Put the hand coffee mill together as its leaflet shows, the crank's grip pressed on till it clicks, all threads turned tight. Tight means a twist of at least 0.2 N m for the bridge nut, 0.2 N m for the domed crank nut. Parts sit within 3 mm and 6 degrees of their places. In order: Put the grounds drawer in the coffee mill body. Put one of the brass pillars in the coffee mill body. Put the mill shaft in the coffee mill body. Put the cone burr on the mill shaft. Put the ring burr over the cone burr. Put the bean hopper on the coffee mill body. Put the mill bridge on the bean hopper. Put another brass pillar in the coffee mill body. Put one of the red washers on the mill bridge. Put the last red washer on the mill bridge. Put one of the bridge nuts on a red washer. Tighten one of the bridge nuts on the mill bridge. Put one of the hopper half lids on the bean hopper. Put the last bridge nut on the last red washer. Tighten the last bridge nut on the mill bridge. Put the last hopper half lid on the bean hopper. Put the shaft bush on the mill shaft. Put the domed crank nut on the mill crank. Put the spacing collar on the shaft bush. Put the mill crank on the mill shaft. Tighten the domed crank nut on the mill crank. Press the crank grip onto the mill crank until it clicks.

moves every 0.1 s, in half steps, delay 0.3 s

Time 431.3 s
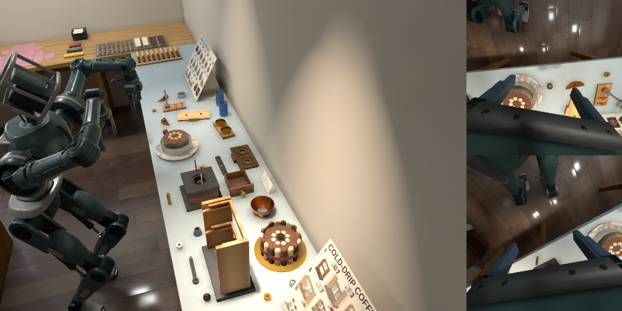C538 R357735587500600501505499600110e365694513 L367747682500600499504501600110e298705709

hold
R500496500 L500496500
R500484500e500484500 L500484500e500484500
R500470500e500468500 L500470500e500468500
R500458500e500458500 L500458500e500458500
R500450500e498454501 L500450500e502458499
R500448500e498456501 L500450500e503458501
R500456500e500458500 L500456500e500460500
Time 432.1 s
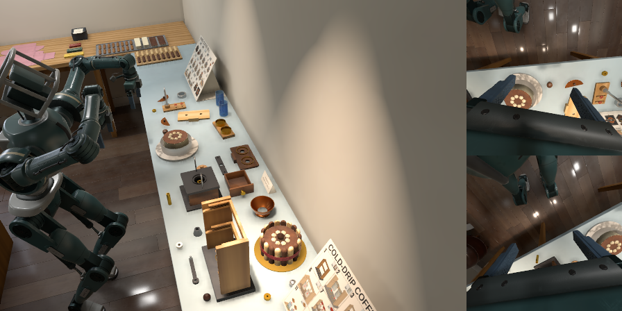C538 R357730587500600501505499600110e365690513 L367742682500600499504501600110e298702709

R500462500e500460500 L500460500e500460500
R500464500e500462500 L500462500e500460500
R500462500e500462500 L500462500e500460500
R500462500e500462500 L500462500e500462500
R500462500e500462500 L500462500e500462500
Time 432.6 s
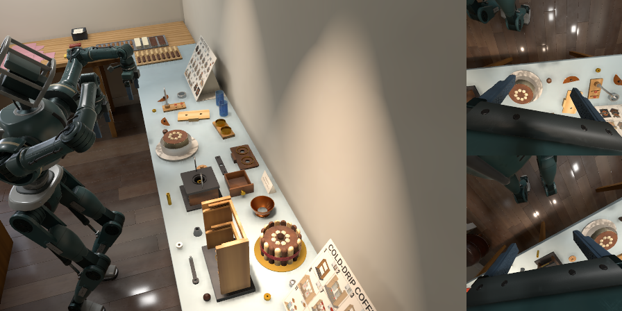C538 R357718587500600501505499600110e365678513 L367729682500600499504501600110e298690709

R500462500e500462500 L500462500e500462500
R500470500e502466499 L500470500e498462501
R500484500e503476498 L500484500e498472501
hold
hold
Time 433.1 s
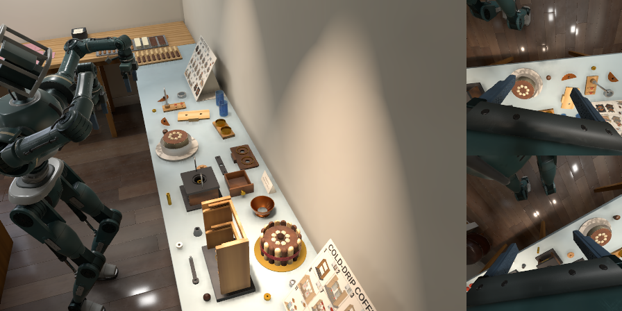C538 R357707587500600501505499600110e365668513 L367719682500600499504501600110e298680709

hold
hold
R501498497500502500500
R508500490502512503500
R516502480505528504500
R525504465510546508500
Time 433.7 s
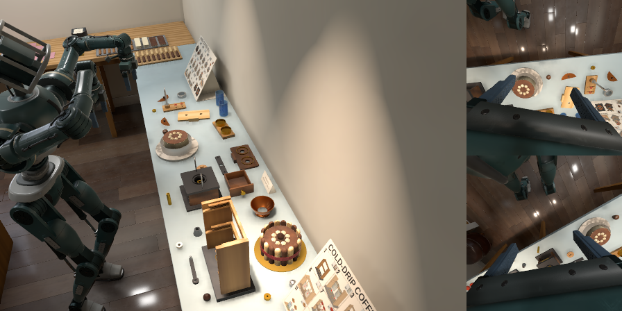C538 R357706587500600501505499600110e365665513 L367718682500600499504501600110e298676709

R532506453512560511500
R538508449513566513500
R538506449512568511500
R540506451514570510500
R540506451514568510500
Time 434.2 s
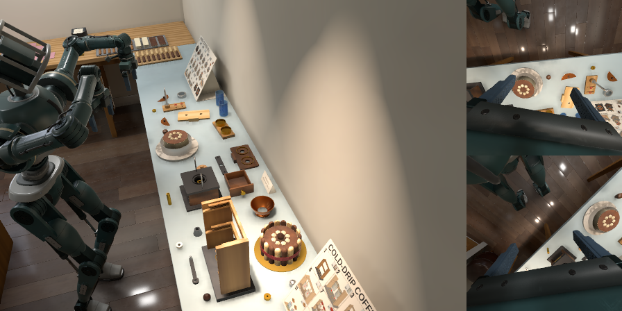C538 R362707580495600508537494593110e365667502 L367718682500600499504501600110e298676709

R541506450514568510500e466512429
R543506448514568510500
R543504448514568507500
R546504449514568503500
R547506448514568500500
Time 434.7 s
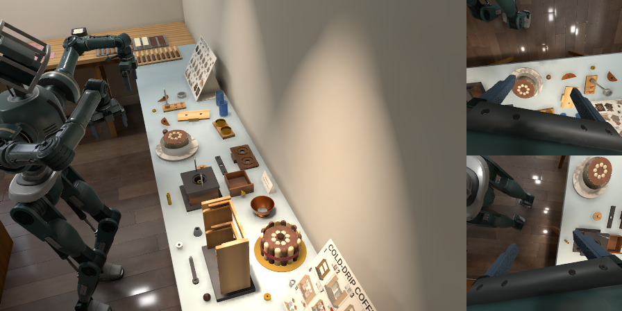C538 R373709566495597525586492550110e358672481 L367718682500600499504501600110e298676709

R546506446516568499500
R548506445515570497500
R548506445514568496500e455504460
R550506444515568493500
R550504444513568491500
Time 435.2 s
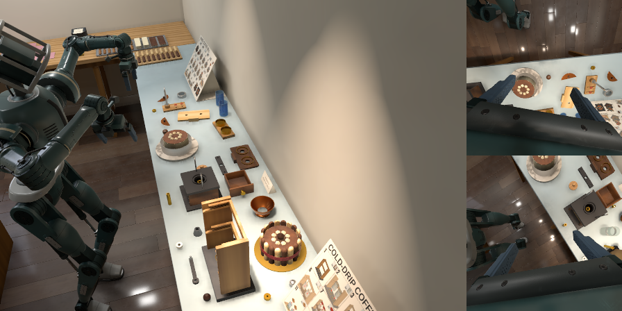C538 R386710551513592537599492486110e347677465 L367718682500600499504501600110e298676709

R550504441512568490500
R549504440513568487500
R548504438512570485500
R546506439510570486500
R546506439511568488500
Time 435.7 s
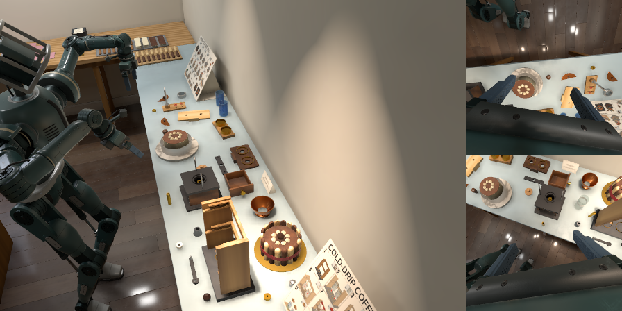C538 R400712536542586531569492428110e337679456 L367718682500600499504501600110e298676709

R544504438511566488500e500496500
R534504449510554489500
R523502466506536491500
R511502484502518496500
hold
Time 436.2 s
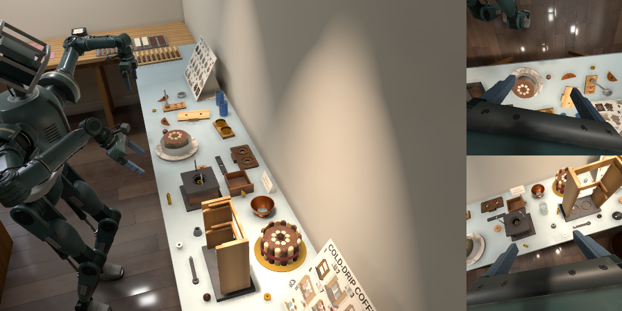C538 R413713519564577505511497401110e334681454 L367718682500600499504501600110e298676709

R500500500
hold
hold
L502500499
L505500497499500498500
L509502496498498494500
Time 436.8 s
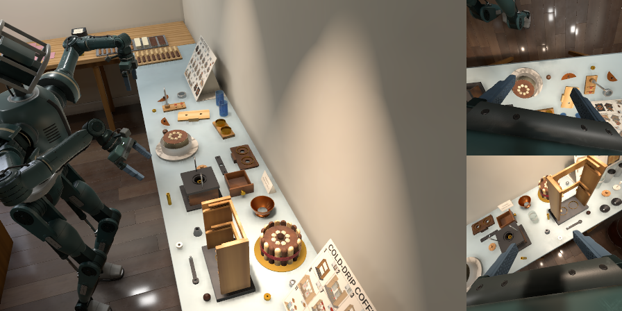C538 R416714514567574496494500400110e335681455 L367718682500600499504501600110e298676709

L513502494496498491500
L518504491495498489500
L523504488494498487500
L529504486494498483500e496502500
L532502484491498479500e493502500
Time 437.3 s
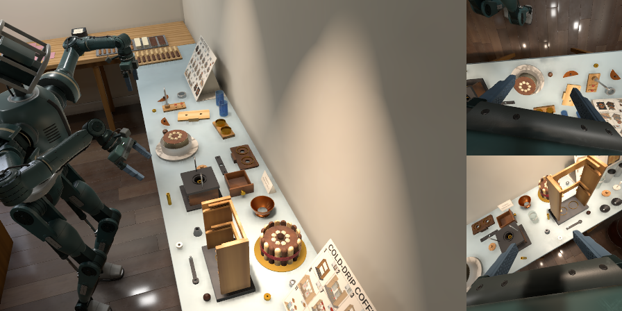C538 R416714514567574496494500400110e335681455 L369718681505600497503502600110e298677709

L535498480490496478500e497502499
L540496477489496476500
L545494473487496473500
L548490471485496469500
L549486468484496468500
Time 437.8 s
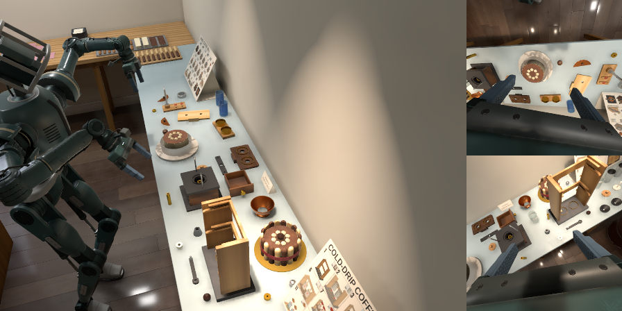C538 R416713514567574496494500400110e335680455 L378719677522597491501509600110e297678709

L551480465481498467500
L552472462480498465500e498518504
L550466460478498462500e497516502
L549458459477500460500e497514502
L547448458477502458500e497514502
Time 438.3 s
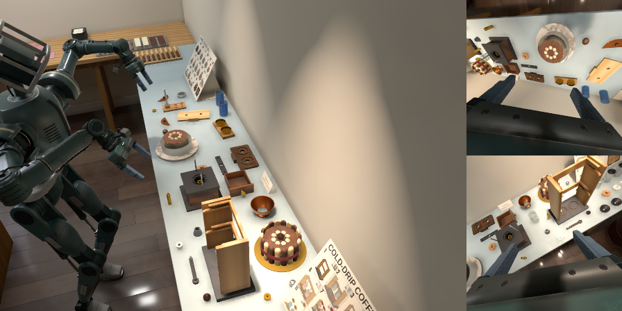C538 R416714514567574496494500400110e335680455 L391715668550584478503524597110e296680710

L545440459477502453500e497516502
L542430461477504450500e495514503
L537420464481506445500e499516503
L531412470491508439500e502520503
L523410476504510436500e507520503
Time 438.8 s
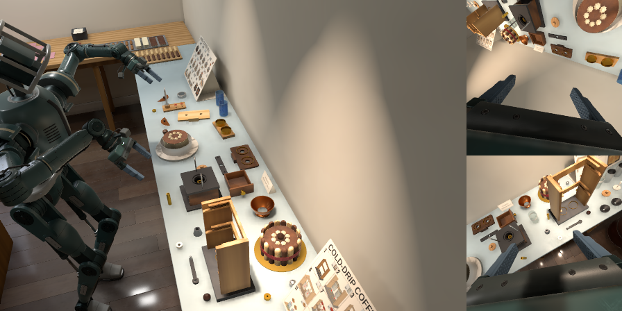C538 R416713514567574496494500400110e335681455 L404701657577551463517540590110e295685711

L514420484515508438500e508516502
L508432490525506443500e508512502
L503444491533506448500e511514502
L501454490537504450500
L497460488538504452500
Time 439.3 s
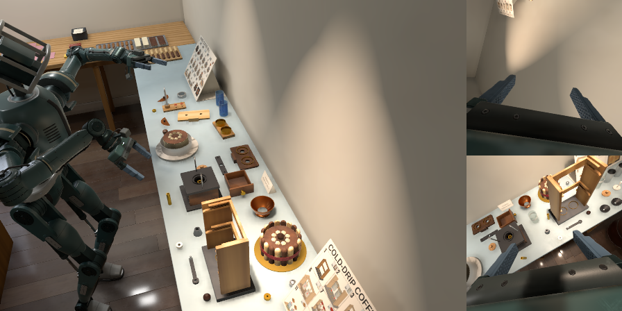C538 R416714514567574496494500400110e335681455 L411679650589504455543521588110e297690711

L494466483542504454500
L491472479544504455500
L488480474546504456500
L486486471547506458500
L485494467548506460500e513504501
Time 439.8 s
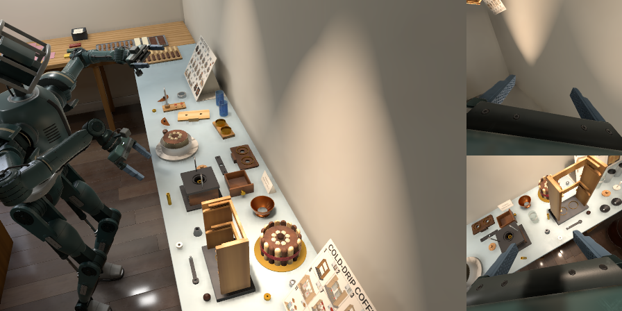C538 R416714514567574496494500400110e335681455 L410667646583482448545467583110e300693712

L487506465549506461500e516508502
L487512465552508462500e514506500
L487520465554508465500e516502499
L487532465554510470500
R500500500 L486540464554512472500
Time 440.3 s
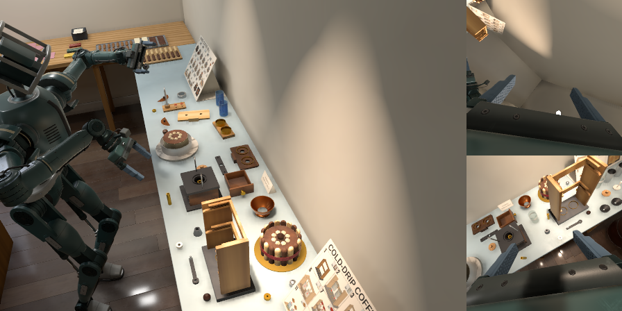C538 R416714514567574496494500400110e335681455 L406666638572479434527420554110e303694711

L486552464554514477500
L484562465556516483500
L482572469557516489500e516496499
L479582475557516496500e518496498
L480590487559514502500e519498497
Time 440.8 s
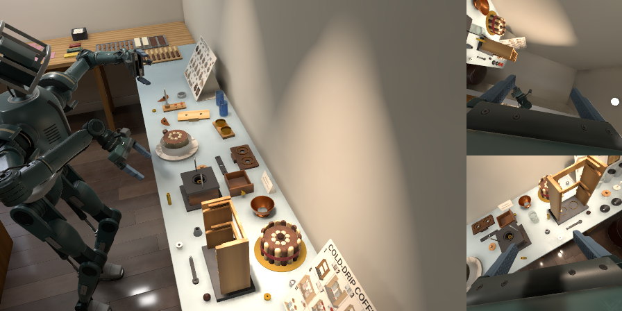C538 R416714514567574496494500400110e335681455 L403677628560500420507400505110e308695711

L483594499559510507500
L485592514560504511500
L486588530561500513500
L491578544558494512500
L495568555557488511500
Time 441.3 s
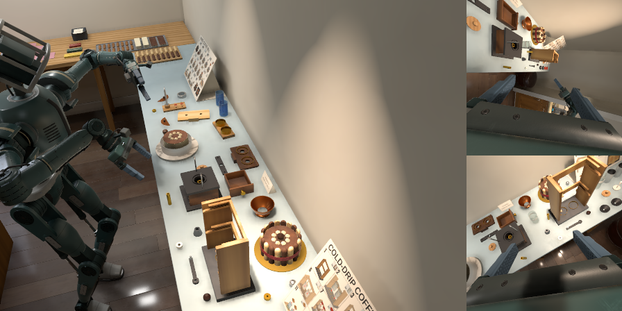C538 R416713514567574496494500400110e335680455 L397700624549544425505413452110e313695711

L499554565556482509500
Re498500501 L501540571552478507500e502446496
L503526574547476503500e498440494
L505520592553468501500e496446498
L505510611561460499500e501454497
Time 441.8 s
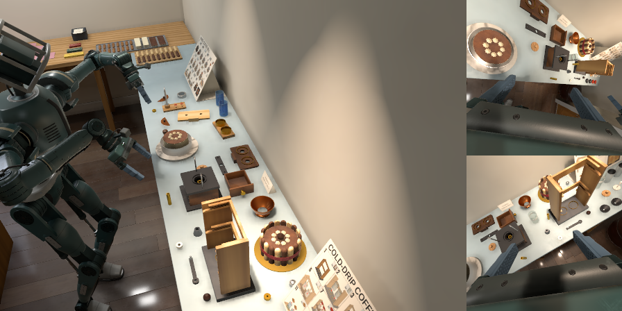C538 R416714514567574496494500400110e335680455 L395719637547580463519450416110e318696709

L505496614559458495500e501456494
L504486583542466492500
L502482558531474492500
L502482547523480492500
L500482540519482492500
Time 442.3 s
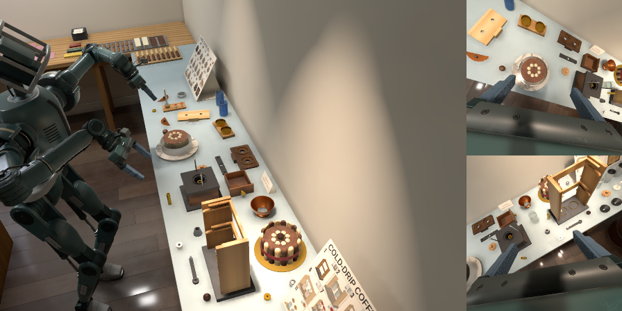C538 R416714514567574496494500400110e335681455 L396720658552585509541484410110e319686709

L500482533516484492500
L500484526515488493500
L500488519509490496500e502488499
L499492513505492497500
L499494506503496498500
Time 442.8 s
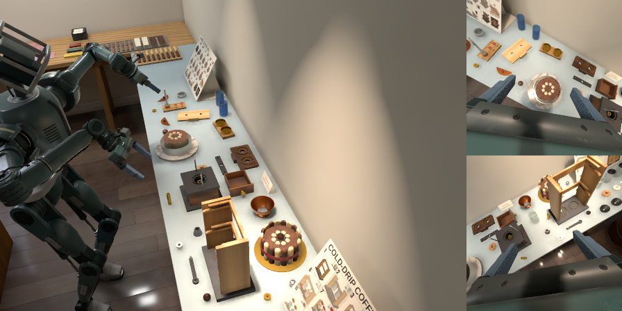C538 R416713514567574496494500400110e335681455 L397715669554577534556498417110e320685708

hold
hold
L507508488498494501460
L516520473497486502460
L531536452492476505460
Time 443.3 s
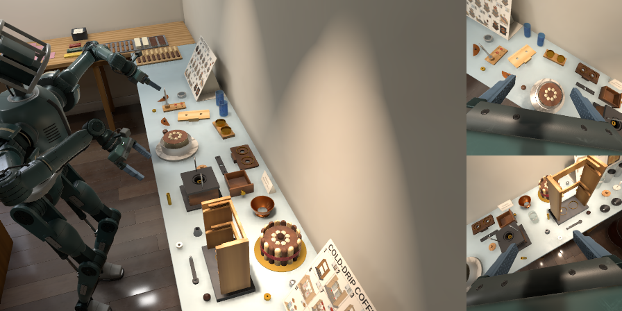C538 R416714514567574496494500400110e335680455 L396714671554574540559500420110e320683708

L544548431487466506460
L553556416485458507460e620454413
L555562408484454508462e622470395
L555564405484452508500
L555564405484452508500
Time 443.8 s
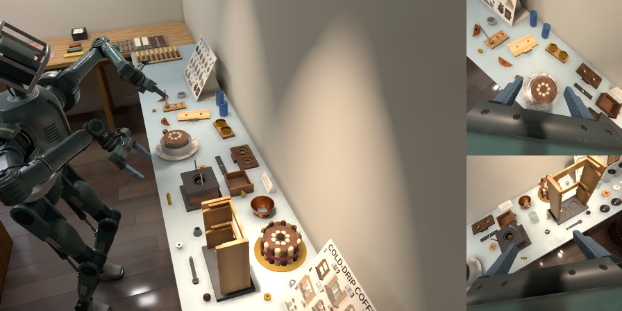C538 R416713514567574496494500400110e335680455 L404722659542579545575498434078e336675699

L557562404484452508500
L555562405485454507500
L548568416487460506500
L538568433489468505500
L522556464492482503500
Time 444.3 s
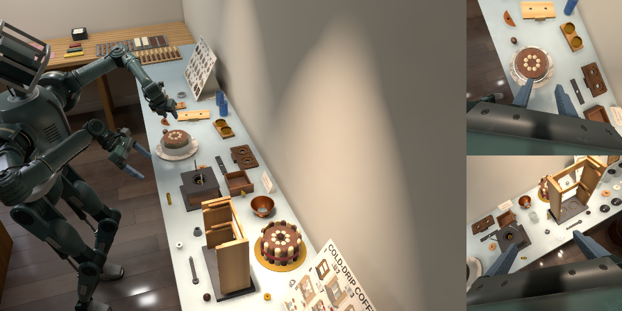C538 R416713514567574496494500400110e335681455 L419740633513588546597498475044e365675670

L510540489
L503520501
hold
L501500502
hold
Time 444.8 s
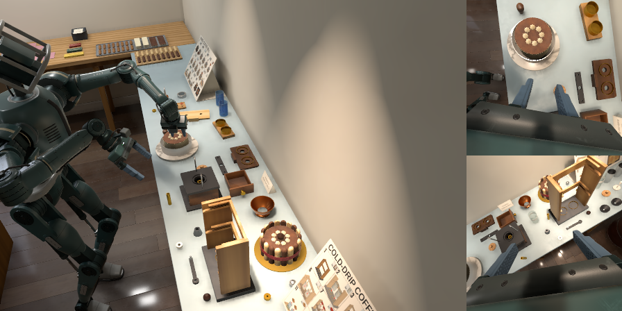C538 R416713514567574496494500400110e335681455 L426755621501591542600501495044e375686652

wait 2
B500499500
B501497501
B503494503
B504490505
B505486507
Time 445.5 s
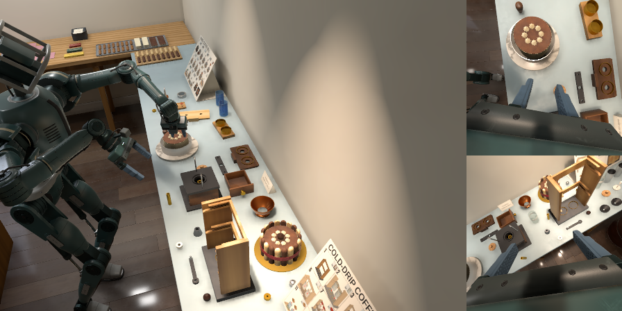C538 R416713514567574496494500400110e335681455 L426755621502591542600500494044e375687652

B506483508
B508480509
L500500500 B509477510
B510475512
B511472513
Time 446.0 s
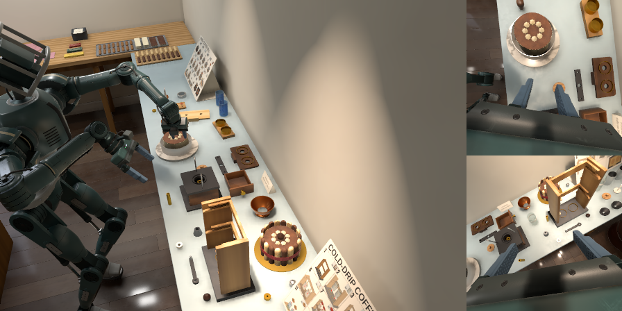C538 R419713510567574497496500400110e339681450 L427755618501591542600500497044e375686648

B512470514
B512468515
B513466516
B514464516
B514463516
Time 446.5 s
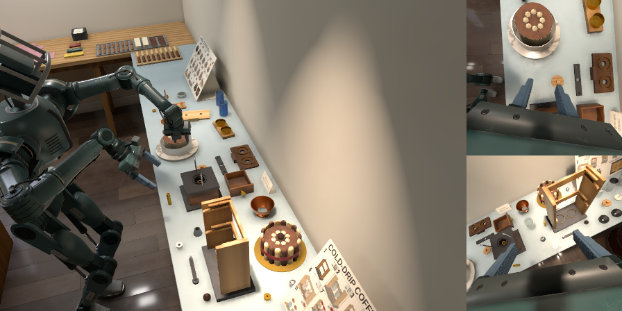C538 R428713501567574501501500400110e350681438 L431755609499591542600500502044e377686637

B515462517
B515462518
B515462518
B515462518
B515462517
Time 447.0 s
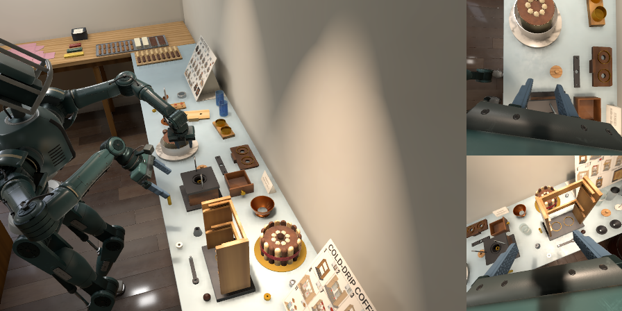C538 R440713490567574505507500400110e366681422 L435755598496591542600500508044e380686623

B515462517
B515463517
B514465517
B513467516
B512468514
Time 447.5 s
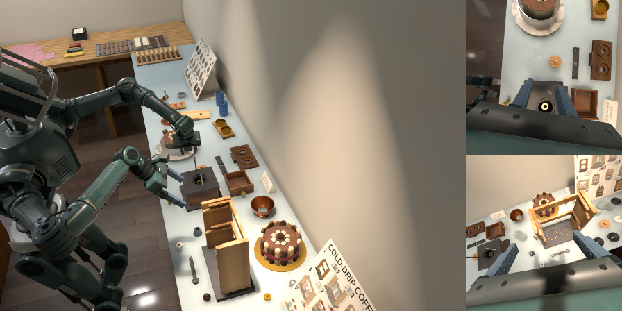C538 R453713480567574509514500401110e384681407 L441755587494591542599500515044e385686608

B511470513
B511473513
B510476512
B508478510
B507481508
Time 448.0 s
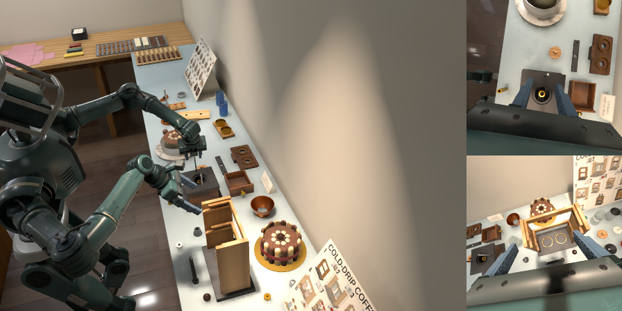C538 R465714471566574513520500402110e400681395 L447755578491591541598500520044e389686595

B506484507
B505487506
B504490505
B502494503
hold
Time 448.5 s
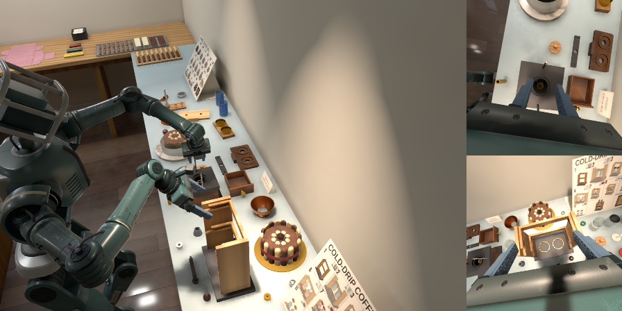C538 R472714467565574515523500403110e411681388 L450755573490591541597500524044e393686588

hold
hold
hold
hold
B502499500
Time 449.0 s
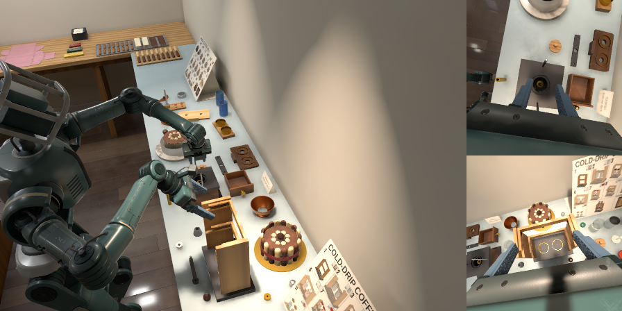C538 R473713466565574516524500403110e414681386 L451755572490591541597500524044e393686586

B511495500
B524489501
B537483502
B546479502
B552476502
B554475502
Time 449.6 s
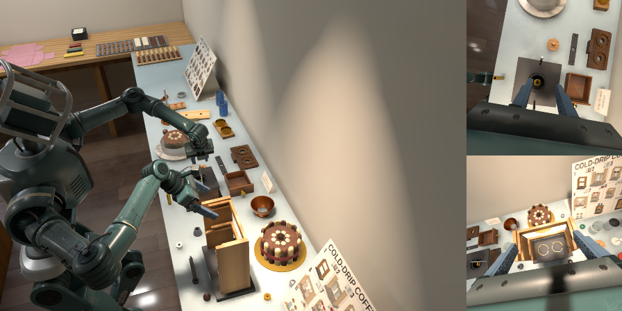C538 R477713466566574516524500403110e419681385 L455754571490591541597500524044e398686585

B553475502
B548478501
B540481501
B529486501
B517492501
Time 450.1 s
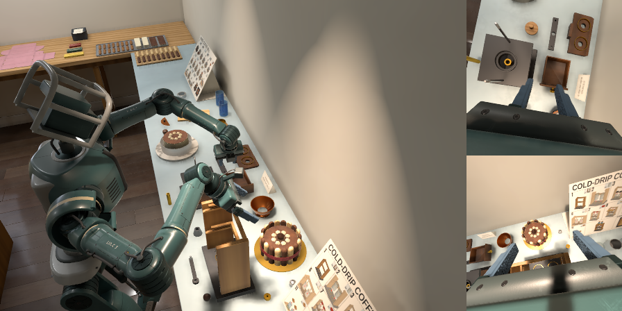C538 R509714461565574516525500403110e450681380 L486755567489591541597500525044e427686580

hold
hold
hold
hold
hold
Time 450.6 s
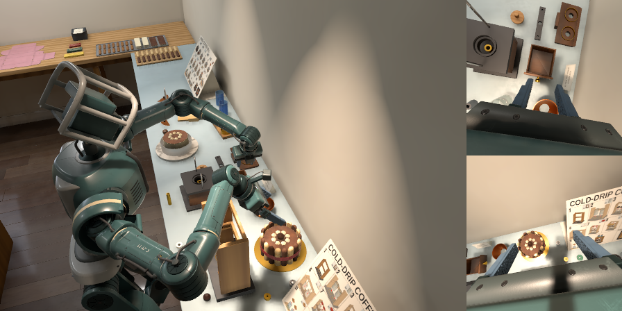C538 R524714459565574517525500403110e465681378 L501755564489591541597501525044e443686578

hold
hold
L498514501
L497534502
L492564505500498500500
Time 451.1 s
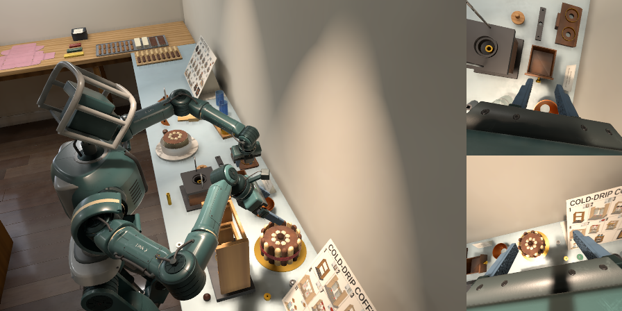C538 R523714459565574517525500403110e465681378 L500755565489591541597500525044e442686578

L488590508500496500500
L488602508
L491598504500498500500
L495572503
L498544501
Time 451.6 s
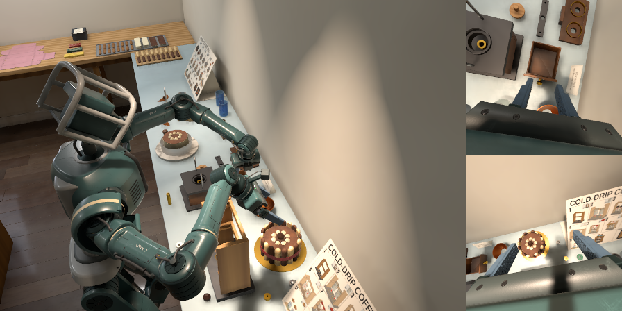C538 R523713459565574517525500403110e465681378 L498768566488591541596500527044e442693578

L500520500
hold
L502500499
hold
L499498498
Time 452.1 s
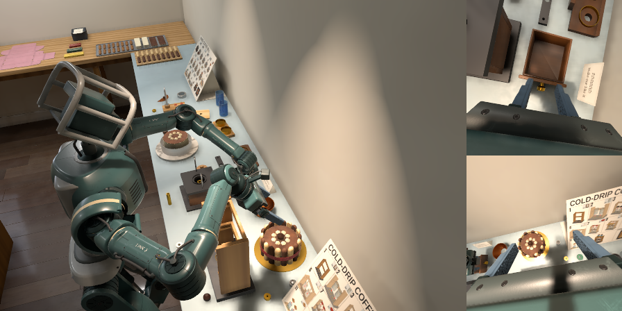C538 R523713459565574517525500403110e465681378 L497785566488591541596500528044e443703576

L499490491
L497482481500498500500
L494484468500496500500
L492490462500494500500
L497506473
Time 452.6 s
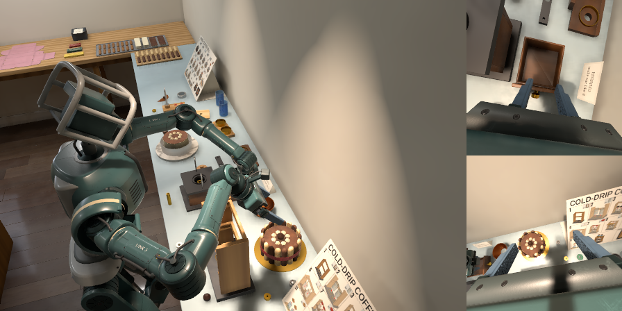C538 R523713459565574517525500403110e465681378 L497783565488591541596500528044e443702576

L499520491
L500520500
hold
L500500500
hold
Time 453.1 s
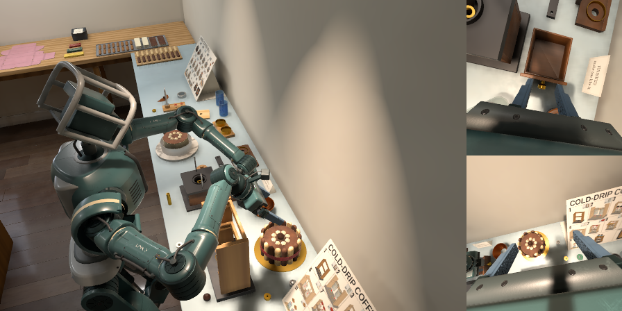C538 R523714459565574517525500403110e465681378 L496784559487591540595500531044e445702573

L500500500
L502508496
L503520491499500498500
L503538491
L501554494
L498556501
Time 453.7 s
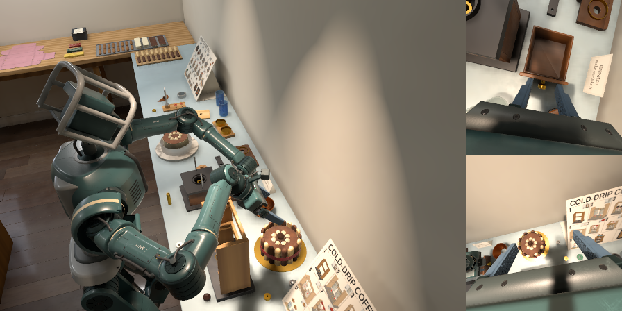C538 R523713459565574517525500403110e465681378 L496786558487591540595500531044e445703573

L497546507
L498530508
L498518508
hold
hold
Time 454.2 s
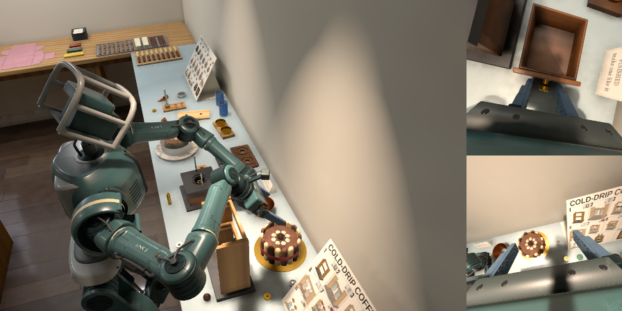C538 R523713459565574517525500403110e465681378 L496798558487591540595500531044e446711569

hold
L500500500500500500460
L500500500500500500460
L500500500500500500460
L500500500500502500467
hold
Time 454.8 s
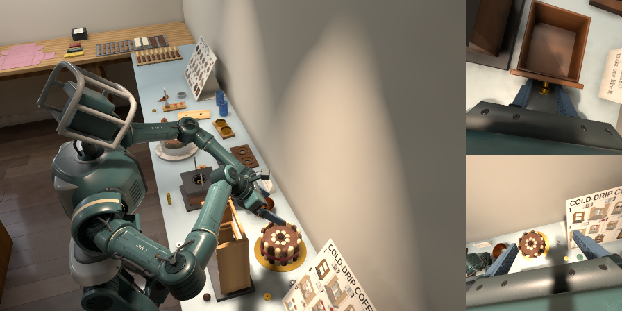C538 R523713459565574517525500403110e465681378 L496800559487591540595500531042e445713569

hold
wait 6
L500492500
L500478500
L500456500
L500436500
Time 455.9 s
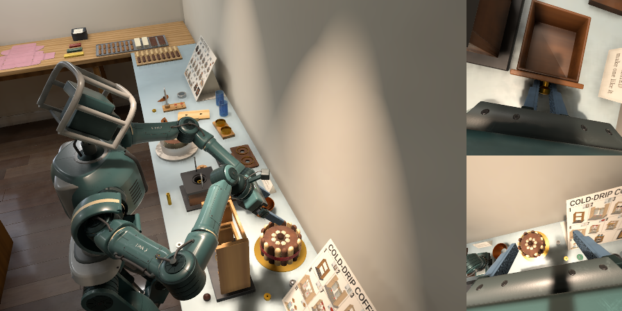C538 R523713459565574517525500403110e465681378 L496800559488591540595500530020e445712569

L493418504503508501500e494440528
L483404506503526501500
L472400511500544500500
L465406516500558500500
L463412517503564501500
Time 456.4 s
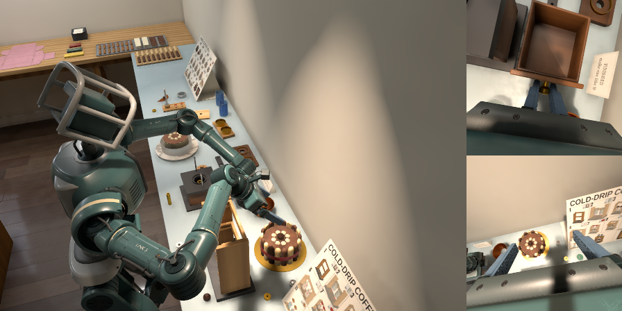C538 R523714459565574517525500403110e465681378 L495787559489591540596499527020e445703574

L461412513503566501500
L460412512501566502500
L460412512501566502500e422448556
L463424512503564501500e420460549
L464442511503560501500e421478547
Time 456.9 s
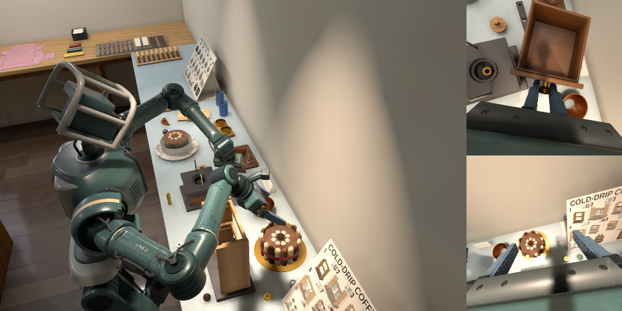C538 R523714459565574517525500403110e465681378 L486761563512591541597499475020e431684591

L474472507501546502500e441496534
L488508503500522500500e477506512
L498524501
hold
hold
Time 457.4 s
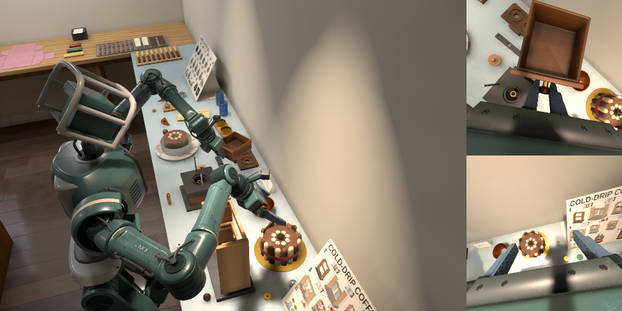C538 R523713459565574517525500403110e465681378 L477743566531591528568499427020e411676604

hold
hold
B497501500
B490505500
B479511500
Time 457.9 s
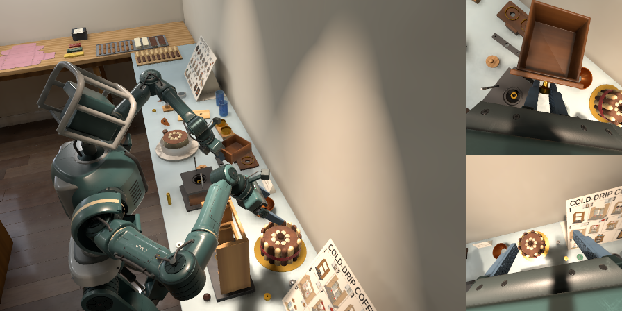C538 R523713459565574517525500403110e465681378 L477747566532591528567499425020e410677605

L496498500 B468516500
B459520500
B452524500
B446527500
B443528500
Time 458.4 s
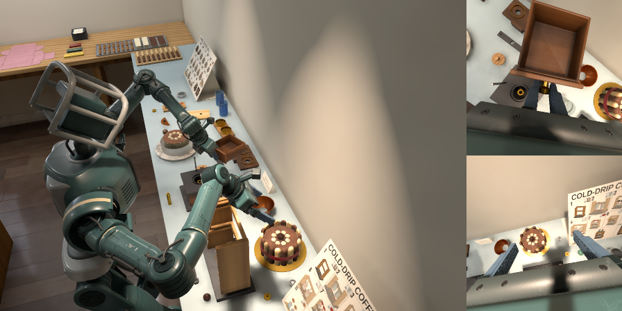C538 R515714461565574517525500403110e456681380 L468747568532591528567500426020e401677607

B443528500
B445527500
B448526500
B453523499
B461519499
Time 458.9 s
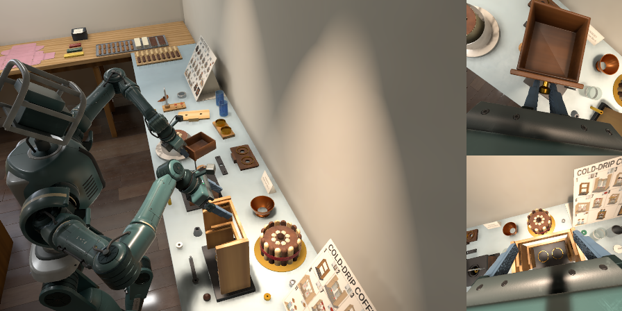C538 R482713467565574517525500403110e424681386 L435747574532591528567499426020e369677613

B470515500
B481510500
B491504500
hold
hold
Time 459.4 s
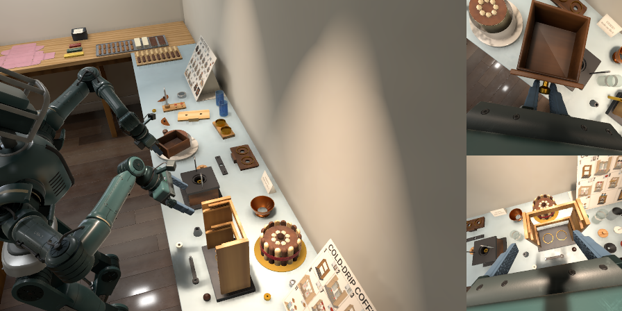C538 R456713472565574517525500403110e398681391 L409746579532590528567499425020e343677618

hold
hold
hold
hold
R500504514498498504460 L500510500
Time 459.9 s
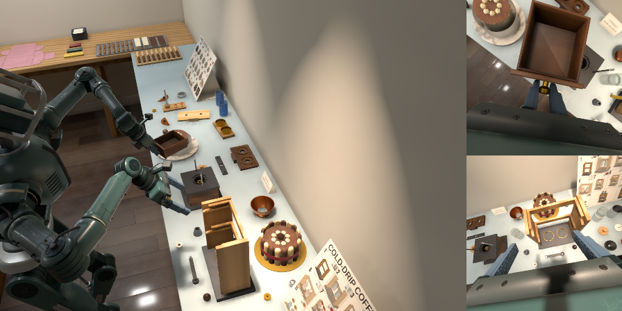C538 R454714472565574517525500403110e395681391 L408747579532591528567499425020e341677618

R498506534497498509460 L503524501
R499512565494496520460 L507548503
R498520592491494527460 L508568505
R496526612490492533461 L508576505500502500500
R495532618488492534500e549488628 L505572504e519528492
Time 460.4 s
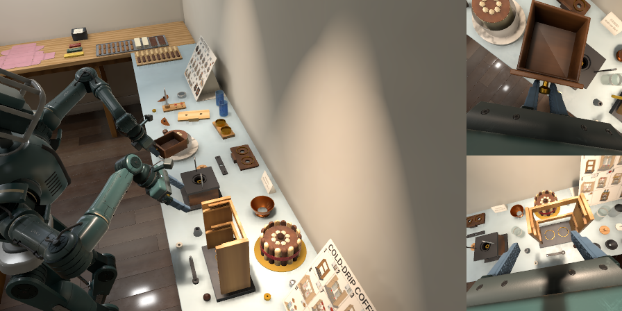C538 R454714476563576516526499403098e398680395 L407749579532591528567499426020e342678618

R495552610490492533500e538502625 L501554502
R495574596491492527500 L500532500
R496600567496494519500 L499514498
R499618539498498511500
R500626514
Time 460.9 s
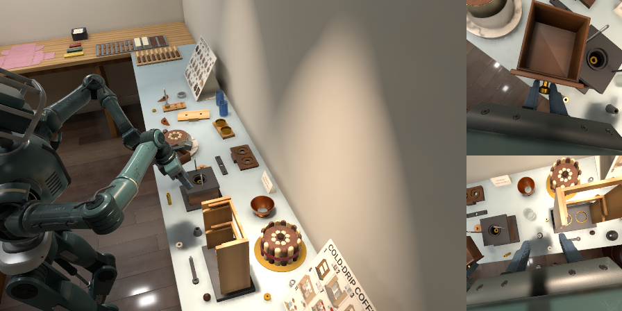C538 R452723505536593512533499405053e411677426 L409767580532591528566500425020e347686617

R499628503
R500628500
R500626500
R500618500
R500604500501498502500
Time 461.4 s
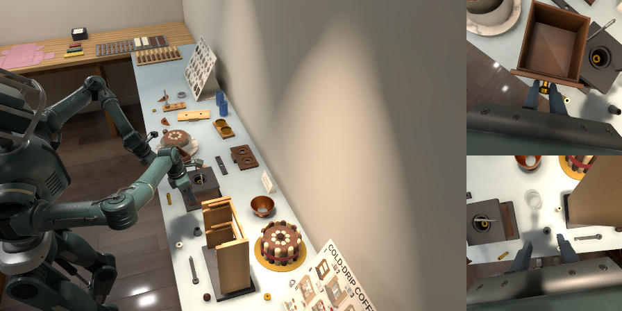C538 R452755515526596509535500406050e414692438 L409769580532591528566500425020e347687617

R499576498
R499546498
R500520500
Re502496506
hold
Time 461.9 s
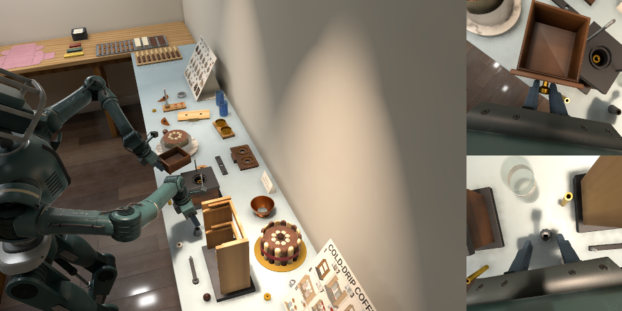C538 R451785515525596510536500407050e414708442 L409769580532591528566500425020e347687617

hold
hold
hold
L503500501
R502498499
L502498499
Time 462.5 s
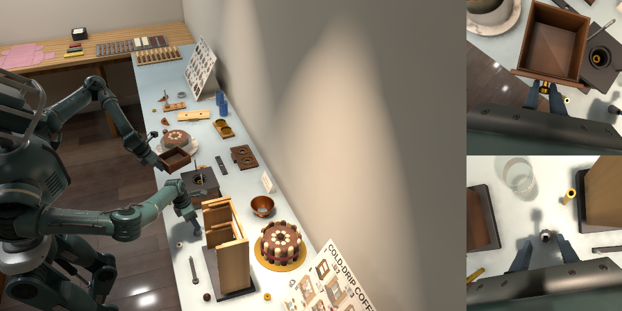C538 R451787515525596510536500407050e414708443 L409769580532591528566500425020e347687617

hold
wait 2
R490494511502490499486 L497496509
R480488527503476498500 L494492520
R464476547505456497500 L488482541
R453468564505442497500 L485476557
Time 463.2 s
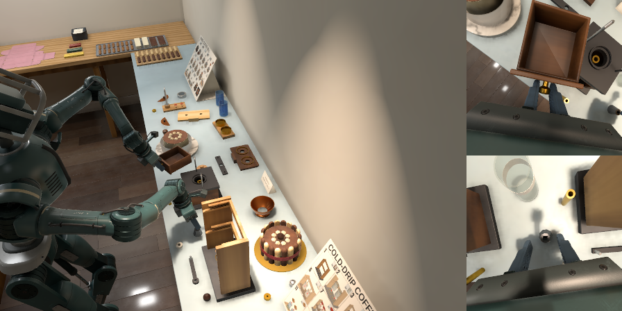C538 R452787515525596510536500407050e414708442 L409769580532591528566500425020e347687617

R446466571507436496500 L483474566
R443466570508434497500 L482474564e442490521
R445466569508434497500 L485480548e458492513
R445464569507432496500 L492488529
R443464570507432496500 L497496514
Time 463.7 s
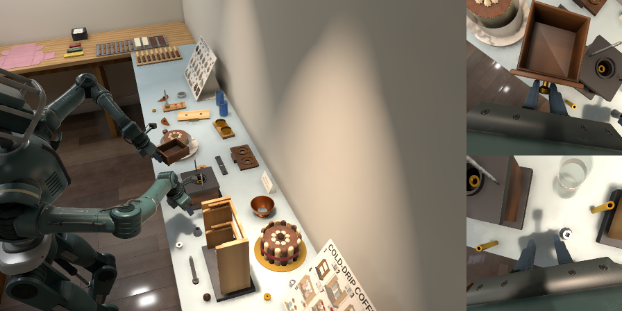C538 R442780528521595524571502430036e414706444 L406764592532591527566499425020e335686623

R444464567508434497500 L500498504
R444468567508434497500
R446480564507436496500
R458518549505452497500
R474556529503470498500
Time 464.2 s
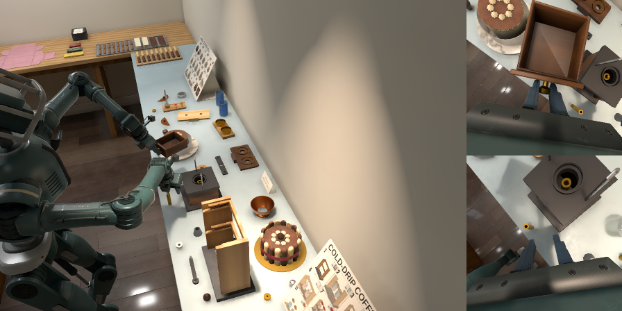C538 R426771547503592538599502485036e413705453 L404762599532591527566499425020e328685625

R489560512502486499500
R498544504502496499500
R500522500
hold
hold
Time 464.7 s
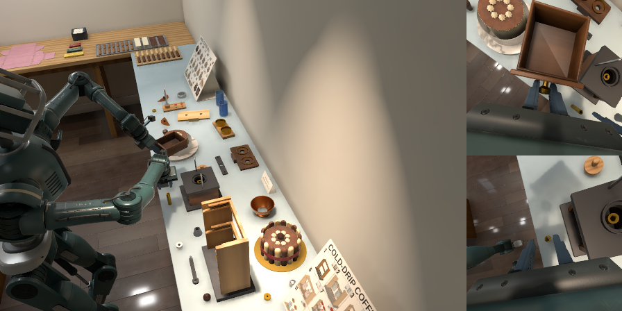C538 R416777558490591540597500523036e410712463 L404762599532591527566500425020e329685625

R504512500
R508524502501500502500
R506540501
R504548502
R500542500
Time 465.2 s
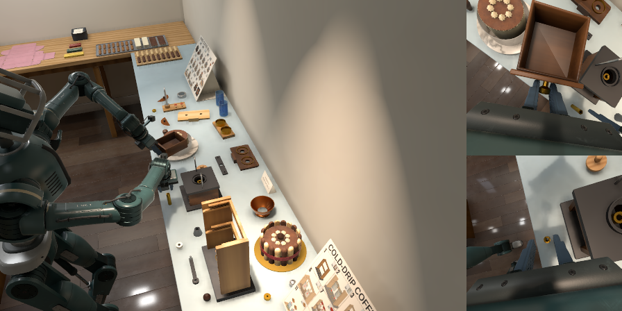C538 R417781558490591541597500524036e409714463 L404762599532591527566499425020e329685625

R500526500
R500512500
hold
hold
hold
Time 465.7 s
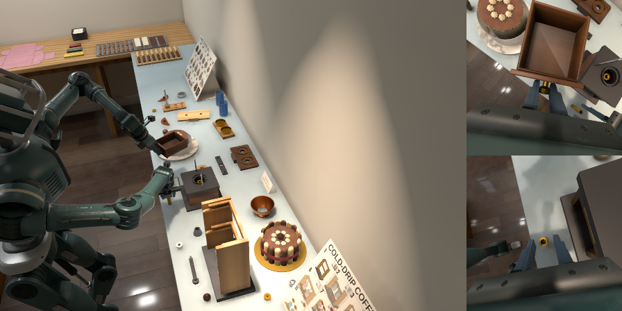C538 R417791558489590541597500524036e407720465 L404762599532591527566500425020e329685625

R500498500500500500464
hold
hold
hold
hold
hold
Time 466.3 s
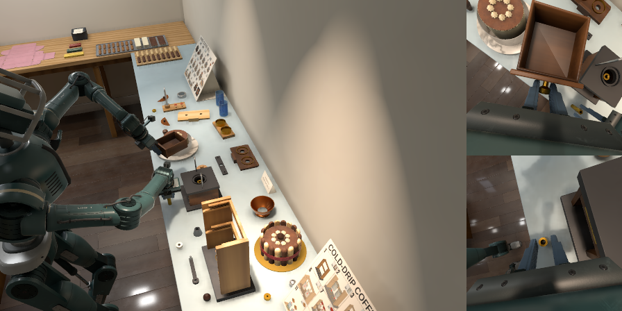C538 R417791559490590541597500524022e407720465 L404762599532591527566500425020e329685625

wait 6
R500494500 L500498493
R500480500 L502498482
R503462486 L504500459502498499500
R508450464 L508500431500496500500
R516450440 L510506420
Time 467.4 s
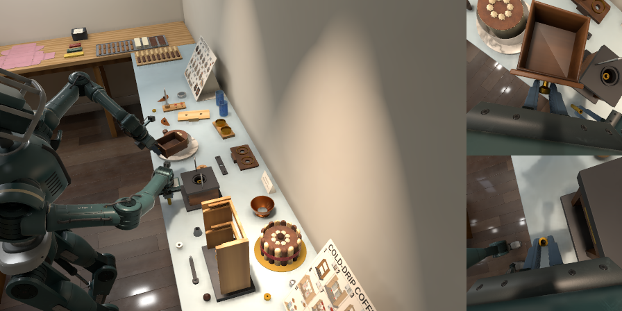C538 R417790559490591541597500524015e407720465 L404761598532591527566499425020e329685625

R521456422 L509522425e570500464
R519468426 L507532448500498500500
R513480446 L504532476
R506490472 L500524496
hold
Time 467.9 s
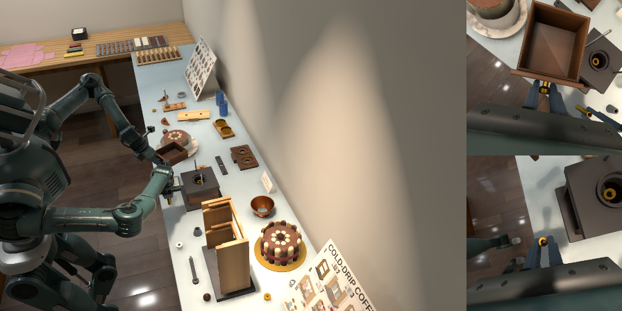C538 R421778545490590542597500523015e412713451 L406765580531591528568500426020e343685619

R500498500
hold
hold
R500500500
hold
R500502500
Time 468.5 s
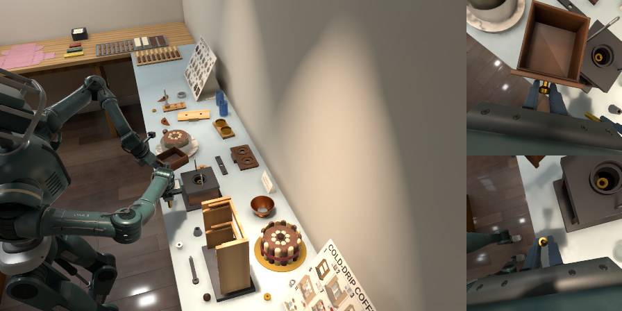C538 R423776539490590541597500524015e413711444 L406769579531591528568500427020e347687617

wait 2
L500500500
hold
L499498498
L497492488500506500500
L492480472502516499500
L483464449502528499500
L477454424500538500500
L472472409500548500500e520480483
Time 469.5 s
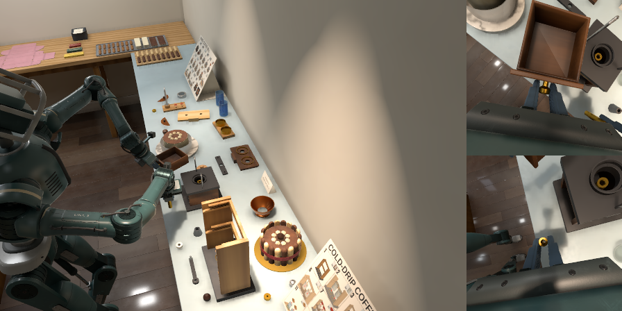C538 R423777539490590541597500524015e413711444 L406768578531591528567500426020e347687617

L471506407500548500500e534494475
L481558438500532500500e540526477
L493602474500514500500e535558484
L500620496e527576487
Re501492502 L501616502e525576486
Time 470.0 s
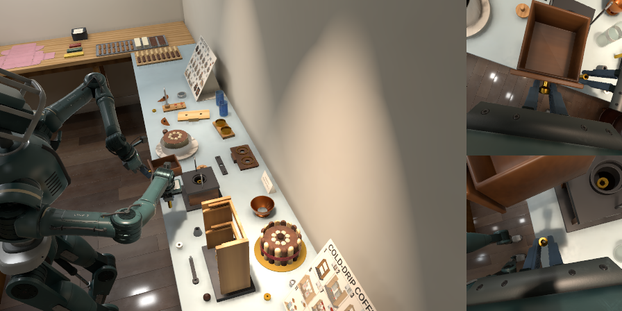C538 R423777539490590541597500524015e413711444 L400762558539591515536500407020e351683613

L505594504e516560485
L510568505e511540488
L515540505e506524494
L516518506e504510495
L510506505
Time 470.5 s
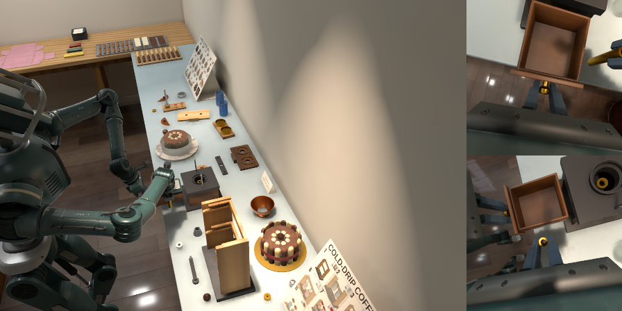C538 R423776539490590541597500524015e413710444 L400790555540591513530500405020e359700609

hold
L500500500
hold
hold
L506500501497500502500
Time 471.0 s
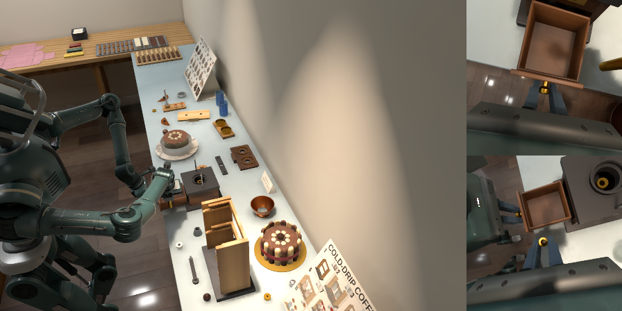C538 R423777539490590541597500524015e413710444 L403796556540591512530500405020e360703607

L511502502495500503500
L515500505
L518500505
L518500505500500500500
L518500505
L515498505
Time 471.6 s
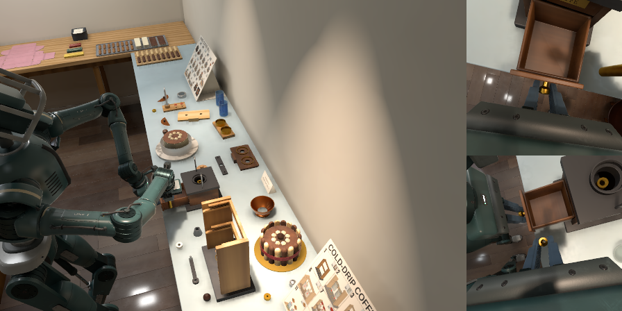C538 R423777539490590541597500524015e413710444 L405797557538592510530498405020e360703608

L511498502
hold
hold
L500500500
hold
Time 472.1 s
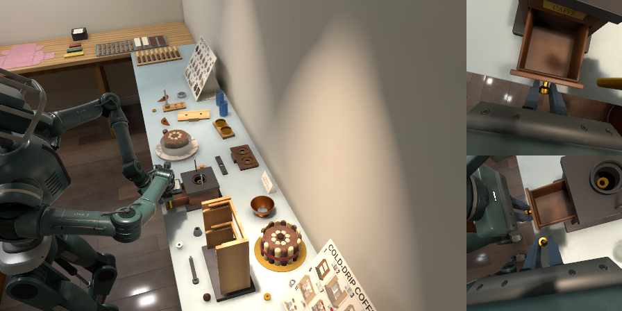C538 R423777539490590541597500524015e413710444 L409797558538592510530498405020e360702607

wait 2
L509500503
L523500506
L541500512
L553500516e515492486
L557500518e519494481
L557500518e517498482
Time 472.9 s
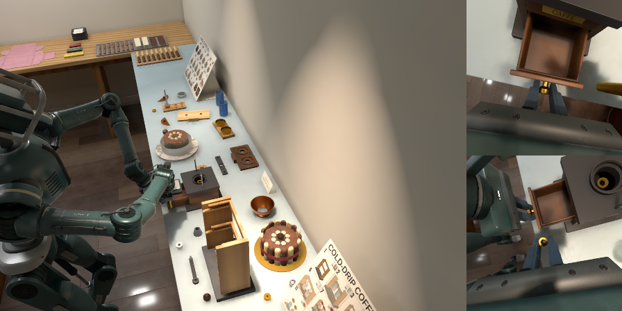C538 R423777539490590541597500524015e413710444 L411797558538592510530498405020e361702606

L551500517
L543500515
L530500509
L520500506
L515500505
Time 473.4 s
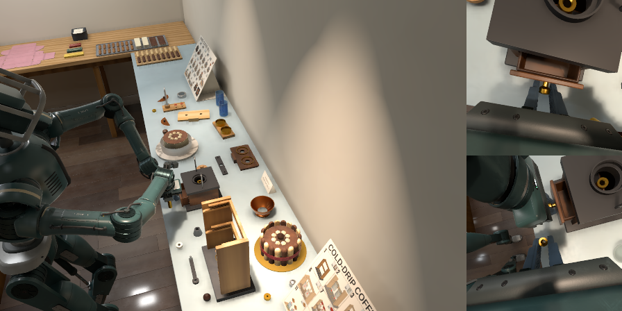C538 R423777539490590541597500524015e413710444 L426797563538592510530498405020e365701602

L509500503502498499500
hold
L504500502
hold
hold
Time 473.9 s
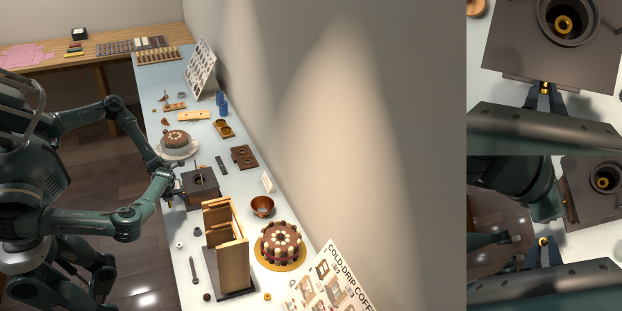C538 R423777539490590541597500524015e413710444 L431797564538592511530498405020e366702601

R503494486500506500500 L504502502500498500510
R509488466500516500500 L504502502500498500506
R515476435500530500500
R521466408499542503500 L503496501
R525460388499552503500 L497484499
R528458382498556501500 L491466497
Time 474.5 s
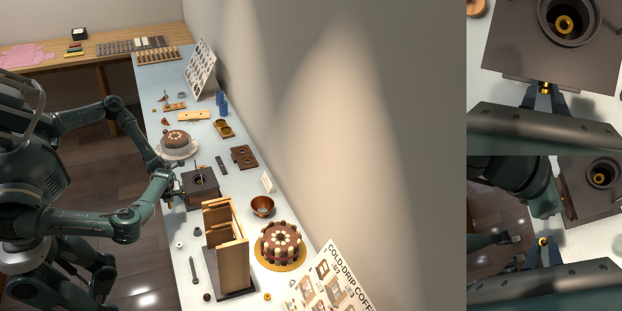C538 R423775536492591542598500518015e413709440 L431798565538592510530498405026e366702601

R526458378498556501500 L482440495e489458516
R528458377498558501500 L478414500e479442523
R529456376500558500500 L481402522502494499500e467436531
R528456374498558501500 L482404552502486499500
R527456376498556501500 L476430587502476499500
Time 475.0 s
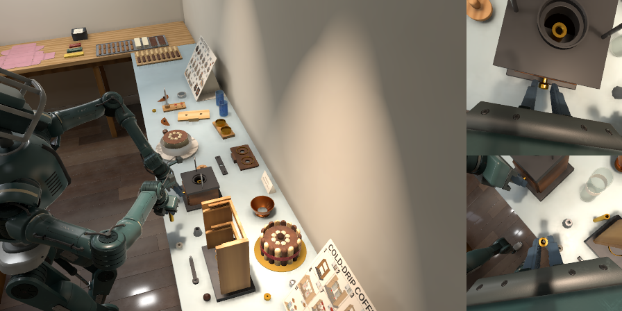C538 R431765506512591541596500471015e409700411 L429790564538592511531498405026e365697603

R527460380498556501500 L469458613502468499500
R526474390498552501500 L466474624503464501500
R522492405500544500500 L467474629503464501500
R514514444500526500500e473498477 L467472629503464498500e458500520
R504528481 L466472627503464498500e428504532
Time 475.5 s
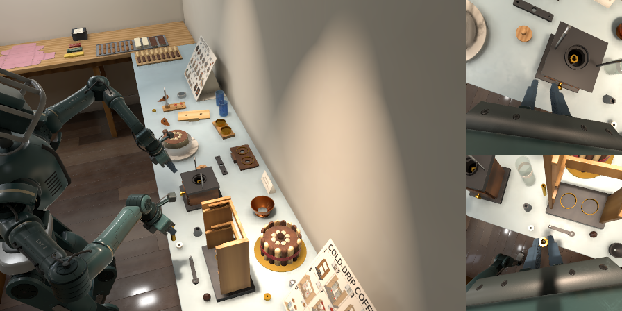C538 R438753472531591529567501426015e393695387 L423769581537591518546499411026e350685615

R502522499 L466472627503464498500
L464474628503464498500
L464470625503464498500
L464470625504464500500
L464472625504464500500e467498507
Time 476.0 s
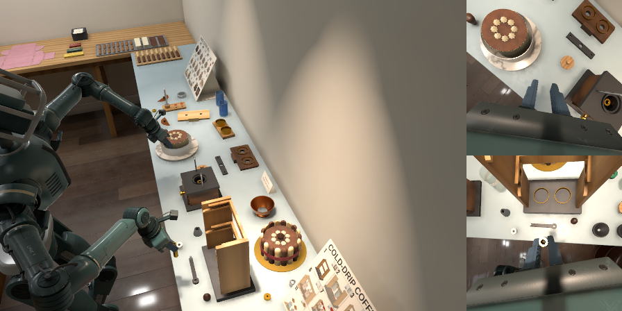C538 R441756459536591522550501414015e386696381 L413762616529590532573501432026e331686624

L464472625503464498500e474496505
L463472627503464498500e485496503
L463472624504466500500
L463472624503464498500
L464474621503464498500
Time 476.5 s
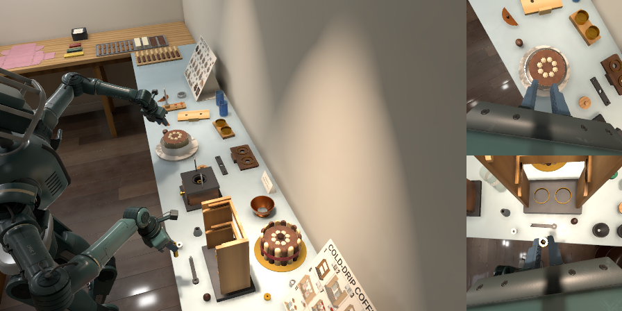C538 R441756459536591522550500414015e387696381 L403753651518589543592501461026e320687627

L468488609504468500500
L477504589504474500500
L486522552502486499500
L496530517
L502522499
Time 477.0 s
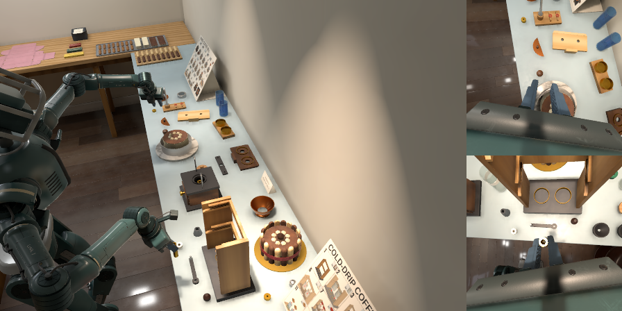C538 R441756459536591522550500414015e387696381 L393747683504587549600500493026e323687627

hold
L502502499
hold
hold
B501502500
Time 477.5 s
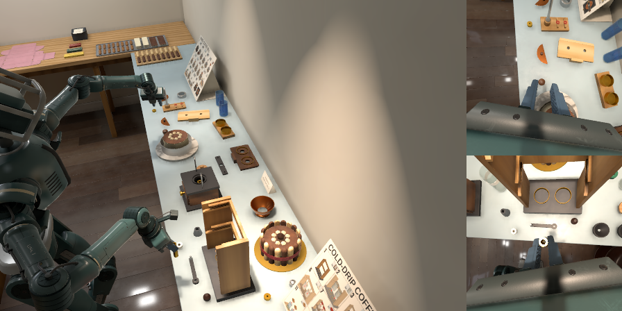C538 R441756459536591522550500414015e387696381 L391752690501587549600500499026e326690626

B502506500
B503510501
B503514501
B504518501
B505522501
B506525501
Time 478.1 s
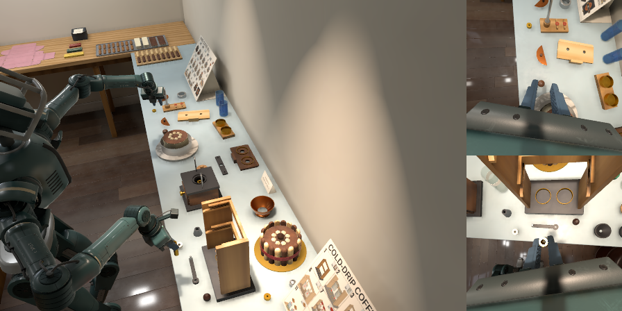C538 R442756461536591522550501414015e387696383 L391752692501587550600500499026e326690628

B507528501
B507531502
B508533502
B508535502
B509536502
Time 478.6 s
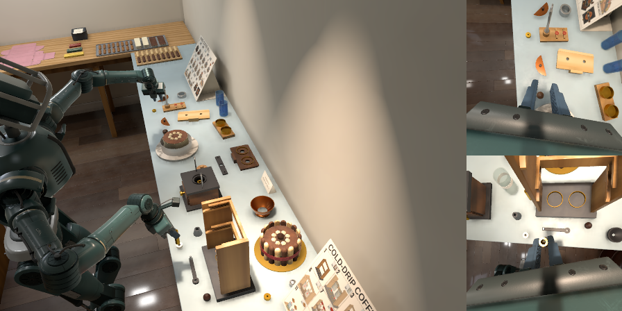C538 R441756475536591522551501414015e387696396 L390752705501587550600500499026e325690641

B509537502
B509538502
B509538502
B509537502
B508536502
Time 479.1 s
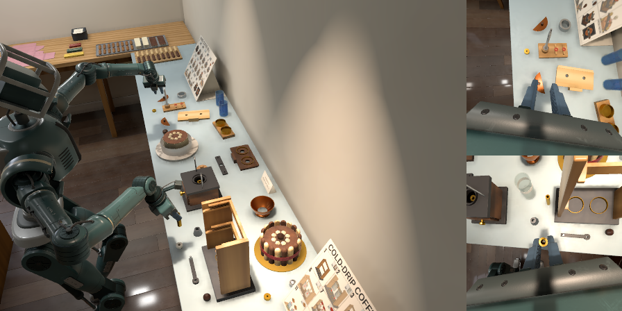C538 R441756496536591522551500414015e387696417 L387752726500587550600500500026e323690661

B508535502
B508533502
B508531501
B507529501
B506525501
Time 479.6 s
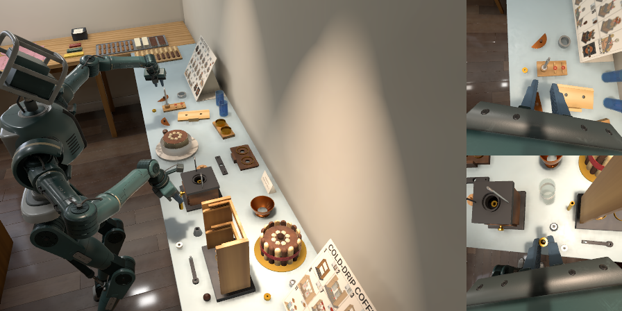C538 R440756517536591522552500415015e387696438 L385752747500587549600500501026e321690682

B505522502
B504518501
B503514501
B502510500
B502506500
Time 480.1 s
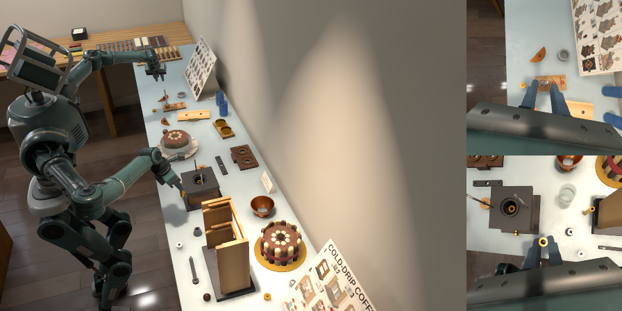C538 R439756534536591522553500415015e387696454 L383752763500587549600500501026e320690697

hold
hold
hold
hold
hold
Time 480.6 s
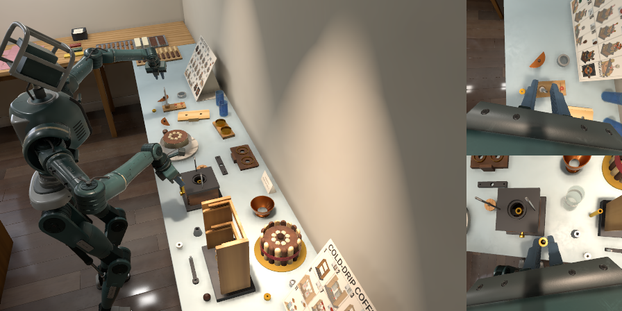C538 R439756539536591522553500415015e386696459 L383752768500587549600500501026e320690702

L508500495500500500505
L515502490
L517518489
L512534492
L507536496
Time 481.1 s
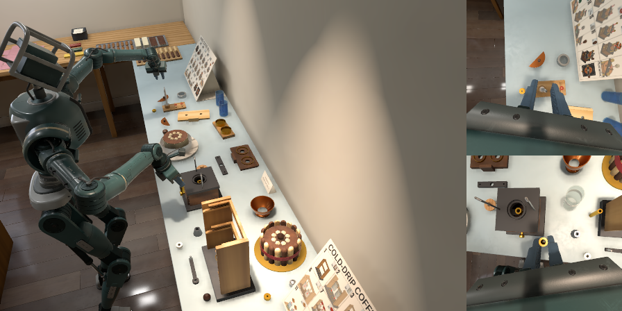C538 R439756539536591523553500415015e386696459 L383752767500587550600500501031e320690702

L503526498
L502512499
L500504500
hold
hold
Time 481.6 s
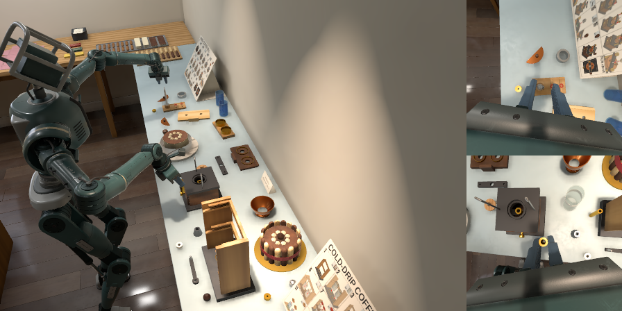C538 R439756539536591523553500415015e386696459 L386759766500587550600500501031e323692702

hold
hold
hold
L497500499
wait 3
L504510500501500502500
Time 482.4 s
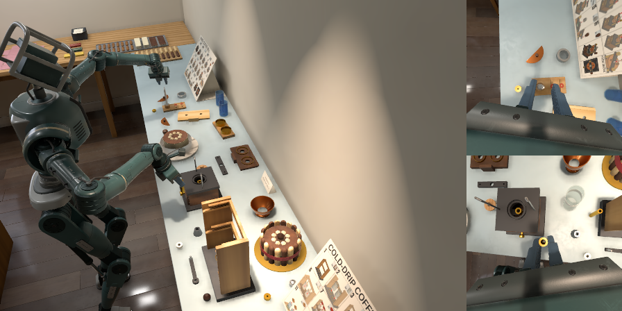C538 R439756539536591523553500415015e386696459 L386760766500587550600500501031e323692702

L506522498
L504542500
L503556501502500499500
L500560500
L498554501
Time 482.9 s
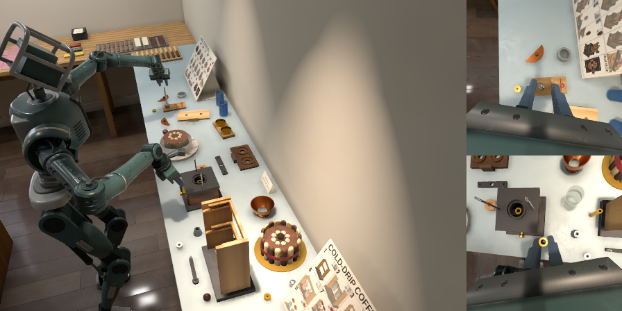C538 R439756539536591523553500415015e386696459 L386763766499587550600500501031e325693701

L500540500
L503524501
L500510500
L500502500
hold
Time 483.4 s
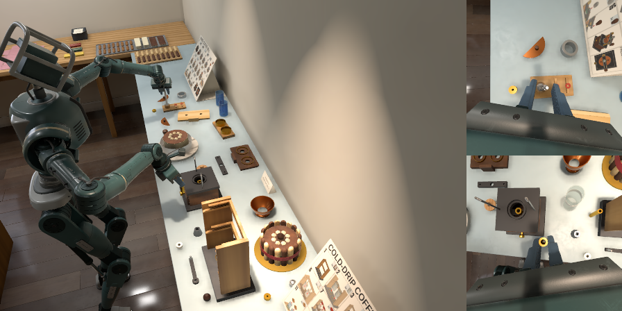C538 R439756539536591523553500415015e386696459 L387777766499586551600500501031e328700700

hold
R500484500 L500500500500500500469
R500464500
R500434500
R500408500
R500386500
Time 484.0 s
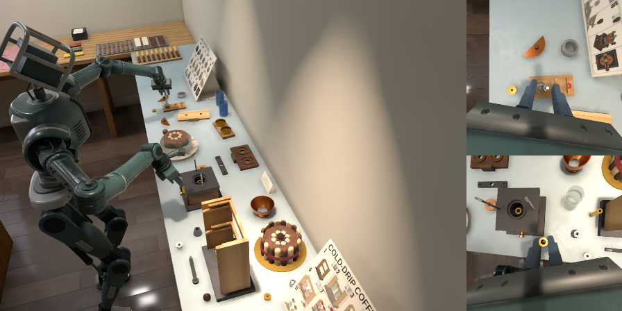C538 R439755539536591523553501415015e386695459 L387777766499586551600500501028e329700700

R502378499
R503384501e507462510
R501396502e509464513 L500498500
R500424500e508474512 L500486500
R500454500499500498500e504484507 L502466499
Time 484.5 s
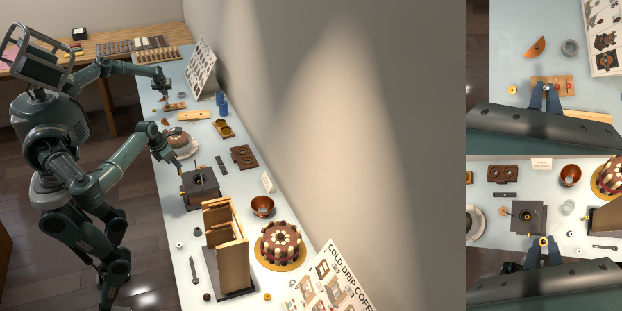C538 R439729538535591523553501415015e386689459 L386777766499586551600500501009e329700700

R500480500e503492505 L502436496
R502494499e501498502 L503418486500504500500
Re501500502 L518426448500520500500
R500500500 L535446406500534500500
L543456386500542500500
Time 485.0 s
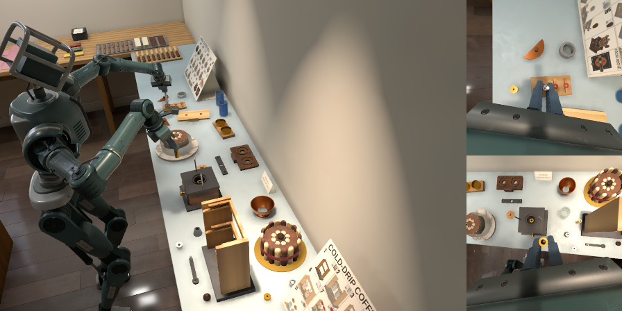C538 R439711539536591522553500415015e387683461 L387770765499586551600500501009e327697701

L544460381500544500500e472478504
L544462381500544500500e484480501
L545462378498544501500e494484499
L545462378498544501500e505482497
L545462378500546500500
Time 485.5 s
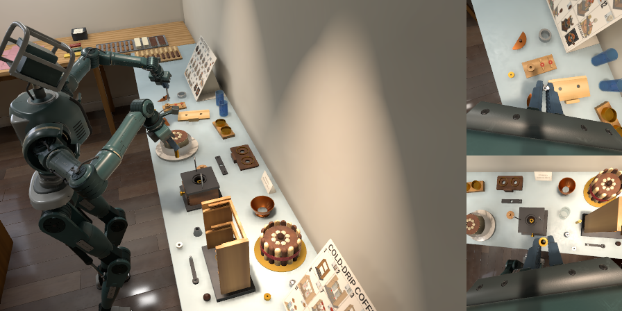C538 R439711539536591523553500415015e387683461 L396754742515586549596500471009e316688703

L543464379500546500500
L544464376500544500500
L544462376500544500500
L542462377500544500500e538472485
L542462377500544500500
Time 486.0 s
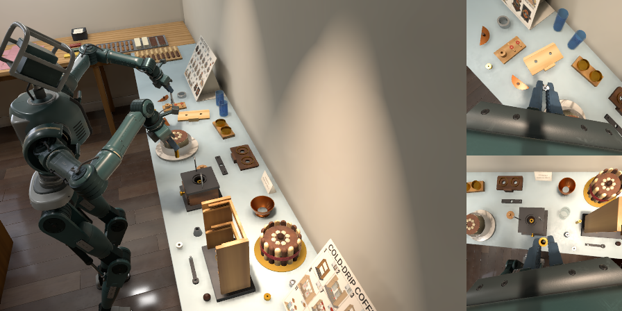C538 R439711539536591523553500415015e388683461 L408744709533586538576500434009e317684702

L540462379500544500500
L540462379500544500500
L540462379500544500500e554474470
L538464385500542500500e552472466
L532468398500536500500e548478467
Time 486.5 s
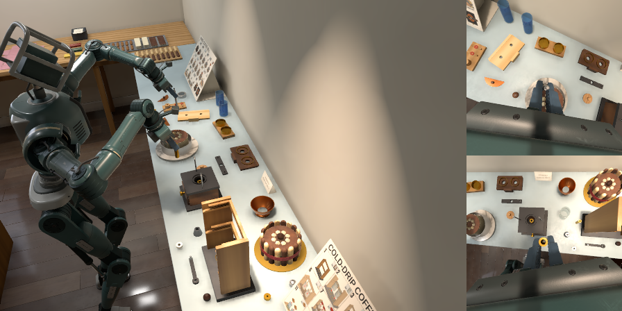C538 R439711539536591523553500415015e387683461 L420734675545586522542501409009e328678698

L524476427499526498500e534488475
L515486457499516498500
L506494480500508500500
hold
hold
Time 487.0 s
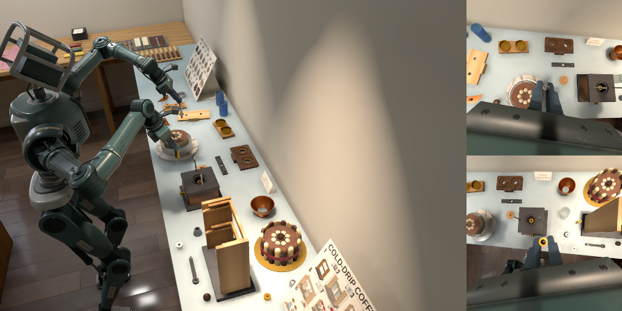C538 R439711538536591523553500415015e387683461 L429725647550586505509501400009e341672690

hold
hold
hold
B500498500
B500494500
B500490499
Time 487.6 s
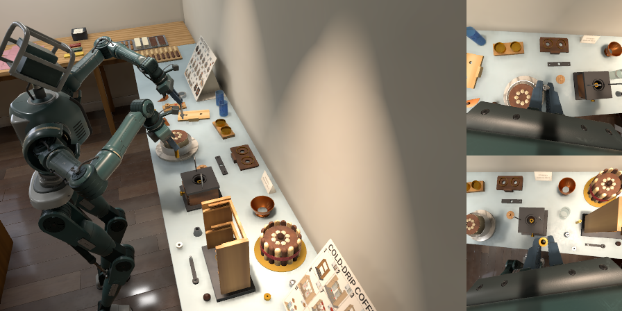C538 R439711539536591523553500415015e387683461 L430724645550586503505501400009e343671689

B500486499
B501482499
B501478499
B501475499
B500472499
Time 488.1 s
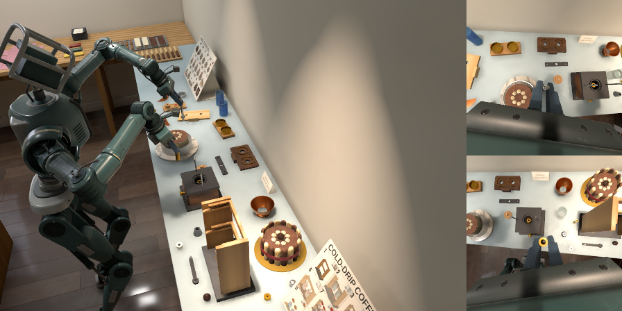C538 R441711534536591522552500415015e388683457 L432724640550586503505501400009e344671685

B500469498
L500498500 B501467498
B501465498
B501464498
B501463498
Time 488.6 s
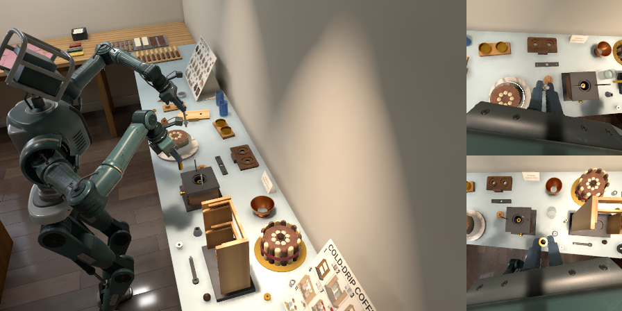C538 R445711519536591522552500415015e392683443 L437724625550586503504501400009e349671671

B501462498
B501462498
B501463498
B501463498
B500464498
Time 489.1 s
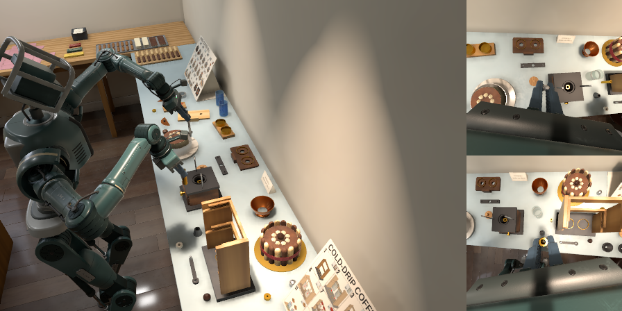C538 R451711498536591522551500414015e398683424 L444724604550586503504501400009e356671652

B500466499
B501469499
B501471498
B501474498
B501477499
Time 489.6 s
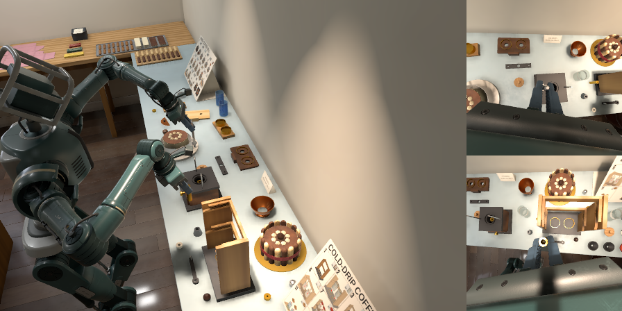C538 R456711478536591522551500414015e403683404 L450724585550586502503501400009e363671632

B500481499
B500484499
B500488499
B500492500
hold
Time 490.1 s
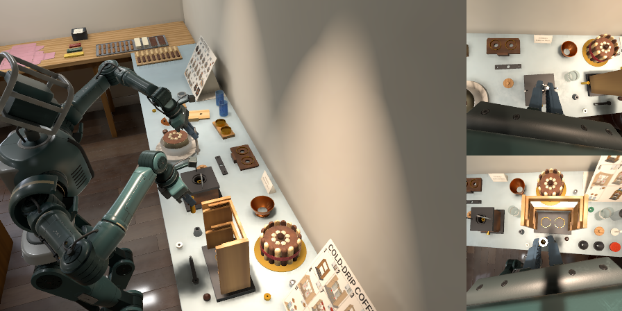C538 R460711466536591522550500414015e406683391 L454724572550586502503501400009e367671619

hold
L499514503
L498532504
L496562505
L495588508
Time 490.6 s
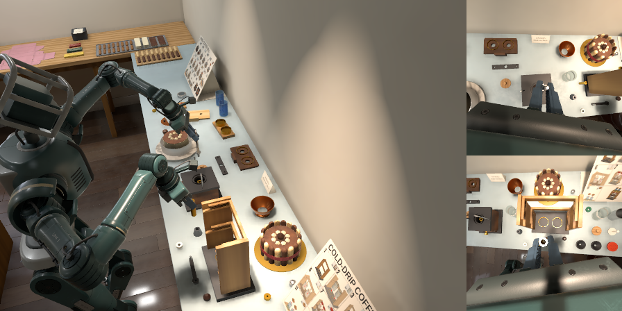C538 R461711463536591522550500414015e407683387 L455724569550586502503501400009e368671616

L497600507497498499500
L496596505e508538505
L497570502e509524499
L498542501
L500520500
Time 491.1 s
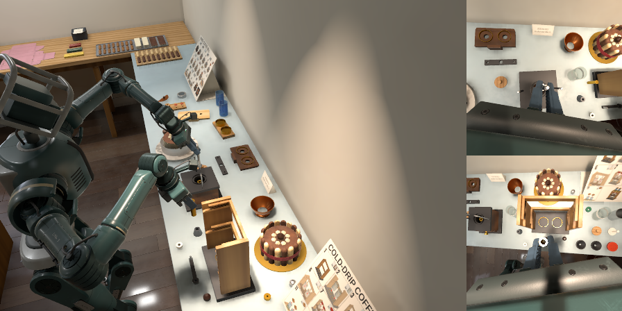C538 R461711463536591522550500414015e407683387 L454745571550586502503500400009e370680617

hold
hold
hold
L492502498
L484508498
L488518500
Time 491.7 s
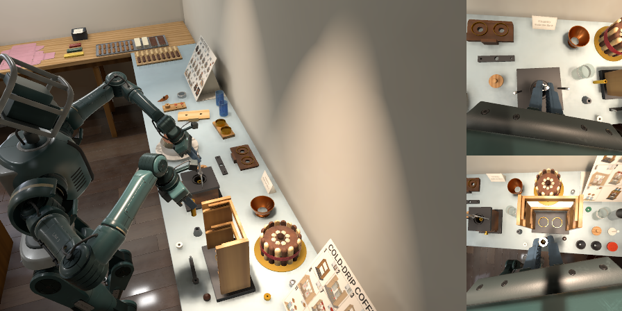C538 R461711463536591522550500414015e407683387 L453754571551586502503500400009e371684617

L496524500
L500522500
L500518500
L500520500
L500522500
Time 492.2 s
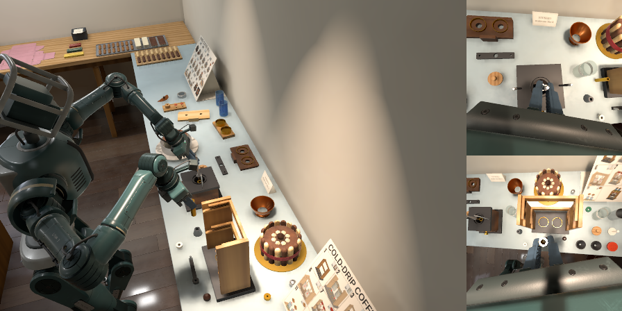C538 R461711463536591522550500414015e407683387 L451757571550586502503500400009e370686618

L500520500
L500514500
L500506500
hold
L500500500
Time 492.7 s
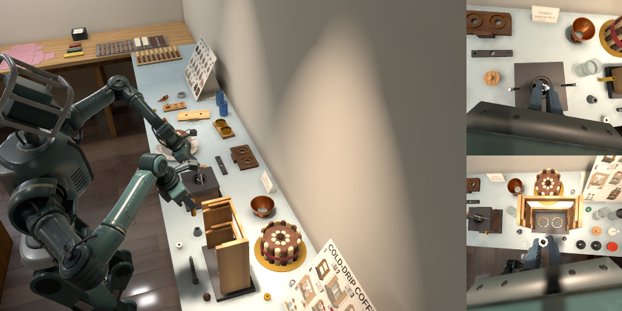C538 R461711463536591522550500414015e407683387 L451763571551586502503500400009e372689618

hold
L500500500500500500540
L500500500500500500540
L500500500500500500536
hold
hold
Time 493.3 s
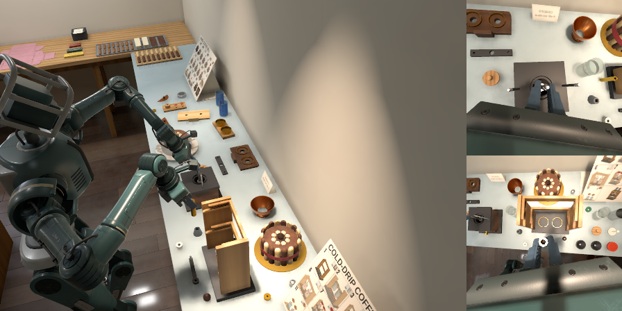C538 R461711463536591522550500414015e407683387 L451764571551586502503500400018e372689618

hold
hold
hold
L498498501
L493486500
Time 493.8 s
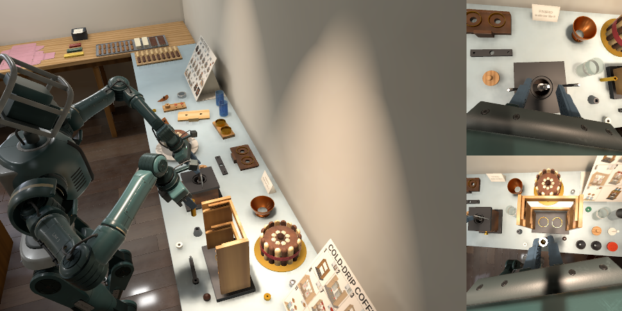C538 R461711463536591522550500414015e407683387 L452764571551586502503500400050e372689618

L486472500
L466458498e474474515
L449448495e464468518
L464436478502512503500e478462507
L491436456504526507500
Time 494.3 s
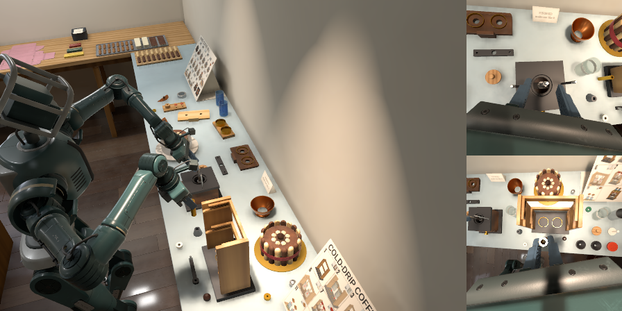C538 R461711463536591522550500414015e407683387 L449760571551586502503500400050e370688618

L510480424507544510500
L516530399508558512500
L516558389508564512500
L515560390506566513500
L514560389508566512500e574526426
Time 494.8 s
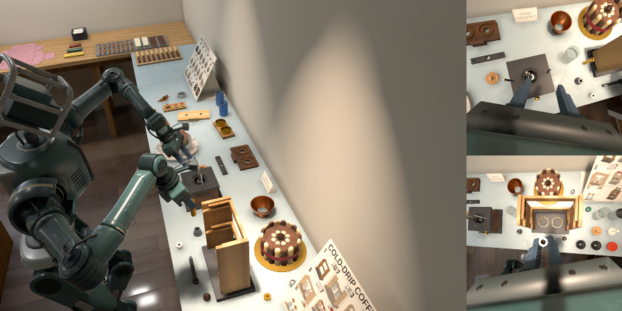C538 R461711463536591522550500414015e407683387 L444749558545589493479503402050e369680618

L515560390508566512500
L513562394508564512500
L511566403507560510500
L508580431504544507500
L505592463502524503500
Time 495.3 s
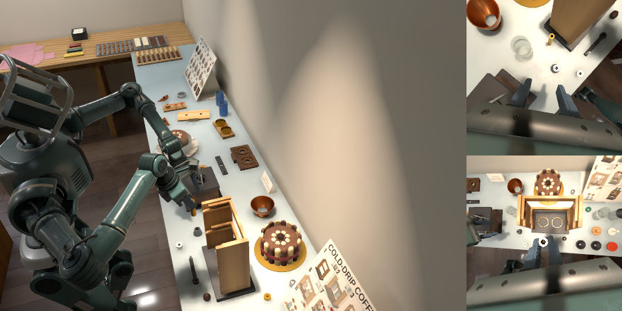C538 R461711463536591521550500414015e407683387 L449766528523594477426502433050e390687599

L502576489502510499500
L502546499
L500520500500500500500
hold
hold
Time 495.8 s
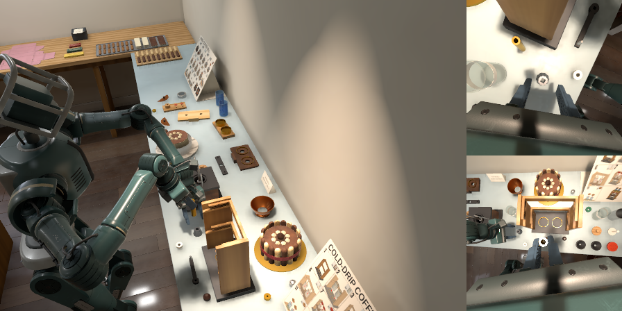C538 R461711463536591522550500414015e407683387 L450786515512596475410500457050e399703582

hold
L501510502500506500500
L502524503500510500500
L501540502500508500500
L501548502500504500500
L501540502
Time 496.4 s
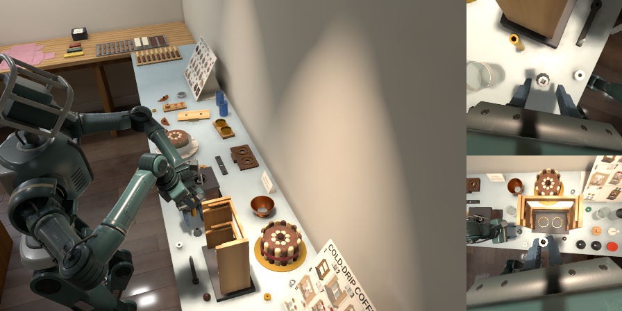C538 R461711463536591522550500414015e407683387 L450789515511596475409500458050e399706581

L500526500
L500512500
hold
L500500500
hold
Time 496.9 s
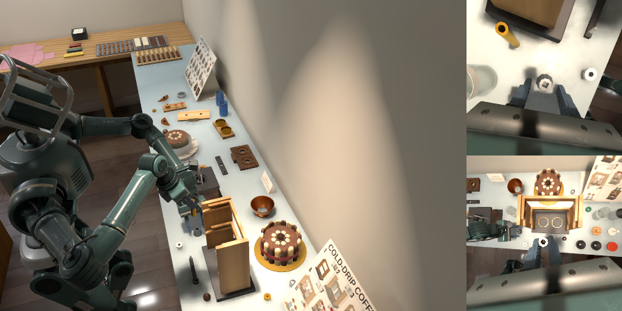C538 R461711463536591522550500414015e407683387 L450799515510596474407500462050e398712579

L500500500500500500460
L500500500500500500460
L500500500500500500460
L500500500500500500460
hold
hold
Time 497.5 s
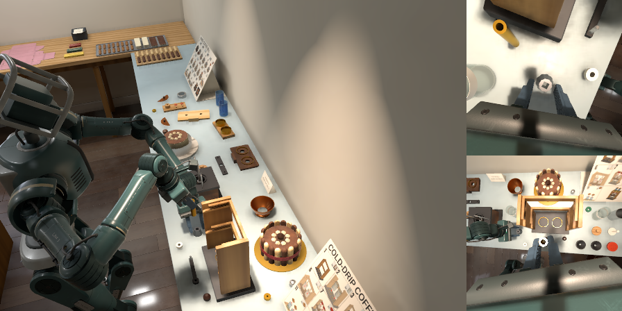C538 R461711463536591522550500414015e407683387 L450799515510596474408500462036e398713579

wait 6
L500496500
L500484500
L500464500
L500436500
L498410501
L497386507e497428528
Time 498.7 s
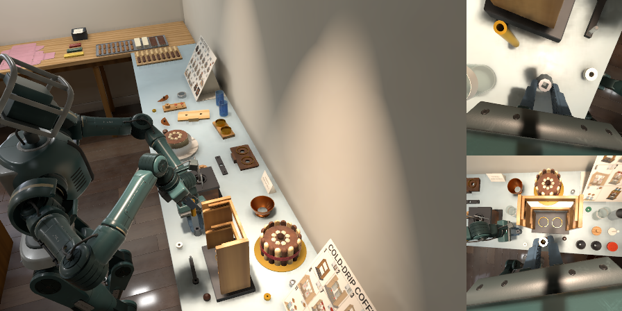C538 R461711463536591522550500414015e407683387 L450798515510596474408500462028e398712579

L496378519500500500500e491424537
L495388551500496500500e477436553
L495408584500494500500e464450569
L495426606500492500500e453460575
L492438617500490500500e446468575
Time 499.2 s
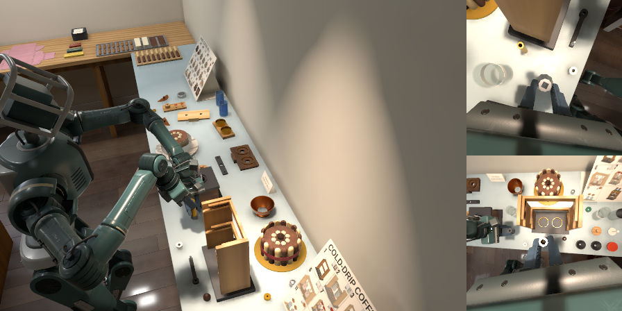C538 R461711463536591522550500414015e407683387 L450772517511596474408500462028e397696586

L492444620498490501500e441474571
L494444620498490501500
L494444620501490502500
L492448617503490501500
L493462607500490500500
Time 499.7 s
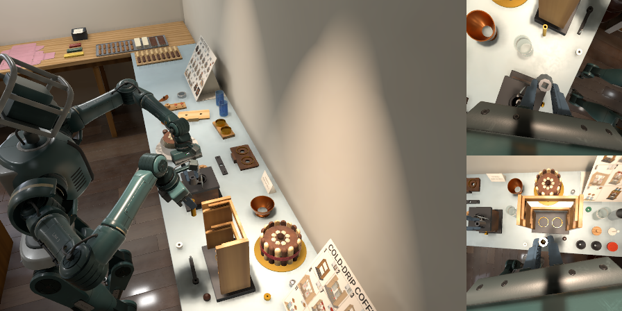C538 R461711463536591522550500414015e407683387 L448752545513596475411500454028e384685606

L495480591500492500500
L497508554
L499526517
L500524500
hold
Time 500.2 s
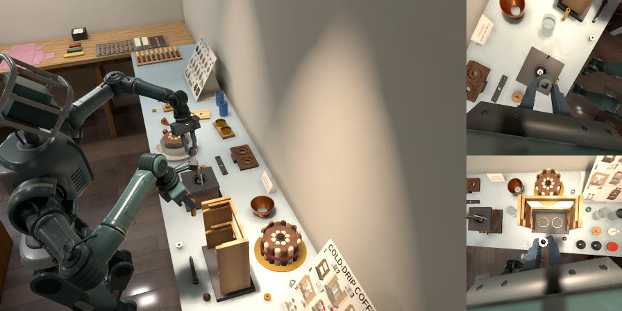C538 R461711463536591522550500414015e407683387 L446741575515596476415500447028e369683619

hold
hold
L508504487
L516510477500498500500
L520512473
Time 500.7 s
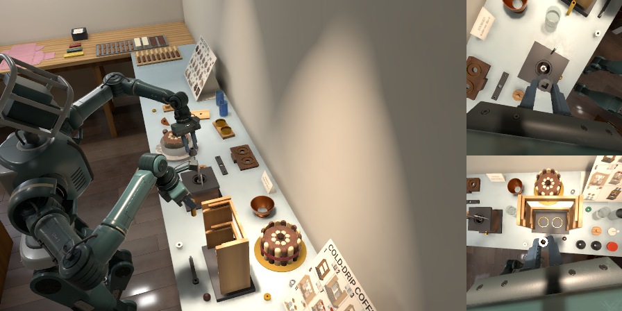C538 R461711463536591522550500414015e407683387 L446745577515596477415500447028e369685619

L517512475
L511514484
L504516495
L500516500
L498516501e500500500
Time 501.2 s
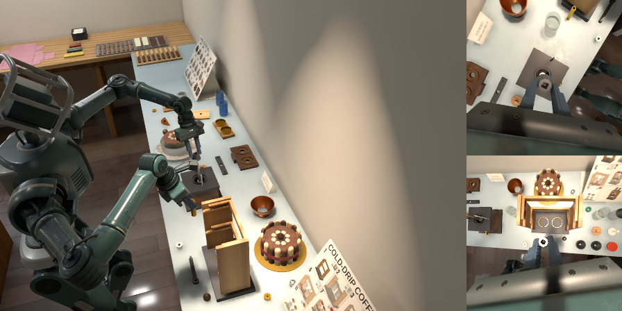C538 R461711463536591522550500414015e407683387 L450748572515596477416500446028e373686616

L500516500
L500514500
L500516500
L500516500
L500520500
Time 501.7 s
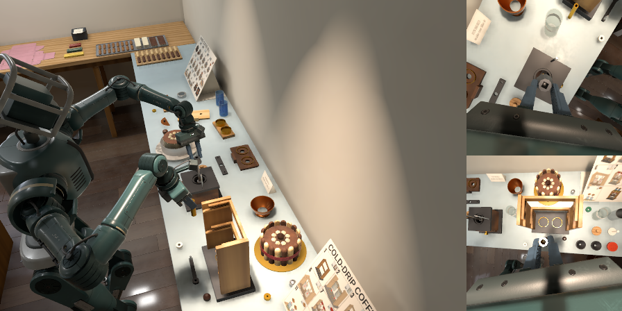C538 R461711463536591522550500414015e407683387 L450752571515596477416500446028e374687615

L500524500
L500536500
L498544501
L497548499
L499546498
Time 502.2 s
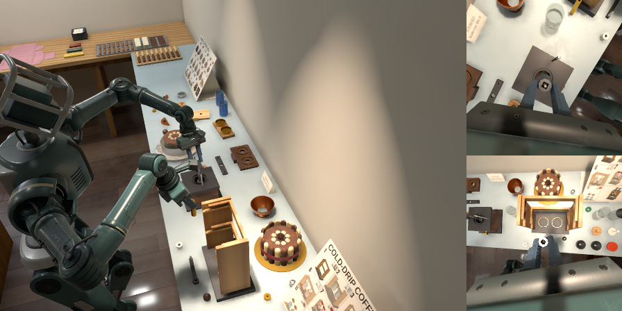C538 R461711463536591522550500414015e407683387 L450758571515596477416500446028e375690615

L500540500
L500530500
L500524500
L500520500
L500518500
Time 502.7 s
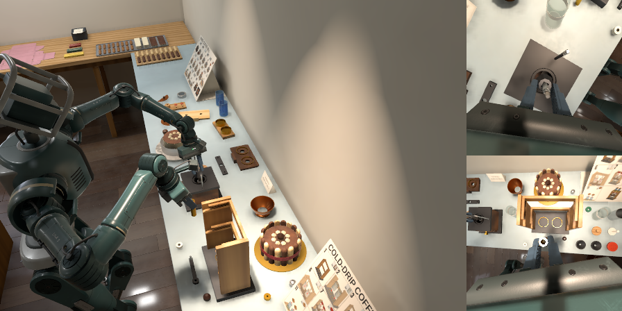C538 R461711463536591522550500414015e407683387 L450770571515596477416500446028e376695614

L500518500
L500516500
L500512500
L500506500
hold
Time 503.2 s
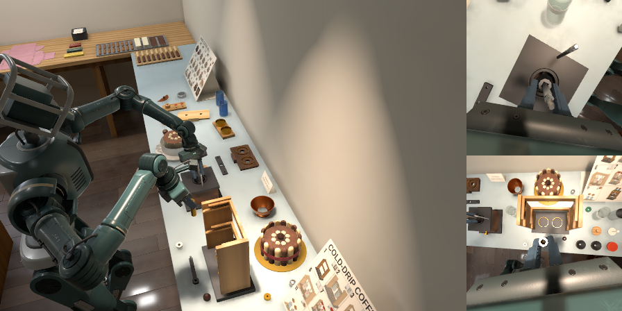C538 R461711463536591522550500414015e407683387 L450776571515596477416500446028e377698614

hold
L500498500500500500510
L500498500500500500506
hold
hold
hold
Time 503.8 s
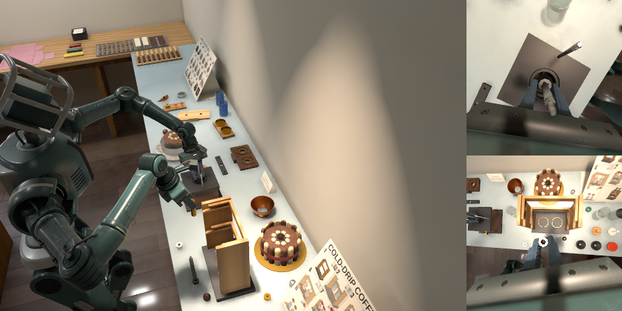C538 R461711463536591522550500414015e407683387 L450777571515596477416500446030e377699613

hold
L498498501
L498486501
L498468504
Re501500502 L492444510e484466513
L488422515
L489402516500498500500
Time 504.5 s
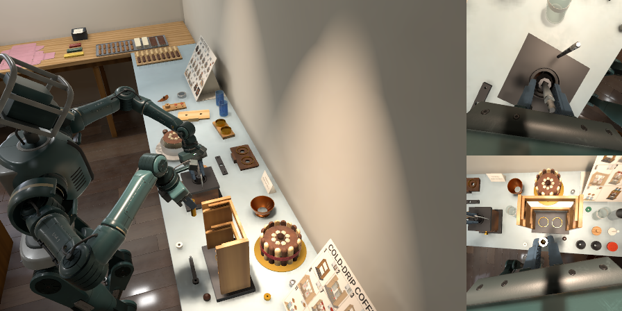C538 R461711463536591522550500414015e407683387 L450776571515596477416500446034e377699614

L491396520500492500500
L488422551501472497500
L481460584498448494500
L477492605499436491500
L476506611499434491500e429496534
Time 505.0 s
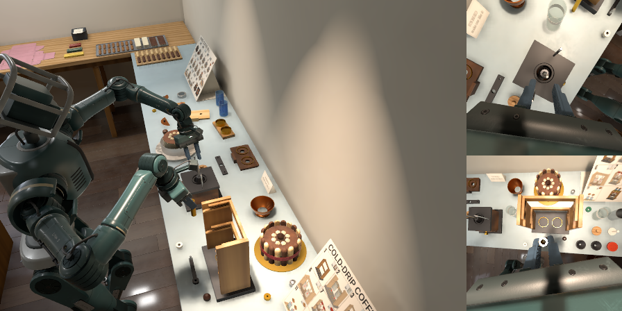C538 R461711463536591522550500414015e407683387 L448754576516596477417501444034e371688618

L476510611500434493500
L477510612502434492500
L476512613502432492500
L473512613502432492500
L473512613502434492500
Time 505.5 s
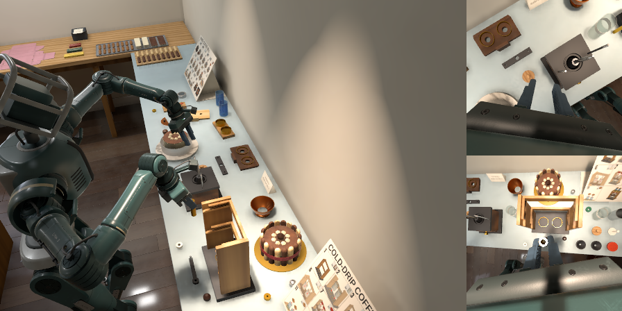C538 R461711463536591522550500414015e407683387 L442750603532594491461505408034e352686627

L473512613501432490500
L471512614501432490500e474502505
L470510612502432492500
L470508612502432492500
L469512611499434491500
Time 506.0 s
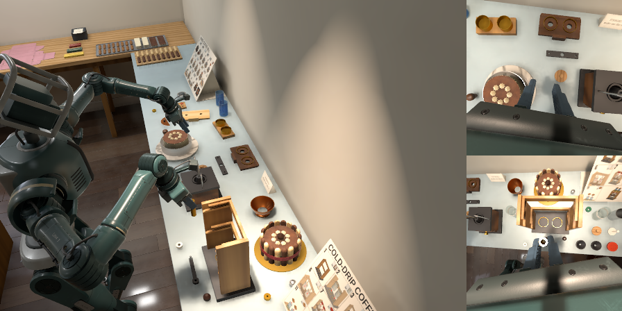C538 R461711463536591522550500414015e407683387 L434753633538591516524507403034e340690631

L467512612501434490500
L466514610502434492500
L470522598500440493500
L476532580501450494500
L487538546502470496500e527508494
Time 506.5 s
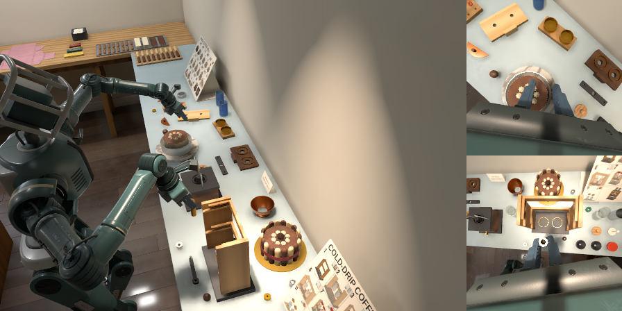C538 R461711463536591522550500414015e407683387 L426756664528588538577503437034e338691632

L497536514e517506496
L500522500e509504499
hold
hold
hold
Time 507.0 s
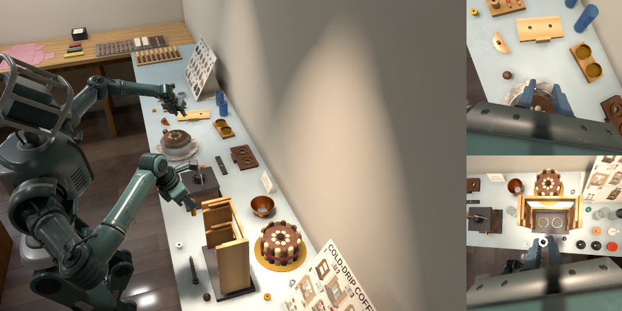C538 R461711463536591522550500414015e407683387 L420764681516587547595500469034e344694631

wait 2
B500502500
B501505500
B501508500
B502511500
B502514500
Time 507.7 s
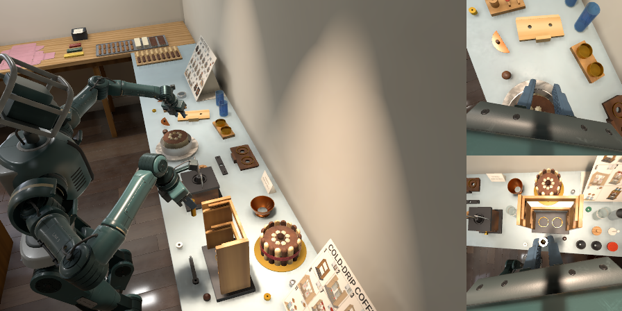C538 R461711463536591522550500414015e407683387 L420765682516587548595500468034e344694631

B502517500
B503520501
B503522501
B503524500
B504526500
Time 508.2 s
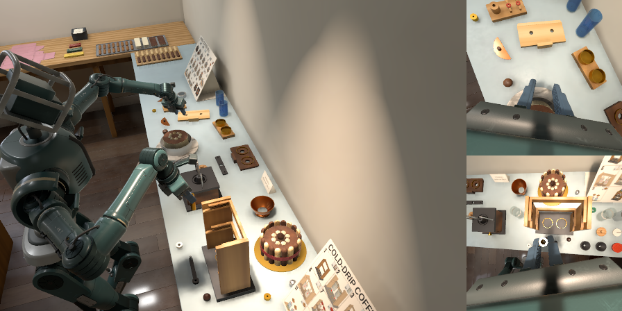C538 R460711471536591522550500414015e406683394 L419765689516587548595500468034e344694637

B504528500
B504530501
B504532501
L500500500 B505534500
B505535500
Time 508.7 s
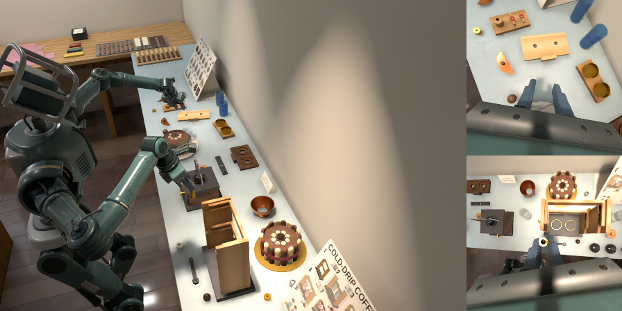C538 R458711485536591522550500414015e405683408 L417765704516587548595500469034e342694651

B505536500
B505538501
B506539501
B506539501
B505539500
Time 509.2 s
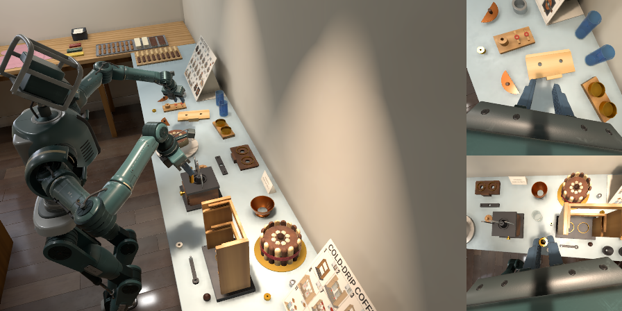C538 R455711505536591522551500414015e402683426 L414765723516587548595500469034e339694670

B505539500
B505539500
B506539501
B506539501
B505538501
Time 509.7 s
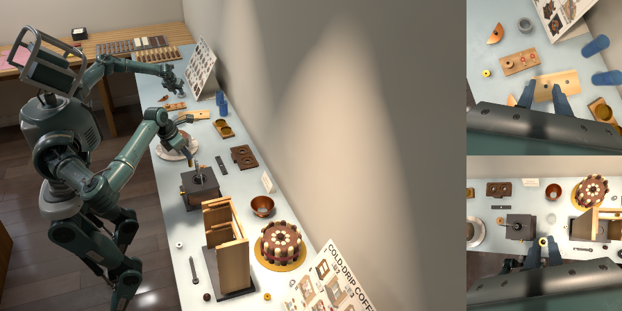C538 R453711526536591522551500414015e400683448 L411765744516587548595500469034e336694691

B505537500
B505537500
B505536500
B505534501
B505532501
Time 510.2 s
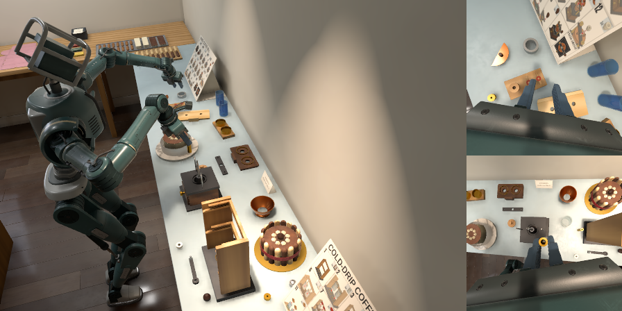C538 R450711548536591522551500414015e397683469 L408765766516587548595500469034e333694712

B504530500
B504528500
B504526501
B503524501
B503522500
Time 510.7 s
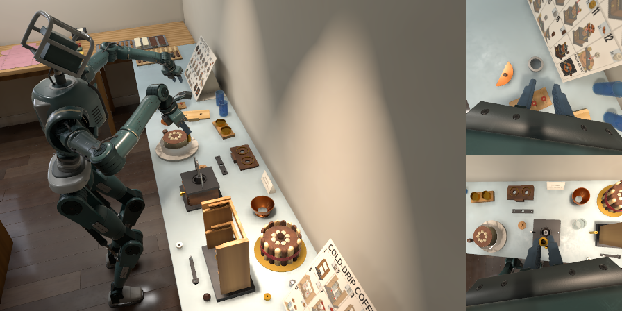C538 R448711566536591522551500414015e395683488 L405765784516587548595500469034e330694731

B503520500
B502517500
B502514500
B502511500
B501508500
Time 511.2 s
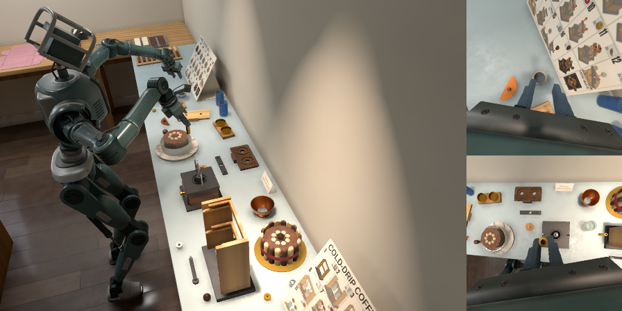C538 R446711578536591522551500414015e393683501 L403765796515587548595500469034e328694744

B500506500
hold
hold
hold
L501510502500500500540
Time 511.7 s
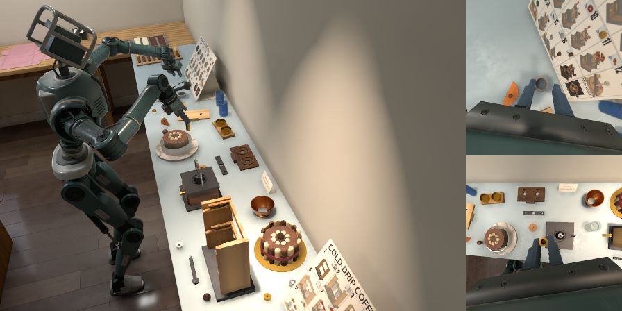C538 R445711583536591522551500414015e392683507 L403765801515587548595500469034e327694749

L503526505500500500540
L505548508500500500540
L508566509500502500535
L507576507
L504572507
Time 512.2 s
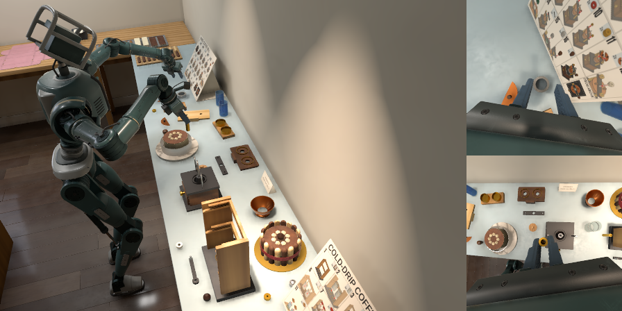C538 R445711583536591522551500414015e392683507 L403769802515587548595500469048e329695749

L502554503
L501534502
L500514500
L500504500
hold
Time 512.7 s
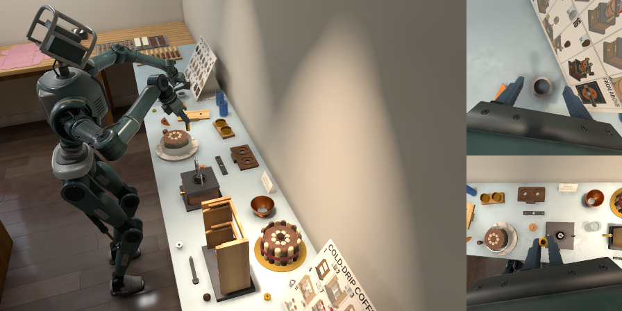C538 R445711583536591522551500414015e392683507 L404787803516587547595500469079e336703746

hold
L500510500
L500524500
L500540500
L500548500
L500540500
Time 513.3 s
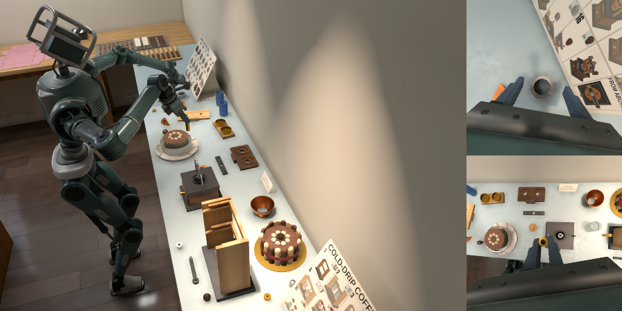C538 R445711583536591522551500414015e392683507 L404789804516587548595500469079e337705746

L500526500
hold
hold
L500500500
hold
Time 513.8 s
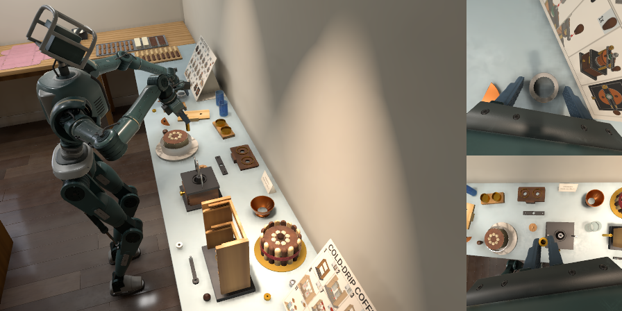C538 R445711583536591522551500414015e392683507 L404799803516587547595500469079e341712743

L500500500501500502460
L500500500501500502460
L500500500500500500460
L498500501500500500460
L498500501500500500460
L500500500500500500490
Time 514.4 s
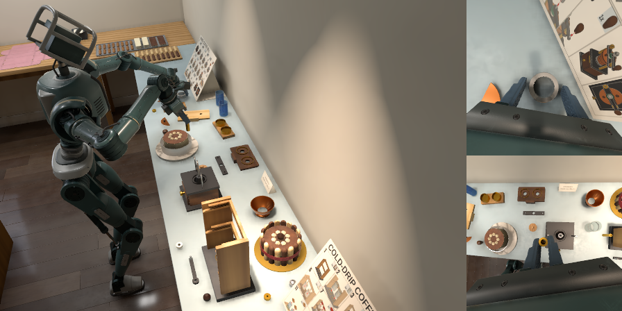C538 R445711583536591522551500414015e392683507 L404799803515586548595501469064e342712743

L500500500500500500490
L500500500500500500490
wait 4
L500498500
L500484500
L501466497500504500500
L501450483500522500500
L502442463500542500500
L502446448500556500500e428454528
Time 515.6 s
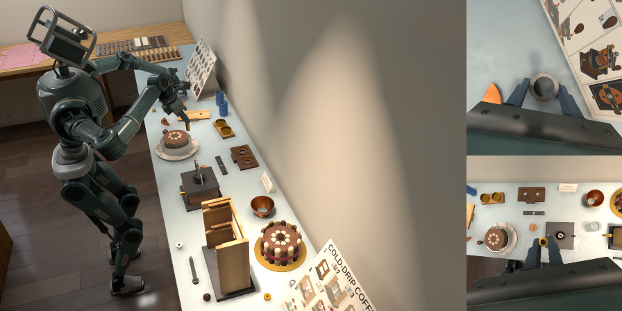C538 R445711583536591522551500414015e392683507 L404798803515587548595501468057e341711743

L503456438499566498500e430462521
L504462436500570500500e436476515
L504460436500570500500
L501460435500570500500
L501460435502570499500
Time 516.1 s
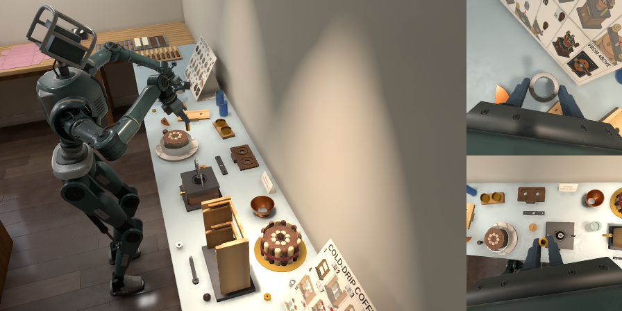C538 R445711583536591522551500414015e392683507 L405785793533587537575500434057e325700750

L501460435502570499500
L498460435500568500500
L498462435500570500500
L496462436500570500500
L495462434500570500500
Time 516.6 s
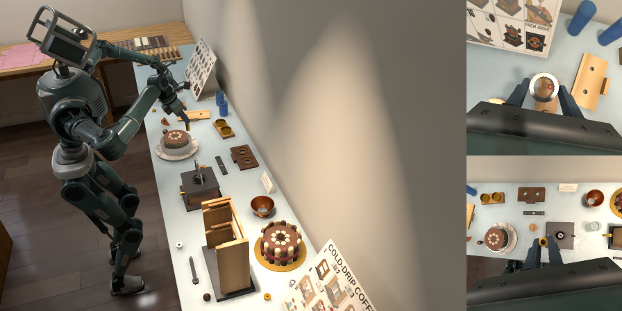C538 R445711583536591522551500414015e392683507 L405775776549587510519501402057e311697751

L494460435500570500500
L492462436500568500500
L492462436500568500500
Re501500502 L490462437500570500500e528488499
L490462437500570500500
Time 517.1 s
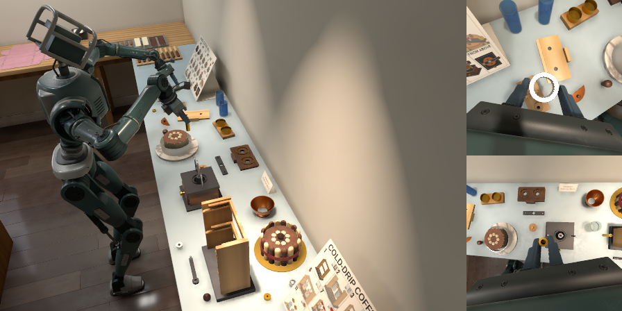C538 R445711583536591522551500414015e392683507 L404764758544587478455500411057e309697751

L489460438500570500500
L487462439501568502500
L489462443501568502500
L489462443500570500500
L487460444500568500500
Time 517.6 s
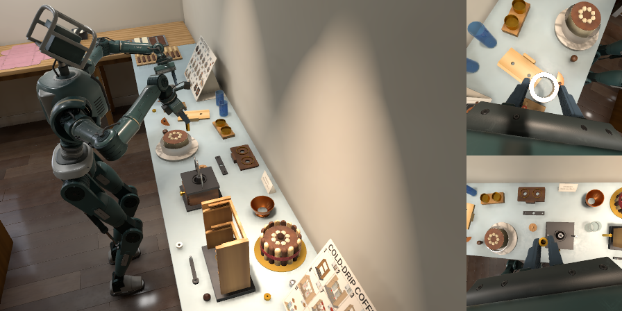C538 R445711583536591522551500414015e392683507 L401754740522587455410500457057e316695751

L486462445500568500500e547480488
L487462444500568500500
L489462445501568502500
L488462448501568502500
L489464450500568500500
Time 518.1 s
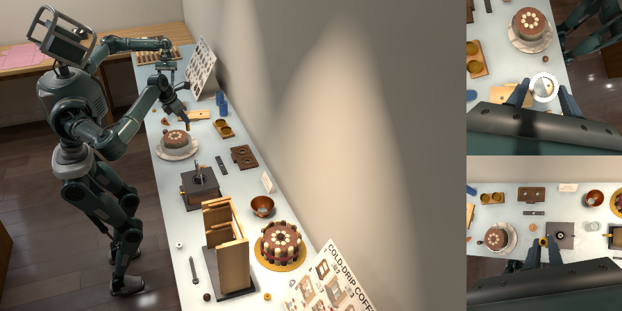C538 R445711583536591522551500414015e392683507 L398744725490587452402500521057e328691749

L490476452500566500500
L492492458500558500500e544488479
L496512476498534501500e529496486
L499526491498512501500
L500522500
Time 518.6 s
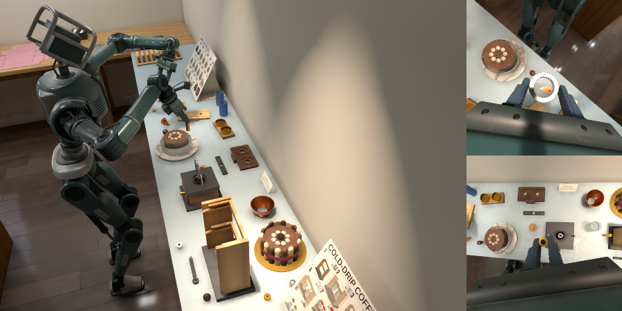C538 R445711583536591522551500414015e392683507 L395734711462587468434499576057e342687744

hold
L500500500
hold
hold
hold
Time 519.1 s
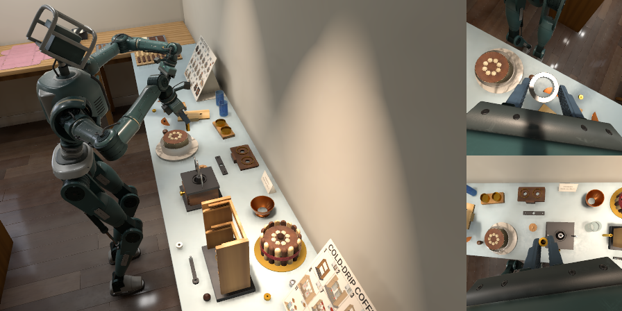C538 R445711583536591522551500414015e392683507 L395738708457586474447500585057e346688742

hold
B500498500
B500495500
L500498500 B500492500
B499489500
B499486500
B499483500
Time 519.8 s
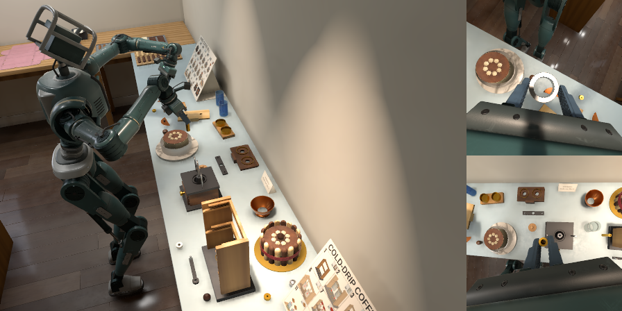C538 R446711582536591522551500414015e393683506 L395738706457586474447500585057e346688741

B499481499
B499479499
B499477500
B499474500
B499472500
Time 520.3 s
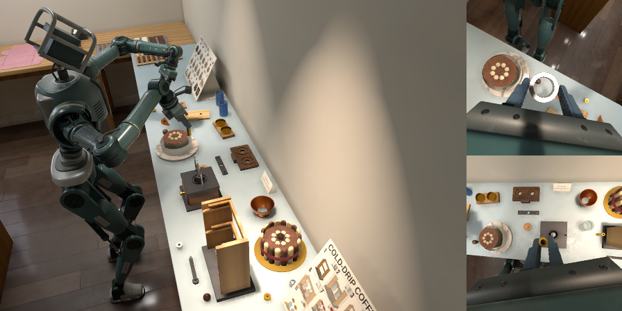C538 R447711573536591522551500414015e394683498 L397738698457586474447500585057e347688734

B499471500
B499469500
B499467499
B498465499
B498464499
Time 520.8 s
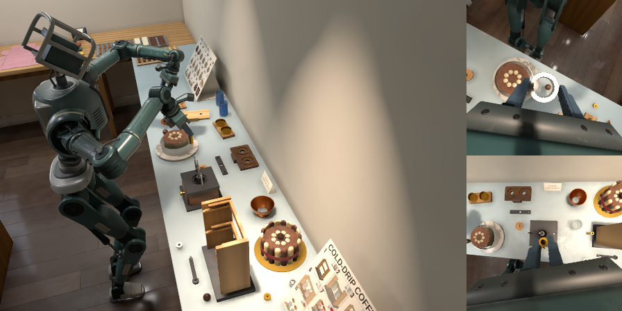C538 R451711559536591522551500414015e397683484 L400738683457586474447500585057e351688720

B498463500
B498462500
B498461500
B499461499
B499461499
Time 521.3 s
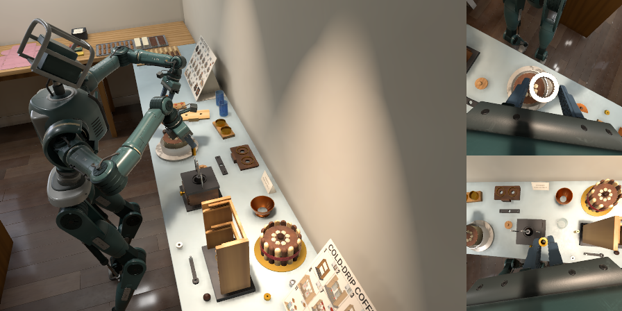C538 R455711539536591522551500414015e402683465 L405738664457586474447500585057e355688701

B498461499
B498460500
B498461500
B498461500
B498462499
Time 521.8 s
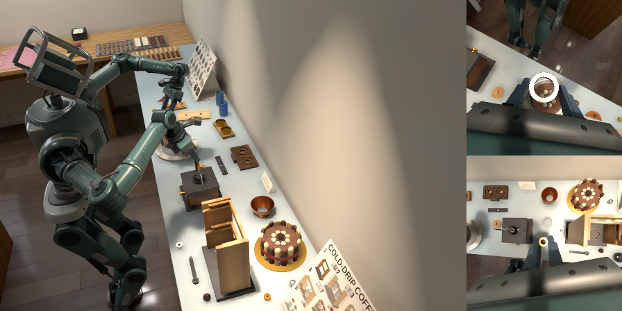C538 R460711518536591522551500414015e406683444 L410738643457586474448500585057e361688680

B499462499
B499464499
B499465500
B498466500
B498467500
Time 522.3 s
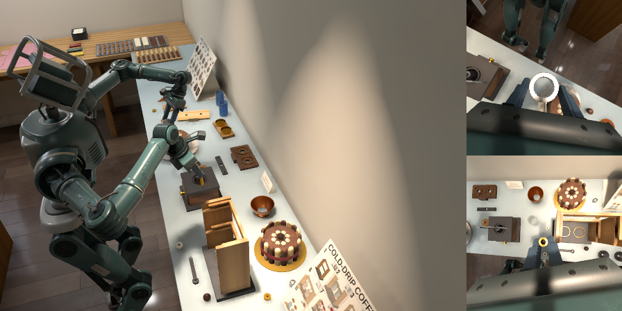C538 R465711497536591522551500414015e411683423 L415738622457586474448500585057e366688659

B499469499
B499472499
B499474500
B499475500
B499477500
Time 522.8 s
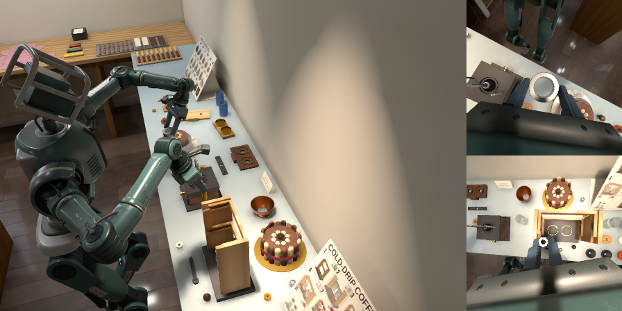C538 R469711479536591522550500414015e415683405 L419738604457587474448500585057e370688641

B499480500
B499483500
B499485499
B499488499
B500490500
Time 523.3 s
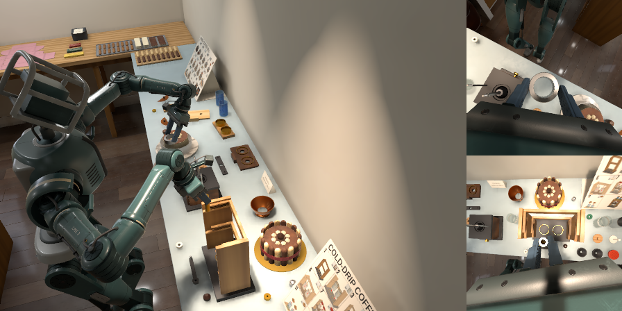C538 R472711467536591522550500414015e418683392 L422738592457586474448500585057e373688628

B500493500
B500496500
B500498500
B504495500
B511488500
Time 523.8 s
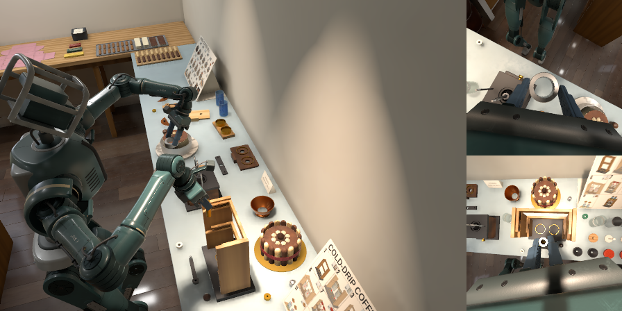C538 R473711462536591522550500414015e419683386 L423738586457586474448500585057e374688622

B518480500
B523474500
B526470500
B527468500
B527469500
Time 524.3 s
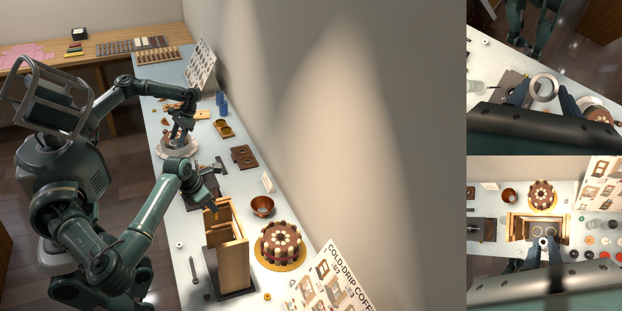C538 R479711457537591521550500414015e424683382 L430738582457586474448500585057e380688618

B524472500
B520477500
B514484500
B507492500
hold
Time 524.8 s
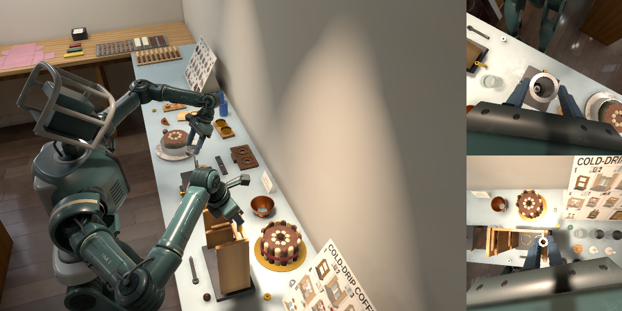C538 R498711445536591522550501414015e442683370 L448738570457586474448500585057e398688606

hold
hold
hold
hold
hold
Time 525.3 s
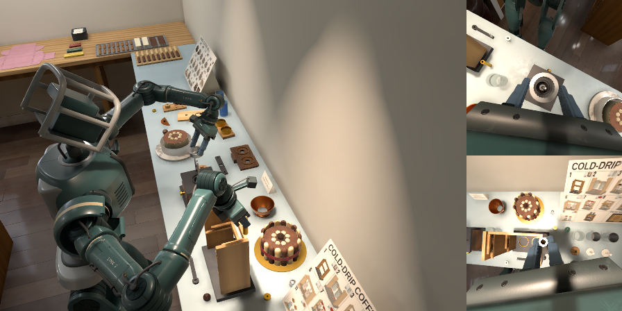C538 R501711443537591522550500414015e447683367 L451738568457586474448500585057e403688603

L500500500
L498514501
L498532504
L495562508500498500500
L495586510
L495600510
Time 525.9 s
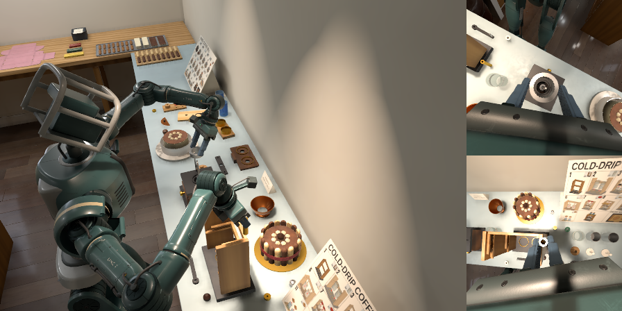C538 R501711443536591522550500414015e447683367 L451740568457586474448500585057e403688603

L497596509
L498572504e505522497
L498542501
L500518500
hold
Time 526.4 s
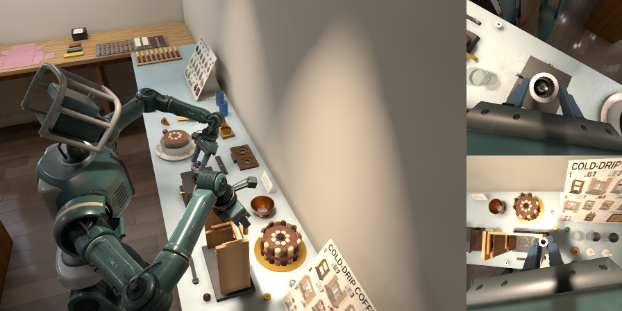C538 R501711443536591522550500414015e447683367 L450762570457586474447500585057e403698603

hold
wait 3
L499498503
hold
hold
hold
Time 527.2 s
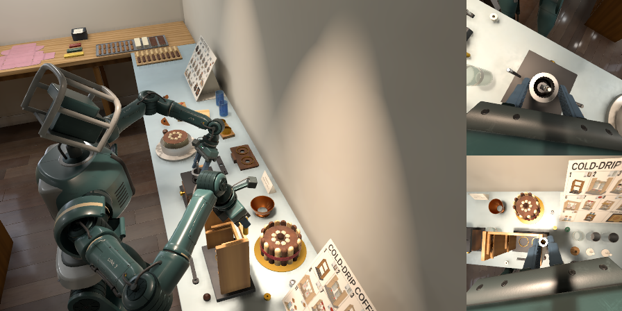C538 R501711443536591522550500414015e447683367 L450768570457587474447500585057e403699603

L501506497500498500500
L501514497
L502522499499498498500
L502524499
L500518500500500500500
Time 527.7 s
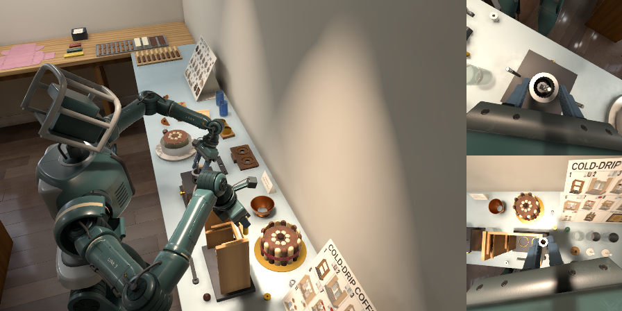C538 R501711443536591522550500414015e447683367 L450769570457587474447500585057e403699603

L500512500
L500508500
L500506500
hold
hold
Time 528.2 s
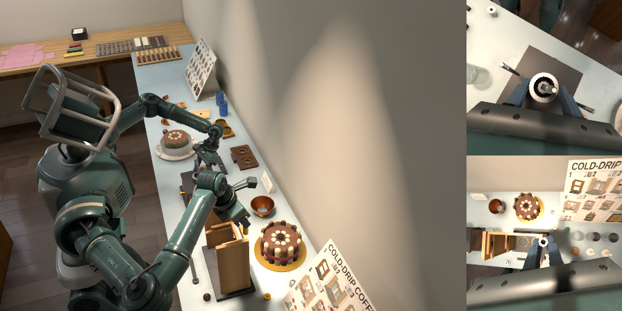C538 R501711443536591522550500414015e447683367 L450774570458587473446500584057e404702602

hold
L500500500500500500512
hold
hold
hold
hold
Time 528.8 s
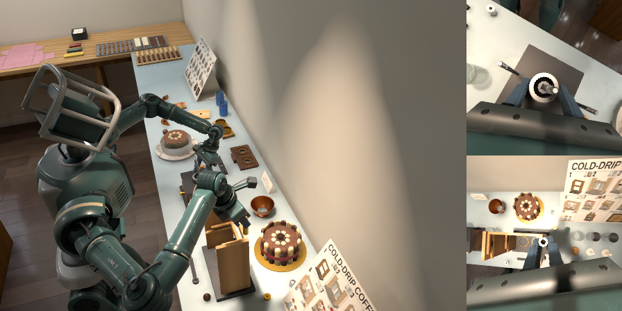C538 R501711443536591522550500414015e447683367 L450775570458587473446500584063e404702602

hold
L500494500
L500486500
L512478507
L529474519
L537478524
L531486518
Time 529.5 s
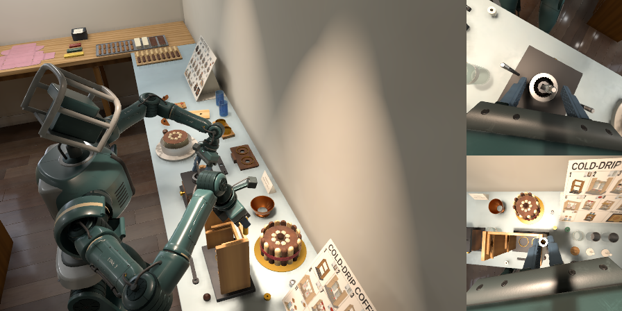C538 R501711443536591522550500414015e447683367 L450773570458587473446500584069e404702602

L516492511
L505496504
hold
hold
hold
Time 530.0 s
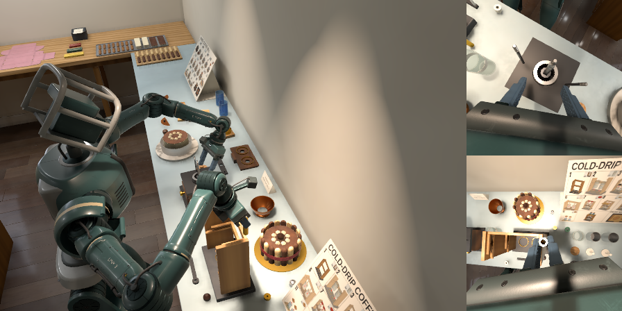C538 R501711443536591522550500414015e447683367 L457769575458587473446500584069e408701600

hold
L501502502
hold
L500502500
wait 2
L500484500500500500540
L500462500500500500540
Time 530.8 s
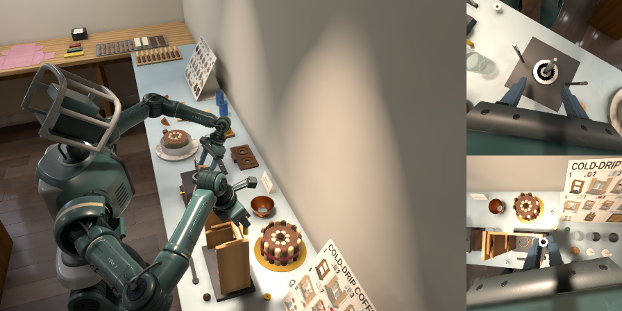C538 R501711443536591522550500414015e447683367 L457769575458587473446500584069e409701600

L502430499500498500538e494466506
L504406495500492500500e492454505
L522418483500472500500e494466502
L541446471500450500500
L553480464498438501500
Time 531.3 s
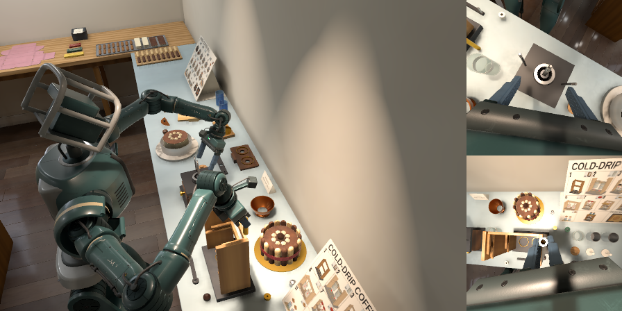C538 R501711443536591522550500414015e447683367 L458758575459587473445500584095e408697600

L558506460497432499500
L559524462497430499500
L560526464498430501500
L561526465500430500500
L561528465499432498500e503506501
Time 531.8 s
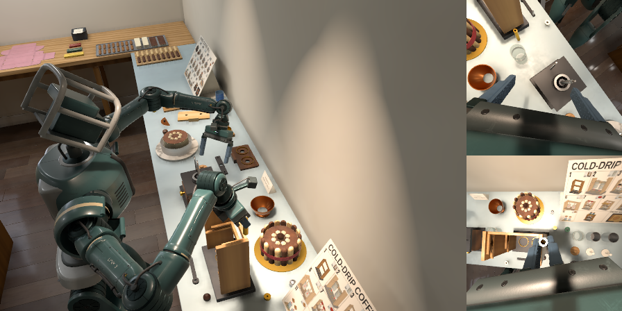C538 R501711443536591522550500414015e447683367 L470750566477587456411500546110e408693600

L562528467499432498500e503500498
L560526468499430498500
L560526468500430500500
L559528469500430500500
L560528471499430498500
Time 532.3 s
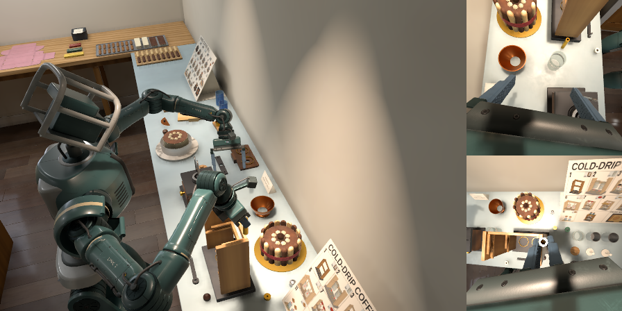C538 R501711443536591522550500414015e447683367 L487757557509587451402500482110e409695599

L558526472499432498500
L556524473499432498500e541472464
L557526475498430501500
L557526475498430501500
L555528474500430500500
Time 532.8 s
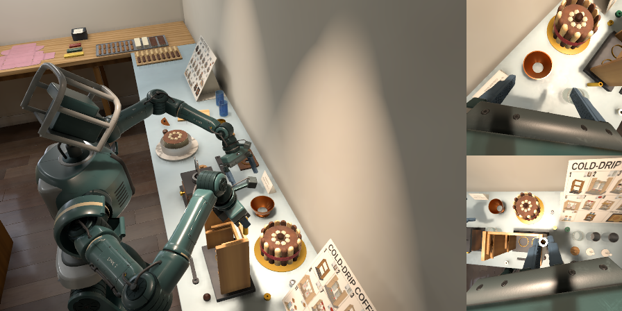C538 R501711443536591521550500414015e447683367 L503765549537587466433500426110e415694595

L548538478499434498500e557508430
L543546482499442498500e545538440
L525548491498464501500e529538457
L508540497e511526481
L500522500
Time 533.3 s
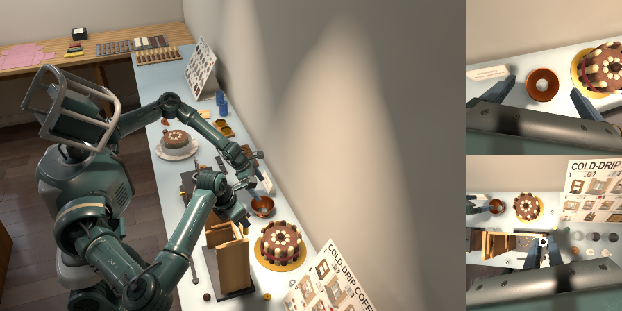C538 R501710442536591522550500414015e447683367 L518774542550586495489500401110e430690578

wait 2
L498500501
L498502501
L496512500
L491526501
L493542500
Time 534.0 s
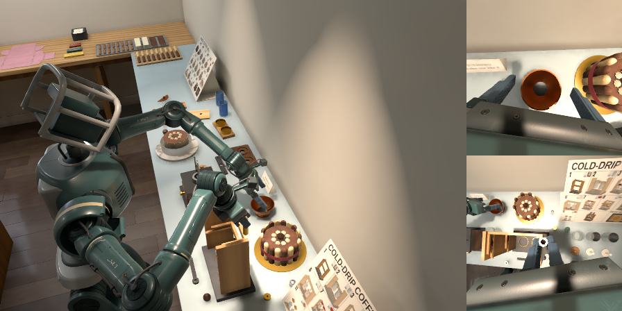C538 R501711443536591522550500414015e447683367 L520781541550587499499500400110e434696573

L496550500
L498544501
L500528500
L502512499
L500504500
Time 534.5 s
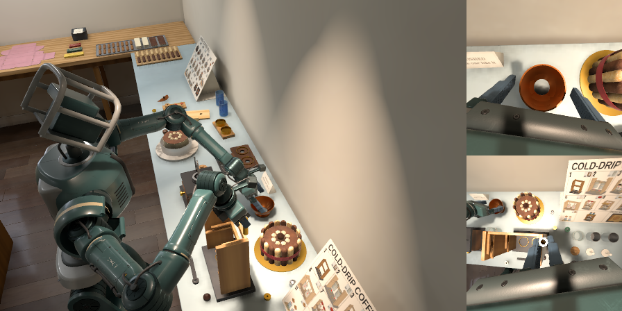C538 R501711443536591522550500414015e447683367 L518789541550587499499500400110e434701572

hold
hold
L500498500500500500460
L500498500500500500460
L500500500500500500460
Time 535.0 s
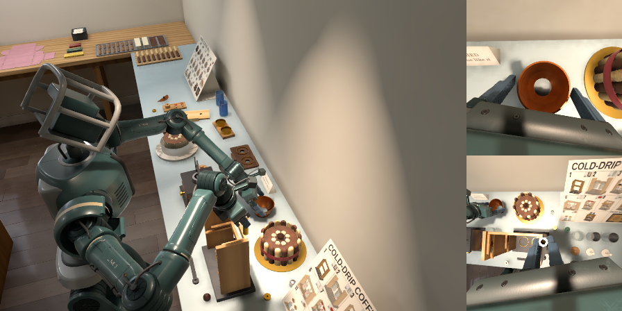C538 R501711443536591522550500414015e447683367 L518793541550587499499500400110e435703571

L500500500500500500460
L500500500500500500490
L500500500500500500490
L500500500500500500490
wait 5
L500492500
L500478500
L492456505500508500500
L472436511500526500500
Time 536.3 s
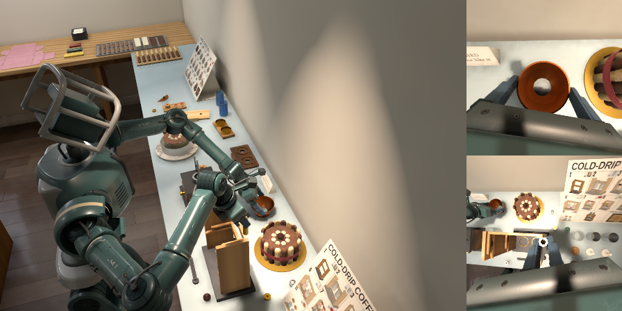C538 R501711443536591522550500414015e447683367 L518793541550587499499500400100e435703571

L453426519500544500500
L437426524500556500500
L428426528500564500500
L424426530501568497500
L423426528501570497500
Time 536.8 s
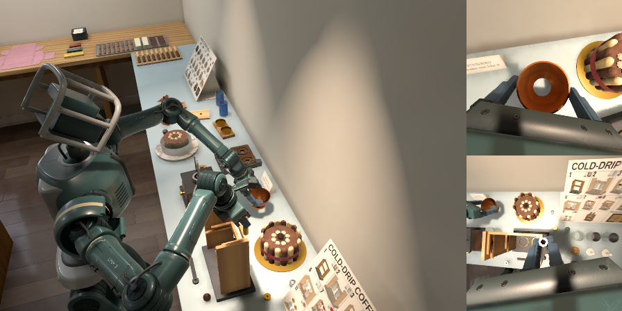C538 R501711443536591522550500414015e447683367 L513780544549587491481500402100e429695581

L421428529500570500500
L421428529500570500500
L421428532500570500500
L419428533500568500500e455488522
L417428534500568500500e459482517
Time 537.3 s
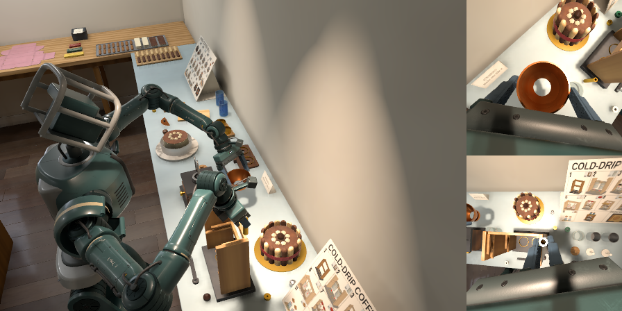C538 R501711443536591522550500414015e447683367 L492760552535587464427500431100e407690601

L417428534501570502500
L419428536501570502500
L418430539500568500500
L418432539500568500500
L429464534501560502500
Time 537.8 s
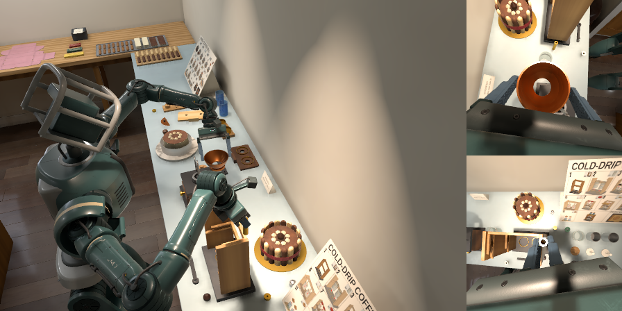C538 R501711443536591522550500414015e447683367 L470741560506587450401501489100e394687607

L451518524501542502500
L474552515501524502500e495512503
L490550507e498506501
L498530501500502500500e498508501
Le498508501
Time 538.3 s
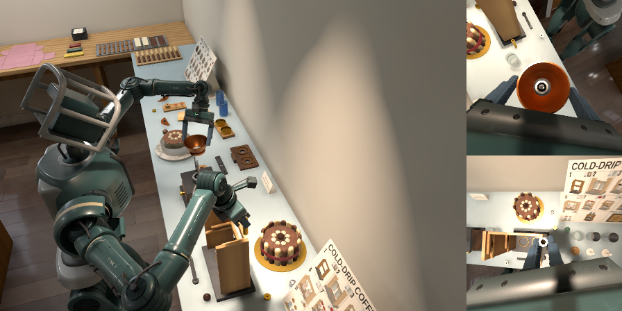C538 R501711442536591522550500414015e447683367 L451731569479587455409501542100e389686608

L500502500
hold
hold
L502508499
L502522499
L502540499
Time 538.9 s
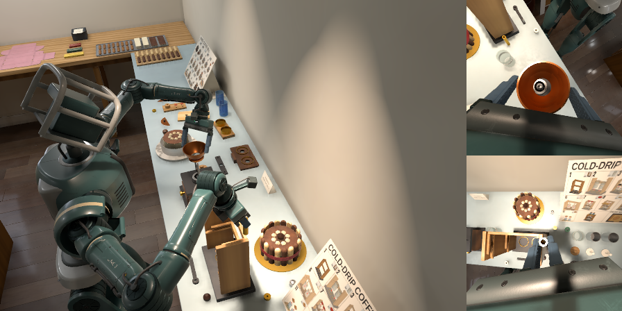C538 R501711443536591522550500414015e447683367 L450738570477587456411500546100e389688609

L500552500
L500554500
L500550500
L500548500e506510498
L500546500e506510498
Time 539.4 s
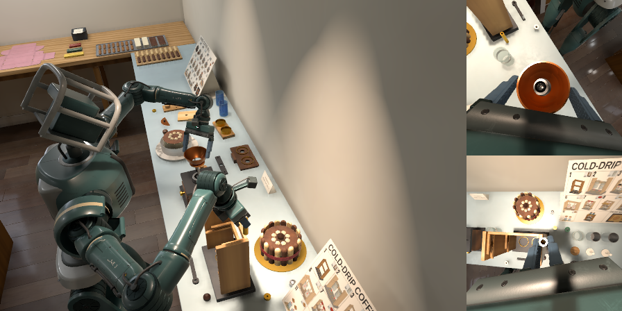C538 R501711443536591522550500414015e447683367 L450746570477587456411500546100e389691609

L501536502e506510498
L500526500e506508498
L500512500e502500499
hold
hold
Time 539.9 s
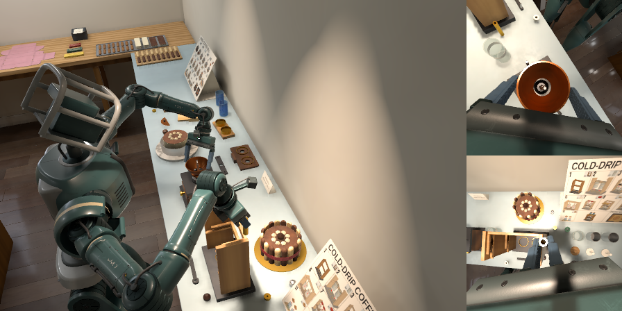C538 R501711443536591522550500414015e447683367 L450759570477587456411500546100e391695608

hold
hold
L501506502498500501500
L501512502
L501514502
L500512500
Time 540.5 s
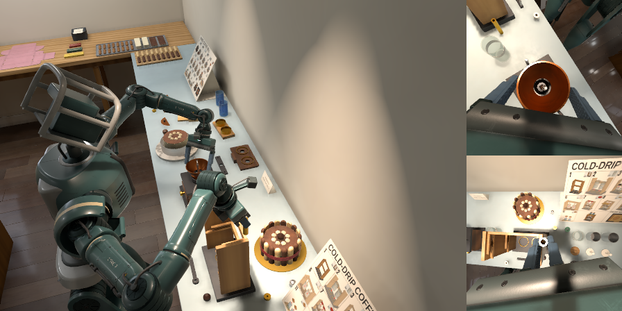C538 R501711443536591522550500414015e447683367 L450761570477587456411500546100e391695608

L500510500
L500508500
hold
hold
hold
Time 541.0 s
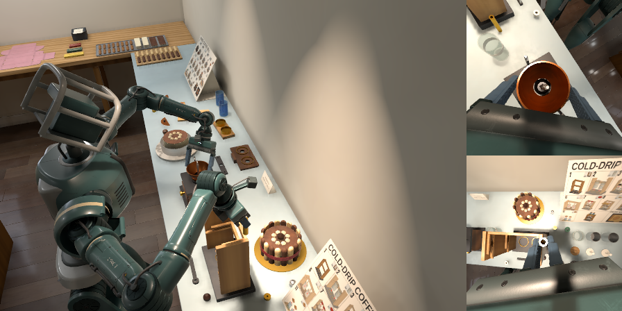C538 R501711443536591522550500414015e447683367 L450765570477586455411500546100e392696608

L500500500500502500510
hold
L500500500500500500500
hold
hold
hold
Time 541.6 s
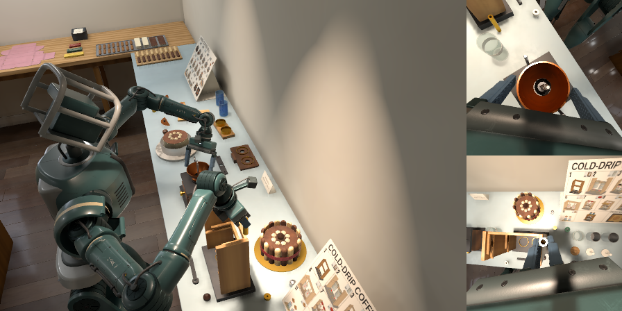C538 R501711443536591522550500414015e447683367 L450765570476586455412500547110e392696608

L498494501
L498484501
L500466500
L500448500
L500438500
L500434500
L500444500
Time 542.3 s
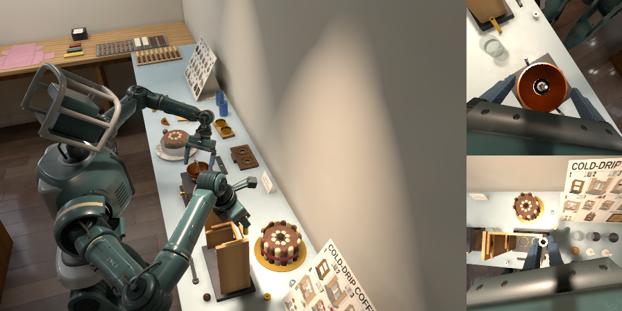C538 R501711443536591522550500414015e447683367 L450761570476586455412500547110e391695608

L500460500
L500478500
L500492500
hold
hold
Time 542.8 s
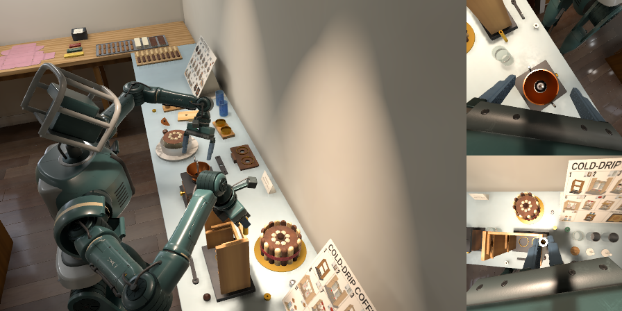C538 R501711443536591522550500414015e447683367 L450746570477586455412500547110e390691609

L500484500500500500460
L500466500500498500460
L503446505500488500460e491478501
L507438510500474500460
L513464516500454500460
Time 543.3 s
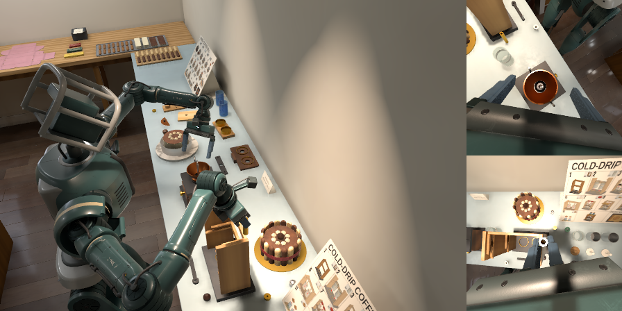C538 R501711443536591522550500414015e447683367 L450744570476586455412500547106e390690609

L517502522498438501467
L522524526498432501500
L522530526500432500500
L520530527500432500500
L520530530500432500500
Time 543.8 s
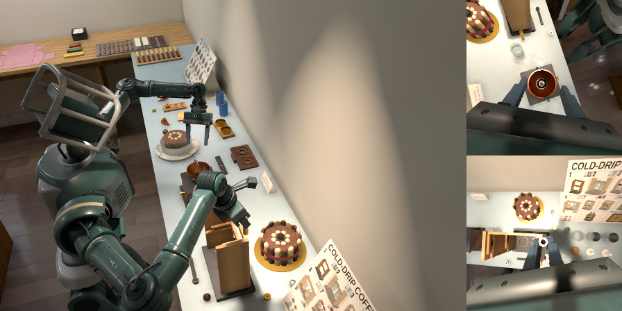C538 R501711443536591522550500414015e447683367 L453735574492586450401500516061e383688610

L521530532500432500500
L521530532500434500500
L519530533500432500500e467502500
L516530532499432498500
L517528534499432498500
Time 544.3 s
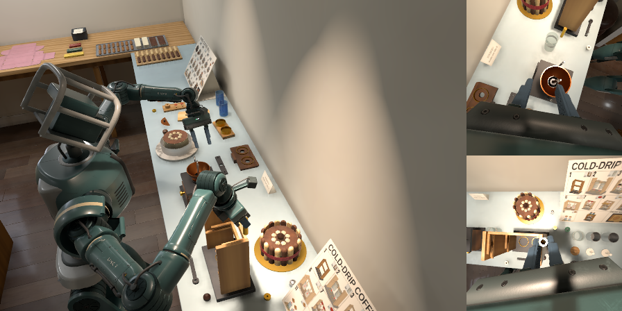C538 R501711443536591522550500414015e447683367 L459743582523587456412499453046e371692612

L517530534498432501500
L516530535498432501500
L514530536500432500500
L513530535500430500500
L513530535498430501500
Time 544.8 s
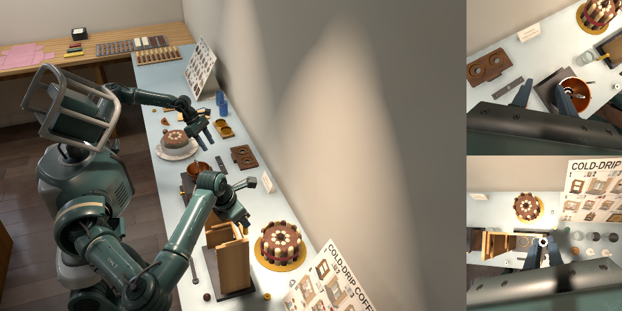C538 R501711443536591522550500414015e447683367 L464751591545587478457499410046e365693612

L511530536500430500500e532496498
L509532537500432500500e541492497
L509530537500432500500e546496497
L509530537500430500500
L507530536498430501500
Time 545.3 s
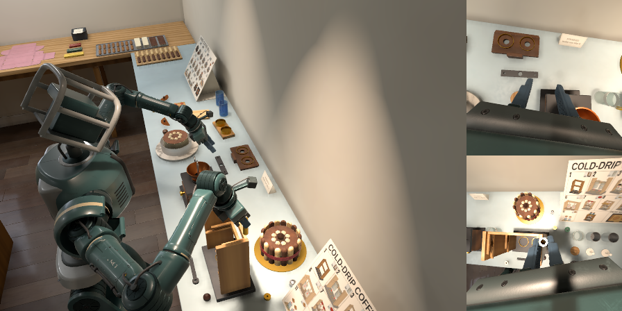C538 R501711443536591522550500414015e447683367 L467760601548587510521500402046e369694612

L506530534498430501500
L505530533500432500500
L505530530500432500500
L503532531500430500500
L503532531500430500500e565512475
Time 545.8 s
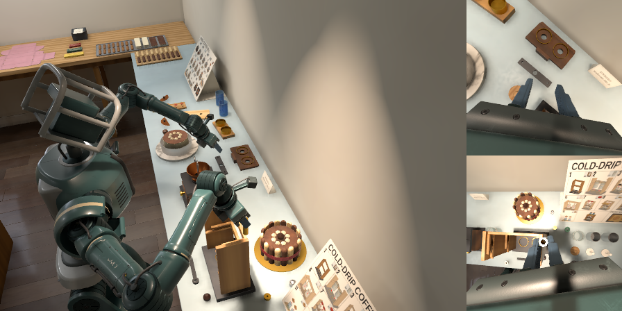C538 R501711443536591522550500414015e447683367 L469768610532587537576500434046e384694610

L502530529500432500500
L503530527500434500500
L504542524500438500500
L503550519500446500500
L500548512500468500500
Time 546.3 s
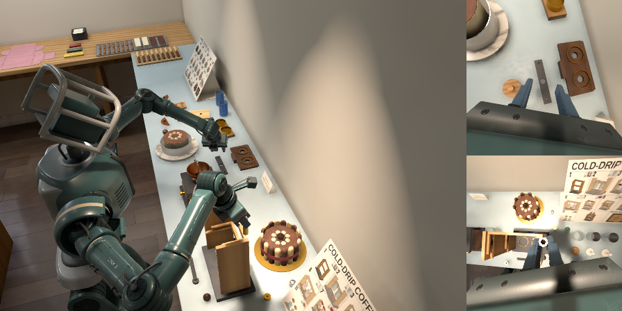C538 R501711443536591522550500414015e447683367 L470776619503587550600500494046e401698604

L500538504
L501520502
L500506500500500500500
hold
hold
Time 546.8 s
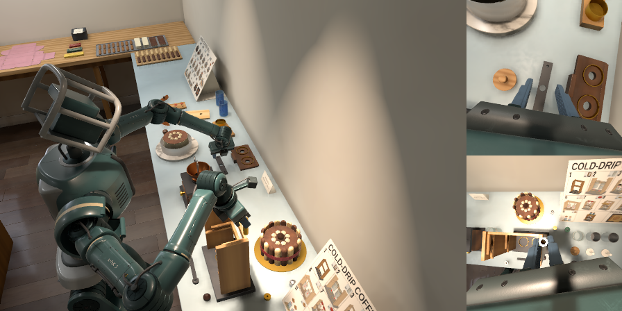C538 R501711443536591522550500414015e447683367 L471788623484587547595501532046e412707597

L503510501502502499500
L506524498502504499500
L505542497
L502550499500502500500
L500542500
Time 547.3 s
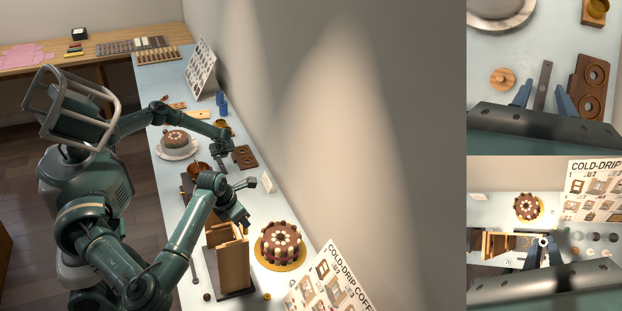C538 R501711443536591522550500414015e447683367 L471791623484586548595500531046e412708596

L500526500
L502512499
L500504500
hold
hold
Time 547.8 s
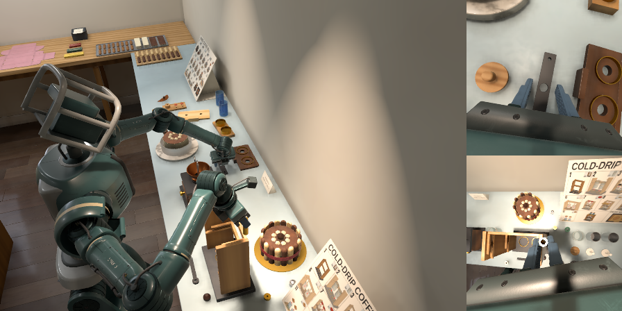C538 R501711443536591522550500414015e447683367 L471801622485586548595500530046e415714593

R501502513500512500500 L500498500500500500460
R503504531500526500500 L500498500500500500460
R504508554500542500500 L501500502500500500460
R505512571500556500500 L501502502500500500466
R505512578499564498500 L500502500
R504512580499568498500e560462611
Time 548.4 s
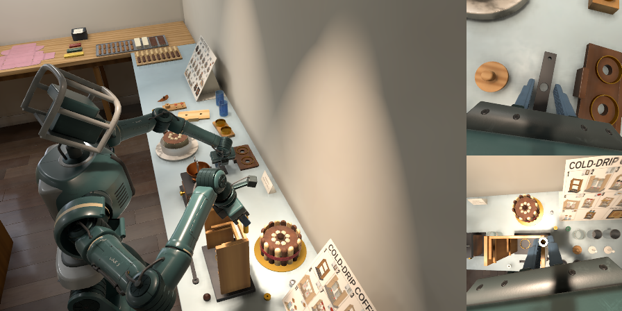C538 R501711446538591518542501409015e450682370 L471800622485586548595500530034e415714592

R503512582500568500500e551464619
R503512582500568500500 L500500500
R502512580502568499500 L500488500
R501512583502566499500e516480628 L500472500
R498512582500566500500e498466633 L500448500
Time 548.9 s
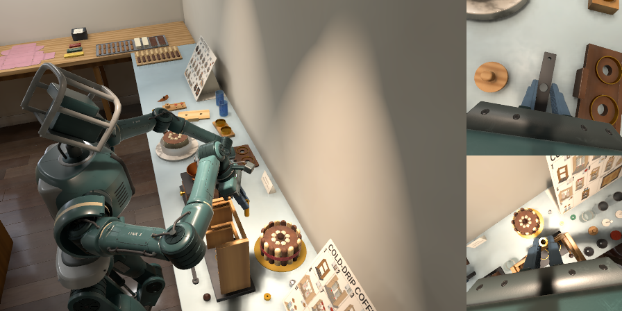C538 R502715467542591493485500401015e465673396 L471800623485586548595500530025e415714592

R498510582501566497500e488472632 L499426498
R499510584501566497500e480488635 L498404501
R501514583501566497500e471506636 L500392500
R502522577501560497500 L500396500500500500500
R500534567502550499500 L499408498
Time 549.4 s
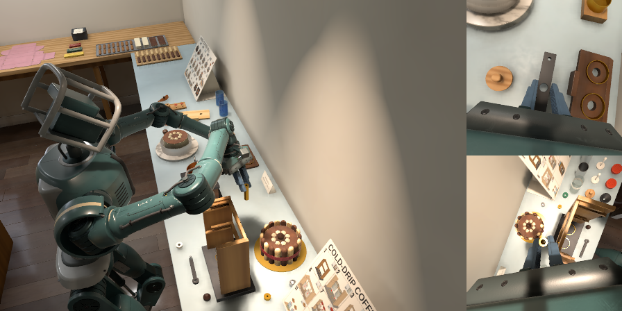C538 R502718490530590470429500430015e468667432 L471790623485587548596500530025e412708596

R499538539502528499500 L499434498
R500534512 L500460500
R502520499 L500480500
hold
hold
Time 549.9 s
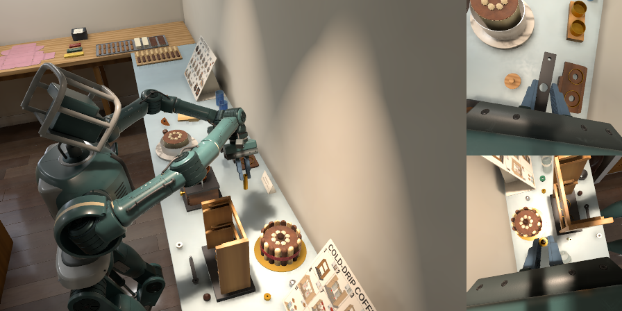C538 R501726508512590459404500471015e461675462 L471765623486587548596500530025e407696601

R500498500500500500500
B499501500
B496505500
B490511500
B483519501
B477525501
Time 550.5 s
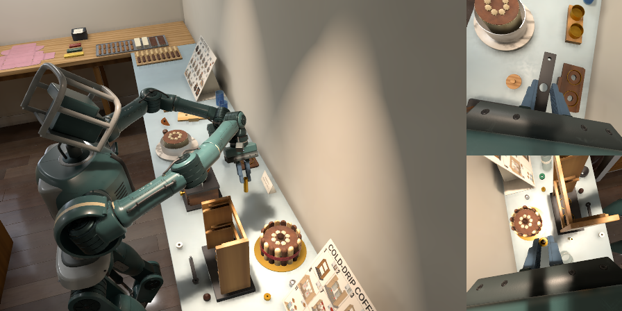C538 R501729508513590459404500471015e461676462 L471763623485587548595500530025e407695601

B473530501
B472531501
B473530501
B476527501
B480522501
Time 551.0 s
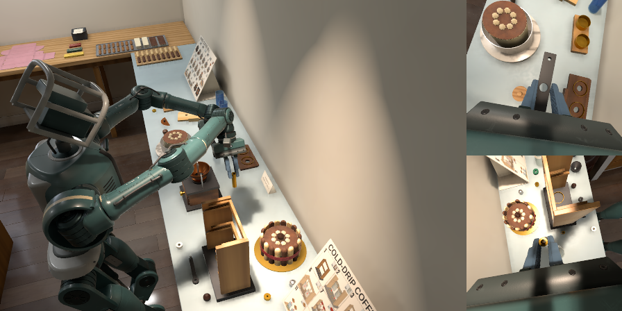C538 R489729516513590459404500471015e449676470 L459763631485587548595500530025e394695609

B487515500
B494506500
B499502500
B500504500
B499510500
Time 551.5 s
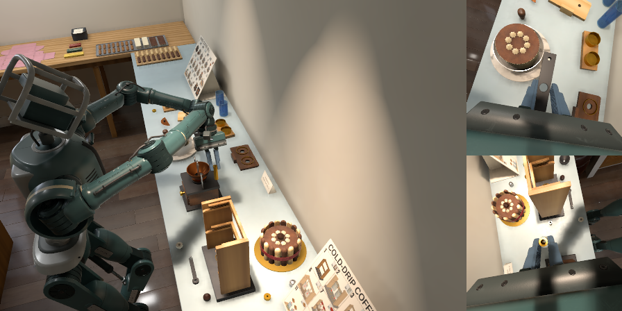C538 R473728526513590459404501471015e434676480 L443763641485587548595500530025e379695619

B498515501
B497519501
B496523500
B496527500
B495530501
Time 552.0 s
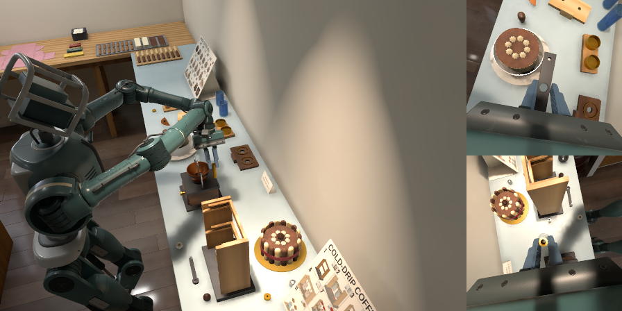C538 R472729530513591459404501471015e432676484 L441763645485587548595500530025e377695623

B495532501
B495534500
B495535500
R500500500 B494536501
B494537501
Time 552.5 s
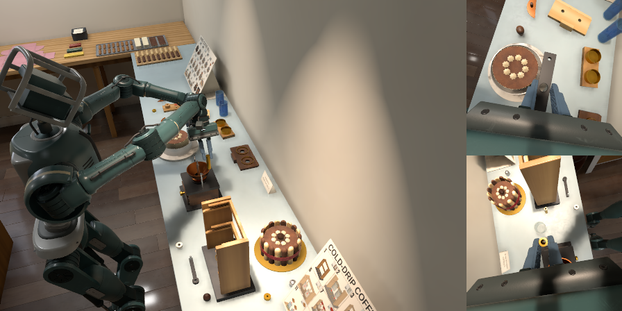C538 R465729544513590459405500470015e426676498 L435763659485587548595500531025e370695636

B494538501
B494537501
B494535501
B495533500
B496531500
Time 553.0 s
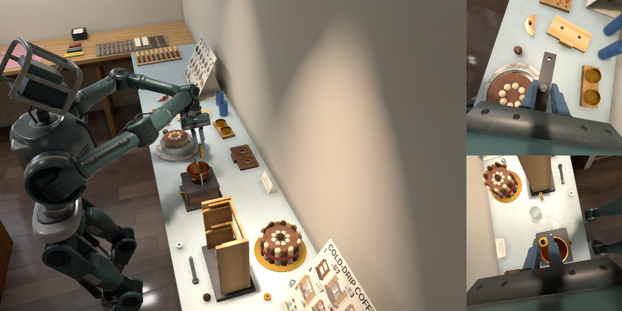C538 R457729563513590459405501470015e418676516 L426763677485587548595500531025e362695655

B496529501
B496526501
B496522500
B497518500
B498514501
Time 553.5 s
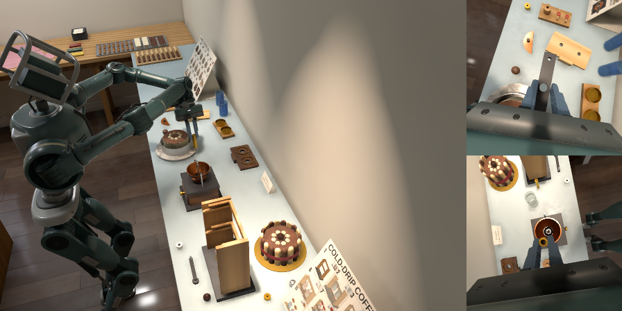C538 R449729580513590459405500470015e410676533 L418763694485587548595500531025e354695672

B499509501
B499505500
hold
hold
hold
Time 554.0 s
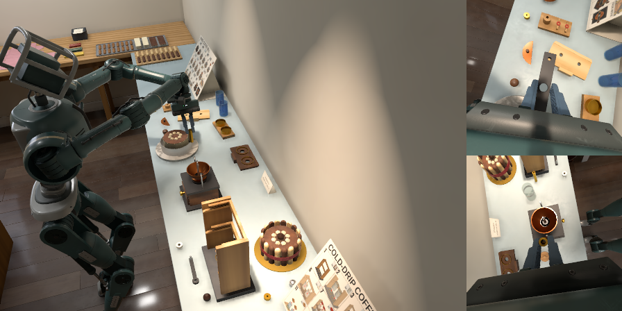C538 R445729588513590459405501470015e406676542 L414763703485587547595500531025e350695680

hold
R499512503
R499528506500502500500
R500550507
R500564507
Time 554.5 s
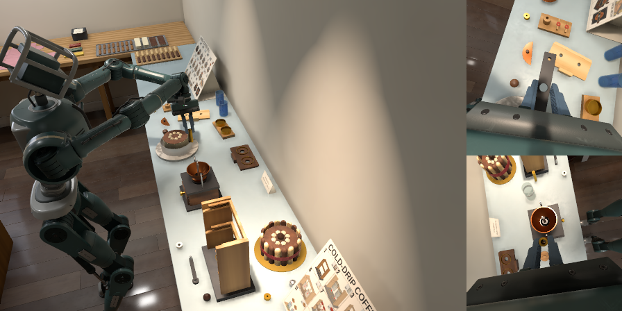C538 R445729588513590460405500470015e406676542 L414763703485587548595500531025e349695680

R500556504
R501536502
R500518500
hold
hold
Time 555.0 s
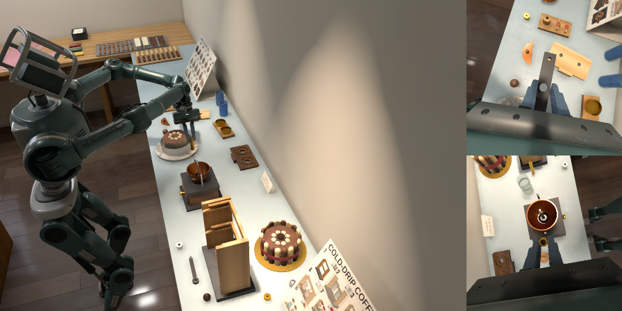C538 R445741590513590459404500471015e406683544 L414763703485587548595500531025e349695680

hold
hold
hold
R499498498
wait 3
R502502492500502500500
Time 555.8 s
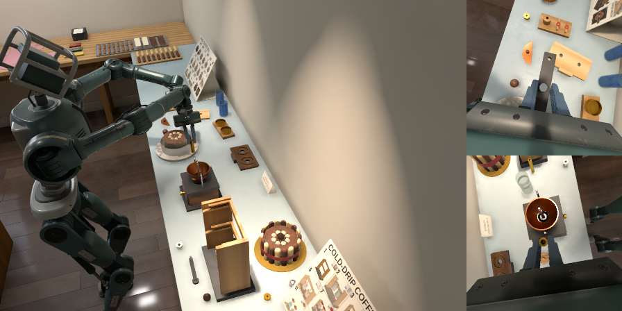C538 R445744590513590459404501471015e407685544 L414763703485587548595500531025e349695680

R504504483
R505506478
R506506480
R504510488
R501514497
R500520500
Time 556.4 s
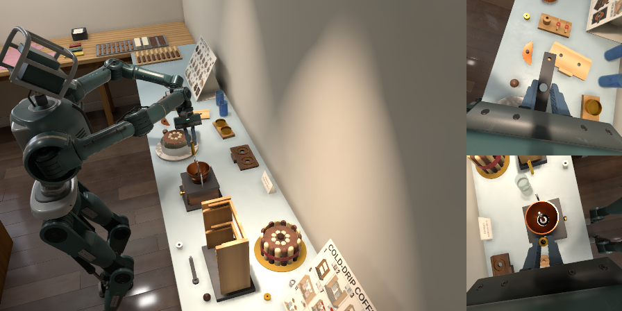C538 R446745586513590459404501471015e409684541 L414763703485587548595500531025e349695680

R500526500
R499536498
R499544498
R500550500
R500550500
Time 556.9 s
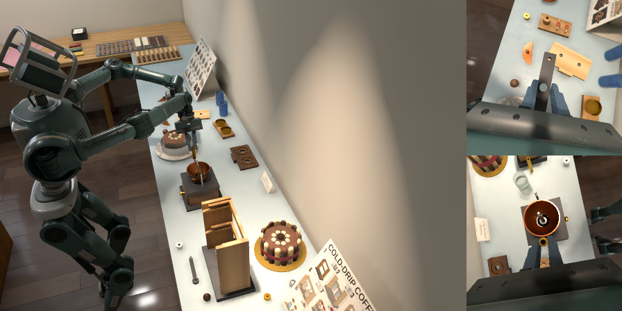C538 R446750586513590459404500471015e409686540 L414763703485587548595500531025e349695680

R500548500
R500544500
R500534500
R500522500
R500510500
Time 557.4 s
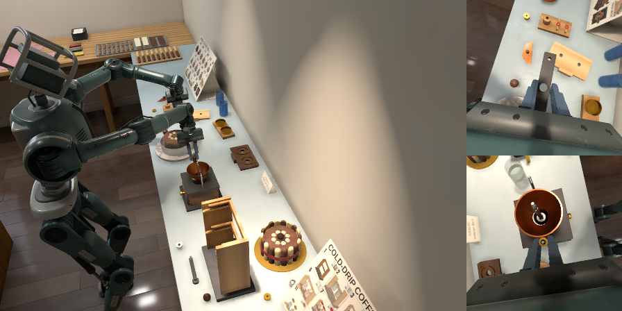C538 R446764585513590459404501471015e409694541 L414763703485587548595500531025e349695680

hold
hold
R500502500500500500521
hold
hold
hold
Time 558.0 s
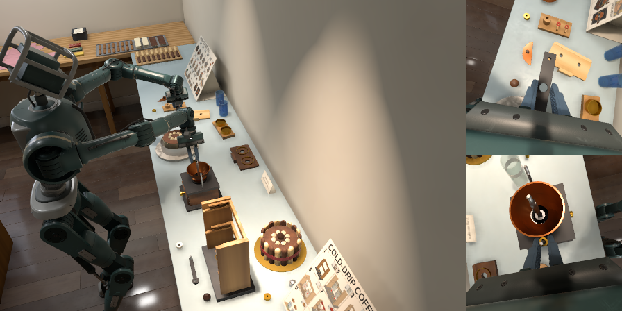C538 R446768585513590459404501471015e409697542 L414763703485587548595500531025e349695680

hold
hold
hold
hold
R498492501
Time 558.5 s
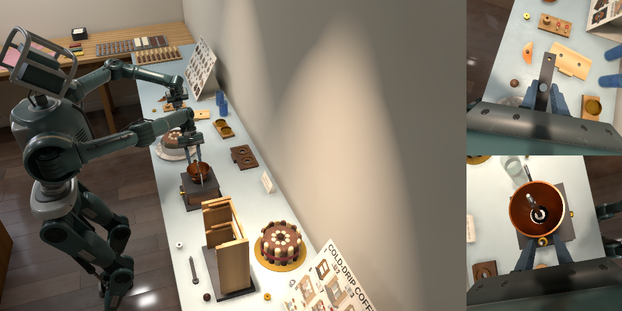C538 R446768585513590459404501471036e409697542 L414763703485587548595500531025e349695680

R497480507
R494468523
R487456546
R487432546
R494402523
R506398480500502500500
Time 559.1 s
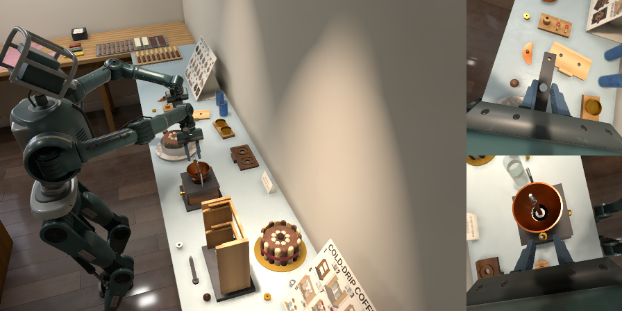C538 R445763589513590459404501471036e408695544 L414763703485587548595500531025e349695680

R518424436500506500500
R529466405500510500500
R535508392501512502500
R538532385499512503500
R537538383498512501500
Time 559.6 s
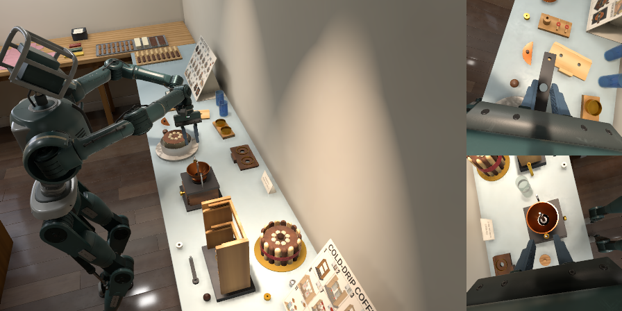C538 R447741585512590459403501474036e408684542 L414763703485587548595500531025e349695680

R537538383500512500500
R537538383500512500500
R536538386501512502500
R536538386501512502500
R536536386500512500500
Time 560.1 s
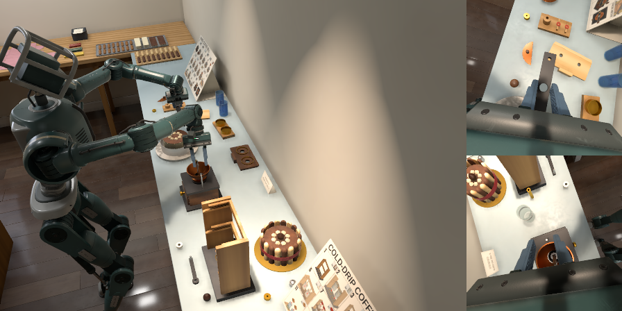C538 R457749554507591458401501485036e417683515 L414763703485587548595500531025e349695680

R538536385500512500500
R537538388500512500500e494512447
R538542390500512500500e495520456
R531554411500508500500e495532467
R519578445500504500500e500542493
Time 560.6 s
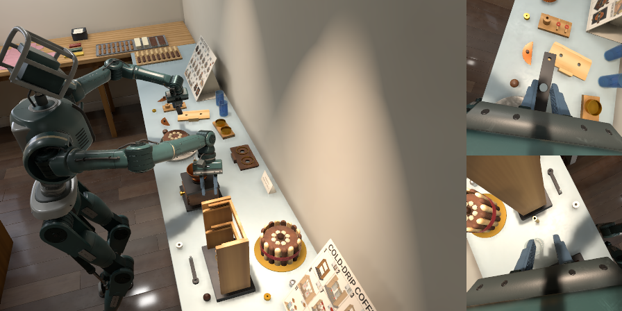C538 R468760522501591458400500497036e418687494 L414763703485587548595500531025e349695680

R508580476499502498500e504542509
R503558493e503534512
R500530500
R499510503
hold
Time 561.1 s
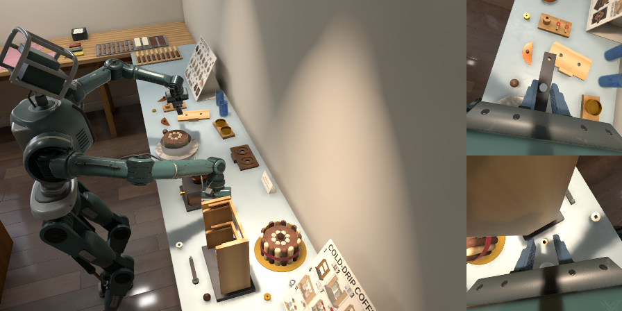C538 R474778505499591458400500502036e418696488 L414763703485587548595500531025e349696680

hold
hold
R504510502
R508524505
R508540505501500502500
R505550504
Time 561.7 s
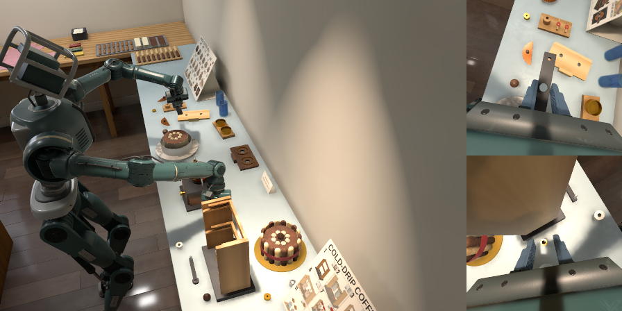C538 R473780506499591458400500502036e418698489 L414763703485587548595500531025e349695680

R501542502
R500526500
R500510500
hold
hold
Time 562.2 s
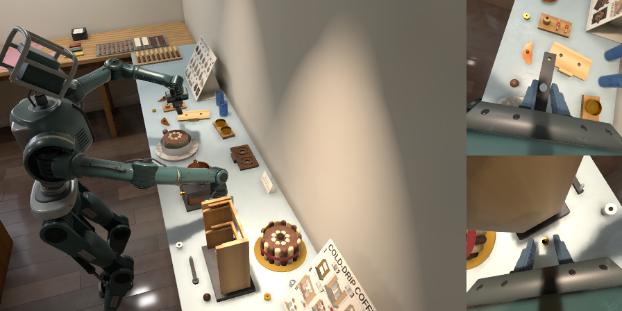C538 R475790507498591458400499502036e418706495 L414763703485587548595500531025e349695680

hold
R502500499500500500464
hold
hold
hold
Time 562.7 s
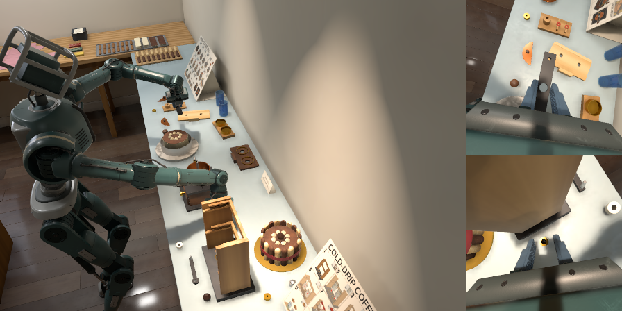C538 R475791507499591458400500502036e418707495 L414763703485587548595500531025e349695680

hold
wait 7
R498498501
R498486501
R499466498
R500440500500498500500
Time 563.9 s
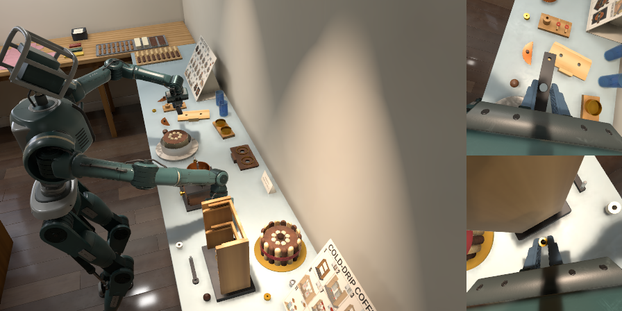C538 R475791507499591458400500502015e418707495 L414763703485587548595500531025e349695680

R499422503500492500500
R498428511500470500500
R494446520500446500500
R494460528500434500500
R493466530500432500500
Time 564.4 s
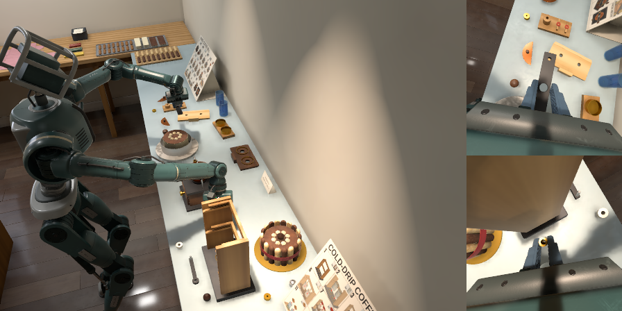C538 R475780507500591458400500499015e418699490 L414763703485587548595500531025e349695680

R493468530501434502500
R492468532501434502500e487470468
R492468532500434500500e486470471
R492468532500434500500e485474469
R493468533500434500500e484480468
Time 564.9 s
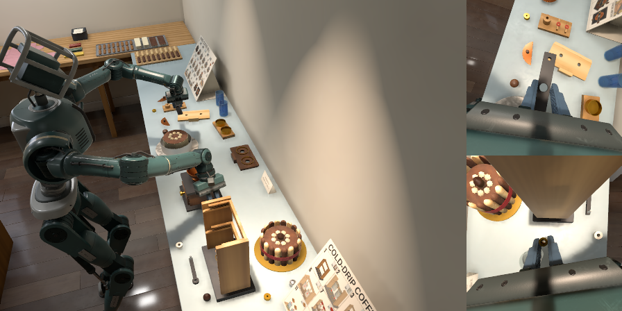C538 R474768514523591465417500444015e415688480 L414763703485587548595500531025e349695680

R491468534502432499500e483486466
R490470535503432501500e481484467
R488468534501434502500
R488468534500434500500
R487466535502432499500
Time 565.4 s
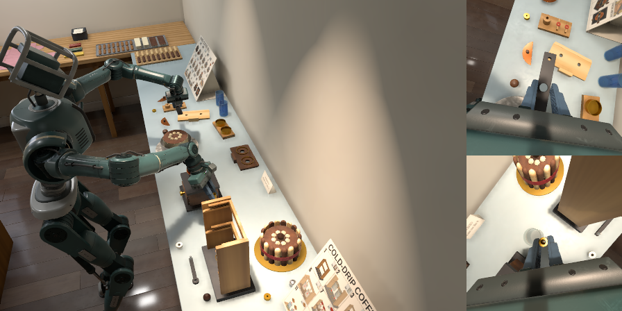C538 R471759523540591486466500406015e411682472 L414763703485587548595500531025e349695680

R487466535502432499500
R486466533500432500500
R486468533500432500500
R486468533502432499500
R483468532501432497500e499498498
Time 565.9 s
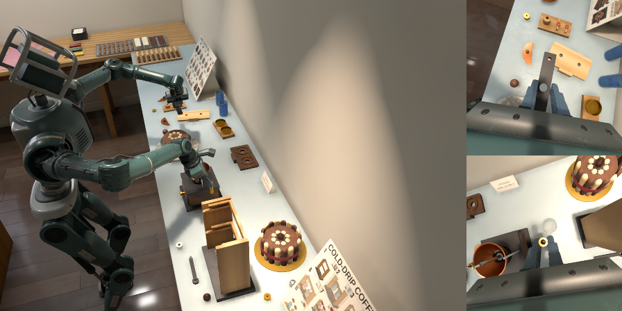C538 R468750533540591512529500404015e407680464 L414763703485587548595500531025e349695680

R483466532499434498500
R483466532500432500500
R484468530500432500500
R482468528501432497500
R482466528501432497500
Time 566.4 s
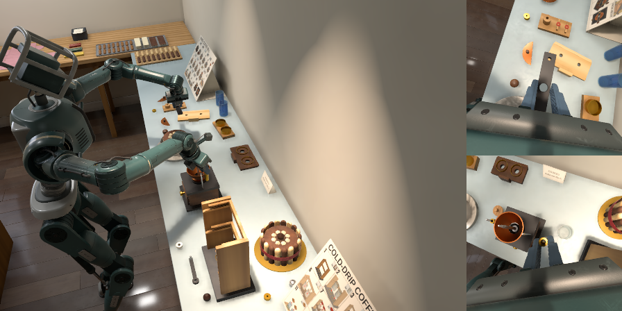C538 R464741542526591534580500440015e406680462 L414763703485587548595500531025e349695680

R481472526500432500500
R481484526500434500500
R485520521500448500500
R490552514499466498500e511518521
R494558506500482500500
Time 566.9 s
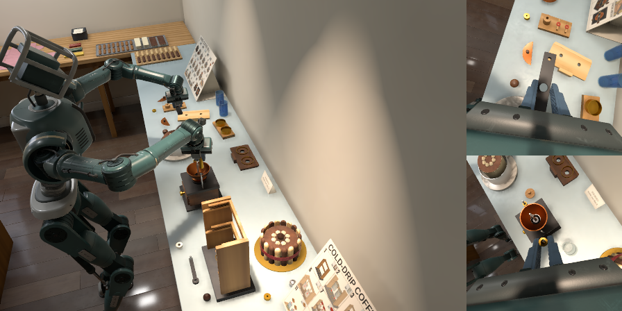C538 R459733550500591542600500500015e409682468 L414763703485587548595500531025e349695680

R500542500
R499522498
hold
hold
hold
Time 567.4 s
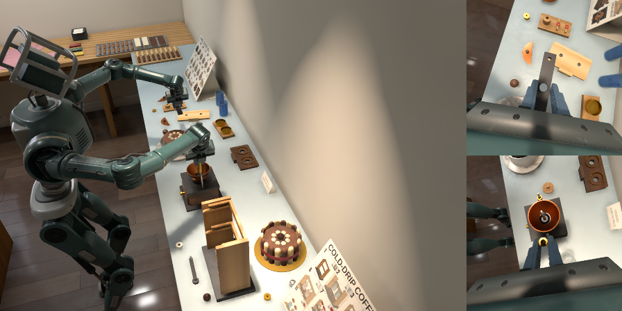C538 R456743553488591541596500528015e413687474 L414763703485587548595500531025e349696680

R502502506
R503504512502500499500
R503506515
R501506513
R501510509
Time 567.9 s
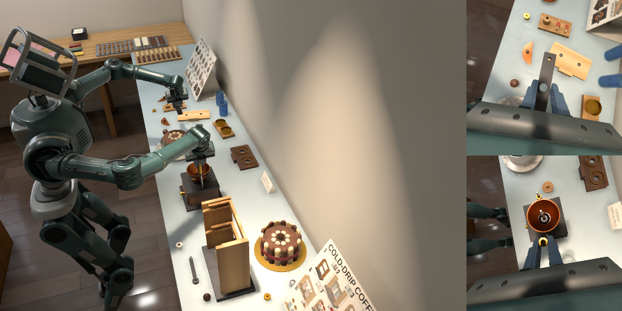C538 R456744554488591541596500528015e413687474 L414763703485587548595500531025e349696680

R502514503502500499500
R500520500
R499524498
R500536500
R500544500
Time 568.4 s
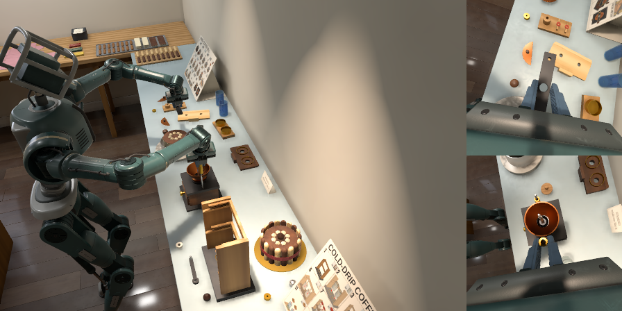C538 R457747556489590542596499528015e414689476 L414763703485587548595500531025e349696680

R502550499
R502550499
R502548499
R502546499
R503536501499500498500
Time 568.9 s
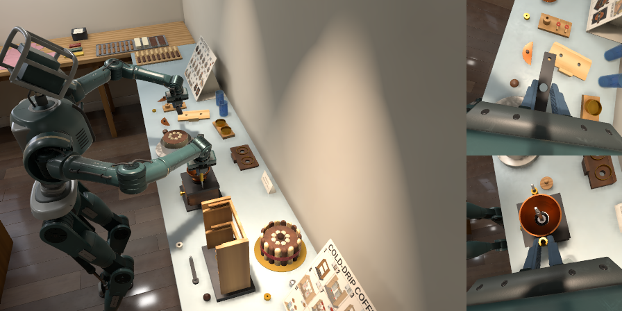C538 R457758556488590542596499528014e414694477 L414763703485587548595500531025e349696680

R503522501
R502510499
hold
hold
hold
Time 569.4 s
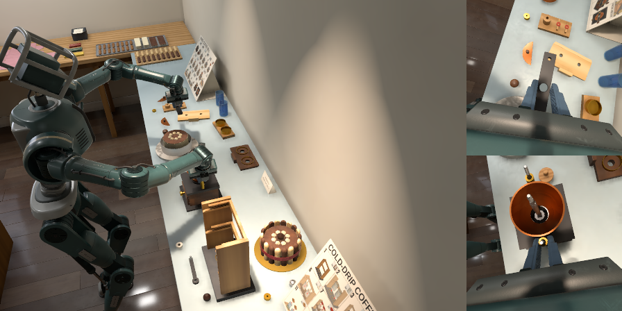C538 R456768556488590541596499529014e415699478 L414763703485587548595500531025e349696680

R503500501500500500510 L505496485500512500500
R503500501500500500508 L512492466500526500500
L520486439500542500500
R499496498 L526484419500558500500
R499486498 L531480408500566500500
R502478492 L532480406500566500500
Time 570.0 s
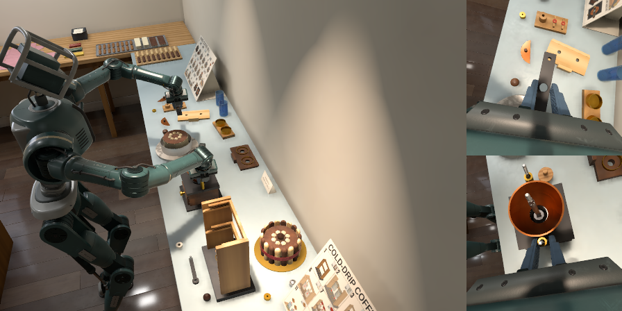C538 R457768556488590541596499529022e415699479 L415762700489587549598500522025e348695681

R508474471e495482482 L530482402500568500500e503486498
R514472448 L531480401500568500500e505484497
R520468428 L530480399502568499500e508488495
R524468415 L530482399500568500500e508490495
R523468418 L529482401500568500500e510490493
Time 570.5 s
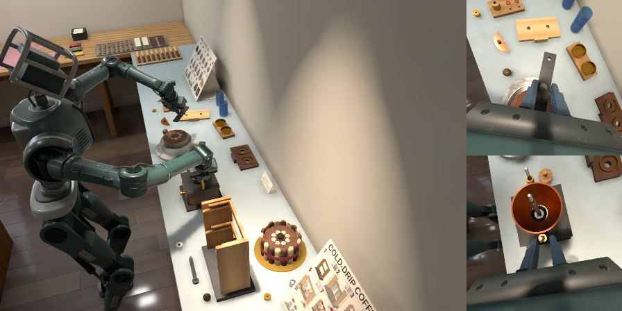C538 R458764554488590541596499529022e414697476 L423758675518587546593500463025e347692682

R521470429 L527480399500568500500e513490491
R515480450 L525480398500568500500e517492489
R510488467 L525480398500568500500e522488483
R503494486 L525480398500568500500
L525482398500568500500
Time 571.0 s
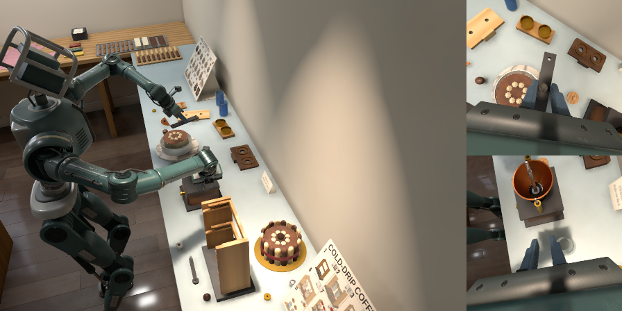C538 R463756533488590542596499529022e409694466 L431753648543587526551500414025e350689680

R500500500 L525480398499568498500
L520482399501568497500
L520480399502568499500e537496469
L520480399500568500500e543498460
L519480400500568500500e546502453
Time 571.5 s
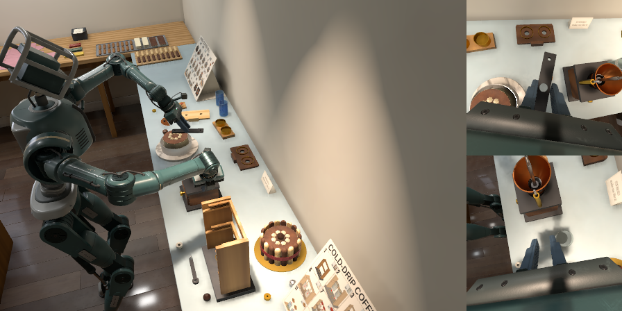C538 R465754529488590541596499529022e409693465 L438748620549587494489500401025e357687674

L517482401502568499500
L516480399501568497500
L515484402501568497500
L515496412502564499500
L512510423500556500500
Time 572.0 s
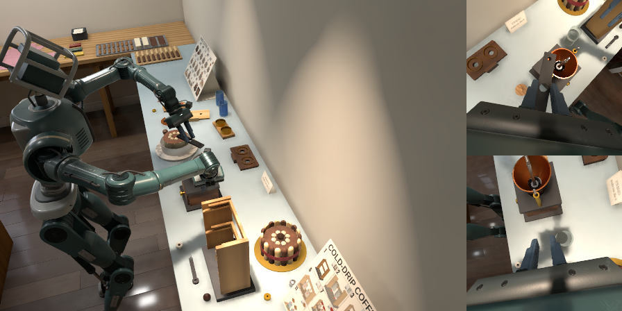C538 R465754529488590541596499529022e409693465 L444743592536587466432500427025e370688663

L507524455499532498500
L503530486501510497500
L501520502
L498506501500500500500
hold
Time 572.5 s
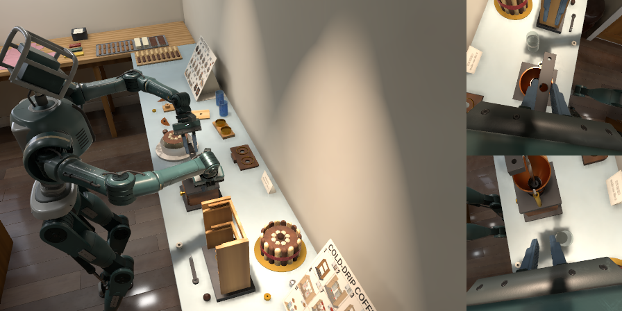C538 R465754528488590541596499529022e409693465 L447744570514587452405499470025e381695645

hold
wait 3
L501498502
hold
hold
hold
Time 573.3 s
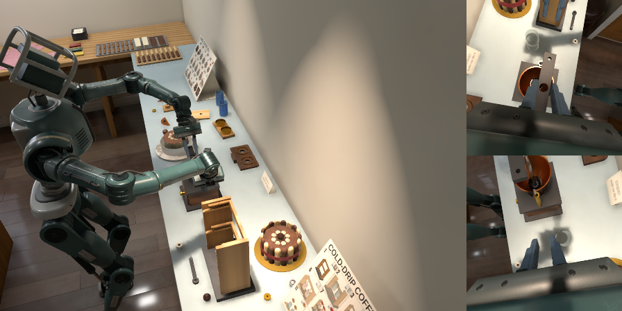C538 R465754529488590541596499529022e409693465 L447747571515587452404500471025e381696645

L508502497
L514504496
L516506495
L515506497
L511514498
L504522500
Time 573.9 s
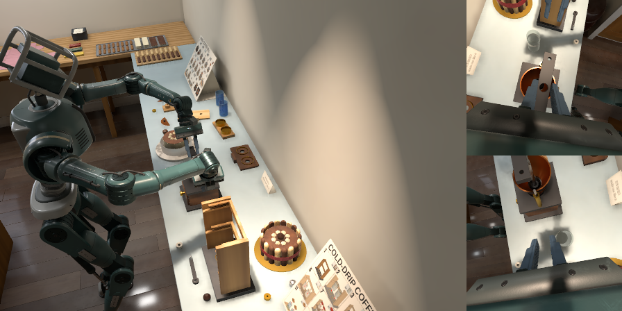C538 R465754529488590541596499529022e409693465 L449747570515587452404500471025e382697643

L500532500
L500534500
L500530500
L501524502
L501520502
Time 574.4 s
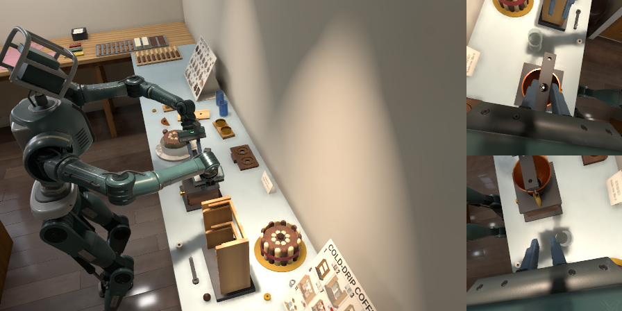C538 R465754529488590541596499529022e409693465 L451752570514587452404500471025e383700641

L500520500
L498518501
L498514501
L498508501
hold
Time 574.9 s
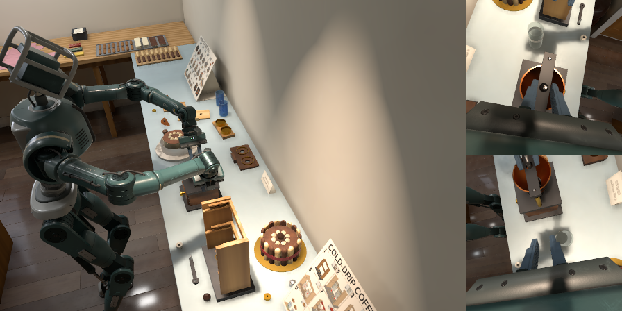C538 R465754529488590541596499529022e409693465 L451760570515587452404500471025e382703640

hold
hold
R500486500 L501500502500500500512
R500470500
R500450500
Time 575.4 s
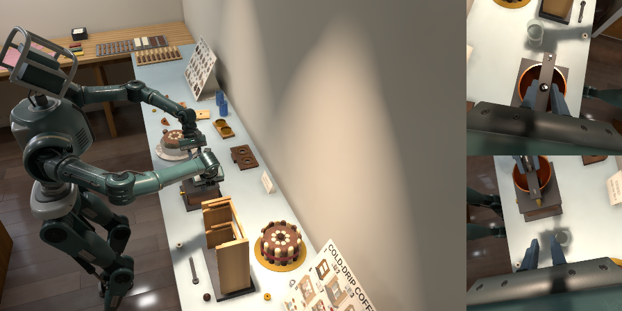C538 R465754529488590541596499529022e409693465 L451762570515587452404500471025e382705640

R498438501 L498498501
R498444501 L498486501
R498462501 L498470501
R500482500 L497444502502502499500
L490428507507506500500
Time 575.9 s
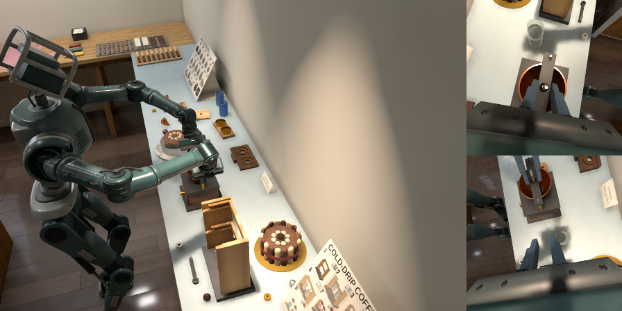C538 R465743529489590541596499528022e408690464 L451762570515587452404500471030e382705640

L470440524524516504500
L448462541539528506500
R500500500 L438474552548534505500
L437480553548534505500
L443498549544532505500
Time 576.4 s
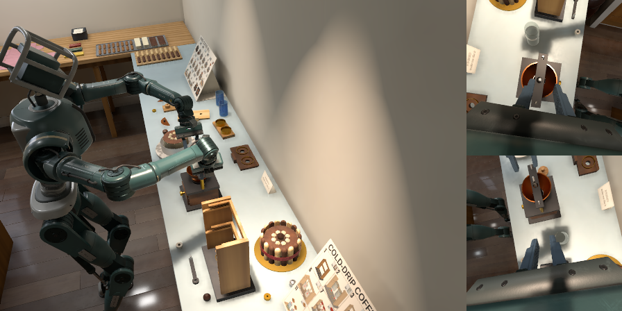C538 R465739529488590541596499529022e408688464 L446747574510592462402502479037e382695642

L453516542538526504500
L473526525524516504500
L491528508
L500520500
hold
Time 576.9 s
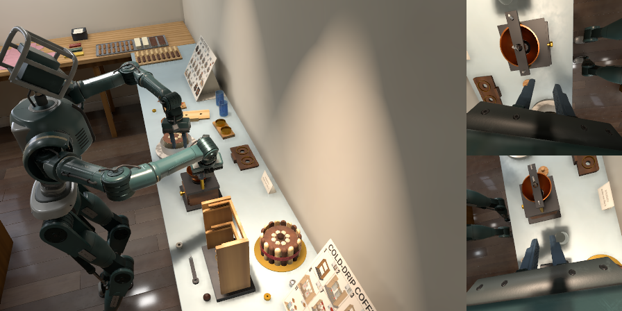C538 R465739529488590541596499529022e408688464 L432746586501600499400501508037e381684643

hold
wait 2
L500500500 B500502500
B500504500
B501506500
B501507500
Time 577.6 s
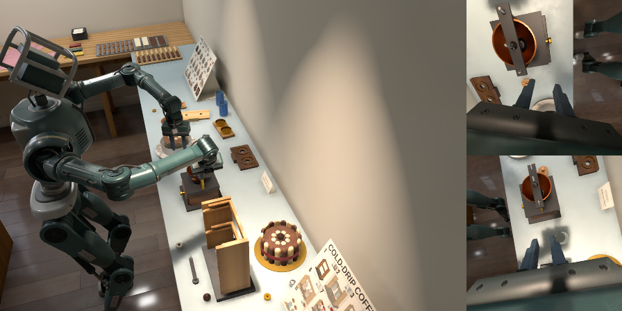C538 R465739529488590541596499529022e408688464 L431749586500600500400500509037e381685642

B501509500
B501512500
B501514500
B501515500
B501517500
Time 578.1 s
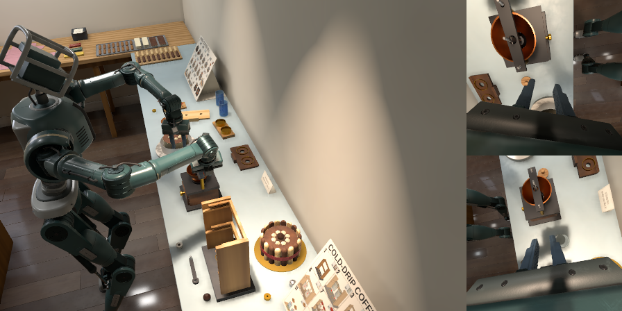C538 R464739532488590541596499529022e407688467 L431749590500600500400500509037e381685645

B501519500
B502520500
B502522500
B502524500
B502525500
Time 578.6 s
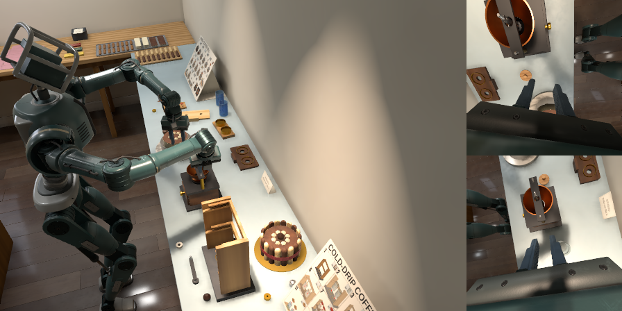C538 R462739540488590541596499529022e405688476 L429749598500600500400500509037e379685654

B502527500
B502528500
B502530500
B503531500
B503532499
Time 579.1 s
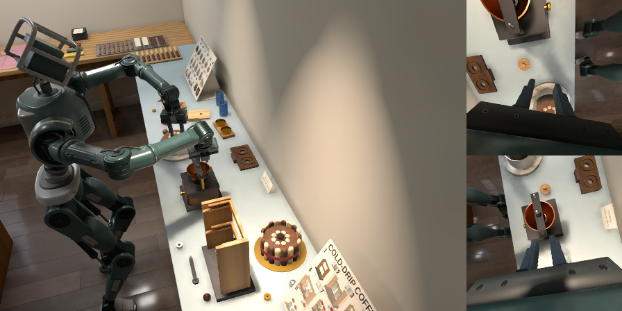C538 R460739554488590541596499529022e403688489 L426749611500600500400500509037e376685667

B503533499
B502534500
B502535500
B503537500
B503538500
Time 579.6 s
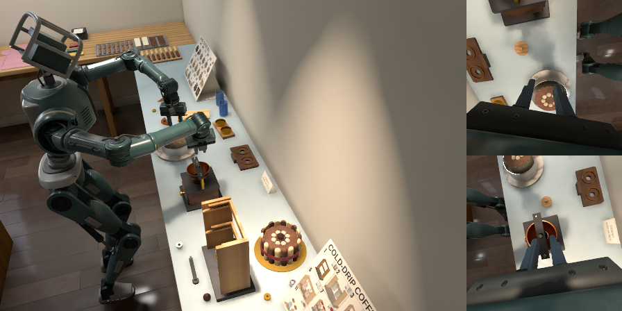C538 R456739570488590541596499528022e399688506 L423749628500600500400500509037e373685684

R501500502 B503538500
B503538500
B503539500
B503540500
B504540500
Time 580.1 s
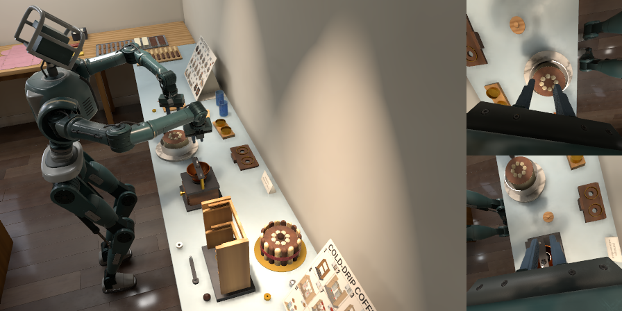C538 R452739590488590541596499528022e395688526 L419749648500600500400500509037e369685704

B504540500
B503540500
B503540500
B503541500
B503541500
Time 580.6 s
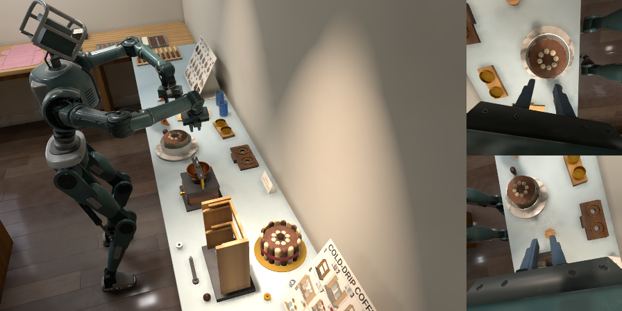C538 R448739612488590541596499528022e391688547 L415749669500600500400500509037e365685725

B503540500
B503540499
B503540499
B503539500
B503538500
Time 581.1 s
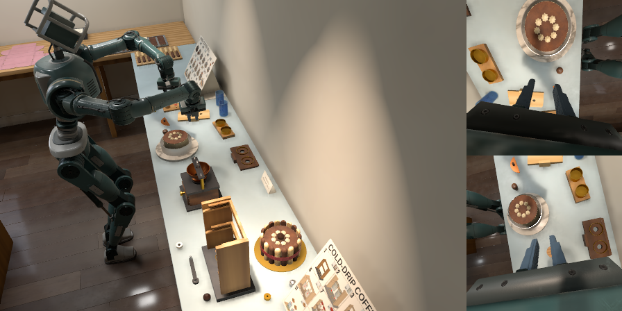C538 R443739633488590541596499528022e387688569 L410749691500600500400500509037e360685747

B503538500
B503537500
B503536500
B503536500
B503535500
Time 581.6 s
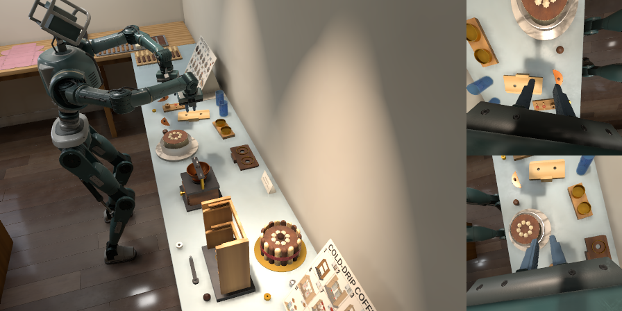C538 R439739654488590541596499528022e382688590 L406749712500600500400500509037e356685768

B503533500
B503532500
B502531500
B502530500
B502529500
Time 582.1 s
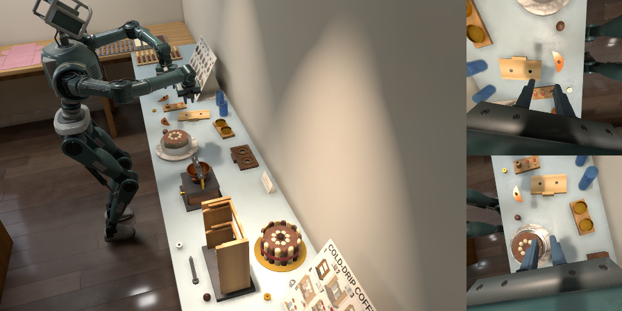C538 R435739673488590541596499528022e379688609 L402749731500600500400500509037e352685787

B502527500
B502525500
B502524500
B502522500
B502520500
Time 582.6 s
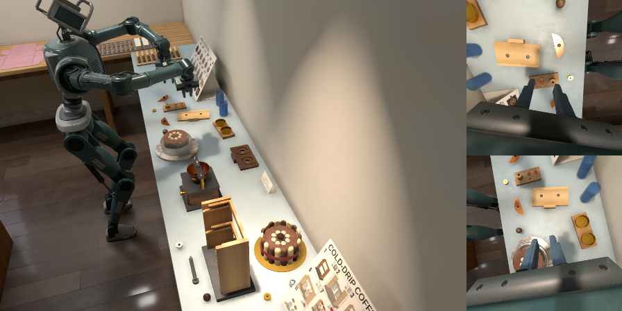C538 R432739689488590541596499528022e375688625 L399749747500600500400500509037e349685803

B502519500
B501517500
B501515500
B501513500
B501512499
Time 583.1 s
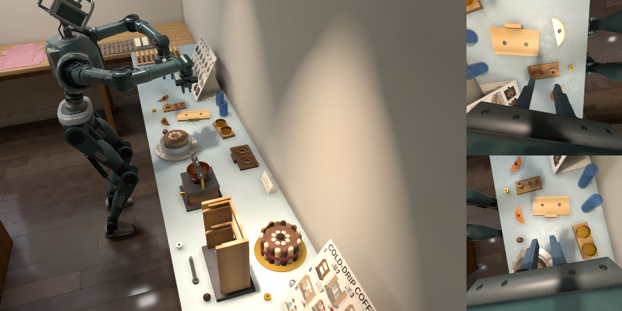C538 R430739701488590541596499528022e373688636 L397749758500600500400500509037e347685814

B501510500
B501508500
B500506500
B500504500
hold
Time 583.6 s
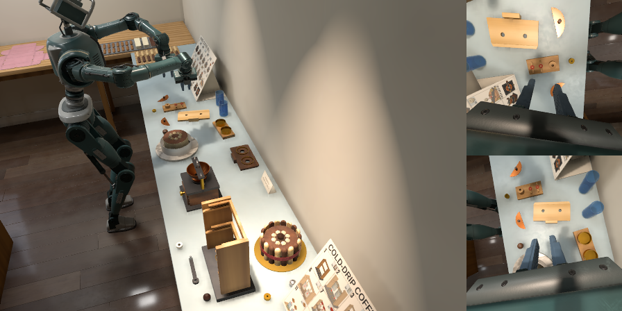C538 R429739708488590541596499528022e372688643 L395749765500600500400500510037e346685821

hold
hold
hold
hold
L501506502500488500500
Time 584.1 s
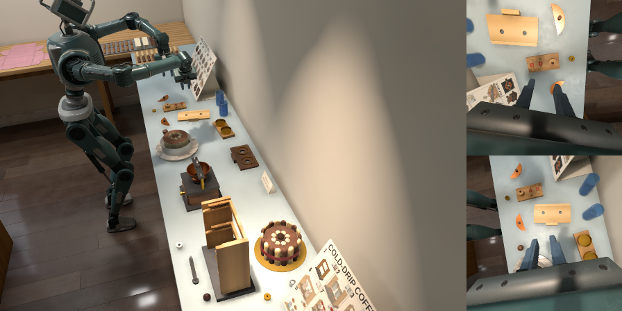C538 R428739709488590541596499528022e371688645 L395749767500600500400500509037e345685823

L503516501500474500500
L504526500500456500500
L506534498500442500500
L507538500498436501500
L506538501498434501500
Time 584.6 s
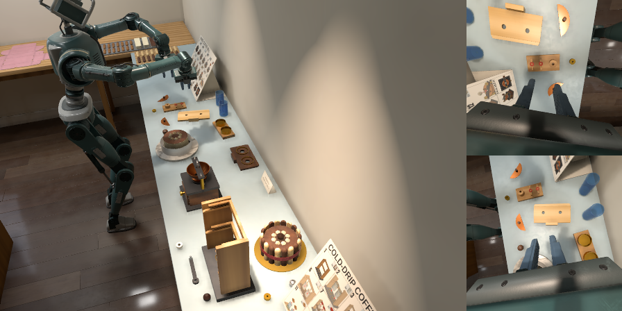C538 R428739709488590541596499528022e371688645 L396751767500600500400500496037e345686823

L507538503500432500500
L507538500500434500500
L507536500499434498500
L506538501500434500500
L507538500500434500500
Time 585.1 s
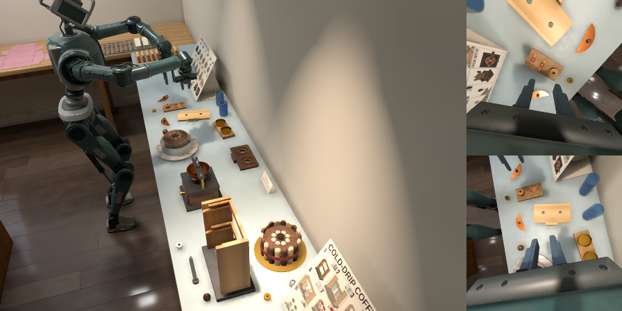C538 R428739709488590541596499528022e371688645 L397762767500600500421500439037e347690821

L507538500500432500500
L506538501500432500500
L508538502499434498500
L507548500499440498500
L506556501500448500500
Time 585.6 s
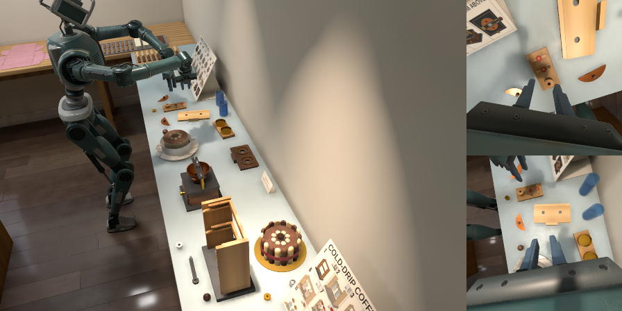C538 R428739709488590541596499528022e371688645 L399772768500600500472500404037e348696819

L503552501500468500500
L502538499
L500520500
hold
hold
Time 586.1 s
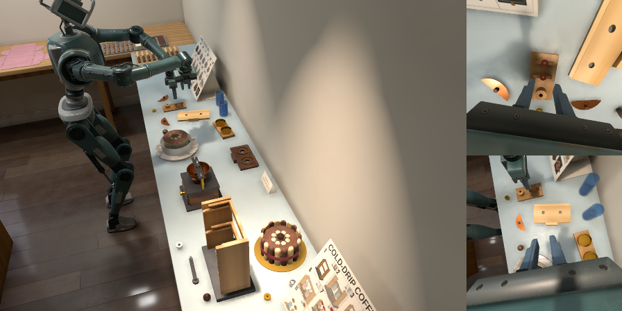C538 R428739709488590541596499528022e371688645 L400785768500600500516500401037e348703816

L496510500e500500500
L491524501e498506501
L493540500e500520493
L497548502499502503500e496528491
L498540501
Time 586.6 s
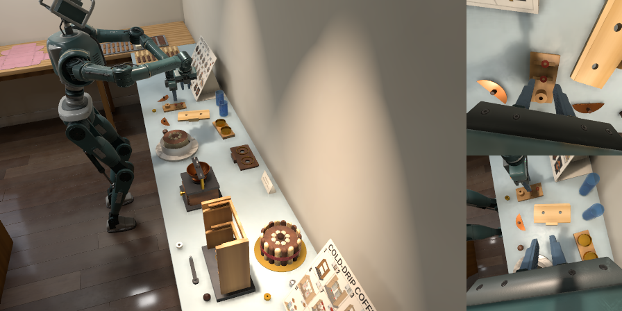C538 R428739709488590541596499528022e371688645 L400788768500600500516500401037e348704815

L499526498500500500500
L499512498
hold
L501500502
hold
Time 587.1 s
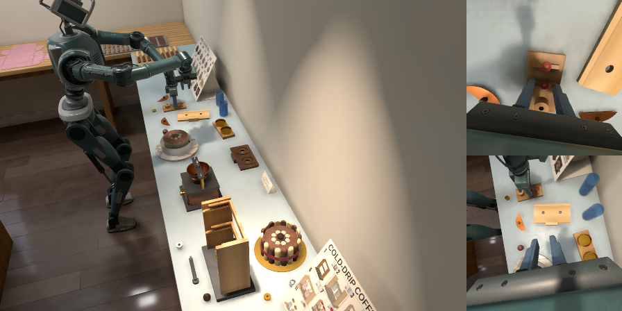C538 R428739709488590541596499528022e371688645 L399798768499600500515500401037e348710813

hold
hold
R500500500500500500515 L500500500500500500463
hold
hold
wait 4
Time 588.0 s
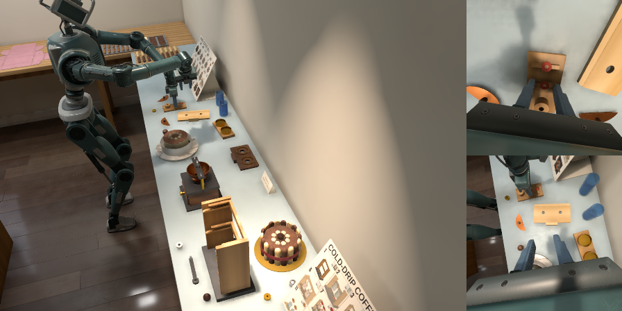C538 R428739709488590541596499528037e371688645 L399798768499600500515500401037e348710813

hold
hold
hold
hold
hold
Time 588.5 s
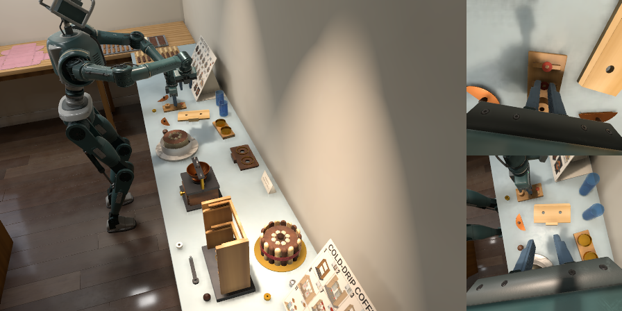C538 R428739709488590541596499528037e371688645 L399798768499600500515500401016e348710813

R497504507
R495512518497504499500
R488524536490508499500
R480540561486510500500
R474552581483514499500 L501492502
R470560591482516498500 L501480502
R468562594480518499500 L497464514
R468562597480518499500e531496592 L490454535
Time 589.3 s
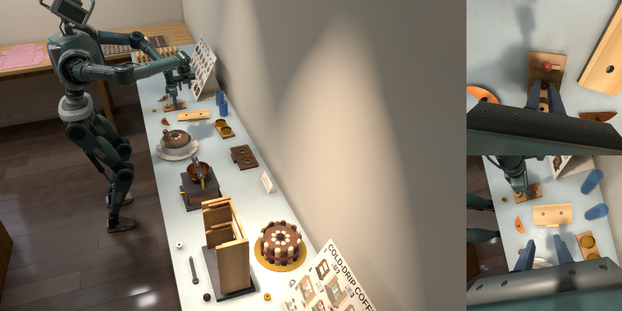C538 R426744717491593536597501523037e373688648 L399798768499600500515500401016e348710813

R469562599480518499500e526502600 L481454567
R469562596479518497500e521510610 L474460596
R469564596479518497500 L469466611
R470562598480518499500 L468468616
R471562588483518499500 L468468616500500500500
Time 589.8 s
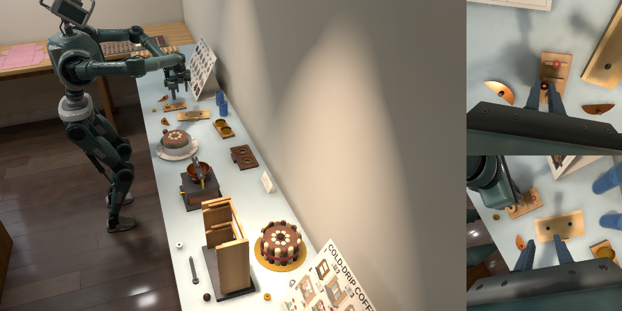C538 R417761744497598519600502507037e381689670 L397788776500600500515500401016e346703823

R477566572484514498500 L468468616
R485560548489508498500 L469478606e443478563
R494546520 L475496590
R499528503 L483514561
R501514497 L492528529
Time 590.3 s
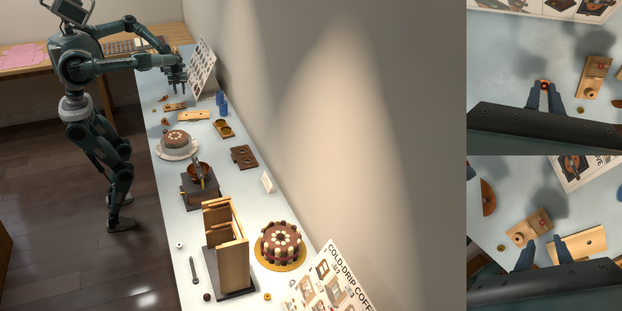C538 R409779768499600502600501491037e381697702 L388779807500600500515500401016e331695847

L500526507
L502514499
hold
R500498500
hold
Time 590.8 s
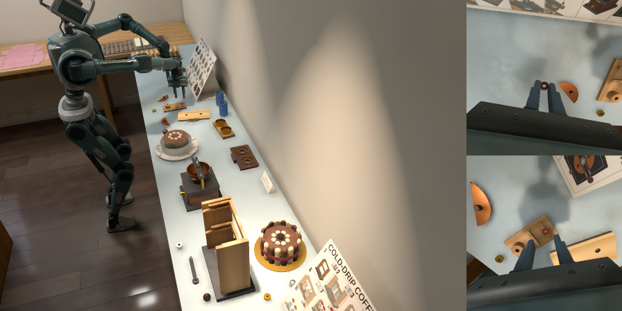C538 R408786770500600500599500490037e379702707 L384782821500600500515500401016e324696854

R503506501
R506516501
R504530502502500499500
R504544502
R503546501
R501534502
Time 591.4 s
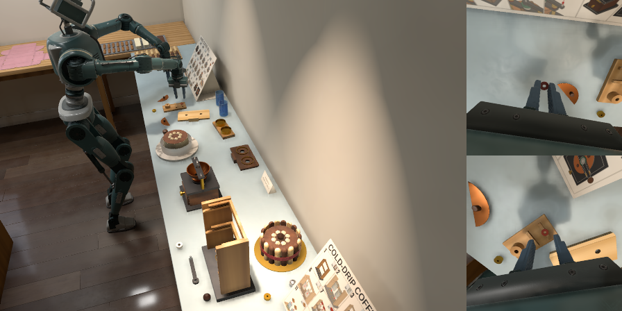C538 R408787771500600500599500489037e379703708 L384783821500600500515500401016e324696854

R500518500
R500506500
hold
hold
R500500500500500500463 L499486491500514500500
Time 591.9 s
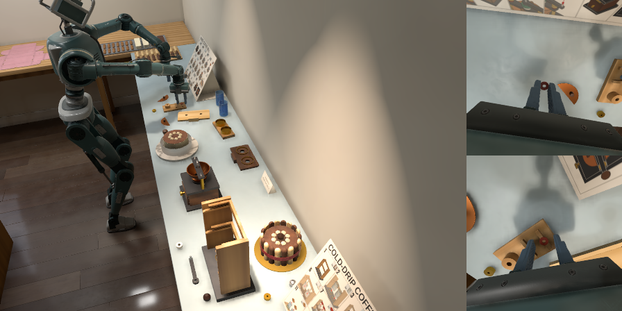C538 R409797771500600500599500490037e377709710 L384783821500600500515500401016e324696854

L499470479500528500500
L502450466500546500500
L501436454500562500500
L501428450502570499500
L501426450501572502500
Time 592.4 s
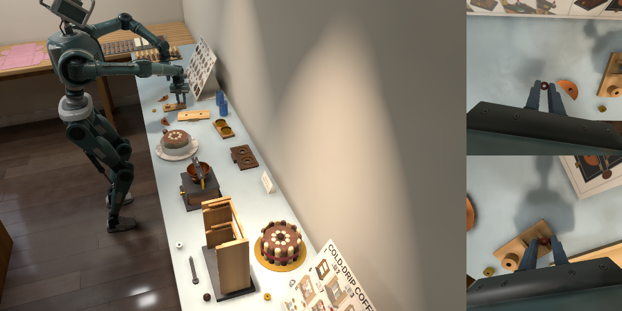C538 R409797771500600500599500490022e377710710 L384780819500600500505500400016e324695854

L501426450501570502500e514462481
R500498500 L501428450500570500500e513460480
R498486501 L501428450500570500500
R498470497500502500500 L499430451500570500500
R493452478500508500500 L500442452500568500500
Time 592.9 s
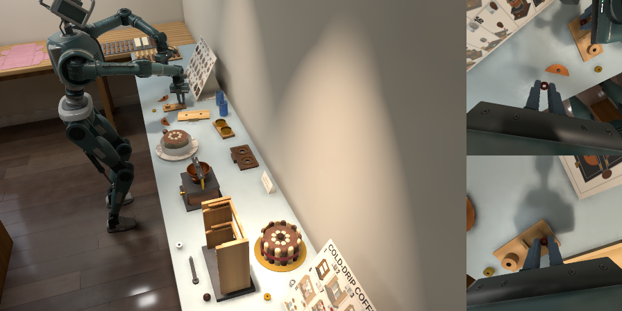C538 R409797771500600500599500490016e377710710 L385761806500600500445500416016e327686850

R487438454500516500500 L501462457501562502500
R478432426499526503500 L501494473500538500500
R471432407499534503500e515426398 L501522490
R465432399499538503500e504426392 L500524500
R464432397499538503500
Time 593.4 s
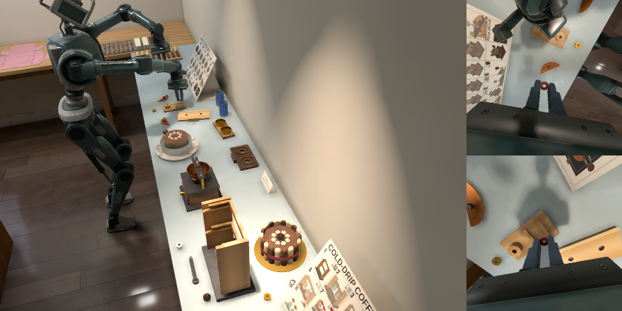C538 R407787766501600501599499484016e380701702 L385744793499600500406500466016e331679844

R466434396499538503500
R469434396498538501500
R469434396498538501500
R467434397499538503500
R467432397499536503500
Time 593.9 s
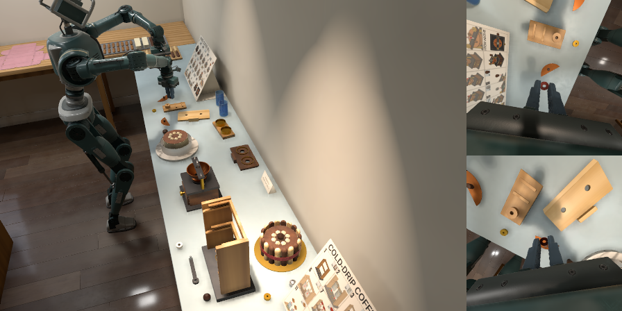C538 R399768740501600501588500452016e380683672 L385747792500600500404500471016e332681844

R468434399498536501500e434478398
R471440407498534501500e432486410
R473446418499530503500
R481460438498522501500
R489476462497514502500
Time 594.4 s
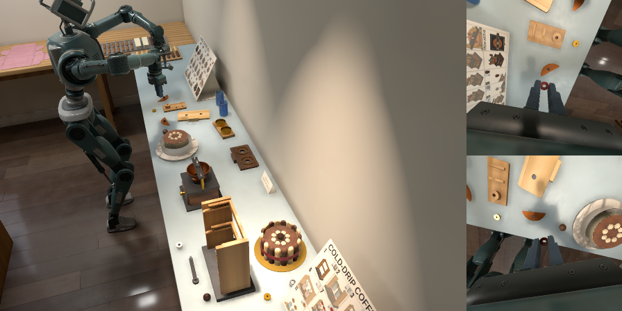C538 R391750712501600501566500425016e366674642 L385747792500600500404500471016e332681844

R495490482
hold
R502500499500502500500
hold
hold
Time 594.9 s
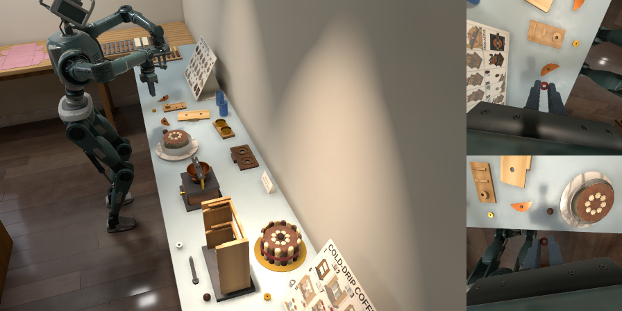C538 R387740697500600500551500414016e355675629 L385747792500600500404500471016e332681844

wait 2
B500498500
B500492500
B500485500
B500478499
B500472499
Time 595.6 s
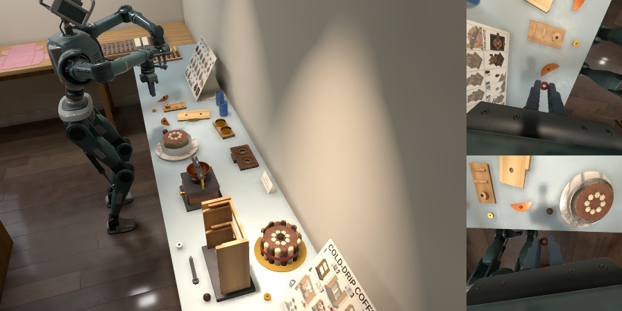C538 R387740697500600500551500414016e355675629 L385747791500600500404500471016e332681844

B500469499
B500469499
B500471499
B500475500
B500481500
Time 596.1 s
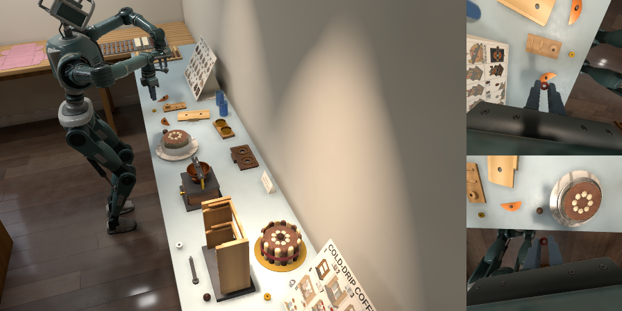C538 R390740685500600500551500414016e358675617 L388747779500600500404500471016e336681832

B500489500
hold
L498500501500500500500
hold
L500500500
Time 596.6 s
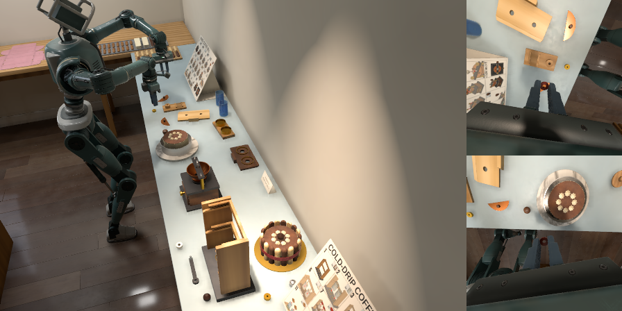C538 R394741672500600501550500414016e361675605 L392747767500600500404500471016e339681820

hold
hold
hold
hold
B500498500
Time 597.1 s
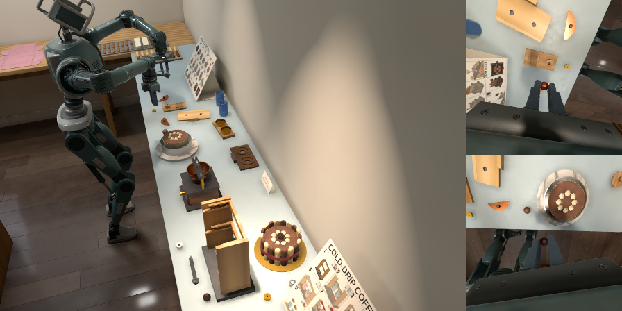C538 R393740673500600500550500414016e361675605 L392747767500600500404500471016e339681820

B500496500
B500494500
B500492500
B500490500
B500488500
B500486500
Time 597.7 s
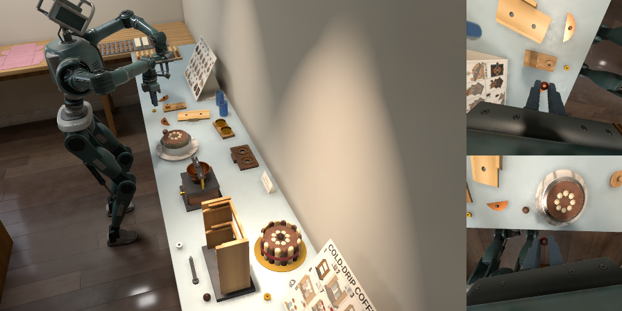C538 R394740671500600500550500414016e362675604 L392747766500600500404500471016e339681819

B500485500
B501483500
B501481500
B500479500
B500478499
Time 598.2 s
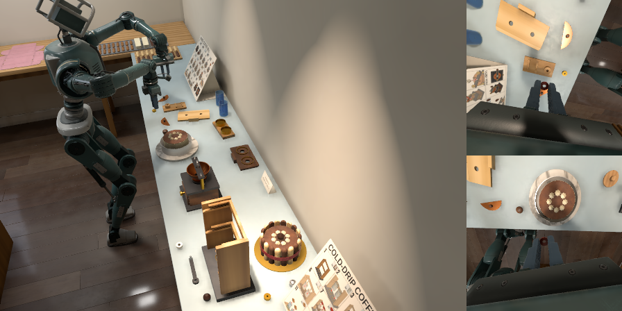C538 R396740664500600500550500414016e364675597 L394747759500600500404500471016e341681812

B500476499
B500475500
B500474500
B501472500
B501470500
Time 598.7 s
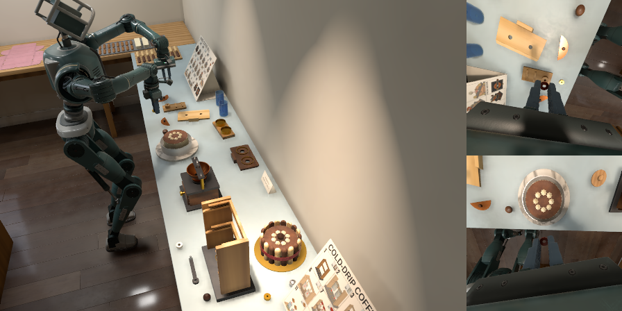C538 R399740652500600500550500414016e367675586 L398747747500600500404500472016e345681801

B500469500
B500468500
B500467500
B501466500
B501464499
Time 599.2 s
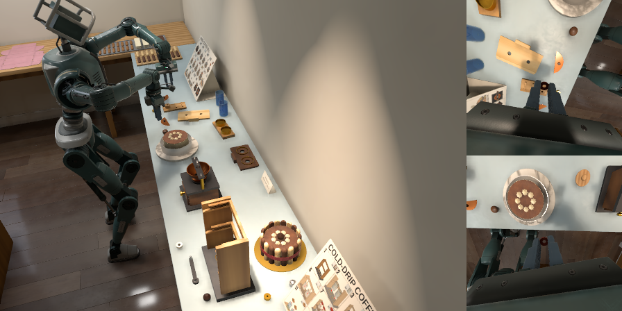C538 R404741637500600500550500414016e371675571 L402747731500600500404500472016e349681786

B500463499
B500463500
B500463500
B501462500
B501461500
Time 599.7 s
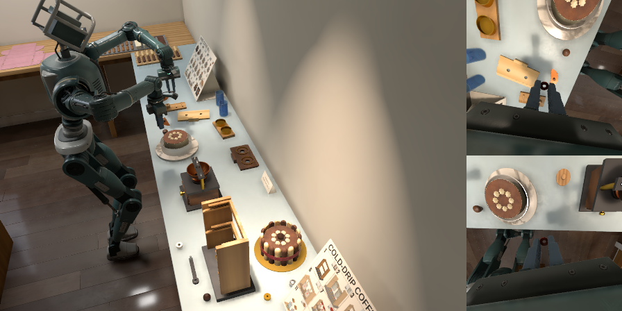C538 R409741618500600500550500413016e376675552 L408747713500600500404500472016e355681767

B501460500
B500460499
B500460499
B500460500
B501460500
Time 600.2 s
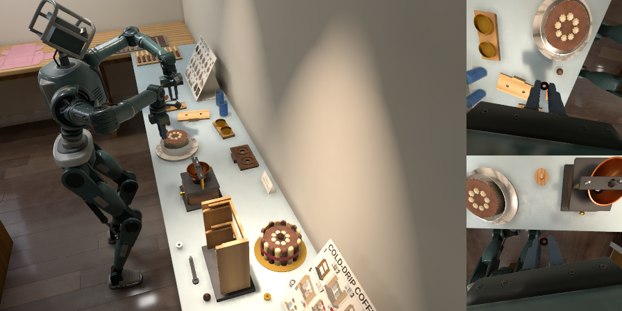C538 R415740598500600500550500413016e382675532 L414747692500600500404500472016e361681747

B501460500
B501459500
B500459500
B500460499
B500460499
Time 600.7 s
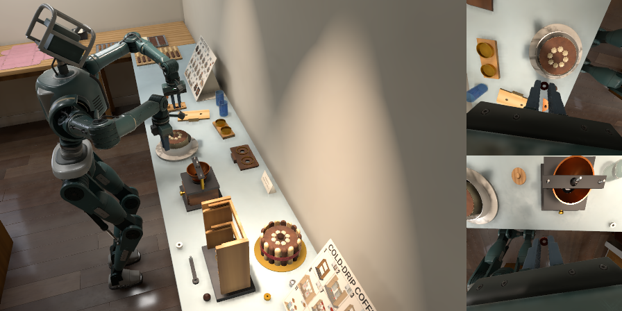C538 R421740576500600500550500413016e388675511 L420747671500600500404500472016e367681726

B501461500
B501461500
B500462500
B500463500
B501463500
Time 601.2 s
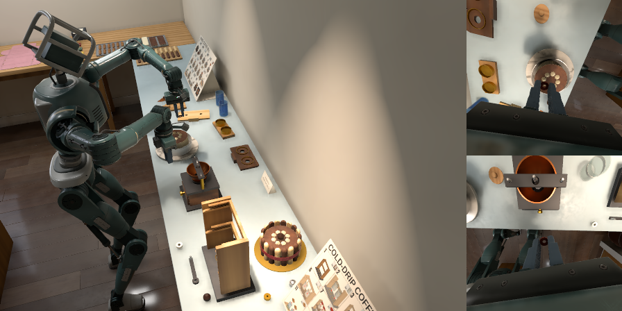C538 R427740555500600500550500413016e394675489 L426747650500600500404500472016e373681704

B501464500
B500465500
B500466499
B500468499
B500469500
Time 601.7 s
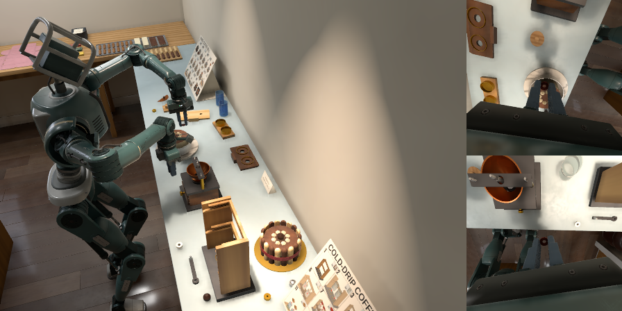C538 R433741536500600500550500413016e400675470 L432748630500600500404500472016e379681685

B501470500
B501471500
B500472500
B500473500
B500475500
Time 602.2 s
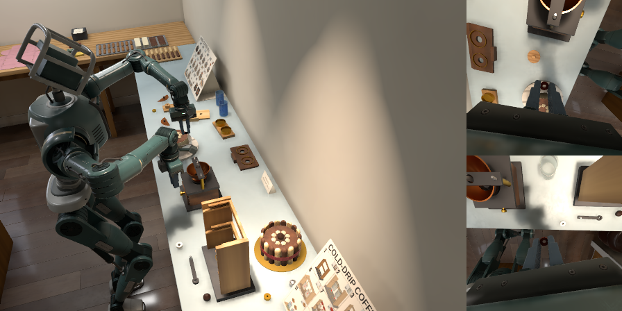C538 R437740519500600500550500413016e404675453 L436747613500600500404500472016e384681668

B500477500
B500479500
B501481499
B501482499
B500483500
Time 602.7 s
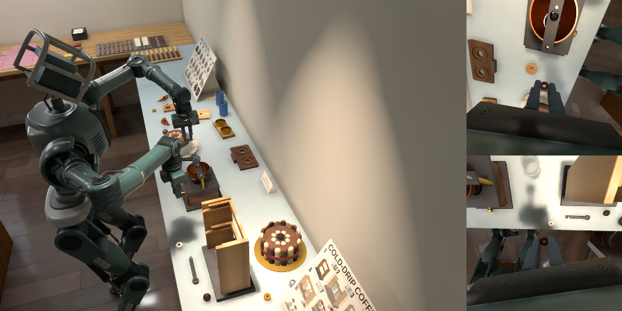C538 R441741505500600500550500413016e408675439 L440747600500600500404500472016e387681654

B500485500
B500488500
B500490500
B500491500
B500492500
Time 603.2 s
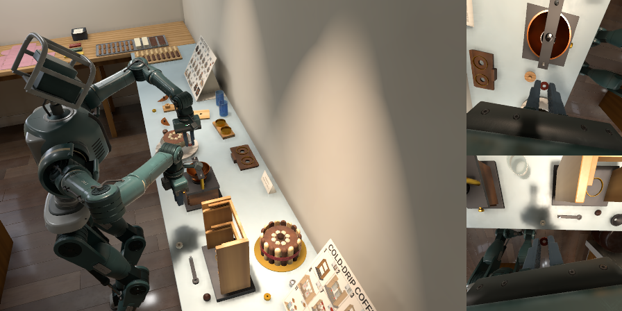C538 R443740496500600500550500413016e411675429 L442747591500600500404500472016e390681645

B500494500
L500500500
hold
hold
L508500502500498500500
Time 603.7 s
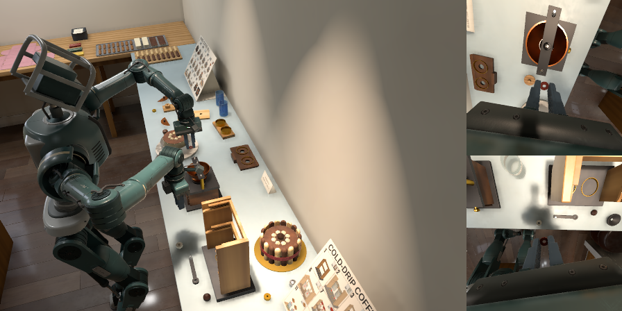C538 R445741492500600500550500413016e412675425 L444747587500600500404500472016e391681640

L517504504
L515522505500498500500
L509538503
L506534501
L502524499
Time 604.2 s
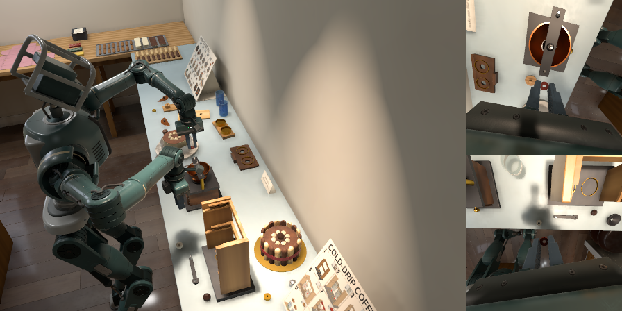C538 R445740493500600500550500413016e412675425 L446748588500600500404500471016e392681639

L500512500
hold
hold
hold
L500502496
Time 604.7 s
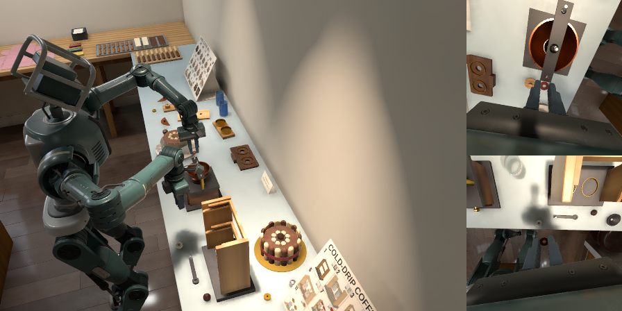C538 R445740493500600500550500413016e412675425 L447755588500600500404500471016e393685639

L501504490
L499506487
L499508487
L499512491
L501516497
L501518502
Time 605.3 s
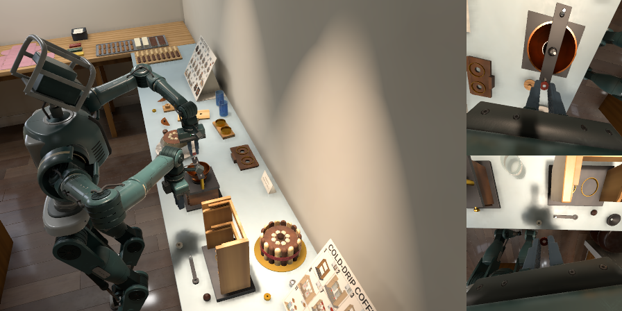C538 R445740493500600500550500413016e412675425 L446756586500600500404500471016e394685638

L499518503
L500516500
L500514500
L500508500
hold
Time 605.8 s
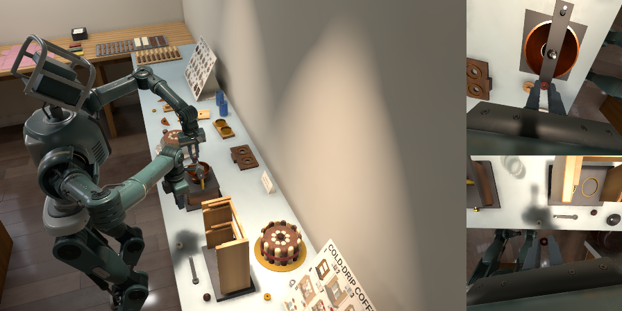C538 R445740493500600500550500413016e412675425 L446760585500600500404500471016e395687637

L500500500
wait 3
L500500500500500500510
L500500500500500500506
hold
hold
R501500509500494500500
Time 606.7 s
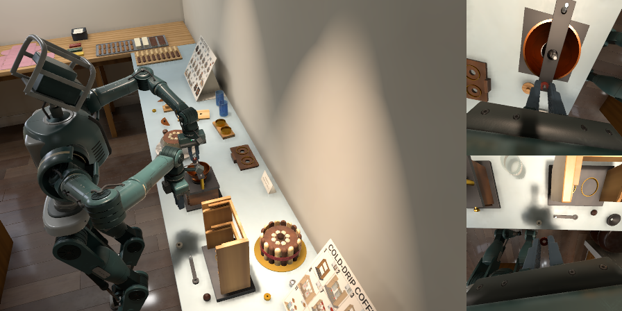C538 R445740493500600500550500413016e412675425 L446762585500600500404500471016e395688637

R504502524500484500500
R511506550500468500500 L500494500
R518508579500450500500 L499482503
R519510600500438500500 L495464518
R520510608502432499500e559486595 L488446541
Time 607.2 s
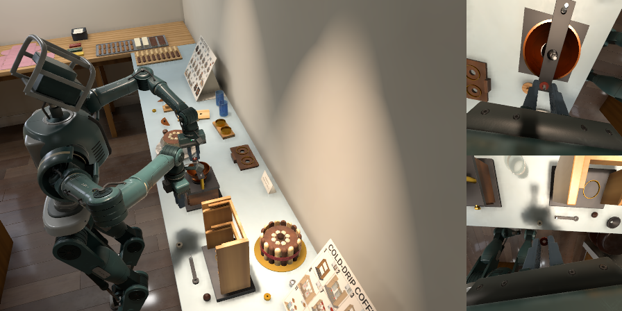C538 R445741495500600500554500416016e414674427 L446762585500600500404500471022e395688637

R520510608502430499500e552492599 L483430559
R521510610502430499500e546502601 L481416567
R523510609502430499500e539510601 L481414567
R523510609502430499500e532518601 L484422560
R522516605502434499500e524522599 L487438546
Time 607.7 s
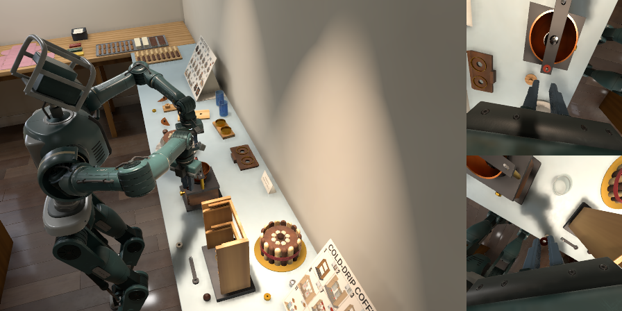C538 R450743521500600500591500459016e429670451 L444750593500600500404500471022e389683643

R521528596502440499500 L492460532
R516536568502456499500 L495478518
R508538531501480497500
R503528505 L500498500502500499500
R501514497502500499500
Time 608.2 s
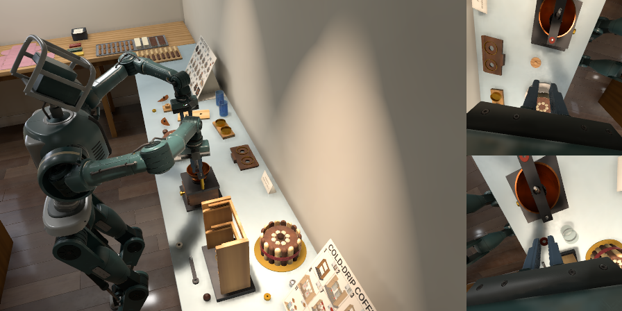C538 R455748550499600500598501521016e437676479 L440732607500600500404500471022e379676651

R501504497
hold
hold
hold
hold
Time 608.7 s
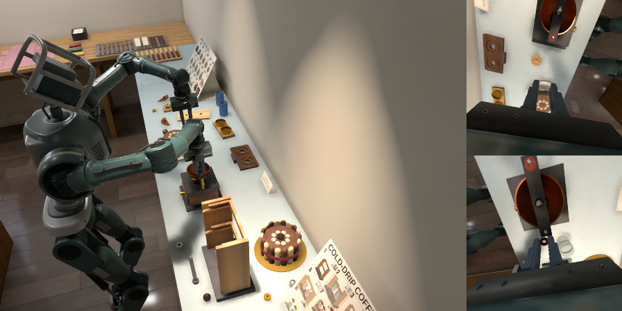C538 R455754555500600501595500530016e438679483 L440731608500600501404501471022e378675651

L501502497
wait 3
R502502506
R502504511
R503506512
R503508512498502501500
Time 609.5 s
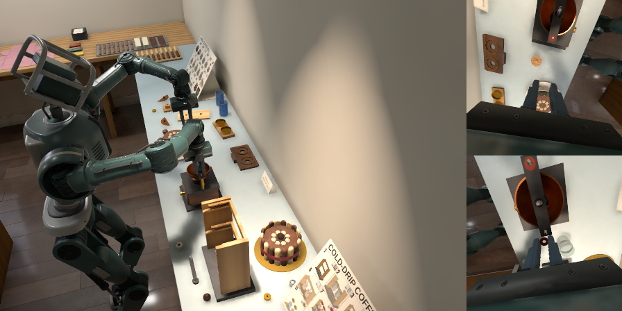C538 R456754554500600501595500530016e438679483 L440731608500600501404501471022e378676651

R503510508
R499514503500500500500
R500518500
R500518500
R500516500
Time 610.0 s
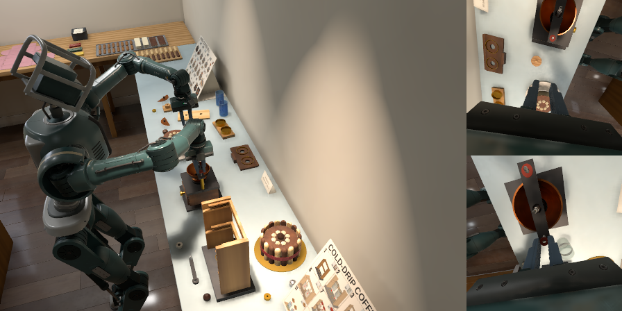C538 R456756557500600500596501529016e438681486 L440731608500600501404501471022e378676651

R500514500
R500508500
hold
hold
R500500500500500500510
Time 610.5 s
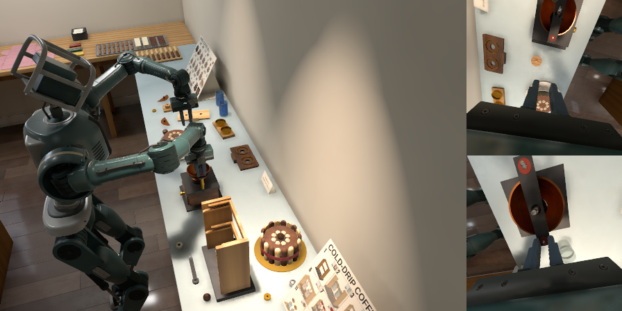C538 R456760557500600500596500529016e439683487 L440731608500600501404501471022e378676651

R500500500500500500506
hold
hold
hold
hold
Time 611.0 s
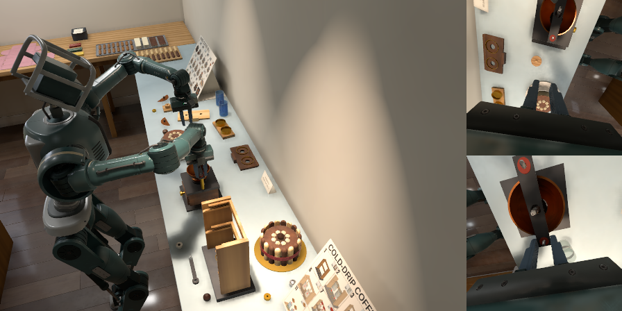C538 R456761557500600500596500529026e439683487 L440731608500600501404501471022e378676651

R500492500
R500478500
R504462483500502500500
R510450453500506500500
R518446421500512500500
R523446399500514500500
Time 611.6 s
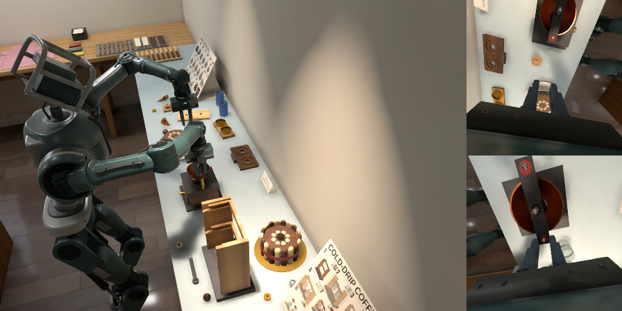C538 R456757557500600500596500529022e439682486 L440731608500600501404501471022e378676651

R525448391500516500500e477468403
R525450391501516502500
R525450391499516503500
R526450390498516501500
R526450390497516499500
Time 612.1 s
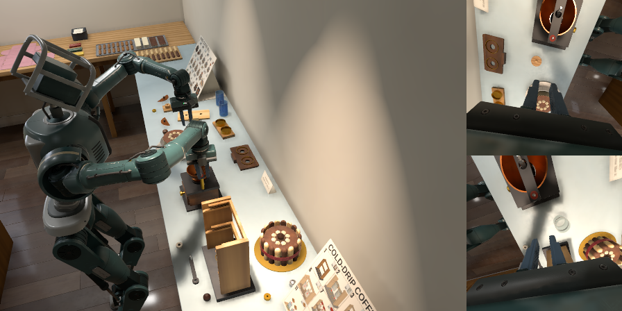C538 R462743533500600501598499517022e435674466 L440731608500600501404501471022e378675651

R526450390498514501500
R527450394500514500500e461494440
R524454401500514500500e463492450
R518464421498512501500
R512478449
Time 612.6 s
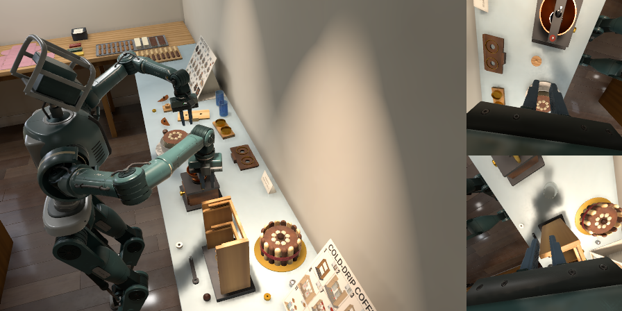C538 R470729502500600500600500503022e426672443 L440731608500600501404501471022e378675651

R507488474499504498500
R503494491499502498500
hold
hold
hold
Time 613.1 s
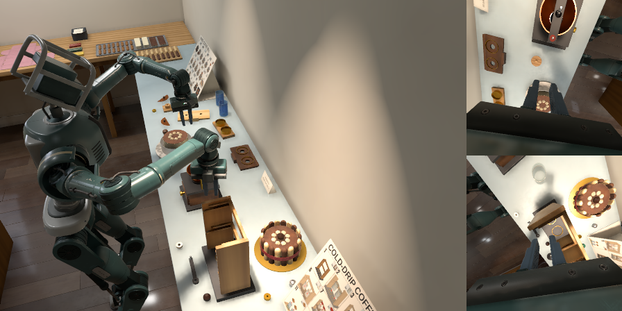C538 R473722487500600500600500495022e419672434 L440731608500600501404501471022e378675651

R500502500
hold
R500502500
R500502500
hold
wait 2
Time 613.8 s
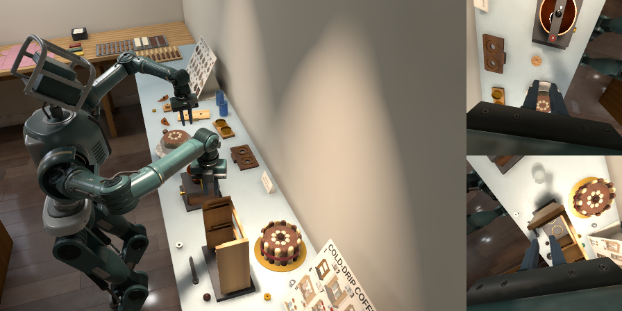C538 R473722487500600500600500495022e419672434 L440731608500600501404501471022e378675651

B500497500
B500493500
B501488500
B501484501
B501479501
B501476501
B502472501
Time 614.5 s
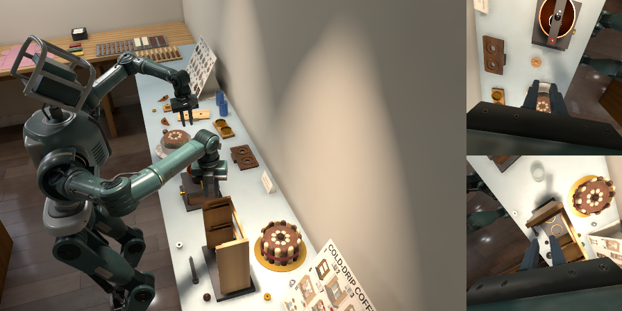C538 R474722484500600500600500495022e420672431 L441731605500600501404501471022e379675648

B502469501
B502467501
B501465501
B502464501
B502463501
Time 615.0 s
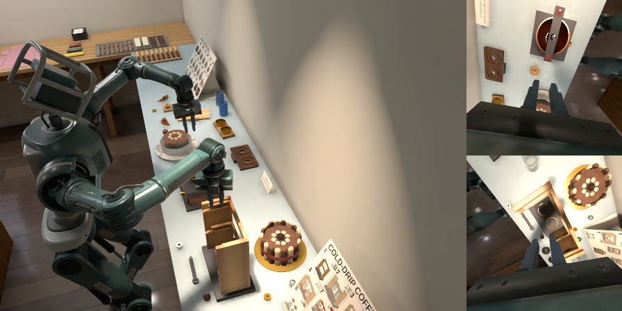C538 R479722471500600500600500495022e425672418 L445731592500600501404501470022e383675636

B502463502
B502464502
B502465501
B502467501
B501469501
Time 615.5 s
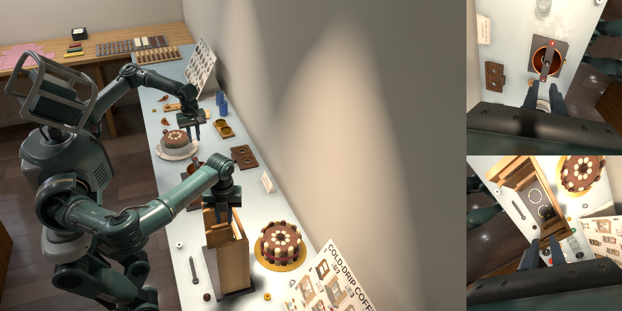C538 R485722453500600500600500496022e431672400 L451731574500600501405501470022e389675617

B501472501
B501476501
B501480501
B501484500
B501488500
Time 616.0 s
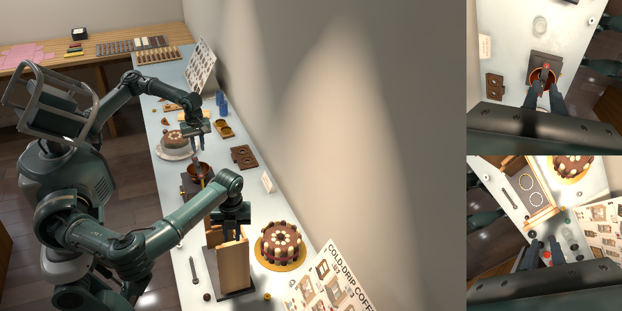C538 R491722437500600500600500496022e437672383 L456731557500600501405501470022e394675600

B501493500
hold
hold
hold
hold
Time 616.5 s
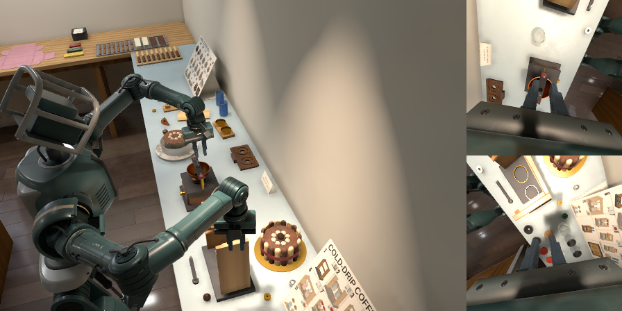C538 R494722429500600500600500496022e440672376 L459731550500600501405501469022e396675593

hold
hold
hold
B505500500
B518502499
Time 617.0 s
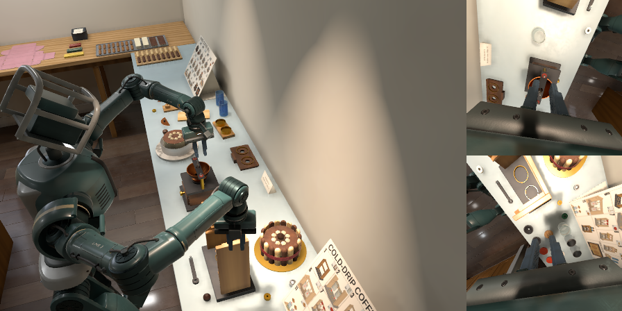C538 R494722430500600500600500496022e440672376 L459731550500600501405501469022e396675593

B534503498
B545503497
B548503497
B541503497
B526502498
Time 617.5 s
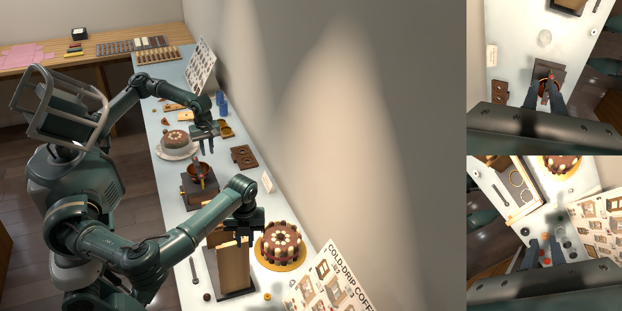C538 R502722432500600500600500496022e447672378 L468731553501600501405501470022e404675595

hold
hold
hold
hold
hold
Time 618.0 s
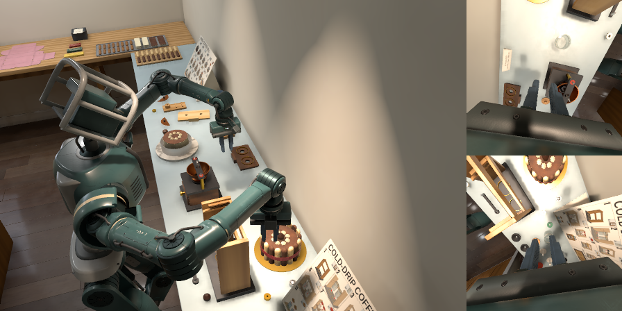C538 R517722437500600500600500495022e463672384 L483731558500600501404500471022e422675601

hold
hold
R500514500500500500523
R501532502
R501560502
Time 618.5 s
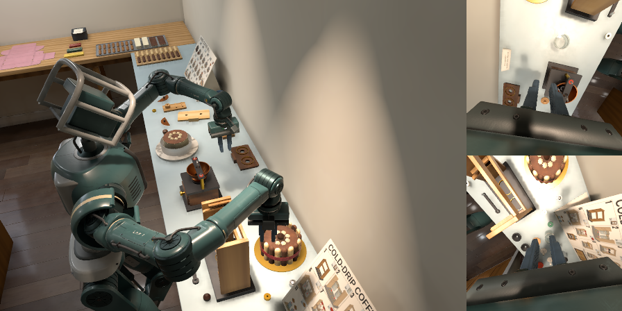C538 R516722436500600500600500495022e462672383 L483731557500600501404501471022e421675601

R499584503
R500604504
R502614503500498500500e511532502
R500620504
R502618506
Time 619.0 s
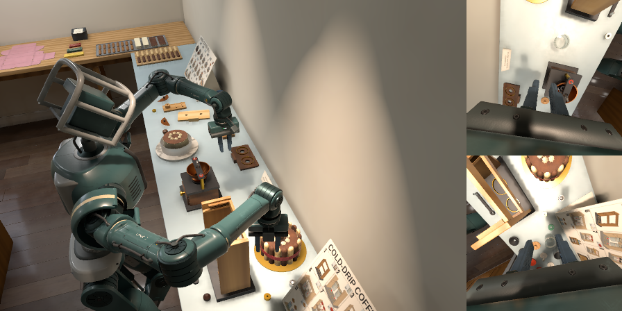C538 R517737437500600500600500495045e464676383 L483731557500600501404501471022e421675601

R502618503502500499500
R502616503
R502608503e520540523
R501594502e518534524
R501566502
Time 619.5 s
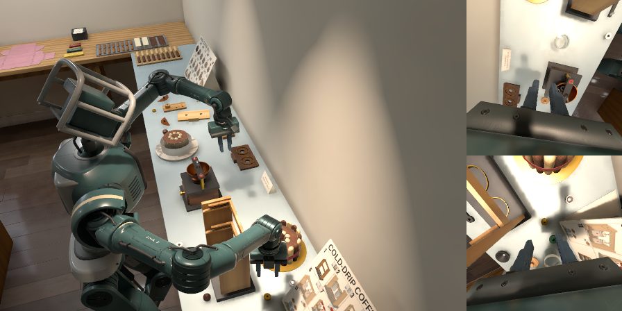C538 R517770438500600500600500497045e468687386 L483731557500600501404501471022e421675601

R500540500
R500516500
R500504500
hold
hold
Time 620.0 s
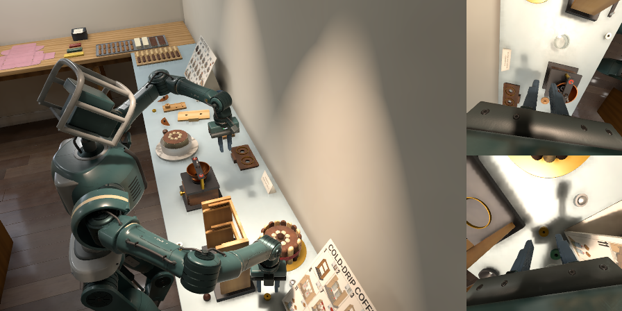C538 R517789439500600500600500497045e472696391 L483731557500600501404501471022e421676601

hold
hold
R498498501
hold
R500498500
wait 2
R500512500500498500500
R499526503
R499540503
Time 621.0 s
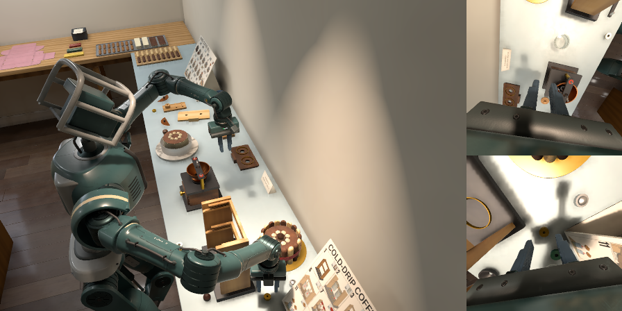C538 R517789439500600500600500497045e472696391 L483731557500600501404501471022e421675601

R501548502
R500542500
R500526500
R500510500
R500504500
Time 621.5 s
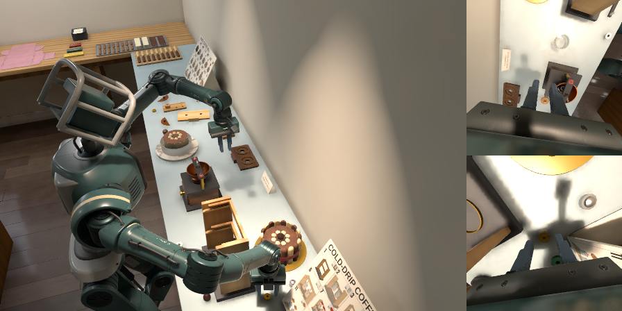C538 R517797439500600500600500498045e473700394 L483731557500600501404501471022e421675601

hold
hold
R500500500500500500460
R500498500500500500460
R500500500500500500460
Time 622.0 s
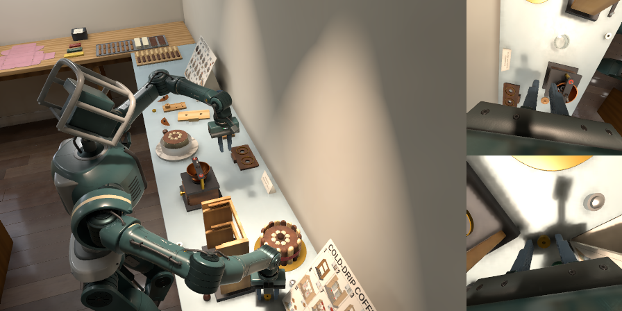C538 R517801439500600500600500498045e474702395 L483731557500600501404501471022e421675601

hold
hold
hold
hold
hold
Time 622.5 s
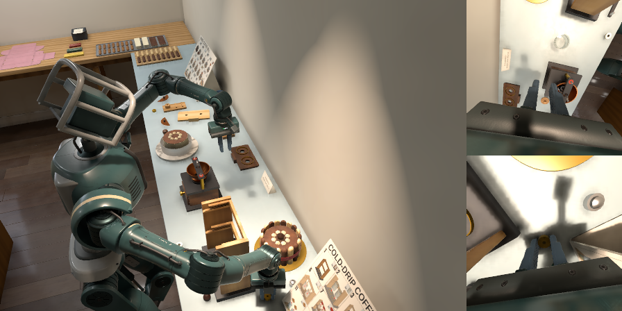C538 R517801439500600500600500498024e474702395 L483731557500600501404501471022e421675601

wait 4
R500498500
R500484500
R500464500
R500432500500496500500
R499406503500488500500e489450479 Le502500499
R496392505500466500500
R492390510498444501500
R492392510498432501500
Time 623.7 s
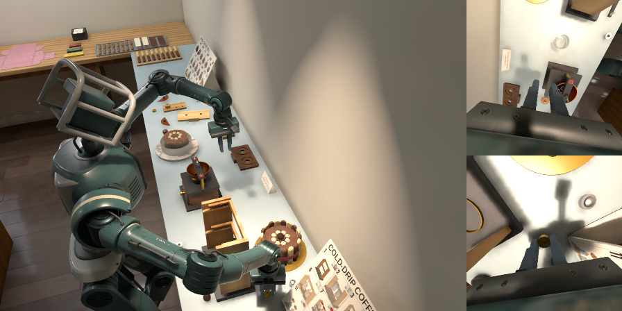C538 R517793439500600500600500499023e473698392 L483731557500600501404501471022e421675601

R493392512501430502500
R493392512501430502500
R492392510500428500500e486458493
R492392510500428500500
R493392512500428500500
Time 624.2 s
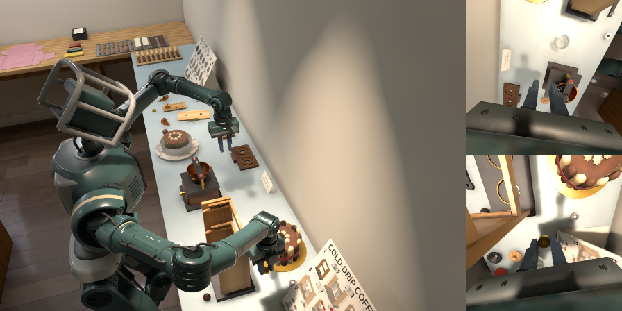C538 R516763441500600500588500547023e468686386 L483731557500600501404501471022e421676601

R495392510500428500500
R495392510500430500500
R493394512500430500500e497462514
R492398510500430500500e496458517
R492424510500430500500
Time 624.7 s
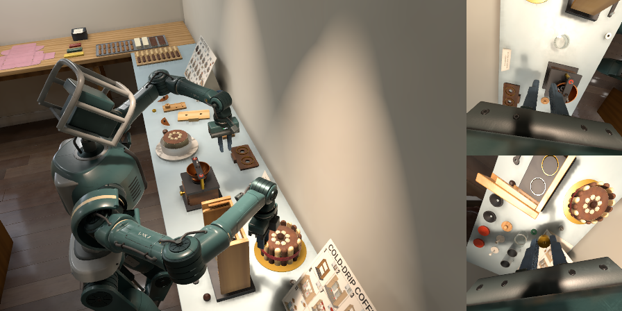C538 R513733444500600500539500592023e465676385 L483731557500600501404501471022e421676601

R494464509500436500500
R497530507500460500500
R499582503500484500500
R500582500
R499554498
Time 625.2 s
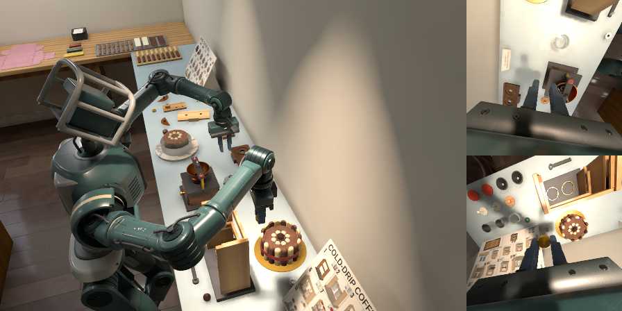C538 R511710447500600500476500597023e465669388 L483731557500600501404501471022e421675601

R500524500
hold
R500500500
hold
B499500500
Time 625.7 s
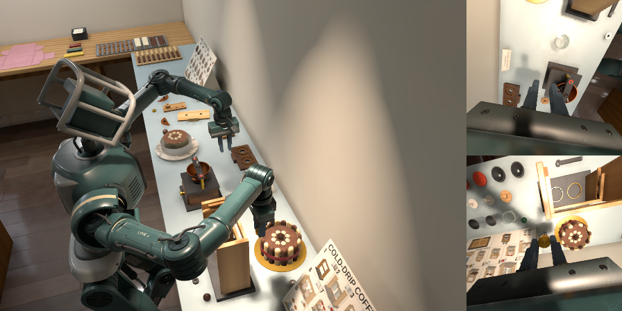C538 R511726447500600500469500595023e466675386 L483731557500600501404501471022e421675601

B493504500
B482511500
B469518500
B459524500
B453528499
B449530499
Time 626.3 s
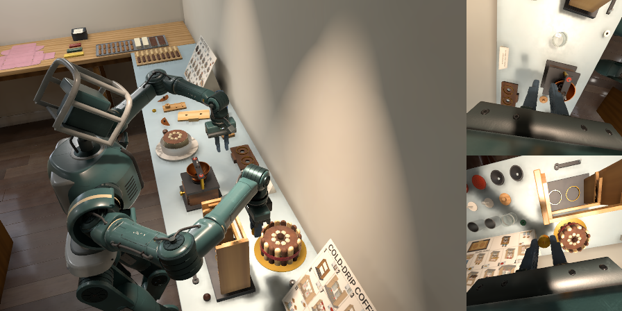C538 R506727449499600500470499595023e462675387 L478731559500600501404500471022e417675602

B449530499
B453528500
B460524500
B470518500
B483510500
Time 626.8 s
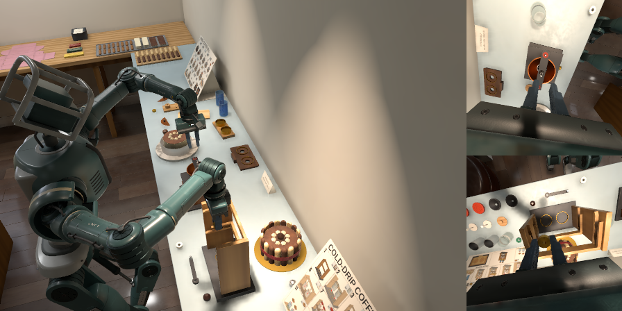C538 R476726457500600500470500595023e434675395 L447731567500600501404501471022e389675609

B494504500
B501502500
B502503500
B501506500
B501510500
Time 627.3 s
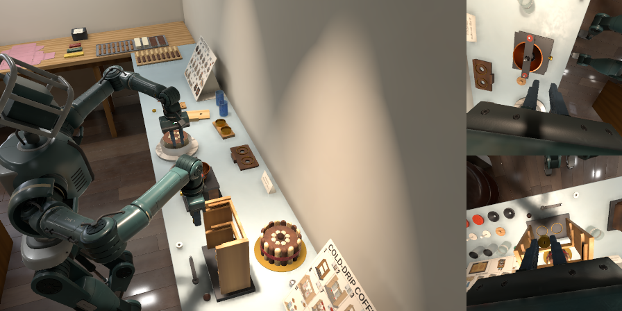C538 R463726460500600500470500595023e418675400 L435731571501600501404501471022e373675614

B501513500
B502516501
B502518501
B502520501
B503522501
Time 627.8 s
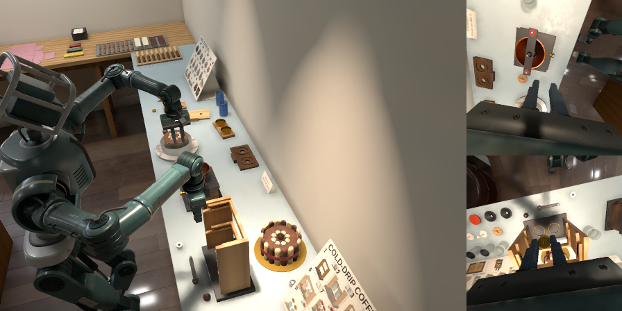C538 R463726465500600500470500595023e418675404 L435731575500600501404501471022e373675618

B503525501
B503527501
B504528501
B504530501
B504532501
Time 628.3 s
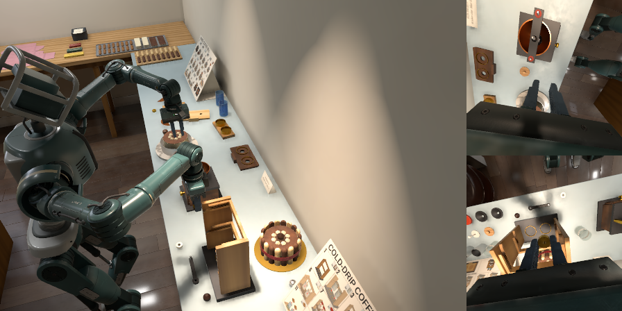C538 R461726478500600500469500595023e416675415 L433731588500600501404501470022e371675630

B505534501
B505535501
B505536501
B505537501
B505538501
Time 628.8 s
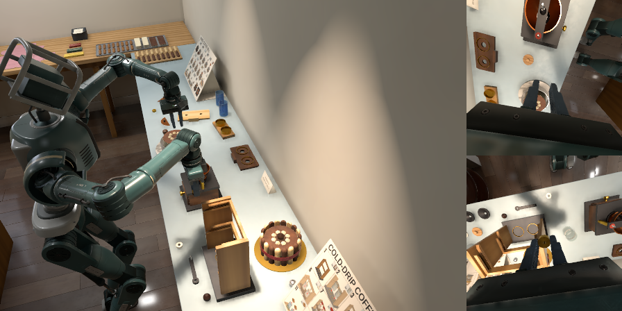C538 R459726496500600500469500595023e414675433 L430731606500600501405501470022e368675647

B505539502
B505539502
B505539501
B505540501
B505540502
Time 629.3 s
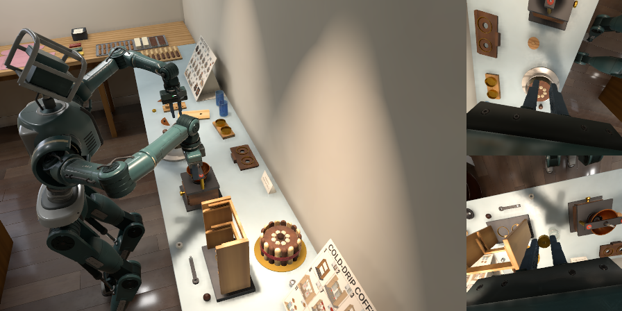C538 R456726517500600500469500595023e412675454 L427731627500600501405501469022e365675667

B505539502
B505539501
B505538501
B505537501
B505537501
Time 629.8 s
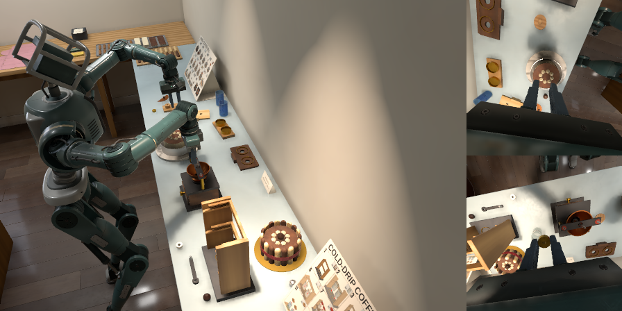C538 R453726540500600500468500595023e409675476 L423731649500600501405501469022e361675689

B505536501
B505534502
B504532502
B504531501
B504529501
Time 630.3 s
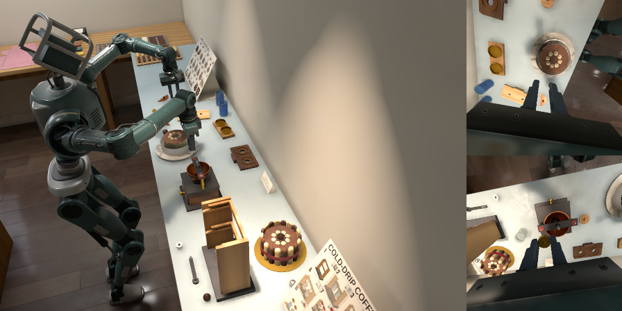C538 R450726560500600500468500595023e407675497 L419731670500600501405501469022e357675710

B504527501
B503525501
B503523500
B503521501
B503519501
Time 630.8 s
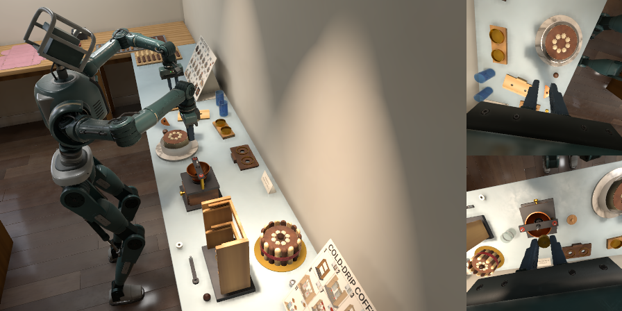C538 R448726577500600500467500594023e405675514 L417731686500600501405501468022e354675727

B502516501
B502513500
B501511500
B501508500
B501505500
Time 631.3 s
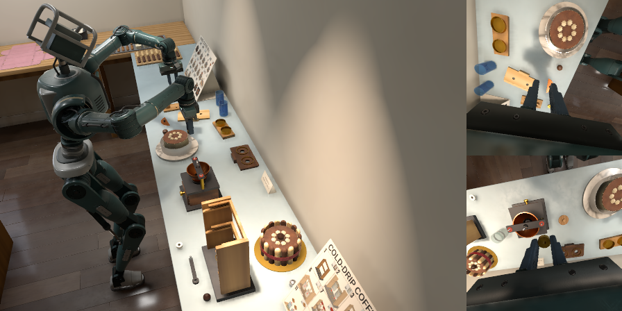C538 R446726588500600500467500594023e403675525 L415731697500600501405501468022e352675738

B500503500
hold
hold
hold
hold
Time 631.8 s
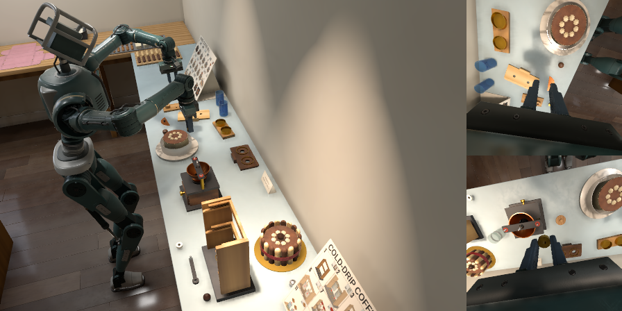C538 R446726591500600500467500594023e402675529 L414731700500600501405501468022e351675742

R502510496
R506524491500502500500
R512546482500504500500
R518566476500506500500
R515576479
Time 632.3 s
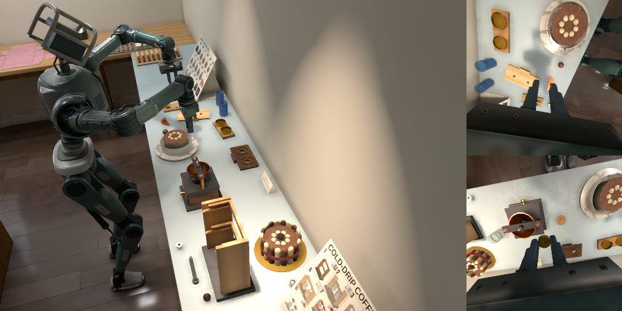C538 R446728590500600500467500594023e402675529 L414731700500600501405501468022e351675742

R511574484500502500500
R505556490
R501534497
R498516501
hold
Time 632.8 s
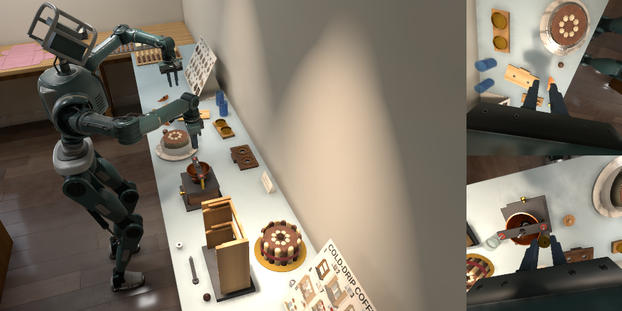C538 R450746585499600500470500596023e403683527 L414731700500600501405501468022e351675742

hold
hold
R493504500
R488510500
R492518498500502500500e498500497
R497526499e500500500
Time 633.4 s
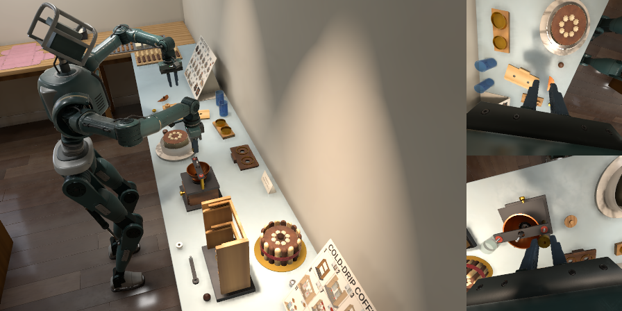C538 R450749585500600500470500596023e403684526 L414731700500600501405501468022e351675742

R500530500
R500530500
R500522500
R499516503
hold
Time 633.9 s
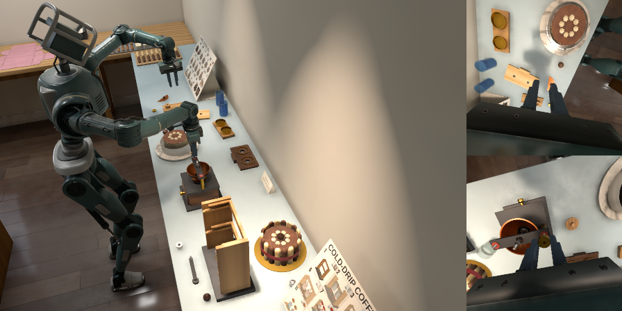C538 R448754585500600500471500596023e403685526 L414731700500600501405501468022e351676742

R500502500
hold
hold
R500500500502526499500
R500500500502554499500
R501500502501582502500
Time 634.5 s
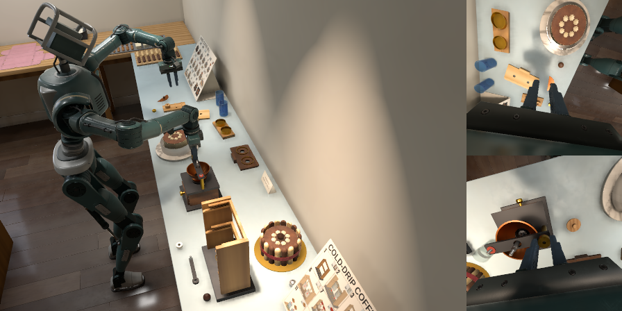C538 R448758585500600500471500596023e403687526 L414731700500600501405501468022e351675742

R501500502501602502500
R501500502501610502500e501494502
R500500500501612502500
R500500500500612500500
R500500500500612500500e498492501
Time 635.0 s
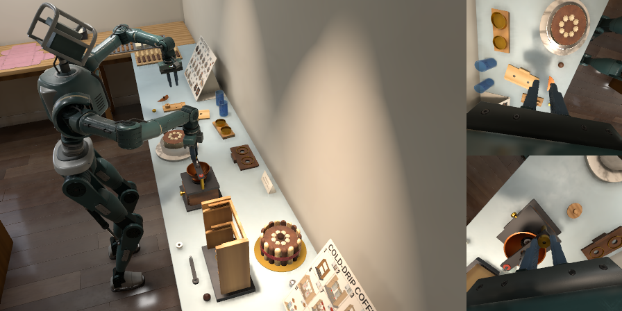C538 R448758585500600500528500596023e403687526 L414731700500600501405501468022e351675742

R501500502500612500500
R501500502499614503500
R501500502499614503500
R501502502499614503500
R501502502498612501500e502494503
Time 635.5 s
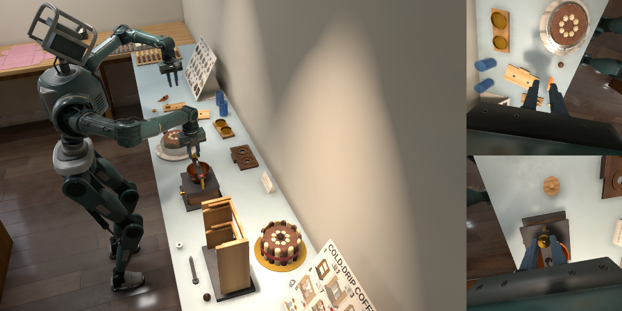C538 R448758585501600501597499524023e403685526 L414731700500600501405501468022e351676742

R501502502501612502500
R501502502501614502500
R501502502499614503500
R501502502499612503500e499490503
R501502502500612500500
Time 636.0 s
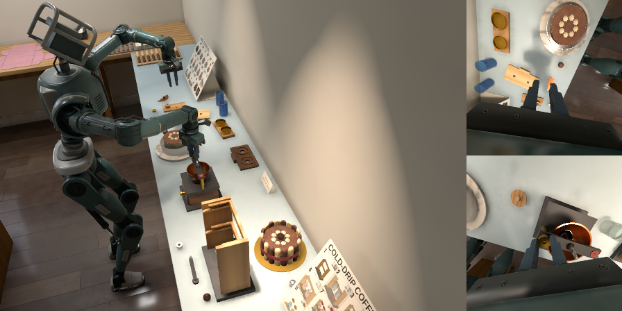C538 R448758585500600500568500427023e403685526 L414731700500600501405501468022e351675742

R501502502500614500500
R501502502501614502500
R500502500499612503500
R500502500499612503500e504494507
R500502500498614501500
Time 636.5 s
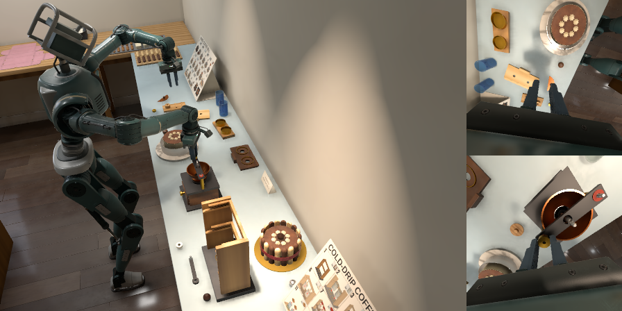C538 R448758585500600500469500405023e403683527 L414731700500600501405501468022e351676742

R500502500498614501500
R500502500499612503500e502490506
R500502500499604503500
R500502500499566503500
hold
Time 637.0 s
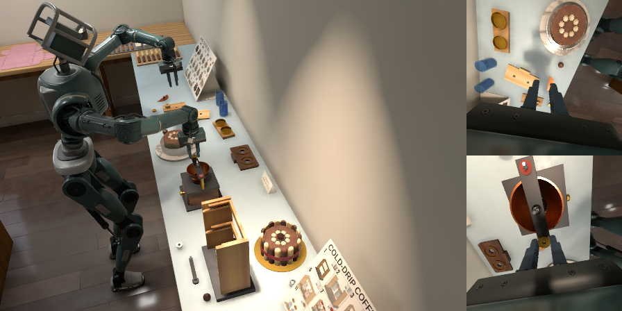C538 R448758585501600500402501481023e403682527 L414731700500600501405501468022e351675742

hold
hold
R500502500499500503510
R500502500499500503509
hold
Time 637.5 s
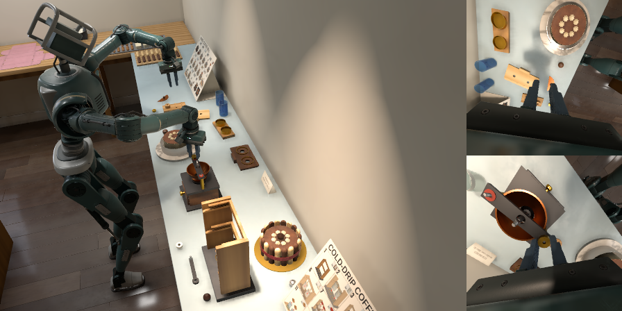C538 R448758585501600500405501530023e403681528 L414731700500600501405501468022e351676742

hold
R500498500500486500500
R500500500500462500500
R500500500502434499500
R500500500502410499500
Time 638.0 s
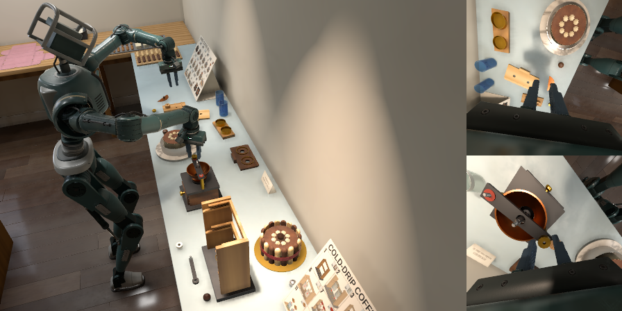C538 R448759585500600500404500529032e403681528 L414731700500600501405501468022e351676742

R500500500502394499500
R500500500501390497500e500500500
R500500500499390498500
R501498502500388500500
R500500500502388499500
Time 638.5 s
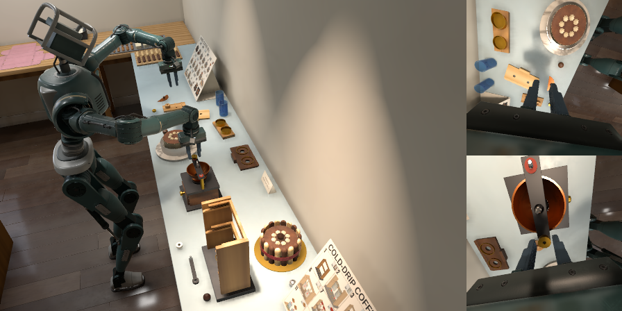C538 R448759585500600500411500455032e403683527 L414731700500600501405501468022e351676742

R500500500502390499500
R500500500502390499500e500500500
R502500499501388497500
R500500500501388497500
R500502500500390500500
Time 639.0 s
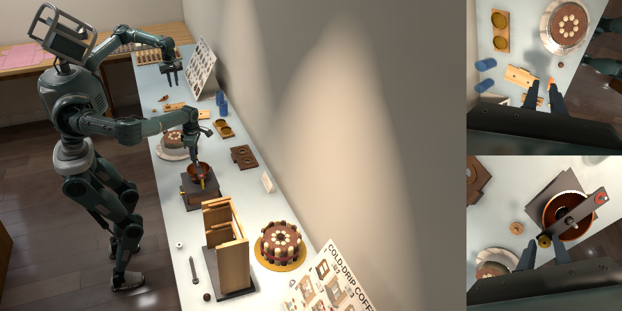C538 R448758585500600500494500400032e403684527 L414731700500600501405501468022e351676742

R500500500500390500500e499500498
R500500500502390499500
R500500500502388499500
R500500500500388500500
R500500500500390500500e500500500
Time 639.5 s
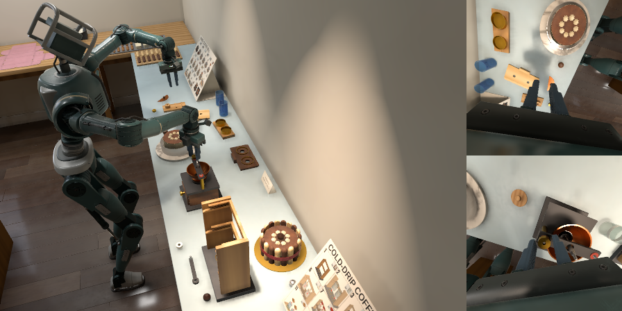C538 R448758585500600500583500444032e403685527 L414731700500600501405501468022e351675742

R500500500502390499500
R500498500502388499500
R500500500502388499500
R501500502501390497500e501498502
R500502500499390498500
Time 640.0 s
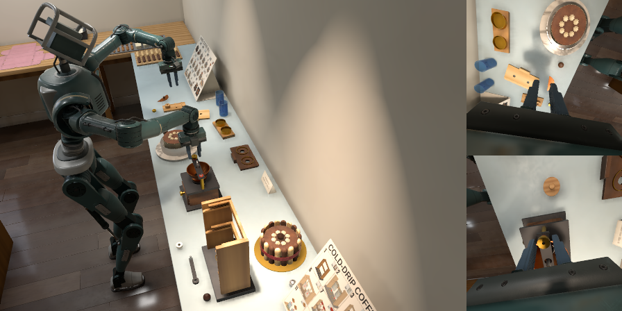C538 R448758585500600501590500544032e403686526 L414731700500600501405501468022e351675742

R500500500500388500500
R500500500500390500500
R500500500502414499500
R500500500500458500500
R500500500500490500500
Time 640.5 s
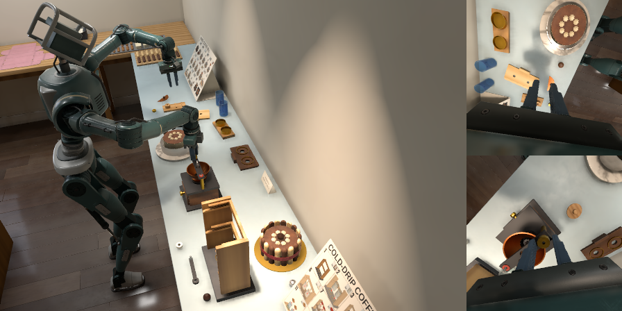C538 R448758585500600500507500600032e403687526 L414731700500600501405501468022e351675742

hold
hold
R500500500500500500468
hold
hold
R498500501
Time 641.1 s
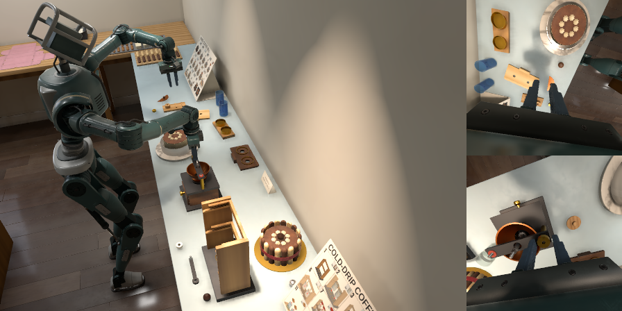C538 R448758585500600501479499598032e403688526 L414731700500600501405501468022e351675742

hold
hold
R498500501500514500500e502494503
R498500501500538500500
R498500501500566500500
R498500501499592503500
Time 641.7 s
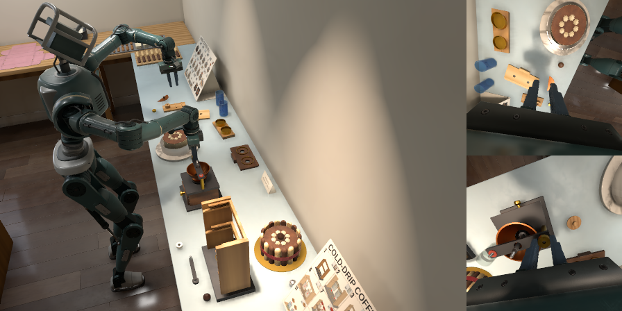C538 R448758585500600500479500598023e403688526 L414731700500600501405501468022e351675742

R498500501499608503500e498492501
R499500503498612501500
R499500503498612501500
R499500503500612500500
R499500503501612502500
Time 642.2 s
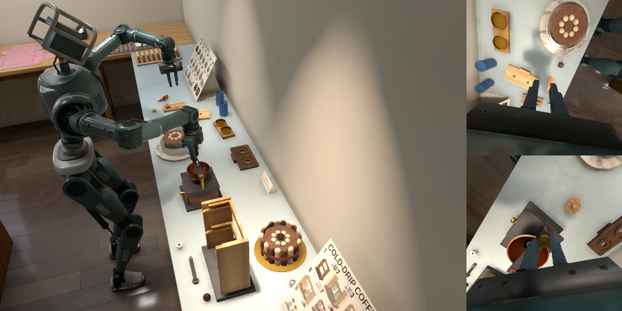C538 R448758585500600501544499590023e403687526 L414731700500600501405501468022e351676742

R499500503501612502500e502492503
R500500504499614503500
R500500504499614503500
R502500503500612500500
R502500503500612500500e499492503
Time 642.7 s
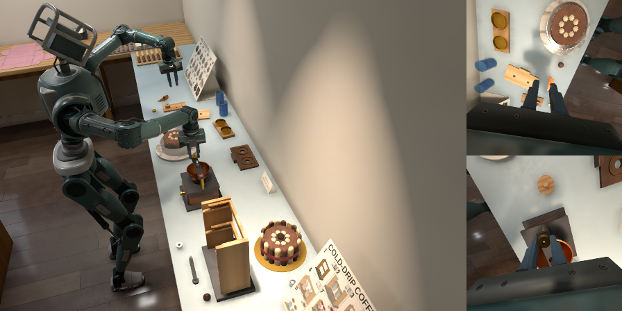C538 R448759585501600501600499508023e403686526 L414731700500600501405501468022e351676742

R502500503500614500500
R502500503500612500500
R504502502501612502500
R504502502500612500500
R504502502500612500500e502494503
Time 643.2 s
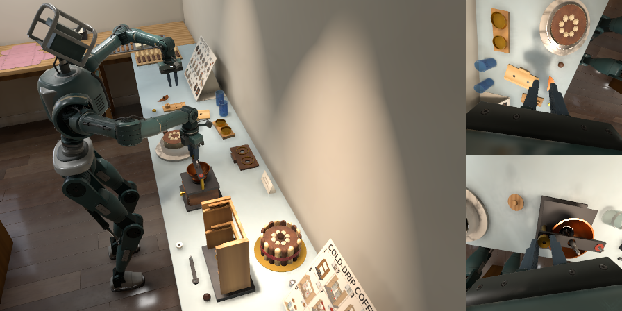C538 R448759585500600500556500417023e403684527 L414731700500600501405501468022e351676742

R503502501500614500500
R503502501500614500500
R503502501498612501500e500490504
R503502501498612501500
R502502499499612503500
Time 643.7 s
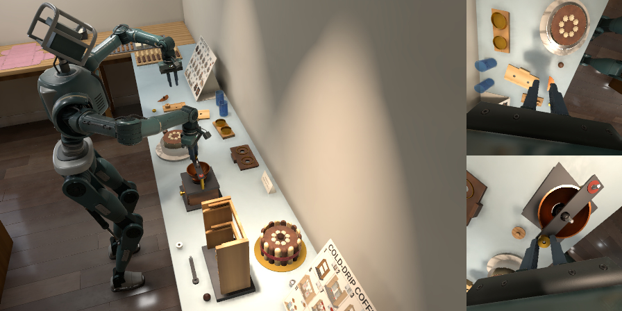C538 R448759585500600500457500410023e403684527 L414731700500600501405501468022e351675742

R502502499499612503500
R502502499499612503500
R502502499498588501500
R500502500498542501500e503494505
R500502500499510503500
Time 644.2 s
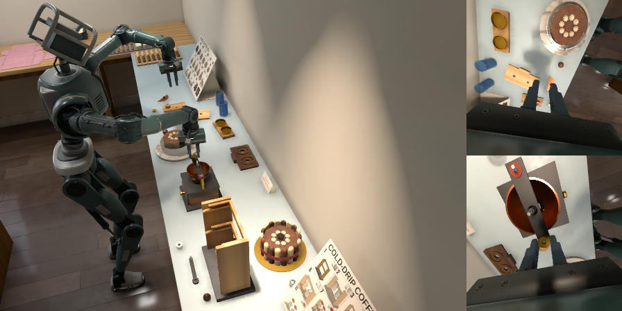C538 R448759585500600501400500493023e403682527 L414731700500600501405501468022e351676742

hold
hold
R499502498500500500510
R499502498500500500509
hold
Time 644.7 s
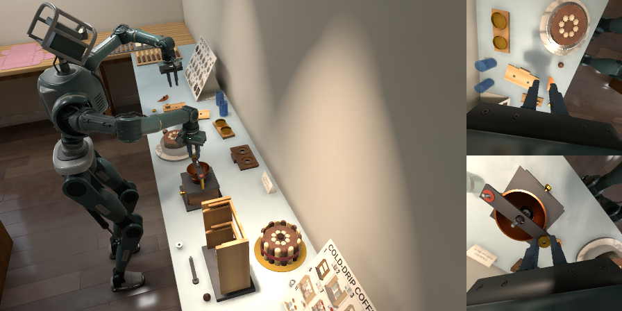C538 R448759585500600500405500532023e403681528 L414731700500600501405501468022e351675742

hold
R501498502500486500500
R501498502500462500500
R500500500500436500500
R500500500500412500500
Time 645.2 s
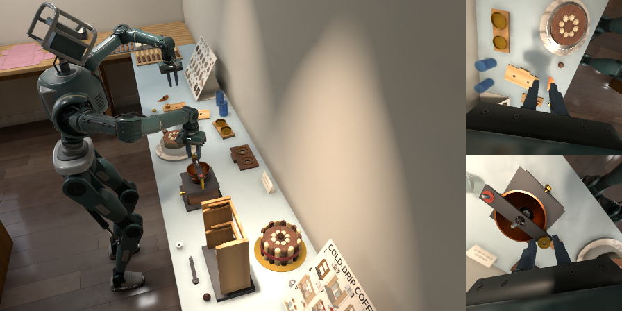C538 R448759585500600500405500532032e403682528 L414731700500600501405501468022e351675742

R500500500502396499500e500502500
R500500500502392499500
R500500500502390499500
R500500500500392500500
R500500500499392498500e500500500
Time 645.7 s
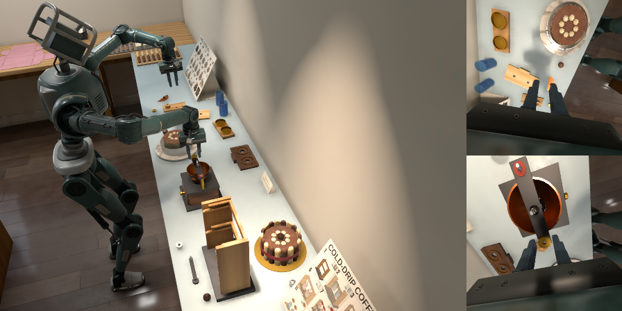C538 R448759585500600500405500468032e403683528 L414731700500600501405501468022e351675742

R500500500501390497500
R500500500502390499500
R500500500500392500500
R500500500500392500500e500500500
R500500500502392499500
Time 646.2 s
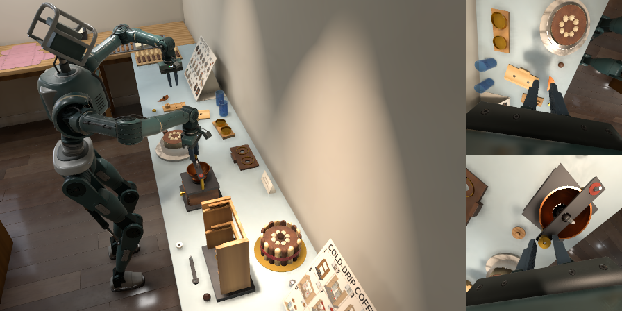C538 R448759585501600500479500402032e403684527 L414731700500600501405501468022e351675742

R500500500502392499500
R500500500502392499500
R500500500502392499500e500500500
R500500500499392498500
R500500500499392498500
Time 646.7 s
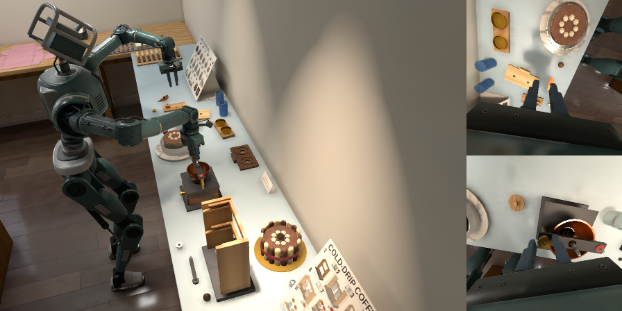C538 R448759585500600500572500431032e403685526 L414731700500600501405501468022e351675742

R500500500502392499500
R502500499502392499500e500502500
R500500500500392500500
R500500500500392500500
R500500500500390500500
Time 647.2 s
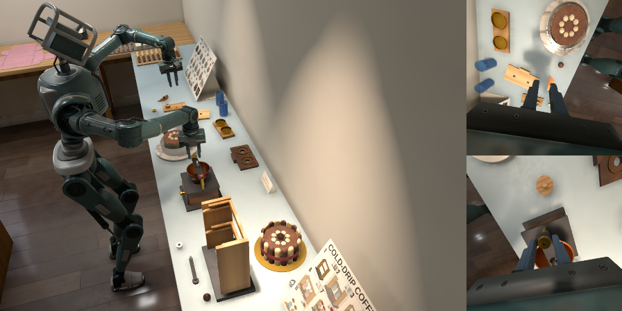C538 R448759585500600501597499525032e403686526 L414731700500600501405501468022e351675742

R500500500502416499500e500498500
R500500500502460499500
hold
hold
hold
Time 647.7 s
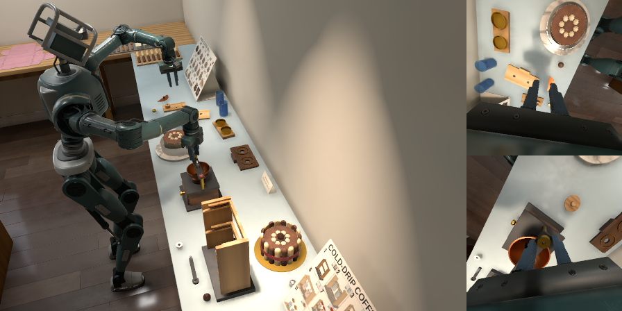C538 R448759585500600501536499593032e403687526 L414731700500600501405501468022e351675742

R500500500498500501468
hold
R500500500500500500500
hold
R501500502500514500500
R499500503500538500500
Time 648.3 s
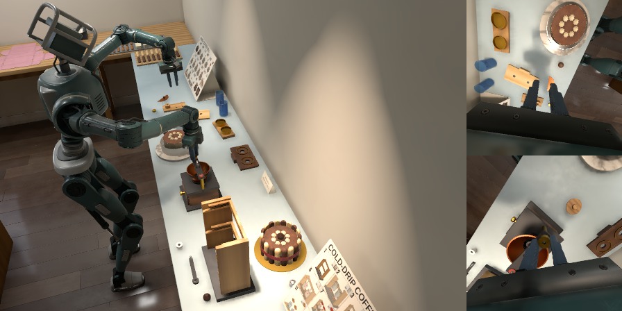C538 R448759585499600500532500595024e403686526 L414731700500600501405501468022e351675742

R501500502500564500500
R501502502500588500500
R501502502500604500500
R501502502500610500500e502494503
R501502502498610501500
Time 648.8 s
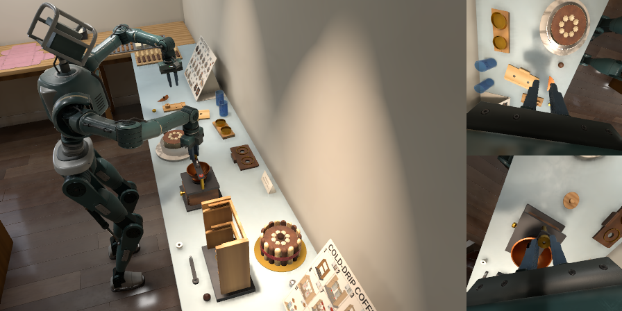C538 R448759585500600500556500583023e403687526 L414731700500600501405501468022e351675742

R501502502498610501500
R501502502499610503500
R501502502501610502500e499492503
R501502502501608502500
R502502503500608500500
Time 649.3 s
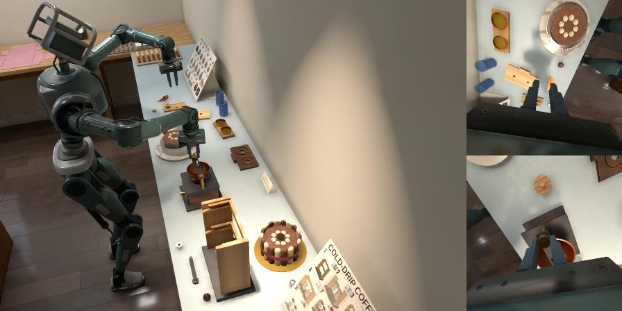C538 R448759585501600500600499498023e403686526 L414731700500600501405501468022e351675742

R502502503500610500500
R501502502501610502500
R501502502499610503500e503494505
R501502502499610503500
R503502501500610500500
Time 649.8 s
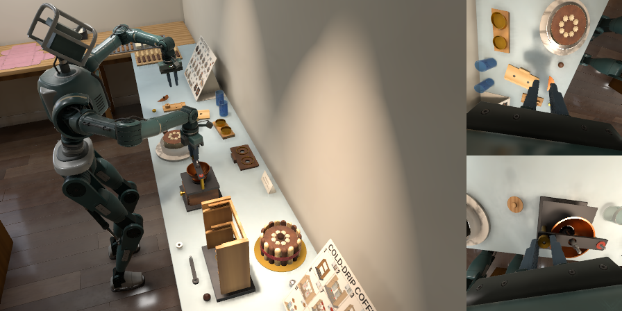C538 R448759585501600500551500414023e403685526 L414731700500600501405501468022e351676742

R503502501500610500500e503496505
R503502501500610500500
R503502501498610501500
R503502501498610501500e500492504
R503502501498608501500
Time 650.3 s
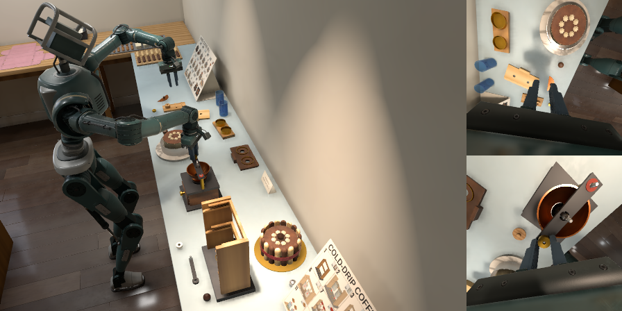C538 R448759585500600500454500411023e403684527 L414731700500600501405501468022e351675742

R500502500499610503500
R500502500499610503500
R500502500499586503500
R500502500499540503500
R500502500501510502500
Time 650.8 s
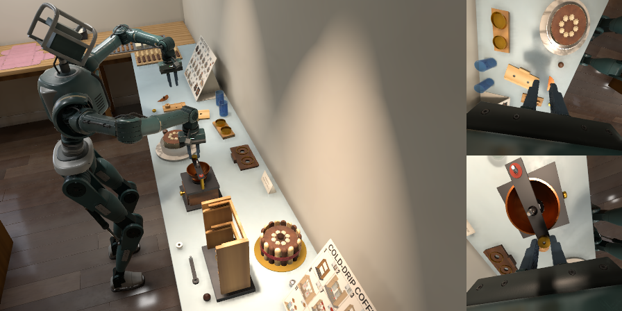C538 R448759585500600500400500493023e403682528 L414731700500600501405501468022e351676742

hold
hold
R500502500500500500510
R500502500500500500509
hold
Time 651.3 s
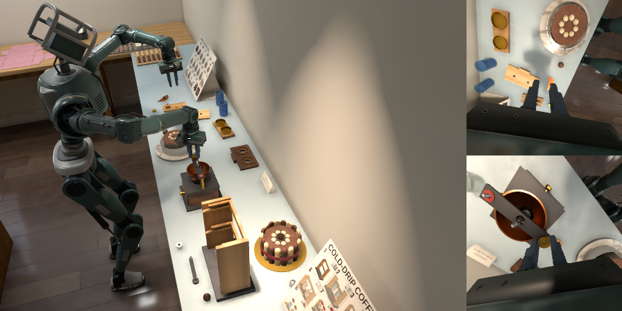C538 R448759585500600500405500531023e403682528 L414731700500600501405501468022e351676742

hold
R500500500500486500500
R500500500500462500500e502496503
R500500500500436500500
R500498500500412500500
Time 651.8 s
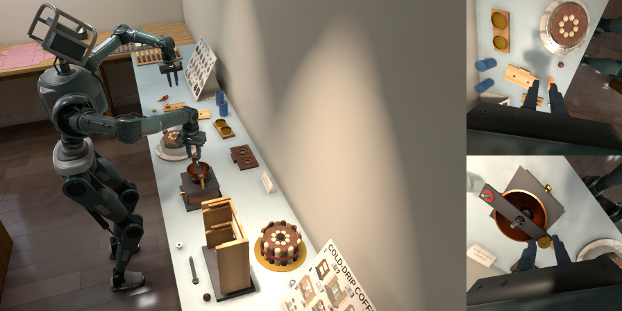C538 R448759585500600500405500530032e403682528 L414731700500600501405501468022e351676742

R500500500500396500500
R500500500502392499500e500502500
R500500500502392499500
R500500500502392499500
R500502500500392500500
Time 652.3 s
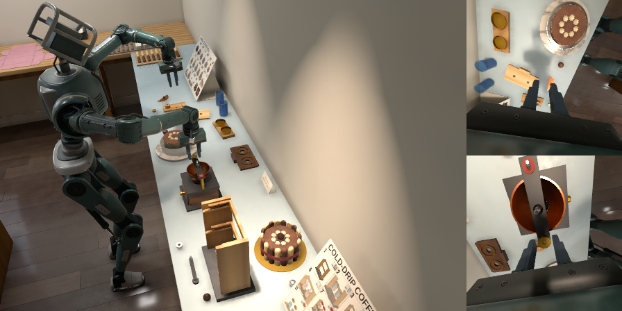C538 R448759585500600500410500457032e404683528 L414731700500600501405501468022e351675742

R500500500501392497500
R500500500501390497500e499500498
R500500500500390500500
R501498502500392500500
R500500500502392499500
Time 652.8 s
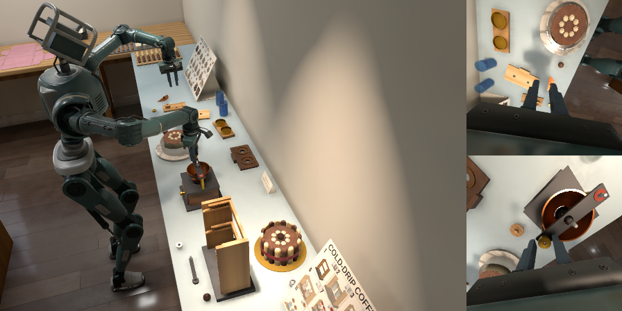C538 R448759585501600500489500401032e403684527 L414731700500600501405501468022e351675742

R500500500502392499500e499500498
R500500500502392499500
R500500500502392499500
R500502500500392500500
R500500500499392498500e501500502
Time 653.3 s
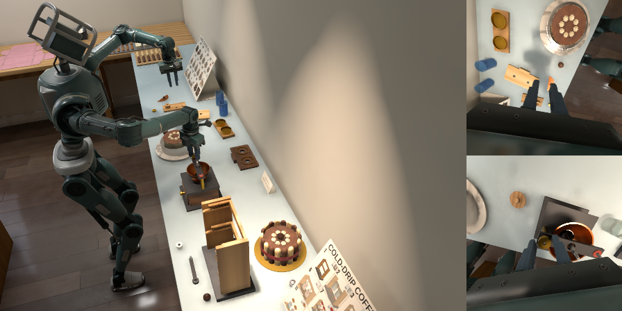C538 R448759585500600500579500439032e403685527 L414731700500600501405501468022e351675742

R500498500501392497500
R500498500502392499500
R502502499500392500500
R502502499500390500500e501500502
R500500500500390500500
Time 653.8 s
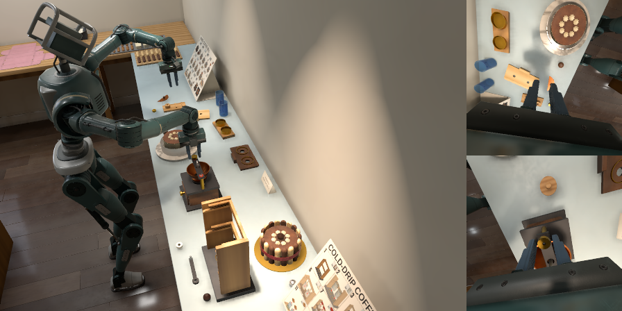C538 R448759585501600501594499535032e403686526 L414731700500600501405501468022e351675742

R498498501502416499500
R500500500500460500500
R500500500500490500500
hold
R500500500
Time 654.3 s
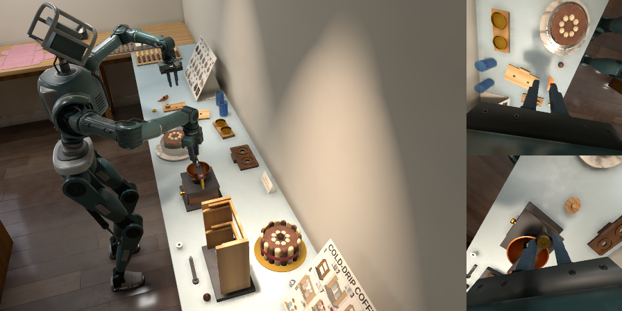C538 R448759585500600501533499595032e403687526 L414731700500600501405501468022e351675742

R500500500500500500468
hold
hold
hold
hold
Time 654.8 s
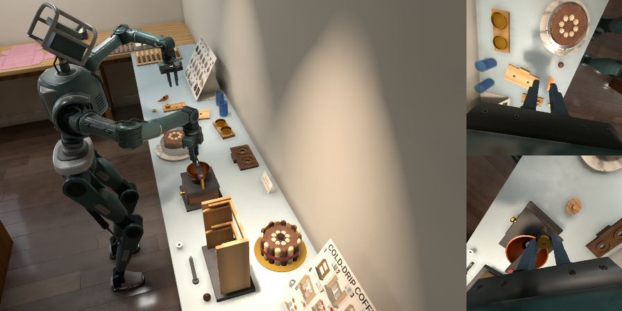C538 R448759585500600501531500595025e403687526 L414731700500600501405501468022e351675742

hold
R501500502500514500500
R501500502500538500500
R501500502500564500500
R501500502500590500500e502494503
R501500502500604500500
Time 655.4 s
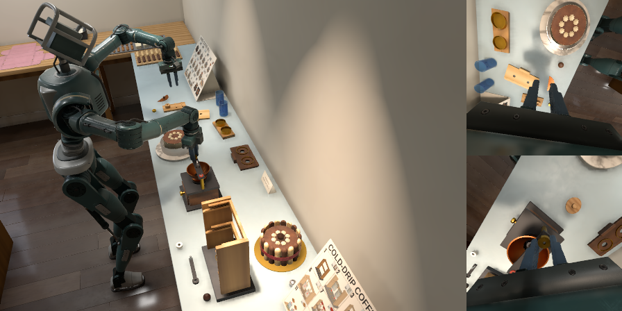C538 R448759585500600500539500592023e403687526 L414731700500600501405501468022e351675742

R501500502498608501500
R501500502498610501500e499492503
R501500502499610503500
R501500502499610503500
R501500502501610502500
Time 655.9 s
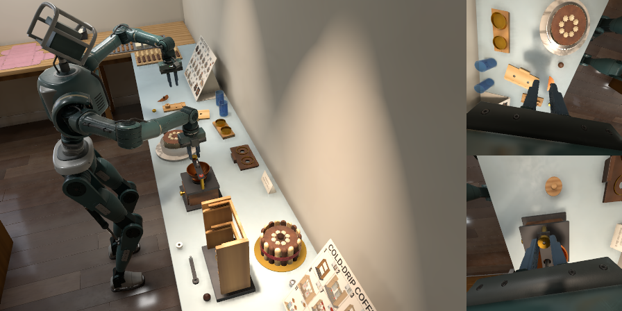C538 R448759585501600500596499529023e403687526 L414731700500600501405501468022e351675742

R501500502500610500500
R501500502500610500500e502494503
R501502502501610502500
R501502502499610503500
R501502502499610503500e504496507
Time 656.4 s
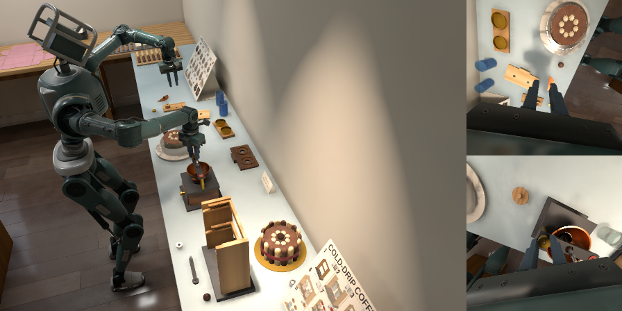C538 R448759585501600500575500434023e403686526 L414731700500600501405501468022e351676742

R501502502501610502500
R501502502500610500500
R501502502500610500500e500490504
R501502502500610500500
R501502502499608503500
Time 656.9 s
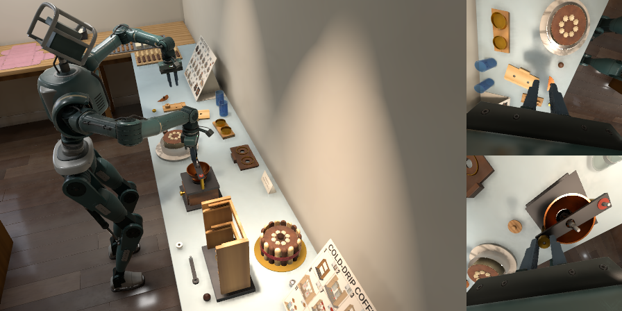C538 R448759585500600500482500402023e403684527 L414731700500600501405501468022e351675742

R501502502499608503500
R501502502498610501500
R500502500498610501500
R500502500499610503500e500488504
R500502500499586503500
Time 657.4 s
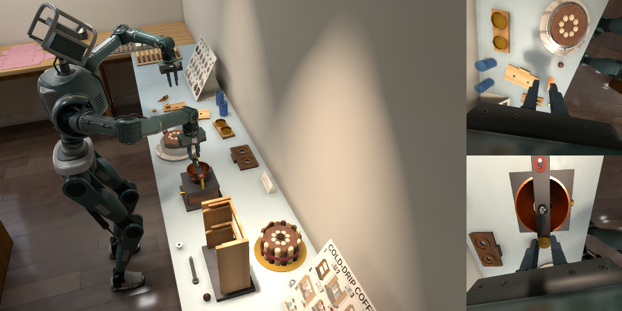C538 R448759585500600500407500463023e403683527 L414731700500600501405501468022e351676742

R500502500501540502500
R500502500501510502500
hold
hold
R500502500501500502510
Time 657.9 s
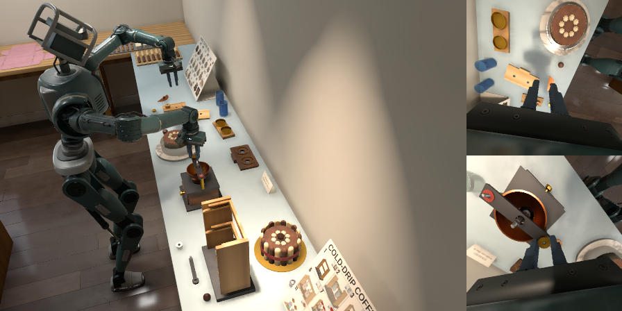C538 R448759585500600500405500531023e403681528 L414731700500600501405501468022e351676742

R500502500501500502509
hold
hold
R500498500500486500500
R500500500499462498500
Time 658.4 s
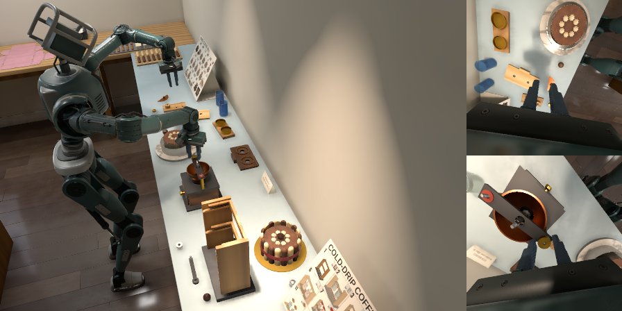C538 R448759585500600501405500532032e403681528 L414731700500600501405501468022e351676742

R500500500499436498500
R500500500500412500500
R500500500500396500500
R500500500502392499500
R500500500502392499500e500500500
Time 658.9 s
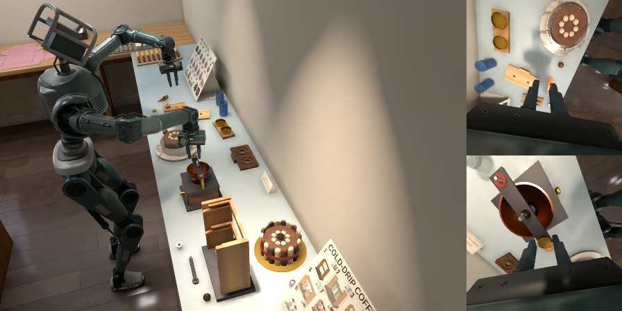C538 R448759585500600500400500496032e403682528 L414731700500600501405501468022e351676742

R500500500502392499500
R501500502501392497500
R500500500499392498500
R500500500500390500500e500500500
R500500500500390500500
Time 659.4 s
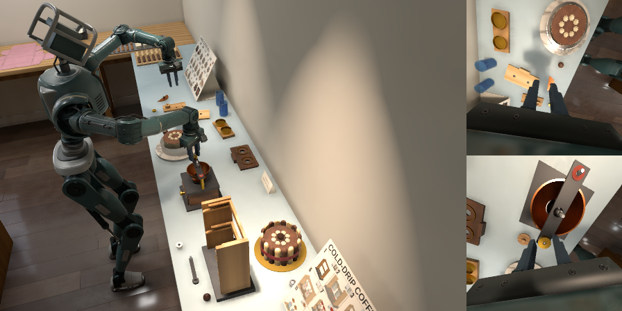C538 R448759585500600500450500413032e403683527 L414731700500600501405501468022e351676742

R500500500502392499500
R500500500502392499500
R500500500502392499500e499500498
R500500500502392499500
R500500500502392499500
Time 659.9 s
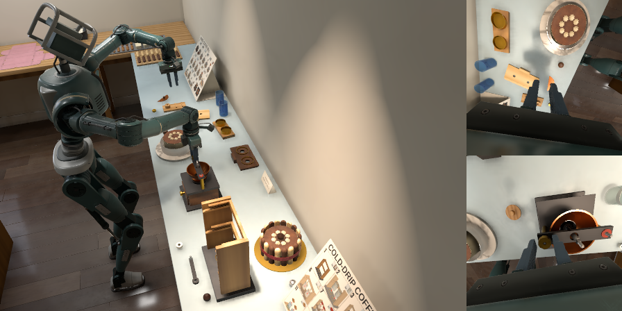C538 R448759585500600500548500412032e403685527 L414731700500600501405501468022e351676742

R500500500499392498500
R500500500499392498500e501500502
R500500500502390499500
R500500500502392499500
R500500500500392500500
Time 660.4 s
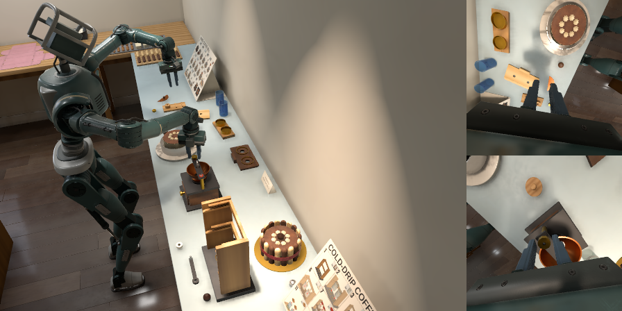C538 R448759585500600500600500495032e403686526 L414731700500600501405501468022e351676742

R500500500500392500500e501498502
R500500500500392500500
R500500500502416499500
R500500500500458500500
hold
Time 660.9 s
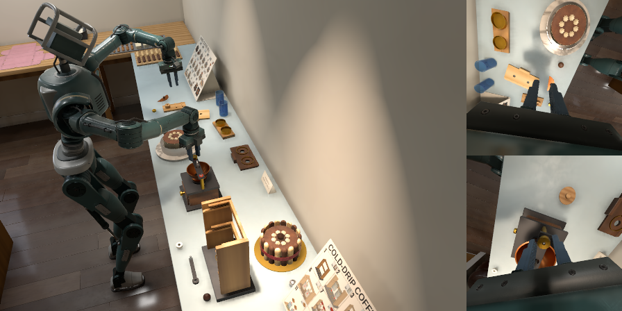C538 R448759585500600501557500582032e403687526 L414731700500600501405501468022e351675742

hold
hold
R500500500502500499468
hold
hold
R501500502
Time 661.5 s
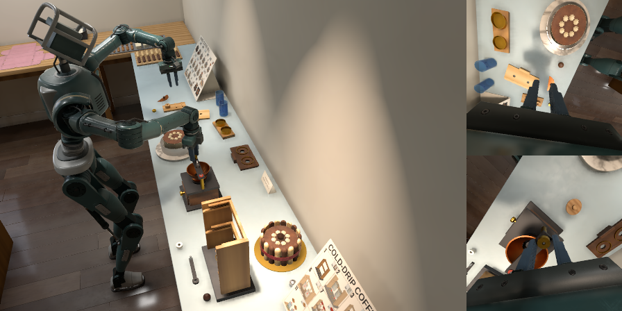C538 R448759585500600500531500595032e403687526 L414731700500600501405501468022e351675742

hold
hold
R501500502500514500500
R501500502500540500500
R501500502498568501500
R501500502498594501500e503494505
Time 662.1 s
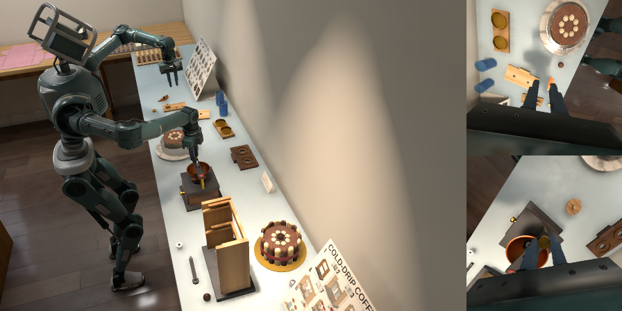C538 R448759585500600501531499595023e403687526 L414731700500600501405501468022e351675742

R501500502498610501500
R501500502498616501500
R501500502499616503500e503496505
R501500502501616502500
R501500502500616500500
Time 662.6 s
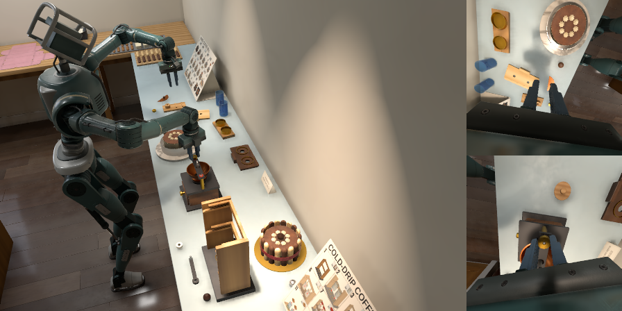C538 R448759585500600501584499554023e403687526 L414731700500600501405501468022e351675742

R501500502499616503500e499492503
R501500502499616503500
R501500502499616503500
R501500502500614500500
R501500502500614500500e501494502
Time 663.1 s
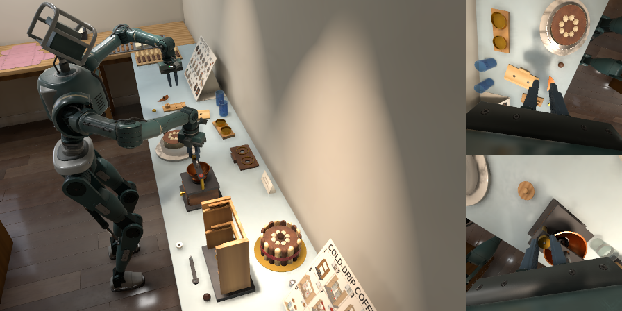C538 R448759585501600500587500451023e403685526 L414731700500600501405501468022e351676742

R501500502500616500500
R501502502498616501500
R501502502499614503500e499492503
R501502502499614503500
R501502502498616501500
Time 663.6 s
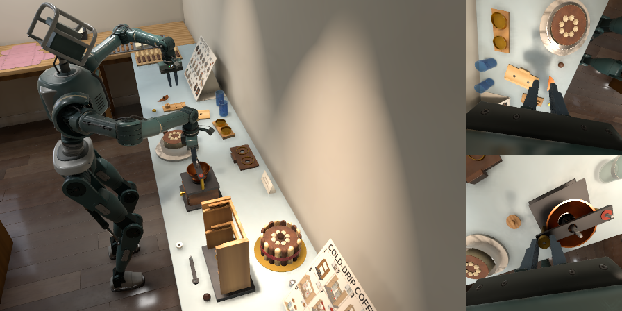C538 R448759585501600500499500400023e403684527 L414731700500600501405501468022e351675742

R501502502498616501500
R501502502498614501500
R501502502498614501500e503492505
R501502502499590503500
R501502502501544502500
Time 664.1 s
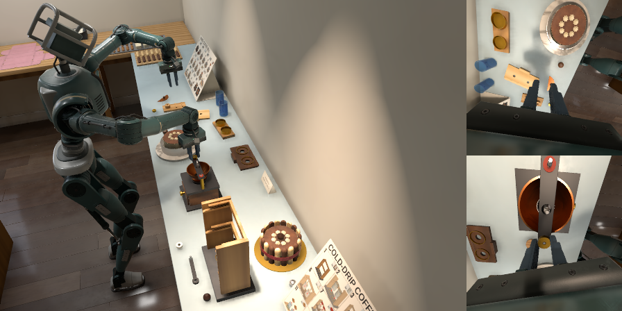C538 R448759585500600500411500454023e403683527 L414731700500600501405501468022e351676742

hold
hold
R501502502501500502510
R501502502501500502509
hold
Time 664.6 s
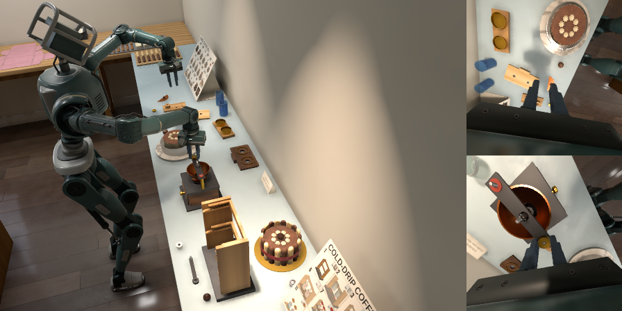C538 R448759585500600500401500514023e403682528 L414731700500600501405501468022e351675742

R499500498500500500500
R499498498500496500500
R500500500500474500500
R500500500500448500500
R500500500500420500500
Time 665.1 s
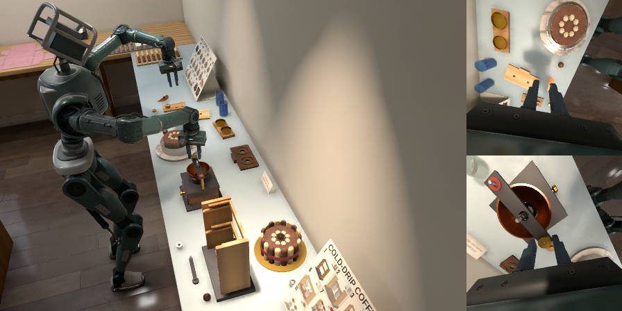C538 R448760585500600500401500514032e404682528 L414731700500600501405501468022e351675742

R500500500502400499500e500502500
R500500500502392499500
R500500500501390497500
R500500500501390497500e499502498
R500500500500390500500
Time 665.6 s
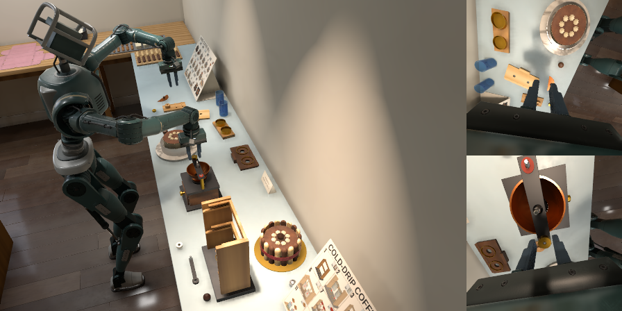C538 R448760585500600500409500458032e404683528 L414731700500600501405501468022e351675742

R500500500500390500500
R500500500502388499500
R500500500502388499500e499500498
R500500500502390499500
R500500500501390497500
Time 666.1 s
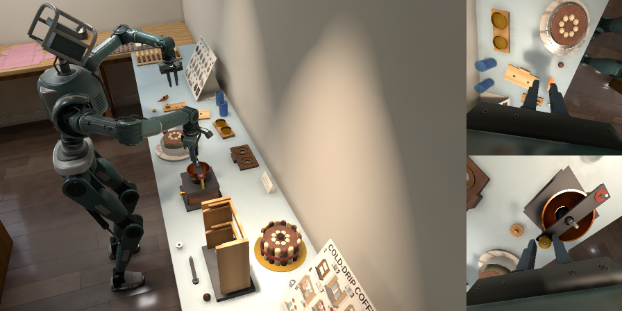C538 R448760585500600500489500401032e403685527 L414731700500600501405501468022e351676742

R500500500499390498500
R500500500500390500500e501500502
R500500500502396499500
R500500500502436499500
R500500500500476500500
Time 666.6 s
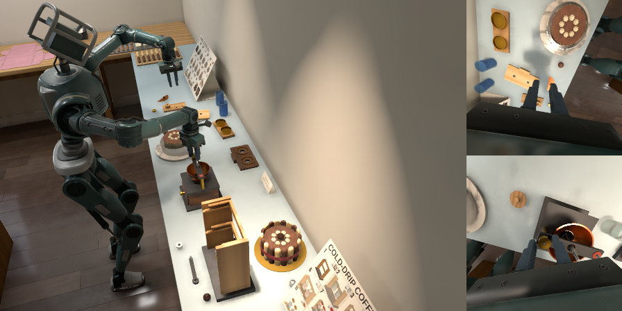C538 R448760585501600500580500440032e403686526 L414731700500600501405501468022e351676742

hold
hold
R500500500500502500468
hold
hold
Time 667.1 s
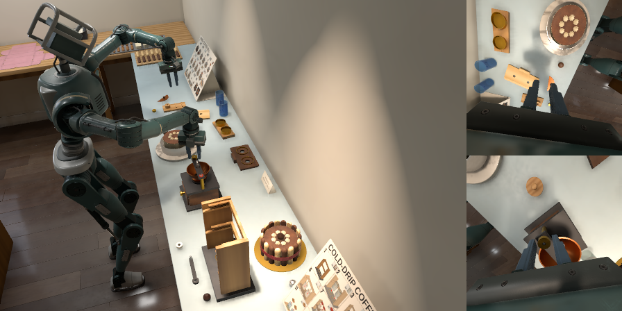C538 R448760585500600500599500487032e403686526 L414731700500600501405501468022e351676742

hold
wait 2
R500500500500504500500
R500500500500524500500
R500500500500550500500
R500500500500578500500
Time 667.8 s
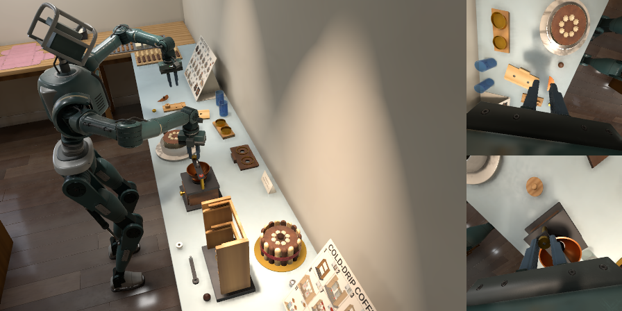C538 R448760585500600500599500486023e403686526 L414731700500600501405501468022e351676742

R500500500498598501500e503494505
R500500500498606501500
R500500500499608503500
R500500500501608502500e498492501
R500500500500610500500
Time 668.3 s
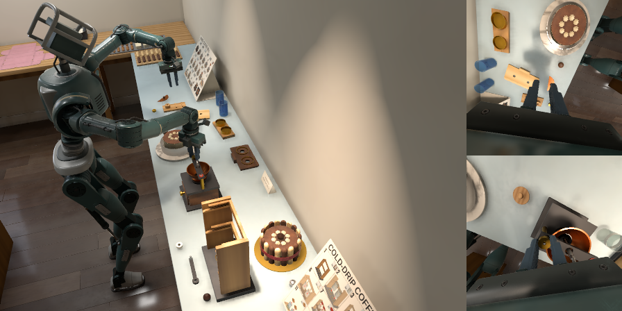C538 R448760585501600500577500436023e403686526 L414731700500600501405501468022e351675742

R498500501498612501500
R498500501499612503500
R498500501501610502500
R501500502500608500500e501494502
R501500502498590501500
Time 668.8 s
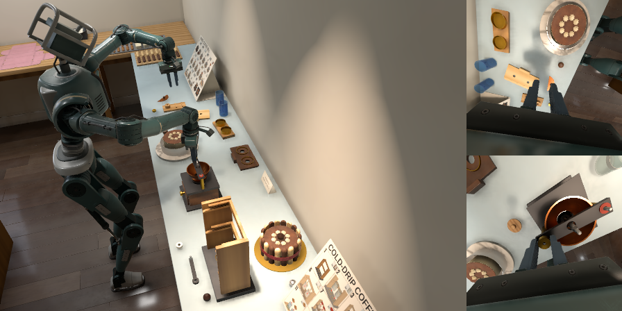C538 R448759585501600500488500401024e403684527 L414731700500600501405501468022e351676742

R501500502500570500500
R501500502500556500500
R503500501500542500500
R500500500500524500500
R501500502500510500500
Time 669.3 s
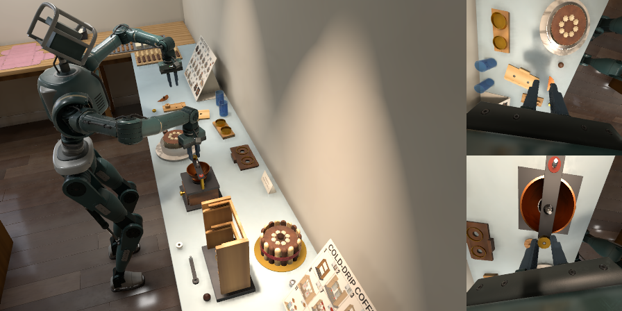C538 R448760585500600500417500445024e403683527 L414731700500600501405501468022e351675742

hold
hold
R501500502500500500512 L508514495496490498510
L516530487492476495500
L527552480487460492500
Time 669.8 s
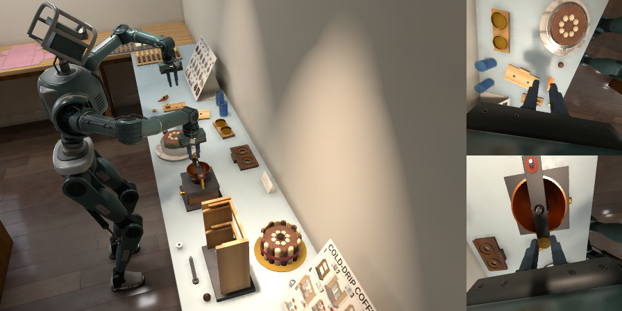C538 R448760585500600500407500463023e404683527 L414731700500600501405501468022e351675742

R499498498 L538570473484446486500
R499490498 L541580468481440486500
R500476500 L541580468481440486500
R500454500e494480499 L538582473484444486500
R500440500e491474497 L531582478485456488500
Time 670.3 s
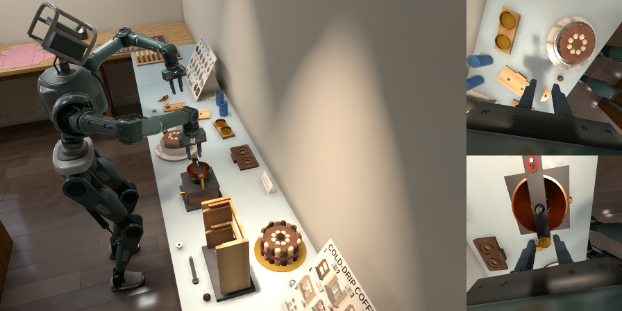C538 R448759585500600500407500463035e404683527 L420741696508599494418503442032e353681742

R500450500e494482499 L518566488491474494500
R500466500e497490499 L508544497
R502484499e497492499 L502520499
hold
R500500500 L498500501
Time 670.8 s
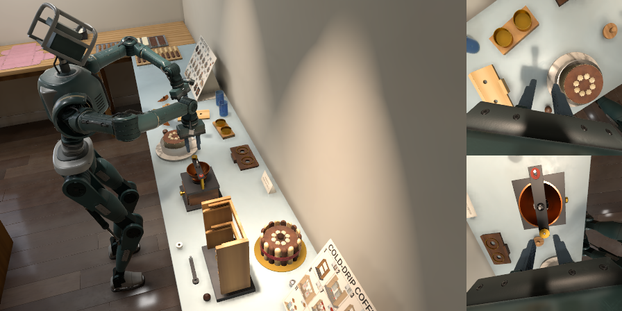C538 R448748585500600500407500463035e402679527 L428763690522597487451500413032e357691740

hold
L500500500
hold
hold
R500502500
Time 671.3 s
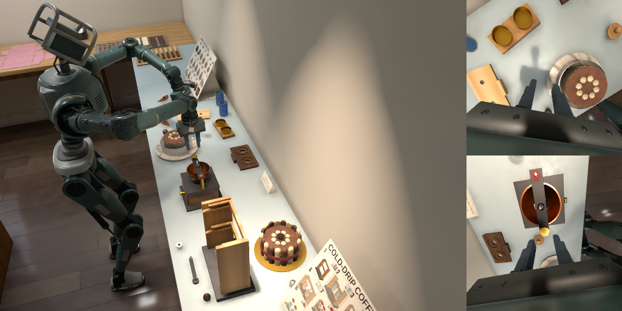C538 R448746585500600500407500463035e402678527 L428765690522597487451500413032e357693740

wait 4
B500503500
B499506500
B499509500
B498511499
B498514499
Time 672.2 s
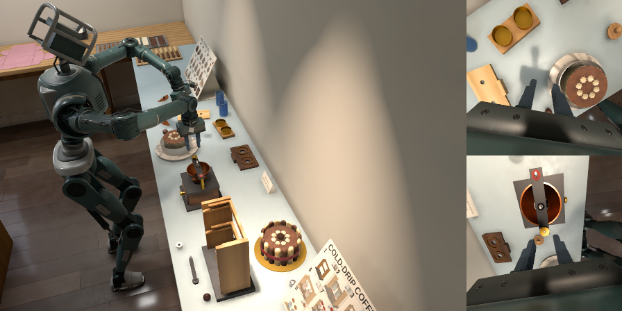C538 R448746586500600500407500463035e402678527 L428765690522597488451500413032e357693740

B498517499
B498520500
B497523500
B496525499
B496527498
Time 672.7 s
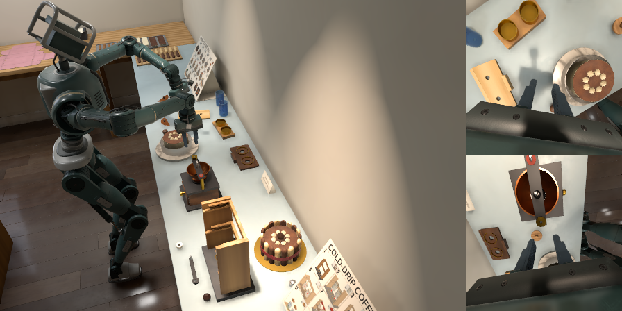C538 R445746592500600500407500463035e398678533 L425765697522597487451500413032e355693746

B496529499
B496531499
B496533499
B496534499
B496536499
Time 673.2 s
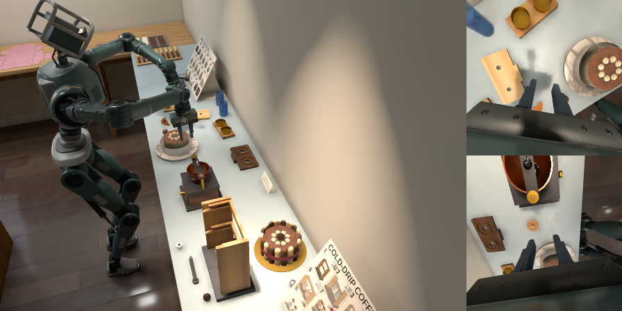C538 R438746605500600500407500463035e392678546 L419765710522597487451500413032e349693759

B495537498
B495538498
B495538499
B495539499
B495539499
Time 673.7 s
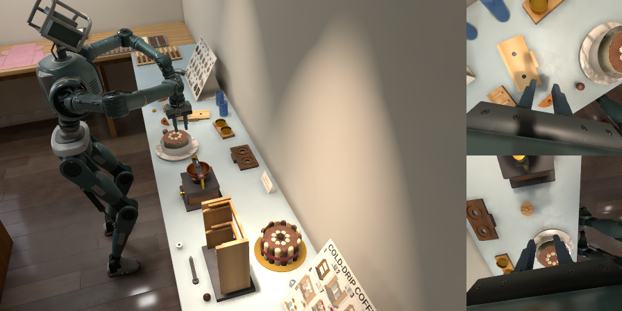C538 R430746623500600500407500464035e384678563 L412765727522597487450500413032e342693776

B495539498
B495539498
B495539499
B495539499
B495538499
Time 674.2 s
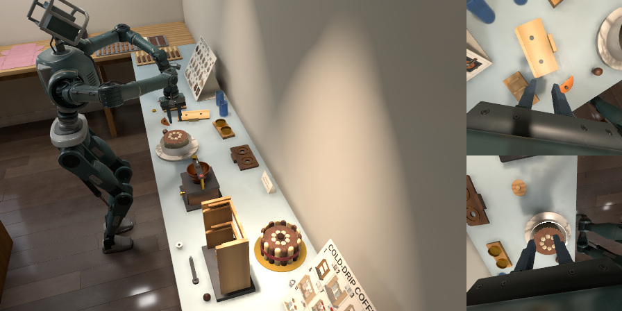C538 R421746642500600500407500464035e375678582 L404765747522597487450500414032e334693796

B495536498
B495535498
B496533499
B496532499
B496530499
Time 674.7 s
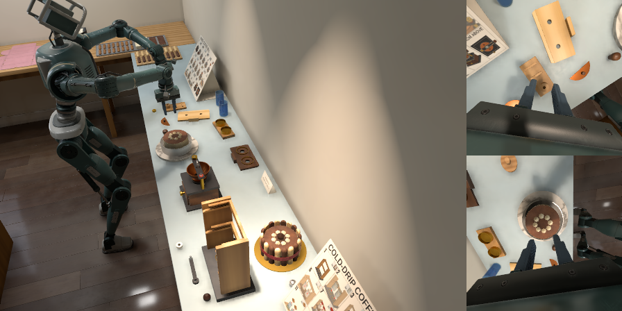C538 R413746660500600500406500465035e366678601 L396765765522597487449500414032e327693815

B496528499
B497526499
B497523499
B497521499
B498518499
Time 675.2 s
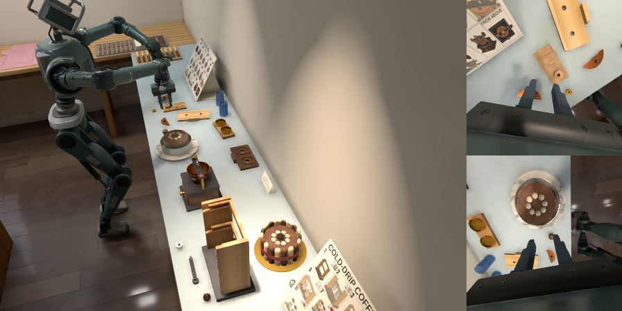C538 R406746675500600500406500465035e359678616 L389765780522597487449500414032e320693831

B498516500
B498513500
B499510500
B499507499
B500504500
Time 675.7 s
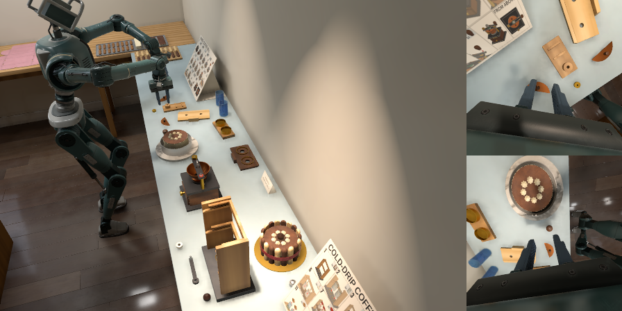C538 R402746684500600500406500465035e354678627 L386765790522597487449500414032e316693841

hold
hold
hold
hold
hold
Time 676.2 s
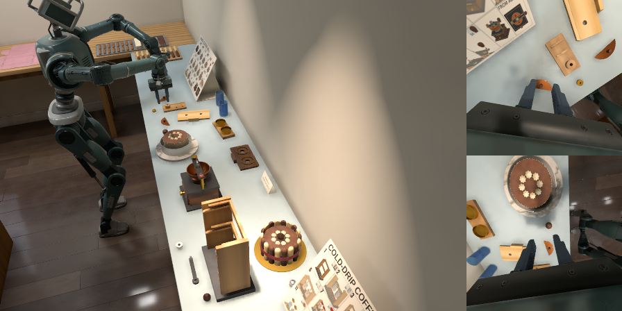C538 R401746687500600500406500465035e353678630 L385765792522597487449500414032e315693844

L495510503
L490524507
L482546512500498500500
L475564516
L475576516499498498500
L482574512499498498500
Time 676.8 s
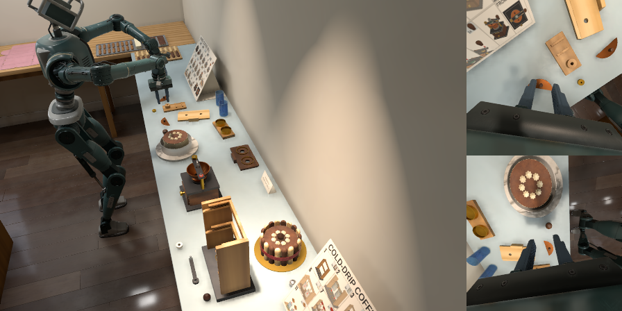C538 R401746687500600500406500465035e353678630 L384768792522597487449500414032e315694844

L490558507500498500500
L498536501
L500516500
hold
hold
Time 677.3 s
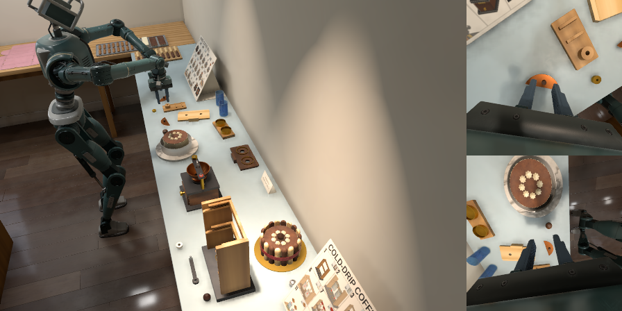C538 R401746687500600500406500465035e353678630 L378786796522597487450500413032e312702846

hold
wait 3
L503498501
hold
L500500500
hold
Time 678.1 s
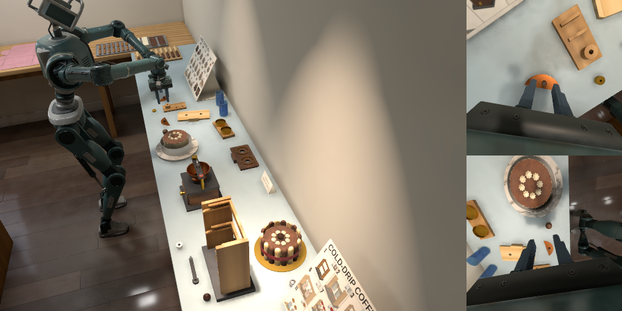C538 R401746687500600500406500465035e353678630 L378788796522597487451500413032e312703846

hold
L494512499
L491526497500502500500
L492544495e508518490
L496554498e508520490
L499546498
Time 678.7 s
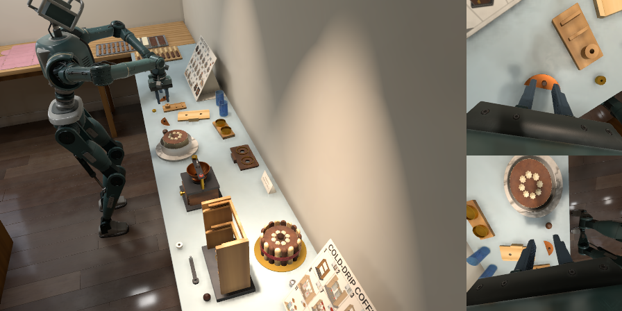C538 R401746687500600500406500465035e353678630 L378790796522597487450500413032e312704846

L500530500
hold
L500504500
L500500500
hold
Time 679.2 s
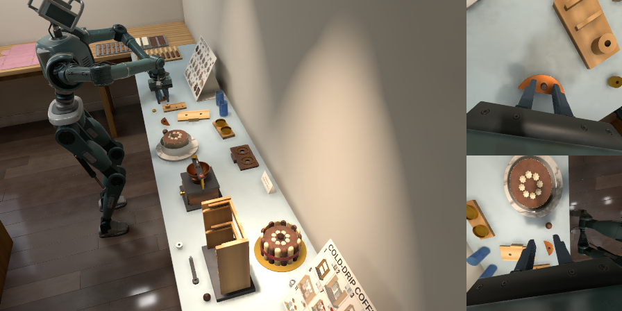C538 R401746687500600500406500465035e353678630 L377800795522597487450500414032e314709844

R499502503500498500510 L500500500500500500468
R493506512500490500500
R487512525500478500500
R480522546500460500500
R472530563500444500500
R467534571500436500500
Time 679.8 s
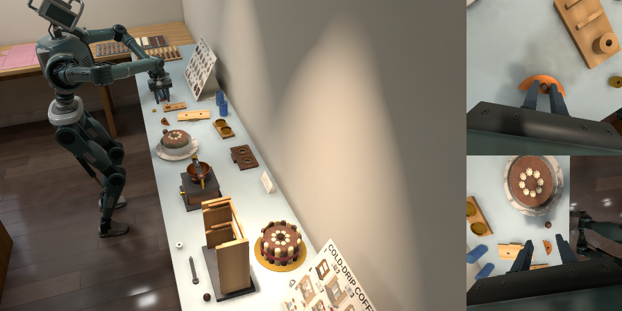C538 R400747688500600500408500460045e353678630 L377800795522597487450500414017e314709844

R467536571500436500500e529504545
R467536571502436499500e529506548
R469536573502436499500e527510549 L500498500
R466536572500436500500e527514556 L500486500
R467536571500436500500e526514562 L499470506
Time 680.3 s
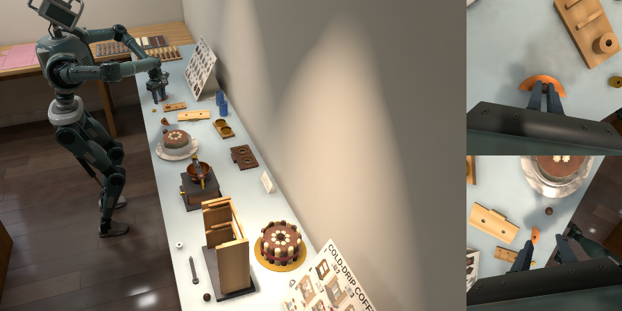C538 R392756706500600499442499419045e360680639 L377800795522597487450500414011e314709844

R469534573501436502500 L494456523
R469534573501436502500 L487448546
R469536573502436499500 L481452570
R469536573502436499500 L478462581
R467536571500436500500 L484476563
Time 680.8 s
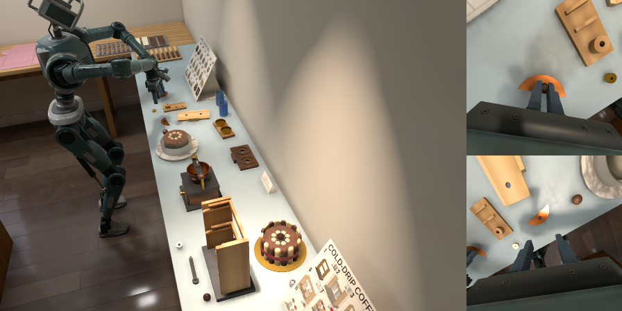C538 R383766726500600499500499400045e367684655 L376793799523597487450500414011e312706846

R467536571500436500500 L490486540
R469536573502436499500 L496494519
R470538572502436499500e498526575
R474546562501444502500e495526570 L500500500
R478552550501456502500e492536558
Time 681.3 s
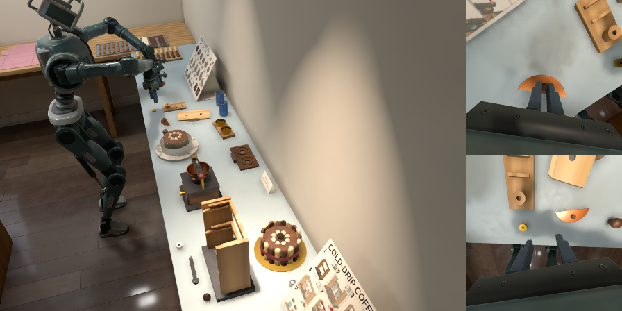C538 R374776746500600499557499418045e371691675 L372785814522597487450500414011e300701855

R487548528502474499500
R497534509
R500520500
hold
hold
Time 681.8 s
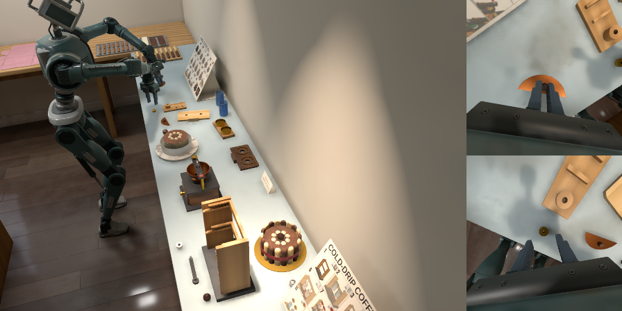C538 R368788759500600500585500447045e369699691 L372785815522597487450500414011e299701855

hold
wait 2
R500510500
R498524501499500503500
R498540501
R500548500
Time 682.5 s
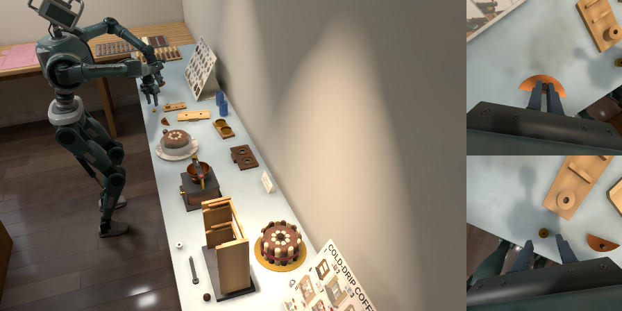C538 R368790759500600500585500447045e369701691 L372785815522597487450500414011e299701855

R500540500
R500526500
R500512500
hold
hold
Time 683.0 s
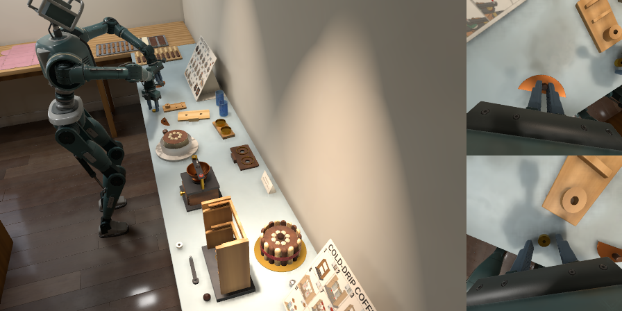C538 R368800760499600500585501447045e368707693 L372785815522597487450500414011e299701855

R500498500500500500460 L500486500
R500498500500500500460 L500470500
R500500500500500500460 L500464500
R500500500500500500467 L500468500
L500480500
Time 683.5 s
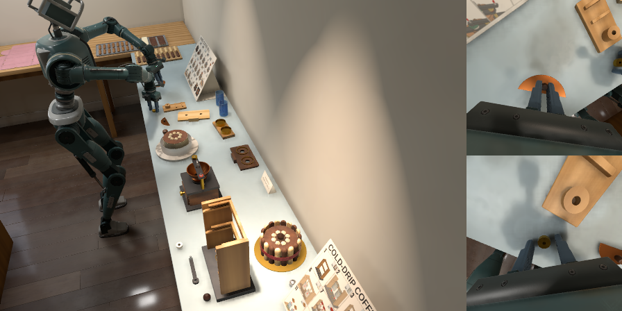C538 R368801760499600500585501447037e368708694 L372783815522597487450500414011e299700855

hold
hold
R500498500
R500486500
R502470499500498500500
R505454497500480500500
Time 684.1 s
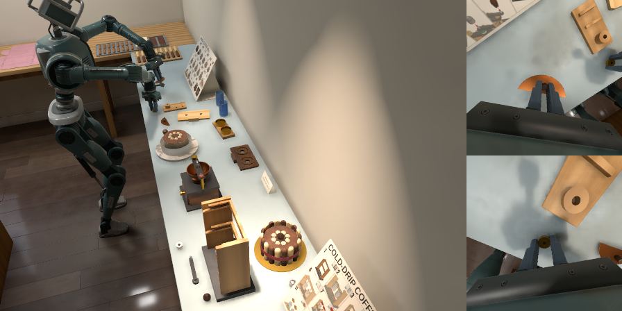C538 R368801760499600500585501447024e368708694 L372778815522597487450500414011e298698856

R508446495500460500500
R512450492500446500500
R516460492500438500500
R518464491500434500500
R516464492501432502500
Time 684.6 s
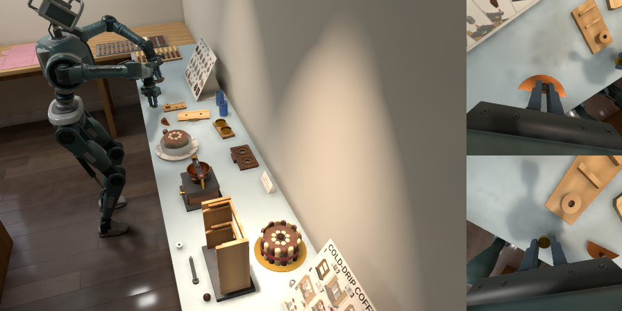C538 R369791759499600500592500460024e369703691 L372778815522597487450500414011e298698856

R515464493501432502500e503474491
R515464490500434500500e502474492
R515464490500434500500
R516464492500434500500
R518464491500434500500
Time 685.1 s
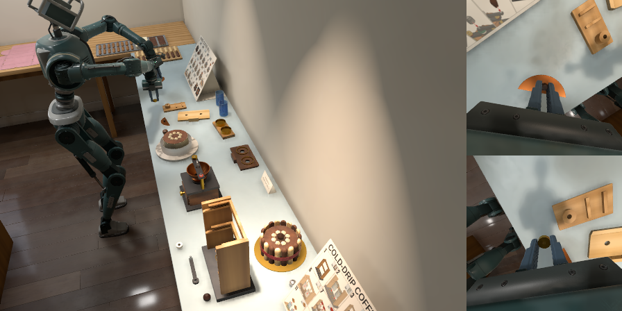C538 R373781757499600500598501521024e370696687 L372778814522597487450500414011e298698856

R516464492500434500500
R515464490500432500500
R516464492500432500500
R516464492500434500500
R516464492500434500500
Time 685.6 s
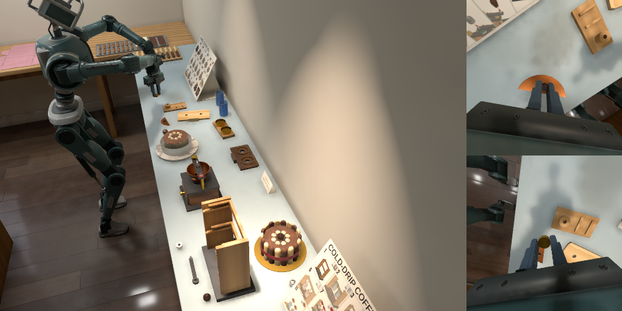C538 R378771754500600499567501574024e370691683 L372778815522597487450500414011e298698856

R515464490500432500500
R516464492500432500500
R516464492500432500500
R516468492500434500500e498484489
R516480492500438500500e498488494
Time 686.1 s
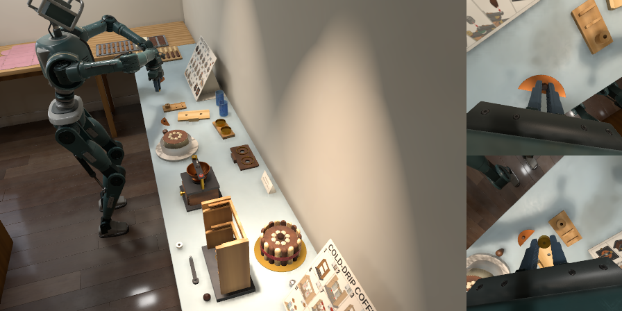C538 R382761752500600500511500599024e370688679 L372778815522597487450500414011e298698856

R515496493500444500500
R507514496500466500500
R502526499500488500500
R500520500
hold
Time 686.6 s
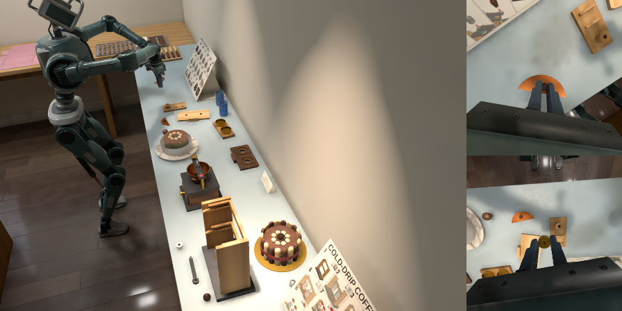C538 R386755750501600500453500588024e370685677 L372778815522597487450500414011e298698856

hold
hold
R500496500 L500494500e500492500
R500484500e500484500 L500482500e502476499
R498468501e500468500 L500466500e502462499
R498454501e500456500 L500454500e500456500
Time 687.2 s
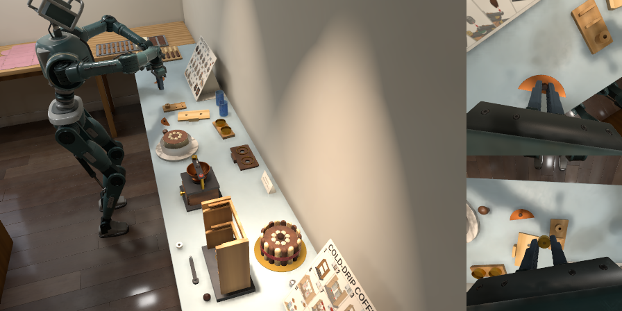C538 R387758749501600500448500586024e370688677 L372778815522597487450500414011e298698856

R500446500e500450500 L498448501e498452501
R500446500e500452500 L498448501e498452501
R500454500e500454500 L500454500e500456500
R500468500e501460502 L502466499e503460498
R500486500 Le502478499
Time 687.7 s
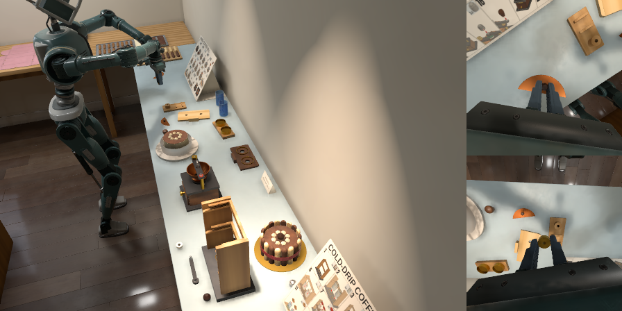C538 R386749749501600500448500586024e370678677 L372768815522597487450500414011e298688856

L500498500
R500500500
hold
hold
hold
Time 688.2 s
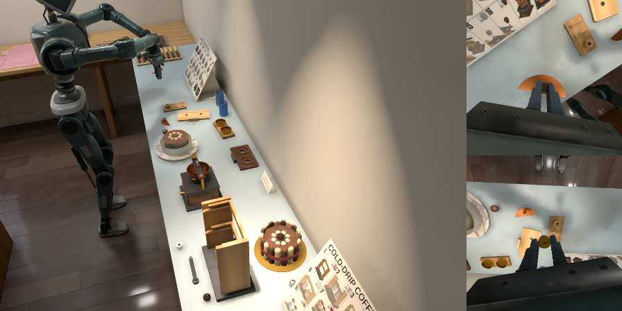C538 R386742749501600500448500586024e371670677 L372761815522597487450500414011e298680856

B500499500
B500498500
B500496500
B501494500
B501493500
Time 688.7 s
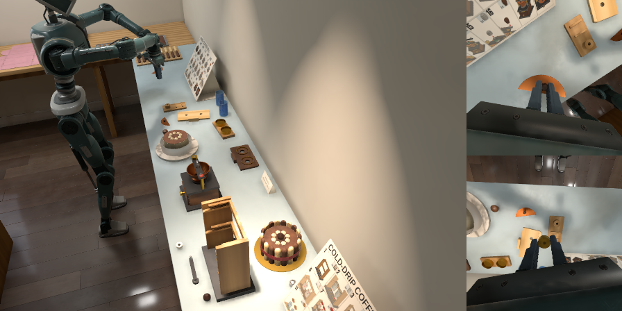C538 R387741749501600500448501586024e371670677 L372761814522597487450500414011e298680856

B501491500
B500489500
B500487500
B501486500
B502484500
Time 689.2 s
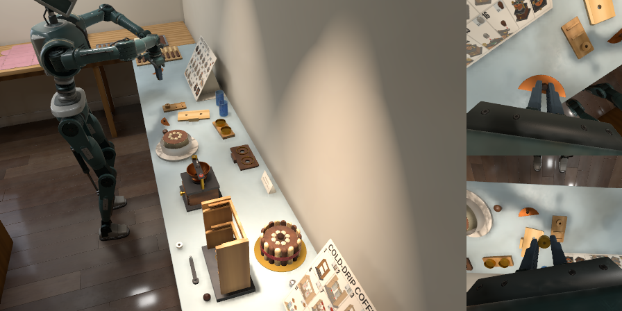C538 R388741746501600500448501586024e372670674 L373761811522597487450500414011e299680853

B501483501
B501481501
B501480500
B502478500
B502477500
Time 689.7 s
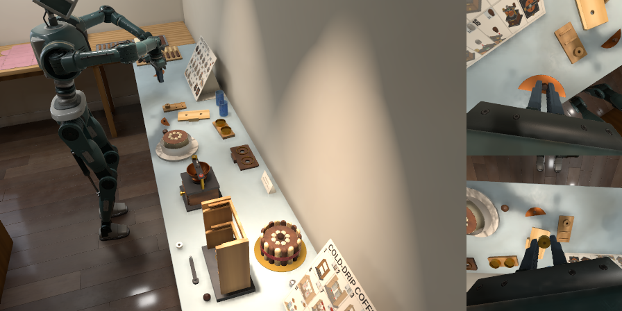C538 R391741738501600500448500586024e374670666 L376761803522597487450500413011e302680845

B502475500
B502474500
B502472501
B502471501
B502470500
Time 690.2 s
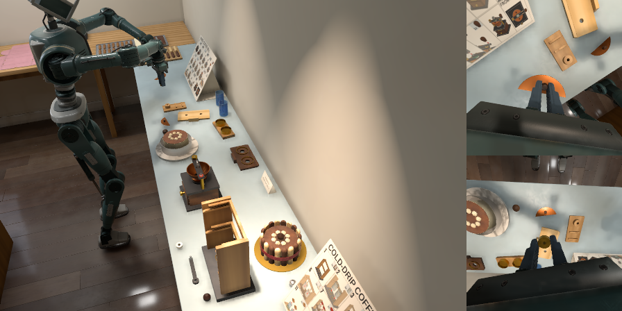C538 R395741726501600500448501586024e378670655 L380761791522597487450500413011e306680833

B502469500
B502468500
B502467501
B502466501
B502465500
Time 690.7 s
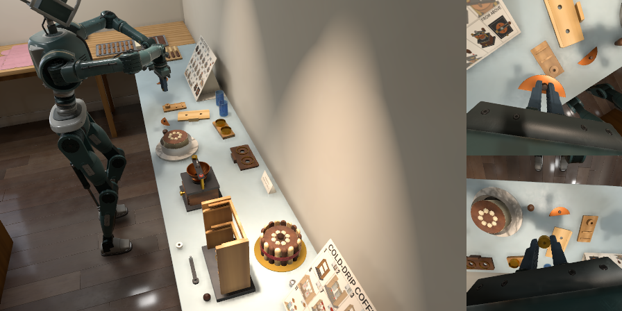C538 R400741710501600500448500585024e384670640 L385761776522597487450500413011e311680818

B502464500
B503463500
B503462501
B503462501
B502461500
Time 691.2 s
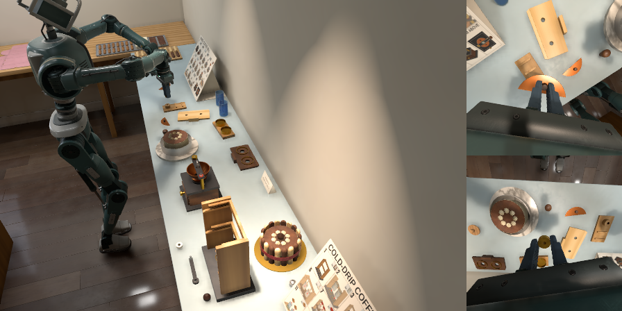C538 R406741692501600500448500585024e390670622 L391761758522597487450500413011e317680800

B502461500
B503460501
B503460501
B503460500
B503460500
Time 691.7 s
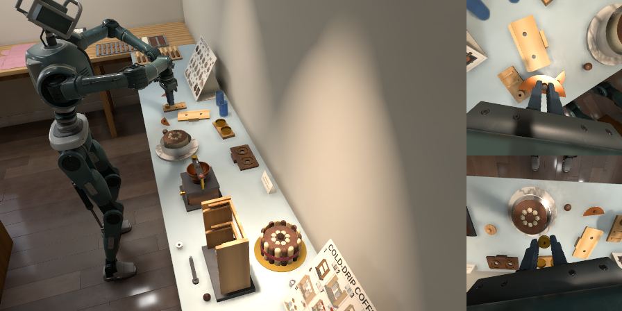C538 R413741673501600500448500585024e397670602 L398761738522597487450500413011e323680780

B503459501
B503459501
B503459500
B502459500
B502460501
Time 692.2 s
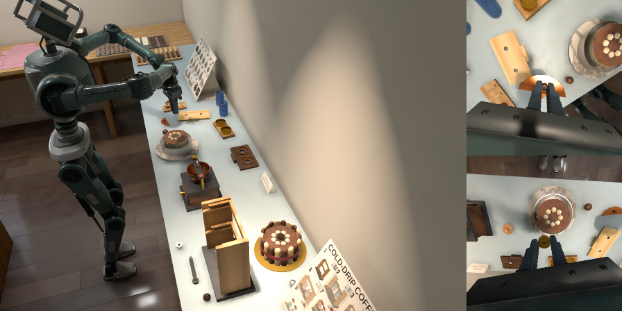C538 R421741652501600500448500585024e405670581 L406761717522597487451500413011e331680760

B503460501
B503460500
B503460500
B503461500
B503461501
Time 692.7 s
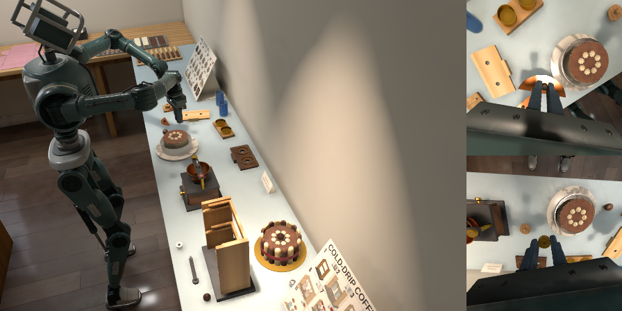C538 R428741631501600500447500585024e412670561 L413761696522597487451500413011e338680739

B502462501
B502463500
B502464500
B503464501
B503465501
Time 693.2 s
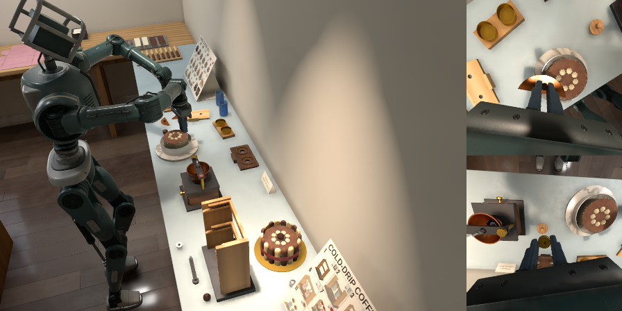C538 R436741611501600500447500585024e420670540 L420761676522597487451500413011e345680718

B502466500
B502467500
B502468500
B502470500
B502471500
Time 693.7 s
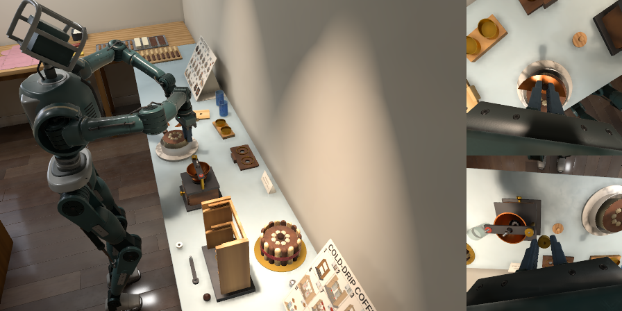C538 R442741593501600500447500585024e427670522 L426761658522597487451500413011e351680700

B502472501
B502473501
B502474500
B502475500
B501477500
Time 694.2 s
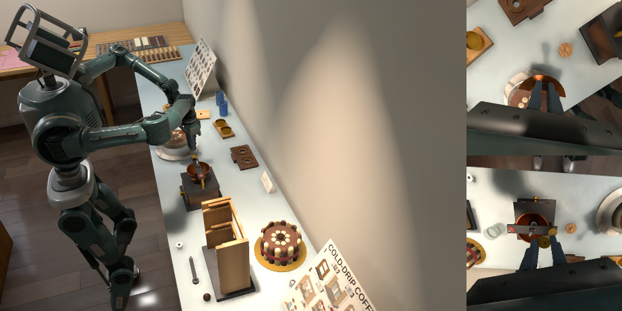C538 R448741578501600500447500585024e432670507 L432761643522597487451500413011e357680684

B501479500
B501480500
B502481501
B502483501
B501485500
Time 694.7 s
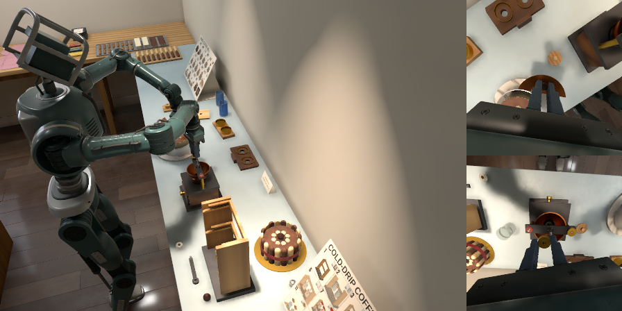C538 R452741566501600500447500585024e437670494 L436761631522597487451500413011e361680672

B500487500
B501488500
B501490500
B501492500
B500493500
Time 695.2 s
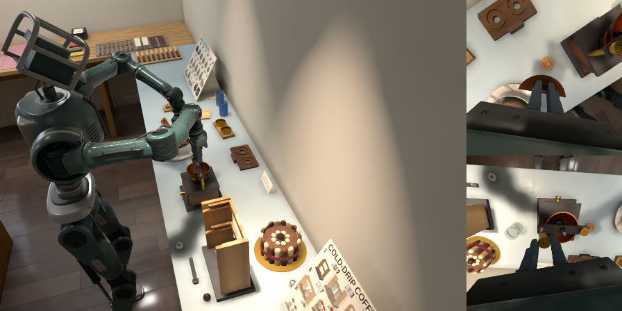C538 R455741558501600500447500585024e440670486 L439761623522597487451500413011e364680664

B500495500
B500497500
hold
hold
hold
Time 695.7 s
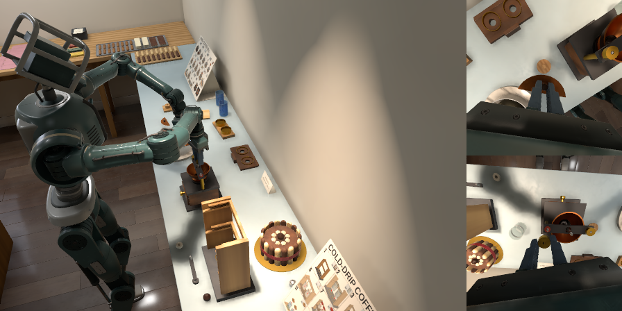C538 R456741554501600500447500585024e441670482 L440761619522597487451500413011e366680659

hold
R503500508
R506504517
R506520517
R505534511
R503534505
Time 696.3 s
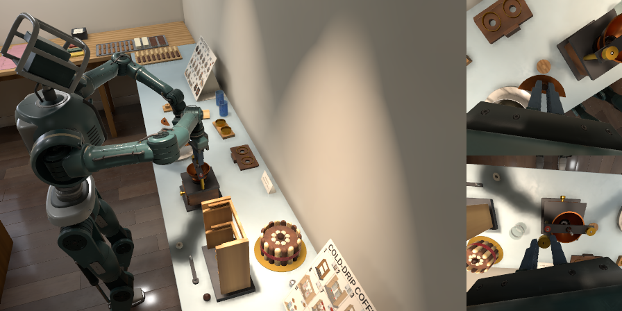C538 R456741555501600500447500585024e441670482 L440761619522597487451500413011e366680659

R503524501
R500514500
hold
hold
hold
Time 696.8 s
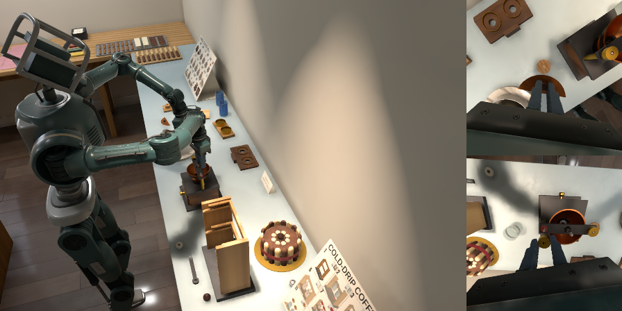C538 R458748558501600500447500585024e442674486 L440761619522597487451500413011e366680659

R495504496500502500500
R491510494
R492520495
R497526499502500499500
R500530500
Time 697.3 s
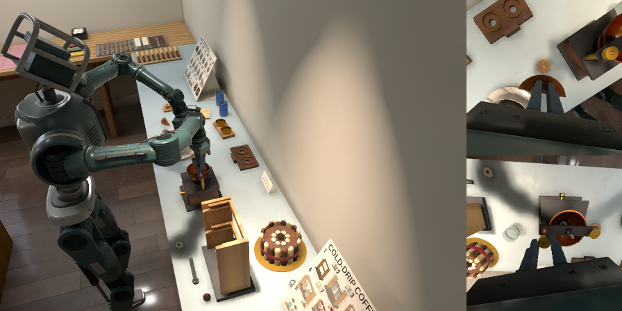C538 R457750557501600500448501585024e442675486 L440761619522597487451500413011e366680659

R500530500
R500524500
R500516500
R500508500
hold
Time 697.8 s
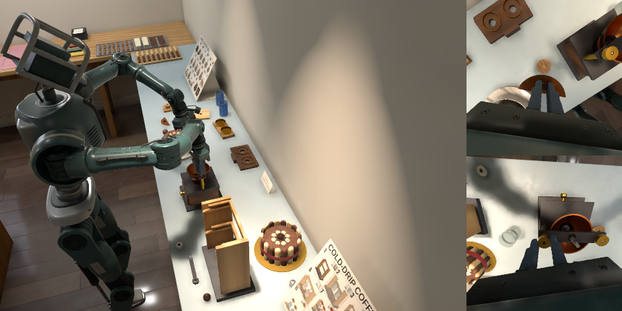C538 R456757557501600500448500585024e442679486 L440761619522597487451500413011e366680659

hold
R500500500500528500500
R500500500500558500500
R500500500500586500500
R500502500500606500500
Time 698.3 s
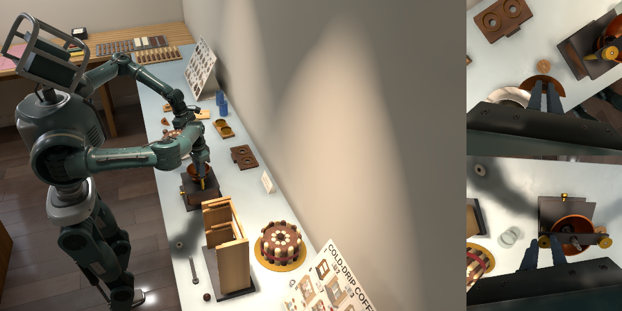C538 R456758557501600500450500587024e442680486 L440761619523597487451500413011e366680659

R500502500500614500500e500492507
R501502502500616500500
R501502502500618500500
R501502502500618500500
R501502502500618500500
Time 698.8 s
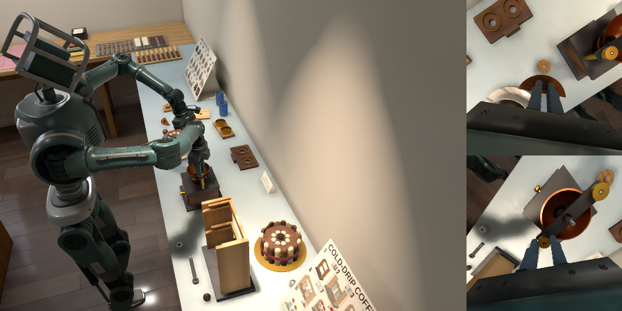C538 R456758557501600500537500593024e442679487 L440760619523597487451500413011e366680659

R501502502500618500500
R503502501500618500500
R503502501501618502500e501494502
R503502501501620502500
R503502501500620500500
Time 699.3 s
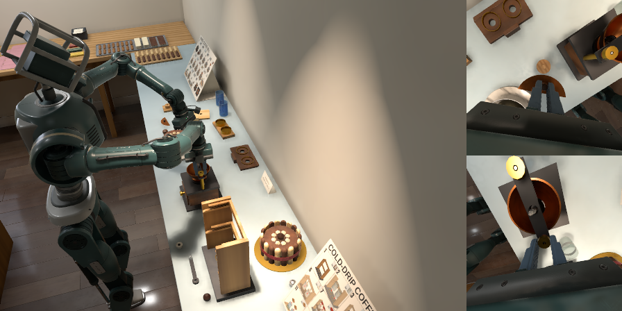C538 R456758557500600499600500509024e441679487 L440761619523597487451500413011e366680659

R503502501500618500500
R503502501500618500500
R503502501500618500500
R503502501500618500500
R503502501500618500500
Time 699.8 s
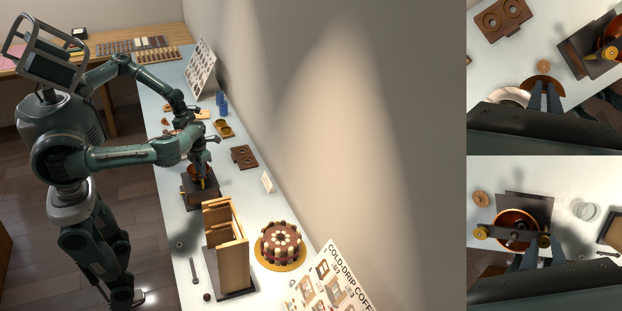C538 R456758557499600500552500415024e441677487 L440761619523597487451500413011e366680659

R502502499500618500500e499488503
R502502499500618500500
R502502499500618500500
R502502499500618500500
R502502499500610500500
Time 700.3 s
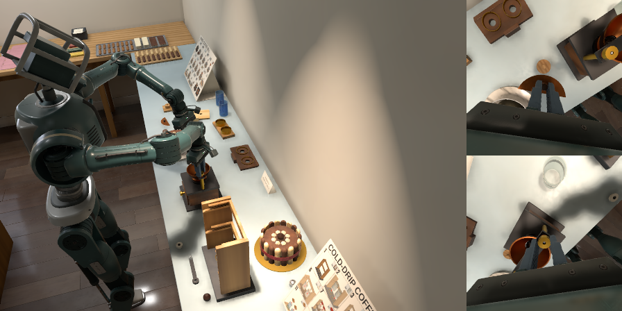C538 R456758557500600501447501415024e441676488 L440761619523597487451500413011e366680659

R502502499500568500500
R502502499500526500500
hold
hold
R502502499500498500510
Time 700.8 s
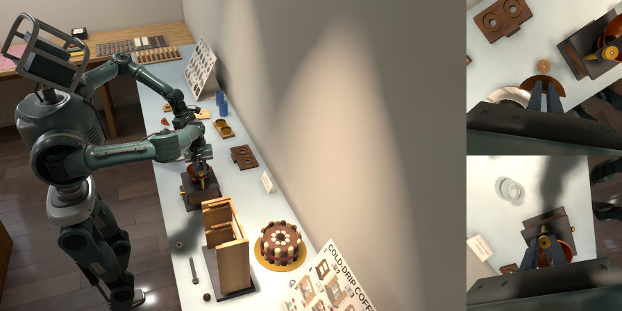C538 R456758557501600501401501485024e441674488 L440761619523597487451500413011e366680659

R502502499500498500508
R502502499
hold
R500498500500496500500
R500500500500474500500
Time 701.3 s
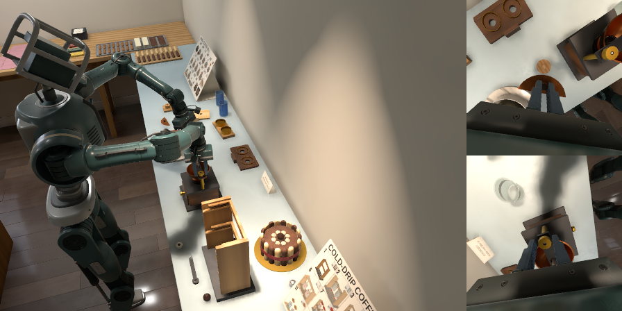C538 R456759557501600501401501485032e441674488 L440761619522597487451500413011e366680659

R500500500500448500500
R500500500500420500500
R500500500500400500500
R498500501500392500500
R498500501500390500500e500504500
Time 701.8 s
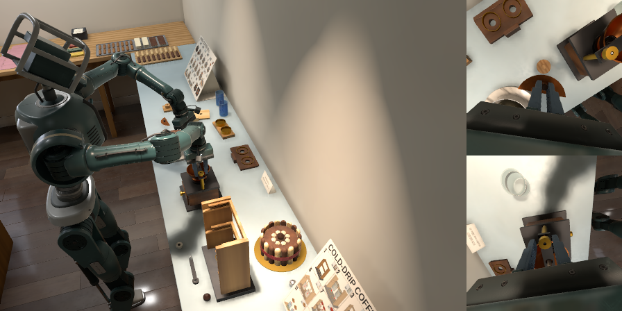C538 R456759557500600501409501459032e441675488 L440761619522597487451500413011e366680659

R500500500500388500500
R500500500500388500500
R500500500500390500500
R500500500500390500500
R500500500502388499500e500502500
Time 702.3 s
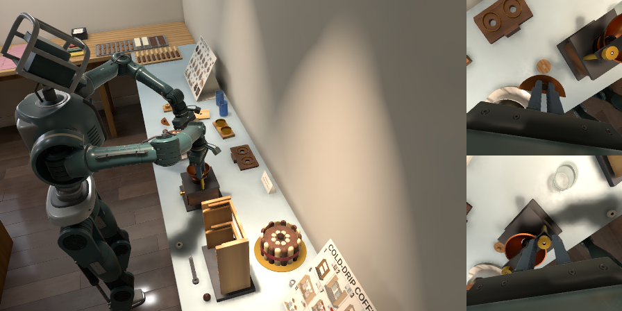C538 R456759557500600501488500401032e441676487 L440761619523597487451500413011e366680659

R500500500502388499500
R500500500500390500500
R500500500500390500500
R500500500500390500500
R500500500500388500500
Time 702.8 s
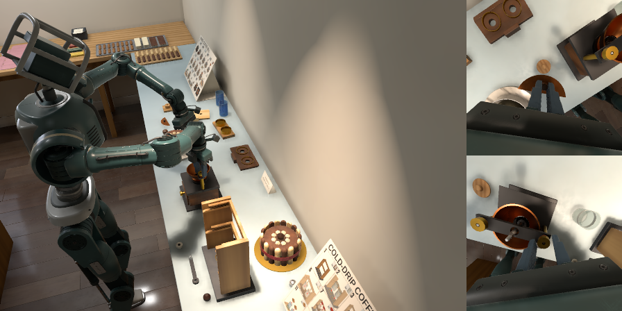C538 R456759557500600500579500439032e442678487 L440761619522597487451500413011e366680659

R500500500500388500500e499498503
R500500500500390500500
R500500500500390500500
R500500500500390500500
R500500500500388500500
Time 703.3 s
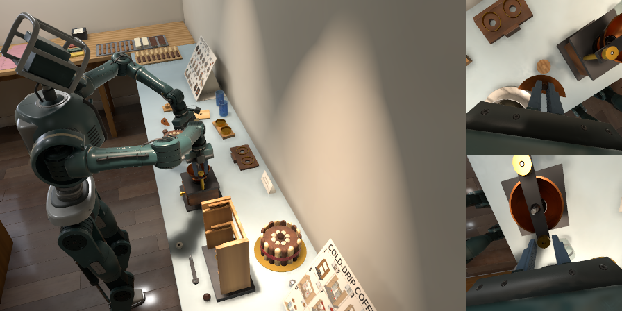C538 R456759557500600499593500538032e442679487 L440761619522597487451500413011e366680659

R500500500500388500500
R500500500500390500500
R501500502500390500500e500496504
R499500503500390500500
R499500503500396500500
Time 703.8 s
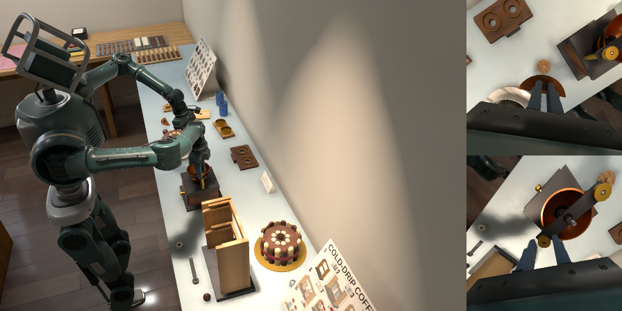C538 R456759557501600500514500599032e442680486 L440761619522597487451500413011e366680659

R499500498500434500500
hold
R500500500
hold
R500500500500500500468
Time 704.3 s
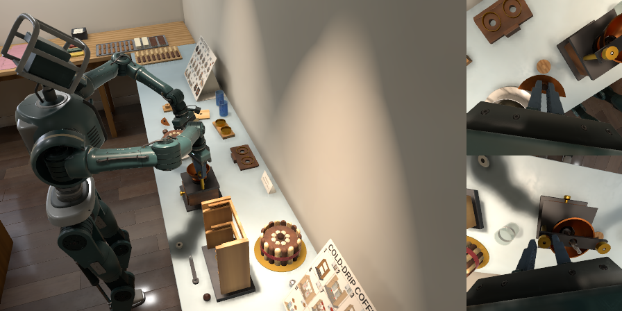C538 R456759557501600500438500578032e442680486 L440761619523597487451500413011e366680659

R500500500
hold
hold
R500500500500504500500
R500500500500526500500
R500500500500552500500
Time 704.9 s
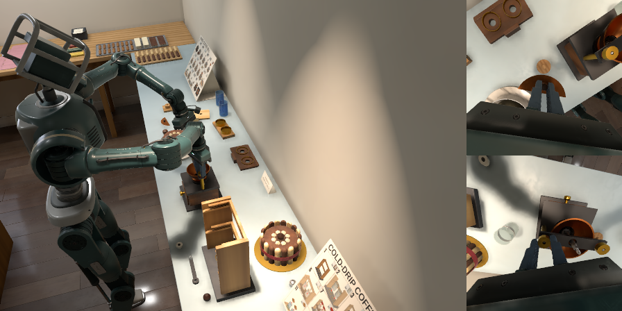C538 R456759557501600500438500578024e442680486 L440761619523597487451500413011e366680659

R500500500500580500500
R500500500500600500500
R500500500500608500500
R500500500500612500500
R500500500500612500500e500492504
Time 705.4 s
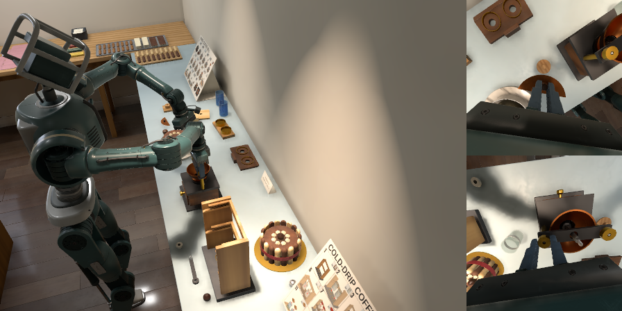C538 R456759557501600500470500595024e442680486 L440761619522597487451500413011e366680659

R501500502500612500500
R501500502500610500500
R501500502500610500500
R501500502500612500500
R501500502500612500500
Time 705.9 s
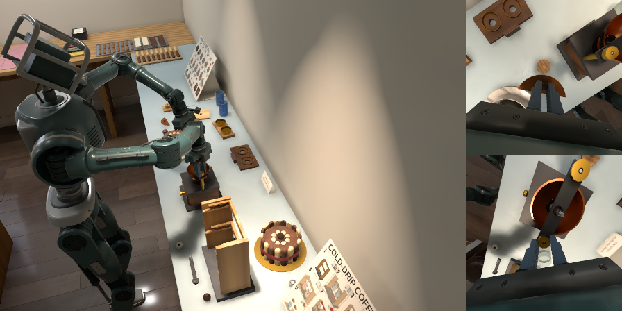C538 R456759557501600499567500574024e442679487 L440761619522597487451500413011e366681659

R501500502500612500500
R503500501500612500500
R503500501501612502500
R503500501500610500500e499490503
R504500502500612500500
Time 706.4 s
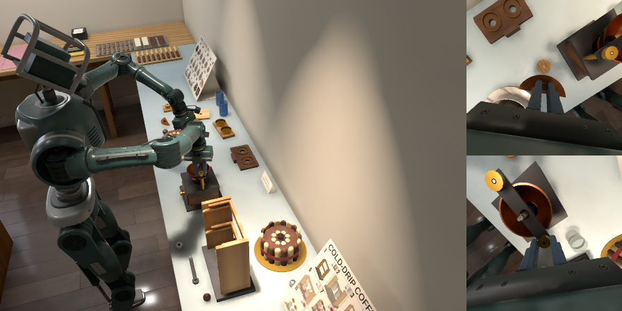C538 R456759557500600499598500480024e442679487 L440761619523597487451500413011e366680659

R503500501500612500500
R503500501500612500500
R504502500500612500500
R504502500500610500500
R504502500500612500500
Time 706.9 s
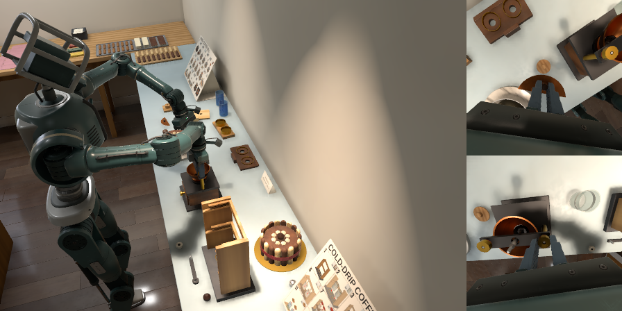C538 R456759557499600500532500405024e441677488 L440761619523597487451500413011e366680659

R504502500500612500500
R503502498499612498500
R503502498499612498500e499486506
R503502498500604500500
R503502498500564500500
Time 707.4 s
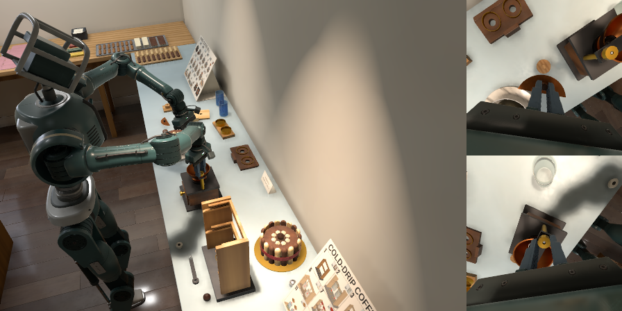C538 R456759557500600501434501425024e441676487 L440761619523597487451500413011e366680659

R503502498500524500500
hold
hold
R503502498500498500510
R503502498500498500508
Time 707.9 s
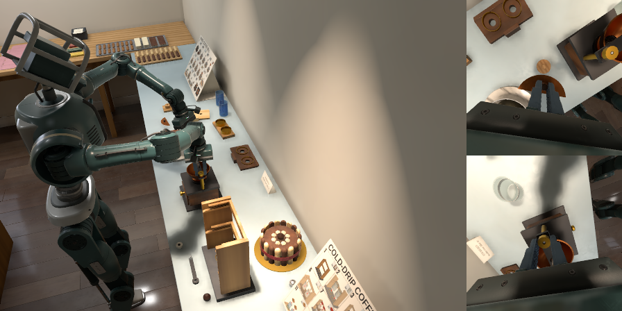C538 R456759557501600501401501486024e441674488 L440761619523597487451500413011e366680659

hold
hold
R498498501500496500500
R498500501500474500500
R500500500500448500500
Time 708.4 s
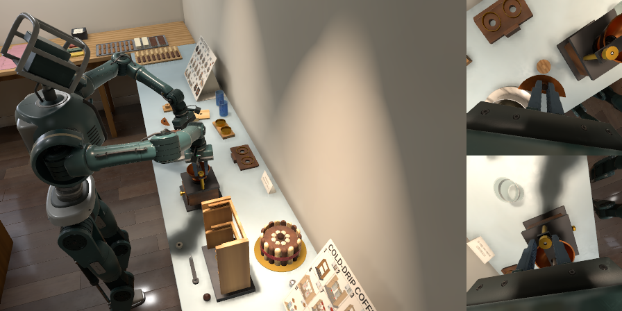C538 R457759557501600501401501486032e441674488 L440761619522597487451500413011e366680659

R500500500500420500500
R500500500500400500500
R499500498499392498500
R500500500500390500500
R500500500500388500500
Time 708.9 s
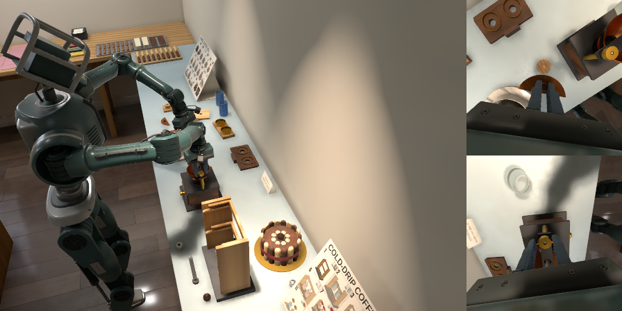C538 R456759557500600501413501452032e441675488 L440761619522597487451500413011e366680659

R500500500500388500500e499500503
R500500500500388500500
R500500500502390499500
R500500500502390499500
R500500500500388500500
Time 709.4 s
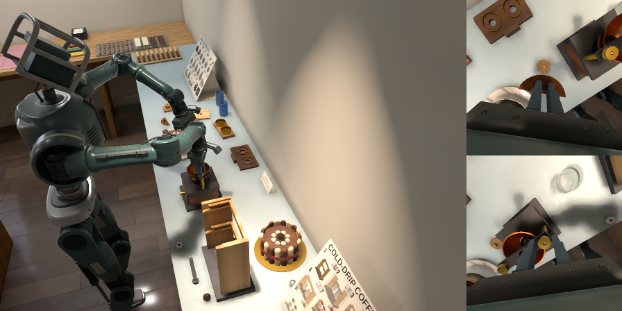C538 R456759557499600500497500400032e441677488 L440761619522597487451500413011e366680659

R500500500500388500500
R500500500500390500500
R500500500500390500500e502496503
R500500500500390500500
R500500500500390500500
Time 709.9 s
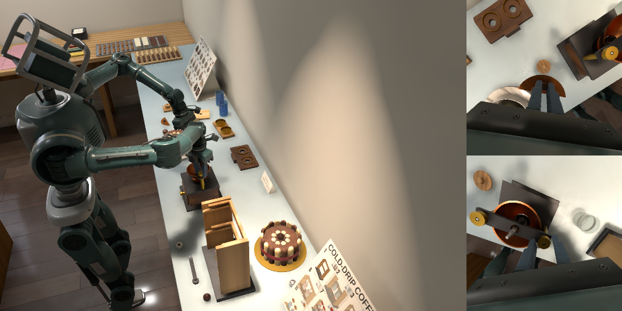C538 R456759557499600500585500447032e442679487 L440761619523597487451500413011e366680659

R500500500500388500500
R502500499500388500500
R502500499500390500500
R500500500500390500500
R498500501500388500500
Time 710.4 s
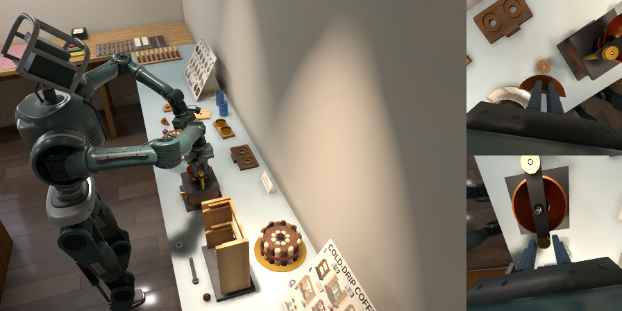C538 R456759557500600499588500547032e441679487 L440761619522597487451500413011e366680659

R500500500500388500500e500496500
R500500500500388500500
R500500500500390500500
R498502501500398500500
R500500500500436500500
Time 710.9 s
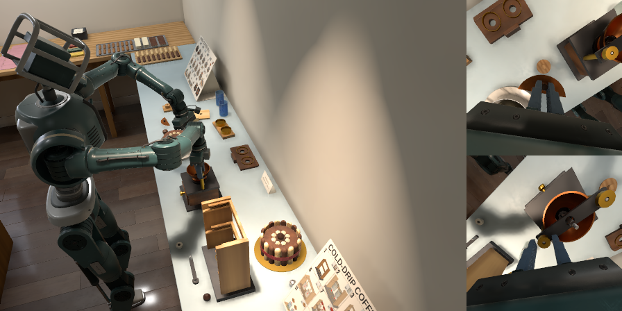C538 R456759557501600499504500600032e442680487 L440761619522597487451500413011e366680659

R500498500500476500500
hold
hold
R500500500500502500468
hold
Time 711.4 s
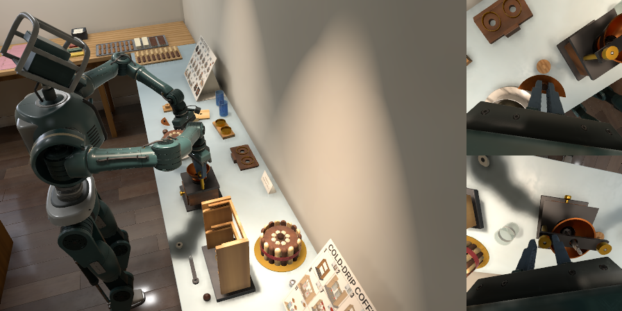C538 R456759557501600500438501579032e442680486 L440761619522597487451500413011e366680659

hold
hold
R502500499500504500500
R502500499500526500500
R502500499500552500500
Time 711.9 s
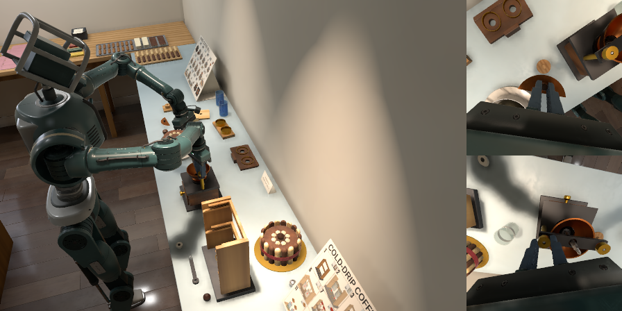C538 R456759557501600500438500579024e442680486 L440761619522597487451500413011e366680659

R502500499500580500500
R502500499500600500500
R502500499500610500500e500496504
R500500500500612500500
R500500500500612500500
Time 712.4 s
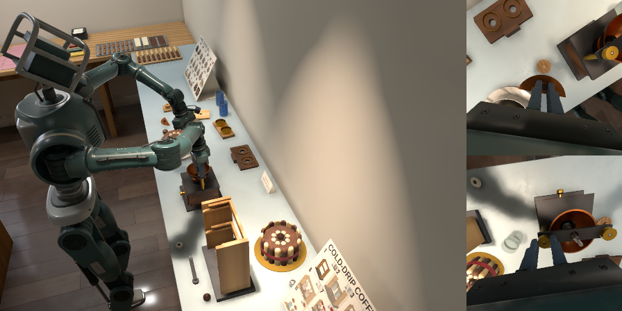C538 R456759557501600500471500596024e442680486 L440761619523597487451500413011e366680659

R500502500500610500500
R501502502500610500500
R503502501500612500500e499494503
R503502501500612500500
R503502501500612500500
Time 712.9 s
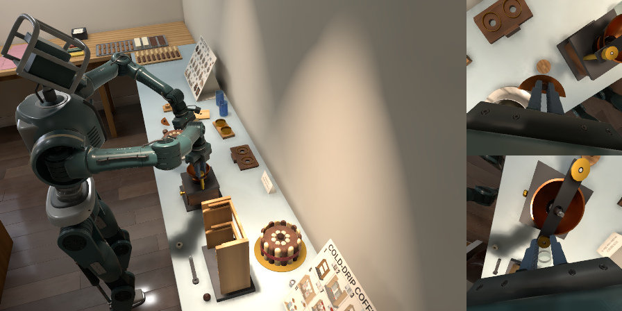C538 R456759557501600499567500574024e442680487 L440761619523597487451500413011e366680659

R503502501500612500500
R503502501500610500500
R503502501500612500500
R503502501500612500500e501492502
R503502501500610500500
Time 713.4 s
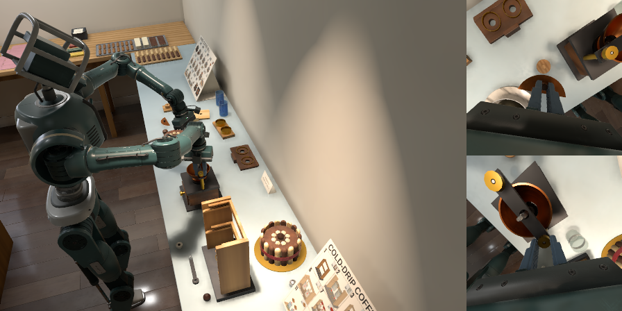C538 R456759557500600499598500479024e441679487 L440761619523597487451500413011e366680659

R504502500500610500500
R504502500500612500500
R504502500500612500500
R504502500500612500500
R504502500500612500500
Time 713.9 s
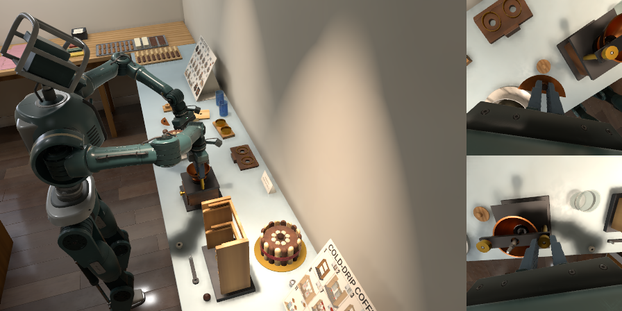C538 R456759557499600500532500405024e441677487 L440761619523597487451500413011e366680659

R504502500500610500500
R503502498500610500500e499488503
R503502498499612498500
R503502498499604498500
R503502498500566500500
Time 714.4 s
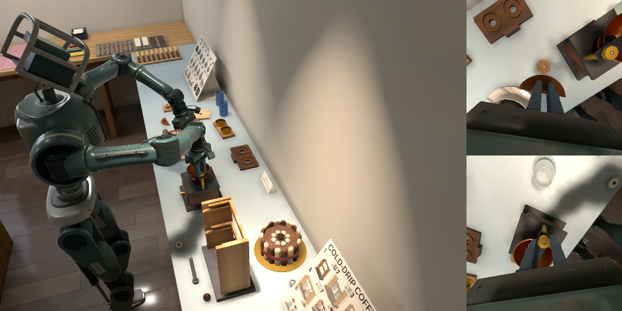C538 R456759557500600501434501425024e441677487 L440761619523597487451500413011e366680659

hold
hold
hold
R503502498500500500510
R503502498500500500508
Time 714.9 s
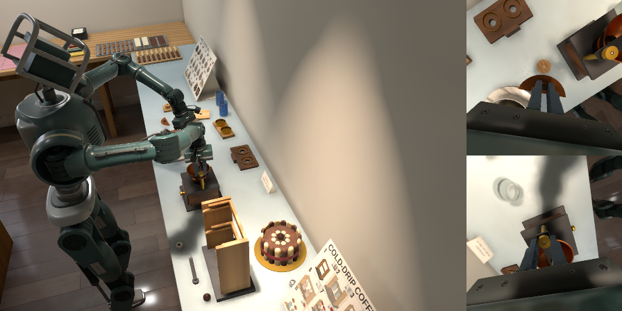C538 R456759557501600501401501486024e441675488 L440761619523597487451500413011e366680659

hold
hold
R499500498500486500500
R499500498500462500500
R500500500500434500500
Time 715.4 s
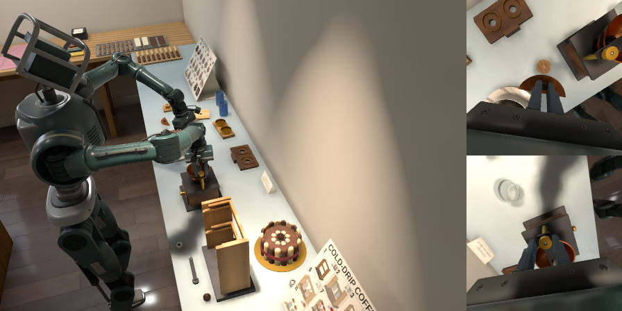C538 R457759557501600501401501487032e441675488 L440761619522597487451500413011e366680659

R500500500500410500500
R500500500500396500500
R500500500500392500500
R500500500500392500500
R500500500502392499500e500500500
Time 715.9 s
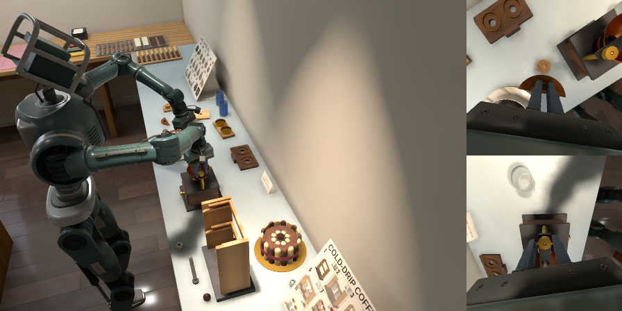C538 R456759557500600501417501444032e441676487 L440761619522597487451500413011e366680659

R500500500502392499500
R498500501500392500500
R500500500500392500500
R500500500500392500500
R500500500502390499500
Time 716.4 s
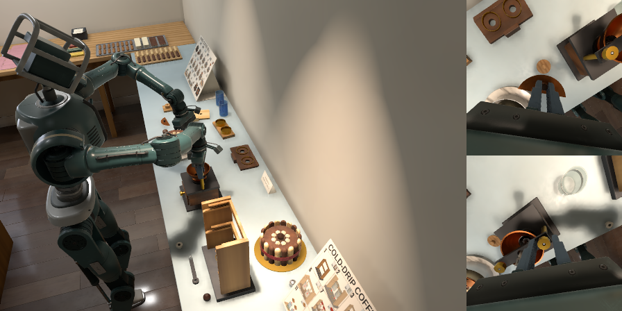C538 R456759557499600501504501400032e442677487 L440761619522597487451500413011e366680659

R500500500502390499500
R500500500500392500500e500496504
R500500500500392500500
R500498500500392500500
R500500500500392500500
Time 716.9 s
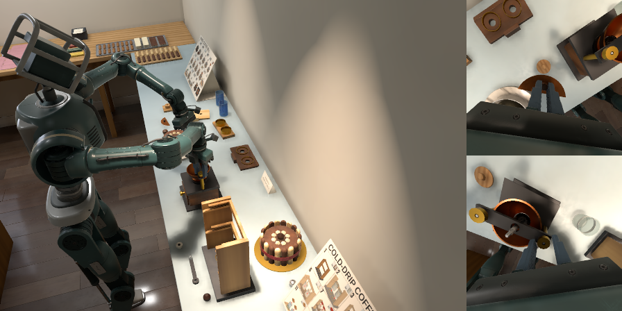C538 R456759557499600500587501451032e442679487 L440761619522597487451500413011e366680659

R500500500500392500500
R500500500500390500500
R500500500500392500500
R500502500500392500500
R500500500500392500500e500498500
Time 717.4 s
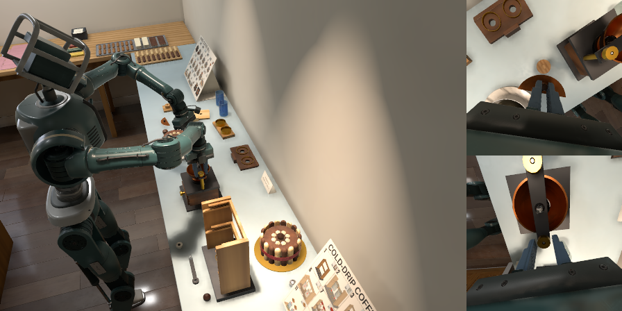C538 R456759557500600499587500548032e442679487 L440761619522597487451500413011e366680659

R500500500500392500500
R501500502500414500500
R500500500500458500500
hold
hold
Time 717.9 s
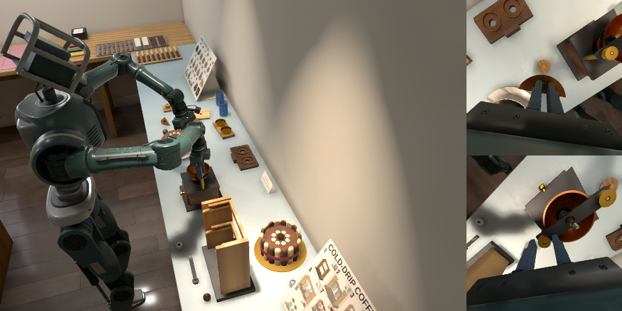C538 R456759557501600499505501600032e442680487 L440761619523597487451500413011e366680659

R500500500
R500500500500500500468
hold
hold
hold
hold
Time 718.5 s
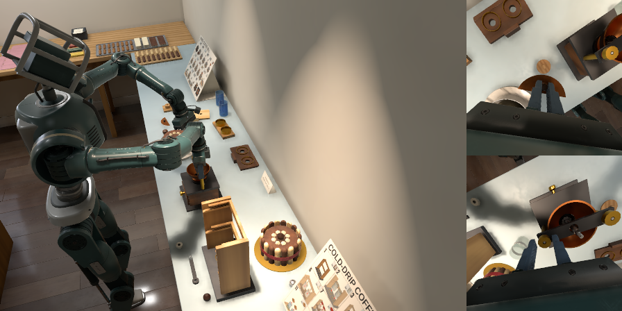C538 R456759557501600499486501599031e442680487 L440761619522597487451500413011e366680659

hold
R500500500500514500500
R499500498500538500500
R499500498500564500500
R500500500500590500500
R500500500500604500500e499492503
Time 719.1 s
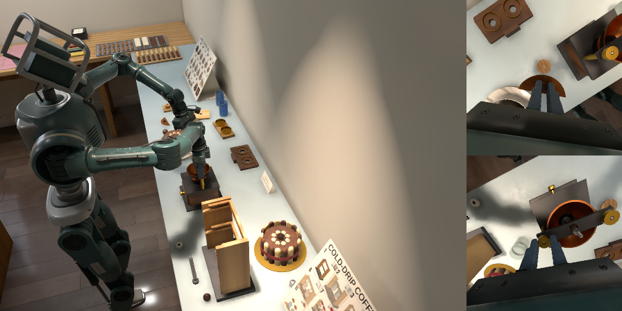C538 R456759557501600500490500599024e442680487 L440761619522597487451500413011e366680659

R500500500500608500500
R500500500500608500500
R500500500500608500500
R501500502500610500500
R503500501500610500500
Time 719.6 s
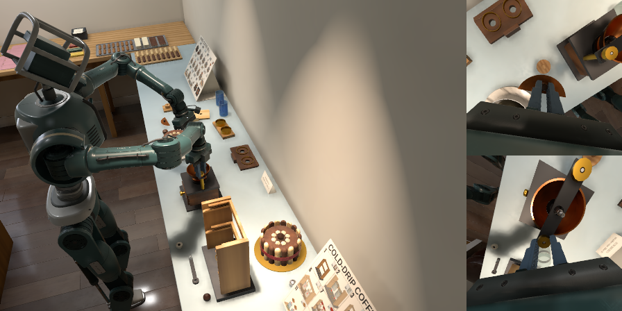C538 R456759557501600499566500575024e441679487 L440761619523597487451500413011e366680659

R503500501500608500500
R503502501500608500500
R503502501500610500500e500490500
R503502501500610500500
R506502501500610500500
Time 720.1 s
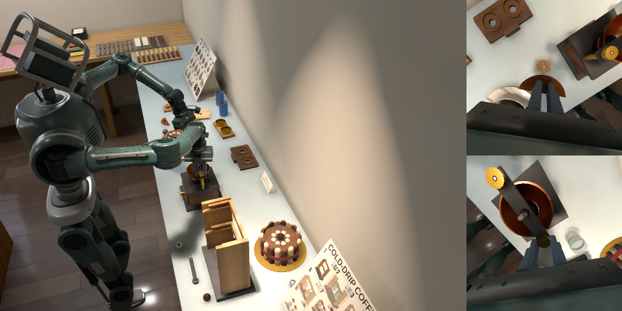C538 R456759557500600499599500483024e441679487 L440761619523597487451500413011e366680659

R504502500500608500500
R504502500500608500500
R506502498500610500500
R506502498500610500500
R506502498499610498500
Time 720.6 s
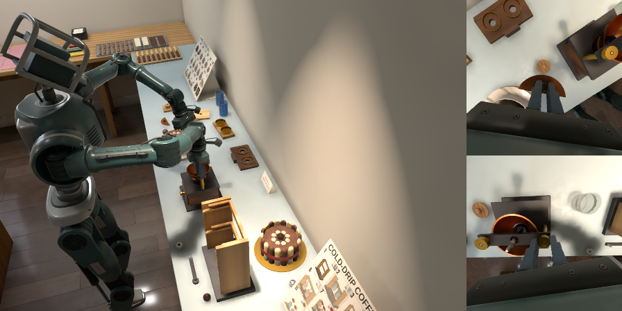C538 R456759557499600500537500407024e441678487 L440761619523597487451500413011e366680659

R505502497499610498500
R505502497499608498500e499488503
R505502497499608498500
R505502497497610499500
R504502495497586499500
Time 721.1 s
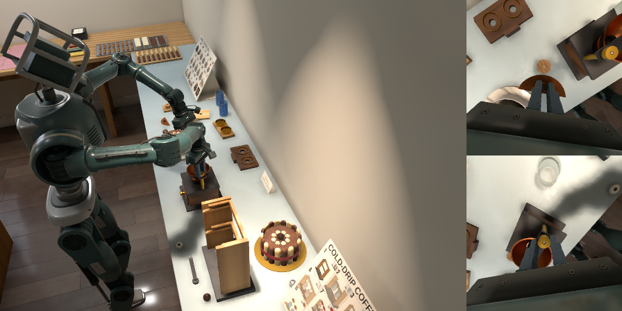C538 R456759557499600501440501420024e442677487 L440761619523597487451500413011e366680659

R504502495500540500500
R504502495500510500500
hold
hold
R504502495497500499510
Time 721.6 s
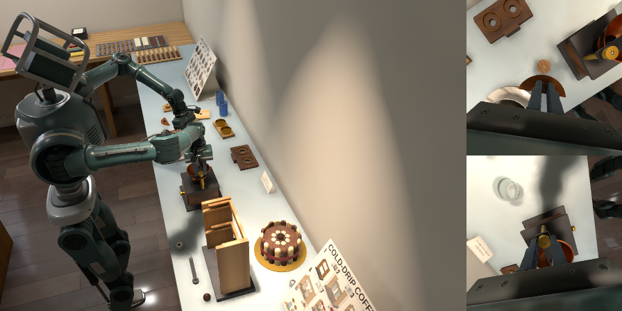C538 R456759557501600502401501486024e441675488 L440761619523597487451500413011e366680659

R504502495497500499508
R501500497500498500500
hold
R498500501500486500500
R500500500500462500500
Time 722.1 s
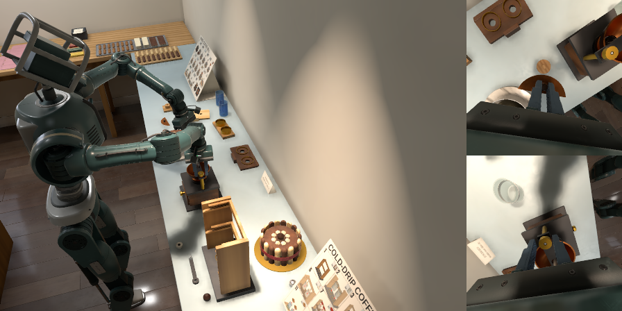C538 R457760557501600501401501488032e441675488 L440761619522597487451500413011e366680659

R500500500500434500500
R500500500500410500500
R500500500500398500500
R500500500500394500500
R500500500500392500500
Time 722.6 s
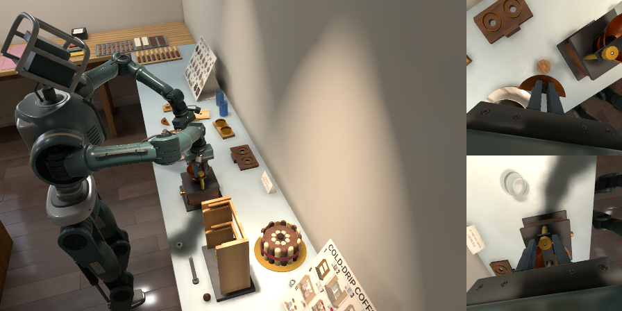C538 R456760557500600501408501460032e441676487 L440761619522597487451500413011e366680659

R500500500500390500500e501502502
R500500500500392500500
R500500500502392499500
R500500500502392499500
R500500500500392500500
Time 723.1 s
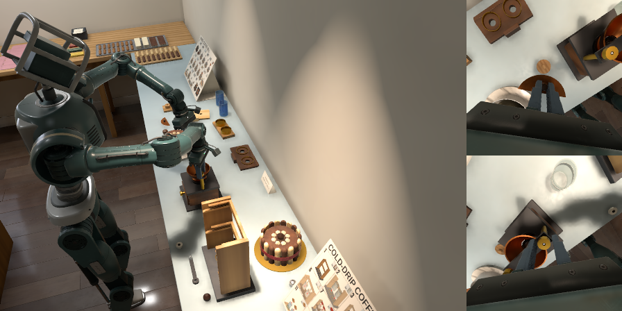C538 R456760557499600501483500401032e442678487 L440761619522597487451500413011e366680659

R500500500500390500500
R500500500500390500500
R500500500500392500500e500498504
R500500500500392500500
R500500500500392500500
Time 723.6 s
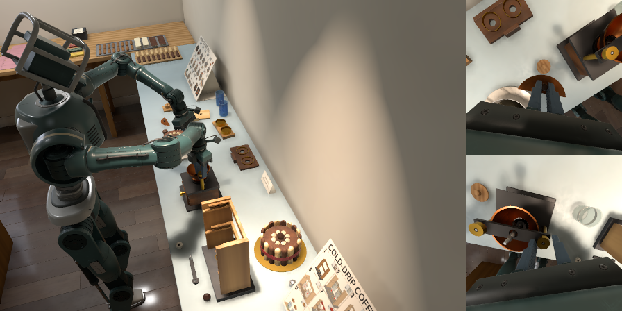C538 R456760557499600500575501434032e442679487 L440761619522597487451500413011e366680659

R500500500500392500500
R500500500500392500500
R500500500500392500500
R500500500500390500500
R500500500500390500500e500496500
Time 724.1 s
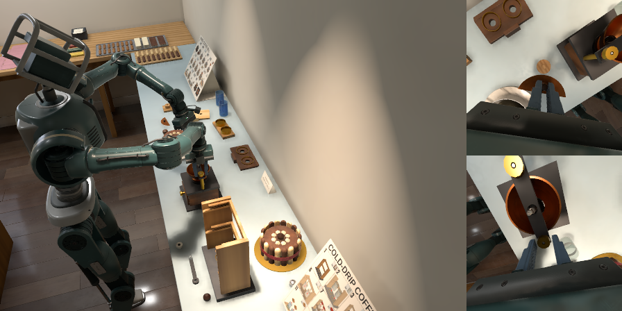C538 R456760557500600499596500530032e442680487 L440761619523597487451500413011e366680659

R500500500500392500500
R500500500500392500500
R500502500500416500500
R500500500500460500500
hold
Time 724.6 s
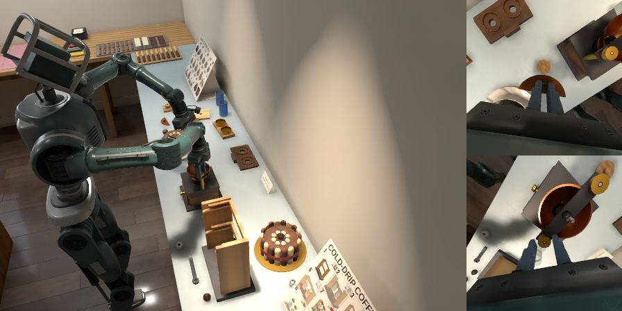C538 R456759557501600499525500597032e442680487 L440761619523597487451500413011e366680659

hold
R501500502500500500468
hold
hold
hold
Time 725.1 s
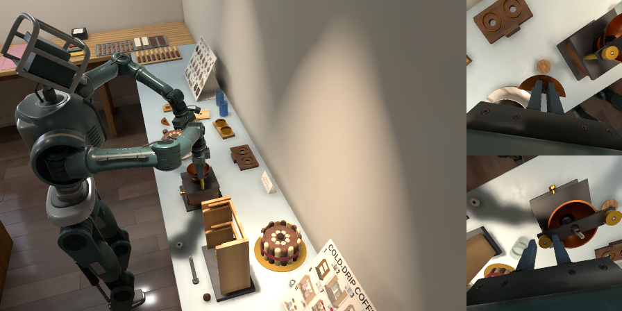C538 R456760557501600500487501599032e442680486 L440761619522597487451500413011e366680659

hold
hold
R499500498500504500500
R499500498500528500500
R499500498500556500500
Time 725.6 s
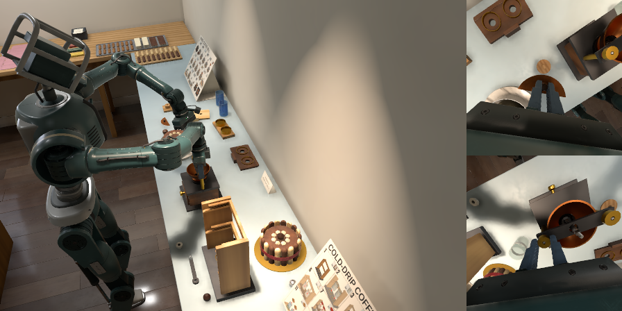C538 R457760557501600500487500599024e442680487 L440761619522597487451500413011e366680659

R499500498500584500500
R499500498500606500500
R499500498501614502500e500492504
R500500500501616502500
R500500500500618500500
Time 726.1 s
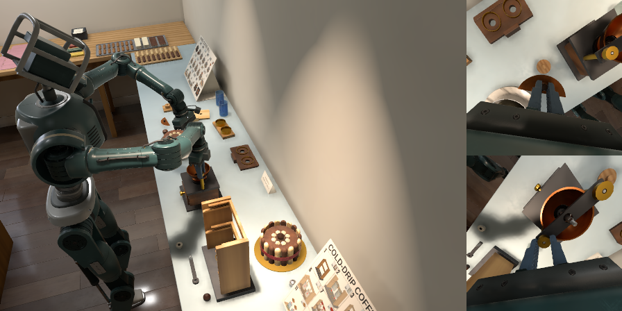C538 R457760557501600499535500594024e442680487 L440761619522597487451500413011e366680659

R500500500500618500500
R501500502500618500500
R503500501500618500500
R503500501500618500500
R503500501500618500500
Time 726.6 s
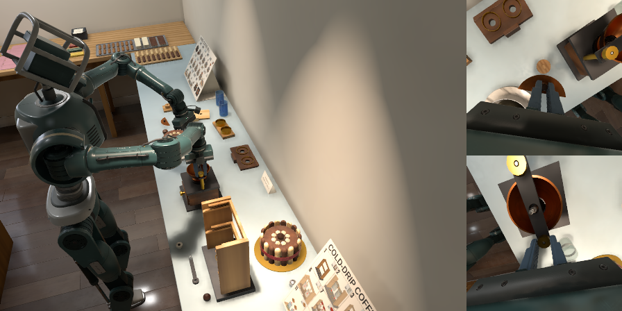C538 R456760557500600500599500512024e441679487 L440761619522597487451500413011e366680659

R506500501500618500500
R506500501500618500500e501490502
R506500501500618500500
R506500498500618500500
R506500498500618500500
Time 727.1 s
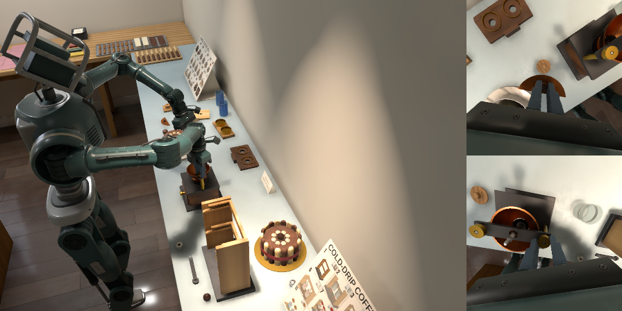C538 R456760557499600500555500417024e442679487 L440761619523597487451500413011e366680659

R506500498500618500500
R507500496499618498500
R507500496499610498500
R507500496499568498500
R506500494499526498500
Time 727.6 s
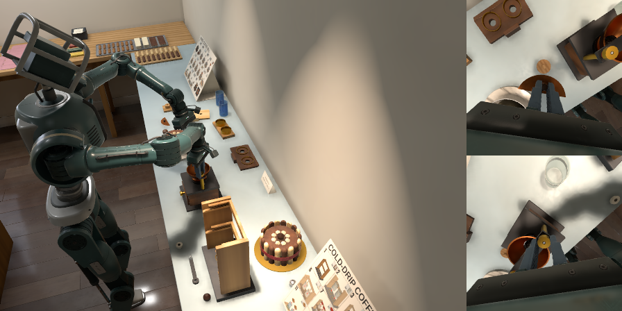C538 R456760557499600501451501413024e442677487 L440761619523597487451500413011e366680659

hold
hold
R506500494499500498510
R506500494499500498508
R502500496500498500500
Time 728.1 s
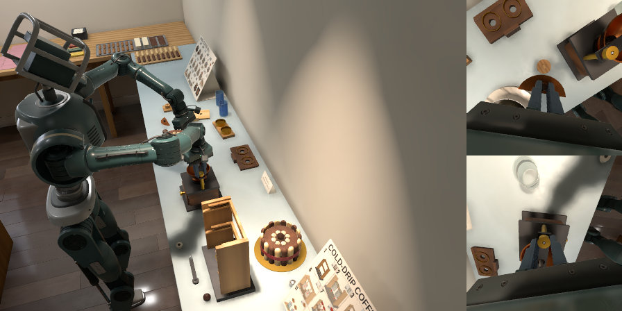C538 R456760557500600502419501441024e441677487 L440761619523597487451500413011e366680659

hold
R498500501500496500500
R500500500500476500500
R500500500500450500500e500496507
R500500500500424500500
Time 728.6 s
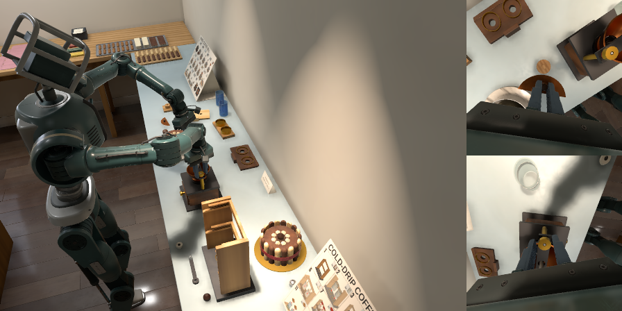C538 R456760557500600501420501441032e442677487 L440761619522597487451500413011e366680659

R500500500500404500500
R500500500500396500500
R500500500500394500500
R500500500502394499500
R500500500502394499500
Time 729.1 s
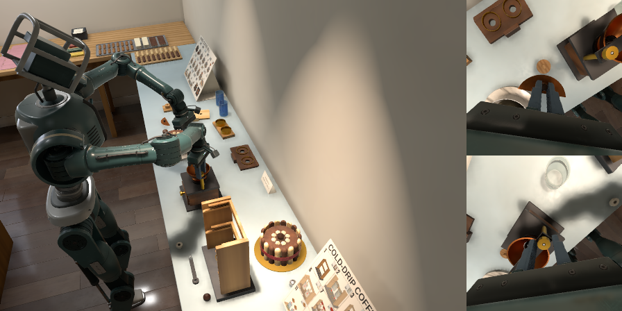C538 R456760557499600501471501404032e442677487 L440761619522597487451500413011e366680659

R500500500500392500500
R500500500500394500500
R500500500500394500500e500496504
R500500500500394500500
R501500502502394499500
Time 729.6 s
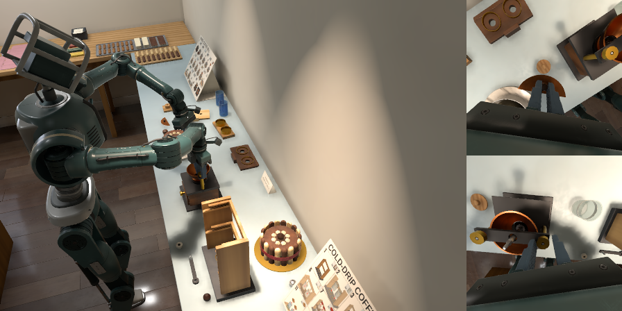C538 R456760557499600500565501424032e442679487 L440761619522597487451500413011e366680659

R500500500502402499500
R500500500500438500500
R500500500
R500500500
R500500500500500500500
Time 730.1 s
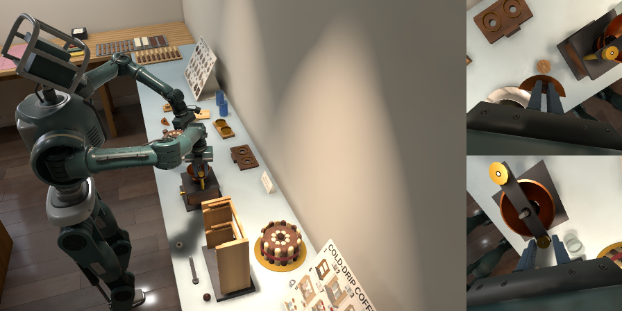C538 R456760557500600500600500507032e442679487 L440761619522597487451500413011e366680659

hold
R500500500500500500468
hold
hold
hold
hold
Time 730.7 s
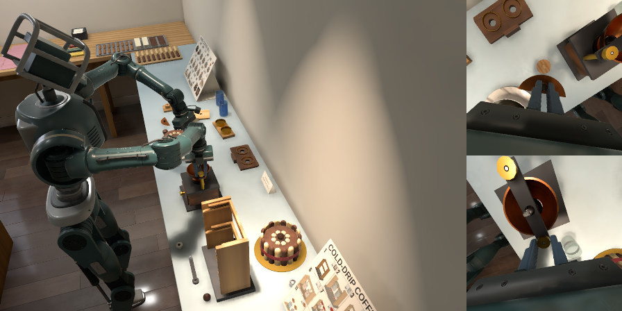C538 R456760557499600499599501512025e442679487 L440761619523597487451500413011e366680659

hold
R503500501500504500500
R503500501500526500500
R503500501500552500500
R503500501500578500500
R503500501500598500500
R504500500500608500500
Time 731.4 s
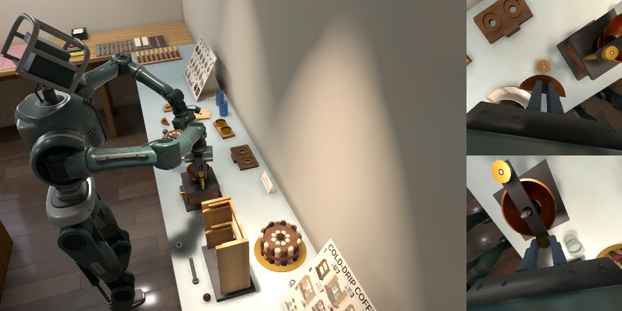C538 R456760557499600500600501499024e442679487 L440761619523597487451500413011e366680659

R504500500500610500500
R504500500500612500500e501488502
R503500498500612500500
R502500496498612501500
R502500496498614501500
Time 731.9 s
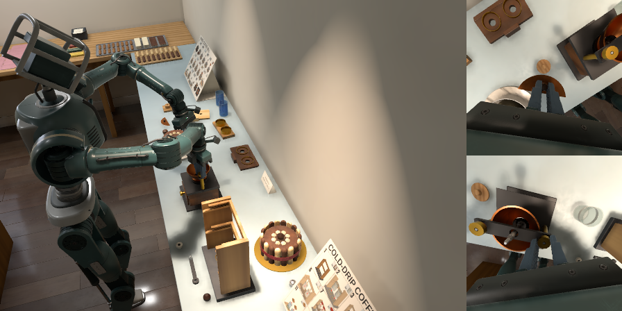C538 R456760557499600501560501420024e442679487 L440761619523597487451500413011e366680659

R503500498497614499500
R502500496499608498500
R501500497500592500500
R501500497500570500500
R499500498498554501500
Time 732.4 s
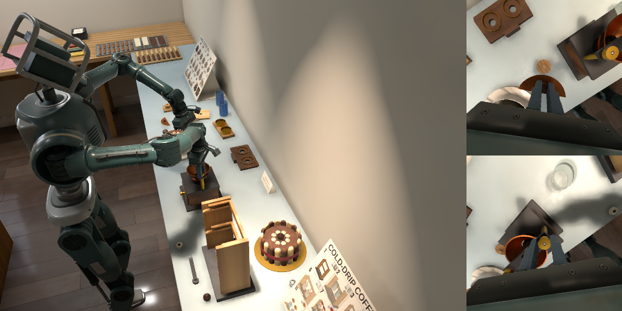C538 R456760557500600501464501407024e442677487 L440761619522597487451500413011e366680659

R499500498500542500500
R500500500500526500500
hold
R500500500
hold
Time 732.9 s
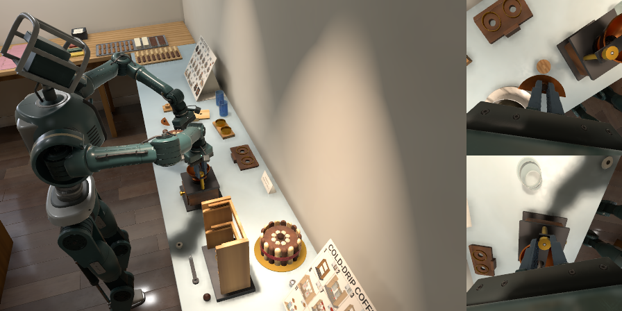C538 R456760557501600501421501439024e442676487 L440761619522597487451500413011e366680659

R500500500500504500500
R500500500500512500500
R500500500500522500500
R500500500500534500500
R500500500500540500500
R500500500500528500500
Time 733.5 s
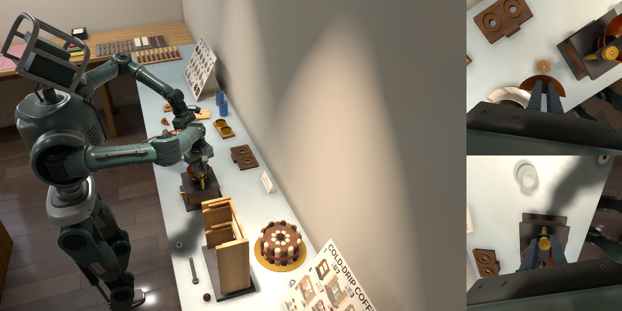C538 R456760557501600501417501444024e441676487 L440761619522597487451500413011e366680659

hold
hold
R501500502500500500510
R501500502500500500509
R500500500
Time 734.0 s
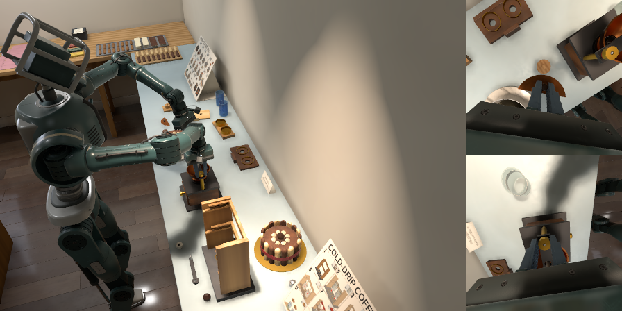C538 R456760556501600501407501463023e441676487 L440761619522597487451500413011e366680659

hold
R500500500500496500500
R500500500500476500500
R500500500500450500500
R500500500500420500500
R500500500500400500500e500502496
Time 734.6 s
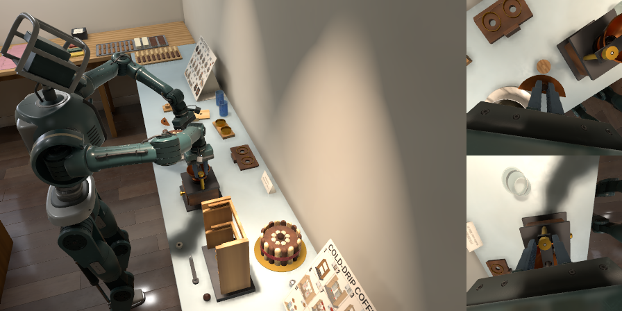C538 R457760557501600501408501462032e441676488 L440761619522597487451500413011e366680659

R500500500501392502500
R500500500500390500500
R500502500502390499500
R500500500500388500500
R499500498500388500500e501498502
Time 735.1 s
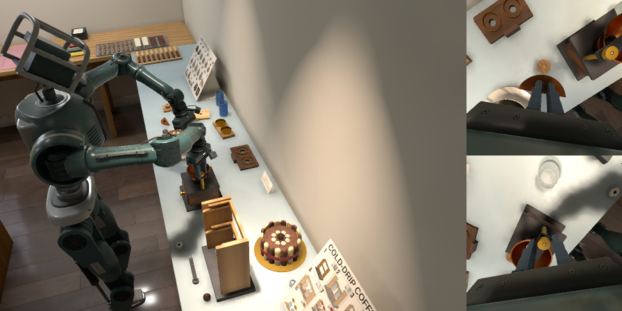C538 R456760557500600501459501409032e442677487 L440761619522597487451500413011e366680659

R498500501500390500500
R500500500500390500500
R500500500500390500500
R502500499500388500500
R500500500500388500500
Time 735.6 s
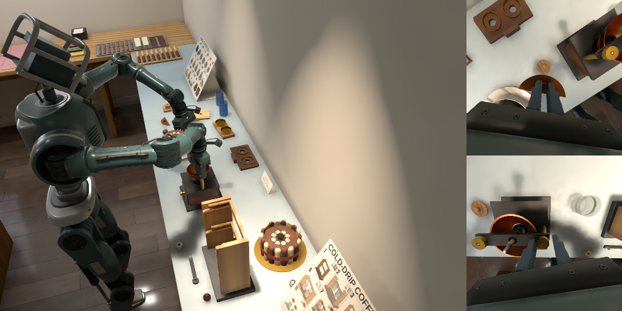C538 R456760556499600500558500418032e442678487 L440761619522597487451500413011e366680659

R500500500500390500500
R500500500500398500500
R500500500500436500500
R500500500500476500500
hold
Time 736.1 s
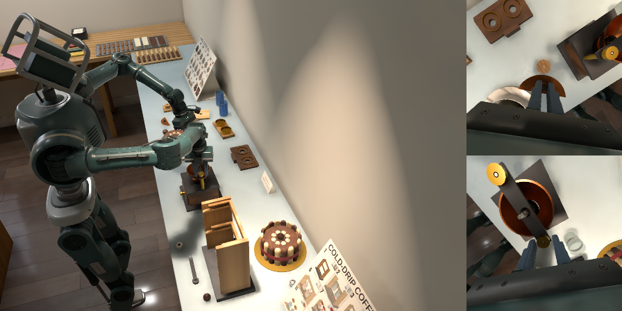C538 R456760556500600499600500509032e442680487 L440761619522597487451500413011e366680659

hold
R500500500500502500468
hold
hold
hold
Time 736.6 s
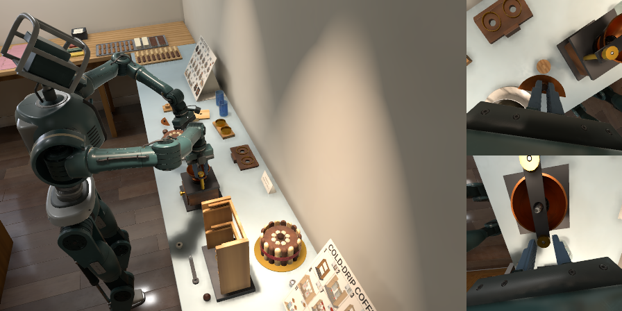C538 R456760556500600499593500537032e442680487 L440761619522597487451500413011e366680659

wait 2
R500500500500504500500
R500500500500524500500e500492504
R500500500500552500500
R501500502500580500500
R503500501500600500500
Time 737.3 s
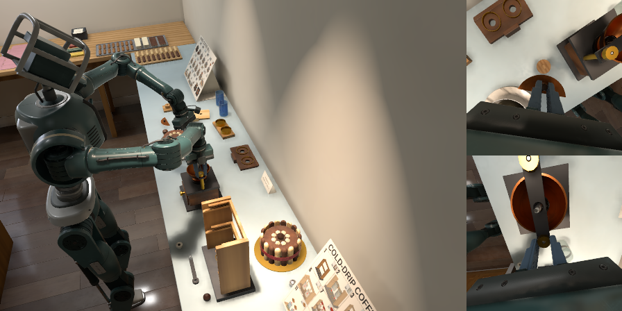C538 R456760556500600499594500534023e442680487 L440761619522597487451500413011e366680659

R503500501502608499500
R503500498502610499500
R503500498500612500500
R504500500500612500500
R506500498500612500500
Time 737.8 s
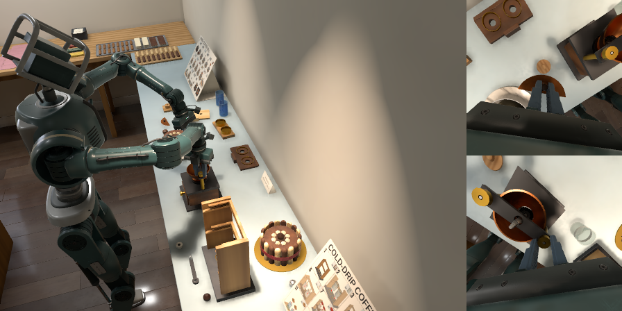C538 R456760557500600500590500455024e442679487 L440761619523597487451500413011e366680659

R505500497498612501500
R504500495497610499500e498488501
R501500494497608499500
R501500494498592501500
R501502494500570500500
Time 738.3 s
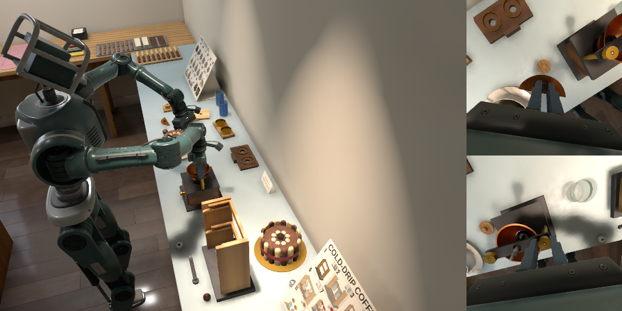C538 R456760557499600501509501400024e442679487 L440761619522597487451500413011e366680659

R502502496500556500500
R500502496498542501500
R498502497498524501500
hold
hold
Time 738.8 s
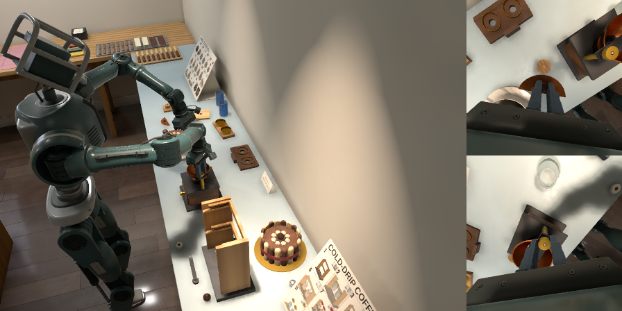C538 R457760557500600502443501418024e442677487 L440761619522597487451500413011e366680659

R499502498500512500500
R499502498500522500500
R499502498500534500500
R499502498498540501500
R501502497498528501500
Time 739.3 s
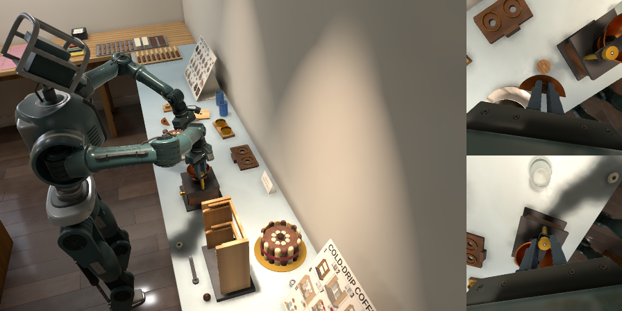C538 R457760557500600502434501425023e442677487 L440761619522597487451500413011e366680659

R499500498500512500500
hold
hold
R500500500500502500510
R500500500500502500508
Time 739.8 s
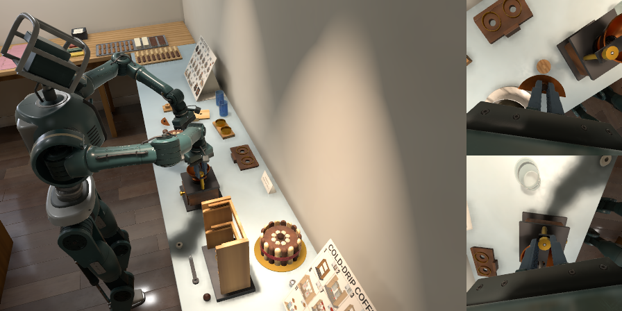C538 R456760557500600501420501440024e442677487 L440761619522597487451500413011e366680659

R500500500
hold
R500500500500496500500
R500500500500476500500
R500500500500450500500
R500500500500424500500
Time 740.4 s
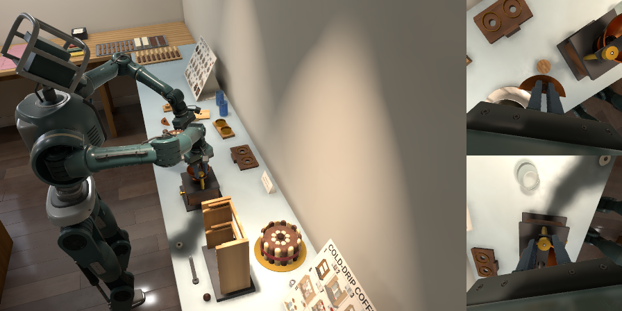C538 R456760556500600501420501441032e442677487 L440761619522597487451500413011e366680659

R500500500500404500500e499500503
R500500500500396500500
R501498502502394499500
R500500500502394499500
R500500500500394500500
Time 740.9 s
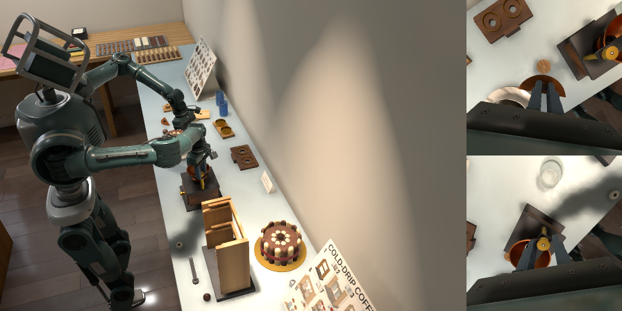C538 R456760556500600501462500408032e442677487 L440761619522597487451500413011e366680659

R500500500500394500500
R500500500500392500500
R500500500500394500500e500496504
R500500500500394500500
R500500500500394500500
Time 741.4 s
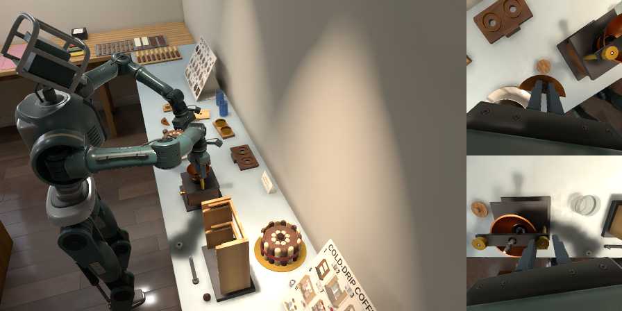C538 R457760556499600500557501418032e442679487 L440761619522597487451500413011e366680659

R500500500500400500500
R500500500500438500500
hold
hold
R500500500502500499500
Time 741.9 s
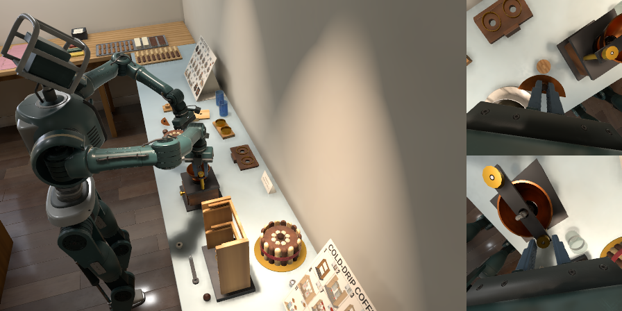C538 R456760556500600499600500502032e442679487 L440761619522597487451500413011e366680659

hold
R500500500500500500500
R500500500498500501468
hold
hold
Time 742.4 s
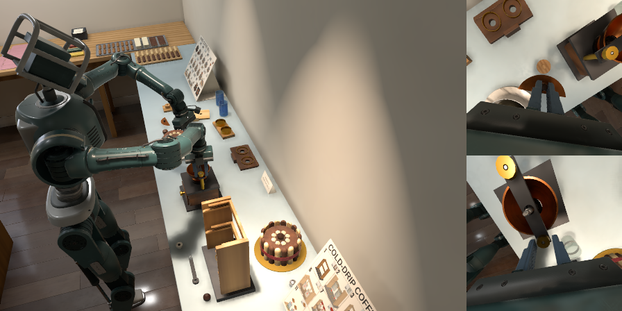C538 R456760556500600500599500511032e442679487 L440761619523597487451500413011e366680659

hold
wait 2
R503500501502504499500
R503500501502526499500
R503500501500552500500
R503500501500580500500
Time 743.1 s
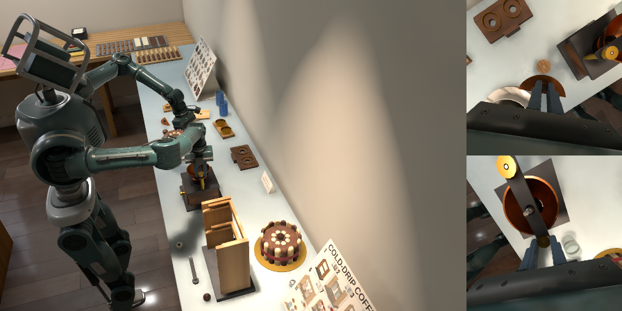C538 R456760556500600499599501512024e442679487 L440761619523597487451500413011e366680659

R503500501500600500500
R503500498499612498500
R503500498499614498500
R506500498499612498500e500490500
R505500497500612500500
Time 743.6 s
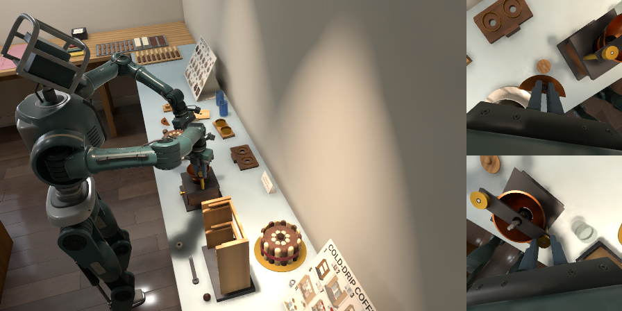C538 R456760557499600500587501451024e442679487 L440761619523597487451500413011e366680659

R507500496500612500500
R504500495498612501500
R503500493497614499500
R503502493497610499500
R501502494498592501500
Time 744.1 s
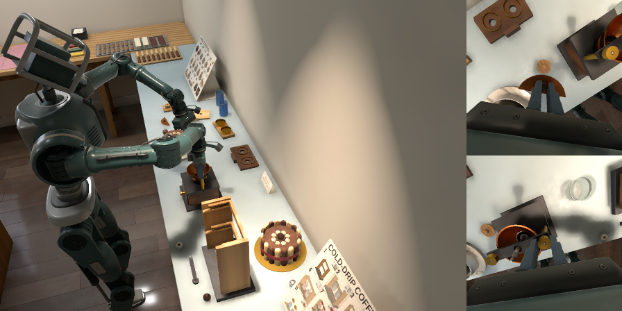C538 R456760557499600502504502400024e442678487 L440761619523597487451500413011e366680659

R500502496498574501500
R498502497500556500500e499488503
R498502497500542500500
R499500498498526501500
R499500498498512501500
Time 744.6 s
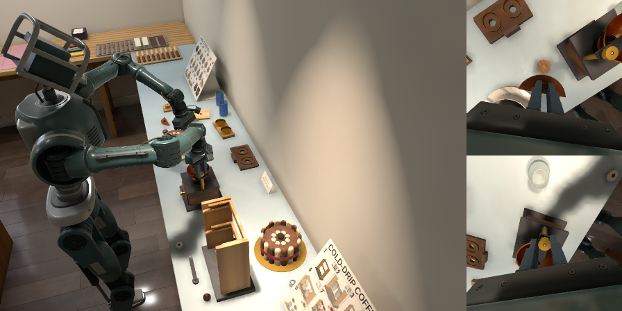C538 R457760557500600501430501429024e442677487 L440761619522597487451500413011e366680659

hold
hold
R499500498500512500500
R499500498500524500500
R501500497500536500500
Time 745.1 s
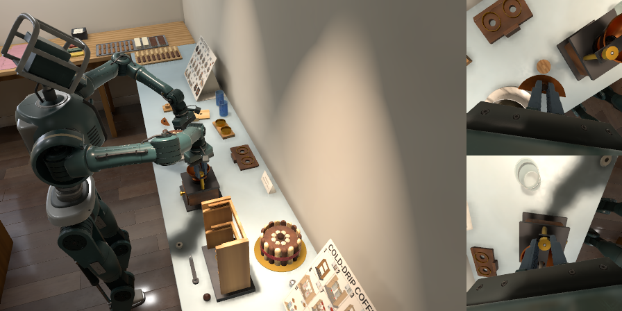C538 R457760557501600501420501440024e441676487 L440761619522597487451500413011e366680659

R501500497500540500500
R500500500500528500500
hold
hold
hold
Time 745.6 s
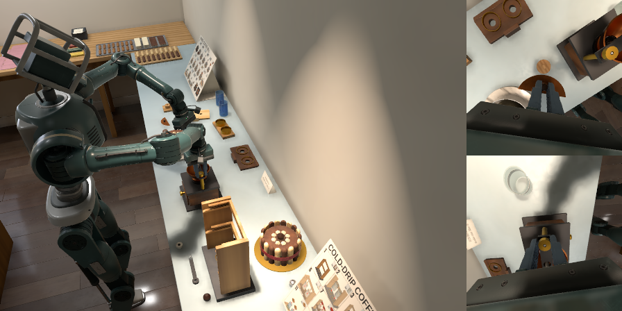C538 R457760556501600501408501461023e441676487 L440761619523597487451500413011e366680659

hold
R500500500500500500510
R500500500500500500509
hold
hold
R500500500500486500500
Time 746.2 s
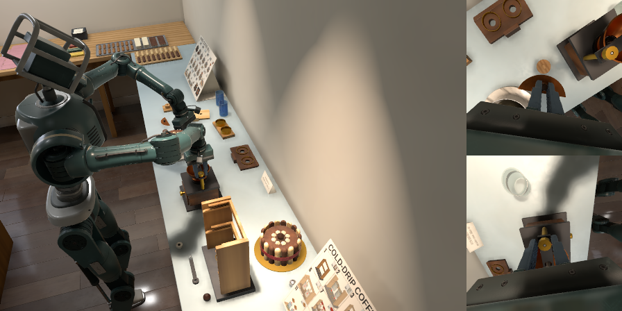C538 R456760556501600501407501463033e441675487 L440761619522597487451500413011e366680659

R500500500500462500500
R500502500500434500500
R500500500500410500500
R500500500500396500500
R500500500500390500500
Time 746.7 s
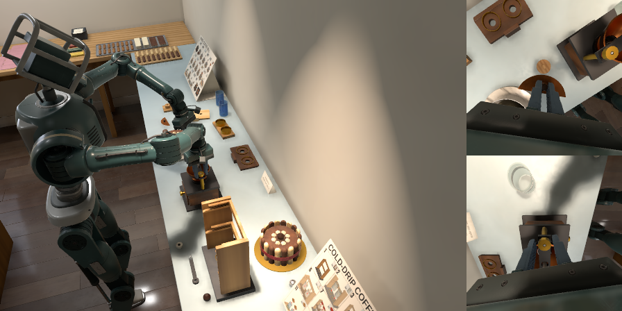C538 R456760556501600501416501446032e441676487 L440761619522597487451500413011e366680659

R500500500500388500500
R500500500500388500500
R500500500500390500500
R500500500500390500500e502496503
R500500500500390500500
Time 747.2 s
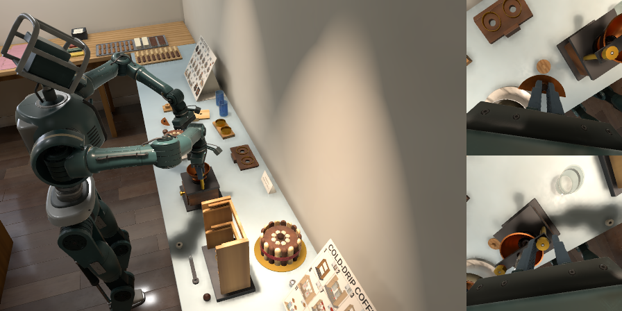C538 R457760556500600500500500400032e442678487 L440761619522597487451500413011e366680659

R500500500500390500500
R500500500500390500500
R500500500500388500500
R500500500500388500500
R500500500500390500500
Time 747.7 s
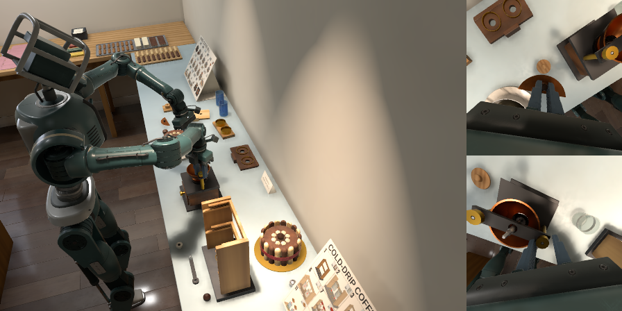C538 R456760556500600500586500449032e442679487 L440761619522597487451500413011e366680659

R500500500500414500500
R500500500500458500500
hold
hold
R500500500500500500468
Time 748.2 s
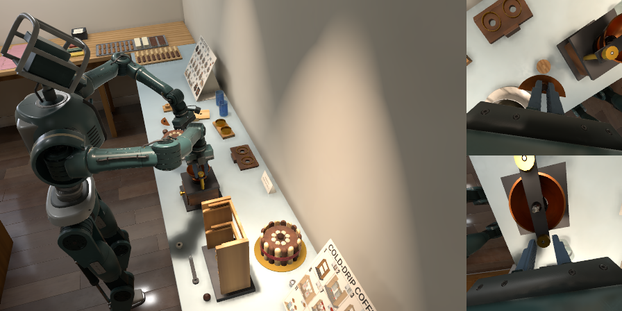C538 R457760556500600499593500536032e442680486 L440761619522597487451500413011e366680659

hold
hold
hold
R500500500
hold
R500500500500506500500
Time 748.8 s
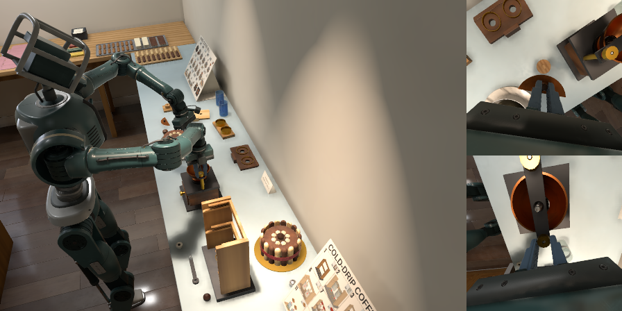C538 R456760556500600499593500537024e442680486 L440761619523597487451500413011e366680659

R500500500500526500500
R500500500500552500500
R500500500500580500500e500496504
R501500502500602500500
R503500501500608500500
R504500500502610499500
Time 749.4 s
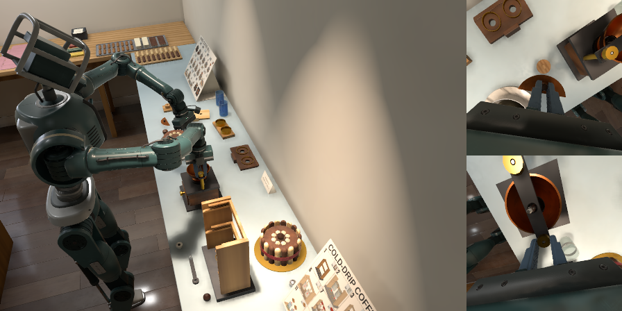C538 R456760556500600499599500512024e442680486 L440761619523597487451500413011e366680659

R504500500502612499500
R505500497499612498500e501488502
R507500496498612501500
R507502496499612498500
R506502494499610498500
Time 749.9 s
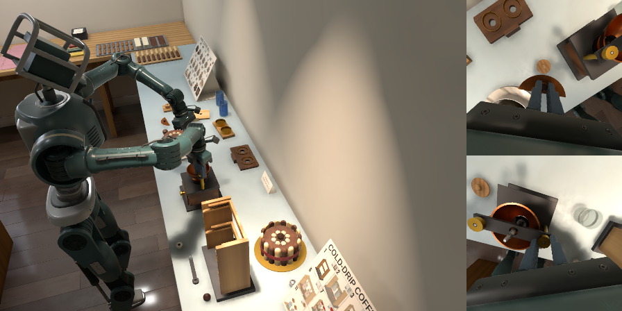C538 R456760557499600501565501424024e442679486 L440761619523597487451500413011e366680659

R505502492498608501500
R503502493498592501500
R503502493497572499500
R500500493498556501500
R498500494498542501500
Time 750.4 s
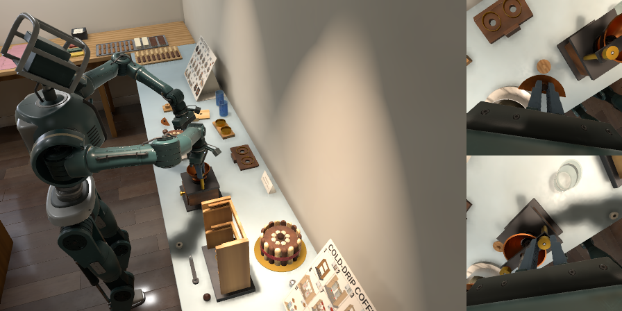C538 R456760557500600502472502404024e442678487 L440761619523597487451500413011e366680659

R500500496498524501500
hold
hold
R500502496500512500500
R500502496500522500500
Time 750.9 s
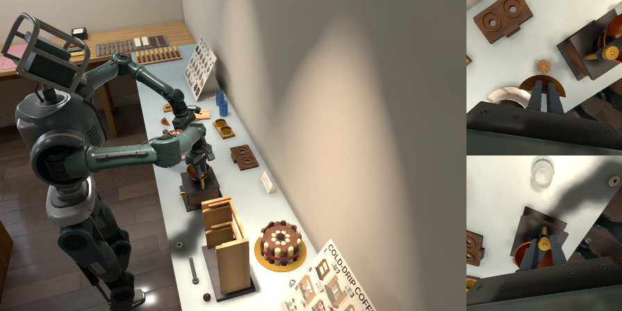C538 R457760557500600501438501421023e442677487 L440761619522597487451500413011e366680659

R498502497498534501500
R498502497498540501500
R498502497500528500500
R499500498500512500500
hold
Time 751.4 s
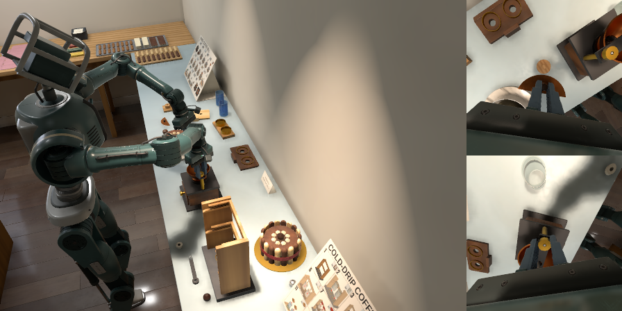C538 R457760556500600501425501434024e442677487 L440761619522597487451500413011e366680659

hold
R501500497500502500522
hold
R499500498
hold
hold
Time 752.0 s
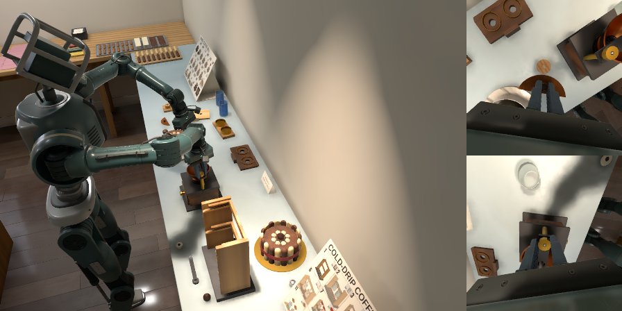C538 R457760556501600501420501440027e442677487 L440761619522597487451500413011e366680659

hold
L500492500
L500478500
R500492500 L506464484500492500500
R500476500 L518454458500480500500
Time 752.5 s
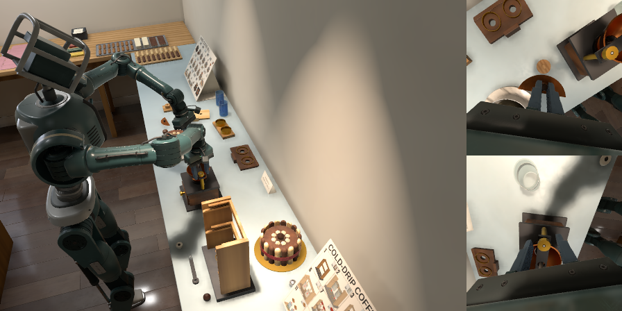C538 R456760556501600501420501441046e442677486 L440761619522597487451500413011e366680659

R497458492 L531452430500466500500
R492444477497498499500 L539458406500452500500
R481466448493496497500e498462461 L543466394500446500500e587478439
R467514416491496494500 L545468392500444500500e590480425
R459550396488496493500 L545470392498444501500e588484412
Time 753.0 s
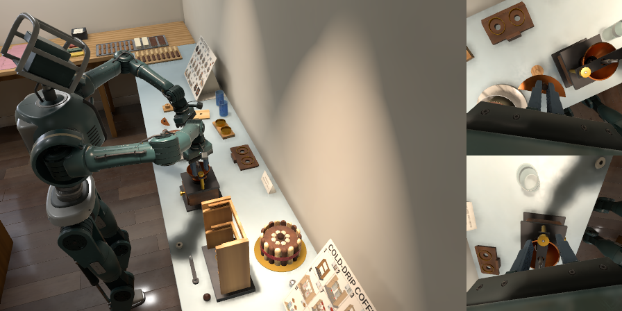C538 R456754555501600501420501440046e442674485 L445750608525597492469500405011e371676657

R457562390488494493500 L546472391497444499500e583486401
R457562390488494493500 L537500410499452498500
R455560391488494493500e489536424 L522546443499470498500
R455560393488492493500e481568412 L510568475500486500500e514522474
R458560394487494492500e471576407 L505554492500494500500e512530485
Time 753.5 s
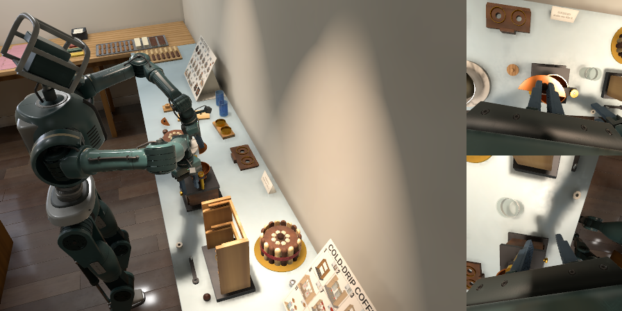C538 R447761530508599492423501436046e441670470 L458742579525597505520500402011e395671635

R463562402489494490500e463576417 L502530499e502524496
R468566418491494494500e459572429
R477562443494496494500
R490548473496500498500
R500530496
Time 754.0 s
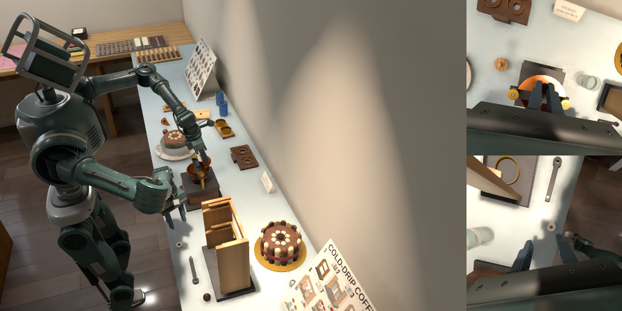C538 R436778502516597483427500432046e434686447 L460754574525597508530500405011e401678625

R503514501500500500500
R500502500
hold
hold
hold
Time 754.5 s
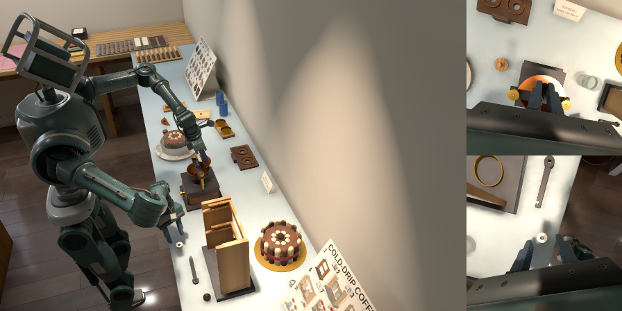C538 R434787496518597481427500431046e431694443 L460754574525597508530500405011e401678625

hold
R501500502
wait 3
L496506498
L491510497
L493516497
L498520501
L500524500
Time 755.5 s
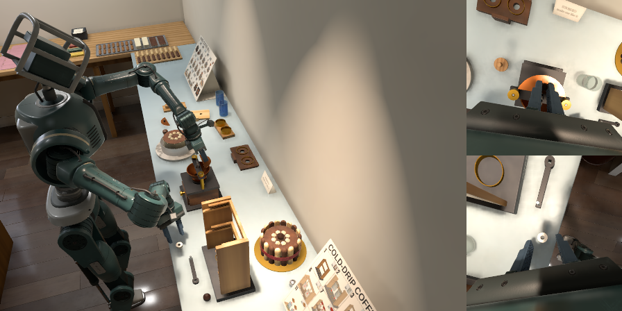C538 R435787496518597481427500431046e431694443 L459755574525597508530500405011e401678625

L499522498
L499518498
L499512498
L500510500
L500508500
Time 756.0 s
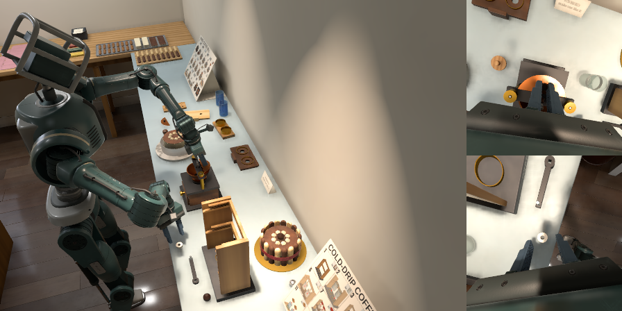C538 R435787496518597481427500431046e431694443 L458760573525597508530500405011e401681625

hold
hold
L500500500498500501510
L500500500498500501506
hold
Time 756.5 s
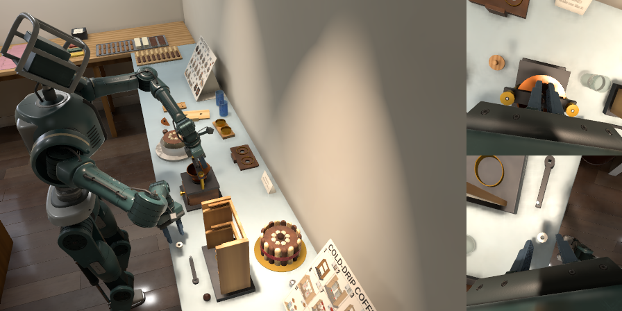C538 R435787496518597481427500431046e431694443 L458763573525597508530500405011e401683624

hold
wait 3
L500492500
L500482500
L500466500
L498456501
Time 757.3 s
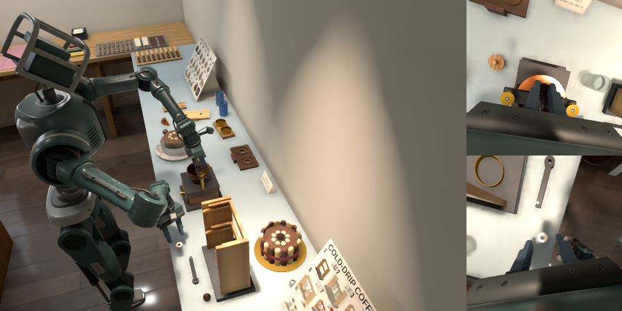C538 R435787496518597481427500431046e431694443 L458763573524597508530500405017e401683625

L498462501
L500476500
L500490500500500500500
hold
hold
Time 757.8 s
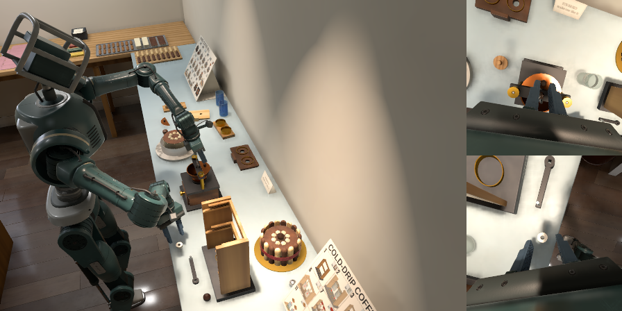C538 R434787496518597481427500431046e431694443 L458754573525597507530500405017e401678626

hold
L500482500500500500515
L497468507
L483472540501500497500
L467490578502498496500e455478567
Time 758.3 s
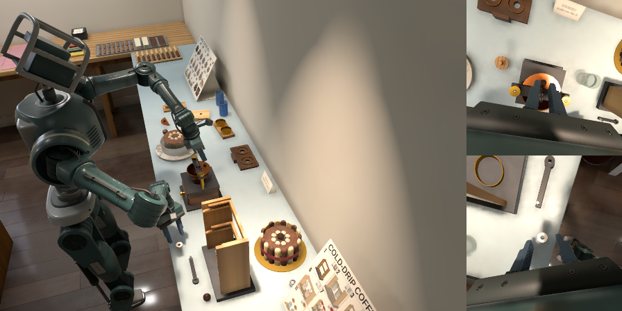C538 R435787496518597481427500431046e431694443 L458753573524597508530500405017e401678626

L455508608501496494500
L449522616501496494500
L447528620502496496500
L446530623502496496500
L448528622504498495500e405506566
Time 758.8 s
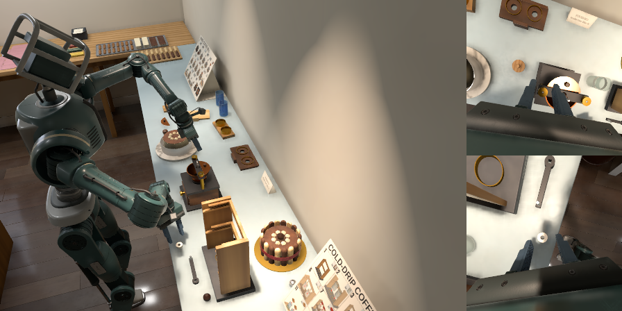C538 R435787496518597481427500431046e431695442 L450749592528596509532499405032e391673639

L448528622504498495500e403502556
L448528622503496493500e398510549
L448528622501496494500e393514541
L448528622502496496500e401512531
L449530624504496495500e406510520
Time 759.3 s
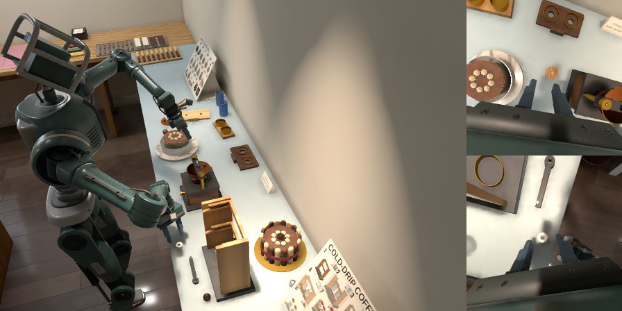C538 R434787496518597481427500431046e431695442 L436757625532594512534500406032e366676659

L451526622503496493500e409508514
L448526622503496493500e419508507
L446528623504496495500e430508502
L448526622502496496500e442506499
L448528622501496494500e456506498
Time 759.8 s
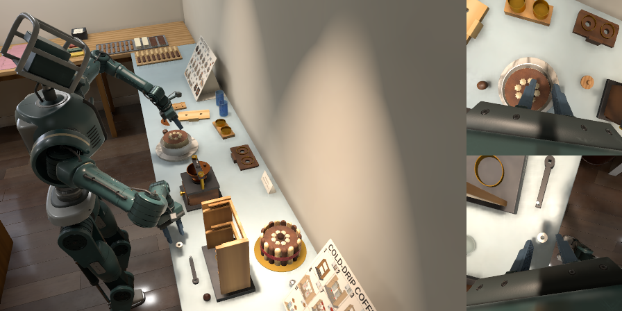C538 R435787496518597481427500431046e431694443 L421765658537592515538500407032e339679667

L449528624503496493500e468508495
L449528624504498495500
L448528622504498495500
L450526621504496495500
L450526618504496495500e515526497
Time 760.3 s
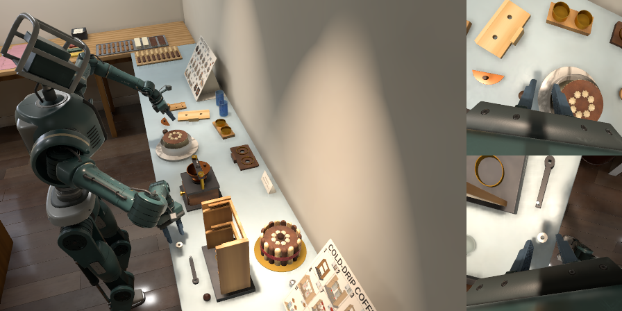C538 R435787496518597481427500431046e431694442 L406773692541590518541500409032e324681666

L455534608504498495500
L458544594502498496500
L478544555
R500500500 L492542517
L500526500
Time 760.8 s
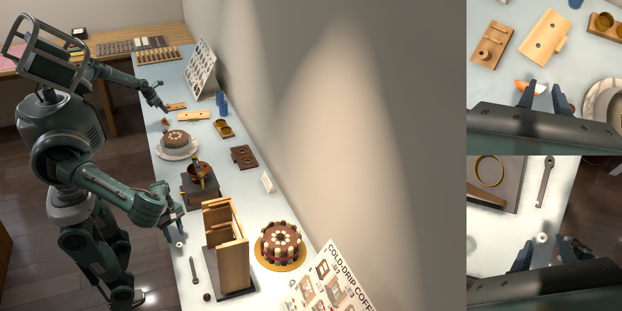C538 R434787496518597481427500431046e431694443 L393781723544587521544500410032e327687666

hold
hold
L502500499
hold
L493508497500502500500
L486518493500504500500
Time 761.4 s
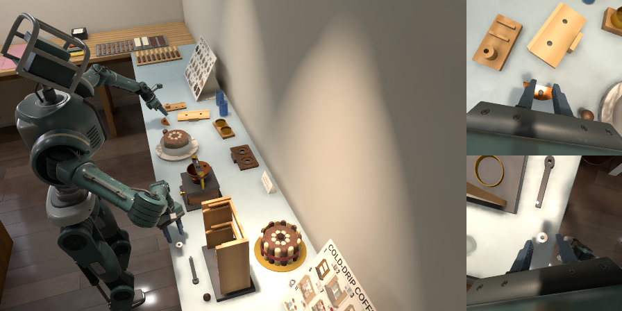C538 R434787496518597481427500431046e431694443 L391788727545587522544500410032e333695665

L486536493
L490552495500502500500
L496546498
L498530501
L498514501
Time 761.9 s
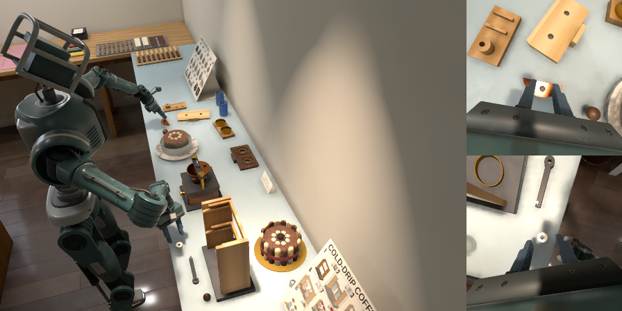C538 R434787496518597481427500431046e431694443 L388794726545587521542500409032e333698664

hold
L500500500
hold
L500500500500500500468
hold
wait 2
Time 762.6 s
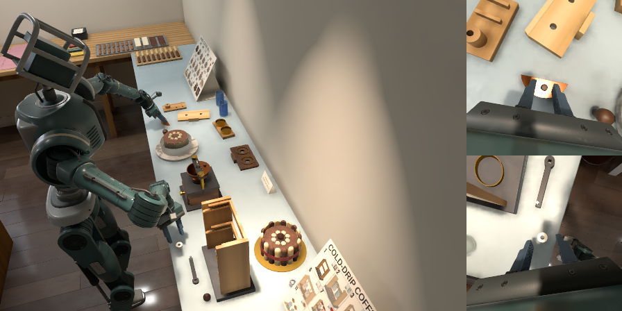C538 R434787496518597481427500431046e431694443 L388799726545587521542500409032e336705662

hold
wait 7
L500498500
L500486500
L500468500
L500440500
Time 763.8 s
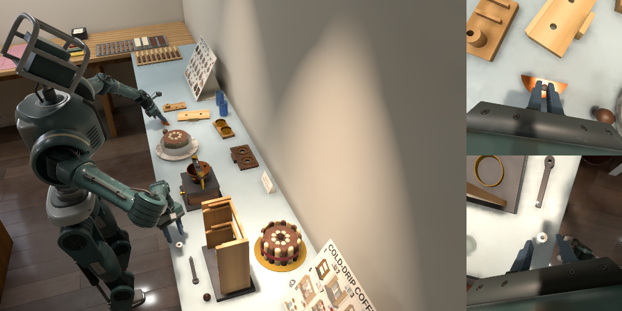C538 R434787496518597481427500431046e431694443 L388799726545587521542500409011e336705662

L501416497
L509408473500502500500
L519412445
L529434417499502498500
L536458398499502498500
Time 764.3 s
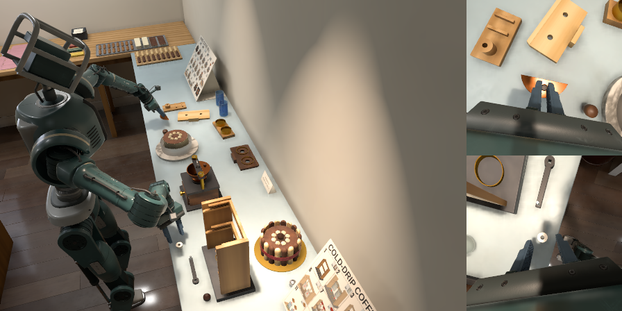C538 R434787496518597481427500431046e431694443 L388787726545587521542500409011e330693665

L542472385500504500500
L544472381498504501500
L543470379
L543470379499502498500
L545470378499504498500
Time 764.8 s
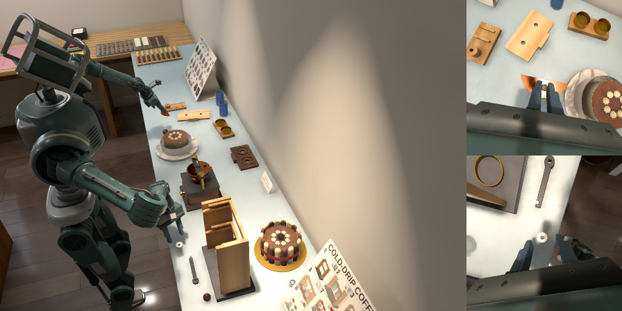C538 R434787496518597481427500431046e431694443 L396771703546587520540500408011e315681665

L543472379
L543472379498502501500
L543472379500504500500e551508512
L543472379
L544470381500502500500
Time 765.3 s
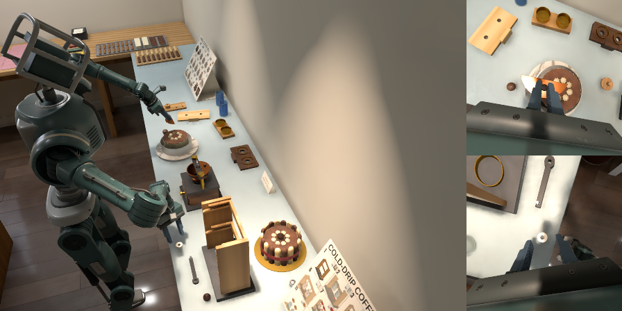C538 R434787496518597481427500431046e431694443 L408763670547587519537500407011e316681665

L543472379498502501500
L543472379498504501500e601512494
L542472380e608510487
L542470380499504498500e617504474
L543472379
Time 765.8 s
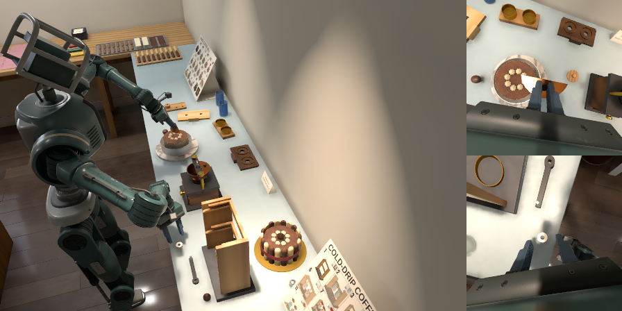C538 R434787496518597481427500431046e431694443 L420755637547587518535500406011e334684667

L543472379500502500500
L543470379498504501500
L544470381e612496427
L543472382500504500500
L542474380
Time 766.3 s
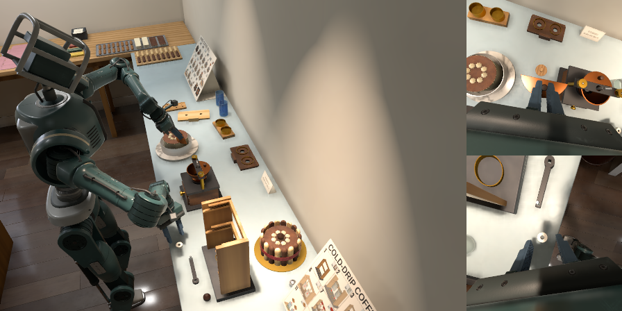C538 R434787496518597481427500431046e431694443 L432747605547586516533500406011e367686658

L535504399e574500419
L523548433e545518440
L513566468499502498500e519530466
L504556488
L500532500
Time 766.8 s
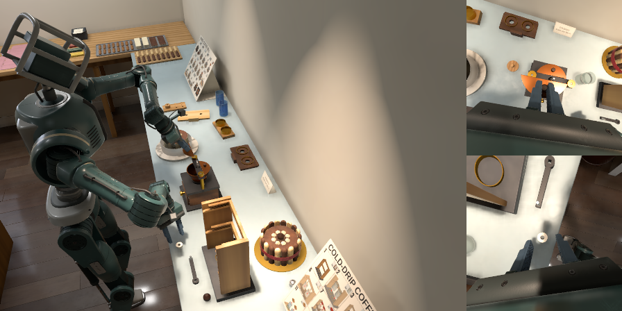C538 R435787496518597481427500431046e431694443 L443742573547587515531500405011e394686636

L498512501
hold
hold
L496508500501502502500
L492518498
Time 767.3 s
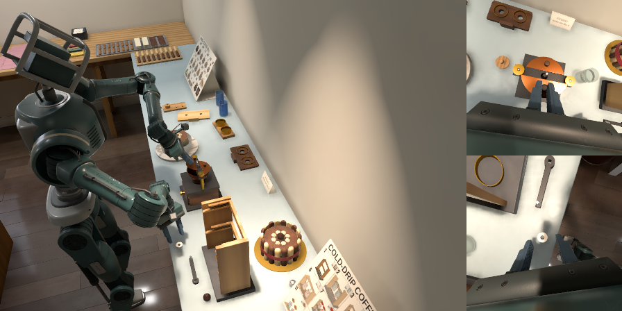C538 R434787496518597481427500431046e431694443 L445753569548586515530499405011e396691631

L492526498
L497530499
L503524501
L503516501
L500510500
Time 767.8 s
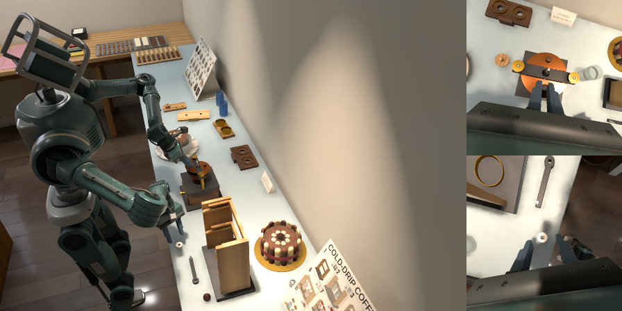C538 R434787496518597481427500431046e431694443 L444758569548587515529500404011e396693631

L500508500
L500506500
hold
hold
hold
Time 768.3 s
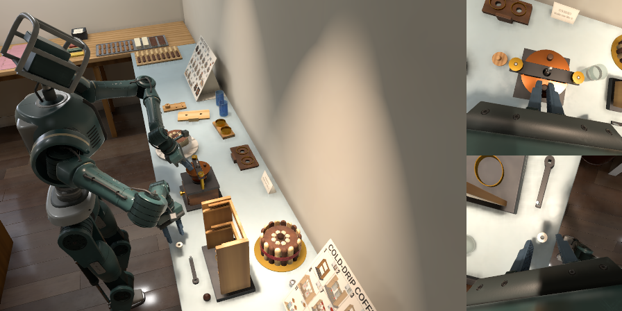C538 R434787496518597481427500431046e431694443 L444762569548587515529500404011e396696631

L500498500500500500512
hold
hold
hold
hold
hold
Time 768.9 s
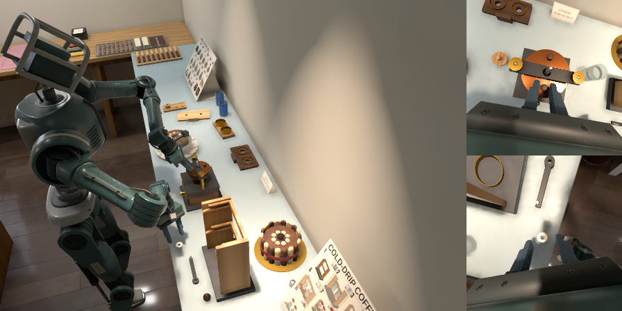C538 R434787496518597481427500431046e431694443 L444762569548587514529500404023e396696631

L500494500
L500482500
L500474500
L500472500
L500478500
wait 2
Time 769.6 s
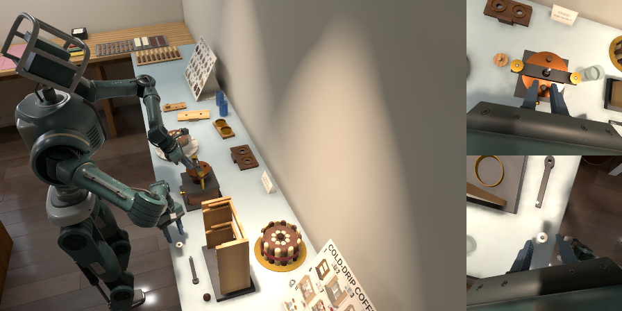C538 R434787496518597481427500431046e431694443 L444758569548587515529500404023e396694631

hold
hold
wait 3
R507510503
R512522504500498500500
R509540503
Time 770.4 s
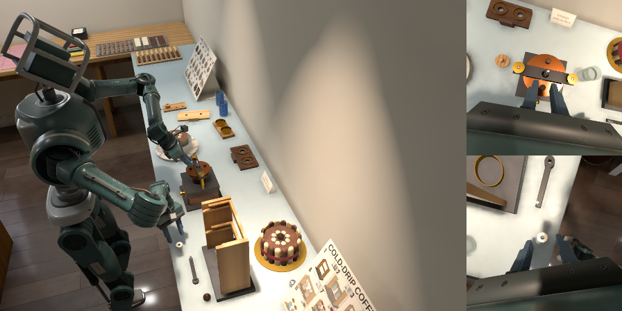C538 R434787496518597481427500431046e431694443 L444756569548587515529500404023e396693631

R506550501
R503542501
R502526499
R500512500
hold
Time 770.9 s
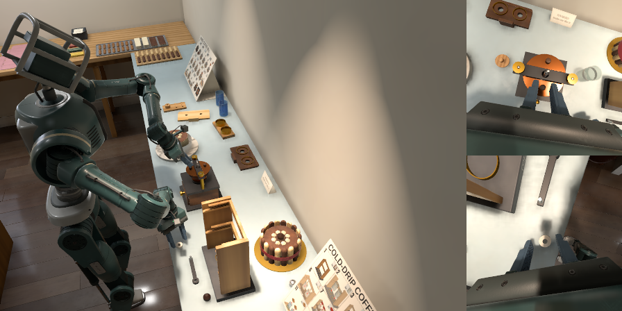C538 R436796497518597481428499431046e431699445 L444756569548587515529500404023e396693631

hold
R500500500
R500500500500500500460
R500500500500500500460 L500488500
R500500500500500500460 L498474504
L494462523e491468523
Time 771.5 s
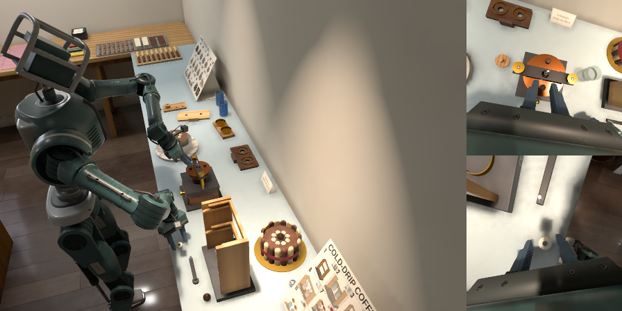C538 R436799497518597481428500431045e431701446 L444756569548587515529500404023e396693631

L485456548e473466546
L478462576e449470569
L472472597e430476579
L469478606e415476581
R500498500 L470480605
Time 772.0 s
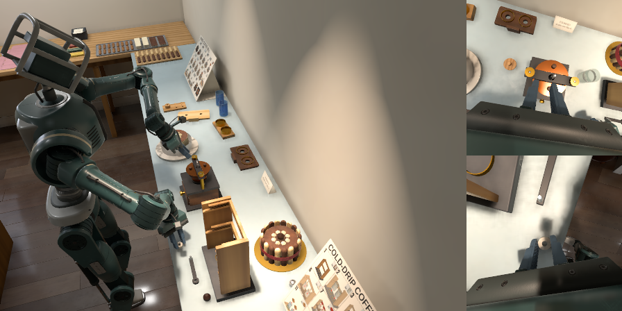C538 R437799497518597481428500431024e431701446 L442747576548587514529500404023e393687637

R500486500 L476498587
R500468504500498500500e506476494 L482518564
R504450521500484500500e511468502 L491528534
R510436541500466500500e516464514 L498526511
R515432564500450500500e524458530 L500518500
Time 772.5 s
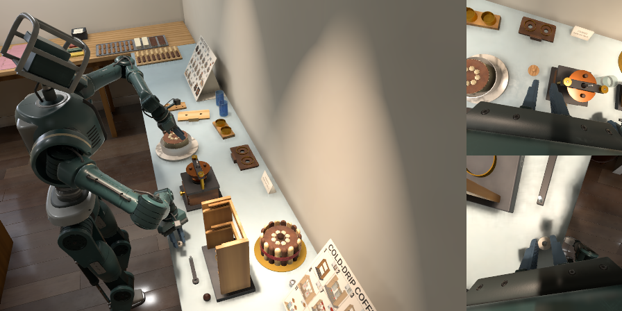C538 R436796497518597481428500431024e431700446 L434744602548587514529500404023e371682657

R519434581500438500500
R518436586500434500500
R518434586500432500500
R518434586502432499500e518454546
R519434588502432499500e516450542
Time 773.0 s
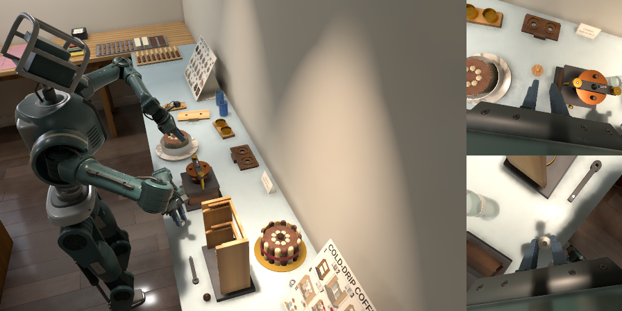C538 R440779513524597490463500407024e436690452 L433748605547587514529500404023e367684658

R518436586500434500500e512452545 Le500502500
R516436587500434500500e509454547
R516434587500432500500
R516434587500432500500
R515436586503432501500
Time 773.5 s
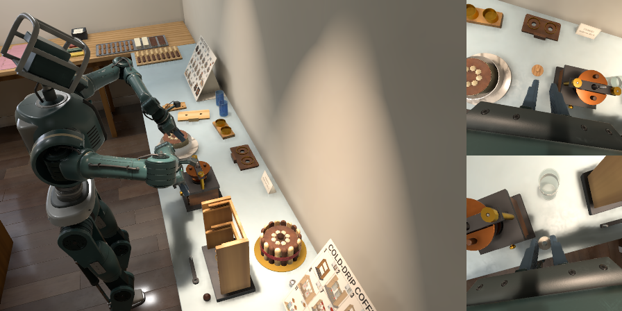C538 R444761537525597506525499403024e440678464 L434748605547587514529500404023e367684658

R515438586503434501500
R513452580502438499500
R510472570501444497500
R506502542500466500500
R503524512
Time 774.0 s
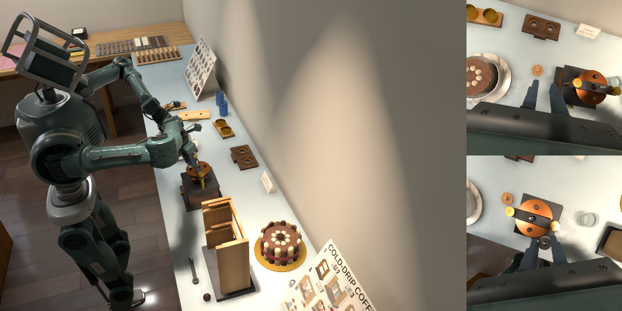C538 R448744561516597520577500436024e441669476 L433748605547587514529500404023e367684658

R500522500 L500500500
hold
hold
hold
hold
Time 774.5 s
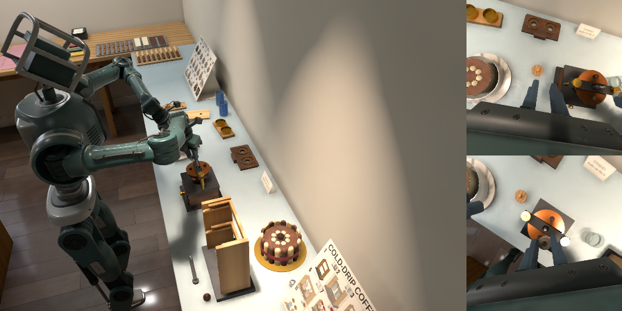C538 R449745568512597523588500453024e442671482 L434748605547587514529500404023e367684658

hold
R501500497
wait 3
R508502509
R515506519
R518508524499500498500
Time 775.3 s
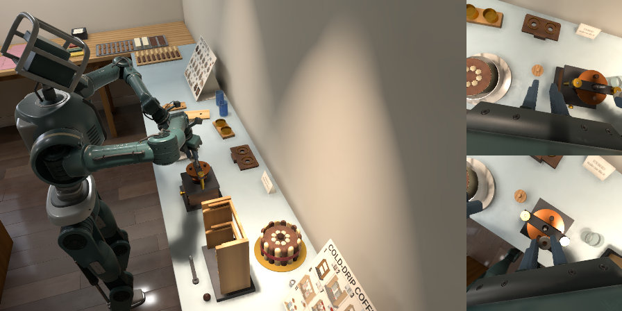C538 R449745568512597523588500453024e442671482 L433748605547587514529500404023e367684658

R517506522501500497500
R510510512
R502516503
R500520500
R500520500e499504503
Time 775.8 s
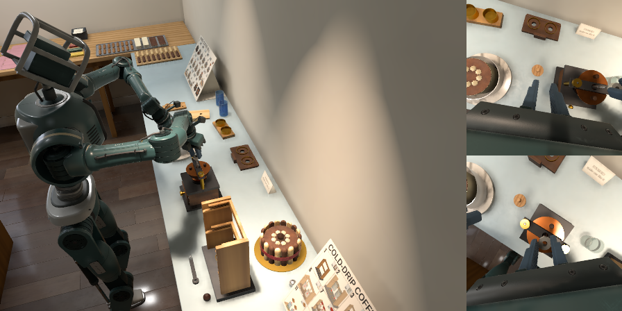C538 R452746572513597522588499453024e441673487 L433748605547587514529500404023e367684658

R500524500
R500524500
R500526500
R500526500
R500522500
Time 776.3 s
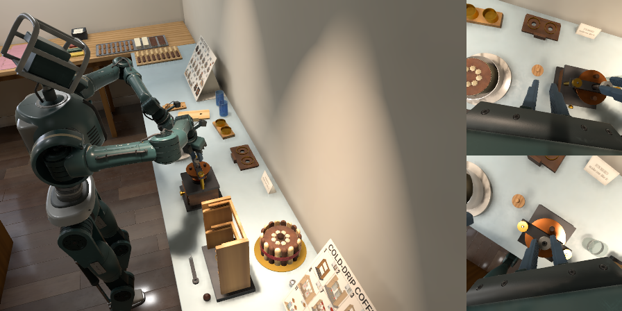C538 R453752573513596523588499453024e441675488 L433748605547587514529500404023e367685658

R498518501
R498514501
R500514500
hold
hold
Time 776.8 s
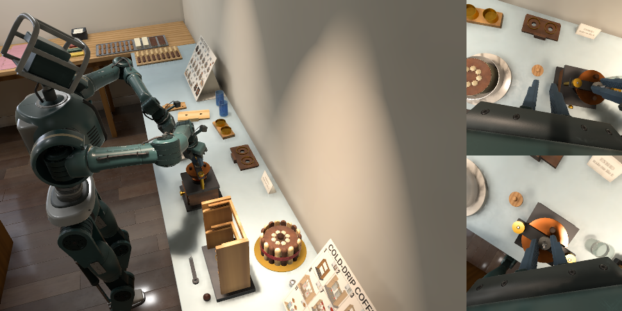C538 R453758573513596523588499453024e441678489 L433748605547587514529500404023e367684658

R500506500
R502500499
hold
R503504498
hold
R503504501
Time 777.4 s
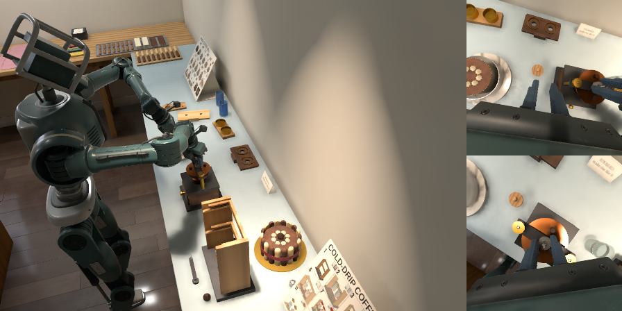C538 R453758573513596523588499453024e441678489 L433748605547587514529500404023e367685659

R501504502
hold
R498506501
hold
R496506500
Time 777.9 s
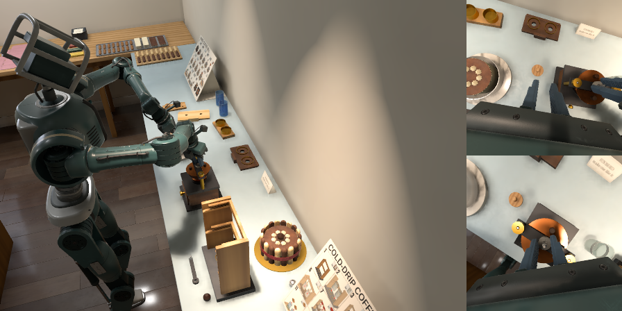C538 R453758573513596523588499453024e441678489 L433748605547587514529500404023e367685658

hold
R496506498
R498508497
hold
R501508497
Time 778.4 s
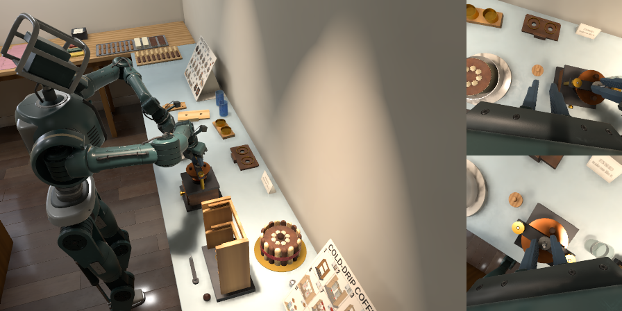C538 R453758573514596523588498453024e441678489 L433748605547587514529500404023e367685659

hold
hold
R502512499
R500514500
hold
hold
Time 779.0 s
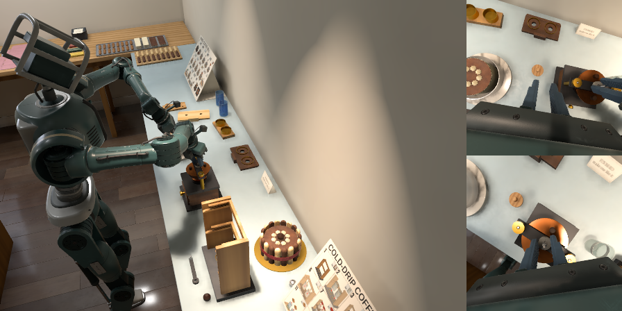C538 R453758573514596523588499453024e441678489 L433748605547587514529500404023e367685659

R500506500
R501502502
hold
R502504503
hold
R498504501
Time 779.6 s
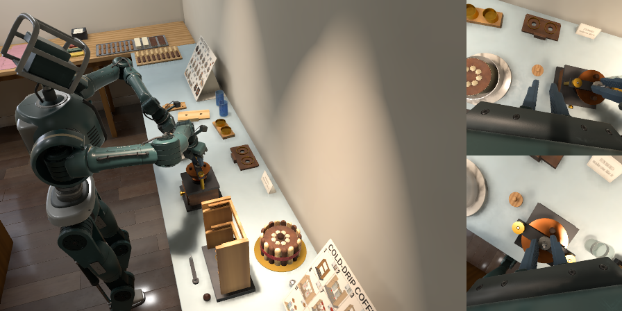C538 R453758573513596523588499453024e441678489 L433748605547587514529500404023e367685658

R496506500
hold
R496506498
R497506495
R500506496
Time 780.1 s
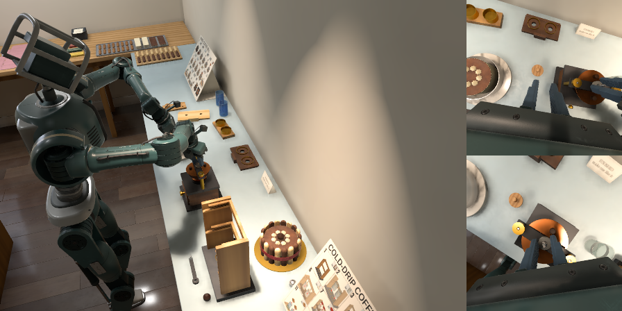C538 R453758573514596523588498453024e441679489 L433748605547587514529500404023e367685659

hold
R502508496
R503508498
R504508500
hold
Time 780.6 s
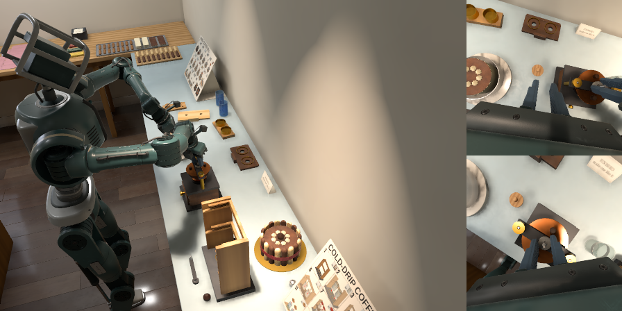C538 R453758573514596524588499453024e441679489 L433748605547587514529500404023e367685659

R504508502
hold
R500512500
R499514498
hold
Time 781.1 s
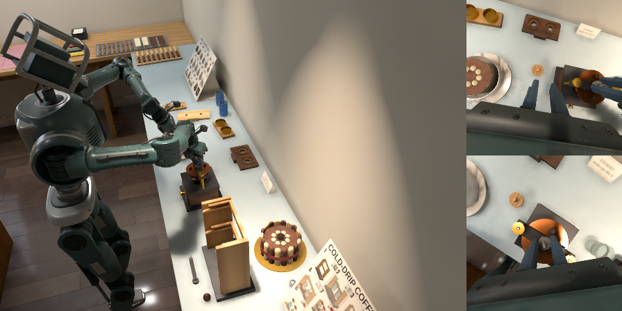C538 R453758573513596523588499453024e441679489 L433748605547587514529500404023e367685658

hold
R499506498
R499494498
R499478498
R500460500
R500454500
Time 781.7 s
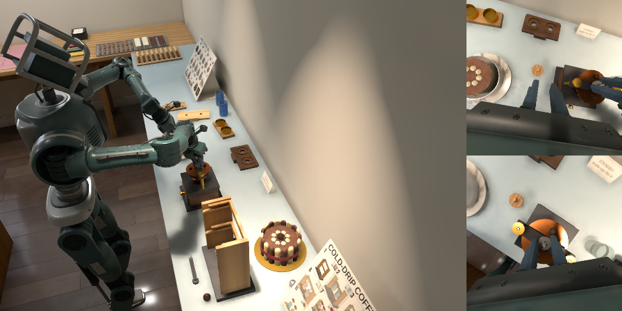C538 R453758573514596523588499453024e441679489 L433748605547587514529500404023e367685658

R500456500
R496464493
R491474482e500474481
R489486479
R488496482
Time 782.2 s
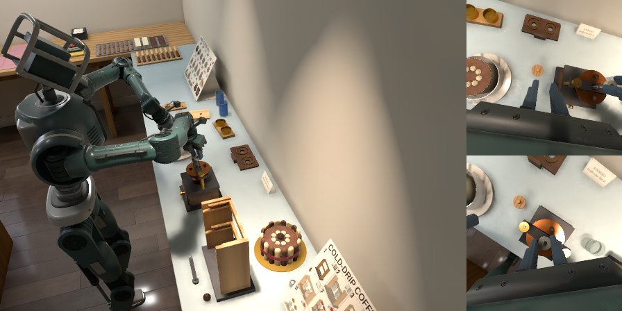C538 R453747573513596523588499453024e441674487 L433748605547587514529500404023e367685658

R493500490
hold
hold
hold
hold
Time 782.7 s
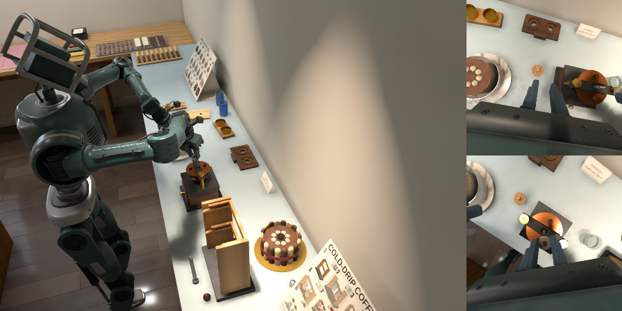C538 R451744568513596523588499453024e441670483 L433748605547587514529500404023e367684658

R503504508
R507508515
R510510520499500503500
R509508518
R507512510
R501518502
R500520500
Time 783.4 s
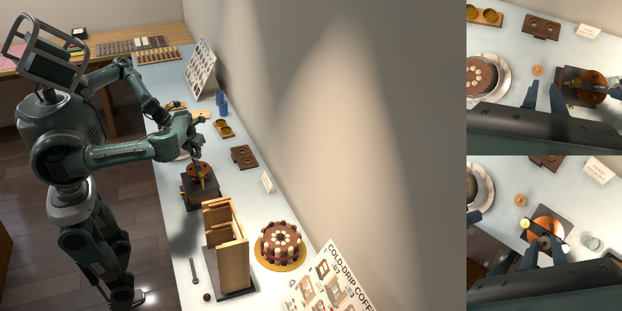C538 R452746572512597523588500453024e441671486 L433748605547587514529500404023e367684658

R500520500
R500522500
R500526500
R500526500
R500526500
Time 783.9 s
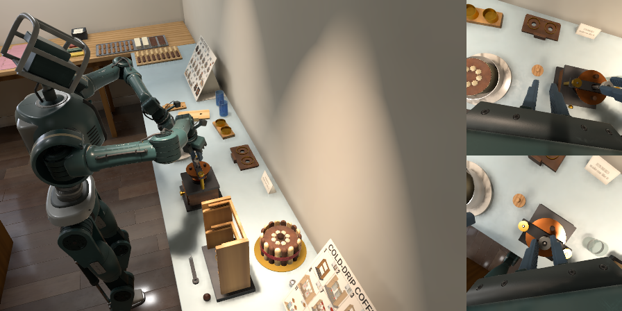C538 R452751572512597523588500453024e441674488 L433748605547587514529500404023e367684658

R498524501
R498520501
R500512500
R500508500
R500506500
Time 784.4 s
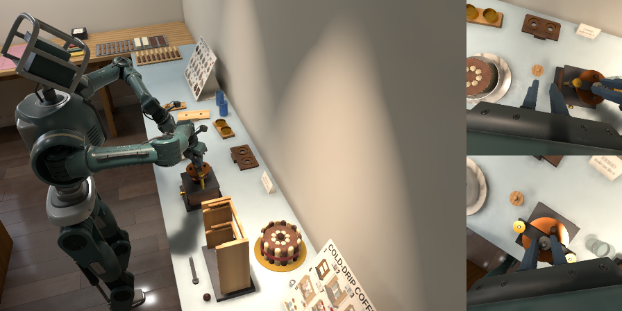C538 R452758573512597523588500453024e441678489 L433748605547587514529500404023e367684658

hold
hold
hold
R500500500500502500512 L500486500
L500472500
L500464500
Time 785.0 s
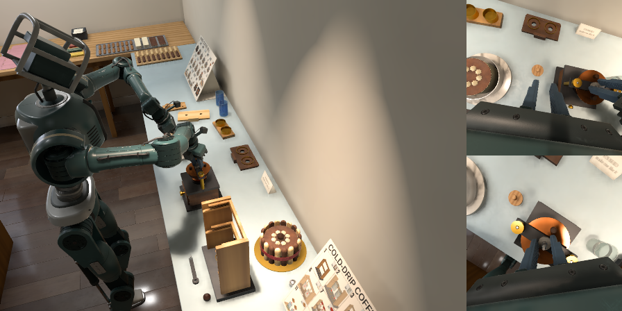C538 R452760573512597523588500453024e441679489 L433748605547587514529500404023e367684658

R500496500 L500468500
R500484500 L500480500
R502468499
R506442494500506500500
R511424484501516502500
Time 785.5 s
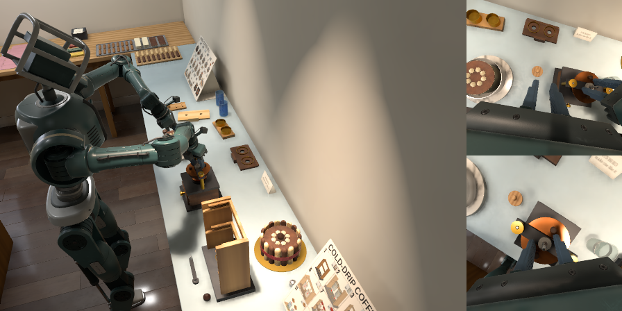C538 R452759573512597523588500452036e441679489 L434741605548587514529500404023e366682659

R523440459500536504500
R538466437501554509500
R546480427499564510500e498478449
R546482427499566510500
R541484428501566509500
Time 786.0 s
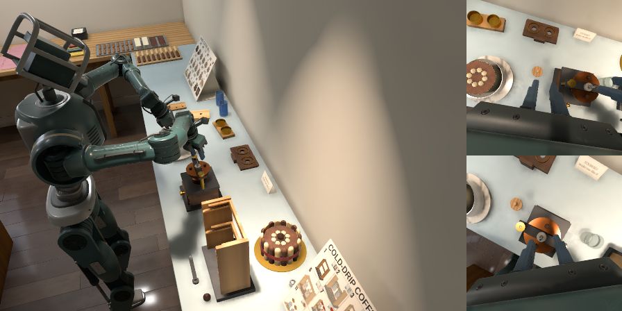C538 R455745568514597521580501441036e442671483 L433740605547587514529500404023e366681659

R543484427501566509500
R543484427501566509500
R544482428501566509500
R544482428501566509500
R541482428499566510500
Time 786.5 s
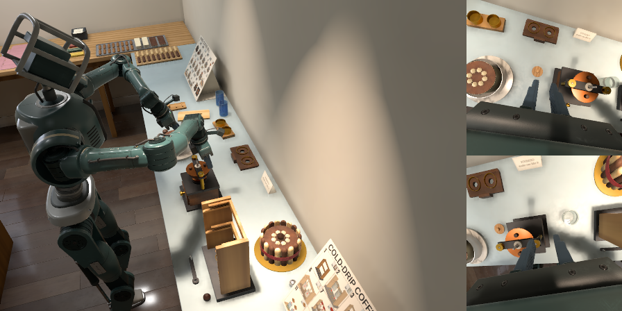C538 R467740548516598513531508405036e441667470 L433741605547587514529500404023e366681659

R541482428499564510500
R541482428501564509500e492490472
R544482428501566509500e490490473
R544482428501566509500e492492481
R543484430501564509500
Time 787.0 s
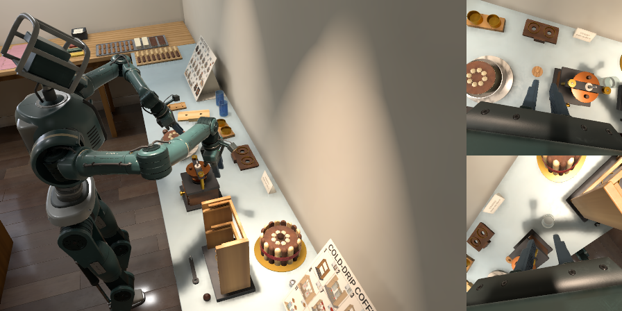C538 R479735528512599505468508405036e438666459 L433741605547587514529500404023e366681659

R541482428500564507500
R540482429499564510500
R540484433501562509500
R531488449500550507500
R520492465499532503500
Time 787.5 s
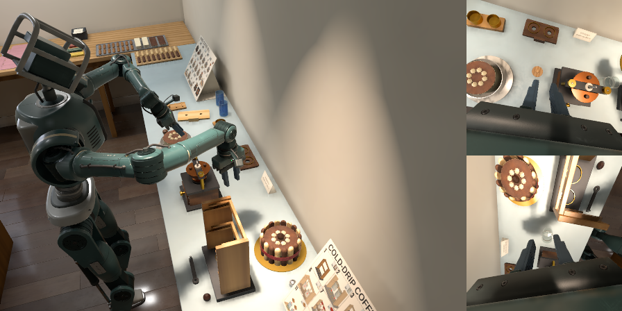C538 R491730508505600501419505442036e436664453 L433741605547587514529500404023e366681659

R511494484498516501500
hold
hold
hold
hold
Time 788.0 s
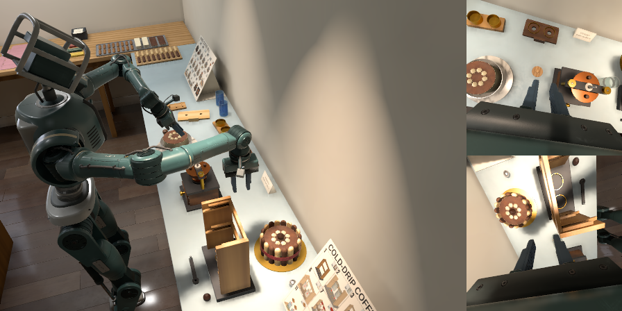C538 R498727496500600500402500478036e436665453 L433741605547587514529500404023e366681659

B500497500
B500493500
B500487500
R501502497 B501482500
B501478499
B501474499
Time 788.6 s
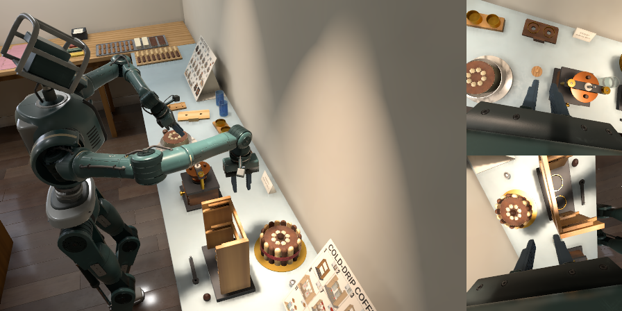C538 R498727495500600499402500478036e437665452 L434741604547587514529500404023e367681658

B501470499
B501468500
B501466500
B501464499
B501463499
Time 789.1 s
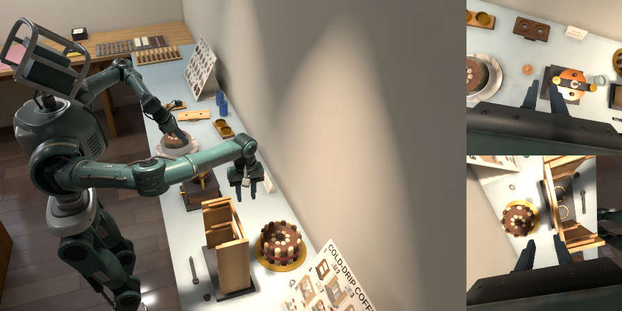C538 R502727483500600499402500478036e440665440 L438741591547587514529500404023e371681646

B501464499
B501465500
B501467500
B500469499
B500473499
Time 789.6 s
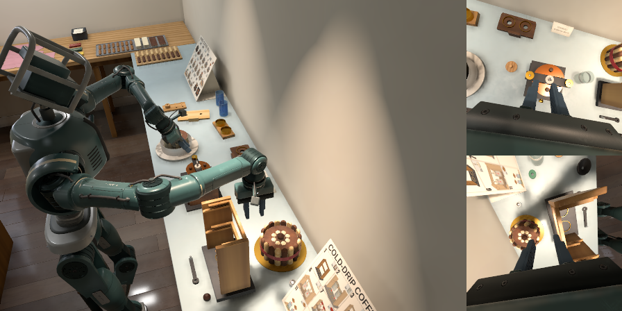C538 R508727463500600500402500478036e446665421 L444740572547587514528500404023e377681627

B501476500
B501480500
B500485499
B500491499
B500496500
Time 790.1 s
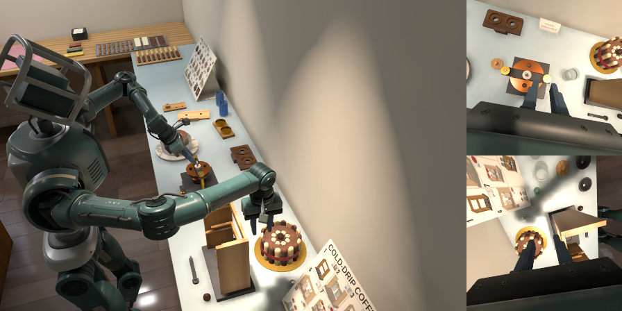C538 R513727447500600500402500479036e451665405 L449740557548587514528500404023e382681611

hold
hold
hold
hold
B502500500
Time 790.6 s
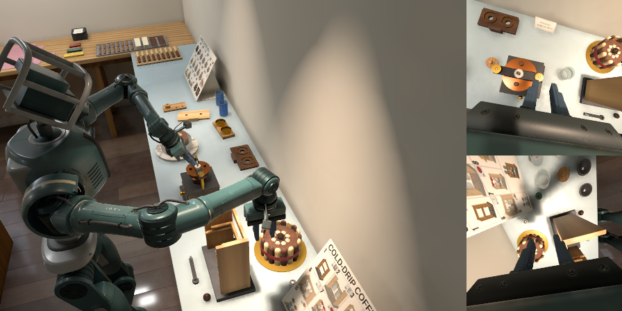C538 R514727443500600500402500479036e452665401 L450741552547587514528500404023e383681607

B512499500
B528499499
B541498498
B547498498
B544498498
B532499499
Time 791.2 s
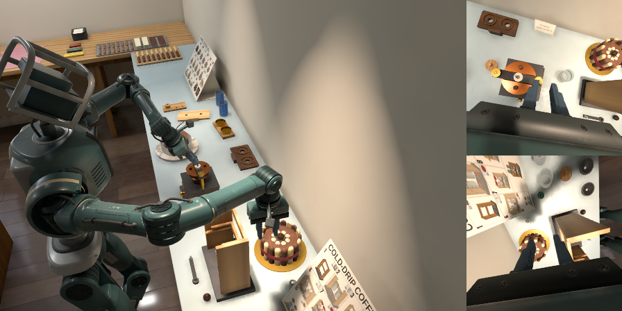C538 R518726444500600500402500479036e457665402 L455740553548587514528500404023e389681608

B515499499
hold
hold
hold
hold
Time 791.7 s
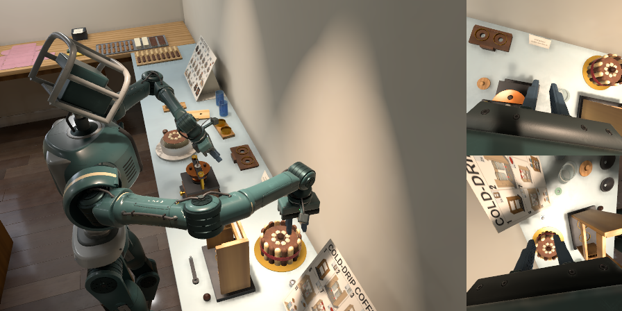C538 R539728448499600499402499479036e476665406 L476741558547587514528500404023e409681612

hold
hold
hold
R500508500e500508500 L500508500e500508500
R500522500e500522500 L500522500e500522500
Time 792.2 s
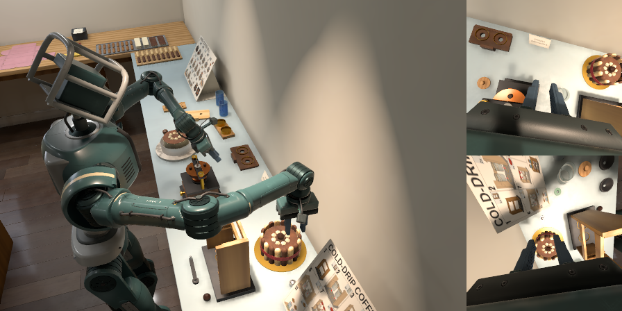C538 R537727447500600500402500479036e475665406 L475741557548587514528500404023e408681612

R500538500e500538500 L500538500e500538500
R500548500e500546500 L500548500e500546500
R500554500e500550500 L500554500e500550500
R500552500e500548500 L500552500e500550500
R500544500e500544500 L500544500e500544500
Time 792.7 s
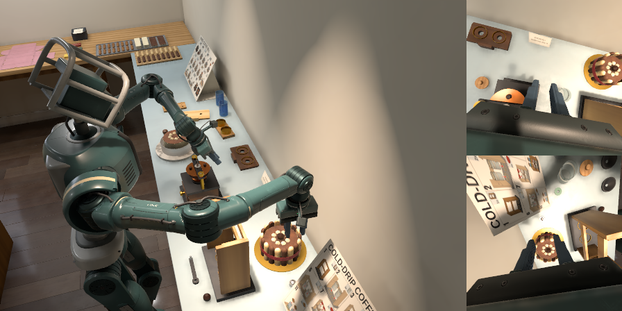C538 R537732447500600500402500479036e475669406 L475745557548587514528500404023e408686612

R500530500e500538500 L500530500e500536500
R500514500 L500514500
hold
hold
hold
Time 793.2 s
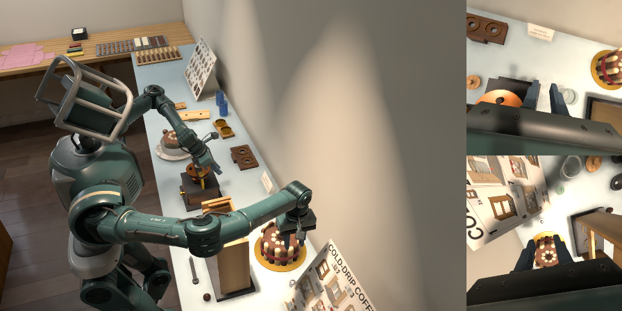C538 R537744447500600500402500479036e475682405 L475758557548587514528500404023e408698612

hold
R501516502500500500510
R502534503
R504566507
R508594512
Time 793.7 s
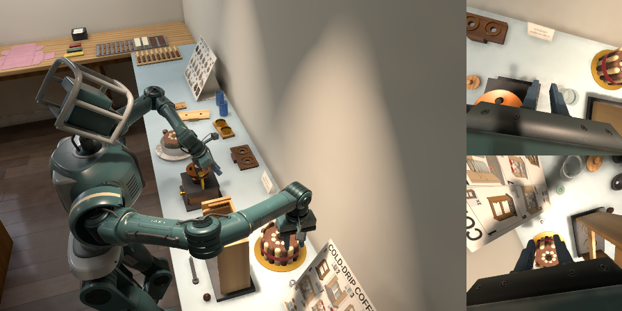C538 R537745447500600500402500479036e475682405 L475758557548587514528500404023e408699612

R509614513
R509622513
R508618512502498499500
R505604508
R503574505
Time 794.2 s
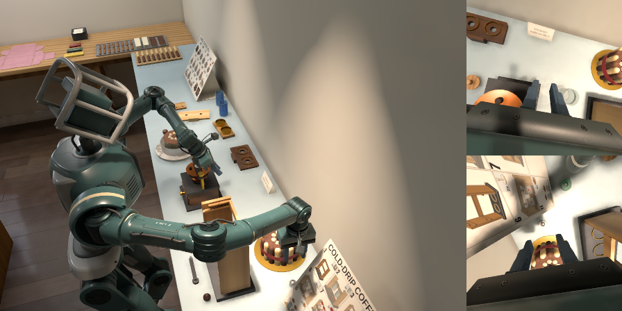C538 R539765450499600500402499479046e478692410 L475758557548587514528500404023e408699612

R501546502
R500520500
hold
hold
hold
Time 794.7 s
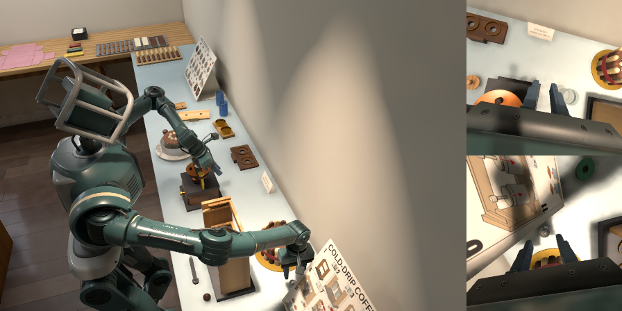C538 R540789452499600500402499478046e479706417 L475758557548587514528500404023e408699612

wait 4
R498510501499500498500
R498524501
R498540501
R501548502
R500540500
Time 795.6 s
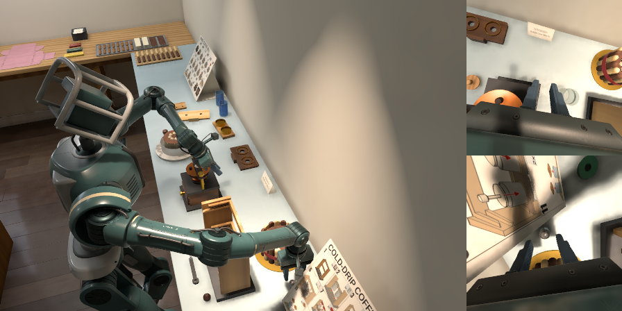C538 R540791452500600500402500478046e479706417 L475758557548587514528500404023e408699612

R500526500
hold
hold
R502500499
hold
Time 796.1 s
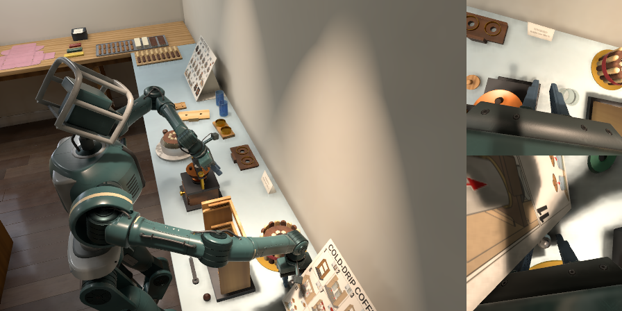C538 R539801452500600500402500478046e478713421 L475758557548587514528500404023e408699612

hold
R498500501500500500460 L497490507500502500523
R498500501500500500460 L495476515500506500500
R500498500500500500460 L492454532500512500500
R502500499500500500463 L488436544500516500500
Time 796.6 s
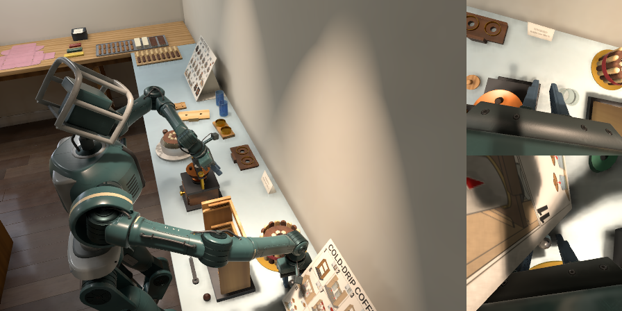C538 R540801452500600500402500478046e478713422 L475758557548587514527500404024e408699612

R500500500 L484420556500520500500
L483412561502522499500
L483416559502522499500
R500498500 L485428550500518500500
R500484500 L490448535500512500500
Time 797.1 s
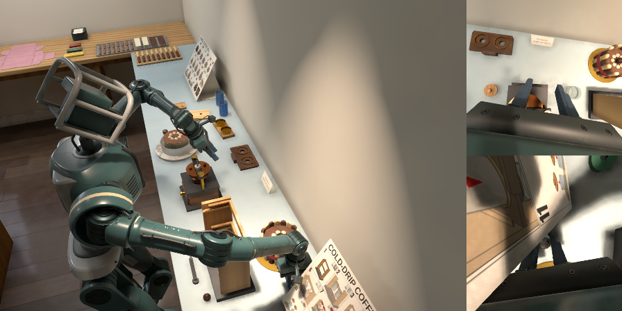C538 R540801452500600500402500478024e478713422 L471742568549587507514500401046e394693618

R500464500 L494468520500508500500
R499434503500498500500 L498486511
R494410509500490500500
R481404534498466501500
R468408557499444503500e503440493
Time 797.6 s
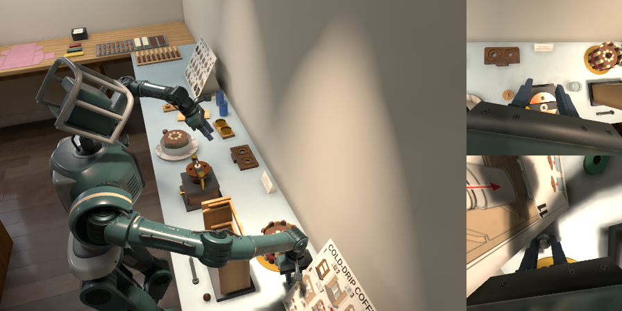C538 R539795452501600500402500478024e479710420 L468727578550587500501500400046e379690620

R461412568499434503500
R460414571500430500500
R460414571500430500500
R460414571500430500500
R456416569501430502500
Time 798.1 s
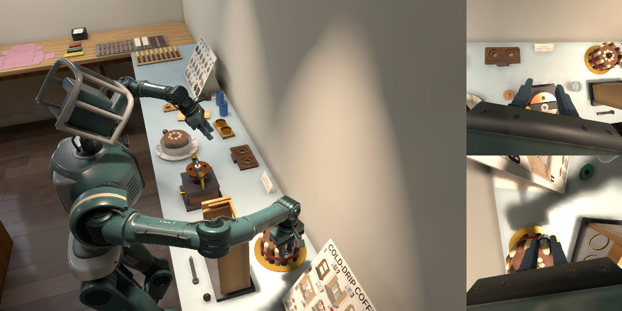C538 R533770465500600499421500439024e479695415 L468727579550587500501500400046e379691620

R452416566499430503500
R443416563498432501500
R431416563500432500500
R421418558500432500500
R412418552499434503500e489452516
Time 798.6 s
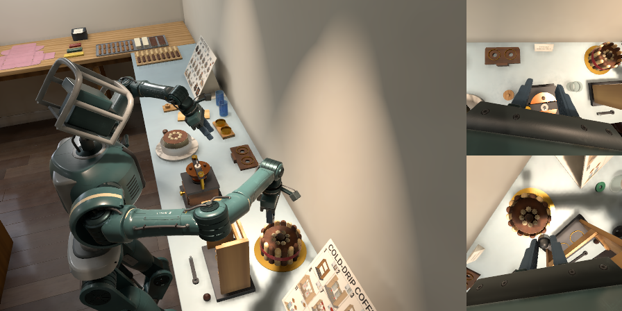C538 R520746483500600499475499403024e479683420 L468727579550587500501500400046e379691620

R404420548499436503500
R399424546501436502500
R398426545500438500500
R399426546498438501500
R399432546498436501500
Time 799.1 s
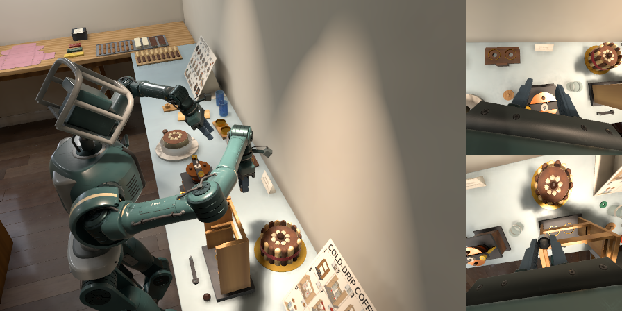C538 R497724498501600500538499407024e477671425 L468727579550587500501500400046e379691620

R398448545501438502500
R411504539501446502500
R431566530499458503500
R463608517499474503500
R487626506
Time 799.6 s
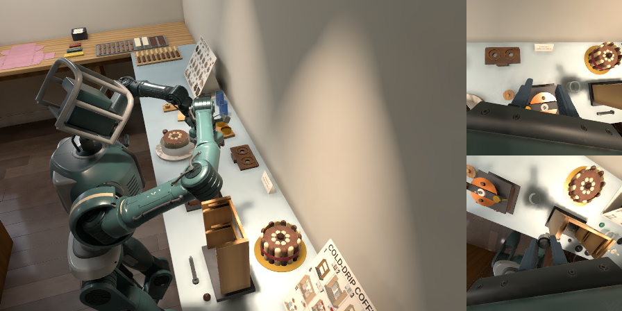C538 R469707510501600500583499444024e473662434 L468727579550587500501500400046e379691620

R497626499e518552505
R501614497
R501584497
R500552500
R500522500
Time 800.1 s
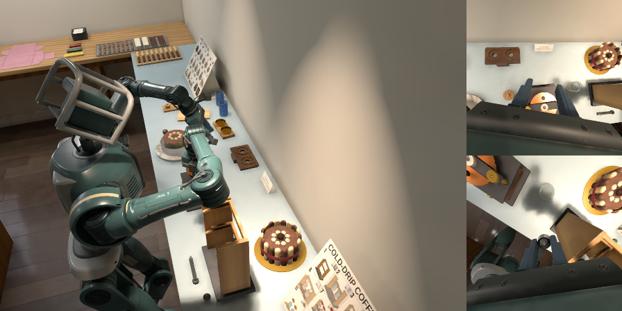C538 R462738514500600499591500458024e478674440 L468727579550587500501500400046e379691620

hold
hold
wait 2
B495499500
B483498500
B468496501
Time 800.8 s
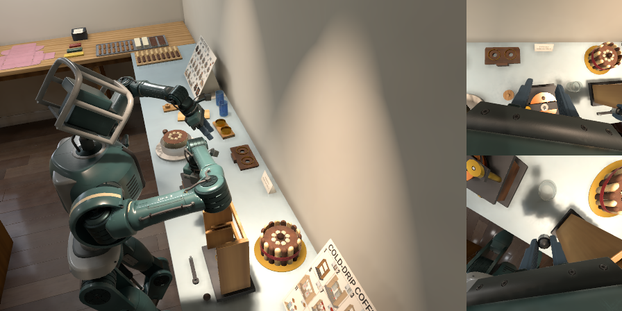C538 R462748513500600500591500458024e479680441 L468727579550587500501500400046e379691620

B456494501
B453493501
B460494501
B474496501
hold
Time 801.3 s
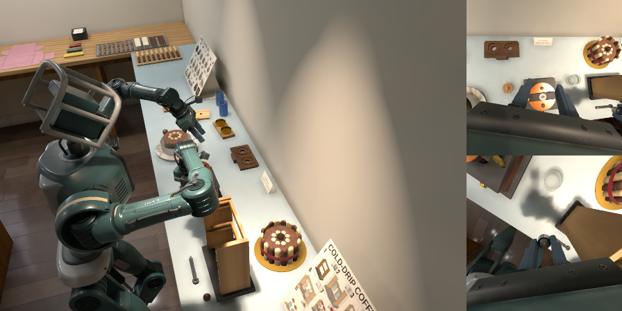C538 R451748509500600500591500458024e468680436 L457727574550587500501500400046e368691615

hold
hold
hold
hold
hold
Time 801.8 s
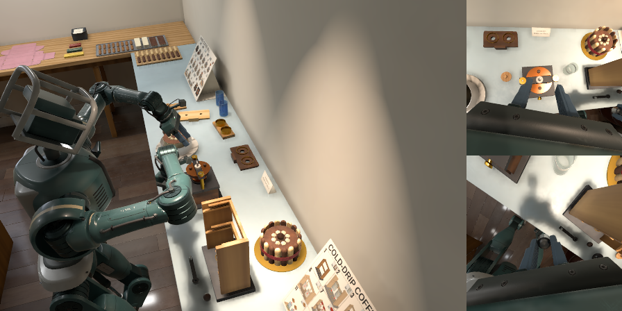C538 R439747504500600500591500458024e457680432 L445727569550587500501500400046e356691610

hold
R502514499500508500500
R502534499500520500500
R504564500500536500500
R508590497500550500500
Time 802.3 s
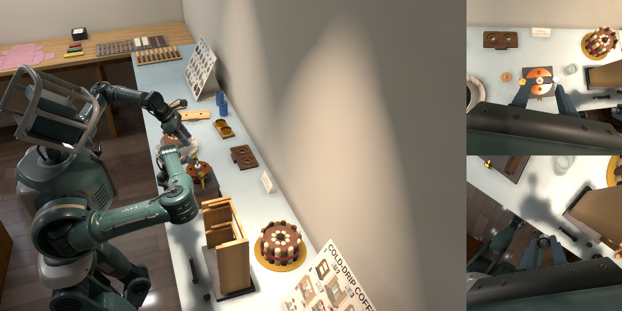C538 R440748504500600500591500458024e457680432 L446727569550587500501500400046e356691611

R509608496500558500500
R509614496500564500500
R508618497502564499500
R508616497502558499500
R506600498500536500500
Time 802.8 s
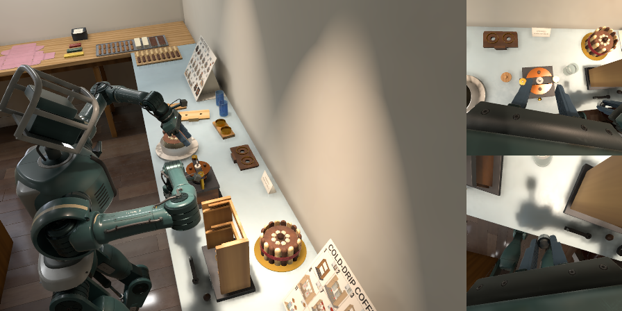C538 R441767504500600499570500428024e458690434 L446727569550587500501500400046e356691611

R502582499500514500500
R500554500
R500534500e497512509
R501518502e498502508
R500508500e498506501
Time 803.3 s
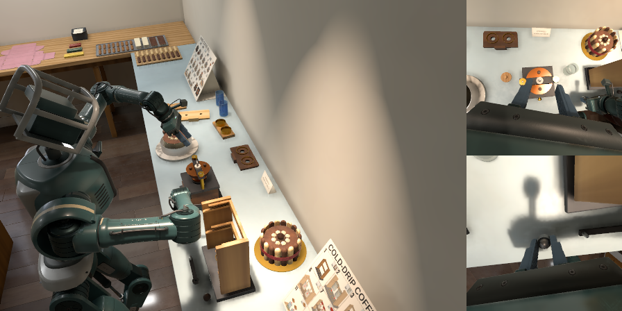C538 R443796503499600500535500406024e457707437 L446727569550587500501500400046e356691611

Re498506501
hold
hold
R500506500500500500530
hold
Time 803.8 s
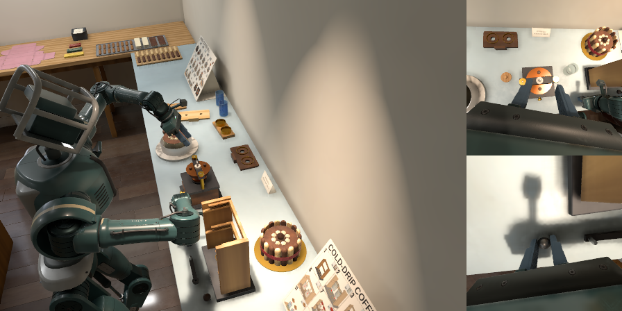C538 R443801503500600500535500406024e457709438 L446727569550587500501500400046e356691611

hold
hold
hold
hold
hold
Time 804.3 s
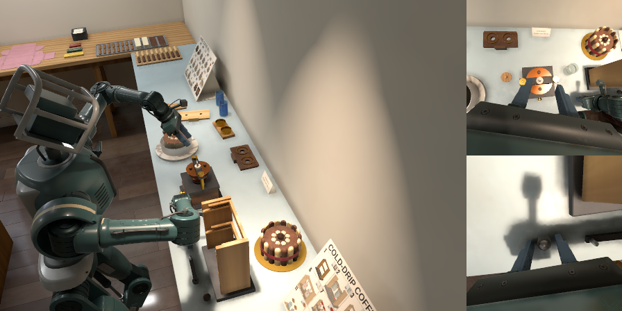C538 R443801503500600500535500406048e456710438 L446727569550587500501500400046e356691611

hold
R500496500
R500482500
R500464500
R500434500
R500406500
R500384500
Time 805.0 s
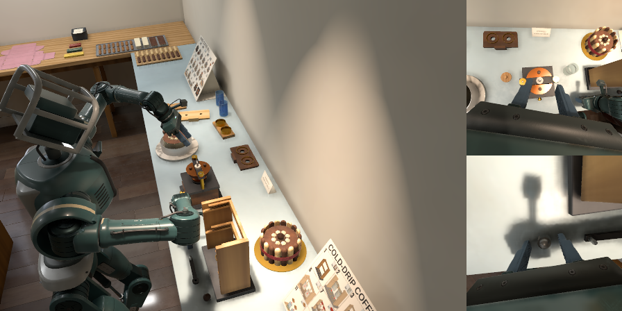C538 R443800503500600500535500406054e457709438 L446727569550587500501500400046e356691611

R500374500 L499502498
R500370500 L499512487499500503500
R499368498e495422484 L500526471500502507500
R501368497 L500548445501504513500
R506370494 L497568421502506518500
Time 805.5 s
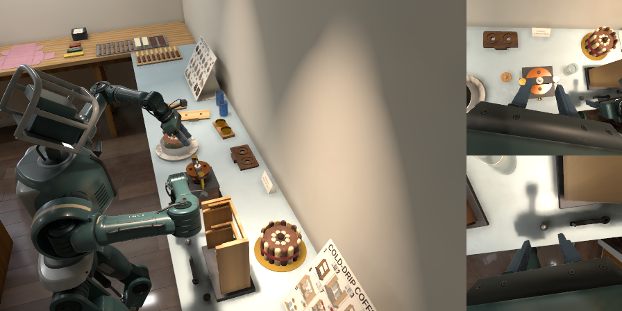C538 R443773503500600500535500406054e459694433 L446727569550587500501500400046e356691611

R523380476500496500500 L496580405501508521500
R543394456500490500500 L496586398502508522500
R563424431500484500500 L495588396502508525500e613518453
R578456414500480500500 L495588396502508525500e608522447
R586482404500480500500 L495588396501508523500e602534436
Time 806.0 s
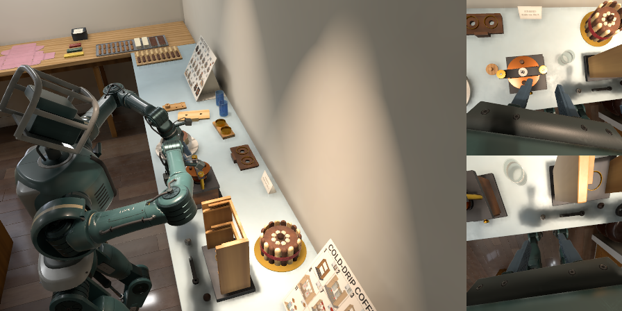C538 R445738501500600500537500407054e456675426 L445741553538592499497500400046e373692608

R589494402500480500500 L495588396501508523500e595544426
R589500402497478499500 L496586398501508523500e587546417
R589502402499478498500 L495586401502508522500
R589500402500478500500 L495586411501508521500
R589498402500478500500 L495584427501506516500
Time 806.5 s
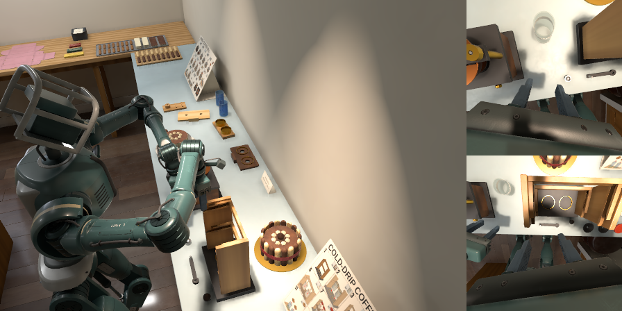C538 R466726478500600501552501415054e454674402 L444766524516599499489501401046e402701592

R590498404499478498500 L498566461
R589500402499478498500 L500546488
R589500402499478498500e491504482 L500522500
R590502404499478498500
R588520407499480498500
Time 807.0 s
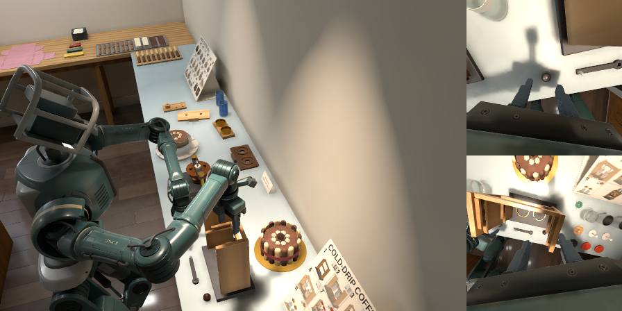C538 R490726450500600500568500427054e449680388 L443788503500600501483500401046e416714571

R580546415499482498500
R564578433499484498500
R543608456499488498500
R523626480
R509632496
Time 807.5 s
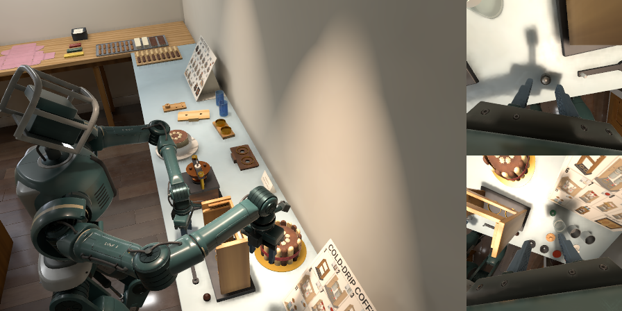C538 R513731424499600500581500441054e449683386 L443791503500600500484500401046e416716571

R502634503
R499632503
R500624500
R501610502502500499500
R501582502
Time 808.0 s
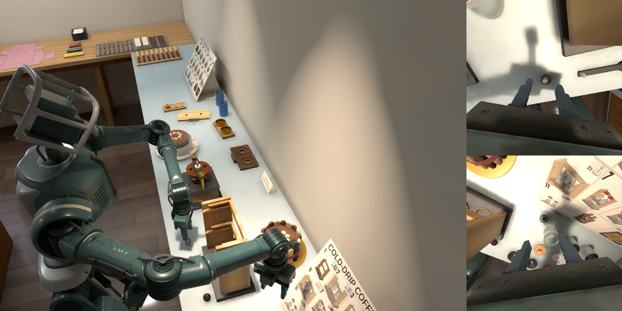C538 R519764418500600500584500445054e451698388 L443791503500600500484500401046e416716571

R500550500
R502522499
hold
hold
hold
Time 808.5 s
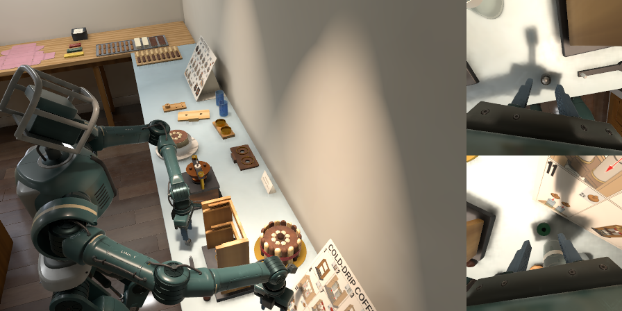C538 R519790418500600500584500445054e452710394 L443791503500600500484500401046e416716571

R500498500
hold
hold
R501498502
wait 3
L498512497
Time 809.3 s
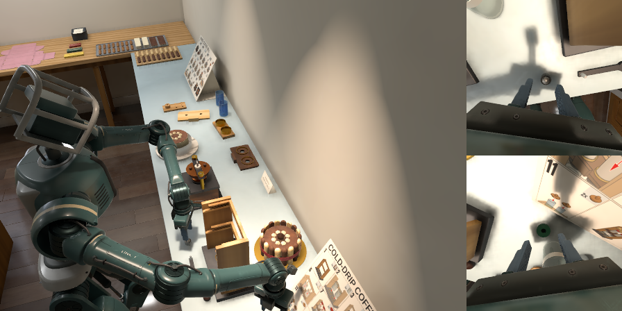C538 R519790418500600500584500445054e452710394 L443791503500600500484500401046e416716571

L494524494
L494538494498500501500
L498548497
L499542498
L500526500
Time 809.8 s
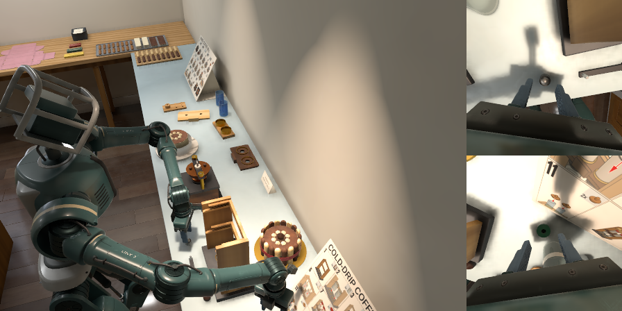C538 R520790418500600500584500445054e452710394 L442794503500600500484500401046e416717570

L500512500
hold
hold
hold
L500500500500500500460
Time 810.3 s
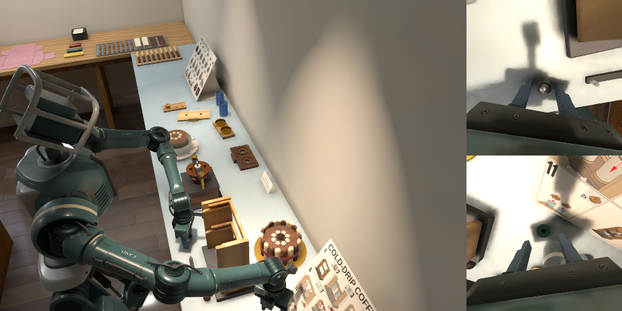C538 R519790418500600500584500445054e452710394 L442802502500600499484499401046e415722569

L500500500500500500460
L500500500500500500460
hold
hold
hold
hold
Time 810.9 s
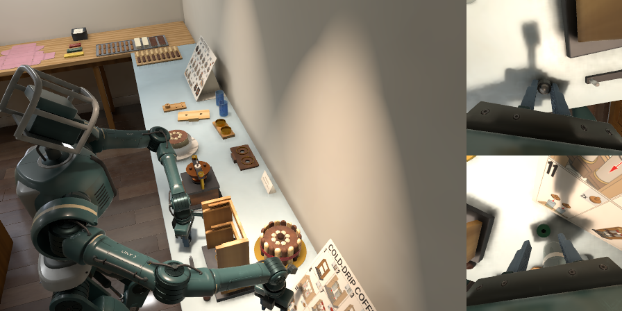C538 R519790418500600500584500445054e452710394 L442802502500600499484499401025e415722569

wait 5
L500492500
L500478500
L500466500
L500464500
L500474500
L500488500
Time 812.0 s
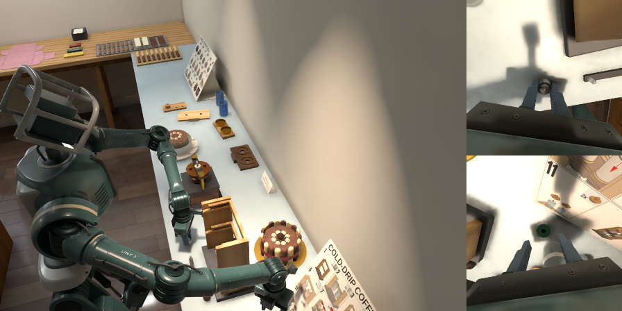C538 R520790418500600500584500445054e452710394 L442799502500600499483499401025e415721569

hold
hold
R502512503
R504524507
R503538505
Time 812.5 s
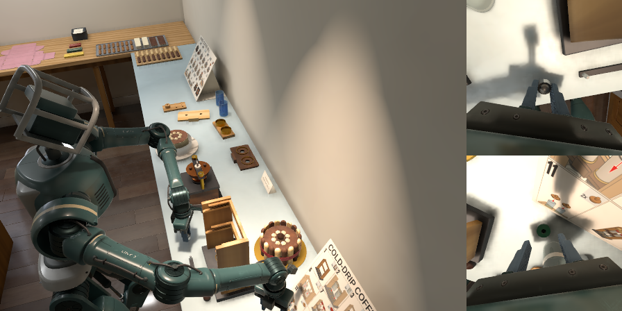C538 R520790418500600500584500445054e452710394 L442795502500600499483499401025e415718570

R502546503
R503540501
R503526501
hold
R500504500
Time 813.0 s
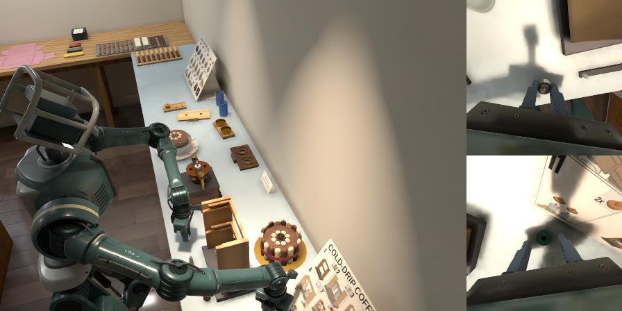C538 R520799419500600500584500445054e453715399 L442795502500600499484499401025e415718570

hold
hold
R497500499
R497502499
hold
hold
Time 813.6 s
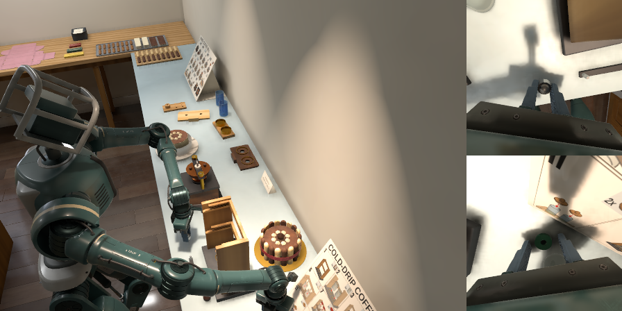C538 R520802419500600500584500445054e453717402 L442795502500600499484499401025e415718570

hold
R500500500500500500460 L497490514
R500500500500500500460 L493480530500498500500e491478527
R500498500500500500460 L488464558500494500500
R500498500500500500460 L482450583501492502500
R500500500499500498467 L479440600501492502500
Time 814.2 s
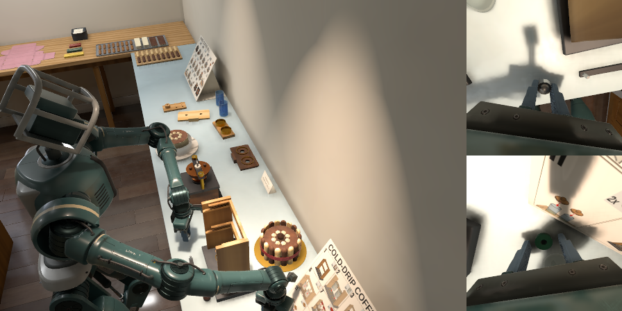C538 R520802419500600500584500445051e453717401 L441794503500600499483499401025e415718571

L476434606500492500500
R499500498 L475432609500492500500
R499496498 L476434611501492502500
R500484500 L476434611501492502500
R498466501e505472485 L477434608503492501500e406458554
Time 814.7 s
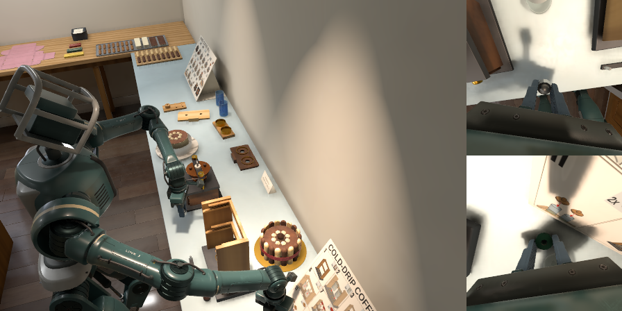C538 R520802419501600500584499445032e453717401 L437780526500600499490499400025e402707591

R498436501 L478438602503492501500
R500408500501500502500 L480444591501492502500
R498386501 L486460566
R498374501 L491476541500498500500
R499368498 L497488521
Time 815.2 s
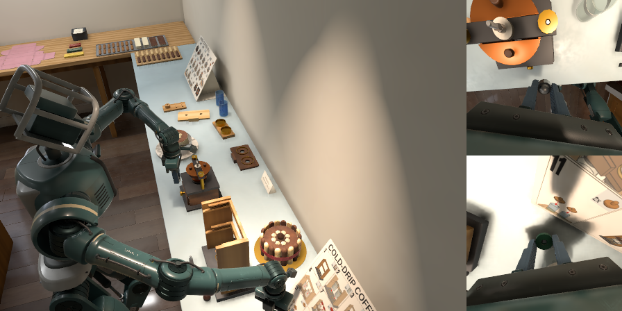C538 R520794419501600500584499445032e453711397 L430762555500600500498500400025e376696607

R498368501
R498370504
R494372513
R483382537498504501500
R473398565498506501500
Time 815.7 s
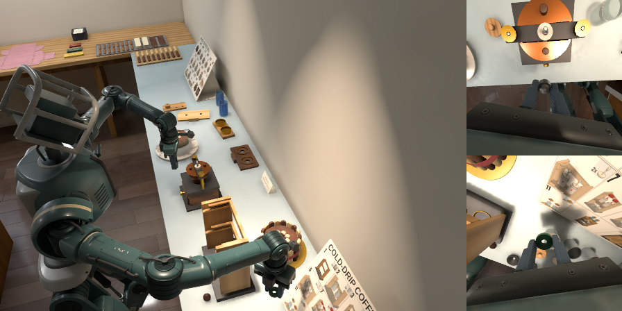C538 R520760419501600500584500445032e451695388 L428756566500600500500500400025e367695609

R462428592500508500500
R454460609500512500500e512472533
R450482618501514502500e512476540
R448492622501512502500e514484548
R448496622500512500500
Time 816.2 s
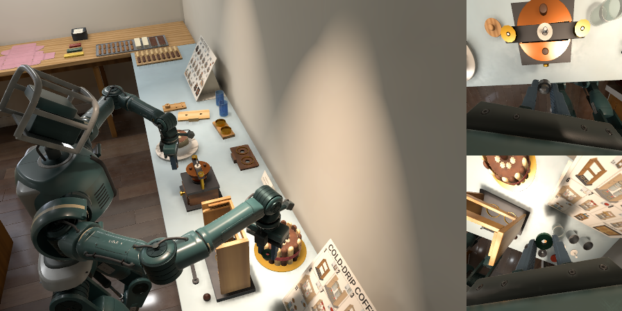C538 R514730433501600500581499442032e451683391 L428756566500600500500500400025e367695609

R448496622500512500500
R449498624501514502500
R449498624500514500500
R451496622502512499500
R450494621502512499500
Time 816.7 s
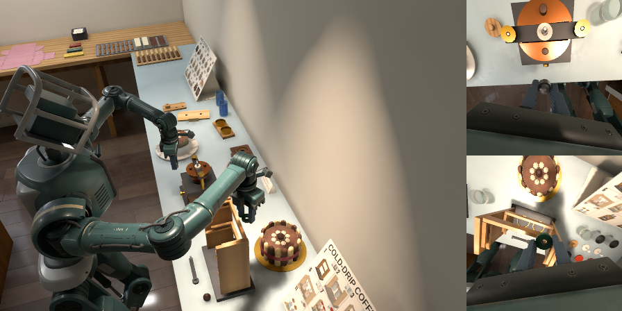C538 R500727466500600499574499433032e455679405 L428756565500600500500500400025e367695609

R452496614500512500500
R456496602500510500500
R470498574502508499500
R482498545502506499500
R491498520
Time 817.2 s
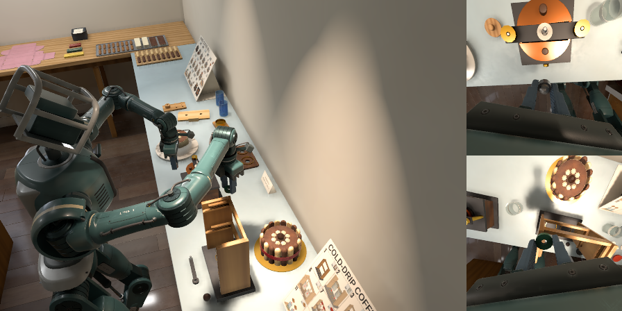C538 R486726499500600499565499424032e457677430 L428756565500600500500500400025e367695609

hold
hold
R502500499
hold
B500502500
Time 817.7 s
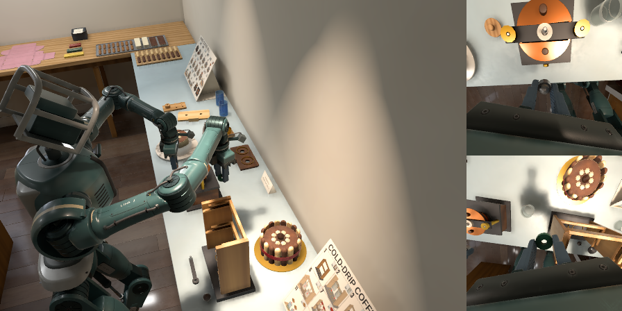C538 R481726511501600500562500421032e455677440 L428756566500600500500500400025e367695609

B499507500
B497512500
B495516500
B494521500
B493525500
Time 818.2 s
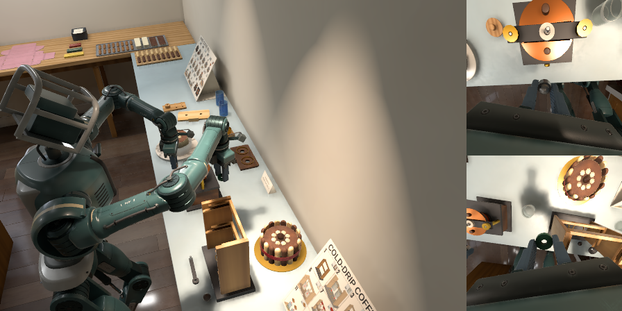C538 R480726512500600500562500421032e455677441 L427756567500600500500500400025e366695610

B493528501
B492530501
B491533500
B490535500
R498500501 B490537500
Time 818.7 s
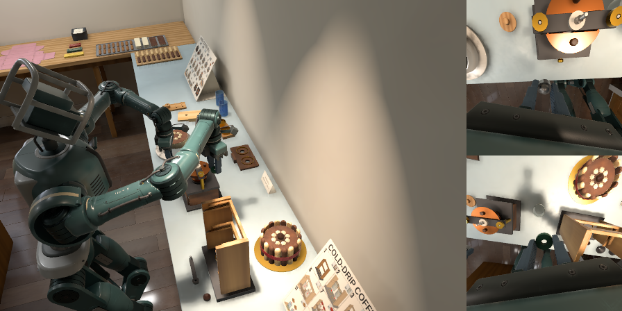C538 R473726524500600500562500421032e448677451 L420756579500600500501500400025e360695621

B490537500
B490537500
B490536501
B490535501
B491533500
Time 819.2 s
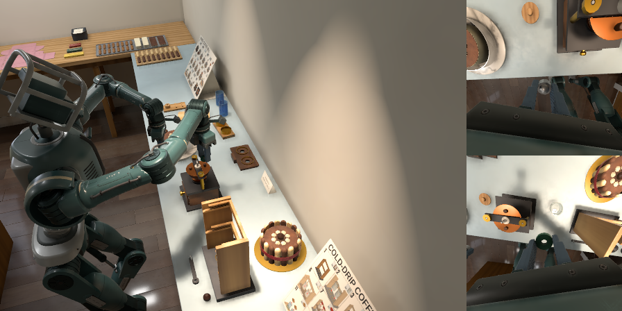C538 R463726542501600500562500421032e438677469 L410756596500600500501500400025e350695638

B492531500
B493528500
B493525500
B494521500
B495516501
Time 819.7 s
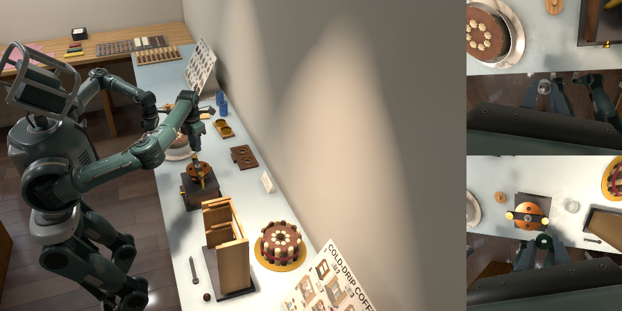C538 R453726558501600500562500422032e428677485 L400756613500600500501500400025e339695655

B497512501
B498507500
hold
hold
hold
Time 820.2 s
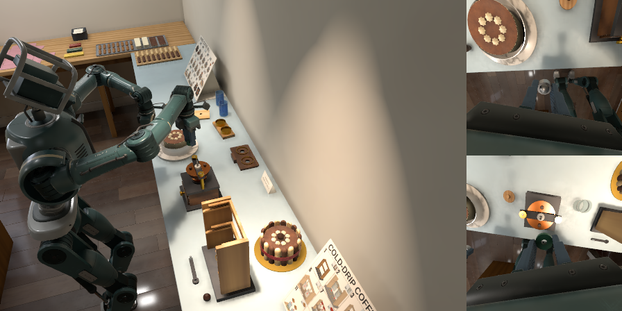C538 R448726567501600500562500422032e422677495 L394756621500600500501500400025e333695664

hold
hold
hold
R500502500
R500510500
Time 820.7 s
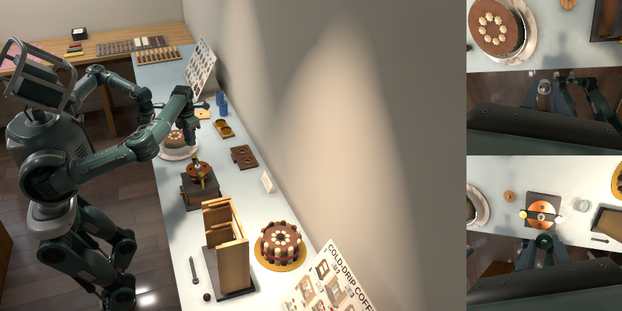C538 R448726567501600500562500422032e422677495 L394756621500600500501500400025e333695665

R499524503
R500546504
R500566507501502502500
R500576507
R499572506
R499554503
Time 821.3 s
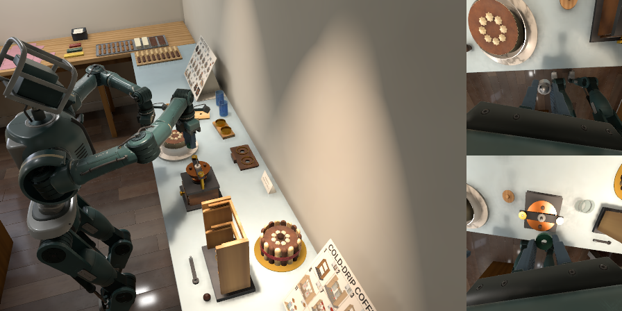C538 R448731567501600500562500422032e423679496 L394756621500600500501500400025e333695665

R500534500
R500514500
hold
hold
R508502505
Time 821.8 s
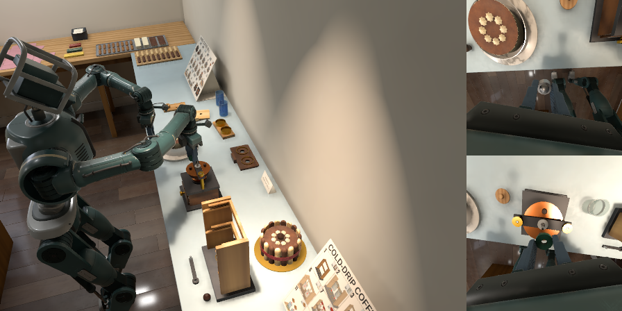C538 R447748568500600500561500421032e424688496 L394756621500600500501500400025e333695665

R515506509
R518506512
R516506514501500497500
R510512508
R504518502
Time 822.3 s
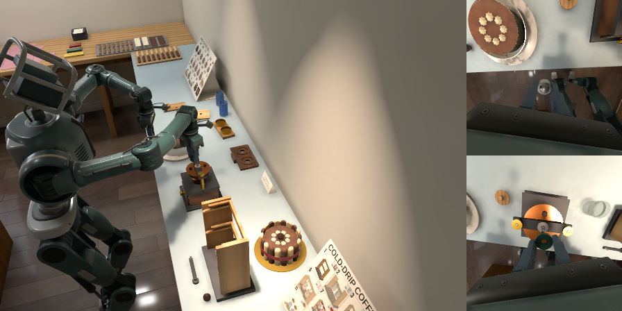C538 R449749569500600500561500421032e423688498 L394756621500600500501500400025e333695665

R502522499
R500522500
R500524500
R500524500
R500520500
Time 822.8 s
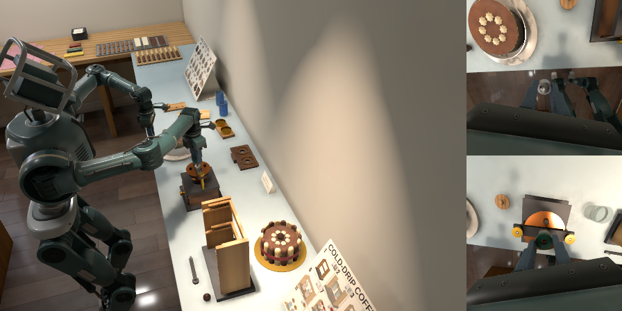C538 R451752571501600501561500421032e423691501 L394756621500600500501500400025e333695665

R500514500
R500508500
hold
hold
hold
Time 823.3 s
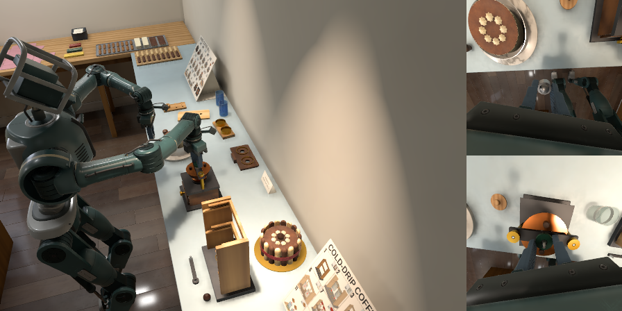C538 R451758571501600500561500421032e423694501 L394756621500600500501500400025e333695665

hold
R499500498
hold
hold
R500500500
hold
hold
R500500500500500500512
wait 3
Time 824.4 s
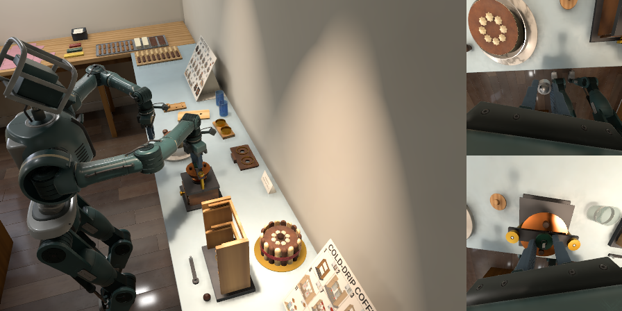C538 R451758571501600500561500421032e423694501 L394756621500600500501500400025e333695665

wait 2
R500494500
R500482500
R500474500
R499472498
R499478498
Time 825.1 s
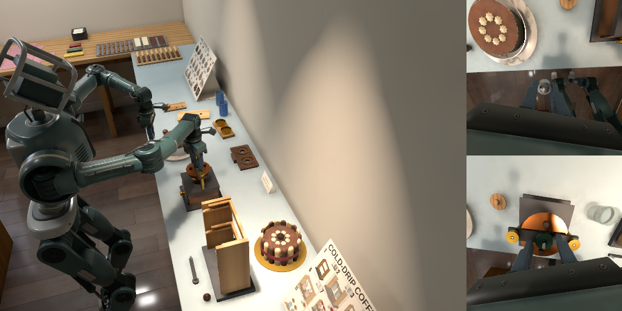C538 R451758571501600500561500421044e423694501 L394756621500600500501500400025e333695665

R500490500
hold
hold
R500500500
R500492500500500500484
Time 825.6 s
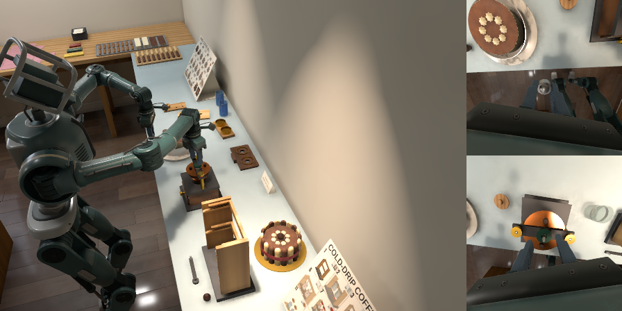C538 R451752571501600501561500421044e423691500 L394756621500600500501500400025e333695665

R500478500
R494474483500506500500
R478482452501520497500
R466502422503532493500
R458524401503540491500
R451536391503546491500
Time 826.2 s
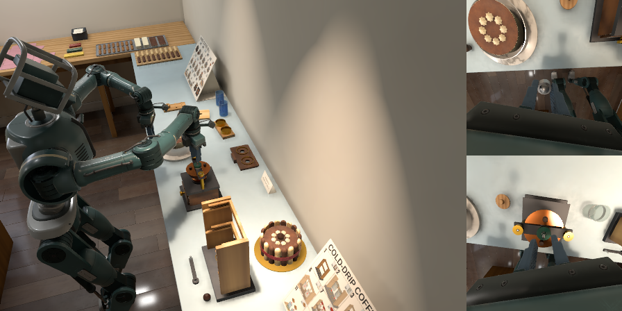C538 R451749569501600500560500420028e423689498 L394756621500600500501500400025e333695665

R450540389503548491500
R456540388502548492500
R464542385501550490500
R477544384501552490500e472506406
R491546382498554489500
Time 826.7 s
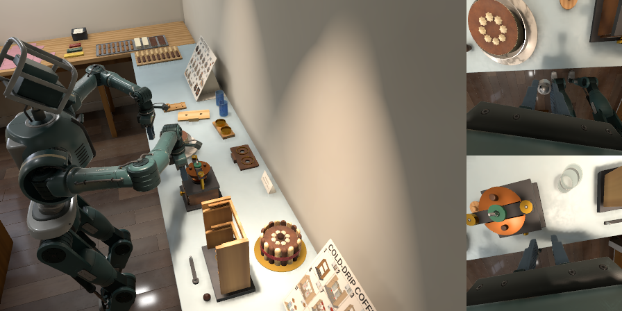C538 R440754544511599502526499403028e425687469 L394756621500600500501500400025e333695665

R508546383497556488500
R523548385495558489500
R534548387495558489500
R540546388494558487500e468516451
R539550398492552488500
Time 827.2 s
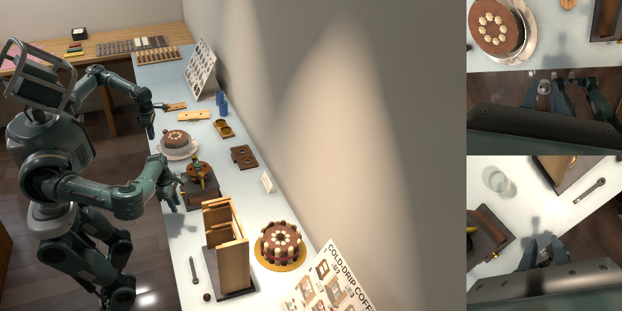C538 R436766512521598494477499403028e418690443 L394756621500600500501500400025e333695665

R535556418493544490500
R524554444496530493500
R510544475
R502528496500502500500
hold
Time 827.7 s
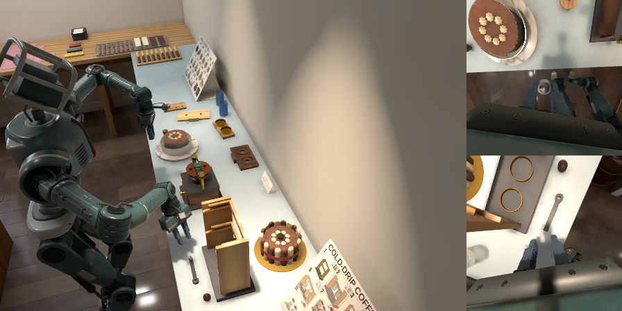C538 R446780483524594477432500426028e410696431 L394756621500600500501500400025e333695665

hold
R498500501
hold
R503506501
R507516500
R507530500500498500500
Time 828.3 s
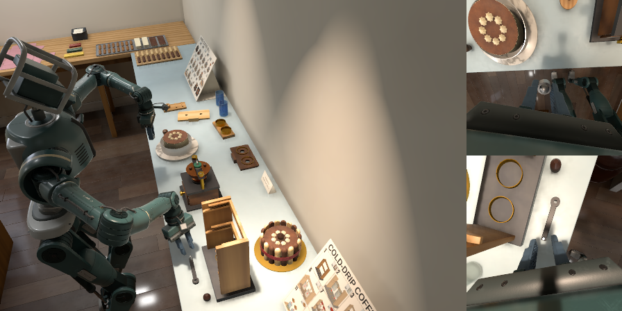C538 R447787480524594476428500430028e410699431 L394756621500600500501500400025e333695665

R506544501
R503544501
R502532499
R500518500
hold
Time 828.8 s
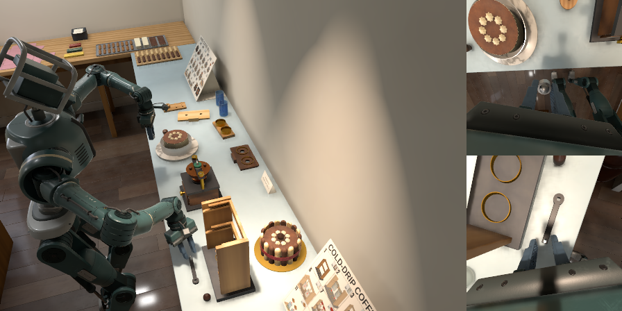C538 R449795480524594476429500430028e412702434 L394756621500600500501500400025e333695665

hold
R500500500
Re503496505
hold
hold
hold
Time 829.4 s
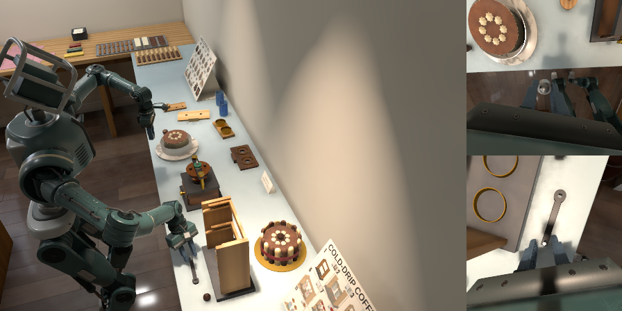C538 R449798480524594476429500430028e412705435 L394756621500600500501500400025e333695665

R500500500500500500472
hold
hold
hold
hold
hold
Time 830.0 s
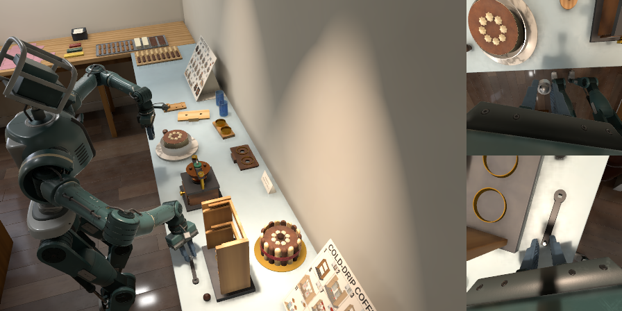C538 R449798480524594476429500430018e413704435 L394756621500600500501500400025e333695665

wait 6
R500492500
R500476500
R500446500
R500416500
R498392501e484454475
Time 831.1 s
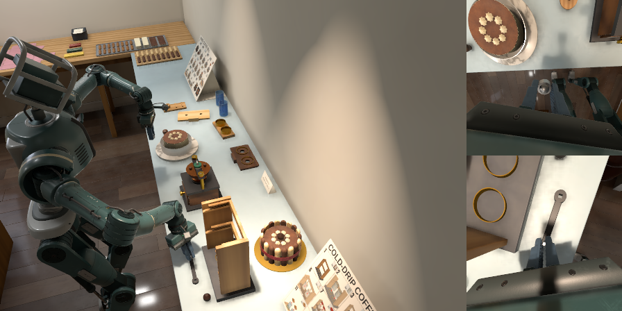C538 R449798480524594476429500430007e412704435 L394756621500600500501500400025e333695665

R500376500e478448474
R500366500e479450478
R500364500e478452481
R500364500e482454488
R500364500
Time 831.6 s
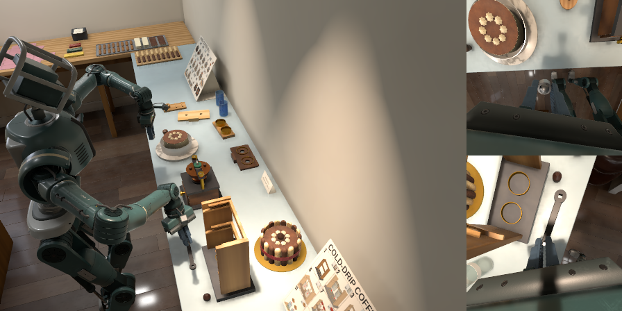C538 R449773480524594476429501430007e408694429 L394756621500600500501500400025e333695665

R503364501499498498500
R504366502499496498500
R506380513498482501500
R509402532498460501500e503462515
R513436546499442498500e504468517
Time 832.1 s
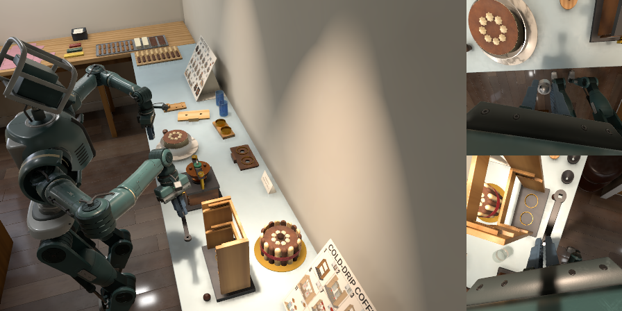C538 R449736480525594476429501429007e403682425 L394756621500600500501500400025e333695665

R514468555501434497500
R514494558500430500500
R515510560500430500500
R515516560502430499500
R512520559500428500500
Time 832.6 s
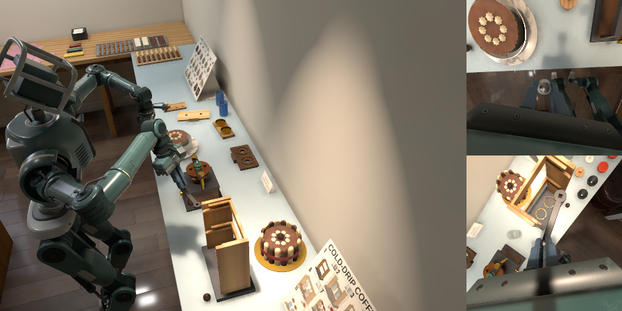C538 R451713490532594487462500407007e404674428 L394756621500600500501500400025e333695665

R511520557500428500500
R511520557502430499500e513508513
R508520557501430497500e514508515
R508522557499430498500e520510523
R508522557500430500500
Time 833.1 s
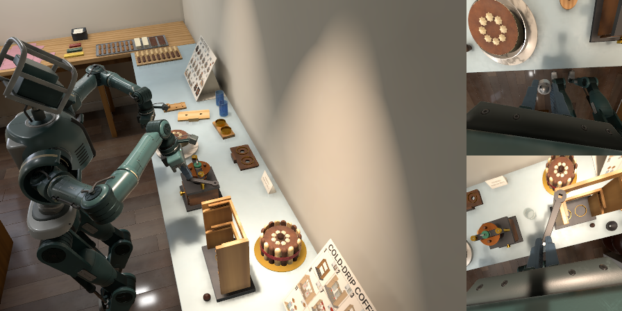C538 R454718506532594510529500404007e408677432 L394756621500600500501500400025e333695665

R508520557502428499500
R507520555501428497500
R506520553499430498500
R506520553500430500500
R508522552502428499500
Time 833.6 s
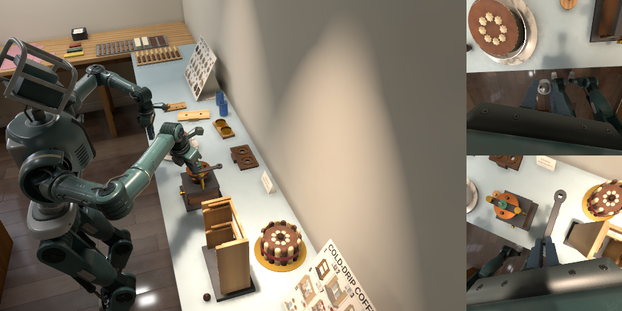C538 R457724522519594528582500443007e413680438 L394756621500600500501500400025e333695665

R508522552501428497500
R508520552501428497500e526512569
R508520552501428497500
R508520549499430498500
R507526548500432500500
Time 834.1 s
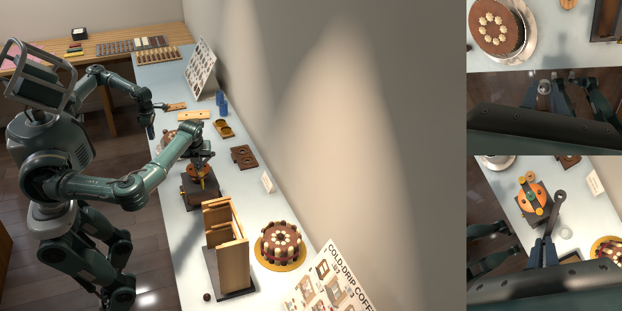C538 R458730537498594534600500506007e421686453 L394756621500600500501500400025e333695665

R508536545502434499500
R507544533501450497500
R503542515501476497500
R501530502
R501514497
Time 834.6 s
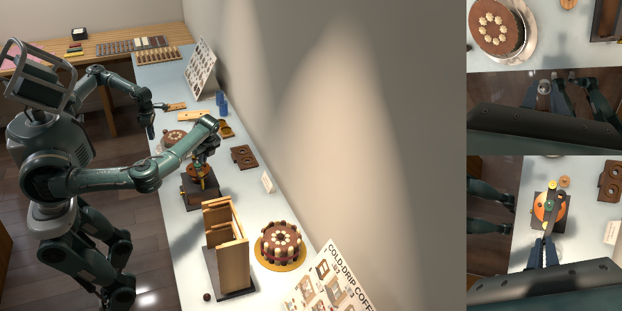C538 R460738550477594526575500566007e426691476 L394756621500600500501500400025e333695665

hold
hold
hold
R496502493
R490506485501500502500
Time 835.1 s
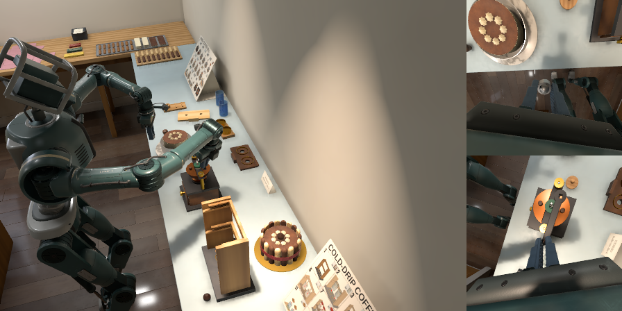C538 R460745552475594524568499573007e426694480 L394756621500600500501500400025e333695665

R488508482
R487508484
R492510491
R498514497
R500516500
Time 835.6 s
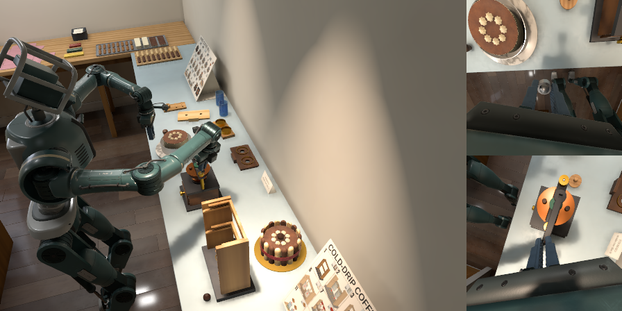C538 R458746549475594524568500573007e426695476 L394756621500600500501500400025e333695665

R500516500
R500516500
R500514500
R500512500
R500510500
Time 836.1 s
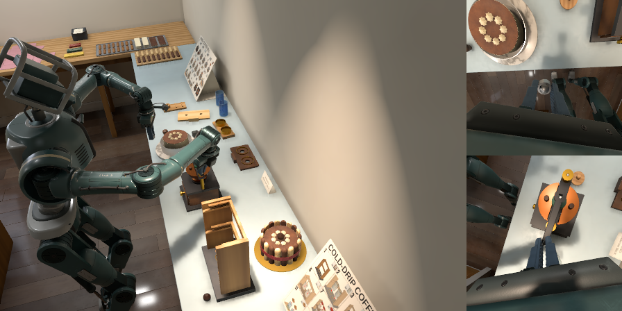C538 R458750548475594524568500573007e426697475 L394756621500600500501500400025e333695665

R500510500
R500508500
hold
hold
hold
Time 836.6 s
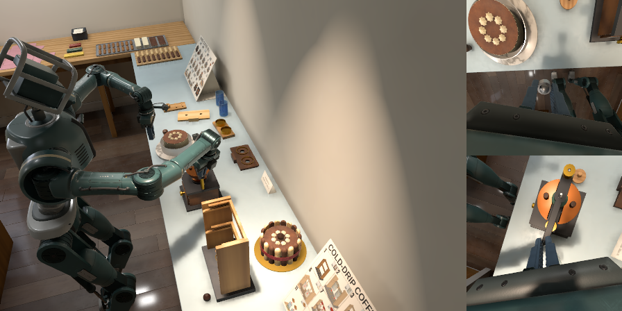C538 R458753548475594524568500573007e426698475 L394756621500600500501500400025e333695665

R500500500498498501517 L511496488500490500500
L527490475500478500500
R500500500500500500500 L550482456500460500500
R502498499 L570476438500444500500
R502488499 L581472426500436500500
R502476496503502501500 L585470421499432498500e603480443
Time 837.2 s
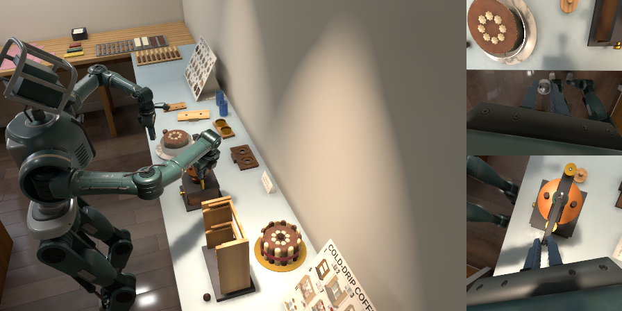C538 R458754548474594523567501574018e426699475 L397755619500600500509500400025e337695664

R510466489509510506500e499484479 L587470420499430498500
R514460481516520511500e498488463 L587470420499430498500
R510462486527530516500e494506447 L587470420499430498500
R498472494533538522500 L585472421499430498500
R496472498536542522500 L585470421499432498500
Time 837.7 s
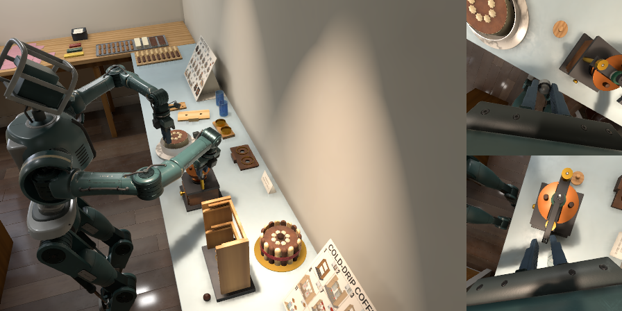C538 R459749547474593526570500571024e426697473 L419748599500600500563500422025e364690651

R495476496536542522500 L586472423499432498500
R498492497532536520500 L580484429499436498500
R500510496528530518500 L568502439499444498500
R499522498516518511500 L541522464499466498500
R498524501 L515532490
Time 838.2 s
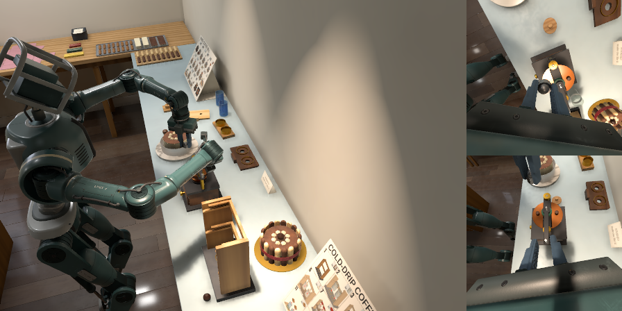C538 R459740545474575561591497542024e423702456 L442740578500600500597500477025e385686626

R499516503 L500524504
hold
R500502500 L500500500
hold
L498500501
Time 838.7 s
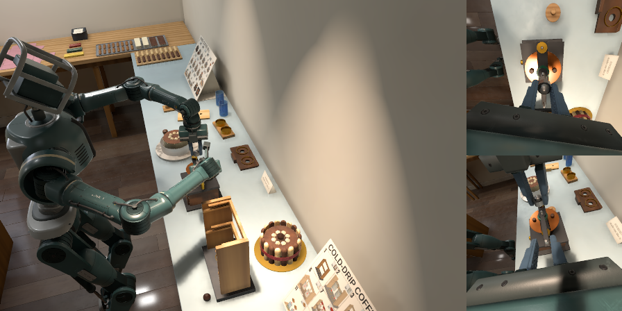C538 R459745545478564574596500528024e419708449 L452744569501600500600499503025e390688614

R497510507 L496504505
R496520512 L494510509501498502500
R496530519 L494516506
R495532522 L498520504
R495528518 L498526501
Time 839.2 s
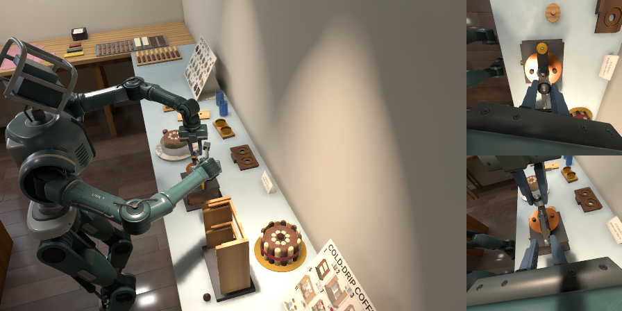C538 R459746545478564573596500529024e420708450 L451744570501600500600499503025e390688615

R497520514 L500530500
R498510508 L500526500
L500518500
L500512500
L500508500
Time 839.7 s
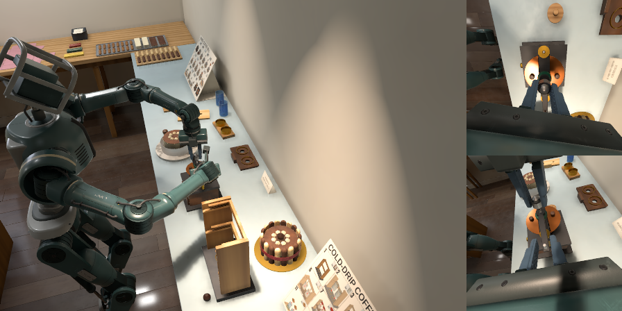C538 R458753550478564573596500529024e420712453 L451751570500600500600500504025e390691616

L500506500
L500502500
hold
hold
hold
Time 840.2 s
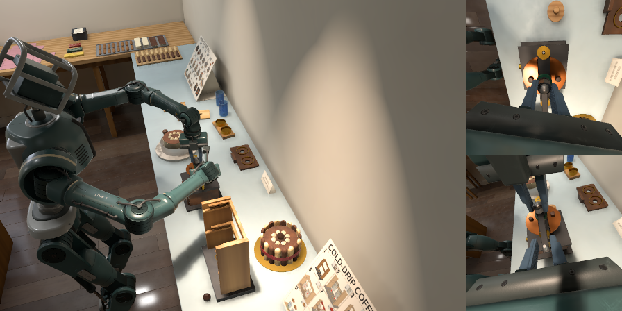C538 R458753550478564573596500529024e420712453 L451754571500600500600500504025e390693616

R500500500500500500486
hold
hold
hold
hold
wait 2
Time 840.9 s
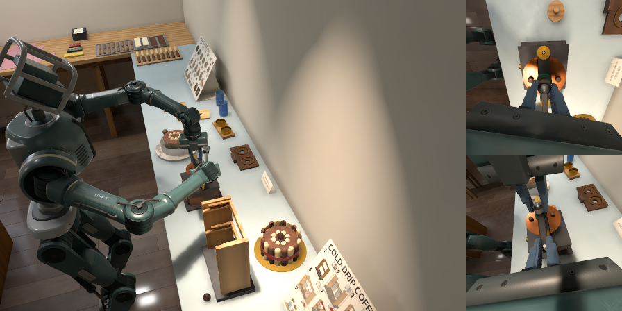C538 R458753550478564573596500529010e420712453 L451754571500600500600500504025e390693616

R500498500496498498500
R503496501493496497500 L500500500500504500500
R506496501496494498500 L500500500500526500500
R507500503500490500500 L500500500500552500500
R508500502500488500500 L502500499500578500500
R509500503500488500500 L501500502500598500500
R509498503500488500500 L500500500500608500500
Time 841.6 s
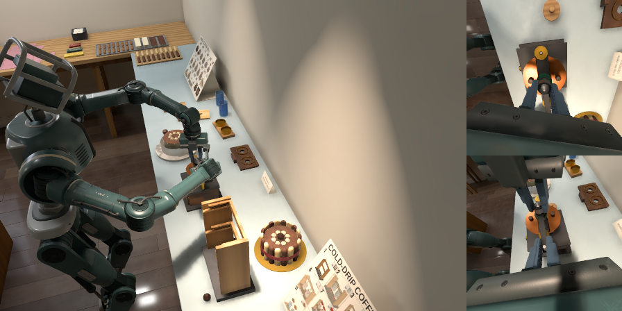C538 R459753550476567571595500532010e421711455 L451754571500600500600500490025e390693616

R508500505500490500500 L500500500500610500500
R507500503500492500500 L502500499502610499500
R504500502500494500500 L502498499502610499500
L500498500500610500500
L500498500500610500500
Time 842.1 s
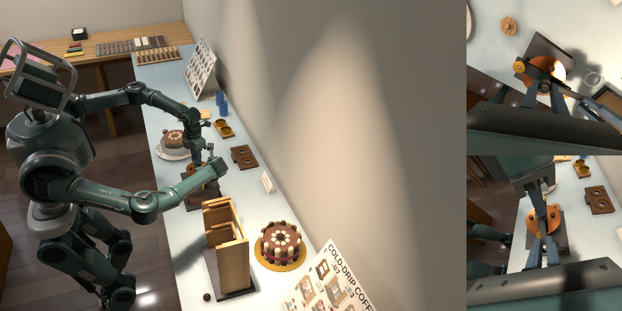C538 R461753551468566568591500542010e423711462 L451754571499600499551500414025e390694616

L499498498500610500500
L501498497500610500500
L501498497500610500500
L499498498499610498500
L499498498499610498500
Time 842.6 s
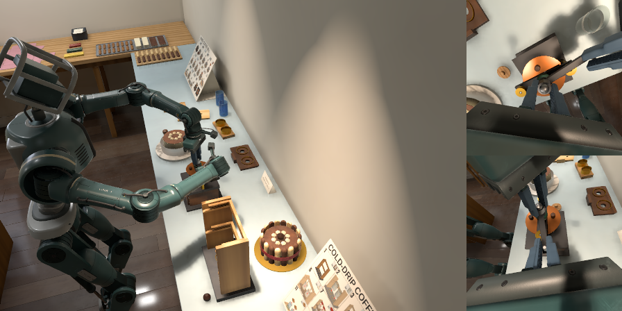C538 R461753552467566567590500544010e423711464 L451754571499600500452499412025e391695615

L499498498500612500500
L501498497500612500500
L499498498500610500500
L499498498500610500500
L499498498500610500500
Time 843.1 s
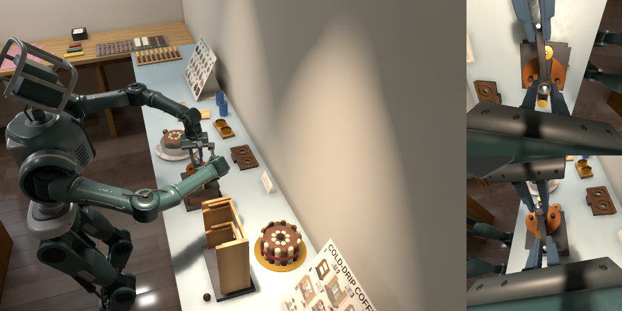C538 R461753552467566567590500544010e423711464 L451755571499600501400499497025e391695615

L499498498500610500500
L499498498500610500500
L499498498500610500500
L499498498500610500500
L500498500500610500500
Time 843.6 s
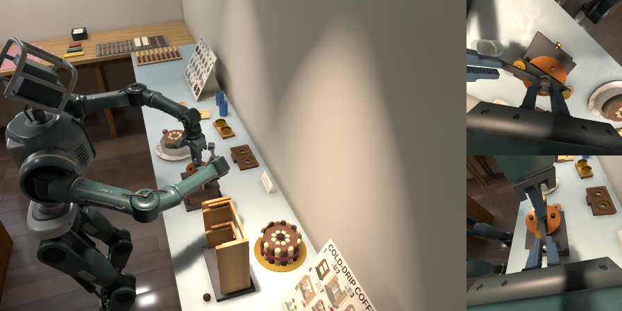C538 R461753552467566567590500544010e423711464 L451755570499600501446498584025e391696615

L500498500500604500500
L500498500500564500500
hold
hold
hold
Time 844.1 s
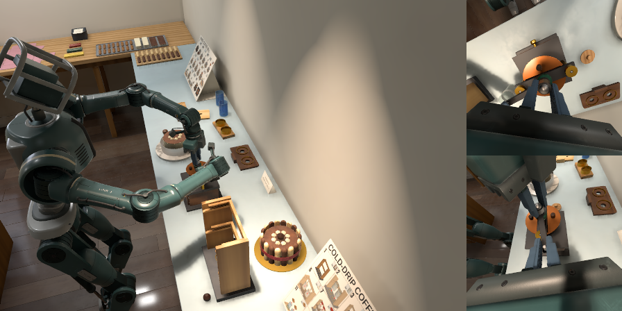C538 R461753552467566567590500544010e423711464 L451755570500600501539499592025e391696615

L500498500498502501510
L498498501498502501509
L498500501500500500500
hold
L500500500500486500500
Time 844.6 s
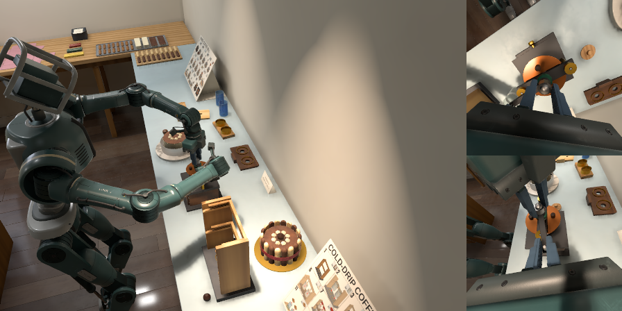C538 R461753552467566567590500544010e423711464 L451754570500600501543500590033e391696615

L500500500500462500500
L500500500500432500500
L500500500500406500500
L500500500500392500500
L500500500500388500500
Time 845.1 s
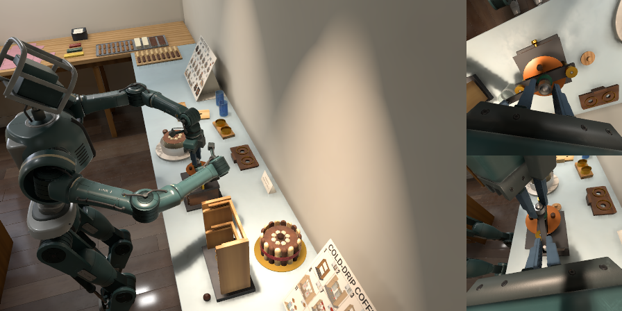C538 R461753552467566567590500544010e423711464 L450754570500600501524499597034e390696615

L500500500500388500500
L500500500499388498500
L500500500499386498500
L500500500498386501500
L500500500498386501500
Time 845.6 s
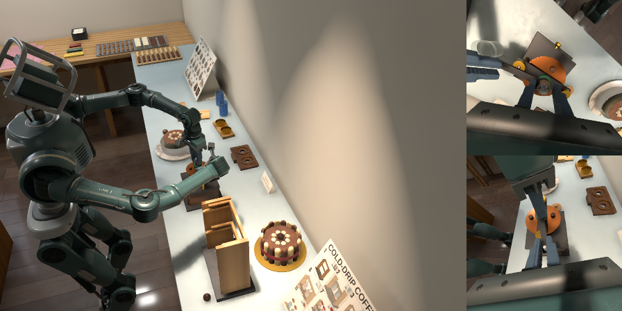C538 R461753552467566567590500544010e423711464 L451754570499600501430498572034e391696615

L500500500500388500500
L500500500500388500500
L500500500500388500500e499492503
L500500500499386498500
L500500500499386498500
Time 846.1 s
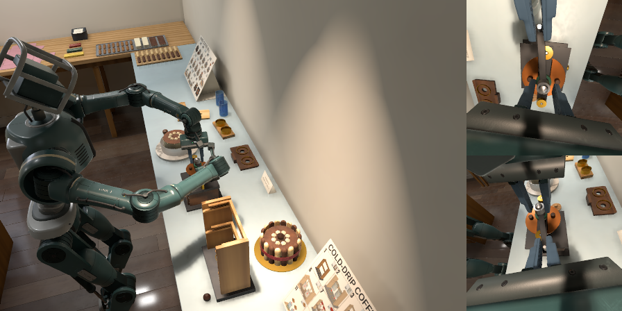C538 R461753552467566567590500544010e423711464 L451754570499600500403499474034e391696615

L500502500498388501500
L502500499498388501500
L502500499500386500500
L500498500500386500500
L500500500500386500500
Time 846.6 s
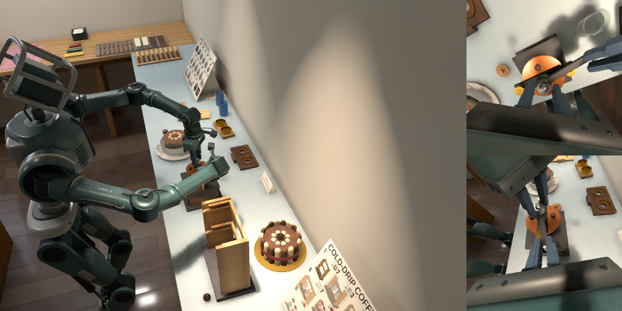C538 R461753552467566567590500544010e423711464 L451754570499600499476499403034e390695615

L500500500500386500500
L500500500500388500500
L500500500498388501500
L500500500498386501500
L500500500500386500500
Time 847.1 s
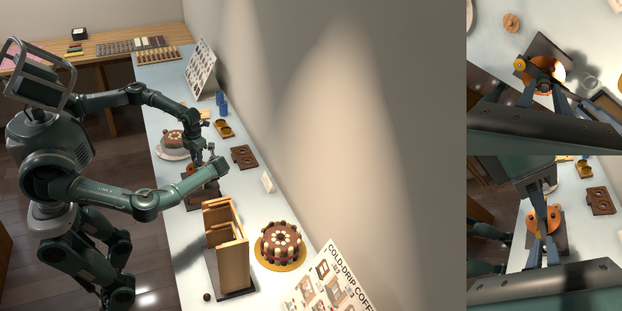C538 R461753552467566567590500544010e423711464 L451754570500600500573500432034e390695615

L500500500500388500500
L500500500500388500500e499490498
L501500502500412500500
L500498500500458500500
L500500500
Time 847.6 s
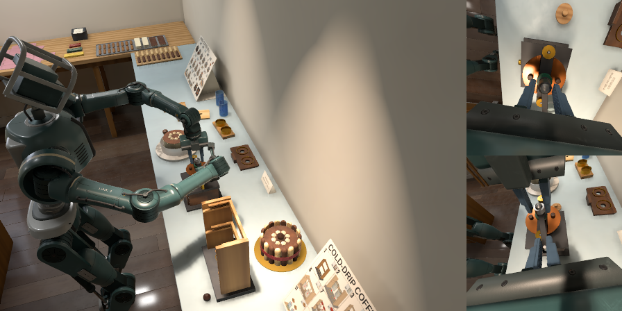C538 R461753552467566567590500544010e423711464 L451754570500600500595500531034e390695615

hold
L500500500500500500500
hold
hold
L500500500500500500467
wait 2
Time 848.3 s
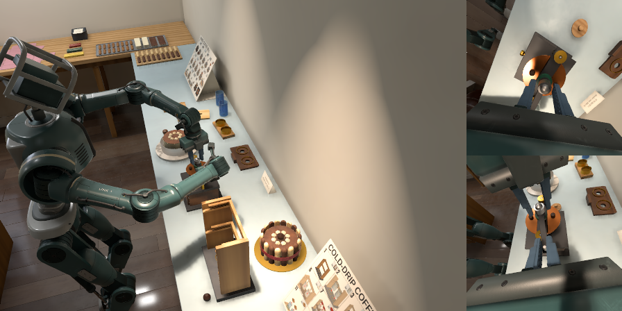C538 R461753552467566567590500544010e423711464 L451754570500600501582499557034e391693615

hold
hold
hold
L500500500500514500500
L500500500500538500500
L500500500500568500500
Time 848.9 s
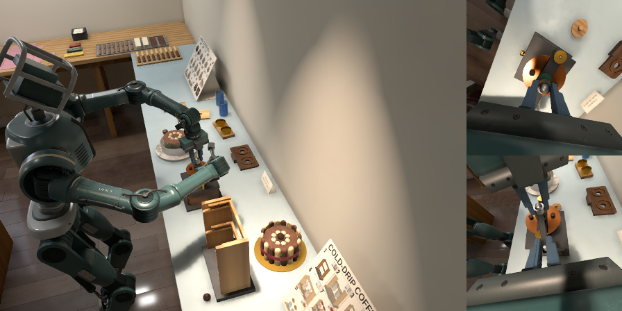C538 R461753552467566567590500544010e423711464 L451754570500600501582499557025e390693615

L500500500500594500500
L500500500500608500500
L500500500500612500500
L500500500500612500500
L500500500500614500500
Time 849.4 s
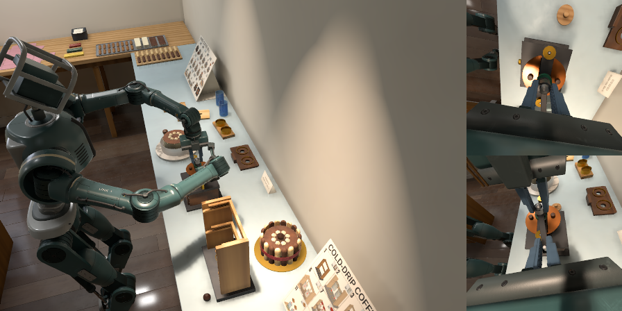C538 R461753552467566567590500544010e423711464 L451754570500600500599500513025e390694615

L500502500500614500500
L500502500500614500500
L500502500500614500500
L500502500500612500500
L500502500502612499500
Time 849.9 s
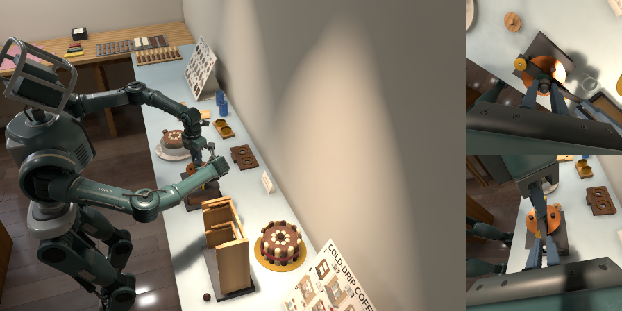C538 R461753552467566567590500544010e423711464 L451754570500600499560500420025e390695615

L500502500502614499500
L500502500500614500500
L500502500500614500500
L500502500500614500500
L500502500500614500500
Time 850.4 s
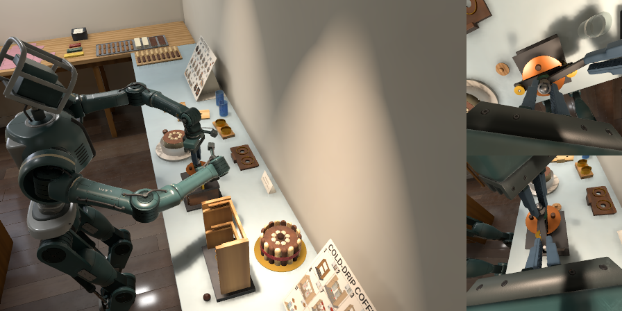C538 R461753551467566567590500544010e423711464 L451754570499600500459499409025e391695615

L500502500500612500500
L500502500502612499500
L500502500502614499500
L502502499500614500500
L502502499500614500500
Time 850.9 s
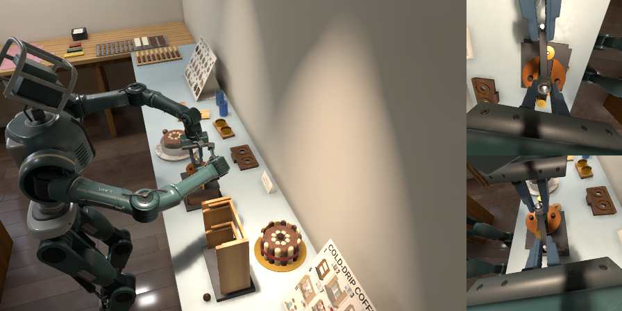C538 R461753552467566567590500544010e423711464 L451754571499600500400499491025e391696615

L500502500500614500500
L500502500500612500500
L500502500500612500500
L500502500500614500500
L500502500500614500500
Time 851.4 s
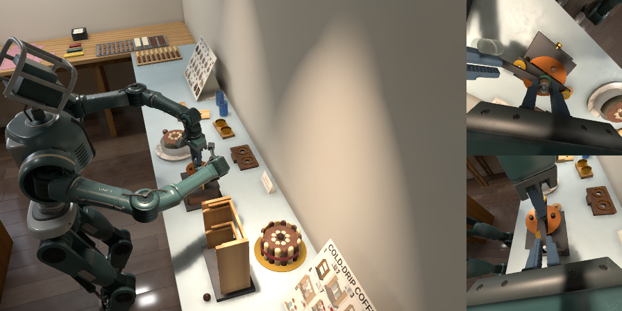C538 R461753552467566567590500544010e423711464 L451754570499600501445499583025e391696615

L500502500500588500500
L500502500500542500500
L502502499500512500500
hold
hold
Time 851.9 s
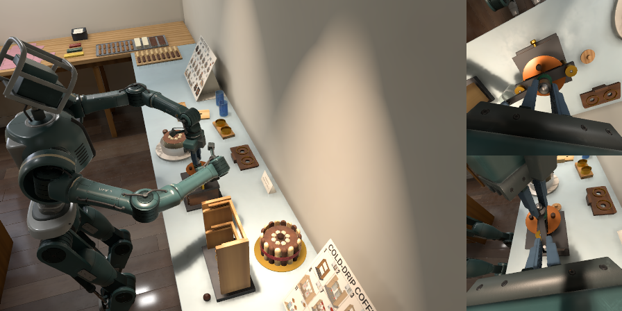C538 R461753552467566567590500544010e423711464 L451754571500600501539499592025e390696615

L500502500500498500510
L500502500500498500509
hold
hold
hold
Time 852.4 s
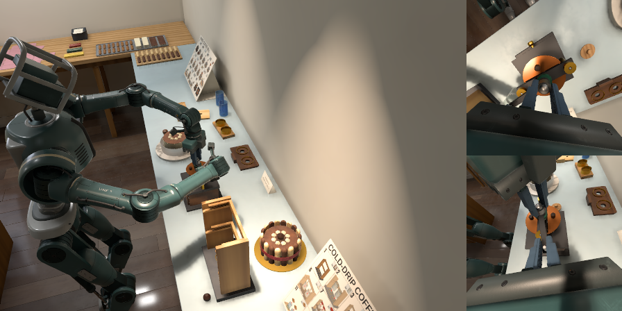C538 R461753552467566567590500544010e423711464 L451755570500600501544499590026e391696615

L500498500499482498500
L500498500499456498500
L500500500500426500500
L500500500500402500500
L500500500498390501500
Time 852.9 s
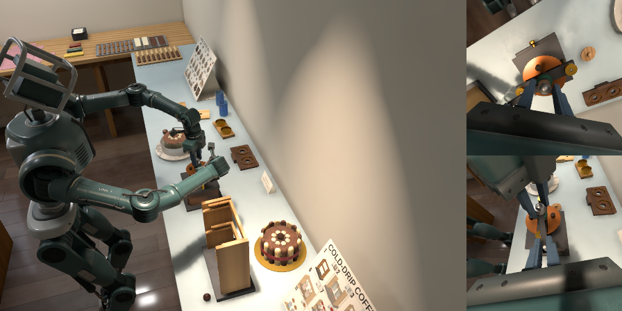C538 R461753552467566567590500544010e423711464 L451755570500600501534499594034e390696615

L500500500498388501500
L500500500500388500500
L500500500500386500500
L500500500500386500500
L499500498500386500500
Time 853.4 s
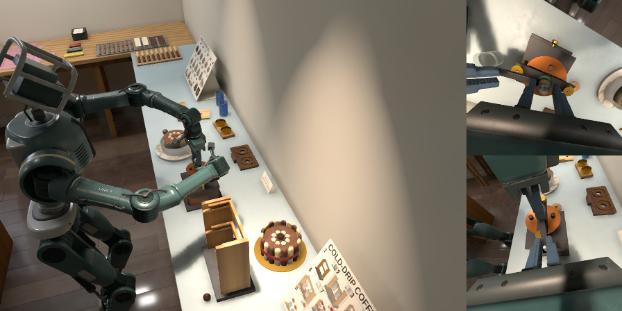C538 R461753552467566567590500544010e423711464 L451755570499600501444499583034e391696615

L499500498499388498500
L500500500499388498500
L501500502498386501500e499494503
L500500500498386501500
L500500500500388500500
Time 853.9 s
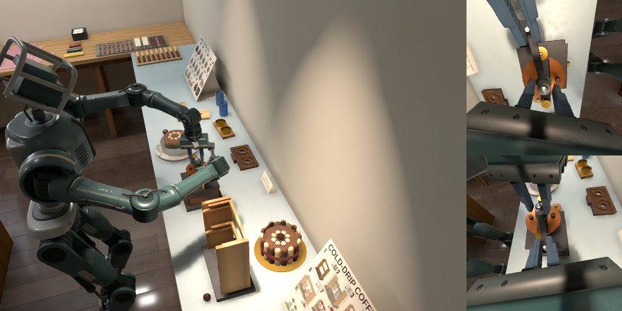C538 R461753551467566567590500544010e423711464 L451755570499600501400499492034e391696615

L500502500500388500500
L500500500500388500500
L500500500500386500500
L500500500500386500500
L500500500499388498500
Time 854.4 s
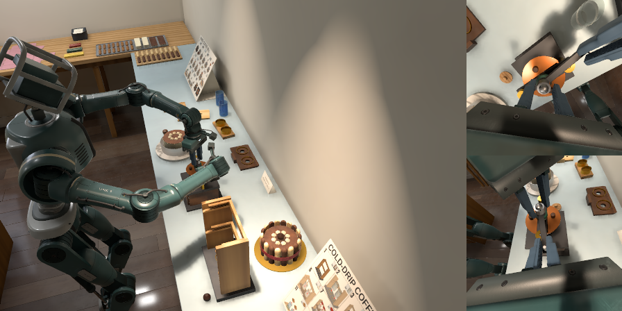C538 R461753552467566567590500544010e423711464 L451755570499600500459499409034e391695615

L500500500499388498500
L500500500498386501500
L500500500498386501500
L500500500500388500500
L501500502500388500500
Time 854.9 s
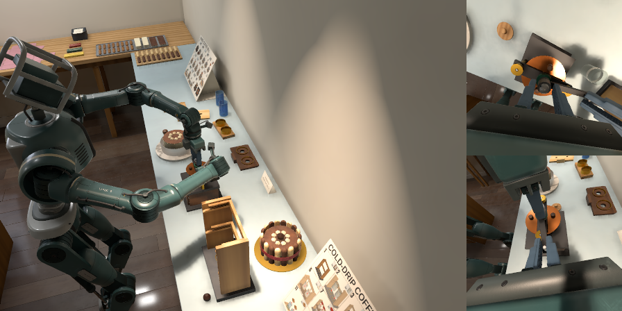C538 R461753552467566567590500544010e423711464 L451755570500600499560499420034e390695616

L500500500498386501500
L500500500498386501500
L500500500500388500500e501492497
L500500500500422500500
L500500500500466500500
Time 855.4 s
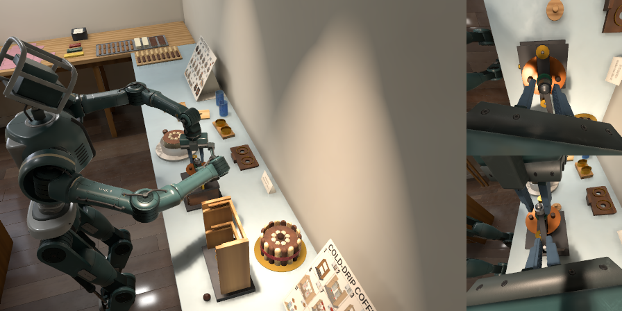C538 R461753552467566567590500544010e423711464 L451755570500600500599500513034e390695616

L500500500
hold
hold
hold
L500500500500500500467
hold
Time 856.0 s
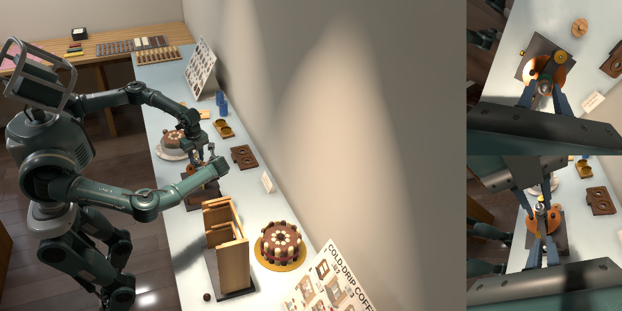C538 R461753552467566567590500544010e423711464 L451755570500600501583499556034e390694615

hold
hold
L500500500500508500500
L500500500500532500500
L500500500500558500500
L500500500500586500500
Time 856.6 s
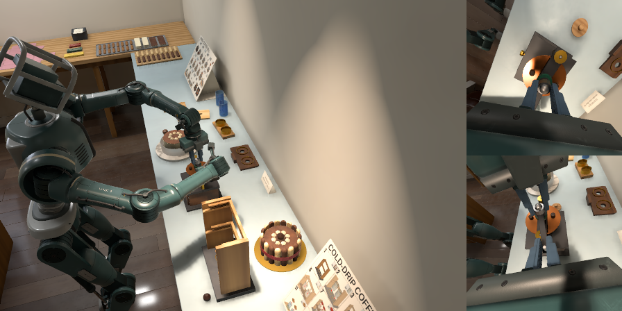C538 R461753552467566567590500544010e423711464 L451755570500600501583499556025e390694615

L500500500500604500500
L500500500500610500500
L500500500500612500500
L500500500500614500500
L500500500502614499500
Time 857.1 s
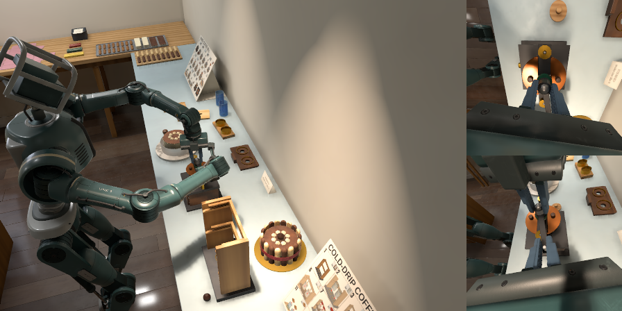C538 R461753552467566567590500544010e423711464 L451755570500600500600500498025e390694615

L500500500502612499500
L500500500500612500500
L500500500500614500500
L500500500500614500500
L500500500500612500500
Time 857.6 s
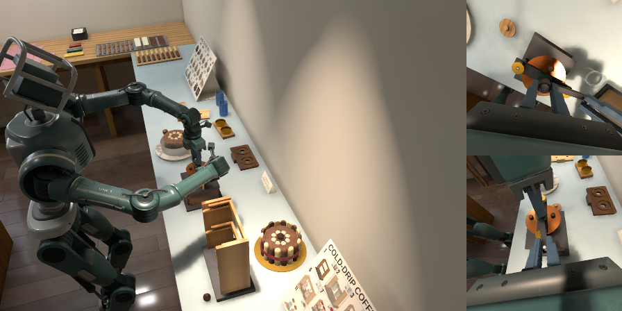C538 R461753552467566567590500544010e423711464 L451755570500600500547500412025e390695615

L500500500500612500500
L500500500500612500500
L500500500500612500500
L500500500500614500500
L500500500500614500500
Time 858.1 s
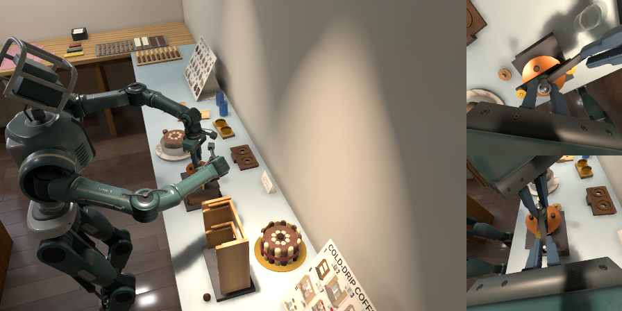C538 R461753552467566567590500544010e423711464 L451755571499600500446499416025e391696615

L500500500500612500500
L500500500500612500500
L500500500500612500500
L500500500500614500500
L500500500500614500500
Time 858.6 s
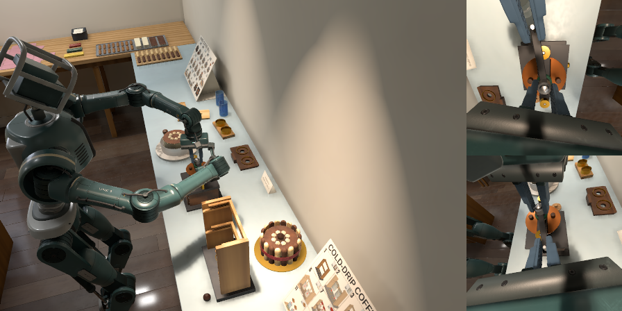C538 R461753552467566567590500544010e423711464 L451755571499600500400498505025e391696615

L500500500500612500500
L500500500500612500500
L499500498500612500500
L499500498500612500500
L500500500500600500500
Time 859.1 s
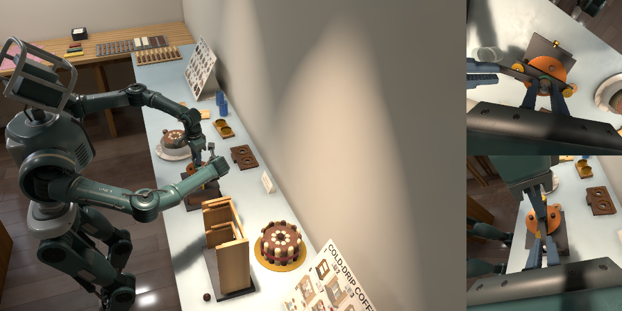C538 R461753552467566567590500544010e423711464 L451755571499600501456499590025e391696615

L500500500500558500500
hold
hold
L500500500500500500510
L500500500500500500509
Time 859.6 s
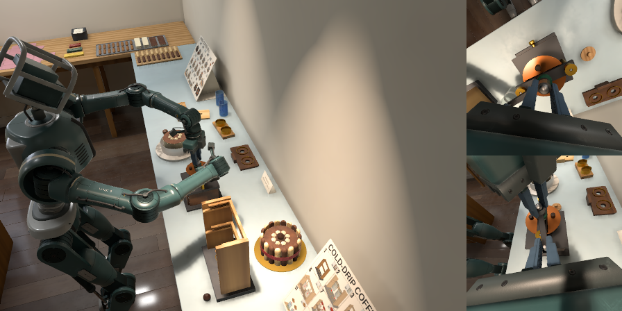C538 R461753552467566567590500544010e423711464 L451755570500600501541499591025e391696615

hold
hold
hold
L500500500500482500500
L500500500500456500500
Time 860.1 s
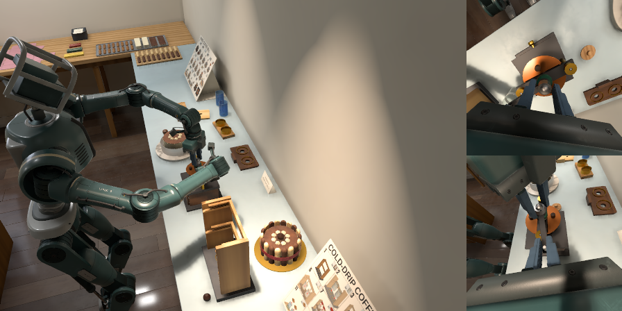C538 R461753552467566567590500544010e423711464 L451755570500600501542499591034e391696615

L500500500500426500500
L500500500500402500500
L500500500499390498500
L500500500499388498500
L500500500498388501500
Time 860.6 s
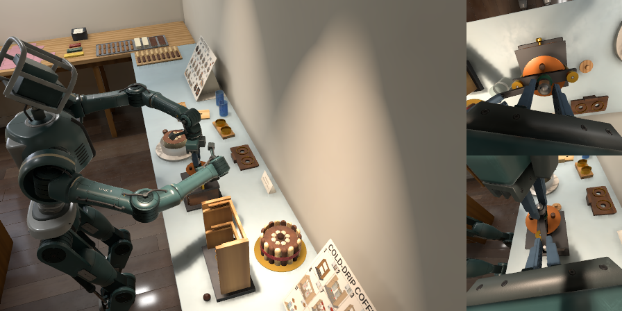C538 R461753552467566567590500544010e423711464 L451755570500600501502499600034e391696615

L500500500498386501500
L499502498500388500500
L500502500500388500500
L500500500500388500500
Re500502500 L500500500499386498500e499492503
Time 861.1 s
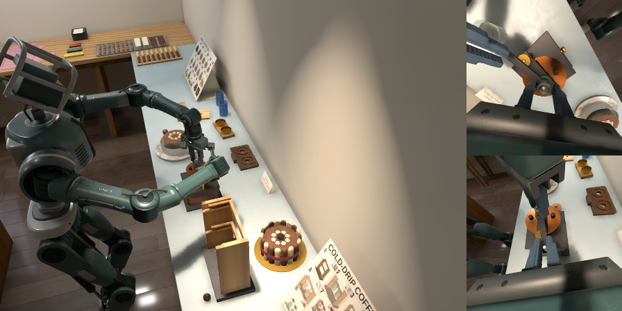C538 R461753552467566567590500544010e423711464 L451755570499600501414499550034e391696615

L500500500499386498500
L500498500500386500500
L499500498498388501500
L500500500497388499500
L500500500500388500500
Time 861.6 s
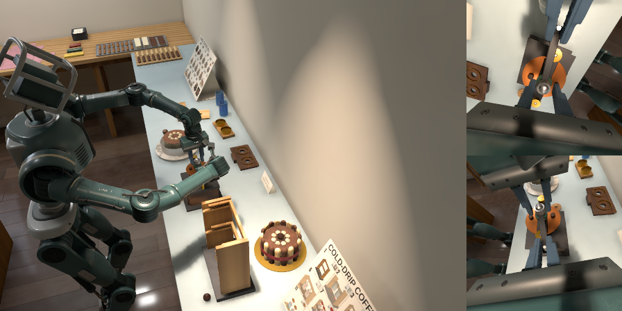C538 R461753552467566567590500544010e423711464 L451755570499600500414499449034e391695615

L500500500500386500500
L500500500500386500500
L500500500500386500500
L500500500500388500500
L500500500500388500500
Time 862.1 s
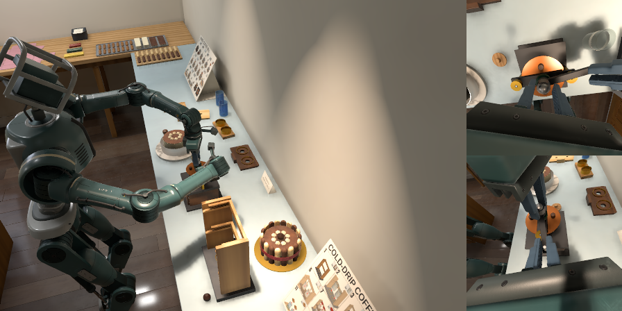C538 R461753551467566567590500544010e423711464 L451755570500600499502499400034e391695615

L501500502498386501500
L501500502497386499500
L500500500500388500500
L500500500500388500500
L500500500500386500500
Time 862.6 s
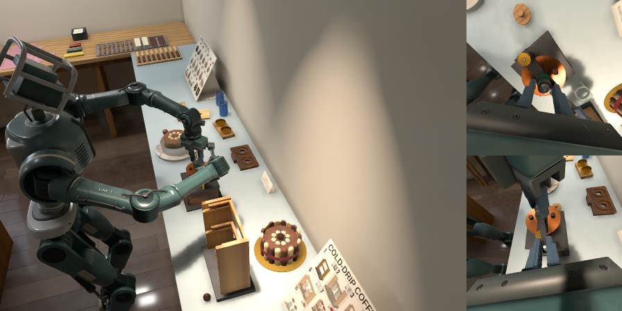C538 R461753552467566567590500544010e423711464 L451755570500600499589500454034e390695615

L500500500500388500500
L500500500500422500500
L500500500500466500500
hold
hold
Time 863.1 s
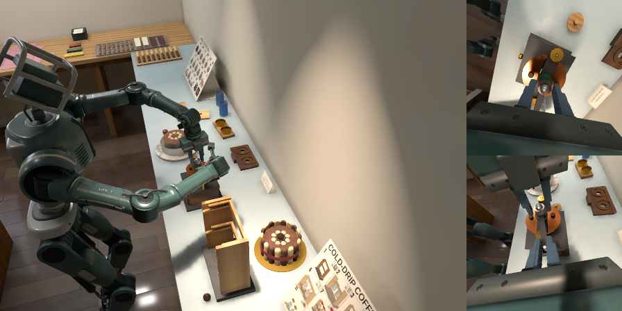C538 R461753552467566567590500544010e423711464 L451755570500600501586499552034e390695615

L500500500498502501467
hold
L500500500500500500500
hold
hold
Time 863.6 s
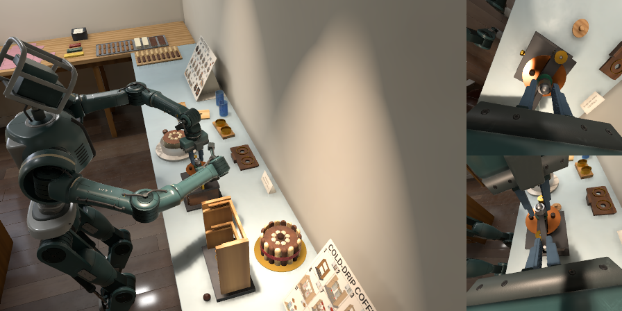C538 R461753552467566567590500544010e423711464 L451755570500600500582500558026e390695615

L500500500500520500500
L500500500500546500500
L500500500500572500500
L500500500502596499500
L500500500502610499500
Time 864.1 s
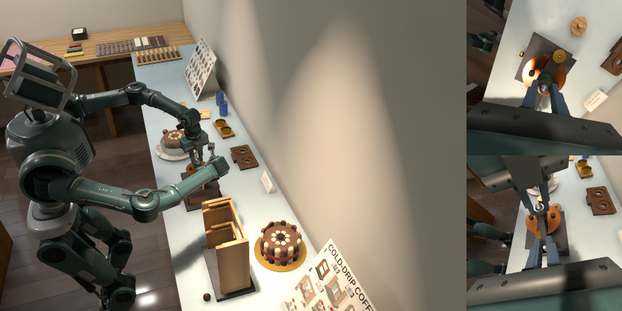C538 R461753552467566567590500544010e423711464 L451755570500600500587500549025e390695615

L500500500500612500500
L500500500500612500500
L500500500500614500500
L500500500502614499500
L500500500499614498500
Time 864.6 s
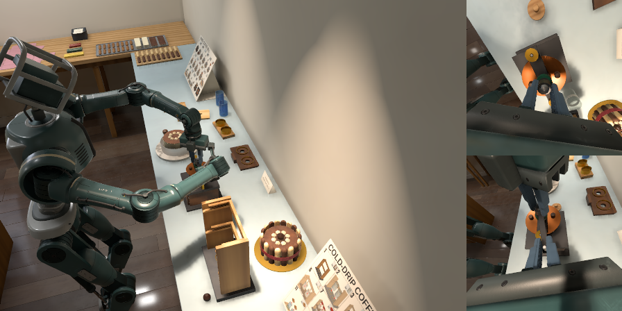C538 R461753552467566567590500544010e423711464 L451755570500600500591500459025e390695615

L500500500500614500500
L500500500500614500500
L500500500500612500500
L500500500500612500500
L500500500500614500500
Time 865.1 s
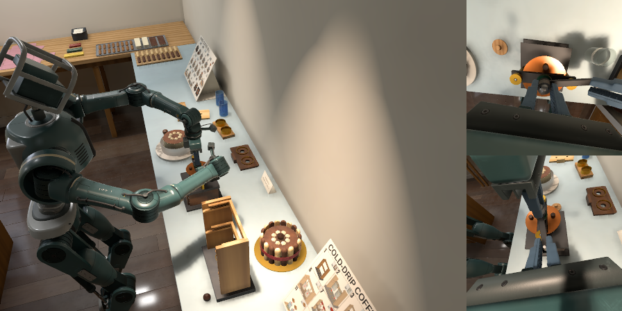C538 R461753552467566567590500544010e423711464 L451755571499600500508500400025e390696615

L502500499500614500500
L502500499500614500500
L500500500500614500500
L500500500499614498500
L500500500499614498500
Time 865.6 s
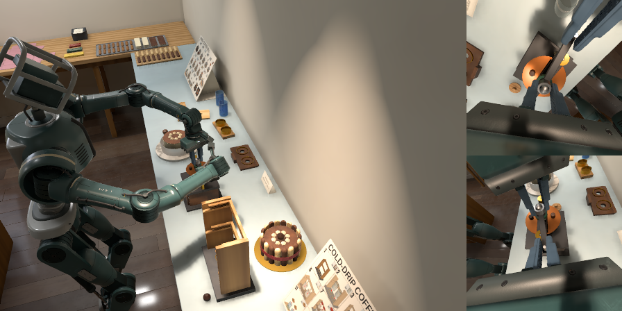C538 R461753552467566567590500544010e423711464 L451755571498600500417499445025e391696615

L500500500500612500500
L502500499500612500500
L501500497500612500500
L499500498500614500500
L499500498500614500500
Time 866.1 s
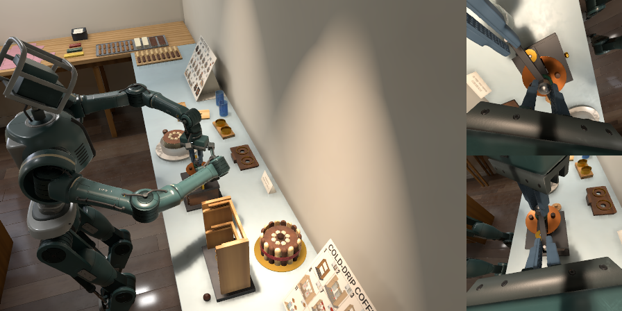C538 R461753552467566567590500544010e423711464 L451755571499600501411499546025e391696615

L500500500500614500500
L500500500500614500500
L500500500500612500500
L500500500500580500500
L500500500500534500500
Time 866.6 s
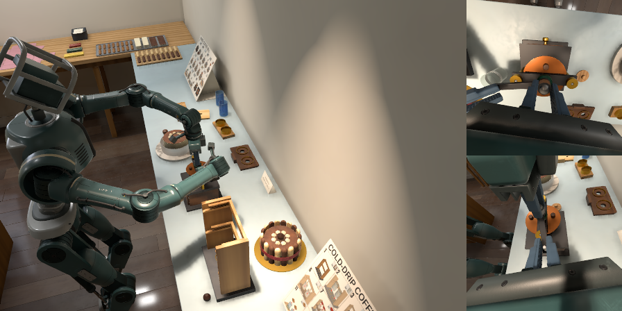C538 R461753552467566567590500544010e423711464 L451755570500600501498499600025e391696615

hold
hold
L500500500500500500510
L500500500500500500509
hold
hold
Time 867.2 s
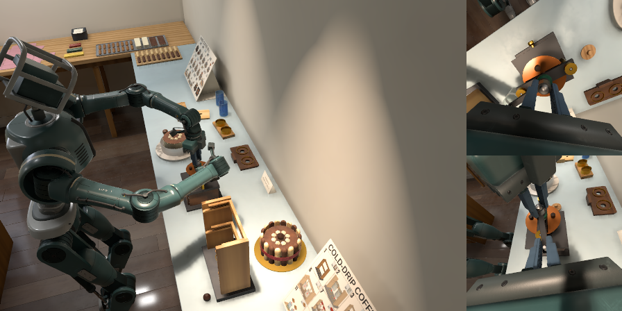C538 R461753552467566567590500544010e423711464 L451755570500600501543499590025e391696615

L500500500500492500500
L500500500500470500500
L500500500500442500500
L500500500500416500500
L500500500499398498500
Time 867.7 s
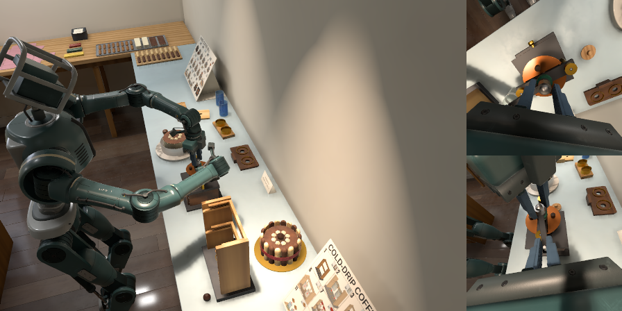C538 R461753552467566567590500544010e423711464 L451755570500600501541499591034e391696615

L500500500499390498500
L500500500498390501500
L500500500498390501500
L500498500500388500500
L500498500500388500500e499492503
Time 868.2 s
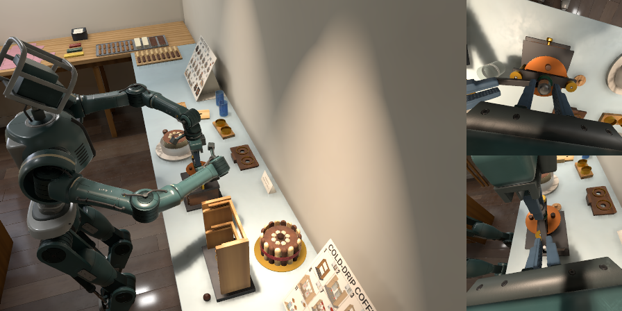C538 R461753552467566567590500544010e423711464 L451755570500600501463499593034e391696615

L500498500500390500500
L500500500500390500500
L499500498499390498500
L500500500499390498500
L500500500498388501500
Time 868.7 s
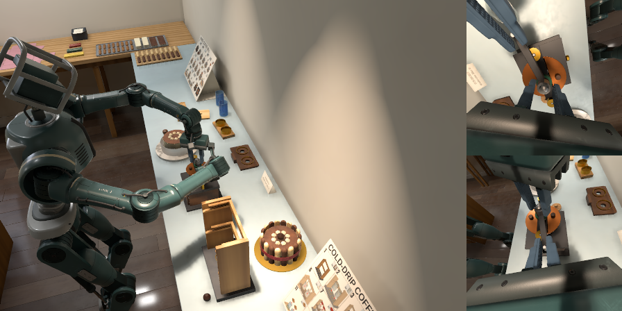C538 R461753552467566567590500544010e423711464 L451755571499600501401499515034e391696614

L500500500498388501500
L499500498500390500500
L500498500500390500500
L500498500500388500500
L500500500500388500500
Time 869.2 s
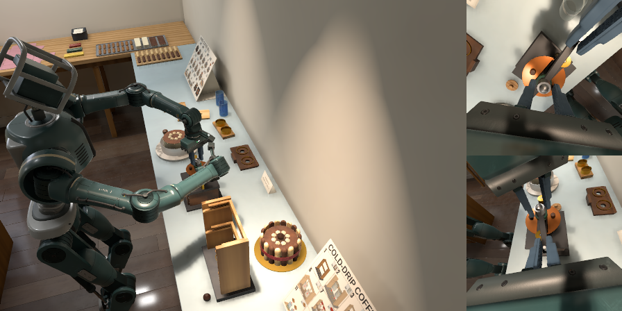C538 R461753552467566567590500544010e423711464 L451755570499600500437499422034e391696615

L500500500500390500500
L500500500499390498500
L500500500499388498500
L501500502500390500500
L501498502498390501500
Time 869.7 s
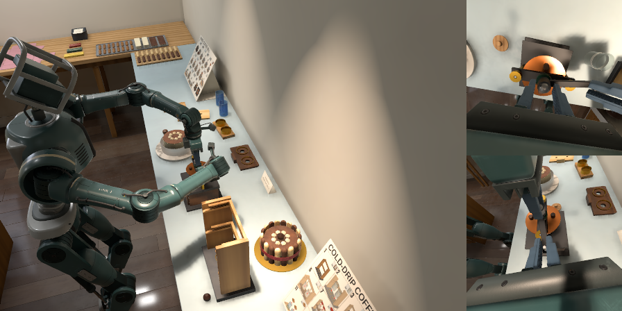C538 R461753552467566567590500544010e423711464 L451755570499600500535500406034e390695615

L500498500498388501500
L500500500500402500500
L500500500500444500500e502490496
hold
hold
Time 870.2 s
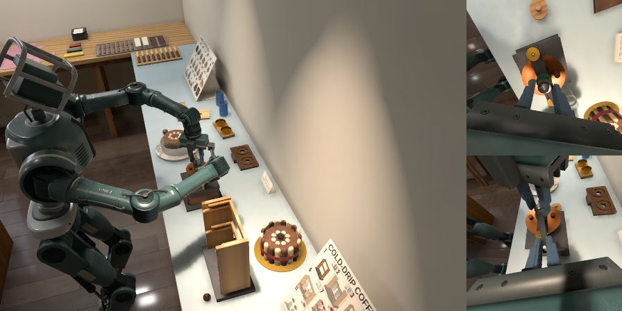C538 R461753552467566567590500544010e423711464 L451754570500600500599499484034e390695616

hold
L500500500500500500467
hold
hold
hold
hold
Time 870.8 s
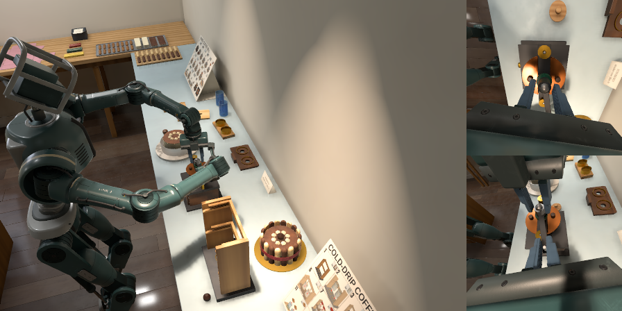C538 R461753552467566567590500544010e423711464 L451754570501600500600499509033e390694615

hold
L500502500
L500504500
L500508500
R496500498500506500500
R493500497500512500500
R490502495500516500500
R488502496500516500500
R491502497500514500500
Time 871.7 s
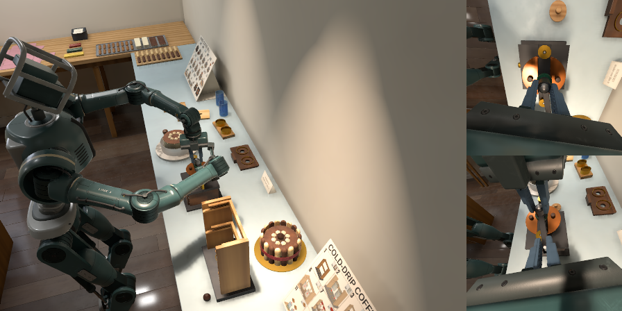C538 R460753551468566568591500542010e423711462 L451754570501600500600499509025e390694615

R493500497500512500500 L500508500500508500500
L500508500500530500500
L500508500500558500500
L500508500500586500500
L500508500500604500500
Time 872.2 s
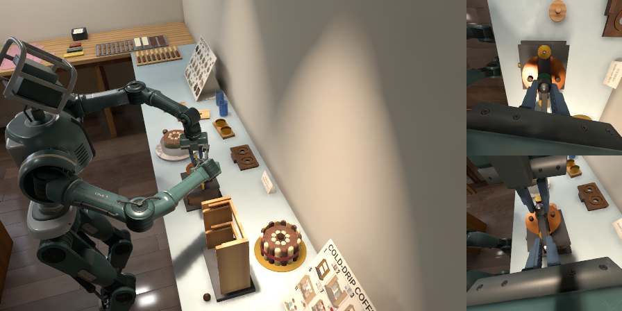C538 R458753550478567571595499530010e421711454 L451754570501600500600499506025e390694615

L500508500500610500500
L500508500500612500500
L500508500502612499500
L500508500502612499500
L500508500500612500500
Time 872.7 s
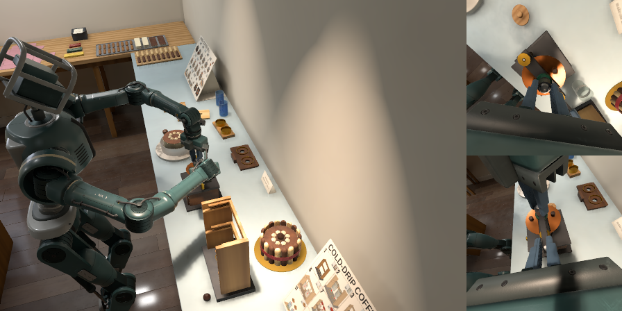C538 R458753550479567571596500529010e421711454 L451754570500600499575500434025e390694615

L500508500500612500500
L500508500502612499500
L500508500502612499500
L500508500501612502500
L500508500501612502500
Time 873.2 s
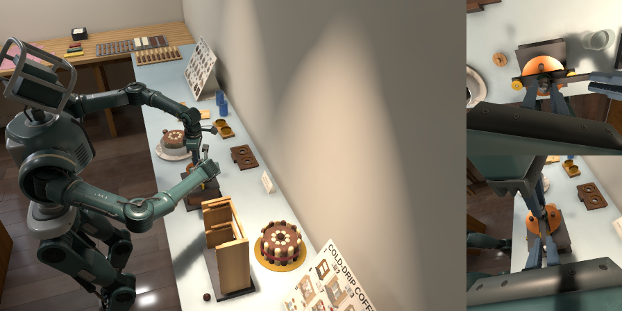C538 R458753550478567571596500529010e421711454 L451754570499600499481499402025e390695615

L500508500502612499500
L500508500502612499500
L502508499500612500500
L502508499500614500500
L500508500500612500500
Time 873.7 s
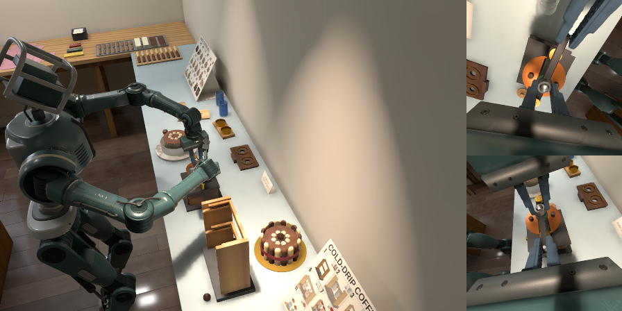C538 R458753550478567571596500529010e421711454 L451754570499600500406499466025e391695615

L500508500502612499500
L500508500502614499500
L499508498500610500500
L497508499501590502500
L500506500500570500500
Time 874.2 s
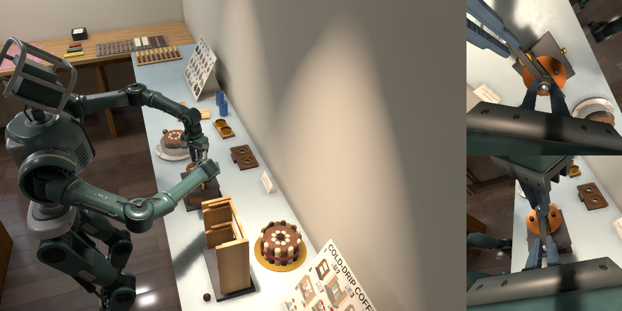C538 R457753550478567571596500530010e421711454 L451754571499600501423499563025e391696614

L500506500500554500500
R504500500500502500500 L500506500501542502500
L501506497501524502500
hold
R506500501 L499506498500506500500
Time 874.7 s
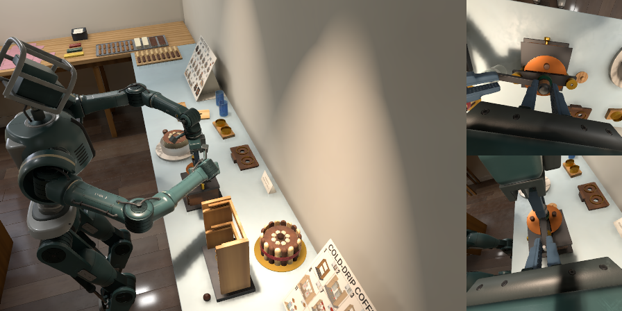C538 R457753550478567571596500530010e421711454 L451755571500600501486499599025e391696615

hold
hold
L502506499498502501510
L502506499498502501508
hold
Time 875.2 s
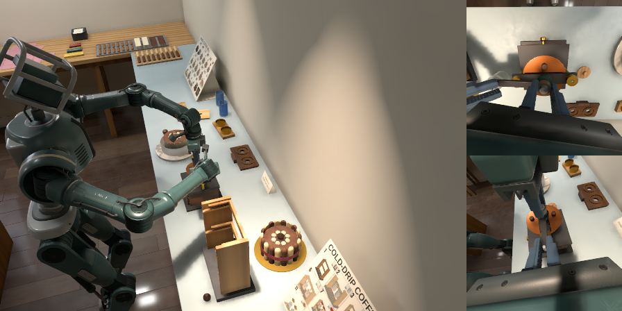C538 R457753550478567571596500529010e421711454 L451755571500600501496499600025e391696615

L499498498
L499498498500494500500
L500498500500470500500
L500500500500444500500
L500500500500416500500
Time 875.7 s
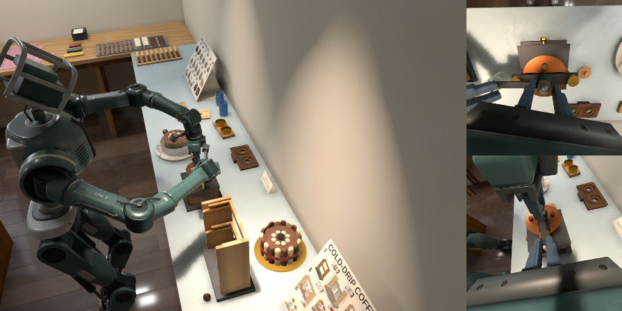C538 R458753550478566572596500529010e421711454 L451756570500600501496499600033e391696615

L500500500500398500500
L500498500500392500500
L500498500500392500500
L500500500500392500500
L500500500500390500500
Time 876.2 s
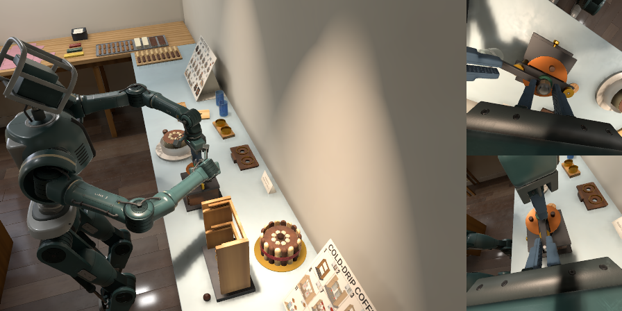C538 R458753550478566572596500529010e421711454 L451755570499600501440499580033e391696614

L500500500499390498500
L500498500499392498500
L500498500498392501500
L500500500498390501500
L500500500500390500500
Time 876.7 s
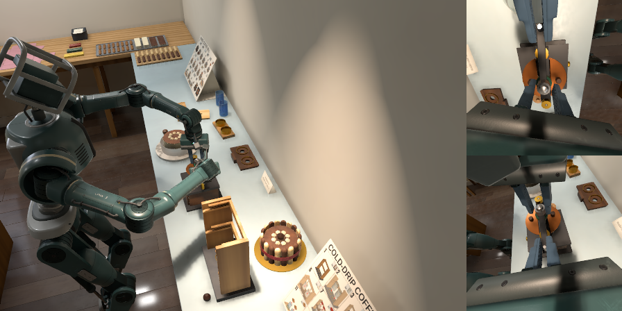C538 R458753550478566572596500529010e421711454 L451755570499600501400499491033e391696614

L500500500500390500500e501492502
L500498500500392500500
L500498500500392500500
L500500500500390500500
L500500500500390500500
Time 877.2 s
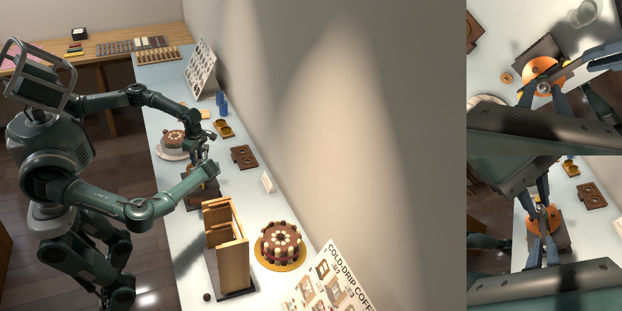C538 R458753550478566572596500529010e421711454 L451755570499600500456499410033e391696615

L500500500500390500500
L500500500500404500500
L500500500500446500500
L500500500500482500500
hold
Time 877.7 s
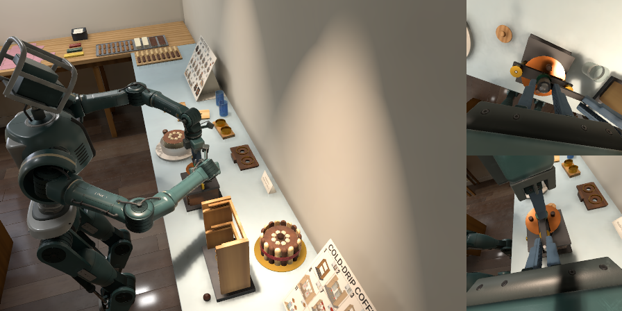C538 R458753550478566572596500529010e421711454 L451755570500600500554500416033e391695615

hold
L500500500500502500467
hold
hold
hold
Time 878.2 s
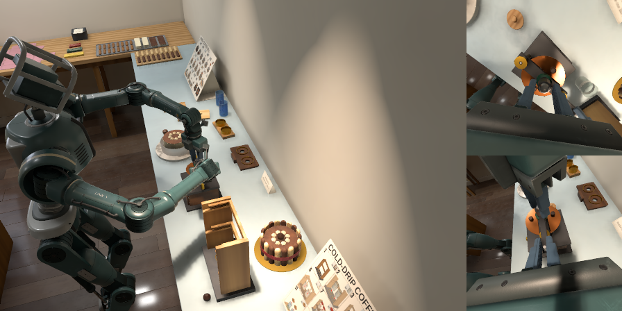C538 R458753550478566572596500529010e421711454 L451755570500600500573500432033e391695615

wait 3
L500504500
L500506500500508500500
L500506500500532500500
L500506500500560500500
L500506500500588500500
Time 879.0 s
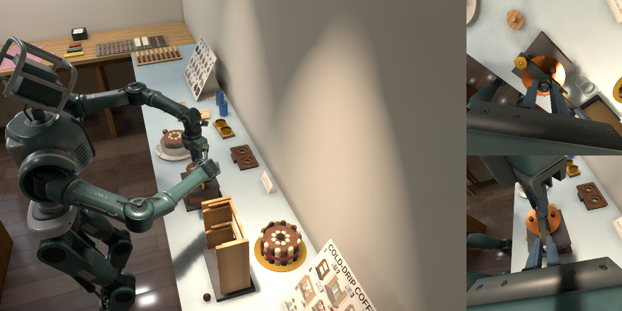C538 R458753550478567572596500529010e421711454 L451755570500600500573500431025e391695615

L500506500500608500500
L500506500500616500500
L500506500500616500500
L500506500502618499500
L499506498502618499500
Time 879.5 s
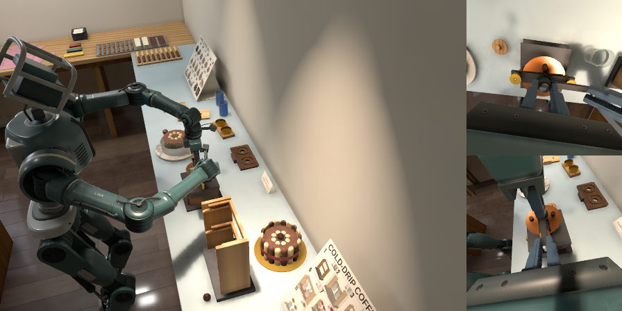C538 R458753550478567571596500529010e421711454 L451755570499600499509499400025e391695615

L499506498502618499500
L499506498502618499500
L500506500502620499500
L502506499502618499500
L502506499502618499500
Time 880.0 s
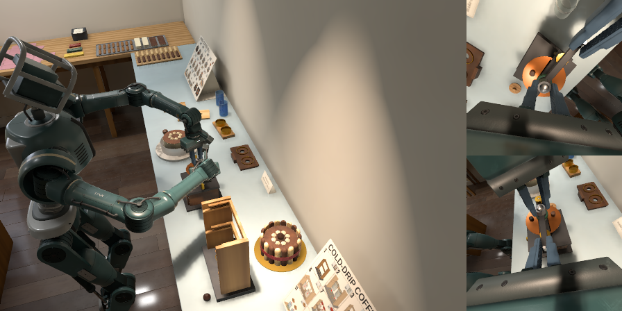C538 R458753550478567571596500529010e421711454 L451755570499600500416499445025e391696615

L501506497502620499500
L501506497500620500500
L499506498500614500500
L499506498500594500500
L499506498500574500500
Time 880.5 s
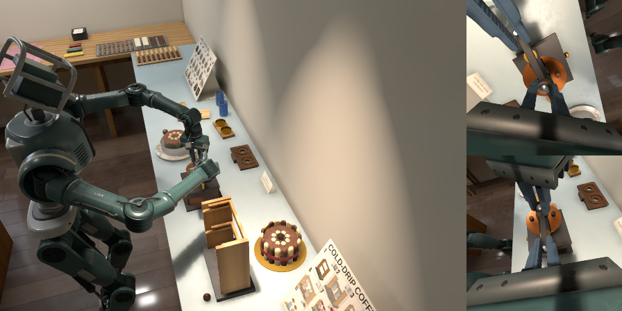C538 R457753550478567571596500529010e421711454 L451755571499600501412499548025e391696614

L500504500500556500500
L500504500500542500500
L502504499500524500500
hold
hold
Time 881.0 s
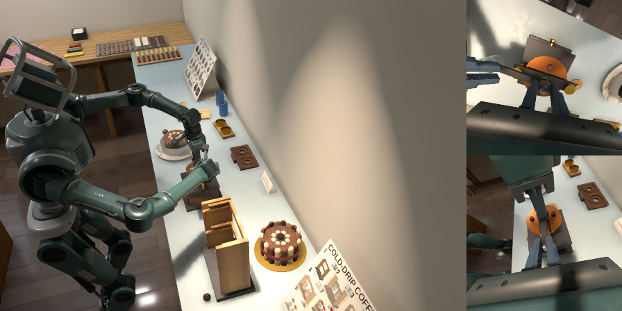C538 R457753550478567571596500529011e421711454 L451755570499600501464499593025e391696615

R504502500500500500513 L502504499500504500510
L502504499500504500506
hold
hold
hold
hold
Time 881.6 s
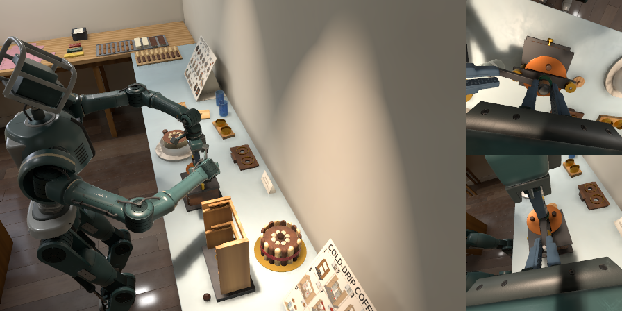C538 R457753550477567571596501530010e421711454 L451755570499600501469499595025e391696614

hold
R500498500
hold
hold
R500498500 L500496500
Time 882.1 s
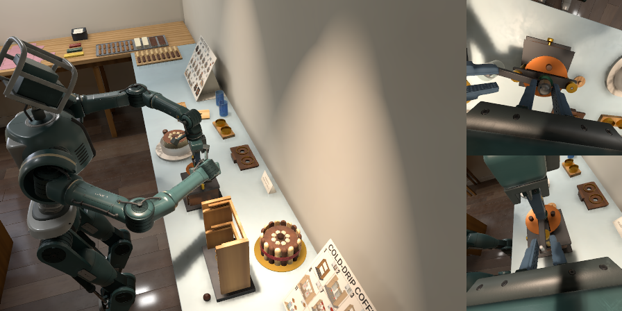C538 R458753550478567571596500529024e421711454 L451756570499600501471499596031e391696614

R501490494 L500488500
R503478486 L500478500
R505466478 L500464500
R507458474 L500458500
R508464478 L500466500
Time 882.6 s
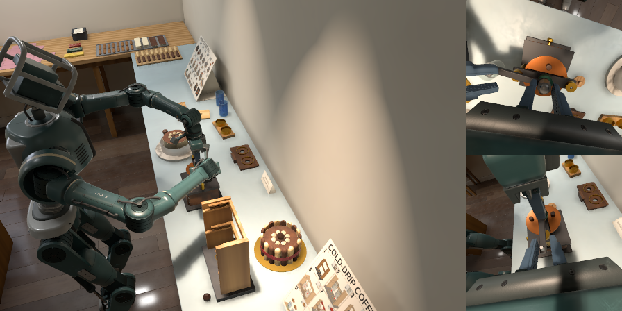C538 R458752550478567571596500529024e421710454 L451754570499600501471499596031e391696614

R504478488 L500478500
R501492494
L500498500
hold
hold
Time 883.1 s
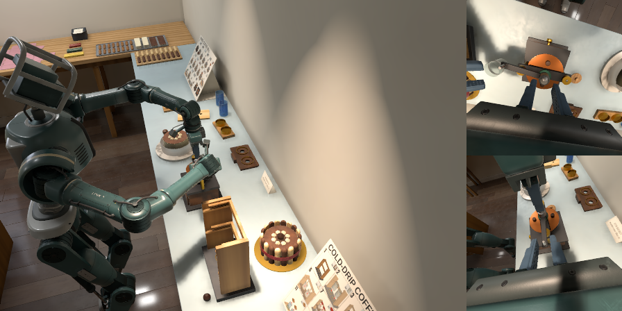C538 R460743545478567571596500529024e420707450 L451746570499600501471499596031e391691614

L500484500500500500520
L497470507500498500500
L485474536497486499500
L471490569496472500500
L460510597492462503500
L456526609493458504500
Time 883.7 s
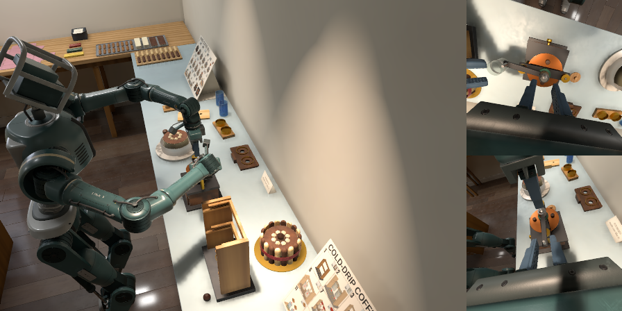C538 R460743544478566571596500529024e420707450 L451742571499600501470499595031e390690615

L453532616493456504500
L453532616492454503500
L452532614491454504500
L452532614492454505500
L455532615493456504500e424508559
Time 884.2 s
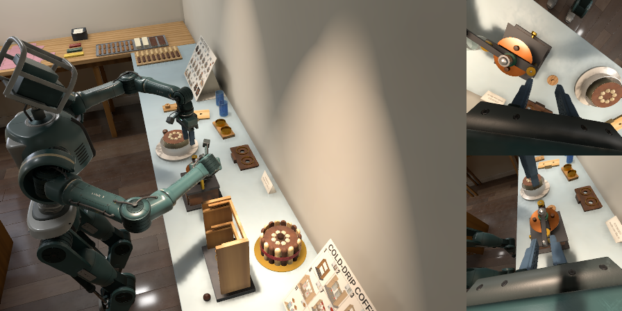C538 R460743544478566571596500529024e420707450 L440745596498600495439503580050e377692638

Re502492499 L455532615494456502500
L455532615492454503500
R500498500 L455532615492454503500
L455532615493456504500
L455532615493456504500
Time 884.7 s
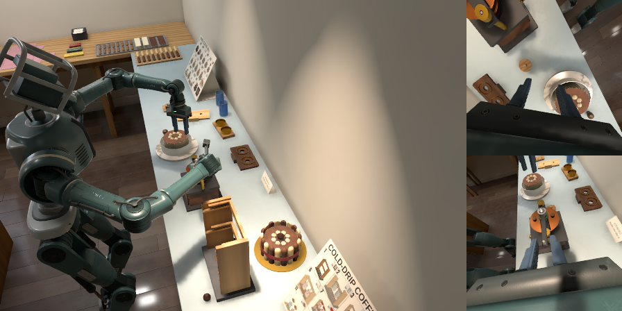C538 R460743544478567571596500529024e420706450 L427754628500599487411506546051e355697656

L456532616492454503500
L456532616492454503500
L456532616494454502500
L456532616495456503500
L456536616493456504500
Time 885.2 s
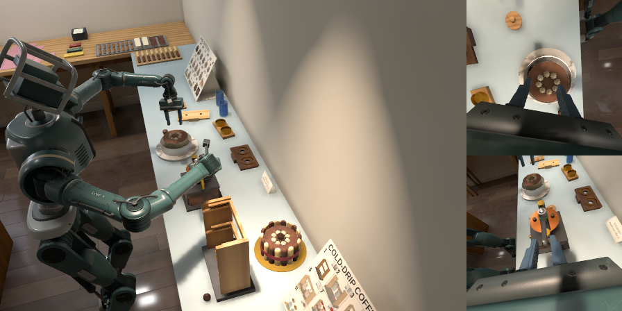C538 R460743544478566571596500529024e420706450 L415763659504598480400505504051e338700663

L460542607492458503500
L472564575496470500500
L487584542500484500500
L495574518501494502500
L499548506
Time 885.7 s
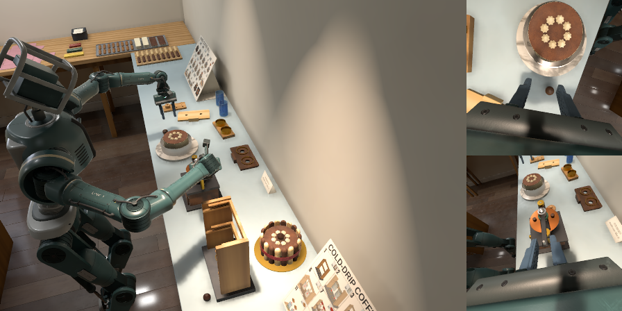C538 R460743544478567571596500529024e420706450 L403773690510597476407500462051e335704664

L502522499
hold
hold
hold
L485506495500498500500e479490509
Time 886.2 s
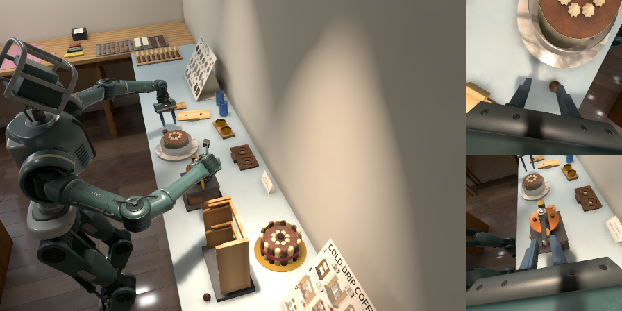C538 R460743544478567571596500529024e420706450 L401788696512597477410500455051e341712661

L470514491
L463530491500496500500
L466546491
L477544494
L492532498
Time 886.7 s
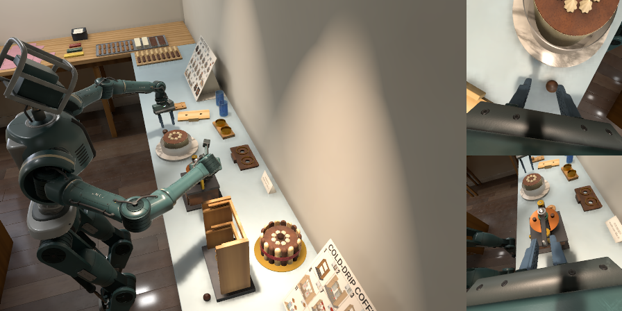C538 R460743544478567571596500529024e420706450 L397789695512597477411500455051e336710663

L500516500
hold
hold
hold
R503496491 L500500500500500500460
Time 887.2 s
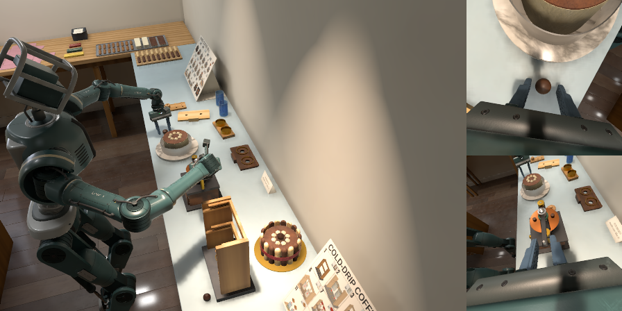C538 R460743544478567571596500529024e420706450 L392799694512597477411500454051e333714663

R508492478 L500500500500500500460
R512484459 L500500500500500500460
R515478443 L500500500500500500462
R517474434
R518474436
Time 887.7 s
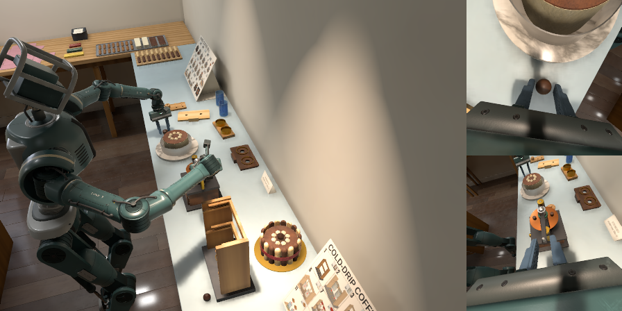C538 R461742541478567571596500529024e420705449 L393799694512597477411500454034e334714663

R513482454500500500500
R509490473 L500498500
R504496488 L500484500
L500464500
L500434500
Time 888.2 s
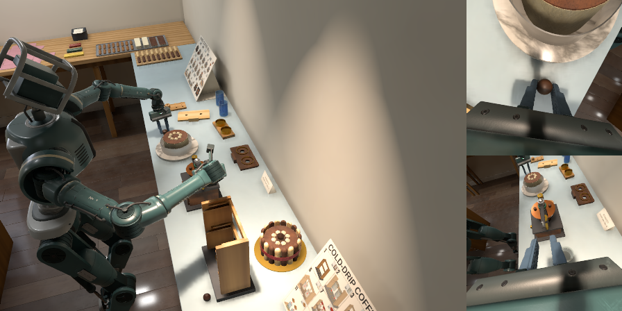C538 R465736526478566571596500529024e417703442 L393798694512597477411500454028e334714663

L499408498
L502388492
L508382476500498500500
L524402442500496500500
L540432407498494501500
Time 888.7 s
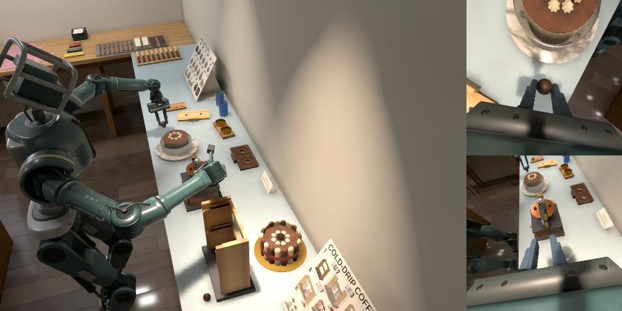C538 R465735525478566571596500529024e416703441 L393782693512597477411500454028e328707665

R500500500 L550456386497492499500
L550470379497492499500e510486501
L549476378498492501500e525490498
L552476378500492500500
L552476378499492498500
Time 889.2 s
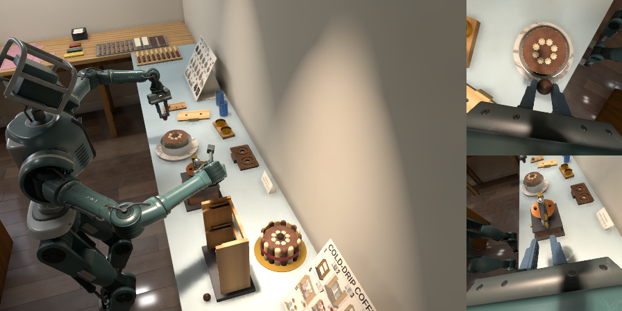C538 R465735525478566571596500529024e416703441 L402761672513597478414500449028e322700666

L552474378497492499500
L550474379498490501500
L552474381500490500500
L550474379499492498500e579488475
L550474379499492498500
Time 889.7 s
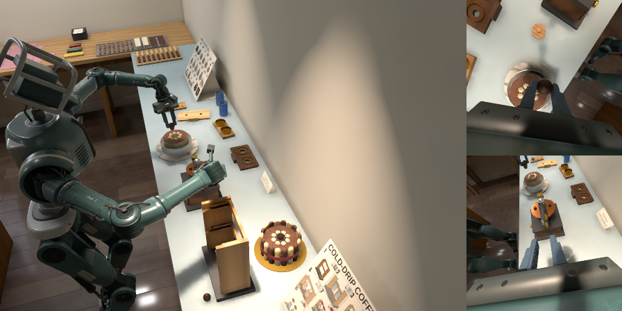C538 R465735525478567571596500529024e416703441 L416755639515597479418500443028e332699665

L553474380498492501500
L552476381498492501500
L552476381500492500500
L550474379499492498500
L550474379499492498500
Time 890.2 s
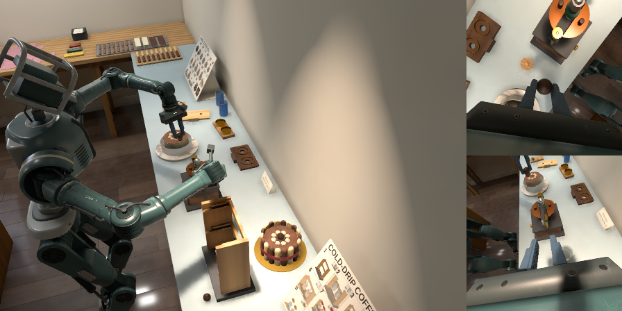C538 R465735525478567571596500529024e416703441 L431748606516597480423500436028e355696657

L552474381499490498500e578474414
L552474378500490500500e573474403
L552478381500492500500
L545490392499494498500
L538506411499494498500
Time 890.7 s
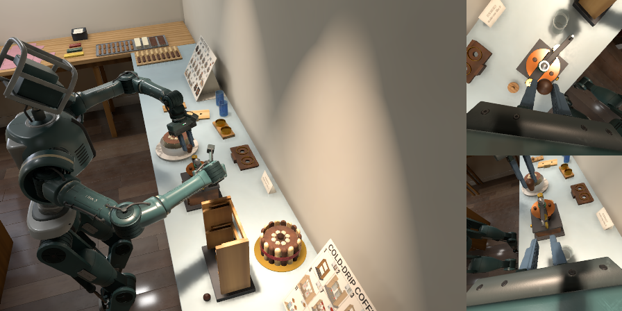C538 R465735525478567571596500529024e416703441 L445741573518597482429500430028e378692637

L522522450
L508532483
L501524502
hold
hold
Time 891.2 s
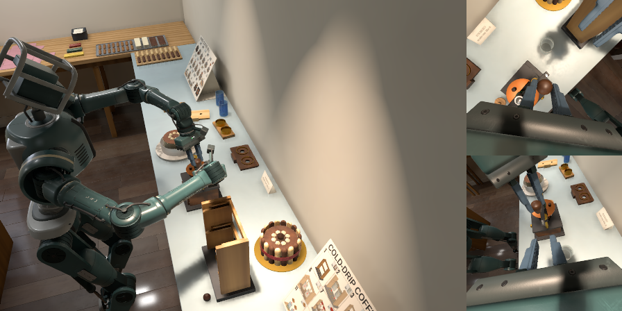C538 R465735525478566571596500529024e416703441 L454742550519597483432500427028e391691614

hold
L503502493
L507506486
L510508482
L508510483
L505514490
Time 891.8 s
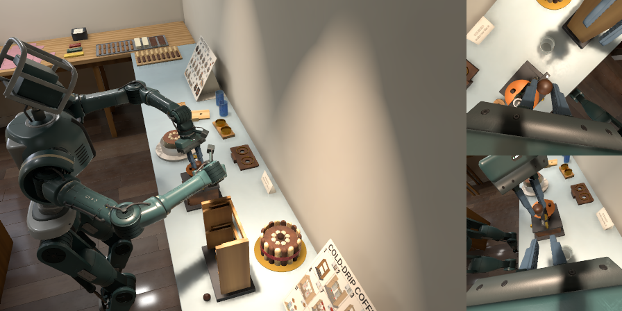C538 R465735525478566571596500529024e416703441 L455744550519597482432500427028e391692613

L502518496
L503520501
L504518502
L507514503
L509512503
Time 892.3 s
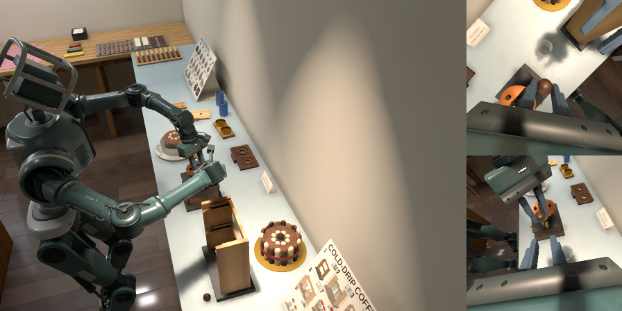C538 R465735525478566571596500529024e416703441 L456747547519597482432500427028e392694609

hold
hold
hold
hold
hold
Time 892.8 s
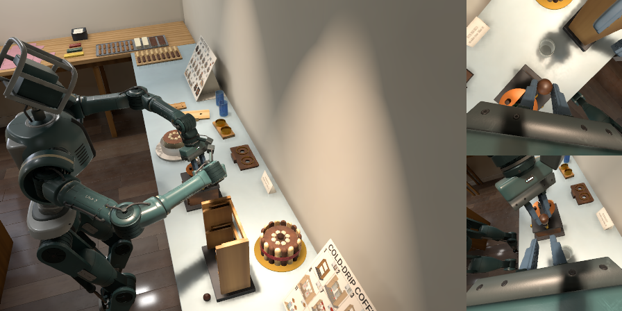C538 R465735525478566571596500529024e416703441 L458751547519597482432500427028e393696609

L500504500
L500508500
L500512500
L500512500
L500514500
L500520500
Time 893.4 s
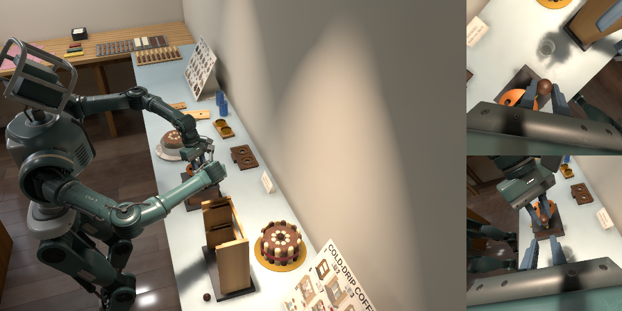C538 R465735525478566571596500529024e416703441 L458752547519597482432500427028e393697609

L498522501
L498524501
hold
L499524503
hold
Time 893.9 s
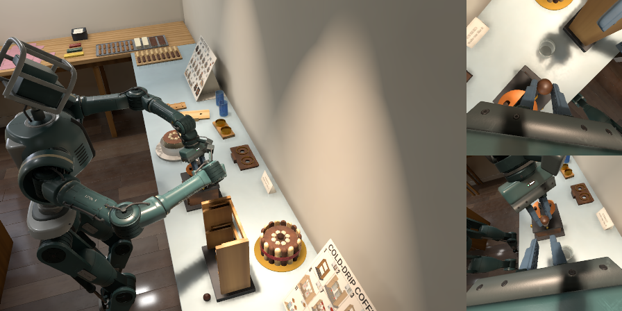C538 R465735525478566571596500529024e416703441 L458753547520596482432500427028e392697609

hold
L497514502
L497506502
L499498503
L499492503
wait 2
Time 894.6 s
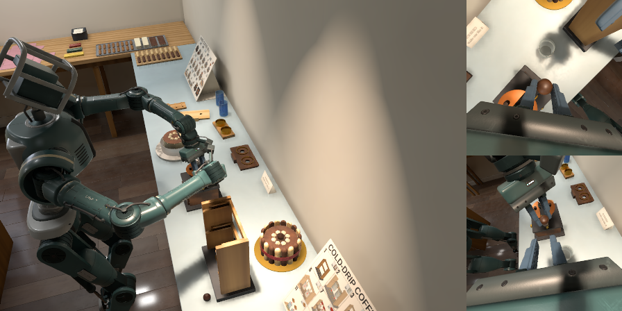C538 R465735525478566571596500529024e416703441 L458752547520596482432500427028e392697609

hold
L501498497
L501502497
L501504497
L500506500
L500506500
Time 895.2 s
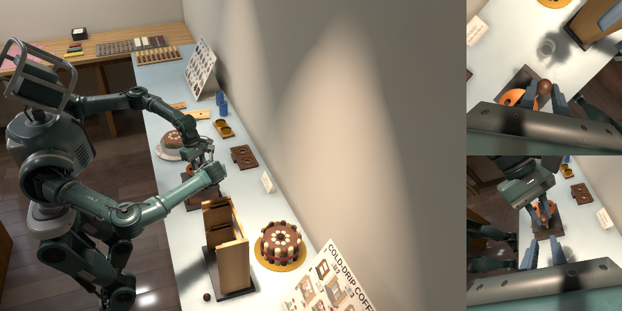C538 R465735525478566571596500529024e416703441 L458752548519597483432500427028e392697609

hold
hold
L500504500500500500516
hold
hold
L498502501
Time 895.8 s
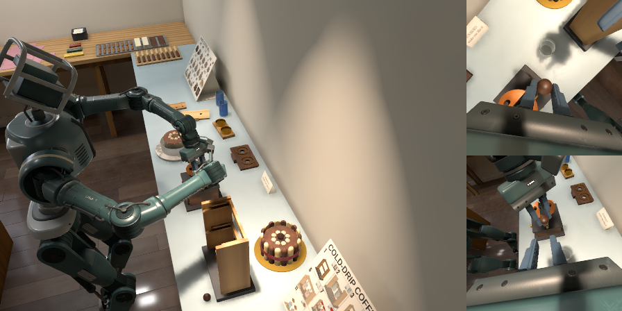C538 R465735525478566571596500529024e416703441 L458752547519597483432500427028e393697608

hold
hold
L500496500
L500488500
L502478499503500505500
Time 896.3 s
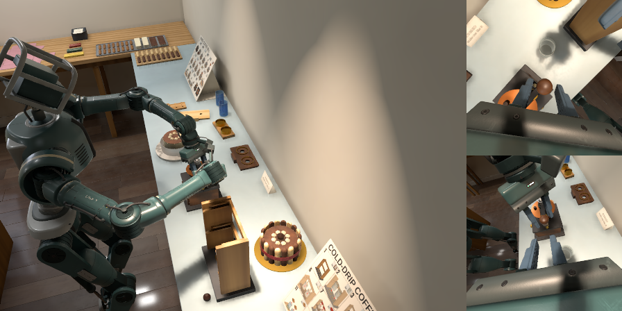C538 R465735525478566571596500529024e416703441 L458753547519597483432500427044e392697609

L502474499510500512500
L502474499518500517500
L500480500520500520500
L498484501516500518500
L498490501514500515500
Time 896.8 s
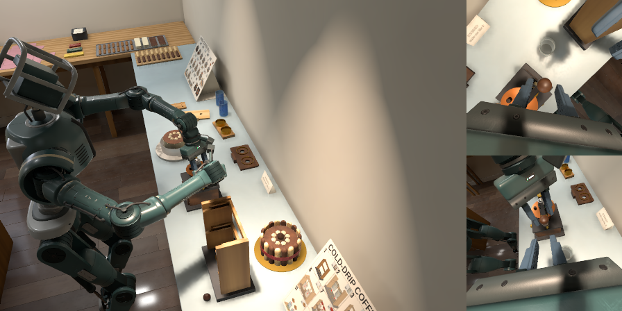C538 R465735525478567571596500529024e416703441 L458749547515598486432500427044e393695605

L500492500510500508500
L499496498505500504500
L501500502501500502500
hold
hold
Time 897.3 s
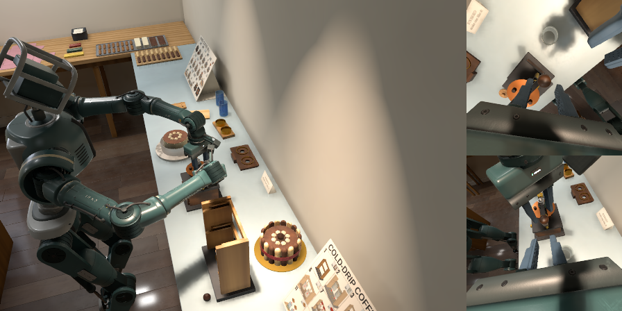C538 R465735525478566571596500529024e416703441 L458745547500600500432500427044e395691589

L499500498500500500460
L499500498500500500460
L500500500500500500461
hold
hold
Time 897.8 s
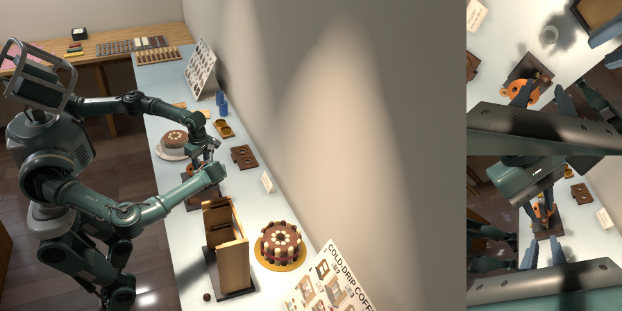C538 R465735525478566571596500529024e416703441 L458745547500600500432500427039e395691588

hold
hold
hold
hold
hold
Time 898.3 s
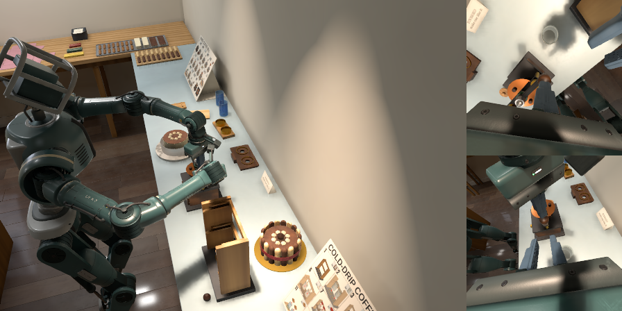C538 R465735525478566571596500529024e416703441 L458745547500600500432500427000e395691588

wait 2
L500504500
L500510500
L500514500
L500514500
L500514500
L500514500
L498516501
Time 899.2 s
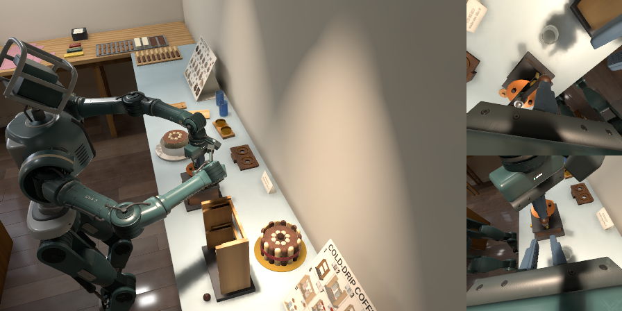C538 R465735525478566571596500529024e416703441 L458747547500600500432500427000e395692588

L498520501
L499524503
L499526503
L499530503
L499532503
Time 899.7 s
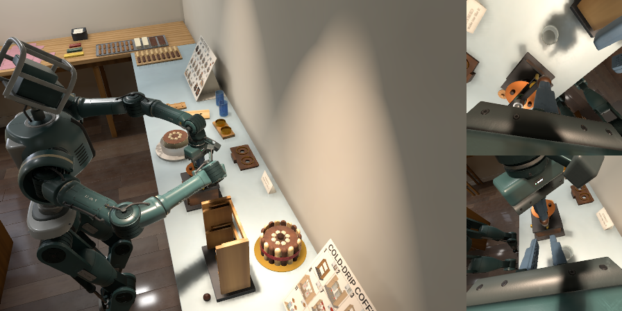C538 R465735525478566571596500529024e416703441 L458748547500600500432500427000e395693589

R503502501500500500500
L500532504
hold
hold
L500526504
L499518503
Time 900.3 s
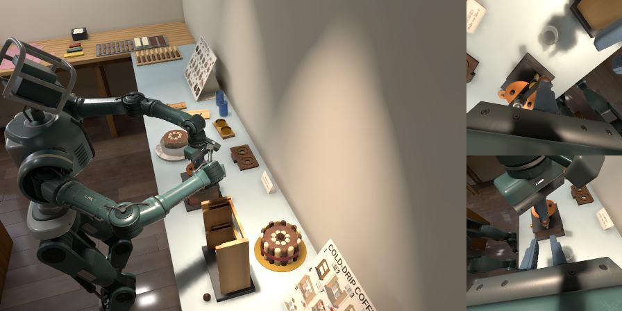C538 R464735525478567571596500529024e416703441 L458748547501600500432500427000e395693589

L499504503
L499492503
L501484502
R500498500 L500480500
hold
hold
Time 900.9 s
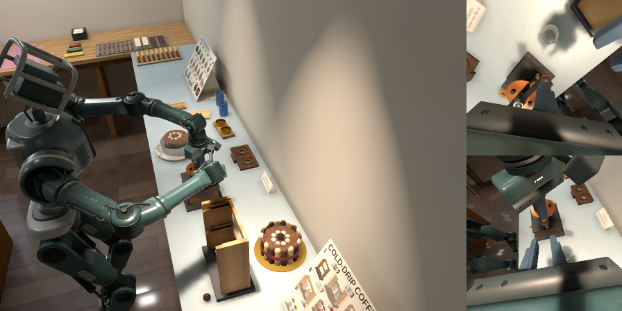C538 R465735525478566571596500529024e416703441 L458747547499600500432500427000e395692589

hold
L500500500500500500540
L500500500500500500540
L500500500500500500540
L500500500500500500540
L500500500500500500540
L500500500500500500540
L500500500500500500539
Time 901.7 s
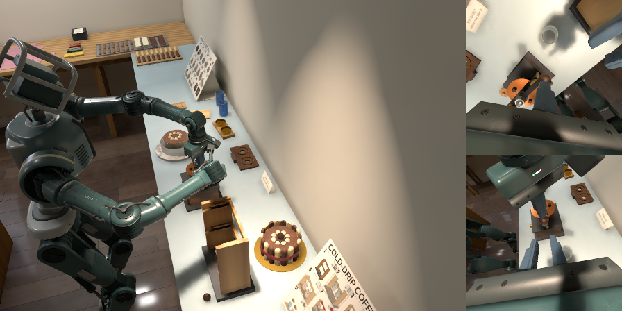C538 R465735525478566571596500529024e416703441 L458745547500600500432500427000e395691588

hold
hold
hold
hold
hold
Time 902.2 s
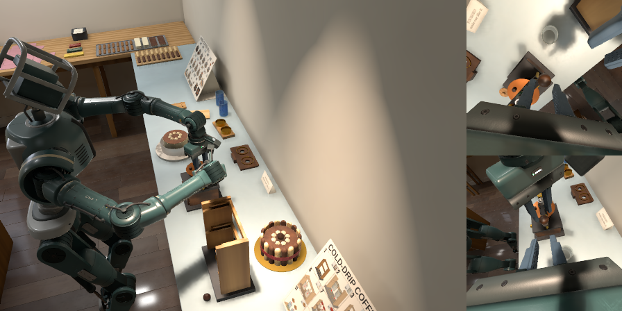C538 R465735525478566571596500529024e416703441 L458745547500600500432500427039e395691588

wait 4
L500504500498500497500
L500506500493500493500
L501510502488500489500
L500514500484500482500
L500518500481500479500
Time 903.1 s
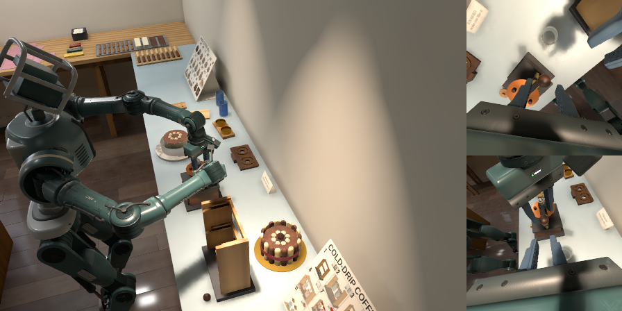C538 R465735525478566571596500529024e416703441 L458745547501600499432500427047e395691589

L500520500483500480500
L502522499487500487500
L501520497491500494500
L500514500
hold
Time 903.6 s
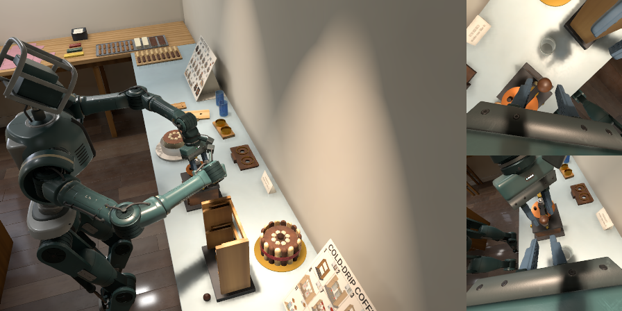C538 R465735525478566571596500529024e416703441 L458750547518597485432501427047e393694606

hold
L500500500
hold
L500500500500500500460
L500500500500500500460
L500500500500500500460
L500500500500500500466
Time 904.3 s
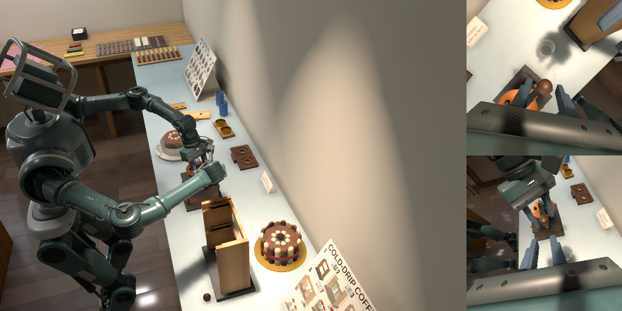C538 R465735525478566571596500529024e416703441 L458752547519597482432500427047e393697609

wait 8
L500498500
L498496501
L498494501
R500500500 L500492500501500502500
hold
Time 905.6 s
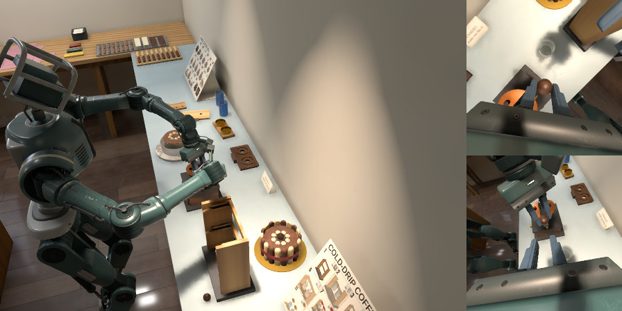C538 R465735525478566571596500529024e416703441 L458752547519597482432500427028e393697609

hold
hold
L501500497
L501502497
L499506498
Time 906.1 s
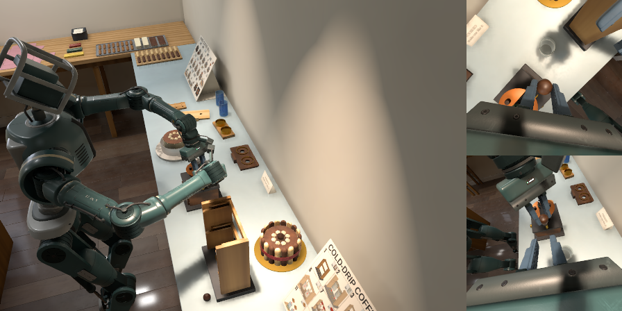C538 R465735525478567571596500529024e416703441 L458752548518597483432499427028e393696608

L500506500
hold
hold
L500502500
L498498501
L498496501
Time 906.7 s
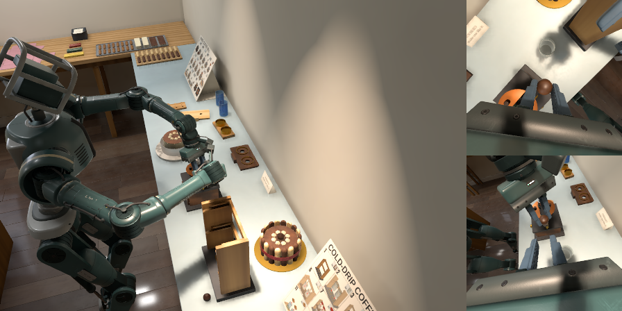C538 R465735525478566571596500529024e416703441 L458752547519597483432500427028e393697608

L500494500
L500492500
L500490500
hold
hold
hold
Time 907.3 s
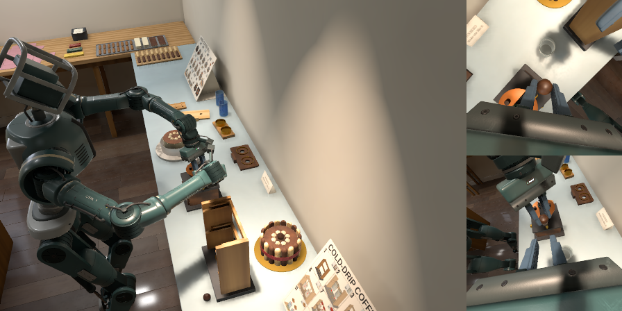C538 R465735525478566571596500529024e416703441 L458752548518597483432499427028e393696608

L502502499
L500506500
L499510498
L500510500
hold
L499508503500500500500
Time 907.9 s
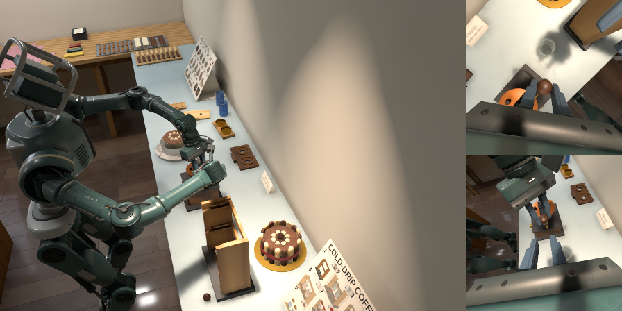C538 R465735525478566571596500529024e416703441 L458752548518597483432500427028e393696608

hold
L499506503
L499506503501500502516
hold
hold
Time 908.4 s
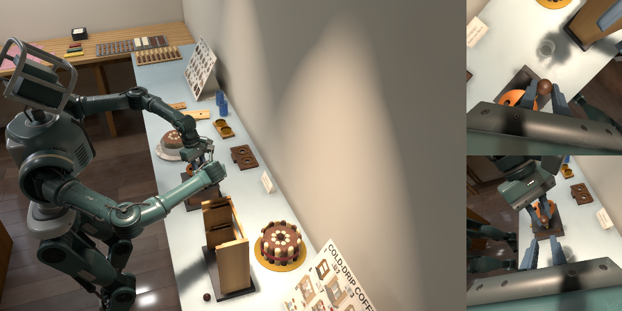C538 R465735525478566571596500529024e416703441 L458752547519597482432500427028e393697609

hold
hold
hold
L500498500
L500488500
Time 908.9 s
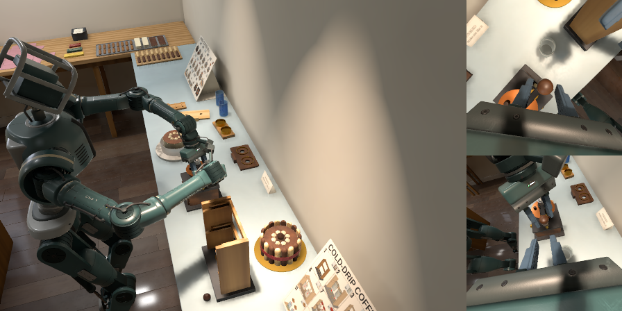C538 R465735525478566571596500529024e416703441 L458753548519597483432500427044e393697608

L499472498
L492448498
L483430496
L468424492
L456430488
L462450489
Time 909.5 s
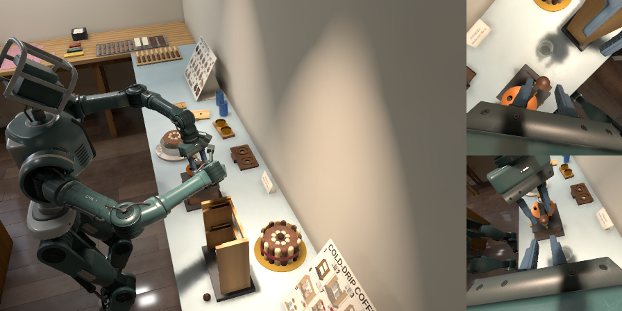C538 R465735525478566571596500529024e416703441 L457745547519597483432500427044e392694609

L474470493
L488486496
hold
hold
hold
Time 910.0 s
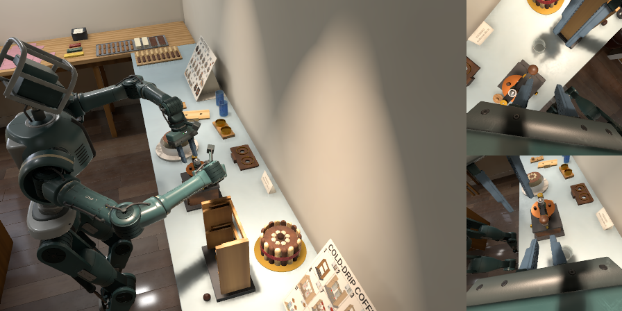C538 R465735525478566571596500529024e416703441 L448731545519597483432500427044e391685612

hold
hold
hold
hold
hold
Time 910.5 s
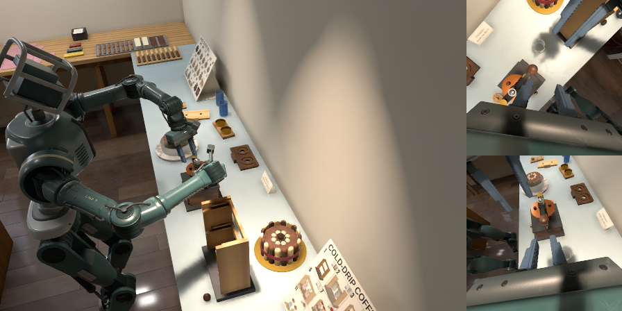C538 R465735525478566571596500529024e416703441 L448730545519597483432500427044e391685612

hold
hold
hold
hold
hold
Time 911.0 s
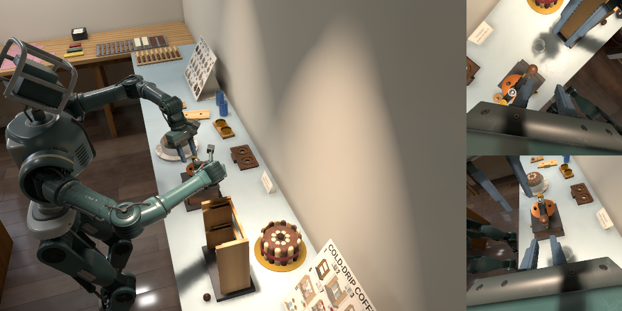C538 R465735525478566571596500529024e416703441 L448730545519597483432500427044e391685612

done
